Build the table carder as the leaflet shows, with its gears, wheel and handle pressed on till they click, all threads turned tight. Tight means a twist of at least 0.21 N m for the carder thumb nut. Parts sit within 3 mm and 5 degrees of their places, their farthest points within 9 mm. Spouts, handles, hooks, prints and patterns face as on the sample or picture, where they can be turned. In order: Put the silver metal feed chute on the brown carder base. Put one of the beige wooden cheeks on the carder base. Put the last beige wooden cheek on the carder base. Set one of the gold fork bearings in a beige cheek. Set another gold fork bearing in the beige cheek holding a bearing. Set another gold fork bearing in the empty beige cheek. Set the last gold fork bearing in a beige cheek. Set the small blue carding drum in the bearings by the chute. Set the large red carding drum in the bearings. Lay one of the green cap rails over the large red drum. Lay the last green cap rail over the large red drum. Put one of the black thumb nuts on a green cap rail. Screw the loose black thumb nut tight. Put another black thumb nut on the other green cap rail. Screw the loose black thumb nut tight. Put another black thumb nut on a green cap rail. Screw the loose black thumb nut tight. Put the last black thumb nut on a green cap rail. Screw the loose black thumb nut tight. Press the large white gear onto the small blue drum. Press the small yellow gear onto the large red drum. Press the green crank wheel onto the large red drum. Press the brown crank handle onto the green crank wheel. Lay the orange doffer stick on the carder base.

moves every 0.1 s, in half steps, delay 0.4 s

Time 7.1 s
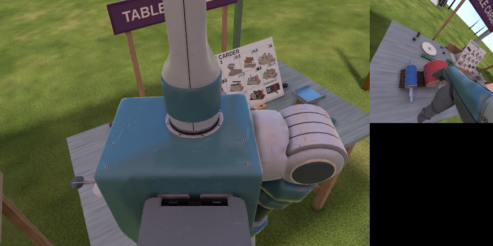C543 R452676364500600500504500600096t515488623i521606624m504606625r487607622l472604602e525664326

hold
Rt500499499i500502499
Rt500492497i500509496m500505498r500503499
Rt498485492i500516491m500513492r500510495l499505497
Rt499480487i500522484m500519487r500514491l499511492
Rt500483487i500518487m500518486r500520485l498518484
Rt499490490i500511489l499514487
Rt501496495m500506495r500510492
Rl499505494
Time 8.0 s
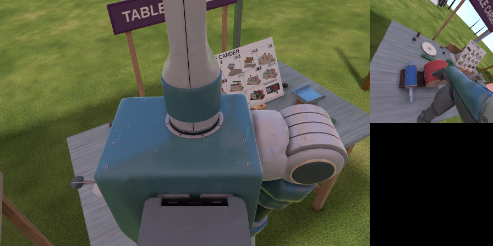C543 R452676364500600500504500600096t515481620i521611622m504611623r487610620l472605602e525664326

hold
R499500498e502500517
Re506498540
Re509494557
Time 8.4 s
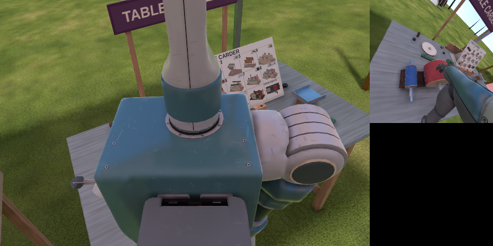C543 R452676364500600500504500600096t514464607i521630607m504629609r487630605l470623586e525664326

Re507490558
R501498502t500502502i500496503m500497502r500496503l501497503e506490547
R499496514t500508507i500490508m500491507r500490508l502493508e501492536
R498494533500498500500t500510509i500492507m500493506r500493505l502495506e502492537
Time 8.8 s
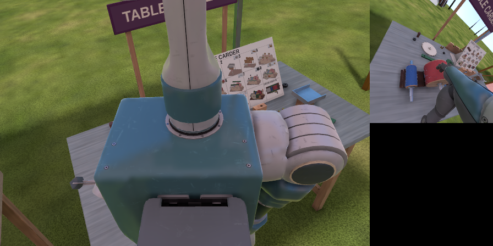C543 R452676364500600500504500600096t515464606i521630607m504630609r487631605l469625583e526663333

R501488559t500508506i500496502m500498501r500495504l501496504e505488550
R509484582500498500500t500497498i500498501m500499501l501500500e516476578
R526480593500500500500t500499499i500496503m500496504r500496503l501496504e533464601
R545478594500504500500i500497503m500496504l500497503e551456609
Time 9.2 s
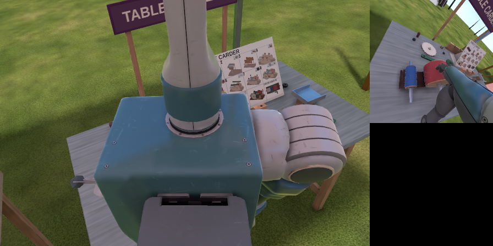C543 R452676366500600500504500600096t515468611i521624612m504625613r487625610l470621588e527661341

R565476585501510502500t500503502i500497503m500496503e567456596
R581476572501514502500t500503502e572468563
R591476557500516500500t500505503i500497502m500497501
R595478548500518500500t500516507i500490504m500494502e559516479
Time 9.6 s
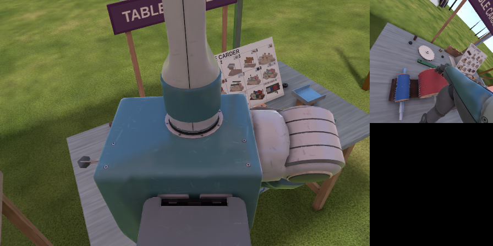C543 R455674381501600500503500600096t515470612i521621614m504623615r487622612l471619590e530657355

R601480542500518500500t500501501i500499500m500499500e542540436
R605484538500518500500i500503499m500502500e534544424
R608486534501520497500i500506497e536530441
R607486532501520497500e542514461
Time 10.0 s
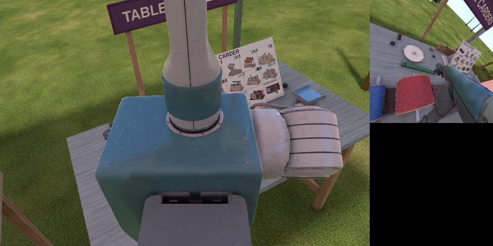C543 R471669397500600500512500599096t515475615i521618617m504618618r487619614l471616593e545650369

R606486531502518499500t500499499e554502477
R605486529502514499500e555500479
R605486529502512499500e557496480
R605488529501508497500
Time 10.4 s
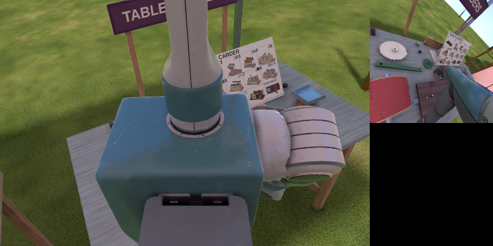C543 R493665405499600499525501597096t515477617i521617618m504618618r487619614l471616593e553658356

R606490531
R605492529500496500500e585478480
R605494529500488500500e601464476
R606492531502482499500e602458473
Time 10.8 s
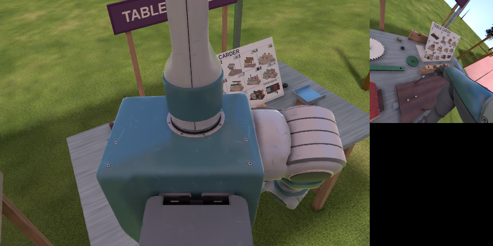C543 R515662412499600500536500593096t515476616i521618617m504619619r487619614l471616593e565658351

R603482534502486499500e584458479
R598472537502492499500e566460487
R593464540
R594462542500502500500
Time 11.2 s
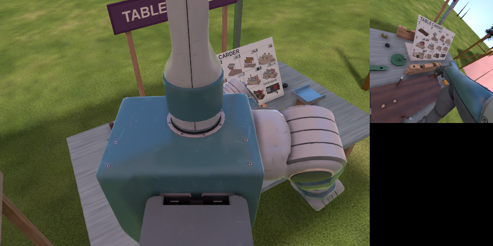C543 R538660418500600499533501594096t515476616i521618617m504619619r487619614l471616593e582653347

R594458542500506500500
R594458542500508500500
R593458540502508499500
R595462539502506499500
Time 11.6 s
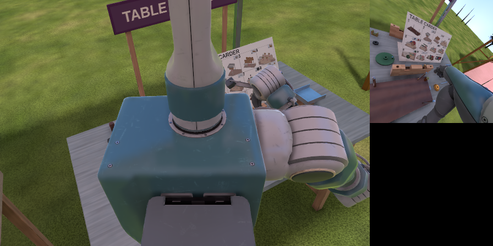C543 R560655426500600500527500596096t515476616i521618617m504619619r487619614l471616593e597645344

R598470537
R600476536500498500500
R602482533502494499500
R604486532502492499500
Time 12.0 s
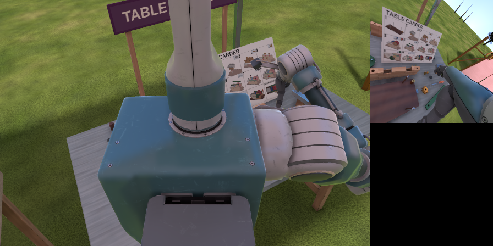C543 R580647436500600500531501595096t515476616i521618617m504619619r487619614l471616593e604637346

R605494529502490499500
R607498528502486499500
R606504526502484499500
R605506524502482499500
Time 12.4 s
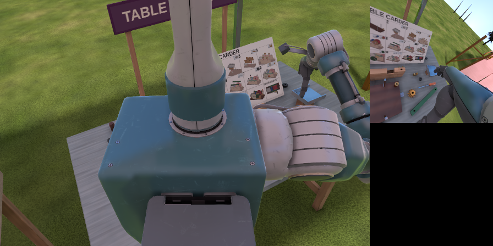C543 R602642443500600499530501595096t515476616i521618617m504619619r487619614l471616593e609630348

R597510522502482499500
R585510517501482497500
R563508511501486497500
R540506506502490499500
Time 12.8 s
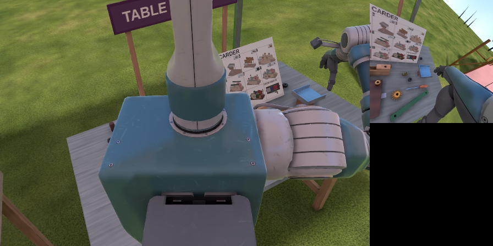C543 R628642450499600500520500598096t515476616i521618617m504619619r487619614l471616593e613622351

R517502502
hold
R496498497
hold
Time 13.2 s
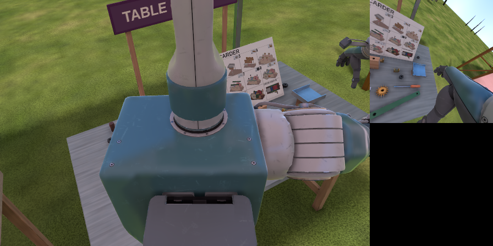C543 R645644454500600500508500600096t515476616i521618617m504619619r487619614l471616593e613616357

hold
hold
R495498496
R494496494
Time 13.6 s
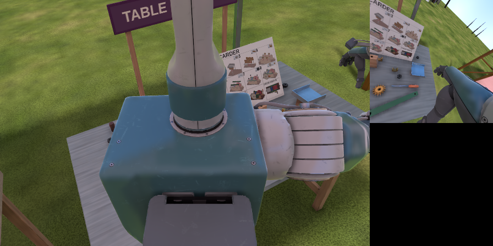C543 R646644454500600500507500600096t515476616i521618617m504619619r487619614l471616593e613616358

hold
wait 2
B500499501
B499495505
B497488511
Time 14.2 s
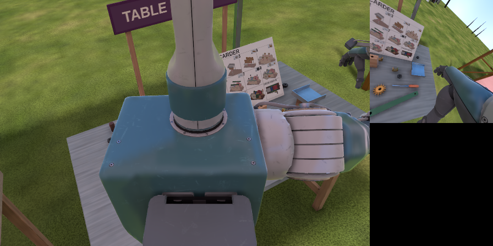C543 R646644454500600500507500600096t515476616i521618617m504619619r487619614l471616593e613616357

B496481518
B495475523
B494470528
B493465532
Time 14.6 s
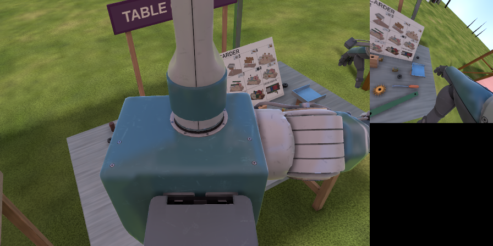C543 R646644455500600500506500600096t515476616i521618617m504619619r487619614l471616593e614616358

B492461536
B491458539
B491455542
B491453545
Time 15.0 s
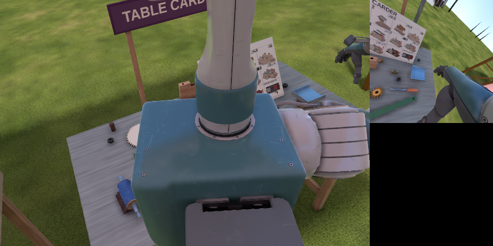C543 R646644462500600500499500600096t515476616i521618617m504619619r487619614l471616593e620616362

B491452546
B491451546
B491451545
B491453544
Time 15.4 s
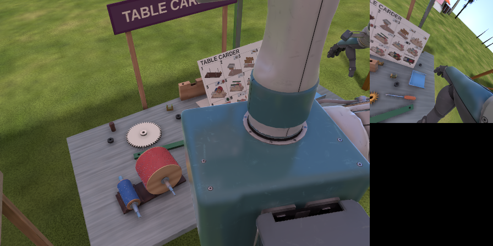C543 R645644473500600500488500599096t515476616i521618617m504619619r487619614l471616593e630616371

B491455542
B492458540
B493462536
B493466532
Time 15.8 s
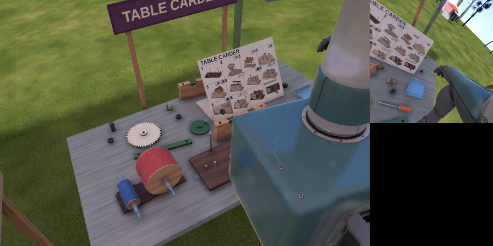C543 R641644486500600500474500597096t515476616i521618617m504619619r487619614l471616593e640616383

B494471527
B495476523
B496483517
B497489511
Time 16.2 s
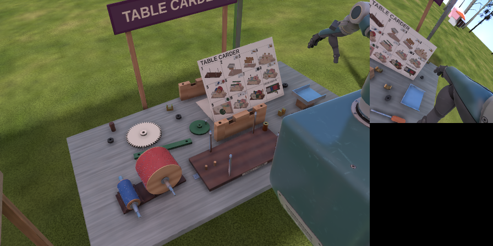C543 R637644497500600500464500593096t515476616i521618617m504619619r487619614l471616593e648616394

B499495505
hold
hold
hold
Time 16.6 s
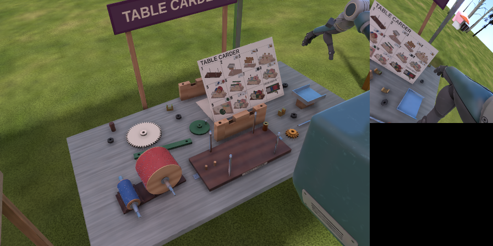C543 R635644502500600500458500591096t515476616i521618617m504619619r487619614l471616593e652616401

hold
hold
R500502496
R498512496e496512502
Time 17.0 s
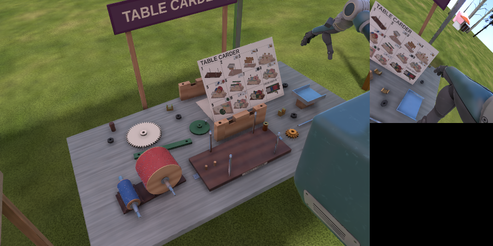C543 R634644502500600500458500591096t515476616i521618617m504619619r487619614l471616593e653616402

R497524495e496526505
R498536496e496536505
R498544496e496540502
R498550496e496544502
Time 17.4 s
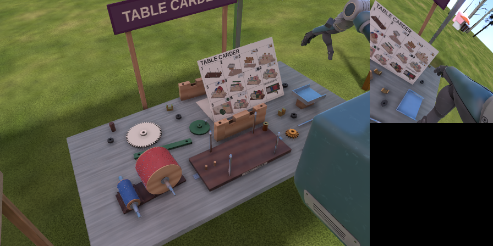C543 R634645502500600500458500591096t515476616i521618617m504619619r487619614l471616593e653616402

R498548496e496544502
R500544496e496544502
R500540496e496542502
R498540496e496540502
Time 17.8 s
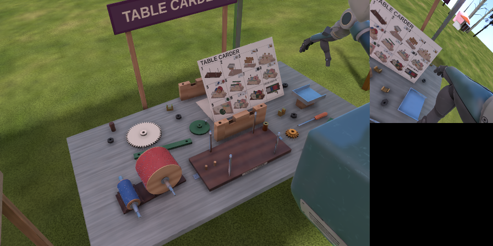C543 R634655502500600500458500591096t515476616i521618617m504619619r487619614l471616593e653626402

R498538496e496538505
R498536496e497538504
R500540496e497542504
R500544496e496544502
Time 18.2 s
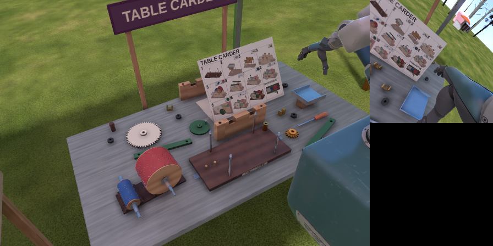C543 R634663502500600500458500591096t515476616i521618617m504619619r487619614l471616593e653633402

R500540496e496540505
R498536496e496538505
R498538496e497538504
R498540496e497540504
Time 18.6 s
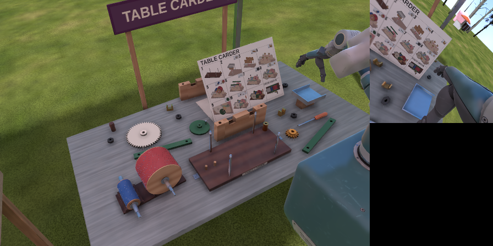C543 R634672502500600500458500591096t515476616i521618617m504619619r487619614l471616593e653642402

R501540497e497540504
R501540497e497542504
R498536496e497542504
R498528496e496538505
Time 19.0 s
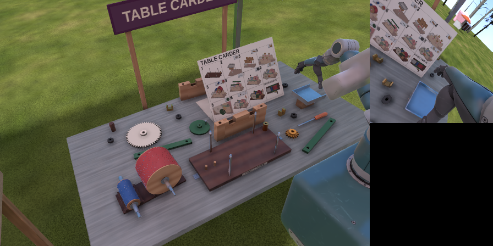C543 R634681502500600500457500591096t515476616i521618617m504619619r487619614l471616593e653651402

R498516496e497522506
hold
R500500496
hold
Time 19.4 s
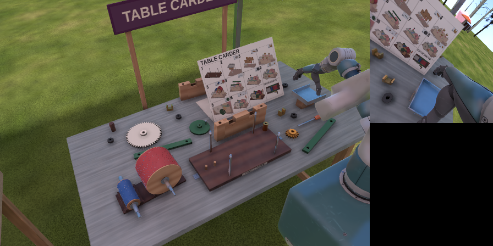C543 R634690502500600500458500591096t515476616i521618617m504619619r487619614l471616593e653660402

hold
hold
R505500497
R511500496
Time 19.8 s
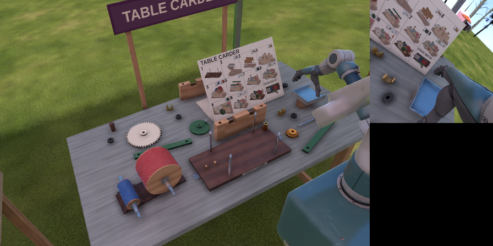C543 R634691502500600500458500591096t515476616i521618617m504619619r487619614l471616593e653663402

R516498496500502500500
R514498497
hold
hold
hold
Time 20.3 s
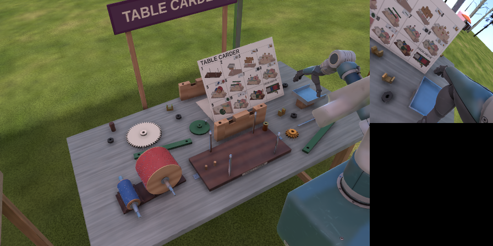C543 R635691502500600500458500591096t515476616i521618617m504619619r487619614l471616593e653663402

R495514498
R491532500501502497500
R490542503
R492542502
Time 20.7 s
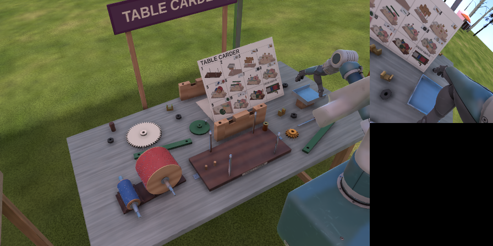C543 R637691502500600500458500591096t515476616i521618617m504619619r487619614l471616593e654662402

R495536498
R498528496
R501512497
hold
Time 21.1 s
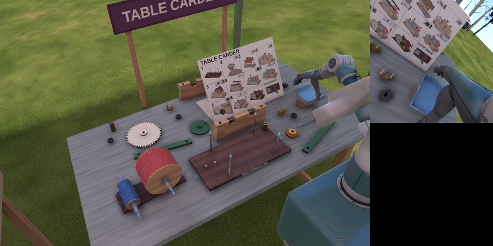C543 R636698503501600500459500591096t515476616i521618617m504619619r487619614l471616593e652664402

hold
Rt500501501i500498502m500496502r500498502l501498502
Rt500505503i500496503m500494503r500496503l501496503
Ri500495503m500494503r500495503l500496503
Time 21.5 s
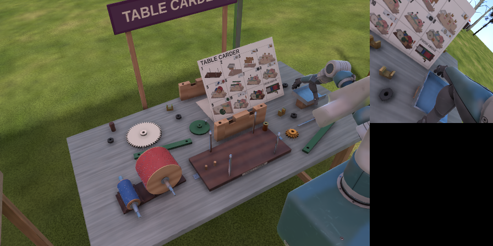C543 R636703503501600500459500591096t515476616i521618617m504619619r487619614l471616593e651666401

Ri500494504m500495503r500495503l500495504
Rt500502501i500494503m500496503r500495503l500494504
Rt500501501i500494504m500496503r500496503l500494504
Rt500501501i500493503m500495502r500495503l500495504
Rt500502501i500499500m500494501r500495502l500496503
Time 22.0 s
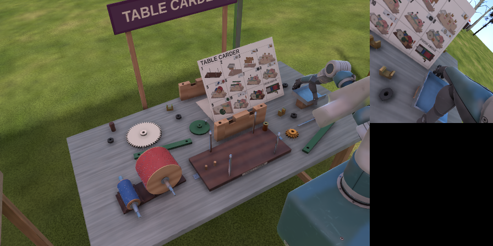C543 R636703503501600500459500591096t515480618i521614620m504613621r488615617l472612596e651666401

Rt500505503m500494501r500494501
Rt500505503i500502499r500495501
R498500496t500505502i500502499m500494500r500494500l500499501
Rt500510503i500498501m500497501r500497500l500498501
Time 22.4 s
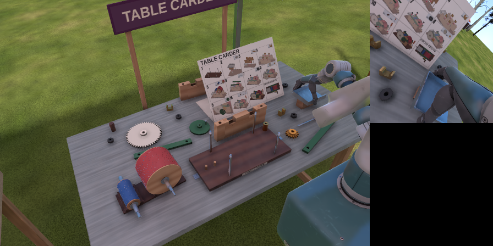C543 R636703503501600500459500591096t515482620i521607623m504606625r488608621l472605602e651666401

R498500496t500527505i500488503m500491501r500496501
Rt501545503i499479504m500487501r500493502
R498498496t501549501i499478504m501483500r501491502
R498490496t500549501i500477505m501478499r501490502l499501500
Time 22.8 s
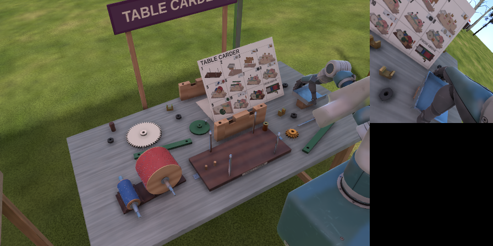C543 R636703503501600500459500591096t515484622i521609622m504603625r487603621l472602603e651666401

R498480496t499549502i500475506l499499501
R501472497i500474506l500499501
R501470497m501478500
R501478497
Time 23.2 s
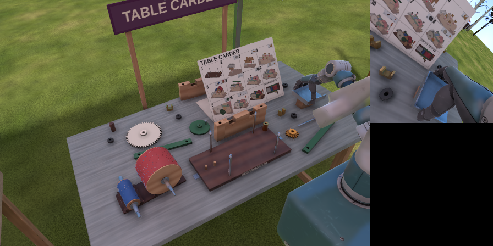C543 R636703503501600500459501591096t517490623i520606623m503605625r487605621l473599605e651666401

hold
R498496496t498552502i499474505m501480500r501492501
hold
hold
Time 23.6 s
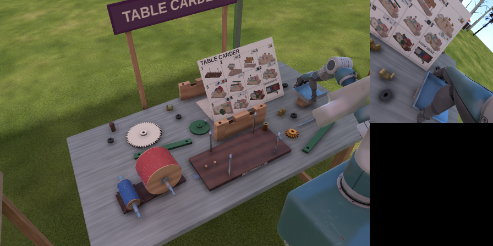C543 R636698503501600500459500591096t516487623i521606624m503603625r487604622l472598605e652665402

hold
R498482496
R498462496
R500432496t497552502
R500410496
R500392496
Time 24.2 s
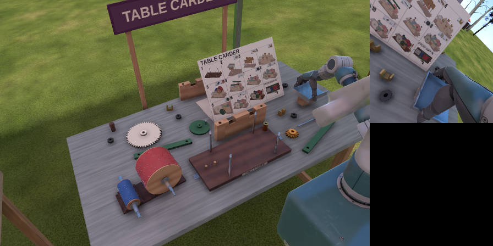C543 R636697503501600500459500591096t516487623i521606624m503603625r487604622l473598605e652665402

R498386496
R498384496
R497384495
R497386490
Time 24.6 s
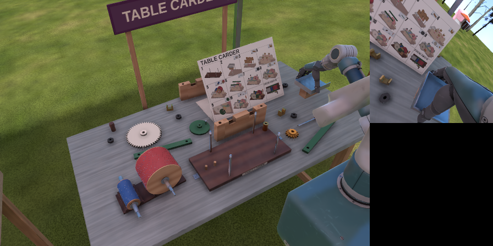C543 R636680503501600500459500591096t514487623i521606624m503603625r487604621l472599605e652658405

R493388483
R480400461
R470418437t499551502i499475505m502479500r502490502l499499501
R463448416
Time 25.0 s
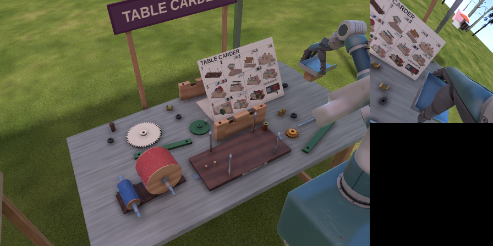C543 R635660503501600500459500591096t514487623i521606624m503603625r487604621l472599605e651650409

R458474402500498500500
R452492396e538534470
R451498395e554520461
R448500394e566500454
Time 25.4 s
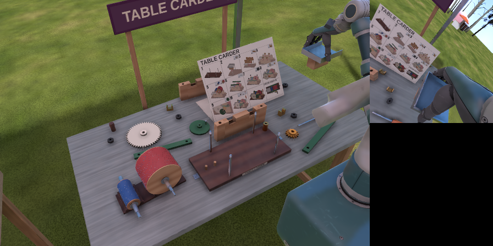C543 R630640492501600500459500591096t514487623i521606624m504603625r488604622l472598606e652644410

R450500393e568486453
R448500394t500550503i498475505r501491502l500501500e556482460
R449502396497500504500e544488464
R447502397e541478466
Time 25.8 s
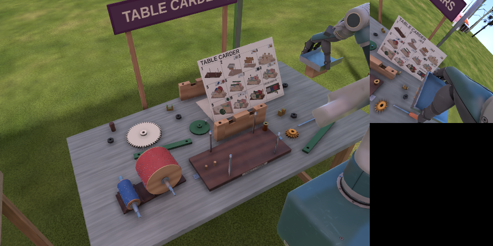C543 R621639474501600501459499591096t514487623i521606624m504603625r488604622l472597606e659649404

R447500397498498501500e530478476
R446500395e518478488
R442500399e508476498
R428498412e490480519
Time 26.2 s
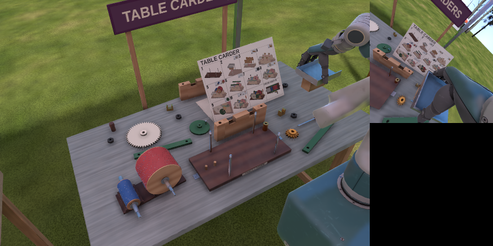C543 R609639450499600501459499591096t514487623i521606624m504603625r488604622l472598606e672644394

R414498427e461482545
R400500450499498503500e433484560
R391498473e423476563
R389498493498498501500t501550503i498476505r501492502e418466559
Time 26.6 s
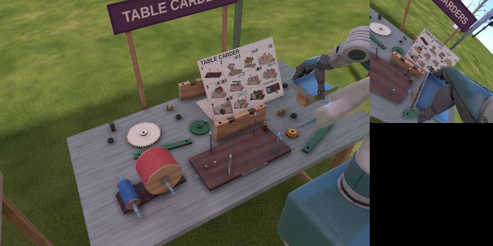C543 R599639432499600501458499591096t514487623i521606624m504603625r488604622l472598606e674641393

R387496503e419456552
R388498507e421456543
R388498509501500502500e412470539
R389506506e405490534
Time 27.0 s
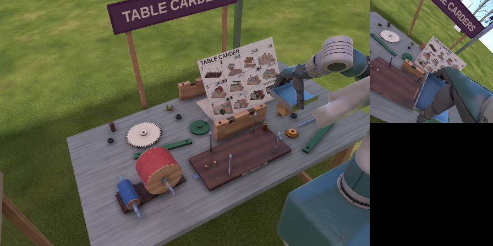C543 R575640424498600500457500590096t514487623i521606624m504603625r488604622l472598606e656634409

R391518501m501479500r501493501e405504527
R398536493499500503500e417514519
R409554484
R426572474
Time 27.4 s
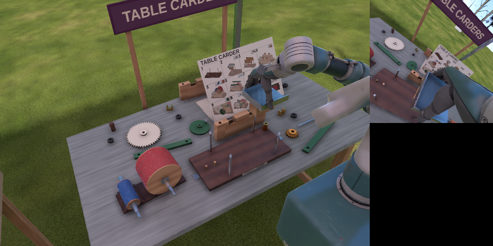C543 R552640427498600499457500590096t515487623i521607624m504603625r488604622l472598606e637628418

R440584467
R449592462501498502500
R454594462
R454592462
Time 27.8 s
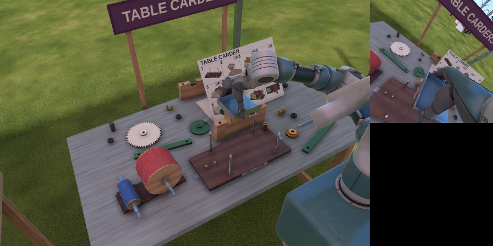C543 R534649425497600499457500590096t515487623i521607624m504603626r488604622l472598606e623630420

R454592462e463546491
R456586465e465542490
R462576468e469538490
R470558475
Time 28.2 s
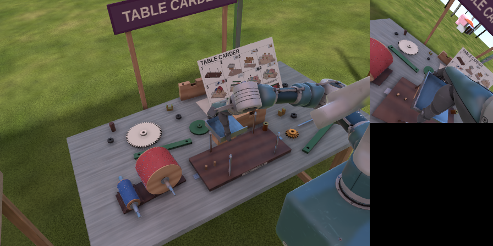C543 R524669418497600499457499590096t515487623i521607624m504603626r488604622l472598606e614640420

R481536483
R491516491
hold
R501498497498500501500
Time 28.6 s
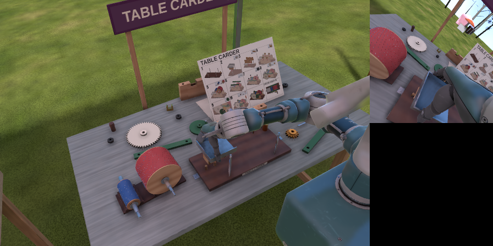C543 R515686412497600499456499590096t515487623i521607624m504603626r488604622l472598606e606649418

hold
R499498498500500500500
hold
R492506498t500549503
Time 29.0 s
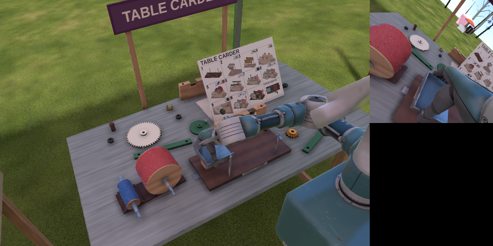C543 R513690410497600499456499590096t515487623i521607624m504603626r488604622l472598606e603652417

R488514500502502499500
R488516500
R495514498
R498516496
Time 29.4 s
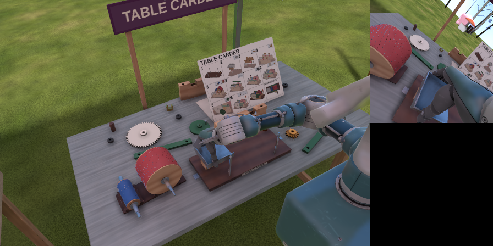C543 R513690411496600499456499590096t515487623i521607624m504603626r488604622l472598606e604652417

R501518497
R499518498
R499518498
hold
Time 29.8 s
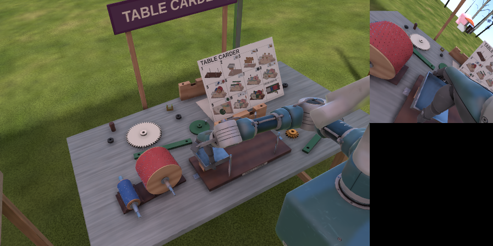C543 R512694411497600499457499590096t515487623i521607624m504603626r488604622l472598606e602654416

hold
hold
R499500498t499524505i499488504m500489501r500496501
Rt499500500i500499500m500500501r500500501
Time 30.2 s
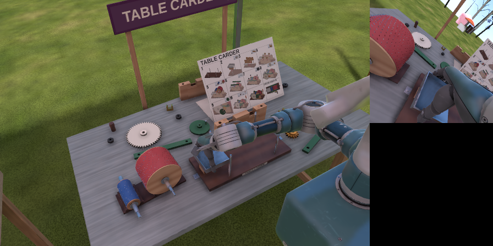C543 R512698411497600499457499590096t515487623i521607624m504603626r488604622l472598606e603656416

Rt500499500i500501500m500501500r500501500l500501500
Rt500499500i500502499m500502500r500502499l500502499
Rt500499499i500502498m500502499r500502499l500502499
Rt500498499i500503498m500503499r500503498l500503499
Rt500492495i500508495m500510494r500509495l500511493
Rt498492495i500509495m500512493r500512493l501511493
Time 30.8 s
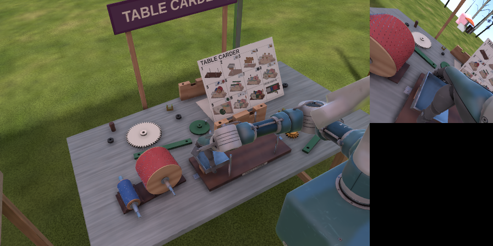C543 R512698411497600499457499590096t515483621i521608623m504605626r487605622l472599605e603656415

Rt497495496
Rt500498498l499507494
Rl499505496
hold
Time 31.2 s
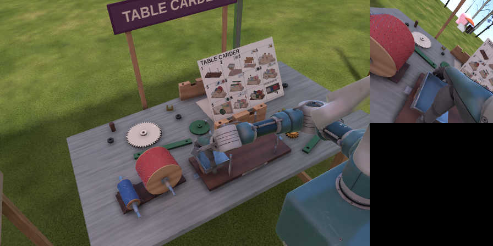C543 R512698411497600499457499590096t515479619i521613620m504611622r487611619l472605602e603656415

Rt501500500
hold
hold
R500488496
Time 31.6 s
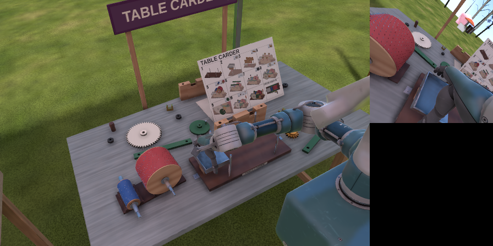C543 R512698411497600499457499590096t514476616i521618617m504618618r487619614l472614595e603656415

R500474496
R500460496e498476508
R498452496
R499458498
R499470498501500502500
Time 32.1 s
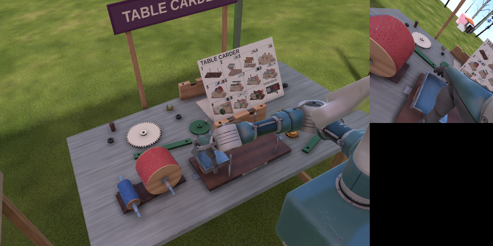C543 R512696411497600499457499590096t515476616i521618617m504618618r487619614l472615594e602656416

R501484497
hold
hold
hold
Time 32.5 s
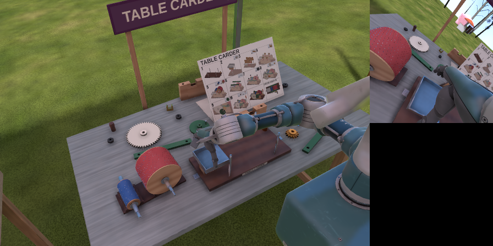C543 R512688411496600499457499590096t515476616i521618617m504619618r487619614l472615594e601652417

hold
hold
R499500498
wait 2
R499500498
Rt500501501i500498501m500499500r500498501
Rt500504503i501494504m501496502r500481503l500492506
Rt501508505i502491506m502492505r501439492l503462513
Rt502510506i502490506m502490506r502427464l506431495
Rt502508504m502492505r502446449l507434463
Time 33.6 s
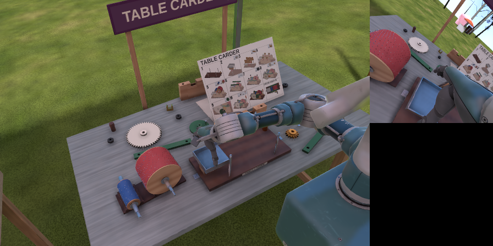C543 R512687411496600500457498590096t515476616i521618617m504618618r487619614l472615594e602651417

Rt499505502l505462456
Rl501493470
Rm500499500r501500496l500501489
R498496496t499508502i501497501m500497500r501500499l500501495
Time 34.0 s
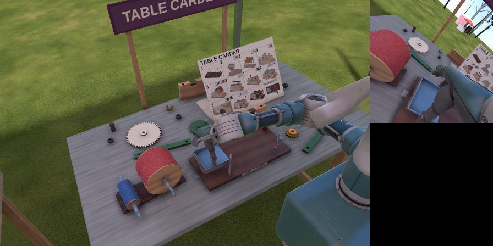C543 R512687411496600500457498590096t517485622i523607624m506609624r489543584l477547592e602651417

R499484498t500514501i501492501m500491500
R503466501t500516501i500489501m500488500
R511444512t500512500i500488500m500488500
R522432527501500497500t500511500i500489500m500488500
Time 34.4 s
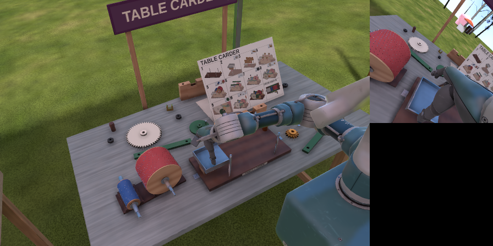C543 R512687411496600500457498590096t515489623i523606624m506606625r490540567l478539561e601651417

R540442551t500511500i500488500m500488500e545464512
R556464572501500497500t500506500i500488500m500488500e572472510
R564484583t500504500i500495500m500495500e583484505
R563494586t500503500i500495500m500495500e580490499
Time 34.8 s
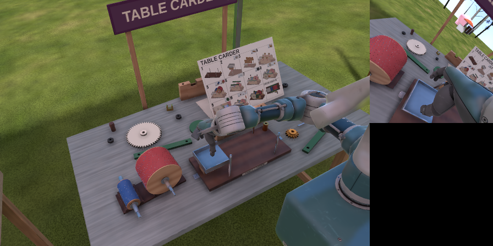C543 R513678413496600500457498590073t515505624i524592625m506593625r490540567l478539559e602648418

R563498586501500497500t500504500i500498500m500498500r500500499
R564498588t501516498i499492499m500492499r500500497l501500498
R564502588t500501500i500499500m500499500r499500500l501500500
R563510586t500497500l500500501
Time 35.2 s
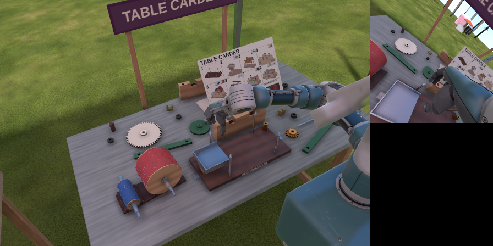C543 R527672431497600500457499590053t515514624i524581625m506581625r490540567l478539559e619642420

R562524583501500497500r500500501
R557536578m500501500
R548550567e536510487
R540556556
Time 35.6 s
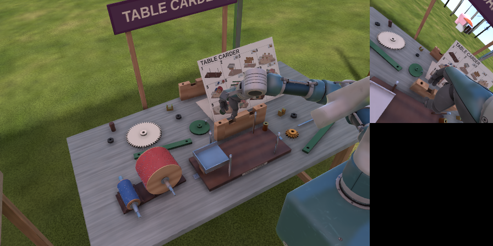C543 R539672447498600500457499590040t515521624i523576625m506577625r490540565l479539559e630641418

R527546537
R517530523
R507512508
R503504501
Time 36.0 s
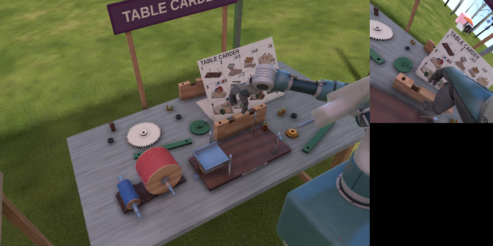C543 R551681463500600500457500590048t515515624i524578625m506579625r490540566l478539560e639643415

hold
hold
R499510498
R497524499
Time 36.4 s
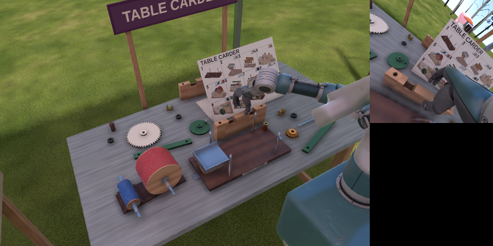C543 R554687468500600500457500590048t515515624i524578625m506579625r490540566l478539560e642645414

R497536499
R499540498
R499538498
R499530498
R498526496
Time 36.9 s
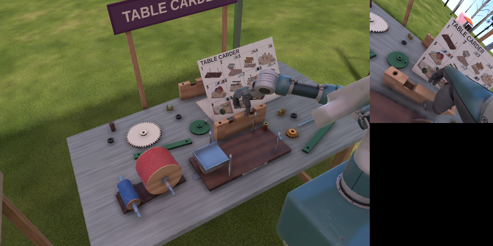C543 R554689468500600500457500590048t515515624i524578625m506579625r490540566l478539560e642646414

R498520496
R499512498
hold
hold
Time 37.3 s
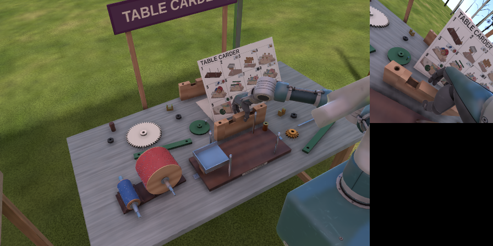C543 R554697468500600500457500590048t515515624i524578625m506579625r490540566l478539560e642649413

hold
hold
hold
R501496497
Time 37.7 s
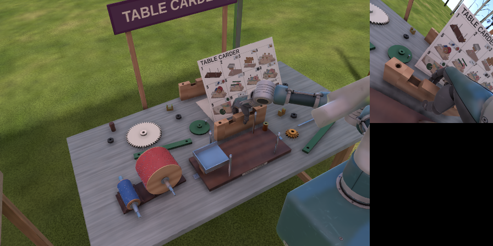C543 R554700468500600500457500590048t515515624i524578625m506579625r490540566l478539560e641651413

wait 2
R498498496
hold
Rt500503500i500497500m500497500
Rt500509500i500491500m500492500
Rt500512500i500488500m500488500
Rt500511500i500488500m500488500
Rt500509500i500494500m500493500
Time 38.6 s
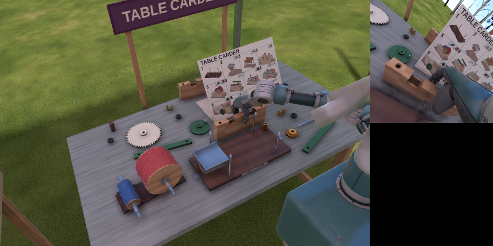C543 R554700468500600500457500590048t515515624i524578625m506579625r490540566l478539560e642651413

Rt500503500i500495500m500495500
Rt500506498i499495498m500497498l501500499
Rt502522492i498487496m499489495r500500498l501500497
Rt504536484i497481493m499483492r500500497
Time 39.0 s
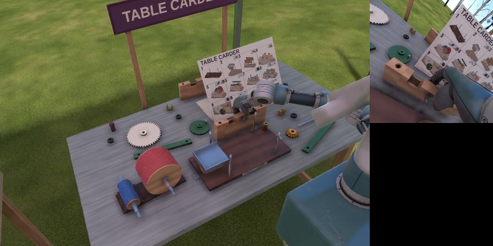C543 R554700468500600500457500590024t515527624i524566626m506566625r490540566l478539560e642651413

R499488498r500500497
R499478498t505536483i497480492m499482492r500500497l501500497
R499470498t504535485r500500497
R500472496t504532486i498481493m499484493r500500497
R500478496t503529488i499482494m500485494r500500497l500500498
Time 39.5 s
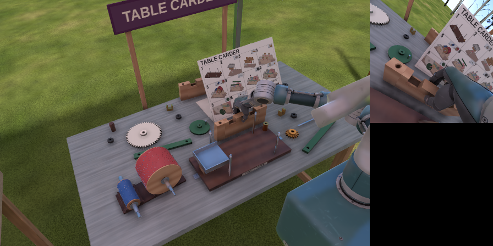C543 R554700468500600500457500590020t515529624i523564625m506564625r490540564l479539557e642650413

R499488498499498498500t503527490i499484495m500487495l500500498
Rt503524491i498486495m500488495r500501497l500500498
Rt502522493i498488496m499489496l500501498
Rt502519494i498489497m499490496
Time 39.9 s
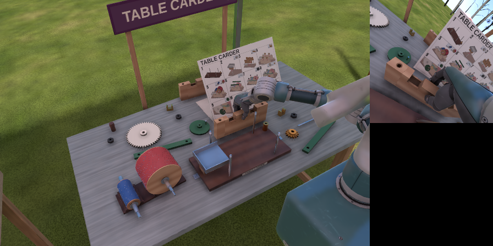C543 R554695468500600500457500590020t515529624i523564625m506564625r491540560l480539555e642649413

Rt502518495m499491497r499501499
R499488494t502517495i498490497l500501499
R498472492t502518495m500492497r499501499
R495448491t502519494r500502499e503474505
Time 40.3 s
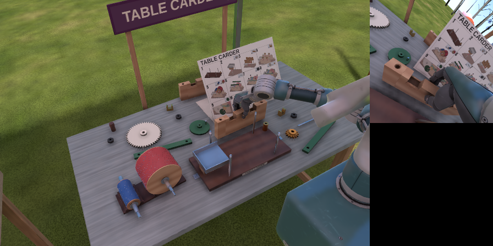C543 R554695468500600500456501590020t515529624i524564625m507565625r491540558l479540552e641649413

R493422488
R493402483
R491392480502500499500
R491386480t502520493m499491496l500501500
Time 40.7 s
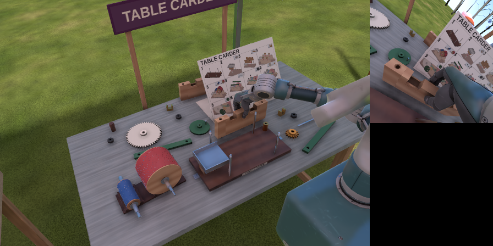C543 R554693468500600500456501590021t515528624i524563626m506564625r490541557l479541551e642648413

R491386480
R485402465500502500500
R472434440501502502500t503522493i498488496m500490496e482470508
R462474423503502501500t503524492
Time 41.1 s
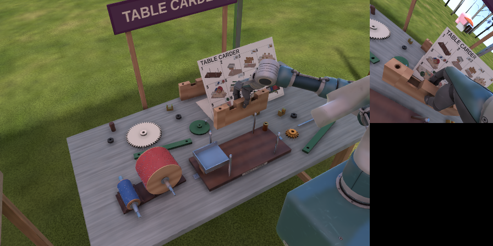C543 R552672465500600501456500590021t515528624i524563626m507564625r490543556l478541551e640638416

R462512423i498487496m500489496
R469532440
R480534461500500500500
R490520478t502522493i499488496m499490496
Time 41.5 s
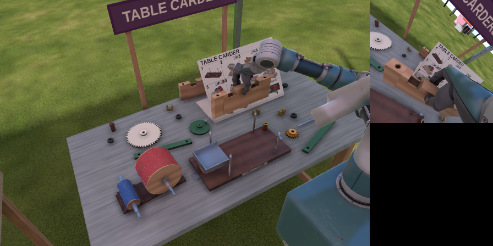C543 R548655456499600501457499590021t515528624i523564626m506564625r490543556l478542551e636632418

R496506489
Rt502521494i499489497m499491496
Rt502520494i498490497
Rt502519494
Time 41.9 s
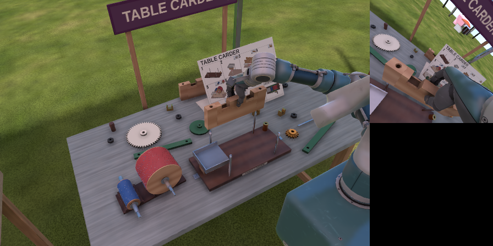C543 R542661445500600502458498591021t515528624i523563626m507564625r490543556l478542551e633635418

R497502499t502518495m499492497
R496510500502500499500i499491497
R496516500
R497516499501500497500
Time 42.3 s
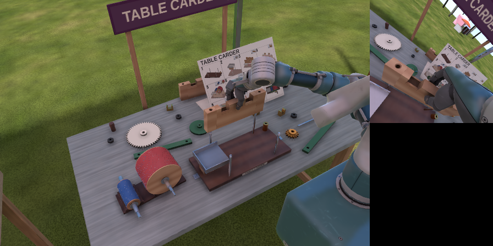C543 R542661445500600502458498591021t515528624i524563626m507564625r490543556l478542551e633636418

R499514498
R499512498
R498510496
R498510496
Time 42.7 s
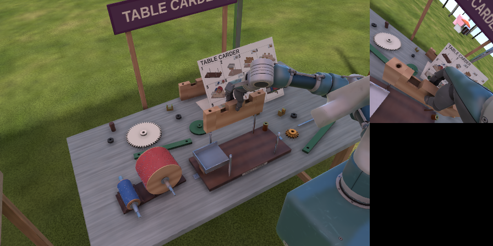C543 R542664445500600503458498591021t515528624i524564626m506564625r490543556l478542551e632637418

R498506496
hold
hold
hold
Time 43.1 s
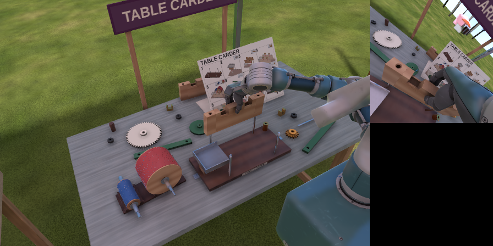C543 R542667446501600503458498591021t515528624i524564626m506564626r490543556l478542551e632638418

R501512497
R501530497
R498550496
R498560496e506524494
R498568496501502502500e510526492
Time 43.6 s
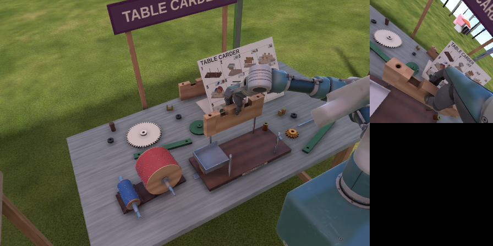C543 R542668446501600503458498591021t515528624i524563626m506564626r490543556l478542551e633639418

R501568497e511528491
R501564497e507528492
R499554498e503524494
R498538496
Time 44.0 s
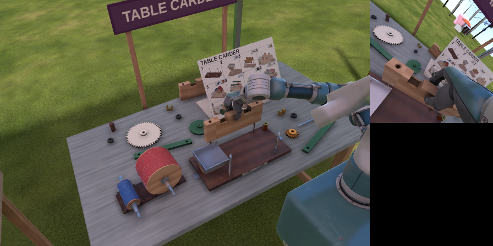C543 R542678445501600502458498591021t515528624i524563626m506564626r490543556l478542551e634643417

R498524496
R499510498
hold
hold
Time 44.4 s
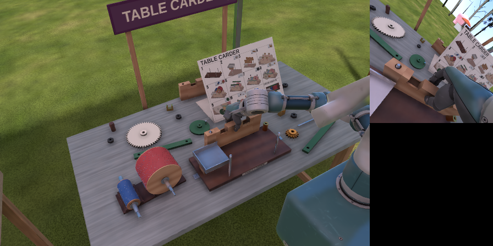C543 R542692445501600503458498591021t515528624i524563626m506564626r490543556l478542551e635648415

R501502497t502514496i499493498m500494497
Rt501505499i500498499m500498499
Rt500499500i500501500m500501500
Rt500498500i500501500m500501500
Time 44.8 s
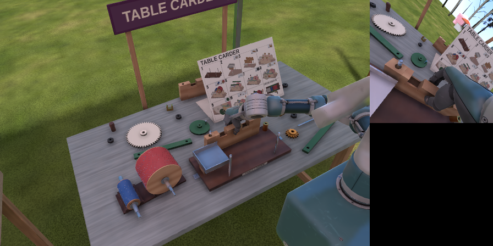C543 R542695445500600503458497591021t515528624i524564626m506564625r490543556l478542551e635650415

Rt500498500i500502500m500502500
R499500498t500498500i500502500m500502500
Rt500495500i500506500m500506500r500499501l500499501
Rt500490500i500511500m500510500r500497503
Ri500511500m500510500r500498506l501498505
Rm500507500l500499503
Rr500500503l501499506
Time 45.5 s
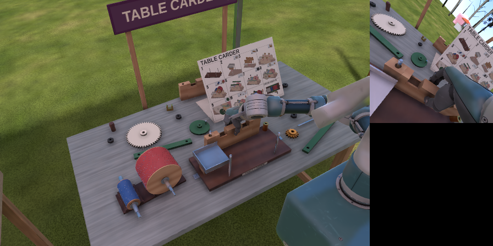C543 R542695445500600503458498591026t515525624i524566626m506567626r490543556l478542551e635650415

Rr500500502
Rr500500502l501499504
Rr500500502l500500502
Rr500500502l500500501
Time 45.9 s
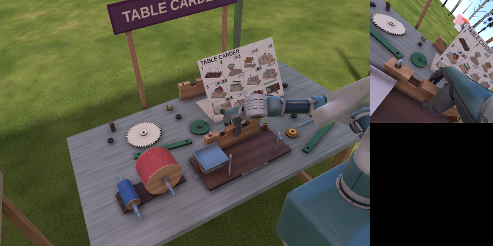C543 R542695445500600503458498591047t515516624i524578626m506578626r490540562l478540555e635650415

Rr500500502
hold
R498496496
R500482496
R503464496500498500500
R515442498500494500500
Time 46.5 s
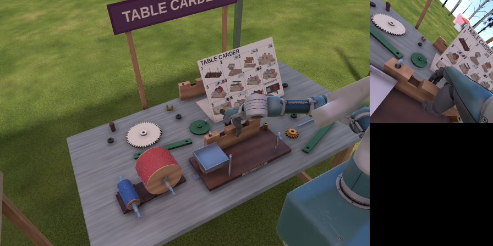C543 R542695445500600503458498591048t515515624i524578626m506578626r490540565l479539559e635650415

R529428498500488500500
R556436499498476496500
R581450501495468496500
R593458503495462496500e601460460
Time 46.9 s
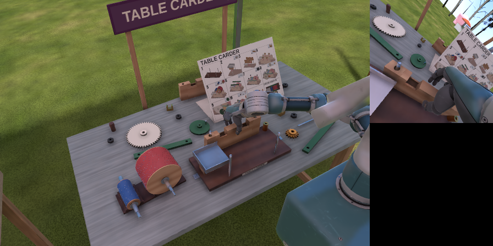C543 R542691445500600503458498591048t515515624i524578626m506578626r490540566l479539559e635649415

R592458502495462496500
R587460500494464497500
R578464500494466497500
R560474501495474496500
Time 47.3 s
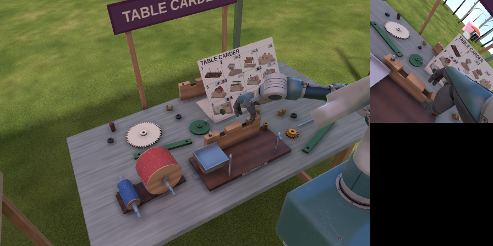C543 R556678446502600501442500582048t515515624i524578626m506578626r490540566l479539559e647642412

R541482500498482496500
R519490497
R505496497
hold
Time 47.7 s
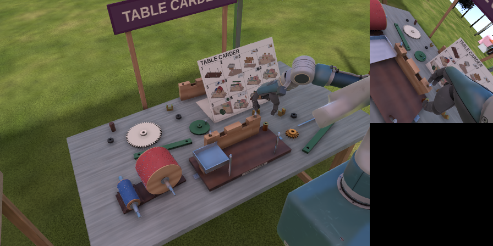C543 R574670446504600498424504564048t515515624i524578626m506578626r490540566l479539559e664635403

hold
hold
hold
hold
R498500496
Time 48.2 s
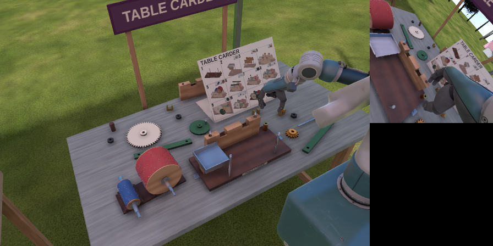C543 R577669446505600497420506560048t515515624i524578626m506578626r490540566l479539559e668634400

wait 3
R499494498
R499482498e502482499
R499466498e502466499
R500452496e501456497
R500446496e500456500
R499454498e500460500
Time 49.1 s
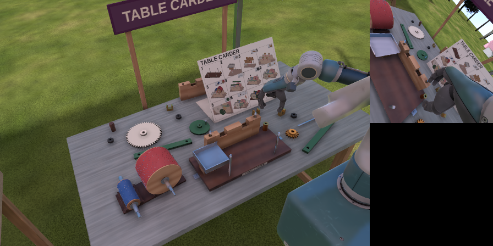C543 R577668446505600497420506560048t515515624i524578626m506578626r490540566l479539559e668633400

R499462498e501464497
R498460496e503460496
R498454496e502454499
R498460496e502458499
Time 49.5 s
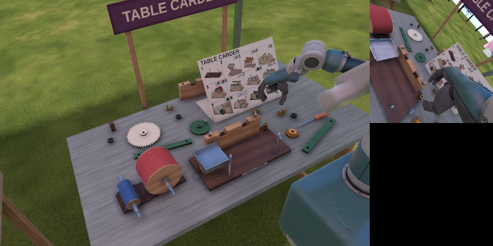C543 R577659446505600498420506560048t515515624i524578626m506578626r490540566l479539559e668626400

R499476498e503468496
hold
hold
hold
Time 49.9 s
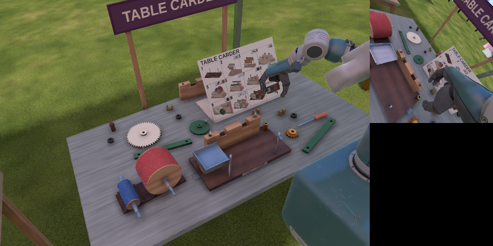C543 R577650446505600498420506560048t515515624i524578626m506578626r490540566l479539559e668617401

hold
hold
R500498496 B501499502
B502496508
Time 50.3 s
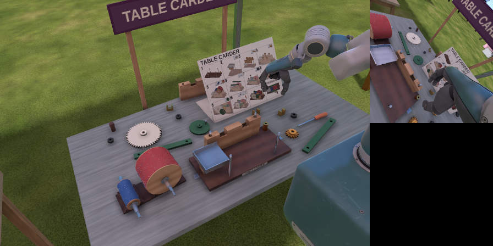C543 R577649446505600497420506560048t515515624i524578626m506578626r490540566l479539559e668613400

B505492518
B508486528
B511481538
B513477547
B515474555
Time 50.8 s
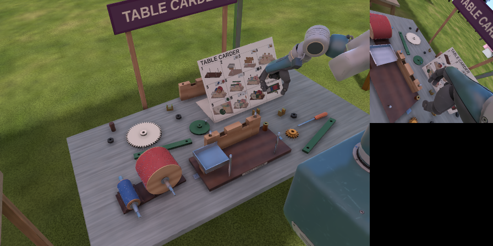C543 R577648446505600498420506560048t515515624i524578626m506578626r490540566l479539559e668613401

B517471561
B520468567
R498498496 B522465573
B523463578
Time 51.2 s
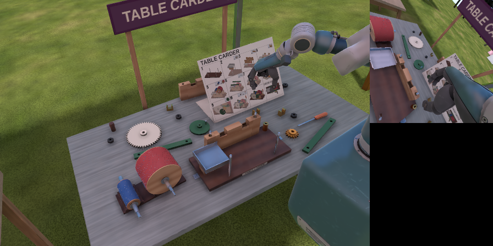C543 R567649452506600498414506551048t515515624i524578626m506578626r490540566l479539559e661613417

B524462581
B525461583
B525461584
B525461585
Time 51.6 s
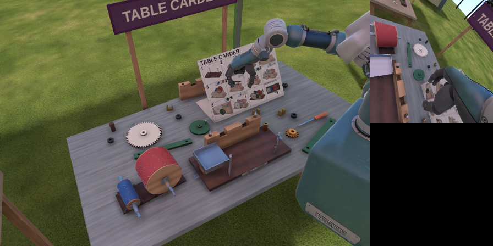C543 R543649461506600499405506531048t515515624i524578626m506578626r490540566l479539559e640613450

B525462583
B524462580
B522464576
B521466572
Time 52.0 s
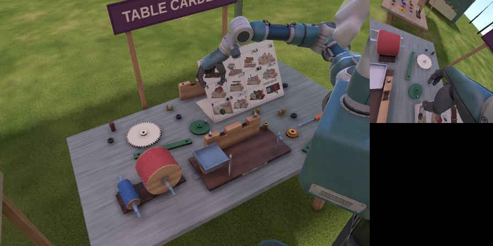C543 R516649463506600501400506507048t515515624i524578626m506578626r490540566l479539559e612613477

B519469567
B517472560
B515475552
B512479544
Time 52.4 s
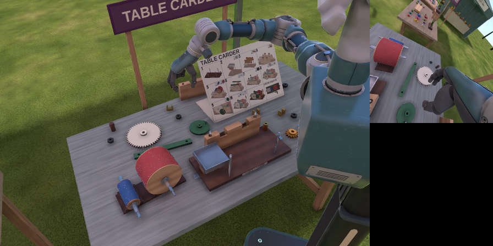C543 R492649461506600502401506487048t515515624i524578626m506578626r490540566l479539559e589613492

B509483535
B507488526
B504492516
hold
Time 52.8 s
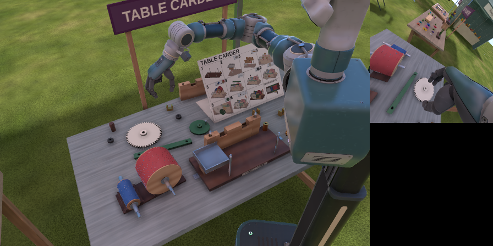C543 R473649454505600503405506469048t515515624i524578626m506578626r490540566l479539559e562613502

hold
hold
B500500501
Re504480503
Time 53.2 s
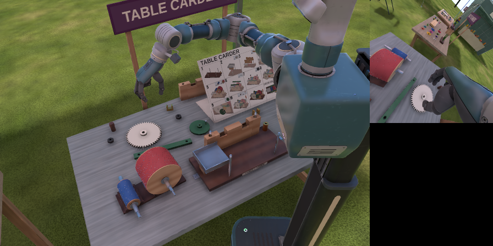C543 R464649450505600503408506461048t515515624i524578626m506578626r490540566l479539559e550613505

Re505466504
Re507464505
hold
Re503466501
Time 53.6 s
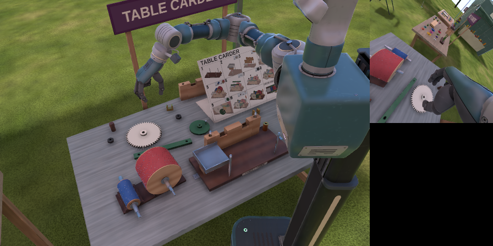C543 R465648450505600503408506461048t515515624i524578626m506578626r490540566l479539559e550612505

hold
hold
hold
hold
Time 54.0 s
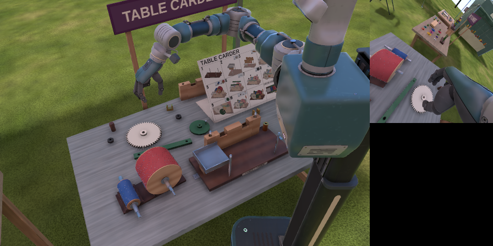C543 R465648450505600503408506461048t515515624i524578626m506578626r490540566l479539559e550607506

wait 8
R503500496
R501500493
R500500488500498500500
R501500486500496500500
R501500486500496500500
R501498486500496500500
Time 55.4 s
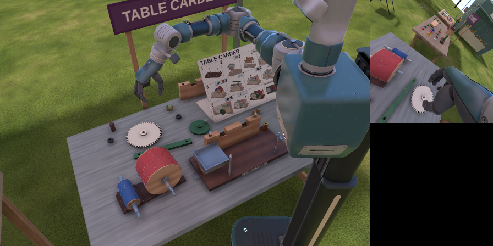C543 R465649450505600503408506461048t515515624i524578626m506578626r490540566l479539559e550607506

R500498488
hold
R503500501
R505500504500502500500
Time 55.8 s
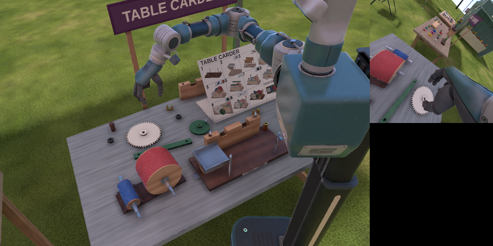C543 R464649447505600503409506459048t515515624i524578626m506578626r490540566l479539559e549607505

R504498507
R503498510500504500500
R503498510
R504498507
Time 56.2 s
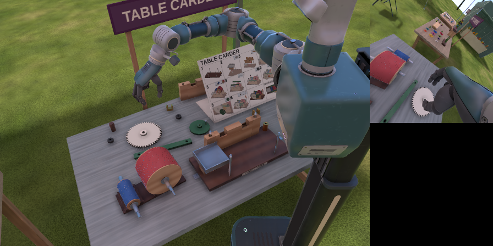C543 R464649447505600503409506458048t515515624i524578626m506578626r490540566l479539559e548607505

R504498503500502500500
R503498501
hold
hold
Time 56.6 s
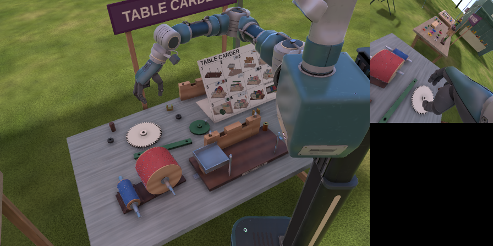C543 R465649449505600503408506460048t515515624i524578626m506578626r490540566l479539559e550607506

hold
hold
hold
R501498497
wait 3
R515492503502496499500
R531486510502492499500
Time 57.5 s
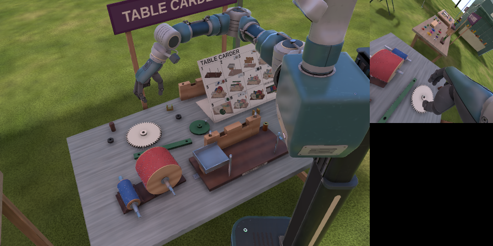C543 R465648450505600503408506461048t515515624i524578626m506578626r490540566l479539559e550607506

R552476519502486499500
R560472526501478497500
R552476535502472495500
R530488543502466495500
R497506557502468495500
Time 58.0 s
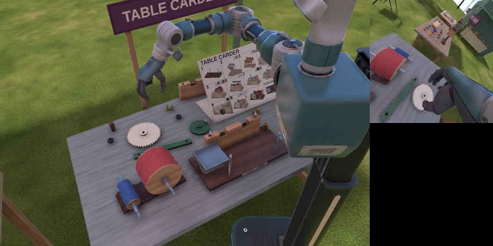C543 R470646452506600504410507456048t515515624i524578626m506578626r490540566l479539559e556607507

R468524570500474496500
R451540577500478496500
R450548575501478497500
R468554570501474497500
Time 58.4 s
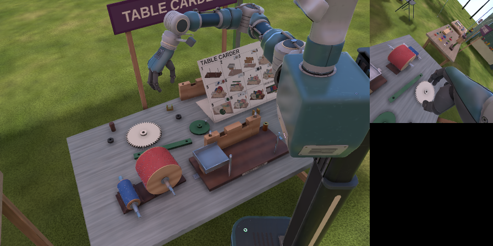C543 R477643460507600506421509440048t515515624i524578626m506578626r490540566l479539559e562606509

R493558561503470496500
R529556541503466496500
R560548522502462495500
R582540507503462494500
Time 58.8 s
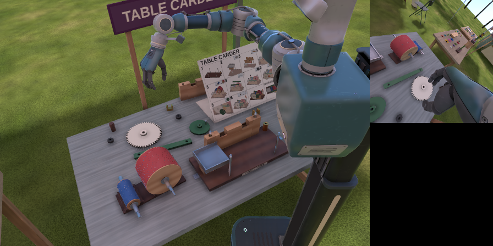C543 R468652476509599507432512427048t515515624i524578626m506578626r490540566l479539559e558608508

R590536501503462494500
R586536507503462494500
R578536521501462493500
R563538540501462493500
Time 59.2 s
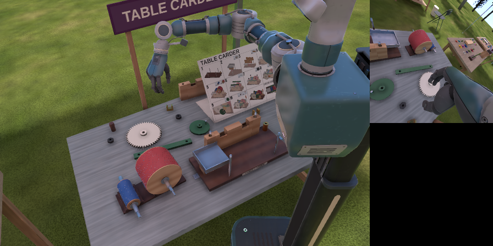C543 R478664485511599511456515411048t515515624i524578626m506578626r490540566l479539559e560611508

R552540558501464493500
R541540574502464492500
R529538587502464492500e481504499
R520536594501466493500
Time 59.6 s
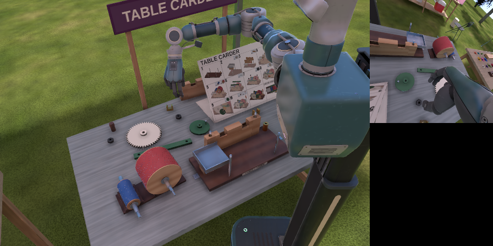C543 R493671488512598515479517404048t515515624i524578626m506578626r490540566l479539559e567610510

R517534598502470495500
R526532600502474495500
R534524598503476496500
R544518597503480496500
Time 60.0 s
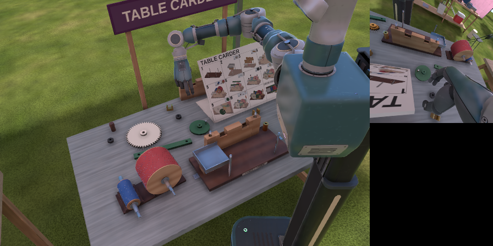C543 R501680507513597519509518402048t515515624i524578626m506578626r490540566l479539559e566611509

R550512591503484496500
R556506581503490496500
R556500568
R545496548502498499500
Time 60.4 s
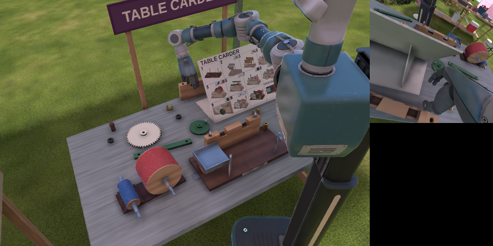C543 R506685526513597521525518405048t515515624i524578626m506578626r490540566l479539559e562613509

R531496531
R516498512
R505498502
hold
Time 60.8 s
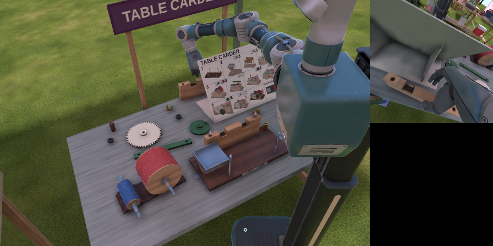C543 R518687543514596523530518406048t515515624i524578626m506578626r490540566l479539559e562614509

hold
R496510493
R490522490
R487532489499498498500
R485536490
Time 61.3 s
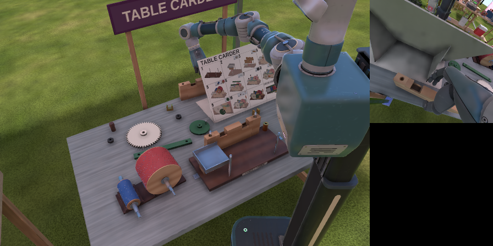C543 R520686546514596523531518407048t515515624i524578626m506578626r490540566l479539559e563614509

R491536491e465514490
R497530495e475512491
R503522496
R504520495
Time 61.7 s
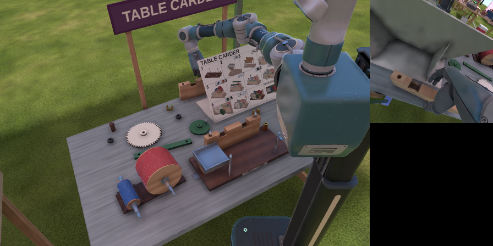C543 R518690545514596523532517407048t515515624i524578626m506578626r490540566l479539559e560616508

R503510496
hold
hold
Rt500506500i500494500m500494500
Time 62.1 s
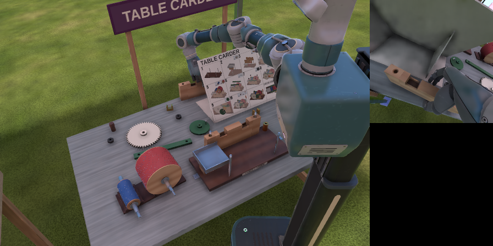C543 R517697544515596523532517407048t515515624i524578626m506578626r490540566l479539559e556619507

Rt500511500i500488500m500488500
Rt500512500i500487500m500487500
Rt500511500i500493500m500489500
Rt500503500i500494500
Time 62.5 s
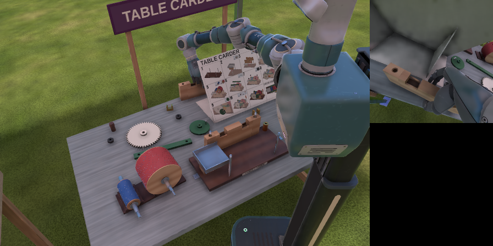C543 R517699544514596523532517407048t515515624i524578626m506578626r490540566l479539559e555619506

Rt500499499i500498499m500498499
Rt502515495i498490497m500491496r500500499l500500499
Rt504531488i497485495m499486493r500500497l500500497
R503494496t505541482i497481493m499481491l501500497
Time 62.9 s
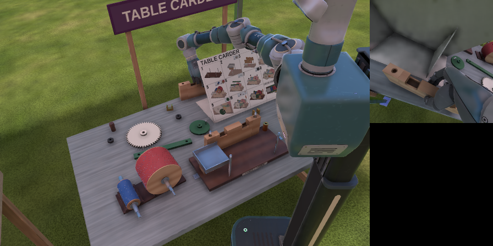C543 R517699544514596523532517407024t515527625i524566626m506566626r490540566l479539559e555619506

R503482496t505540481i497480492m499480490r500500497
R503474496t505540481i497478491m499479489r500500497l501501498
R503470496t505537483i498479492m499480490l500500498
R503474496t504533486i499481493m499482492r500500497l500500498
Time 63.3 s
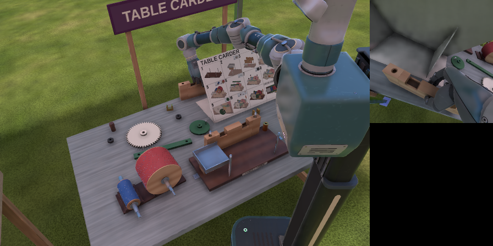C543 R517699544514596523532517407021t515528623i523564625m506564625r490540564l479539558e555620506

Rt503530488i499483494m500483493r500500497l500500498
Rt503527490i497485495m499485494l500501498
Rt503524492i497487496m499486494r500501498l500501498
Rt503521493i498488496m499487494l500501498
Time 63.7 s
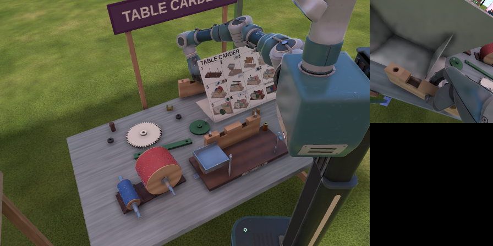C543 R517695544514596523532517407020t515529624i524564625m506565625r490540561l479540555e557618507

R499492489500496500500t502518494i498489496m500488495r499501498
R489486476500490500500t502518495i499489497r499501499l500501499
R475476459500482500500t502519494
R460466440502474499500t502522493i498489496m499488495r500502499
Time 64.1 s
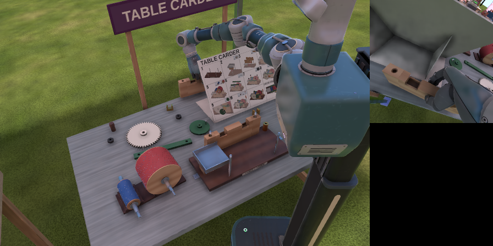C543 R517694544514596523532517407021t514528624i524564626m506565626r491541558l479541552e557617507

R449458425502468499500
R444456415500468500500
R445456409500470500500t503524492i499488496m499487494
R446456406500474500500t503526491i499486496m499486494
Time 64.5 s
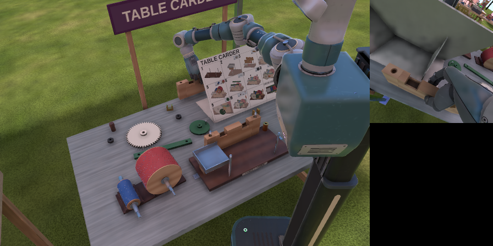C543 R513691539513596524541517410021t515528624i524563626m507564626r490542556l478542551e558616507

R450458404500480500500t504527491e462494489
R453460403500486500500e461494487
R455462402500492500500t504526491i497487496e457496485
R458464400t503524492i497488496m499487494e456498483
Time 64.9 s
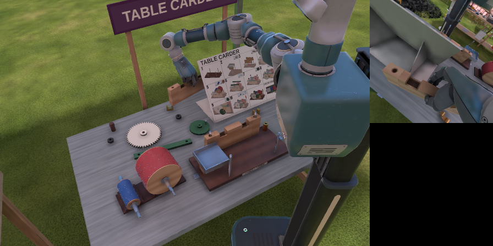C543 R499682519507596527562517423021t514528624i524563625m507564625r490543556l478542551e554615506

R462466398500504500500t503521493i498489496m499488495e458498482
R464466394498512501500t502520493m499489495e460498481
R466468393498518501500t502519494
R471470393500524500500i499490497
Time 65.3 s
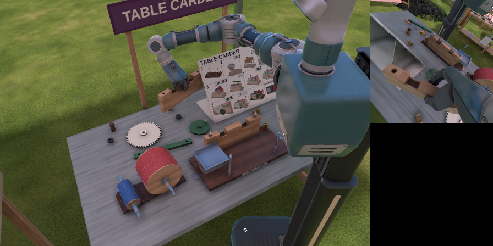C543 R488675499505596527567517428021t515528624i524564626m506564626r490543556l478542551e545613504

R474472391501528502500t502522493i498489496
R477474392499534503500i498488496m500488495
R481476396498538501500t503523492e472498483
R485478403498540501500e476494486
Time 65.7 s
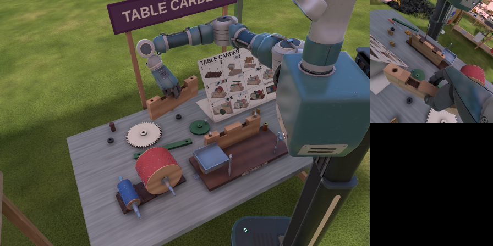C543 R481670480507596526560517422021t515528624i524564625m506564625r490543556l478542551e539613501

R486478409499540503500e483496489
R489480414499540503500e485500490
R492480420498540501500e489496492
R495480425498540501500
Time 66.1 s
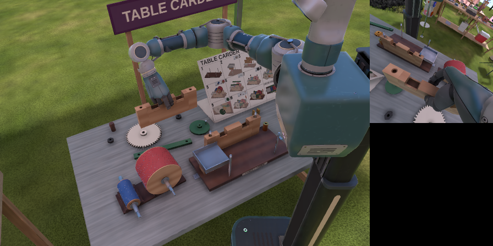C543 R476665456514596524535518408021t515528624i524564625m507564625r490543556l478542551e531613496

R498478430500540500500
R500476434501538502500
R504474441499538503500
R509470450499540503500
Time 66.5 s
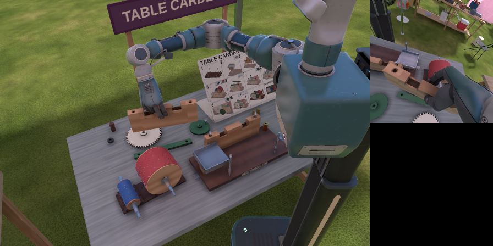C543 R473661439519596518507517402021t515528624i524564625m507564625r490543556l478542551e528612494

R516466466498540501500
R523460480498540501500
R535456506500538500500
R549450535500532500500
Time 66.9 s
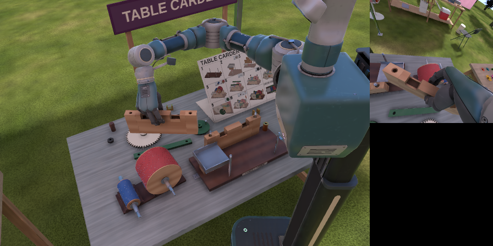C543 R473656426522597513480517404021t515528624i524564625m507564625r490543556l478542551e528611494

R559444552501530502500
R563436552501530502500
R557430521500532500500e565476526
R546428472500534500500e525472509
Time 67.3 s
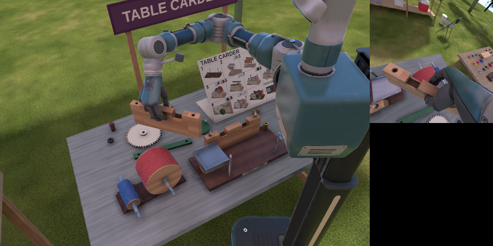C543 R479649425524597507457517411021t515528624i524564625m507564625r490543556l478542551e533609498

R529432429500534500500e482470492
R516442404500532500500e448470476
R506450396500530500500e431464465
R503458393500528500500e422458454
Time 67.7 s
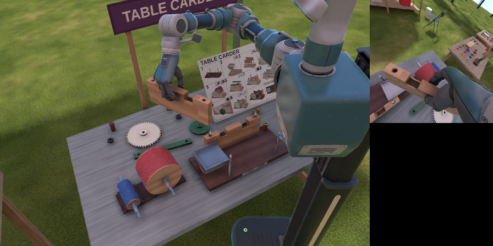C543 R491636433524597500438516423021t515528624i524564625m507564625r490543556l478542551e550604505

R500460393500526500500e419454444
R501466390500526500500e420450434
R500468388498526501500
R500472388498528501500
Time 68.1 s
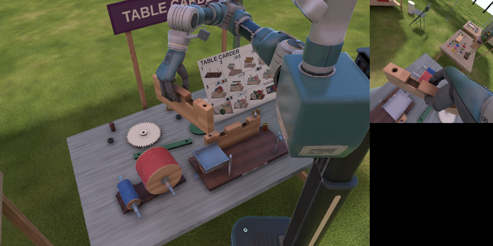C543 R493623410523597495421516441021t515528624i524564625m507564625r490543556l478542551e536595498

R502480387498530501500
R503486386499532503500
R507494389499536503500e451444390
R510502394498538501500e462446386
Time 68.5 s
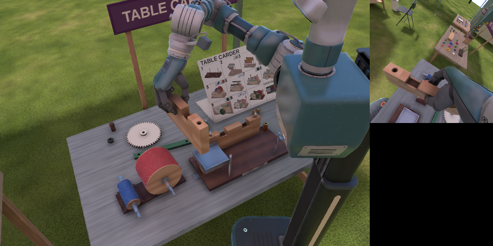C543 R492617387522597491411516457021t515528624i524564625m507564625r490543556l478542551e519584482

R514512401498540501500
R515522412498540501500
R518530421498540501500
R519534430499540503500
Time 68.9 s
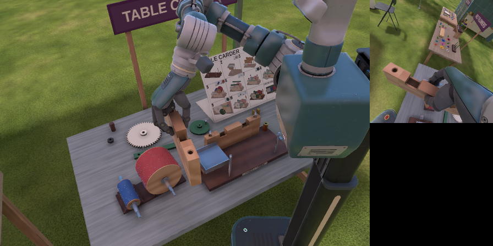C543 R492616364518597486403515480021t515528624i524564625m507564625r490543556l478542551e508572459

R521540438501540502500
R524546444501540502500
R523544455498534501500
R518536467498526501500
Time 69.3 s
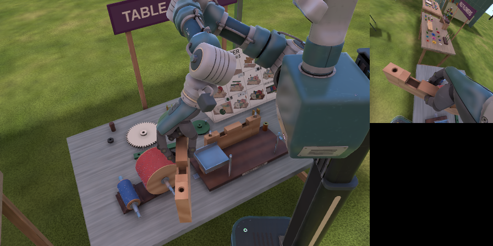C543 R495622347512597481401514508021t515528624i524564625m507564625r490543556l478542551e503567436

R511522483500516500500
R506508494500508500500
hold
hold
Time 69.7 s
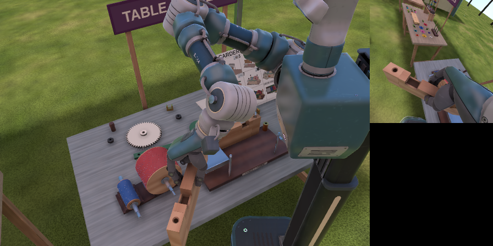C543 R499631338507597479406513530021t515528624i524564625m507564625r490543556l478542551e503567422

hold
hold
hold
hold
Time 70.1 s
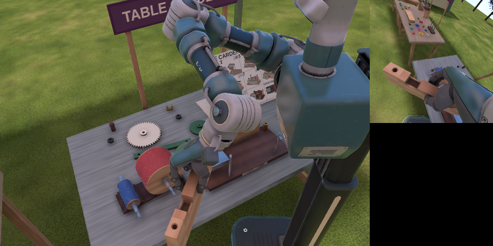C543 R499633336506597478407513535021t515528624i524564625m507564625r490543556l478542551e503568417

R503498501t501523492m498487494
hold
hold
B499499497
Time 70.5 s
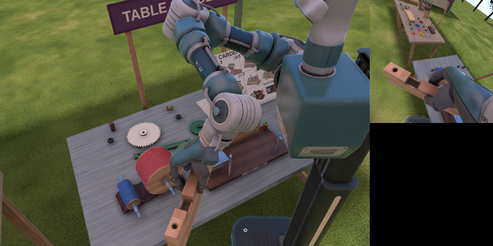C543 R499633337506597478407513535021t515528624i524564625m507564625r490543556l478542551e503568417

B495497490
Rt503524492i499488496 B489495478
B482492466
B476490455
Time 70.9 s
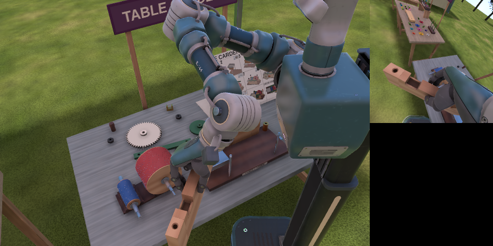C543 R499633337506597478407513535021t514528624i524564625m505564625r490543556l478542551e503568417

B471488446
B467487438
B464485431
B461484425
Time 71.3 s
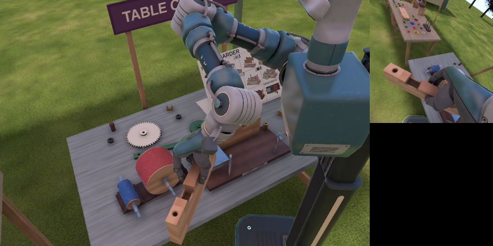C543 R501633345504597478410513542021t514528624i524564625m505564625r490543556l478542551e509568423

Rt502523493 B459484421
B457484418
B457484418
Rt503523493i498489497m500488495 B458484420
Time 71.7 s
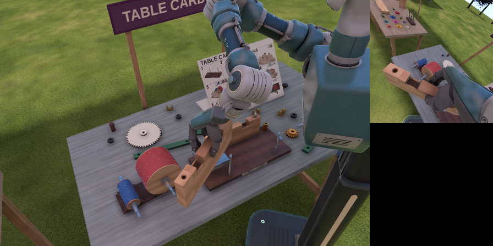C543 R511633367500597478419513558021t514528624i524564625m505564625r490543556l478542551e531568441

B460484424
Rt503521493 B462485428
Rm501489495 B466486434
Rt502520494i499490497 B470488442
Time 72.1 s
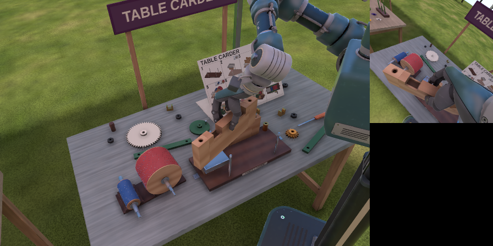C543 R528633391495597478435513575021t514528624i524563625m505564625r490543556l478542551e564568459

Rt502519494 B475490451
B480492461
Rm499489496 B486494472
Rt502518495i498491497 B492496485
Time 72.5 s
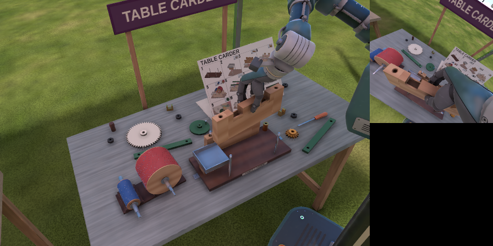C543 R547633409490597480452513587021t514528624i524564626m506564625r490543556l478542551e597568467

hold
hold
hold
hold
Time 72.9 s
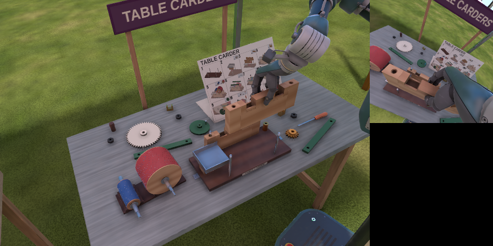C543 R557633416488597481461513591021t514528624i525564626m507565626r490543556l478542551e617568469

hold
hold
hold
hold
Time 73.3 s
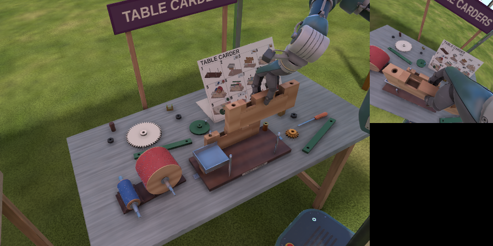C543 R557633416488597481461513591021t514528624i524563626m506564626r490543556l478542551e618568469

hold
R502504499e501508502
R502518499e501522502
R502534499e501536502
R501548497e498546501
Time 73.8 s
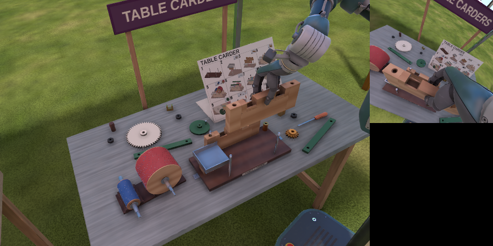C543 R557633416488597481461513591021t514528624i524563626m506564626r490543556l478542551e618568469

R503550496e498548501
R503546496e500546500
R502542499e501546502
R502540499e501544502
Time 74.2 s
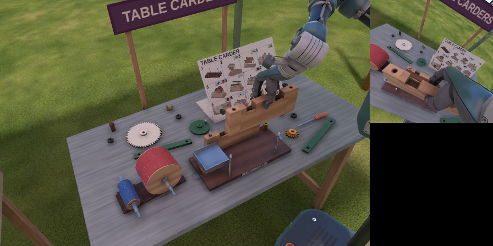C543 R557638416488597481461513591021t514528624i524563626m506564626r490543556l478542551e618572469

R502540499e501542502
R501532497e503538501
R501518497e504528500
hold
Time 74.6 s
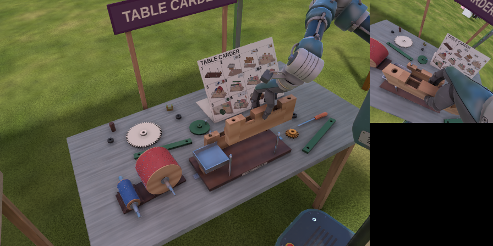C543 R558650416488597481461513591021t514528624i524563626m506564626r490543556l478542551e618584469

hold
hold
hold
R502500499
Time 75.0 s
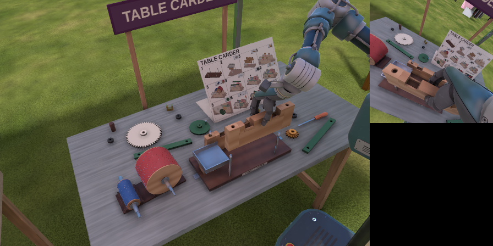C543 R558655416488597481461513591021t514528624i524563626m506564626r490543556l478542551e618590469

R503512494
R504526491500498500500
R505532488t503518494
R504528491e486528503
R503516494e489524506
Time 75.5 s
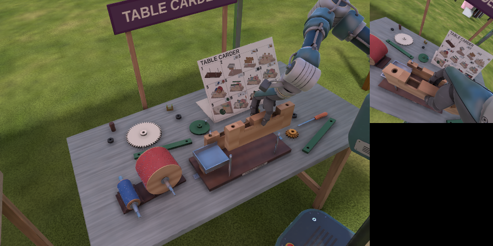C543 R558655416488597481461513591021t514528624i524563626m506564626r490543556l478542551e618590469

R503506496t503520494i498490497m499489495
Rt503522493i498489497m499488495
Rt503523492i498488496
R500498500501498502500
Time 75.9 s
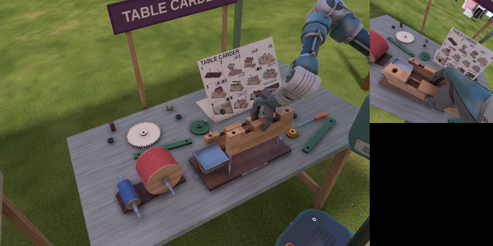C543 R558661414489597481461513591021t515528624i524564626m506564626r490543556l478542551e616593469

R495504503504494503500e499512507
R491510505505490504500
R494514501e494528510
R497514499502498504500t502522493e494528510
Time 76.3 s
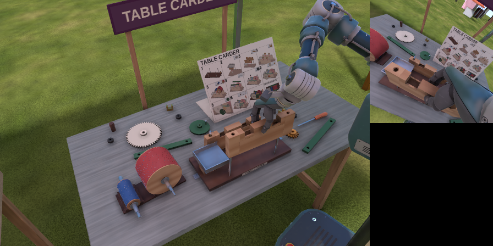C543 R558662414488597481461513591021t515528624i524564626m505564626r490543556l478542551e615595469

R501516497e494524506
R502514499t501521493i499489496m500489495
hold
Rt501520494
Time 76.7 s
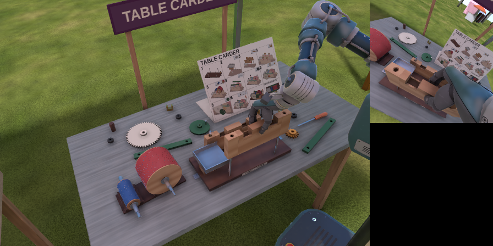C543 R557664415487598482456510589021t515528624i524564626m505564626r490543556l478542551e614598470

R502498499
hold
hold
Rt502521493
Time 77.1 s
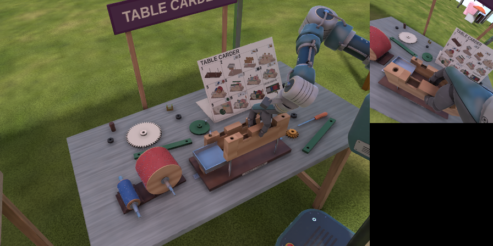C543 R557667415487598483456510589021t515528624i525564625m506564626r490543556l478542551e613601471

R501506497e497516506
R501520497t502523493i498489497m500488495e491538509
R502540499t502524492i498488496e488562511
R502556499e487586514
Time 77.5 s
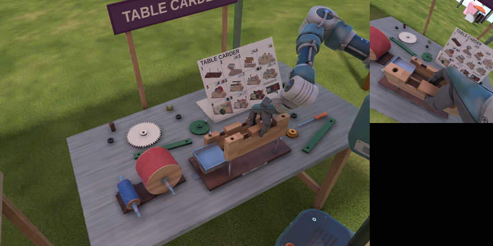C543 R557667415487598483456510589021t515528624i525563625m506564626r490543556l478542551e613601471

R501566497e488600511
R499568498e492608511
R499566498t502522493i498489497e500600509
R501560497e505586504
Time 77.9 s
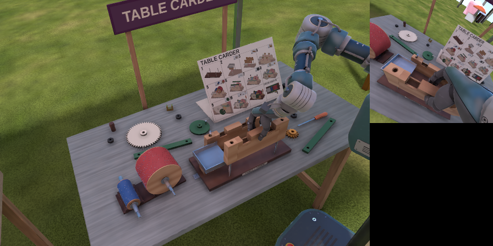C543 R557674415487598483456510589021t515528624i525564625m507564626r490543556l478542551e611608472

R501550497e505566502
R499530498e505542502
R501518497t502520493m499489495e505530502
Re504514503
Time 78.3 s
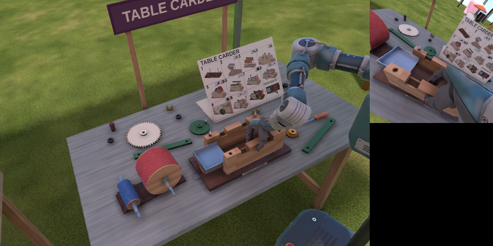C543 R557688414487598483456510589021t515528624i525564626m507564626r490543556l478542551e610629474

R501500497498500501500t501519494i498490496m499490495
hold
Rt502521494
Rt502524492i498488496m500488495
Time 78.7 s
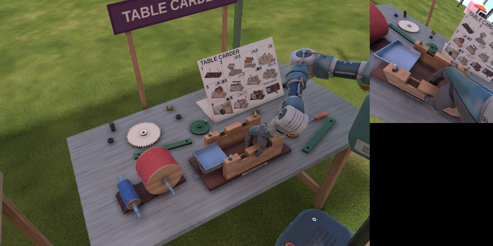C543 R557695414487598483456510589021t515528624i525564626m506564626r490543556l478542551e611641473

R500500500t502519494i498490497m500490496
Rt500507499i499497500m500497499
Rt500499500i500501500m499500500
Rt500498500i500501500m500501500
R501498497t500498500i500502500m500502500
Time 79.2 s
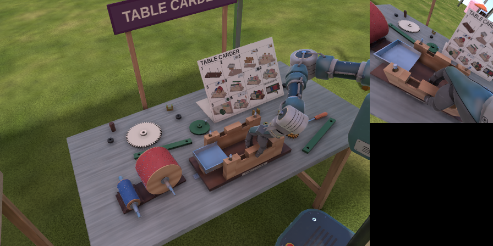C543 R557695414487597482456510589021t515528624i524564625m506564625r490543556l478542551e611641474

Rt500498500i500502500m500502500
Rt500495500i500506500m500506500r500499501l500499501
Rt500490500i500511500m500511500r500499502l500500503
Ri500511500m500510500r500498506l501498505
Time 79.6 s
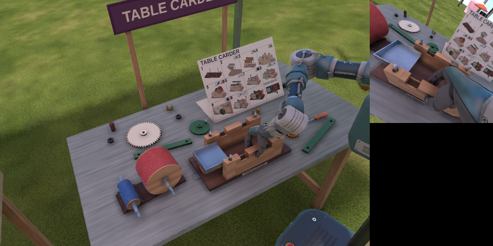C543 R557695414487597482456510589026t515525624i524566626m506566626r490543556l478542551e611641474

Rr500499504l500499503
Rr500499507l501498505
Rr500499505
Rl501499503
Rl500500502
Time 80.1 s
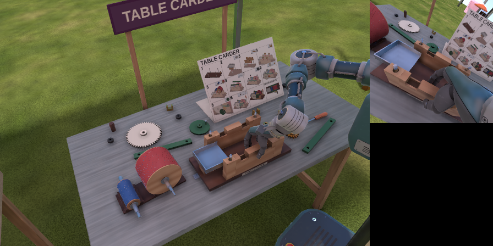C543 R557695414487597482456510589043t515517624i524576626m506576626r490542558l478541554e611641474

Rr500500501l500500501
hold
hold
R502482499t500505500i500494500m500494500
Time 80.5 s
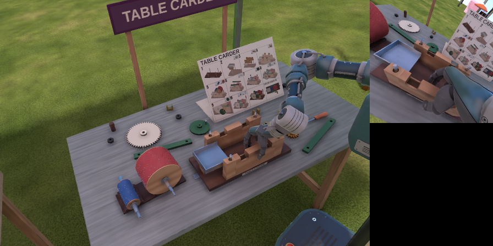C543 R557695414487597482456510589048t515515624i524579626m506578626r490540566l479539560e611641474

R504462500502498499500
R510440510503496501500t500505500i500494500
R518424524503490501500t500504500e520430532
R531420544504484503500t501507499i499496499m500496498r500500499l500500499e542390552
R545422562505478502500t500501500i500499500m500499500r499500500l501500500e571390566
R552426569505474502500t500501500r499500500e592418572
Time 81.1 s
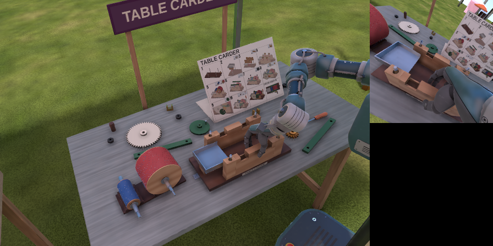C543 R557691414487598482455510589041t515518624i524574626m506574626r490540566l479539560e611639474

R553430571505472502500r500500501l500500501
R551428572505472502500
R551432575505472502500
R554444577505470502500
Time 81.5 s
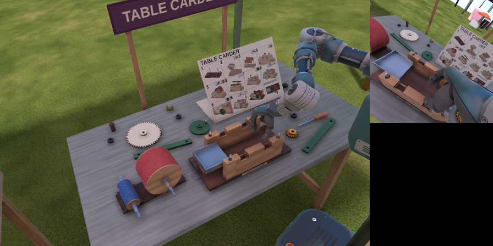C543 R564673425488598484444506583032t515523624i524570625m506570625r490540566l479539559e624618487

R557454583505470502500e645516548
R560468588505468502500
R561482590507466501500
R562492591507466501500
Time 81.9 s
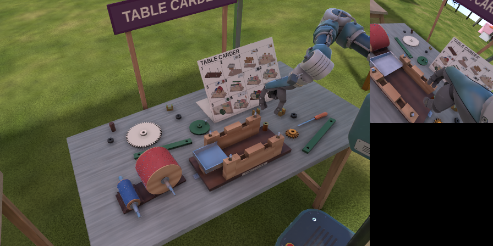C543 R574660439489598485430503572033t515523624i524571626m506571626r490540566l478539560e643613497

R564498590508466502500
R562500591506466503500
R562500591505464502500
R562498591507464501500
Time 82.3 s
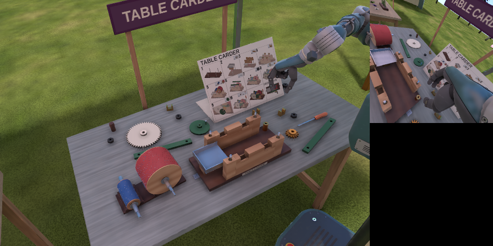C543 R587653458491599486416500554033t515523624i524571626m506571626r490540567l478539560e674617504

R562498591508466502500
R562500591506466503500
R562502591506464503500
R562508591508464502500
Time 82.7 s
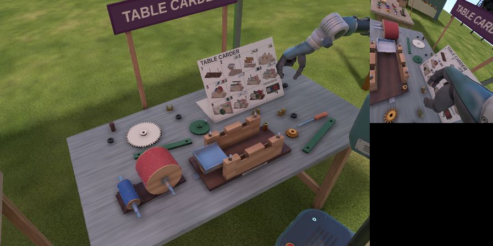C543 R602653480492599488404496528033t515523624i524571626m506571626r490540567l478539560e709626498

R561514590508464502500
R560520588508466502500e519502489
R560528588508466502500e510502497
R559534586508466502500e498504501
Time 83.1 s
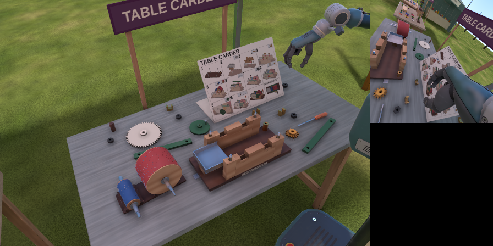C543 R616653500492599491400493504033t515523624i524571626m506571626r490540567l478539560e721628492

R558538584505466502500
R553538580505470502500
R546534571505472502500
R535524551505480502500
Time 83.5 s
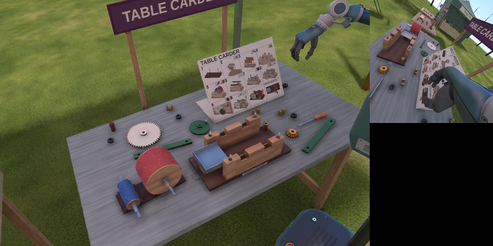C543 R629659519492600494403491479033t515523624i524571626m506571626r490540567l478539560e724629490

R525516532504486500500
R512506514
hold
hold
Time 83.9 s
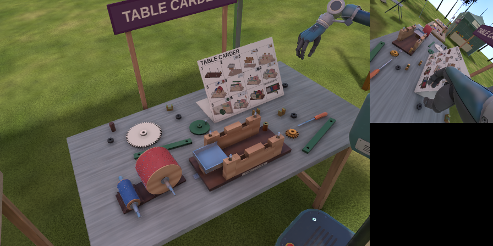C543 R640666535492600495409490459033t515523624i524571626m506571626r490540567l478539560e719631493

hold
hold
hold
R498498496
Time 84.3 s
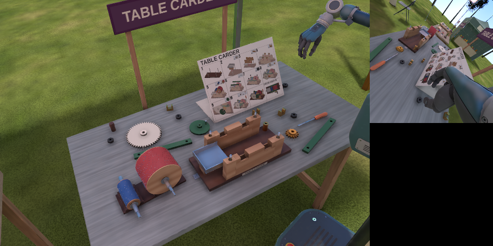C543 R642668538492600496411491456033t515523624i524571626m506571626r490540567l478539560e718632494

hold
R498498496
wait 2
B498499500
B492496501
B483491502
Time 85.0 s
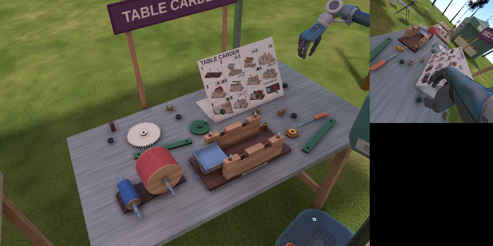C543 R642668538492600496411491456033t515523624i524571626m506571626r490540567l478539560e718632494

B473485503
B463480504
R503498496 B456476505
B450473505
B445471506
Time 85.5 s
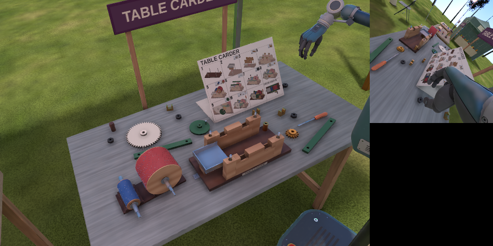C543 R644668537493600496411492455033t515523624i524571626m506571626r490540567l478539560e721632493

B441469506
B439467507
B439466507
B439467507
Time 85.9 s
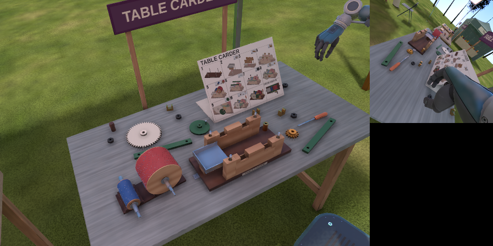C543 R661668530492600496412491454033t515523624i524571626m506571626r490540567l478539560e738632486

B441468506
B445470506
B450473505
B456477505
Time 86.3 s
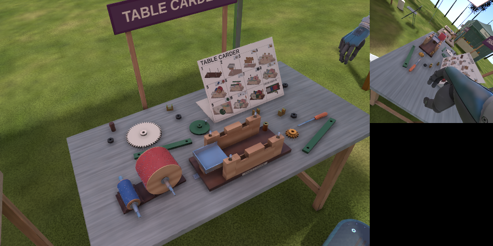C543 R688668518492600496413491452033t515523624i524571626m506571626r490540567l478539560e769632475

B464481504
B472485504
B481489502
B490494501
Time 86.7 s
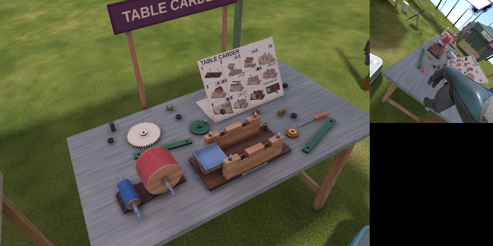C543 R708668510492600496413491451033t515523624i524571626m506571626r490540567l478539560e786632470

hold
B501498502
B501495505
B500491508
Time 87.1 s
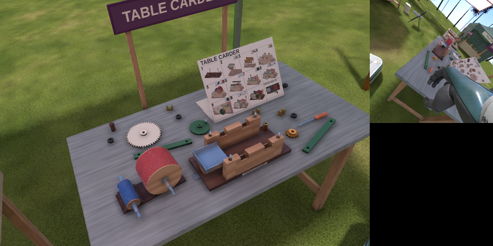C543 R720668505492600496414491450033t515523624i524571626m506571626r490540567l478539560e798632466

B499488509
B500485511
B500483514
B501480516
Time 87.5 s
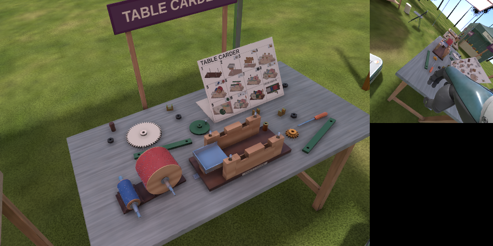C543 R719668506493600496414491449033t515523624i524571626m506571626r490540567l478539560e799632468

B501478518
B501475520
B501473523
B501470525
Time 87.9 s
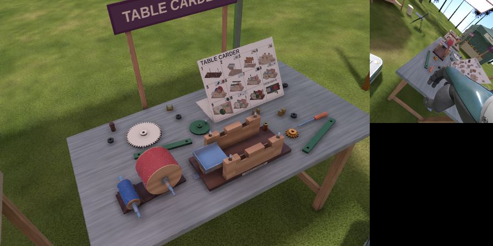C543 R719668509493600495416491447033t515523624i524571626m506571626r490540567l478539560e799632473

B502468526
B502466528
B502464530
B502462532
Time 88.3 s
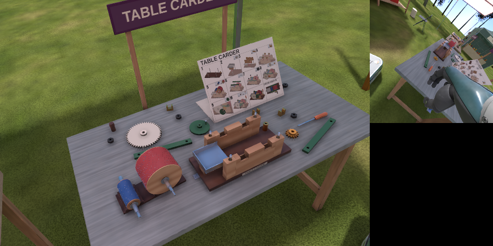C543 R717668515493600495419491442033t515523624i524571626m506571626r490540567l478539560e799632483

B503459533
B503457534
B503456536
B503455538
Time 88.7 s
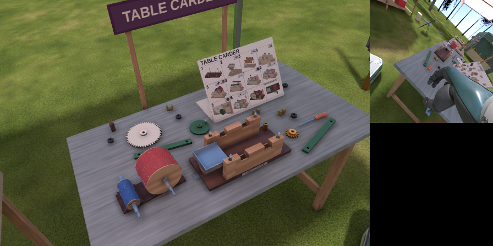C543 R713668523493600494424491436033t515523624i524571626m506571626r490540567l478539560e797632498

B503453539
B503451540
B503450541
B503449542
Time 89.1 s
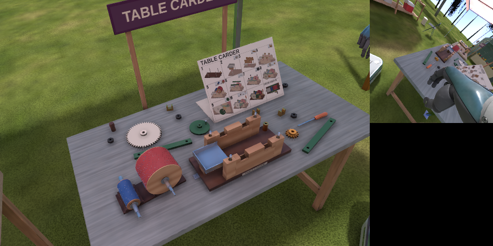C543 R707668534494600494432491427033t515523624i524571626m506571626r490540567l478539560e793632521

B503448543
B504447544
B504446544
B504445545
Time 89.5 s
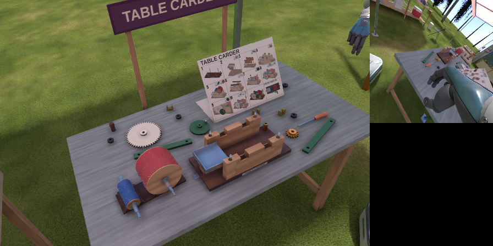C543 R700668542495600493440491421033t515523624i524571626m506571626r490540567l478539560e788632536

B504445545
B504445545
B504445545
B504445546
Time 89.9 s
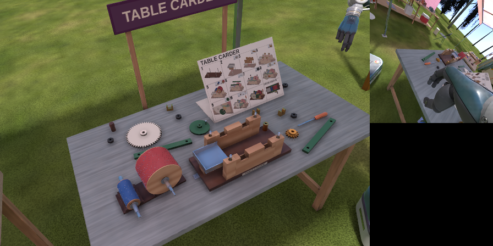C543 R689668553496600492452491413033t515523624i524571626m506571626r490540567l478539560e775632562

B504445546
B503445545
B503445544
B504446544
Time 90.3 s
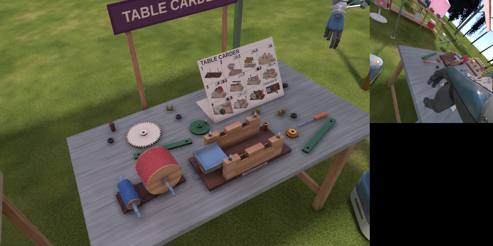C543 R678668562497600492464491407033t515523624i524571626m506571626r490540567l478539560e762632582

B504447544
B504448543
B503449542
B503450541
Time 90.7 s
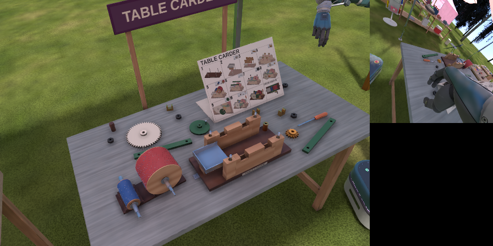C543 R666668569498600492476491403033t515523624i524571626m506571626r490540567l478539560e747632600

B503451541
B503452539
B503454538
B503456536
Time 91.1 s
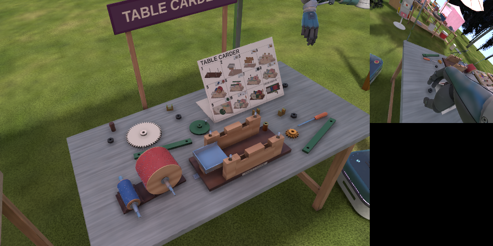C543 R654668574499600491487491401033t515523624i524571626m506571626r490540567l478539560e734632612

B503457535
B502459534
B502461532
B502463530
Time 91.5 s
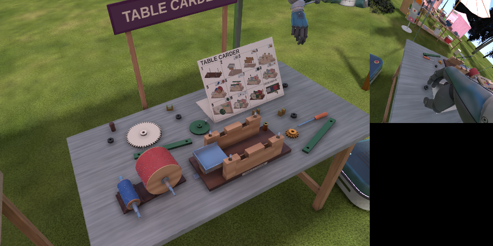C543 R641668578500600491500491400033t515523624i524571626m506571626r490540567l478539560e713632627

B502465528
B502468527
B502470525
B501473523
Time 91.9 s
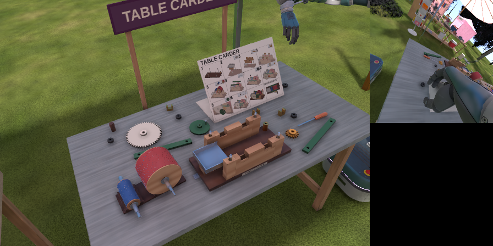C543 R631668579501600491509491401033t515523624i524571626m506571626r490540567l478539560e698632635

B501475520
B501478518
B501480516
B500483515
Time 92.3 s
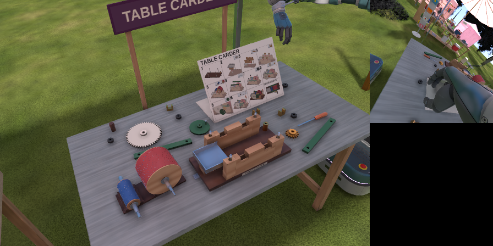C543 R623668580501600491517491402033t515523624i524571626m506571626r490540567l478539560e686632641

B500485512
B500488509
B501491507
B501494505
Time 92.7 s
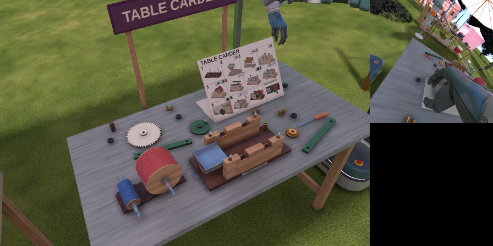C543 R617668580502600492522491403033t515523624i524571626m506571626r490540567l478539560e678632644

hold
hold
hold
R499514503
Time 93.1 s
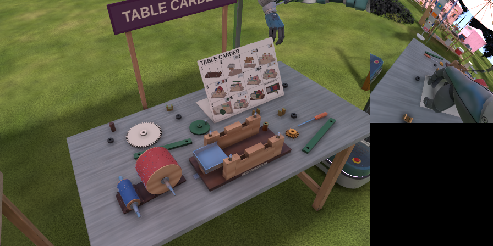C543 R615668580502600492524491403033t515523624i524571626m506571626r490540567l478539560e674632645

R493532508500502500500
R485558515
R481578520500504500500
R479594523500504500500
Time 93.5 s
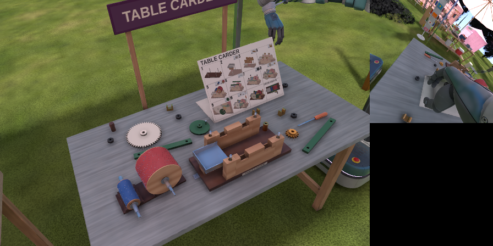C543 R614668580502600492525491403033t515523624i524571626m506571626r490540567l478539560e673632645

R477598524500504500500
R476594522500504500500
R479584521498504501500
R485562515499504503500e492516486
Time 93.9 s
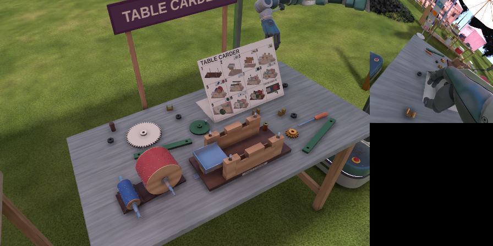C543 R611679583502600492523491403033t515523624i524571626m506571626r490540567l478539560e673635645

R492540511
R497516504
hold
hold
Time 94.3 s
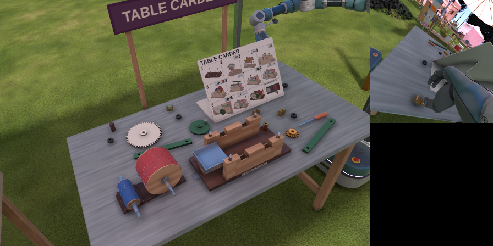C543 R605701589502600491520491402033t515523624i524571626m506571626r490540567l478539560e671641641

hold
hold
R504512498
R504526498502502499500
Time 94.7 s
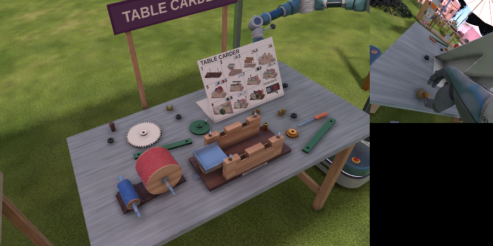C543 R604704590501600491519491402033t515523624i524571626m506571626r490540567l478539560e671642641

R502536499
R502536499
R502532499
R504524498
hold
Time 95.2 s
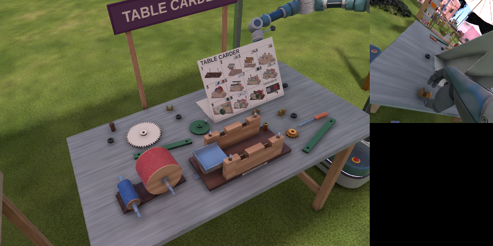C543 R604708590502600492519492402033t515523624i524571626m506571626r490540567l478539560e671643640

hold
hold
hold
Rt500502500i500496500m500496500
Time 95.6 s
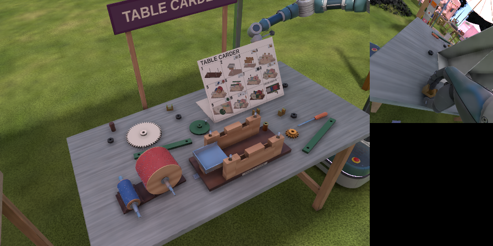C543 R604714590502600492519492402033t515523624i524571626m506571626r490540567l478539560e670646638

Rt500505500i500494500m500494500
hold
Rt500504500i500494499m500494499
Rt500504500i500494499m500494499
Ri500495500m500494500
Rt500504500i500496500m500495500
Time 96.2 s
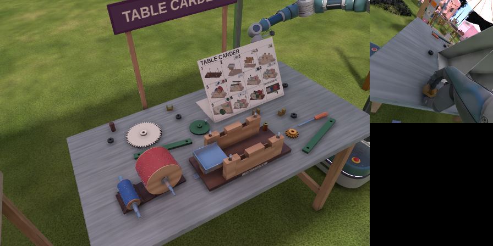C543 R604714590502600492519492402026t515526624i524567626m506567626r490540567l478539560e670646638

Rt500504500i500496500m500495500
Rt500499500i500495500m500499500
Rt500504499i499499500m500498499r500500499l501500499
Rt501513496i498496498m500495497r500500497l501500498
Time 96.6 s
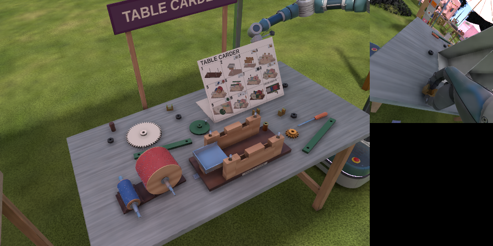C543 R604714590502600492519492402016t515529624i524561625m506561625r490540567l478539560e670646638

Rt502521493i498493497m500491496l501500497
R504500498t502521492i498491496m500490495r500500497
Rt502520493i499490496r500500497l501500497
R504496498r500500497
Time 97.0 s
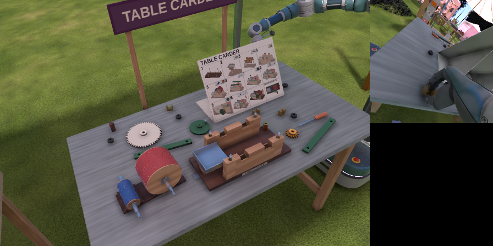C543 R604714590502600492519492402013t515530624i524558626m506558625r490540566l479539560e670646638

R502488499r500500497l501500498
R503478501i498491497r500500497l500500498
R503472501
R503474501t502520493r500501497l500500498
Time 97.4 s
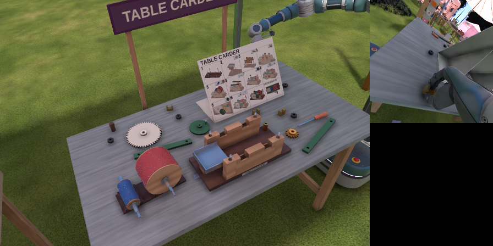C543 R604714590502600492519492402011t515532624i524558625m507558625r490540562l479539556e670646638

R504484498
hold
Rr499501499l500501499
hold
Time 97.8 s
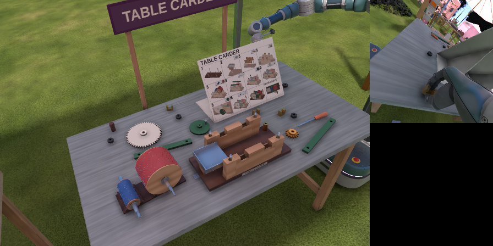C543 R604711590502600492518492402011t515532624i524558625m507558625r490540559l479539554e670645639

R502494499
R502480499500504500500r500501499l500501499
R504462498500506500500
R504434500499510498500
R504410500499512498500m498490495r500502499l500501499e508468518
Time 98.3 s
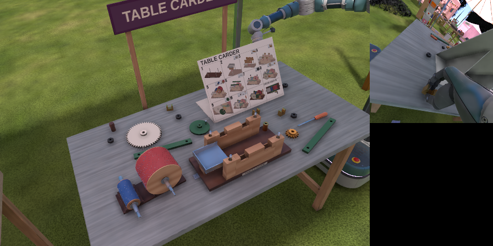C543 R604709590502600492518492402011t515532624i524558625m507558625r490541557l479540552e671644640

R504396500499514498500e512462521
R504388500499516498500
R503386501499516498500
R503386501501516497500
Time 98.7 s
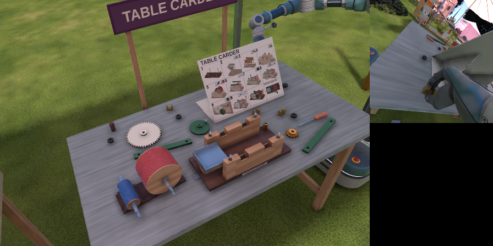C543 R604700590502600491513491401011t515532624i524558625m507558625r490542556l478541551e672642642

R504386498501516497500
R505384497499518498500
R509388488499520498500
R516394475501522497500
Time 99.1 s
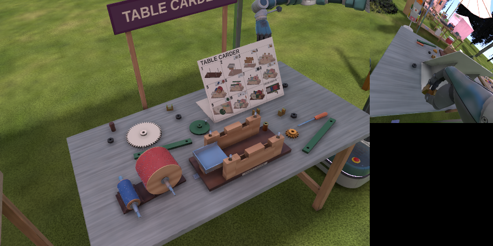C543 R604677590502600491502490400011t515532624i524558625m506558625r490543556l478542550e675634646

R528414448501528497500e503478501
R540438423501532497500e507482505
R550466408498534496500
R552486403498534496500
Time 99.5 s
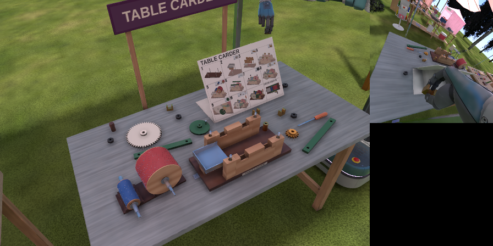C543 R605654588503599490488490401011t515532624i524558625m506558625r490543556l478542550e675630647

R552496400498532496500
R553500398498530496500
R553500398498530496500
R553500398498530496500
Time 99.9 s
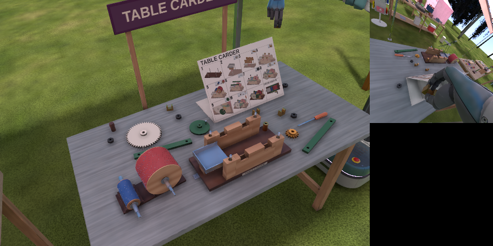C543 R614643570502599489463491408011t515532624i524558625m506558625r490543556l478542550e676626648

R551502399498528496500e466484455
R552506400498526496500
R550520404498524496500
R549538407499520498500
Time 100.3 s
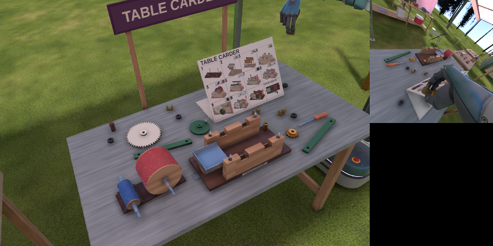C543 R623643551502599488446491416011t515532624i524558625m506558625r490543556l478542550e673626644

R543558417499514498500
R539570426499508498500
R532576439
R528572451t501520493m500491496
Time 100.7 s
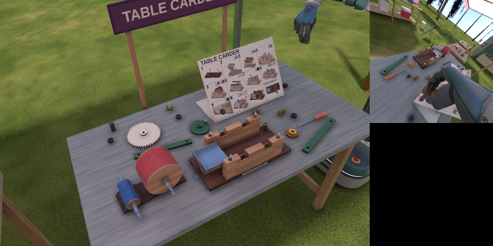C543 R634647527502599487431492428011t515532624i524558625m506558625r490543556l478542550e663623630

R521556463
R514536476e494510485
R509516488
hold
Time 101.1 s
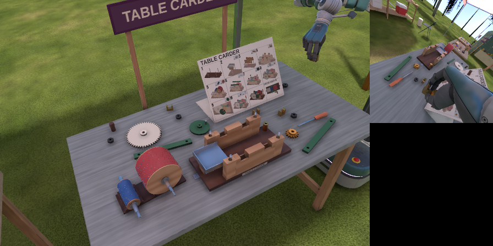C543 R639661515502599487428492431011t515532624i524558625m506558625r490543556l478542550e658627622

hold
hold
hold
hold
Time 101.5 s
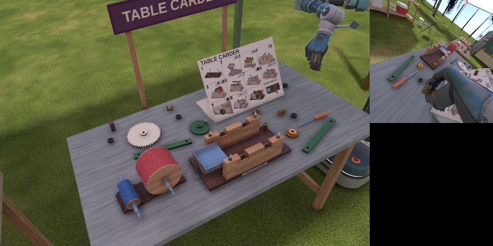C543 R642668511502599487428492431011t515532624i524558625m506558625r490543556l478542550e657630617

hold
B500503497
B500507493
B500512489
B499516486
B499519483
B499523479
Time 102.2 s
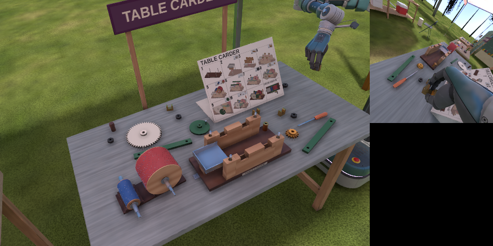C543 R642668511502599487428492431011t515532624i524558625m506558625r490543556l478542550e657630617

B499526476
B499530472
B499534469
B500538465
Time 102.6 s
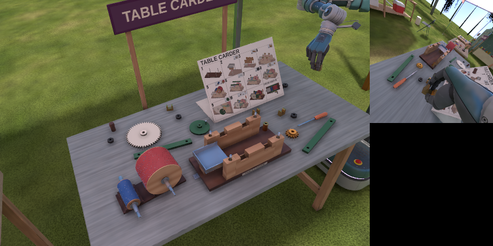C543 R643668511502599487426492434011t515532624i524558625m506558625r490543556l478542550e662630616

B500541462
B500544459
B499547457
B499550454
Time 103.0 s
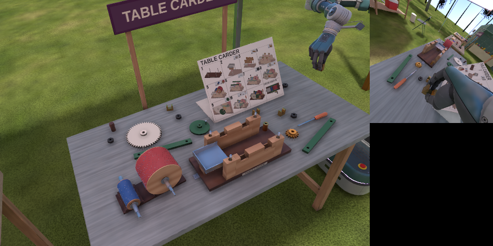C543 R646668510500599486420492441011t515532624i524558625m506558625r490543556l478542550e677630613

B500553451
B500556448
B500559445
B500561443
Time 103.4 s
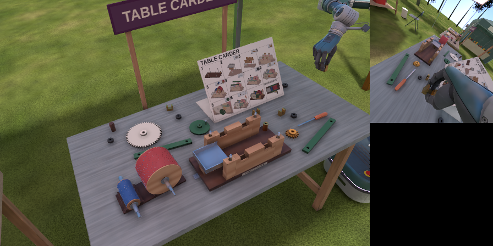C543 R650668509499599487413492451011t515532624i524558625m506558625r490543556l478542550e693630607

B500564441
B500566439
B501568437
B501570435
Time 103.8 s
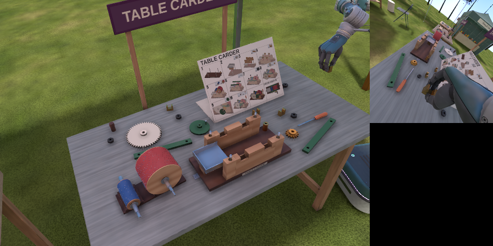C543 R653668507497599487407492463011t515532624i524558625m506558625r490543556l478542550e707630599

B501572434
Rt503520493 B501574432
B501575431
B501576430
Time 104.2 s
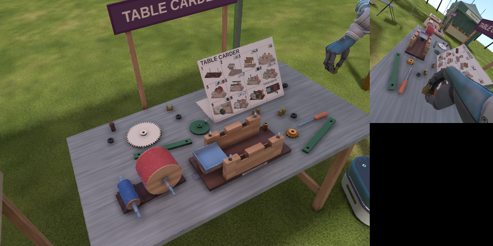C543 R659668503494599488402492482011t515532624i524558625m506558625r490543556l478542550e732630581

B501577429
B501578428
B501578427
B502579427
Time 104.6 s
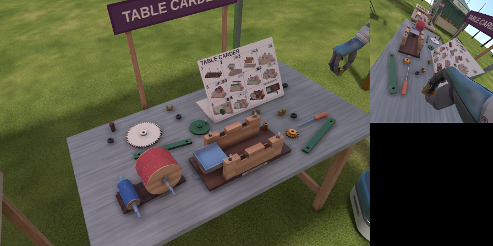C543 R663668498492599489400492502011t515532624i524558625m506558625r490543556l478542550e751630559

B502579427
B502580427
B501579427
R501498497 B501579426
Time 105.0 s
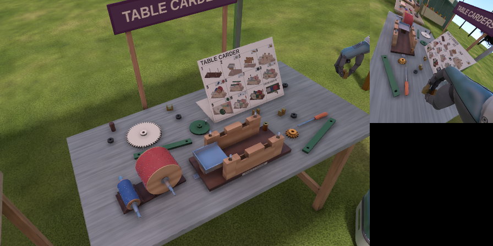C543 R666668492490599491403492523011t515532624i524558625m506558625r490543556l478542550e765630533

B501578427
B501578428
B501577429
B501576430
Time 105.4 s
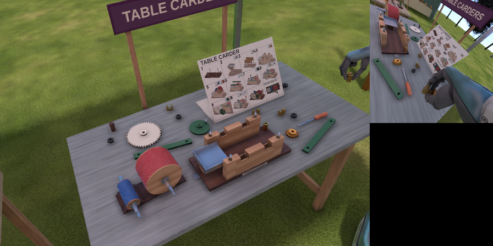C543 R668668485488599493410492543011t515532624i524558625m506558625r490543556l478542550e773630505

B501574431
B501573433
B501571434
B501570436
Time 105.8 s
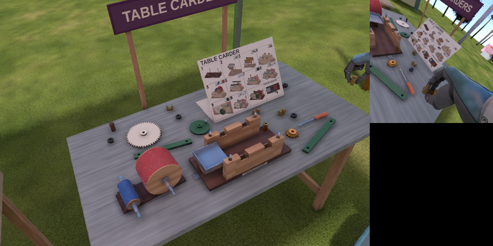C543 R669668480487599496419492559011t515532624i524558625m506558625r490543556l478542550e776630483

B501568437
B500566439
B500563441
B500560444
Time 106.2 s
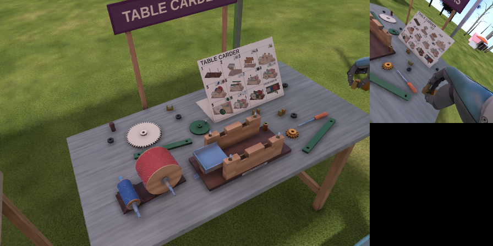C543 R668668473487599498433492573011t515532624i524558625m506558625r490543556l478542550e774630455

B500558446
B500555449
B500553451
B500550454
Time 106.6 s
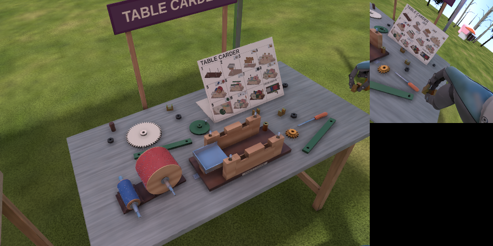C543 R666668468486599501447492584011t515532624i524558625m506558625r490543556l478542550e767630431

B499546457
B499543461
B499540463
B499537466
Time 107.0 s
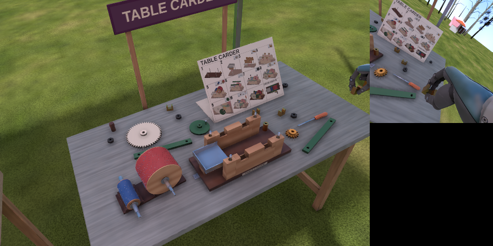C543 R664668463487599503462492592011t515532624i524558625m506558625r490543556l478542550e756630408

B499533469
B499529473
B500525477
B500521480
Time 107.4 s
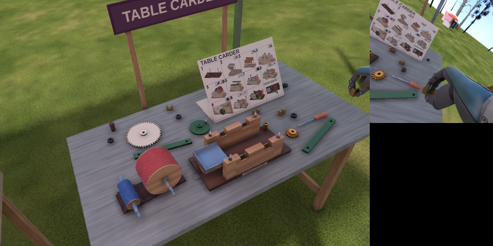C543 R662668460487599504471492595011t515532624i524558625m506558625r490543556l478542550e750630398

B499518483
B499514487
B499511491
B500507494
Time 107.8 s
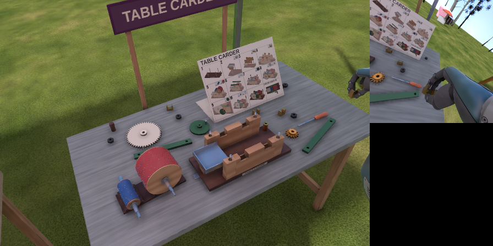C543 R660668458488599505480492598011t515532624i524558625m506558625r490543556l478542550e742630388

B500504498
B498506509
B494516526
B490528545
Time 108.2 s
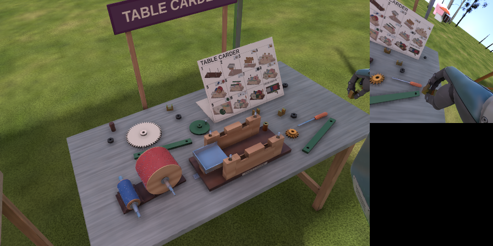C543 R660668457488599506483492598011t515532624i524558625m506558625r490543556l478542550e738630384

B487537558
B485542565
B485542565
B486537558
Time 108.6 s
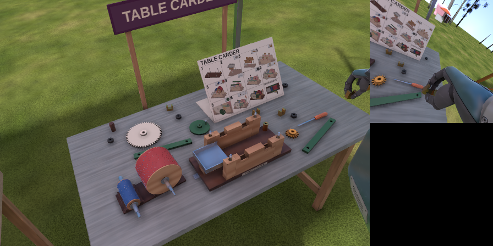C543 R651668458487599505479492598011t515532624i524558625m506558625r490543556l478542550e728630390

B489528545
B493517528
hold
hold
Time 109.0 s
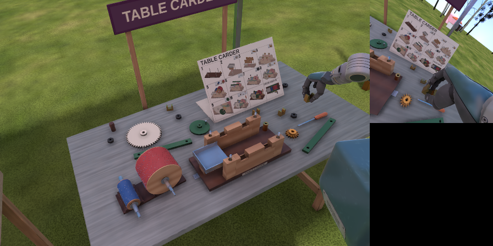C543 R606668455487599503461492592011t515532624i524558625m506558625r490543556l478542550e697630403

hold
Rt501520493
hold
hold
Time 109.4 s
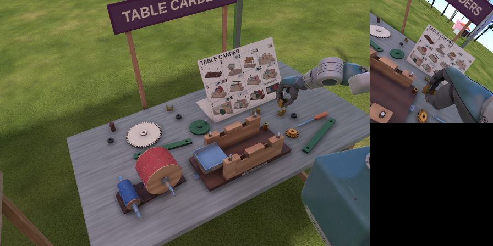C543 R590668451487599502455492589011t515532624i524558625m506558625r490543556l478542550e688630405

hold
hold
R483502494
R463508491
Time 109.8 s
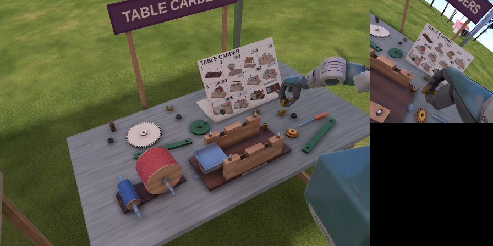C543 R592668452487599502455492589011t515532624i524558625m506558625r490543556l478542550e689630405

R435514486
R414518481
R398522476
R392524478e407512542
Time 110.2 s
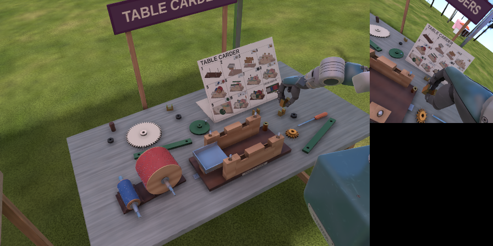C543 R590668451486599502455492589011t515532624i524558625m506558625r490543556l478542550e686630407

R391526476e399508537
R391524476
R391524476
R391526476501500502500
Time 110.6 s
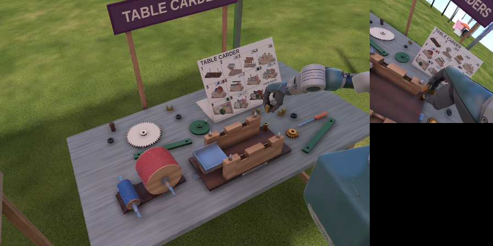C543 R572673448487599502455493589011t515532624i524558625m506558625r490543556l478542550e669633416

R398524476e399516508
R408520478e410510502
R431514483e433510498
R455510488e455508497
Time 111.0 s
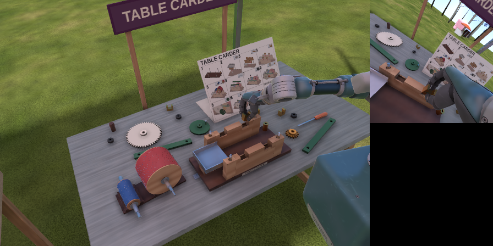C543 R549678444487599502455492589011t515532624i524558625m506558625r490543556l478542550e647637422

R479504495
R494500497
R501498497
hold
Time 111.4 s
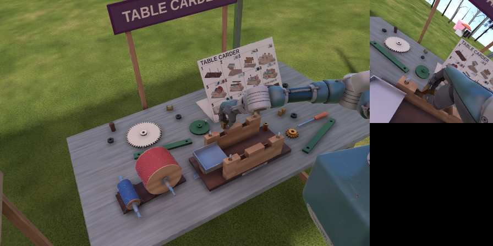C543 R531683440487599502455492589011t515532624i524558625m506558625r490543556l478542550e632638422

hold
hold
hold
R501498497
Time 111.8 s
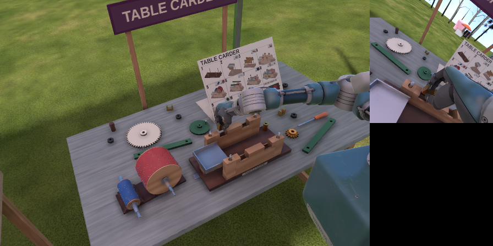C543 R530683440486599502455492589011t515532624i524558625m506558625r490543556l478542550e631638422

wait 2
R499500498
hold
R499504498501502502500
R499508498498502505500
R499512498
R502508499
R502506499t503520493m499491496
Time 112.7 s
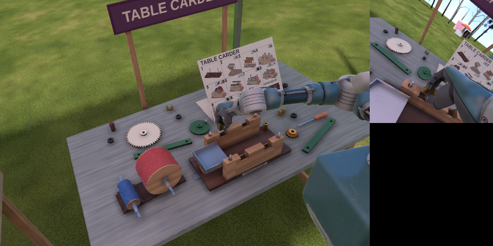C543 R530683440486599502455492589011t515532624i524558625m506558625r490543556l478542550e631638422

R502506499
R502506499
R502504499501500497500
R499506498501500493500
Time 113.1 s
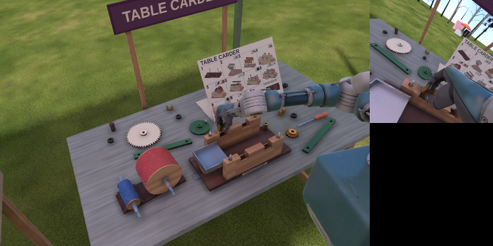C543 R530685440484599502456491589011t515532624i524558625m506558625r490543556l478542550e633641422

R494508497498500485500
R490512499495500478500
R490514499489500476500
R493512499488498479500
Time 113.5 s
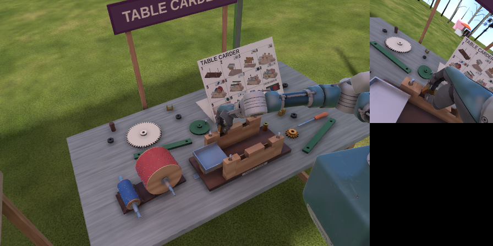C543 R531687440485599502456492589011t515532624i524558625m506558625r490543556l478542550e633641422

R495508498489498488500
R497506499493500495500
R499506498
R498506501
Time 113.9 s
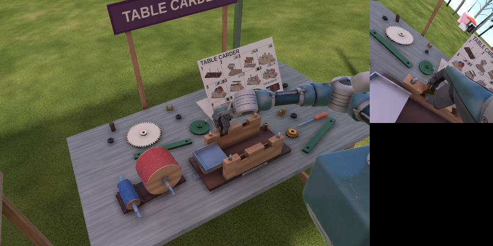C543 R530690440500600496456503590011t515532624i524558625m506558625r490543556l478542550e626639421

R498504501503500501500
R499504498508500502500
R502502495513500507500e508496502
R502502495516500509500
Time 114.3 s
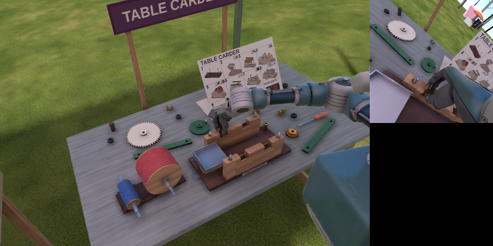C543 R530691441504600492455509589011t515532624i524558625m506558625r490543556l478542550e623639421

R502500495518500508500
R502500495515500506500
R500500496506500503500
hold
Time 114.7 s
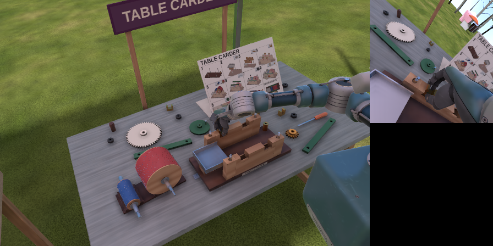C543 R530692440500600500455500589011t515532624i524558625m506558625r490543556l478542550e625639421

hold
hold
Rt501510497i499495498m500496498
Rt500499500i500499500m500499500
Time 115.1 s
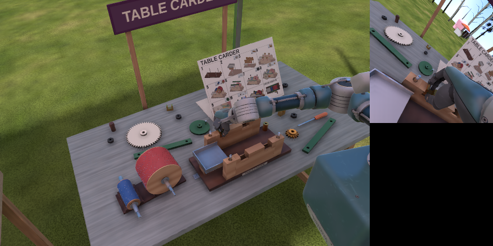C543 R530692440497600506455493589011t515532624i524558625m506558625r490543556l478542550e626640421

Ri500501500m500501500
Rt500499500i500502500m500502500
Rt500499500i500503500m500503500
Rt500498500i500503500m500503500
Ri500504500m500504500r500499502l500499501
Rt500499500r500496504l501498505
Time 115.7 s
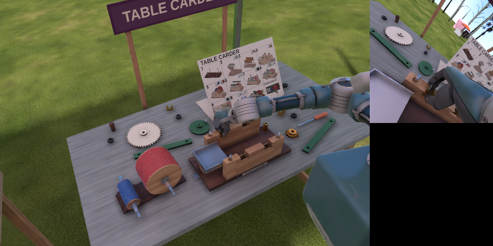C543 R530692440497600506455493589014t515530624i524559625m506559625r490543556l478542550e626640421

Rr500499505l500499504
Ri500501500m500501500r500497505l501498504
Rr500500506l501499504
Rl501499504
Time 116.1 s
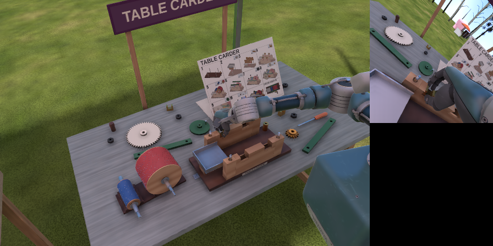C543 R530692440497600506455493589020t515528624i524563625m506563625r490543557l478541551e626640421

hold
R501490497t500494500i500506500m500507500r500500502
R501474497i500507500l500500501
R505454504
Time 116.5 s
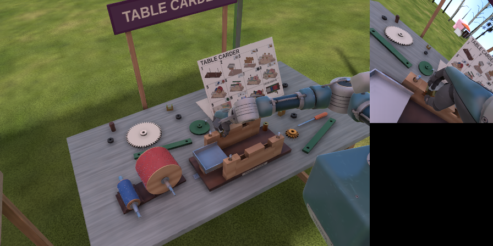C543 R530692440497600506455493589021t515528624i524564625m506564625r490540564l479539557e626640421

R514434513503500501500
R532430533
R552442556e554466507
R567460572e566476504
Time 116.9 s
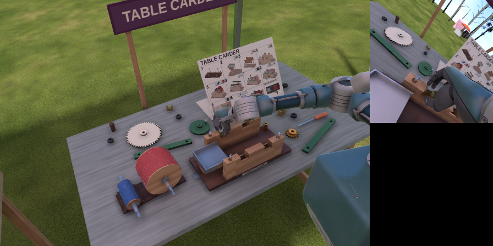C543 R530689440497600506455493589032t515523624i524570625m506570625r490540566l479539559e626637421

R573472578e569488501
R574484580e565492498
R573494583
R573500583
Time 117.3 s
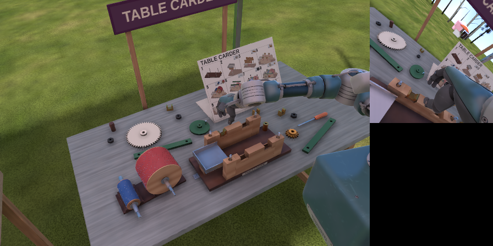C543 R538676449497600507455492589034t515523624i524571625m506571625r490540566l479539559e637631423

R572504581503500501500
R568522574
R559548566
R549576555e521534493
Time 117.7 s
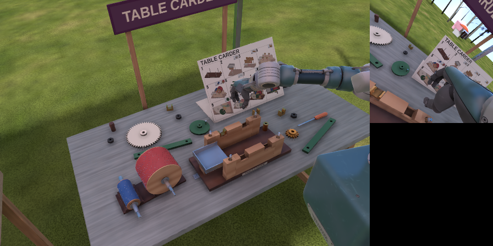C543 R552673464497600507455492589034t515522624i524571625m506571625r490540566l479539559e647630422

R540590548e512538493
R536592540e506540494
R533586534
R525570529
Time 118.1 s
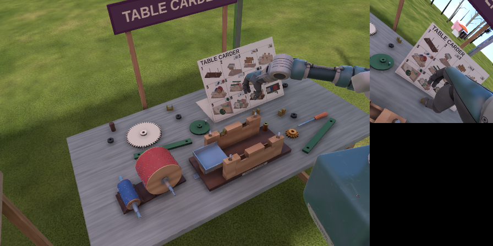C543 R568680482496600508455492589034t515522624i524571625m506571625r490540566l479539559e657635420

R518548520501502502500
R509528509
R503510501
hold
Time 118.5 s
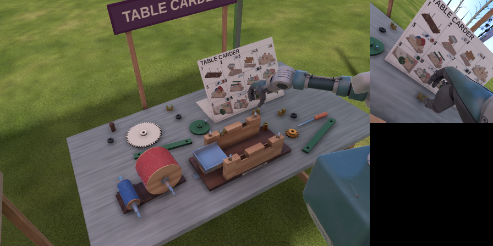C543 R575697490497600508455492589034t515522624i524571625m506571625r490540566l479539559e658642419

hold
hold
hold
R497512499
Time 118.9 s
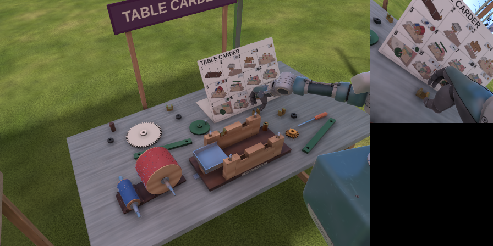C543 R578705493496600508456491589034t515522624i524571625m506571625r490540566l479539559e658645418

R497526499
R497536499499502498500
R496536497
R496532497
R499524498
R499512498
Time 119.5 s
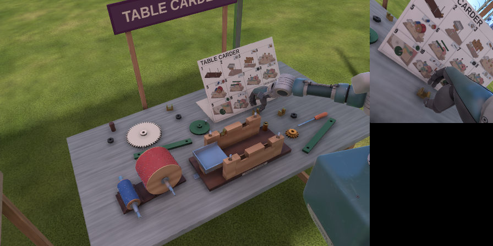C543 R578707493496600508456491589034t515522624i524571625m506571625r490540566l479539559e657647418

hold
hold
hold
R498498496t500505500i500496500m500495500
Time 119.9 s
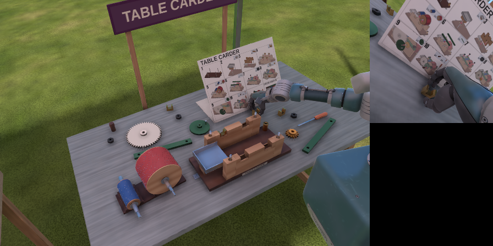C543 R578714493497600508456492590034t515522624i524571625m506571625r490540566l479539559e655650418

hold
R500498496i500496500m500495500
Rt500504500i500496500m500495500
Ri500496500m500495500
Rt500503500i500496500m500495500
Rt500503500i500495500m500495500
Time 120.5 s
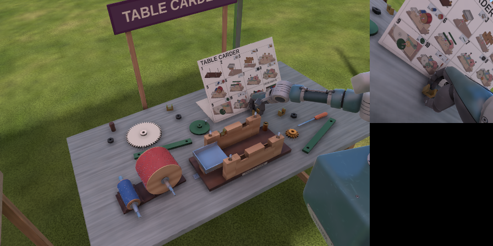C543 R578714493497600508456492590027t515526624i524569625m506568625r490540566l479539559e655651418

Rt500503500i500495500m500495500
Rt500503500i500495500m500495500
Rt500499500i500495500m500500499
Rt500504499i499499500m500498499
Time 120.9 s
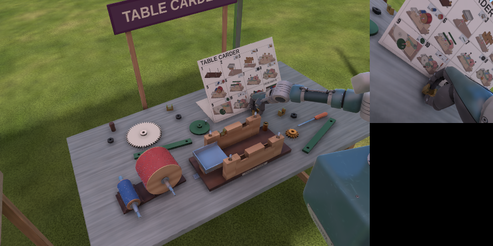C543 R578714493497600508456492590019t515529624i524564625m506562625r490540566l479539559e655651418

Rt501513496i499496498m500494497r500500498l500501498
Rt502521493i498493497m500490496r500500497l501500497
Rt502521492i498491496m499490495l501501497
Rt502520493m499490495r500500497l501501497
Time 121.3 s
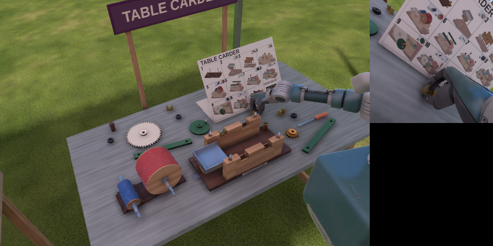C543 R578714493497600508456492590014t515530625i524559626m506559626r490540566l479539559e655650418

Ri499490496r500500497
Rl500500498
Rr500500497l500500498
R498488496
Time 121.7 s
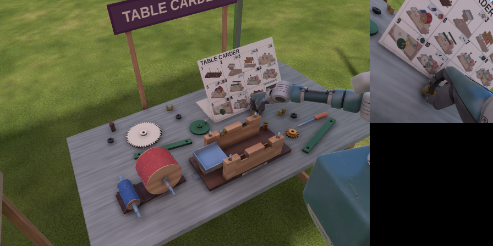C543 R578715493497600507456492590011t515533624i523559625m506558625r490540564l479539557e655651418

R498478496t502520493i498491497r500501497l500501498e501488502
R499472498e502482504
R499476498
R498486496r499501498l500501498
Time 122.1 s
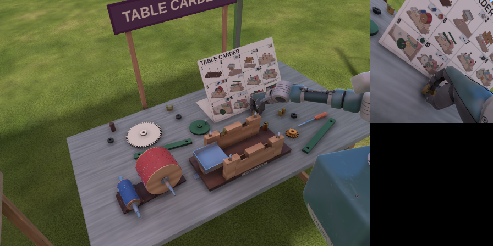C543 R578714493497600507456492590011t515533624i524559625m506558625r490540560l479540554e655650418

R499492498
hold
Rr500502499
R498496496
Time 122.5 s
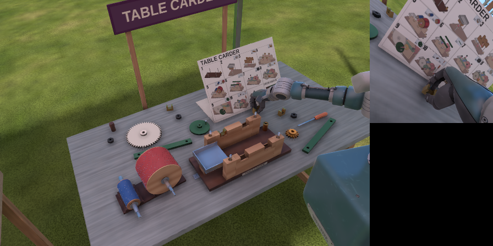C543 R578710493497600507456492590011t515533624i524559625m506558625r490541558l479541552e656648418

R496484493
R493466488
R488440479501500502500
R485422472
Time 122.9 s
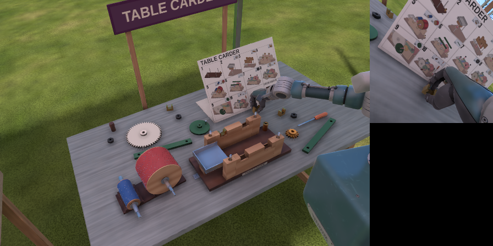C543 R578710493497600508456492590011t515533624i524559625m506558625r490543556l478542551e656647418

R483404468499498503500e512456505
R483400466e510448506
R480400459498498501500
R472412449498498501500
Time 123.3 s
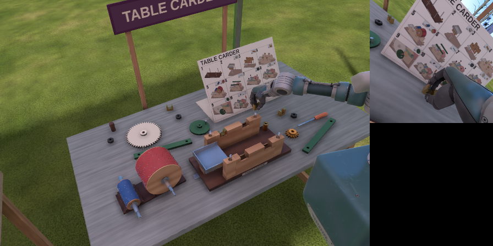C543 R576701490496600508457491590011t515533624i524559625m506558625r490543556l478542550e657645418

R462440432497496504500
R453474414497496506500
R448498405497496506500
R448510405497496506500
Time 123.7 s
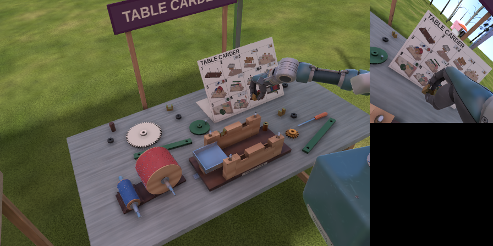C543 R572681483494600507456491589011t515533624i524559625m506558625r490543556l478542550e660635419

R454524416497496504500e483516502
R460534428497496504500e485518502
R472532449
R482522467499498503500
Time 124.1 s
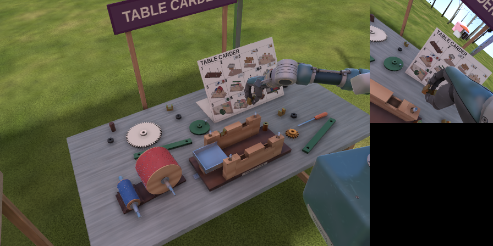C543 R562676466490599505454491588011t515533624i524559625m506558625r490543556l478542550e659634420

R490510482
hold
hold
hold
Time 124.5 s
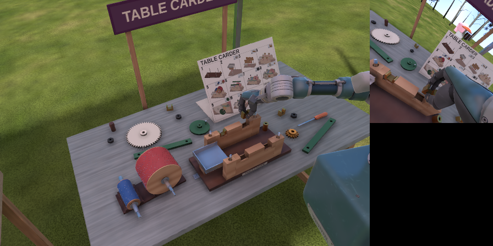C543 R555682453487599504452491587011t515533624i524559625m506558625r490543556l478542550e656637420

R499504498495502503500
R500510500492502507500
R501510502
R502506499
R499504498500500500500
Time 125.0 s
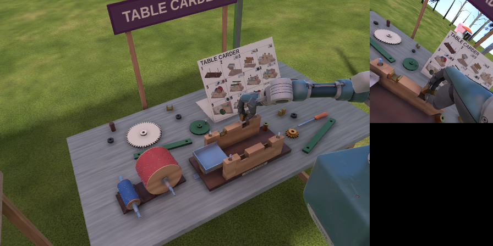C543 R554683451487599503452490587011t515533624i524559625m506558625r490543556l478542550e656638420

R502506499
R502506499501500497500
R502506499502500495500
R495506498500500488500
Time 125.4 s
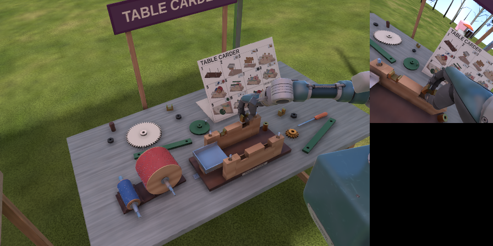C543 R555685452484599500453492588011t515533624i524559625m506558625r490543556l478542550e657640419

R492508498497500481500
R489512497492498477500
R492514498487498477500t501520493m500491497
R495512498489500483500
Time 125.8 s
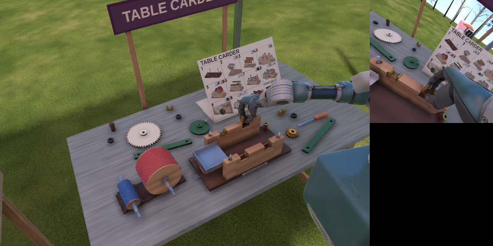C543 R555687452486599500453493588011t515533624i524559625m506558625r490543556l478542550e655640420

R495508498491500491500
R497506499
R497504499m499490495
R497504499
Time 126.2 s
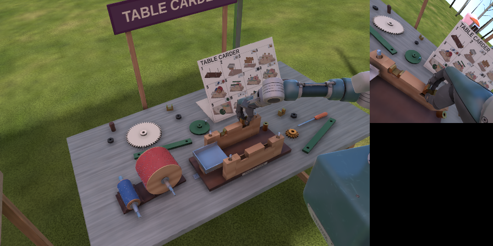C543 R554689452500600495452505587011t515533624i524559625m506558625r490543556l478542550e649638421

R497504499504500503500
R499504498509500504500
R501502493516500507500e517504498
R502502492518502508500
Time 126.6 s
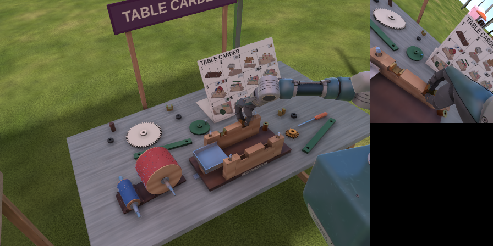C543 R554691452503599490452510587011t515533624i524559625m507558626r490543556l478542550e647638422

R502500492517500506500
R499500494509500504500
R498500496504500503500
hold
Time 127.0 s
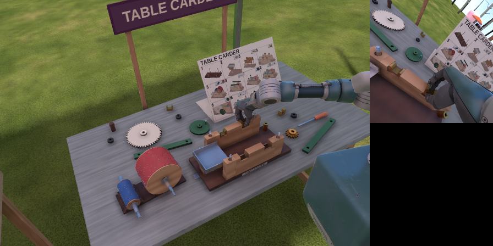C543 R554692452501600496452504588011t515533624i524559625m507558625r490543556l478542550e648639421

hold
Rt501515495i499493498m499492497
Rt500505499i500498499m500497499
Rt500499500i500501500m500501500
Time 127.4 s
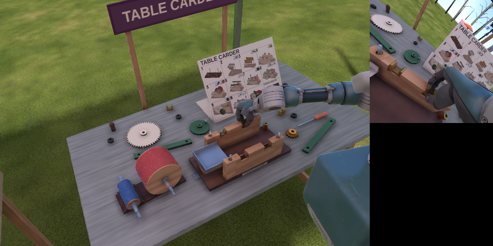C543 R554692452497600504452495588011t515533624i524559625m507558625r490543556l478542550e651640421

Rt500499500i500501500
Rt500499500i500502500m500502500
Rt500498500i500503500m500503500
Rt500498500i500503500m500504500r500499501l500500501
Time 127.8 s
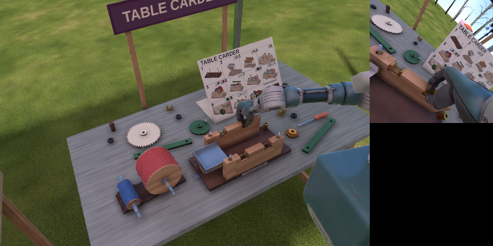C543 R554692452497600504452495588012t515532624i524559625m507558626r490543556l478542550e651640421

Rt500499500i500503500m500505500r500498504l500498503
Rr500499503l501497504
Rr500498506l500499504
Ri500501500r500499504l500499503
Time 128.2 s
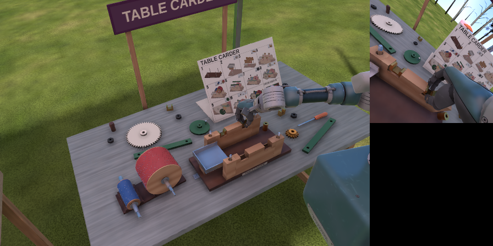C543 R554692451497600504452495588017t515530624i524562625m507561626r490543556l478542550e651640421

Rr500500504l500500502
Rr500500503l501500502
hold
Rr500500502l500500502
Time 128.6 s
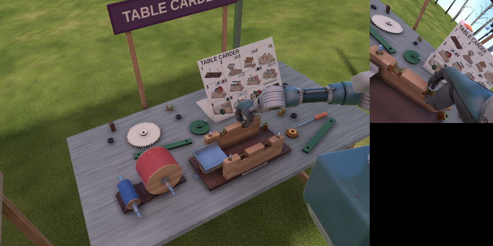C543 R554692452497600504452495588021t515529624i524564625m507565626r490541562l478540555e651640421

R499496498t500497500i500503500m500503499r500500502l500500502
R499482498t500493500i500507500m500506499
R500464496m500506500
R500436496l501500501e500462504
R503418501503500501500
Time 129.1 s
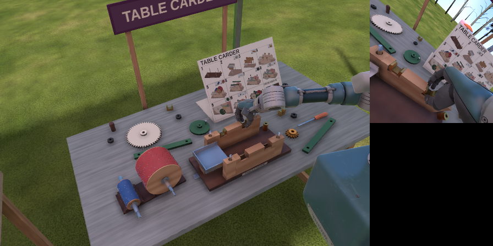C543 R554692452497600504452495588022t515529624i524565625m507566625r490541565l478539558e651640421

R527426519503498501500
R555448538
R578474555500496500500
R587490562e575492479
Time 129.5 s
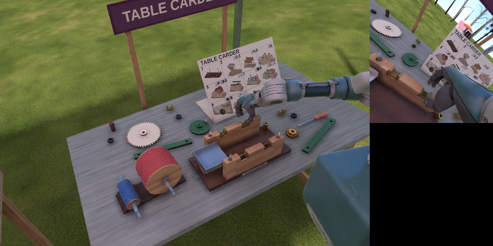C543 R554683452497600505452494588034t515523624i524571625m507571625r490541566l479539559e651636421

R590500564502496499500
R590498564503496501500
R590502564
R590510564500498500500
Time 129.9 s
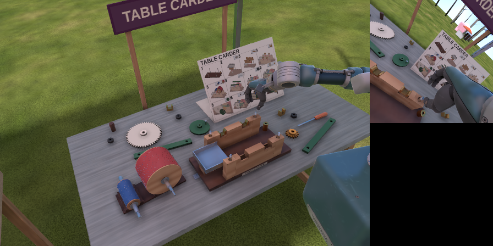C543 R567673460496600505450494586034t515522624i524572625m507572625r490541566l479539560e660631419

R583530559502498499500e542514477
R573552553e534520479
R559578541e520528487
R544596530500498500500
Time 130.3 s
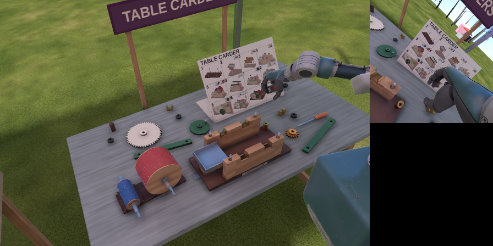C543 R589674476496600506448493585034t515522624i524572625m507572625r490541566l479539560e677632413

R534596525
R528586521
R519564514
R511542508
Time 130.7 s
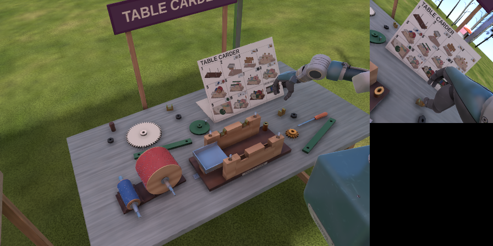C543 R602689485496600506447492585034t515522624i524572625m507572625r490541566l479539560e681637410

R505518502503500501500
R501506497
hold
hold
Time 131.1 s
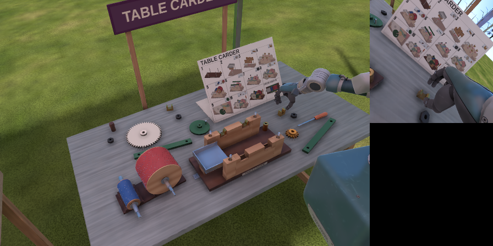C543 R607703489496600506447492584034t515522624i524572625m507572625r490541566l479539560e681643409

hold
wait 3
R497510499
R498524501500502500500
R498534501
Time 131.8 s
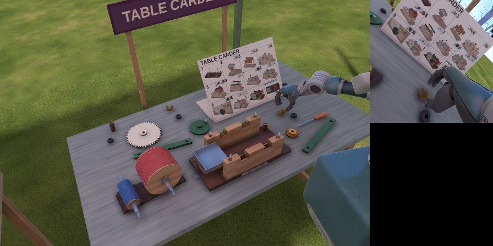C543 R608705489495600507447491584034t515522624i524572625m507572625r490541566l479539560e681644409

R500536500500502500500e489510504
R499532498
R499522498
R498512496
hold
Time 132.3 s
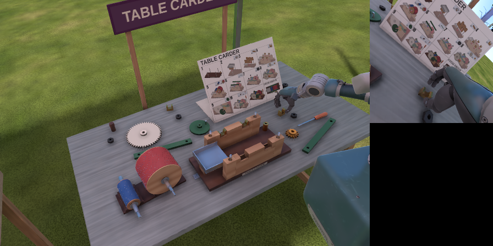C543 R607709490495600507447492585034t515522624i524572625m507572625r490541566l479539560e680646409

hold
hold
Rt500505500i500496500m500495500
hold
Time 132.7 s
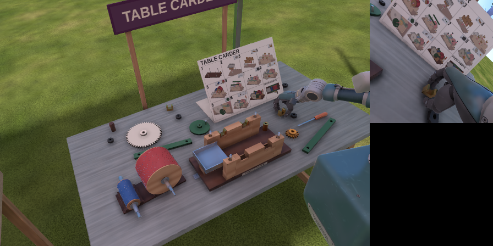C543 R608714490495600507448492585034t515522624i524572625m507572625r490541566l479539560e679648409

Ri500496500m500495500
Rt500504500i500496500m500495500
Rt500503500i500496500m500495500
Rt500503500i500496500m500495500
Rt500504500i500496500m500495500
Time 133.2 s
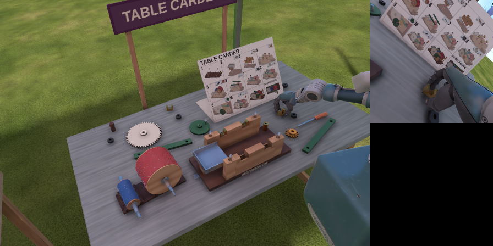C543 R608714490495600507448492585026t515527624i524568625m507567625r490541566l479539560e679648409

Ri500496500m500495500
Rt500504500i500495500m500494500
Rt500499500i500495500m499500499
Ri500495500
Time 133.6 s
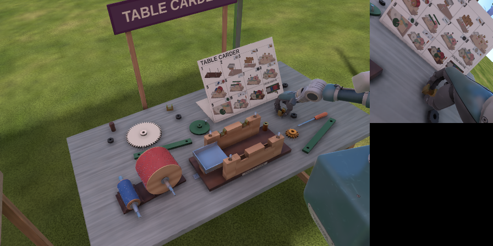C543 R608714490495600507448492585017t515530624i524563625m507561626r490541566l479539560e679648409

Rt501509498i499498499m499495498r500500499l500500499
Rt502518495i498495498m500490497r500500497l500500497
Rt503524492i498493497m500488496
Rt502522492i498491496r500500497
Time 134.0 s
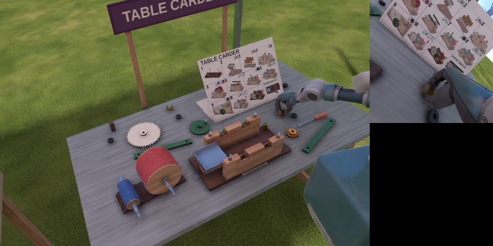C543 R608714490495600507448492585014t515530625i524559626m506560625r490541566l479539560e679648409

Rt501522492i498490496m499488495r500500497l501500498
R498494496r500500497l501501498
R498484496r500500497l501501498
R499476498r500500497l500500498
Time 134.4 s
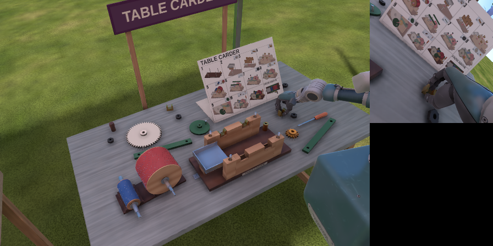C543 R608714490495600507448492585011t516533624i524559625m507558625r490541564l479539557e679648409

R497472499
R496478497i499491497r500501497l500500498
R498486496
hold
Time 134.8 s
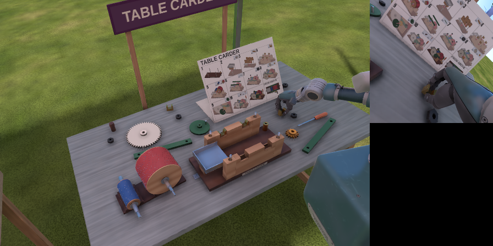C543 R608713489495600507448492585011t516533624i523559625m507558626r490541561l479540555e679647409

Rm499488494r499501498l500501499
R499498498
hold
R498496496
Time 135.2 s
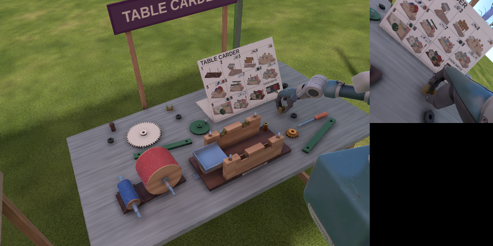C543 R607709489495600507448492585011t516533624i524559625m507558626r490541558l479540552e680646409

R492486490
R486470483
R475450468
R470432457500502500500
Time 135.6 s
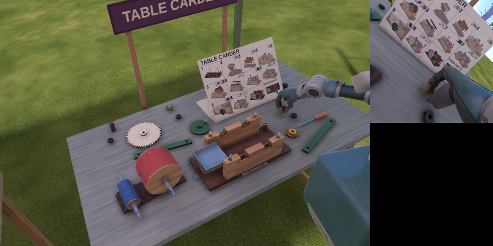C543 R607709489495600507448492585011t516532624i524559625m507558626r490542556l478541551e680646409

R465418449
R461414446e509468500
R459414443498500501500e504466503
R455418440t500522492i499492497m498487493r500501499l500501499e497468506
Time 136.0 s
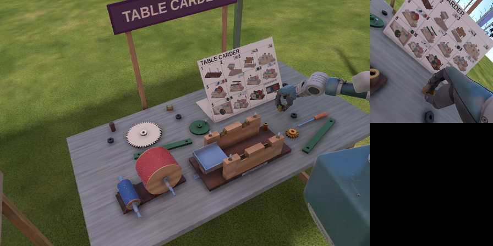C543 R603700484495600507448491585011t516532624i524559625m507558626r490542556l478541551e682643408

R449432432498500501500e491470509
R441446423499500503500
R437468416
R435486410498502501500
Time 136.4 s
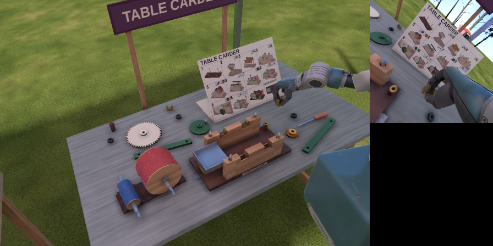C543 R596685474494600507449491585011t516532624i524559625m507558626r490542556l478541551e683637409

R434498409498502501500
R433500411499502503500
R433500411
R435500410499500503500e437502523
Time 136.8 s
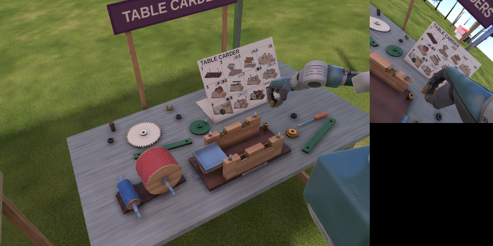C543 R582675456493600506450491586011t515532624i524559625m506557625r490543555l478542551e678633412

R434504409e433504523
R435508410498500501500e423508522
R433516411496502502500e418514520
R435522415
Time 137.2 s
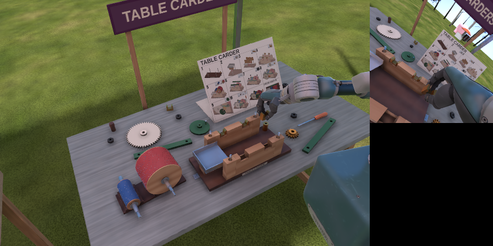C543 R570675440491599506451490586011t515532624i524558625m506557625r490543555l478542551e671635416

R440524421499500503500
R449522428
R461518446
R473512464
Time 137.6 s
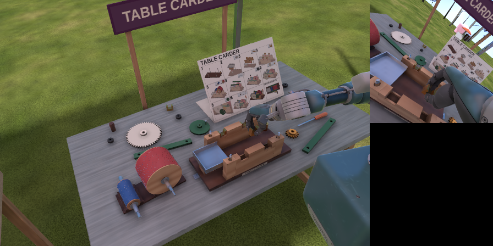C543 R554678420490599505452491587011t515532624i524558625m506557625r490543555l478542551e650637421

R488506482498502501500
R496502493
hold
hold
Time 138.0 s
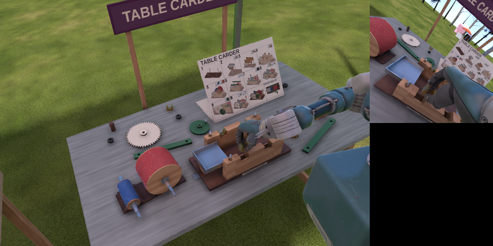C543 R546682409489599505451490587011t515532624i524558625m506557625r490543555l478542551e639641422

Rt500521492i498493498
hold
R499500498
hold
hold
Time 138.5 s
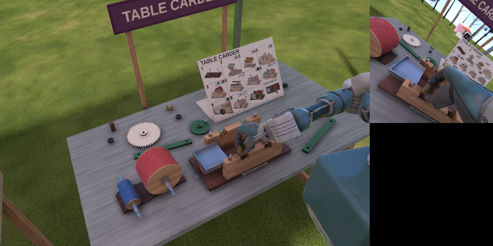C543 R545683408488599504452491587011t515532624i524558625m506557625r490543555l478542551e637642422

R500502500499498503500
R502506499498496508500
R504506498498496508500
R504506498497496506500
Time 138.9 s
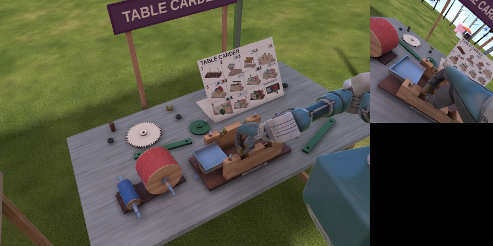C543 R545683408488599504452491587011t516532624i523559625m506557625r490543555l478542551e637642422

R501506497498496505500
R499506498499498503500
R500506500
R502506499
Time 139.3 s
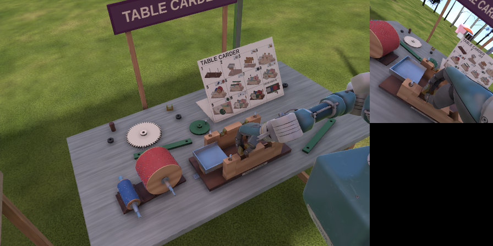C543 R546684408484599502451490586011t516532624i523559625m506557625r490543555l478542551e640644421

R502506499501500497500
R499506498502500495500
R496506497500500488500e481484503
R494508497497500481500
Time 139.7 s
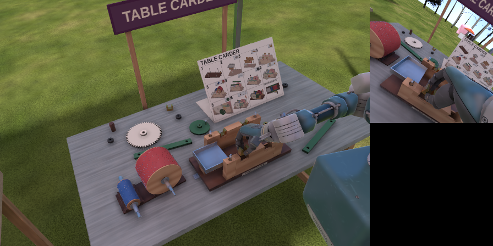C543 R546685409482598501450490586011t516532624i523559625m506557625r490543555l478542551e643645421

R490512499492500477500
R490514499487498477500
R493512499489498483500t499521493m499486493
R496508500491500491500
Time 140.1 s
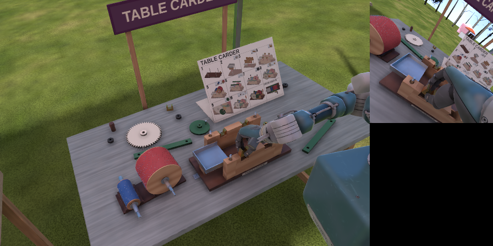C543 R546687409488599501449493586011t516533624i523559625m506557625r490543555l478542551e641644421

R497506499
R498506501
R498506501503500501500
R497504499505500502500
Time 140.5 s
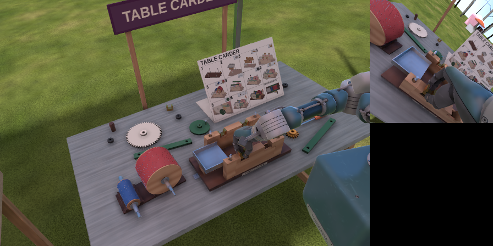C543 R545690409502600493448506585011t515532624i523559625m506557625r490543555l478542551e635642421

R500502496509500504500
R502502495513500507500
R503502494516500509500
R501502493518500508500
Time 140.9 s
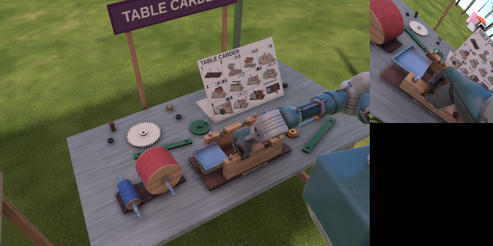C543 R545691409502600494449506586011t515532625i523559625m506557625r490543555l478542551e635643421

R499500494512500505500
hold
hold
hold
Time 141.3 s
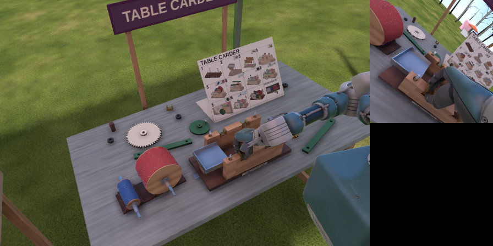C543 R545692409497600503449496586011t515532625i523559625m506557625r490543555l478542551e635644421

R499500498t499511497i500497499m499493497
Rt500499500i500499500m500499500
Ri500501500m500501500
Rt500499500i500502500m500502500
Rt500499500i500503500m500502500
Rt500498500i500503500m500503500
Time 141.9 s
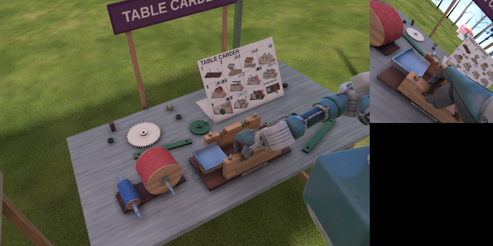C543 R545692409495600506449492585011t515532625i523559625m506557625r490543555l478542551e635644421

Rt500497500i500504500m500506500r500499504l500498503
Rt500499500l500499503
Rr500498507l501498506
Rr500499504l501499503
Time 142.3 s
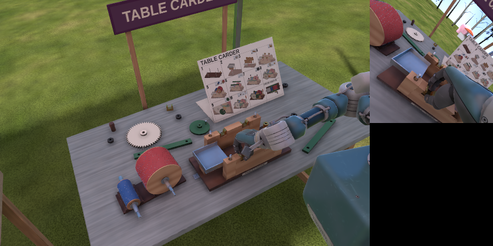C543 R545692409495600506449492585016t515529625i524561625m506559626r490543555l478542551e635644421

Rr500500502
Rt500501500r500500502l500500502
hold
Rr500500502
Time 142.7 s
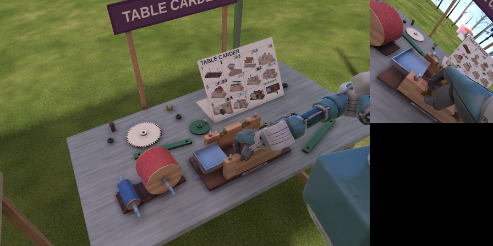C543 R545692409495600506449492585022t515528625i524564625m506564626r490541560l478541554e635644421

Rr500500502l500500502
R498490496t500496500i500505500m500505500
R498474496t500494500i500507500m500507500
R503456505r500499501l501499501e505472504
R510440522503504501500e516456507
R520442548503510501500
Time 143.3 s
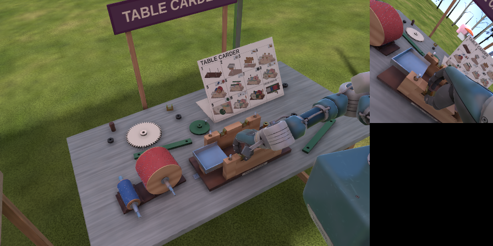C543 R545692409495600506449493585021t515529625i524565625m506565626r490541565l478540559e635644421

R531460577500516500500
R538478598500520500500
R541482603502522499500
R540482601502522499500e544484496
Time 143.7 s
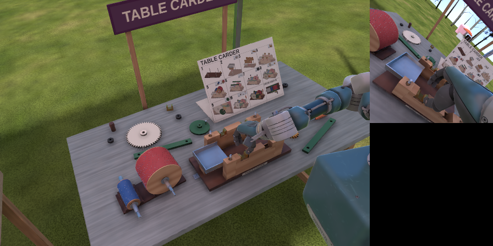C543 R547682412495600507450491586033t515523625i524571625m506572626r490540566l479539560e636639422

R540482601502522499500e537484496
R538484598500520500500e532486496
R534486591500520500500
R527486574502516499500
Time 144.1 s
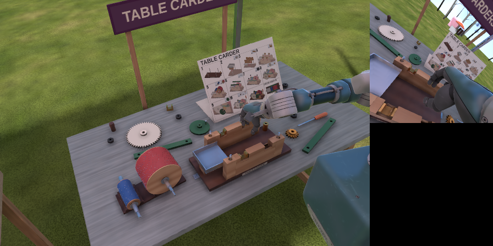C543 R556676435497600508465491593034t515523625i524571625m506572626r490540566l479539560e649634422

R519490551502510499500
R510494526503506501500
R503498510
hold
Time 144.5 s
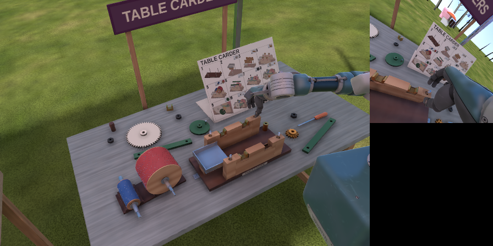C543 R564673454498600508478492597034t515523625i524571625m506572626r490540566l479539560e654632421

hold
hold
hold
hold
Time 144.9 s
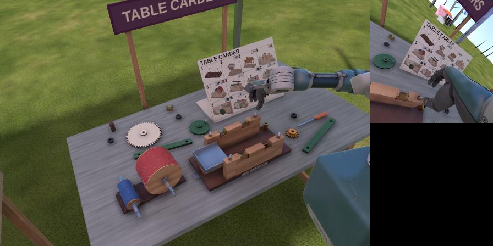C543 R566673458498600509481491598034t515523625i524571625m506572626r490540566l479539560e654632421

R499498494
hold
R498498496
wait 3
B502505500
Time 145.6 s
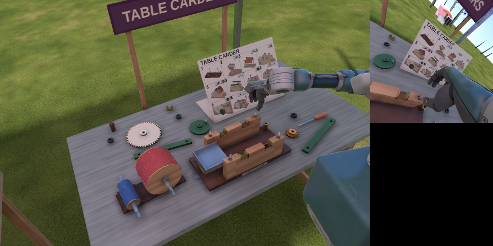C543 R566673458498600509481491598034t515523625i524571625m506572626r490540566l479539560e654632421

B505514500
B510525500
R492502498499500498500 B513535501
B517545501
B519552501
B521558500
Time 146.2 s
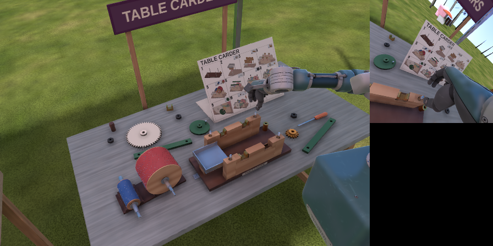C543 R563673458498600509481491598034t515523625i524571625m506572626r490540566l479539560e649632422

B522562501
B524565501
R499498498 B524565501
B524564501
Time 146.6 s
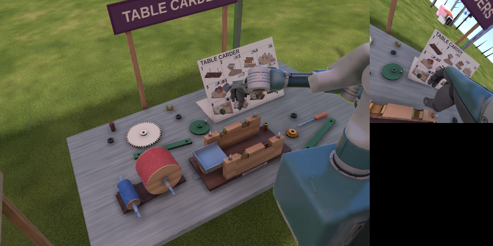C543 R541673462498600509481491598034t515523625i524571625m506572626r490540566l479539560e626632426

B523562501
B522558501
B519553500
B516545500
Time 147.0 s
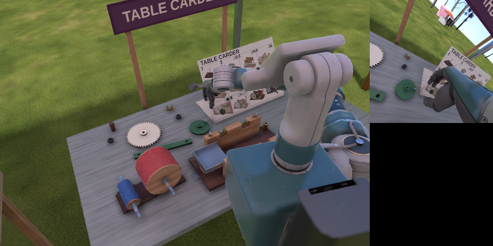C543 R516673466498600509480491598034t515523625i524571625m506572626r490540566l479539560e605632429

B513537500
B510527501
B507517500
B503507500
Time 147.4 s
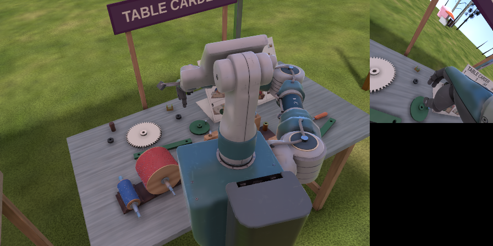C543 R487673471498600509480491598034t515523625i524571625m506572626r490540566l479539560e574632434

hold
hold
hold
hold
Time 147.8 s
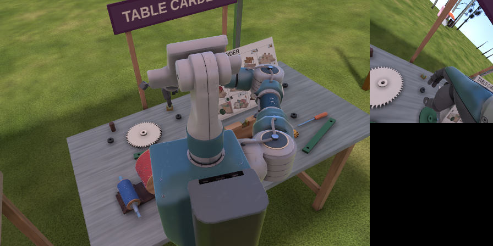C543 R476673472499600509480491598034t515523625i524571625m506572626r490540566l479539560e565632436

hold
hold
hold
hold
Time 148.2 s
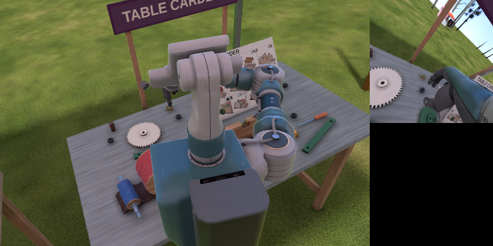C543 R477673472498600509480491598034t515523625i524571625m506572626r490540566l479539560e566632436

R497510511
R494522526500502500500
R490538549500506500500
R488550566500508500500
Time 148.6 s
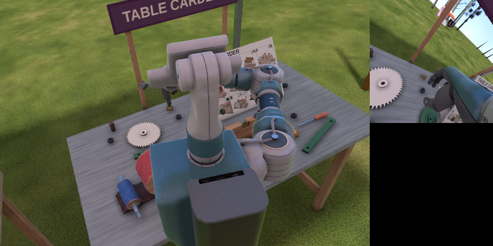C543 R476673472498600509480491598034t515523625i524571625m506572626r490540566l479539560e565632436

R487562580500508500500
R486566586500508500500e462528501
R487566587503508501500e453526501
R487566587503508501500e444528499
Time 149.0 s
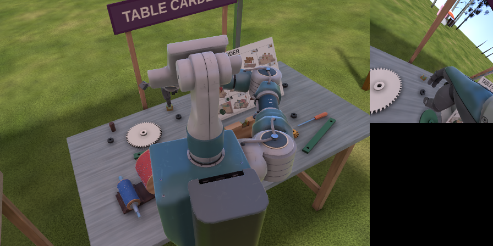C543 R475679480498600508483491598034t515523625i524571625m506572626r490540566l479539560e562636436

R488564582503508501500e439530497
R488556573501506502500
R491542553501506502500
R494526535
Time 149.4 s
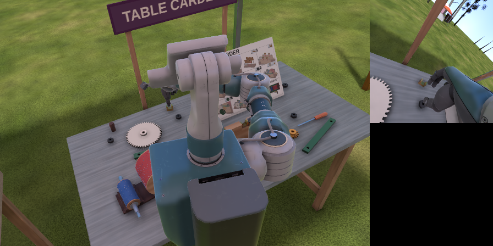C543 R473693498499600508488492599034t515523625i524571625m506572626r490540566l479539560e552642437

R495510516
hold
R498500496502500499500
hold
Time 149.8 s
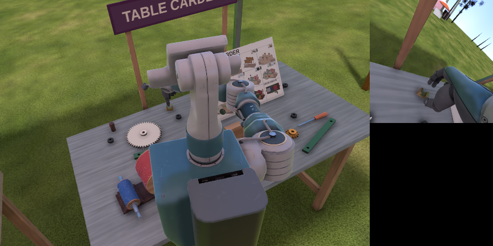C543 R472704512499600508493492599034t515523625i524571625m506572626r490540566l479539560e542646436

hold
R502510495
R505524493
R507536492
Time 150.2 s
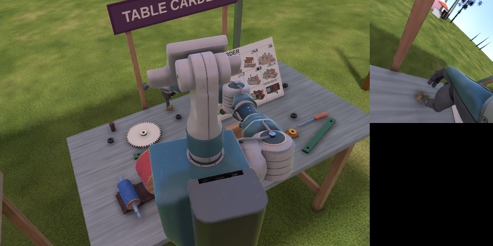C543 R471704513499600509493491599034t515523625i524571625m506572626r490540566l479539560e541646435

R503536494
R502532495
R500526496
hold
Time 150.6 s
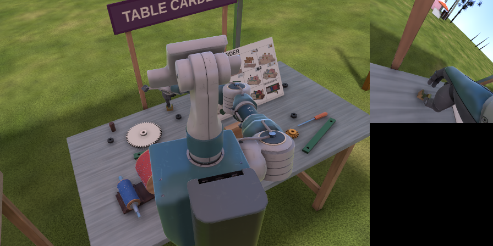C543 R472707513499600509493491599034t515523625i524571625m506572626r490540566l479539560e541648435

R498504496
hold
hold
Rt500506500i500497500m500497500
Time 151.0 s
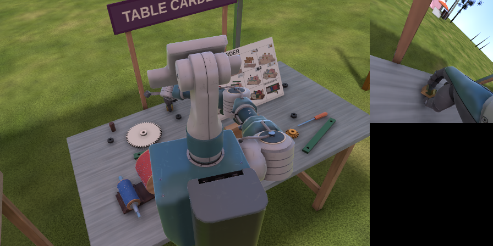C543 R473714512499600509493491599034t515523625i524571625m506572626r490540566l479539560e541652434

Rt500508500i500495500m500494500
Rt500508500i500495500
Rt500506500i500495500m500494500
Rt500506500i500495500m500494500
Rt500506500i500495500m500494500
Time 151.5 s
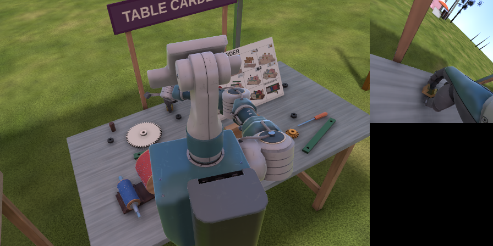C543 R473715512499600509493491599027t515527625i524569626m506569626r490540566l479539560e541652434

Rt500501500i500494500m500494500
Rt500499499i500494500m500499499
Rt501510497i499496499m500496498r500500499l500500499
Rt502521493i499495497m500493496r500500497l500500498
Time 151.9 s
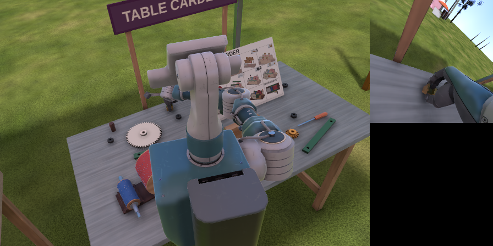C543 R473715512499600509493491599015t515533625i524564626m506563626r490540566l479539560e541652434

Rt503527490i498493496m500490495l501500497
Rt502524491i499491497r500500497
R499496498i498490496m499489495r500500497l501501497
R499488498t502522492r500500497
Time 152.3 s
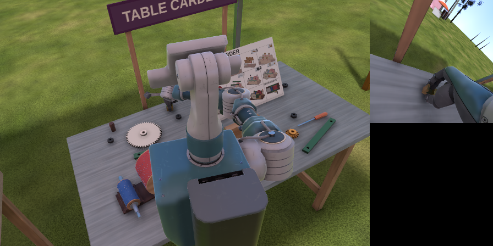C543 R473715512499600509493491599012t515533625i524560626m506561625r490540566l479539559e541652434

R499478498r500500497l500500498
R498472496i499490497r500500497l500500498
R498474496e500482504
R499482498r500501498l500501498
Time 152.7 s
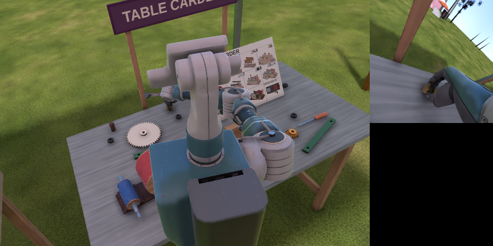C543 R473714512499600509493491599011t515536624i523561625m507561625r490540562l479539556e541652434

hold
hold
Rr500501498l500501499
R500496496
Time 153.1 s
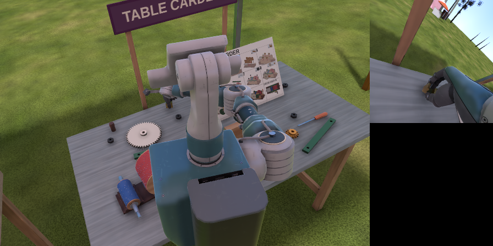C543 R473710512499600509493491599011t516536625i524562625m506561625r490540559l479539553e542649435

R500484496502498499500
R500466496r499502499l500501499
R503440496500498500500
R507422492
R518412479500494500500
R534414463500490500500e567458506
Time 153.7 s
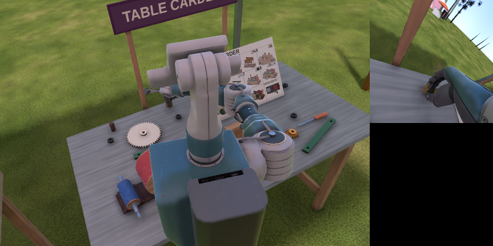C543 R473708512500600509492491599011t515536625i524562625m506561625r490541556l478541552e543647435

R555432447498488501500
R567454435498486501500
R575474429498486501500
R576484426498486501500
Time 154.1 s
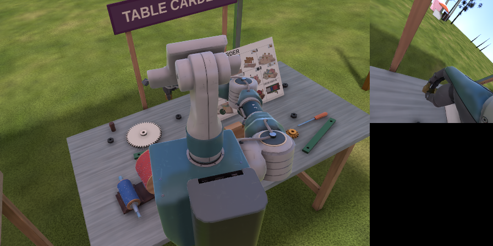C543 R475692509499600509489491599011t516536625i524562625m506561625r490543556l478542551e553640437

R578490425498486501500e602496466
R578490427496484502500e605490458
R584488437496482502500e603490450
R590488452496480502500e602492441
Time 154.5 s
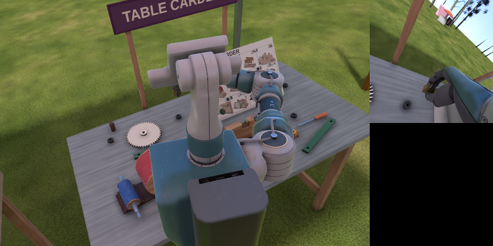C543 R487683498497600509481491598011t516536625i524562625m506561625r490543556l478542551e569637435

R598484478497476504500e595486436
R598480500497474504500
R590478519499476503500
R577480524499478503500
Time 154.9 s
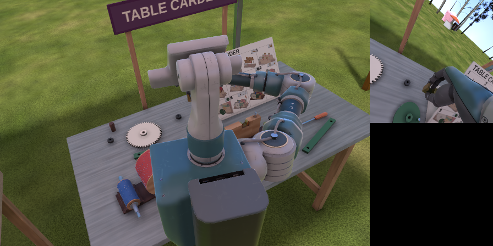C543 R506680483495600507469492595011t516536625i524562625m506561625r490543556l478542551e596635423

R555488520496480502500
R534492511498486501500
R514496504500492500500
hold
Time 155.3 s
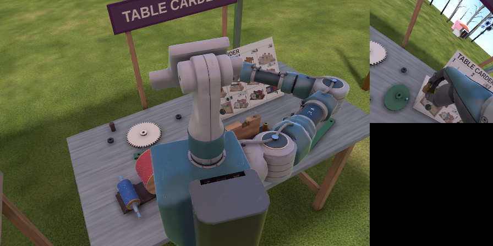C543 R524677483491600505455492589011t516536625i524562625m506561625r490543556l478542551e608633413

hold
Rt501522492
B499500499
B493504494
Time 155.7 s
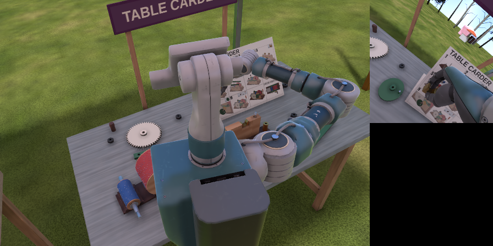C543 R532675486490599503446492584011t516536625i524562625m506561625r490543556l478542551e612633409

B482511483
B469520470
B459527459
B452532452
B449534449
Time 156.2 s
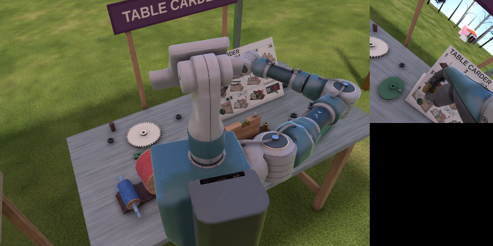C543 R534676484490599502447492584011t515536625i524561625m506561625r490543556l478542551e612633408

B449534450
B454531455
R498500501 B462525462
B473518473
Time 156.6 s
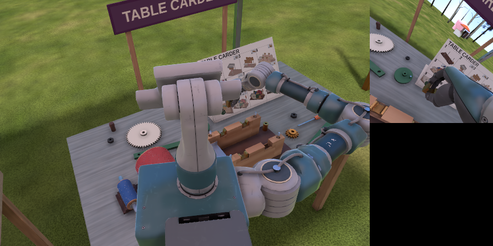C543 R545675457490599504459492591011t515536625i524561625m506561625r490543556l478542551e612633369

B486509485
hold
hold
hold
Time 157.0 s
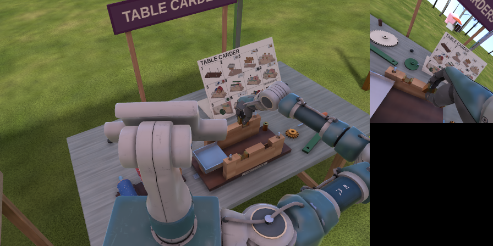C543 R551675435491599506469492595011t515536625i524561625m506561625r490543556l478542551e609633344

hold
hold
hold
hold
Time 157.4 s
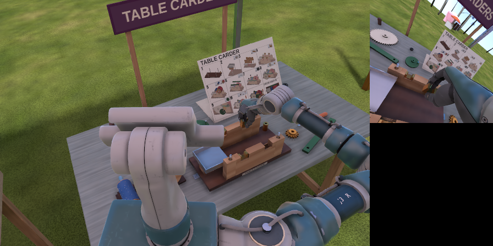C543 R552676433491599505470492595011t515536625i524561625m506561625r490543556l478542551e608633338

hold
hold
hold
R506502490500496500500
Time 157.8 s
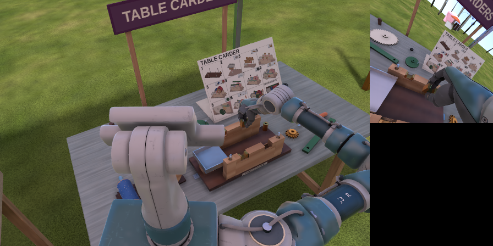C543 R552675433491599505470492595011t515536625i524561625m506561625r490543556l478542551e608633338

R519508480500494500500
R535516469501488502500
R546520459500484504500
R550524454499482503500
R548522458499484503500
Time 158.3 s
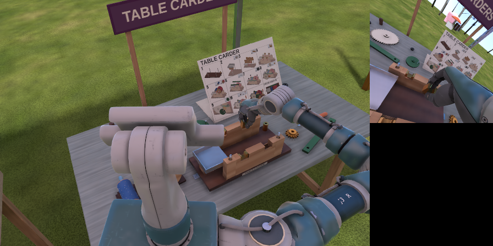C543 R554676431491599505468492595011t515536625i524561625m506561625r490543556l478542551e609633335

R535518469499488503500
R522512478499492503500
R509504488500494500500
hold
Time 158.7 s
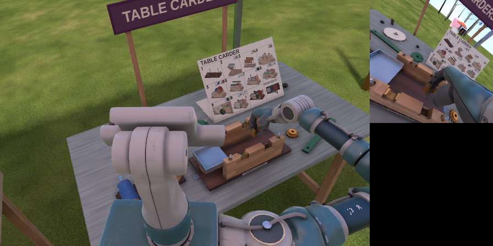C543 R564681422488599504458491590011t515536625i524561625m506561625r490543556l478542551e613634324

hold
hold
R505502497496502502500
R513506495496502505500t501522491i498489496m500490496
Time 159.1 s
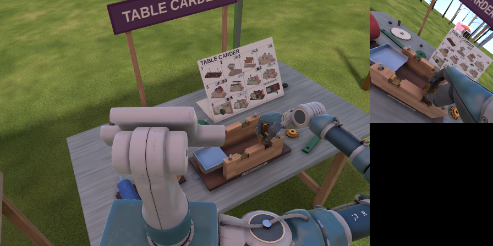C543 R567683419487599503454491588011t515536625i524561625m506561625r490543556l478542551e614634321

R516508496496502505500
R514506497496502505500
R510504497
R504504498
R500504500
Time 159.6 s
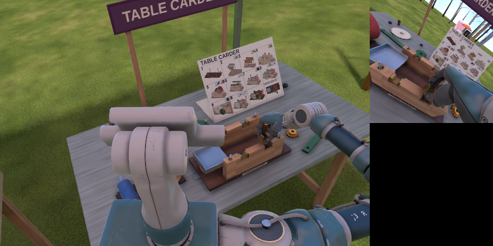C543 R569684419485599501455492589011t515536625i524561625m507561625r490543556l478542551e614635320

R500504500499500498500
R500504500501500497500
R499506498502500495500
R495508498500500488500
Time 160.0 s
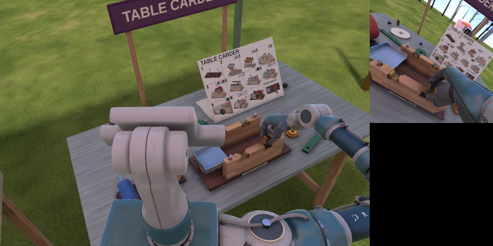C543 R571685419483599500456493589011t515536625i523561625m507561626r490543556l478542551e614635320

R492508498497500481500
R490510499492498477500
R491512500487498477500
R492510502489500483500
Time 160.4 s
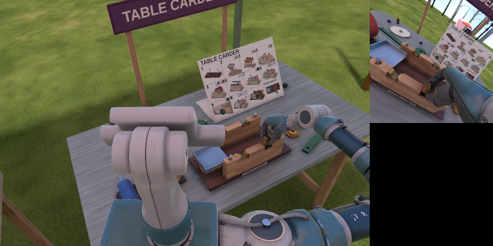C543 R571687419485599500455493589010t515536625i523561625m507561626r490543556l478542551e614635320

R494508501490500490500
R497506499
R497504499
R497504499503500501500
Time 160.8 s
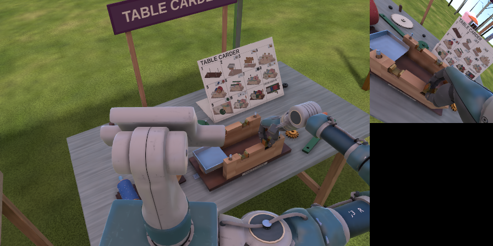C543 R571689419500600494454505589011t515536625i523561625m507561626r490543556l478542551e613635325

R497502499504500503500
R498502496509500504500
R500502496516500507500
R501502493518500508500
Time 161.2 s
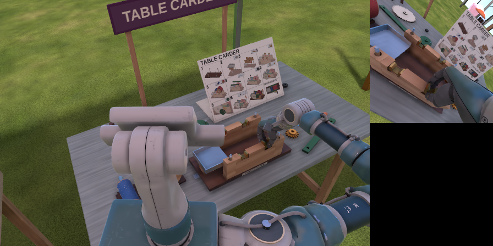C543 R570691419504599490455511588011t515536625i523561625m507561626r490543556l478542551e612636328

R501502493516500509500
hold
R498500496
R496500497500500500500t503522492m499489496
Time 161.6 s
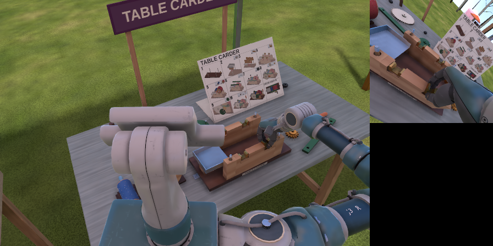C543 R570692419501600496454504589011t515536625i523561625m507561625r490543556l478542551e613636325

hold
Rt502517494i499492498m499492497
Rt500506498i500497499m500497499
Rt499500500i500501500m500501500
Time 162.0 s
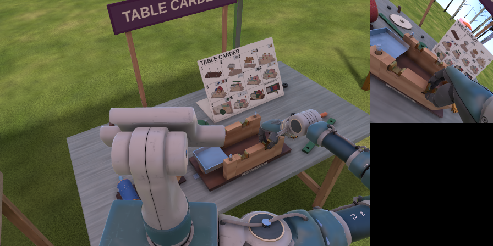C543 R571692419497600503455496589011t515536625i523561625m507561625r490543556l478542551e614636321

Rt500499500i500501500m500502500
Rt500499500i500502500m500503500
Rt500498499i500503500m500503500
Rt500497499i500504499m500505500
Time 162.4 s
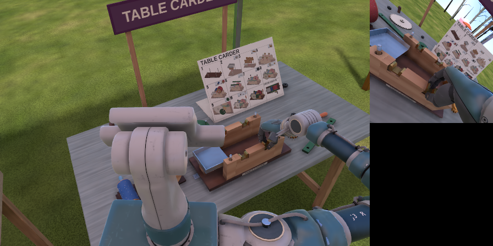C543 R571692419497600504455495589011t515535625i524562625m507561625r490543556l478542551e614636321

Rt500496500i500502500
Rt500496500i499500500m500501500r500499501l500499501
Ri500498500m500499500r500499502l500500503
Rt500499500m500498500r500498506l500499504
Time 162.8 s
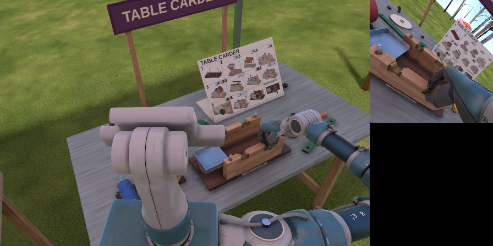C543 R571692419497600503455496589016t515533625i524564625m507564625r490543556l478542551e614636321

Ri501499500r500499504l501497504
Rr501497504l501498505
Rr500498503l501500503
Rr500499503l500501503
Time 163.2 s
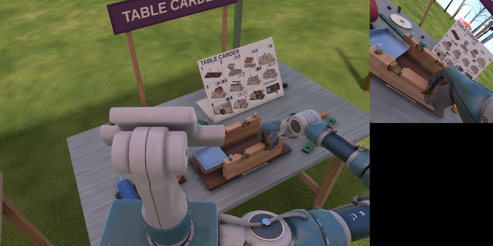C543 R571692419497600503455496589022t515529624i523565625m507566625r490542557l478541553e614636321

R499496498t500497500i500504500m500503500l500500502
R499482498t500492500i500509500m500509500
R496464497t500486500i500514500m500514500r500501501
R485442494501496497500t500483500i500517500m500517500r500501501e502484499
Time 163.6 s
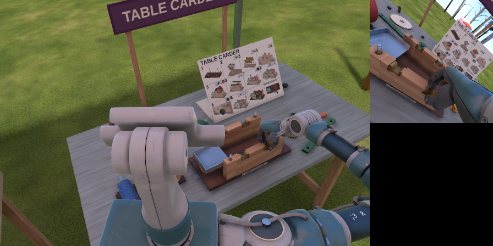C543 R571692419497600503455496589021t515529624i524564625m507565625r490539563l478540558e614636321

R469426490500490496500t500482500i500518500m500517500r500501501l501500500e499478507
R442428482499480494500t500486500i500513500m500513500r500500501
R416438476498472492500r500500501
R403448469497468490500
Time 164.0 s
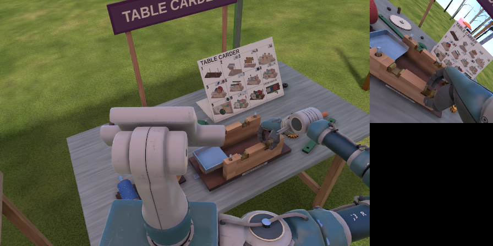C543 R571689419497600503455496589036t515522625i524573625m507573625r490539564l478539559e614636321

R402452463498468488500
R403464453498468488500
R404474446497468490500e486486537
R406484438497470490500e486488537
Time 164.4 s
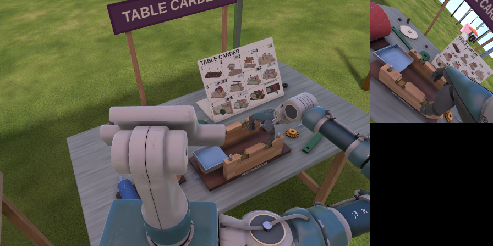C543 R557674415501600503441499581073t515503625i524591625m507591625r490540566l479539559e612631326

R408492432497472490500e483488535
R409498427497472490500
R410498428496472493500
R410500428496472493500
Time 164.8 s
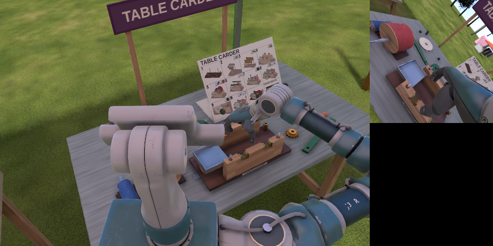C543 R540667407508600502426505567074t515502625i524591625m507591625r490540566l479539559e610630333

R408500432498472492500
R403500440497470490500
R397500450497468490500e428482585
R393500463496466489500e412478590
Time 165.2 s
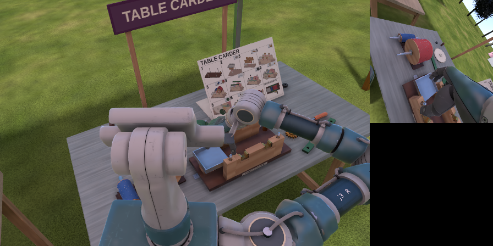C543 R521666393514599502414511550074t515502625i524591625m507591625r490540566l479539559e606627342

R392500478496466489500e397480587
R390502492496464489500
R389500502497464490500
R391500505497464490500
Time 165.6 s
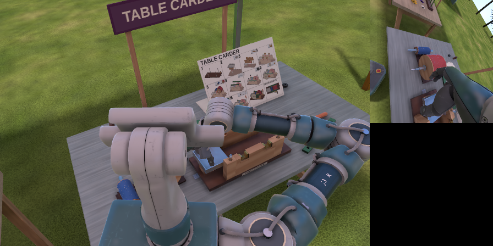C543 R501666381520598504406518530074t515502625i524591625m507591625r490540566l479539559e593625358

R391500505496464489500
R392500507498462488500
R392504507499462489500
R396518507497464490500e380500514
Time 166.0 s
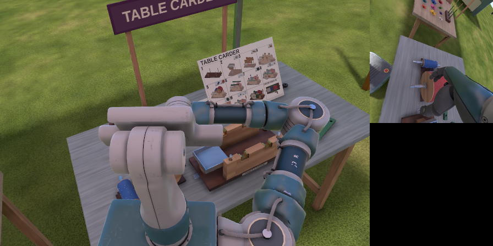C543 R476666380528596508404528502074t515502625i524591625m507591625r490540566l479539559e563621379

R404538505497466490500e388500505
R427566504498472492500e409520500
R451588502499478494500e436544499
R478596501498486496500
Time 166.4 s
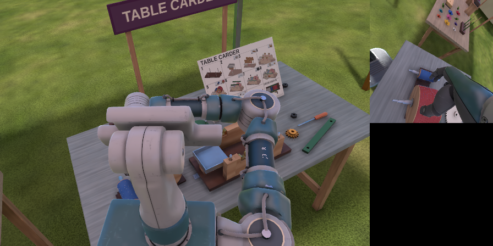C543 R457666382533594513409535479074t515502625i524591625m507591625r490540566l479539559e543620384

R493590499500492500500
R502568499501494502500
R502544499
R499520498e497520499
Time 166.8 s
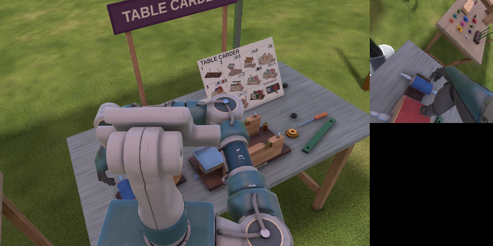C543 R441679383536592518418540459074t515502625i524591625m507591625r490540566l479539559e523624385

R499506498e497514499
R501500497
hold
R501502497
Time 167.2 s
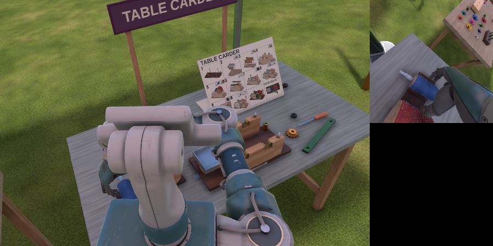C543 R440695384535592520420540455074t515502625i524591625m507591625r490540566l479539559e521634384

R499512498e499522498
R500524496501500497500e500542496
R500536496e497542495
R500542496
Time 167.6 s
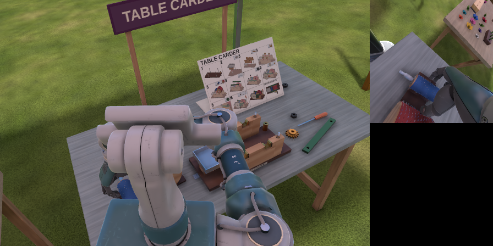C543 R440695384535592520420540455074t515502625i524591625m507591625r490540566l479539559e521635384

R500538496e502532495
R500532496e502542492
R499526498e501536493
R500522500
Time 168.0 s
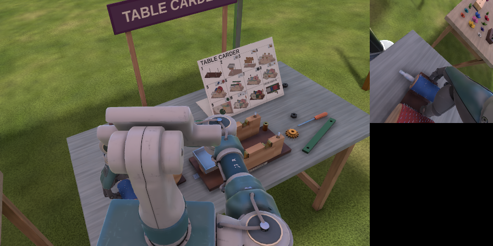C543 R440700383536591520421541455074t515502625i524591625m507591625r490540566l479539559e521641384

R500514500
R502506499m499500500
Ri499499500
hold
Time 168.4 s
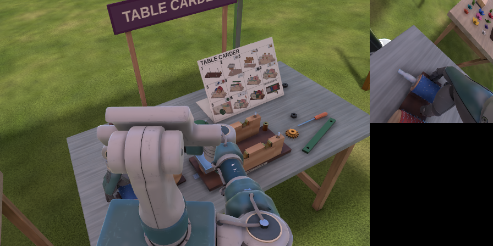C543 R440707383536591520421541455074t515502625i524591625m507591625r490540566l479539559e521648382

Rt500502500
Rt500507500
Rt500511500
Rt500511499
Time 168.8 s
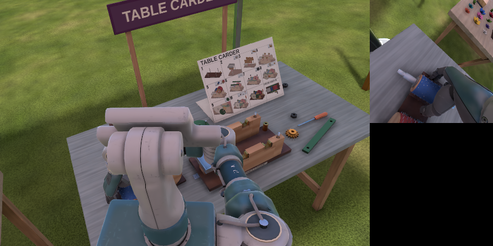C543 R440709383536591520421541455075t515502625i523592625m506593625r490540566l479539559e521649382

Rt500499500i500497501m500499500
Rt501506500i500491501m500493500r500500499l500500499
Rt502522497i499483500m500485499r500500497l500500497
Rt503539491i499476499m500478497
Rt503542489i498475498m500477496r500500497
Rt504544487i498472497m499475495r500500497l501501498
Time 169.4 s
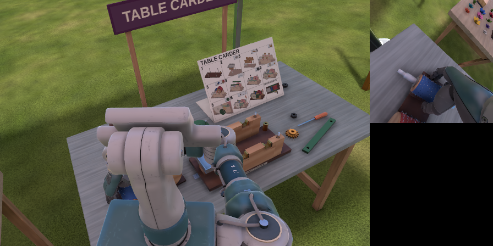C543 R440709383536591520421541455068t515510624i524592625m506593625r490540566l479539559e521649382

Rt504545485i498475496m499475495l501501498
Ri499475496m499474494r500500497l501501498
Rr500500497l500500498
R503498501l500500498
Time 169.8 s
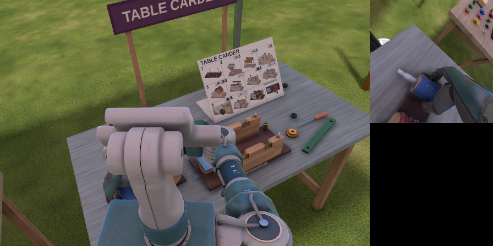C543 R439708383535591520420541455059t515513624i524586626m506588625r490540563l479539557e521649382

R503488501t504543485r500501498l500500498
R503482501t504541487i499476497m500475495r500501498l500501498
R500476496t503534490i499480497m500483497
R499482494t502530492i499482498m500485498r499501499
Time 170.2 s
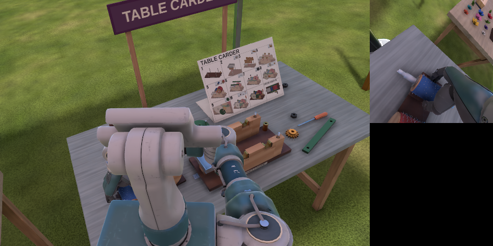C543 R440708382535592519420540455057t515515624i523585626m506588625r490540559l479540554e521649382

R498488496t502526494i499484498m500487498l500501499
R499494498t501523495i499486499m500488498r500502499
Rt501521496i499487499m500489498
hold
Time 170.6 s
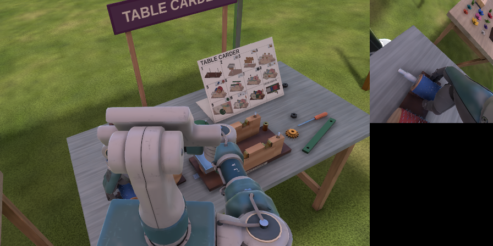C543 R440705383536591520421541455053t515516624i524584625m506585625r490541557l478541552e521647383

Rt502526494i498486499m499487498
Rt503531492i498483498m499485497r499501500
R501498497t504535490i498481497m499483496
Rt504538489i498479497m500481496
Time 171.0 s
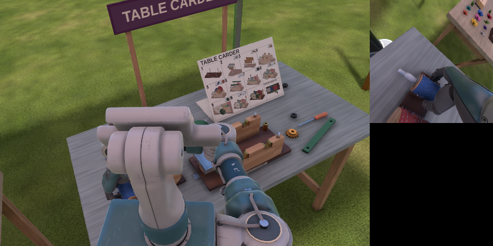C543 R440704383536591520421541455054t515515624i524584625m507585625r490542556l478542551e521647383

hold
hold
Rt504535490i498481498m499483497
R500490500t503531492i499482498m499485497
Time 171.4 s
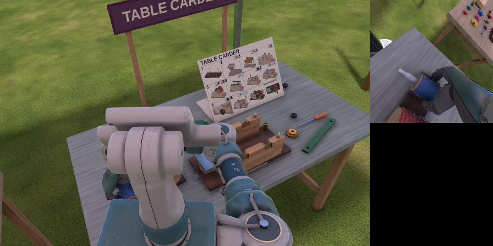C543 R440704383536591520421541455054t515516624i524584625m506585625r490543556l478542551e521647383

R501474497t503529493i499483499m499486498
R501450497t502528493i499484498
R501424497
R499404498501500502500e505434509
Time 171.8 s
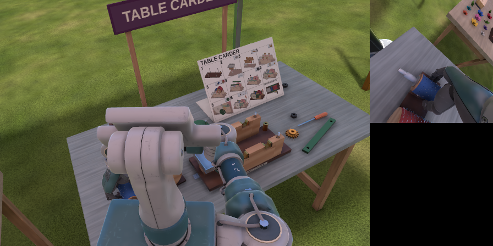C543 R440703383536591520421541455054t515516624i524584625m506585625r490543556l478542551e521647383

R500394496t503529493e502410508
R504390498
R510390501e512392498
R528400510499502503500e534392495
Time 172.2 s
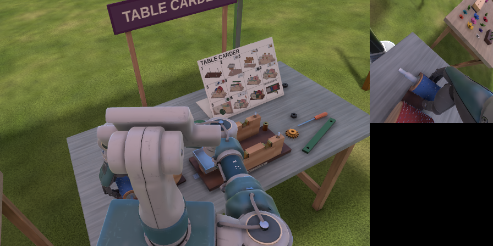C543 R440692383536591520421541455054t515516624i524584625m506585625r490543556l478542551e521642383

R555412520498502505500e561420494
R580438529495502507500e585466497
R596466538495502507500e603496496
R602484540498502508500e608516493
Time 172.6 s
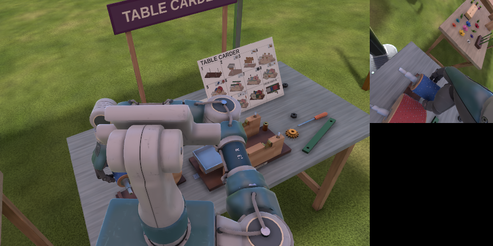C543 R441670384535592520420540455054t515516624i524585625m506585625r490543556l478542551e522623384

R604494539498502508500e605522488
R602496540498502508500e601522481
R602498540497502506500t501528493m500486497e594520476
R600498541497500506500e583518472
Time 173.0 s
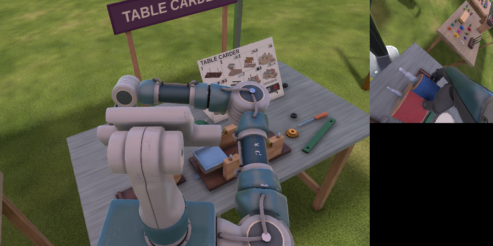C543 R458659390530594517417534456054t516516624i524585625m506585625r490543556l478542551e539613383

R600496541497500506500
R600496541497502506500
R600496541498502505500
R599500539498502505500e560512464
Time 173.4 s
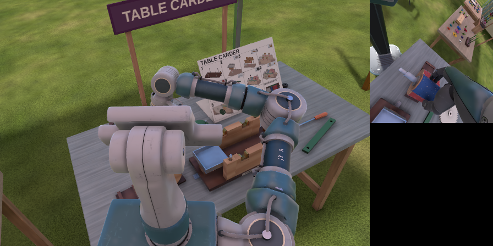C543 R483659400523596515415528456054t515516624i524584625m506585625r490543556l478542551e565618378

R599506539497500504500
R596518538497500504500
R591534537498502505500
R586550535498502505500
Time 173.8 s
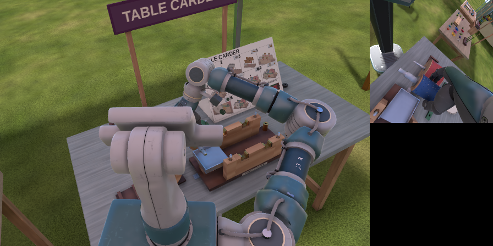C543 R502659407519597513413523456054t515516624i524584625m506585625r490543556l478542551e576622372

R577562533498500505500e529528475
R567568527499500503500
R558566523499502503500
R545556519499502503500
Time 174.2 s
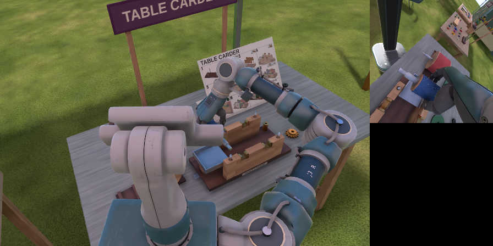C543 R525666416514598511412518457054t515516624i524584625m506585625r490543556l478542551e588628364

R530540513
R516520507501500502500
R504506500
hold
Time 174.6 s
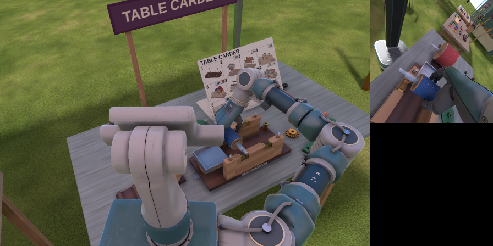C543 R538680421512599510411515457054t515516624i524584625m506585625r490543556l478542551e591634360

R498496496
hold
hold
hold
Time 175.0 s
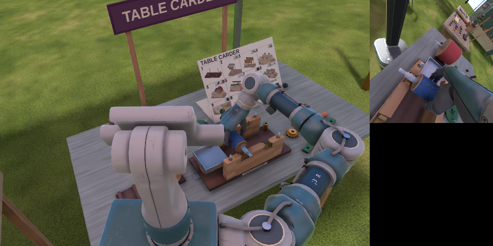C543 R540684422511599510411514457054t515516624i524584625m506585625r490543556l478542551e592636360

R496494497
R495494498
hold
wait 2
R496504497503500501500
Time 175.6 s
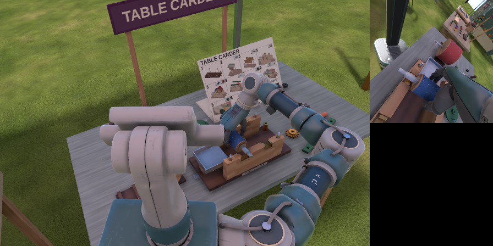C543 R540683422511599510411514457054t515516624i524584625m506585625r490543556l478542551e592636360

R495514498506500503500
R496520500506500503500
R496520500506500503500
R495516498506500503500
R496512497
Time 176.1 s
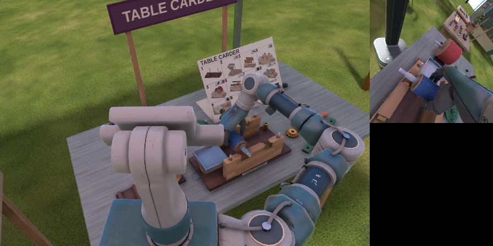C543 R540685422510599512411514457054t515516624i524584625m506585625r490543556l478542551e592637359

R498508496
R498506496
hold
R500500496499500498500
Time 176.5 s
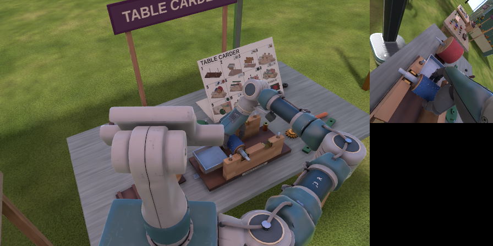C543 R539689423508598515410514458054t515516624i524584625m506585625r490543556l478542551e593638358

R500500496496500497500
R498502496496500497500
R496502500496500497500
R496500500496500497500
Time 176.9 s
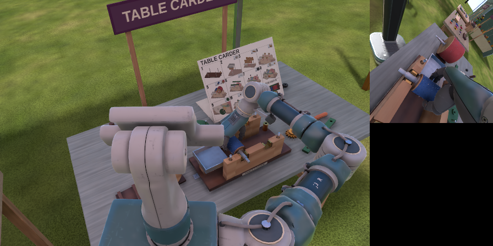C543 R539690422508598515410514458054t515516624i524584625m506585625r490543556l478542551e593639358

R497498499
hold
hold
hold
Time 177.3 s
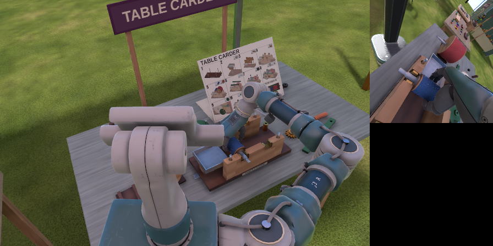C543 R539691422510599512411514458054t515515624i524584625m506585625r490543556l478542551e592640359

hold
hold
R499500498
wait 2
Rt501515498i499492500m500493499
Rt501500500i500500501m500499500
Rt500499500i500501500m500501500
Rt500499500i500501500m500501500
Rt500499500i500502500m500502500
Rt500498500i500503500m500503500
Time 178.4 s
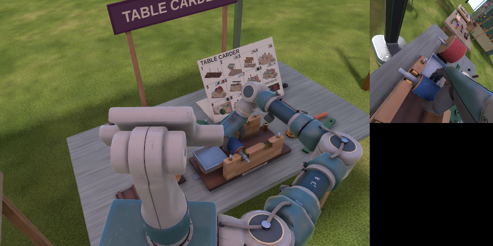C543 R539691422510599512411514458055t515515624i524585625m506585625r490543556l478542551e592640359

Rt500488500i500508500m500509500r500498503l501498502
Rr500499503l500499503
Rt500492500i500504500m500504500r500498506l501498506
Ri500499500m500499500r500500504l500499504
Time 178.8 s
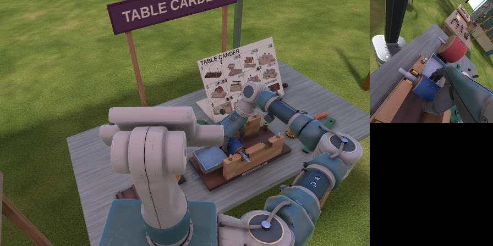C543 R540691422510599512411514458059t515513624i524587626m506587625r490543556l478542551e592640359

Ri500497500m500497500r500499503
Rm500497500r500500502l500500502
Rr500500502
Rr500500502
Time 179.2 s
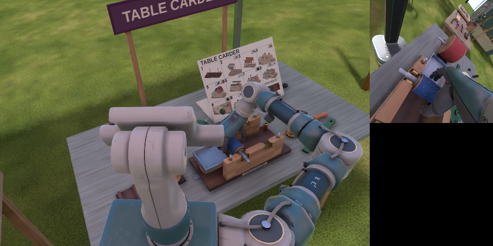C543 R540692422510599512411514458077t515502625i524594626m506595625r490541561l478540555e592640359

Rr500500502l501500501
R496494497
R498482496r500499501l500500501
R498468496r500499501l500499501
R499454498e501476502
R498454496
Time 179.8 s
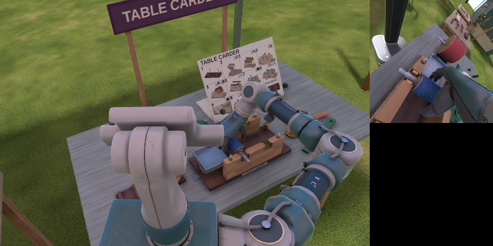C543 R540691422510599512411514458074t515502625i524591626m506591625r490541565l479540558e592640359

R498462496
R498478496
hold
hold
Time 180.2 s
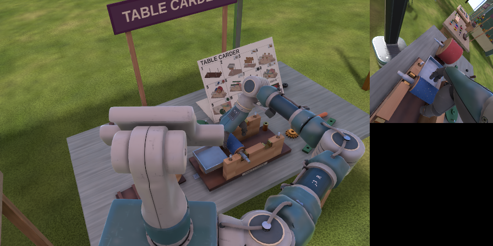C543 R540683422510599512411514458074t515502625i524591626m506591625r490540566l478539559e592635359

hold
Rt500499500i500502499
Rt500490499i499513497m500507499r500499505l501500501
Rt498477494i498526490m499520494r499509529l501500515
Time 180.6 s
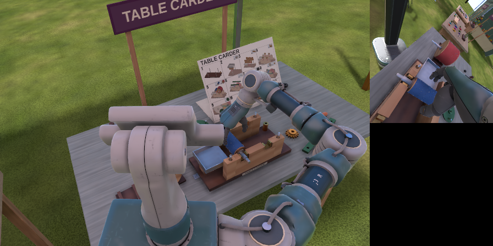C543 R540680422510599512411514458074t515502625i524591626m506591625r490540566l478539559e592635359

Rt498469487i498531486m498531488r496545548l497521541
Rt500472484i498522487m498530485r496579537l490560540
R497498499t500483488i499515490r499581509l490583509
Rt502493493m499510493l492565487
Rt501497496l499530482
Rt501499498r500506496l501510490
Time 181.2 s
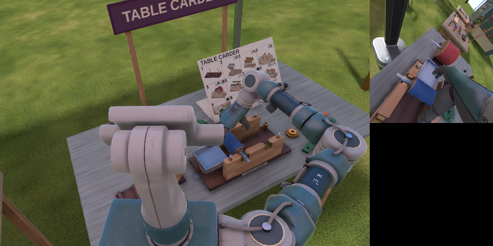C543 R540681422510599512411514458096t513476617i522619615m505616617r489561608l478545590e592635359

R493494495500504500500t500506505i500495504m500494505r500497503l503498502
R482484492501510502500t500510509m500490509r500496504l502497503
R464470485499520503500t500507506i500495504m500495504
R448458481499530503500i500495504m500495504r500496504l501497503
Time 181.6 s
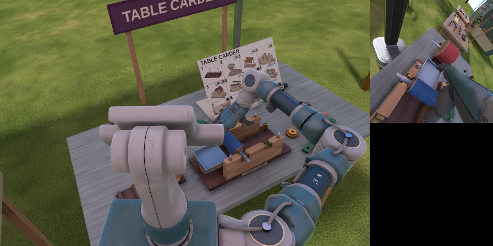C543 R539680422510599512411514458096t515464607i521629607m504630608r488628606l468621588e592635360

R438454479499534503500i500496504r500496504
R436454478500536504500i500496503r500496503
R436460476500538504500t500501501l500499501e504478498
R436470476498538505500t500499500i500498501m500499500
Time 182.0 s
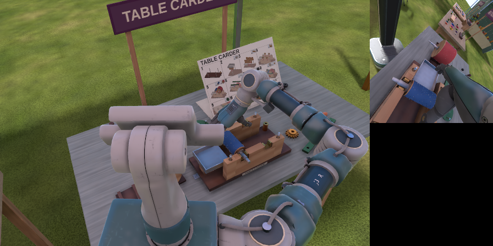C543 R535676420510599510406513467096t515472614i521624612m504623614r488625609l471619590e593633359

R436480476498538505500t500507503i500495502m500497501
R436490478500538504500t500501500i500501500m501500500
R436496478500538504500t500507503i500497501m500498501
R435500477500538504500t500498499i500502499m500502500
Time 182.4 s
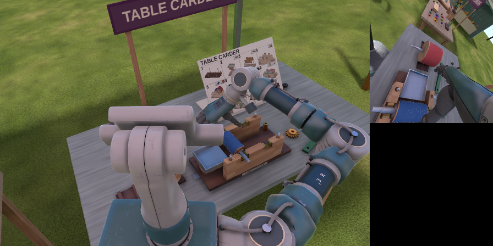C543 R522668416510599508401511493096t515472614i521620615m504620616r488621612l472617592e593629358

R436500476500538504500
R437498477500538504500e486480512
R435500477498538505500e478478519
R435500477498538505500i500501500e474486523
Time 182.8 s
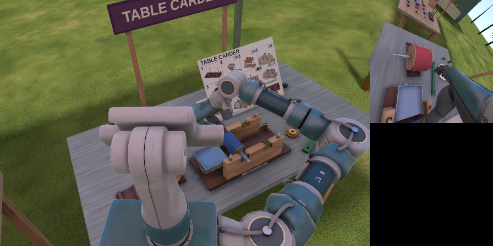C543 R508666412508600505402507520096t515477616i521618616m504619617r488621612l471617592e592627360

R435502477500540504500e467486527
R437510477500540504500
R437512477500538504500
R437516477498538505500
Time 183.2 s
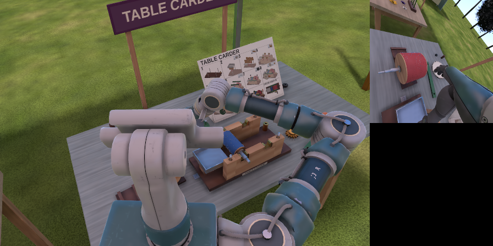C543 R495666408506600503411504546096t515474615i521619615m504621617r488621612l471617592e587623364

R435520477498538505500
R435524477500538504500
R443522479500534504500
R456518483499526503500
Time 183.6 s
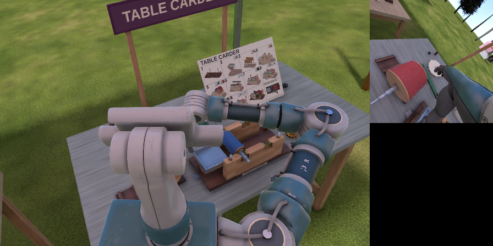C543 R482668404504600501427502568096t515474615i521620615m504621617r488621612l471617592e578622371

R474510489499518503500
R487504493
R496500497
hold
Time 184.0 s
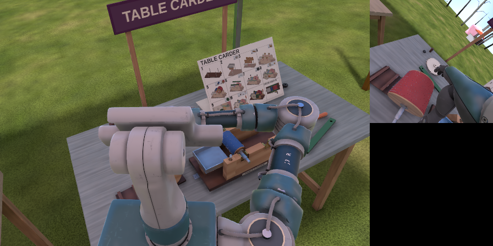C543 R470672399501600500447500585096t515474615i521620615m504621617r488621612l471617592e565623378

hold
R498514496
R497526495502498499500
R497536495
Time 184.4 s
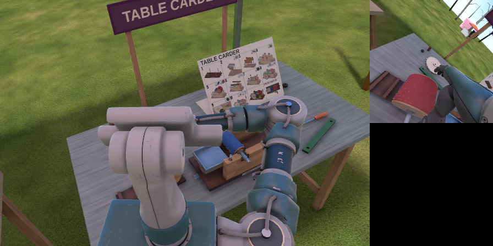C543 R467673399500600500452500587096t515474615i521620615m504621617r488621612l471617592e563623379

R497536495
R498532496e500512500
R498524496
R497512499
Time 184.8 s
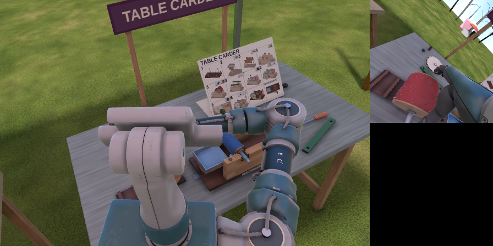C543 R467677398500600500451500587096t515474615i521620615m504621617r488621612l471617592e563625379

hold
hold
R498500496
Rt500502501i500496502m500496502r500498502l500499501
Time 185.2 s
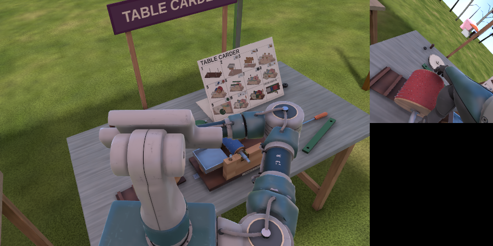C543 R467683398500600500451500587096t515474615i521620615m504621617r488621612l471617592e563628379

Rt500505503i500494504m500494504r500496503l500497503
Rr500495503
Rt500503502i500496503m500495503r500495503l500496503
Ri500500499m500494503r500495503l500496504
Rt500501501i500500499m500495503r500496503l500496504
Rt500502502m500495503r500496503l500494504
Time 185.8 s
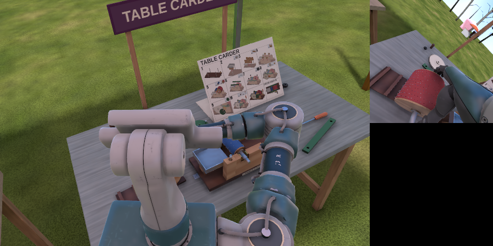C543 R467683398500600500451500587096t515477616i521616618m504616620r488618615l471615594e562628379

Rt500503502i500502499m500500499r500496503l501496503
Rt500503502i500502499m500501499r500495503l500495504
Rt500506503i500502499m500501499r500499500l500495503
Rl500496503
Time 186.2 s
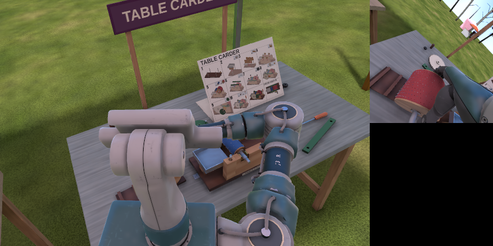C543 R467683398500600500451500587096t515479618i521615618m504612623r488613618l471611597e562628379

Rt500505503
Rt500505502i500501500l500498501
Rt500505502l500495502
Rt500501500m500499500r500499500l500499500
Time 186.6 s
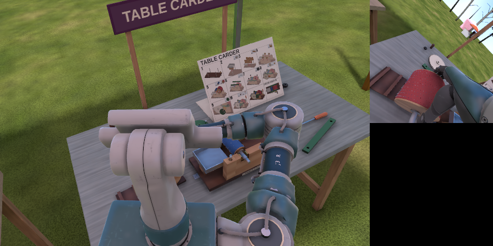C543 R467683398500600500451500587096t515484621i521617617m504612622r488612620l472603603e562628379

Rt500517504i500492503m500494501r500497501l499509494
Rt501535504i499484506m500489502r500495502
Rt502548501i499478506m500485502r500493502
Rm500484502r500491503
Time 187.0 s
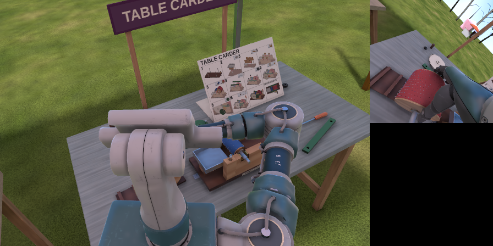C543 R467683398500600500451500587096t515488623i521618617m504613622r488612619l472598606e562628379

R498490501t501541500r500490503
R497480499m500483503
R496472500t500540499i500482505m501483502r501489503
R496470497t498540499
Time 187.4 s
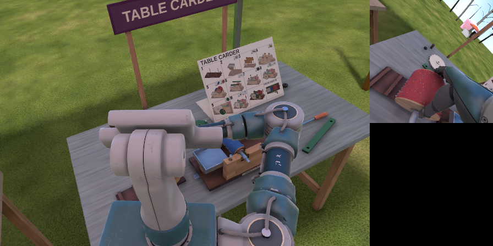C543 R467683398500600500450500587096t515497625i521612619m504612622r487612619l472604603e563628379

R498478496
R498482496
hold
R497490499t496539499m501482502
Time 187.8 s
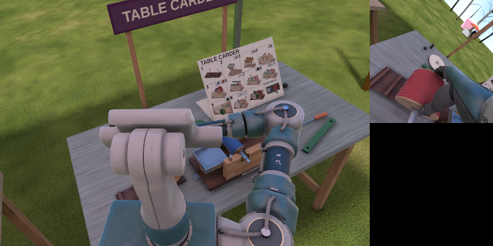C543 R467681398501600500451501587096t517498626i520613619m503612622r487612619l472604602e562627379

hold
hold
R502478499
R507458501e509474495
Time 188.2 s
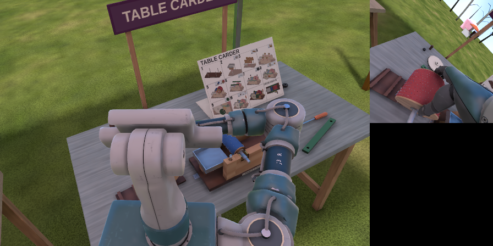C543 R467678398500600500451500587096t517498626i521613619m504612622r487612619l472604602e563626379

R514430504e518456490
R519412505e520450487
R524396507e524450482
R526386506t496539499i501482505e522442478
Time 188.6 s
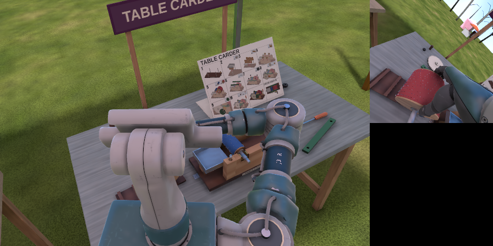C543 R468676398500600500451500587096t516498625i521613619m504612622r487612619l472604602e563624379

R526384506e521442477
R524384507e517446477
R525384509e513454479
R525384509e509454479
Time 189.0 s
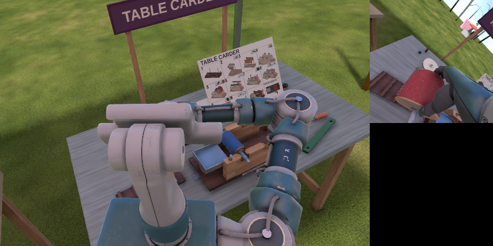C543 R472661400500600500451500587096t516498625i521612619m504612622r487612619l472604602e567616376

R525386509501500497500e509454479
R528388505e505454479
R539392501e513462474
R556402499500502500500e528472468
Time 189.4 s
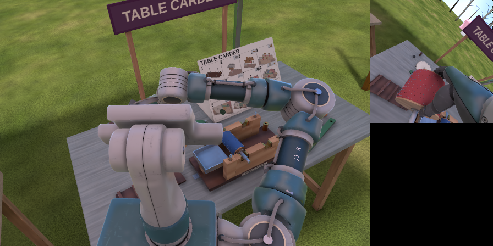C543 R478635402500600500451500587096t514497625i521612619m504612622r488612619l472604602e571603371

R580426492e548488462
R594448485502502499500e563502456
R605472479e571518451
R606486480t499539499m500482502r501488503e574528448
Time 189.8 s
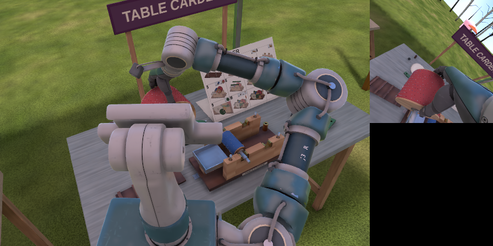C543 R486613403501600500451500587096t514497625i521612619m504612622r488612619l472605602e574594365

R607494491499502498500e569534448
R606494506e560534451
R600494525e546530459
R595492544501502497500
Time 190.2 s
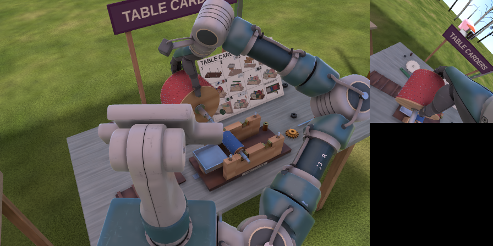C543 R504605401500600500452500588096t514497625i521612619m504612622r488612619l472605602e585596358

R587492562
R581492572
R577492577t500539500i499483504
R574494576502502499500
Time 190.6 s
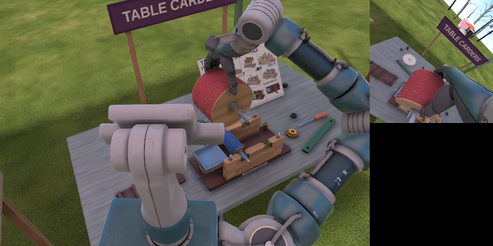C543 R527605402501600500453501588096t514497625i521612619m504612623r488612619l472605602e597602348

R570510573
R565530567
R550560553e509528500
R530584534e518538490
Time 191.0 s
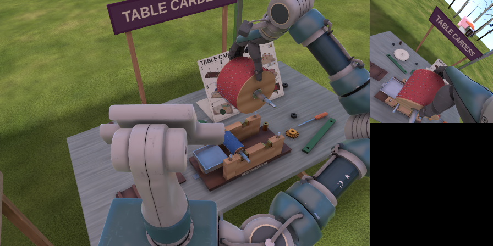C543 R548605418501600499453501589096t514497625i521612619m504612623r488612619l472605602e598606348

R512600514e524548482
R501604502500502500500e523552480
R496604497e523550476
R496606497e520546475
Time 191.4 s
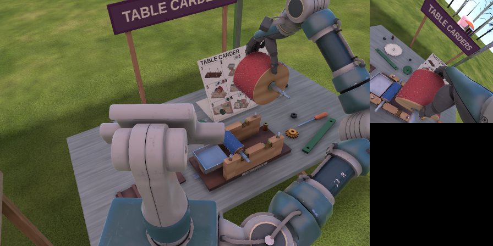C543 R561615432502600499454502589096t514497625i521611619m504611623r488611619l472605602e600612348

R496606497502500499500e516542480
R496606497e515542478
R497596499e511534483
R497586499e507528487
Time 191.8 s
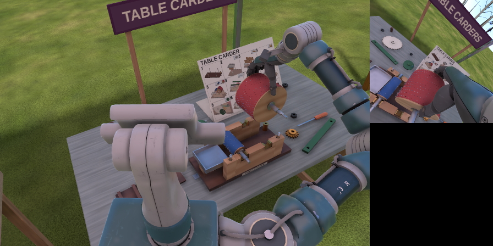C543 R562636433502600499455502589096t515497625i521611619m504611623r488611619l472606601e604620345

R497560499
R496536497
R496512497
hold
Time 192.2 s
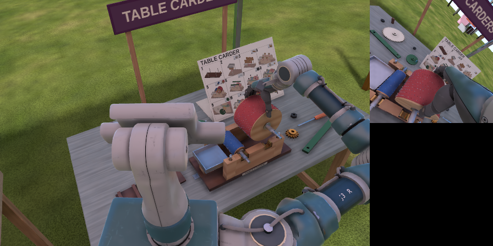C543 R562662433502600499455502589096t515497625i521611619m504611623r488611619l472606601e607630339

hold
Rt499539500i500484504r500489503
hold
hold
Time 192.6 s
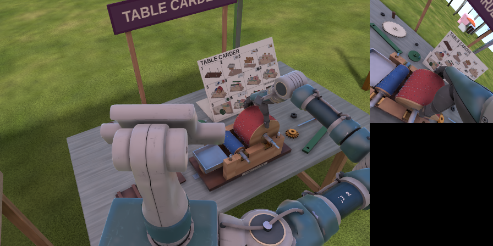C543 R562670433502600499455502589096t515497625i521611619m504611623r488611619l472606601e607632339

hold
R496490497
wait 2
R496492497
hold
R496496497
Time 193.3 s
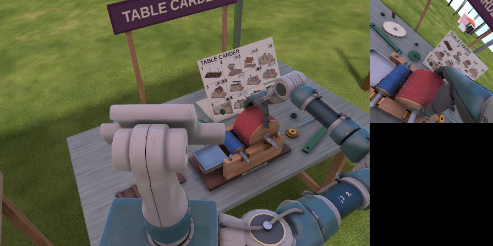C543 R562670433502600499455502589096t515497625i521611619m504611623r487611619l472606601e607632339

R496506497504502503500
R496514497
R498516496504502503500
R498512496504502503500t498538500i501485504m501482502r501488503
R498510496
R498504496503500501500
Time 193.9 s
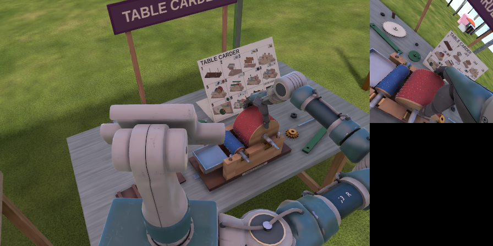C543 R562671433502600500455501589096t515497625i521611619m504611623r487611619l472606601e607632338

R498504496
R498500496
R500496496500500500500
R498494496
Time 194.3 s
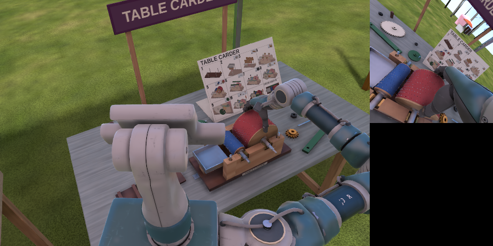C543 R562675433500600501456499590096t515496625i521611619m504611623r487611619l472606601e608634337

R497496499497500499500
R494498501496500497500
R495496503495500496500
R496496500
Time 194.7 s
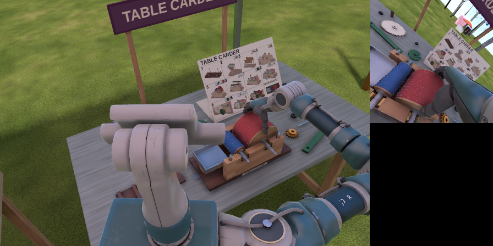C543 R562677432500600501456499590096t515496625i521611619m504611623r488611619l472606601e608635336

R497494499
hold
hold
hold
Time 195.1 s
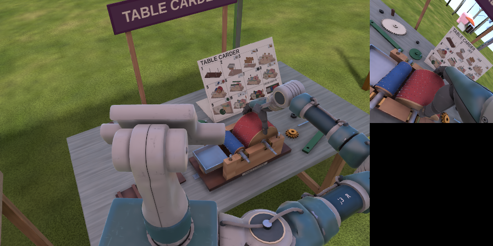C543 R562677433501600498456502590096t515496625i521611619m504611623r488611619l472606601e607635339

hold
hold
R498496496
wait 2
R497502499t498534501i500487504m500484502r501490503l500502499
Rt499515502i500494502m500493501r500495502l500501500
Rt500499500i500501500m500501500r500501500
Ri500501499m500501499r500501499
R498500496t500499500i500502498m500502498r500502499l500502498
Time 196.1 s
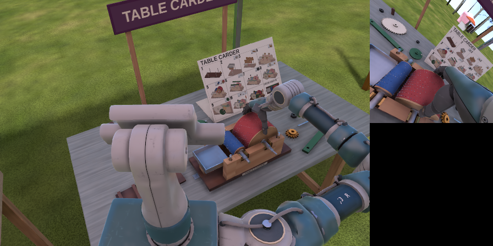C543 R562678433501600498456502590096t515496625i521611619m504611623r488611619l472606601e607635338

Ri500502498m500502498r500502498l500504497
R498500496500500500500t500499500i500504497m500504497r500504497
Rt500487494i500513492m500509494r500508494l500508494
Rt505478488i500513491m500509494r500509494l499512491
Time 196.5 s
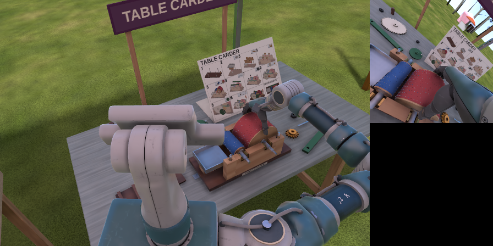C543 R562678433501600498456502590096t515493624i521613618m504613622r487612619l472605602e607635339

Rt501481489i500510494m500505497r500505496
Rt499492494i500503498m500499500r500501500
Rt497500499i500499501r500499501
Ri500497503
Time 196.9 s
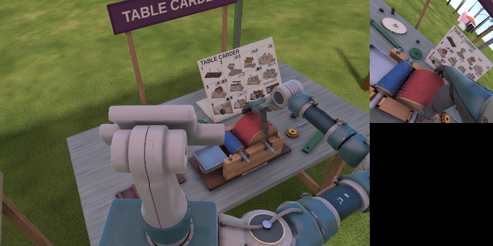C543 R562678433501600498456503590096t515486622i521622613m504619617r487619614l473609599e607635339

Ri500496504
Ri500495504
Ri500495504
Ri500496503
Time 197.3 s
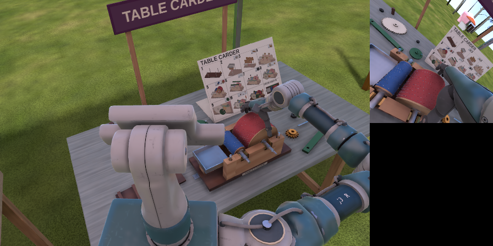C543 R562678433501600498456502590096t515473614i521627609m504620616r487621613l472616593e607635339

hold
hold
hold
R499486498
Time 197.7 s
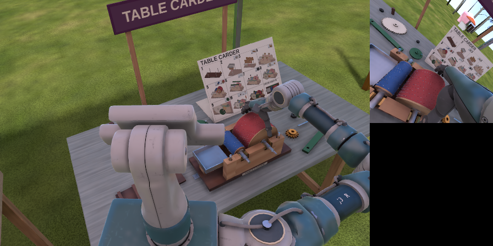C543 R562678433501600498456502590096t515473614i521621614m504620616r487621613l472616593e607635339

R498474496
R496458497
R495452496
R498454496
R498468496
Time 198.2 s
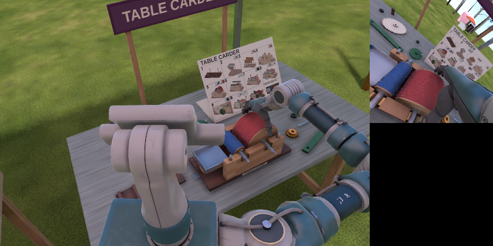C543 R562675433501600498456502590096t515473614i521620615m504620616r487621613l472616593e607634339

R498484496
R497494499503500501500
R497498499
R498498496500500500500
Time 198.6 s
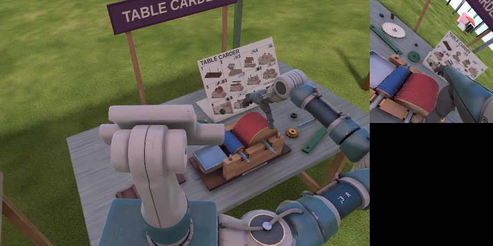C543 R562667432501600498456502590096t515473614i521620615m504620616r487621613l472616593e607632339

R496498497
hold
hold
hold
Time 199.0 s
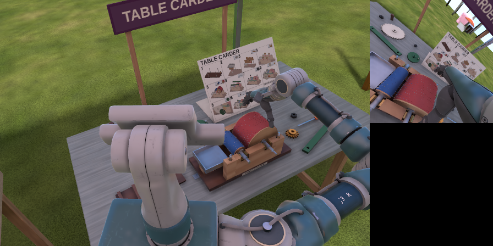C543 R562666432501600499456501590096t515473614i521620615m504620616r487621613l472616593e607632339

Rt500501501m500499501
Rt500503503i498496503m500488503r500491503l500499500
Rt501507505i496491506m500446494r500456503l501479512
Rt501511507i495488508m501431473r501426479l504442508
Rt501511506i496489506m503442458r502433454l507427480
Rm502474464l505448457
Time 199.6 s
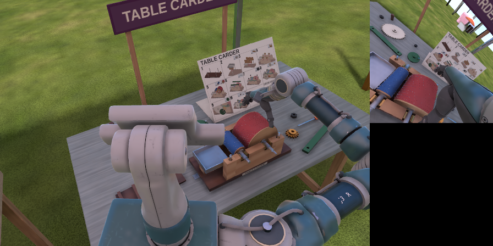C543 R562666432501600499456502590096t515474615i521620615m504620616r487621613l472616593e607632339

Rt500504501m501492481l503479459
Rr501499491l501497482
Rr501500495l501500497
R507498501502498499500t499510502i500495502r501500496l500500497
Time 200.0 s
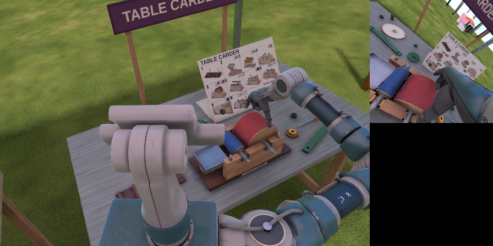C543 R562666432501600499456502590077t516485622i516607623m505547586r488543584l477547592e607632339

R523498504504496495500t499516502i499489502
R547500506508494489500t500517501i500485501l500500497e509492484
R571500509512492484500t500512500i500487500
R592504513515490482500t500511500i500490500
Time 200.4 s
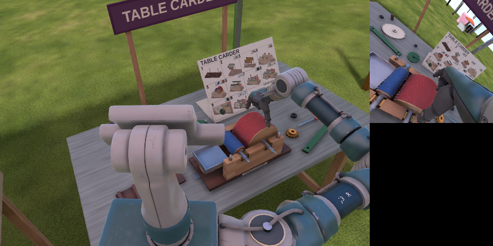C543 R562666432501600499456502590072t516488623i515605624m506543575r490540568l479539563e607632339

R600512516514486481500t500508500i500489500
R605522517515486478500t500508500i500488500
R604526518516486480500i500491500
R603530516518488479500
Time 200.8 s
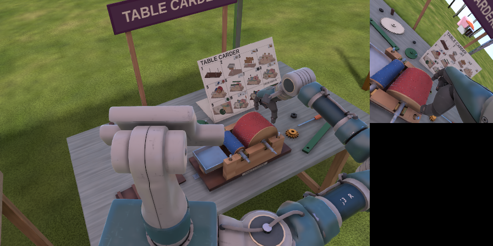C543 R571666434508600504452500588046t515505624i515590625m506543575r490540566l478539560e609631336

R603532516518488479500t500502500
R597544515516488480500t500503500e502512495
R587560513513488482500t500502500i500496499m500500499r500500499
R575578511512490484500t501509499i501489498m500500497r500500498l500501498
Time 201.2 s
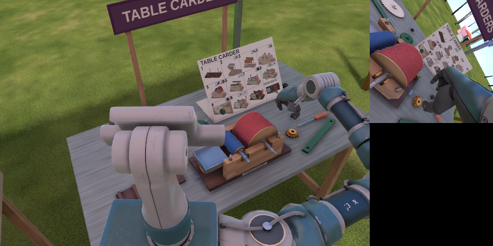C543 R597671439522596517443498582030t515515624i515576626m506543575r490540566l479539559e611634331

R563590511510492485500t500501500i500498500m500501500r499500500l501500500
R555592508511494487500i500503500m500500501l500500501
R548588508509494488500i499506501r500500501
R540572506507494492500
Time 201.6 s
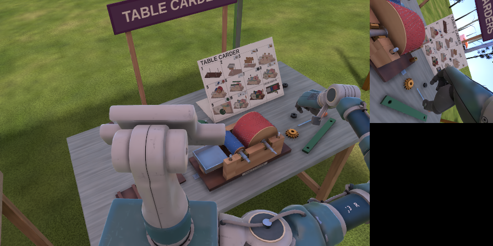C543 R616680442532591528437499577027t515517624i515575625m506543574r490540566l479539559e611636330

R525550504505496493500
R514526501504498495500
R504508498
hold
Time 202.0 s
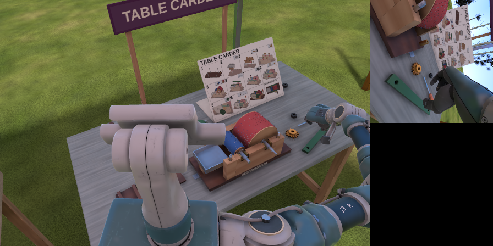C543 R630701444539585536432500573025t515519624i515575625m506543574r490540566l478539560e608646334

hold
hold
hold
hold
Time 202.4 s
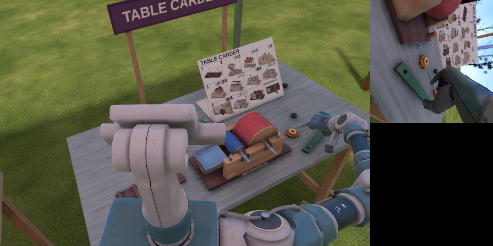C543 R633706445540583539431500572026t515518624i515575626m506543574r490540566l478539560e607648335

R497496499
R497494499
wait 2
R496498497
R496500497
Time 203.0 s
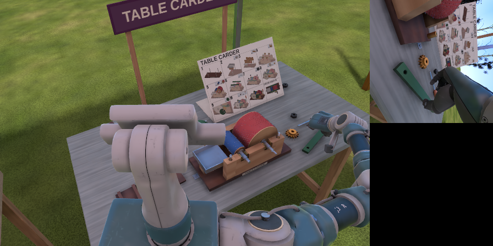C543 R633706445540583539431500572026t515518624i515575626m506543574r490540566l478539560e607648335

R498512496
R499524498
R499534498
R499536498e489514517
R496532497e489512513
R499520498
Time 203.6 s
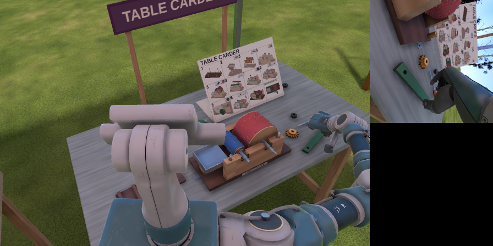C543 R633708445540583539431500572026t515518624i515575626m506543574r490540566l478539560e606650335

R498512496
hold
R496502497
hold
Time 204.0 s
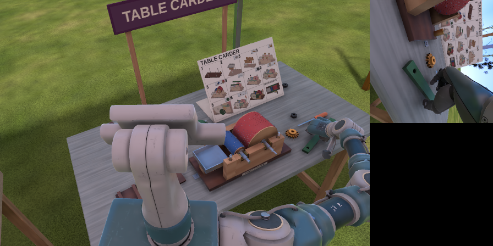C543 R633714445540583539431500572026t515518624i515575626m506543574r490540566l478539560e605651337

Rt502499500
Rt502503500i500497500
R497500499t501505500i500494500
R497498499
Ri500494500
Rt501504500i500494500
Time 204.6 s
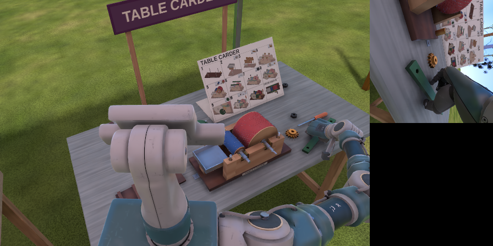C543 R633716445541583539431500572025t514519624i515575625m506543574r490540566l478539560e604652337

Ri500493500
Rt502504500i501493499
Rt501504500i501492499
Rt501504500
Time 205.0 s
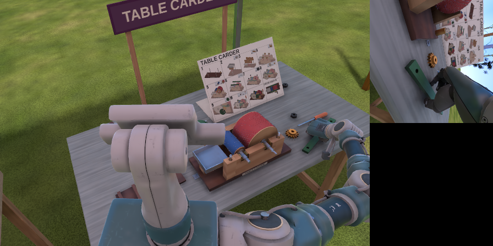C543 R633715445541583539431500572018t514523624i514569626m506543574r490540566l478539560e604652337

Rt501500500i500499500
Rt502513497i502488496m500500499r500500498l501500499
Rt504526491i505476490m500500497r500500497l501500497
Rt505535486i507468484
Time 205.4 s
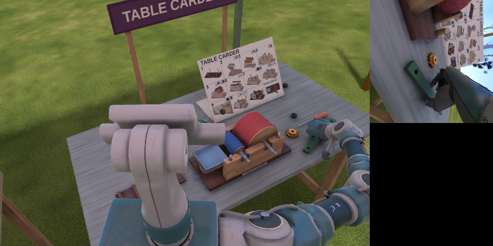C543 R633715445541583539431500572013t514525625i515564626m506543574r490540566l478539560e604652337

Rm500500497r500500497l501500497
Ri503468484m500500497r500500497l501500497
Rt505530489i505471487m500500497
Rt505531487i506470486m500500497r500500497l500500498
Rt505533486i506469485m500500497r500500497l500500498
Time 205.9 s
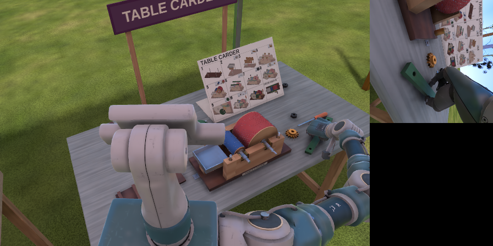C543 R633715445540583539431500572010t513528624i517562625m506543571r490540563l479539557e604652337

Rm500500497l500500498
Rm500500497r500501498l500501498
hold
Rm500501498r499501499
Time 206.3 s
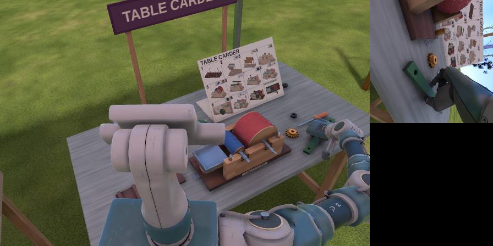C543 R633715445540583539431500572010t514528624i516562625m506543568r491540560l479539554e604652337

hold
R496488497m500501498r499501499l500501499
R496478497
R499472498t505529489i505471487m500501499r500501499
R498474496t504522493i504478492m500501499r500501499l500501499
R498482496t503514496i502485495
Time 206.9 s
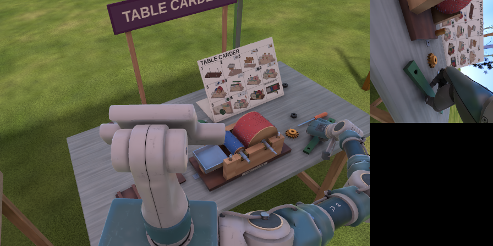C543 R633715445540583539431500572010t514528624i516562625m506544564r490541557l479540552e604652337

Rr500501499
Rr500502499
hold
R496494497
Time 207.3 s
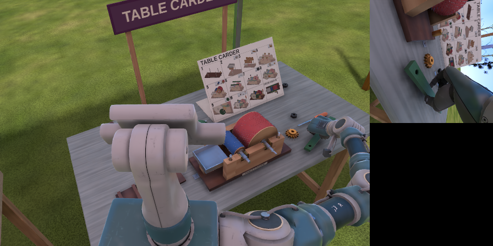C543 R633711445540583539431500572011t515528624i518563625m506545562r490542556l478542551e606650336

R491482496
R486466492500502500500
R480440488
R473420485499502498500
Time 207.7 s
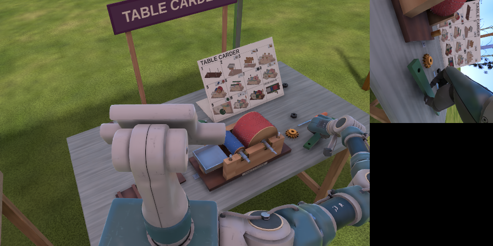C543 R633711445540583539431500572012t516527624i516563625m506545562r490544555l478542550e606650336

R468404483501504497500
R464400481t501518495i503482494m500500501
R463396482500504500500t501522493i503478492
R463396482500504500500t501525492i504475490e512460480
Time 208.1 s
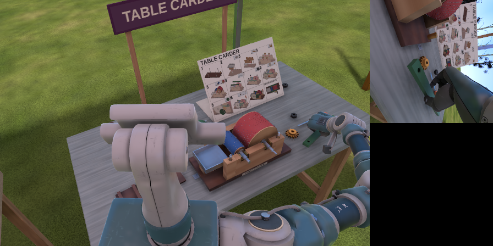C543 R631704444541583538432500573012t516527624i516563625m506545562r490544555l478542550e608647333

R456400479500504500500t502528490i505472488
R446408473500504500500t503531488i506469486
R429426466502506499500t504533486i505468484
R416446460502508499500
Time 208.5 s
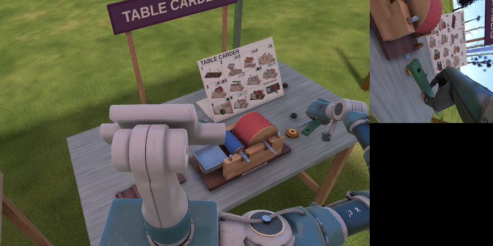C543 R625684441542582538433500575012t515527624i515563625m506545562r490544555l478542550e612638326

R405468456502508499500
R401484454500508500500
R400496452500508500500
R400500452502508499500
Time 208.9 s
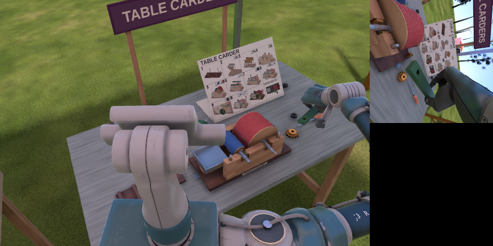C543 R614666436544582537436500577011t514528624i516562625m506545563r490544555l478542550e614632321

R399500453502508499500
R399500453502510499500
R399500453502512499500
R399502453502512499500e490500540
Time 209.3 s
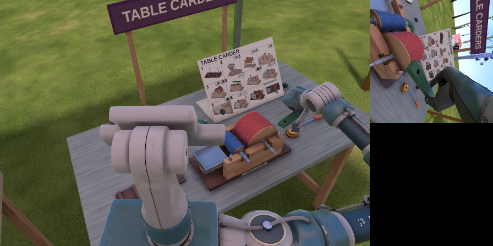C543 R591661426547581535441499581011t514528624i516562625m506545563r490544555l478542550e615631316

R401512454500512500500
R408526457499510498500
R430550468499508498500
R457564480502506499500t506532487
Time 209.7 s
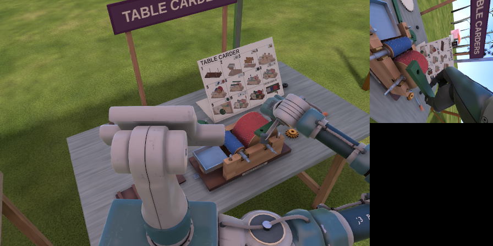C543 R573662418550580533446499584011t514528624i516562625m506545563r490544555l478542550e614632320

R481558490t505529489i504471487
R493540495500502500500t505526491i504474489
R496520497t503518495i502482493m500500499
Rt503514496i502486495
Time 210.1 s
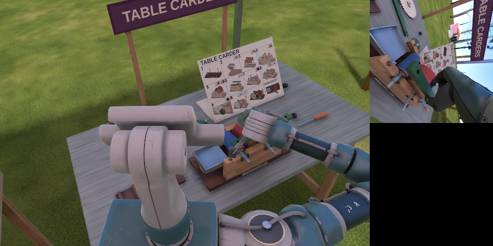C543 R554669409553580529453499588011t514528624i516562625m506545563r490544555l478542550e610636332

Rt501515496
hold
hold
hold
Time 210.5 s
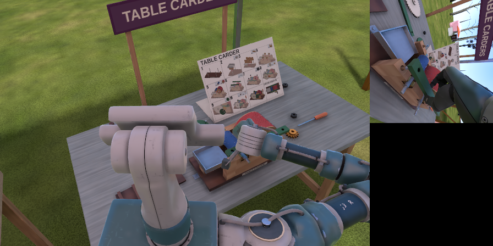C543 R553676409553580529454499589011t516527624i515562625m506545562r490544555l478542550e610638333

R499500498
hold
R499500498
hold
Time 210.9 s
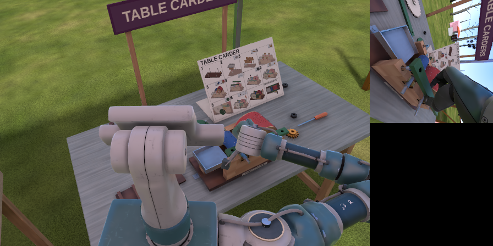C543 R552676409553580529454499589012t516527624i516562625m507545562r490544555l478542550e610638333

hold
R494506506499500494500t499515496m500500501
R490512510499498489500
R488516511499498489500
R492516507501498493500
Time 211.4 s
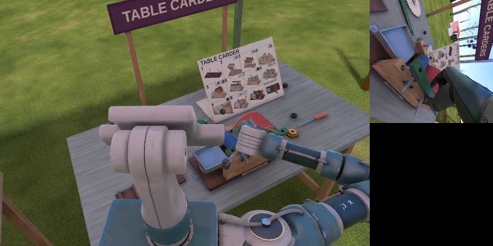C543 R553677409553580529454499589012t516527624i516562625m507545562r490544555l478542550e610638333

R496516502
R499514498
R499514498
R499518498t502517495i503483494
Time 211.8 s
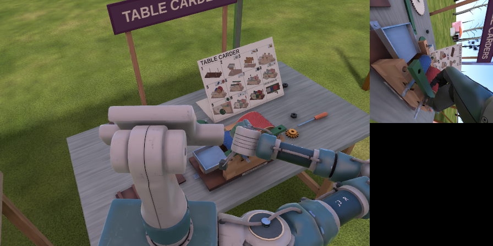C543 R551679411557577528453502588012t515527624i516562625m507545562r490544555l478542550e608640336

R499516498t503520494i503480492
R499512498t505523493i504476491
Rt506527491i505474489
Rt504525491i504475490
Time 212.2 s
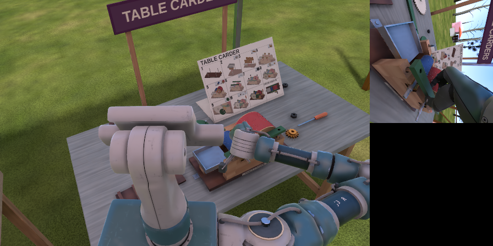C543 R551682411558576529453502588012t513527624i515563625m507545563r490544555l478542550e607641337

Rt503521494i503481493
R498492496t501515496i499485495
R495482496t500517495i493480492
R497470499t503516496i501482494
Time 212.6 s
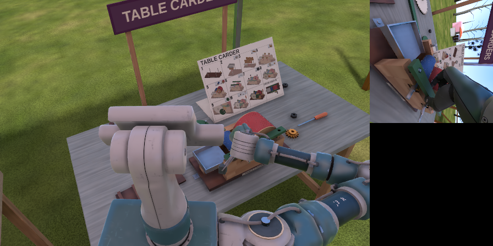C543 R551684411558576529453502588011t514527624i515562625m507545563r490544555l478542550e607642337

R500466500t504519494i503482493
R503472501t504523493i504480492
R503484501t502527491i503476490
Rt501530489i504474488
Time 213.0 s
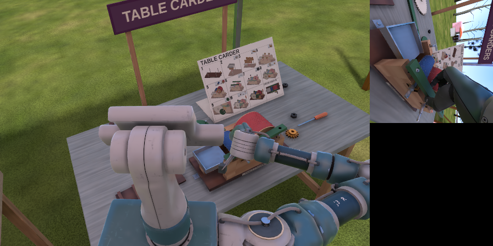C543 R551682411558576529453502588012t514527624i515562625m507545563r490544555l478542550e607641337

Rt500533487i504471486
R500490500502500499500t501534486i505470485
R501490502499500503500
R505492504493500513500e511486483
R507494505489500522500e515484473
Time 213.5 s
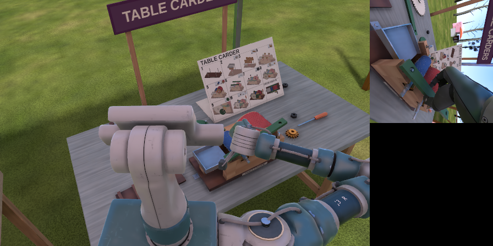C543 R551678411558576529453503588012t518527624i517561625m507545563r490544555l478542550e607640337

R510494506486500528500e517486468
R511498508488500527500e512488473
R510502506492502518500
R507506505496502509500
R505508504
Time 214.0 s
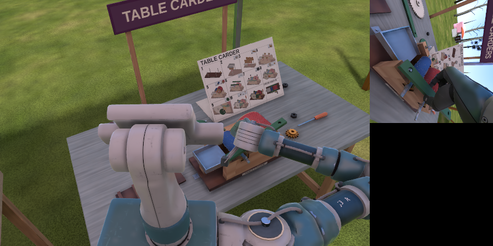C543 R551679411551582525452503588011t518527624i517562625m507545563r490544555l478542550e609638335

R504506503
hold
Rt500533486i505469484
hold
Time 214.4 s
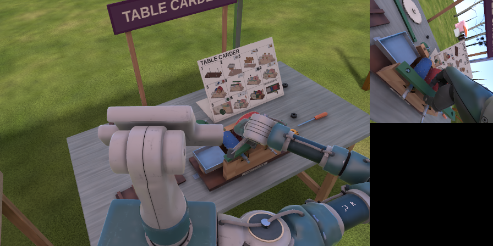C543 R552680412539590519452502588011t518527624i517562625m507545563r490544555l478542550e610637331

hold
R504488503
R504480503
R504474503
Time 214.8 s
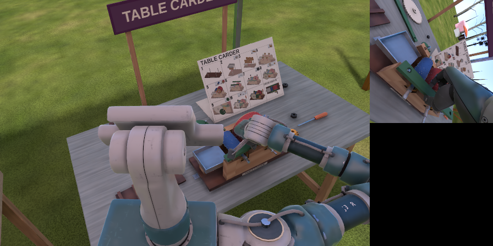C543 R552681412538590519452502588011t517527624i517562625m507545563r490544555l478542550e610637331

R505476502
R506482503
hold
Rt498534486
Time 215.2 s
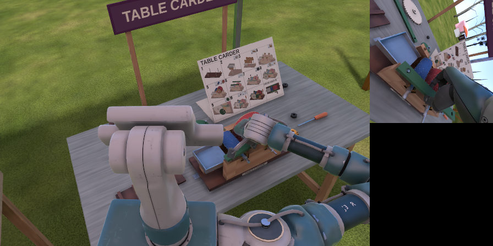C543 R552679411538590519452502587011t517527624i515561625m507545563r490544555l478542550e610637331

hold
R507490505501502502500
R510492506497502511500
R515494506493502520500
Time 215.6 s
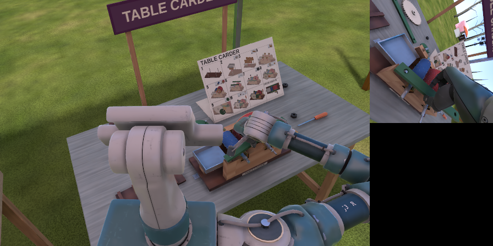C543 R552678411538591519451502587011t518527624i515561625m507545563r490544555l478542550e610636331

R518498508489504526500
R518500508488504527500
R516504507491504521500
R513506507
R509500504t497534486
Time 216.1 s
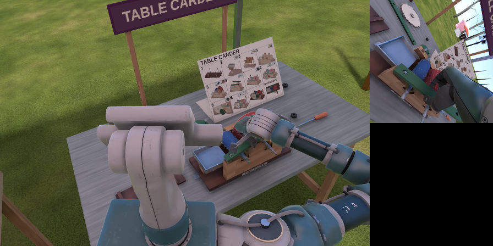C543 R552678411531594516452501588011t517527624i515561625m507545563r490544555l478542550e611636329

R507490505
hold
hold
hold
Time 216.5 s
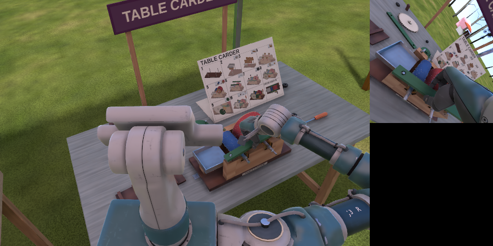C543 R553681412517598508453500588011t517527624i515561625m507545563r490544555l478542550e612636326

R509488504
R509482504
R509478504t496534485i506469484
R509480504
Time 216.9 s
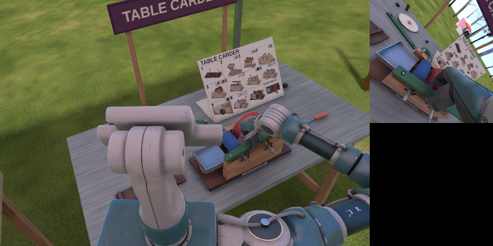C543 R553680412517598508453500588011t517527624i515561625m507545563r490544555l478542550e612636326

hold
hold
R509490504
R509490504502500499500
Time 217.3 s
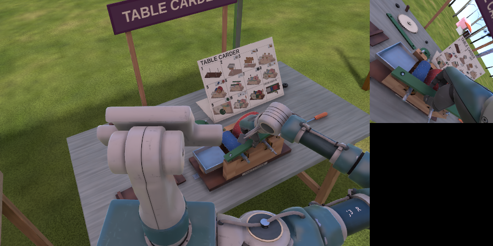C543 R553678412517598508453500588011t517527624i516561625m507545563r490544555l478542550e612636326

hold
Rt496533486
R509492504t494530488i504471486
R504494503t493524491i503476490
R499498498500500500500t492521493i502480492
R498504496498500508500t493517494i500483493
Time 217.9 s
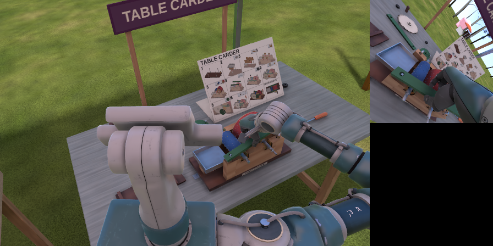C543 R553677412517598508453500588011t517527624i517562625m507545563r490544555l478542550e612635326

R496510497494500515500t495515495i499484494
R499512498491500516500t498513496i502485495
R497512499491498516500t499511497
R495510496493498516500i502486496
R495508496494500515500t500510498
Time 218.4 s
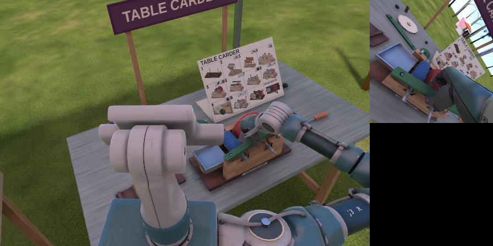C543 R553679412513599507454500589011t511528624i516563625m507545563r490544555l478542550e613636325

R494504497t501510498i501487496
Rt503510498
Ri501488496
Rt504511498
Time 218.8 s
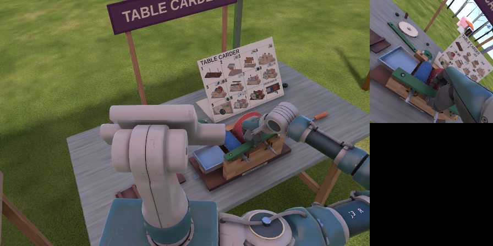C543 R553681412503600502454499589012t510527623i516563625m507545563r490544555l478542550e613636324

hold
R497498495498502501500
hold
R497498495500502500500t505511497i502490497
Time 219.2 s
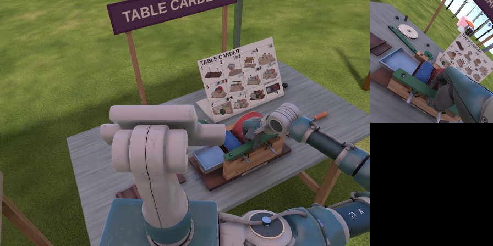C543 R552682412499600501454499589012t509527624i515563625m507545563r490544555l478542550e613637324

hold
R495500496
hold
Rt505511498
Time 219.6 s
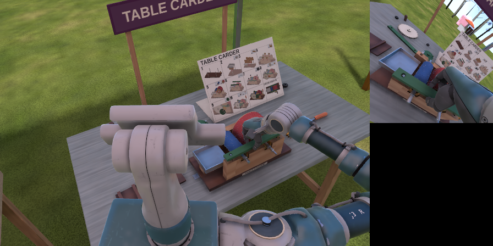C543 R553682411499600500455499589013t510526624i515562625m507545563r490544555l478542550e613637324

R494500497498500501500
R496504497497500504500i501490497
R497506499498498505500
R497508499498498505500
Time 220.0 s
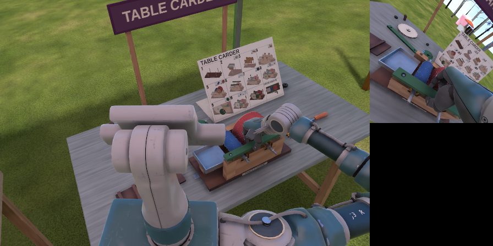C543 R553682411499600500455499590013t511527624i516563625m507545563r490544555l478542550e613637323

R497508499497500504500
R499506498497500504500t504510498i501491498
Rt504509498i501492498
Ri501493498r500500501
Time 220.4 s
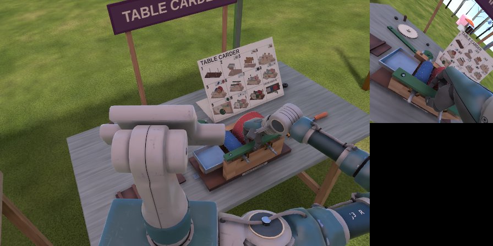C543 R553683411497600499455499589012t512527624i516563625m507545563r490544555l478542550e613637323

R497502499i501491497
Rt504511498i502490497
Rt503509498i501491497
Rt504510498
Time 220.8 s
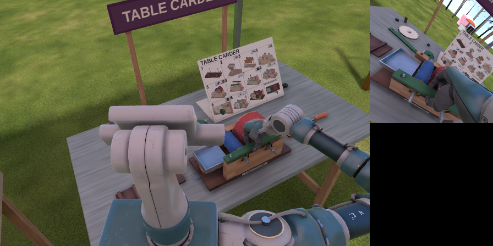C543 R553684411494600498455499589013t513527624i515563625m507545563r490544555l478542550e613637323

Rt504511497i501490497
hold
hold
hold
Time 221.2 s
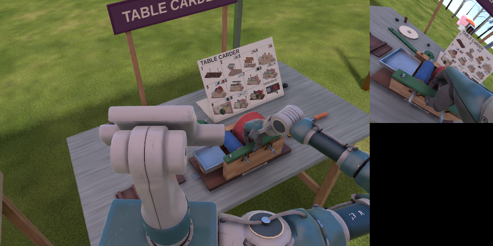C543 R553684411494600498455499589013t513526624i515563625m507545563r490543556l478542550e613637323

hold
hold
hold
hold
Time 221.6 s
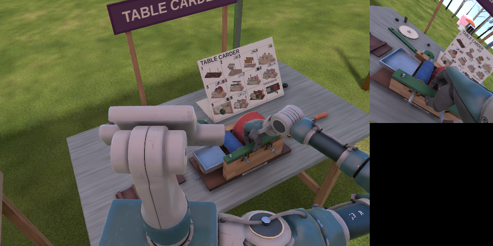C543 R553684411494600498455499589012t514527624i515563625m507545563r490543556l478542550e613637323

hold
hold
hold
hold
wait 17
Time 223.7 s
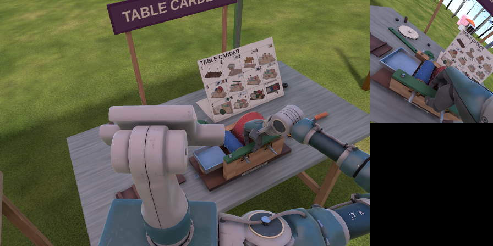C543 R553684411494600498455499589012t514527624i515563625m507545563r490544556l478542551e613637323

hold
hold
hold
R500500500497500504500
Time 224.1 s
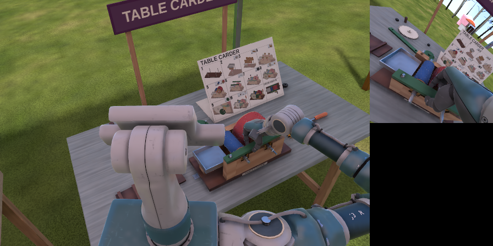C543 R553684411494600498455499589013t514527624i515563625m507545563r490544556l478542551e613637323

R503500501496500509500
R504502503494500510500
R504504503496500509500
R503506501496500505500
R503506501
R503506501496500502500
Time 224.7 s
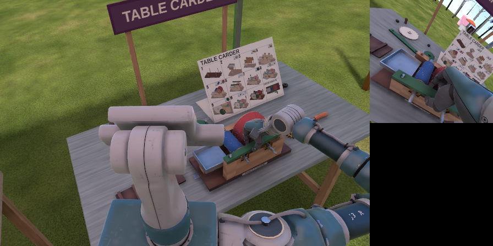C543 R553684412492600497454499589012t514527624i515563625m507545563r490543556l478542550e613637323

hold
hold
hold
hold
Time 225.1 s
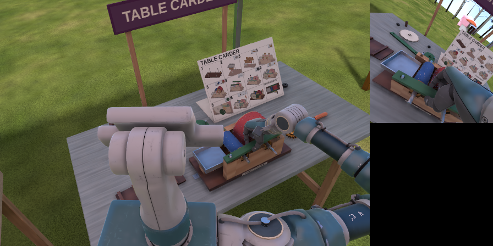C543 R553683412488599496454498589012t514527624i515563625m507545563r490543555l478542550e613637323

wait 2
R500504500t502507499i501494499
R497500499t500501500i500499500r499500500
Rt500499500i500501500r500500499
Rt500499500i500501500r501500500
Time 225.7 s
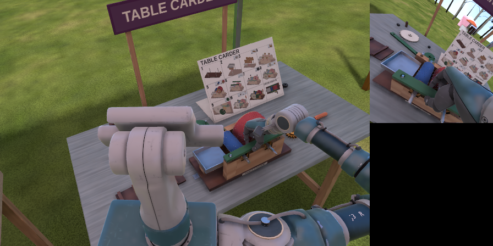C543 R553683412488599496454498589013t514527624i515563625m507545563r490543555l478542550e613637323

Rt500498500i500502500r501500500
Rt500498500i500503500
Rt501493500i500509500m500499503r499499503l500499502
Rt501494500i500509500m500499506r499498504l501498505
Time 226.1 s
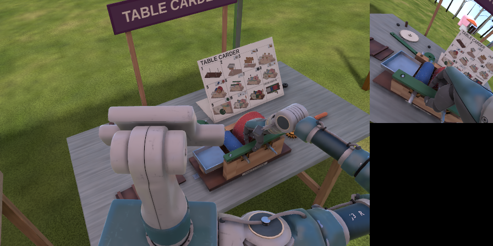C543 R553683412488599495454498589015t514525624i515564625m507545563r490543555l478542550e613637323

Rt501496500r499498509l500499504
Ri500503500m500500506r500498508l501498504
R500500500m500500505r500499507l501499505
R500488500m500499505r500500508l501499505
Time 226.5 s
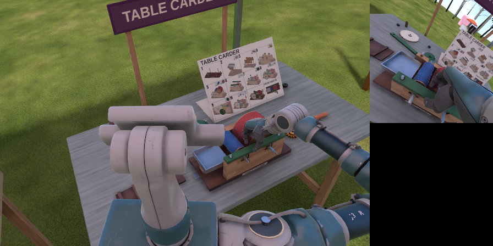C543 R553683412488599495454499589022t514521624i515570625m507545564r490542556l478541551e613637323

R497472499r500501507l500500505
R485452502502500499500r500501504
R466440505503502496500r500500499l501500500e495482523
R437454514503504494500l500500499
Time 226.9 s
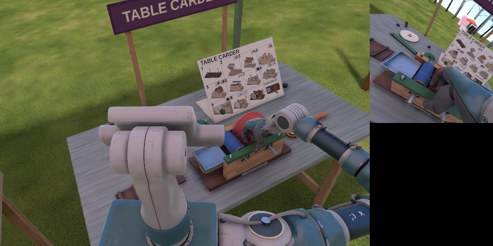C543 R553683412488599495454498589026t515518624i515575625m507544572r490539565l479539557e613637323

R412480526505506488500
R396500530504506486500r500500498
R392504532506506485500
R393510529506508485500r500500498
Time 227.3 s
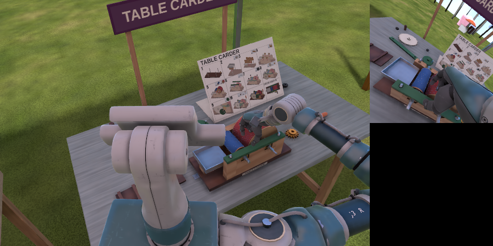C543 R547672414490599497455498590026t515518624i515575625m507543574r490540569l479539560e611635329

R396514530507508487500l501500500
R396518530507506487500
R396520530507506487500
R396520530504506486500r500501500e408502578
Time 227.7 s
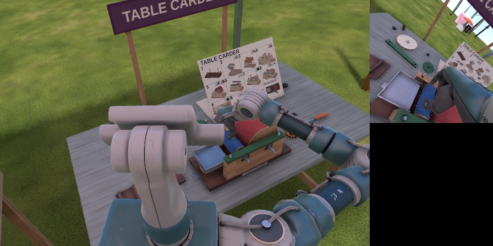C543 R528673420499600500459500591026t515518624i515575625m507543574r490540567l478539560e604636344

R396520530504506486500e404496571
R397524529507506487500
R399532528507506487500
R403542526505506488500
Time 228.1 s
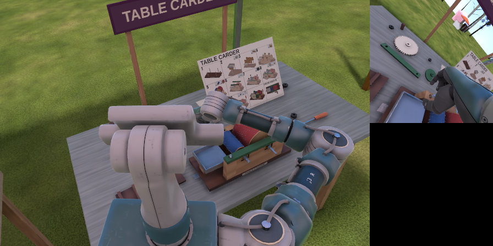C543 R504678428509600503464500593026t515518624i515575625m507543574r490540566l479539560e583638367

R409554525505506488500
R415564524505506488500
R421570523506504490500e403526515
R429568521505504493500e411524508
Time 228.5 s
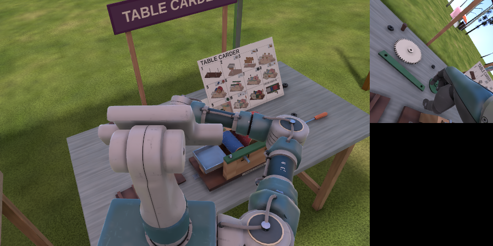C543 R486683435518598506467500594026t515518624i515575625m507543574r490540567l479539560e566639377

R439562518503504494500
R454548512502504495500
R468530508503502496500
R483514502
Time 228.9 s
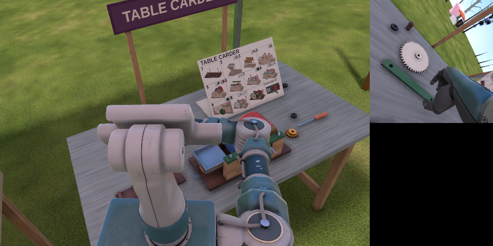C543 R470696440526596508471500596026t515518624i515575625m507543574r490540567l479539560e544644383

hold
hold
hold
hold
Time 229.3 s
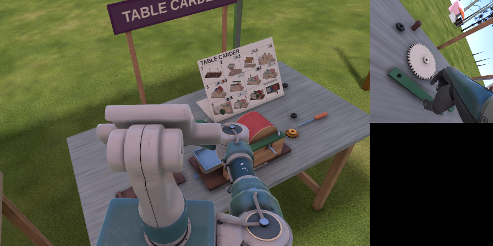C543 R461706443530595508473500596026t515518624i515575625m507543574r490540567l479539560e529648383

R500512496
R499526494500498500500
R499536494
R499538494
R497532495
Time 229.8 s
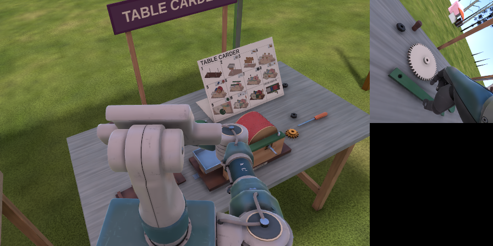C543 R461706443530595508473500596026t515518624i515575625m507543574r490540567l479539560e530648383

R499524498
R501514497
hold
Ri500501500
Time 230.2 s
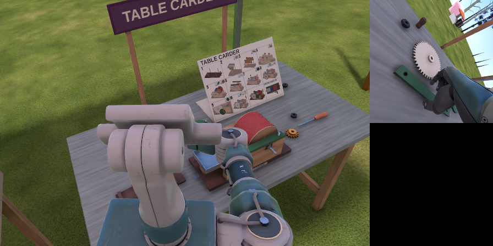C543 R461712442529595509472500596026t515518624i515575625m507543574r490540567l479539560e529652382

hold
Rt500502501i500497500
R499500498t500504500i500495500
hold
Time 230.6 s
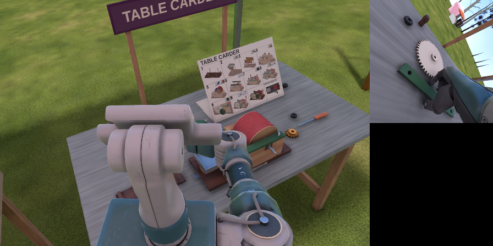C543 R461715442529595509472500596026t515519624i515575625m507543574r490540567l479539560e529654381

R499500498t501505500i500495500
Ri500495500
Rt500504500i500495500
Rt500504500i500495500
R501500497t500505500i500495500
Rt500504500i500494500
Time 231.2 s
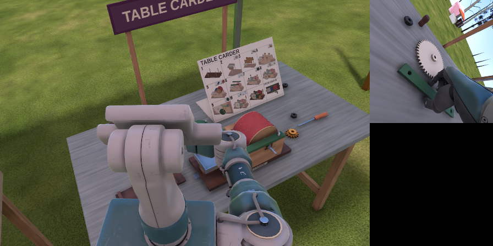C543 R460715442529595509472500596020t515522624i515572625m507543574r490540567l479539560e529654381

Rt501504500i501494500
Rt501505499i501493498r500500499
Rt502519494i503480493m500500498r500500497l500501498
Rt503531488i506470486m500500497l501500497
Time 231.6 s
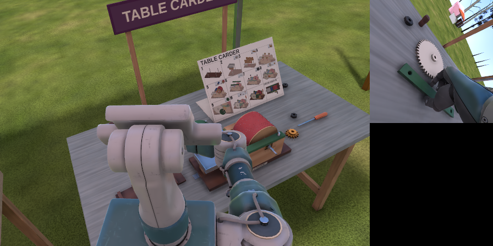C543 R460715442529595509472500596014t515526624i515567626m507543574r490540567l479539560e529654381

Rt504532487i506470486m500500497r500500497
Rt502524492i504477491m500500497r500500497l501500497
Rt501515495i502485495m500500497r500500497
Rm500500497r500500497l500500498
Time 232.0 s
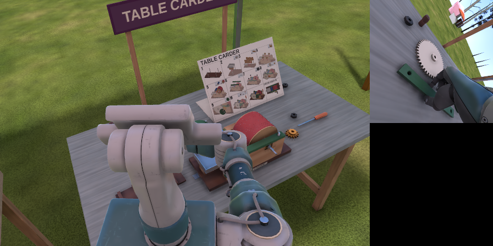C543 R461715442529595509472500596010t515528624i515563625m507543573r490540565l479539559e529654381

Rm500500497r500500497l500500498
R499500498m500500497l500500498
Rm500500497r500501497l500501498
hold
Rt502516496m500500497l500501498
R499498498
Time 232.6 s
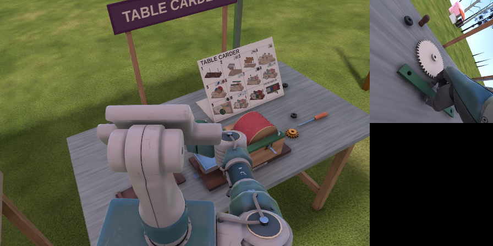C543 R461715442529595509472500596011t515528624i515563625m507544567r490540560l479539554e529654381

R499490498m500501498r500501499l500501499
R499480498
R499474498
R501476497r499501499
R499484498
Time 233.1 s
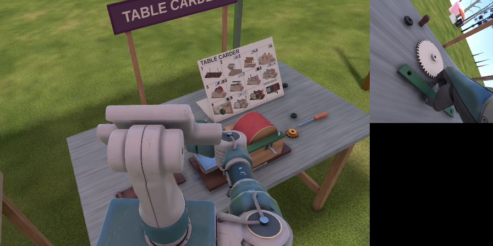C543 R460715442529595509472500596011t515528624i515563625m507544563r490541557l478541551e529654381

hold
hold
hold
hold
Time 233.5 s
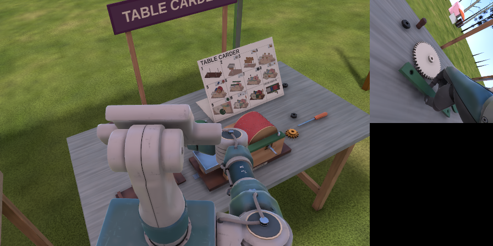C543 R461710442529595509472500596011t515528624i515563625m507545563r490542556l478541551e530652382

hold
R501500497
hold
hold
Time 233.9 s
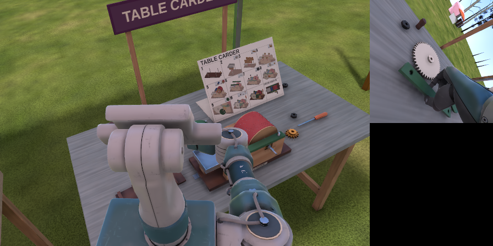C543 R460710442529595509472500596011t515528624i515563625m507545563r490542556l478541551e530652382

hold
R511486499501498497500
R522470499
R539448501502498499500
R553430501500496500500
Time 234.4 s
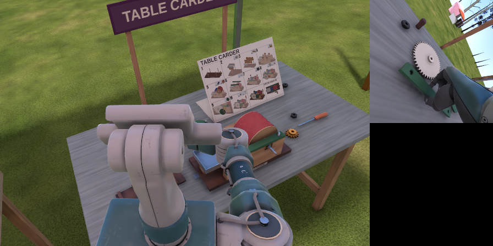C543 R461710442529595509472500596011t515528624i515563625m507545563r490542556l478541551e530652382

R566418500499496498500
R573416501501496497500t501520494i503482494r500501499
R581426501501496497500t502524492i504479492
R591440503501494497500t502527490i504476490e585464485
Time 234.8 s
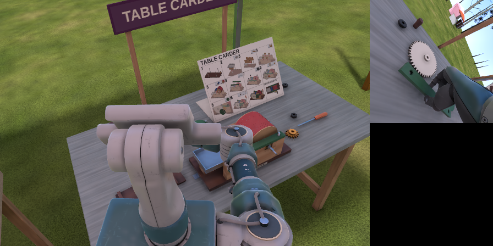C543 R466703442530595510470499596011t515528624i515563625m507545563r490542556l478541551e538647383

R600454504502494495500t503530488i505473488e592468477
R607464503502494495500t504532487i506469486e593476469
R607470503501494497500t504534486i507468485e587488463
R607470503501492497500i506468485e588488456
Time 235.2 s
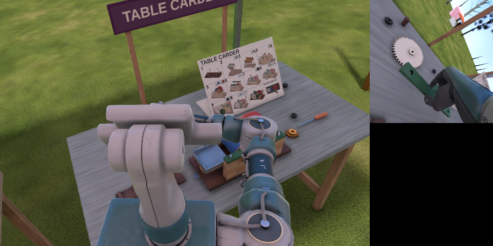C543 R480689442531594511468500595011t515528624i515563625m507545563r490543556l478541551e550641382

R607476503500492496500e581486456
R607482503502494495500e578490450
R600488504501494497500e565492453
R591492503501494497500t503527490i504474489l500501499
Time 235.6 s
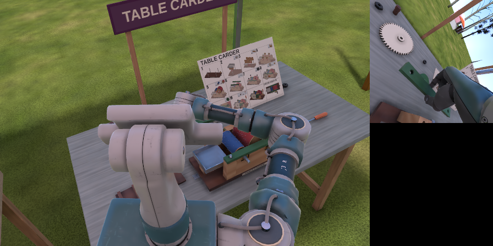C543 R505679443532594514463499593010t515529624i515563625m507545563r490543556l478541551e574635373

R567500502501496497500t502518494i502482494m500501499
R542498502t502515495i502485495
R518500499
Rm500500501
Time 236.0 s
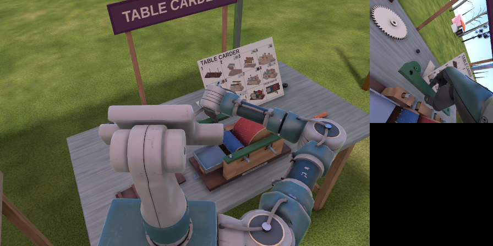C543 R525676444534593516459500591010t515529624i516563625m507545563r490543556l478541551e586634366

R499500498
R499498498
hold
R498504492503500496500
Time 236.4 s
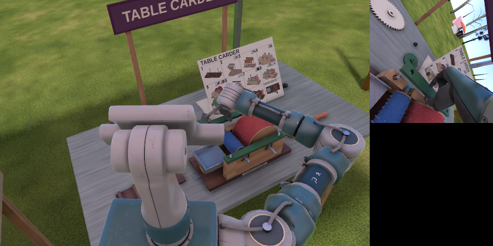C543 R536676444534592517457500590011t515528624i516564625m507546562r490543555l478542550e592634360

R499510489504498495500
R499516487504498495500
R499514487505500497500
hold
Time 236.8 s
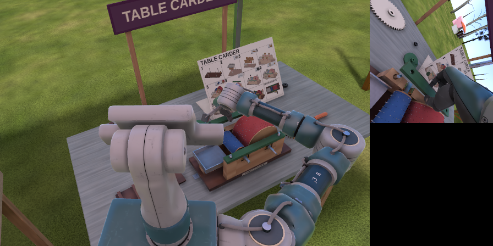C543 R536676444534592516457500590011t516528624i516564625m507545563r490543555l478542550e592634360

hold
hold
hold
hold
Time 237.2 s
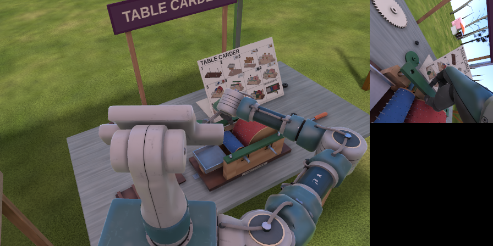C543 R536680442537591520456498590011t516528624i516564625m507545563r490543555l478542550e593635358

R496498497
hold
hold
R497498499
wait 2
R498504496502500499500
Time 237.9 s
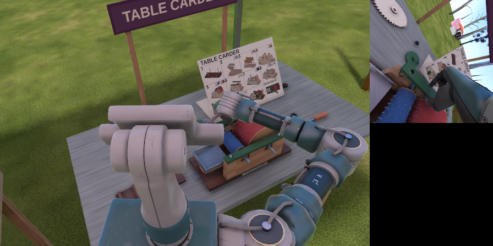C543 R536679442537591520456498590011t516528624i516564625m507545563r490543555l478542550e593635358

R498508496
R498510496
R499510498
R497512499
R497514499
hold
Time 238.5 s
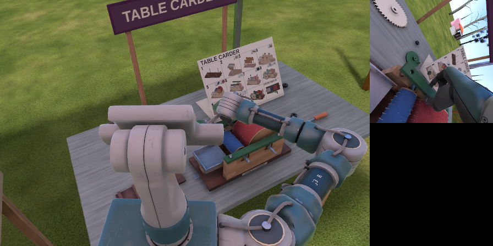C543 R536680442537591520456498590011t516528624i516564625m507545563r490543555l478542550e593636358

hold
hold
R499498498t501508499i501492498
Rt500499500i500499500
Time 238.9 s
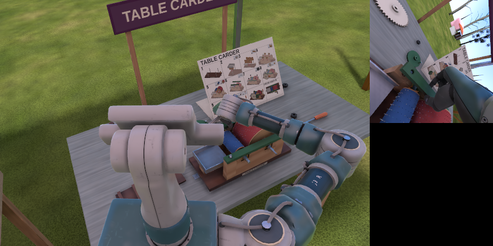C543 R536684442537591520456498590011t516528624i516564625m507545563r490543555l478542550e593638358

Ri500501500
Rt500499500i500502500
Rt500499500i500502500
Rt500498500i500503500
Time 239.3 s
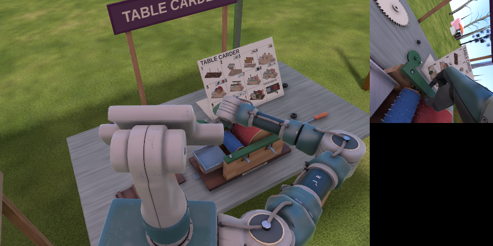C543 R536683442537590521456498590012t516527624i516564626m507545563r490543555l478542550e593637358

Rt500492500i500509500m500499504r500498504l500500502
Rt500493500m500498507r500499503l501498505
Rm499498507r500498507l501497506
Ri499502499m499499507r500499504l500499503
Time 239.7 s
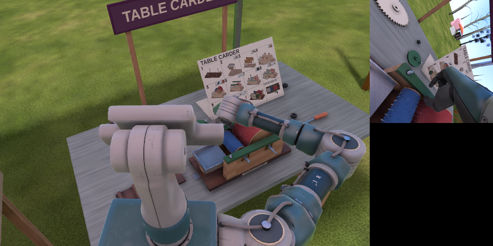C543 R536683442537590521456498590015t516526624i516566626m507545563r490543555l478542550e593637358

Rl501498503
Ri499501500m500501503r500500502l501499503
Rr500500502
Rm500500501r500500502
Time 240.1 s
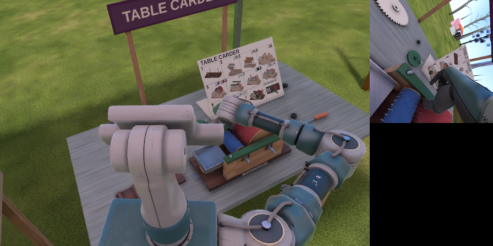C543 R536683442537590521456498590025t515519624i516575626m506543571r490541562l478540556e593637358

Rm500500501r500500502l500500501
Ri500499500r500500502l500500501
hold
R498490496t499498500i500501500
R498476496t500498500
R495458503501500502500
R486442512499500507500e491470512
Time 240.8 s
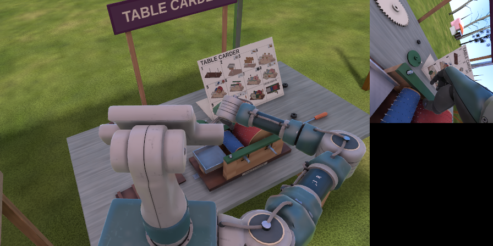C543 R536683442537590521456498590026t515518624i515576626m506544574r490541565l479539559e593637358

R473454533495500512500e479476523
R458490560489498517500
R446526580486496524500
R443540584483496528500
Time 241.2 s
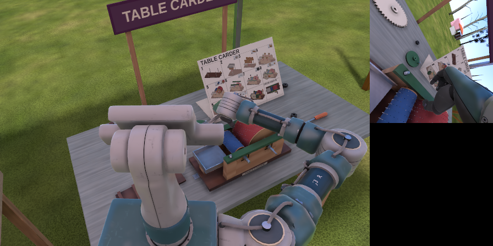C543 R536679442537591521456497590028t515517624i515577626m506544574r490541566l479539559e593636358

R452550570485496527500
R467562548488496520500
R482564526493498513500
R491550509
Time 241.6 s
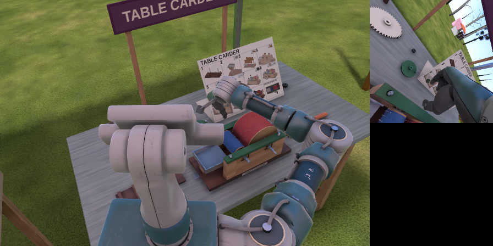C543 R527677456523596513455498589029t515517624i515577626m506544574r490541566l479539559e581636369

R496530502501500502500
hold
hold
R498498496
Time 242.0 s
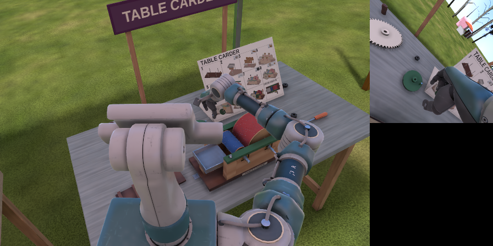C543 R520690465510599506454500589029t515517624i515577626m506544574r490541566l479539559e573642373

hold
B503498505
B510491518
B521482537
B531474553
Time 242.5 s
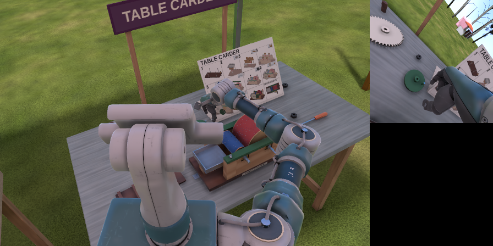C543 R520692465510599506454499589029t515517624i515577626m506544574r490541566l479539559e573643373

B537470562
B537470563
B533474555
B524481541
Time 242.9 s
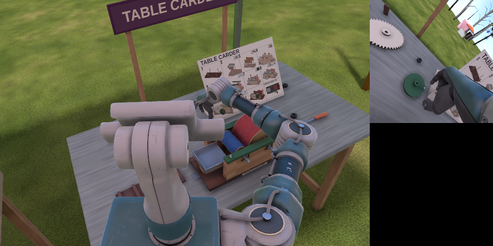C543 R513692471509599507448499585029t515517624i515577626m506544574r490541566l479539559e572643387

B512490522
hold
hold
hold
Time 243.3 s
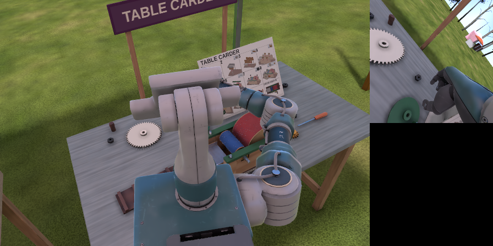C543 R496693487508599508435499576029t515517624i515577626m506544574r490541566l479539559e568643408

hold
hold
hold
hold
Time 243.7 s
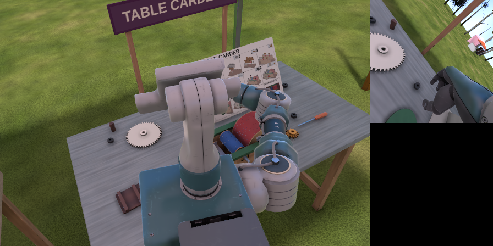C543 R491692488508599509432499574029t515517624i515577626m506544574r490541566l479539559e566643413

hold
hold
R493512504498500501500
R485528510496500505500
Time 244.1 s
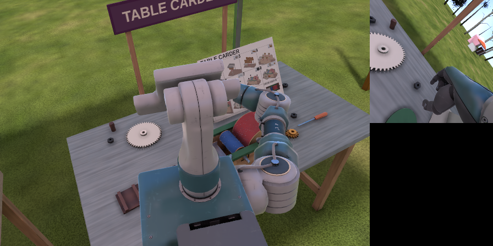C543 R491692489508599508432499574029t515517624i515577626m506544574r490541566l479539559e566643413

R477546520491500509500
R472554524490498510500
R475548521490498508500
R482534512494500506500
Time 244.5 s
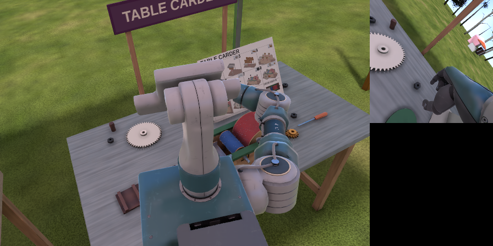C543 R491693489508599508432499574029t515517624i515577626m506544574r490541566l479539559e565644414

R491514505
hold
R499498498
hold
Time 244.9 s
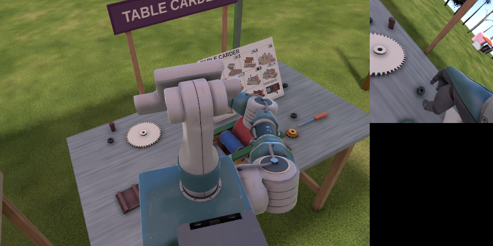C543 R485704494501600500432501573029t515517624i515577626m506544574r490541566l479539559e554650414

hold
R497510495500498500500
R495522496500494500500
R495532496500494500500
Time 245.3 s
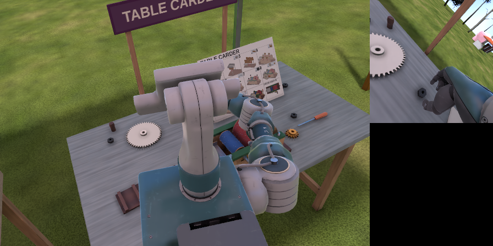C543 R485706495500600500432500573029t515517624i515577626m506544574r490541566l479539559e553650414

R495532496501496502500
R497530495
R498522496500498500500
R498510496
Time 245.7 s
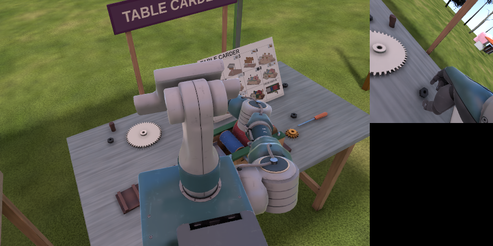C543 R484709495500600500430500571029t515517624i515577626m506544574r490541566l479539559e553651414

hold
hold
hold
hold
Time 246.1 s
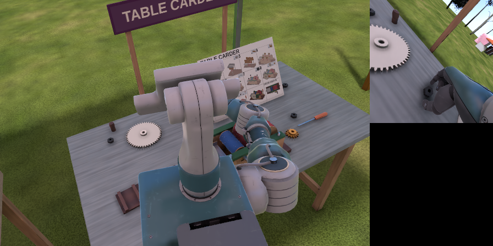C543 R484715495500600500429500570029t515517624i515577626m506544574r490541566l479539559e550655413

Rt500503500i500497500
R501500497t500505500i500495500
Ri500494500
Rt500504500i500494500
R499498498t500504500i500494500
Ri500494500
Rt500503500i500494500
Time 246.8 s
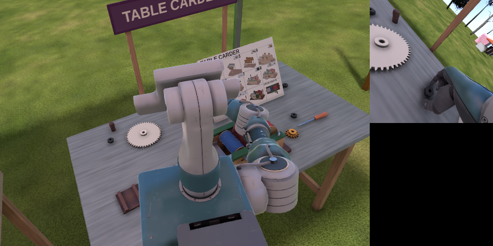C543 R484715495500600500429500570025t515519624i515575626m506544574r490541566l479539559e551655413

Rt499503500i500494500
Rt499504500i500494500
Rt500501500i500498499
Rt501505499i501494498m500500499
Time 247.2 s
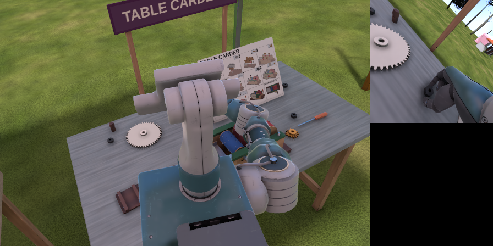C543 R484715495500600500429500570017t515523624i515568626m506544574r490541566l479539559e551655413

Rt502510497i502489496m500500497r500500497l501501498
Rt501515496i502486495
Ri502486496m500500497r500500497l501500497
Rt501514497m500500497r500500497l501500497
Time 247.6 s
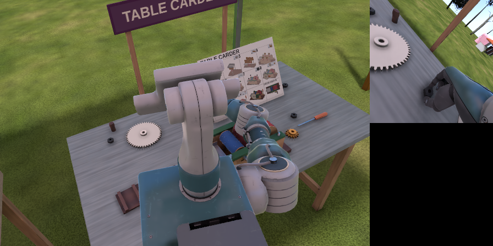C543 R484715495500600500429500570014t515525624i515563626m506544574r490541566l479539559e551655413

Rm500500497
Rm500500497r500500497l500500498
Rm500500497r500500497l500500498
hold
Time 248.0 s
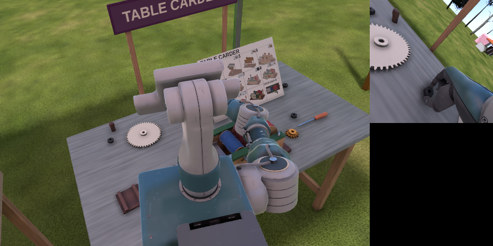C543 R484715495500600500429500570012t515526624i515562625m506544571r490541563l479539557e551655413

Rm500500497r500501497l500501498
hold
Rm500500497l500501498
hold
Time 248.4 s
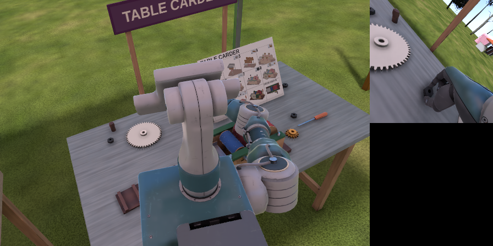C543 R484715495500600500429500570012t515526624i515562625m506544567r490540559l479539554e551655413

Rm500501498r500501499l500501499
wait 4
R498496496
R498488496
R500478496
R501474497
R501476497
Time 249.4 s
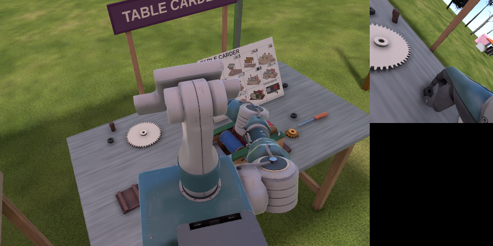C543 R484715495500600500429500570013t515526624i515562625m507545563r490542556l478541551e551655413

R498484496
hold
hold
hold
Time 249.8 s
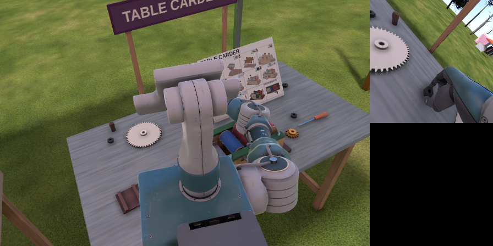C543 R485711495500600500429500570013t515526624i515562625m507545563r490542556l478541551e552653414

R501484493500496500500
R504464486500490500500e515482503
R511438478500484500500e530472504
R515418473502478499500e536468503
R517402468502472499500e536464503
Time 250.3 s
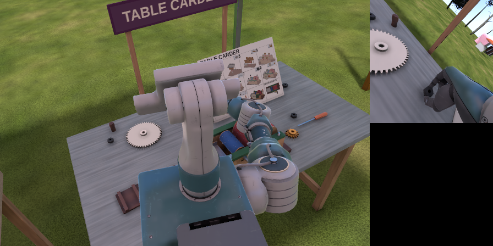C543 R484710495500600500429500570013t515526624i515562625m507545563r490542556l478541551e552653414

R517396465500470500500t503514497r499501499e531460503
R520396462500468500500
R522402458500466500500
R528420448500464500500
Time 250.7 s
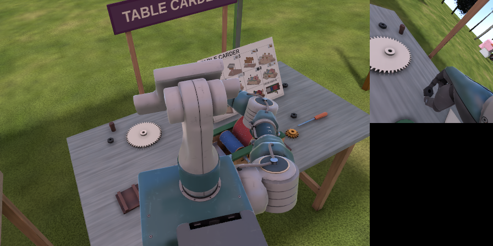C543 R486699491500600500422500562013t515526624i515562625m507545563r490542556l478541551e558648414

R533442436497462499500
R540464428499462498500
R543480424500462500500
R544494419500462500500t500514496e559510474
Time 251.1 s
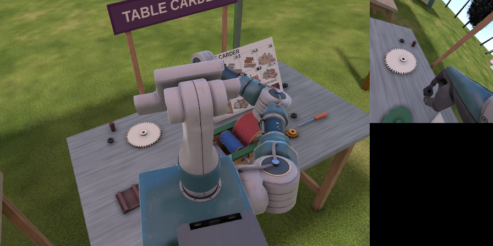C543 R490678484500600501410499543013t517526624i515562625m507545563r490543556l478541551e566640414

R547500415497462499500e556508474
R549502411497462499500e555508472
R549502411499460498500e555510467
R550502408499460498500e554506466
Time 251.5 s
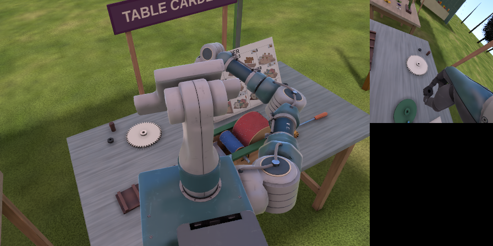C543 R498669470500600501402499517012t517526624i515562625m507545563r490543556l478541551e577639411

R550506408499462498500
R546518418497466499500
R537530431497472499500
R521536459498484501500
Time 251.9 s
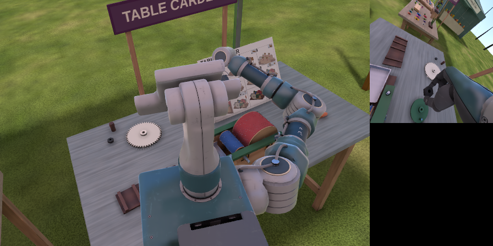C543 R510669450500600501401500486012t516526624i515562625m507545563r490543556l478541551e592641402

R505534481
R499522494
R498508496499500498500
hold
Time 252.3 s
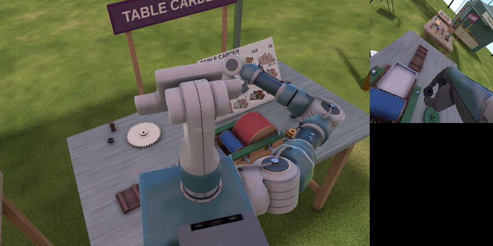C543 R518672436500600501406500466012t516526624i515562625m507545563r490543556l478541551e599643397

hold
R493508499497500499500
R488516502
R489518501
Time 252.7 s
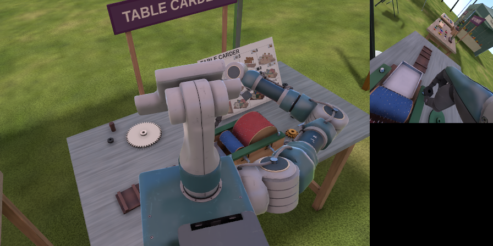C543 R519676433500600500407500463012t516526624i515562625m507545563r490543556l478541551e601645395

R496514500
R498512496
R498512496
R499508498500510500500
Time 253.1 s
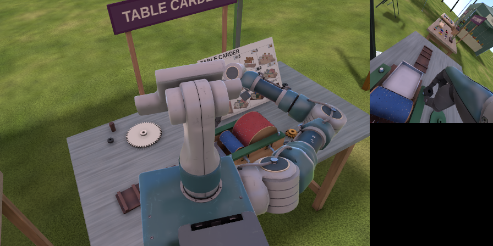C543 R518679434500600498407500463012t516526624i515562625m507545563r490543556l478541551e599646396

R499504498500522500500
R499500498500530500500
R499498498500530500500
R499498498500530500500
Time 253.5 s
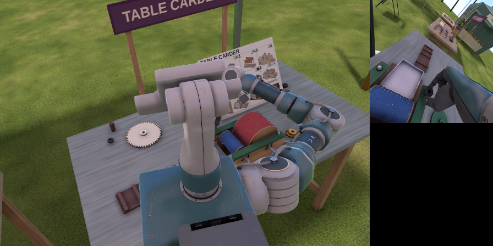C543 R517681434500600499407500463012t516526624i515562625m507545563r490543556l478541551e599647396

R499498498500526500500
R499498498500516500500
hold
hold
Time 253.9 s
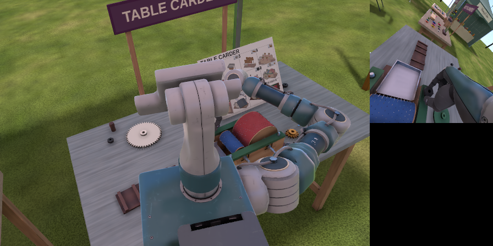C543 R518682434500600498401500483012t515526624i515562626m507545563r490543556l478541551e603646392

Rt502510498i502490497
Rt500503499i500496499
Rt500499500i500501500
Rt500499500
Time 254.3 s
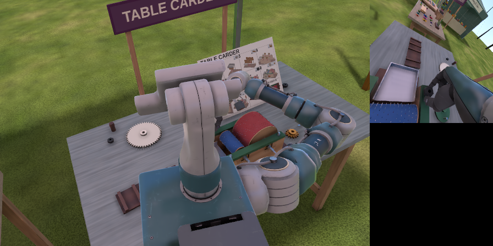C543 R518682434500600498400500493014t515525624i515564626m507545563r490543556l478541551e605646391

Rt500498500i500502500
Rt500498500i500502500
Rt500495500i500507500m500500502r500499501l500499501
Rt500490500i499513499m500501504r500499502l501498503
Rm500498507r500498506l501498505
Rt501495500m500498508r500499504l501499503
Rt500499500m500498507l500500502
Rr500498503l500500502
hold
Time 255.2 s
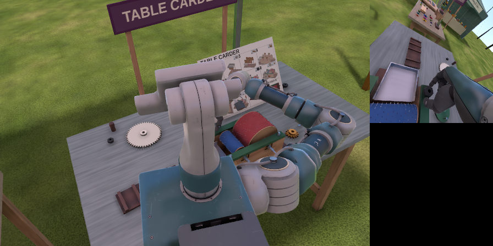C543 R518682434500600498400500493027t515518624i515574625m507545566r490542557l478540553e605646391

Rr500499503
Rl501500502
Rr500501502
hold
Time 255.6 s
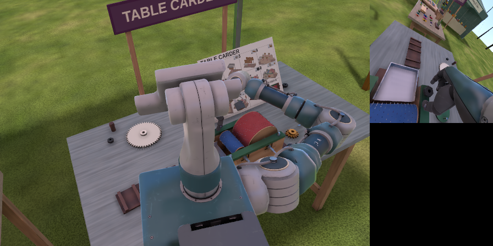C543 R518682434500600498400500493031t515515624i515578625m507543573r490540561l478539556e605646391

Rl500500501
R492498493502502499500r500500501l500500501
R484498488e501492502
R481498486503500501500
R483498486
R480498481
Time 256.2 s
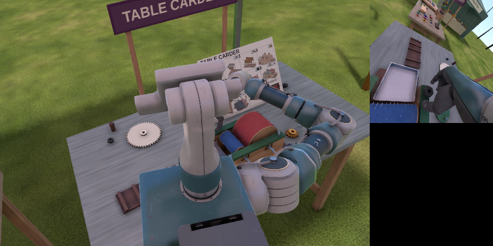C543 R518682434500600498400500493031t515515624i515578625m507543574r490540565l479539559e604646391

R474498478
R465498483t502505500
R463498495t502508500
R466500512t500511500
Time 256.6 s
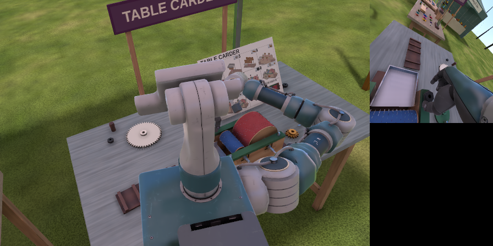C543 R515682432500600499400500494033t514513624i515578625m507543574r490540566l478539559e604645391

R475500525t497512500
R489500534t493510500
R506500536t490504500
R522500527t492500500
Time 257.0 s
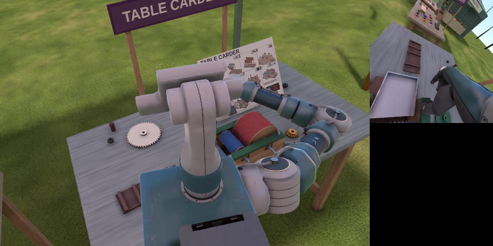C543 R508681429500600499400500494035t520511624i515578625m507543574r490540566l479539560e600646395

R531500515t494496500
R530498497t499495500
R528500485t502493500
R519500471t504493500
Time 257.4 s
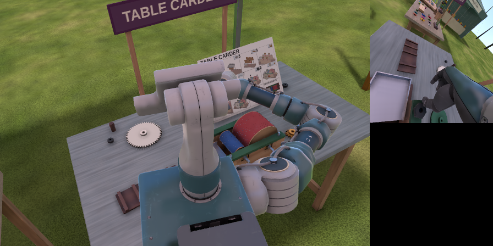C543 R506682435500600499400500494022t517523624i515578625m507543574r490540566l479539560e598647397

R507500464t506494500
R491500464t507496500
R478498469t508500501
R467498482t506503500
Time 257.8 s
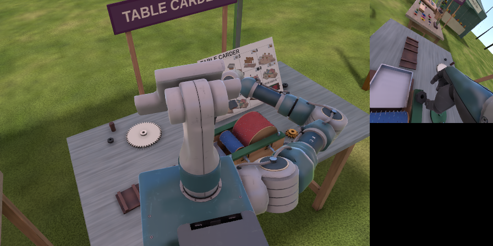C543 R513682436499600500400499494028t510518624i514578625m507543574r490540566l479539560e603646393

R463500495t504506500
R466500509t502509500
R473498522t498510500
R486498533t494509500
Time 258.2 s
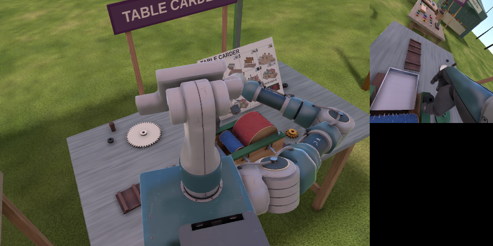C543 R512682429500600500400500494038t516508624i515578625m507543574r490540566l479539560e603646392

R501500536t492506500
R516500530t490501500e501490502
R529500519t489496500e512488493
R534500504t491492501e521494484
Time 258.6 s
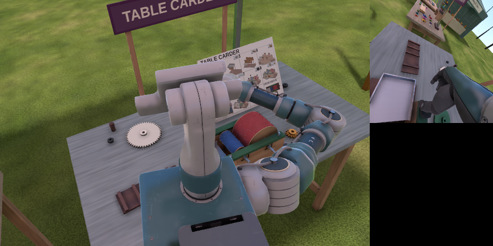C543 R507682431500600499400500494032t525514624i514578625m507543574r490540566l479539560e599647395

R533502489t494489501
R522500474t499489501
R510500465t502490501
R494500464t505494501
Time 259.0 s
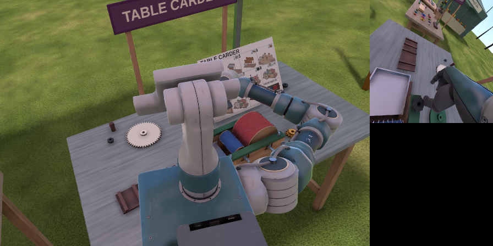C543 R509682437500600499400500494020t516525623i514578625m507543574r490540566l479539560e599646396

R481500469t507497500
R469500481t508501500
R464498493t508506500
R465498508t506510500
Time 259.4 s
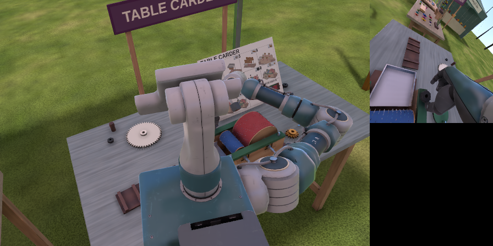C543 R514682433499600500400499494032t507513624i514578625m507543574r490540566l479539560e604646392

R470498521t501514500
R483498532t496516500
R498498538t493514500
R513500536t489509500
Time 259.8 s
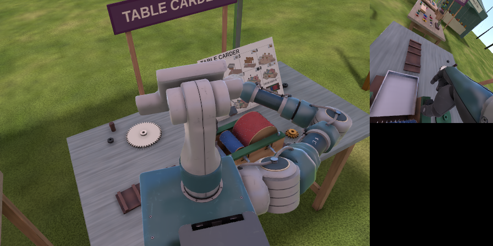C543 R509682429500600499400500494042t519503624i514578625m507543574r490540566l479539560e601647394

R527500524t487500500
R535500506t488495500
R534500491t491491501
R525502475t496488501
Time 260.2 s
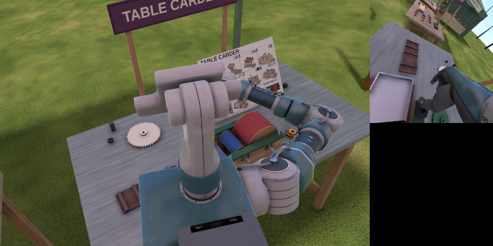C543 R507682435500600499400500494022t524524624i514578625m507543574r490540566l479539560e598647397

R517500468t501488501
R521500479t506490501
R526500497t508494501
R519500505t506499501
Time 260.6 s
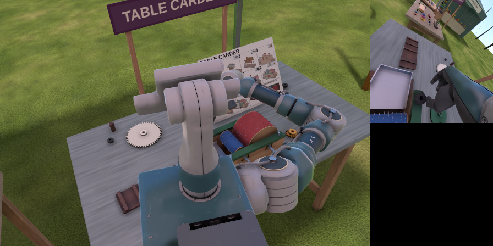C543 R513682436499600500400499494022t508524623i514578625m507543574r490540566l479539560e602647393

Rt504502500
Rt502503500
hold
R496498497
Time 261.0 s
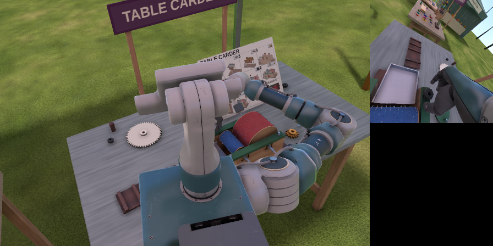C543 R517682433499600499400499494033t511513624i514578625m507543574r490540566l479539560e605646390

R490500494t500501500
R483500489502500499500
R479500487
R479500487e493494508
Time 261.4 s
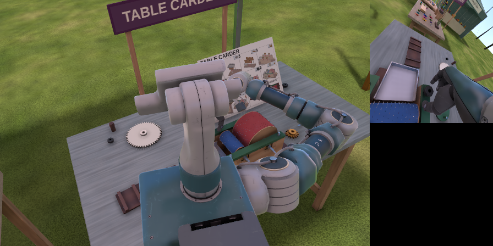C543 R518682433499600499400499494031t515514624i514578625m507543574r490540566l479539560e605646390

R477500483
R474500478
R468500483499500498500t501506500
R465500494t501508500
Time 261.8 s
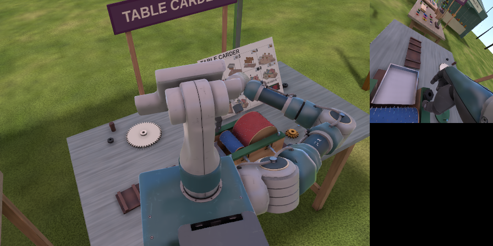C543 R516682432500600500400500494031t515515624i514578625m507543574r490540566l479539560e604646391

R466498509500500500500t499510500
R473500522t496512500
R485500531t493511499
R495500537t489507499
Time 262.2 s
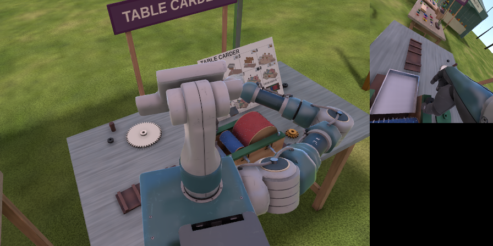C543 R510682429501600500400501494037t517508624i514578625m507543574r490540566l479539560e601646394

R491500530t492501499
R487498521t496497500
R503498521t501495501
R531498524t503495501
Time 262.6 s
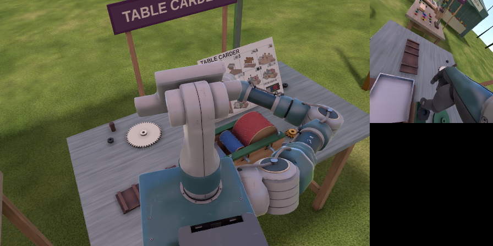C543 R506683433501600499400501494024t518522624i514578625m507543574r490540566l479539560e597647397

R553500509t503496500
R556500490
R545498466
R529500454t500499500
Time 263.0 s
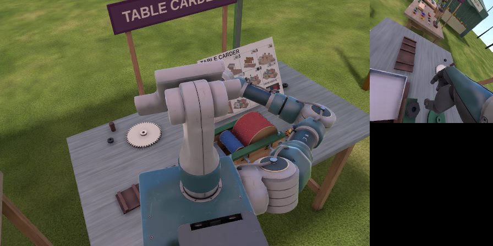C543 R506683440501600500400501494027t513518624i514578625m507543574r490540566l479539560e596647398

R515500464
hold
hold
hold
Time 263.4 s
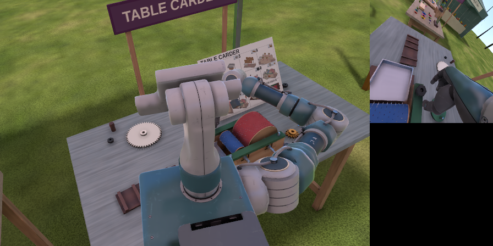C543 R516683438500600500400500494030t515516624i514578625m507543574r490540566l479539560e602646393

R490498494
R483498489
R480498488
R480498488e496496505
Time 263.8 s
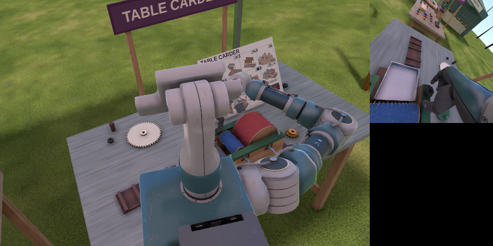C543 R518683433501600500400501494031t515515624i514578625m507543574r490540566l479539560e605646390

R479500482
R474500478
R468500483t501506500
R465498494499500503500t501509500
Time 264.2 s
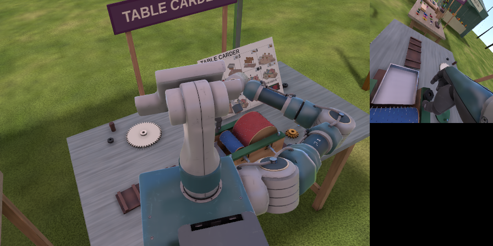C543 R515682432501600500400501494032t515514624i514578625m507543574r490540566l479539560e604646391

R466500509t499511500
R473500522t497512500
R484500529t493511499
R493500533t490506499
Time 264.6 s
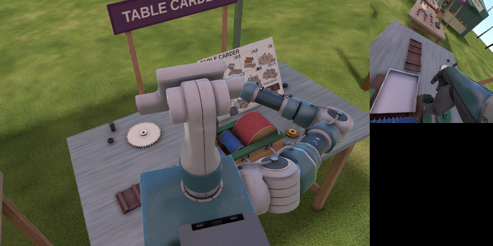C543 R511683429501600500400501494038t516508624i514578625m507543574r490540566l479539560e603646392

R489500526t492501499
R483498519t496496500
R501498522t501494501
R531498527
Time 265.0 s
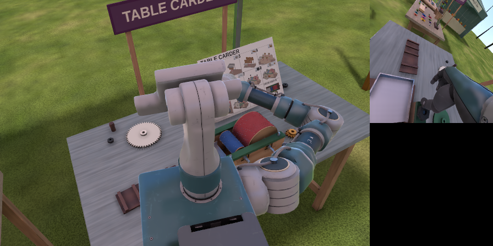C543 R506683432500600499400500494025t520520624i514578625m507543574r490540566l479539560e598647396

R553500514t503496501
R558500493
R548500467t501499500
R532498455e542486465
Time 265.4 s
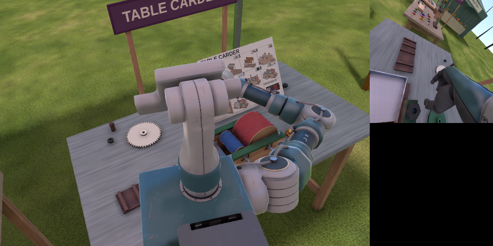C543 R506683439500600499400500494028t513518624i514578625m507543574r490540566l479539560e596648398

R516500466
R504498486
R498500496
hold
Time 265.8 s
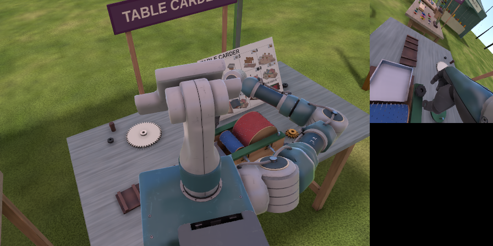C543 R516683438499600499400499494030t515516625i514578625m507543574r490540566l479539560e602647393

Rt500503500i501497501
Rt500505499i501496500
R499500498501500497500t501519496i502482497m500500498r500501498l500500498
Rt500501500i500498500m500500501r500501500l501500500
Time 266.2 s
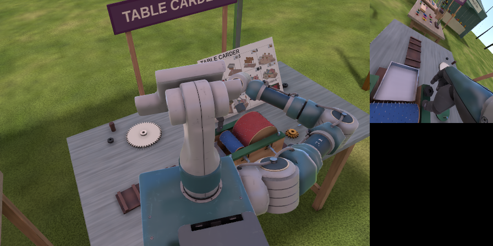C543 R518683434500600499400500494030t515515625i514578625m507543574r490540566l479539560e606645390

Rt501513498i501487498m500500499r500501499l501500499
Rt499493502i499507502m500501502r500500501l500500501
Ri499505501l500500501
Rt500492501i499508501
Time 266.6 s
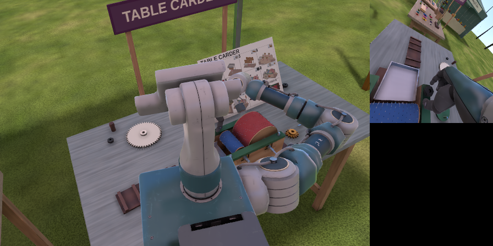C543 R518683434500600499400500494020t515522624i516572625m507543573r490540566l478539559e605645390

Rt500497500i500502500
Rt500505500i500495500
Rt500507500i500490500
Ri500493500
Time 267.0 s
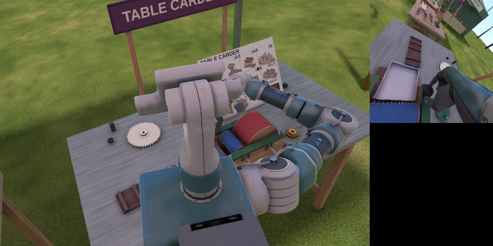C543 R518683434501600500400501494020t515523624i515572626m507544574r490540566l479539559e605645390

Rt500506500i500493500
Rt500505500i500498499
Rt500501500i500496499
Rt502514496i503483495m500500498r500500499l500500499
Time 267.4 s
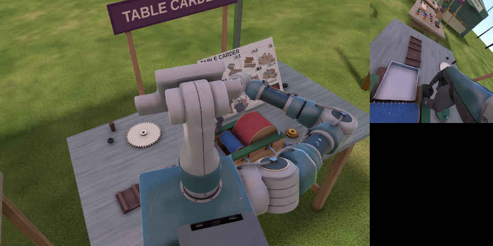C543 R518683434501600500400501494017t515525625i515568626m507544575r490540566l479539560e605645390

Rt503526490i505471489m500500497r500500497l501500497
Rt504530488i506468486
Rt503527490i504470488m500500497r500500497
Rt503523492i503474490m500500497r500500497l501500497
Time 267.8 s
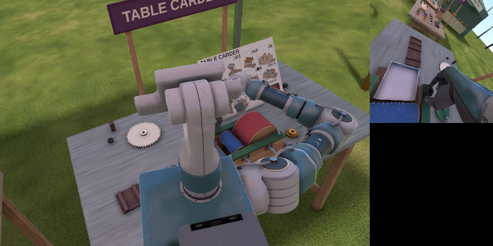C543 R518683434501600500400501494013t515527625i515567626m507544574r490540566l479539560e605645390

Rt502515495i503482494m500500497
Rt501511497i501487496m500500497r500500497
R500498496500504500500t500509498i501489497m500500497r500500497l500500498
R501498497500528500500t500511497i501487496m500500497l500500498
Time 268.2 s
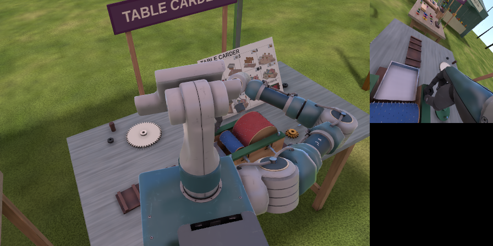C543 R518683434501600500400501494010t515529624i515565625m507544571r490540563l479539557e605645390

R501500497500556500500t500509498i501490498m500500497r500501497l500500498
R501500497500570500500t500511497i501487497m500500497l500501498
R499500498500572500500t501513496i502485495m500500497
R499500498502572499500t501514496i503482494m500501498r499501499
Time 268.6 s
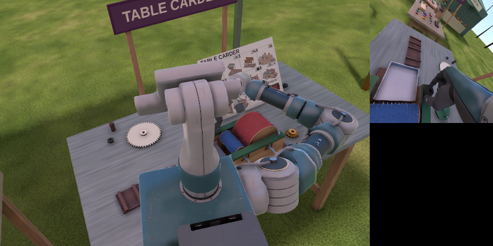C543 R518683434501600499400501501011t516528624i516565625m507544567r490540559l479539553e607645389

R499500498502568499500l500501499
R499498498501544502500t500510498i502488497r500501499
Rt500509498i501490497r500502499
Rl500501500
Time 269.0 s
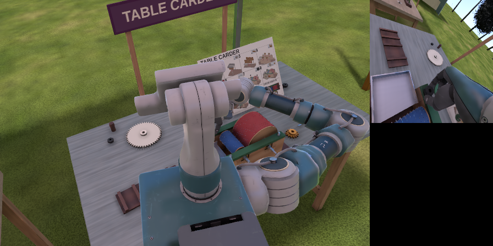C543 R518683433500600499410501544011t516529624i515565626m507544563r490541557l479540551e610644385

hold
R499498498501504497500t500512497i502487497
R499500498499528498500t500510497i502488497
R499500498500554500500
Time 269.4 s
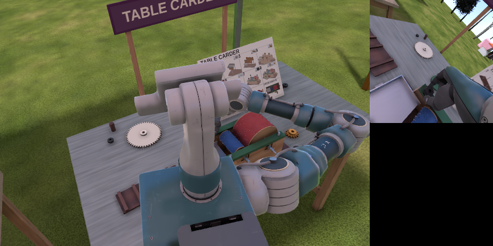C543 R518683433500600500424500565012t516528624i515565625m507545563r490543556l478541551e611643384

R501500497500568500500t500509498i501490497
R501500497502572499500
R499500498500572500500
R499498498500568500500e459510538
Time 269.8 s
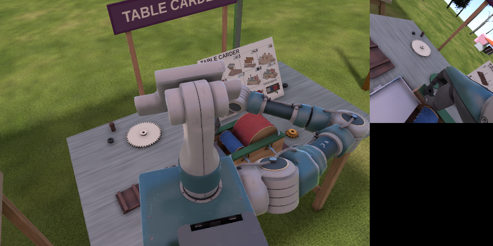C543 R518683433500600499438501578012t516528624i515565626m507545563r490543556l478542551e610644385

R499498498500544500500
hold
hold
hold
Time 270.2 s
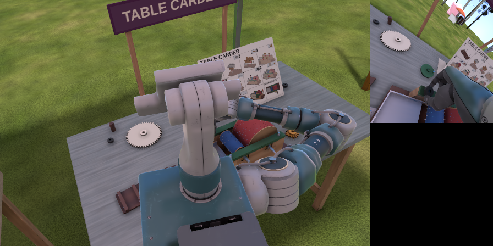C543 R518683433500600499483501599012t516528624i515564625m507545563r490543556l478542551e603647392

Rt500505499i501495499
Rt499500500i500499500
Rt500499500i500501500
Rt500498500i500502500
Rt500498500i500502500
Rt500497500i500503500
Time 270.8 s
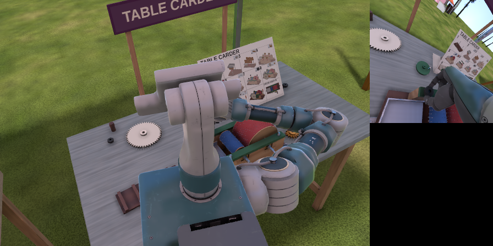C543 R518683433500600499491501600014t515526625i515565626m507545563r490543556l478542551e601647393

Rt500494500i500507500m500499504r500498504l500499503
Rt500495500m500499506r500499504
Rr500498507l501498506
Rm499500506l500499503
Rm499500505r500500503l500500503
Rm500499505r500500502l500500502
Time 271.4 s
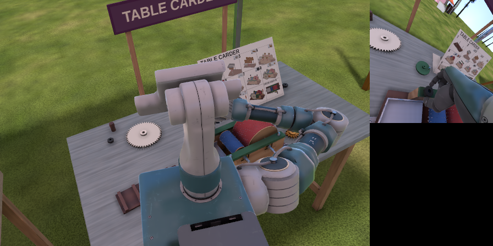C543 R518683433500600499491501600022t515521625i515572626m507544566r490542559l478541553e601647393

R498500496500484500500m500500502r500500502
R498500496500458500500m500500501
R500500496500438500500m500500501r500500502l501500501
R499500498500430500500
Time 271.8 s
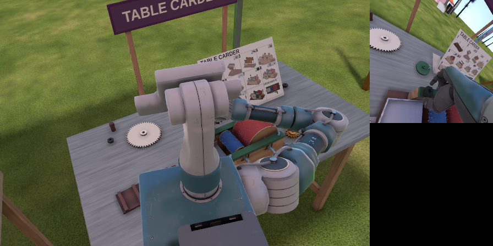C543 R518683433500600499491501600024t515519625i515574626m506544572r490541563l478540557e601647393

R499500498500428500500
R497498499500428500500l500499501
R497498499501428502500
R497498499501430502500
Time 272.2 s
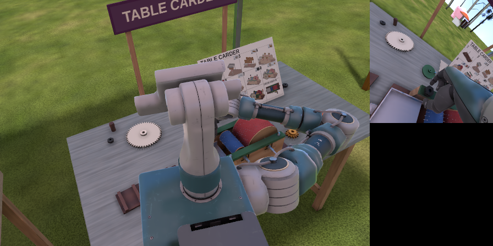C543 R518683433500600499460501592024t515519625i515574626m506543574r490541566l478540558e606646389

R499498498500430500500
R498498496500428500500e491498512
R498500496500428500500
R498500496500428500500
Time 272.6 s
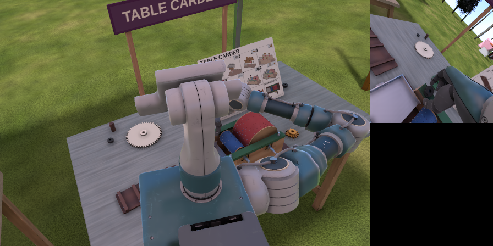C543 R518683433500600499416501555024t515519625i515574626m506543574r490541566l478539560e611643384

R497498499501444502500
R496498497501470502500
R498498496
hold
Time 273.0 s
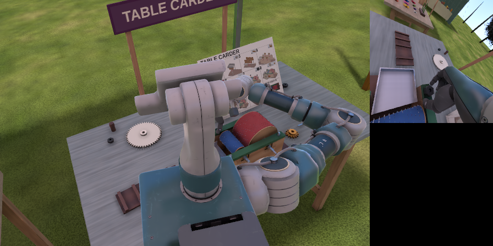C543 R518683433501600499401501513024t515519625i515574626m506543574r490541566l478539560e609643387

hold
R499500498t500506500i500494500
Rt500511500
Rt500508500i500494500
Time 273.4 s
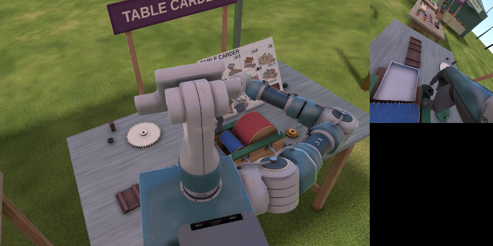C543 R518683433500600499400500494024t515519625i515574626m506543574r490541566l478539560e606645390

Rt500505500i500494500
Rt501508498i501491498m500500499
Rt502524491i503476491m500500497r500500497l501501498
Rt504537483i506464482
Rt504535485i506468485m500500497r500500497l501500497
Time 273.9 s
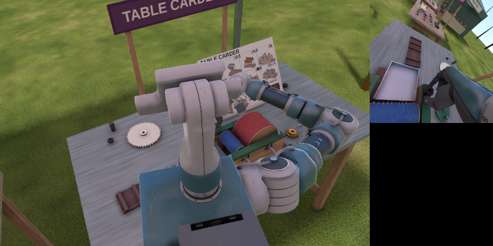C543 R518683434500600499400500494015t515526625i515569626m506543574r490541566l478539560e606645390

Rt503531487i506470487m500500497r500500497l500500498
Rt502523492i503478492m500500497r500500497l500500498
Rt501514496i502486496m500500497r500500497l500500498
Rt501513496i502487496m500500497r500500497l501501498
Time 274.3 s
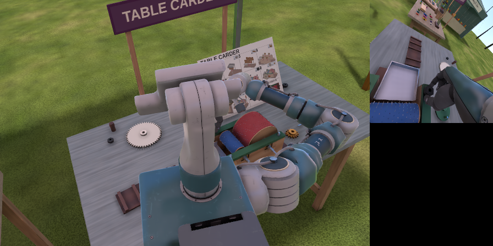C543 R518683434500600499400500494010t516529624i515565625m506543572r490541564l479540558e606645390

Ri502488497m500500497l501501498
R499498498502516499500t501512497i501489497m500500497r500501497l500501498
R499498498501542497500t502513497i502488497m500500497l500500498
R499498498500562500500t502514496i501487496r500501498l500500498
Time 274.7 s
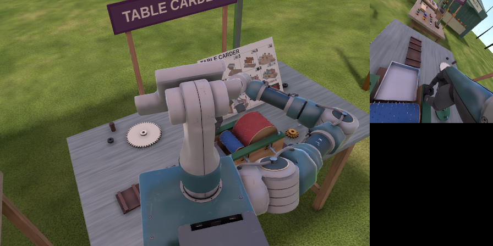C543 R518683433500600499400500494011t515529624i515565625m507543569r490541561l479540555e606645390

R499500498500570500500t502515496m500501498l500501498
R499500498500572500500r499501499
R499498498500572500500i502486496m500501499r499501499
R499498498500556500500
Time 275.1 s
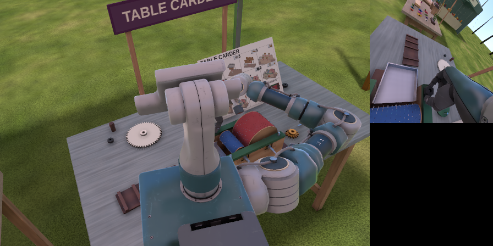C543 R518683433501600499401501513011t514528624i516565625m507544564r490541558l479541552e609644387

R499498498502530499500r500501499
hold
hold
R499498498500500500500t503518495i502483495
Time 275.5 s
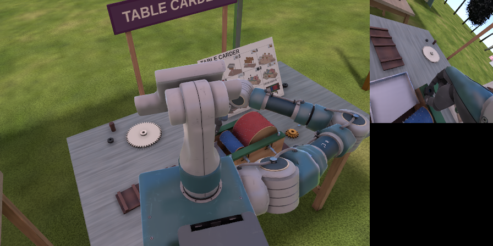C543 R518683433500600499419501559012t515528624i515565625m507545563r490542556l478542551e611643384

R499498498500514500500t503523492i503478492e500496500
R499500498500542500500t504526491i504476491
R499500498500564500500t503528489i504473489
R499498498500570500500t503526491i503475491
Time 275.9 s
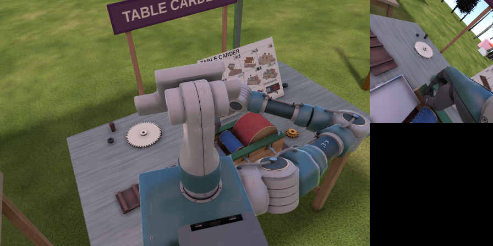C543 R518683433501600500424500565012t515528624i516565625m507545563r490543556l478542551e611643384

R495498496500570500500t504522493i498479492
R495498496500572500500t511530488i495471486e460510540
R500498500500558500500t509533486
R499498498t507526491i503476491
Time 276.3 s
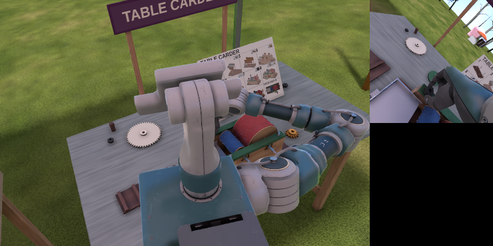C543 R519683434500600500449500586009t512530624i526563625m507545563r490543556l478542551e608644387

R499498498499508498500t505525491i503478491
Rt504525491
Rt502518495i502485495
Rt501509498i500493498m500501499
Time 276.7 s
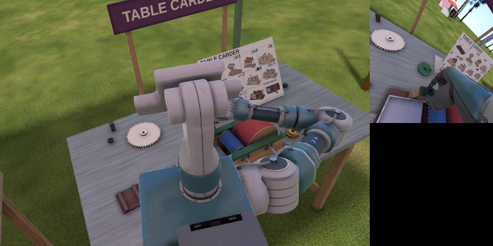C543 R518683433500600500490500599011t516529624i516564625m507545563r490543556l478542551e602646393

Rt500505499i500496499
Rt500501500i500499500m500499500
Rt501500500i501500500m500499501
Rt501499500i501501500
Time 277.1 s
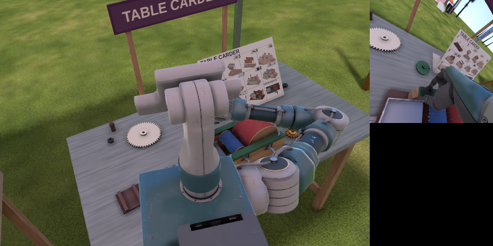C543 R518683433500600499491501600011t517528624i516564625m507545563r490543556l478542551e601646394

Rt500499500i500502500
Rt500498500i500502500
Rt499492499i499507500m500499504r500499504l500499503
Rt499493499m500499506
Rt499496500m500500507r500498507l501498506
Rm500500506l500499504
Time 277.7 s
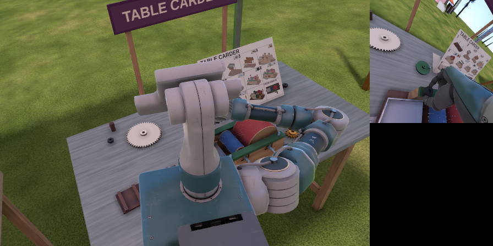C543 R518683433500600499491501600016t517525625i516567626m507545563r490543556l478542551e601646394

R498500496500484500500t499501500m500500505r500500503l500500503
R498500496500456500500r500500502l500500502
R499500498500436500500m500500502r500500502
R499498498500430500500
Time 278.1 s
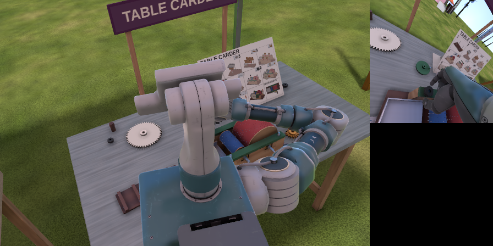C543 R518683433500600499491501600025t516519624i515573626m507544568r490542560l478540554e601646394

R497498499500430500500r500500502l500500501
R497498499501430502500r500499501
R499498498501428502500
R499498498501428502500
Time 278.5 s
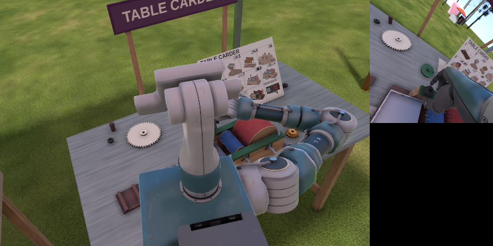C543 R518683433501600499465501594024t515520624i515574626m507543573r490541564l478540558e606645389

R497498499500428500500l501499501
R497500499500428500500
R499500498500428500500
R498498496500428500500e476504527
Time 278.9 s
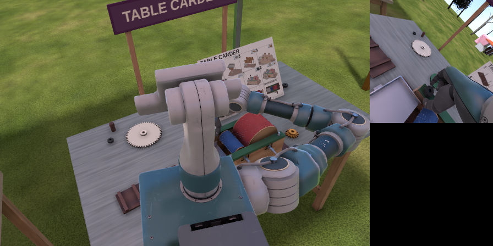C543 R518683433501600499424501565024t515520624i515574626m507543574r490540566l478540559e611643384

R498498496500444500500
R496498497501472502500
hold
hold
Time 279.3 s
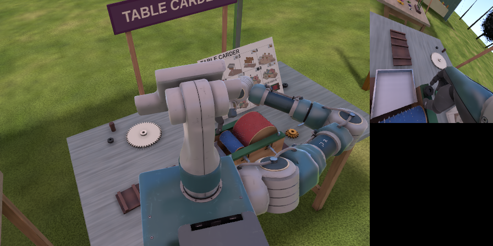C543 R518683434500600499401501513024t515520624i515574626m507543574r490540566l479539560e607644388

hold
R499500498
hold
hold
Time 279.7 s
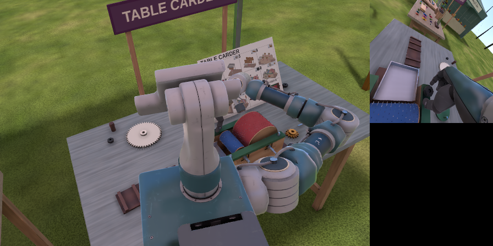C543 R518683434500600500400500494024t515520624i515574626m507543574r490540566l479539560e606644390

R499500498
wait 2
R498500496
Rt500502500i500497500
Rt500508500i500491500
Rt500503500i500496500
Rt501512498i502488497m500500499r500500499l500500499
Rt502525492i504475491m500500497r500500497l500500497
Rt504538484i507462482l501500497
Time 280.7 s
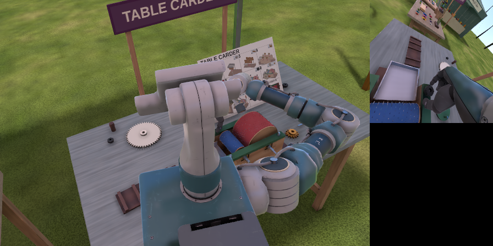C543 R518683434500600499400500494022t515521624i515573626m507543574r490540566l479539560e606644390

Rt505539482i507461480m500500497r500500497
Rt504538481i507462480m500500497r500500497l501501497
Rt505538481m500500497
Rt504537482m500500497r500500497
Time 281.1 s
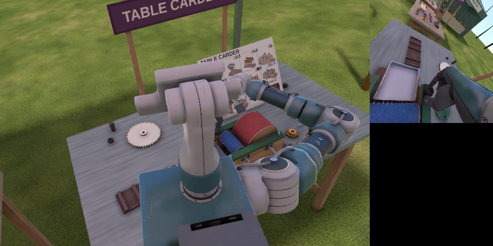C543 R518683434500600499400500494012t515528624i516566625m507544573r490540565l479539559e606644390

Rt504535484i507464482m500500497r500500497l500500498
Rt503533485i506466484m500500497l500500498
Rt503531487i506468486m500500497r500501498l500500498
Rt502529488i505470487r500501498l500501498
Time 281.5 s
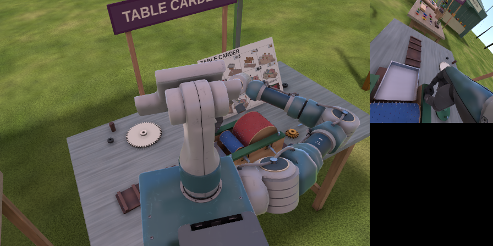C543 R518683434500600499400500494009t516531623i516565624m507544568r490540561l479540555e606644390

R499496498t502526489i505472488m500501498
Rt502524491i505474490r499501499
Rt501523492i503475490l500501499
Rt502525491i500473489r500502499
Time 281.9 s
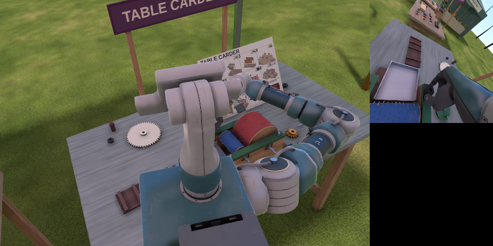C543 R518683433500600499400500494009t516530623i515565625m507544565r490540558l479540553e606644390

R498496492501498497500t509533485i497466482
R498498496501514497500i502466483r500502499
R498498496500542500500
R498498496500564500500t508532486i504468485
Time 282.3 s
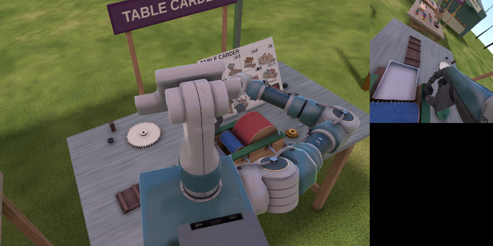C543 R518683434500600500400500495008t512531623i525564625m507545563r490541557l478541551e606644390

R498498496500570500500t506530488i504470487
R498498496500572500500t505528489i505472489
R498498496500572500500t503525491i504475491
R498498496500556500500t503523492i504477491
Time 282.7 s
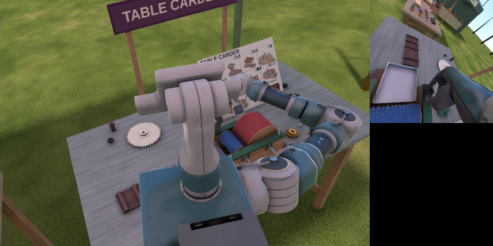C543 R518683434500600500401500513009t516530624i516564625m507545563r490543556l478542551e609643387

R498498496502528499500t502520494i503479493
R499498498502508499500t502518495i503482494
Rt503517495i503483494
R499498498t503516495i503484495
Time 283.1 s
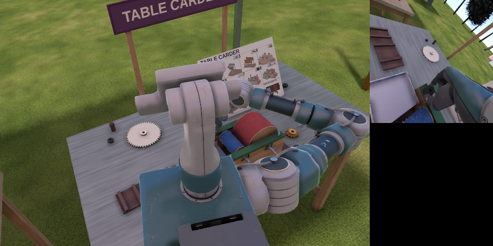C543 R518683433500600499416501555010t517530624i515564625m507545563r490543556l478542551e611642384

Rt501508498i501492498
Rt499500500i499500500
Rt499499500i499501500
Rt500499500i500501500
Rt500498500i500501500
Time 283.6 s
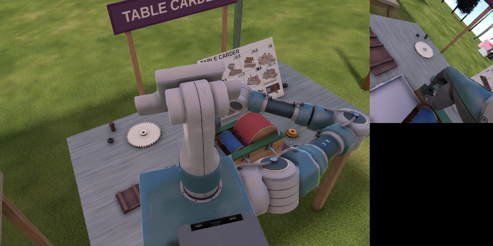C543 R518683433500600500424500565012t516528624i515565626m507545563r490543556l478542551e611642384

Rt500498500i500502500
Rt500491500i500509500m500499504r500498504l500499503
Rt499491500i500510500m500499506r500499504
Ri500507500m499500507r500498507l501498506
Rm499500506l500499503
Rm499500505r500500504
Rr500500502l500500502
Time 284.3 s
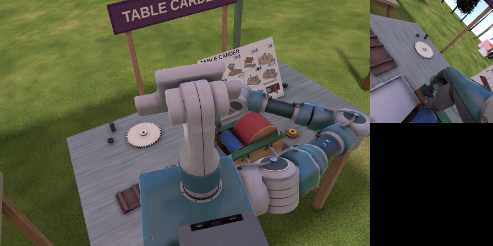C543 R518683433500600500424500565021t516522624i515572626m507544565r490542558l478541552e611642384

Rm500500502r500500502
hold
Rr500500502l500500502
Rr500499501
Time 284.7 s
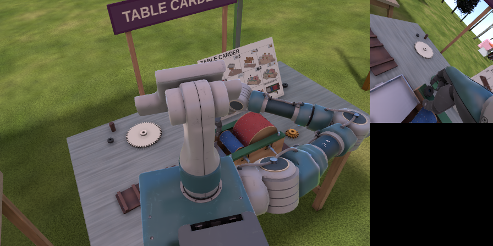C543 R518683433500600500424500565028t515517624i515577626m506543573r490541563l478540556e611642384

Rl501500501
Rl501500501
hold
R498500496
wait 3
Rt500502500i500497500
Rt500510498i501489498m500500499r500501499l500500499
Rt500503500i500496500m500500501r500501500l500499500
Ri500501500
R498500496500486500500t500497501i500504501r500500501
R498500496500458500500
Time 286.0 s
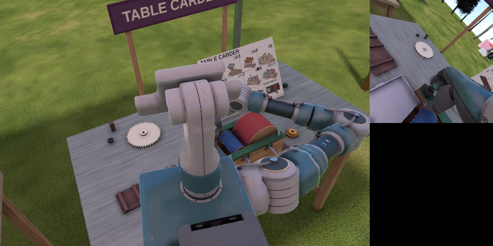C543 R518683433500600500424500565026t515518624i515576626m506543574r490540566l479539560e611642384

R499500498500436500500t500499500l500501500
R497498499500430500500
R497498499500430500500e480500522
R496498497500428500500
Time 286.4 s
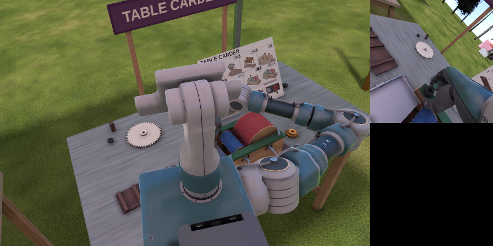C543 R518683433500600500419500559023t515521624i515574626m506543574r490541566l479538560e611642384

R498498496500442500500
R498498496500470500500
hold
hold
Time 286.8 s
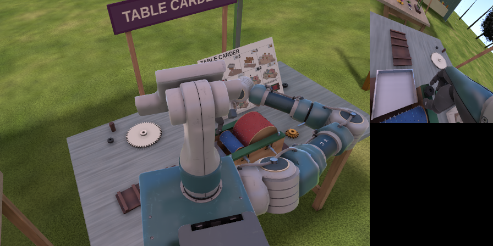C543 R518683433501600499401501513024t515520624i516574626m506543575r490540566l479539560e608642388

hold
Rt500506500i499493500
Rt500511500i500489500
Rt501511498i501488497m500500499r500500499l500500499
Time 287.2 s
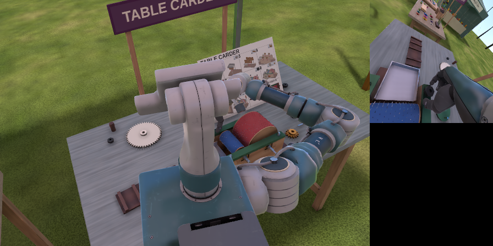C543 R518683433500600499400500494024t515520624i516574626m506543575r490540566l479539560e606643390

Rt500501500i500497499m500501500r500499500l501500500
Rt501512497i502485496m500500499r500500499l500500499
R499498498t503528490i505470489m500500497r500500497l500500498
Rt505542480i508458478l500500497
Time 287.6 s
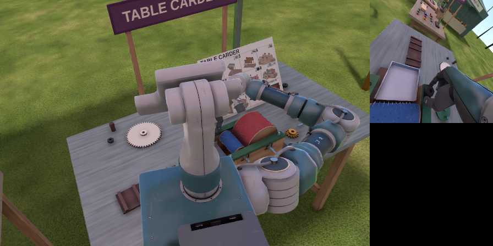C543 R518683433500600499400500494014t515526625i515568626m506543574r490540566l479539560e606643390

Rm500500497r500500497
Rt506539481i508461479m500500497r500500497l501501498
Rt505536484i507463482m500500497r500500497l501501498
Rt505532486i506466484m500500497r500500497l501501498
Rt504528489i505469487m500500497r500500497l500500498
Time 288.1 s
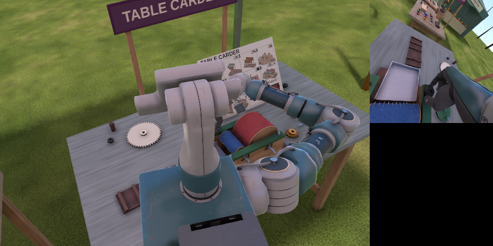C543 R518683433501600499400500494011t514528624i515564625m506544572r490540564l478539557e606643390

Rt504524492i504474490m500500497l500500498
Rt503516495i502482494m500500497r500501497l500500498
R498498496500504500500t502512497i501485496m500500497l500501498
R500498496500528500500t501510497i499487496m500500497l500501498
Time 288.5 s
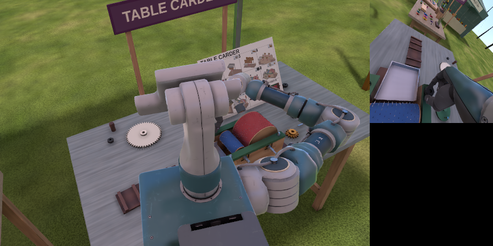C543 R518683433500600499400500494010t514529624i516564625m506544568r490540560l479540555e606643390

R501500497500556500500t501509498i500489497m500501498r499501499
R499500498502570499500t503512497i501487496l500501499
R500500500502572499500t504516496i501483495r499502499
R500500500500572500500t506521493i503478492
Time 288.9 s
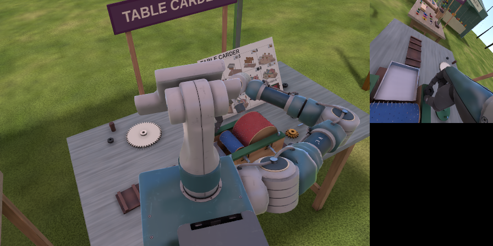C543 R518683433500600499400500495011t515528624i516565626m506544564r491541557l479541552e606643390

R500500500500568500500t506525492i503475491
R502500499500544500500t507527490i504473489
R502498499502518499500t508527490
Rt509526491
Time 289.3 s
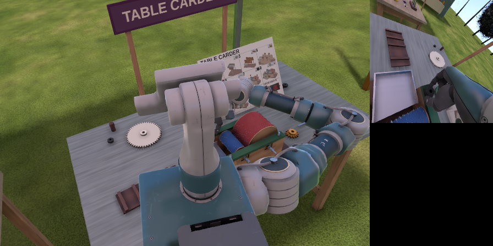C543 R518683433500600500407500537013t513527624i516566626m506545562r490542556l478542551e611642385

Ri505474490
R502500499499506498500
R502500499499530498500t509524492i503475491
R499500498500556500500t508525492i500474490
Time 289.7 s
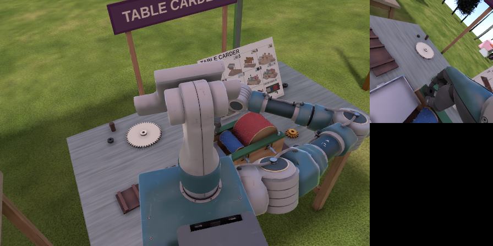C543 R518683433500600499423500564013t512527624i515565626m506545562r490543556l478542551e611641384

R502500499502570499500t510528490i501471488e481506520
R504500500501574497500t508527490i502472488
R502500499499572498500t508525491i504475490
R497500495500568500500t507522493i503478492
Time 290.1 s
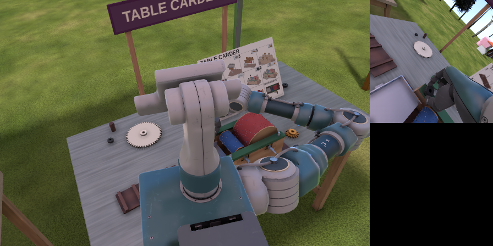C543 R518683433500600499429500570012t512528624i520565626m506545562r490543556l478542551e611642384

R494498494500544500500t508524491i499476490
Rt510523492i504479492
R501498497t511521493i503480493
Rt511520494i503482494
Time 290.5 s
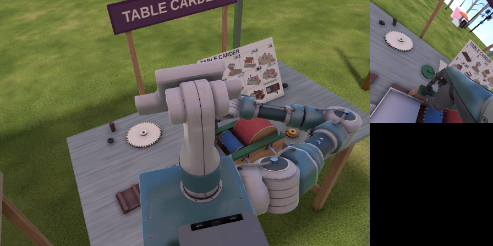C543 R519683434500600500472500596010t514529624i520564626m506545562r490543556l478542551e606644390

Rt508515496i501486496
Rt502505499i500495499
Rt499500500i500501500
Rt500499500
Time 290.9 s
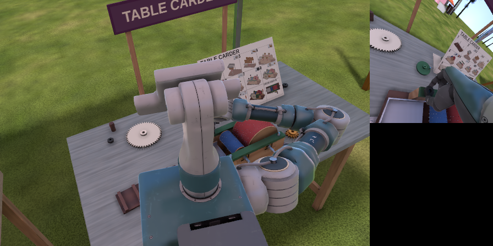C543 R518683433500600500490500599011t513529624i516564625m506545562r490543556l478542551e602645393

Rt500498500i500501500
Rt501498500i500502500
Rt501494500i500505500m500500502r500499501l500499501
Rt502491500i500511499m500499506r500499502l501497503
Ri499509499m500498507r500498506l501497504
Ri499505500m500499507r500499504l501499505
Rt501498500m500500506l500500504
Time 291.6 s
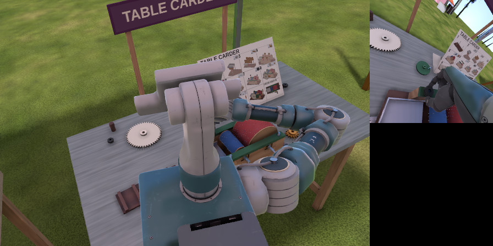C543 R519683433500600500490500600015t512526624i516567626m506545562r490543556l478542551e602645393

Rr500498503l500500502
Rr500498503l500500502
Rm500500501r500499503
Rl501500502
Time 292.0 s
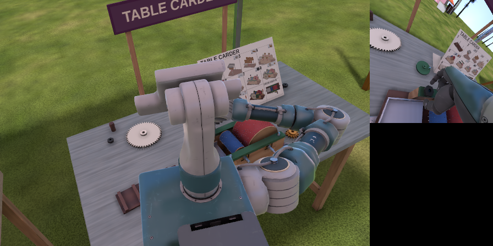C543 R518683433500600500490500600027t514518624i515576625m506543570r490541560l479539555e602645393

Rr500501502
hold
R498496496i500501500l500500501
R498484496
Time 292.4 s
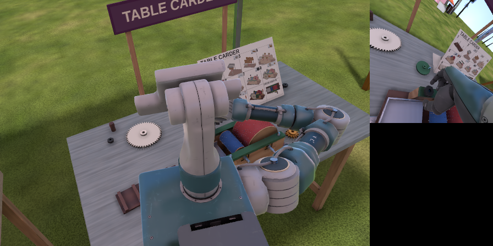C543 R518683433500600500490500600028t514517624i515576625m506543574r490539564l479539559e602645393

R497468499
R485450506e483476519
R469442519502500499500
R443462538502498499500
R422492552
R412514560499498498500
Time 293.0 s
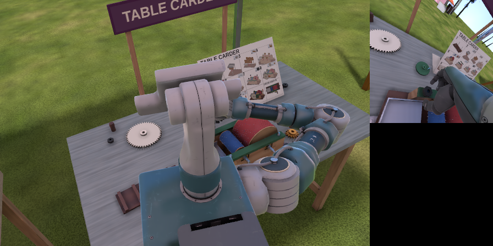C543 R518679433500600500491500600028t514517624i515577625m506543574r490540566l478539560e601643395

R412524560500498500500
R415532561
R416536558501496502500e424512528
R417540557e424510524
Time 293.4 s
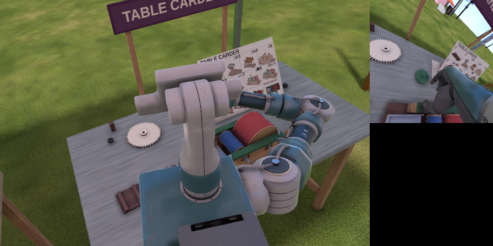C543 R506673443500600500489500599028t514517624i515577625m506543574r490540566l478539560e586643406

R421544555
R428548551503498501500
R437548544
R455538530
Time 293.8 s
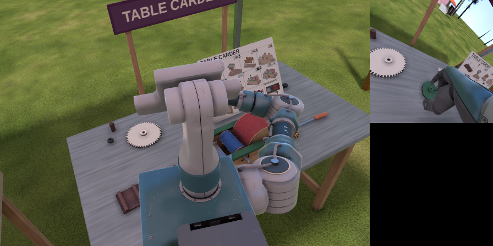C543 R490679454500600499488501599028t515517624i515577625m506543574r490540566l478539560e573645411

R471526518
R487512509
hold
hold
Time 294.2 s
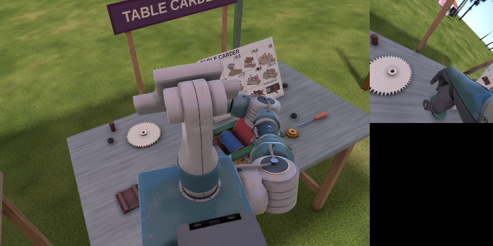C543 R474690466501600499486501599028t515517624i515577625m506543574r490540566l478539560e555649415

hold
B501498503
B503493513
B506486529
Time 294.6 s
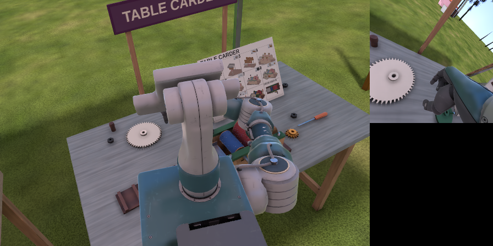C543 R472692468500600500486500599028t515517624i515577625m506543574r490540566l478539560e553649415

B509478544
B513471556
B515466565
B517463572
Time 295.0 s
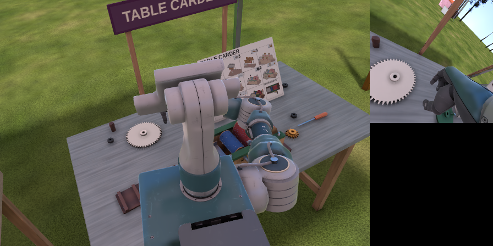C543 R469692468500600500484500599028t515517624i515577625m506543574r490540566l478539560e553649416

B518462575
B518462575
B517465571
B515468564
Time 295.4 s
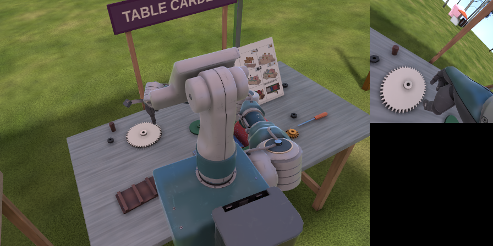C543 R452692468500600500465500594028t515517624i515577625m506543574r490540566l478539560e543650433

B513473554
B509479542
B506487527
B502494512
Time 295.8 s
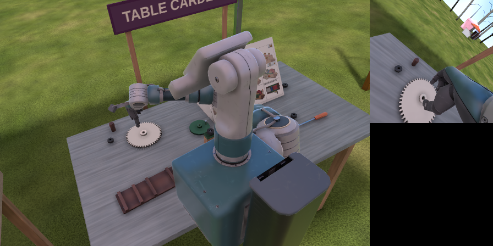C543 R436692464500600500448500586028t515517624i515577625m506543574r490540566l478539560e533649445

hold
hold
hold
hold
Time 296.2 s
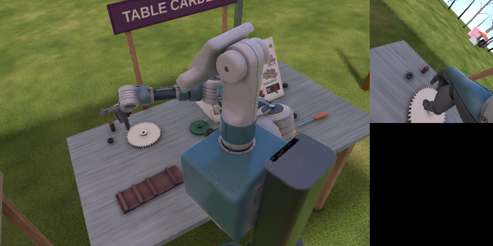C543 R426692460500600500439500579028t515517624i515577625m506543574r490540566l478539560e524649453

R489508501
R473516501
R454530503500498500500
R439538506
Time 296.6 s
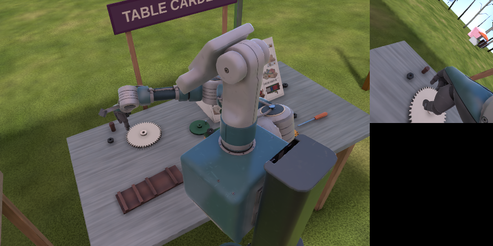C543 R426692460500600500439500579028t515517624i515577625m506543574r490540566l478539560e524649453

R434544509500496500500
R436542508
R450532505
R467520502
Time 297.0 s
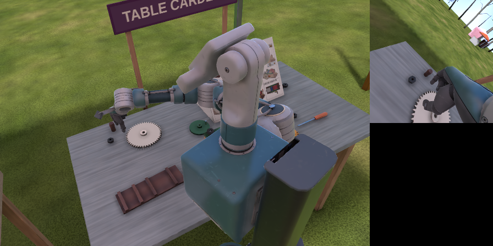C543 R418698461500600500438500579028t515517624i515577625m506543574r490540566l478539560e516651449

R485508502
hold
hold
hold
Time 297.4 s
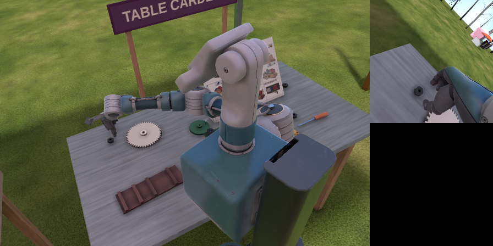C543 R408704463501600500437501578028t515517624i515577625m506543574r490540566l478539560e508653443

R501500497
R500502496500498500500
R498510492
R498520488500496500500
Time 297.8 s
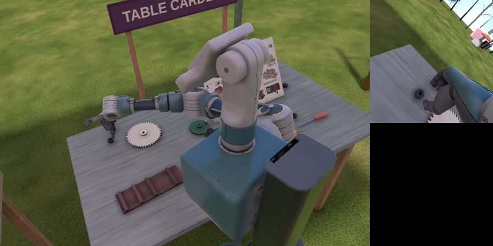C543 R407705464500600500437500578028t515517624i515577625m506543574r490540566l478539560e506653441

R496532484500496500500
R497536486500496500500
R497532490
R499524494
hold
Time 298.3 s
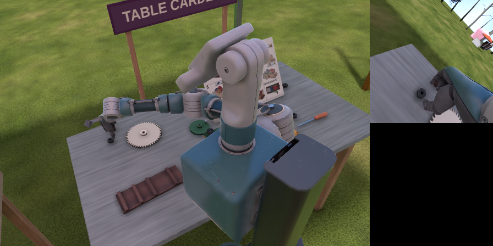C543 R406707462500600500436500577028t515517624i515577625m506543574r490540566l478539560e506654441

R502502499
hold
hold
hold
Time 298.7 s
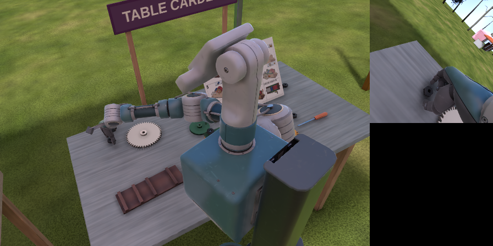C543 R406715461500600500435500576028t515517624i515577625m506543574r490540566l478539560e505657439

hold
hold
R500498500
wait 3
R500498496t501505501i500495500
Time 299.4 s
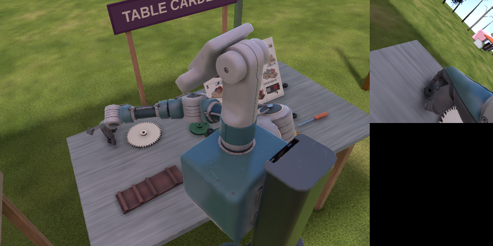C543 R406715461500600500435500576028t515517624i515577625m506543574r490540566l478539560e505657439

hold
Ri500495500
Rt500505500i500495500
Rt500505500i500495500
Rt500505500i500495500
Rt500505500i500495500
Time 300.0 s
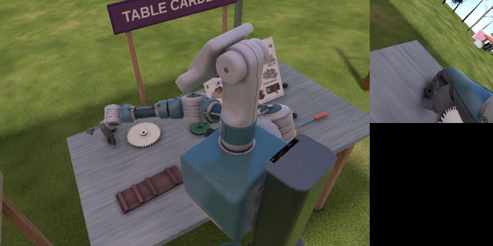C543 R406715461500600500435500576023t515520625i515574626m506543574r490540566l478539560e505657439

Rt500506500i500495500
Rt500503499i500497499
Rt500508498i501492498m500500499r500500499l500500499
Rt501513496i502487496m500500497r500500497l501500497
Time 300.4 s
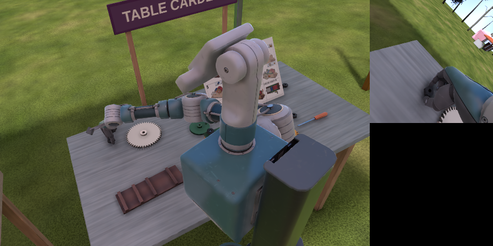C543 R406715461500600500435500576015t515526625i515568626m506543574r490540566l478539560e505657439

Rt501515496i502486496
Rt501515496i502485496m500500497r500500497
Rm500500497r500500497l501500498
Rt501510497i501489497m500500497l501500498
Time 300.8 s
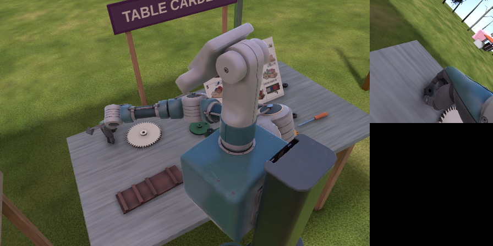C543 R406715461500600500435500576012t515528625i515566625m506543573r490540565l478539559e505657439

Rt501507498i500493498m500500497r500500497l500500498
Rm500500497l500500498
R501496497m500500497r500501498
R501488497m500501498l500501498e499490503
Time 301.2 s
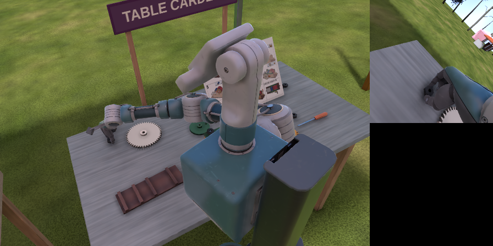C543 R406715461500600500435500576011t515528624i516566625m507543569r490540561l479540556e505657439

R501478497e498484505
R501474497
R502478495r500502499
R501486497
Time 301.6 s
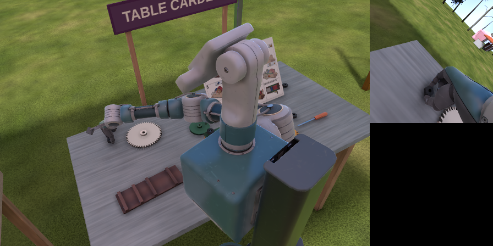C543 R406714461500600500435500576012t515528624i515566625m507543566r490540559l479540554e505657439

hold
hold
hold
R502486492500494500500
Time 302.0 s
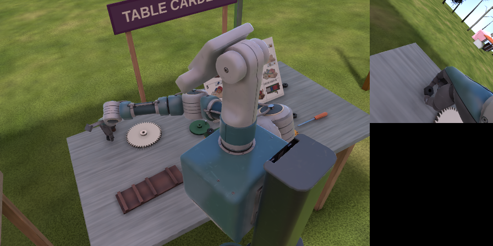C543 R406710461500600500435500576013t515528624i515566625m507544565r490542558l479541552e506654440

R505470488500486500500
R509452484501476502500
R514440481500470500500
R515432478500466500500
R514430476500466500500
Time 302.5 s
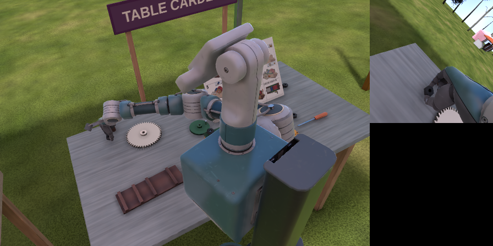C543 R406708460500600500432500574013t515528624i515566625m507544565r490542558l479541552e507654442

R513432474500466500500e522468522
R513432474500464500500t500507499
R512430477500464500500
R514430476500466500500
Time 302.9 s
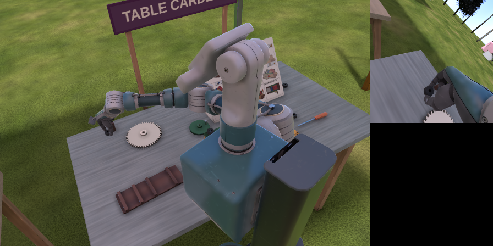C543 R408695457500600500418500558013t515528624i515566625m507544565r490542558l479541552e513649447

R514432476500466500500
R512438477500468500500
R510452481500474500500
R507466487500482500500
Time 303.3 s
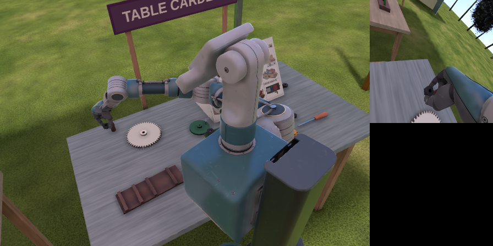C543 R411681452500600500406500535013t515527625i515566625m507544565r490542558l479541552e516643451

R502482492
hold
hold
hold
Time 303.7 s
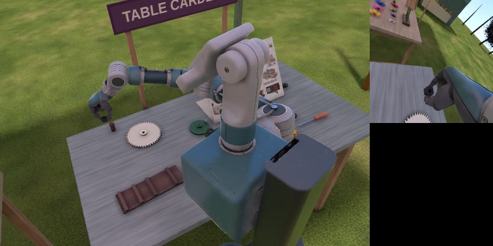C543 R413670448499600500401499517013t515527625i515566625m507544565r490542558l479541552e518639452

hold
R501500497
hold
R501502497
hold
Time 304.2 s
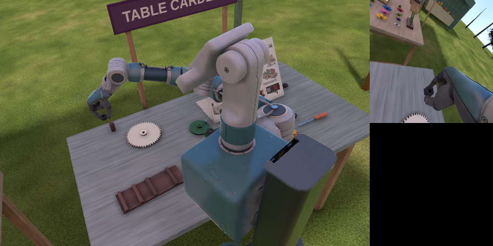C543 R413668448499600500401499513013t515527625i515566625m507544565r490542558l479541552e518639452

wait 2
B499499500
B495496502
R501498497 B488491504
B481485506
B475479508
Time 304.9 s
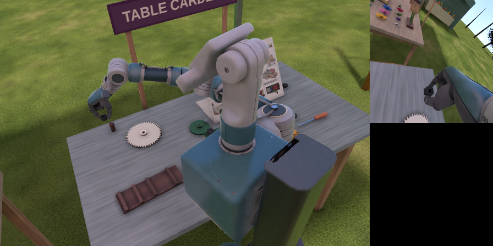C543 R414669448499600500401499513013t515527625i515566625m507544565r490542558l479541552e518639452

B470474511
B465470513
B461467514
B457463516
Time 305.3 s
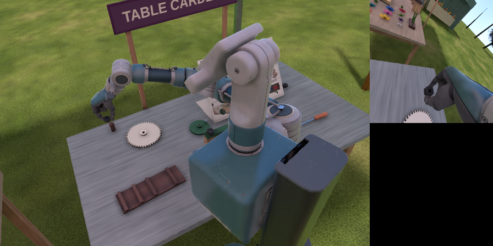C543 R420668444500600500401500512013t515527625i515566625m507544565r490542558l479541552e525639451

B453460517
B450457519
B447455519
B446452520
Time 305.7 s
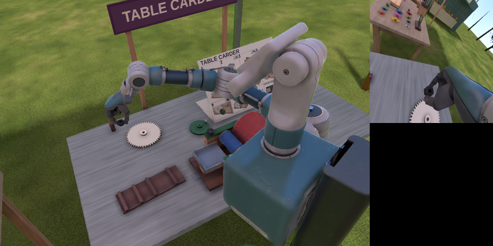C543 R435668437499600500400500508013t515527625i515566625m507544565r490542558l479541552e536639448

B444451520
B444451521
B444452521
B445453520
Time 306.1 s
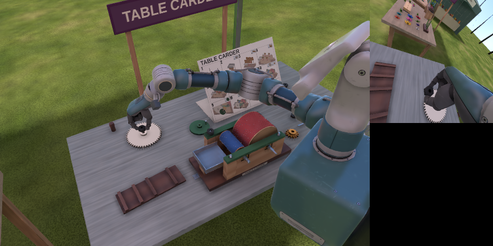C543 R457668427500600500400500503013t515527625i515566625m507544565r490542558l479541552e557639443

B446454519
B449456519
B452458518
B455461517
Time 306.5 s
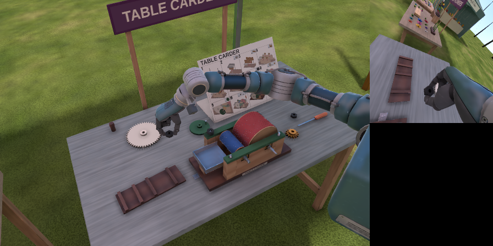C543 R483668418499600500400499497013t515527625i515566625m507544565r490542558l479541552e582639440

B459465515
B463469513
B468473511
B474478510
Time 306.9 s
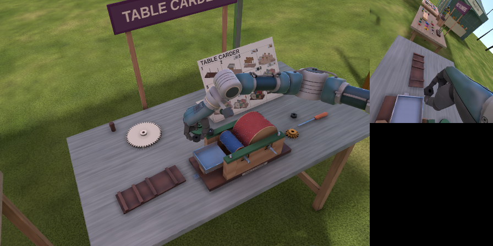C543 R506668411499600500400499491013t515527625i515566625m507544565r490542558l479541552e604639438

B480483508
B486488505
B492493503
hold
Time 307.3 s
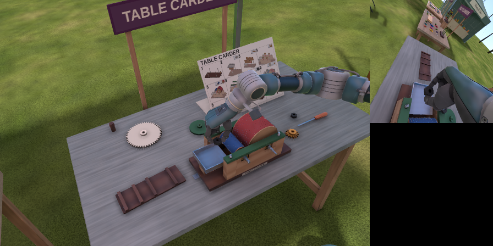C543 R523668407499600500401499488013t515527625i515566625m507544565r490542558l479541552e621639437

hold
hold
hold
hold
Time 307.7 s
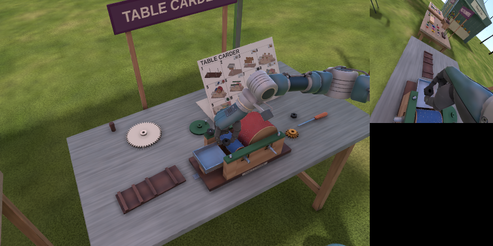C543 R529668405499600500401499486013t515527625i515566625m507544565r490542558l479541552e628639437

R509506495500492500500
R517516493500486500500
R526526493500478500500
R529528491500474500500
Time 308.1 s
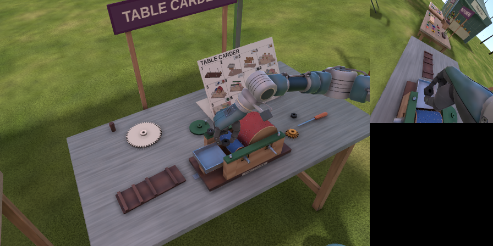C543 R529668405499600500401499486013t515527625i515566625m507544565r490542558l479541552e628639438

R527524492502476499500
R520518491502482499500
R511508494500490500500
hold
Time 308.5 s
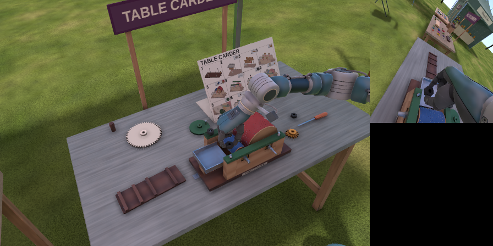C543 R533673404500600499404499472013t515527625i515566625m507544565r490542558l479541552e631643440

hold
R501500497
hold
hold
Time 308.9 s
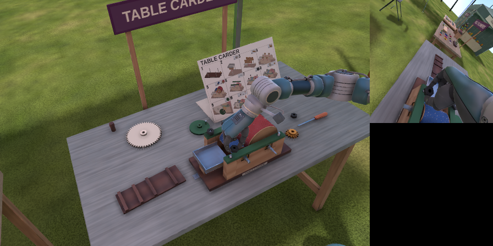C543 R536676403500600500407500464013t515527625i515566625m507544565r490542558l479541552e633644441

hold
R500498496
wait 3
R494508497502498499500
R486518496501498497500
R488522495
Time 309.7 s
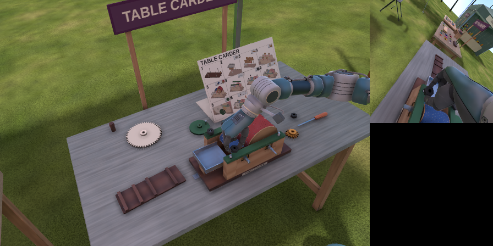C543 R536676403500600500407500464013t515527625i515566625m507544565r490542558l479541552e633645441

R494518497
R499514498
R501512497
R501510497500512500500
R501508497500522500500t501509498
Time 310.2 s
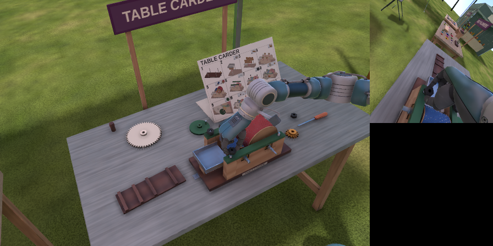C543 R534679403501600500407501463013t515527625i515566625m507544565r490542558l479541552e631646439

R504506498500528500500t501511497i501492498m500500499l500501500
R502504499500530500500t502512497i502490498r499500499l500501499
R502500499502530499500t501507499i501493499
R503498496502528499500t501506499
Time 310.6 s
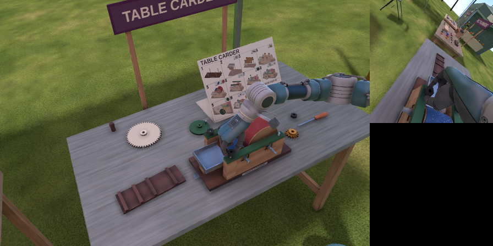C543 R533681403501600500406500466013t515527625i515566625m507544565r490542558l479541552e631647439

Ri501491498m500500501l501500501e497494499
R501498497500506500500r500500501
hold
hold
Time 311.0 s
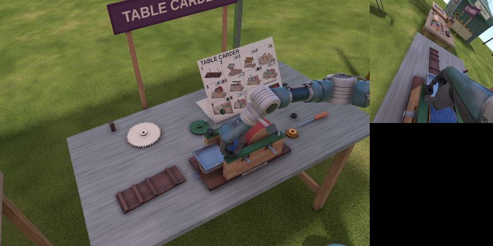C543 R534682403501600500401501489012t515529624i515567626m507544564r490542557l478541552e632647439

Rt500504499i501494499
Rt500501500i500498500
Rt500499500i500501500
Rt500499500i500501500
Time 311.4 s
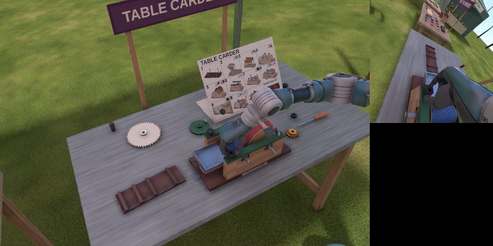C543 R534682403501600500400501494012t515529625i515567626m507544565r490542558l479541553e632646439

Rt500498500i500502500
Rt500497500i500502500
Rt500494500i500505500m500500501r500499501l500499501
Rt500489500i500509500m500499505r500499504l500500502
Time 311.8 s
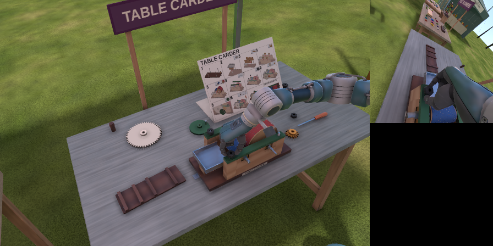C543 R534682403501600500400501494014t515528625i515569626m507544565r490542558l479541553e632646439

Rm500500506r500499505l501498505
Ri500504499m500500506l501499504
Rm500500504r500500503l500499503
Rm500500503r500500502l500500502
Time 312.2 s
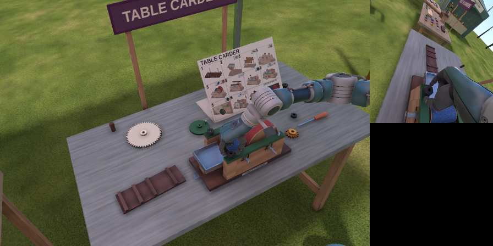C543 R534681403501600500400501494022t515522625i515574626m507544567r490541559l478541554e632646439

Rr500500502
hold
Rr500499501l500500501
Rr500499501
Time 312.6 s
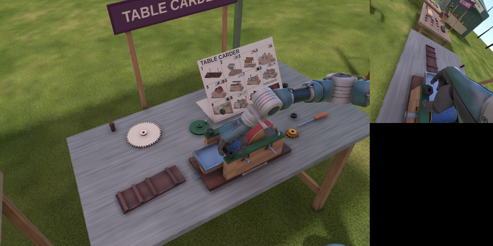C543 R534681403501600500400501494031t515515625i515578625m507544574r490541565l478540559e632646439

hold
R500500496
R493500492
R484500488
R482498487503500501500
R482498487
R480500481
R477500479
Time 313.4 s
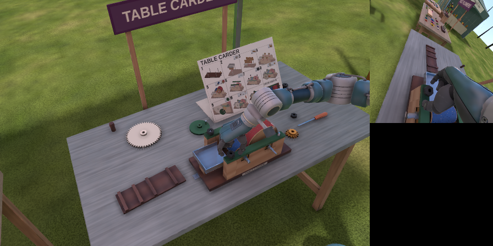C543 R533682402501600500400501494031t515515625i515578625m507544574r490540566l478540559e630646438

R470500482
R466500496t501507499
R470500512t499511499
R478500526t496513499
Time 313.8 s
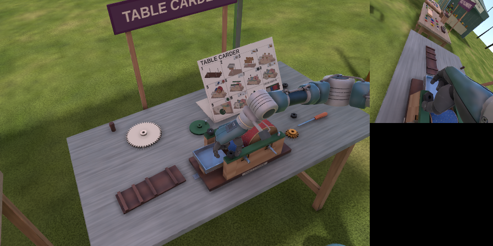C543 R529682401501600501400501494034t514512625i515578625m507544574r490540566l478540559e627646435

R493500536t493510499
R506500540t489506499
R522500531t490500499
R533500518t492496500
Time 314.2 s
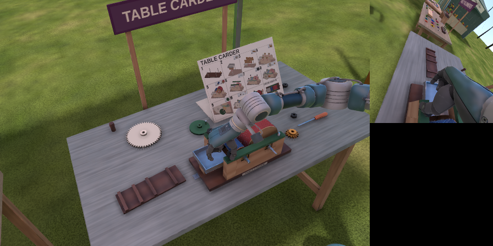C543 R522682399501600500400501494033t522513624i515578625m507544574r490540566l478540559e622645430

R536500499t498494501e525502525
R532500484t502494501
R521500472t504495501
R508500466t505497501
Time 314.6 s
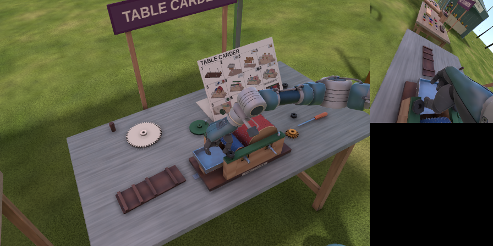C543 R524682406501600501400501494024t512522623i515578625m507544574r490540566l478540559e626645435

R492500465
R482500467t505501500
R471500477t505504500
R467500493t505507500
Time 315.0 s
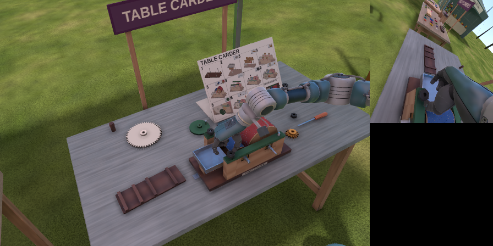C543 R530682404500600501400500494031t511515624i515578625m507544574r490540566l478540559e628646437

R467500511t502509500
R475498525t499510500
R489498534t495509499
R505500538t492506499
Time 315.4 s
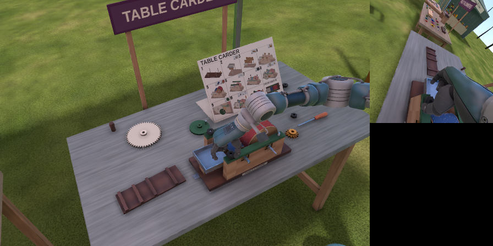C543 R527682399501600501400501494038t516508624i515578625m507544574r490540566l478540559e625645433

R520500532t490501500
R531500524t490495500
R537500505t492491501
R534500488t496488501
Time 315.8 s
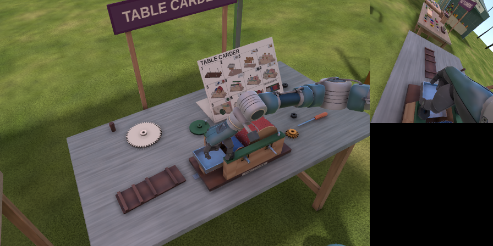C543 R522682401501600500400501494027t524519624i515578625m507544574r490540566l478540559e623644431

R524500473t500490501
R509500467t502494501e496496497
R495500466t504497501
R482498471t504500500
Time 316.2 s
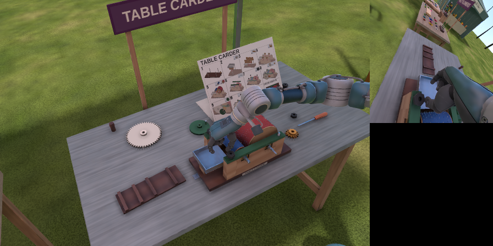C543 R527682407500600501400501494023t511523623i515578625m507544574r490540566l478540559e627645436

R473500481t504502500
R467500491t505506500
R467500507t503510500
R473500522t500513500
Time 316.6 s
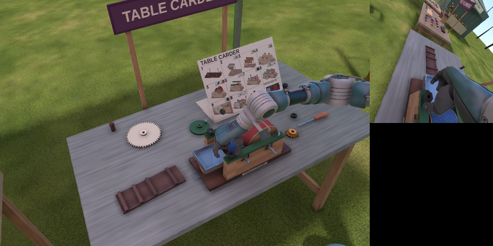C543 R529682400501600501400501494036t511510624i515578625m507544574r490540566l478540559e627645435

R487500535t496514500
R502498540t492511499
R517500539t490506499
R531500527t489499500
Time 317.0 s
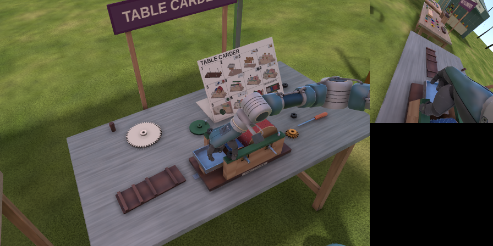C543 R524682399501600500400501494040t520506624i515578625m507544574r490540566l478540559e623645431

R538500507t492494500
R536500491t495491501
R526502477t499489501
R517500468t502490501
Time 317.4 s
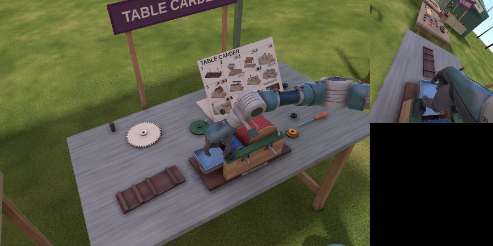C543 R522682405501600501400501494021t519525623i515578625m507544574r490540566l478540559e624645433

R520498482t503494501
R527500499t505498501
R523500508t504501500
Rt503502500
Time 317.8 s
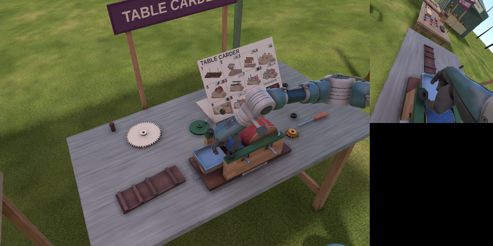C543 R530682404500600501400500494029t509517624i515578625m507544574r490540566l478540559e629646437

hold
hold
Rt500501500
hold
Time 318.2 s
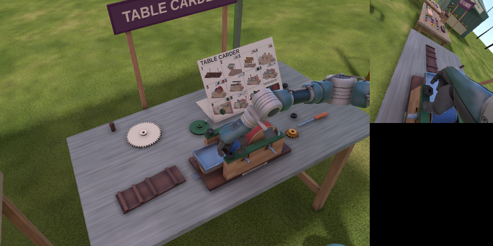C543 R534682403500600501400500494033t513513625i515578625m507544574r490540566l478540559e632647439

R492498493
R484498488e488492491
R481500486
R482500487
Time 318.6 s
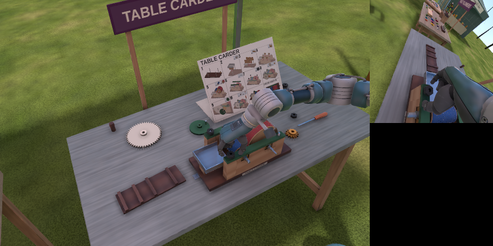C543 R534682403501600501400501494031t515515624i515578625m507544574r490540566l478540559e632647439

R480500481
R477498479498500501500
R470500482t501504500
R468500495t501508500
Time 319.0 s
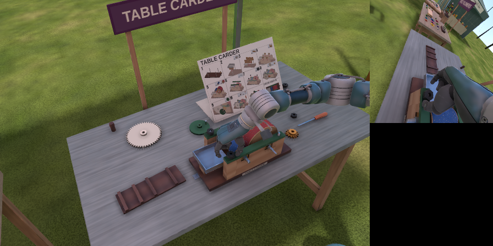C543 R530682401501600501400501494031t515515624i515578625m507544574r490540566l478540559e629646437

R469500510t499511500
R477500524t496512499
R491500537t493510499
R506500540
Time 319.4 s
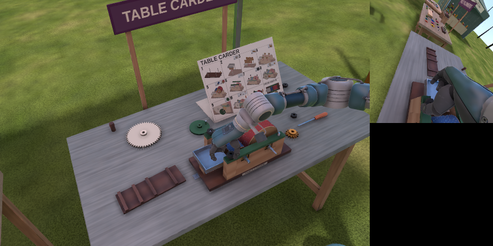C543 R526682398501600499400501494039t517507625i515578625m507544574r490540566l478540559e625646433

R520500532t491501499
R531500519t493496500
R535500501t497493501
R532498487t501493501
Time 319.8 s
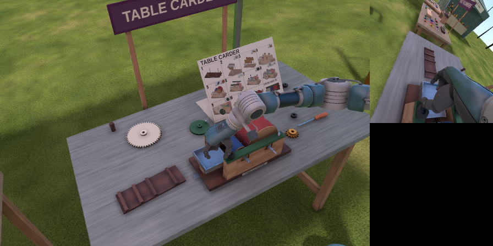C543 R521682403501600500400501494024t519522624i515578625m507544574r490540566l478540559e623645431

R522500474t503495501
R517500468t505496500
R522500481t505498500e508494510
R529500498e517494518
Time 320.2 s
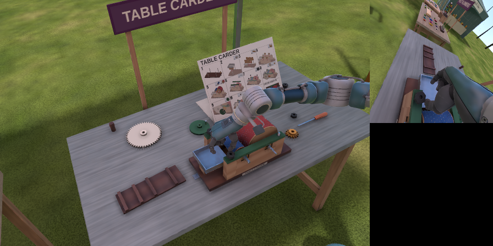C543 R527682406500600500400500494026t511520624i515578625m507544574r490540566l478540559e628646436

R522498506t502501500e514500513
Rt499501500
hold
hold
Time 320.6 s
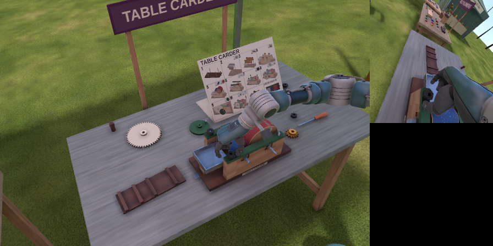C543 R533682402500600500400500494032t516514624i515578625m507544574r490540566l478540559e631646439

R492500493502500499500
R485500490
R482500487
R482500487
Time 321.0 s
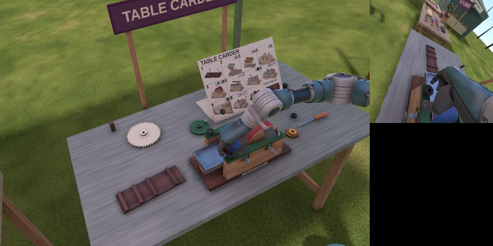C543 R534682403500600500400500494031t515515624i515578625m507544574r490540566l478540559e632646439

R479500482
R475500480
R470500482t501504500
R465500494t502508500
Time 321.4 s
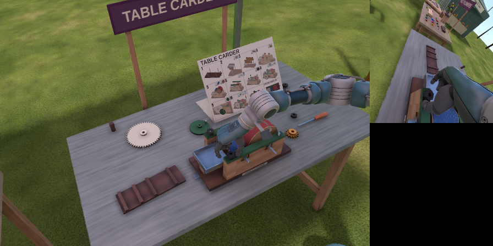C543 R530682401501600500400501494031t515515624i515578625m507544574r490540566l478540559e629646437

R468500513t500512500
R477500529t496514500
R493500538t493512499
R510500538t490506499
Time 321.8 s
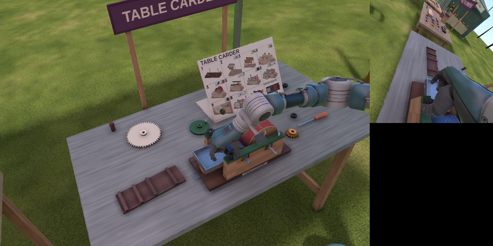C543 R525683398501600500400501494040t519506624i515578625m507544574r490540566l478540559e624645431

R527500528t492500500
R536500515500500500500t495495501
R536498494t499493501
R532498483t502493500
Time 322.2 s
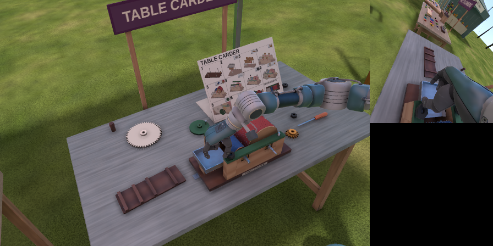C543 R521683403501600500400501494023t518523624i515578625m507544574r490540566l478540559e622645431

R533500477t504494500
R534500483t504496500
R524500489
R511500494t501500500
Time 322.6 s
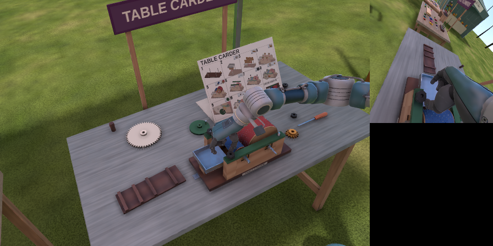C543 R528683406501600500400501494027t511519624i515578625m507544574r490540566l478540559e628646436

Rt500501500
hold
Rt500503500i500497500
Rt500504500i501496500
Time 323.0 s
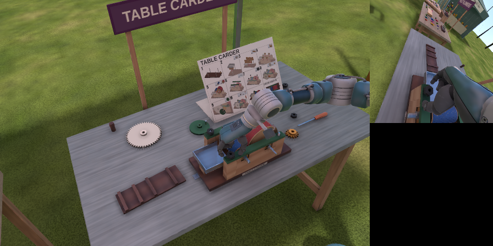C543 R534683403501600500400501494032t515514624i515578625m507544574r490540566l478540559e631647439

R498496496t501518497i502482497m500500498r500500498l501500498
Rt500503500i500498500m500500501r500500501l501500500
Rt501513498i501487498m500500499r500500499l501500499
Rt499493502i499507502m499500501r500500501l500500501
Rt499495501
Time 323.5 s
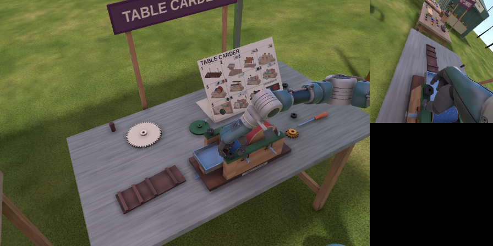C543 R534683403501600500400501494027t515518624i515575625m507544574r490540566l478540559e631647439

Rt499492501i499508501m500500501
Rt500497500i500503500
Rt500504500i500495500
Rt500507500i500490500
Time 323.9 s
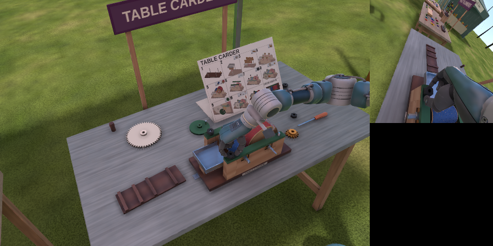C543 R533682403501600500400501494017t515525624i516569625m506544573r490540566l479539559e631647438

Rt500506500i500494500
R501500497t500505500i500493500
Rt500504500i500498499
Rt500504500
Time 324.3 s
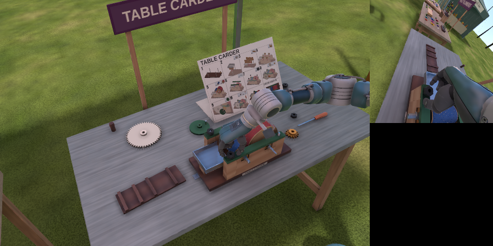C543 R533682403501600500400501494021t515522624i515572626m506544574r490540566l479539559e631647438

Rt501506498i501490497
Rt502518494i503478493m500500497r500500497l500500498
Rt503530488i506467487
Rt504534485i507464483m500500497r500500497l501500497
Ri507465484m500500497r500500497
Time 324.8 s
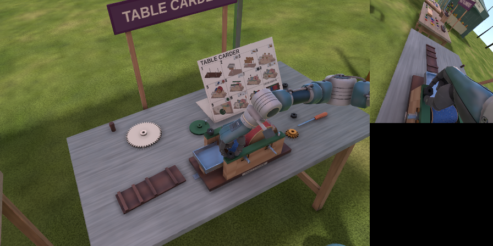C543 R533682403501600500400501494013t515527625i515567625m507544574r490540566l479539559e631647438

Rt504532487i507467485m500500497r500500497l501501498
Rt503529488i506469486m500500497r500500497l501501498
Rt502526490i505472488m500500497r500500497l500500498
Rt502522492i504475491m500500497l500500498
Rt501520493i503478492m500500497r500501497l500500498
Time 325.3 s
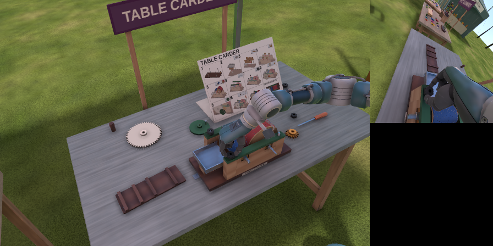C543 R533683403501600500400501494010t515529624i515564625m507544571r490540562l479540556e631647438

Rt502519494i503479493m500500497l500501498
R502498499501516502500t501517495i503480494m500500497l500501498e496490500
R502498499503542501500i503481494m500501498r500501499
R504500498502562499500l500501499
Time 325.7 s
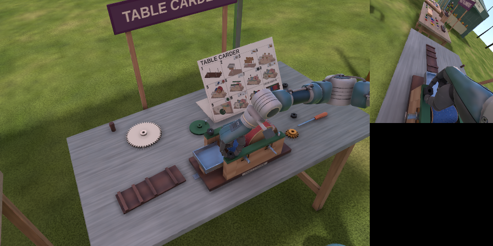C543 R533683403501600500400501494011t515529624i515565625m507544566r490540559l479540554e631647438

R502500499500570500500t501516495r499501499
R502500499500572500500i503481494r499501499
R502500499502572499500r500502499
R501500497502556499500t501517495i504480493
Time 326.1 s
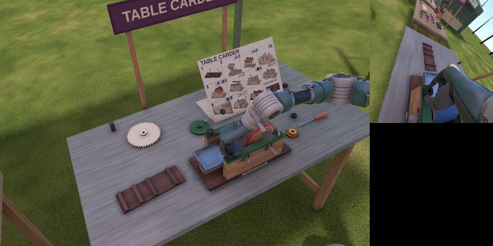C543 R533682403501600501401500513011t515529624i515565626m507545563r490541557l478541551e629646437

R503500496500528500500t501519494i504479493r500501500
R504498498500508500500
Rt502522493i503477492
Rt502523492i503476490
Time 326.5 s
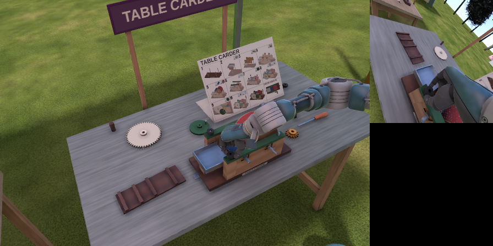C543 R533683403501600501420500559012t516528624i515565626m507545563r490543556l478542551e623646430

R501500497500514500500i502475490
R501500497500542500500
R500498496500562500500t502526490i502474489e462492452
R503498496502570499500t502525491i505475490
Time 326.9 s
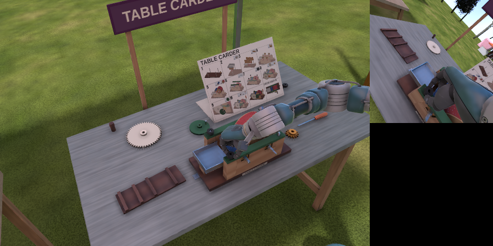C543 R533682403501600501424500565011t515528624i517565626m507545563r490543556l478542551e622646430

R503500496502570499500t502524492i504476491e459480443
R503500496500570500500t503523492i503477491e456464442
R500500496500556500500e468460454
R503500496500528500500
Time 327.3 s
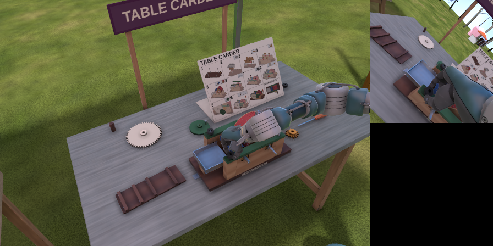C543 R533682403501600500443500582011t515528624i515564625m507545563r490543556l478542551e618646425

R501500497500508500500t504521493i501478492
Rt505521493i500477491
hold
Rt502511497i502488497
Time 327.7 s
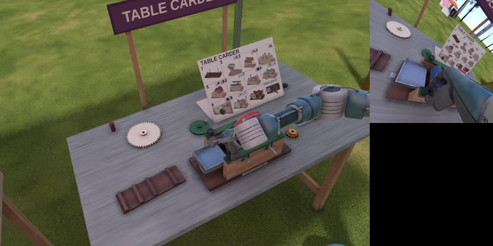C543 R533682403501600501487499599011t514529624i518564626m507545563r490543556l478542551e611640414

Rt498500500i502499500
Rt498499500i502501500
Rt498499500i501501500
R501500497t499498500i502501500
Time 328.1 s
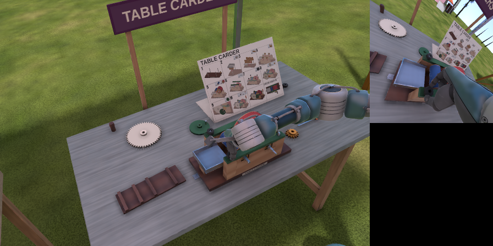C543 R533682403501600501491499600011t516528624i515564625m507545563r490543556l478542551e610639413

Rt499497500i501502500
Rt500493500i501507500m500499504r500498503l501498502
Ri498508499m500499506r500497504l500499503
Rt501496500i498505499r500498507l501498506
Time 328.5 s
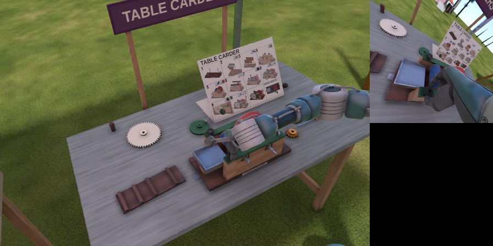C543 R533682403501600501491499600015t514526624i517567626m507545563r490543556l478542551e610639413

Ri498501500m499500506l500500504
R502498499500484500500i499499500m499500505r500500504l500500502e507490517
R500498500500456500500i499499500m500500505r500500502l500500502e519480542
R501498502500438500500r500500502
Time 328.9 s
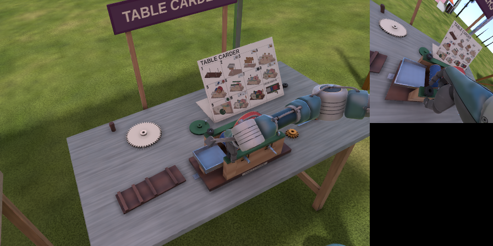C543 R533682403501600501491499600024t514520624i517574625m507544567r490541559l478541553e610639413

R503498501500430500500r500500502
R504498498500430500500l500500501
R504498498500430500500e539498554
R501500497498430501500
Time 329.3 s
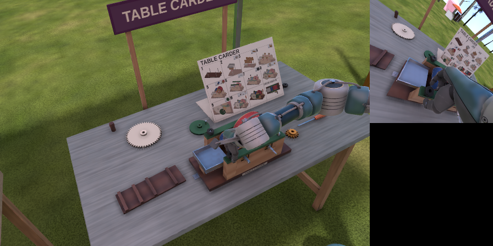C543 R533682403501600501465500594024t515520624i515574625m506544574r490540564l478540558e614637420

R499498498498428501500l501499501
R501500497500430500500
R502498499500430500500
R501498497500430500500
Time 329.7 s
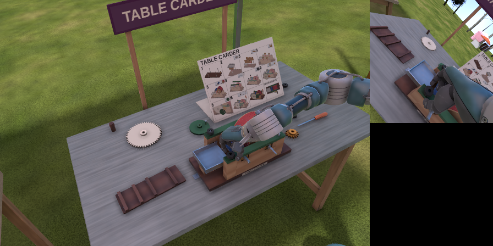C543 R533682403501600501424500565024t515520624i515574625m507544574r490540566l478540559e622637432

R501500497497430499500
R501500497498444501500
R500498500500472500500
R501498497500492500500
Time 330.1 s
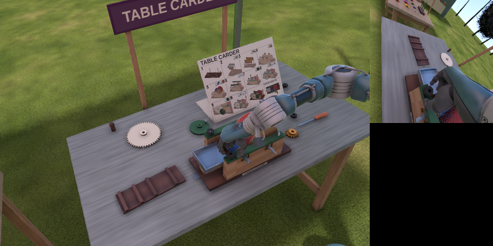C543 R533682403501600501403501525024t515520624i515574625m507544574r490540566l479539560e628638438

hold
hold
Rt500505500i500495500
Rt500511500i500490500
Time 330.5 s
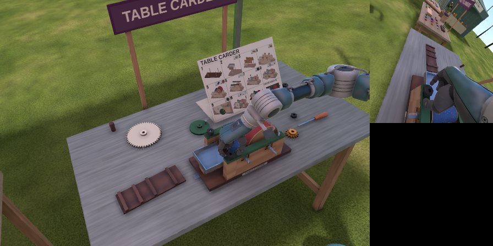C543 R533682403501600501400501494024t515520624i515574625m507544574r490540566l479539560e631639441

Rt500505499i500495499
Rt502519495i503482495m500500498r500500498l500500498
Rt503531488i505469487m500500497r500500497
Rt505540481i507461480l501500497
Rt506538482m500500497r500500497
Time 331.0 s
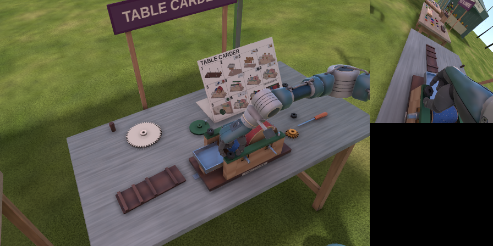C543 R533682403501600500400501494018t515524624i515569625m507544574r490540566l479539560e631639441

Rt506538481i504463480m500500497r500500497l501501497
Rm500500497
Rt506537482i506463481m500500497r500500497l500500498
Rt506536483i505464482m500500497l500500498
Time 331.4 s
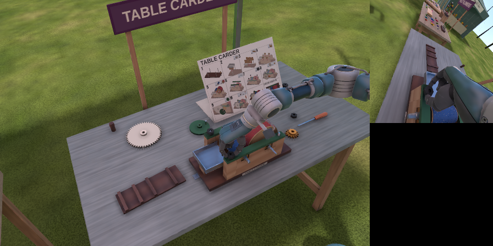C543 R533683403501600500400501494009t514530623i518565624m507544572r490540564l479539557e631640441

R501498497502516499500t506534485i505466484m500500497r500501497l500500498
R501498497502542499500t506532486i505468485m500500497l500501498
R501500497501562502500t505531487i504469486m500500497r500501498
R501500497501570502500t504529488i505471487m500501498r500501498l500501499
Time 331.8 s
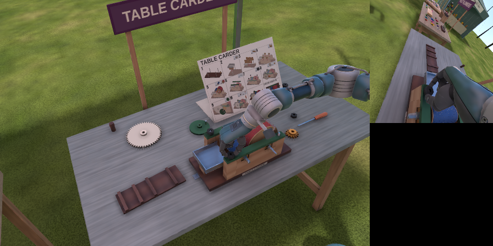C543 R533682403501600500400501494009t514531623i517565624m507544567r490540560l479540554e632640441

R501500497500572500500t503528488i505472488l500501499
R499500498502572499500t503527489m500501499r499501499e459494459
R499498498502556499500r499501499l500501499
R499498498502528499500
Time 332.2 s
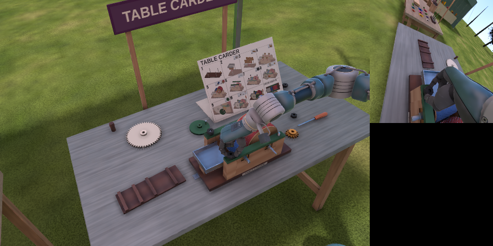C543 R533682403501600500402501519009t516530623i515565624m507544564r490541558l479540552e629639439

R501500497500508500500
hold
hold
R499500498500528500500
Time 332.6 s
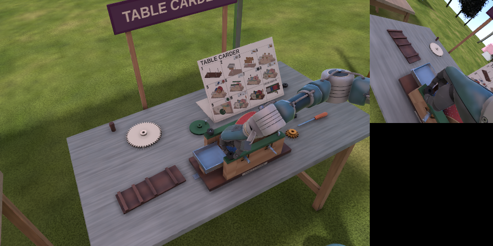C543 R533682403501600501422500562010t516530623i515565624m507545563r490542556l478541551e623638432

R499500498500556500500t502528488r500501500e465494458
R499500498502570499500
R499500498502572499500
R501502497502572499500e460494435
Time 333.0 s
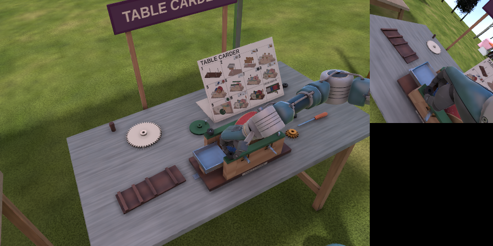C543 R533682403501600500425500566010t517530623i515564624m507545562r490542556l478542551e621638430

R501502497503566501500e465476441
R501500497501542502500
R502500499500518500500t503530488i505471487
R502500499
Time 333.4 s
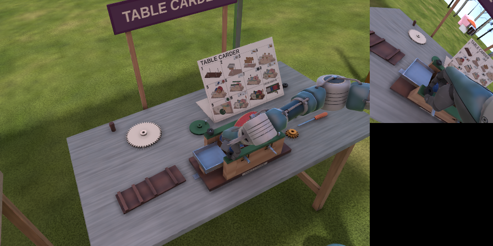C543 R533682403501600500466500594010t515530623i515564624m507545562r490543556l478542551e613637419

hold
Rt503523492i502477491
Rt501508498i499492498
Rt501500500i499500500
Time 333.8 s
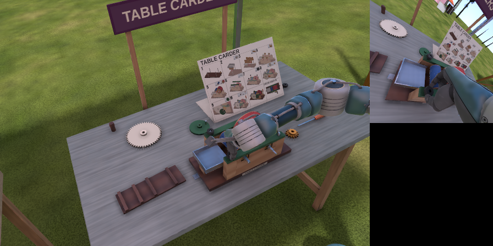C543 R533682403500600501491499600010t515530623i516564624m507545562r490543556l478542551e610635414

Rt501499500i499501500
Rt501499500i500502500
Rt501498500i500502500
Rt501493500i500506500m500499502r500499501l500499501
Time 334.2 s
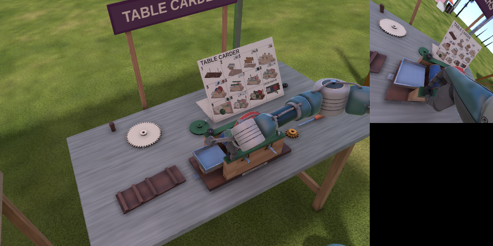C543 R533682403501600501491499600011t514529623i517565625m507545562r490543556l478542551e610635414

Rt501491500i499507500m500499505r500499502
Rt501494500m500499506r500498506l501498505
Ri498502500m500500506r500499504l501499504
R501498497500494500500m499500506r500499507l501499506e503488505
R501498497500470500500t500500501m499500505e513476527
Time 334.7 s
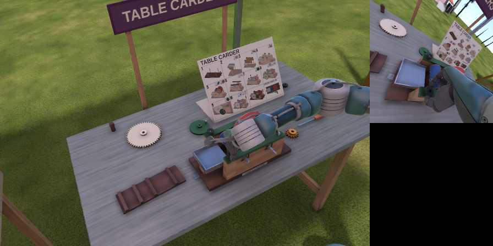C543 R533682403501600501491499600019t515524624i517570625m507545563r490542556l478541551e610635414

R502498499500446500500r500499504l500499504e524476548
R503500501500432500500m500500502r500500502l500500502
R503500501500430500500l500500501
R502498499500430500500
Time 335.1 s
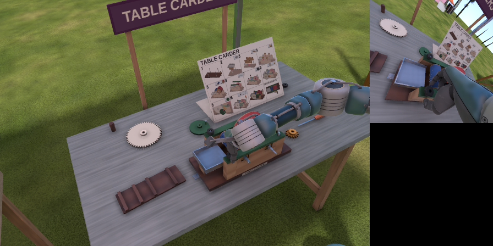C543 R533682403501600501487499599025t515519624i515574625m506544571r490541563l479540557e611632416

R501498497498430501500
R501498497498430501500
R502498499500430500500
R502498499500428500500
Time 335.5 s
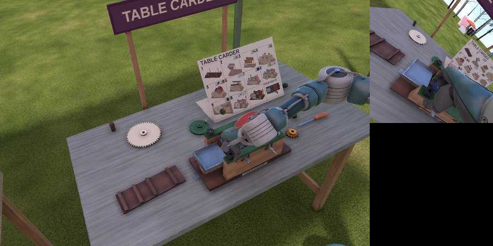C543 R533683403501600501443500582024t515519625i515574625m506544574r490540566l478539559e619631428

R501500497500428500500
R503500496500430500500e528506526
R501498497498434501500
R502498499498458501500
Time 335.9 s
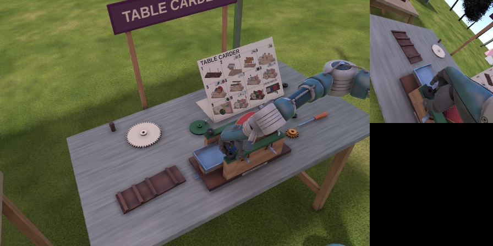C543 R533682403501600501413500549024t515519625i515574625m506544574r490540566l478539559e625632435

R502500499500484500500
R501500497
hold
Rt500503500i500498500
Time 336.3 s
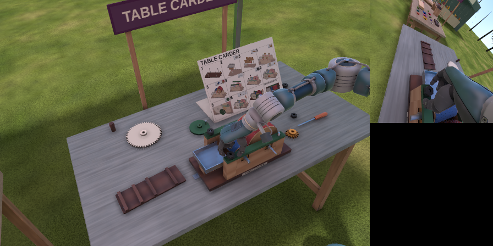C543 R533682403500600500400500497024t515519625i515574625m506544574r490540566l478539559e632634441

Rt500509500i500493500
Rt500506500
Rt500511497i501489498m500500499r500500499l501500499
Rt500501500i500499500m500500501r500499500l501500500
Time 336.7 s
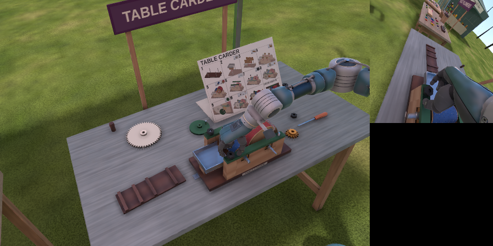C543 R533683403500600501400501494024t515519625i515574625m506544574r490540566l478539559e632634441

Rt500502500i500498500
Rt501518495i502483495m500500499r500500499l500500499
Rt503534486i505467486m500500497r500500497l500500497
Rt505540480i508461480
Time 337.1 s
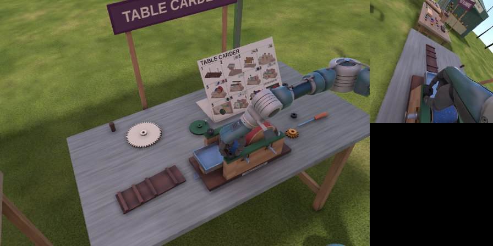C543 R533683403501600501400501494014t515527624i515568625m506544574r490540566l479539559e632634441

R501498497i507462480m500500497r500500497l501500497
Rt505539480i506461479m500500497r500500497
Rt505536483i507464482m500500497l501501498
Rt503531487i505469486m500500497r500500497l500500498
Rt503528488i505471488m500500497l500500498
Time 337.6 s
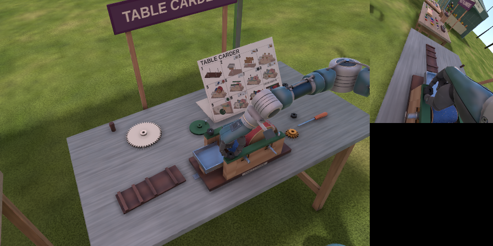C543 R533683403501600501400501494009t516530624i517565625m506544572r490540563l479539557e632634441

Rt502521492i503478492m500500497r500501497l500500498
Rt501513496i501486496m500500497r500501497l500501498
Rt501511497i502488497m500500497l500501498
Rr500501498
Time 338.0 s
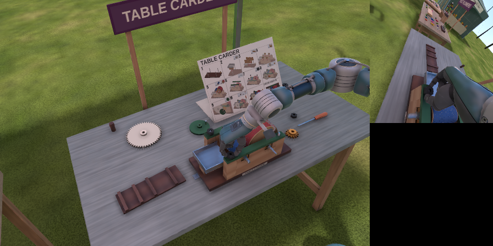C543 R533683403501600501400501494009t515530624i516565625m506544568r490540560l479540554e632634441

R502498499t501513496i502486496m500501498l500501499
hold
Rt501518495i503482495r499502500
R502498499500516500500t502525491i504475490
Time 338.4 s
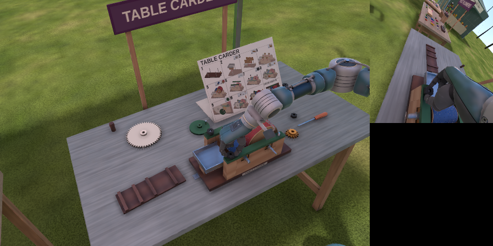C543 R533683403501600501400501494011t515529624i515566625m506544564r490541557l479541551e632634441

R501498497500542500500t503529489i505471488
R499498498500562500500t503532487i506468486
R499498498500570500500t503530488i506470487r500501499e469484473
R501498497502572499500t502523492i502478492m500501499r500501498l500501499
R501498497502572499500t502515496i502486496
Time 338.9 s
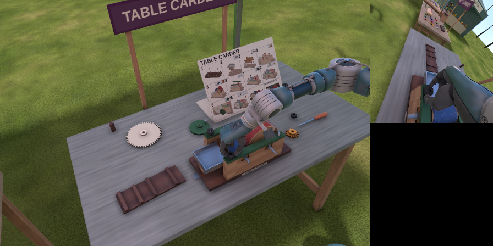C543 R533683403501600500400501498011t516530624i515566625m506545562r490542556l478541551e631634441

R502498499501556502500t501514496i502487496r500500499
R502498499501528502500t501514496i502488496l500500501
Rt502513496m500500501r500500501
Rt502516495i502486495
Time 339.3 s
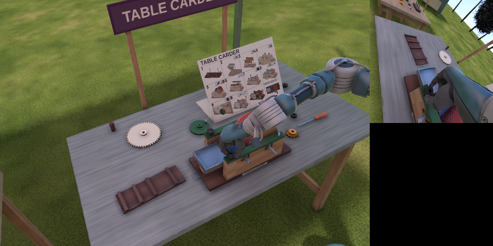C543 R533682403501600500413501549011t515529624i515565625m506545562r490543555l478542550e624631435

Rt502521493i503481494
R501498497500516500500t503530488i505473489m500499501
R501498497500542500500t504535485i506469486
R501500497502562499500t504537483i507466483
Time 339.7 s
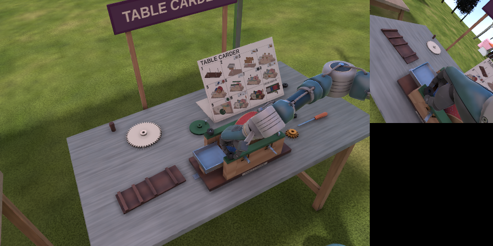C543 R533682403500600501424500565012t515528624i515565625m506546562r490543555l478542550e622631433

R501500497502570499500t503533486i506470486
R502500499500572500500t502526491i504476491m500501499r500500499e459498438
R502500499500570500500t502519494i503482494
R502500499502554499500t502518494i503483494
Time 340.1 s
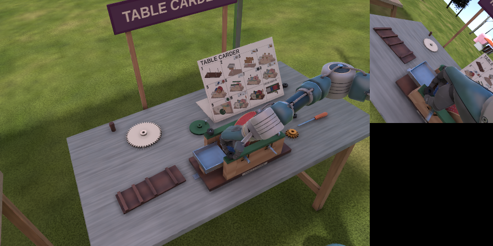C543 R533682403500600500438500578011t516529624i515564625m506545563r490543556l478542551e618632427

R502500499502528499500t502517495i502485495
hold
Rt503518495i503484495
Rt503519494i503483495
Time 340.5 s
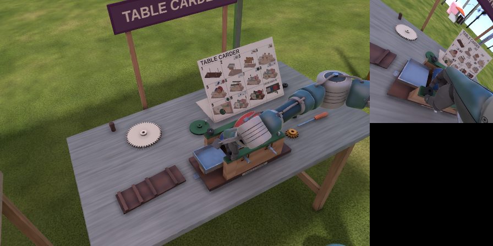C543 R533682403501600500484500599011t515529624i515565625m506546562r490543555l478542551e610632415

Rt501510498i501491498
Rt499500500i499500500
Rt500499500i500501500
Rt500499500i500502500
Rt500498500i500502500
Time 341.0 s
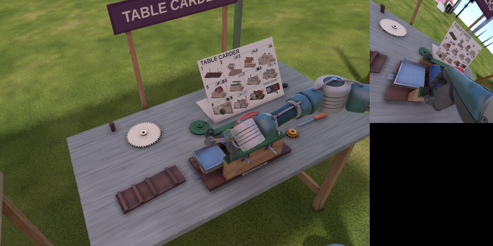C543 R533682403501600501491499600015t515526624i515566625m506546562r490543555l478542551e610632414

Rt500498500i500503500
Rt500493500i500506500m500499504r500498504l501498502
Rm500499506r500499503l500499502
Rt500496500r500498507l500499504
Rm500500506r500499504l500499503
R501498497500484500500i500501500m500500505l501498505
R501498497498458501500m500499505r500500502l501499504
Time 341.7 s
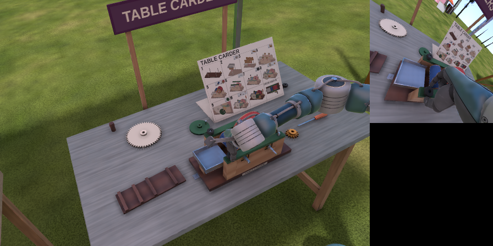C543 R533682403501600501491499600022t515521624i515572625m506545565r490542558l478541552e610632414

R502498499498438501500r500500502l501499503
R503498501500430500500m500499502r500500502
R502498499500428500500r500500502l500500501e538496557
R503498496500430500500r500500502l500500501
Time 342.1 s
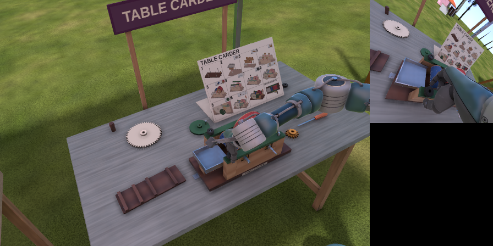C543 R533682403501600501477500597024t515520624i515574625m506544572r490541562l478539557e612632418

R503498496500430500500
R502500499498430501500r500499501e539502545
R500498500498430501500
R502498499500430500500
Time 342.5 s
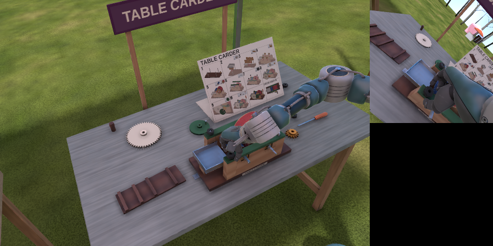C543 R533682403501600501437500578024t515520624i515574625m506543574r490541565l478539559e618632427

R501500497500428500500
R501500497500428500500
R499500498498446501500
R499498498498472501500e506498506
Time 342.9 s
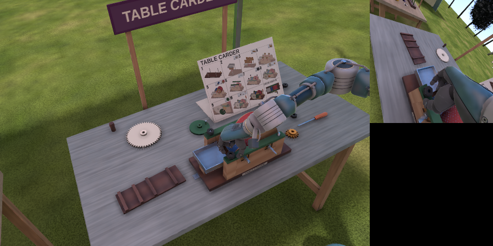C543 R533682403501600501405501532024t515520624i515574625m506543574r490540566l478539559e628632438

R501498497500492500500
hold
hold
R502500499
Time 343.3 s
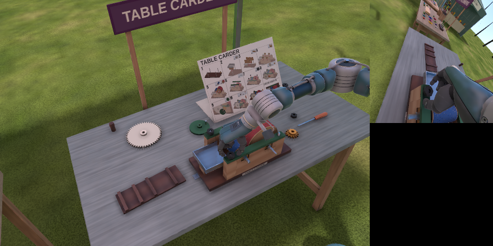C543 R533682403501600500400501495024t515520624i515574625m506543574r490540566l478539559e631634441

hold
R502502499
R503502496
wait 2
R501500497
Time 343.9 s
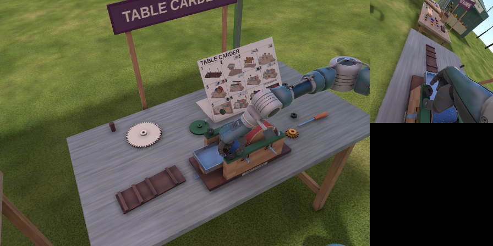C543 R533682403501600501400501494024t515520624i515574625m506543574r490540566l478539559e632633442

Rt500503500i500498500
Rt500508500i500492500
Rt500503500i500496500
Rt501512498i501489498m500500499r500501499l501500499
Rt503525492i504476492m500500497r500500497l501500497
Rt504538483i506463483
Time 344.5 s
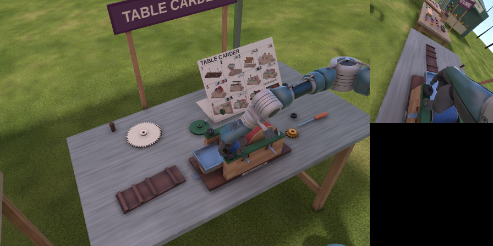C543 R533683403501600501400501494023t515520624i515574625m506543574r490540566l478539559e632633442

Rt505538482i506462481m500500497r500500497
Rt505534485i505464483m500500497r500500497l501500497
Rt505526490i504470488m500500497
Rt505525490i504471488m500500497r500500497
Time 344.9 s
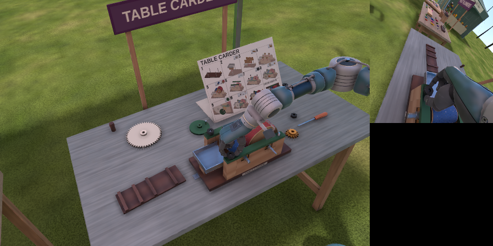C543 R533683403501600501400501494011t514530623i516567625m507543572r490540564l479539558e632633442

Rt505530487i505468486m500500497r500500497l500500498
R503498496500504500500t505534484i507464483m500500497l500500498
R503498496500528500500t505535483i507463482m500500497r500501498l500501498
R503498496500554500500t505534484
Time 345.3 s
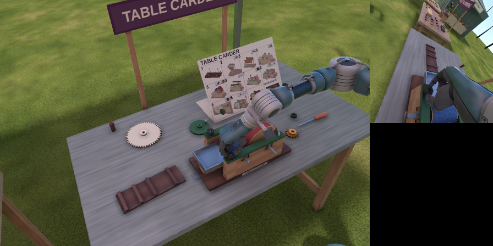C543 R533683403500600501400500494009t514531623i515566625m507543568r490540561l479539555e632633442

R500498496502570499500i506464482m500501498r499501499
R500498496502572499500r499501499l500501499
R500498496501572502500
R500498496501568502500i505465483m500501499r500501499
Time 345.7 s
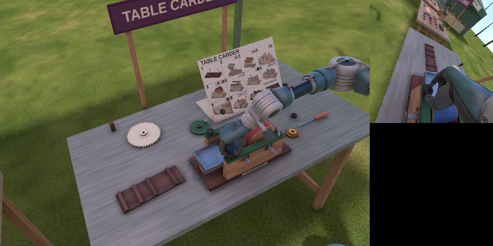C543 R533683403501600500400501501009t515531623i515567625m507543565r491540558l479539553e631633441

R500498496502544499500t507533485r500501499l500501499
R498498496502518499500
hold
hold
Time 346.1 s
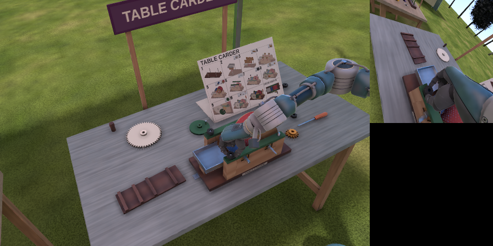C543 R534683403501600500413500549009t514531623i516566625m507544563r490541557l479541552e625632436

R498500496500530500500e480494477
R498500496500558500500t507533485i505466484r500501499
R498500496501570502500
R498500496503572501500
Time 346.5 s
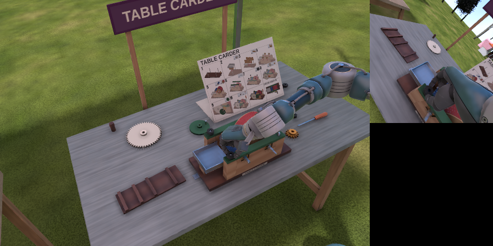C543 R534683403501600501424500565010t514531623i517566625m507545562r490542556l478542551e622632432

R499500498502572499500t507532485i506467485
R497500499500568500500t506532486i506468486e462500436
R499500498501544502500
R499500498503518501500t506532486i506469486
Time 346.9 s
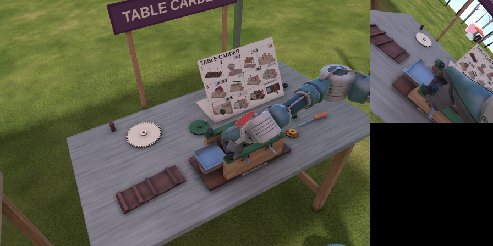C543 R534683403501600500448500585010t514530623i515566624m507545562r490543556l478542551e617632426

Rt506531487
hold
Rt505524491i504476491
Rt501508498i501492498
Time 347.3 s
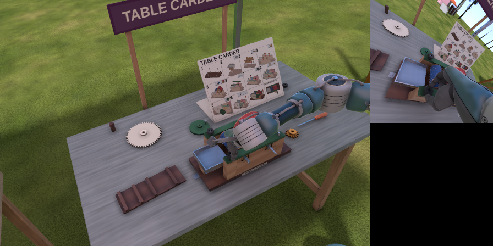C543 R534683403501600500489500599010t515530623i515566624m507545562r490543555l478542551e610632415

Rt500499500i500501500
Rt500499500i500501500
Rt500499500i500502500
Rt501499500i500502500
Rt501494500i500506500m500499502r500499502l500499501
Rt501491500m500499506l501497503
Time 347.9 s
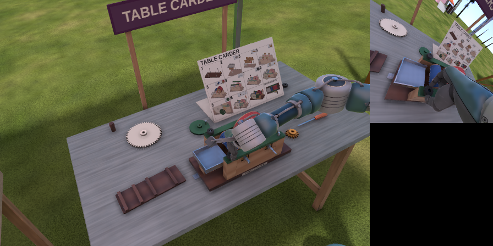C543 R533683403501600501490499600014t514528624i515568625m507545562r490543555l478542551e610632414

Rt501492500r500499505l500499504
Rt500497501i500500501m500500506r500499504l500499503
R502498499500496500500i500500501m500500506r500499507l500500506
R502498499500472500500
R502498499500446500500m500500504r500500504
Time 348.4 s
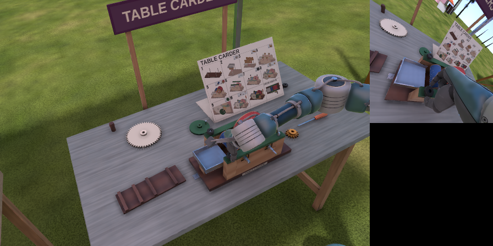C543 R533683403501600501490499600023t515521624i515574625m507544566r490542557l479540552e610632414

R502498499500432500500r500500502
R502498499500430500500
R502498499500430500500e540494556
R502500499498430501500
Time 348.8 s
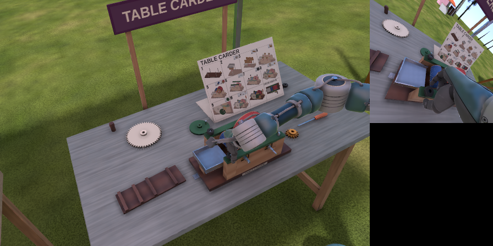C543 R533683403501600501483499598025t515519625i515574626m507544572r490540564l478539558e611632417

R502500499498430501500
R502500499500430500500
R501498497500428500500e536504537
R501498497499428498500
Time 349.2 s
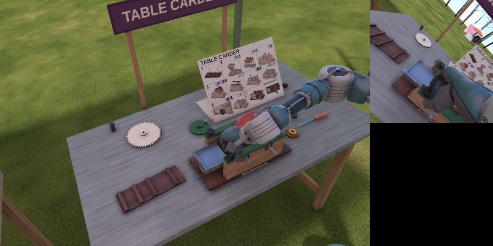C543 R533683403501600501438500578024t515519625i515574626m507544574r490540566l478539559e619631428

R501498497499430498500
R501500497498434501500
R501500497498458501500
hold
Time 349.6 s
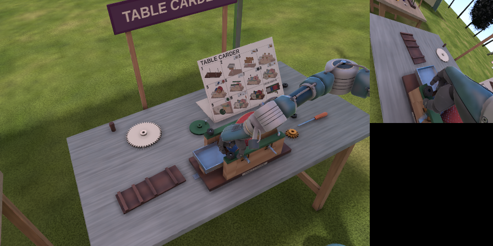C543 R533683403501600501407500537024t515519625i515574626m507544574r490540566l478539559e627632438

R501498497
hold
R501500497501500502500
hold
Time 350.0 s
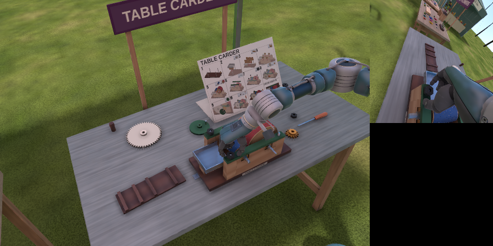C543 R533683403501600500400501495024t515519625i515574626m507544574r490540566l478539559e632634441

Rt500507500i500493500
Rt500511500
Rt500506500i500493500
Rt500506500i500493500
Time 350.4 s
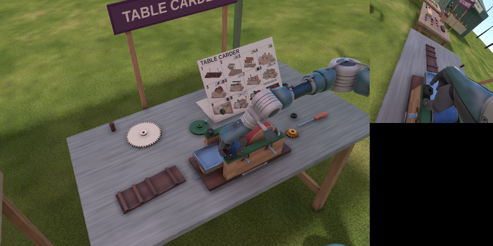C543 R533683403500600500400500494024t515519625i515574626m507544574r490540566l478539559e632634442

Rt501507498i501491498m499500499
Rt502518494i503481494m500500497r500500497l501500498
Rt502521492i504478492
Rt501518494i503481494m500500497r500500497l501501497
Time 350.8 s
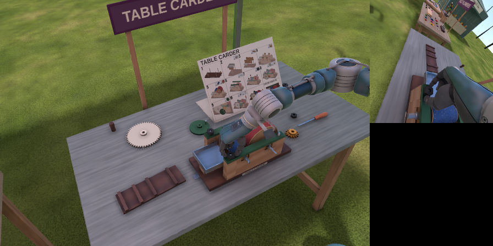C543 R533683403500600501400500494013t515527625i515567626m507544574r490540566l478539559e632634442

Ri503482494m500500497r500500497
Rt501518494i503481493m500500497r500500497l500500498
Rm500500497r500500497l500500498
hold
Rt501520494i503479493m500500497r500500497l500501498
Rt502522493i504477492m500500497l500501498
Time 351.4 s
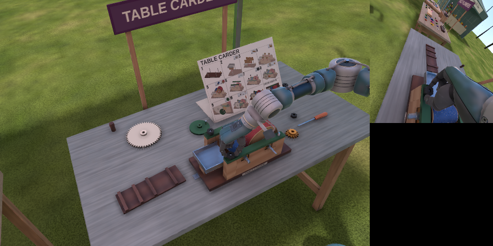C543 R533683403500600501400500494011t515529624i515565626m507544570r490540562l479540556e632634442

Rt502523492m500500497r500501498l500501498
R501494497t501522493m500500497r500501498l500501498
Rt502521493m500501498
Rt502523492i501475491r499501499
Rt503526490i502473489m500501499
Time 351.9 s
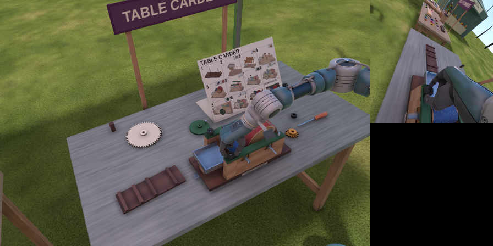C543 R533683403500600501400500494010t515529624i517566626m507544565r490540558l478541552e632634442

Rt504528489i503471488r499502499
R501496497500504500500t504526490i503474489
R502496495499528498500t506527489i499472487e489484492
R503496496502554499500t507528489
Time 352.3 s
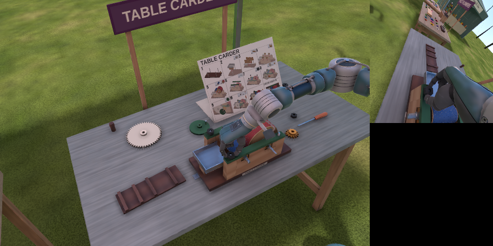C543 R533683403500600501400500494011t515529624i517565626m507545563r490542556l478542551e632634442

R503496496502568499500t508527489
R501496497500572500500t505526490i505474489
R501496497500572500500t503524491i504476490
R501496497503566501500t502523492i504477492
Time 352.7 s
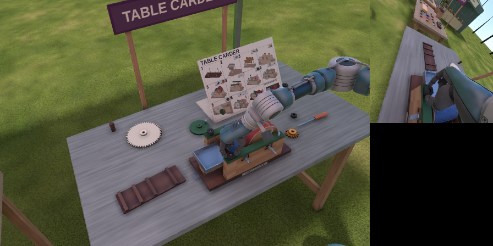C543 R533683403501600500400501507011t514530624i516565625m507545563r490543556l478542551e631633441

R501496497503542501500t502522492i504478492
R501496497500518500500
R501496497500504500500
R501496497
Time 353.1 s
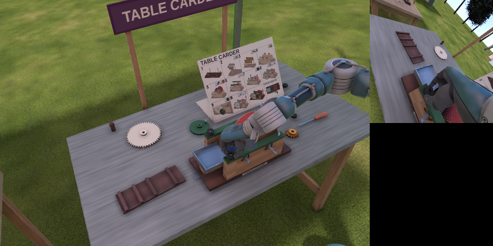C543 R533683403501600500419500559011t516529624i515565625m507545562r490543556l478542551e623631434

R501496497500504500500t504524492i503476491
R501496497500528500500t504524491i503475490
R501496497500554500500e465496458
R501498497502568499500t504525491
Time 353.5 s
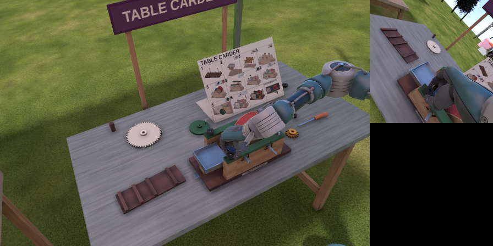C543 R533683403501600501424500565011t515529624i516565625m507545562r490543556l478542551e622631432

R501496497502570499500
R501496497502572499500
R501498497500566500500
R501498497501542502500t509524492i503477492
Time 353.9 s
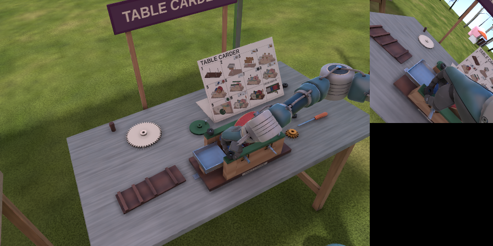C543 R533683403501600500448500586011t514529624i516565625m507545562r490543556l478542551e617631426

hold
R501496497500504500500t512523492i503478492
hold
Rt512521493i503481493
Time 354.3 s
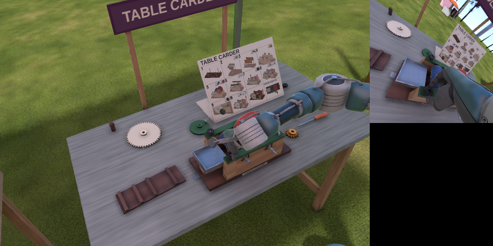C543 R533683403501600500487500599010t510530624i516565625m507545562r490543556l478542551e611633416

Rt509516496i502486496
Rt503505499i501495499
Rt499500500i500501500
R501498497t500499500i500501500
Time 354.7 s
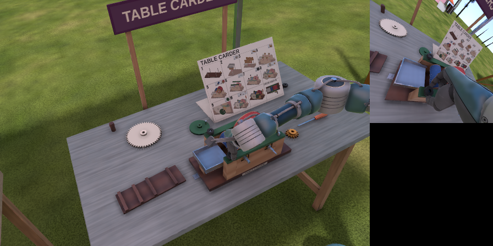C543 R533683403501600500490500600011t511529624i515564625m507545562r490543556l478542551e610633414

Rt500499500i500501500
Rt501498500i500501500
Rt501494500i500505500m500499502r500499501l500499501
Rt503492500i500508500m500499506r500499502l500500503
Rt503494500i500506500r500498506l500499504
Rt503497500i500502500m500500506r500499504l501497504
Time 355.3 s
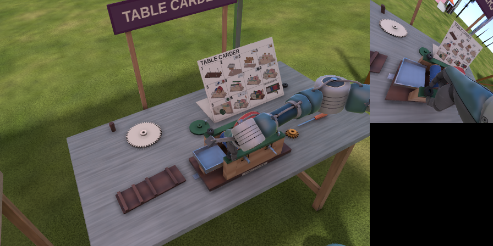C543 R533682403500600500491500600014t510527624i515567626m507545562r490543556l478542551e610633414

R502500499500496500500m500500506r501497504l501498505
R502500499500472500500r500498503e511492524
R502498499500446500500t501500500m500500504r500499503l501500503
R503496501500432500500
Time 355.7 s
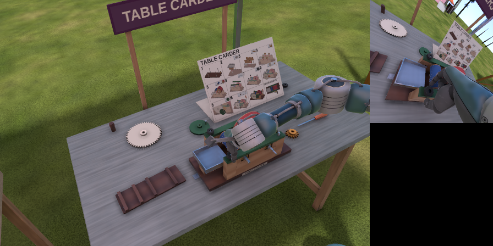C543 R533682403501600500491500600024t513520624i515574626m507544567r490542558l478541553e610633414

R503498501500428500500r500500502
R502498499500428500500r500501502e541492557
R503498496500430500500
R501498497500430500500
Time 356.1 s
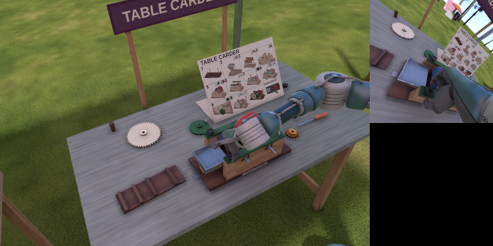C543 R533683403501600501472500596024t514519624i515574626m507544573r490539563l479539558e613632419

R502498499498430501500
R502500499498430501500
R502500499500430500500e534506532
R501498497500428500500
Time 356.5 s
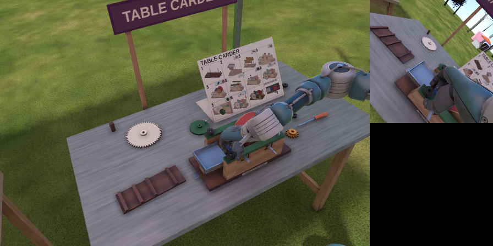C543 R533682403501600501424500565024t515519624i515574626m507544574r490540566l479539559e623631433

R499498498500434500500
R499500498500458500500
hold
hold
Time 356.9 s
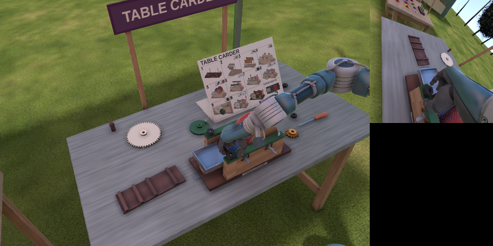C543 R534683403501600501403501525024t515519624i515574626m507544574r490540566l479539559e629632439

R504500498500500500500
hold
R501500497t500502500i500497500
Rt500508500i500491500
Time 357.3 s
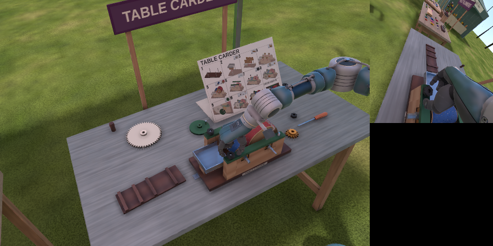C543 R533682403501600501400501494024t515519624i515574626m507544574r490540566l479539559e631633441

Rt500503500i500496500
Rt501512498i501488497m500500499r500500499l500500499
Rt503525492i504475490m500500497r500500497l500500498
Rt505538484i507462482l500500497
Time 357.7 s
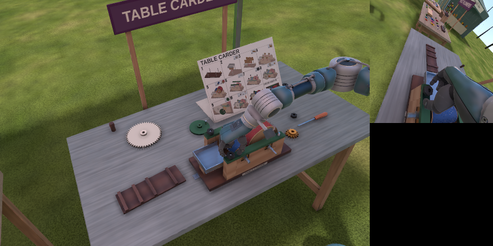C543 R533682403501600501400501494023t515520624i515572626m507544574r490540566l479539559e631633441

Rt503534486i506467485m500500497r500500497
Rt503536483i507465482m500500497r500500497l501501497
Rt503538482i507463481m500500497r500500497
Rm500500497r500500497l501501498
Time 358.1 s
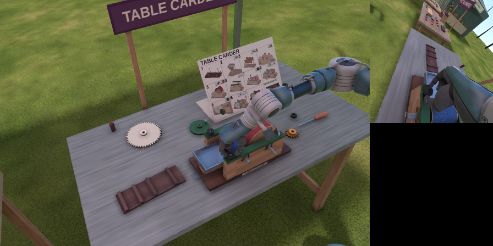C543 R533683403501600501400501494013t515527623i515566625m507544573r490540565l479539558e631633441

Rt503537482m500500497r500501497l500500498
R502498495500504500500t503534484i507465483m500500497l500500498
R502498495500528500500t503533485i506466484m500500497r500501498l500500498
R502498495500554500500e483488486
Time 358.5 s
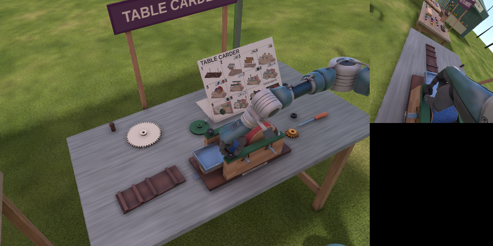C543 R533683403501600501400501494010t516529623i515565624m507544569r490540561l479540555e632633441

R501498497500568500500t503531487i506468485m500500497r500501498l500501499
R501498497503570501500m500501498l500501499
R502500499503570501500t506526490i504471488r499501499
R502500499500568500500t509520493i503477491m500501499r499501499l500501499e463492461
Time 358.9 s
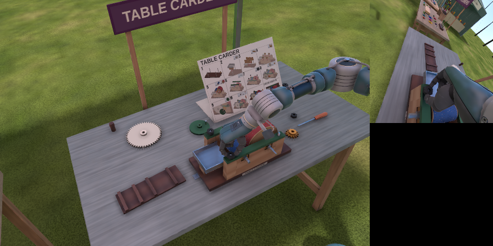C543 R533683403501600500400501502010t515530623i515565625m507544566r490541558l479540553e631633441

R503498501500544500500t512523492i502474489
Rt515526490i502472487r500501499
Rt515530488i498470485r500501500
R499500494500500500500t513535483i494467481
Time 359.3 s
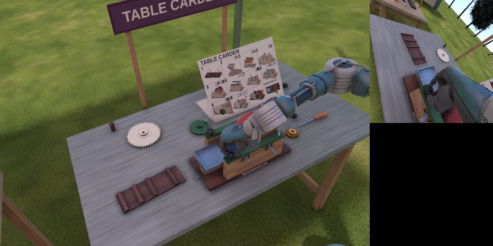C543 R533682402501600501413500549008t508531622i517564625m507545563r490542556l478541551e625631436

R502500499t515535483i501465480
R504500500t517533484i503468483
Rt514524491i502475489
Rt505508498i500491497
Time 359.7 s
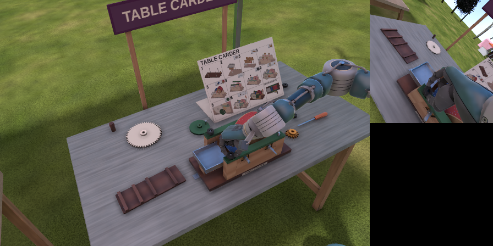C543 R533682403500600500424500565008t509531622i521563625m507545562r490543556l478542551e622630432

Rt499499500i501500500
Rt498500500i502500500
Rt498499500i501501500
Rt499498500i501501500
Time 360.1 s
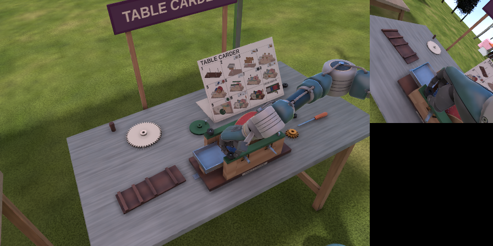C543 R533682402500600500424500565009t509530622i515564625m507545562r490543556l478542551e622630432

Rt500493500i501505500m500499502r500499501l500499501
Rt504488501i499511500m500499505r500500503
Rt505491501i497511500m499499506r500499504l501498505
Rt505495501i497505500m499500506r500500505l501499504
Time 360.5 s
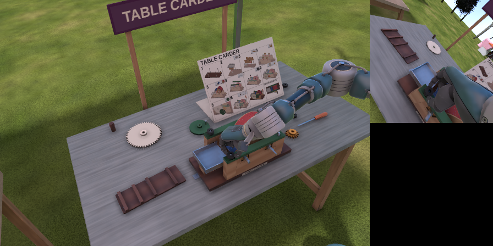C543 R533682403500600500424500565013t508528623i518566625m507545562r490543556l478542551e622630432

Rt503499501m499500506r500498505l501499506
Rm500500505r500500503
Rm500499504r500500502l500499504
Rt501500500r500500502l500500502
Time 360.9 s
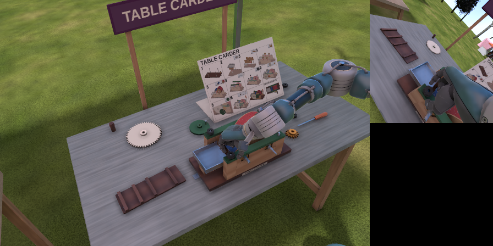C543 R533682403501600500424500565028t512518624i516577625m506544568r490542559l478540554e622630432

Rl500500501
hold
Rr500499501
hold
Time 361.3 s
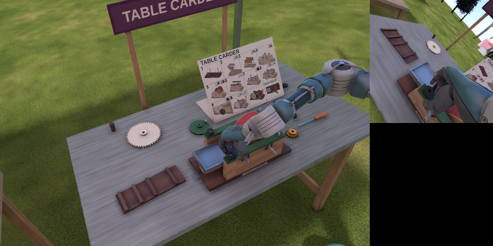C543 R533682403501600500424500565028t514517625i515576625m506544574r490541564l478539559e622630432

hold
R499500498r500500501
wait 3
R501500497t501502500i500499500
R501502497500496500500t501509499i501492499m500500499r500500499l501500499
R501502497500472500500t500502500i499498500m500501500r500500499l501500500
R501500497500446500500t500507499i500494499
R502498499500432500500t499497500i499502500m500500501r500500501l500500501
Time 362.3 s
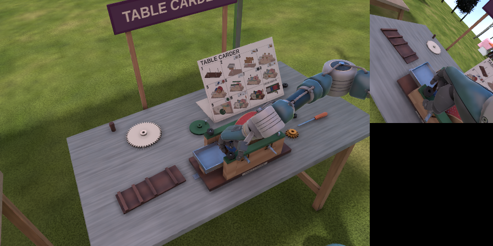C543 R533683403501600500424500565027t515517624i515576625m506543574r490540566l478539559e622630432

R502498499500428500500t500498500e531502531
R501498497500428500500i500503501
R498498496500434500500
R499498498500458500500
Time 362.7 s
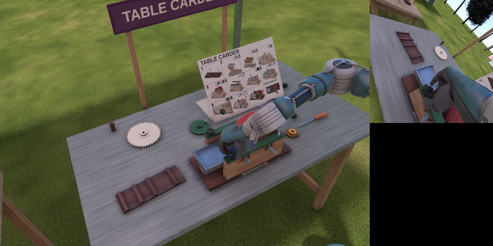C543 R533683403501600501410500544019t515523624i515571625m506544574r490540566l479539559e625631435

hold
hold
R503500496
Rt500503500i500497500
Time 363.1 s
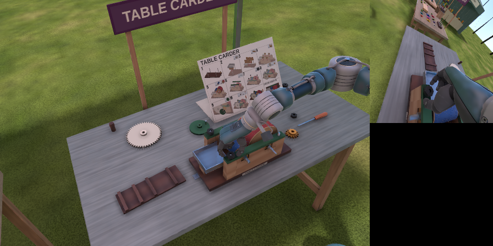C543 R533683403501600501400501497023t515520624i515574625m506543574r490540567l479539560e631632441

R501500497t500508500i500491500
Rt500504500i500496500r500500499
Rt501517496i502483495m500500498r500500498l500500498
Rt500498500i500496500m500501500r500500499l500499500
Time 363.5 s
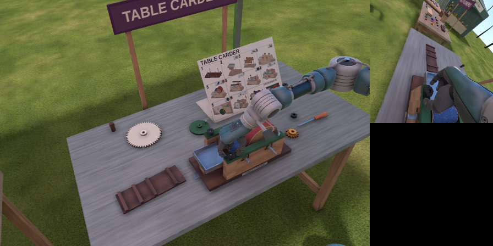C543 R533683403501600501400501495023t515521624i515574626m506543574r490540567l479539560e631633441

Rt500502500i500496500
Rt502519495i502481494m500500499r500500499l500500499
R501500497500498500500t504536486i505467485m500500497r500500497l501500497
Rt506541480i507461479
Rm500500497r500500497l501501497
Rt509540480i506461479m500500497r500500497
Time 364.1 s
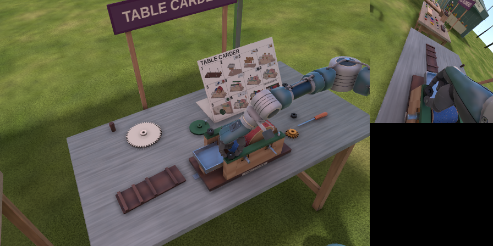C543 R533683403501600501400501495015t515525624i516567626m506544574r490540565l479538560e631633441

Rt509539481i506462479m500500497l501501498
Rt510536483i506464482m500500497r500500497l500500498
R502498499500506500500t509532486i505468485m500500497l500500498
R502498499500530500500t509529488i504471487m500500497r500501497l500500498
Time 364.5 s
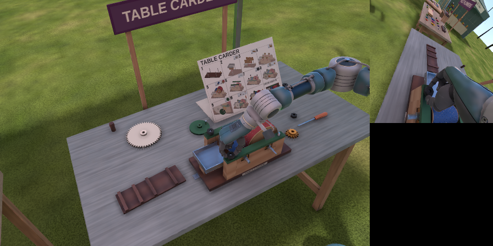C543 R533683403501600501400501493009t512530623i517564625m506544570r490540562l479539556e631633441

R502500499502556499500t509527490i504473489m500500497l500501498
R503500496502570499500t509525491i504475490m500500497
R503500494500572500500t510524492i502476491m500501498r499501499e467486470
R500498488501572502500l500501499
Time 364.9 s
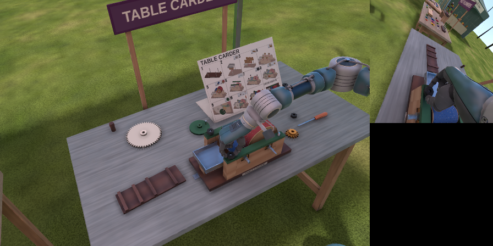C543 R533683403501600500400501495010t512529623i516565625m506544567r490540559l479540554e631633441

R500498491503568501500t512523492i502477491m500501499r499501499
R500498488500544500500t514522492i504479492r500501499
R500498488t516520493i503482493r500502499
Rt509516495i503483494
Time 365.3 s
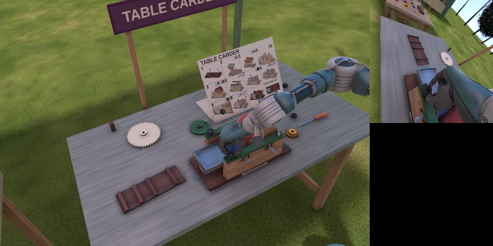C543 R533683404501600500410501544007t510531623i516563624m506545563r490541557l479541552e625630436

Rt508513496i502485494
Rt506509497i502489496
Rt502503500i500496499
R498498485500498500500t502500500i499500500r500499500
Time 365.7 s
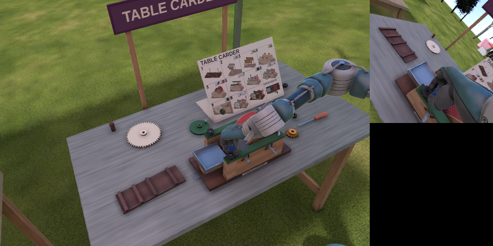C543 R534683405501600501424500566005t508534622i516561624m506545562r490542556l478542551e623630433

R498498485t502499500i500501500
Rt503498500i500501500
Rt504497500i501501499
Rt506492501i500505500m500500502r500500501l500499501
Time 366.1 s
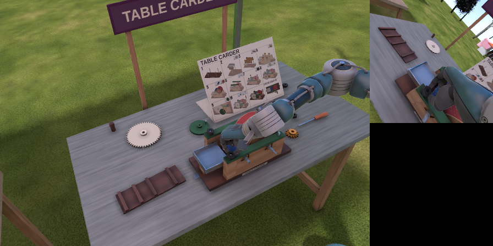C543 R534683405501600501425500566005t507533622i516562624m506545562r490543556l478542551e622630433

Rt510485502i500512500m500499506r500499502
Rt513485503i500513501r500498506l501498505
Rt507491502i500507501m500500506r500499504l501499504
Rt502498501m500500506r500499503l501498504
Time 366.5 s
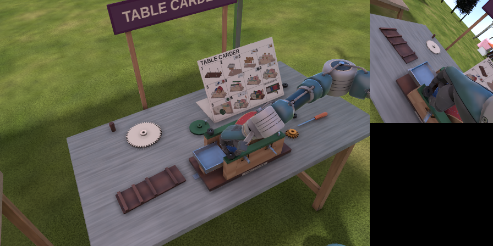C543 R533683404501600501424500565010t504530621i516565624m506545562r490542556l478542551e622630432

Rt499502500r500500502l500500504
Rm500499504r500500502l500500504
Rr500500502
Rr500500502
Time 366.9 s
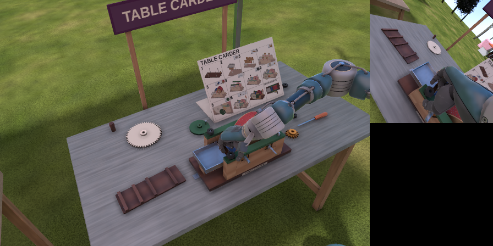C543 R533683403501600501424500565031t516515624i515578625m506544569r490541561l479540555e622630432

Rr500500502
Rr500500502
R501496497t500499500r500500502
R501484497
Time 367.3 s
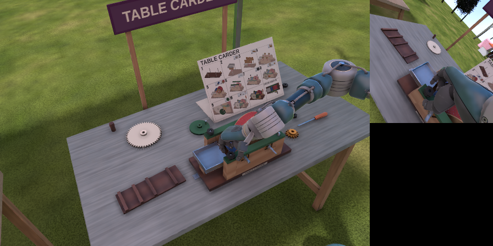C543 R533683403501600501424500565028t515517624i515577626m506543574r490540564l478539559e622630432

R502466499
R508444507500502500500
R519428522499506503500
R535432547499512503500e534466534
R550446570499518503500e551472547
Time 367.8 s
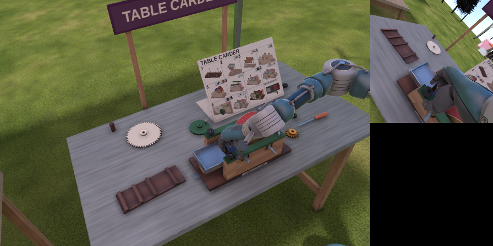C543 R533681403501600501424500565028t515517624i515577626m506543574r490540566l478539560e622630432

R557454583499520503500e557476549
R558456584499520503500
R558462584499520503500
R559468586501518502500
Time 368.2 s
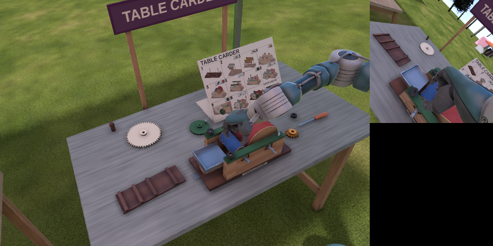C543 R538668410499600500428499570029t515516624i515577626m506543574r490540566l478539560e626624436

R560476588501518502500
R561484590499518503500e570494537
R561490590499518503500
R561494590499516503500
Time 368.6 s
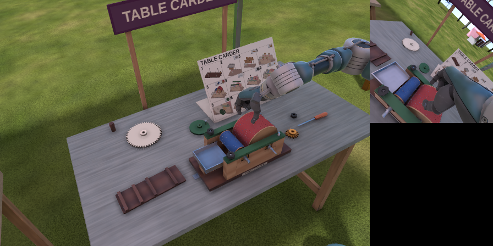C543 R552659431496600500440498580029t515516624i515577626m506543574r490540566l478539560e643620449

R561498590501516502500
R561500590501516502500
R561498590499516503500e567508518
R561498590499516503500e570502514
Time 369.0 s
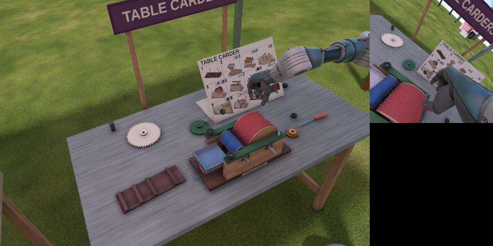C543 R563656448494600500450497586029t515516624i515577626m506543574r490540566l478539560e654619454

R563498589499518503500
R563498589501518502500
R561496590499518503500
R561498590499520503500
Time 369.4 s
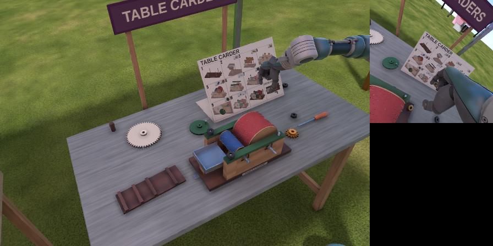C543 R576656467492600500460497592029t515516624i515577626m506543574r490540566l478539560e669621459

R561500590499522503500e544502501
R561498590499522503500
R561496590499522503500
R561498590500524504500
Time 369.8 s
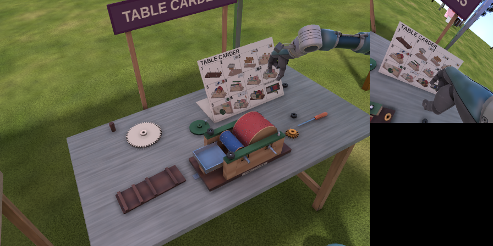C543 R591656489491600500474497597029t515516624i515577626m506543574r490540566l478539560e685623461

R561498590500526504500
R563498589500526504500
R563498589500526504500e509498500
R561500590500524504500e504496500
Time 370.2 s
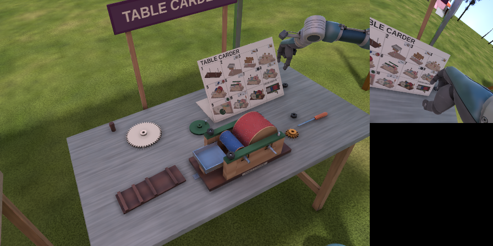C543 R603656506489599501488498599029t515516624i515577626m506543574r490540566l478539560e690623461

R560504588500524504500e492498502
R558520584499524503500e487504501
R549546571501522502500
R537572555501518502500
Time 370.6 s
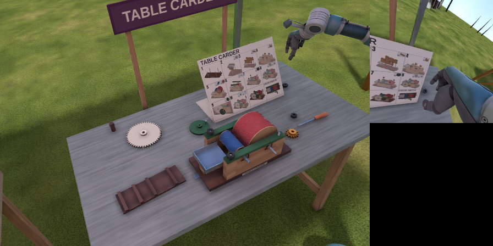C543 R617656528485599503509499600029t515516624i515577626m506543574r490540566l478539560e694624461

R521596530501512502500
R509604511501508502500
R503608501501506502500
R501608497
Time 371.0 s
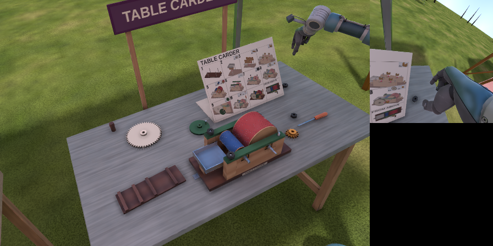C543 R628665544484599504524500597029t515516624i515577626m506543574r490540566l478539560e692626461

R500602496500502500500e484532500
R500590496500502500500e479528500
R501566497e481522499
R501544497501502502500
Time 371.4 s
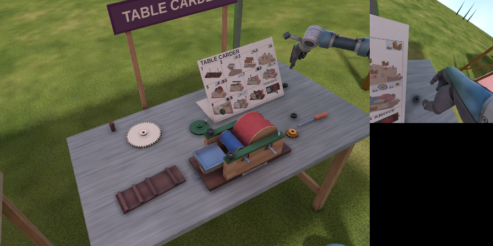C543 R629688546484599505528500596029t515516624i515577626m506543574r490540566l478539560e691634461

R501518497
R502504495
hold
hold
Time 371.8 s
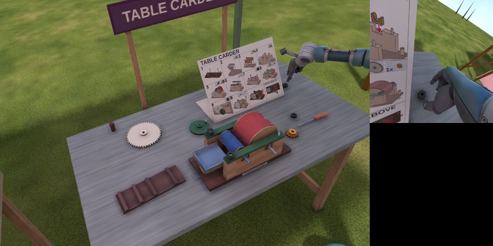C543 R629703546483598505530500596029t515516624i515577626m506543574r490540566l478539560e689639461

hold
hold
R501496497
hold
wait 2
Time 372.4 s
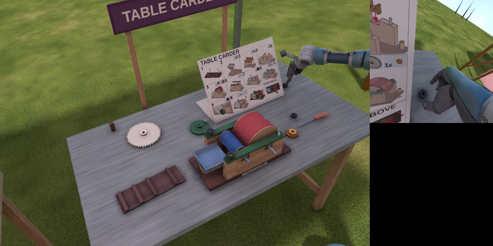C543 R629704546483598506530500595029t515516624i515577626m506543574r490540566l478539560e689639461

R498510496
R495524498499498498500
R495536498499496498500
R495538498
R499532498
R501524497
hold
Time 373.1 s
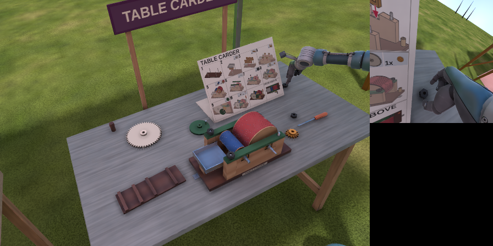C543 R629707546484599505529500596029t515516624i515577626m506543574r490540566l478539560e686641461

R500502496
hold
hold
hold
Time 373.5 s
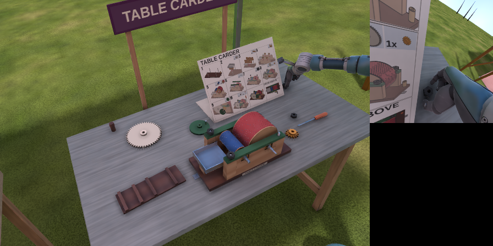C543 R628714546484599505528500596029t515516624i515577626m506543574r490540566l478539560e685644460

Rt500503500i500497500
Rt500505500i500495500
Ri500495500
Rt500504500i500494500
Rt500504500i500494500
Rt500504500i500494500
Rt500504500i500494500
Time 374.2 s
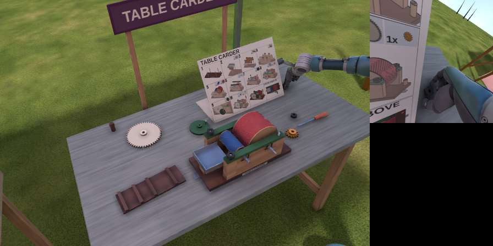C543 R628714546484599505528500596024t515520624i516573626m506543574r490540566l478539560e684644460

Rt500504500i500494500
Rt500504500i500494500
Rt500502500i500497499
Rt500507498i501492497m500500498r500500498l500500499
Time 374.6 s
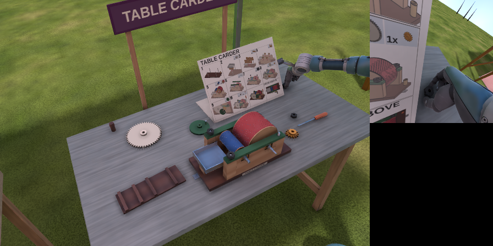C543 R628714546484599505528500596015t515525624i516566626m506543574r490540566l478539560e684644460

Rt501513496i502487495m500500497r500500497l501500497
R503496496t501515496i502486496
R503488496t501515496i502487496m500500497r500500497
R501478497m500500497r500500497l501500498
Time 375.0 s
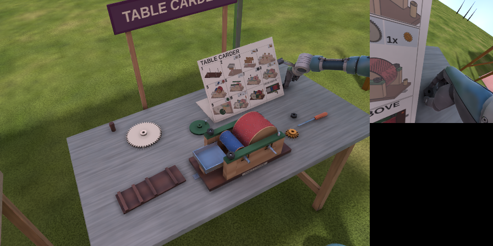C543 R628714546484599505528500596013t515525625i516563626m506543574r490540566l478539559e684644460

R500472496m500500497l500500498
R500474496m500500497r500500497l500500498
R501484497m500500497l500500498
hold
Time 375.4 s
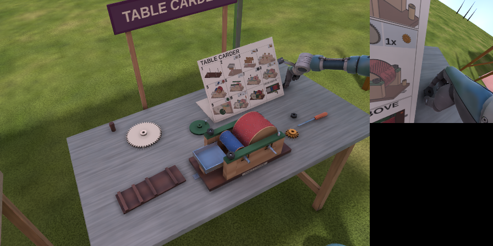C543 R628712546484599505528500596012t515526624i516562625m506544570r490540562l479539556e685643460

R501498497t502514497m500500497r500501497l500501498
hold
R500494496500498500500
R501482497500488500500m500501498r499501499l500501499
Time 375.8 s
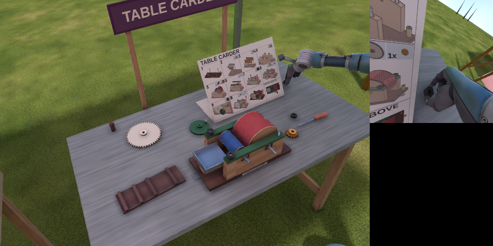C543 R628709546484599505528500596012t515526624i516562625m507544567r490540559l479539554e686642460

R503466496501476502500
R504454498501466502500
R501448497500462500500r500501499l500501499
R499446498502460499500
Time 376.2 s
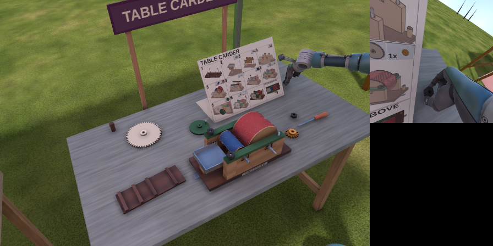C543 R628709546484599504527500596012t515526624i516562625m507544565r490541557l479540552e686642460

R500446496503460501500
R500448496501460502500
R500448496500460500500
R498450492500460500500e501484502
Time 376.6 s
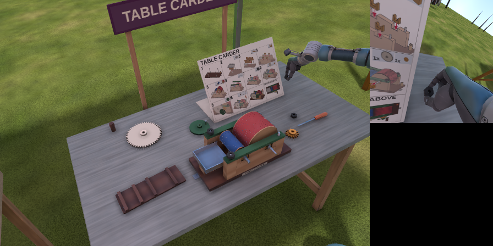C543 R628698546483599500499500600012t515526624i516562625m507545563r490542556l478542551e693638461

R498452488500460500500
R499454482500458500500
R495458475500458500500
R493462467500460500500
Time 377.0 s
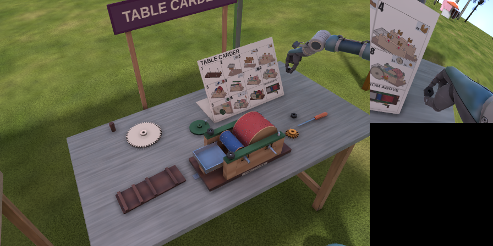C543 R628689546484599496474500597012t515526624i516562625m507545563r490542556l478542551e696636460

R489466460500460500500
R488474449500460500500
R485480440500462500500
R482488426500462500500
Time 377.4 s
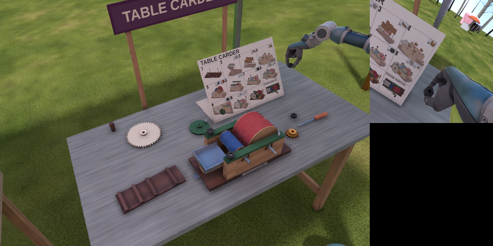C543 R627680541486599490445500583012t515526624i516562625m507545563r490542556l478542551e698633460

R478492414501462502500
R476498406500462500500
R476500403500460500500
R474498403500460500500t503515496r500501500e516498496
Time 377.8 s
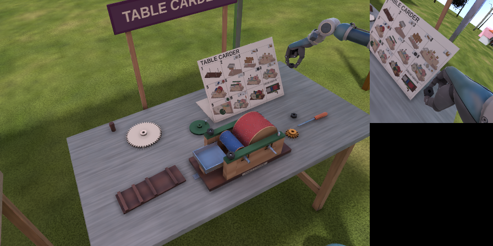C543 R623676530489599487424500564012t515526624i516562625m507545563r490542556l478542551e702633460

R474498403500460500500e511494499
R472498404500460500500
R469500407497460499500
R464498415497460499500
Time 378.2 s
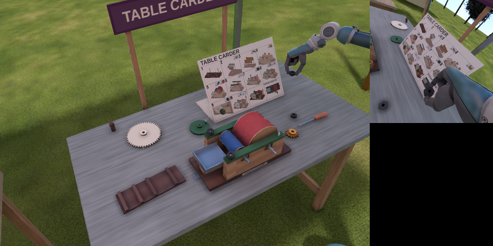C543 R619676513493599485410500543012t515526624i516562625m507545563r490542556l478542551e707634459

R458500420500460500500
R449498425500460500500
R444498432500460500500
R435498440500460500500
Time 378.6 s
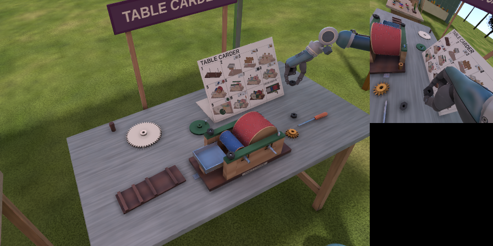C543 R612676494498599483401500516012t516527624i516562625m507545563r490543556l478542551e708633458

R431498445500462500500
R425498448498462501500e408506503
R425498450498460501500e401500498
R425498450500460500500
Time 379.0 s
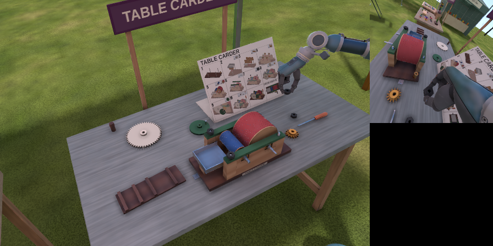C543 R599676478503599483401501483012t516527624i516562625m507545563r490543556l478542551e695636461

R425498450503460501500
R426500452501462502500t501514496
R429498455500464500500
R446498464500472500500
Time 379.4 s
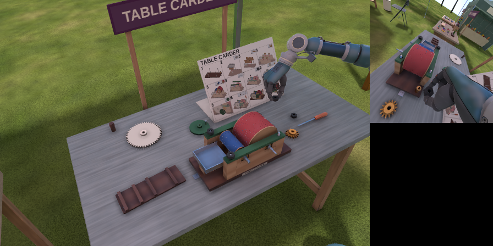C543 R585676469507598484409500459012t516527624i516562625m507545563r490543556l478542551e681636461

R462498473502480499500
R483500486501490502500
R496498493
R504498498500500500500
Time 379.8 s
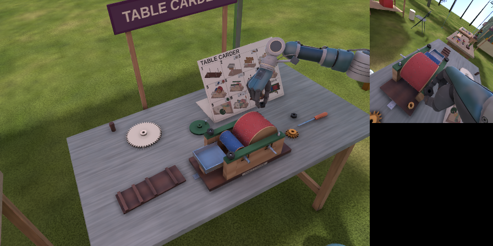C543 R569676459512598487424500435012t516527624i516562625m507545563r490543556l478542551e655636455

hold
hold
hold
hold
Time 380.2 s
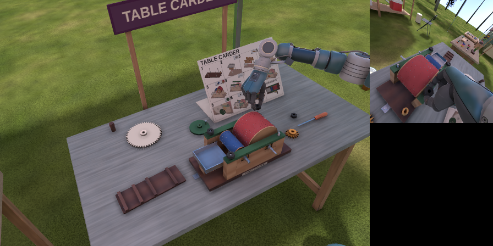C543 R567676458512598487427500431012t516527624i516562625m507545563r490543556l478542551e651636454

R498508496
R495516496
R495520496
R498516496
R501514497t500514497
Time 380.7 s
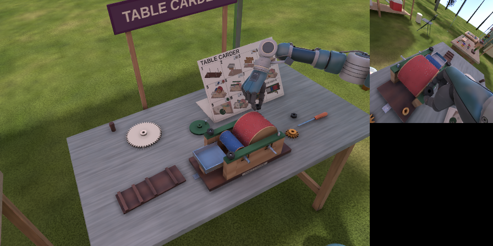C543 R567676458512598487427500431012t516527624i516562625m507545563r490543556l478542551e651636453

R501510497500502500500
R501506497500512500500
R502502499500522500500e525496512
R504500498501528502500
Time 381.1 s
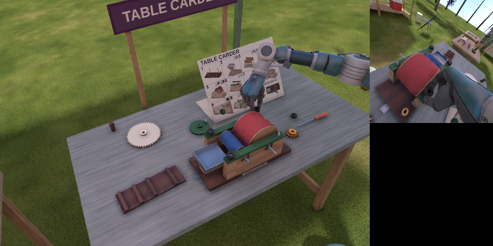C543 R566680458512598487427500431012t516527624i516562625m507545563r490543556l478542551e650638453

R504498498501528502500
R501498497500528500500
R501498497500528500500
R501498497500518500500
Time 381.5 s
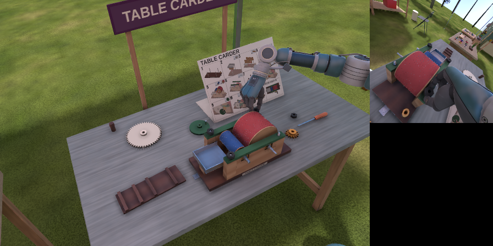C543 R566681458511598486421500439012t515527624i516562625m507545563r490543556l478542551e655638455

hold
hold
hold
R503500496
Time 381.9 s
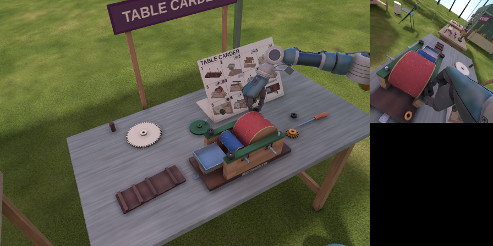C543 R566681458508598485411500454012t515527624i516562625m507545563r490543556l478542551e660638457

Rt501507498i501493498
Rt500499500i500499500
Ri500501500
Rt500499500i500502500
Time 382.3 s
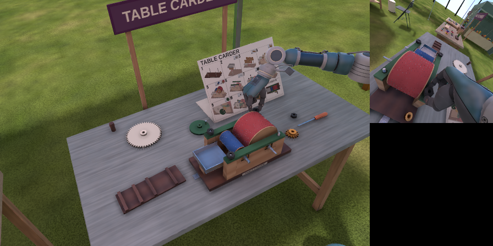C543 R566681458508598484410500457012t515527624i516562625m507545563r490543556l478542551e661638457

R501498497t500498500i500502500
Rt500497500i500502500
Rt500492500i500509500m500499504r500498503l501498502
Rt500490500i499513500m500499507r500497504l500499503
Rt500493500m500498507r500498506l501498506
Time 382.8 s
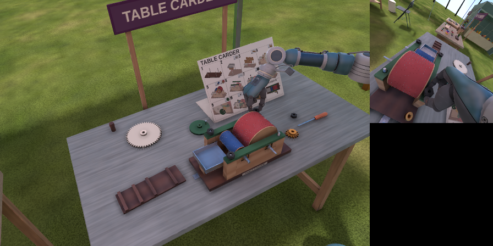C543 R566681458508598484410500457015t515525624i516565626m507545563r490543556l478542551e661638457

Rm500500506l500499504
Rm500500504r500500503
Rm500501503r500500502l500500502
Rr500500502
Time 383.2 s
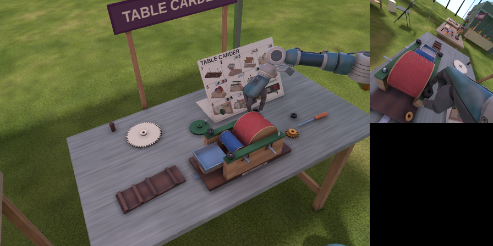C543 R566681458508598484410500457028t515516624i515575626m507544568r490541559l478541553e661638457

Rt500501500r500500502
Rr500500502l500500501
Rr500500502
Rl501500501
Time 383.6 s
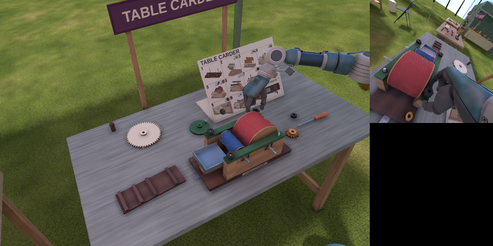C543 R566681458508598484410500457031t515515624i515579626m507544574r490540564l478540558e661638457

hold
hold
R501500497l500499501
hold
R501500497
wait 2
R509498500
R517496502
R520494503
R518494504
R510496515502500499500
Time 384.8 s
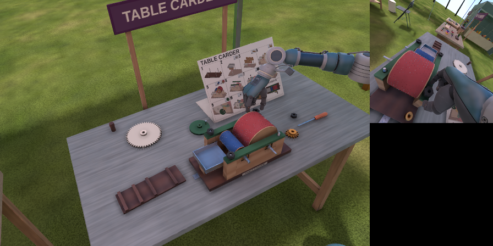C543 R566682458508598484410500457031t515515624i515579626m507544574r490540566l479539560e661638457

R505498525
R509498529i500497499
R521500525i500495499
R533500514i500493499
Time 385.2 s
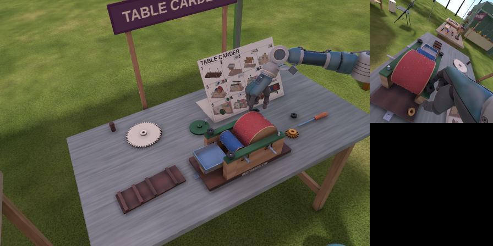C543 R570681460508598484410500457032t515515624i515580626m507544574r490540566l479539560e664638458

R536498499
R533498482i502490500
R527498467i503491500
R528500468
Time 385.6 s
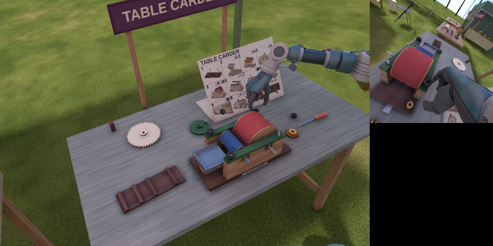C543 R571681465508599485410501457033t515515624i514584625m507544574r490540566l479539560e664638458

R523500492i502500500
R499500530i500503501
R468500550i499504501e442494491
R438500528e420490483
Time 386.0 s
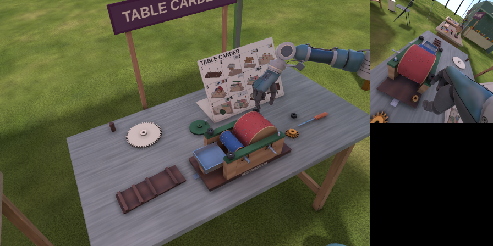C543 R578681462508599485410501457029t515515624i515575625m507544574r490540566l479539560e673639460

R427498488
R448496447
R482496430
R513498454
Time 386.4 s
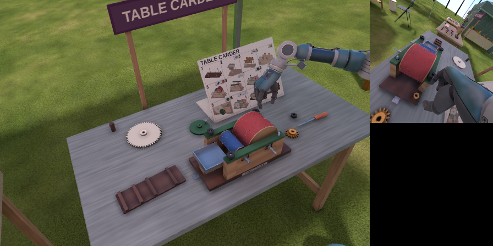C543 R577681468508598485410501457030t515516624i515577626m507544574r490540566l479539560e669639459

R524500489
R516500516
R507500526
R512500530i500497499
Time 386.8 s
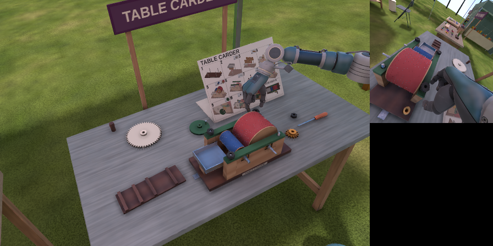C543 R566681461508598485410501457030t515516624i515578626m507544574r490540566l479539560e661638457

R522500524i500495499
R532498512
R536498499i501492500
R532498480i503491500e536494507
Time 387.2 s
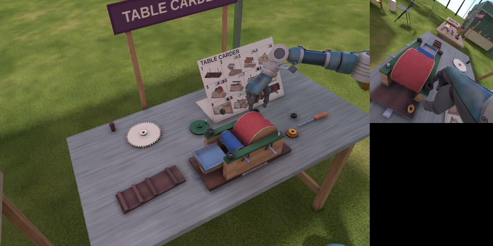C543 R570681462508599485410501457032t515516624i515582626m507544574r490540566l479539560e663639458

R527498467i503491500e531496506
R527498469i503495500
R522500495i501501500
R500500530i499503500
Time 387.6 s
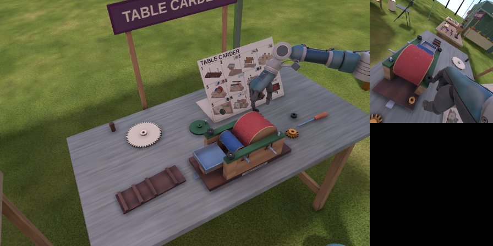C543 R574681466508599485409501458033t515515624i513583625m507544574r490540566l479539560e668639459

R468500550i499504500
R438498528
R427498488
R448498447
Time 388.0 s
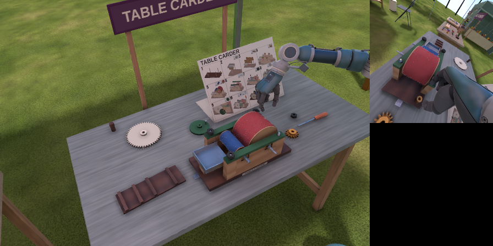C543 R580681463508599485410501457029t515516624i516575625m507544574r490540566l479539560e673638460

R482498430e503498501
R512498452
R524498489
R519500517
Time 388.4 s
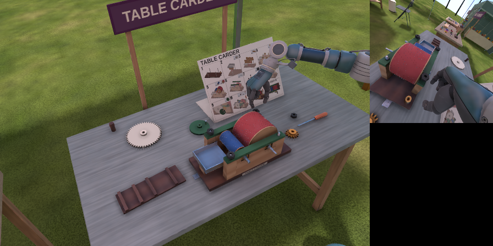C543 R569681468508598484410501457030t515516624i515578625m507544574r490540566l479539560e661638457

R507500526
R511500528
R521500525i500495500
R533500514
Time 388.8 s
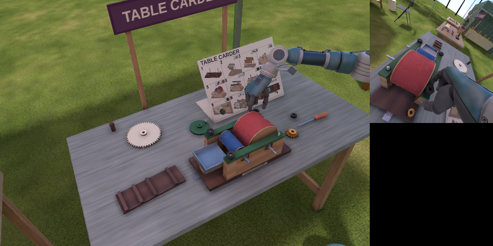C543 R569681460508599485410501457031t515516624i515579625m507544574r490540566l479539560e664638458

R538500499i500492500
R533500482i502490500
R527502467i503489500
R527502469i503494500
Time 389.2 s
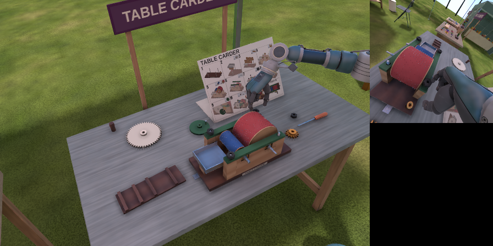C543 R571681465508599485410500457033t515516624i514584625m507544574r490540566l479539560e664638458

R524500494i501500500
R500500530i500504500
R468500550
R438498528i499503500
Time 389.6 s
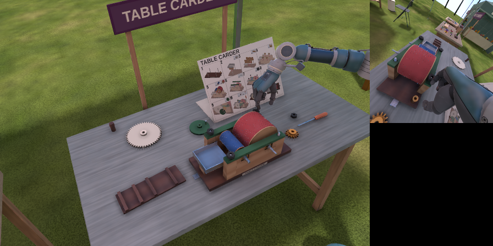C543 R578681462508599485410500457029t515515624i515574625m507544574r490540566l479539560e673639460

R425498489e424492478
R448496447e462492489
R482496430
R513498454
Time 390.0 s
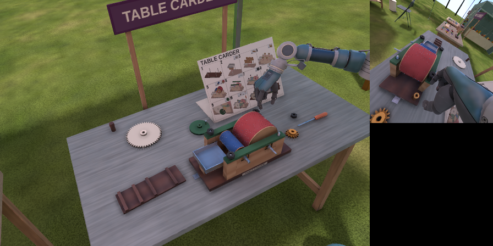C543 R576681469508598484410501457030t515516624i516577625m507544574r490540566l479539560e665639458

R524500489
R517500518
R507500526
R511500528
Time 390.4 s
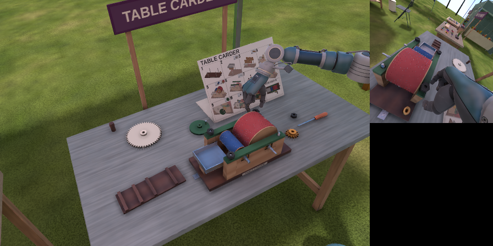C543 R566681461508599485410501457030t515516624i515578625m507544574r490540566l479539560e661638457

R522500524i500496500
R532500512i500495500
R537500498i501493500
R532500480i502491500
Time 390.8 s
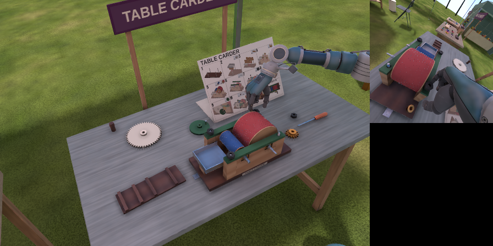C543 R570681463508599485410501457032t515516624i515582625m507544574r490540566l479539560e663638458

R527500467i503490500
R527500467i503494500
R523498492i501500500
R500500530i500504500
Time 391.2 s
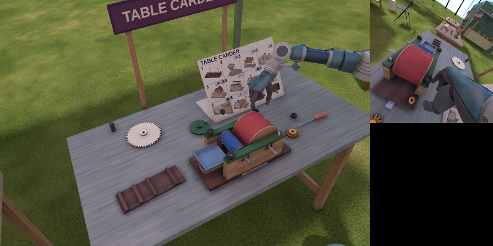C543 R574681466507599485409500458033t515515624i513583625m507544574r490540566l479539560e668639459

R468500550e444494490
R438500528e421492482
R426498490e419496478
R449498448e461500487
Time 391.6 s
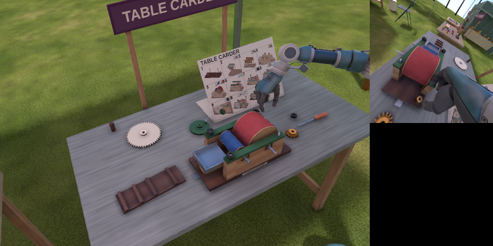C543 R580681462508599485410501457028t515515624i516574625m507544574r490540566l479539560e674639460

R479496429
R501496447
hold
hold
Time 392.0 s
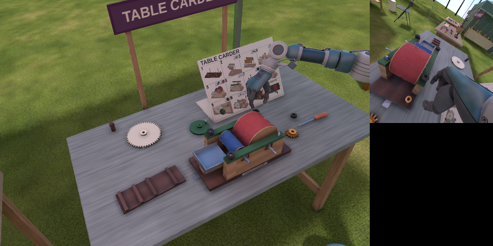C543 R569682468508598484410501457030t515516624i515578625m507544574r490540566l479539560e661638457

hold
hold
hold
R509498500
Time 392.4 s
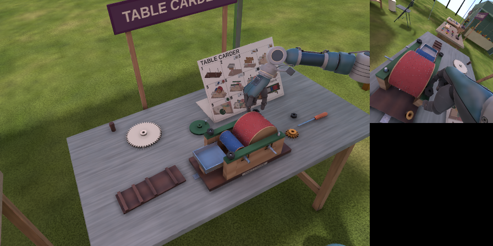C543 R567681458508599485410501457030t515516624i515578625m507544574r490540566l479539560e661638457

R514498501
R518498504
R516498505498500501500
R509498513
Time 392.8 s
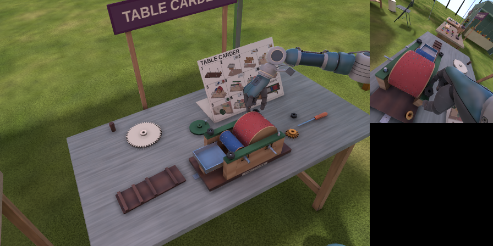C543 R567681458508599485410501457030t515516624i515578625m507544574r490540566l479539560e661638457

R505500525
R509500529
R522500527i499495500
R533500514i499494500
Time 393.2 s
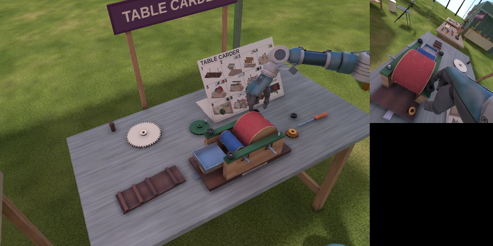C543 R570681460508598484410500457032t515516624i515581625m507544574r490540566l479539560e664639458

R537500498i500491500
R532502480502500499500i502490500
R527502467i503489500
R526500472i502494500
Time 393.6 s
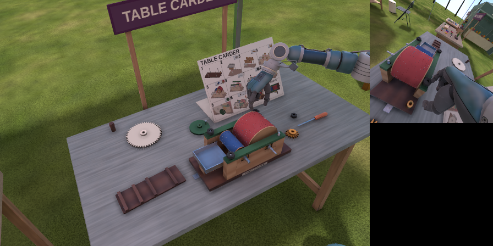C543 R573681465507598484410499457033t515516624i513584625m507544574r490540566l479539560e666639459

R524500494i501498500
R500500530i500503500e486492499
R468500550i500505500
R436498529
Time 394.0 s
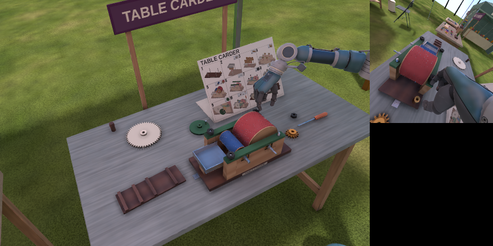C543 R578681462507599484409500458029t515515624i515574625m507544574r490540566l479539560e672639460

R427498488
R448496447i500501500
R482496430
R512498452
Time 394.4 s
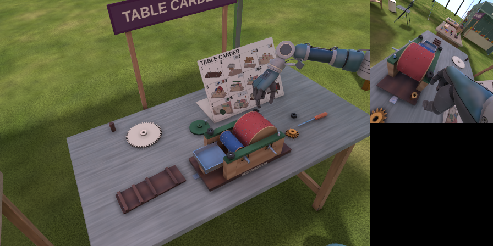C543 R574682469508598484410500457030t515516624i515577625m507544574r490540566l479539560e665638458

R524500489
R517500518
R507500526
R511500528
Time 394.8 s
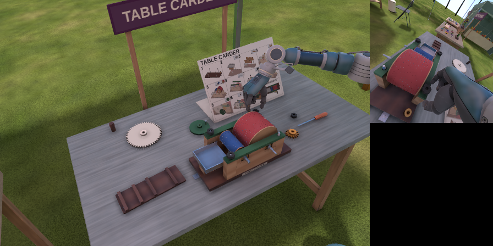C543 R568681459508599485410500457030t515516624i515578625m507544574r490540566l479539560e663639458

R522500527i499495500
R533500514e524494507
R537502500i500492500
R533502482i502490500
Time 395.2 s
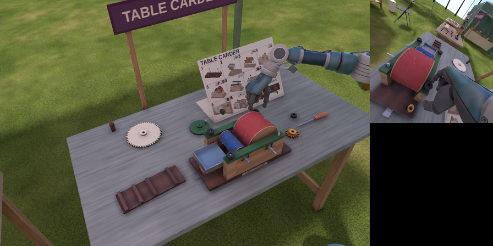C543 R570681462507598484410500457032t515516624i515582625m507544574r490540566l479539560e664639458

R528502468i503489500
R527502469i503493500
R523500492i502498500
R500500530i500503500
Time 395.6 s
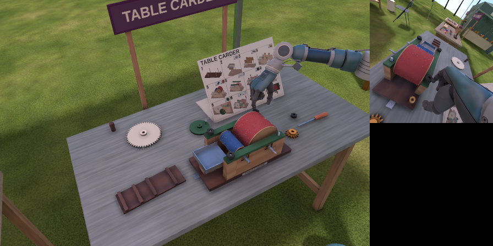C543 R575681466506599485409499458033t515515624i513583625m507544574r490540566l479539560e669638459

R469500551i499505500
R438500528
R425498489
R449496448e457496489
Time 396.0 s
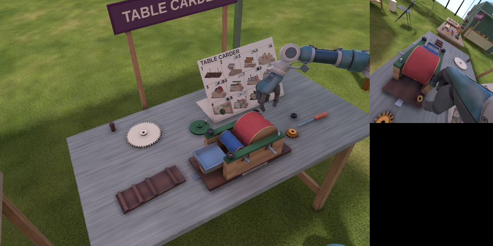C543 R580681464507599485410500457028t515516624i516574625m507544574r490540566l479539560e674639460

R482496430e503498501
R512498452
R523498487
R519500517
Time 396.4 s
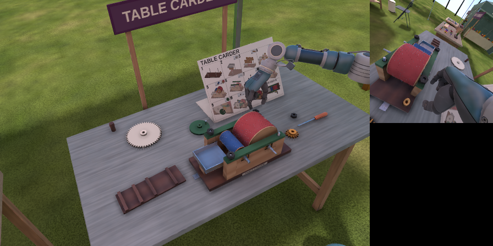C543 R567682465508598484410500457030t515516624i515578625m507544574r490540566l479539560e660638457

R507500526
R512502530i500497500
R521502525
R533500514i500494500
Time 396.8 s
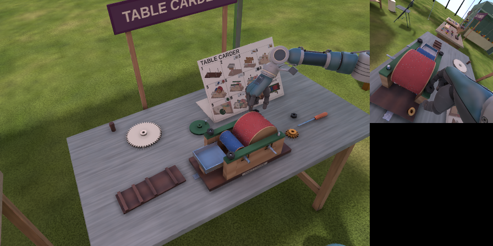C543 R569681460507599485410500457031t515516624i515580625m507544574r490540566l479539560e664638458

R537502500i500492500
R534502483i502490500
R528502468i503488500
R528502468i503492500
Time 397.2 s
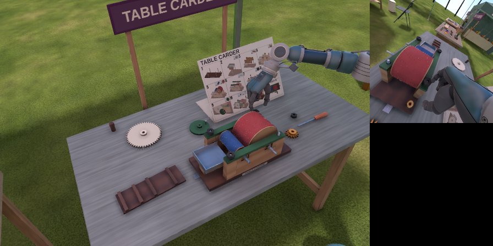C543 R572681465507599484410499457034t515516624i514585625m507544574r490540566l479539560e666639459

R525502491
R500500530i500503500e487494498
R468498550i499505500
R436498529i499505500
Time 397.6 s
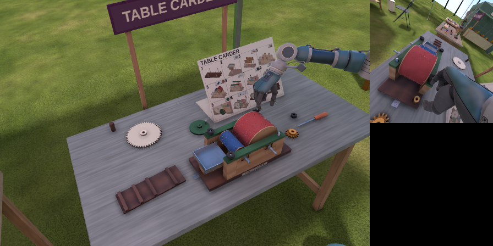C543 R578681463507599484409500458029t515515624i515575625m507544574r490540566l479539560e672639460

R425498489
R449498448
R482498430
R512498452
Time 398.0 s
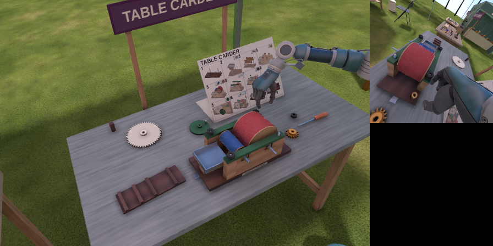C543 R576682469507598484410500457030t515516624i515577625m507544574r490540566l479539560e670638459

R524498489
R517500518
R507500526
R511500528e500494500
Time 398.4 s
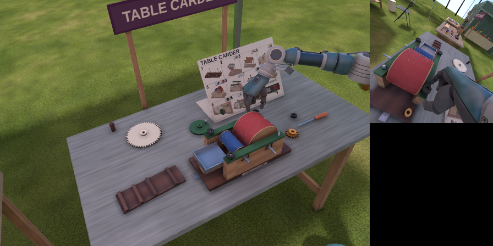C543 R567682459508598485410500457030t515516624i515578625m507544574r490540566l479539560e661639457

R522500527i500495500
R533500514
R537500500i501492500
R533502482i502491500
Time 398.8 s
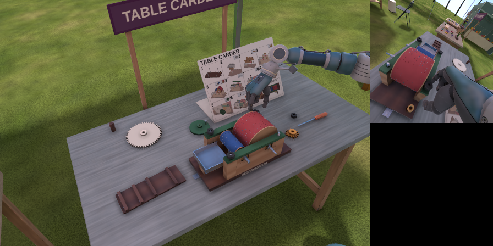C543 R570682463507598484410500457033t515516624i515583625m507544574r490540566l479539560e664639458

R527502467i503489500
R527502471i503494500
R524502494i502498500
R500500530i500503500
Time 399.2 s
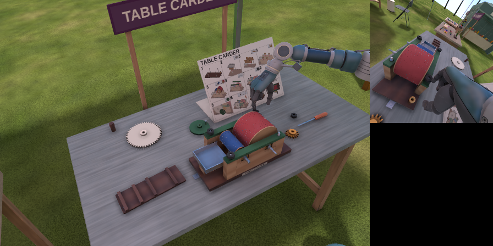C543 R576681466507599484409500458031t515515624i513578625m507544574r490540566l479539560e671639460

R468500550i499505500
R438498528
R425498489e422490479
R448496447
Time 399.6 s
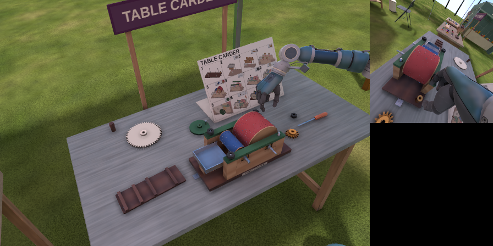C543 R580682463507599485410500457028t515516624i516573625m507544574r490540566l479539560e675639460

R479496429
R501498449
hold
R500500496
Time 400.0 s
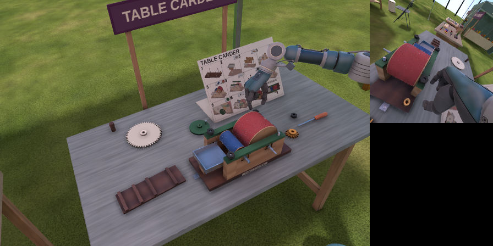C543 R568682467508598484410500457030t515516624i515578625m507544574r490540566l479539560e661638457

hold
hold
hold
R509500500
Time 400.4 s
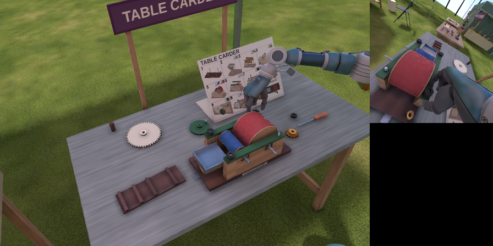C543 R567682458507599485410500457030t515516624i515578625m507544574r490540566l479539560e662638457

R515500503
R518500504
R516498505
R508498514
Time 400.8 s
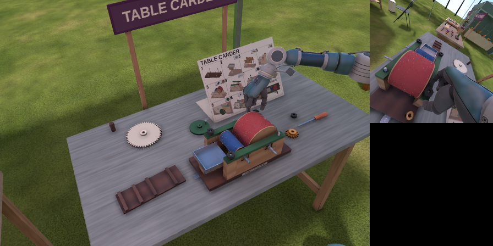C543 R567682458507599484410500457030t515516624i515578625m507544574r490540566l479539560e662639457

R505498525
R512500530
R522500527i500495500
R533500514i500493500
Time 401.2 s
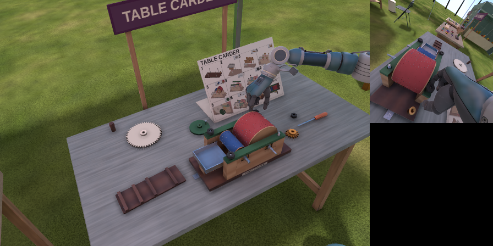C543 R570682460507599484410500457032t515516624i515581625m507544574r490540566l479539560e665639458

R537500500i500490500
R534502483i501486500
R531504474i503482500
R536504473i505476500
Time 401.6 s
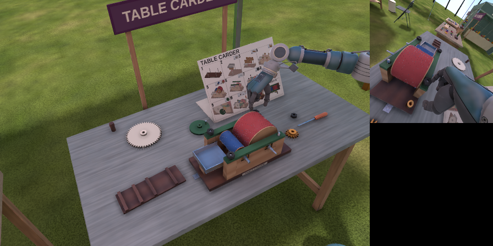C543 R572682465507599484410499457035t515516624i514587625m507544574r490540566l479539560e666639459

R539504480i506471500e518500504
R519502505i506465500e483496498
R489502526i507459499
R457504517i507456497
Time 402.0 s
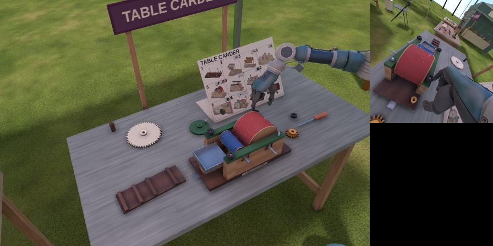C543 R576682465505599485408499461040t515515624i511597624m507544574r490540566l479539560e674639460

R435508495i505469495
R442504452i499508502
R470500430i498519504
R498498446i497519503
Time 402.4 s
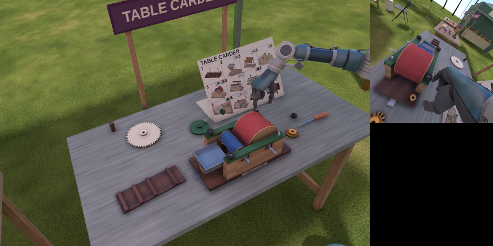C543 R575682469507599484409500459023t515515624i517564623m507544574r490540566l479539560e667638459

Ri499522503
R504502482i500514501
Ri500503500
Ri500498500
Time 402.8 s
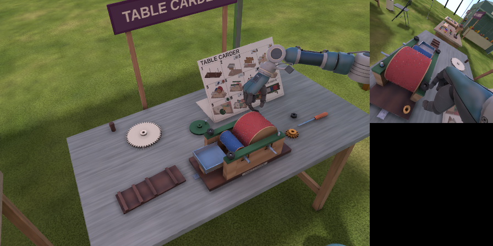C543 R567682461507599484409500458027t515516624i515570625m507544574r490540566l479539560e662639457

R506500503i500496500
R514498504
R516498505499500498500
R515498506
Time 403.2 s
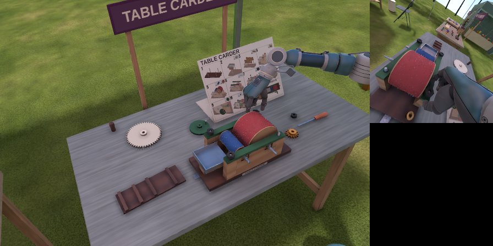C543 R567682458508599485410500457032t514515624i515581625m507544574r490540566l479539560e662639457

R508498514
R506500527i500498500e490496499
R510500531i500496500e497494499
R522500527i500493500e506496503
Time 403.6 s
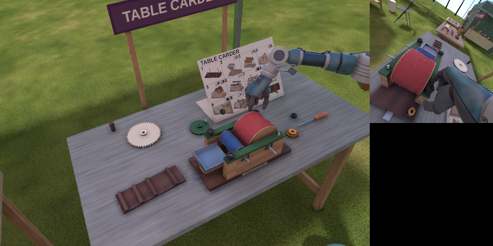C543 R569682460508598484410500457032t514515624i515580626m507544574r490540566l479539560e664639458

R531498510i501493500
R536498494
R531498478i502493499
R525498470
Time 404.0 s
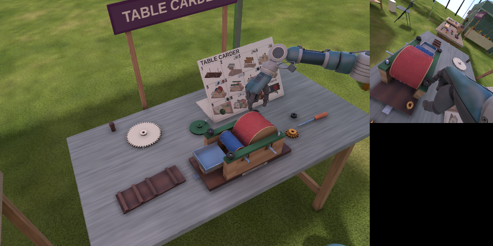C543 R571682465508598484410500457032t514515624i514582626m507544574r490540566l479539560e663639458

R525498475
R526498486i503497500
R500498525i500502501
R467502548i500503501
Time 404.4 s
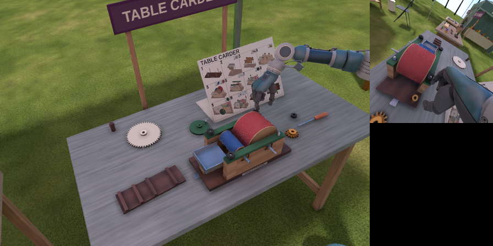C543 R577682465508598484409500458030t514515624i513577625m507544574r490540566l479539560e670639459

R436502529
R426500490
R449496448e457496489
R479496429e503494501
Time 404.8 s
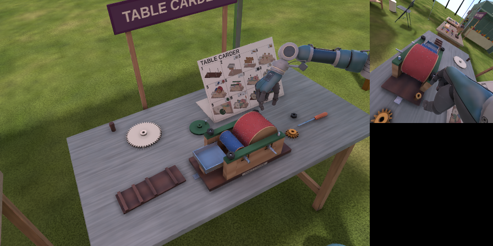C543 R579682466508598484410500457029t515516624i516576625m507544574r490540566l479539560e673639460

R501496447e514502504
Re503502501
R500500496
hold
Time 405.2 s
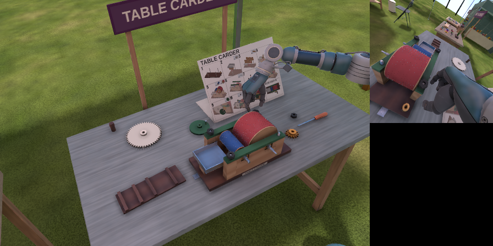C543 R566682461509598484410501457030t515516624i516578626m507544574r490540566l479539560e660638457

hold
hold
R508498498
R513498499501500502500
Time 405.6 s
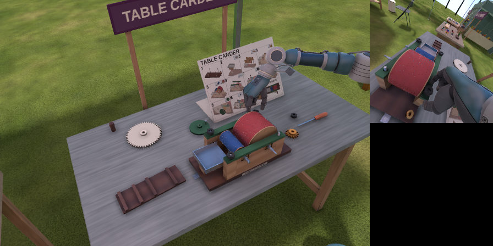C543 R567682459508598484410501457030t515516624i516578626m507544574r490540566l479539560e661638457

R516496500
R515496503
R509498513500498500500i499500500
R506500524
R511500528
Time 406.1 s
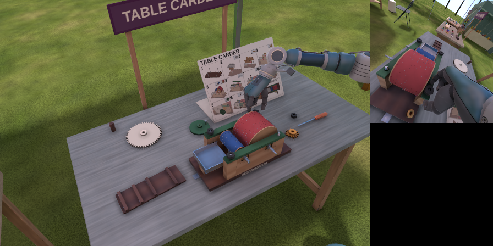C543 R568682459508598484410500457030t515516624i516578626m507544574r490540566l479539560e664638458

R522500527i500495499
R533500514i500493499
R538502499i501489499
R532502480i502490500
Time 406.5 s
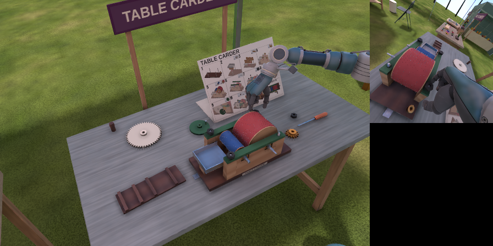C543 R570682463507598484410500456033t515516624i515583626m507544574r490540566l479539560e664639458

R528502468i504485500
R534502467i505480500
R538502474i505477500
R518502499i506472500
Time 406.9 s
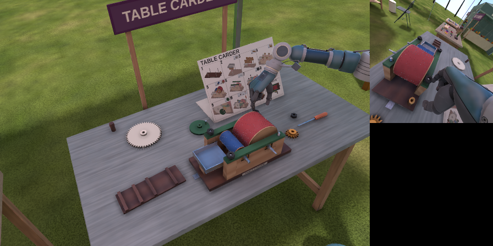C543 R575682466506599484409499458036t515515624i512589624m507544574r490540566l479539560e670639459

R487502521i507465499e434498488
R452504513i507463498
R435506495i505466496
R444502453i499504501
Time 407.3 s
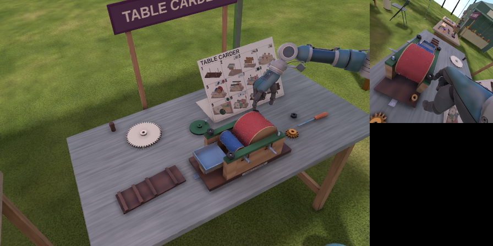C543 R578682466505599485408499462040t515515624i511597624m507544574r490540566l479539560e674639460

R473500430i497516503
R498498446i497518503
R502500458i499522503
Ri499524503
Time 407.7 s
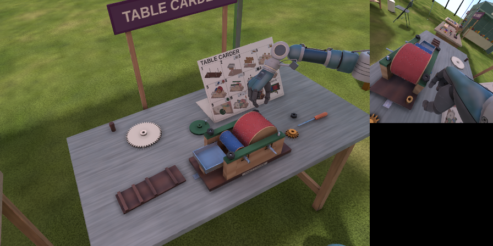C543 R569682467508598484410500457021t514516624i518559622m507544574r490540566l479539560e660638457

Ri500524502
R502500495i500505500
R503494510i500495500
R504484511i500492500
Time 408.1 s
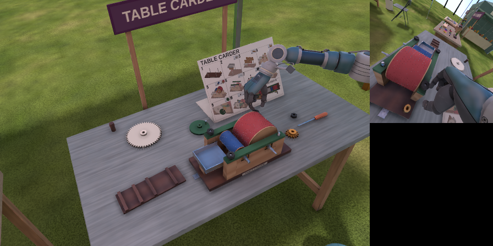C543 R567682461507599484409500458028t514516624i515572625m507544574r490540566l479539560e662639457

R503474505501502502500
R502472504
R503474505
R503478505e496486500
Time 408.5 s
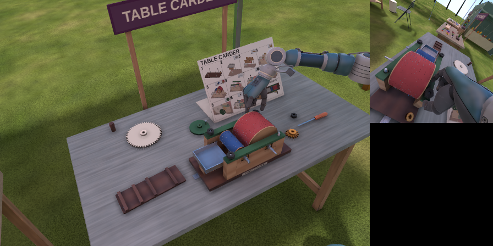C543 R566681459508598484410500456032t514515624i515582625m507544574r490540566l479539560e661638457

Re500488500
R502494499
hold
hold
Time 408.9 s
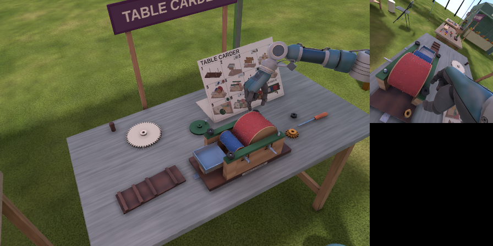C543 R567677460507599484410500457031t515515624i515579625m507544574r490540566l479539560e662637457

R499504487
R497510479500498500500
R498520483
R498526492
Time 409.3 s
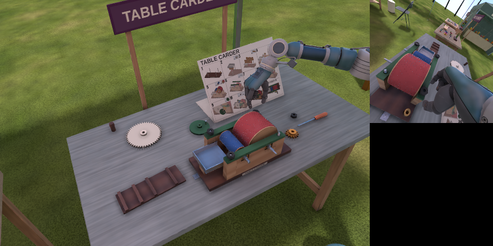C543 R567675461507599484410500457031t515515624i515579625m507544574r490540566l479539560e662635458

R500528496
R501522497
R501512497
hold
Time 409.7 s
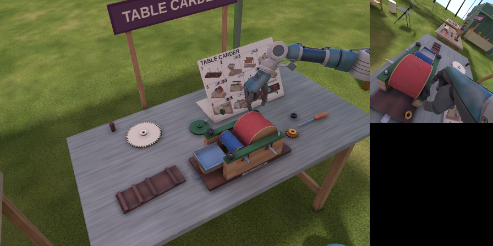C543 R567677459507599484410500456031t515515624i515579625m507544574r490540566l479539560e662636458

hold
hold
R508498498
R514498501
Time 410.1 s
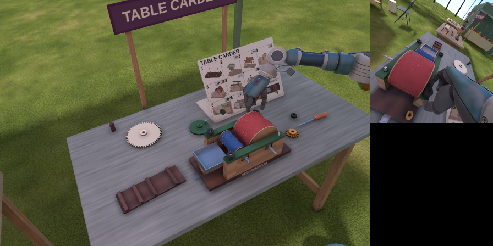C543 R567682459507599484410500456031t515515624i515579625m507544574r490540566l479539560e662639457

R518498504
R515498503
R509500511
R504500523
R507500530i500497500
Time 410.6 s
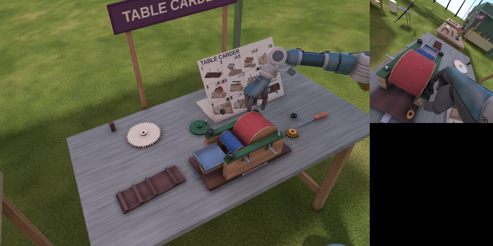C543 R568682459507599484410500457031t515515624i515579625m507544574r490540566l479539560e664639458

R517498527i500495500
R528500517i500492500
R533500507i501491500
R528500510
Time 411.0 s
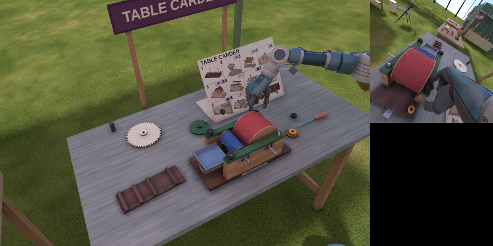C543 R570682461507599484410499456033t515515624i515582626m507544574r490540566l479539560e664639458

R517502518i503486499
R479504507i503486499
R440498487i501500500e429494482
R446498452i499504501e455494488
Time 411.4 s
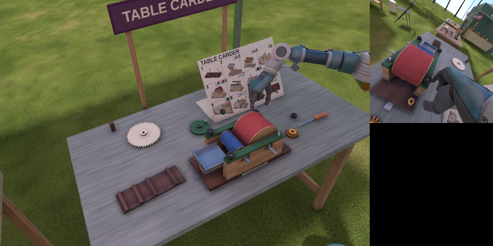C543 R574681466506599484410499457035t514516624i513587625m507544574r490540566l479539560e668639459

R476498431502500499500i499505501e497496499
R501498447
hold
hold
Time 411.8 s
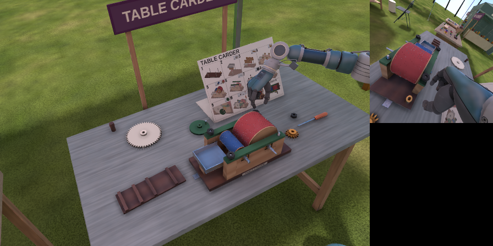C543 R568682467507598484410500457029t515516624i516574625m507544574r490540566l479539560e660638457

hold
hold
hold
R506498499
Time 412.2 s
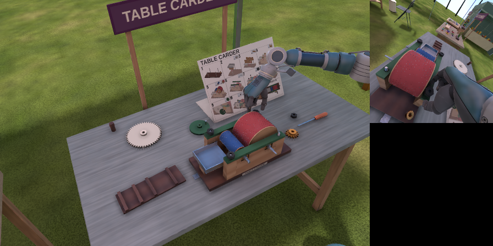C543 R567682458507599485410500456030t515516624i515578626m507544574r490540566l479539560e662638457

R513498502
R518498504
R516498505
R508498514499500498500
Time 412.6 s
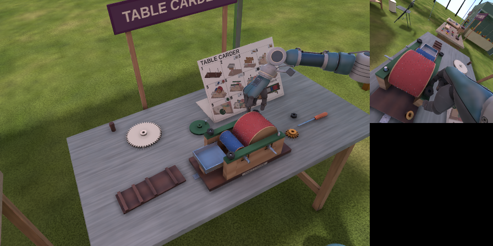C543 R567682458507599485410500456030t515516624i515578626m507544574r490540566l479539560e662638457

R505498525
R512498530
R522500524i500495499
R533502514i501492499
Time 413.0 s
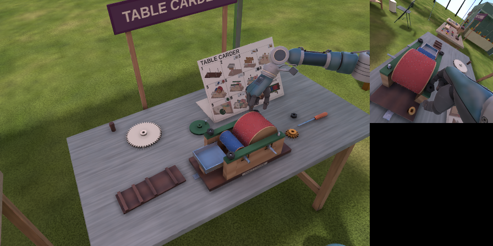C543 R570682460507599484410500456031t515516624i515580626m507544574r490540566l479539560e664638458

R536502499502500499500i502492499
R533502482i502489500
R531504469i504485500
R535504469i505480500
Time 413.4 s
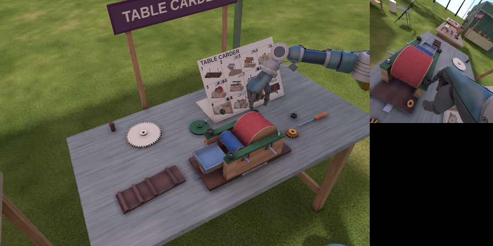C543 R573682466507598484410500457034t515516624i513585625m507544574r490540566l479539560e666638458

R538504477i506475500
R517502502i506469500
R488502523i507463499
R453504514i507461498e409498480
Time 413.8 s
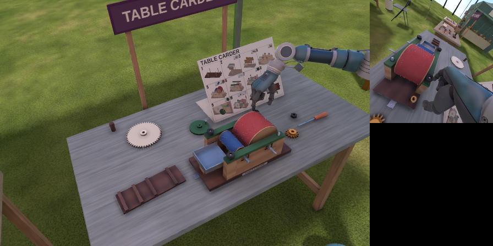C543 R576681466506599485408499460038t515515624i511594624m507544574r490540566l479539560e672638460

R435508495i505464495e411494476
R445502455i499503501
R473500430i497517503
R498498446i497519504
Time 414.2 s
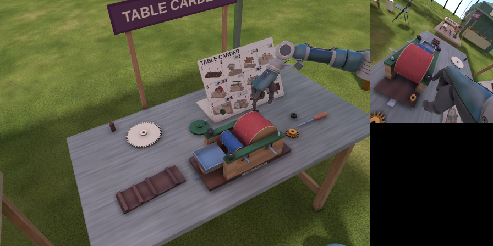C543 R575681468507599485409500459030t515515624i516576625m507544574r490540566l479539560e670639459

R503500460i499522504
Ri500514501
Ri500503500
Ri500498500
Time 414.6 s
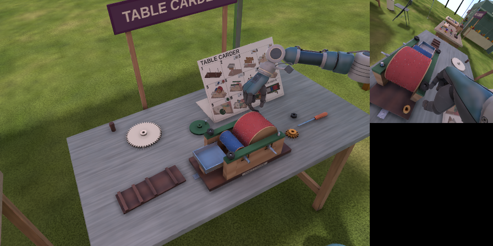C543 R567682463507599485409501458024t514516624i515565623m507544574r490540566l479539560e661638457

Ri500496500
R502498499
R502498499
hold
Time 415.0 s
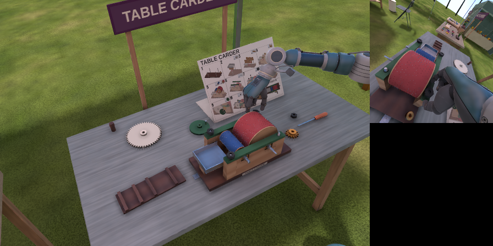C543 R566682458508598485410501457032t514515624i515581626m507544574r490540566l479539560e661638457

hold
R507498501
R514498501
R519498501
R515500503
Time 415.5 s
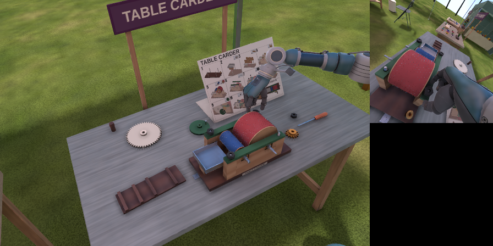C543 R567682459508598484410501457031t514515624i515579626m507544574r490540566l479539560e661638457

R508500514
R505500525i500498500
R512498530500502500500i500496500
R522498527i500493499
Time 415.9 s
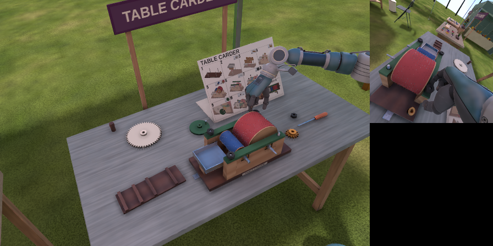C543 R569682460508598485410500457032t514515624i515580626m507544574r490540566l479539560e664639458

R533500514i501492499
R537500496i501492499
R533500482i502487500e532498508
R530502472i504482500e531494506
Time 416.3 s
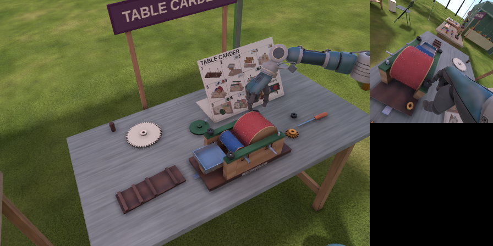C543 R571682465508598484410500457033t514515624i514583626m507544574r490540566l479539560e665639458

R535504472i505477500e530498504
R539504479i506473500e520504503
R520504503i507467500
R488504525i507460499
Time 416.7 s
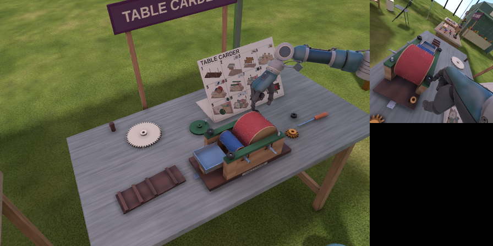C543 R575681465506599485409499459038t515515624i511593624m507544574r490540566l479539560e670639459

R455504518i507457497
R436508496i505462494
R444502453i499506501
R472500429i497519504
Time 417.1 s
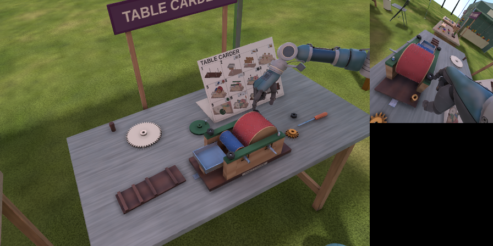C543 R577681467506599484408499461038t515515624i512594625m507544574r490540566l479539560e674638460

R495498446i497521504
Ri498526505
R498500460i498529504
Ri499532504
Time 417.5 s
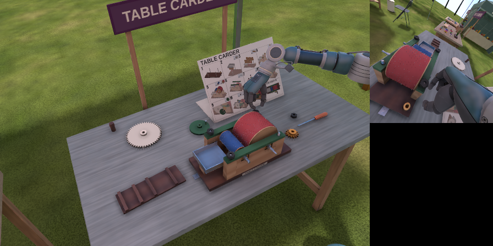C543 R567682464508599485409501459019t515516624i517556621m507544574r490540566l479539560e662638457

R497500461i499536503
R497494465i499540503
R498486471497496499500i500543501
R504480511i500504500e500486500
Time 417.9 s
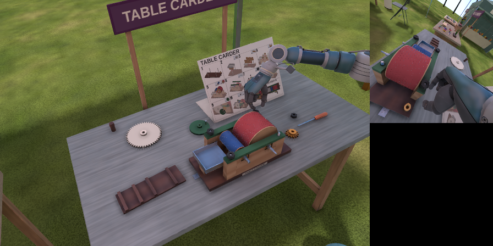C543 R568682464507599486408501460021t515516624i516559622m507544574r490540566l479539560e663638458

R509478529501504502500i500485501
R507478526i500480501
R506480515i500487500
R503484505500502500500i500494500
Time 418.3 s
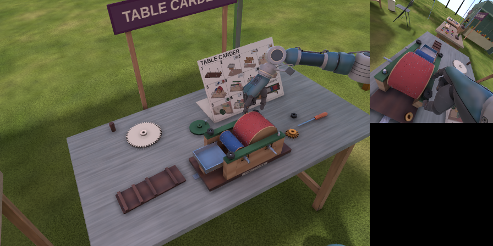C543 R566679459508599486409501458041t515516624i515599624m507544574r490540566l479539560e661637457

hold
hold
hold
hold
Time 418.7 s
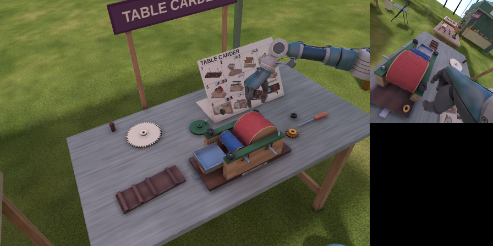C543 R568676464507599485408500460031t515516624i515579625m507544574r490540566l479539560e662635458

hold
R500498496
R499498494
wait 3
R498500485500498500500
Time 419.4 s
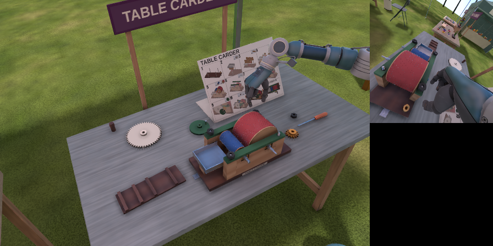C543 R568675464507599485408500460030t515516624i515578626m507544574r490540566l479539560e662635458

R497500474500496500500
R494504469499496498500
R496508472497496499500
R497518481
R500524491
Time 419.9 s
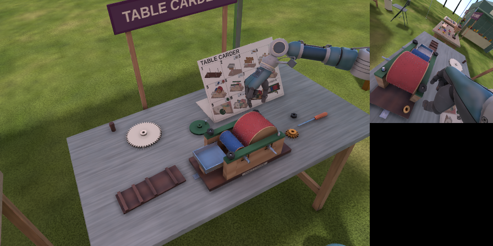C543 R567676462507599485409500459030t515516624i515578626m507544574r490540566l479539560e662635458

R501526497
R501520497
R501512497
hold
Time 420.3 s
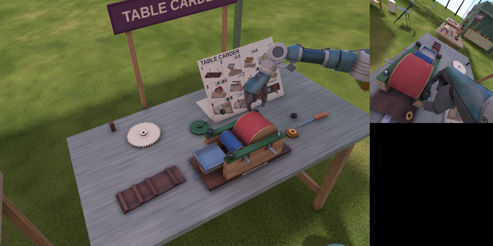C543 R567679458508598484410500457030t515516624i515578626m507544574r490540566l479539560e662637457

hold
hold
R507498501
R514498501
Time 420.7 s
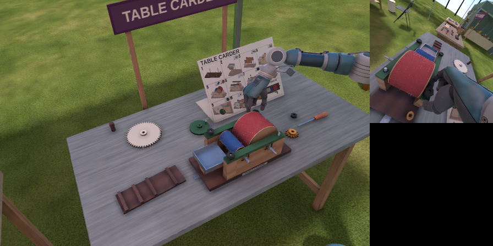C543 R567682458508598484410500457030t515516624i515578626m507544574r490540566l479539560e662639457

R518498504
R516498505
R508498514
R505498525
R511498528
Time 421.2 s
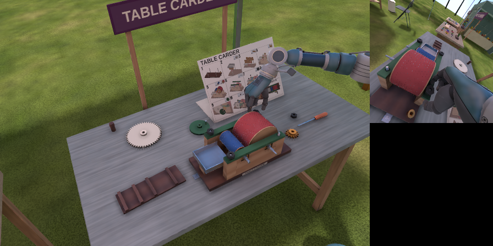C543 R568682459508598484410500457030t515516624i515578626m507544574r490540566l479539560e663639458

R522498524i500494499
R533500514i500492499
R538502502i500488499e530496509
R534504483i502487500e532496508
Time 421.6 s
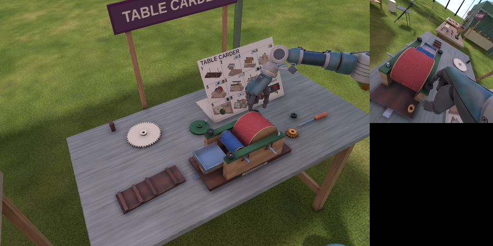C543 R570682463508598484410500457033t515516624i515584626m507544574r490540566l479539560e664639458

R530504472i504481500
R536502471i505476500
R540502478i506471500
R520502503i506465500
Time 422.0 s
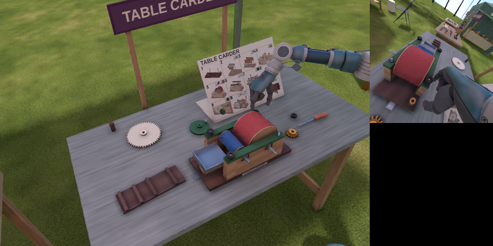C543 R574682465506599484409499458037t515516624i512592624m507544574r490540566l479539560e668639459

R490500524i507457499
R458502519i508454497
R439506497i506456494
R445504455i500501500
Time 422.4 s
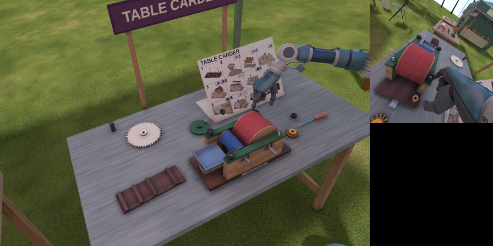C543 R577682465506599484408499461042t515515624i511600623m507544574r490540566l479539560e674638460

R470502430i497519504e489498497
R495500446i497522505
R501504470i497527506
Ri498524503
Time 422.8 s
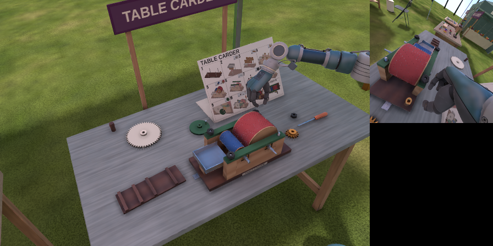C543 R569682467507598484409500458018t514516624i518554620m507544574r490540566l479539560e663639457

Ri499508500
Ri500498500
hold
hold
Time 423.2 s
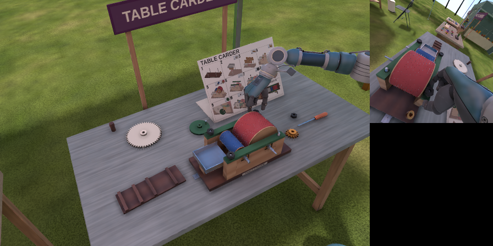C543 R567682458508598484410500457030t515516624i515578626m507544574r490540566l479539560e662638457

R502496499i500498500
hold
hold
hold
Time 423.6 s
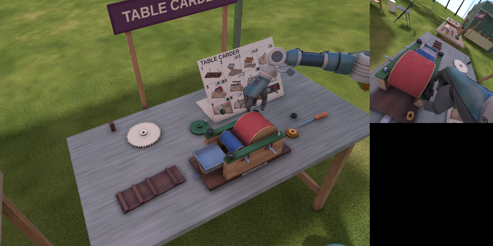C543 R567682458508598484410500457031t514515624i515580626m507544574r490540566l479539560e662638457

R509498500
R514498501
R518500504
R514500504502498499500
R508500514
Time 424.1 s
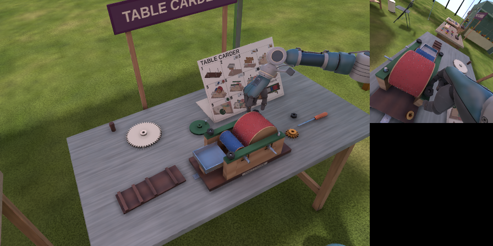C543 R567682458508598484410500457031t514515624i515578626m507544574r490540566l479539560e662638457

R506500527
R512500530500500500500i501496499
R523500526i501494499
R533502514i501492499
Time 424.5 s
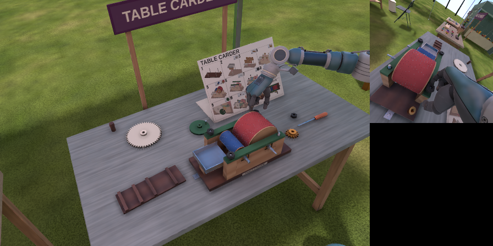C543 R570682460508599485410501457032t514515624i514581626m507544574r490540566l479539560e664638458

R538502499i501488500
R533504482i502487500
R532502471i504481500
R536502471i505476500
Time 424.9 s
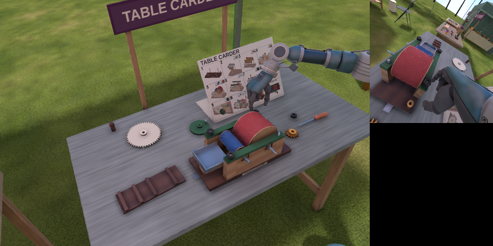C543 R572681465507599485410500457034t514515624i514586625m507544574r490540566l479539560e665638458

R539502476i506471500
R519500501i507464499
R490500524i508458499e437498489
R458500519i508454497e411496480
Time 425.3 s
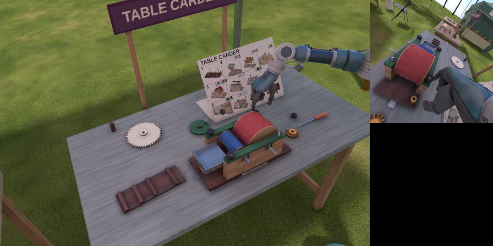C543 R576682465506599485408499460039t515515624i511596624m507544574r490540566l479539560e672639460

R440504499i506456494e410494477
R448504456i500496499
R470502430i497518504
R494498444i496522505
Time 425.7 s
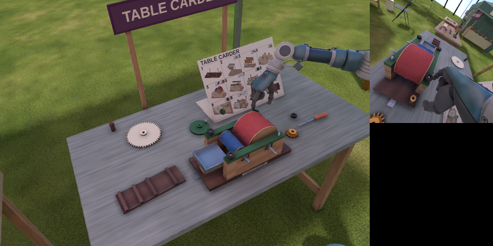C543 R574681468507599485409500458026t515515624i517568624m507544574r490540566l479539560e667638459

Ri496527506
Ri497524503
Ri499510501
R501498497i500499500
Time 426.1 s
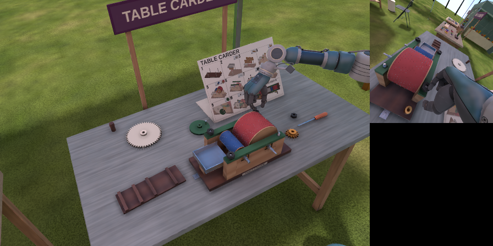C543 R567681459507599485410500457022t515516624i517562622m507544574r490540566l479539560e662638457

Ri501495500
hold
Ri501498500
hold
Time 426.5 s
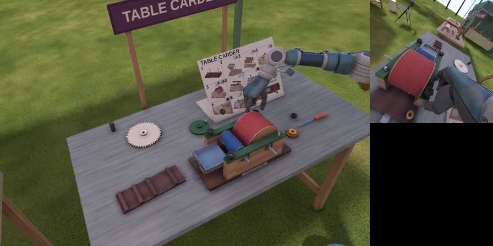C543 R567682458508598485410501456033t514516624i514584626m507544574r490540566l479539560e662638457

hold
R506498499
R512498500
R515500503
R515500506
R508498514
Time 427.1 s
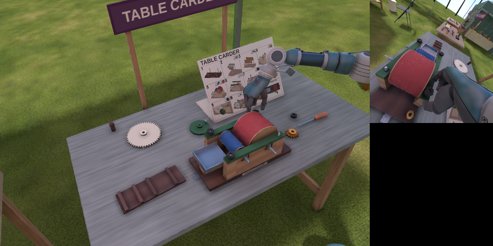C543 R567682458508598485410501457031t514515624i515579626m507544574r490540566l479539560e662638457

R505498525
R512500530500502500500i499496499
R522500524i499494499
R532500512i500492499
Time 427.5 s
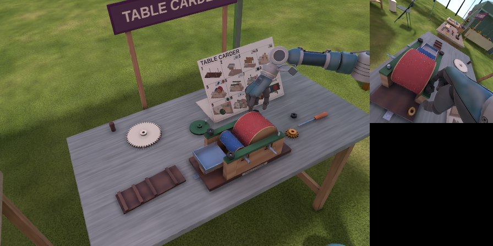C543 R569682460508599485410500457032t514515624i515580626m507544574r490540566l479539560e664638458

R537500498i501490500
R532502480i502491500
R529504470i503487500
R534504467i504482500
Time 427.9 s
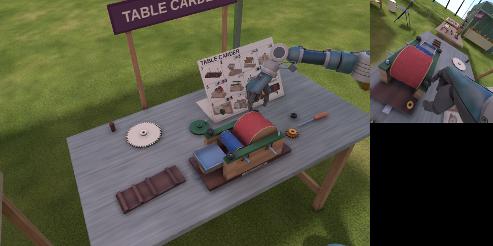C543 R572682465507599484410500457033t514515624i513583625m507544574r490540566l479539560e666638459

R537504475i505478500
R515504498i506473499
R486504519i507467499e437498489
R453504514i507465498
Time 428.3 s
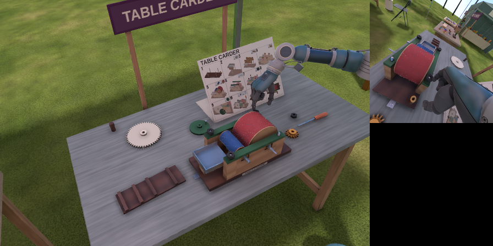C543 R576682466505599485408499460037t515515624i512590625m507544574r490540566l479539560e672639460

R435506495i505469496
R444504453i499505501
R473500430i497516503
R498498446i497517503
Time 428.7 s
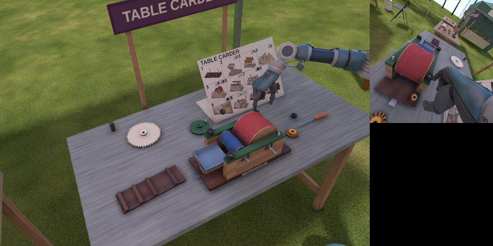C543 R576681467506599484409499460036t515515624i513588625m507544574r490540566l479539560e671638460

Ri499521503
Ri500514501
Ri500503500
Ri500498500
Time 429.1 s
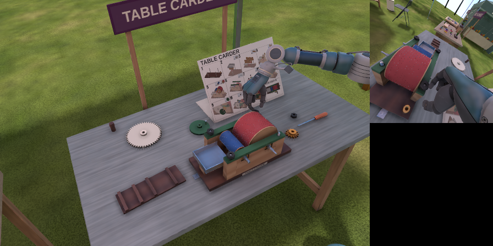C543 R567682463507599485409500459022t515516624i516561622m507544574r490540566l479539560e661638457

Ri500496500
R500498500
R500500500
hold
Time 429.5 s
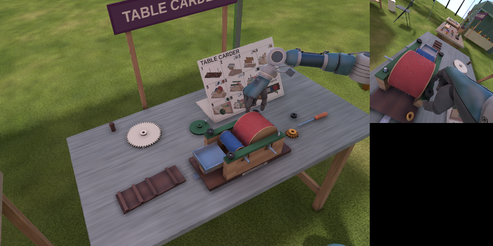C543 R566682458508599485410500457032t515516624i515582625m507544574r490540566l479539560e662639457

hold
R501498497
hold
R504498498
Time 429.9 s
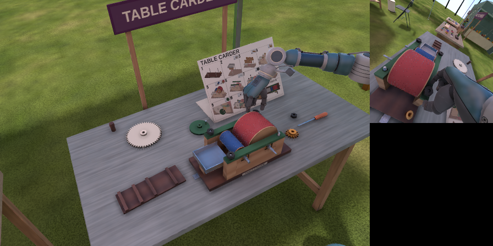C543 R566682459508598484410500457031t514515624i515579625m507544574r490540566l479539560e661639457

R509496500
R516496500
R518496499
R514496504
R506498515500498500500i500499500
R506498527
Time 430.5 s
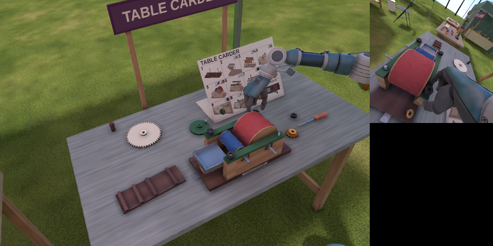C543 R568682459508599485410500457031t514515624i515579625m507544574r490540566l479539560e663639458

R514498529i500496500e500494500
R525500525i500493500e512492505
R534500508i501492500
R535500492i501492499
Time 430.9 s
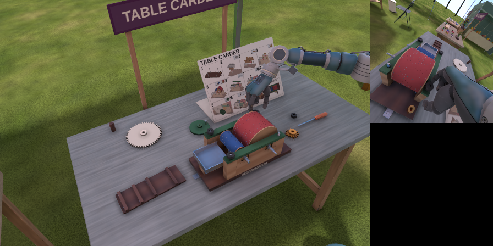C543 R570682462508598484410500456033t514515624i515583626m507544574r490540566l479539560e663639458

R532504480i503487499
R532506471i504484500
R536504471i505478500
R535504481i506473500
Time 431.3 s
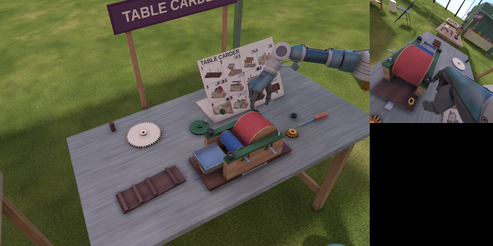C543 R574681466506599485410499457036t514515624i512588625m507544574r490540566l479539560e669638459

R511504508i507467499
R481502524i507462498
R448504513i507462497
R436506487i503476497
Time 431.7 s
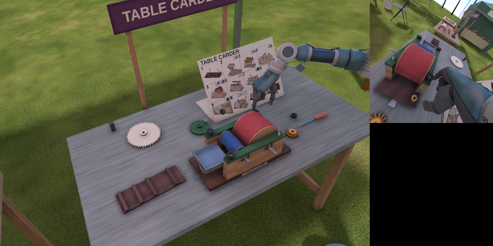C543 R577681466505599485408499461040t515515624i511598624m507544574r490540566l479539560e674638460

R449504446i499509502e457498487
R479500429i497518504
R498496451i497517503
Ri499520503
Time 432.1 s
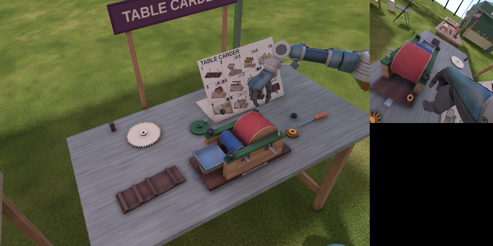C543 R572682468507598484409500458022t515515624i518561622m507544574r490540566l479539560e666638458

Ri500511500
Ri500502500
R503500501i500498500
Rt500503500i500499500
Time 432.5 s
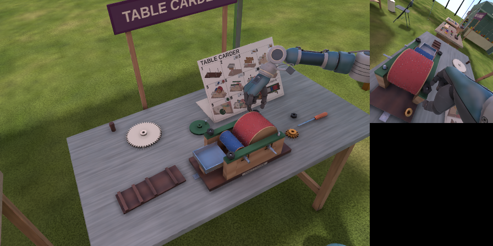C543 R567682459508599485410500457029t515516624i515576626m507544574r490540566l479539560e662638457

R504500498t500504500i500495500
R502502499500502500500i500495500
R502502499500492500500
R502500499500480500500t501505499i501495499l500500499
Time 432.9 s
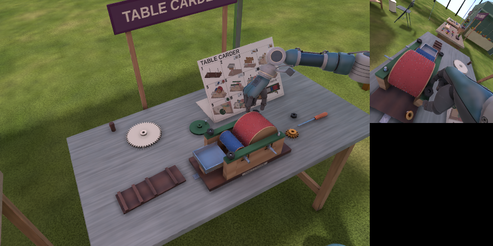C543 R567682458508598485410500456031t514516624i515580626m507544574r490540566l479539560e661638457

R501498497500472500500t500499500i500499500
R500498496500470500500t501504499i501494499
R500498496500476500500t500498500i500500501
Rt500499500l501500501
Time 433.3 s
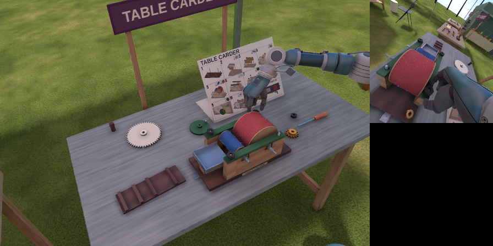C543 R567682459508598485412500453025t515519624i515575625m507544574r490540566l479539560e661639457

hold
Ri500501500
hold
hold
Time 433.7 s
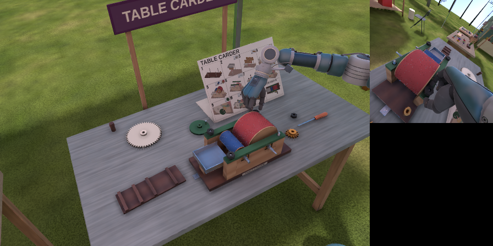C543 R567683459511598486422500438022t515521624i515572625m507544574r490540566l478539559e655639455

R500498496
R499498494
hold
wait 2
Rt500505500i500494499
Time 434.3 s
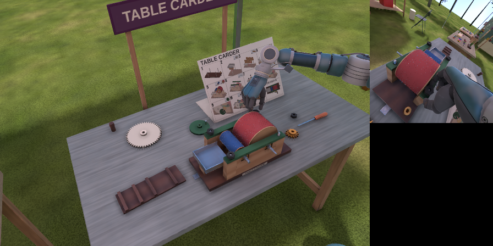C543 R567682459511598486422500438024t515520624i515574626m507544574r490540566l479539560e654639455

Rt500511500
Ri500495500
Rt500503500i500496500
Ri500501500
Rt502514496i502486496m500500499r500500498l500501499
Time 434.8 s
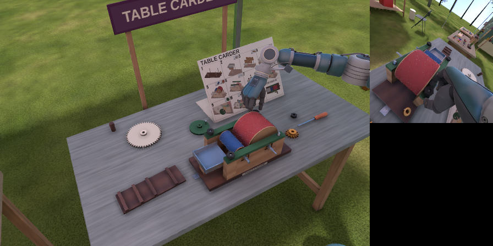C543 R567682459511598486422500438018t515524624i515570625m507544574r490540566l479539560e654639455

Rt503530488i504470488m500500497r500500497l500500497
Rt505540480i507460480
Rm500500497r500500497l501500497
Rt506539480i508461480m500500497r500500497l501501497
Rm500500497
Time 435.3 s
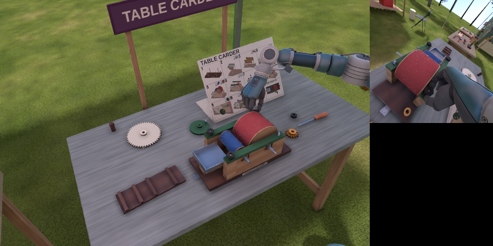C543 R567682459511598486422500438012t515529624i516568625m507544574r490540566l479539560e654639455

Rt505537482i507462481m500500497r500500497l500500498
Rt505535483i507464483m500500497l500500498
R500498496500508500500t504532485i506467485m500500497r500501497l500500498
R501498497500522500500t504531487i506468487m500500497r500501497l500501498
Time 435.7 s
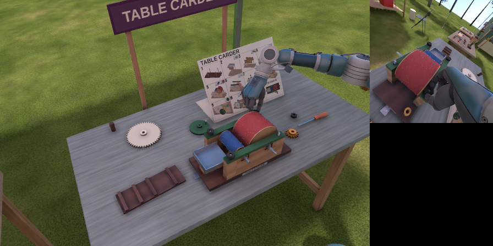C543 R567682459511598486422500438009t515532623i515567625m507544569r490540562l479540555e654639455

R503498496500532500500t504530487i506470487m500500497
R501498497500536500500t504528488i506470488m500501498r499501498l500501499e537494514
R501500497500536500500t504527489i505472489l500501499
R502500499501536502500t505526490i505473490r500501499
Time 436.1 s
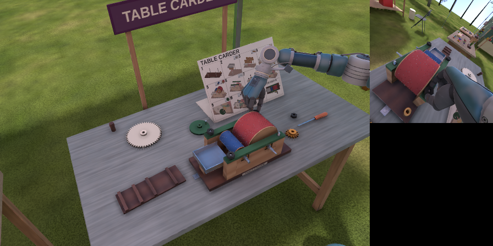C543 R567682458511598486419500441009t515531623i515566625m507544565r490541559l479540553e656639455

R502500499500536500500t505526490r500502499l500501499
R502500499500536500500i504474490
R501498497500536500500t507527490i503472489
R502498499500536500500t508529488i503470488
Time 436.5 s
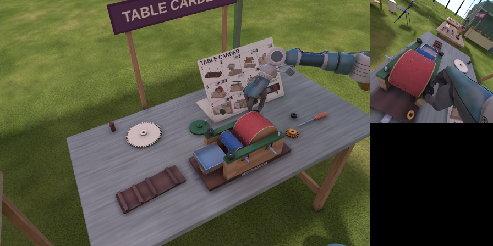C543 R567682458507598483407500463010t513531623i515566625m507545563r490542556l478541551e665638458

R502500499500536500500
R503498496500536500500t509532486i500468485
R501498497500528500500t511533485i501467484
R500500500500516500500t512531486i502468485
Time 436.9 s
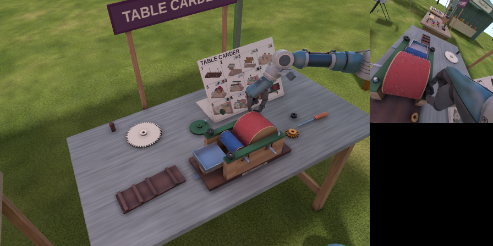C543 R567682458503598482401500484010t512531623i517566625m507545563r490543556l478542551e669637459

Rt513530487i502470486
Rt513529488i502471488
Rt513529488i502472488
Rt506515496i501485496
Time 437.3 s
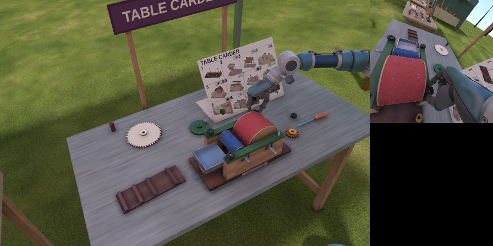C543 R567682458499598482400500508009t510532623i519566625m507545563r490543556l478542551e673636460

Rt498501500i501500500
Rt496499500i497501500
Rt497499499i499501499
Rt499499499i500502500
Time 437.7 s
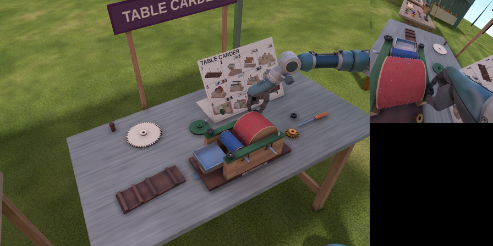C543 R567682459499598482400500510010t514531624i520566625m507545563r490543556l478542551e674636460

Rt499498499i500502500
Rt501491500i499508500m500499504r500498504l500499503
Rt503491501i498507500m500499506r500499503
Rt504494501i498504500r500498507l501498506
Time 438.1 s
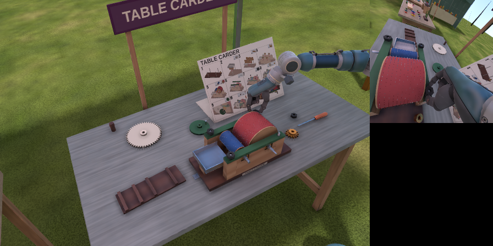C543 R567682458498598482401500510013t511528624i518568626m507545563r490543556l478542551e674636460

Ri498499500m499500506r500500504l500499503
R500498496503492501500m499500505r500500504l500500503
R500500496503478501500m500500505r500500502l500500502e487502498
R500500496500468500500m500500502r500500502
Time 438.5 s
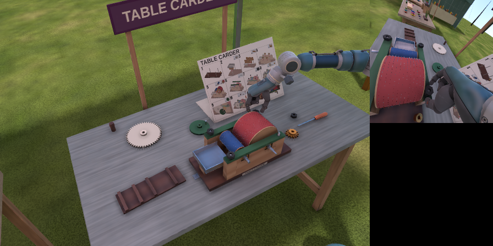C543 R567683459499598482401500510024t512520624i517575625m507544567r490542559l478541553e674636460

R500500496500464500500m500500501
R501500497500464500500r500500502l501500501
R499498498500464500500r500499501
R499498498500466500500r500499501
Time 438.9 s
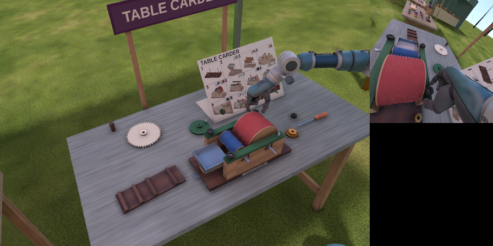C543 R567683458500599483400500503024t514520624i515574625m506544573r490542563l478540557e673636460

R500498496500466500500r500499501l500499501
R500498496500464500500
R500498496500464500500
R500500496500464500500
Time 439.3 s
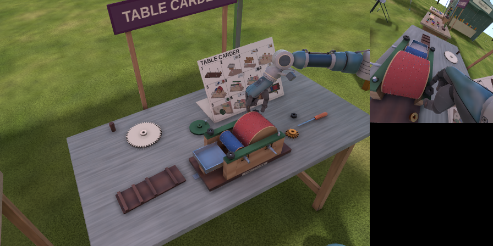C543 R567683459504598483403500478024t514520624i515574625m506544574r490541565l479540558e668638459

R501498497500466500500
R501498497500474500500e468492488
R501498497500486500500
hold
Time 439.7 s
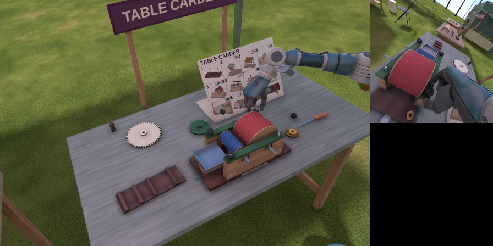C543 R567683458508598484411500454024t514520624i515574625m506544574r490540566l478539559e661639457

hold
Rt501502500i500497500
Rt501508500i500492500
Rt501503500i500496500
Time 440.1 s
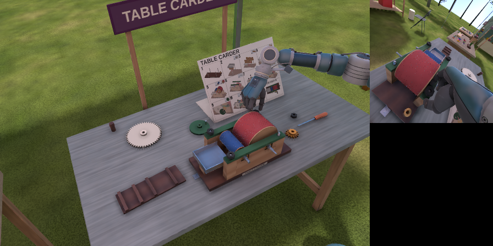C543 R567683458511598486422500438024t514520624i515574625m506544574r490540566l478539559e654638455

Rt501512498i501489497m500500499r500500499l501500499
Rt502524492i503475491m500500497r500500497l501500498
Rt504537484i506463483l501500497
Rt505537482i507462481m500500497r500500497
Rt506538482i508461480m500500497r500500497l501500497
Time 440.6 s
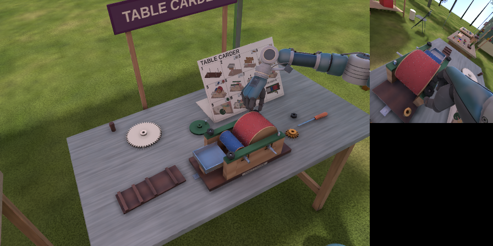C543 R567683458511598486422500438017t515525624i515569626m506544574r490540566l478539559e654638455

Rm500500497r500500497
Rt506537482m500500497r500500497l500500498
Rm500500497r500500497l500500498
R499498498501504502500
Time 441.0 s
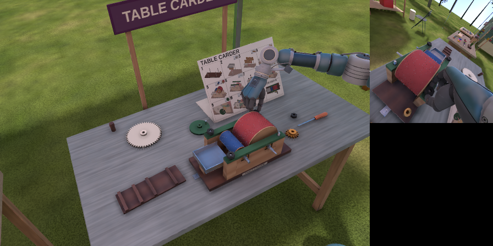C543 R567683458511598486422500438010t515530623i516566624m506544571r490540563l479539557e654638455

R499498498501516502500m500500497r500501497l500501498
R500498500502528499500
R502498499500534500500
R502498499500536500500i507461481m500501498r499501499l500501499
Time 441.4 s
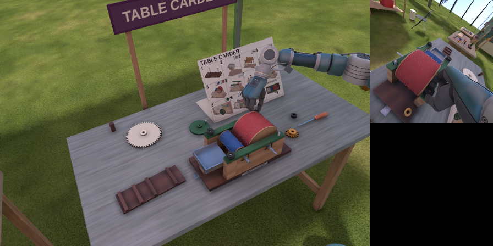C543 R567683458511598486422500438010t514530623i516566624m506544567r490540560l479539554e654638455

R502498499500538500500
R500498500500538500500t512536483i506462481r499501499l500501499
R500498500500538500500
R501498502500538500500t515534485i505464483r500502499
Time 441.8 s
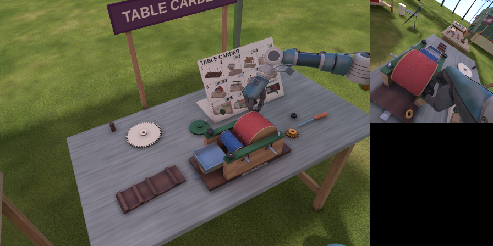C543 R567683458509598485413500451010t512530623i516566624m506544564r491541557l479540552e660638457

R501498502501538502500t516533485i504466483l500501500e527488508
R501498502503538501500i504466484
R502498504502538499500t518532486i504468485
R503498501500536500500t518531487
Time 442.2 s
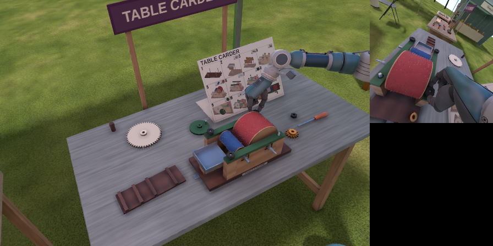C543 R567683458505598482403501474009t508531622i517566625m506545563r490542556l478541551e667638459

R501498502501524502500i503469486
R503498501500512500500t519532487
Rt517531487i505471488
Rt515529488i504472488
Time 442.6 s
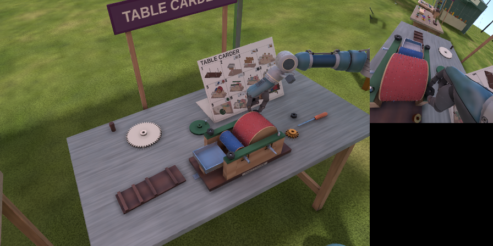C543 R567683458501598482400501499010t507530622i518566625m506545563r490543556l478542551e672636460

Rt512522492i503478492
Rt504508498i500492498
R501498490500500500500t498499500i497500500
Rt500499500i500501500
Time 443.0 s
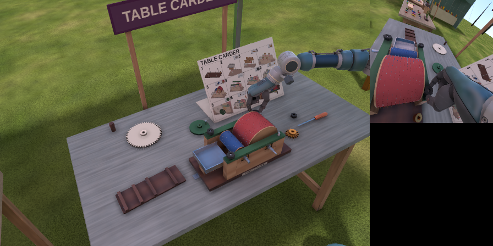C543 R567683459499598482400500509010t512530623i515566625m506545563r490543556l478542551e674635460

Rt501498500i500501500
Rt502498500i501501500
Rt502493500i500505500m500500502r500499501l500499501
R500500496t503491501i500507500m500499506r500499502l500500503
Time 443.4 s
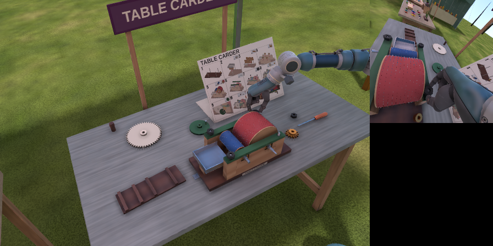C543 R567683459498598482400500510012t510529623i515567625m506545563r490543556l478542551e674635460

Rt502494501i499507500m500498507r500498506l500499504
Rt502497501i499502500m500499507r500499504l501498506
R501498497500498500500i500499500m500500506r500499507l501499503
R501498497500486500500t501500500i500498500r500499505
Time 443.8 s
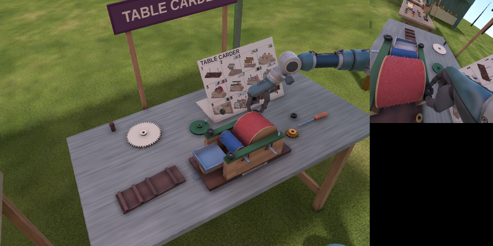C543 R567683458498598482400500510019t512524623i516571625m506545564r490543556l478542551e674635460

R501500497500472500500r500499503l500500502
R499500498500466500500m500500501r500500502
R498500496500466500500r500500501
R498498496501464502500e474504494
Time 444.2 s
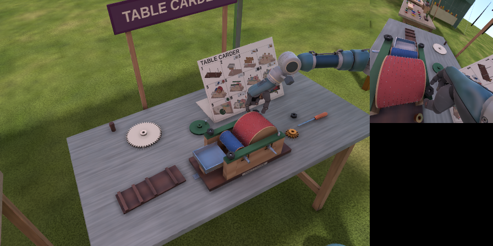C543 R567683458499598482400500509025t514520624i515575625m506543571r490541562l478540557e674635460

R501498497501464502500l501499501
R501496497500464500500
R498498496500466500500
R498498496500466500500
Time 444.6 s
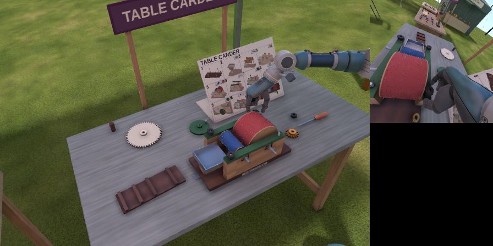C543 R567683458503598482401500488024t514520624i515574625m506543574r490540566l478540558e670637459

R501500497500464500500
R501500497502464499500
R500498496500468500500
R500498496500480500500
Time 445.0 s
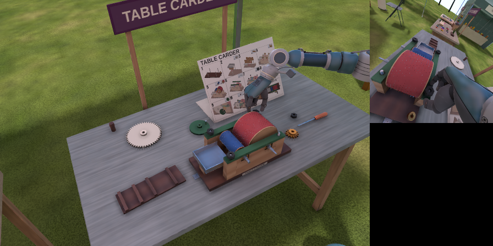C543 R567683458507598483408500460024t514520624i515574625m506543574r490540566l479539559e662638457

hold
hold
hold
hold
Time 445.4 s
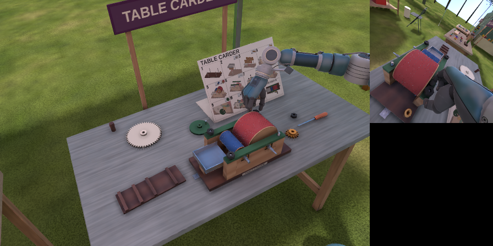C543 R567683458511598485419500441024t514520624i515574625m506543574r490540566l479539559e655638455

Rt501502500i500497500
R501498497t501508500i500492500
Rt501503500i500496500
Rt501512498i501489498m500500499r500500499l500500499
Rt499500500i500498500m500500501r500501500l500500501
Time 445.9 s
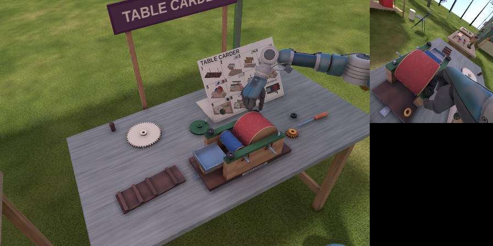C543 R567683458511598486421500438024t515520624i515574625m506543574r490540566l479539559e654638455

Rt500502500i500501500r500500501l500500501
Rt500504499i501493498m500500501r499500500l501500500
Rt502523493i503476492m500500497r500500497l500500498
Rt504536484i506463483l501500497
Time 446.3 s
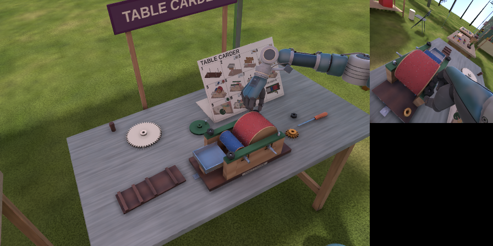C543 R567683458511598486421500438012t516528624i516567625m506543573r490540566l479539559e654638455

Rt505538481i507461479m500500497
Rt506539481i508461480m500500497r500500497l501501497
Rm500500497
Rt505537482i507462480m500500497r500500497l500500498
Rt505535484i507464482m500500497r500500497l500500498
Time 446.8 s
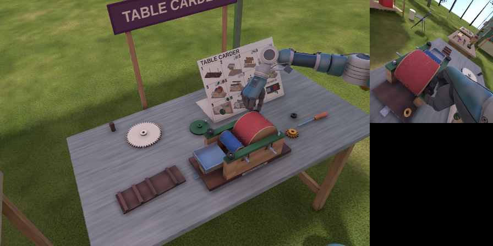C543 R567683458511598486421500438009t515530623i516565625m507543572r490540564l479539558e654638455

Rt505532486i506467485m500500497l500500498
Rt504528488i505470487m500500497r500501497l500501498
R501498497502514499500t504527489i505472488m500500497l500501498
R501498497502528499500t504525490i504473489m500501498r500501498
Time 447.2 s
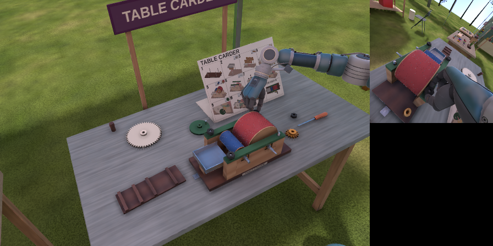C543 R567683458511598486421500438008t515531623i515565625m507543569r490540561l479540555e654638455

R504498498501534502500m500501498r500501498l500501498e538496515
R504498498500536500500m500501499
R505498493500534500500t505532486i498465483m500501499r499501499
R506496490500534500500t506536482i497462479r499502500
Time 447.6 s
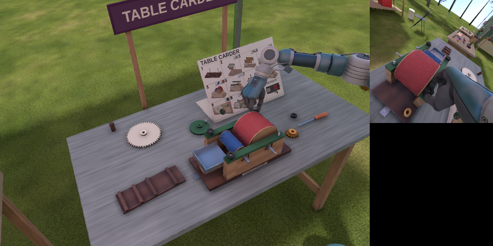C543 R567683458511598485419500441009t515530623i516565625m507543565r490541558l479541553e655638455

R503498494500534500500t509537482i499461478
R500498500500536500500t514536483i504462480r500501500
R499498503500538500500t517533485i504465483
R500500504501538502500t519529488i503469486
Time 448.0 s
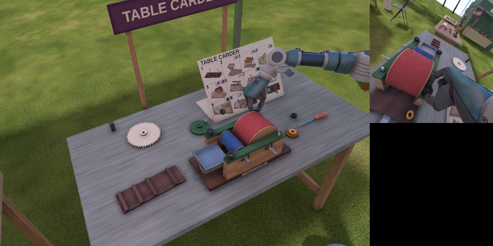C543 R567683459507598484407501463008t514531623i524564625m507545563r490542556l478542551e664637458

R503500505501538502500t522526490i502474489e526484506
R502498504500536500500t523523492i500477491
R500498504500524500500t522521493i499479491
Rt521520494i499479492
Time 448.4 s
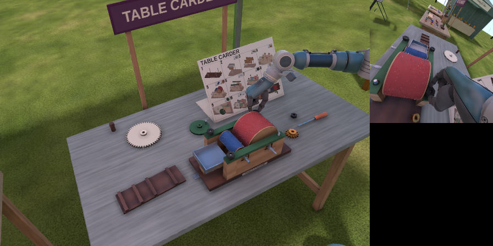C543 R567683457503598482401501490007t504532622i518563625m507545563r490543556l478542551e671636460

R501500511503506501500t519520494i502484494
Rt512517495i502486496
R503498510t511518494i501485495
Rt509516495i501487495
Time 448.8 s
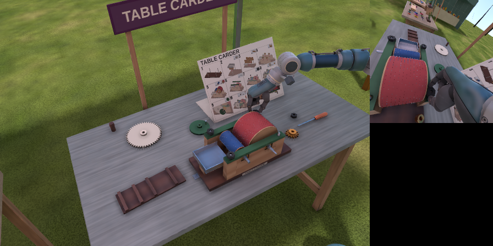C543 R567683456499598481400500507009t513530623i515563625m507545563r490543556l478542551e673634460

Rt503505499i500495499
Rt500499500i499500500
Rt500498500i499501500
Rt500498500i499501500
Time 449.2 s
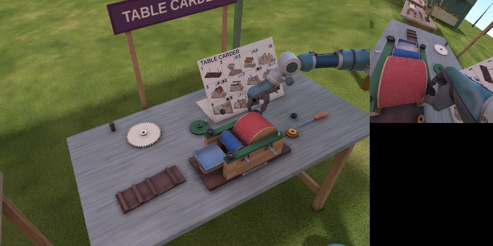C543 R567683457499598482400500508010t515530623i517564625m507545563r490543556l478542551e673634460

Rt500498500i500501499
Rt499494500i500503499m500499502r500499501l500499501
Rt499489500i499508499m500499506r500500503
Rt499491501i498509500m500498507r500499504l500499504
Ri498506500m500499507r500499503l501499504
Rt500499500i499501500m500500506r500498506l501499506
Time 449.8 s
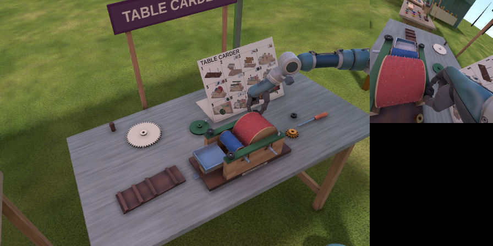C543 R567683458498598482400500510015t515527624i517569626m507545563r490543556l478542551e674634460

Rt501500500
Rr500499504l500500503
Rr500500502l500500502
hold
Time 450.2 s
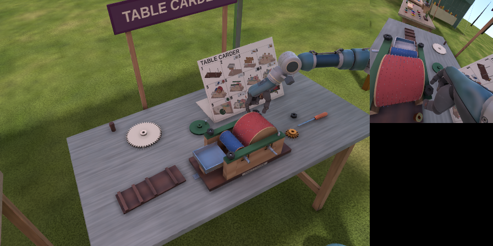C543 R567683459498598483400500510029t514517625i515578625m507543571r490542560l478540555e674634460

R501496497t500499500r500500501
R501482497
R504464498500502500500
R513452502503510496500
R525450509506518494500
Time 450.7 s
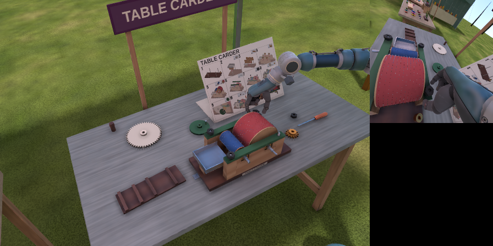C543 R567683458498598483400500510028t515517624i515577625m507544574r490541565l478539559e674634460

R538466515510528492500
R547486520510534490500
R551502522510538490500
R551506522510538490500
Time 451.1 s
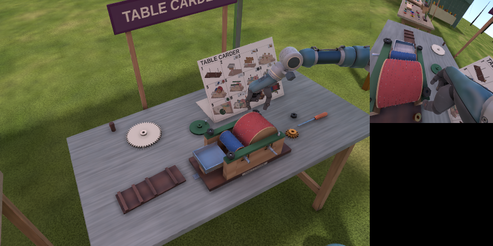C543 R568677459499599483401501512029t515516624i515577625m507544574r490541566l478539559e675631461

R551510522510538490500
R549512523512536489500i500501500
R548516521512536489500e518490499
R550518520510538490500
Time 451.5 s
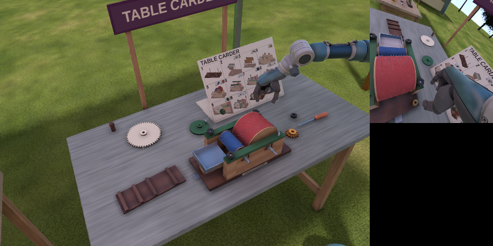C543 R578673464502600490408506538029t515516624i515577625m507544574r490541566l478539559e683627461

R550518520510538490500
R549518523511538487500
R548520521511536487500
R548522521510536490500
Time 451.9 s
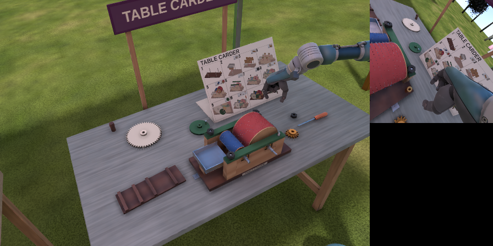C543 R588676469507600496420508559029t515516624i515577625m507544574r490541566l478539559e687626461

R548528521510536490500
R549538523510536490500
R548558521510536490500
R548572521510538490500
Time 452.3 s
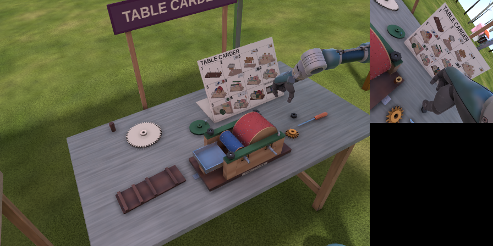C543 R598680474515599501439509579029t515516624i515578625m507544574r490541566l478539559e690626461

R546580521510536490500e487520501
R541576521510532490500
R531558515507524492500
R523540508506516494500
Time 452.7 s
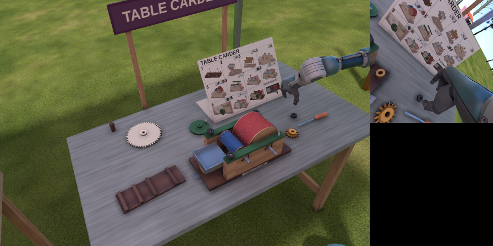C543 R611690480523597503466505594029t515516624i515578625m507544574r490541566l478539559e690630461

R513518502504508498500
hold
R499498498500500500500
hold
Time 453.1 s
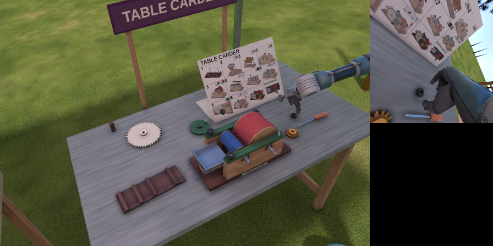C543 R618703483529596503485502599029t515516624i515578625m507544574r490541566l478539559e688633461

hold
R501508497
R499520498
R500530500500498500500
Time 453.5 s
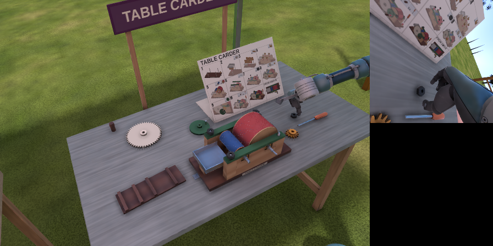C543 R620706484531595503489500599029t515516624i515578625m507544574r490541566l478539559e687634461

R500530500
R501526497
R501520497
R501512497
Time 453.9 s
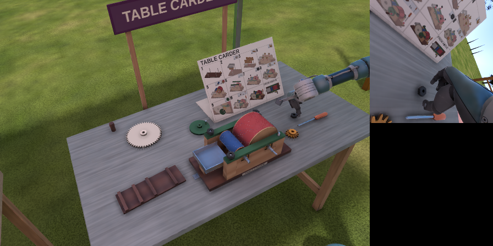C543 R620708484531595503489500599029t515516624i515578625m507544574r490541566l478539559e687635461

hold
hold
hold
hold
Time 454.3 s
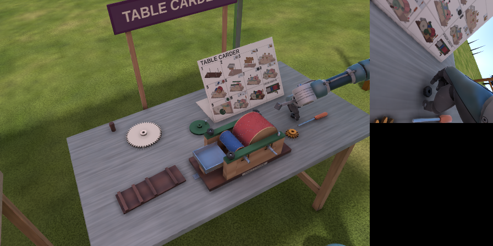C543 R620714484531595503488501599029t515516624i515578625m507544574r490541566l478539559e686637461

hold
R501496497
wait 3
Rt500505500i500496500
hold
Rt500505500i500496500
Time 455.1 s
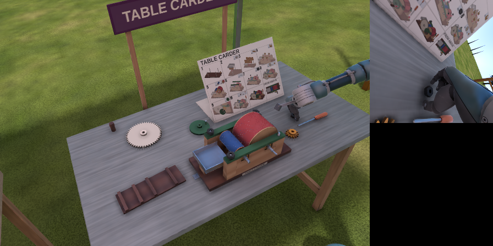C543 R620714484531595503488500599029t515516624i515578625m507544574r490541566l478539559e686637461

Rt500504500i500496500
Rt500504500i500496500
Rt500504500i500496500
Rt500504500i500496500
Rt500504500i500496500
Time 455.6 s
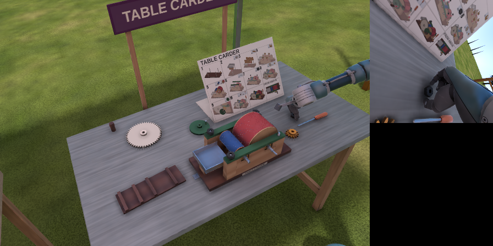C543 R620714484531595503488500599022t515521624i515573625m507544574r490541566l478539559e686637461

Rt500504500i500496500
Rt500505500i500496500
Rt500503499i500498499
Rt500508498i501493498m500500499r500500498l501500499
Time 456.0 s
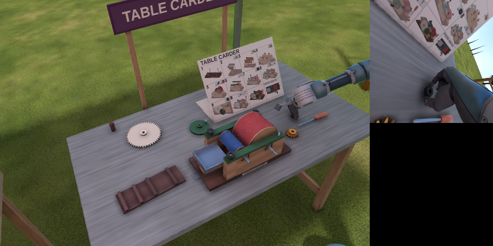C543 R620714484531595503488500599015t515526625i515568625m507544574r490541566l478539559e686637461

Rt501513496i502488496m500500497r500500497l501500497
Rt501513496i502487497
R501492497t502513496i502487497m500500497r500500497
R501484497m500500497r500500497l501500498
R502476499m500500497l501500498
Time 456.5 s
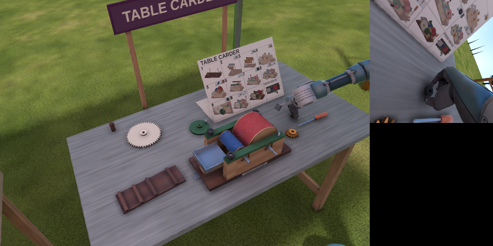C543 R620714484531595503488501599013t515528624i515567625m507544574r490541565l479539559e686637461

R501474497t501510497i501489497m500500497r500500497l500500498
R501480497t501506499i501493499m500500497l500500498
Rt500504499i500495499m500500497r500501497l500501498
Rm500501498
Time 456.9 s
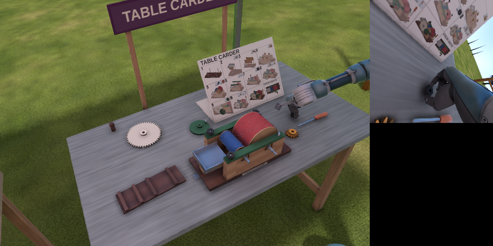C543 R620712484531595503488500599011t515529624i515567625m507544569r490540561l479539556e686637461

Rl500501499
Rt501506499i501495499r499501500
R500488496502498499500
R496472493502494499500
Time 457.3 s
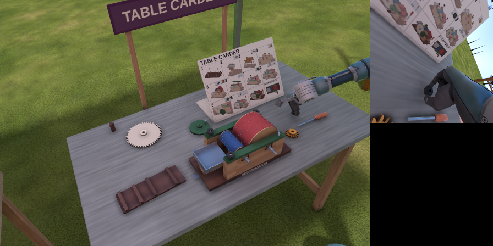C543 R620709484531595503488500599012t515528624i515567625m507544565r490541558l479540553e687636461

R493448488500488500500e510474501
R491422480500482500500
R489402476500478500500
R488390475500476500500
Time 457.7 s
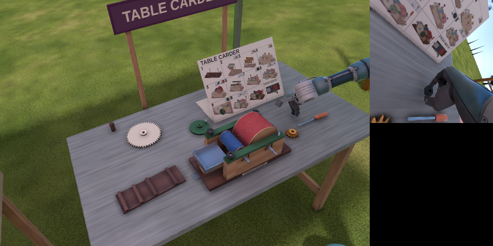C543 R620709484531595504487500599013t515528624i515567625m507545565r490542558l479541552e687636461

R487386473500474500500
R487386473500474500500
R487388473500474500500e507462496
R487386473502474499500e507460496
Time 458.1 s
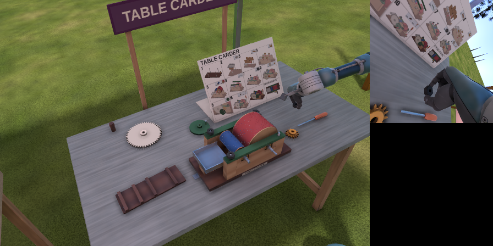C543 R617694481530595507476500597013t515528624i515567625m507545565r490542558l479541552e690630461

R485386472502472499500e504460495
R485388472499472498500
R478398476499470498500
R466418480500466500500
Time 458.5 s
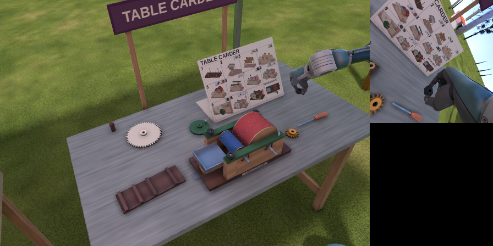C543 R614671477528595513458500591013t515528624i515567625m507545565r490542558l479541552e693623461

R456442486500464500500
R450464491500462500500
R445480492500460500500
R444492494501460502500i501494499
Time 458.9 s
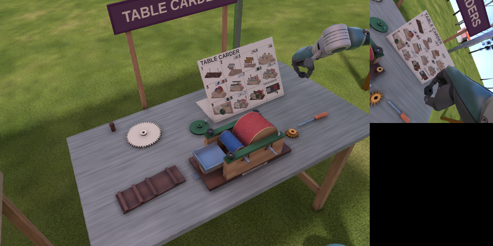C543 R610648472525595518440500580013t515528624i515567625m507545565r490542558l479541552e693615460

R447496491501462502500t501507498i501493498r500501499
R454498487500462500500t501508498m500500499l500501499
R464498476500460500500i501492498e496500500
R474500469499460503500m500500498r500501499
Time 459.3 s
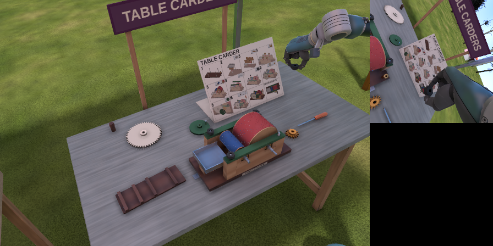C543 R598639470519595525418501558013t515528624i515567625m507545565r490542558l479541552e687613460

R486498458499460503500t501507499i501494499
R496500447500460500500t500505499i500495499m499500500
R505500438500460500500m500500501r500499500l501500501
R512502431500460500500t501505499m500500502r500499501
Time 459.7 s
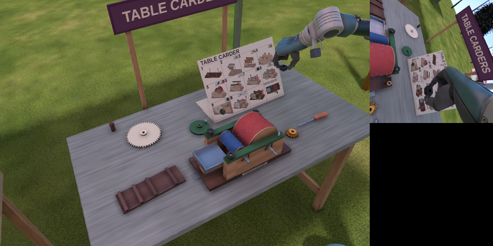C543 R588639468511595529405501532013t515528624i515566625m507545564r490543557l478542552e685613460

R516506430500462500500
R514514430500462500500
R510524435499460498500l500499500
R504536441499460498500t500506499i501494499e513514502
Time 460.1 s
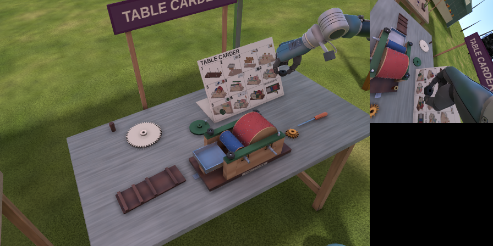C543 R587639459503595531400500508013t515528624i515567625m506545563r490543557l478542552e687614460

R496550447498460501500e508520502
R490564453498460501500e502528504
R486578458500460500500t500505499e495530503
R481584462500460500500
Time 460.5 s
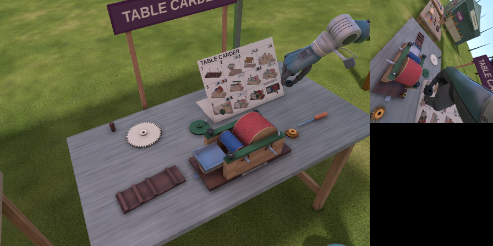C543 R589642445494595531402501479013t516528624i515567625m507545565r490542558l479541552e690617460

R480586463500462500500
R481584465498464501500
R484574470500468500500
R487554477500476500500
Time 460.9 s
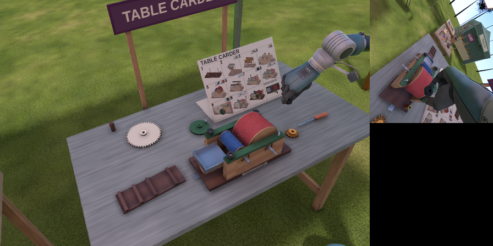C543 R586657434484595527414500449013t515528624i515567625m507545565r490542558l478541552e689623461

R494530485500486500500
R498512492
hold
hold
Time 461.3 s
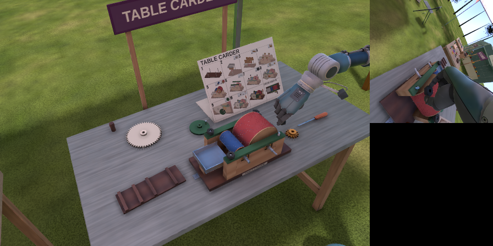C543 R582674428479595522429500429013t515528624i515567625m507545565r490542558l478541552e684630461

hold
R503506496e504498500
R506514494e504496500
R504516495499500498500e504504500
R503514496e500506500
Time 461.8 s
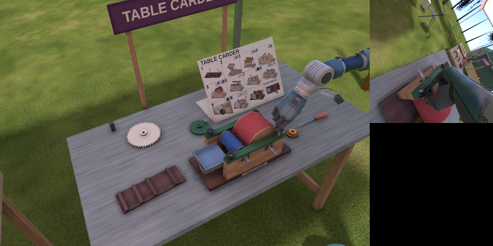C543 R582676427478595521432500426013t515528624i515567625m507545565r490542558l478541552e684631461

R501512497
R501512497
R501506497501510502500
R500504496501522502500
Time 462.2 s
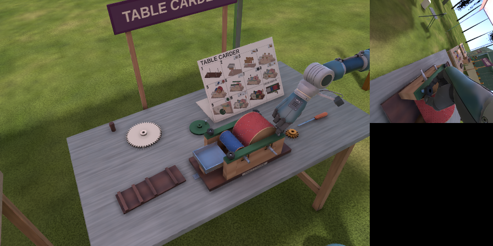C543 R582679426478595520432500427013t515528624i515567625m507545565r490542558l478541552e684631461

R500500496500530500500
R498498496500530500500i501493498
R498498496500530500500t502506498
R499498498500526500500t502507498i501492498
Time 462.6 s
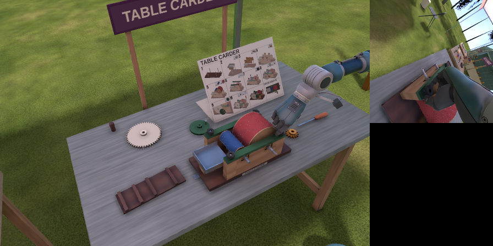C543 R582681426479595521430500428013t515528624i515567625m507545565r490542558l478541552e684631461

R501498497500518500500t502507499i501494499
R501498497t501506499
Rt501507499i501492498
Rm500500499r500500499l500501500
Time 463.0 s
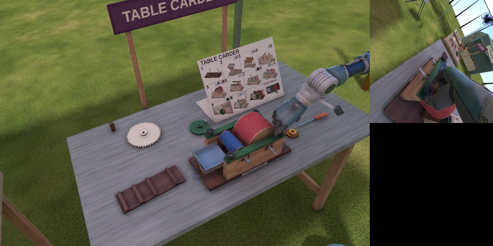C543 R582681426483595525417500444012t514528624i515566625m507545565r490542558l478541552e684631461

Rt501505499i500494499
Rt500502500i500498500m500500499l501500500
Rt500499500i500501500m500500501r500500501l500499500
Rt500499500i500502500m500500501
Rt500498500i500502500
Rt500497500i500502500
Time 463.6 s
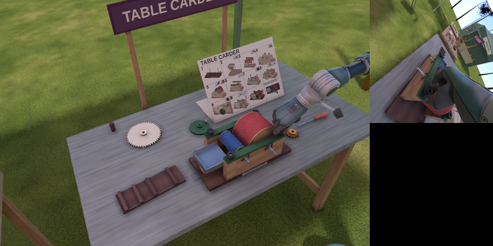C543 R582681426485596526413500451013t515528625i515567626m507545564r490542557l478541552e683631461

Rt500493500i500505500m500500501r500500501l501500501
Rt500489500i500510500m500499505r500500503
Ri500508500m500499507r500500504l501499505
Rm500499507
hold
Rr500500502l500500502
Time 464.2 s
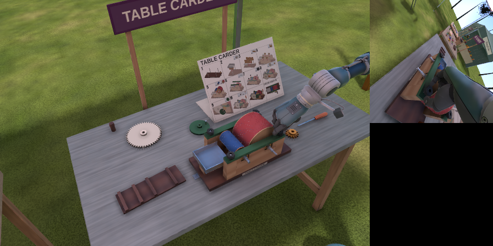C543 R582681426485596526413500451023t515521625i515574626m507544566r490542559l478540553e683631461

Rm499500501r500500502l500500502
hold
Rr500499501
Rm500500501r500499501
hold
Rr500499501
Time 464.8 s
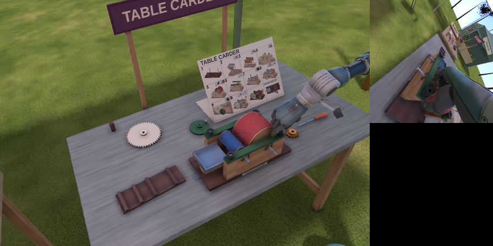C543 R582681426485596526413500451031t515515625i515578626m506543574r490541565l478539559e683631461

hold
R501500497
R503502496
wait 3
R514498488
R527498478503500501500
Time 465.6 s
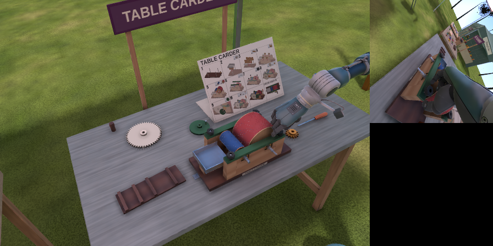C543 R582682426485596526413500451031t515515625i515578626m506543574r490540566l478539559e683631461

R535498472
R536498478
R547498502
R555500529
R540500556
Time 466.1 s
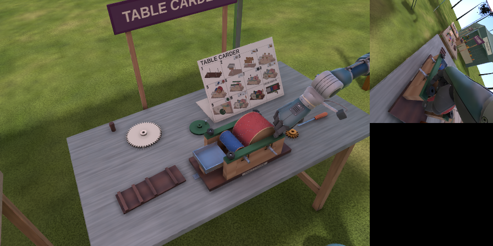C543 R586682424485595527413500451031t515515625i515578626m506543574r490540566l478539559e686631461

R512498567e543494495
R482498546e504494500
R469500515e477494504
R481502483
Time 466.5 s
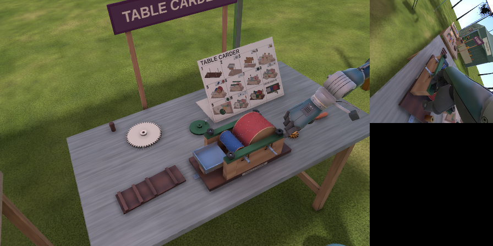C543 R594681425485595527413500451031t515515625i515578626m506543574r490540566l478539559e695631461

R498498467
R503498455i500503500
R492498456i500505500
R477500467i499507501
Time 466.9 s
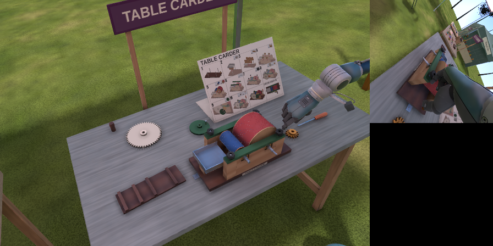C543 R593682434485595526413500451031t515515625i515578626m506543574r490540566l478539559e697630461

R466500480i499509501
R462500501i498512501
R461498517i497515501
R466500512i497511500
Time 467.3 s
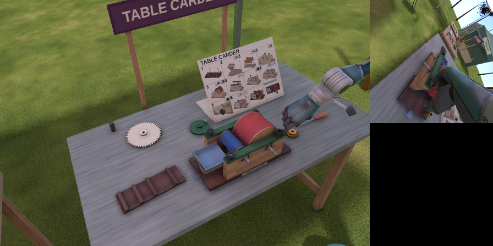C543 R592681427485595527413500451027t515515625i516571624m506543574r490540566l478539559e692630461

R480500488i498503500
R516498466i500496500
R549498461i501494500
R568498487
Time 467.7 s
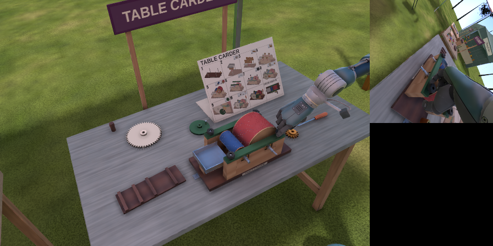C543 R585681428485595527413500451033t515515625i515583626m506543574r490540566l478539559e685631461

R565500523
R540500556i500499500
R510500568
R482500546e504494500
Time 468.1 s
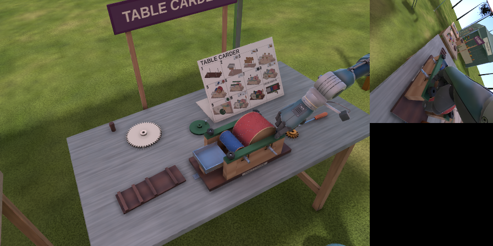C543 R589681422485595527413500451032t515515625i515580626m506543574r490540566l478539559e690631461

R471500514e477490504
R481498483e479494503
R498498467
R502498458
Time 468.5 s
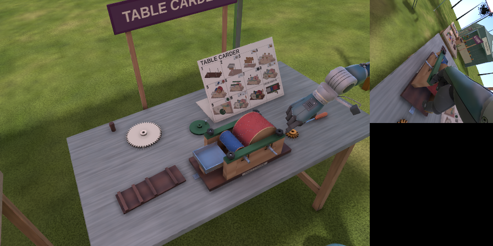C543 R596682434485595527413500451031t515515625i515579626m506543574r490540566l478539559e699631460

R492500456
R476500465i500506500
R465500478i500510501
R462500501i499513501
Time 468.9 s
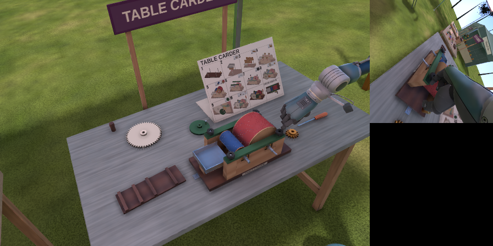C543 R593681431485595527413500451029t515515625i515574625m506543574r490540566l478539559e695630461

R464500518i498515501
R467500511i498509500
R480500488i499502500
R515498464i500496500
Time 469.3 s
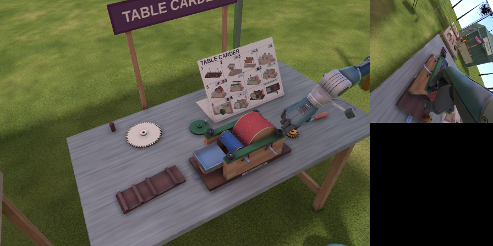C543 R589681425485595526413500450027t515515625i517571625m506543574r490540566l478539559e688630461

R549498461i500494500
R568498487
R566500525
R540500556
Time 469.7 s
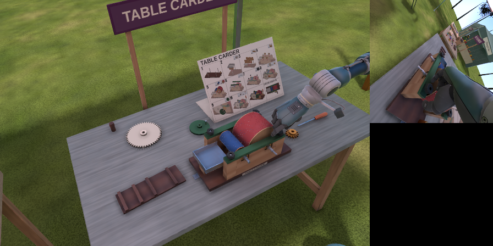C543 R583682426485595527413500451034t515515625i515584626m506543574r490540566l478539559e684631461

R509500566
R482500546e504494500
R472500515e481492503
R481498483
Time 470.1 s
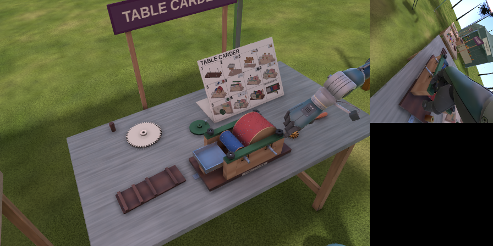C543 R595681425485595527413500451031t515515625i515579626m506543574r490540566l478539559e695631461

R497498465
R501498456
R492500456
R477502467i500506500
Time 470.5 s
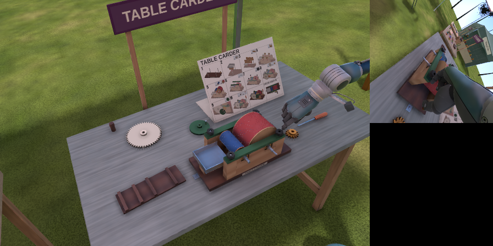C543 R593682435485595526413500451031t515515625i515579626m506543574r490540566l478539559e698630461

R466500480i500510501
R462500501i499513501
R463500516i498515501
R466500512i497511500
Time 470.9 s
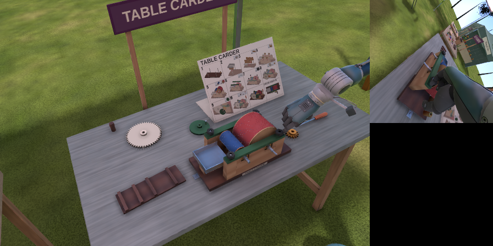C543 R593681428485595527413500451027t515515625i515571625m506543574r490540566l478539559e694630461

R480500488i498503500
R516498466i500496500
R549498461i500494500
R568498487i501495500
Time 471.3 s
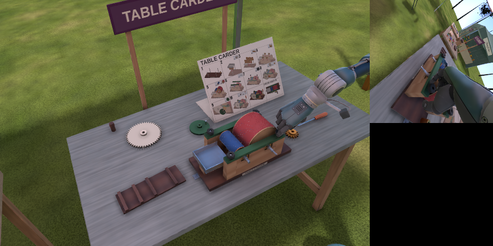C543 R586682427485595527413500450032t515515625i516581626m506543574r490540566l478539559e687630461

R565500523
R540500556i500499500
R510500568
R482500546e504494500
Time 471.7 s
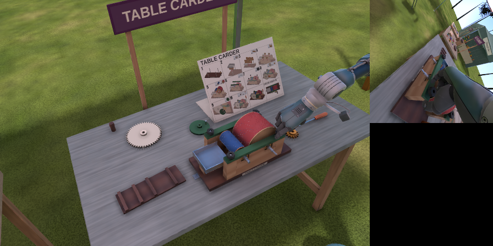C543 R587682423485595527413500451032t515515625i515581625m506543574r490540566l478539559e687631461

R472500515e479494503
R481498483
R497498465
R501498456
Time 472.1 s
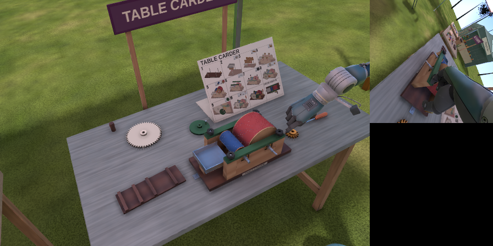C543 R596682434485595527413500451031t515515625i515579625m506543574r490540566l478539559e699630460

R492500456
R477500467i500506501
R466500480i500509501
R462500501i499513501
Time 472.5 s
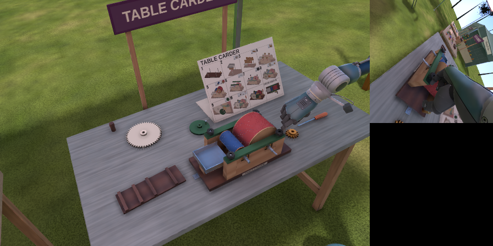C543 R593682432485595527413500451029t515515625i515575625m506543574r490540566l478539559e696630461

R461500517i498515501
R467500514i497512500
R476500493i498503500
R487498484i500496500
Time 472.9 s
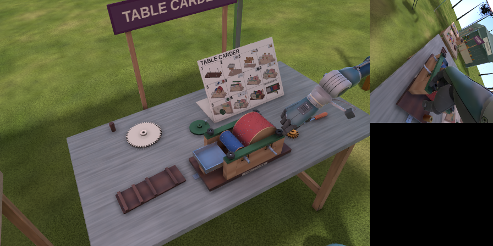C543 R589682425485595526413500450026t515515625i517570625m506543574r490540566l478539559e688631461

Ri500494500
hold
Ri500497500
R503498496
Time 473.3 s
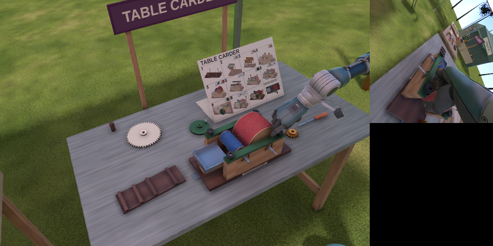C543 R582682427485595526413500451034t515515625i514585626m506543574r490540566l478539559e683631461

R509498491
R516498487
R524500482
R530500479e524492503
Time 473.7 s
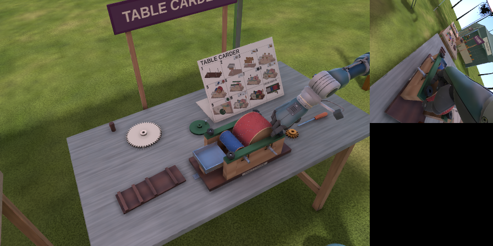C543 R582682426485595527413500451031t515515625i515579626m506543574r490540566l478539559e683631461

R528500480e521494500
R524498489
R537500509
R553502530
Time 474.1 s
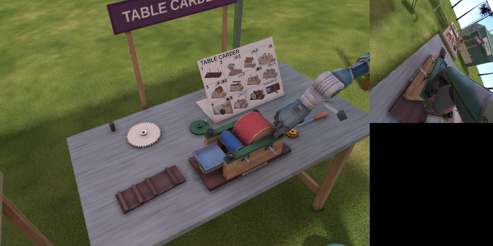C543 R586682424485595527413500451031t515515625i515578626m506543574r490540566l478539559e686631461

R540500556
R512498567
R482498546
R469500515
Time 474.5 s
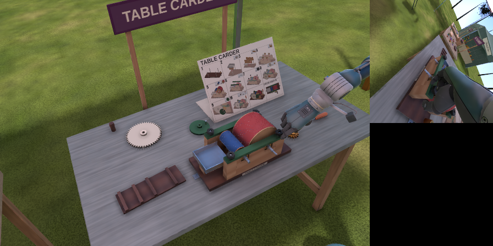C543 R593682424485595527413500451031t515515625i515578626m506543574r490540566l478539559e695630461

R480500484
R498498467
R504498457
R494500455i501504500
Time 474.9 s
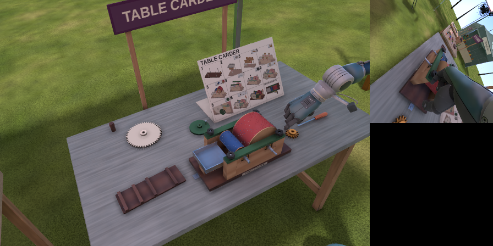C543 R594682435485595526413500451031t515515625i515578626m506543574r490540566l478539559e698630461

R479500466i501506500
R466500480e463496502
R462500501i499512501e469496501
R460500515i497516501e476494502
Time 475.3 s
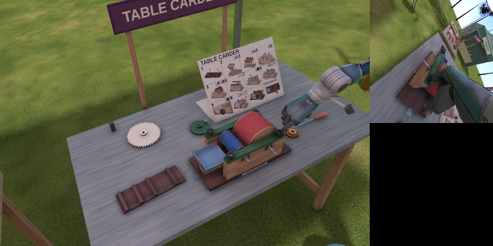C543 R593682430485595527413500451028t515515625i515574625m506543574r490540566l478539559e696631461

R462500514i497517501
R477502495i497507500
R514498467i499497500
R550498459i500493500
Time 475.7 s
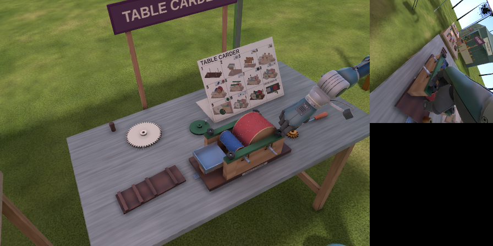C543 R587682425485595526413500450029t515515625i518575625m506543574r490540566l478539559e687630461

R570498486
R566500525
R540500556
R509500566i500499500
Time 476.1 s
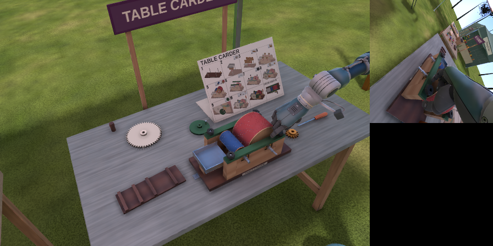C543 R585682424485595527413500451033t515515625i514584625m506543574r490540566l478539559e687630461

R482500546
R472500515
R481498483
R498498467
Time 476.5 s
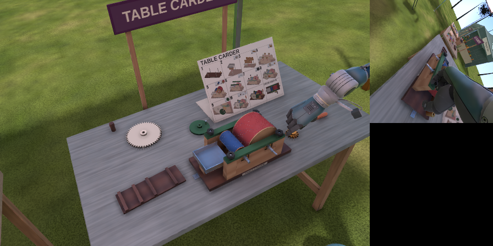C543 R597682428485595527413500451031t515515625i515579625m506543574r490540566l478539559e699630460

R502498458
R493500458
R477500467i500505501e468494504
R466500480i500509501
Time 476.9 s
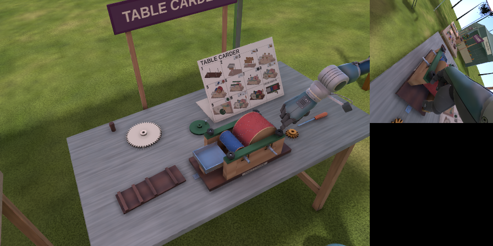C543 R593682433485595527413500451029t515515625i515576625m506543574r490540566l478539559e696630461

R462500501i499513501
R461500517i498517501
R463500516i497518501
R471502498i497508500
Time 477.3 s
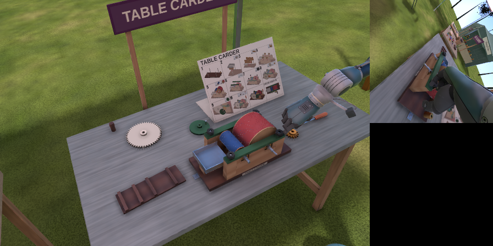C543 R591682426485595526413500451026t515515625i516569624m506543574r490540566l478539559e690630461

R485498485i499498500
Ri500493500
hold
hold
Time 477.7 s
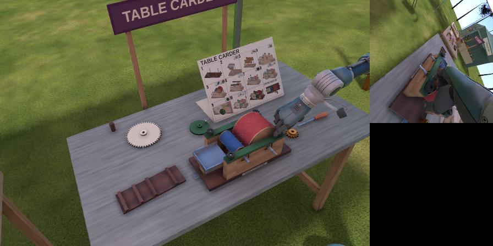C543 R584682428485595526413500451033t515515625i515584625m506543574r490540566l478539559e686630461

R514500488i500498500
R527502478
R534502474
R537500480
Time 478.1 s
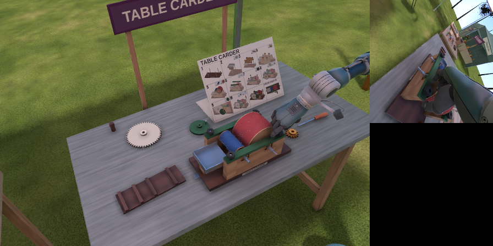C543 R582682426485595527413500451032t515515625i515580626m506543574r490540566l478539559e683630461

R548500501
R557500528
R540500556
R510500568
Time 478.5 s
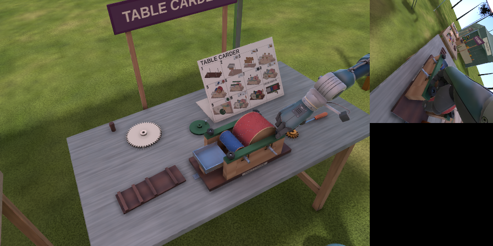C543 R587682423485595527413500451031t515515625i515578626m506543574r490540566l478539559e688631461

R480500547e505490502
R469498515e479494503
R481498483e479498503
R500500466
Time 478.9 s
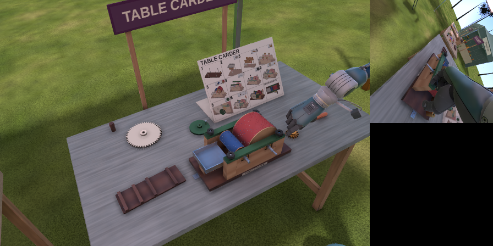C543 R596682428485595527413500451031t515515625i515578626m506543574r490540566l478539559e698631460

R504500457
R494500455i501504500
R476500465i500506500
R466500480i500510501
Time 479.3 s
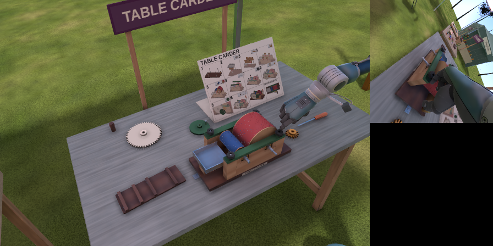C543 R592682434485595527413500451030t515515625i514577625m506543574r490540566l478539559e696630461

R462500501i499514502
R460500515i498519502
R459500513i497526503
R455500506i496532503
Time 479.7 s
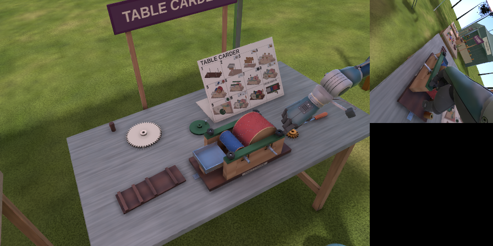C543 R591682427485595527413500451026t515515625i516569624m506543574r490540566l478539559e692630461

R460498506i495538503
Ri494544502
Ri497506499
Ri500488501
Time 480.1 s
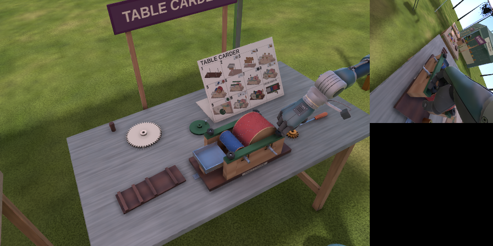C543 R587683425487596525413501450020t515515625i519557621m506543574r490540566l478539559e685631461

Ri501483502
Ri501488501
R501498497i501495500
R503498496
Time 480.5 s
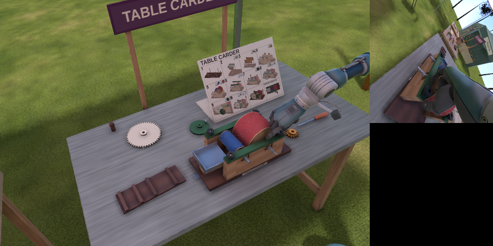C543 R581683427486595526413501451040t515515625i514596624m506543574r490540566l478539559e682631461

hold
hold
hold
R514500488
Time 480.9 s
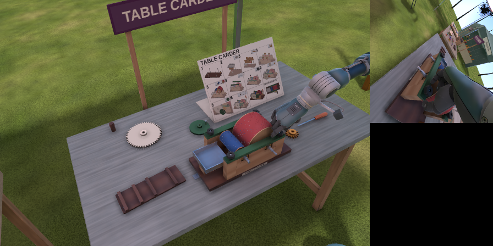C543 R582682426485595527413500451031t515515625i515579626m506543574r490540566l478539559e683631461

R527500478
R533500473
R534500479
R545500503
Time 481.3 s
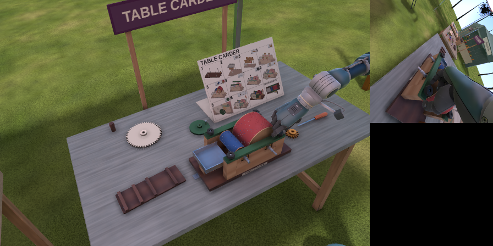C543 R583682426485595527413500451031t515515625i515579626m506543574r490540566l478539559e684631461

R556500531
R540500556e571490495
R512500567
R482498546
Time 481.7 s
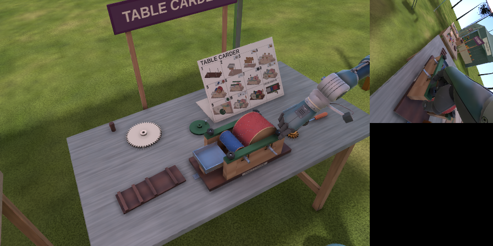C543 R590682422485595527413500451031t515515625i515579626m506543574r490540566l478539559e690631461

R471498514
R481498483
R498500467
R501500456501500502500i500502500
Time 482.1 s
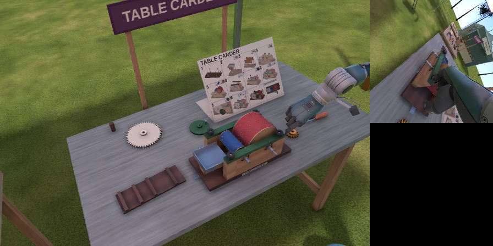C543 R596682432485595527413500451031t515515625i515579626m506543574r490540566l478539559e700630460

R492500456i500504500
R477500467i499506500
R466500480i499509501
R462500501i498513501
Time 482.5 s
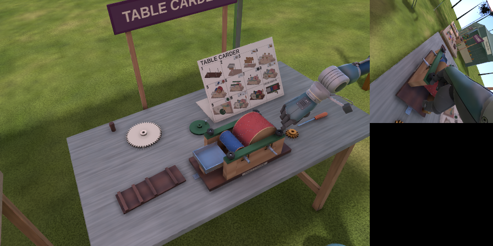C543 R593682431485595527413500451029t515515625i515575625m506543574r490540566l478539559e695630461

R461498517i497518502
R459498513i496524502
R458498507i494529502
R461498508i493534502
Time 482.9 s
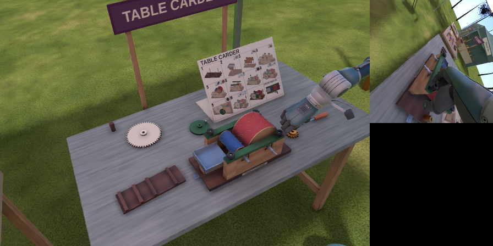C543 R589682425485595526413500451024t515515625i517565624m506543574r490540566l478539559e688630461

Ri496511499
Ri501493501
Ri502487501
hold
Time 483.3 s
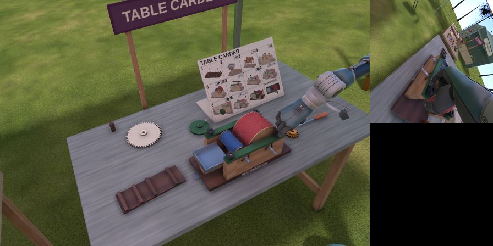C543 R584682426485595527413500450031t515515625i516580626m506543574r490540566l478539559e684630461

Ri501495500
R497502499
R495502498
hold
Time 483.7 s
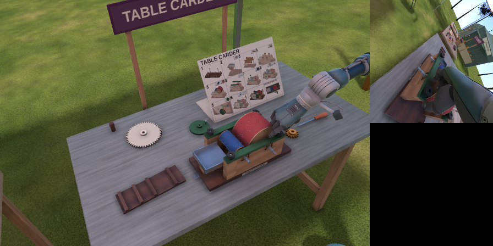C543 R582682426485595527413500451033t515515625i514584626m506543574r490540566l478539559e683631461

hold
hold
R514498488
R522498478
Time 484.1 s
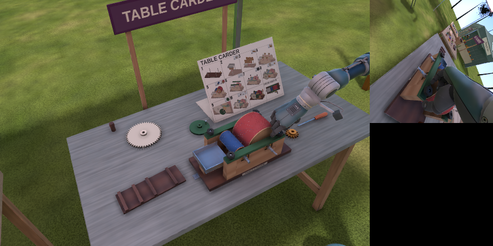C543 R581683426485595527413500451031t515515625i515579626m506543574r490540566l478539559e682631461

R527498474
R528498476e516492500
R539500488
R552500503
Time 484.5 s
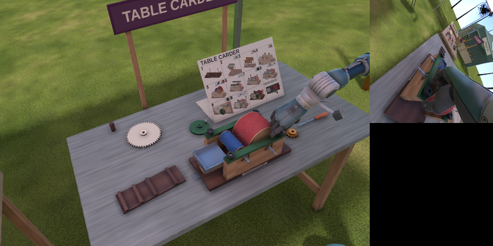C543 R583683425485595527413500451031t515515625i515579626m506543574r490540566l478539559e684631461

R553500521
R540500535
R514500538
R490500528
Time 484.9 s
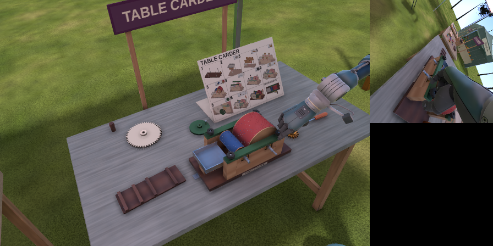C543 R590682422485595527413500451031t515515625i515579626m506543574r490540566l478539559e691630461

R476498502
R475500480
R476500472
R476500477i500506500
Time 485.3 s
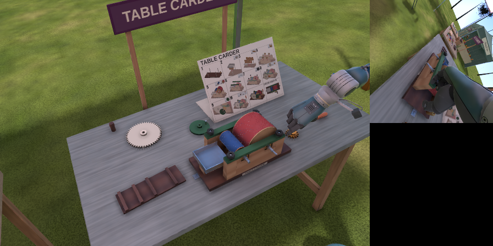C543 R596683429484595527413500451031t515515625i515579626m506543574r490540566l478539559e698630460

R471500489i499509501
R468500500i498511500
R470498512i497514501
R471500523i497513500
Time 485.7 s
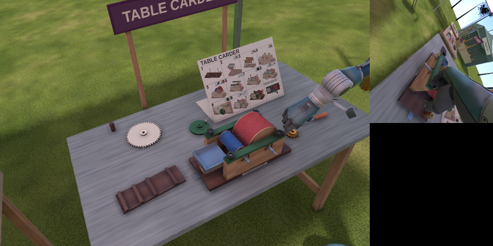C543 R592682426485595527413500451027t515515625i516571625m506543574r490540566l478539559e692630461

R477500508i498505500
R479498487i500499500
R488496482i501495500
R495498491i501494500
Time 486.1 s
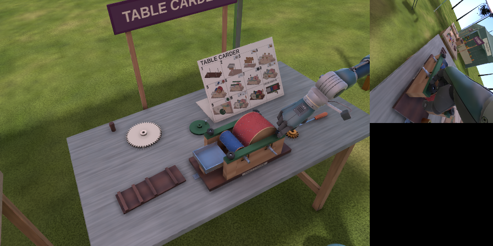C543 R587682426485595527413500450031t515515625i516580625m506543574r490540566l478539559e687631461

R501498497500500500500
hold
hold
R500500496t500502500i500497500
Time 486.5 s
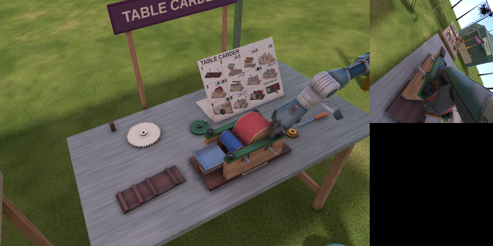C543 R582683426485595527413500451033t515515625i514583625m506543574r490540566l478539559e683631461

R499502494500498500500t500504500i500495500
R500502496500486500500t500504500e503492501
R502502499502472499500t500505499i500495499m500500499
R503500501502466499500t501515497i501485497m500500497r500500498l501500498
R504498498500464500500t500503500i500497500m500501500r500500501l500500501
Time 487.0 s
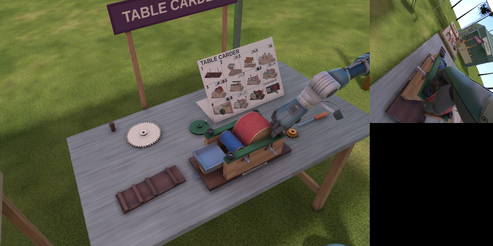C543 R582683426485595527413500451030t515515625i515578625m506543574r490540566l478539559e683631461

R503498496500464500500t500497501i500503501m500500501r500500501
R501498497500466500500t500493501i500506501
R501500497500478500500m500500501
R501500497
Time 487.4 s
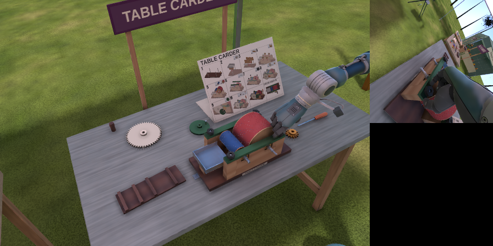C543 R582683426480595524424501435015t515526623i515568624m506543572r490540565l479539558e684630461

hold
hold
Rt500504500i500498500
Rt500509500i500492500
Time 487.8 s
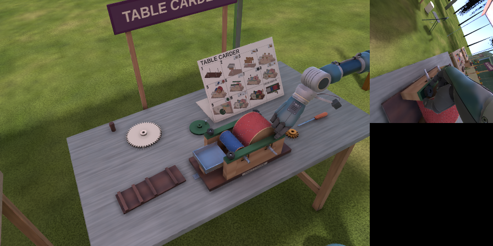C543 R582683426476595519438500422024t515520624i515574625m506543574r490540566l478539560e684631461

Rt500503500i500496500
Rt501512498i501489498m500500499r500500499l501500499
Rt500501500i500498500m500501500r500500499l501500500
Rt499500500i499497500m500500501r500499500
Rt500513497i501487497m500500499r500500499l500500499
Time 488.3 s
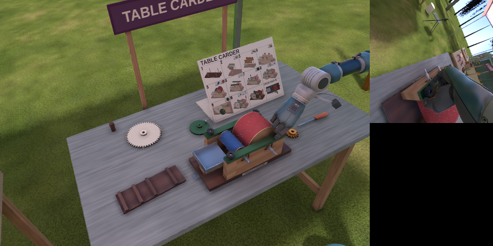C543 R582683426476595519438500422020t515523624i515572625m506543574r490540566l478539560e684631461

Rt503529489i504471488m500500497r500500497l500500497
Rt505541480i507461479m500500497
Ri508463480m500500497r500500497l501500497
Rt506541480i508461479m500500497r500500497l501501498
Ri507462480m500500497l501501498
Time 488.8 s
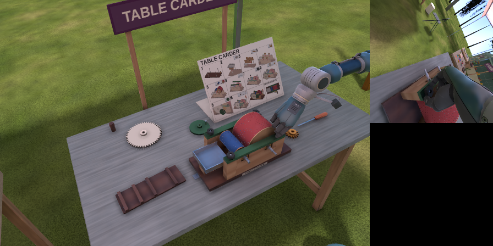C543 R582683426476595519438500422012t515527624i515566625m506543574r490540565l479539559e684631461

Rt505536483i507465482m500500497r500500497l500500498
Rt504529488i505471488m500500497l500500498
Rt502522493i503479493m500500497r500501497l500500498
R499498498500508500500t502517495i503484495m500500497r500501497l500501498
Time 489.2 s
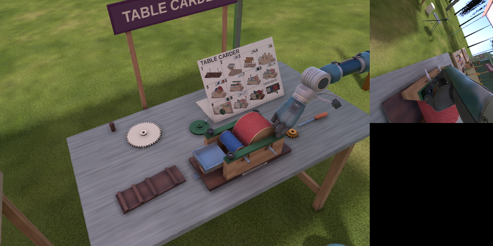C543 R582683426476595519438500422010t515529624i515565625m506544570r490540562l479540556e684631461

R498500496500522500500t501519494i503481494m500500497l500501498
R498500496500532500500t501517495i503483495m500500497r500501498l500501498
R500500496500536500500t501513497i502487497m500501498
R498500496500536500500t502515496i502486496r499501499l500501499
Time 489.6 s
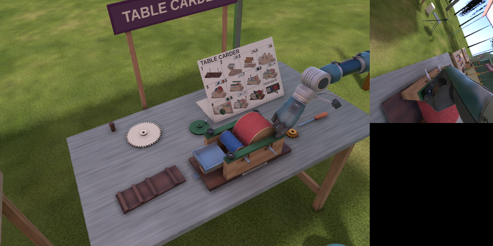C543 R582683426476595519437500422011t516529624i515566625m506544566r490540558l479540553e684631461

R498500496500536500500t503517495i502483495r499502500e495490498
R498500496500536500500t503518494
R499500498501536502500t503519494i502482494
R499500498500536500500t503521493i503480493
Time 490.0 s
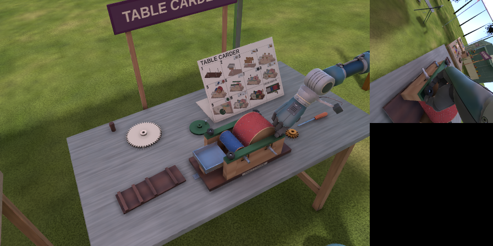C543 R582683426481595524422500438012t514528624i516566625m506544563r491541556l478541551e684630461

R499500498500536500500t504525491i504476491
R499498498502536499500t504529489i504473489
R499498498500536500500t506534486i504469486
R498498496500528500500t507538483i504464482
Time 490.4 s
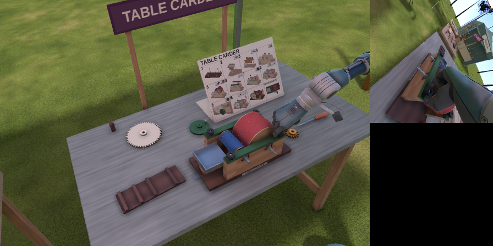C543 R582683426487595528409500459012t514528624i515565625m506545562r490543556l478542551e681629461

R499498498501516502500i506465483
Rt508535485i506468485
R502498499t508533486i504470486
R502498499502500499500t508531488i504472488
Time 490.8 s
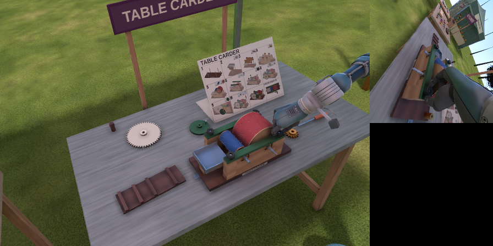C543 R582683426494595530402500481012t513528624i516565625m506545562r490543556l478542551e677630461

Rt507529489i504474490
Rt506528490i502475490
Rt503514496i501487496
Rt500501500i502500500
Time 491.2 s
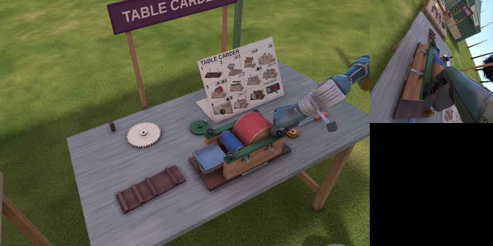C543 R582683426496595530401499487012t514528624i516565625m506545562r490543556l478542551e676630461

Rt500499500i502500500
Rt500498500i502501500
Rt500498500i501501500
Rt500497500i501502500
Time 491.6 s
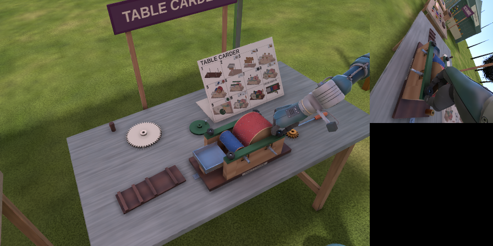C543 R582683426496595531401500487012t514528624i515566625m506545562r490543556l478542551e676630461

Rt500493500i499507500m500499504r500498503l500498503
Ri498507500m500499506r500497504
Rt501496500i498504500m500500507r500498507l501498506
Rm500500506l500500504
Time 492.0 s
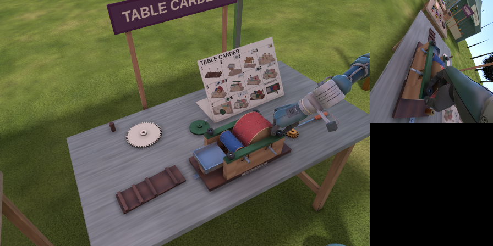C543 R582683426496595531401500487016t514525624i518568626m506545562r490543556l478542551e676630461

R501500497500492500500i499499500m500500503r500500504l501500502
R501502497500478500500m500500504l500500502
R502502499499468498500m500500504r500500502
R502500499499466498500m500500504r500500502
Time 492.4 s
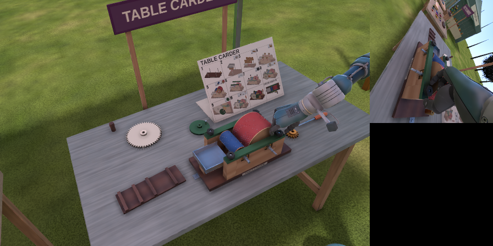C543 R582683426496595531401500487025t515519624i516575626m506544569r490540562l478540555e676630461

R503498496500464500500m500500502l500500501
R503498496500464500500l501500501
R502498499500464500500e517490502
R502498499500466500500
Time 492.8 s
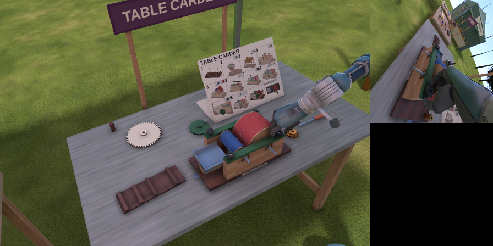C543 R582683426492595529404500471024t515519624i515574626m506543574r490540565l478540558e679630461

R502498499500466500500l500499501
R504500498500464500500
R502500499500464500500
R502500499500464500500
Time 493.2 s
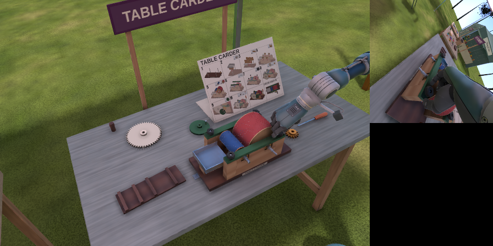C543 R582683426484595526415500448024t515519624i515574626m506543575r490540566l479540559e683629461

R501498497500472500500
R501498497
hold
hold
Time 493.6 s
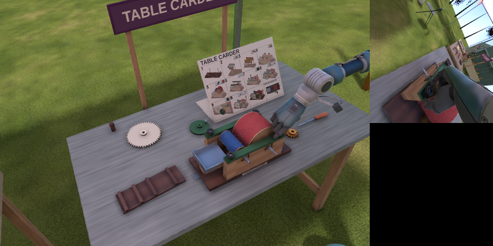C543 R582683426478595520433500426024t515519624i515574626m506543575r490540566l478539560e684629461

Rt500505500i500494500
Rt500511500i500489500
Rt500506499i500494499m500500499
Rt501519495i502481494m500500497r500500498l501501498
Rt503532488i505468486r500500497
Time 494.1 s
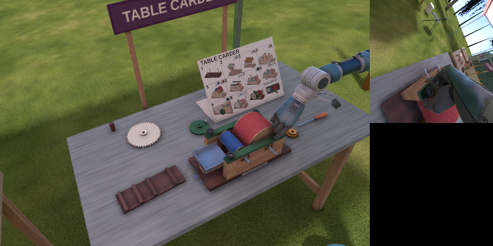C543 R582683426476595519437500422023t515520624i515573626m506543575r490540566l478539560e684630461

R501498497500498500500t505540481i508460479m500500497l501501497
Rm500500497r500500497
Rt503539481i506460479m500500497r500500497l500500498
Rm500500497l500500498
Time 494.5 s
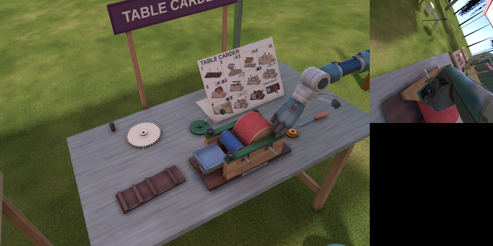C543 R582683426476595519437500422013t515527624i515566625m507544573r490540565l479539559e684630461

Rt502536483i508461480m500500497r500500497l500500498
Rt501534485i507463482m500500497l500501498
Rt500532486i506464483m500500497r500501497l500501498
Rt500531486i506466484m500500497r500501497l500501498
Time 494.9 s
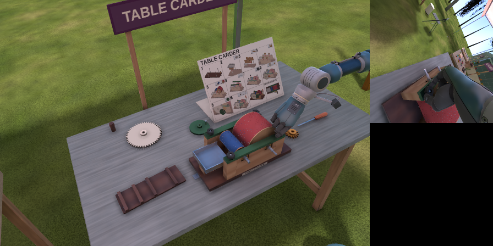C543 R582683426476595519437500422009t518530623i515566625m507544569r490540561l479540555e684630461

R499498498t499530487i506467485m500500497l500501498
Rt499529488i505468486m500501498r500501498l500501498
R499498498
Rm500501499r500501499
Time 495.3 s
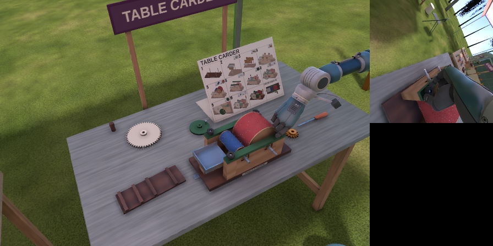C543 R582683426476595519438500422010t518530623i516566625m507544565r490541558l478541553e684630461

Rt499528489r500502499
R499498498501502502500
R498498496501514502500t498527489i505470487
R498498496502528499500
R498498496502534499500t498527490i504471488e500488500
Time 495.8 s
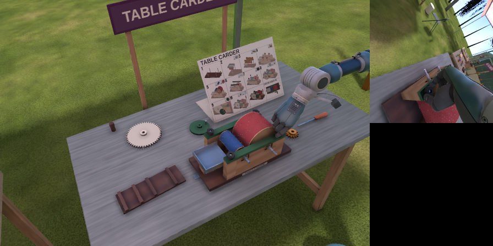C543 R582683426476595519437500422010t518530623i515566625m507545563r490542556l478542551e684630461

R500498496500534500500t499529488i502469486
R500498496500534500500t502532487i502468485
R499498498500536500500t504533486
R499498498503536501500t505532487i503470486
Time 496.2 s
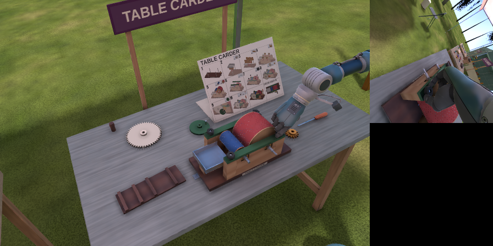C543 R582683426478595522430500429011t516529623i518565625m507545563r490543556l478542551e684629461

R497496499503536501500t507530488i504473488
R498496501502536499500t509527490i504475490
R498496501500536500500t509526491i502478491e477496496
R498496501501538502500t509525492i502479492
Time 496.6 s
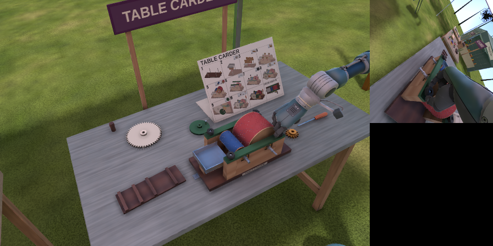C543 R582683425485595526413500451010t511529623i516563624m507545563r490543556l478542551e682628461

R498496501503536501500t509524492i503481493
R499496503502522499500t510522493i503483494
R499496503502510499500i503484494
R501496502t510521493i502485495
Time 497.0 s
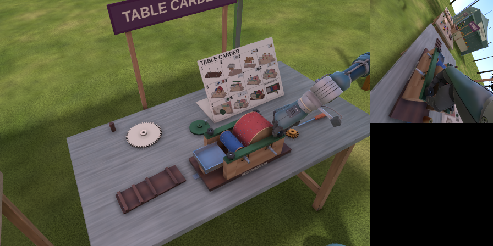C543 R582683425491595529404500471010t510528624i515562624m507545563r490543556l478542551e679629461

Rt510523492i501483494
Rt508519494i501486495
Rt503506499i501495499
Rt500499500i501500500
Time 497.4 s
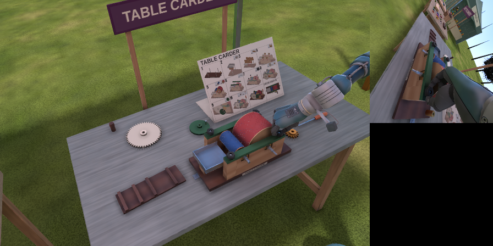C543 R581683425496595530401500486011t511528624i517562624m507545563r490543556l478542551e676629461

Rt500499500i500501500
Rt500498500i500502500
Rt500498500i500502500
Rt501493500i500505500m500500502r500499501l500499501
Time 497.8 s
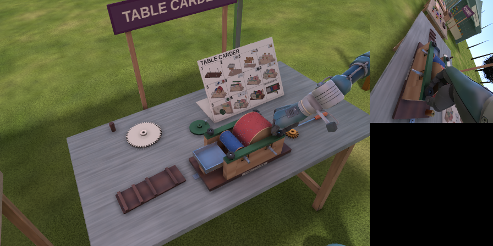C543 R582683426496595530401500487011t511528624i517563624m507545563r490543556l478542551e676629461

Rt502494500i499509500m500499506r500499502
Rt503495500i498508500m500498507r500498506l501498505
Ri499503500m500499508r500499504l501499504
R499500498500498500500t502500500i499500500m499500507r500498507l501499506
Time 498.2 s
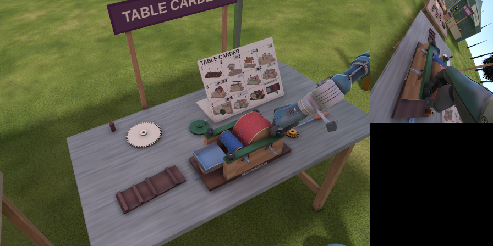C543 R582683426496595531401500487015t511525624i517566625m507545563r490543556l478542551e676629461

R501500497500486500500m499502506
R502500499499472498500m499501505r500499504l500499504
R503500501499466498500m500501504l500500502
R504498498500464500500m500500501r500500501l500500501
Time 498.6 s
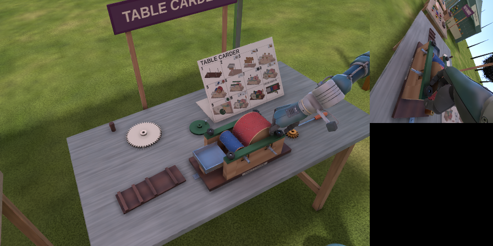C543 R582683426496595531401500487024t514519624i516574625m507542570r490541561l479540555e676629461

R503500496500464500500m500500499
R502500499500464500500m500500498
R502498499500464500500
R504498498500466500500
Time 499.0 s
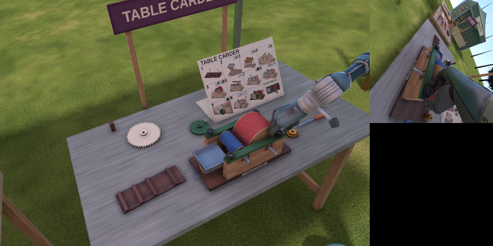C543 R582683426491595529405500468024t514520624i515574625m506544576r490540565l479539559e680628461

R504498498500466500500
R502500499500464500500
R502500499500464500500
R502498499500466500500e498498501
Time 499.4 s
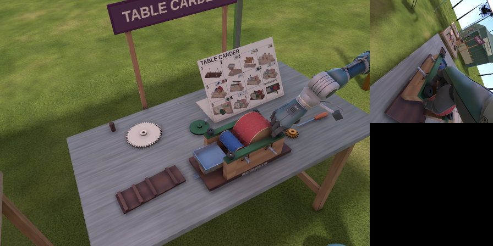C543 R582683426484595526415500448024t514520624i515574625m506544575r490540566l479539560e683628461

R501498497500478500500
hold
hold
hold
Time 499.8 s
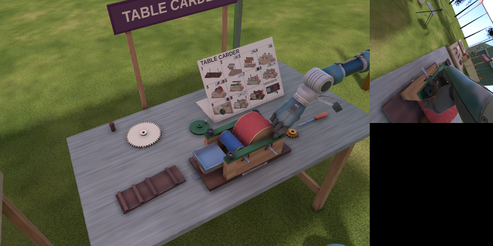C543 R582683426478595521430500428024t514520624i515574625m506544574r490540566l479539560e684629461

hold
R503500496
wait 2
R501500497
hold
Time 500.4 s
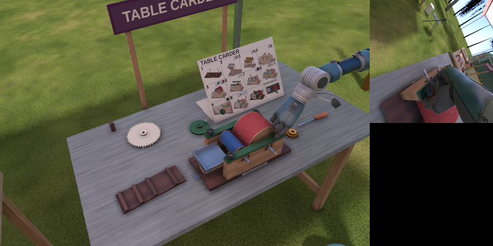C543 R582683426476595519438500422024t514520624i515574625m506544574r490540566l479539560e683628461

hold
Rt501502500i500499500
Rt501508500i500493500
Ri500492501
Rt501510498i501491498m500500499r500500499l500500499
Rt500498500i500499500m501500500r500500501l501500500
Rt501511497i502487496m500500499r500500499l500500499
Rt502527491i504472490m500500497r500501498l500500498
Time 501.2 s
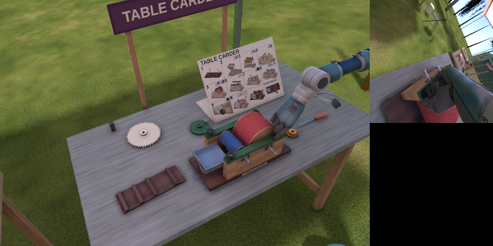C543 R582683426476595519438500422018t515524624i515570625m506543574r490540566l479539560e684628461

Rt505541481i507460479r500500497l500500497
Rt504538483i505464482m500500497r500500497
Rt505532488i503472488m500500497r500500497l501501498
Rt506535485i504469485m500500497r500500497l501501498
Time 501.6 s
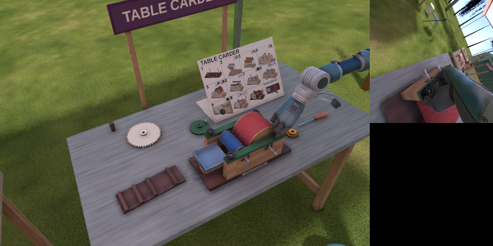C543 R582683426476595519438500422013t515527623i516566625m506543574r490540565l479539559e684628461

Rt507538482i505466482m500500497r500500497l501501498
Rm500500497r499500497l500500498
R499498498503502501500t506536484i504467484m500500497l500500498
R499498498503516501500t506534485i504468485m500500497r500501498l500500498
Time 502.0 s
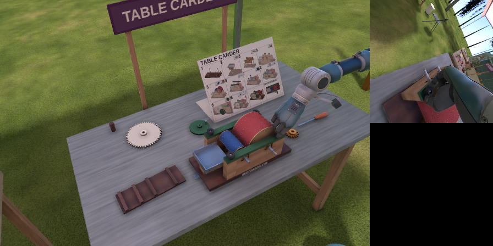C543 R582683426476595519438500422011t514528624i517564625m506544569r491540561l479540556e684628461

R497498499500528500500
R496498497500536500500t507533486i504470486m500501498r500501498l500501498
R496498497501538502500r499501499
R496498500503538501500i503471487r499501499
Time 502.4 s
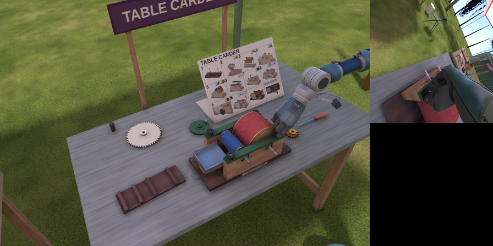C543 R582683426476595520437500422011t514528624i517564625m506544566r490540558l479540553e684628461

R493498504501538502500t505529488i504474489m500501499r500502499e493494499
R492498507501538502500t507528489i504475490e487490498
R494498506503538501500t507527490i503476490e483498498
R494498506503538501500t508526490i502478491e484504500
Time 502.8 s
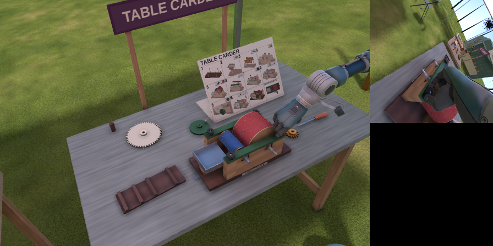C543 R583683425482595524420500440008t515530623i516562624m506545563r490541557l478541551e684627461

R493498508501540502500t504524491e484502500
R494498510501540502500t504522492i504481492
R496498509503538501500t504521493i501482493
R496496509503526501500t505522493
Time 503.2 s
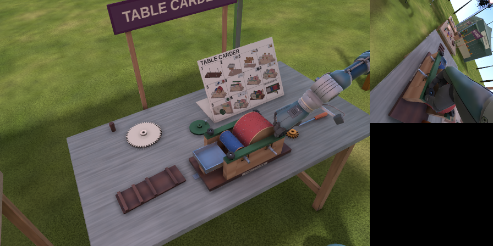C543 R582683424489595528408501461009t514529623i515561624m506545562r490543556l478541551e681626461

Rt507525491i500480492
hold
Rt510526491i502482493
Rt507519494i501487495
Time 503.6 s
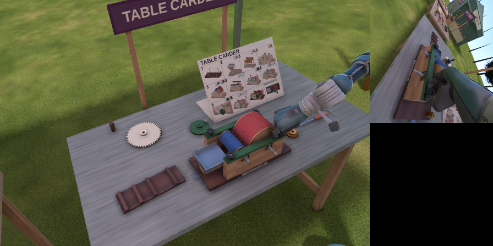C543 R582683424495595530401500485010t510528624i518560624m506545562r490543556l478541551e676627461

Rt503506499i500495499
Rt499499500i499500500
Rt499498500i499501500
Ri499500499
R502500504t499498500i499499499
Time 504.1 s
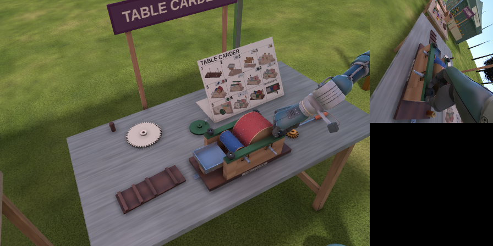C543 R582683424495595530401500486010t511528624i519560624m506545562r490543556l478541551e676627461

Rt500494500i499503500m500499502r500499501l500499501
Rt502493500i498508500m500499505r500499502l501498503
Rt504495500i498510500m500499506r500498506l500498505
Ri498507500m500500506r500499504
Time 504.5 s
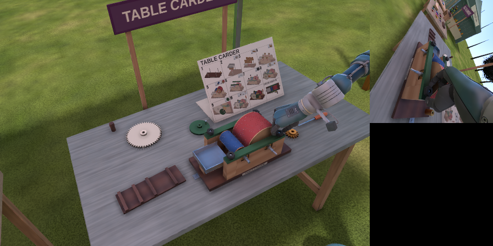C543 R582683426496595530401500487015t510526624i518565625m506545562r490543556l478541551e676627461

R501500497500498500500t503500501i499502501m500500503
R501502497500486500500i500499501m500500504r500498503l501500502
R502502499499472498500t501501500m500500505r500498503
R502500499500466500500i500499500m500500505r500499503l501500502
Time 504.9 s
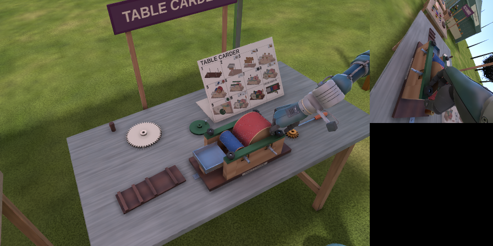C543 R582683426496595531401500487025t513519624i515575625m506544568r490541561l478539555e676627461

R504500498500464500500r500500502l500500502
R503500496502464499500m500500501
R502500499500464500500r500501501l500500502
R502498499500464500500r500501501
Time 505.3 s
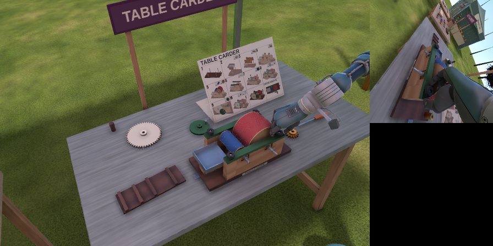C543 R582683426491595529404500472024t515520624i515574626m506544574r490539564l479539557e679627461

R504498498500466500500
R504498498500466500500
R502500499500464500500
R502500499500464500500
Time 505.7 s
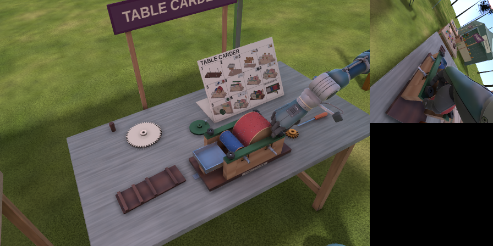C543 R582683426485595527413500450024t515520624i515574626m506544575r491540565l479539559e682627461

R502500499500466500500
R501498497500478500500
hold
Re499490498
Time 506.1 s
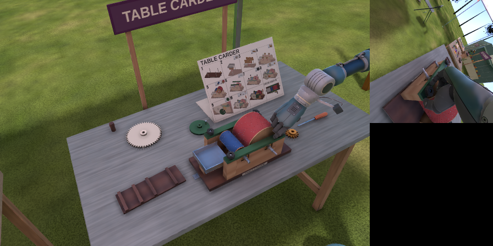C543 R582683426479595522428500430024t515520624i515574626m506544575r491540566l479539560e684627461

hold
hold
Rt500502500i500497500
Rt500508500i500491500
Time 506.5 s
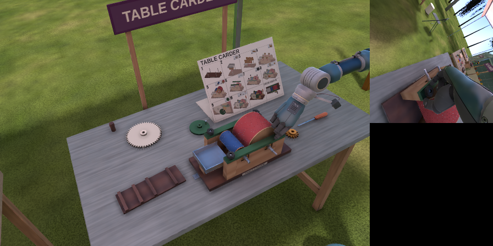C543 R582683426476595519438500422024t515520624i515574626m506544575r491540566l479539560e684628461

Rt500502500i500496500
Rt501512498i501488497m500500498r500500499l500500499
Rt500501500i500497500m500500499r499500500
Rt500502500i500501500
Rt501510498i501489497
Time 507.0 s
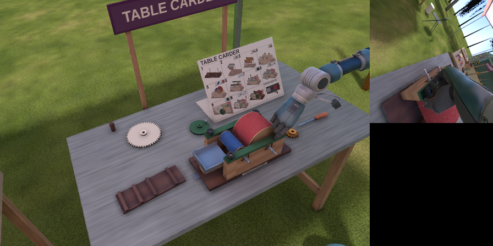C543 R582683426476595519438500422017t515524624i515569626m506544575r491540566l479539560e683627461

Rt503527491i504473489m500500497r500500497l500501498
R501500497t505540481i507461479l501500497
Rm500500497l501501497
Rt507540481i508462480m500500497r500500497l501501498
Rt507539481m500500497l501501498
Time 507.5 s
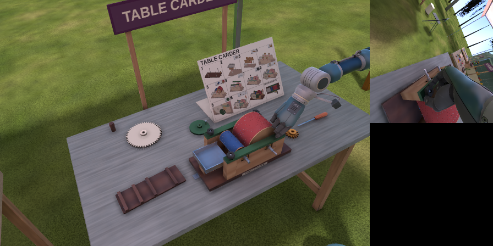C543 R582683426476595519438500422013t515527624i515566625m506544574r490540566l478539559e683627461

Rt507536483i507464482m500500497r500500497l500500498
Rt506534485i506466484m500500497r500501497l500500498
Rt506531487i506469486m500500497l500500498
R501498497502502499500t506527490i505473489m500500497r500501497l500501498
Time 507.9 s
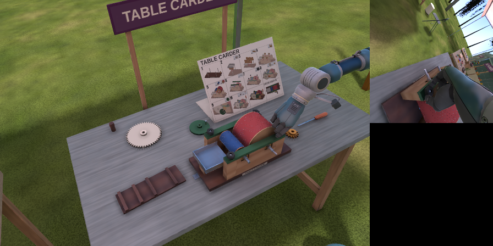C543 R582683426476595519438500422009t514530623i516564624m507544570r490540562l479540556e683627461

R501500497502514499500t505524491i504475490m500500497l500501498
R501500497500528500500t505522492i504477492m500501498r500501498
R499500498500536500500t506521493i504479493l500501499
R499500498500538500500i504480493m500501499r500501499
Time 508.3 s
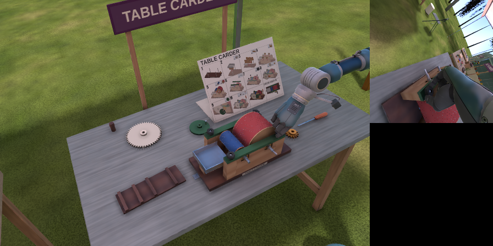C543 R582683426476595519438500422009t514529624i515564625m507544566r490541558l478540553e683627461

R499500498502538499500t509521494r500501499
R499500498502538499500t511522493i501479492
R499500498502538499500t513526491i501477491
R500500500501538502500t515528490
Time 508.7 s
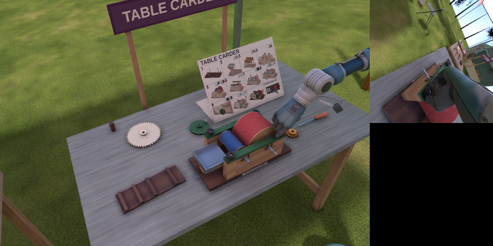C543 R582683426480595523424500435010t510529623i517563625m507545563r490542556l478542551e683625461

R498498501501538502500t516528490
R499498503502540499500t517527490i503478492
R499498503502540499500t518526491i502480493
R502500495500536500500t516524492i503480493e473496497
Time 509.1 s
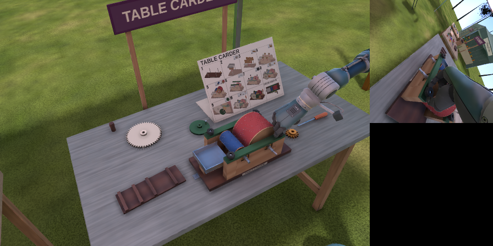C543 R582683425486595527412500453011t507528624i516563624m507545562r490543556l478542551e682625461

R503498489500524500500t513520493i503482493
Rt514519494i503482494
Ri502483494
Rt516520493
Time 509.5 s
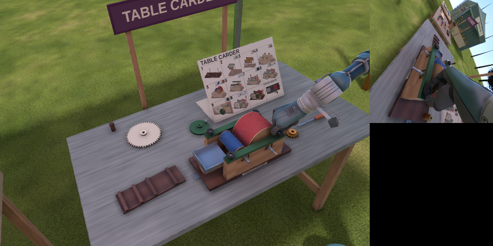C543 R581683427493595530403500477009t512531623i515563625m507545562r490543556l478542551e678626461

Rt512515496i501487496
Rt504505499i500495499
Rt500499500i501500500
Ri501501500
Rt502498500i501502500
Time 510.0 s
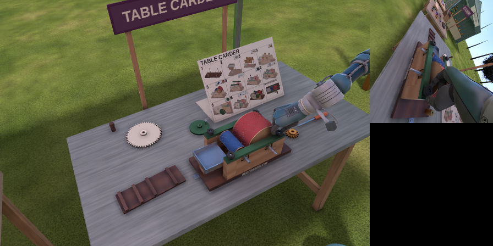C543 R582683427495595531401499487010t510530623i515563625m507545562r490543556l478542551e676625461

Rt502498500i500502500
Rt503494500i500505500m500499502r500499502l500499501
Rt505489500i500511500m500499505r500497503l500500503
Rt504491501i499510500m500499506r500498506l500499504
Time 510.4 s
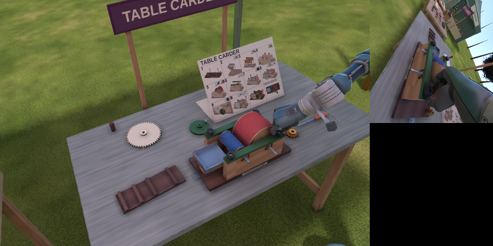C543 R582683426496595530401499487014t508527624i516566625m507545562r490543556l478542551e676625461

Rt503495501i499505500m500500506r500499504l501498506
Rm499500506r500500503
Rt501501500i500499500m499500505r500501504l500499502
Rt501501500m500500504l500500502
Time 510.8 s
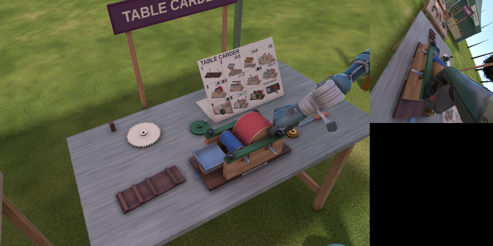C543 R582683426496595530401500487027t513518624i516576625m507544567r490540559l478542554e676625461

Rm500500502
Rr500500502
Rl501499501
R501490497r500499501
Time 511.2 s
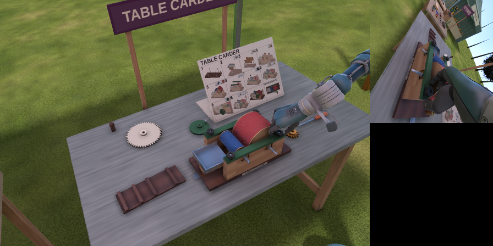C543 R582683426496595530401500487028t514517624i515577625m506544573r490540563l478540558e676625461

R501476497502500499500m500500501
R501458497
R500442496
R501436497
R501438497
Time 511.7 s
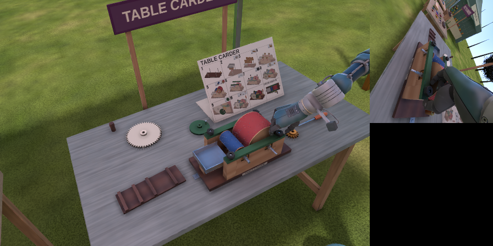C543 R582682426496595530401500487028t515517625i515577625m506544574r490540566l479539560e676625461

R501452497
R500466496
R501482497
hold
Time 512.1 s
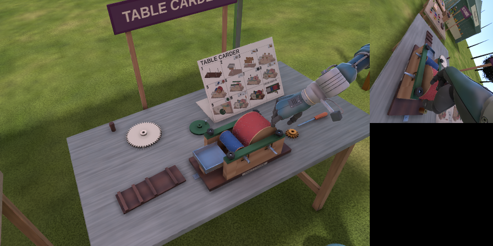C543 R582669426496595531401500487028t515517625i515577625m506544575r490540566l479539560e676619460

hold
hold
Rt500499500i500501500
Rt500494501i499507501
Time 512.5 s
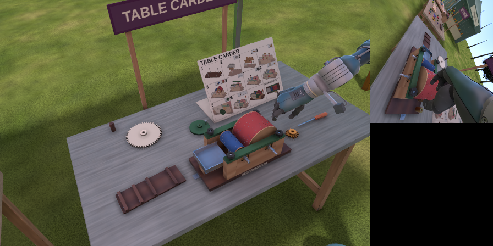C543 R582664426496595531401500487028t515517625i515577625m506544575r490540566l479539560e676618460

Rt500484501i499518501
Rt500476499i500524499
Rt501477497i501521497
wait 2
Rt500497500
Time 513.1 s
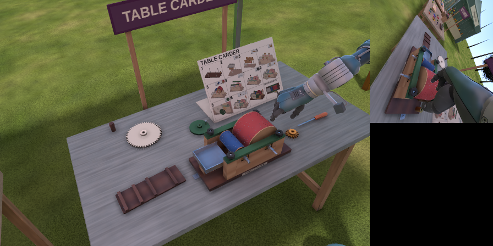C543 R582664426496595531401500487050t515503626i514594626m506544575r490540566l479539560e676618460

hold
B501500500
B506501500
B513503500
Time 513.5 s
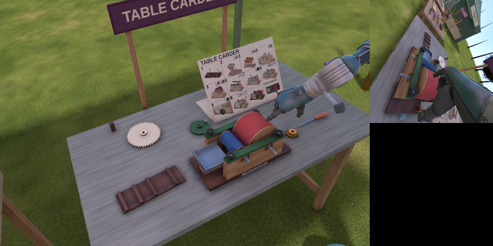C543 R582664426496595531401500487071t515488623i515605624m506544575r490540566l479539560e676618460

B521504500
R496502497 B528506500
B534507500
B540508499
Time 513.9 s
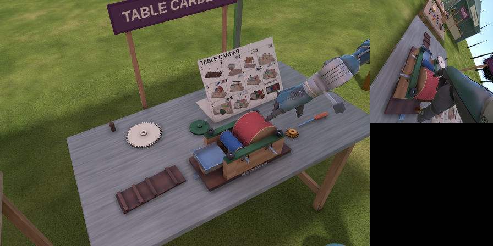C543 R581664426496595531401500487072t515488623i515605624m506544575r490540566l479539560e676618460

B545509499
B549510499
B552510500
B555511500
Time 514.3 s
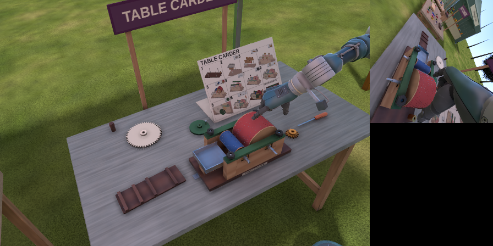C543 R569665431496595531401500488072t515488623i515605624m506544575r490540566l479539560e665618465

B557511500
B558512499
B557511499
B556511499
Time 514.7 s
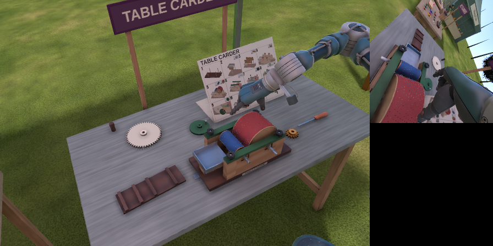C543 R547665441496595531401500488072t515488623i515605624m506544575r490540566l479539560e641618475

B553510500
B550510500
B546509499
B541508499
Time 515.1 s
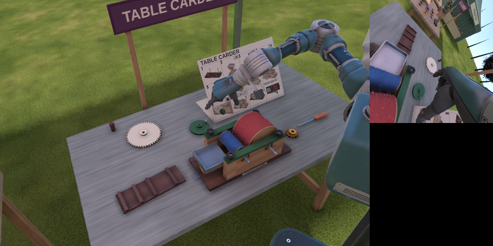C543 R525665451497595531401500488072t515488623i515605624m506544575r490540566l479539560e619618485

B535507499
B529506500
B522505500
B514503500
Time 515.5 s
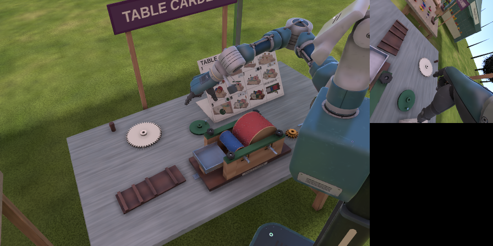C543 R508665458497595531401500488072t515488623i515605624m506544575r490540566l479539560e605618491

B507501500
hold
hold
hold
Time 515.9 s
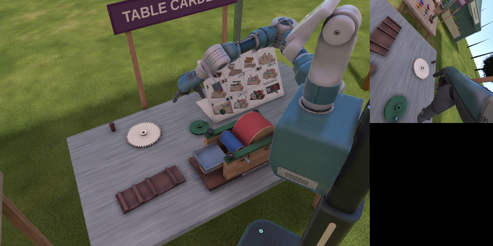C543 R497665463497595531401500488072t515488623i515605624m506544575r490540566l479539560e592618497

hold
R496502497i500498501
R488508500498500501500t500506502i500488502
R476518502496500500500t500511501i500482498
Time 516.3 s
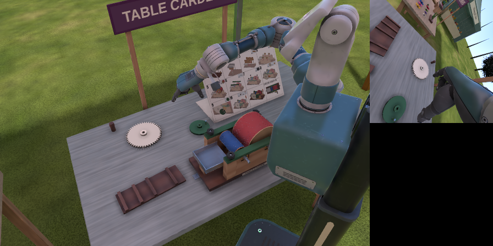C543 R497664463496595531401500488072t515488623i515605624m506544575r490540566l479539560e592618497

R456534504493500499500t500511501i500486497
R437548505490502499500t500511500i500490490
R424560508487502498500t500509496i501490485
R418564509487500498500t500511490i501491487
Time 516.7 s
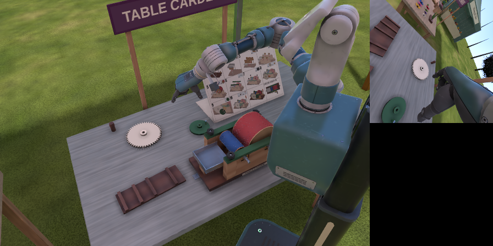C543 R495666464496595530401500488065t515490624i515598626m506544575r490540566l479539560e591618497

R416564510487500501500t500512483i500497493e441532484
R416564510487502501500t500509486i500499498
R416564510487502501500t500506500i501494498m500500499r500500499l500500499
R416566510487500501500t499498501i500499499r499500500l500501500
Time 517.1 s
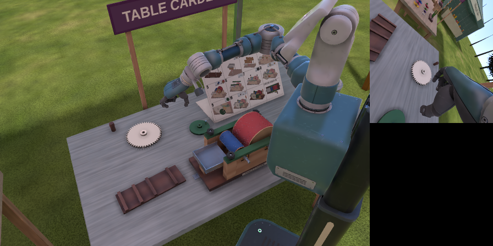C543 R480678466499598521401501489039t516507621i516578610m506544575r490540566l479539560e578625495

R414564511487500501500t500504497i500497499
R416564510487502501500t501511492i501493498m500500497r500501498l500501498
R422558509488502500500t501501496i500502501m500500501r500500501l500499500
R431552508491500500500t500497499i499504501m500500501r500500501l500499500
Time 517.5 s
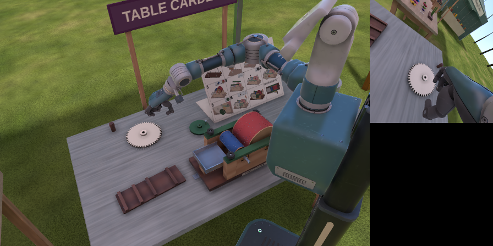C543 R462693468499599511401501490028t516516613i517574607m506544574r490540566l479539559e564633490

R448538506492500502500
R469526501494500501500
R486510499
hold
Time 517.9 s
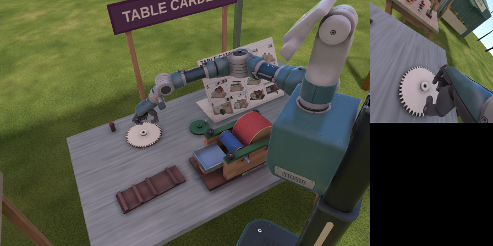C543 R448704470501600503400501490022t516521606i517573607m506544573r490540565l478539559e553640483

hold
hold
hold
hold
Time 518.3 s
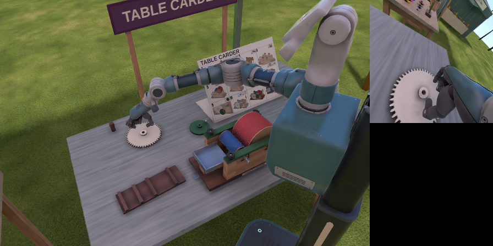C543 R441709471500600500400500490028t516517607i516577608m506544574r490540566l478539559e546645476

hold
R502496499
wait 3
R505510493
R508522489e499504498
R509534488502502499500
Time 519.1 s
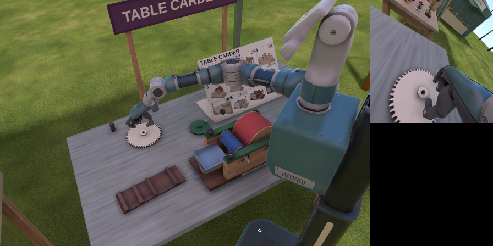C543 R442709471500600500400500490028t516517607i516577608m506544574r490540566l478539559e546645476

R508534489
R504532491
R503524496
hold
hold
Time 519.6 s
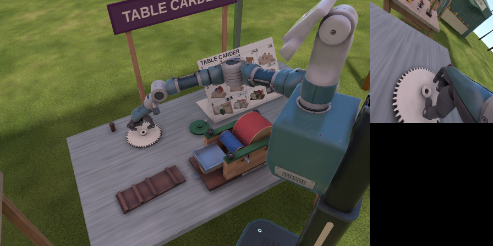C543 R443714470500600500400500491028t516517607i516577608m506544574r490540566l478539559e546647476

hold
hold
R501502497
R504504498
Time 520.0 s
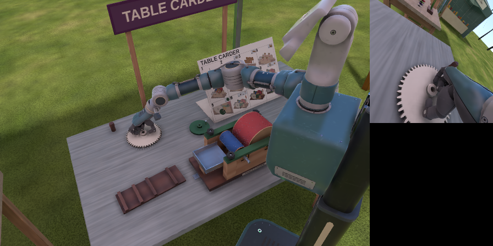C543 R443718469500600500400500491028t516517607i516577607m506544574r490540566l478539559e546648476

hold
R504504498500500500500
hold
hold
Rt501505500i501495500
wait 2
R501502497i500495501
Rt500502500
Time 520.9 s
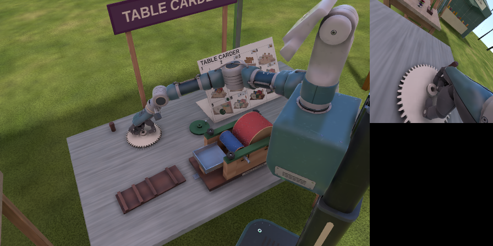C543 R443718469500600500400500491028t516517606i516577607m506544574r490540566l478539559e547649476

Ri500495501
Rt500501500i500495500
Rt501503500i501495500
Rt501504500i501495500
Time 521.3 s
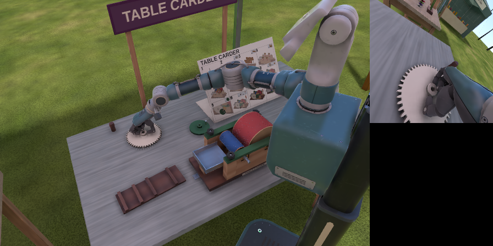C543 R443718470500600500400500491021t517522606i517571607m506544574r490540566l478539559e547649476

Rt500501499i500498499
Rt500505498i501494498m500500498r500500498l501501498
Rt501509497i502490496m500500497r500500497
R503496496t501511497i502489496m500500497l501501497
R503486496t501512496i502488495m500500497r500500497
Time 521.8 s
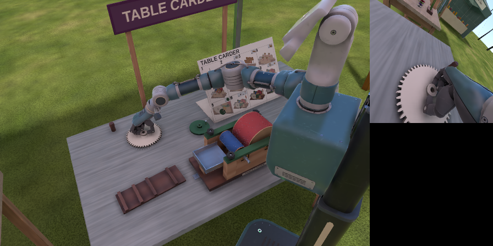C543 R443718469500600500400500491016t517524606i517567607m506544574r490540566l478539559e546649476

R503478496i502487495m500500497r500500497l501500498
R501472497m500500497l500500498
R501476497i502487494m500500497r500500497l500500498
R501484497
Rm500500497r500501497l500501498
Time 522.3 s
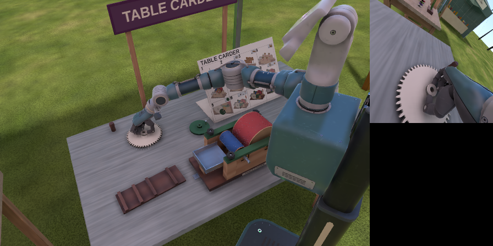C543 R443716469500600500400500491016t518525607i518567608m506544570r490540562l479540556e547648476

hold
Rm500500497r500501498l500501498
R504490495501500502500
R514478492504500507500m500501498r500501498l500501498
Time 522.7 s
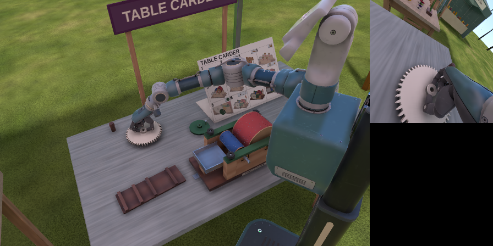C543 R443713469500600500400500491015t518525607i517567608m506544567r490540560l479540554e547646477

R529458491506500515500
R544438485509500520500
R554420482510498526500t499512495r500502499
R558414477512498530500
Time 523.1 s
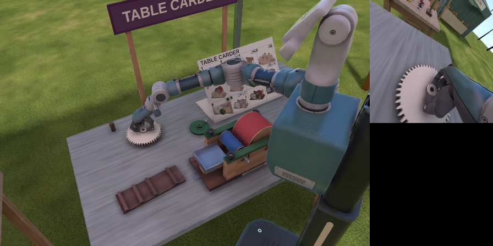C543 R444711469498600501400498491015t518525607i517567608m506544564r490541557l478541552e549645479

R561410478513498532500
R563408477513498532500e580490533
R563408477512498530500e580492529
R563410477512498530500e573498521
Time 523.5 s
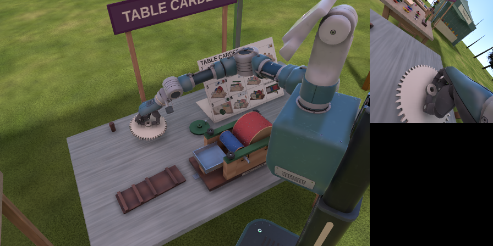C543 R452699467483598507402484490016t518525607i517567608m506545563r490543556l478542551e560641487

R563412477513498532500e570502516
R561410478513498532500e569500512
R558414477512498530500e562500509
R553422480511500528500e557496508
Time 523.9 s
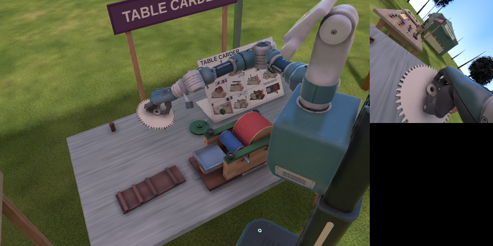C543 R466677462459589517409461485016t518525607i517567608m506545563r490543556l478542550e581639495

R543438483510500522500e543498504
R530456488508500514500
R518474490505498509500
hold
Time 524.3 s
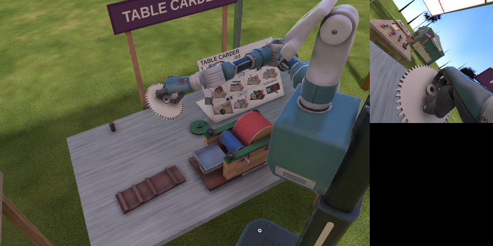C543 R477659458440576524420443480016t518525607i517567608m506545563r490543556l478542550e594639497

hold
hold
hold
hold
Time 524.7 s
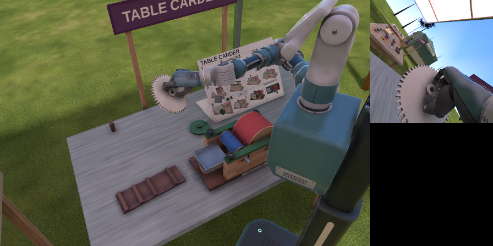C543 R481652457434571526425438478016t518525607i517567608m506545563r490543556l478542550e599639498

B497503494
B493510484
B488518471
R502496492 B484526460
B481533450
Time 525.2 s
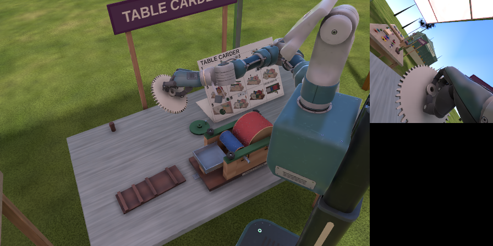C543 R481653457434571526425438478016t518525607i517567608m506545563r490543556l478542550e599639498

Rt498512496i503486493 B478539441
B475543433
B473547427
B472550422
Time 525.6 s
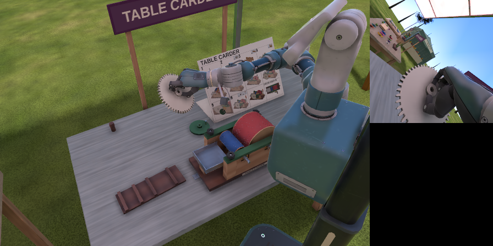C543 R491652456437571533423438486016t518525607i517567608m506545563r490543556l478542550e612639484

B471552419
B470553418
B471552419
B472551422
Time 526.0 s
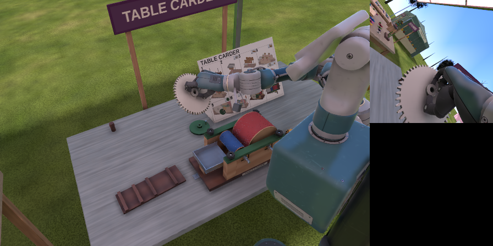C543 R506653454444571544422438500016t517525607i518567609m506545563r490543556l478542550e627639463

B473548426
B475543432
B478538440
B481532449
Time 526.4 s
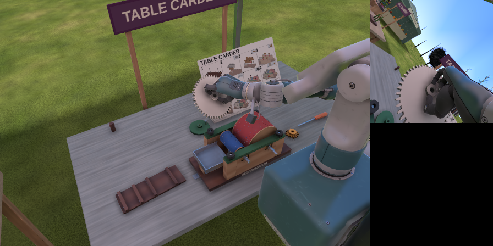C543 R526652445458571557424438521016t516525607i518567609m506545563r490543556l478542550e647639418

B484526459
B488519470
B493512481
hold
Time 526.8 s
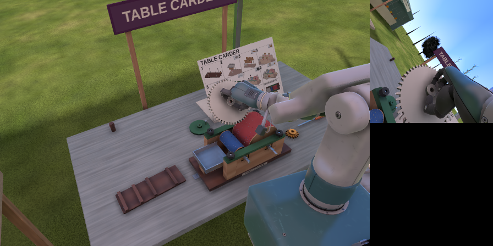C543 R538653436469571564429438534016t516525607i518567609m506545563r490543556l478542550e653639387

hold
hold
hold
hold
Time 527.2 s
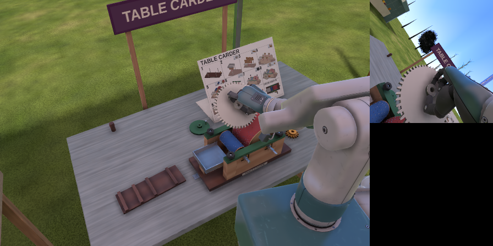C543 R542653433473571565432438539016t516525607i518567609m506545563r490543556l478542550e653639376

Rt501512495i501487493
hold
hold
R499498482508498502500
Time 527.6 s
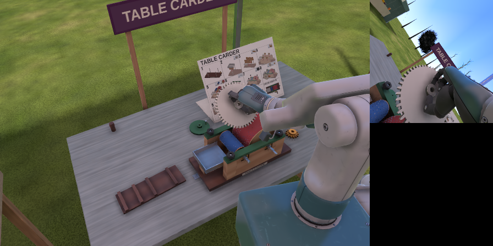C543 R542653433473571565432438538016t516525607i518567609m506545563r490543556l478542550e653639377

R501500465516498507500
R503504448525496512500
R508508441530496513500
R516518438533496514500
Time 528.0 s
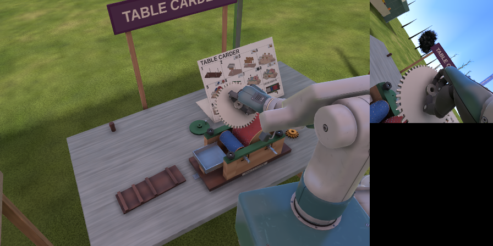C543 R542652432472569567432437537016t517525607i517567608m506545563r490543556l478542550e654639376

R522526440534496516500
R525532443534498516500e532550430
R528534443534500516500e529538432
R528534443536500515500e524530436
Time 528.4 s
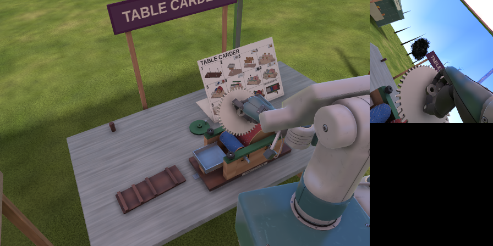C543 R544654421465552578437425521016t518525607i517567608m506545563r490543556l478542550e658650368

R530536442536498515500e521522443
R528536443535498513500e514516456
R526534447533498514500e509512467
R520526457526500511500
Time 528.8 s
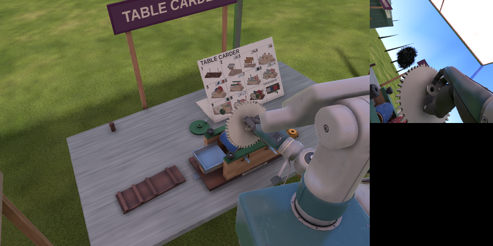C543 R549660411460532586444417504016t518525607i517567608m506545563r490543556l478542550e663658357

R512518468518500508500
R505508484512500505500
hold
hold
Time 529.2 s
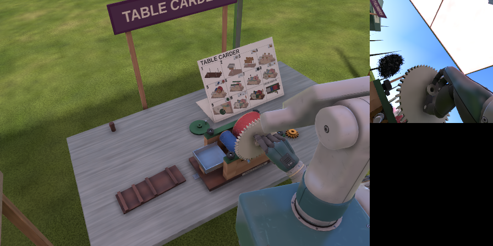C543 R555667398456505590453413482016t518525607i517567608m506545563r490543556l478542550e666662346

hold
R499498498
hold
Rt498512495
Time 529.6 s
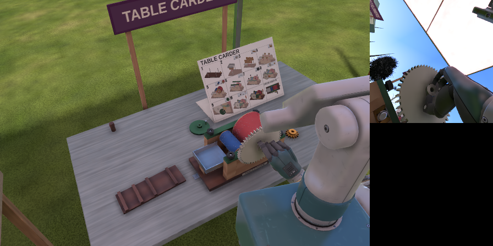C543 R556668397456499590455413478016t518525607i517567608m506545563r490543556l478542550e666664345

R497498499
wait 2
R499498498
hold
R496506497
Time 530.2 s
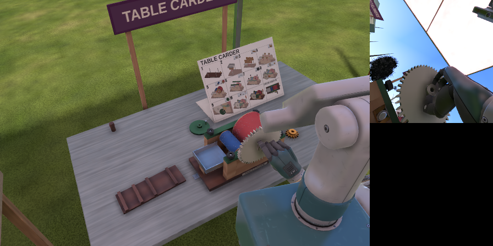C543 R556668397456500590455413478016t517525607i517567608m506545563r490543556l478542550e666663346

R494520497
R493540495
R490560494
R487574493500498500500
R484582493
R485574497
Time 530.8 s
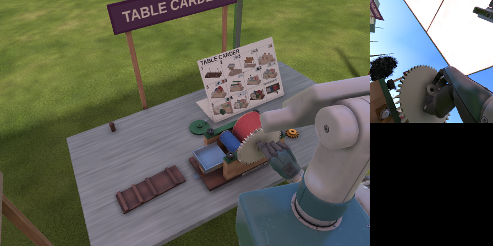C543 R555671397456500590455413478016t517525607i517567608m506545563r490543556l478542550e664666346

R485558502
R485536510
R486514517500500500500
R487500518
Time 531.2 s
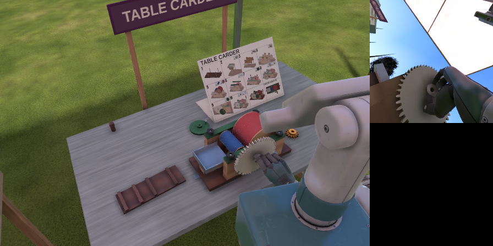C543 R553684396455500589455413477016t517525607i517567608m506545563r490543556l478542550e661672346

R491498516
R492498511
hold
hold
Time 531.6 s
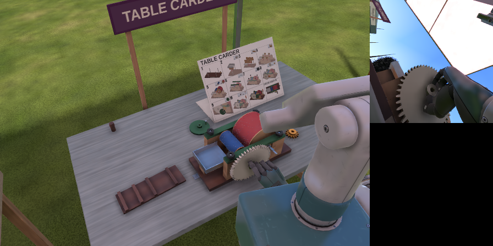C543 R551693398455499589456413477016t517525607i517567608m506545563r490543556l478542550e656678347

hold
R496498505
R492498514
R489498517
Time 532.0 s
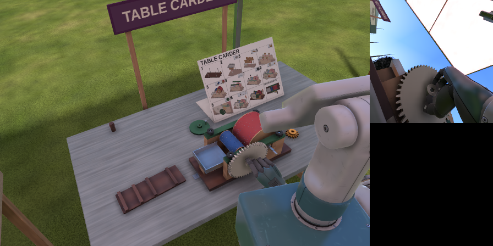C543 R549693401455499589456413477016t517525607i517567608m506545563r490543556l478542550e655679348

R489498517
R488498523
R486496528
R483496532t501512496i502487495
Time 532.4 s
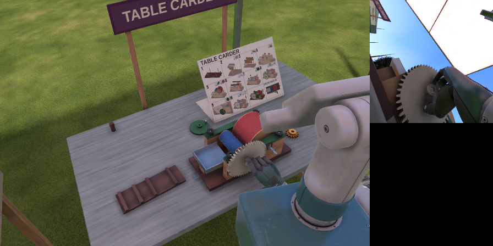C543 R548693402455500589456413477016t517525607i517567608m506545563r490543556l478542550e654679349

R484496536
R484496536
hold
hold
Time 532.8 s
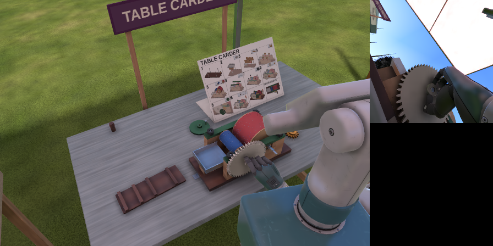C543 R548693402455500589455413478016t517525606i517568607m506545563r490543556l478542550e653680349

R490496524
R497496511
R499496503
R499496498
R500498496503498501500
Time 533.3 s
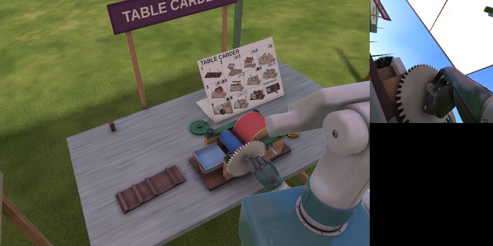C543 R548693403456501590455413478016t517525605i517568606m506545563r490543556l478542550e653680349

R502498495
R502498495
hold
R500498496
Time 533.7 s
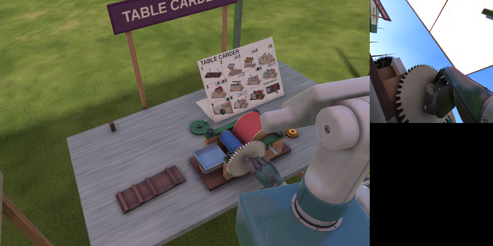C543 R548693402455500589455413478016t517525607i517567607m506545563r490543556l478542550e654679349

R499498498
hold
hold
Rt500506498i501493498
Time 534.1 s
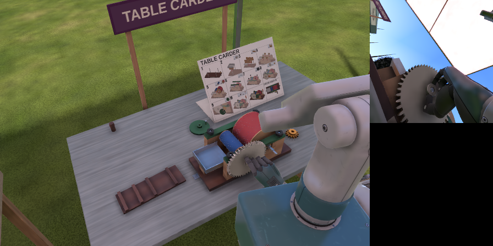C543 R549693402455499589455413477016t518525607i517567608m506545563r490543556l478542550e654679349

Rt499500500i500499500
Rt500499500i500501500
Rt500498500i500502500
Rt500497500i500503500
Rt499497500i499503500
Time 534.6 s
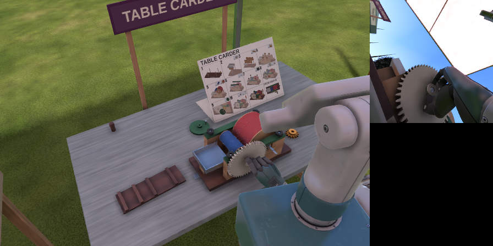C543 R549693402455499589456413477016t518525607i517567608m506545563r490543556l478542550e654679348

Rt497492500i499509499m500499504r500498504l500499503
Rm500498507
Rm500498508r500498507l501498506
Rt500497500i500501500m500500506r500500504l501499503
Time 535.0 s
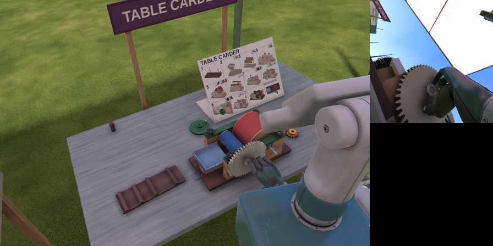C543 R549693402455499589456413477019t518523607i517569608m506545563r490543556l478542550e654679348

Rm500501504r500500504
Rm500501503l501499503
Rr500500502
Rr500500502
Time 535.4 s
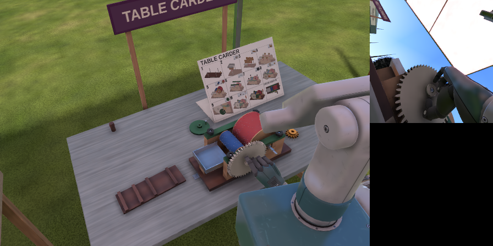C543 R549693402455499589456413477029t515516607i516577607m506543569r490541560l478540554e655679348

Rt501499499l500500502
R501500490t501502500r500499501
R510500476t500504499i500496499m500500499l500501500
R517488461t500508499i501492498m500500497r500500497l500500498
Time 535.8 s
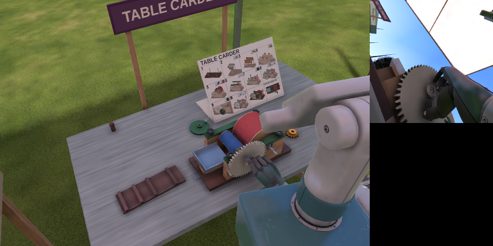C543 R549693402455499589456413477030t515515607i516577607m506544574r490541564l479539558e655679348

R520466450t501513497i502488496
R517436456t501500500i500502501m500500501r500500501l500500501
R508408477i499506502r500500502e534450500
R501390497500500500500
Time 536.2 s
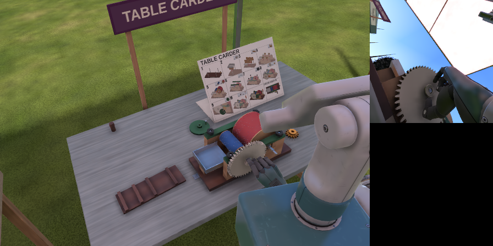C543 R550693399455499589455413477026t516518607i516575607m506544574r490540566l479539559e655678347

R500386509498500501500m500500501r500500501
R506396527495500498500
R509412554489500497500
R514436579485502494500t499500500
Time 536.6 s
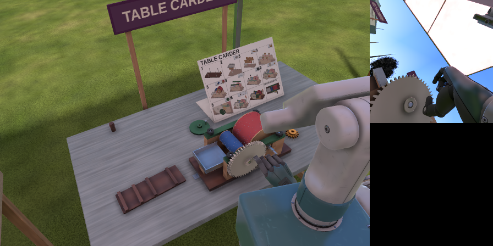C543 R553678392455500589455413477023t517521606i517574607m506544574r490541565l479539560e662671345

R517464598483504494500
R519484608481504495500
R520494610479504495500
R521496612478504494500
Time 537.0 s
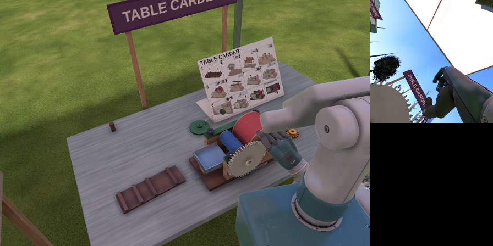C543 R555658401456506589454413483025t517519606i516575607m506544574r490541566l479539560e667660347

R521496612478506494500e491484530
R521496612478506494500e489484534
R522496611477506492500
R530498600475506491500
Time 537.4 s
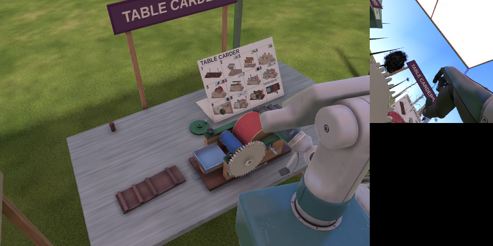C543 R560655427459522588449414498025t516519606i516575607m506544574r490541566l479539560e667654352

R541498578469506490500
R549496548466506489500
R555494517466506489500
R554496495469506490500
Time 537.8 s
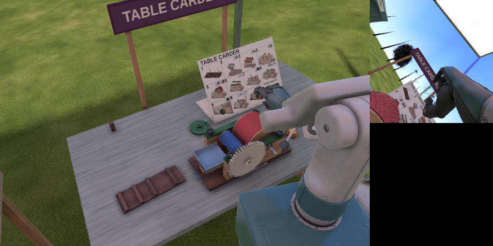C543 R566655449464539585446417514025t516519606i516575607m506544574r490541566l479539560e665650359

R552496483472506490500
R546498477473506492500
R546500475473506492500
R544506476472506490500
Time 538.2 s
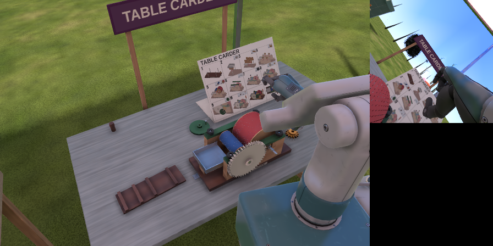C543 R578655455470560575441427535025t516519606i516575607m506544574r490541566l479539560e668636357

R546510477472506490500e513472465
R546522479469504490500e509490475
R546538484466506489500e505494484
R540558494465506490500
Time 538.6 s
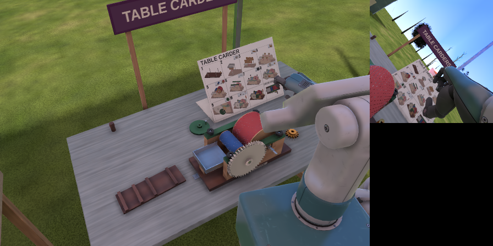C543 R587656450476572565439437548025t516519606i516575607m506544574r490541566l479539560e671627352

R532578505465506490500
R527594515466504489500
R520602523466506489500
R517606527469506490500
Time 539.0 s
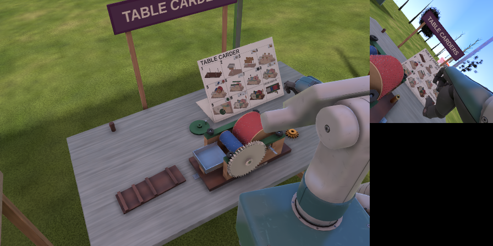C543 R598662446484586548438453564025t516519606i516575607m506544574r490541566l479539560e673623346

R517606527470506491500
R517602527472506490500
R515594524473506492500
R511576519478504494500
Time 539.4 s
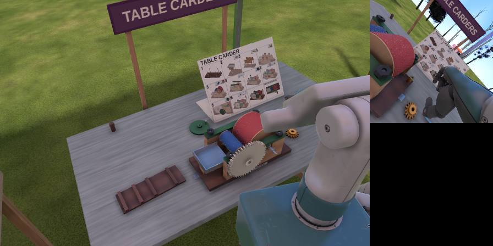C543 R604683449492596525439475575025t516519606i516575607m506544574r490541566l479539560e670621353

R509554513485502494500
R504530507491502496500
R500510500
hold
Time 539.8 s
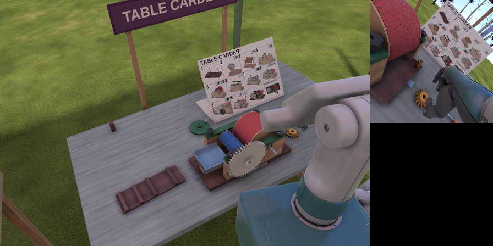C543 R608704454498600505441495580025t516519606i516575607m506544574r490541566l479539560e663623367

hold
hold
R502508499502500499500
R504518500
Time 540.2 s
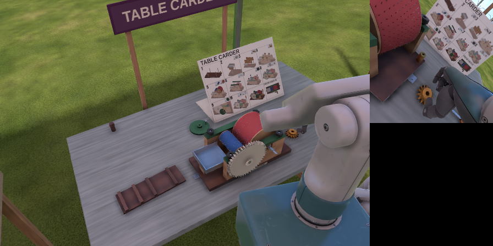C543 R609710455500600499442501581025t516519606i516575607m506544574r490541566l479539560e659626372

R504526498
R501528497503500501500
R501526497
R499520498
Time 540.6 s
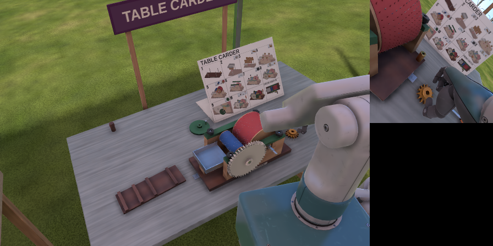C543 R610711456500600500442500581025t516519606i516575607m506544574r490541566l479539560e659626372

hold
R498502496
hold
hold
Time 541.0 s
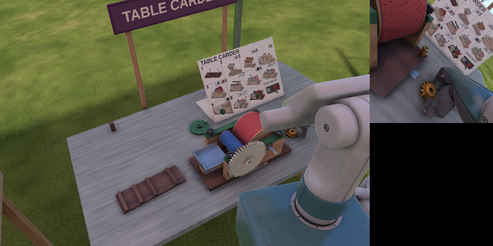C543 R611717456500600501441499581025t516519606i516575607m506544574r490541566l479539560e658629372

hold
hold
R496498497t501499500
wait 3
Rt500504500i500496500
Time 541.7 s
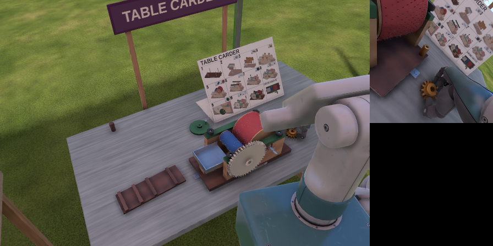C543 R611718456500600501442499581025t516519606i516575607m506544574r490541566l479539560e658629373

Ri501495500
Rt500504500
Ri500495500
Ri500495500
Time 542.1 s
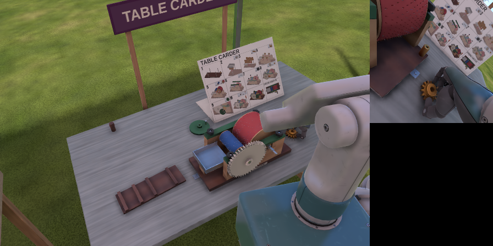C543 R611717456500600501441499581025t517519606i516574607m506544574r490541566l479539560e658629373

Rt500502500
Rt500500499i500499500
Rt500505498i500496498m500500499r500500499l500500499
Rt501509497i502492496m500500497r500500497l500500497
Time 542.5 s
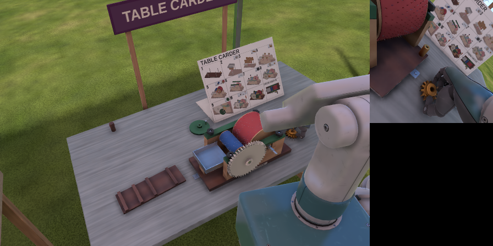C543 R611718456500600501441499581018t517523606i517569607m506544574r490541566l479539560e658629373

Rt501511497i502489495l501500497
R498494496m500500497r500500497
R497484495t500511497i502488496m500500497r499500497l501501498
R498476496i502488495m500500497l500500498
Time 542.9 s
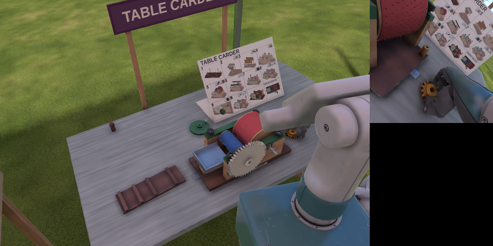C543 R611718456500600501441499581016t517524606i517567607m506544573r490541565l479539559e658629373

R498474496t500511496m500500497r500500497l500500498
R498478496m500500497r500501497l500500498
hold
Rm500500497r500501497l500501498e495496503
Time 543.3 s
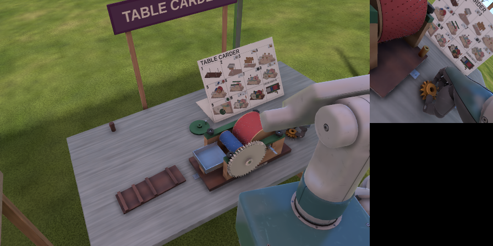C543 R610716456500600501441499581015t518525607i517567608m506544569r490541562l479540556e658629372

R497498499
hold
Rm500501498r500501499l500501498
hold
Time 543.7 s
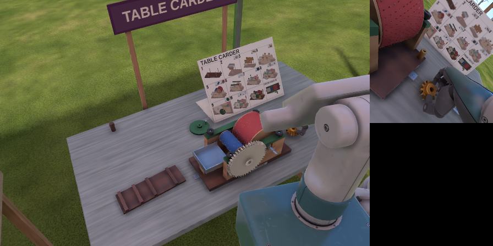C543 R611713455500600501442499581015t518525607i517567608m506544566r490541558l479540553e659627371

hold
hold
hold
hold
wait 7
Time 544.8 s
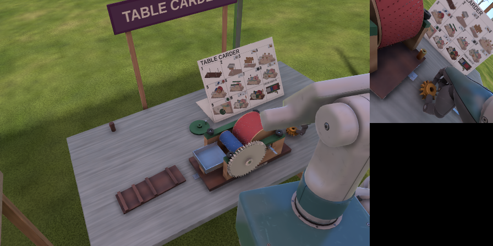C543 R610713456500600501442499581015t518525607i517567608m506545563r490542556l478541551e659627372

R499496498
hold
hold
R500498496
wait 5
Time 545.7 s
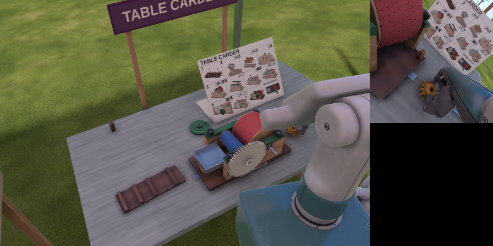C543 R611712456500600501442499581015t518525607i517567608m506545563r490542556l478541551e659627371

Rt498511496r499501499
R496498497
R492498498
R485498497500498500500e499512503
R476498497500494500500
R471500498500492500500
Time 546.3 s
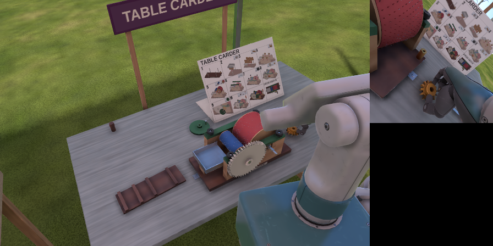C543 R611712456500600501442499581015t517525607i517567608m506545563r490543556l478541551e659627371

R467498498501492502500
R465498499501492502500
R463494500501492502500
R467494498501492502500
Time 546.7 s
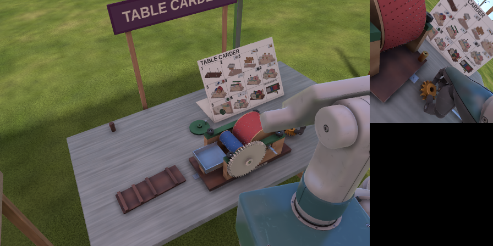C543 R607712456500600501439499579015t516525607i517567608m506545563r490543556l478542551e659628372

R470496496501494502500
R476496497501494502500
R482494501
hold
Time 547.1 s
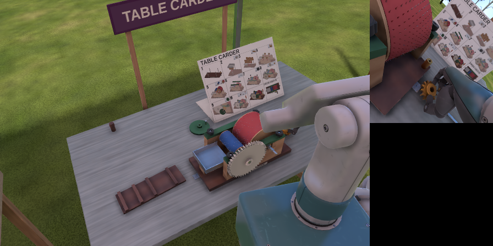C543 R600712456499600501434498575015t516525607i517567608m506545563r490543556l478542551e656629375

R500496500
R508496498500504500500
R517498498500506500500
R524500498500506500500
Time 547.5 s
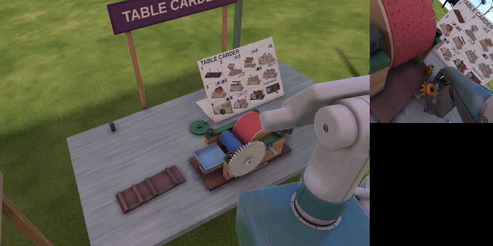C543 R596711457498600501432497574015t516525607i517567608m506545563r490543556l478542551e655629376

R530502497499508498500
R534502495499508498500
R534502495499508498500
R531502494499508498500
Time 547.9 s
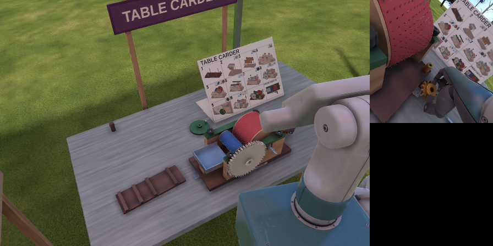C543 R600711457498600501435497576015t516525607i517567608m506545563r490543556l478542551e656629375

R527502494499508498500
R522500495499506498500
R515500494
R507500496e511554478
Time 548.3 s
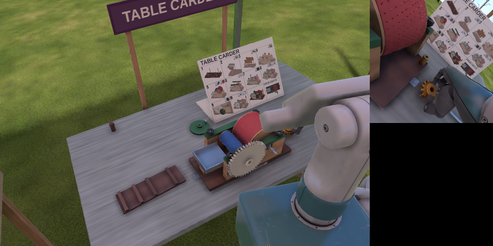C543 R606712456499600501439499579015t516525607i517567608m506545563r490543556l478542551e658630373

Re510658451
Re473750435
Rt501511495
hold
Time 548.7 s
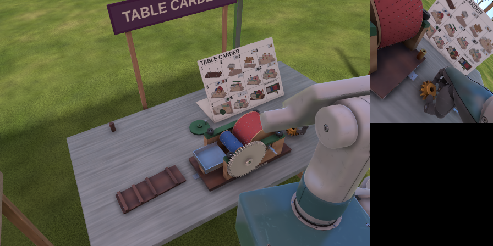C543 R611713456499600500441500581015t516525607i517567608m506545563r490543556l478542551e660630371

R554494491502514499500
R552482490506512499500
R526458493514504501500
R503428496524496503500
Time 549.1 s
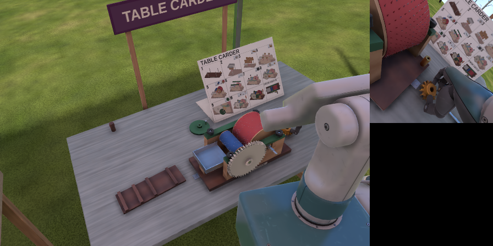C543 R604712456499600500437499577015t517525607i517567608m506545563r490543556l478542551e658655366

R505410493530494504500
R509396491534494504500
R510392490534492504500
R509392491536492503500
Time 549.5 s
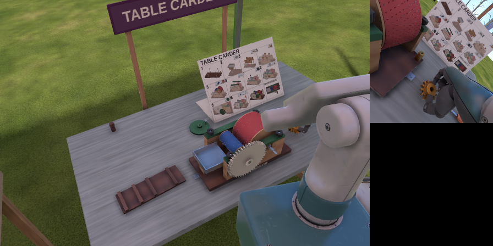C543 R611707455499600507441494580015t517525607i517567608m506545563r490543556l478542551e659662359

R507400496537492505500
R504416503535492506500
R497436511534490504500
R489454522534490504500
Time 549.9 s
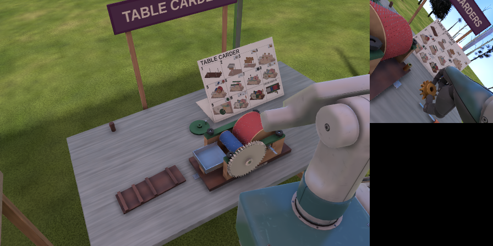C543 R613686455496595531437474573015t517525607i517567608m506545563r490543556l478542551e667654352

R485470531537490505500
R483484539537490505500
R479492541537490505500
R478496542536488503500
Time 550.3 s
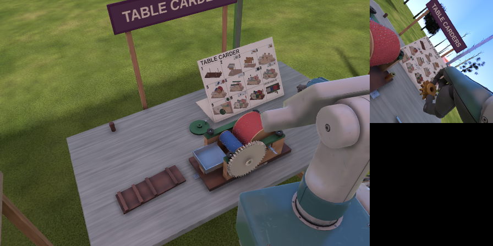C543 R613668458490582556433453557015t517525607i517567608m506545563r490543556l478542551e671648346

R476500536536488503500
R474502523536490503500
R472504504538490502500
R471504477536490503500
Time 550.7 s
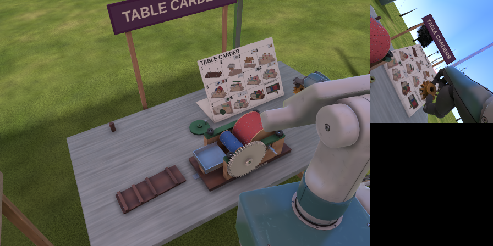C543 R610665467484567572431440541015t517525607i517567608m506545563r490543556l478542551e668655348

R475504450531492503500
R477502421529494502500
R475502402525494500500e472560420
R473502394523494501500e470554412
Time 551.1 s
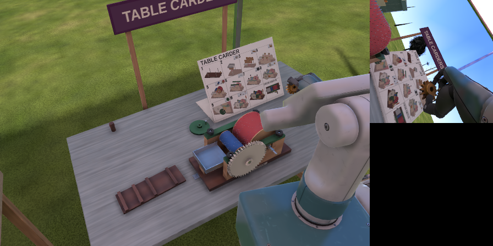C543 R604666471476547585430431518015t517525607i517567608m506545563r490543556l478542551e656675351

R471502393522492502500e460552410
R470504391522492502500e448550410
R470502391523492501500e443546408
R470502391523492501500e438538409
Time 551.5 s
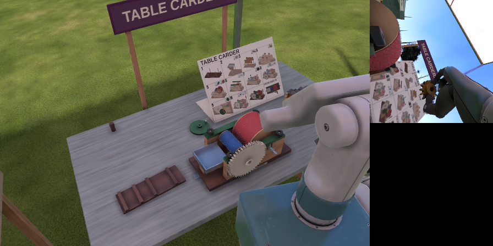C543 R599666455471529591431428501015t517525607i517567608m506545563r490543556l478542551e647691339

R466506393522492502500e434530409
R463514395519492501500e433522407
R459522401516494500500e434514409
R459528413512496500500e439504415
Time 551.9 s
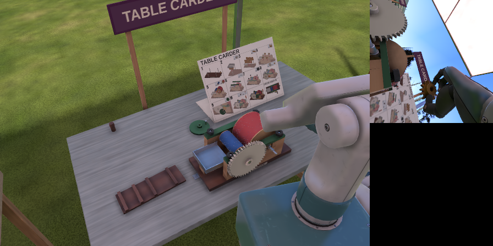C543 R593666432466514593432428486015t517525607i517567608m506545563r490543556l478542551e637701319

R460530431
R467526452503496501500
R477518471
hold
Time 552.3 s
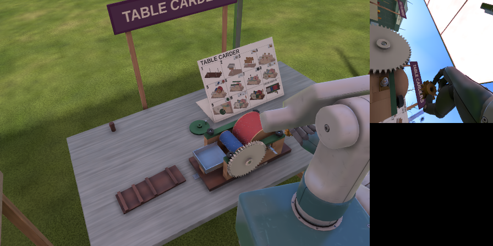C543 R586669411463502593434430475015t517525607i517567608m506545563r490543556l478542551e623706299

R496502497
hold
hold
hold
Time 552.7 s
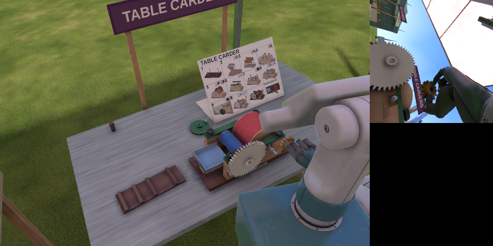C543 R580673402462500592434430473015t517525607i517567608m506545563r490543556l478542551e614705287

hold
R498500501
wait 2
R497500499
hold
R497502499
R497514499499500503500
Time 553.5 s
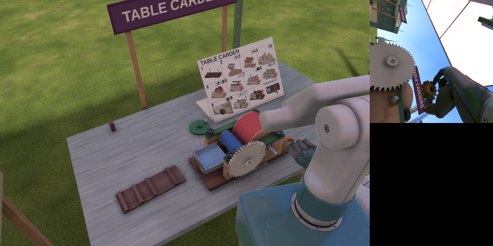C543 R580673403461500592434430472015t517526607i517567608m506545563r490543556l478542551e614705288

R495530498498498508500
R492556498498496513500
R490574499498496517500e458508498
R490574503496496518500e464508506
R489560509497496515500e475508514
R488536516
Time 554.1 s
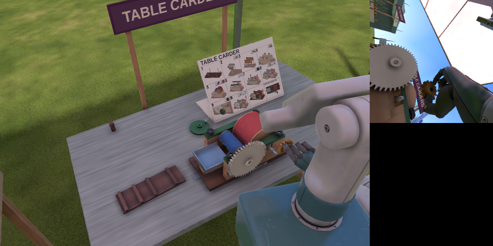C543 R580678402460499592437427473015t517526607i517567608m506545563r490543556l478542551e611706287

R487514521499498503500
R487500521t499510496
R488498520
R489498517
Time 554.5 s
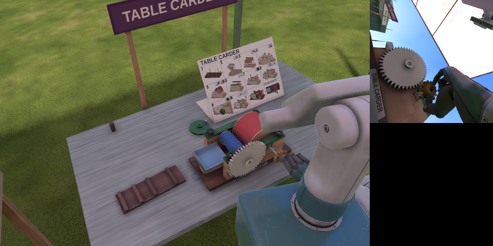C543 R578692404458496591447420472015t517526607i517567608m506545563r490543556l478542551e603708289

R489500517
R489500517
R489500517
R491498516
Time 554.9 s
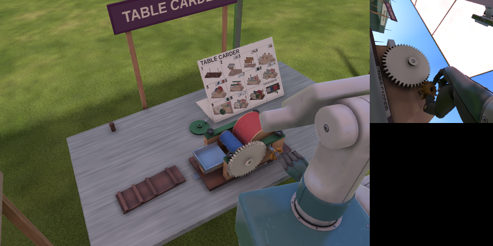C543 R575692408458496590448420472015t517525607i517567608m506545563r490543556l478542551e602709294

R492498514
R495500507
R497500504
hold
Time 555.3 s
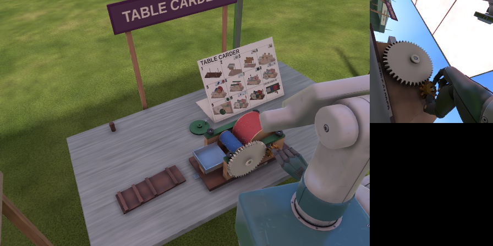C543 R574692412458496590448420472015t517526607i517567608m506545563r490543556l478542551e602710296

hold
hold
hold
hold
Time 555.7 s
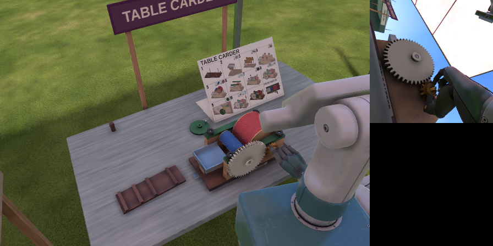C543 R573692414458496590448420472015t517526607i517567608m506545563r490543556l478542551e601711299

R500500496
hold
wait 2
R495498507
R490498515
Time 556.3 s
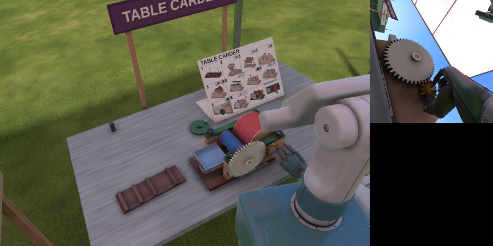C543 R573692413458496590448420472015t517526607i517567608m506545563r490543556l478542551e601710298

R489500517
R489500517
R488500523e502504520
R487500526e503504521
R487500526t501510497
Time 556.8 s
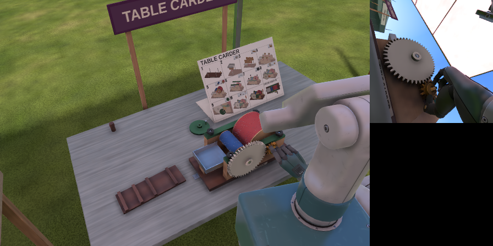C543 R572692415457496590448420472015t517526606i517567608m506545563r490543556l478542551e601711300

hold
hold
R491500516
R495500507
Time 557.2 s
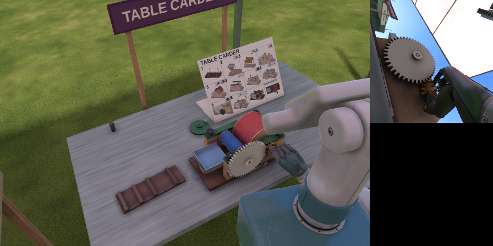C543 R572692415458496590448420472015t517526605i517568606m506545563r490543556l478542551e601711301

R496500502
R498500496
R498500496
R498500496
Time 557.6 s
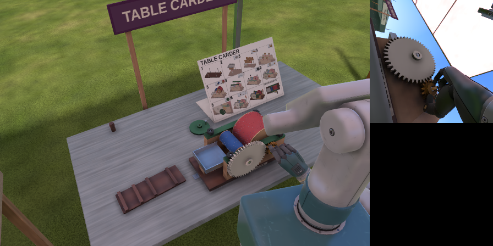C543 R572692415458497591447420472015t517526605i517568606m506545563r490543556l478542551e602711301

hold
hold
Rt500505498i501494498
Rt500500499i500499500
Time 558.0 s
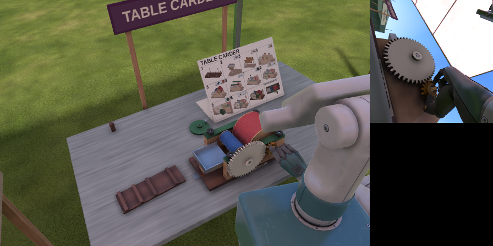C543 R572692415458496590447420472015t517526606i517567607m506545563r490543556l478542551e601711300

Rt500499500i500501500
Rt500498500i500502500
Rt500497500i500502500
Rt499497500i499503499
Rt499495500i499505500m500499504r500498504l500499503
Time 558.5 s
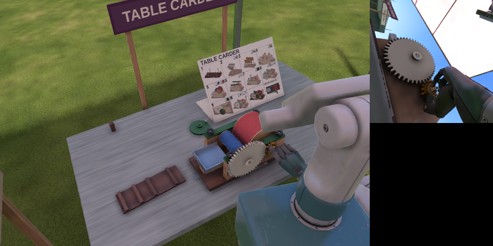C543 R572692415457496590448420472016t517525606i517568608m506545563r490543556l478542551e601711300

Rm500498507
Rm500498508r500498507l501498506
Rm500500506r500500504l501499504
Rm500501504r500500504
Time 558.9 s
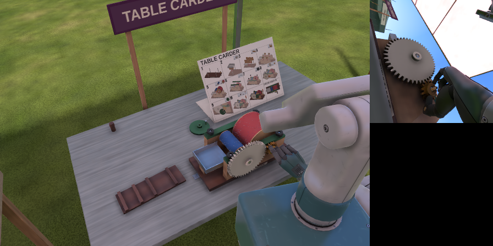C543 R573692415458496590448420472021t517522606i517571607m506545563r490543556l478542551e601711299

Rm500501503l500500502
Rr500500502
Rr500500502l500500502
hold
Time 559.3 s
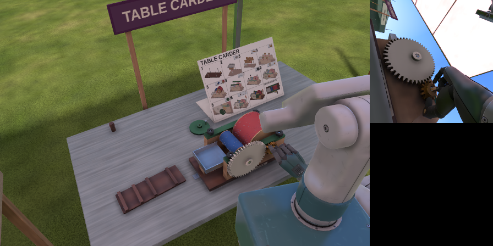C543 R573692415458496590448420472025t516519606i516574608m506543572r490541563l478540557e601711299

R503500489t500501500i500498500r500499501l501500501
R509500475t501505499i501495498m500500499r500499499l501500500
R526492460499500498500t500501500i500498500m500500501r500499501l501500500
R547478453496498497500t501505499i501496499m500500498r500500499l500500499e539482455
R567460461490494499500t500499501i500502501m500500501r500500501l500500501e568478465
R582440482485492497500t500499500e591478486
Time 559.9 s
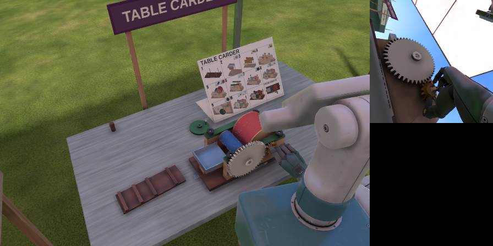C543 R573692414458496590448420472025t516519606i516574608m506544574r490541565l478539559e601711299

R586424503482490496500e605474508
R580416513482490496500t500499500e614466524
R569408521482488496500e616458536
R558402530481488495500e618450552
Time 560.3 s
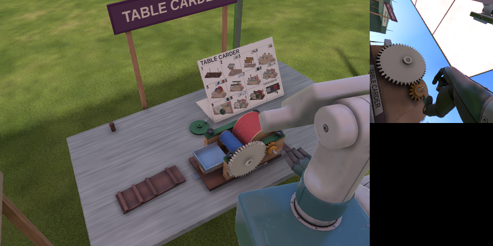C543 R582688406456500590447419474019t517523606i517570607m506544573r490540565l478539559e609707291

R538398541481486495500e615440567
R515400551483486494500
R490404560483486494500e579442602
R466410567483488494500
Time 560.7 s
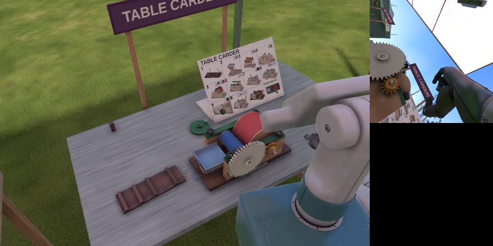C543 R599672408449513585447417481022t517521606i517573608m506544574r490540566l478539560e632700295

R445422567479490491500
R428440565473494485500
R426460552472498483500
R433484537473504485500
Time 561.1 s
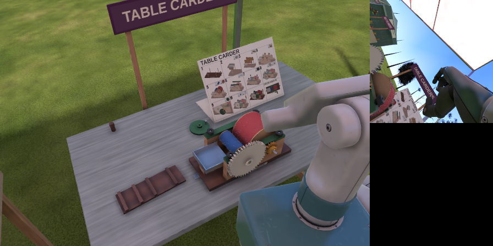C543 R604652418442527577445418487022t517521606i517573608m506544574r490540566l478539560e654687312

R440500524476506486500e527398549
R445510517476506486500e512420546
R449514515476506486500e500446546
R448518513478506485500e489476550
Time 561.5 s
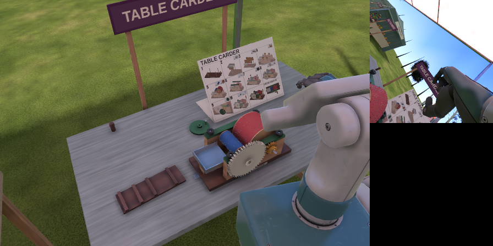C543 R591639432442545567438422498022t517521606i517573608m506544574r490540566l478539560e669664334

R436524512475506484500e472500566
R423530513470508482500e458516581
R413534516468512479500e440526595
R407538515468512479500
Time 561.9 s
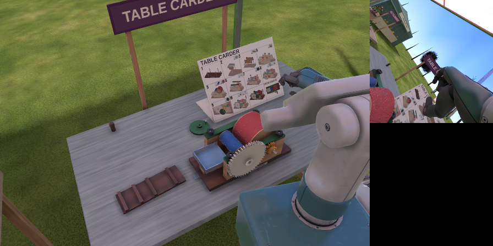C543 R581641436450562560430430515022t517521606i517573608m506544574r490540566l478539560e673646344

R401542511468510479500
R396546510471508480500
R393548509471508481500
R394552511473508481500
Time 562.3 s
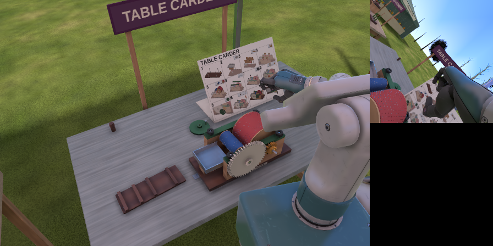C543 R567648439462579548423444531022t517521606i517573608m506544574r490540566l478539560e664648360

R400558517477510483500
R407566526479514487500
R418572538480520488500
R428576547483526489500
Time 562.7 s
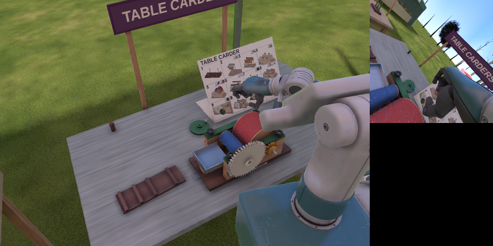C543 R546659442477592530419464547022t517521606i517573608m506544574r490540566l478539560e644653381

R434578555486530492500
R442582560487532493500
R451584564488534495500
R457584567489536497500
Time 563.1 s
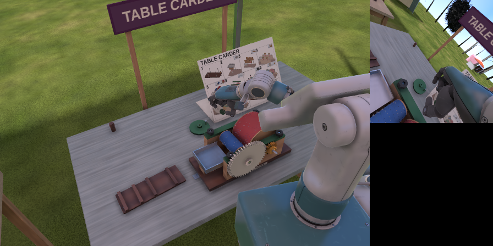C543 R526675449491599514423484562022t517521606i517573608m506544574r490540566l478539560e617656394

R462582567492536498500
R467576564493534499500
R478560551495526498500
R487540535497518499500
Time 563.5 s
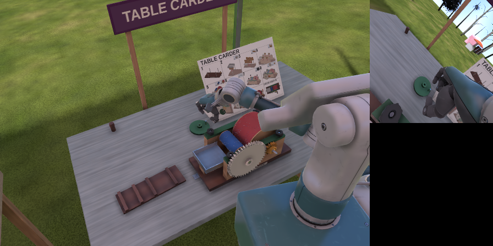C543 R515692461498600505439495579022t517521606i517573608m506544574r490540566l478539560e597659396

R495520519500510500500
hold
R500500500
hold
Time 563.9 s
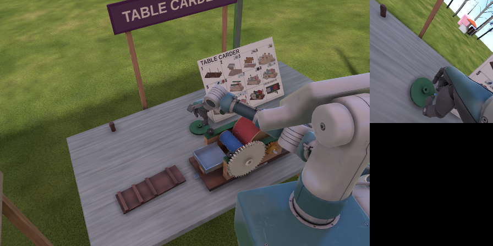C543 R509706473501600499457501590022t517521606i517573608m506544574r490540566l478539560e580658395

hold
R499508498
R501522497
R501534497
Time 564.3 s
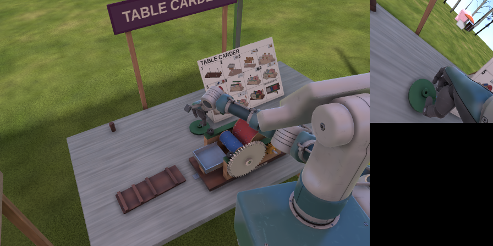C543 R509708475500600499460501591022t517521606i517573608m506544574r490540566l478539560e578658395

R502536499503498501500
R501534497
R501526497
R501516497
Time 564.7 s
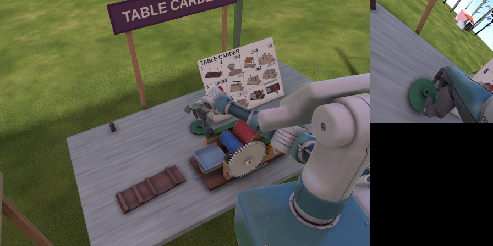C543 R509711475500600499460501591022t517521606i517573608m506544574r490540566l478539560e578659394

hold
R500502496
hold
Rt500501500i500499500
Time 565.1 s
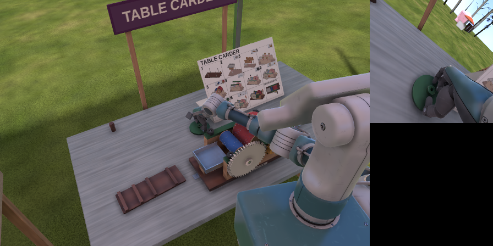C543 R509717475500600500459500591022t517521606i517573608m506544574r490540566l478539560e577661393

Rt500505500i500495500
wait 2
Ri501496500
Rt501502500i501496500
Rt501502500i501496500
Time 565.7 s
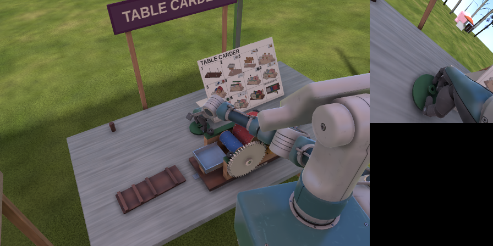C543 R509718475500600501459499591018t516524606i517569607m506544574r490540566l478539560e577662393

Rt501503500i500496500
Rt500504500i499501500
Rt500504500
Rt500503499i500497499m500500499r500500499l501500499
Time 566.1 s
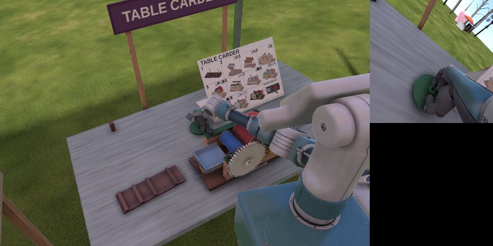C543 R509718475500600501459499591014t517526606i518566607m506544574r490540566l478539560e577662393

Rt501506497i502490496m500500497r500500497l501500497
Rt502511495i503485494
R498492496t501511496m500500497r500500497e497490504
R498482496i502489495m500500497r500500497l501500498
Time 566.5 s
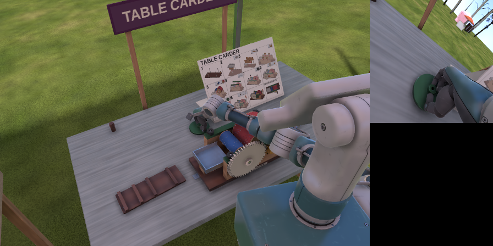C543 R509718475500600501459499591011t517529606i517566607m506544574r490540566l478539560e577662393

R499474498t501509497i501491496m500500497l501500498
R501472497t500504498i500495498m500500497r500500497l500500498
R501478497m500500497r500500497l500500498
Rt500505497i501493497m500500497l500500498
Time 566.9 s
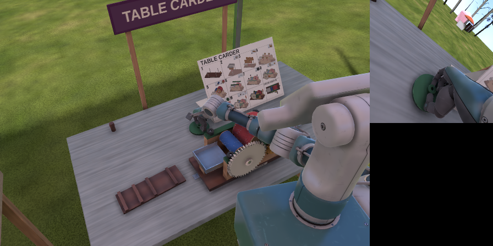C543 R509717475500600500459500591010t517529606i519563607m506544571r490540563l479539557e577661393

Rt500507497i501491496m500500497r500501497l500501498
Rt501508496i502490495m500500497l500501498
Rt501510495i502489494
Rt501511495i502488494m500501498r500501499l500501499
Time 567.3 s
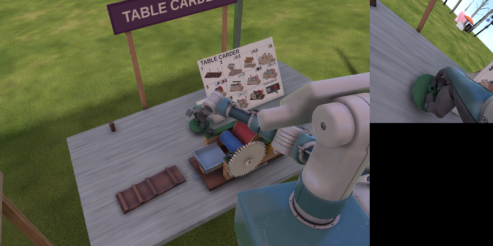C543 R509713475500600501459499591010t517529606i518564608m506544567r490540559l479540554e579660394

Rl500501499
R498498496t501514494i503485493r500501499
Rr500501499
hold
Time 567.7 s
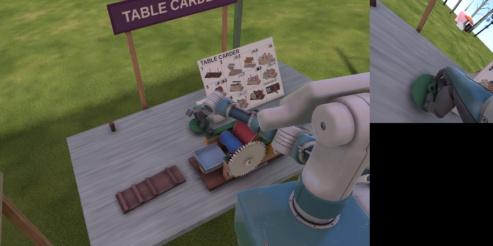C543 R509713475500600501459499591010t518529606i518564607m506544563r490541557l478541552e579660394

hold
R507482492503500501500
R513462486506500503500
R522436478510500506500
R530418472513500507500
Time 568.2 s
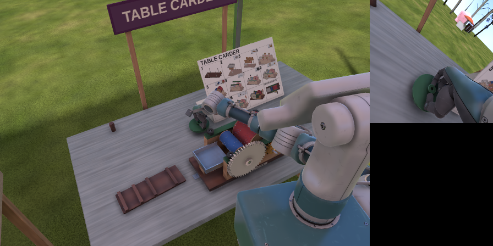C543 R509713475500600501459500591010t517529607i518563608m506545563r490542556l478541551e579659394

R536402466517500506500e581492506
R538396465518500508500e578486505
R538394465518500508500e570482503
R537394464516500509500e562482500
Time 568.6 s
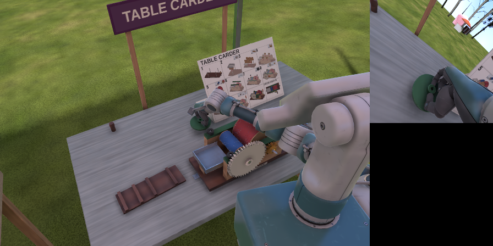C543 R512704472497600506459493591010t517529607i518563608m506545563r490542556l478541551e591661395

R535392465518500508500e556480499
R537396464518500508500e555478497
R546402459521500509500
R554412452525500512500
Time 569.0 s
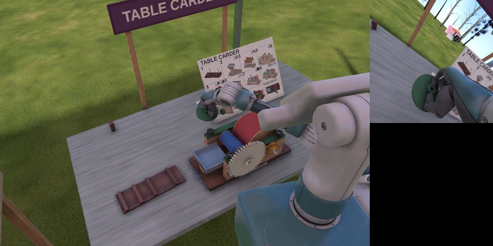C543 R520683466491598519460479589010t517529607i518563608m506545563r490542556l478541551e607658395

R563436445530500513500
R569462439534500516500
R574486436535500517500
R573498434535500517500
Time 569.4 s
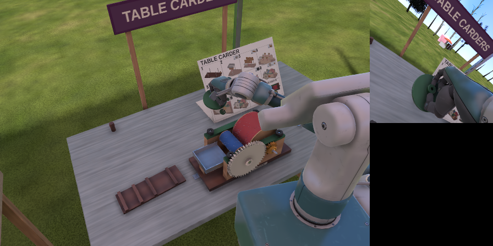C543 R527664460486594531461466586010t517529607i518563608m506545563r490542556l478541551e616655394

R572506435536500516500
R572506435536500516500e599522398
R573506437536500516500
R571506438536500516500
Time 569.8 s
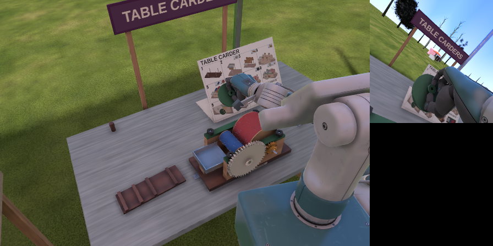C543 R543654447475580554467440573010t517529607i518563608m506545563r490542556l478541551e640661379

R567512443534500516500
R562516447531500515500
R560526451530500513500
R556536453530500513500e530502397
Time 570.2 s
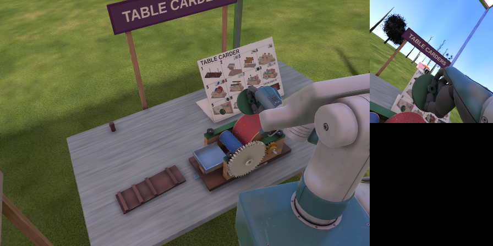C543 R558654434466559573476419554010t517529607i518563608m506545563r490542556l478541551e659665357

R555548456528502514500e525494413
R558560456528502514500e521484434
R560572455530500513500e514486451
R557576455530500513500e507492471
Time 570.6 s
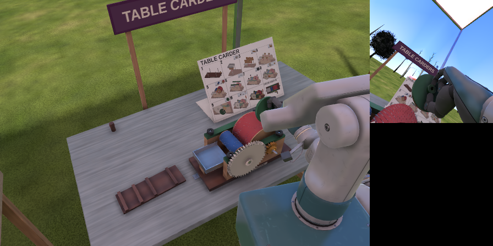C543 R571657423460538584484407534010t517529607i518563608m506545563r490542556l478541551e668666334

R555574454528500514500e498506480
R543560462523500512500
R529542475516500507500
R517522489509502504500
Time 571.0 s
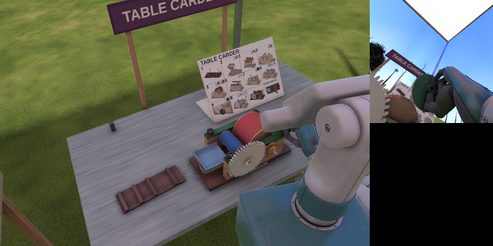C543 R581667415458519589492402517010t517529607i518563608m506545563r490542556l478541551e671664325

Rt502513494i502486493r499501500
R500502500t501508496i501490495r499501499
Rt501506497i500493496
hold
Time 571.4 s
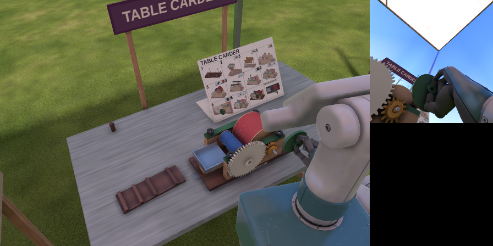C543 R590678407456501590499400501010t517529607i518563608m506545563r490542556l478541551e670666321

hold
hold
R499498503
hold
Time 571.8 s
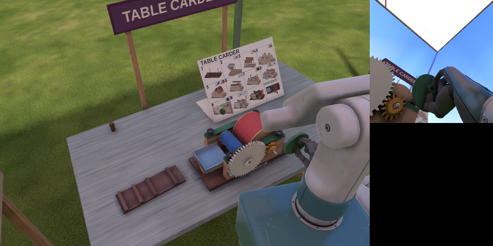C543 R591680406456500590500400500010t518529607i518563608m506545563r490543556l478542551e669667321

hold
hold
R489512492500498500500
R477526488500496500500
R462542485500494500500
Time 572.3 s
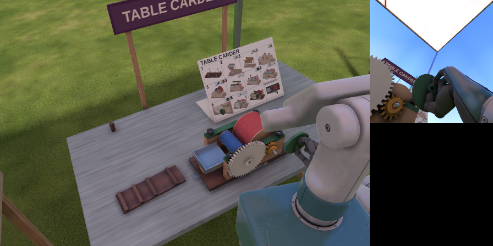C543 R591680407457500590500400500010t518529607i518564608m506545563r490543556l478542551e669667321

R451552481500494500500
R450554484499494498500
R457544492499494498500i501492497
R469524506t500507497i502491496
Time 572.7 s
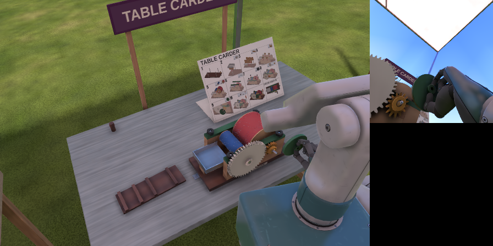C543 R588683405455500589500400500010t518529607i518564608m506545563r490543556l478542551e667672320

R482508517500498500500
R488500520
R491498516t500506498i501492497
hold
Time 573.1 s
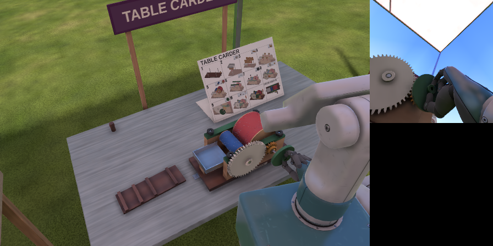C543 R580693403452500588500400500010t518529607i518564608m506545563r490543556l478542551e661680320

R496500502
hold
hold
R495500507
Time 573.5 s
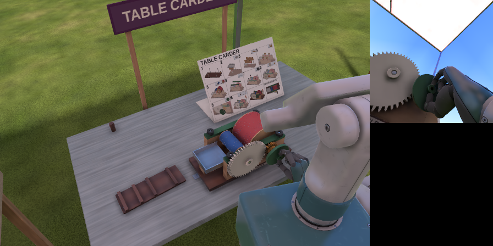C543 R577694407451500587500400500010t517529607i518564608m506545563r490543556l478542551e658683322

R492500514
R489500517
R491500516
R491500516
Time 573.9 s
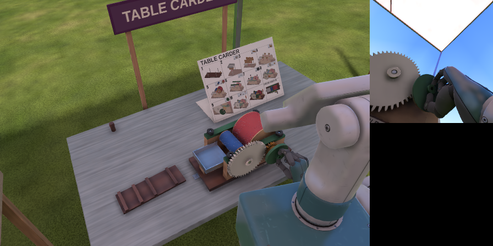C543 R576694408451500587500400500010t517529607i518564608m506545563r490543556l478542551e658683322

R490500519t501507497i502491496
R488500523t500508497i502489496
R487500526t501510496i502488495
R487500526t501511496i502487495
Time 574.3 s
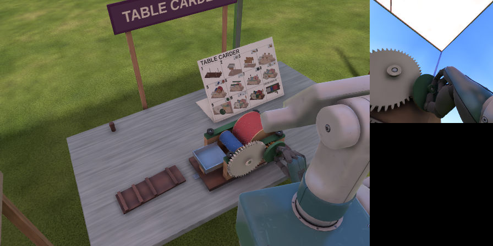C543 R575694410451500587500400500010t517529606i518564608m506545563r490543556l478542551e657685324

Rt501513495i502486494
Ri503485494
hold
hold
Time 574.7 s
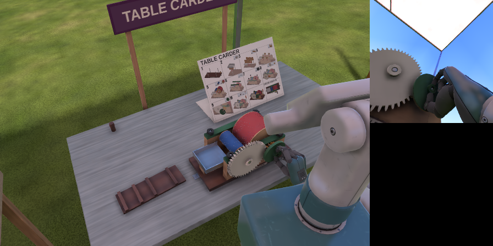C543 R575694410451500587500400500010t517530605i518564607m506545563r490543556l478542551e656685324

R491498516
R494498510
R497500504
R499500498
R498500496
R498500496
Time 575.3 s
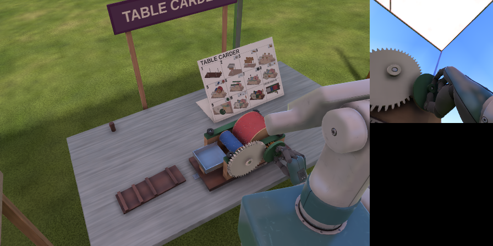C543 R575694410451500587500400501010t518530605i519564607m506545563r490543556l478542551e656685324

hold
R499500498t501514494
hold
hold
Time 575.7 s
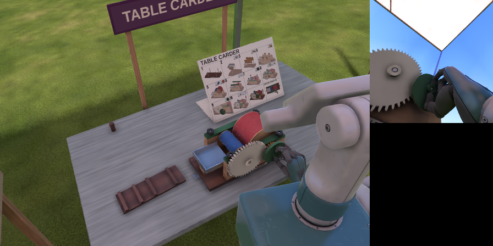C543 R575694410451500587500400500010t518530606i519564608m506545563r490543556l478542551e657684324

Rt501507497i501492497
Rt500499500i500499500
Ri500501500
Rt500498500i500502500
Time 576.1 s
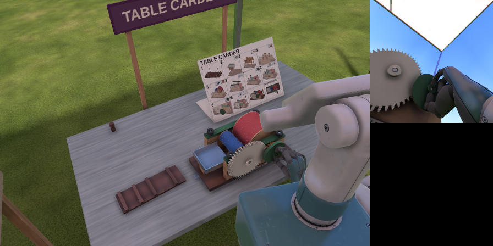C543 R575694410451500587500400500009t518530607i519564608m506545563r490543556l478542551e657684324

Rt500497500i500502499
Ri500502499
Rt499493501i499508499m500499504r500499504l501498502
Rt499494500i498506499m500498507l501497503
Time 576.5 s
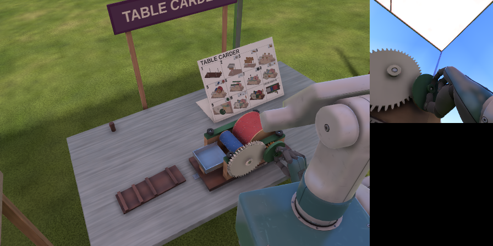C543 R575694410451500587500400500011t518529607i519566609m506545563r490543556l478542551e657684324

Ri498504500m500498508r500498507l501498505
Rm500500506r500499504
Rm500501504r500500502
Rm500501503r500500502l500500502
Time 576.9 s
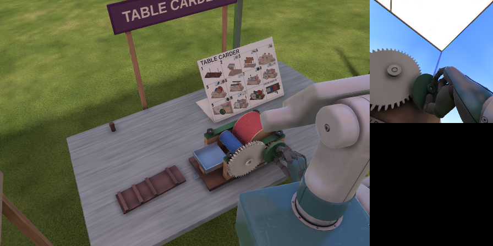C543 R575694410451500587500400500019t517523607i519571608m506544565r490542557l478540552e657684324

hold
Rr500500502l500500502
Rr500500502l501500502
hold
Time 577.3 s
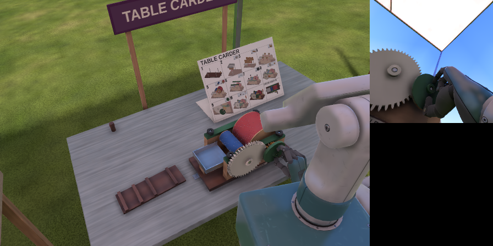C543 R575694410451500587500400500023t517520607i517573608m506543572r490541562l479539556e657684324

hold
R498500496r500499501
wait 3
R505498484t499498500i499502500
R514496467
R521476454
R521452452e539452476
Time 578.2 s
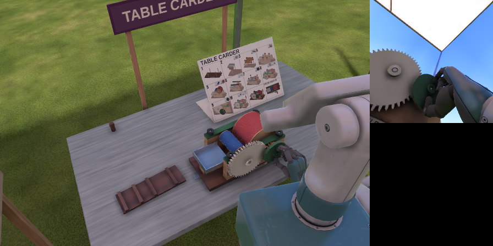C543 R575694409451500587500400500023t517520607i517573608m506544574r490540566l479539559e657684323

R513420465e541444487
R503398485e538440502
R494388501499500498500
R484390513497500495500
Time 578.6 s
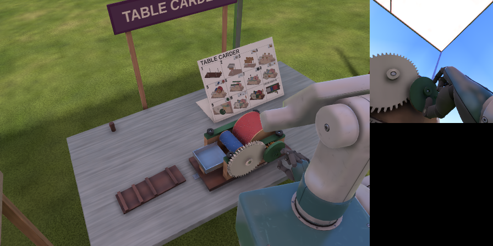C543 R578692404451500587500400500025t516519607i516575608m506544574r490540566l479539559e661680321

R465402531491500489500
R445420549484502484500
R432450558479502479500
R427476563478502478500
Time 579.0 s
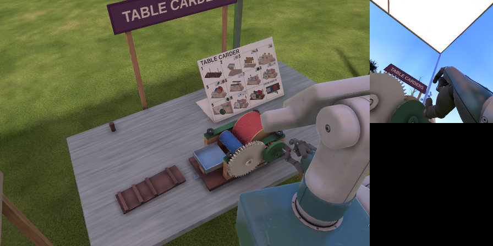C543 R580673400451501587499400501026t516519607i516575608m506544574r490540566l479539559e669668320

R427488566478502476500e452552574
R424492565478500476500e456522602
R424496565478500476500e455500616
R422498566477502474500e450486624
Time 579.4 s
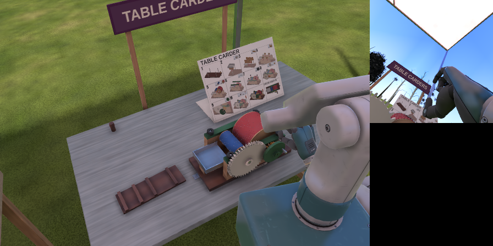C543 R570657410453515587489401511026t516519607i516575608m506544574r490540566l479539559e667669326

R420496567476502472500
R419496568473500472500
R418498570472500470500
R418498570471502468500
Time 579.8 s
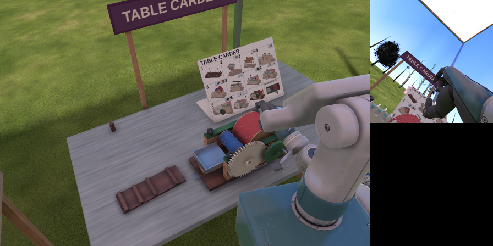C543 R553656425458538583471408528026t516519607i516575608m506544574r490540566l479539559e654676352

R420498570473502467500
R424506565474502469500
R426516561472502470500
R432532558472502470500e413448557
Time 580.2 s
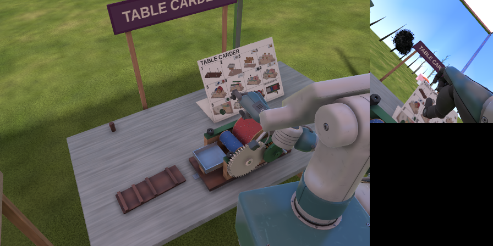C543 R540656438467557575457420542026t516519607i516575608m506544574r490540566l479539559e643670371

R438544553473502472500
R446560548475502471500
R449572544474502469500
R453582540474504469500
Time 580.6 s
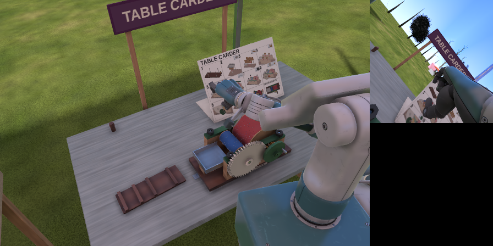C543 R523659453485579560440444558026t516519607i516575608m506544574r490540566l479539559e620656392

R454588537475502471500
R459588534476502472500
R464578529478502476500
R473558522483502482500
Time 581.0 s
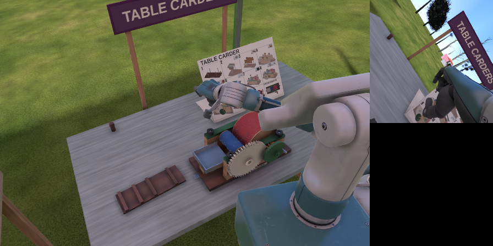C543 R514670462501589546433466566026t516519607i516575608m506544574r490540566l479539559e607652397

R482538512491502487500
R491518505
R497506499499500498500
hold
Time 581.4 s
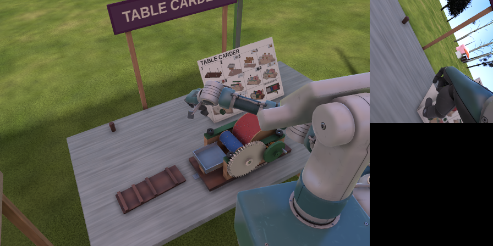C543 R507688469519594529430493571026t516519607i516575608m506544574r490540566l479539559e587650399

hold
hold
R499498498
B503499503
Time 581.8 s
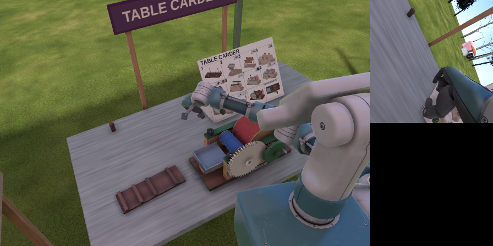C543 R505693470525594524430501571026t516519607i516575608m506544574r490540566l479539559e580649398

B508498510
B517497521
B526496532
B534494542
B540493549
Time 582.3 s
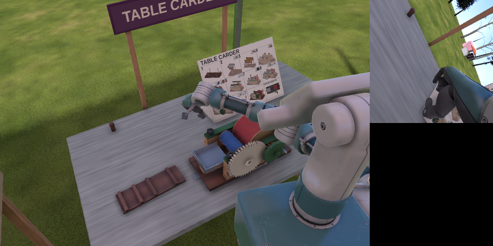C543 R505693471525594524430500571026t516519607i516575608m506544574r490540566l479539559e580649398

B545493556
B548493560
B551493564
B552493564
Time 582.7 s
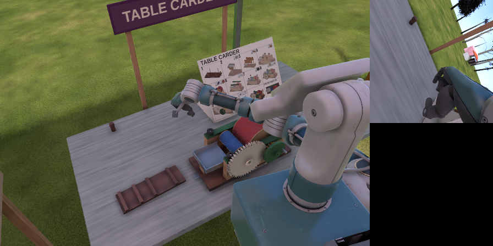C543 R487693477522594526423500564026t516519607i516575608m506544574r490540566l479539559e567649414

B551493564
B549493561
B546494558
B541494551
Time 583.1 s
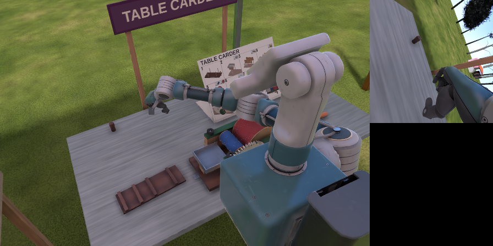C543 R459693482518594529414500551026t516519607i516575608m506544574r490540566l479539559e550649430

B534495544
B527495535
B520496525
B512497514
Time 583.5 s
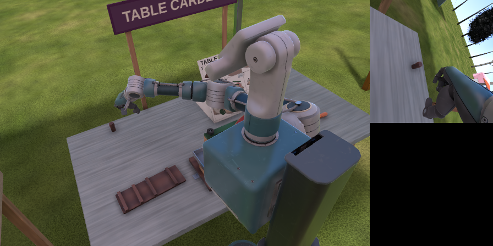C543 R422693482512594532406500533026t516519607i516575608m506544574r490540566l479539559e519649451

hold
hold
hold
hold
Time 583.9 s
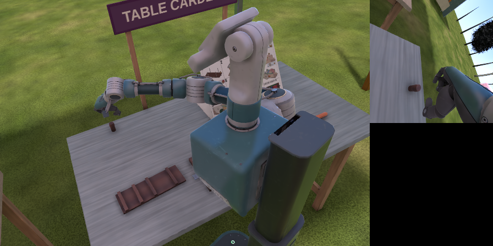C543 R405693480509594533403500524026t516519607i516575608m506544574r490540566l479539559e507649457

hold
hold
hold
hold
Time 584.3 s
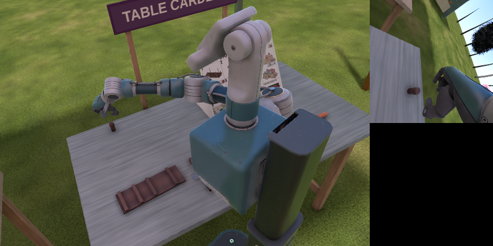C543 R405693479508594533403500524026t516519607i516575608m506544574r490540566l479539559e507649457

R500508500
R499520503
R498532505
R498536508
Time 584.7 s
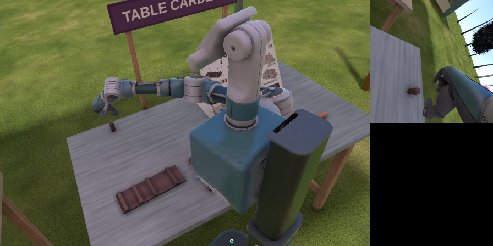C543 R405693479508594533403500524026t516519607i516575608m506544574r490540566l479539559e507649457

R498532505500502500500
R499524503
R500512500
hold
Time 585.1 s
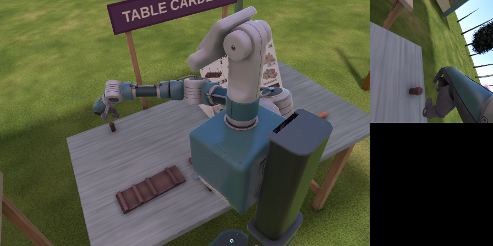C543 R404699481509594533403501524026t516519607i516575608m506544574r490540566l479539559e507652456

hold
hold
hold
hold
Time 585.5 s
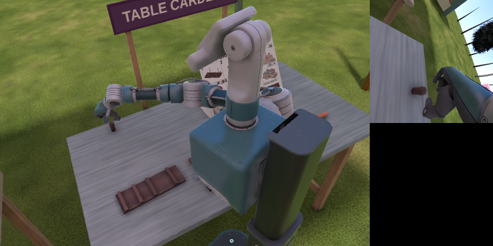C543 R404702482509594533403501524026t516519607i516575608m506544574r490540566l479539559e506653455

R503498496
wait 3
R501510497501500502500
R501524497
R504534498
R503534496
R501530497
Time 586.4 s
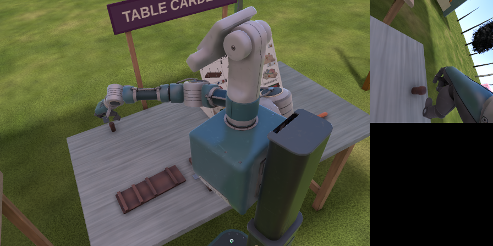C543 R405702482509594533403500525026t516519607i516575608m506544574r490540566l479539559e506654455

R501522497
R501512497
hold
hold
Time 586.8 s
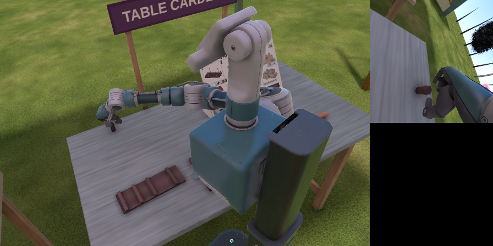C543 R405709482508594533403500525026t516519607i516575608m506544574r490540566l479539559e507657454

Rt501503500i501497500
Rt501505500i501495500
Ri501495500
Ri500495500
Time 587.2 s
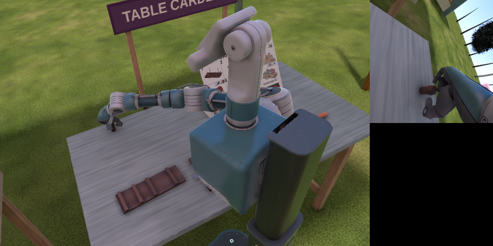C543 R405712482508594533403500524026t516519607i516575608m506544574r490540566l479539559e506658453

Ri500495500
Rt500501500i500495500
Rt500503500i500495500
Rt501504500i501495500
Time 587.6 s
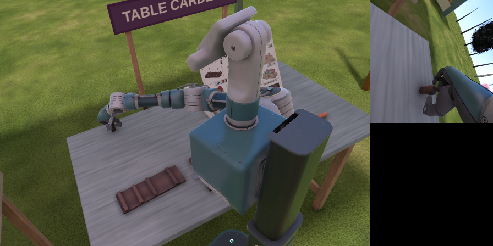C543 R405712482508594533403500524018t517523607i517569608m506544574r490540566l479539559e506658453

Rt501504500i501495500
Rt500500499i500499499
Rt500503498i501496497m500500499r500500499l500500499
Rt500508496i501492495m500500497r500500497l500500498
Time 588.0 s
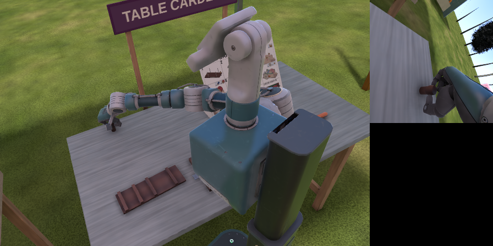C543 R405712482508594533403500524013t517526607i518564608m506544574r490540566l479539559e506658453

R501498497t501512496i502489495l501500497
R501488497t501510496m500500497r500500497
R501478497t501511496i502487495m500500497r500500497l501501497
R501474497i502487494m500500497
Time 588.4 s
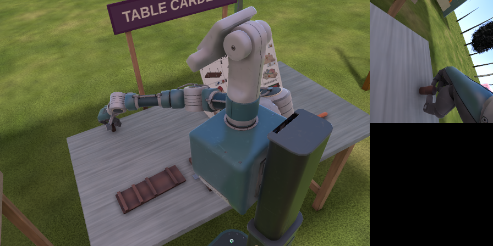C543 R405712482508594533403500524011t517527606i518563607m506544573r490540566l479539559e506658453

R501476497m500500497r500500497l500500498
Rm500500497r500501497l500500498
R501494497
Rm500500497r500501497l500501498
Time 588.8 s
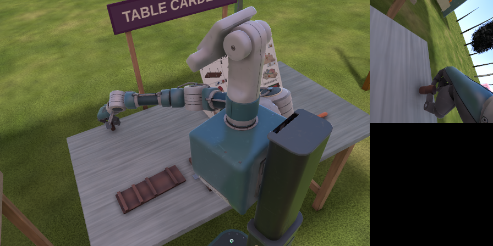C543 R405709482508594533403500524010t518528607i518563608m506544569r490540561l479540555e507656454

hold
R502496495
R505484488504498503500m500501498r500501499l500501499
R510468481507496505500
R517446468513492507500e527488528
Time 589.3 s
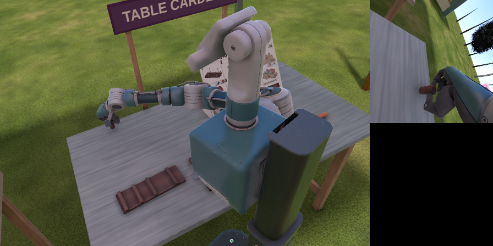C543 R405707482508594533403500525010t518528607i518563608m506544565r490541557l479540552e507656454

R521426456516492509500t500511494r499501499l500501499
R526412447520490512500
R527408442522488511500
R527406442522488511500
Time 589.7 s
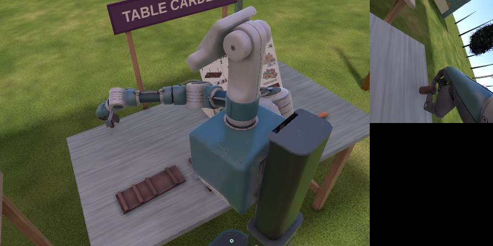C543 R406701478504592538402496521010t518528607i518563608m506545563r490542557l478541551e511655458

R525406443522490511500e513468520
R525412445522490511500
R524420452519490510500
R516442464513492507500
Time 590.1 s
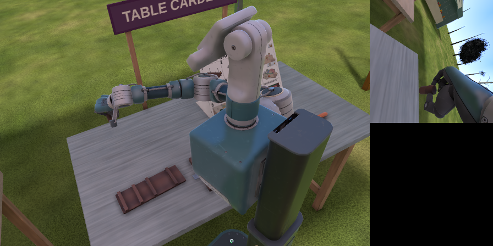C543 R411682467493585551402485512010t518528607i518563608m506545563r490542556l478542551e517651464

R510462476509496504500
R504482486
R501494493503500501500
hold
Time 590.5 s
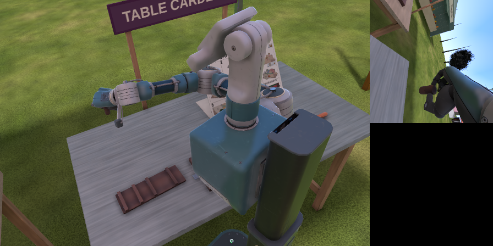C543 R415665458483577561403477503010t518529607i518563608m506545563r490542556l478542551e519646467

R501500497
hold
B497497497
B491491492
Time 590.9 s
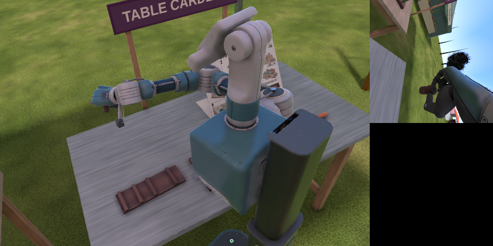C543 R416663457482575563403476501010t518529607i518563608m506545563r490542556l478542551e519645467

B484484486
B478477480
B472471474
B467466469
B462462466
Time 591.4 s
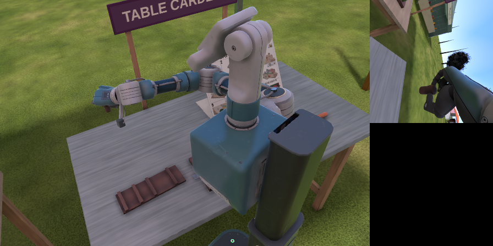C543 R418663458483576563403476502010t518529607i518563608m506545563r490542556l478542551e521645467

B458458462
B454455459
B451453456
B450451455
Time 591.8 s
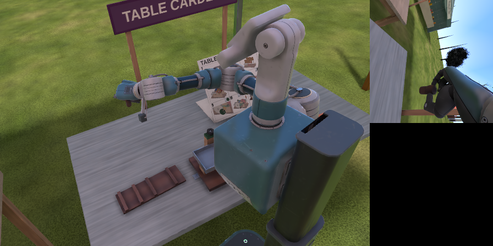C543 R441663465487575564403476509010t518529607i518563608m506545563r490542556l478542551e545645467

B449449453
B448449453
B448450454
B450451456
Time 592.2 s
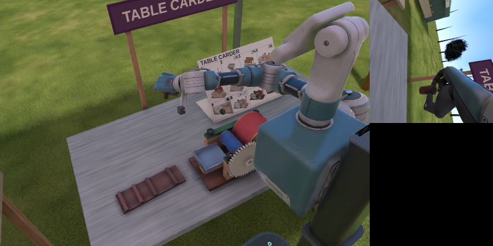C543 R481663474495575565405476520010t518529607i518563608m506545563r490542556l478542551e584645463

B453453457
B456456460
B460460463
B465465468
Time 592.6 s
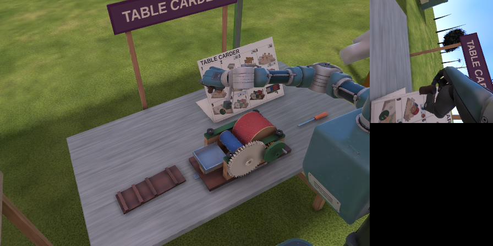C543 R528663478504576565409476533010t518529607i518563608m506545563r490542556l478542551e628645453

Rt499510495r500501500 B470470472
B476475477
B481480483
B488487489
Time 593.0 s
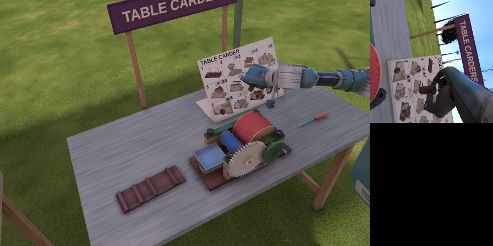C543 R573663475512575565414475545010t518529607i518563608m506545563r490542556l478542551e672645437

B494494495
hold
hold
hold
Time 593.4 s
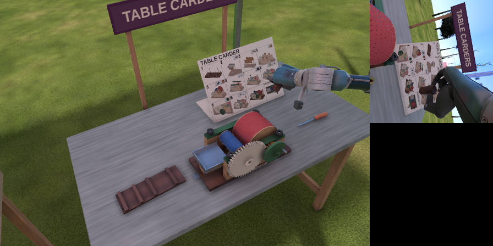C543 R594663472516575564417475550010t517529607i518563609m506545563r490543556l478542550e688645429

hold
hold
hold
hold
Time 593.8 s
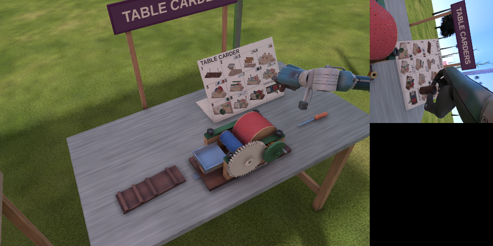C543 R595663472516576563417476550010t517529607i518563609m506545563r490543556l478542550e689645429

R498500483511496499500
R498502467522490499500
R496504452530486500500
R496504447531484499500
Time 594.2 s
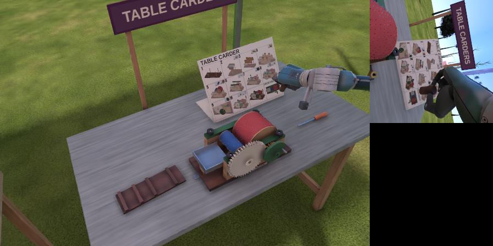C543 R596663472516575564417476550010t517529607i518563609m506545563r490543556l478542550e689645429

R496506443533484498500
R496508443536484499500
R496510438536484499500e511518494
R494512435534484500500e506518494
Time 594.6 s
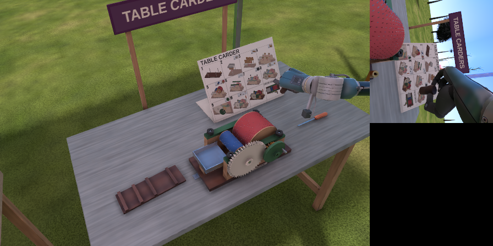C543 R595663467513566574414470542010t517529607i518563609m506545563r490543556l478542550e692647428

R494512430534486500500e501522493
R493514426534486500500e495526491
R491516418536484499500e491526491
R490518412536484499500e485530490
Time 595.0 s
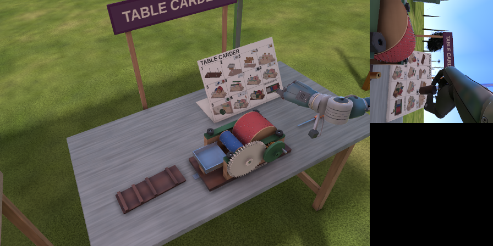C543 R594664454502543590409463520010t517529607i518563609m506545563r490543556l478542550e695652427

R490520407534484500500e480530488
R491520405534484500500e475528488
R489522401536484499500e470528487
R491520400536486499500
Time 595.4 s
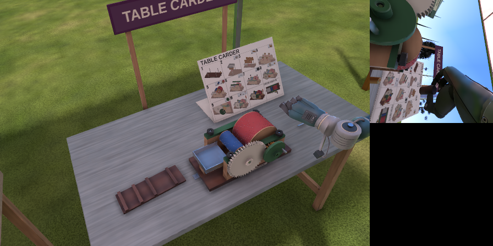C543 R592666441493523597408461503010t517529607i518563609m506545563r490543556l478542550e694657425

R490522398536486499500e479556470
R488522399534484500500e498580455
R490526407532486500500e510584449
R492528420530488500500e514570451
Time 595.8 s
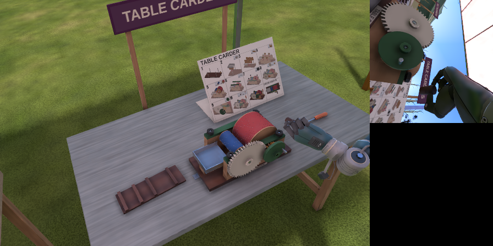C543 R590669418480495598409464479010t517529607i518563609m506545563r490543556l478542550e687665422

R494532448520492498500e518554458
R496532477509496500500e523540467
R497520495e515522482
R499508498
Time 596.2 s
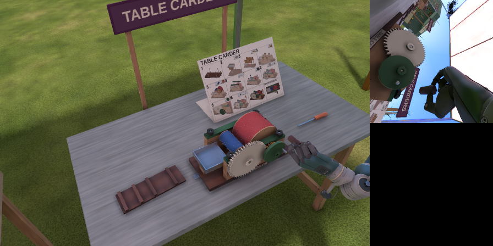C543 R587673400471475592412470464010t517529607i518563609m506545563r490543556l478542550e687677414

hold
hold
hold
hold
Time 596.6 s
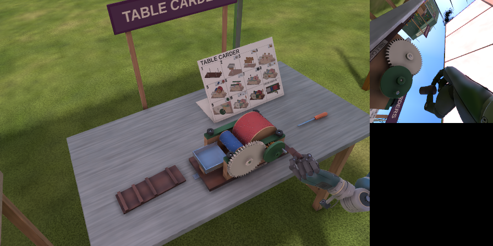C543 R587678393467467588413474458010t517529607i518563609m506545563r490543556l478542550e690686407

R497500499
hold
R497500499
R497500499
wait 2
R503512501
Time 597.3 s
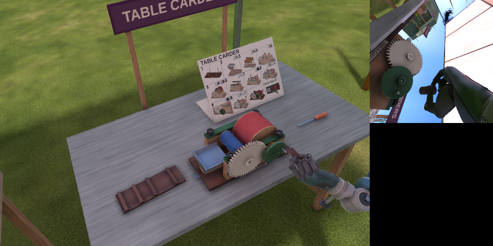C543 R586679393467467588413474458010t517529607i518563609m506545563r490543556l478542550e690686407

R507528505499498498500
R513548511
R515558515497498499500
R511552519e514496501
R503536521500498500500e506492506
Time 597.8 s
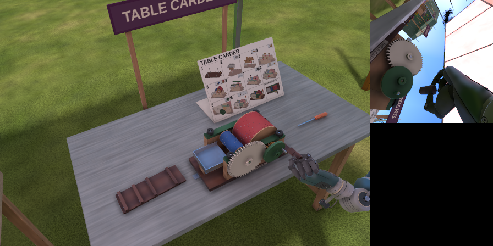C543 R586679393467467588413474458010t517529607i518563609m506545563r490543556l478542550e690686407

R494518522
R490506519
R490500515
R491500512
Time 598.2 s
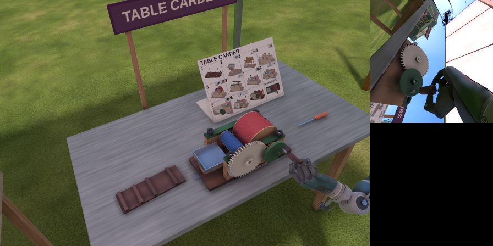C543 R590691397465468588414474457010t517529607i518563609m506545563r490543556l478542550e694686407

hold
hold
R499500498
hold
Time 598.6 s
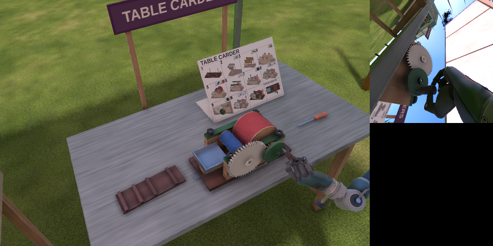C543 R588692401465468588414474456010t517529607i518563609m506545563r490543556l478542550e694685408

R497500499
R494500506
R491500512
R491500516
R491500516
R490500515
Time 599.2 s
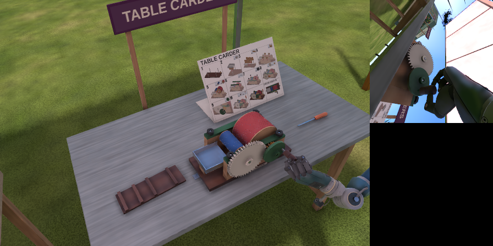C543 R588692402465468588414474456010t517529607i518563609m506545563r490543556l478542550e694685408

R489500513
R487500518
R486500524
R487500526e492486511
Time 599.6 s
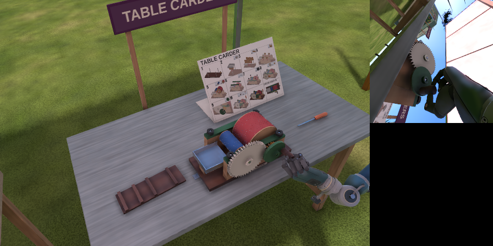C543 R586692406465468588414474456010t516529607i518563608m506545563r490543556l478542550e693684409

R487500526500500500500t504510497
hold
hold
R488500523
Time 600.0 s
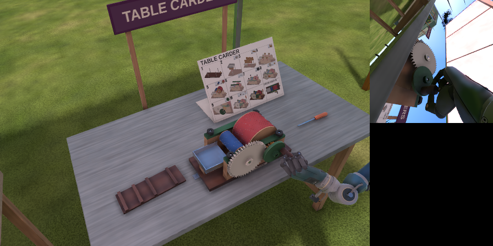C543 R585692407464468588414474456010t514529605i518563608m506545563r490543556l478542550e693684409

R488500523
hold
hold
R491500516
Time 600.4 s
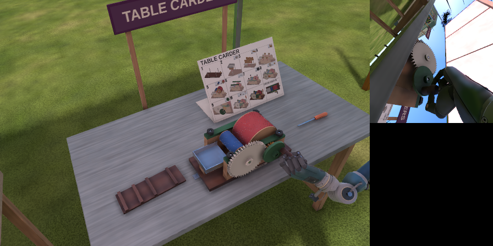C543 R585692407464469588414474455010t515529606i518562607m506546561r490543556l478542550e692683410

R496500509
R498500505
R500500500
R501500497
R501500497
hold
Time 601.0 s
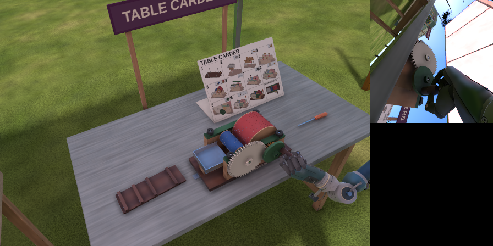C543 R585692407464469588414474456010t515529606i518562607m506545561r490543556l478542550e692683410

hold
hold
R502496495504500491500
R502494492509500484500
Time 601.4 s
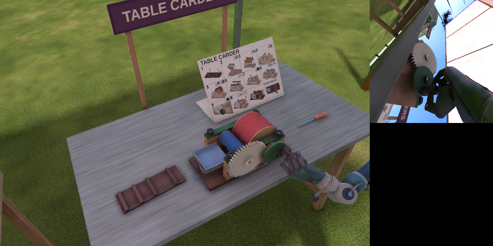C543 R585692407464469588414474456010t516529607i518563608m506545562r490543556l478542550e693683410

R501492493510500481500
R501492493509500479500
R499492494511500478500
R500492496510500481500e502480517
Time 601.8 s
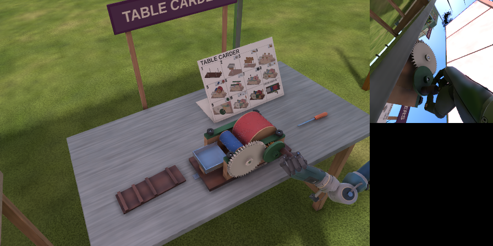C543 R585692407463469587413478456010t517529607i518563608m506545562r490543556l478542550e694682410

R500496496504500495500
R501502497496500509500
R501504497491500516500
R501506497491500516500
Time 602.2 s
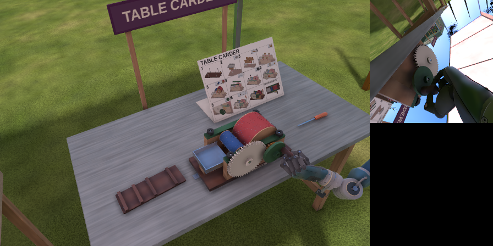C543 R585691406459468585411495455010t517529607i518563608m506545562r490543556l478542550e695679413

R500506496492498518500
R500506496491498516500
R500502496494500510500
hold
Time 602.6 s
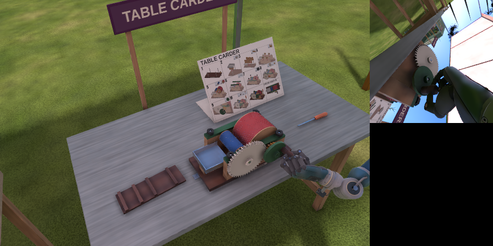C543 R585691407461468586411488455010t517529607i518563608m506545562r490543556l478542550e695681411

R500500496501500502500
Rt500510494
hold
Rt500508496i502490495
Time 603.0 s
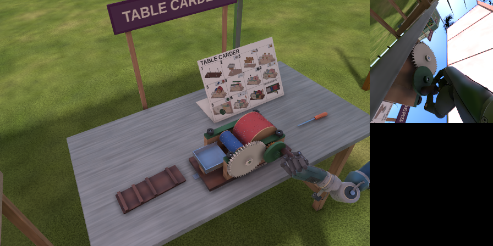C543 R586692407463469588413478456010t517529607i518563608m506545562r490543556l478542550e694683410

R502500495t500503499i500496499
Rt500499500i500501500
R502500492t500498500
R503500489t500498499i500501499
R503500489t500498499i500501499
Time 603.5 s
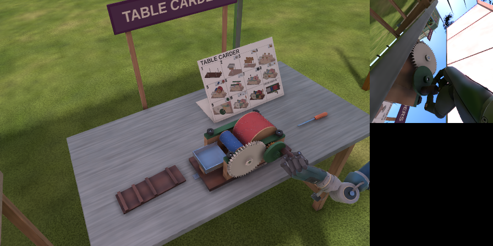C543 R586692407463468587413478456010t516529607i518563608m506545562r490543556l478542550e694683410

R503500494t499495500i499506499m500500502r500499501l500499501
R501500497t498490500i498511500m500499506r500499502l501497503
Rt500493500i499509500m500498507r500498506l500499504
Rm500499507r500499504l501498504
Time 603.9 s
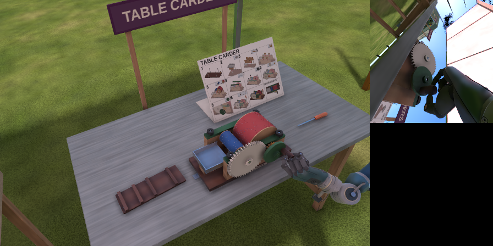C543 R586692405463468587413478455013t516526607i517565608m506545562r490543556l478542550e694684409

Rm500500506l501499505
R500500496r500498503l501499504
R503500489r500498503l500500504
R509500479m500500501r500499503l500500502
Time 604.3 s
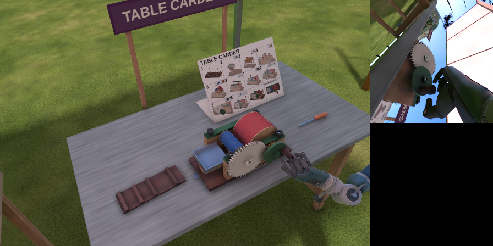C543 R587692405463468587413478456026t516518607i516575608m506543570r490541561l478540554e694684409

R516500466e505508493
R518500458r500501501e506510490
R516500464r500501501e503510489
R511500474r500501501
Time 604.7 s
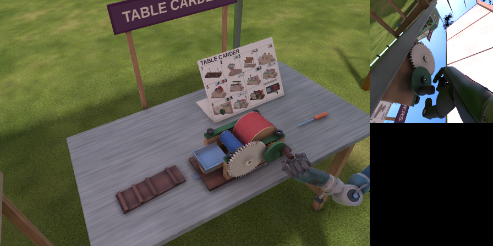C543 R588692403463468587413478456027t516518607i516575608m506543574r490539564l478539559e695684409

R506500485r500500501
Rr500500501
hold
hold
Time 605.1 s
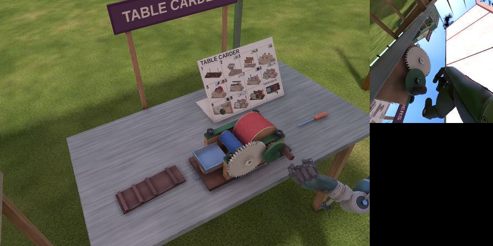C543 R591692397463468587413478456027t516518607i516575608m506543574r490540565l478539559e696686407

Rt500500501i500501502
Rt501496508i499507510
Rt503486515i498518516
Rt499476515i499524513
Rt499475508i500518506
Rt498484502i501509501
Rt499494499i501505499
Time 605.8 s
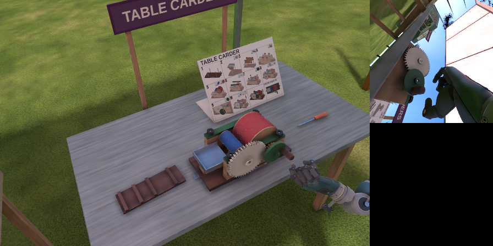C543 R591692395463468587413478456028t517517609i516578611m506543574r490540566l478539559e696687406

Rt499497499
hold
R499492498496500502500t499508501i500490501
R500476500489502504500t499515502i499484502
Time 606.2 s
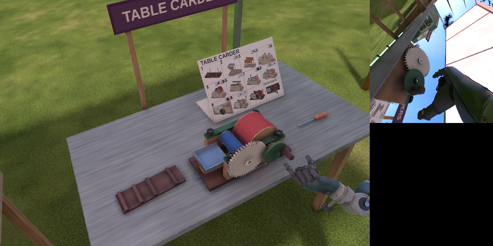C543 R591692396463468587413478456068t516490624i515603624m506543574r490540566l478539559e696687406

R503464505479504507500t499517501i499483501
R509462513471504509500t500513500i500486500
R517470523465504510500t500511500i500488500e519496501
R521482530463504511500t500513500i500488500e524494503
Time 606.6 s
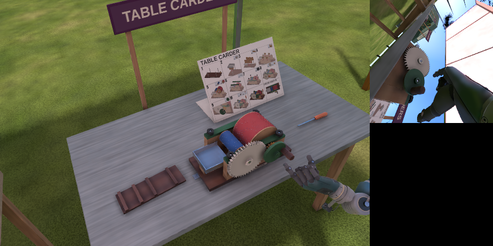C543 R591691396464469588413476456064t515492624i515599625m506543574r490540566l478539559e697687406

R523490533463506511500t500505500i500497500e526494502
R525494537463506511500t501510499i501492499m500500498r500500498l501501499
R525494537463504511500t500501500i500497500m500500501r500501500l501500500
R525494537463504511500t500503500m500500501r500500501
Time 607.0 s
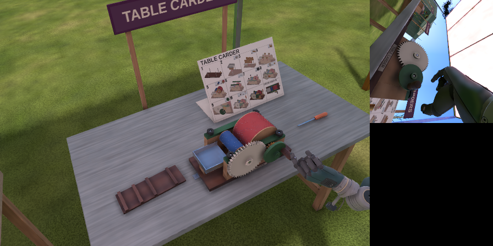C543 R594685399468485593414464464040t515508624i515583625m506543574r490540566l478539559e699687406

R522494536465506510500t500502500i500497500m500500501r500500501
R522494536465506510500t501512498i501488498m500500498r500500498l500501498
R525496537463504511500t500501500i500499500m500501500r500500499l500500501e533482507
R526496538463504511500i500504501m500500501r500500501l500500501e536476507
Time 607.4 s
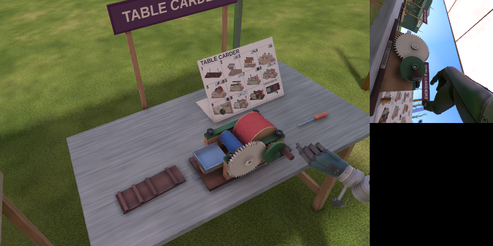C543 R600684408472511595417447482026t515518624i515574625m506543574r490540565l479539559e707685406

R527494540463506511500e535476506
R527494540463506511500r500500501
R527494540463504511500
R528494542463504511500
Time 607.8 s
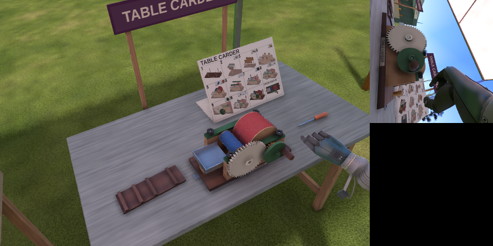C543 R605684416473534590422438500018t515523624i515569625m506544573r490540565l479539559e714682407

R530494545465506510500
R529496548465506510500e546458509
R530496550465504510500e547454506
R533496552463504511500
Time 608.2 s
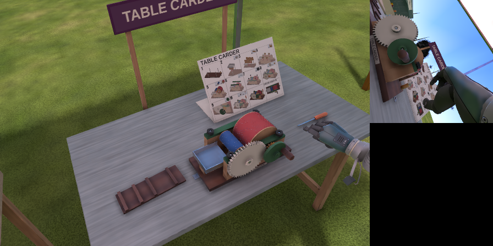C543 R610684423473553580427435519024t515519624i515574626m506543575r490540566l479539560e720678407

R536496553462504510500
R535496556462504510500
R536496558465504510500
R537498559465506510500
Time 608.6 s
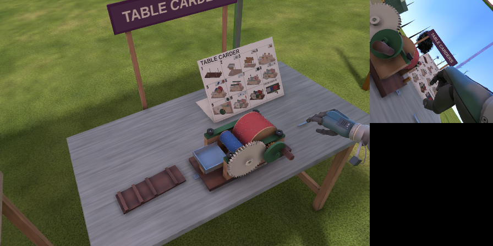C543 R617684433471570565433436539024t515519624i515574626m506543575r490540566l479539560e729670408

R540500560462506510500e536450494
R537506559462504510500e532448496
R536510558463504511500e528452496
R535518556463504511500
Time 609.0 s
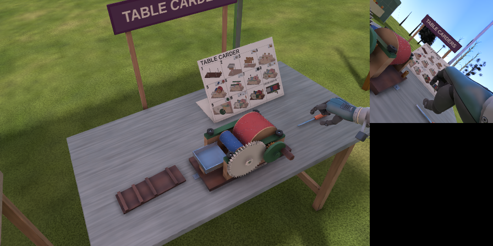C543 R625684444467583545440444557024t515519624i515574626m506543575r490540566l479539560e739660407

R535524556463506511500
R533532552462504510500
R533538551460504511500
R532544549463506511500
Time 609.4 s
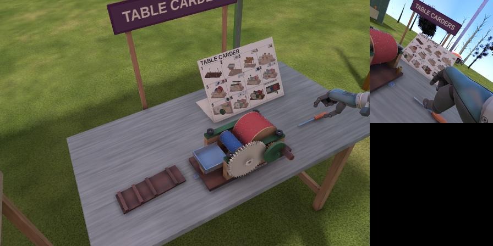C543 R633686457461589523446458573024t515519624i515574626m506543575r490540566l479539560e745650406

R531550547463506511500
R530556545462504510500
R525550541466504509500
R517540527474504510500
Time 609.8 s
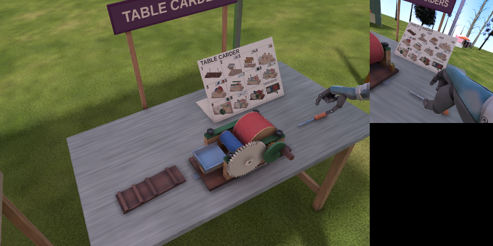C543 R641692468454589500452475584024t515519624i515574626m506543575r490540566l479539560e746644407

R510524515483502507500
hold
hold
R498498496
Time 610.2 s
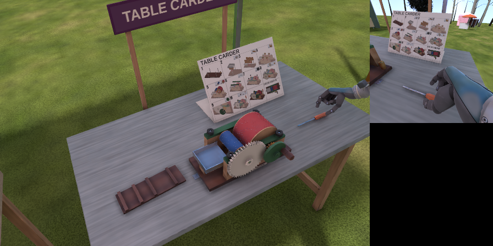C543 R647703477447582479456494590024t515519624i515574626m506543575r490540566l479539560e742646410

hold
R500506500
R500518504500502500500
R498530505
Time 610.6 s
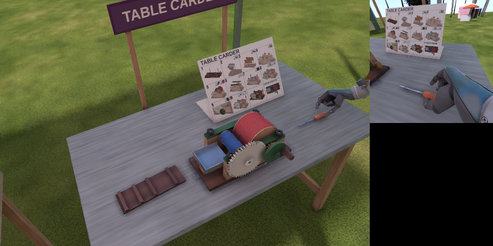C543 R649706479444579474457500590024t515519624i515574626m506543575r490540566l479539560e740649411

R500536504
R499536503
R501530502
R499520498
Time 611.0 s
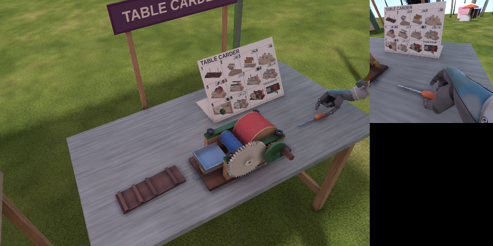C543 R649709480444579474458500591024t515519624i515574626m506543575r490540566l479539560e740650411

R498508496
hold
hold
R495504496t499505500i500495500
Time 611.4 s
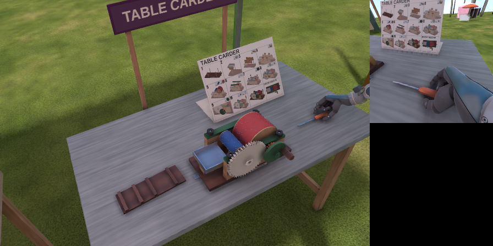C543 R650716481444579474458500591024t515519624i515574626m506543575r490540566l479539560e737655411

R496504493t499511500i500489500
R496504493t499512500i500488500
Rt499510500i500494500
R497506495499500498500t499504500i500495499
Rt499499500
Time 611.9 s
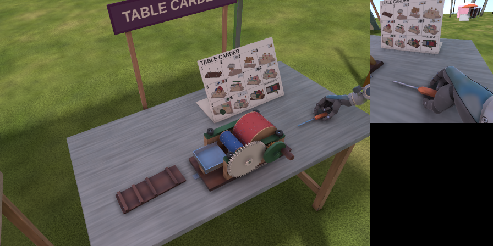C543 R649716481444579474458500591019t516522624i516570626m506543575r490540566l479539560e737655411

Rt499509497i501486496m500500498r500500498l500500499
Rt500519493i503477492m500500497r500500497l501500497
Rt502527489i505473488m500500497
Rt501526490i504476490m500500497r500500497
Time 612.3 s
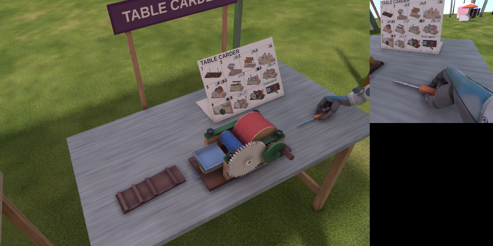C543 R649716481444579474458500591008t517530625i516564626m506543575r490540566l479539560e737655411

Rt501523491i504477490m500500497r500500497l501500497
Rt500522492i503478491m500500497
Rt500519493i498479491m500500497r500500497
Rt501517494i496481492m500500497r500500497l500500498
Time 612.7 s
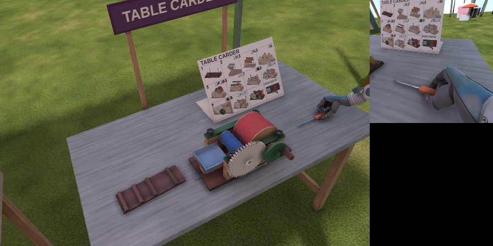C543 R649716481444579474458500591005t517532624i517560625m507543571r490540563l479539557e737655411

Rt501515495i500483494m500500497l500500498
R500504496t501514496i502485495m500500497r500501497
Rt501514496i502486496m500500497l500501498
R500502496t501513496i502487496m500501498
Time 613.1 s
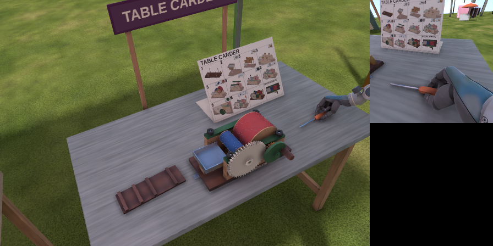C543 R649716481444579474458500591005t517532624i517561625m507543568r490540560l480539555e737655411

R500494496i502488496m500501498r499501499
R500484496t501512497i502489496m500501499l500501499
R498476496t501509498i502491497m500501499r499501499e507482501
R498474496t500505499i500495499r500502499l500501500
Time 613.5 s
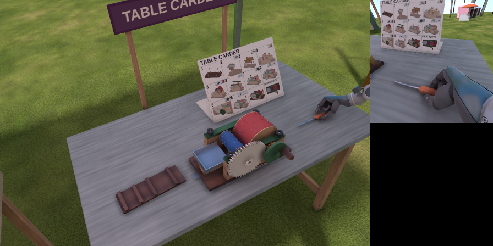C543 R649716481444579474458500591006t517531624i516560625m507544564r491541557l479540552e737655411

R498482496i500496499m500500501r500501500
Rm500499502r500501501l500500501
Rt501505499m500499503r500500502l500500502
hold
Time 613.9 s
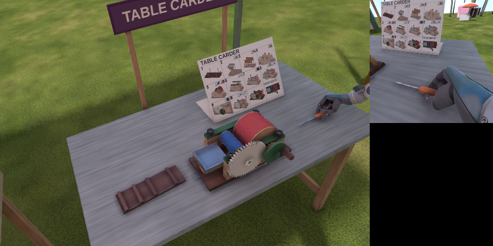C543 R649713480444579474458500591007t516530624i516560625m507545563r490542556l478541551e738653411

R499496498
R491484496505494502500
R483468494513488502500t500505499m500500501r500499501l501499501
R473450488520480503500
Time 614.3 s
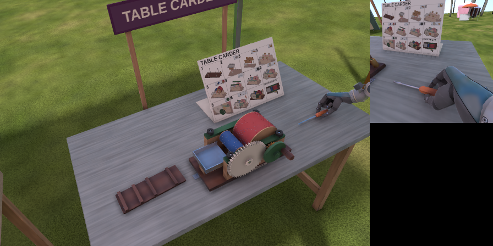C543 R649712480444579474458500591007t516530624i515561626m507544565r490542558l478541552e738652411

R470438487525476504500
R466432484528474505500m500500501
R464432485527474503500
R464432485527472503500e491492509
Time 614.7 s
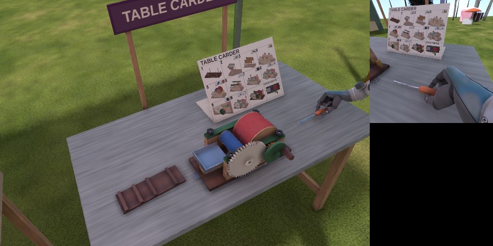C543 R646706480445580476451493587007t517530624i515561626m507544566r490542559l478540554e739651411

R464436485527472503500t501506498i501494498
R466442484528474505500t501507498m500500499r500501499l500501499
R464448485528474505500t500504499i500496499
R464458485527474503500t500506499i501494499
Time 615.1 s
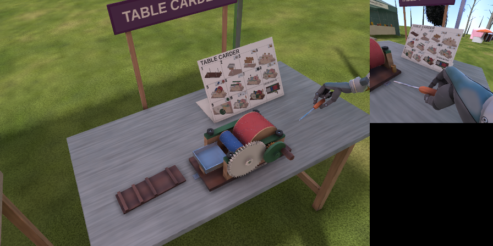C543 R639692478447583482436476573007t516530624i515561626m507544567r490541559l479540554e738650412

R465464487527474503500t500508498i501493498
R465470487525472504500m500501498r500500499l500500499
R466476484526472506500
R464482485528474505500t501507498m500500499
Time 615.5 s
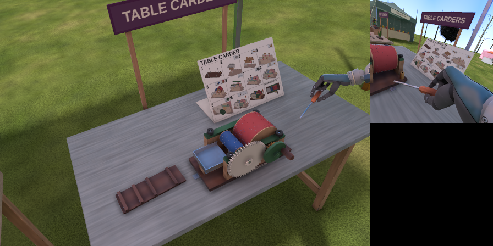C543 R632682475448585488425461553007t517530624i515561626m507544566r490542558l478541553e735651414

R466486484528474505500
R464488485527472503500l501500501e467512511
R465490487527472503500e466510512
R465488487527474503500e466508512
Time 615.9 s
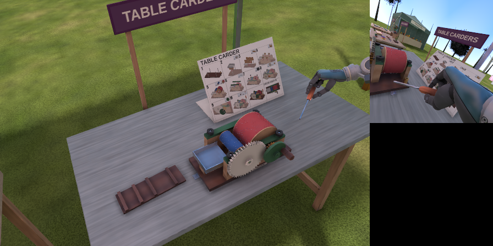C543 R625677473447585495418451528007t516531624i515561625m507545564r490542558l478541552e730654416

R467490486528474505500t500508498i501493498e466508512
R466490484528474505500l500500499
R467490486527472503500
R464488485527472503500
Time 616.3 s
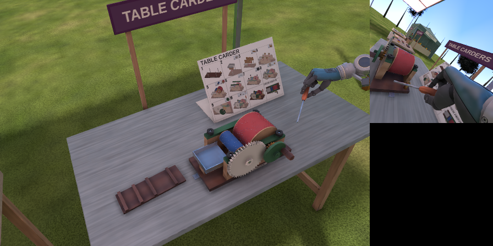C543 R618674471446584500416446502007t517530624i515561625m507544564r490542558l479541553e723656418

R465488487527474503500
R466490484527474503500
R467490486528474505500
R465490487528472505500
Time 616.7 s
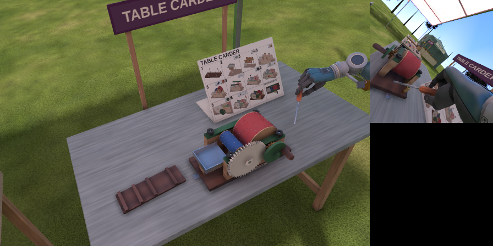C543 R611672469443582506420446474007t517530624i515561625m507544564r490542557l478541552e715657421

R465492487527472503500
R465492487527474503500
R467494486527474503500
R467496486527474503500
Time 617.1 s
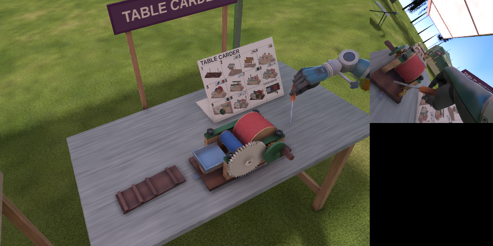C543 R605671467439579510428450452007t517530624i515561625m507544564r490542557l478541552e709657423

R467496486527472503500e459482509
R467496486527472503500
R465498487528474505500
R465500487528474505500
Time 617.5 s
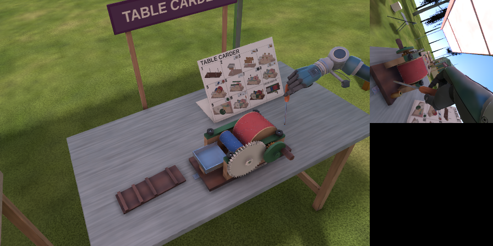C543 R598669465435575512441460430007t517530624i515561625m507544564r490542557l478541552e700656425

R465500487529474502500
R467500486529474502500
R467500486527474503500
R471500489523476504500
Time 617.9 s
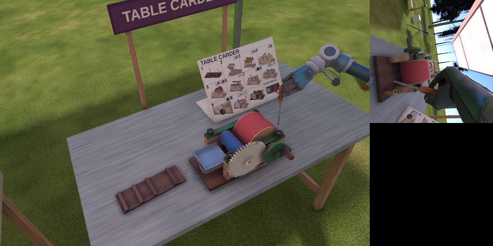C543 R590669463429570514460476412007t517530624i515561625m507544564r490542557l478541552e690653427

R476500490520482503500
R486500492512490500500
R495500496
hold
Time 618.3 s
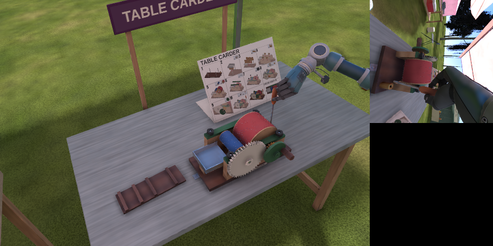C543 R583669461425565513477493403007t517530624i515561625m507544564r490542557l478541552e681649427

hold
R496504502
R498508508
R498508505
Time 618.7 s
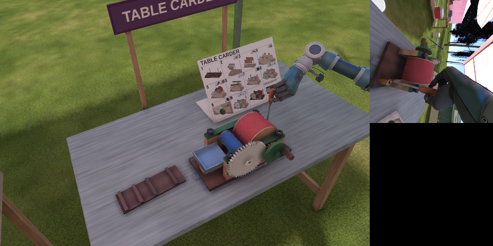C543 R581669460425565513482498402007t517530624i515561625m507544564r490542557l478541552e679648427

R498502501501500502500
hold
hold
R501506497
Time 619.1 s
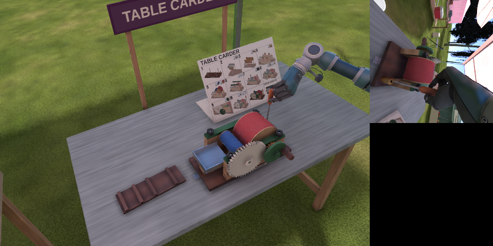C543 R581670462425565513482498402007t517530624i515561625m507544564r490542557l478541552e678648427

R504510498
R502514499
R501514497
R498514496
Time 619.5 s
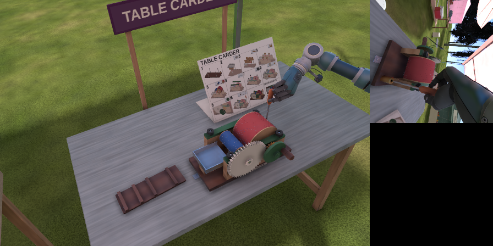C543 R581670462424564513482498402007t517530624i515561625m507544564r490542557l478541552e678649427

R499510498
hold
hold
hold
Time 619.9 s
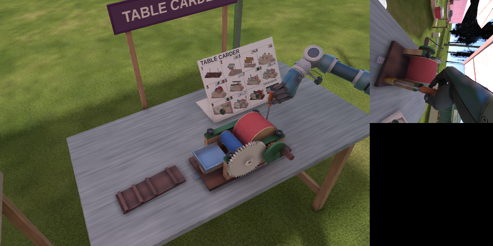C543 R582674462424564513482498402007t517530624i515561625m507544564r490542557l478541552e678650426

hold
R498508496
R498518496e497500499
R498524496
R501524497
R500524496
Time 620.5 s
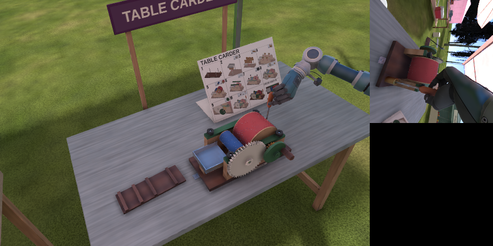C543 R582674462424564513482498402007t517530624i515561625m507544564r490542557l478541552e678651426

R498520496
hold
R499502498
hold
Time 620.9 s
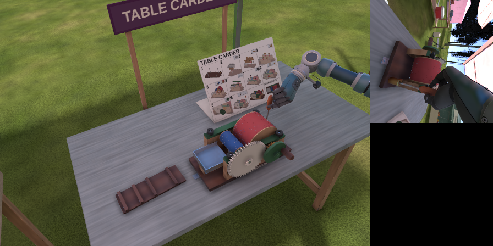C543 R582679462424564513482498402007t517530624i515561625m507544564r490542557l478541552e678652426

hold
Rt500506499i501494499
Rt500502500i500498500
Rt500499500i500501500
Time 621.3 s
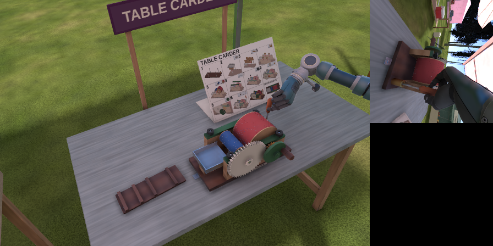C543 R582681462424564513482498402007t517530624i515561625m507544564r490542557l478541552e678653425

Rt500499500
Rt500498499i500502499
Rt500498500i500502500
Rt500494500i500507500m500500502r500500501l500500501
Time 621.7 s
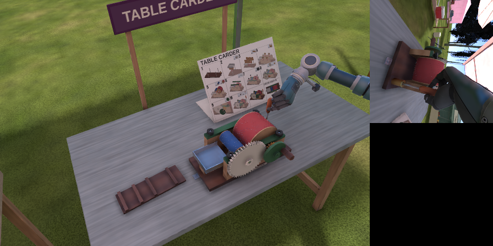C543 R582681462424564513482498402008t517530624i515561626m507544564r490542557l478541552e678653425

Rt499491500i499511500r500500503
Ri500509500m499499507r500499504l500498505
Rm499499507
Rm499500506l500500503
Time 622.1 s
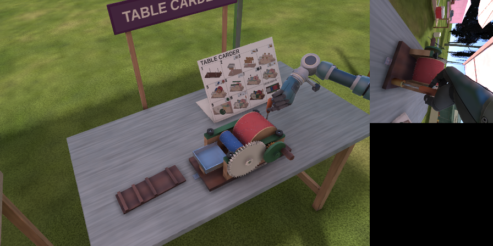C543 R582681462424564513482498402011t516528624i515564625m507544564r490542557l478541552e678653425

Rr500500502l500500503
Rm500500502l501500502
Rr500500502l501499502
R498500496m500500501r500500502
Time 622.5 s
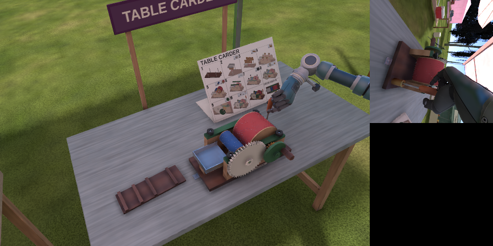C543 R582681462424564513482498402024t516520624i515574625m506543572r490541561l478539556e678653425

Rl500500501
Rr500500502
R499498498r500499501
R501486497r500499501
R500472496
R500452496
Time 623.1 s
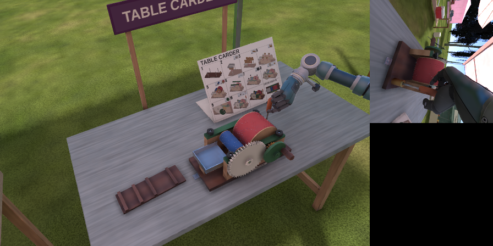C543 R582681462424564513482498402025t516519624i515574626m506543574r490541565l479539559e678653425

R498438496
R499426498
R498424496e496458509
R498426496e491458509
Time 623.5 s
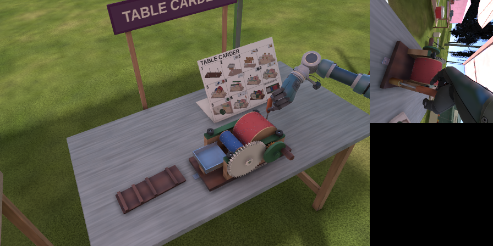C543 R582676462424564513482498402025t516519624i515574626m506543574r490540566l478539560e678651426

R500434496e493460508
R500450496
R499466498
R499482498
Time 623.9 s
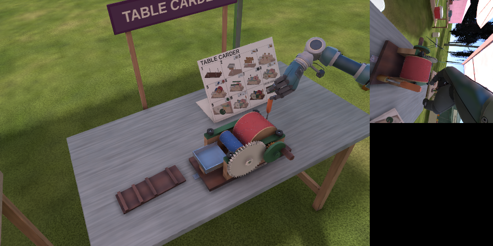C543 R582663462424564513482498402025t516519624i515574626m506543574r490540566l478539560e678645427

hold
hold
hold
hold
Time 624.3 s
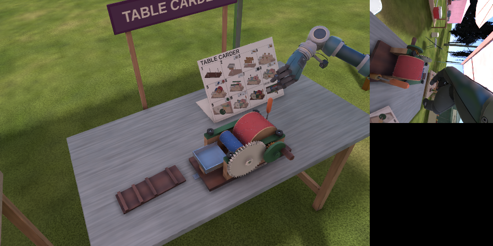C543 R582653462424564513482498402025t516519624i515574626m506543574r490540566l478539560e677639429

R498500496
hold
hold
hold
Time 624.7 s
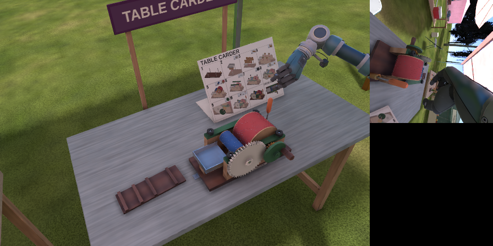C543 R582653462424564513482498402025t516519624i515574626m506543574r490540566l478539560e677639429

hold
hold
hold
hold
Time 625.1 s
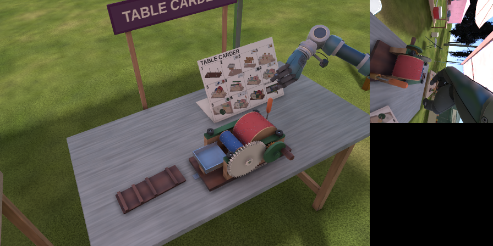C543 R582653462424564513482498402025t516519624i515574626m506543574r490540566l478539560e677639429

done
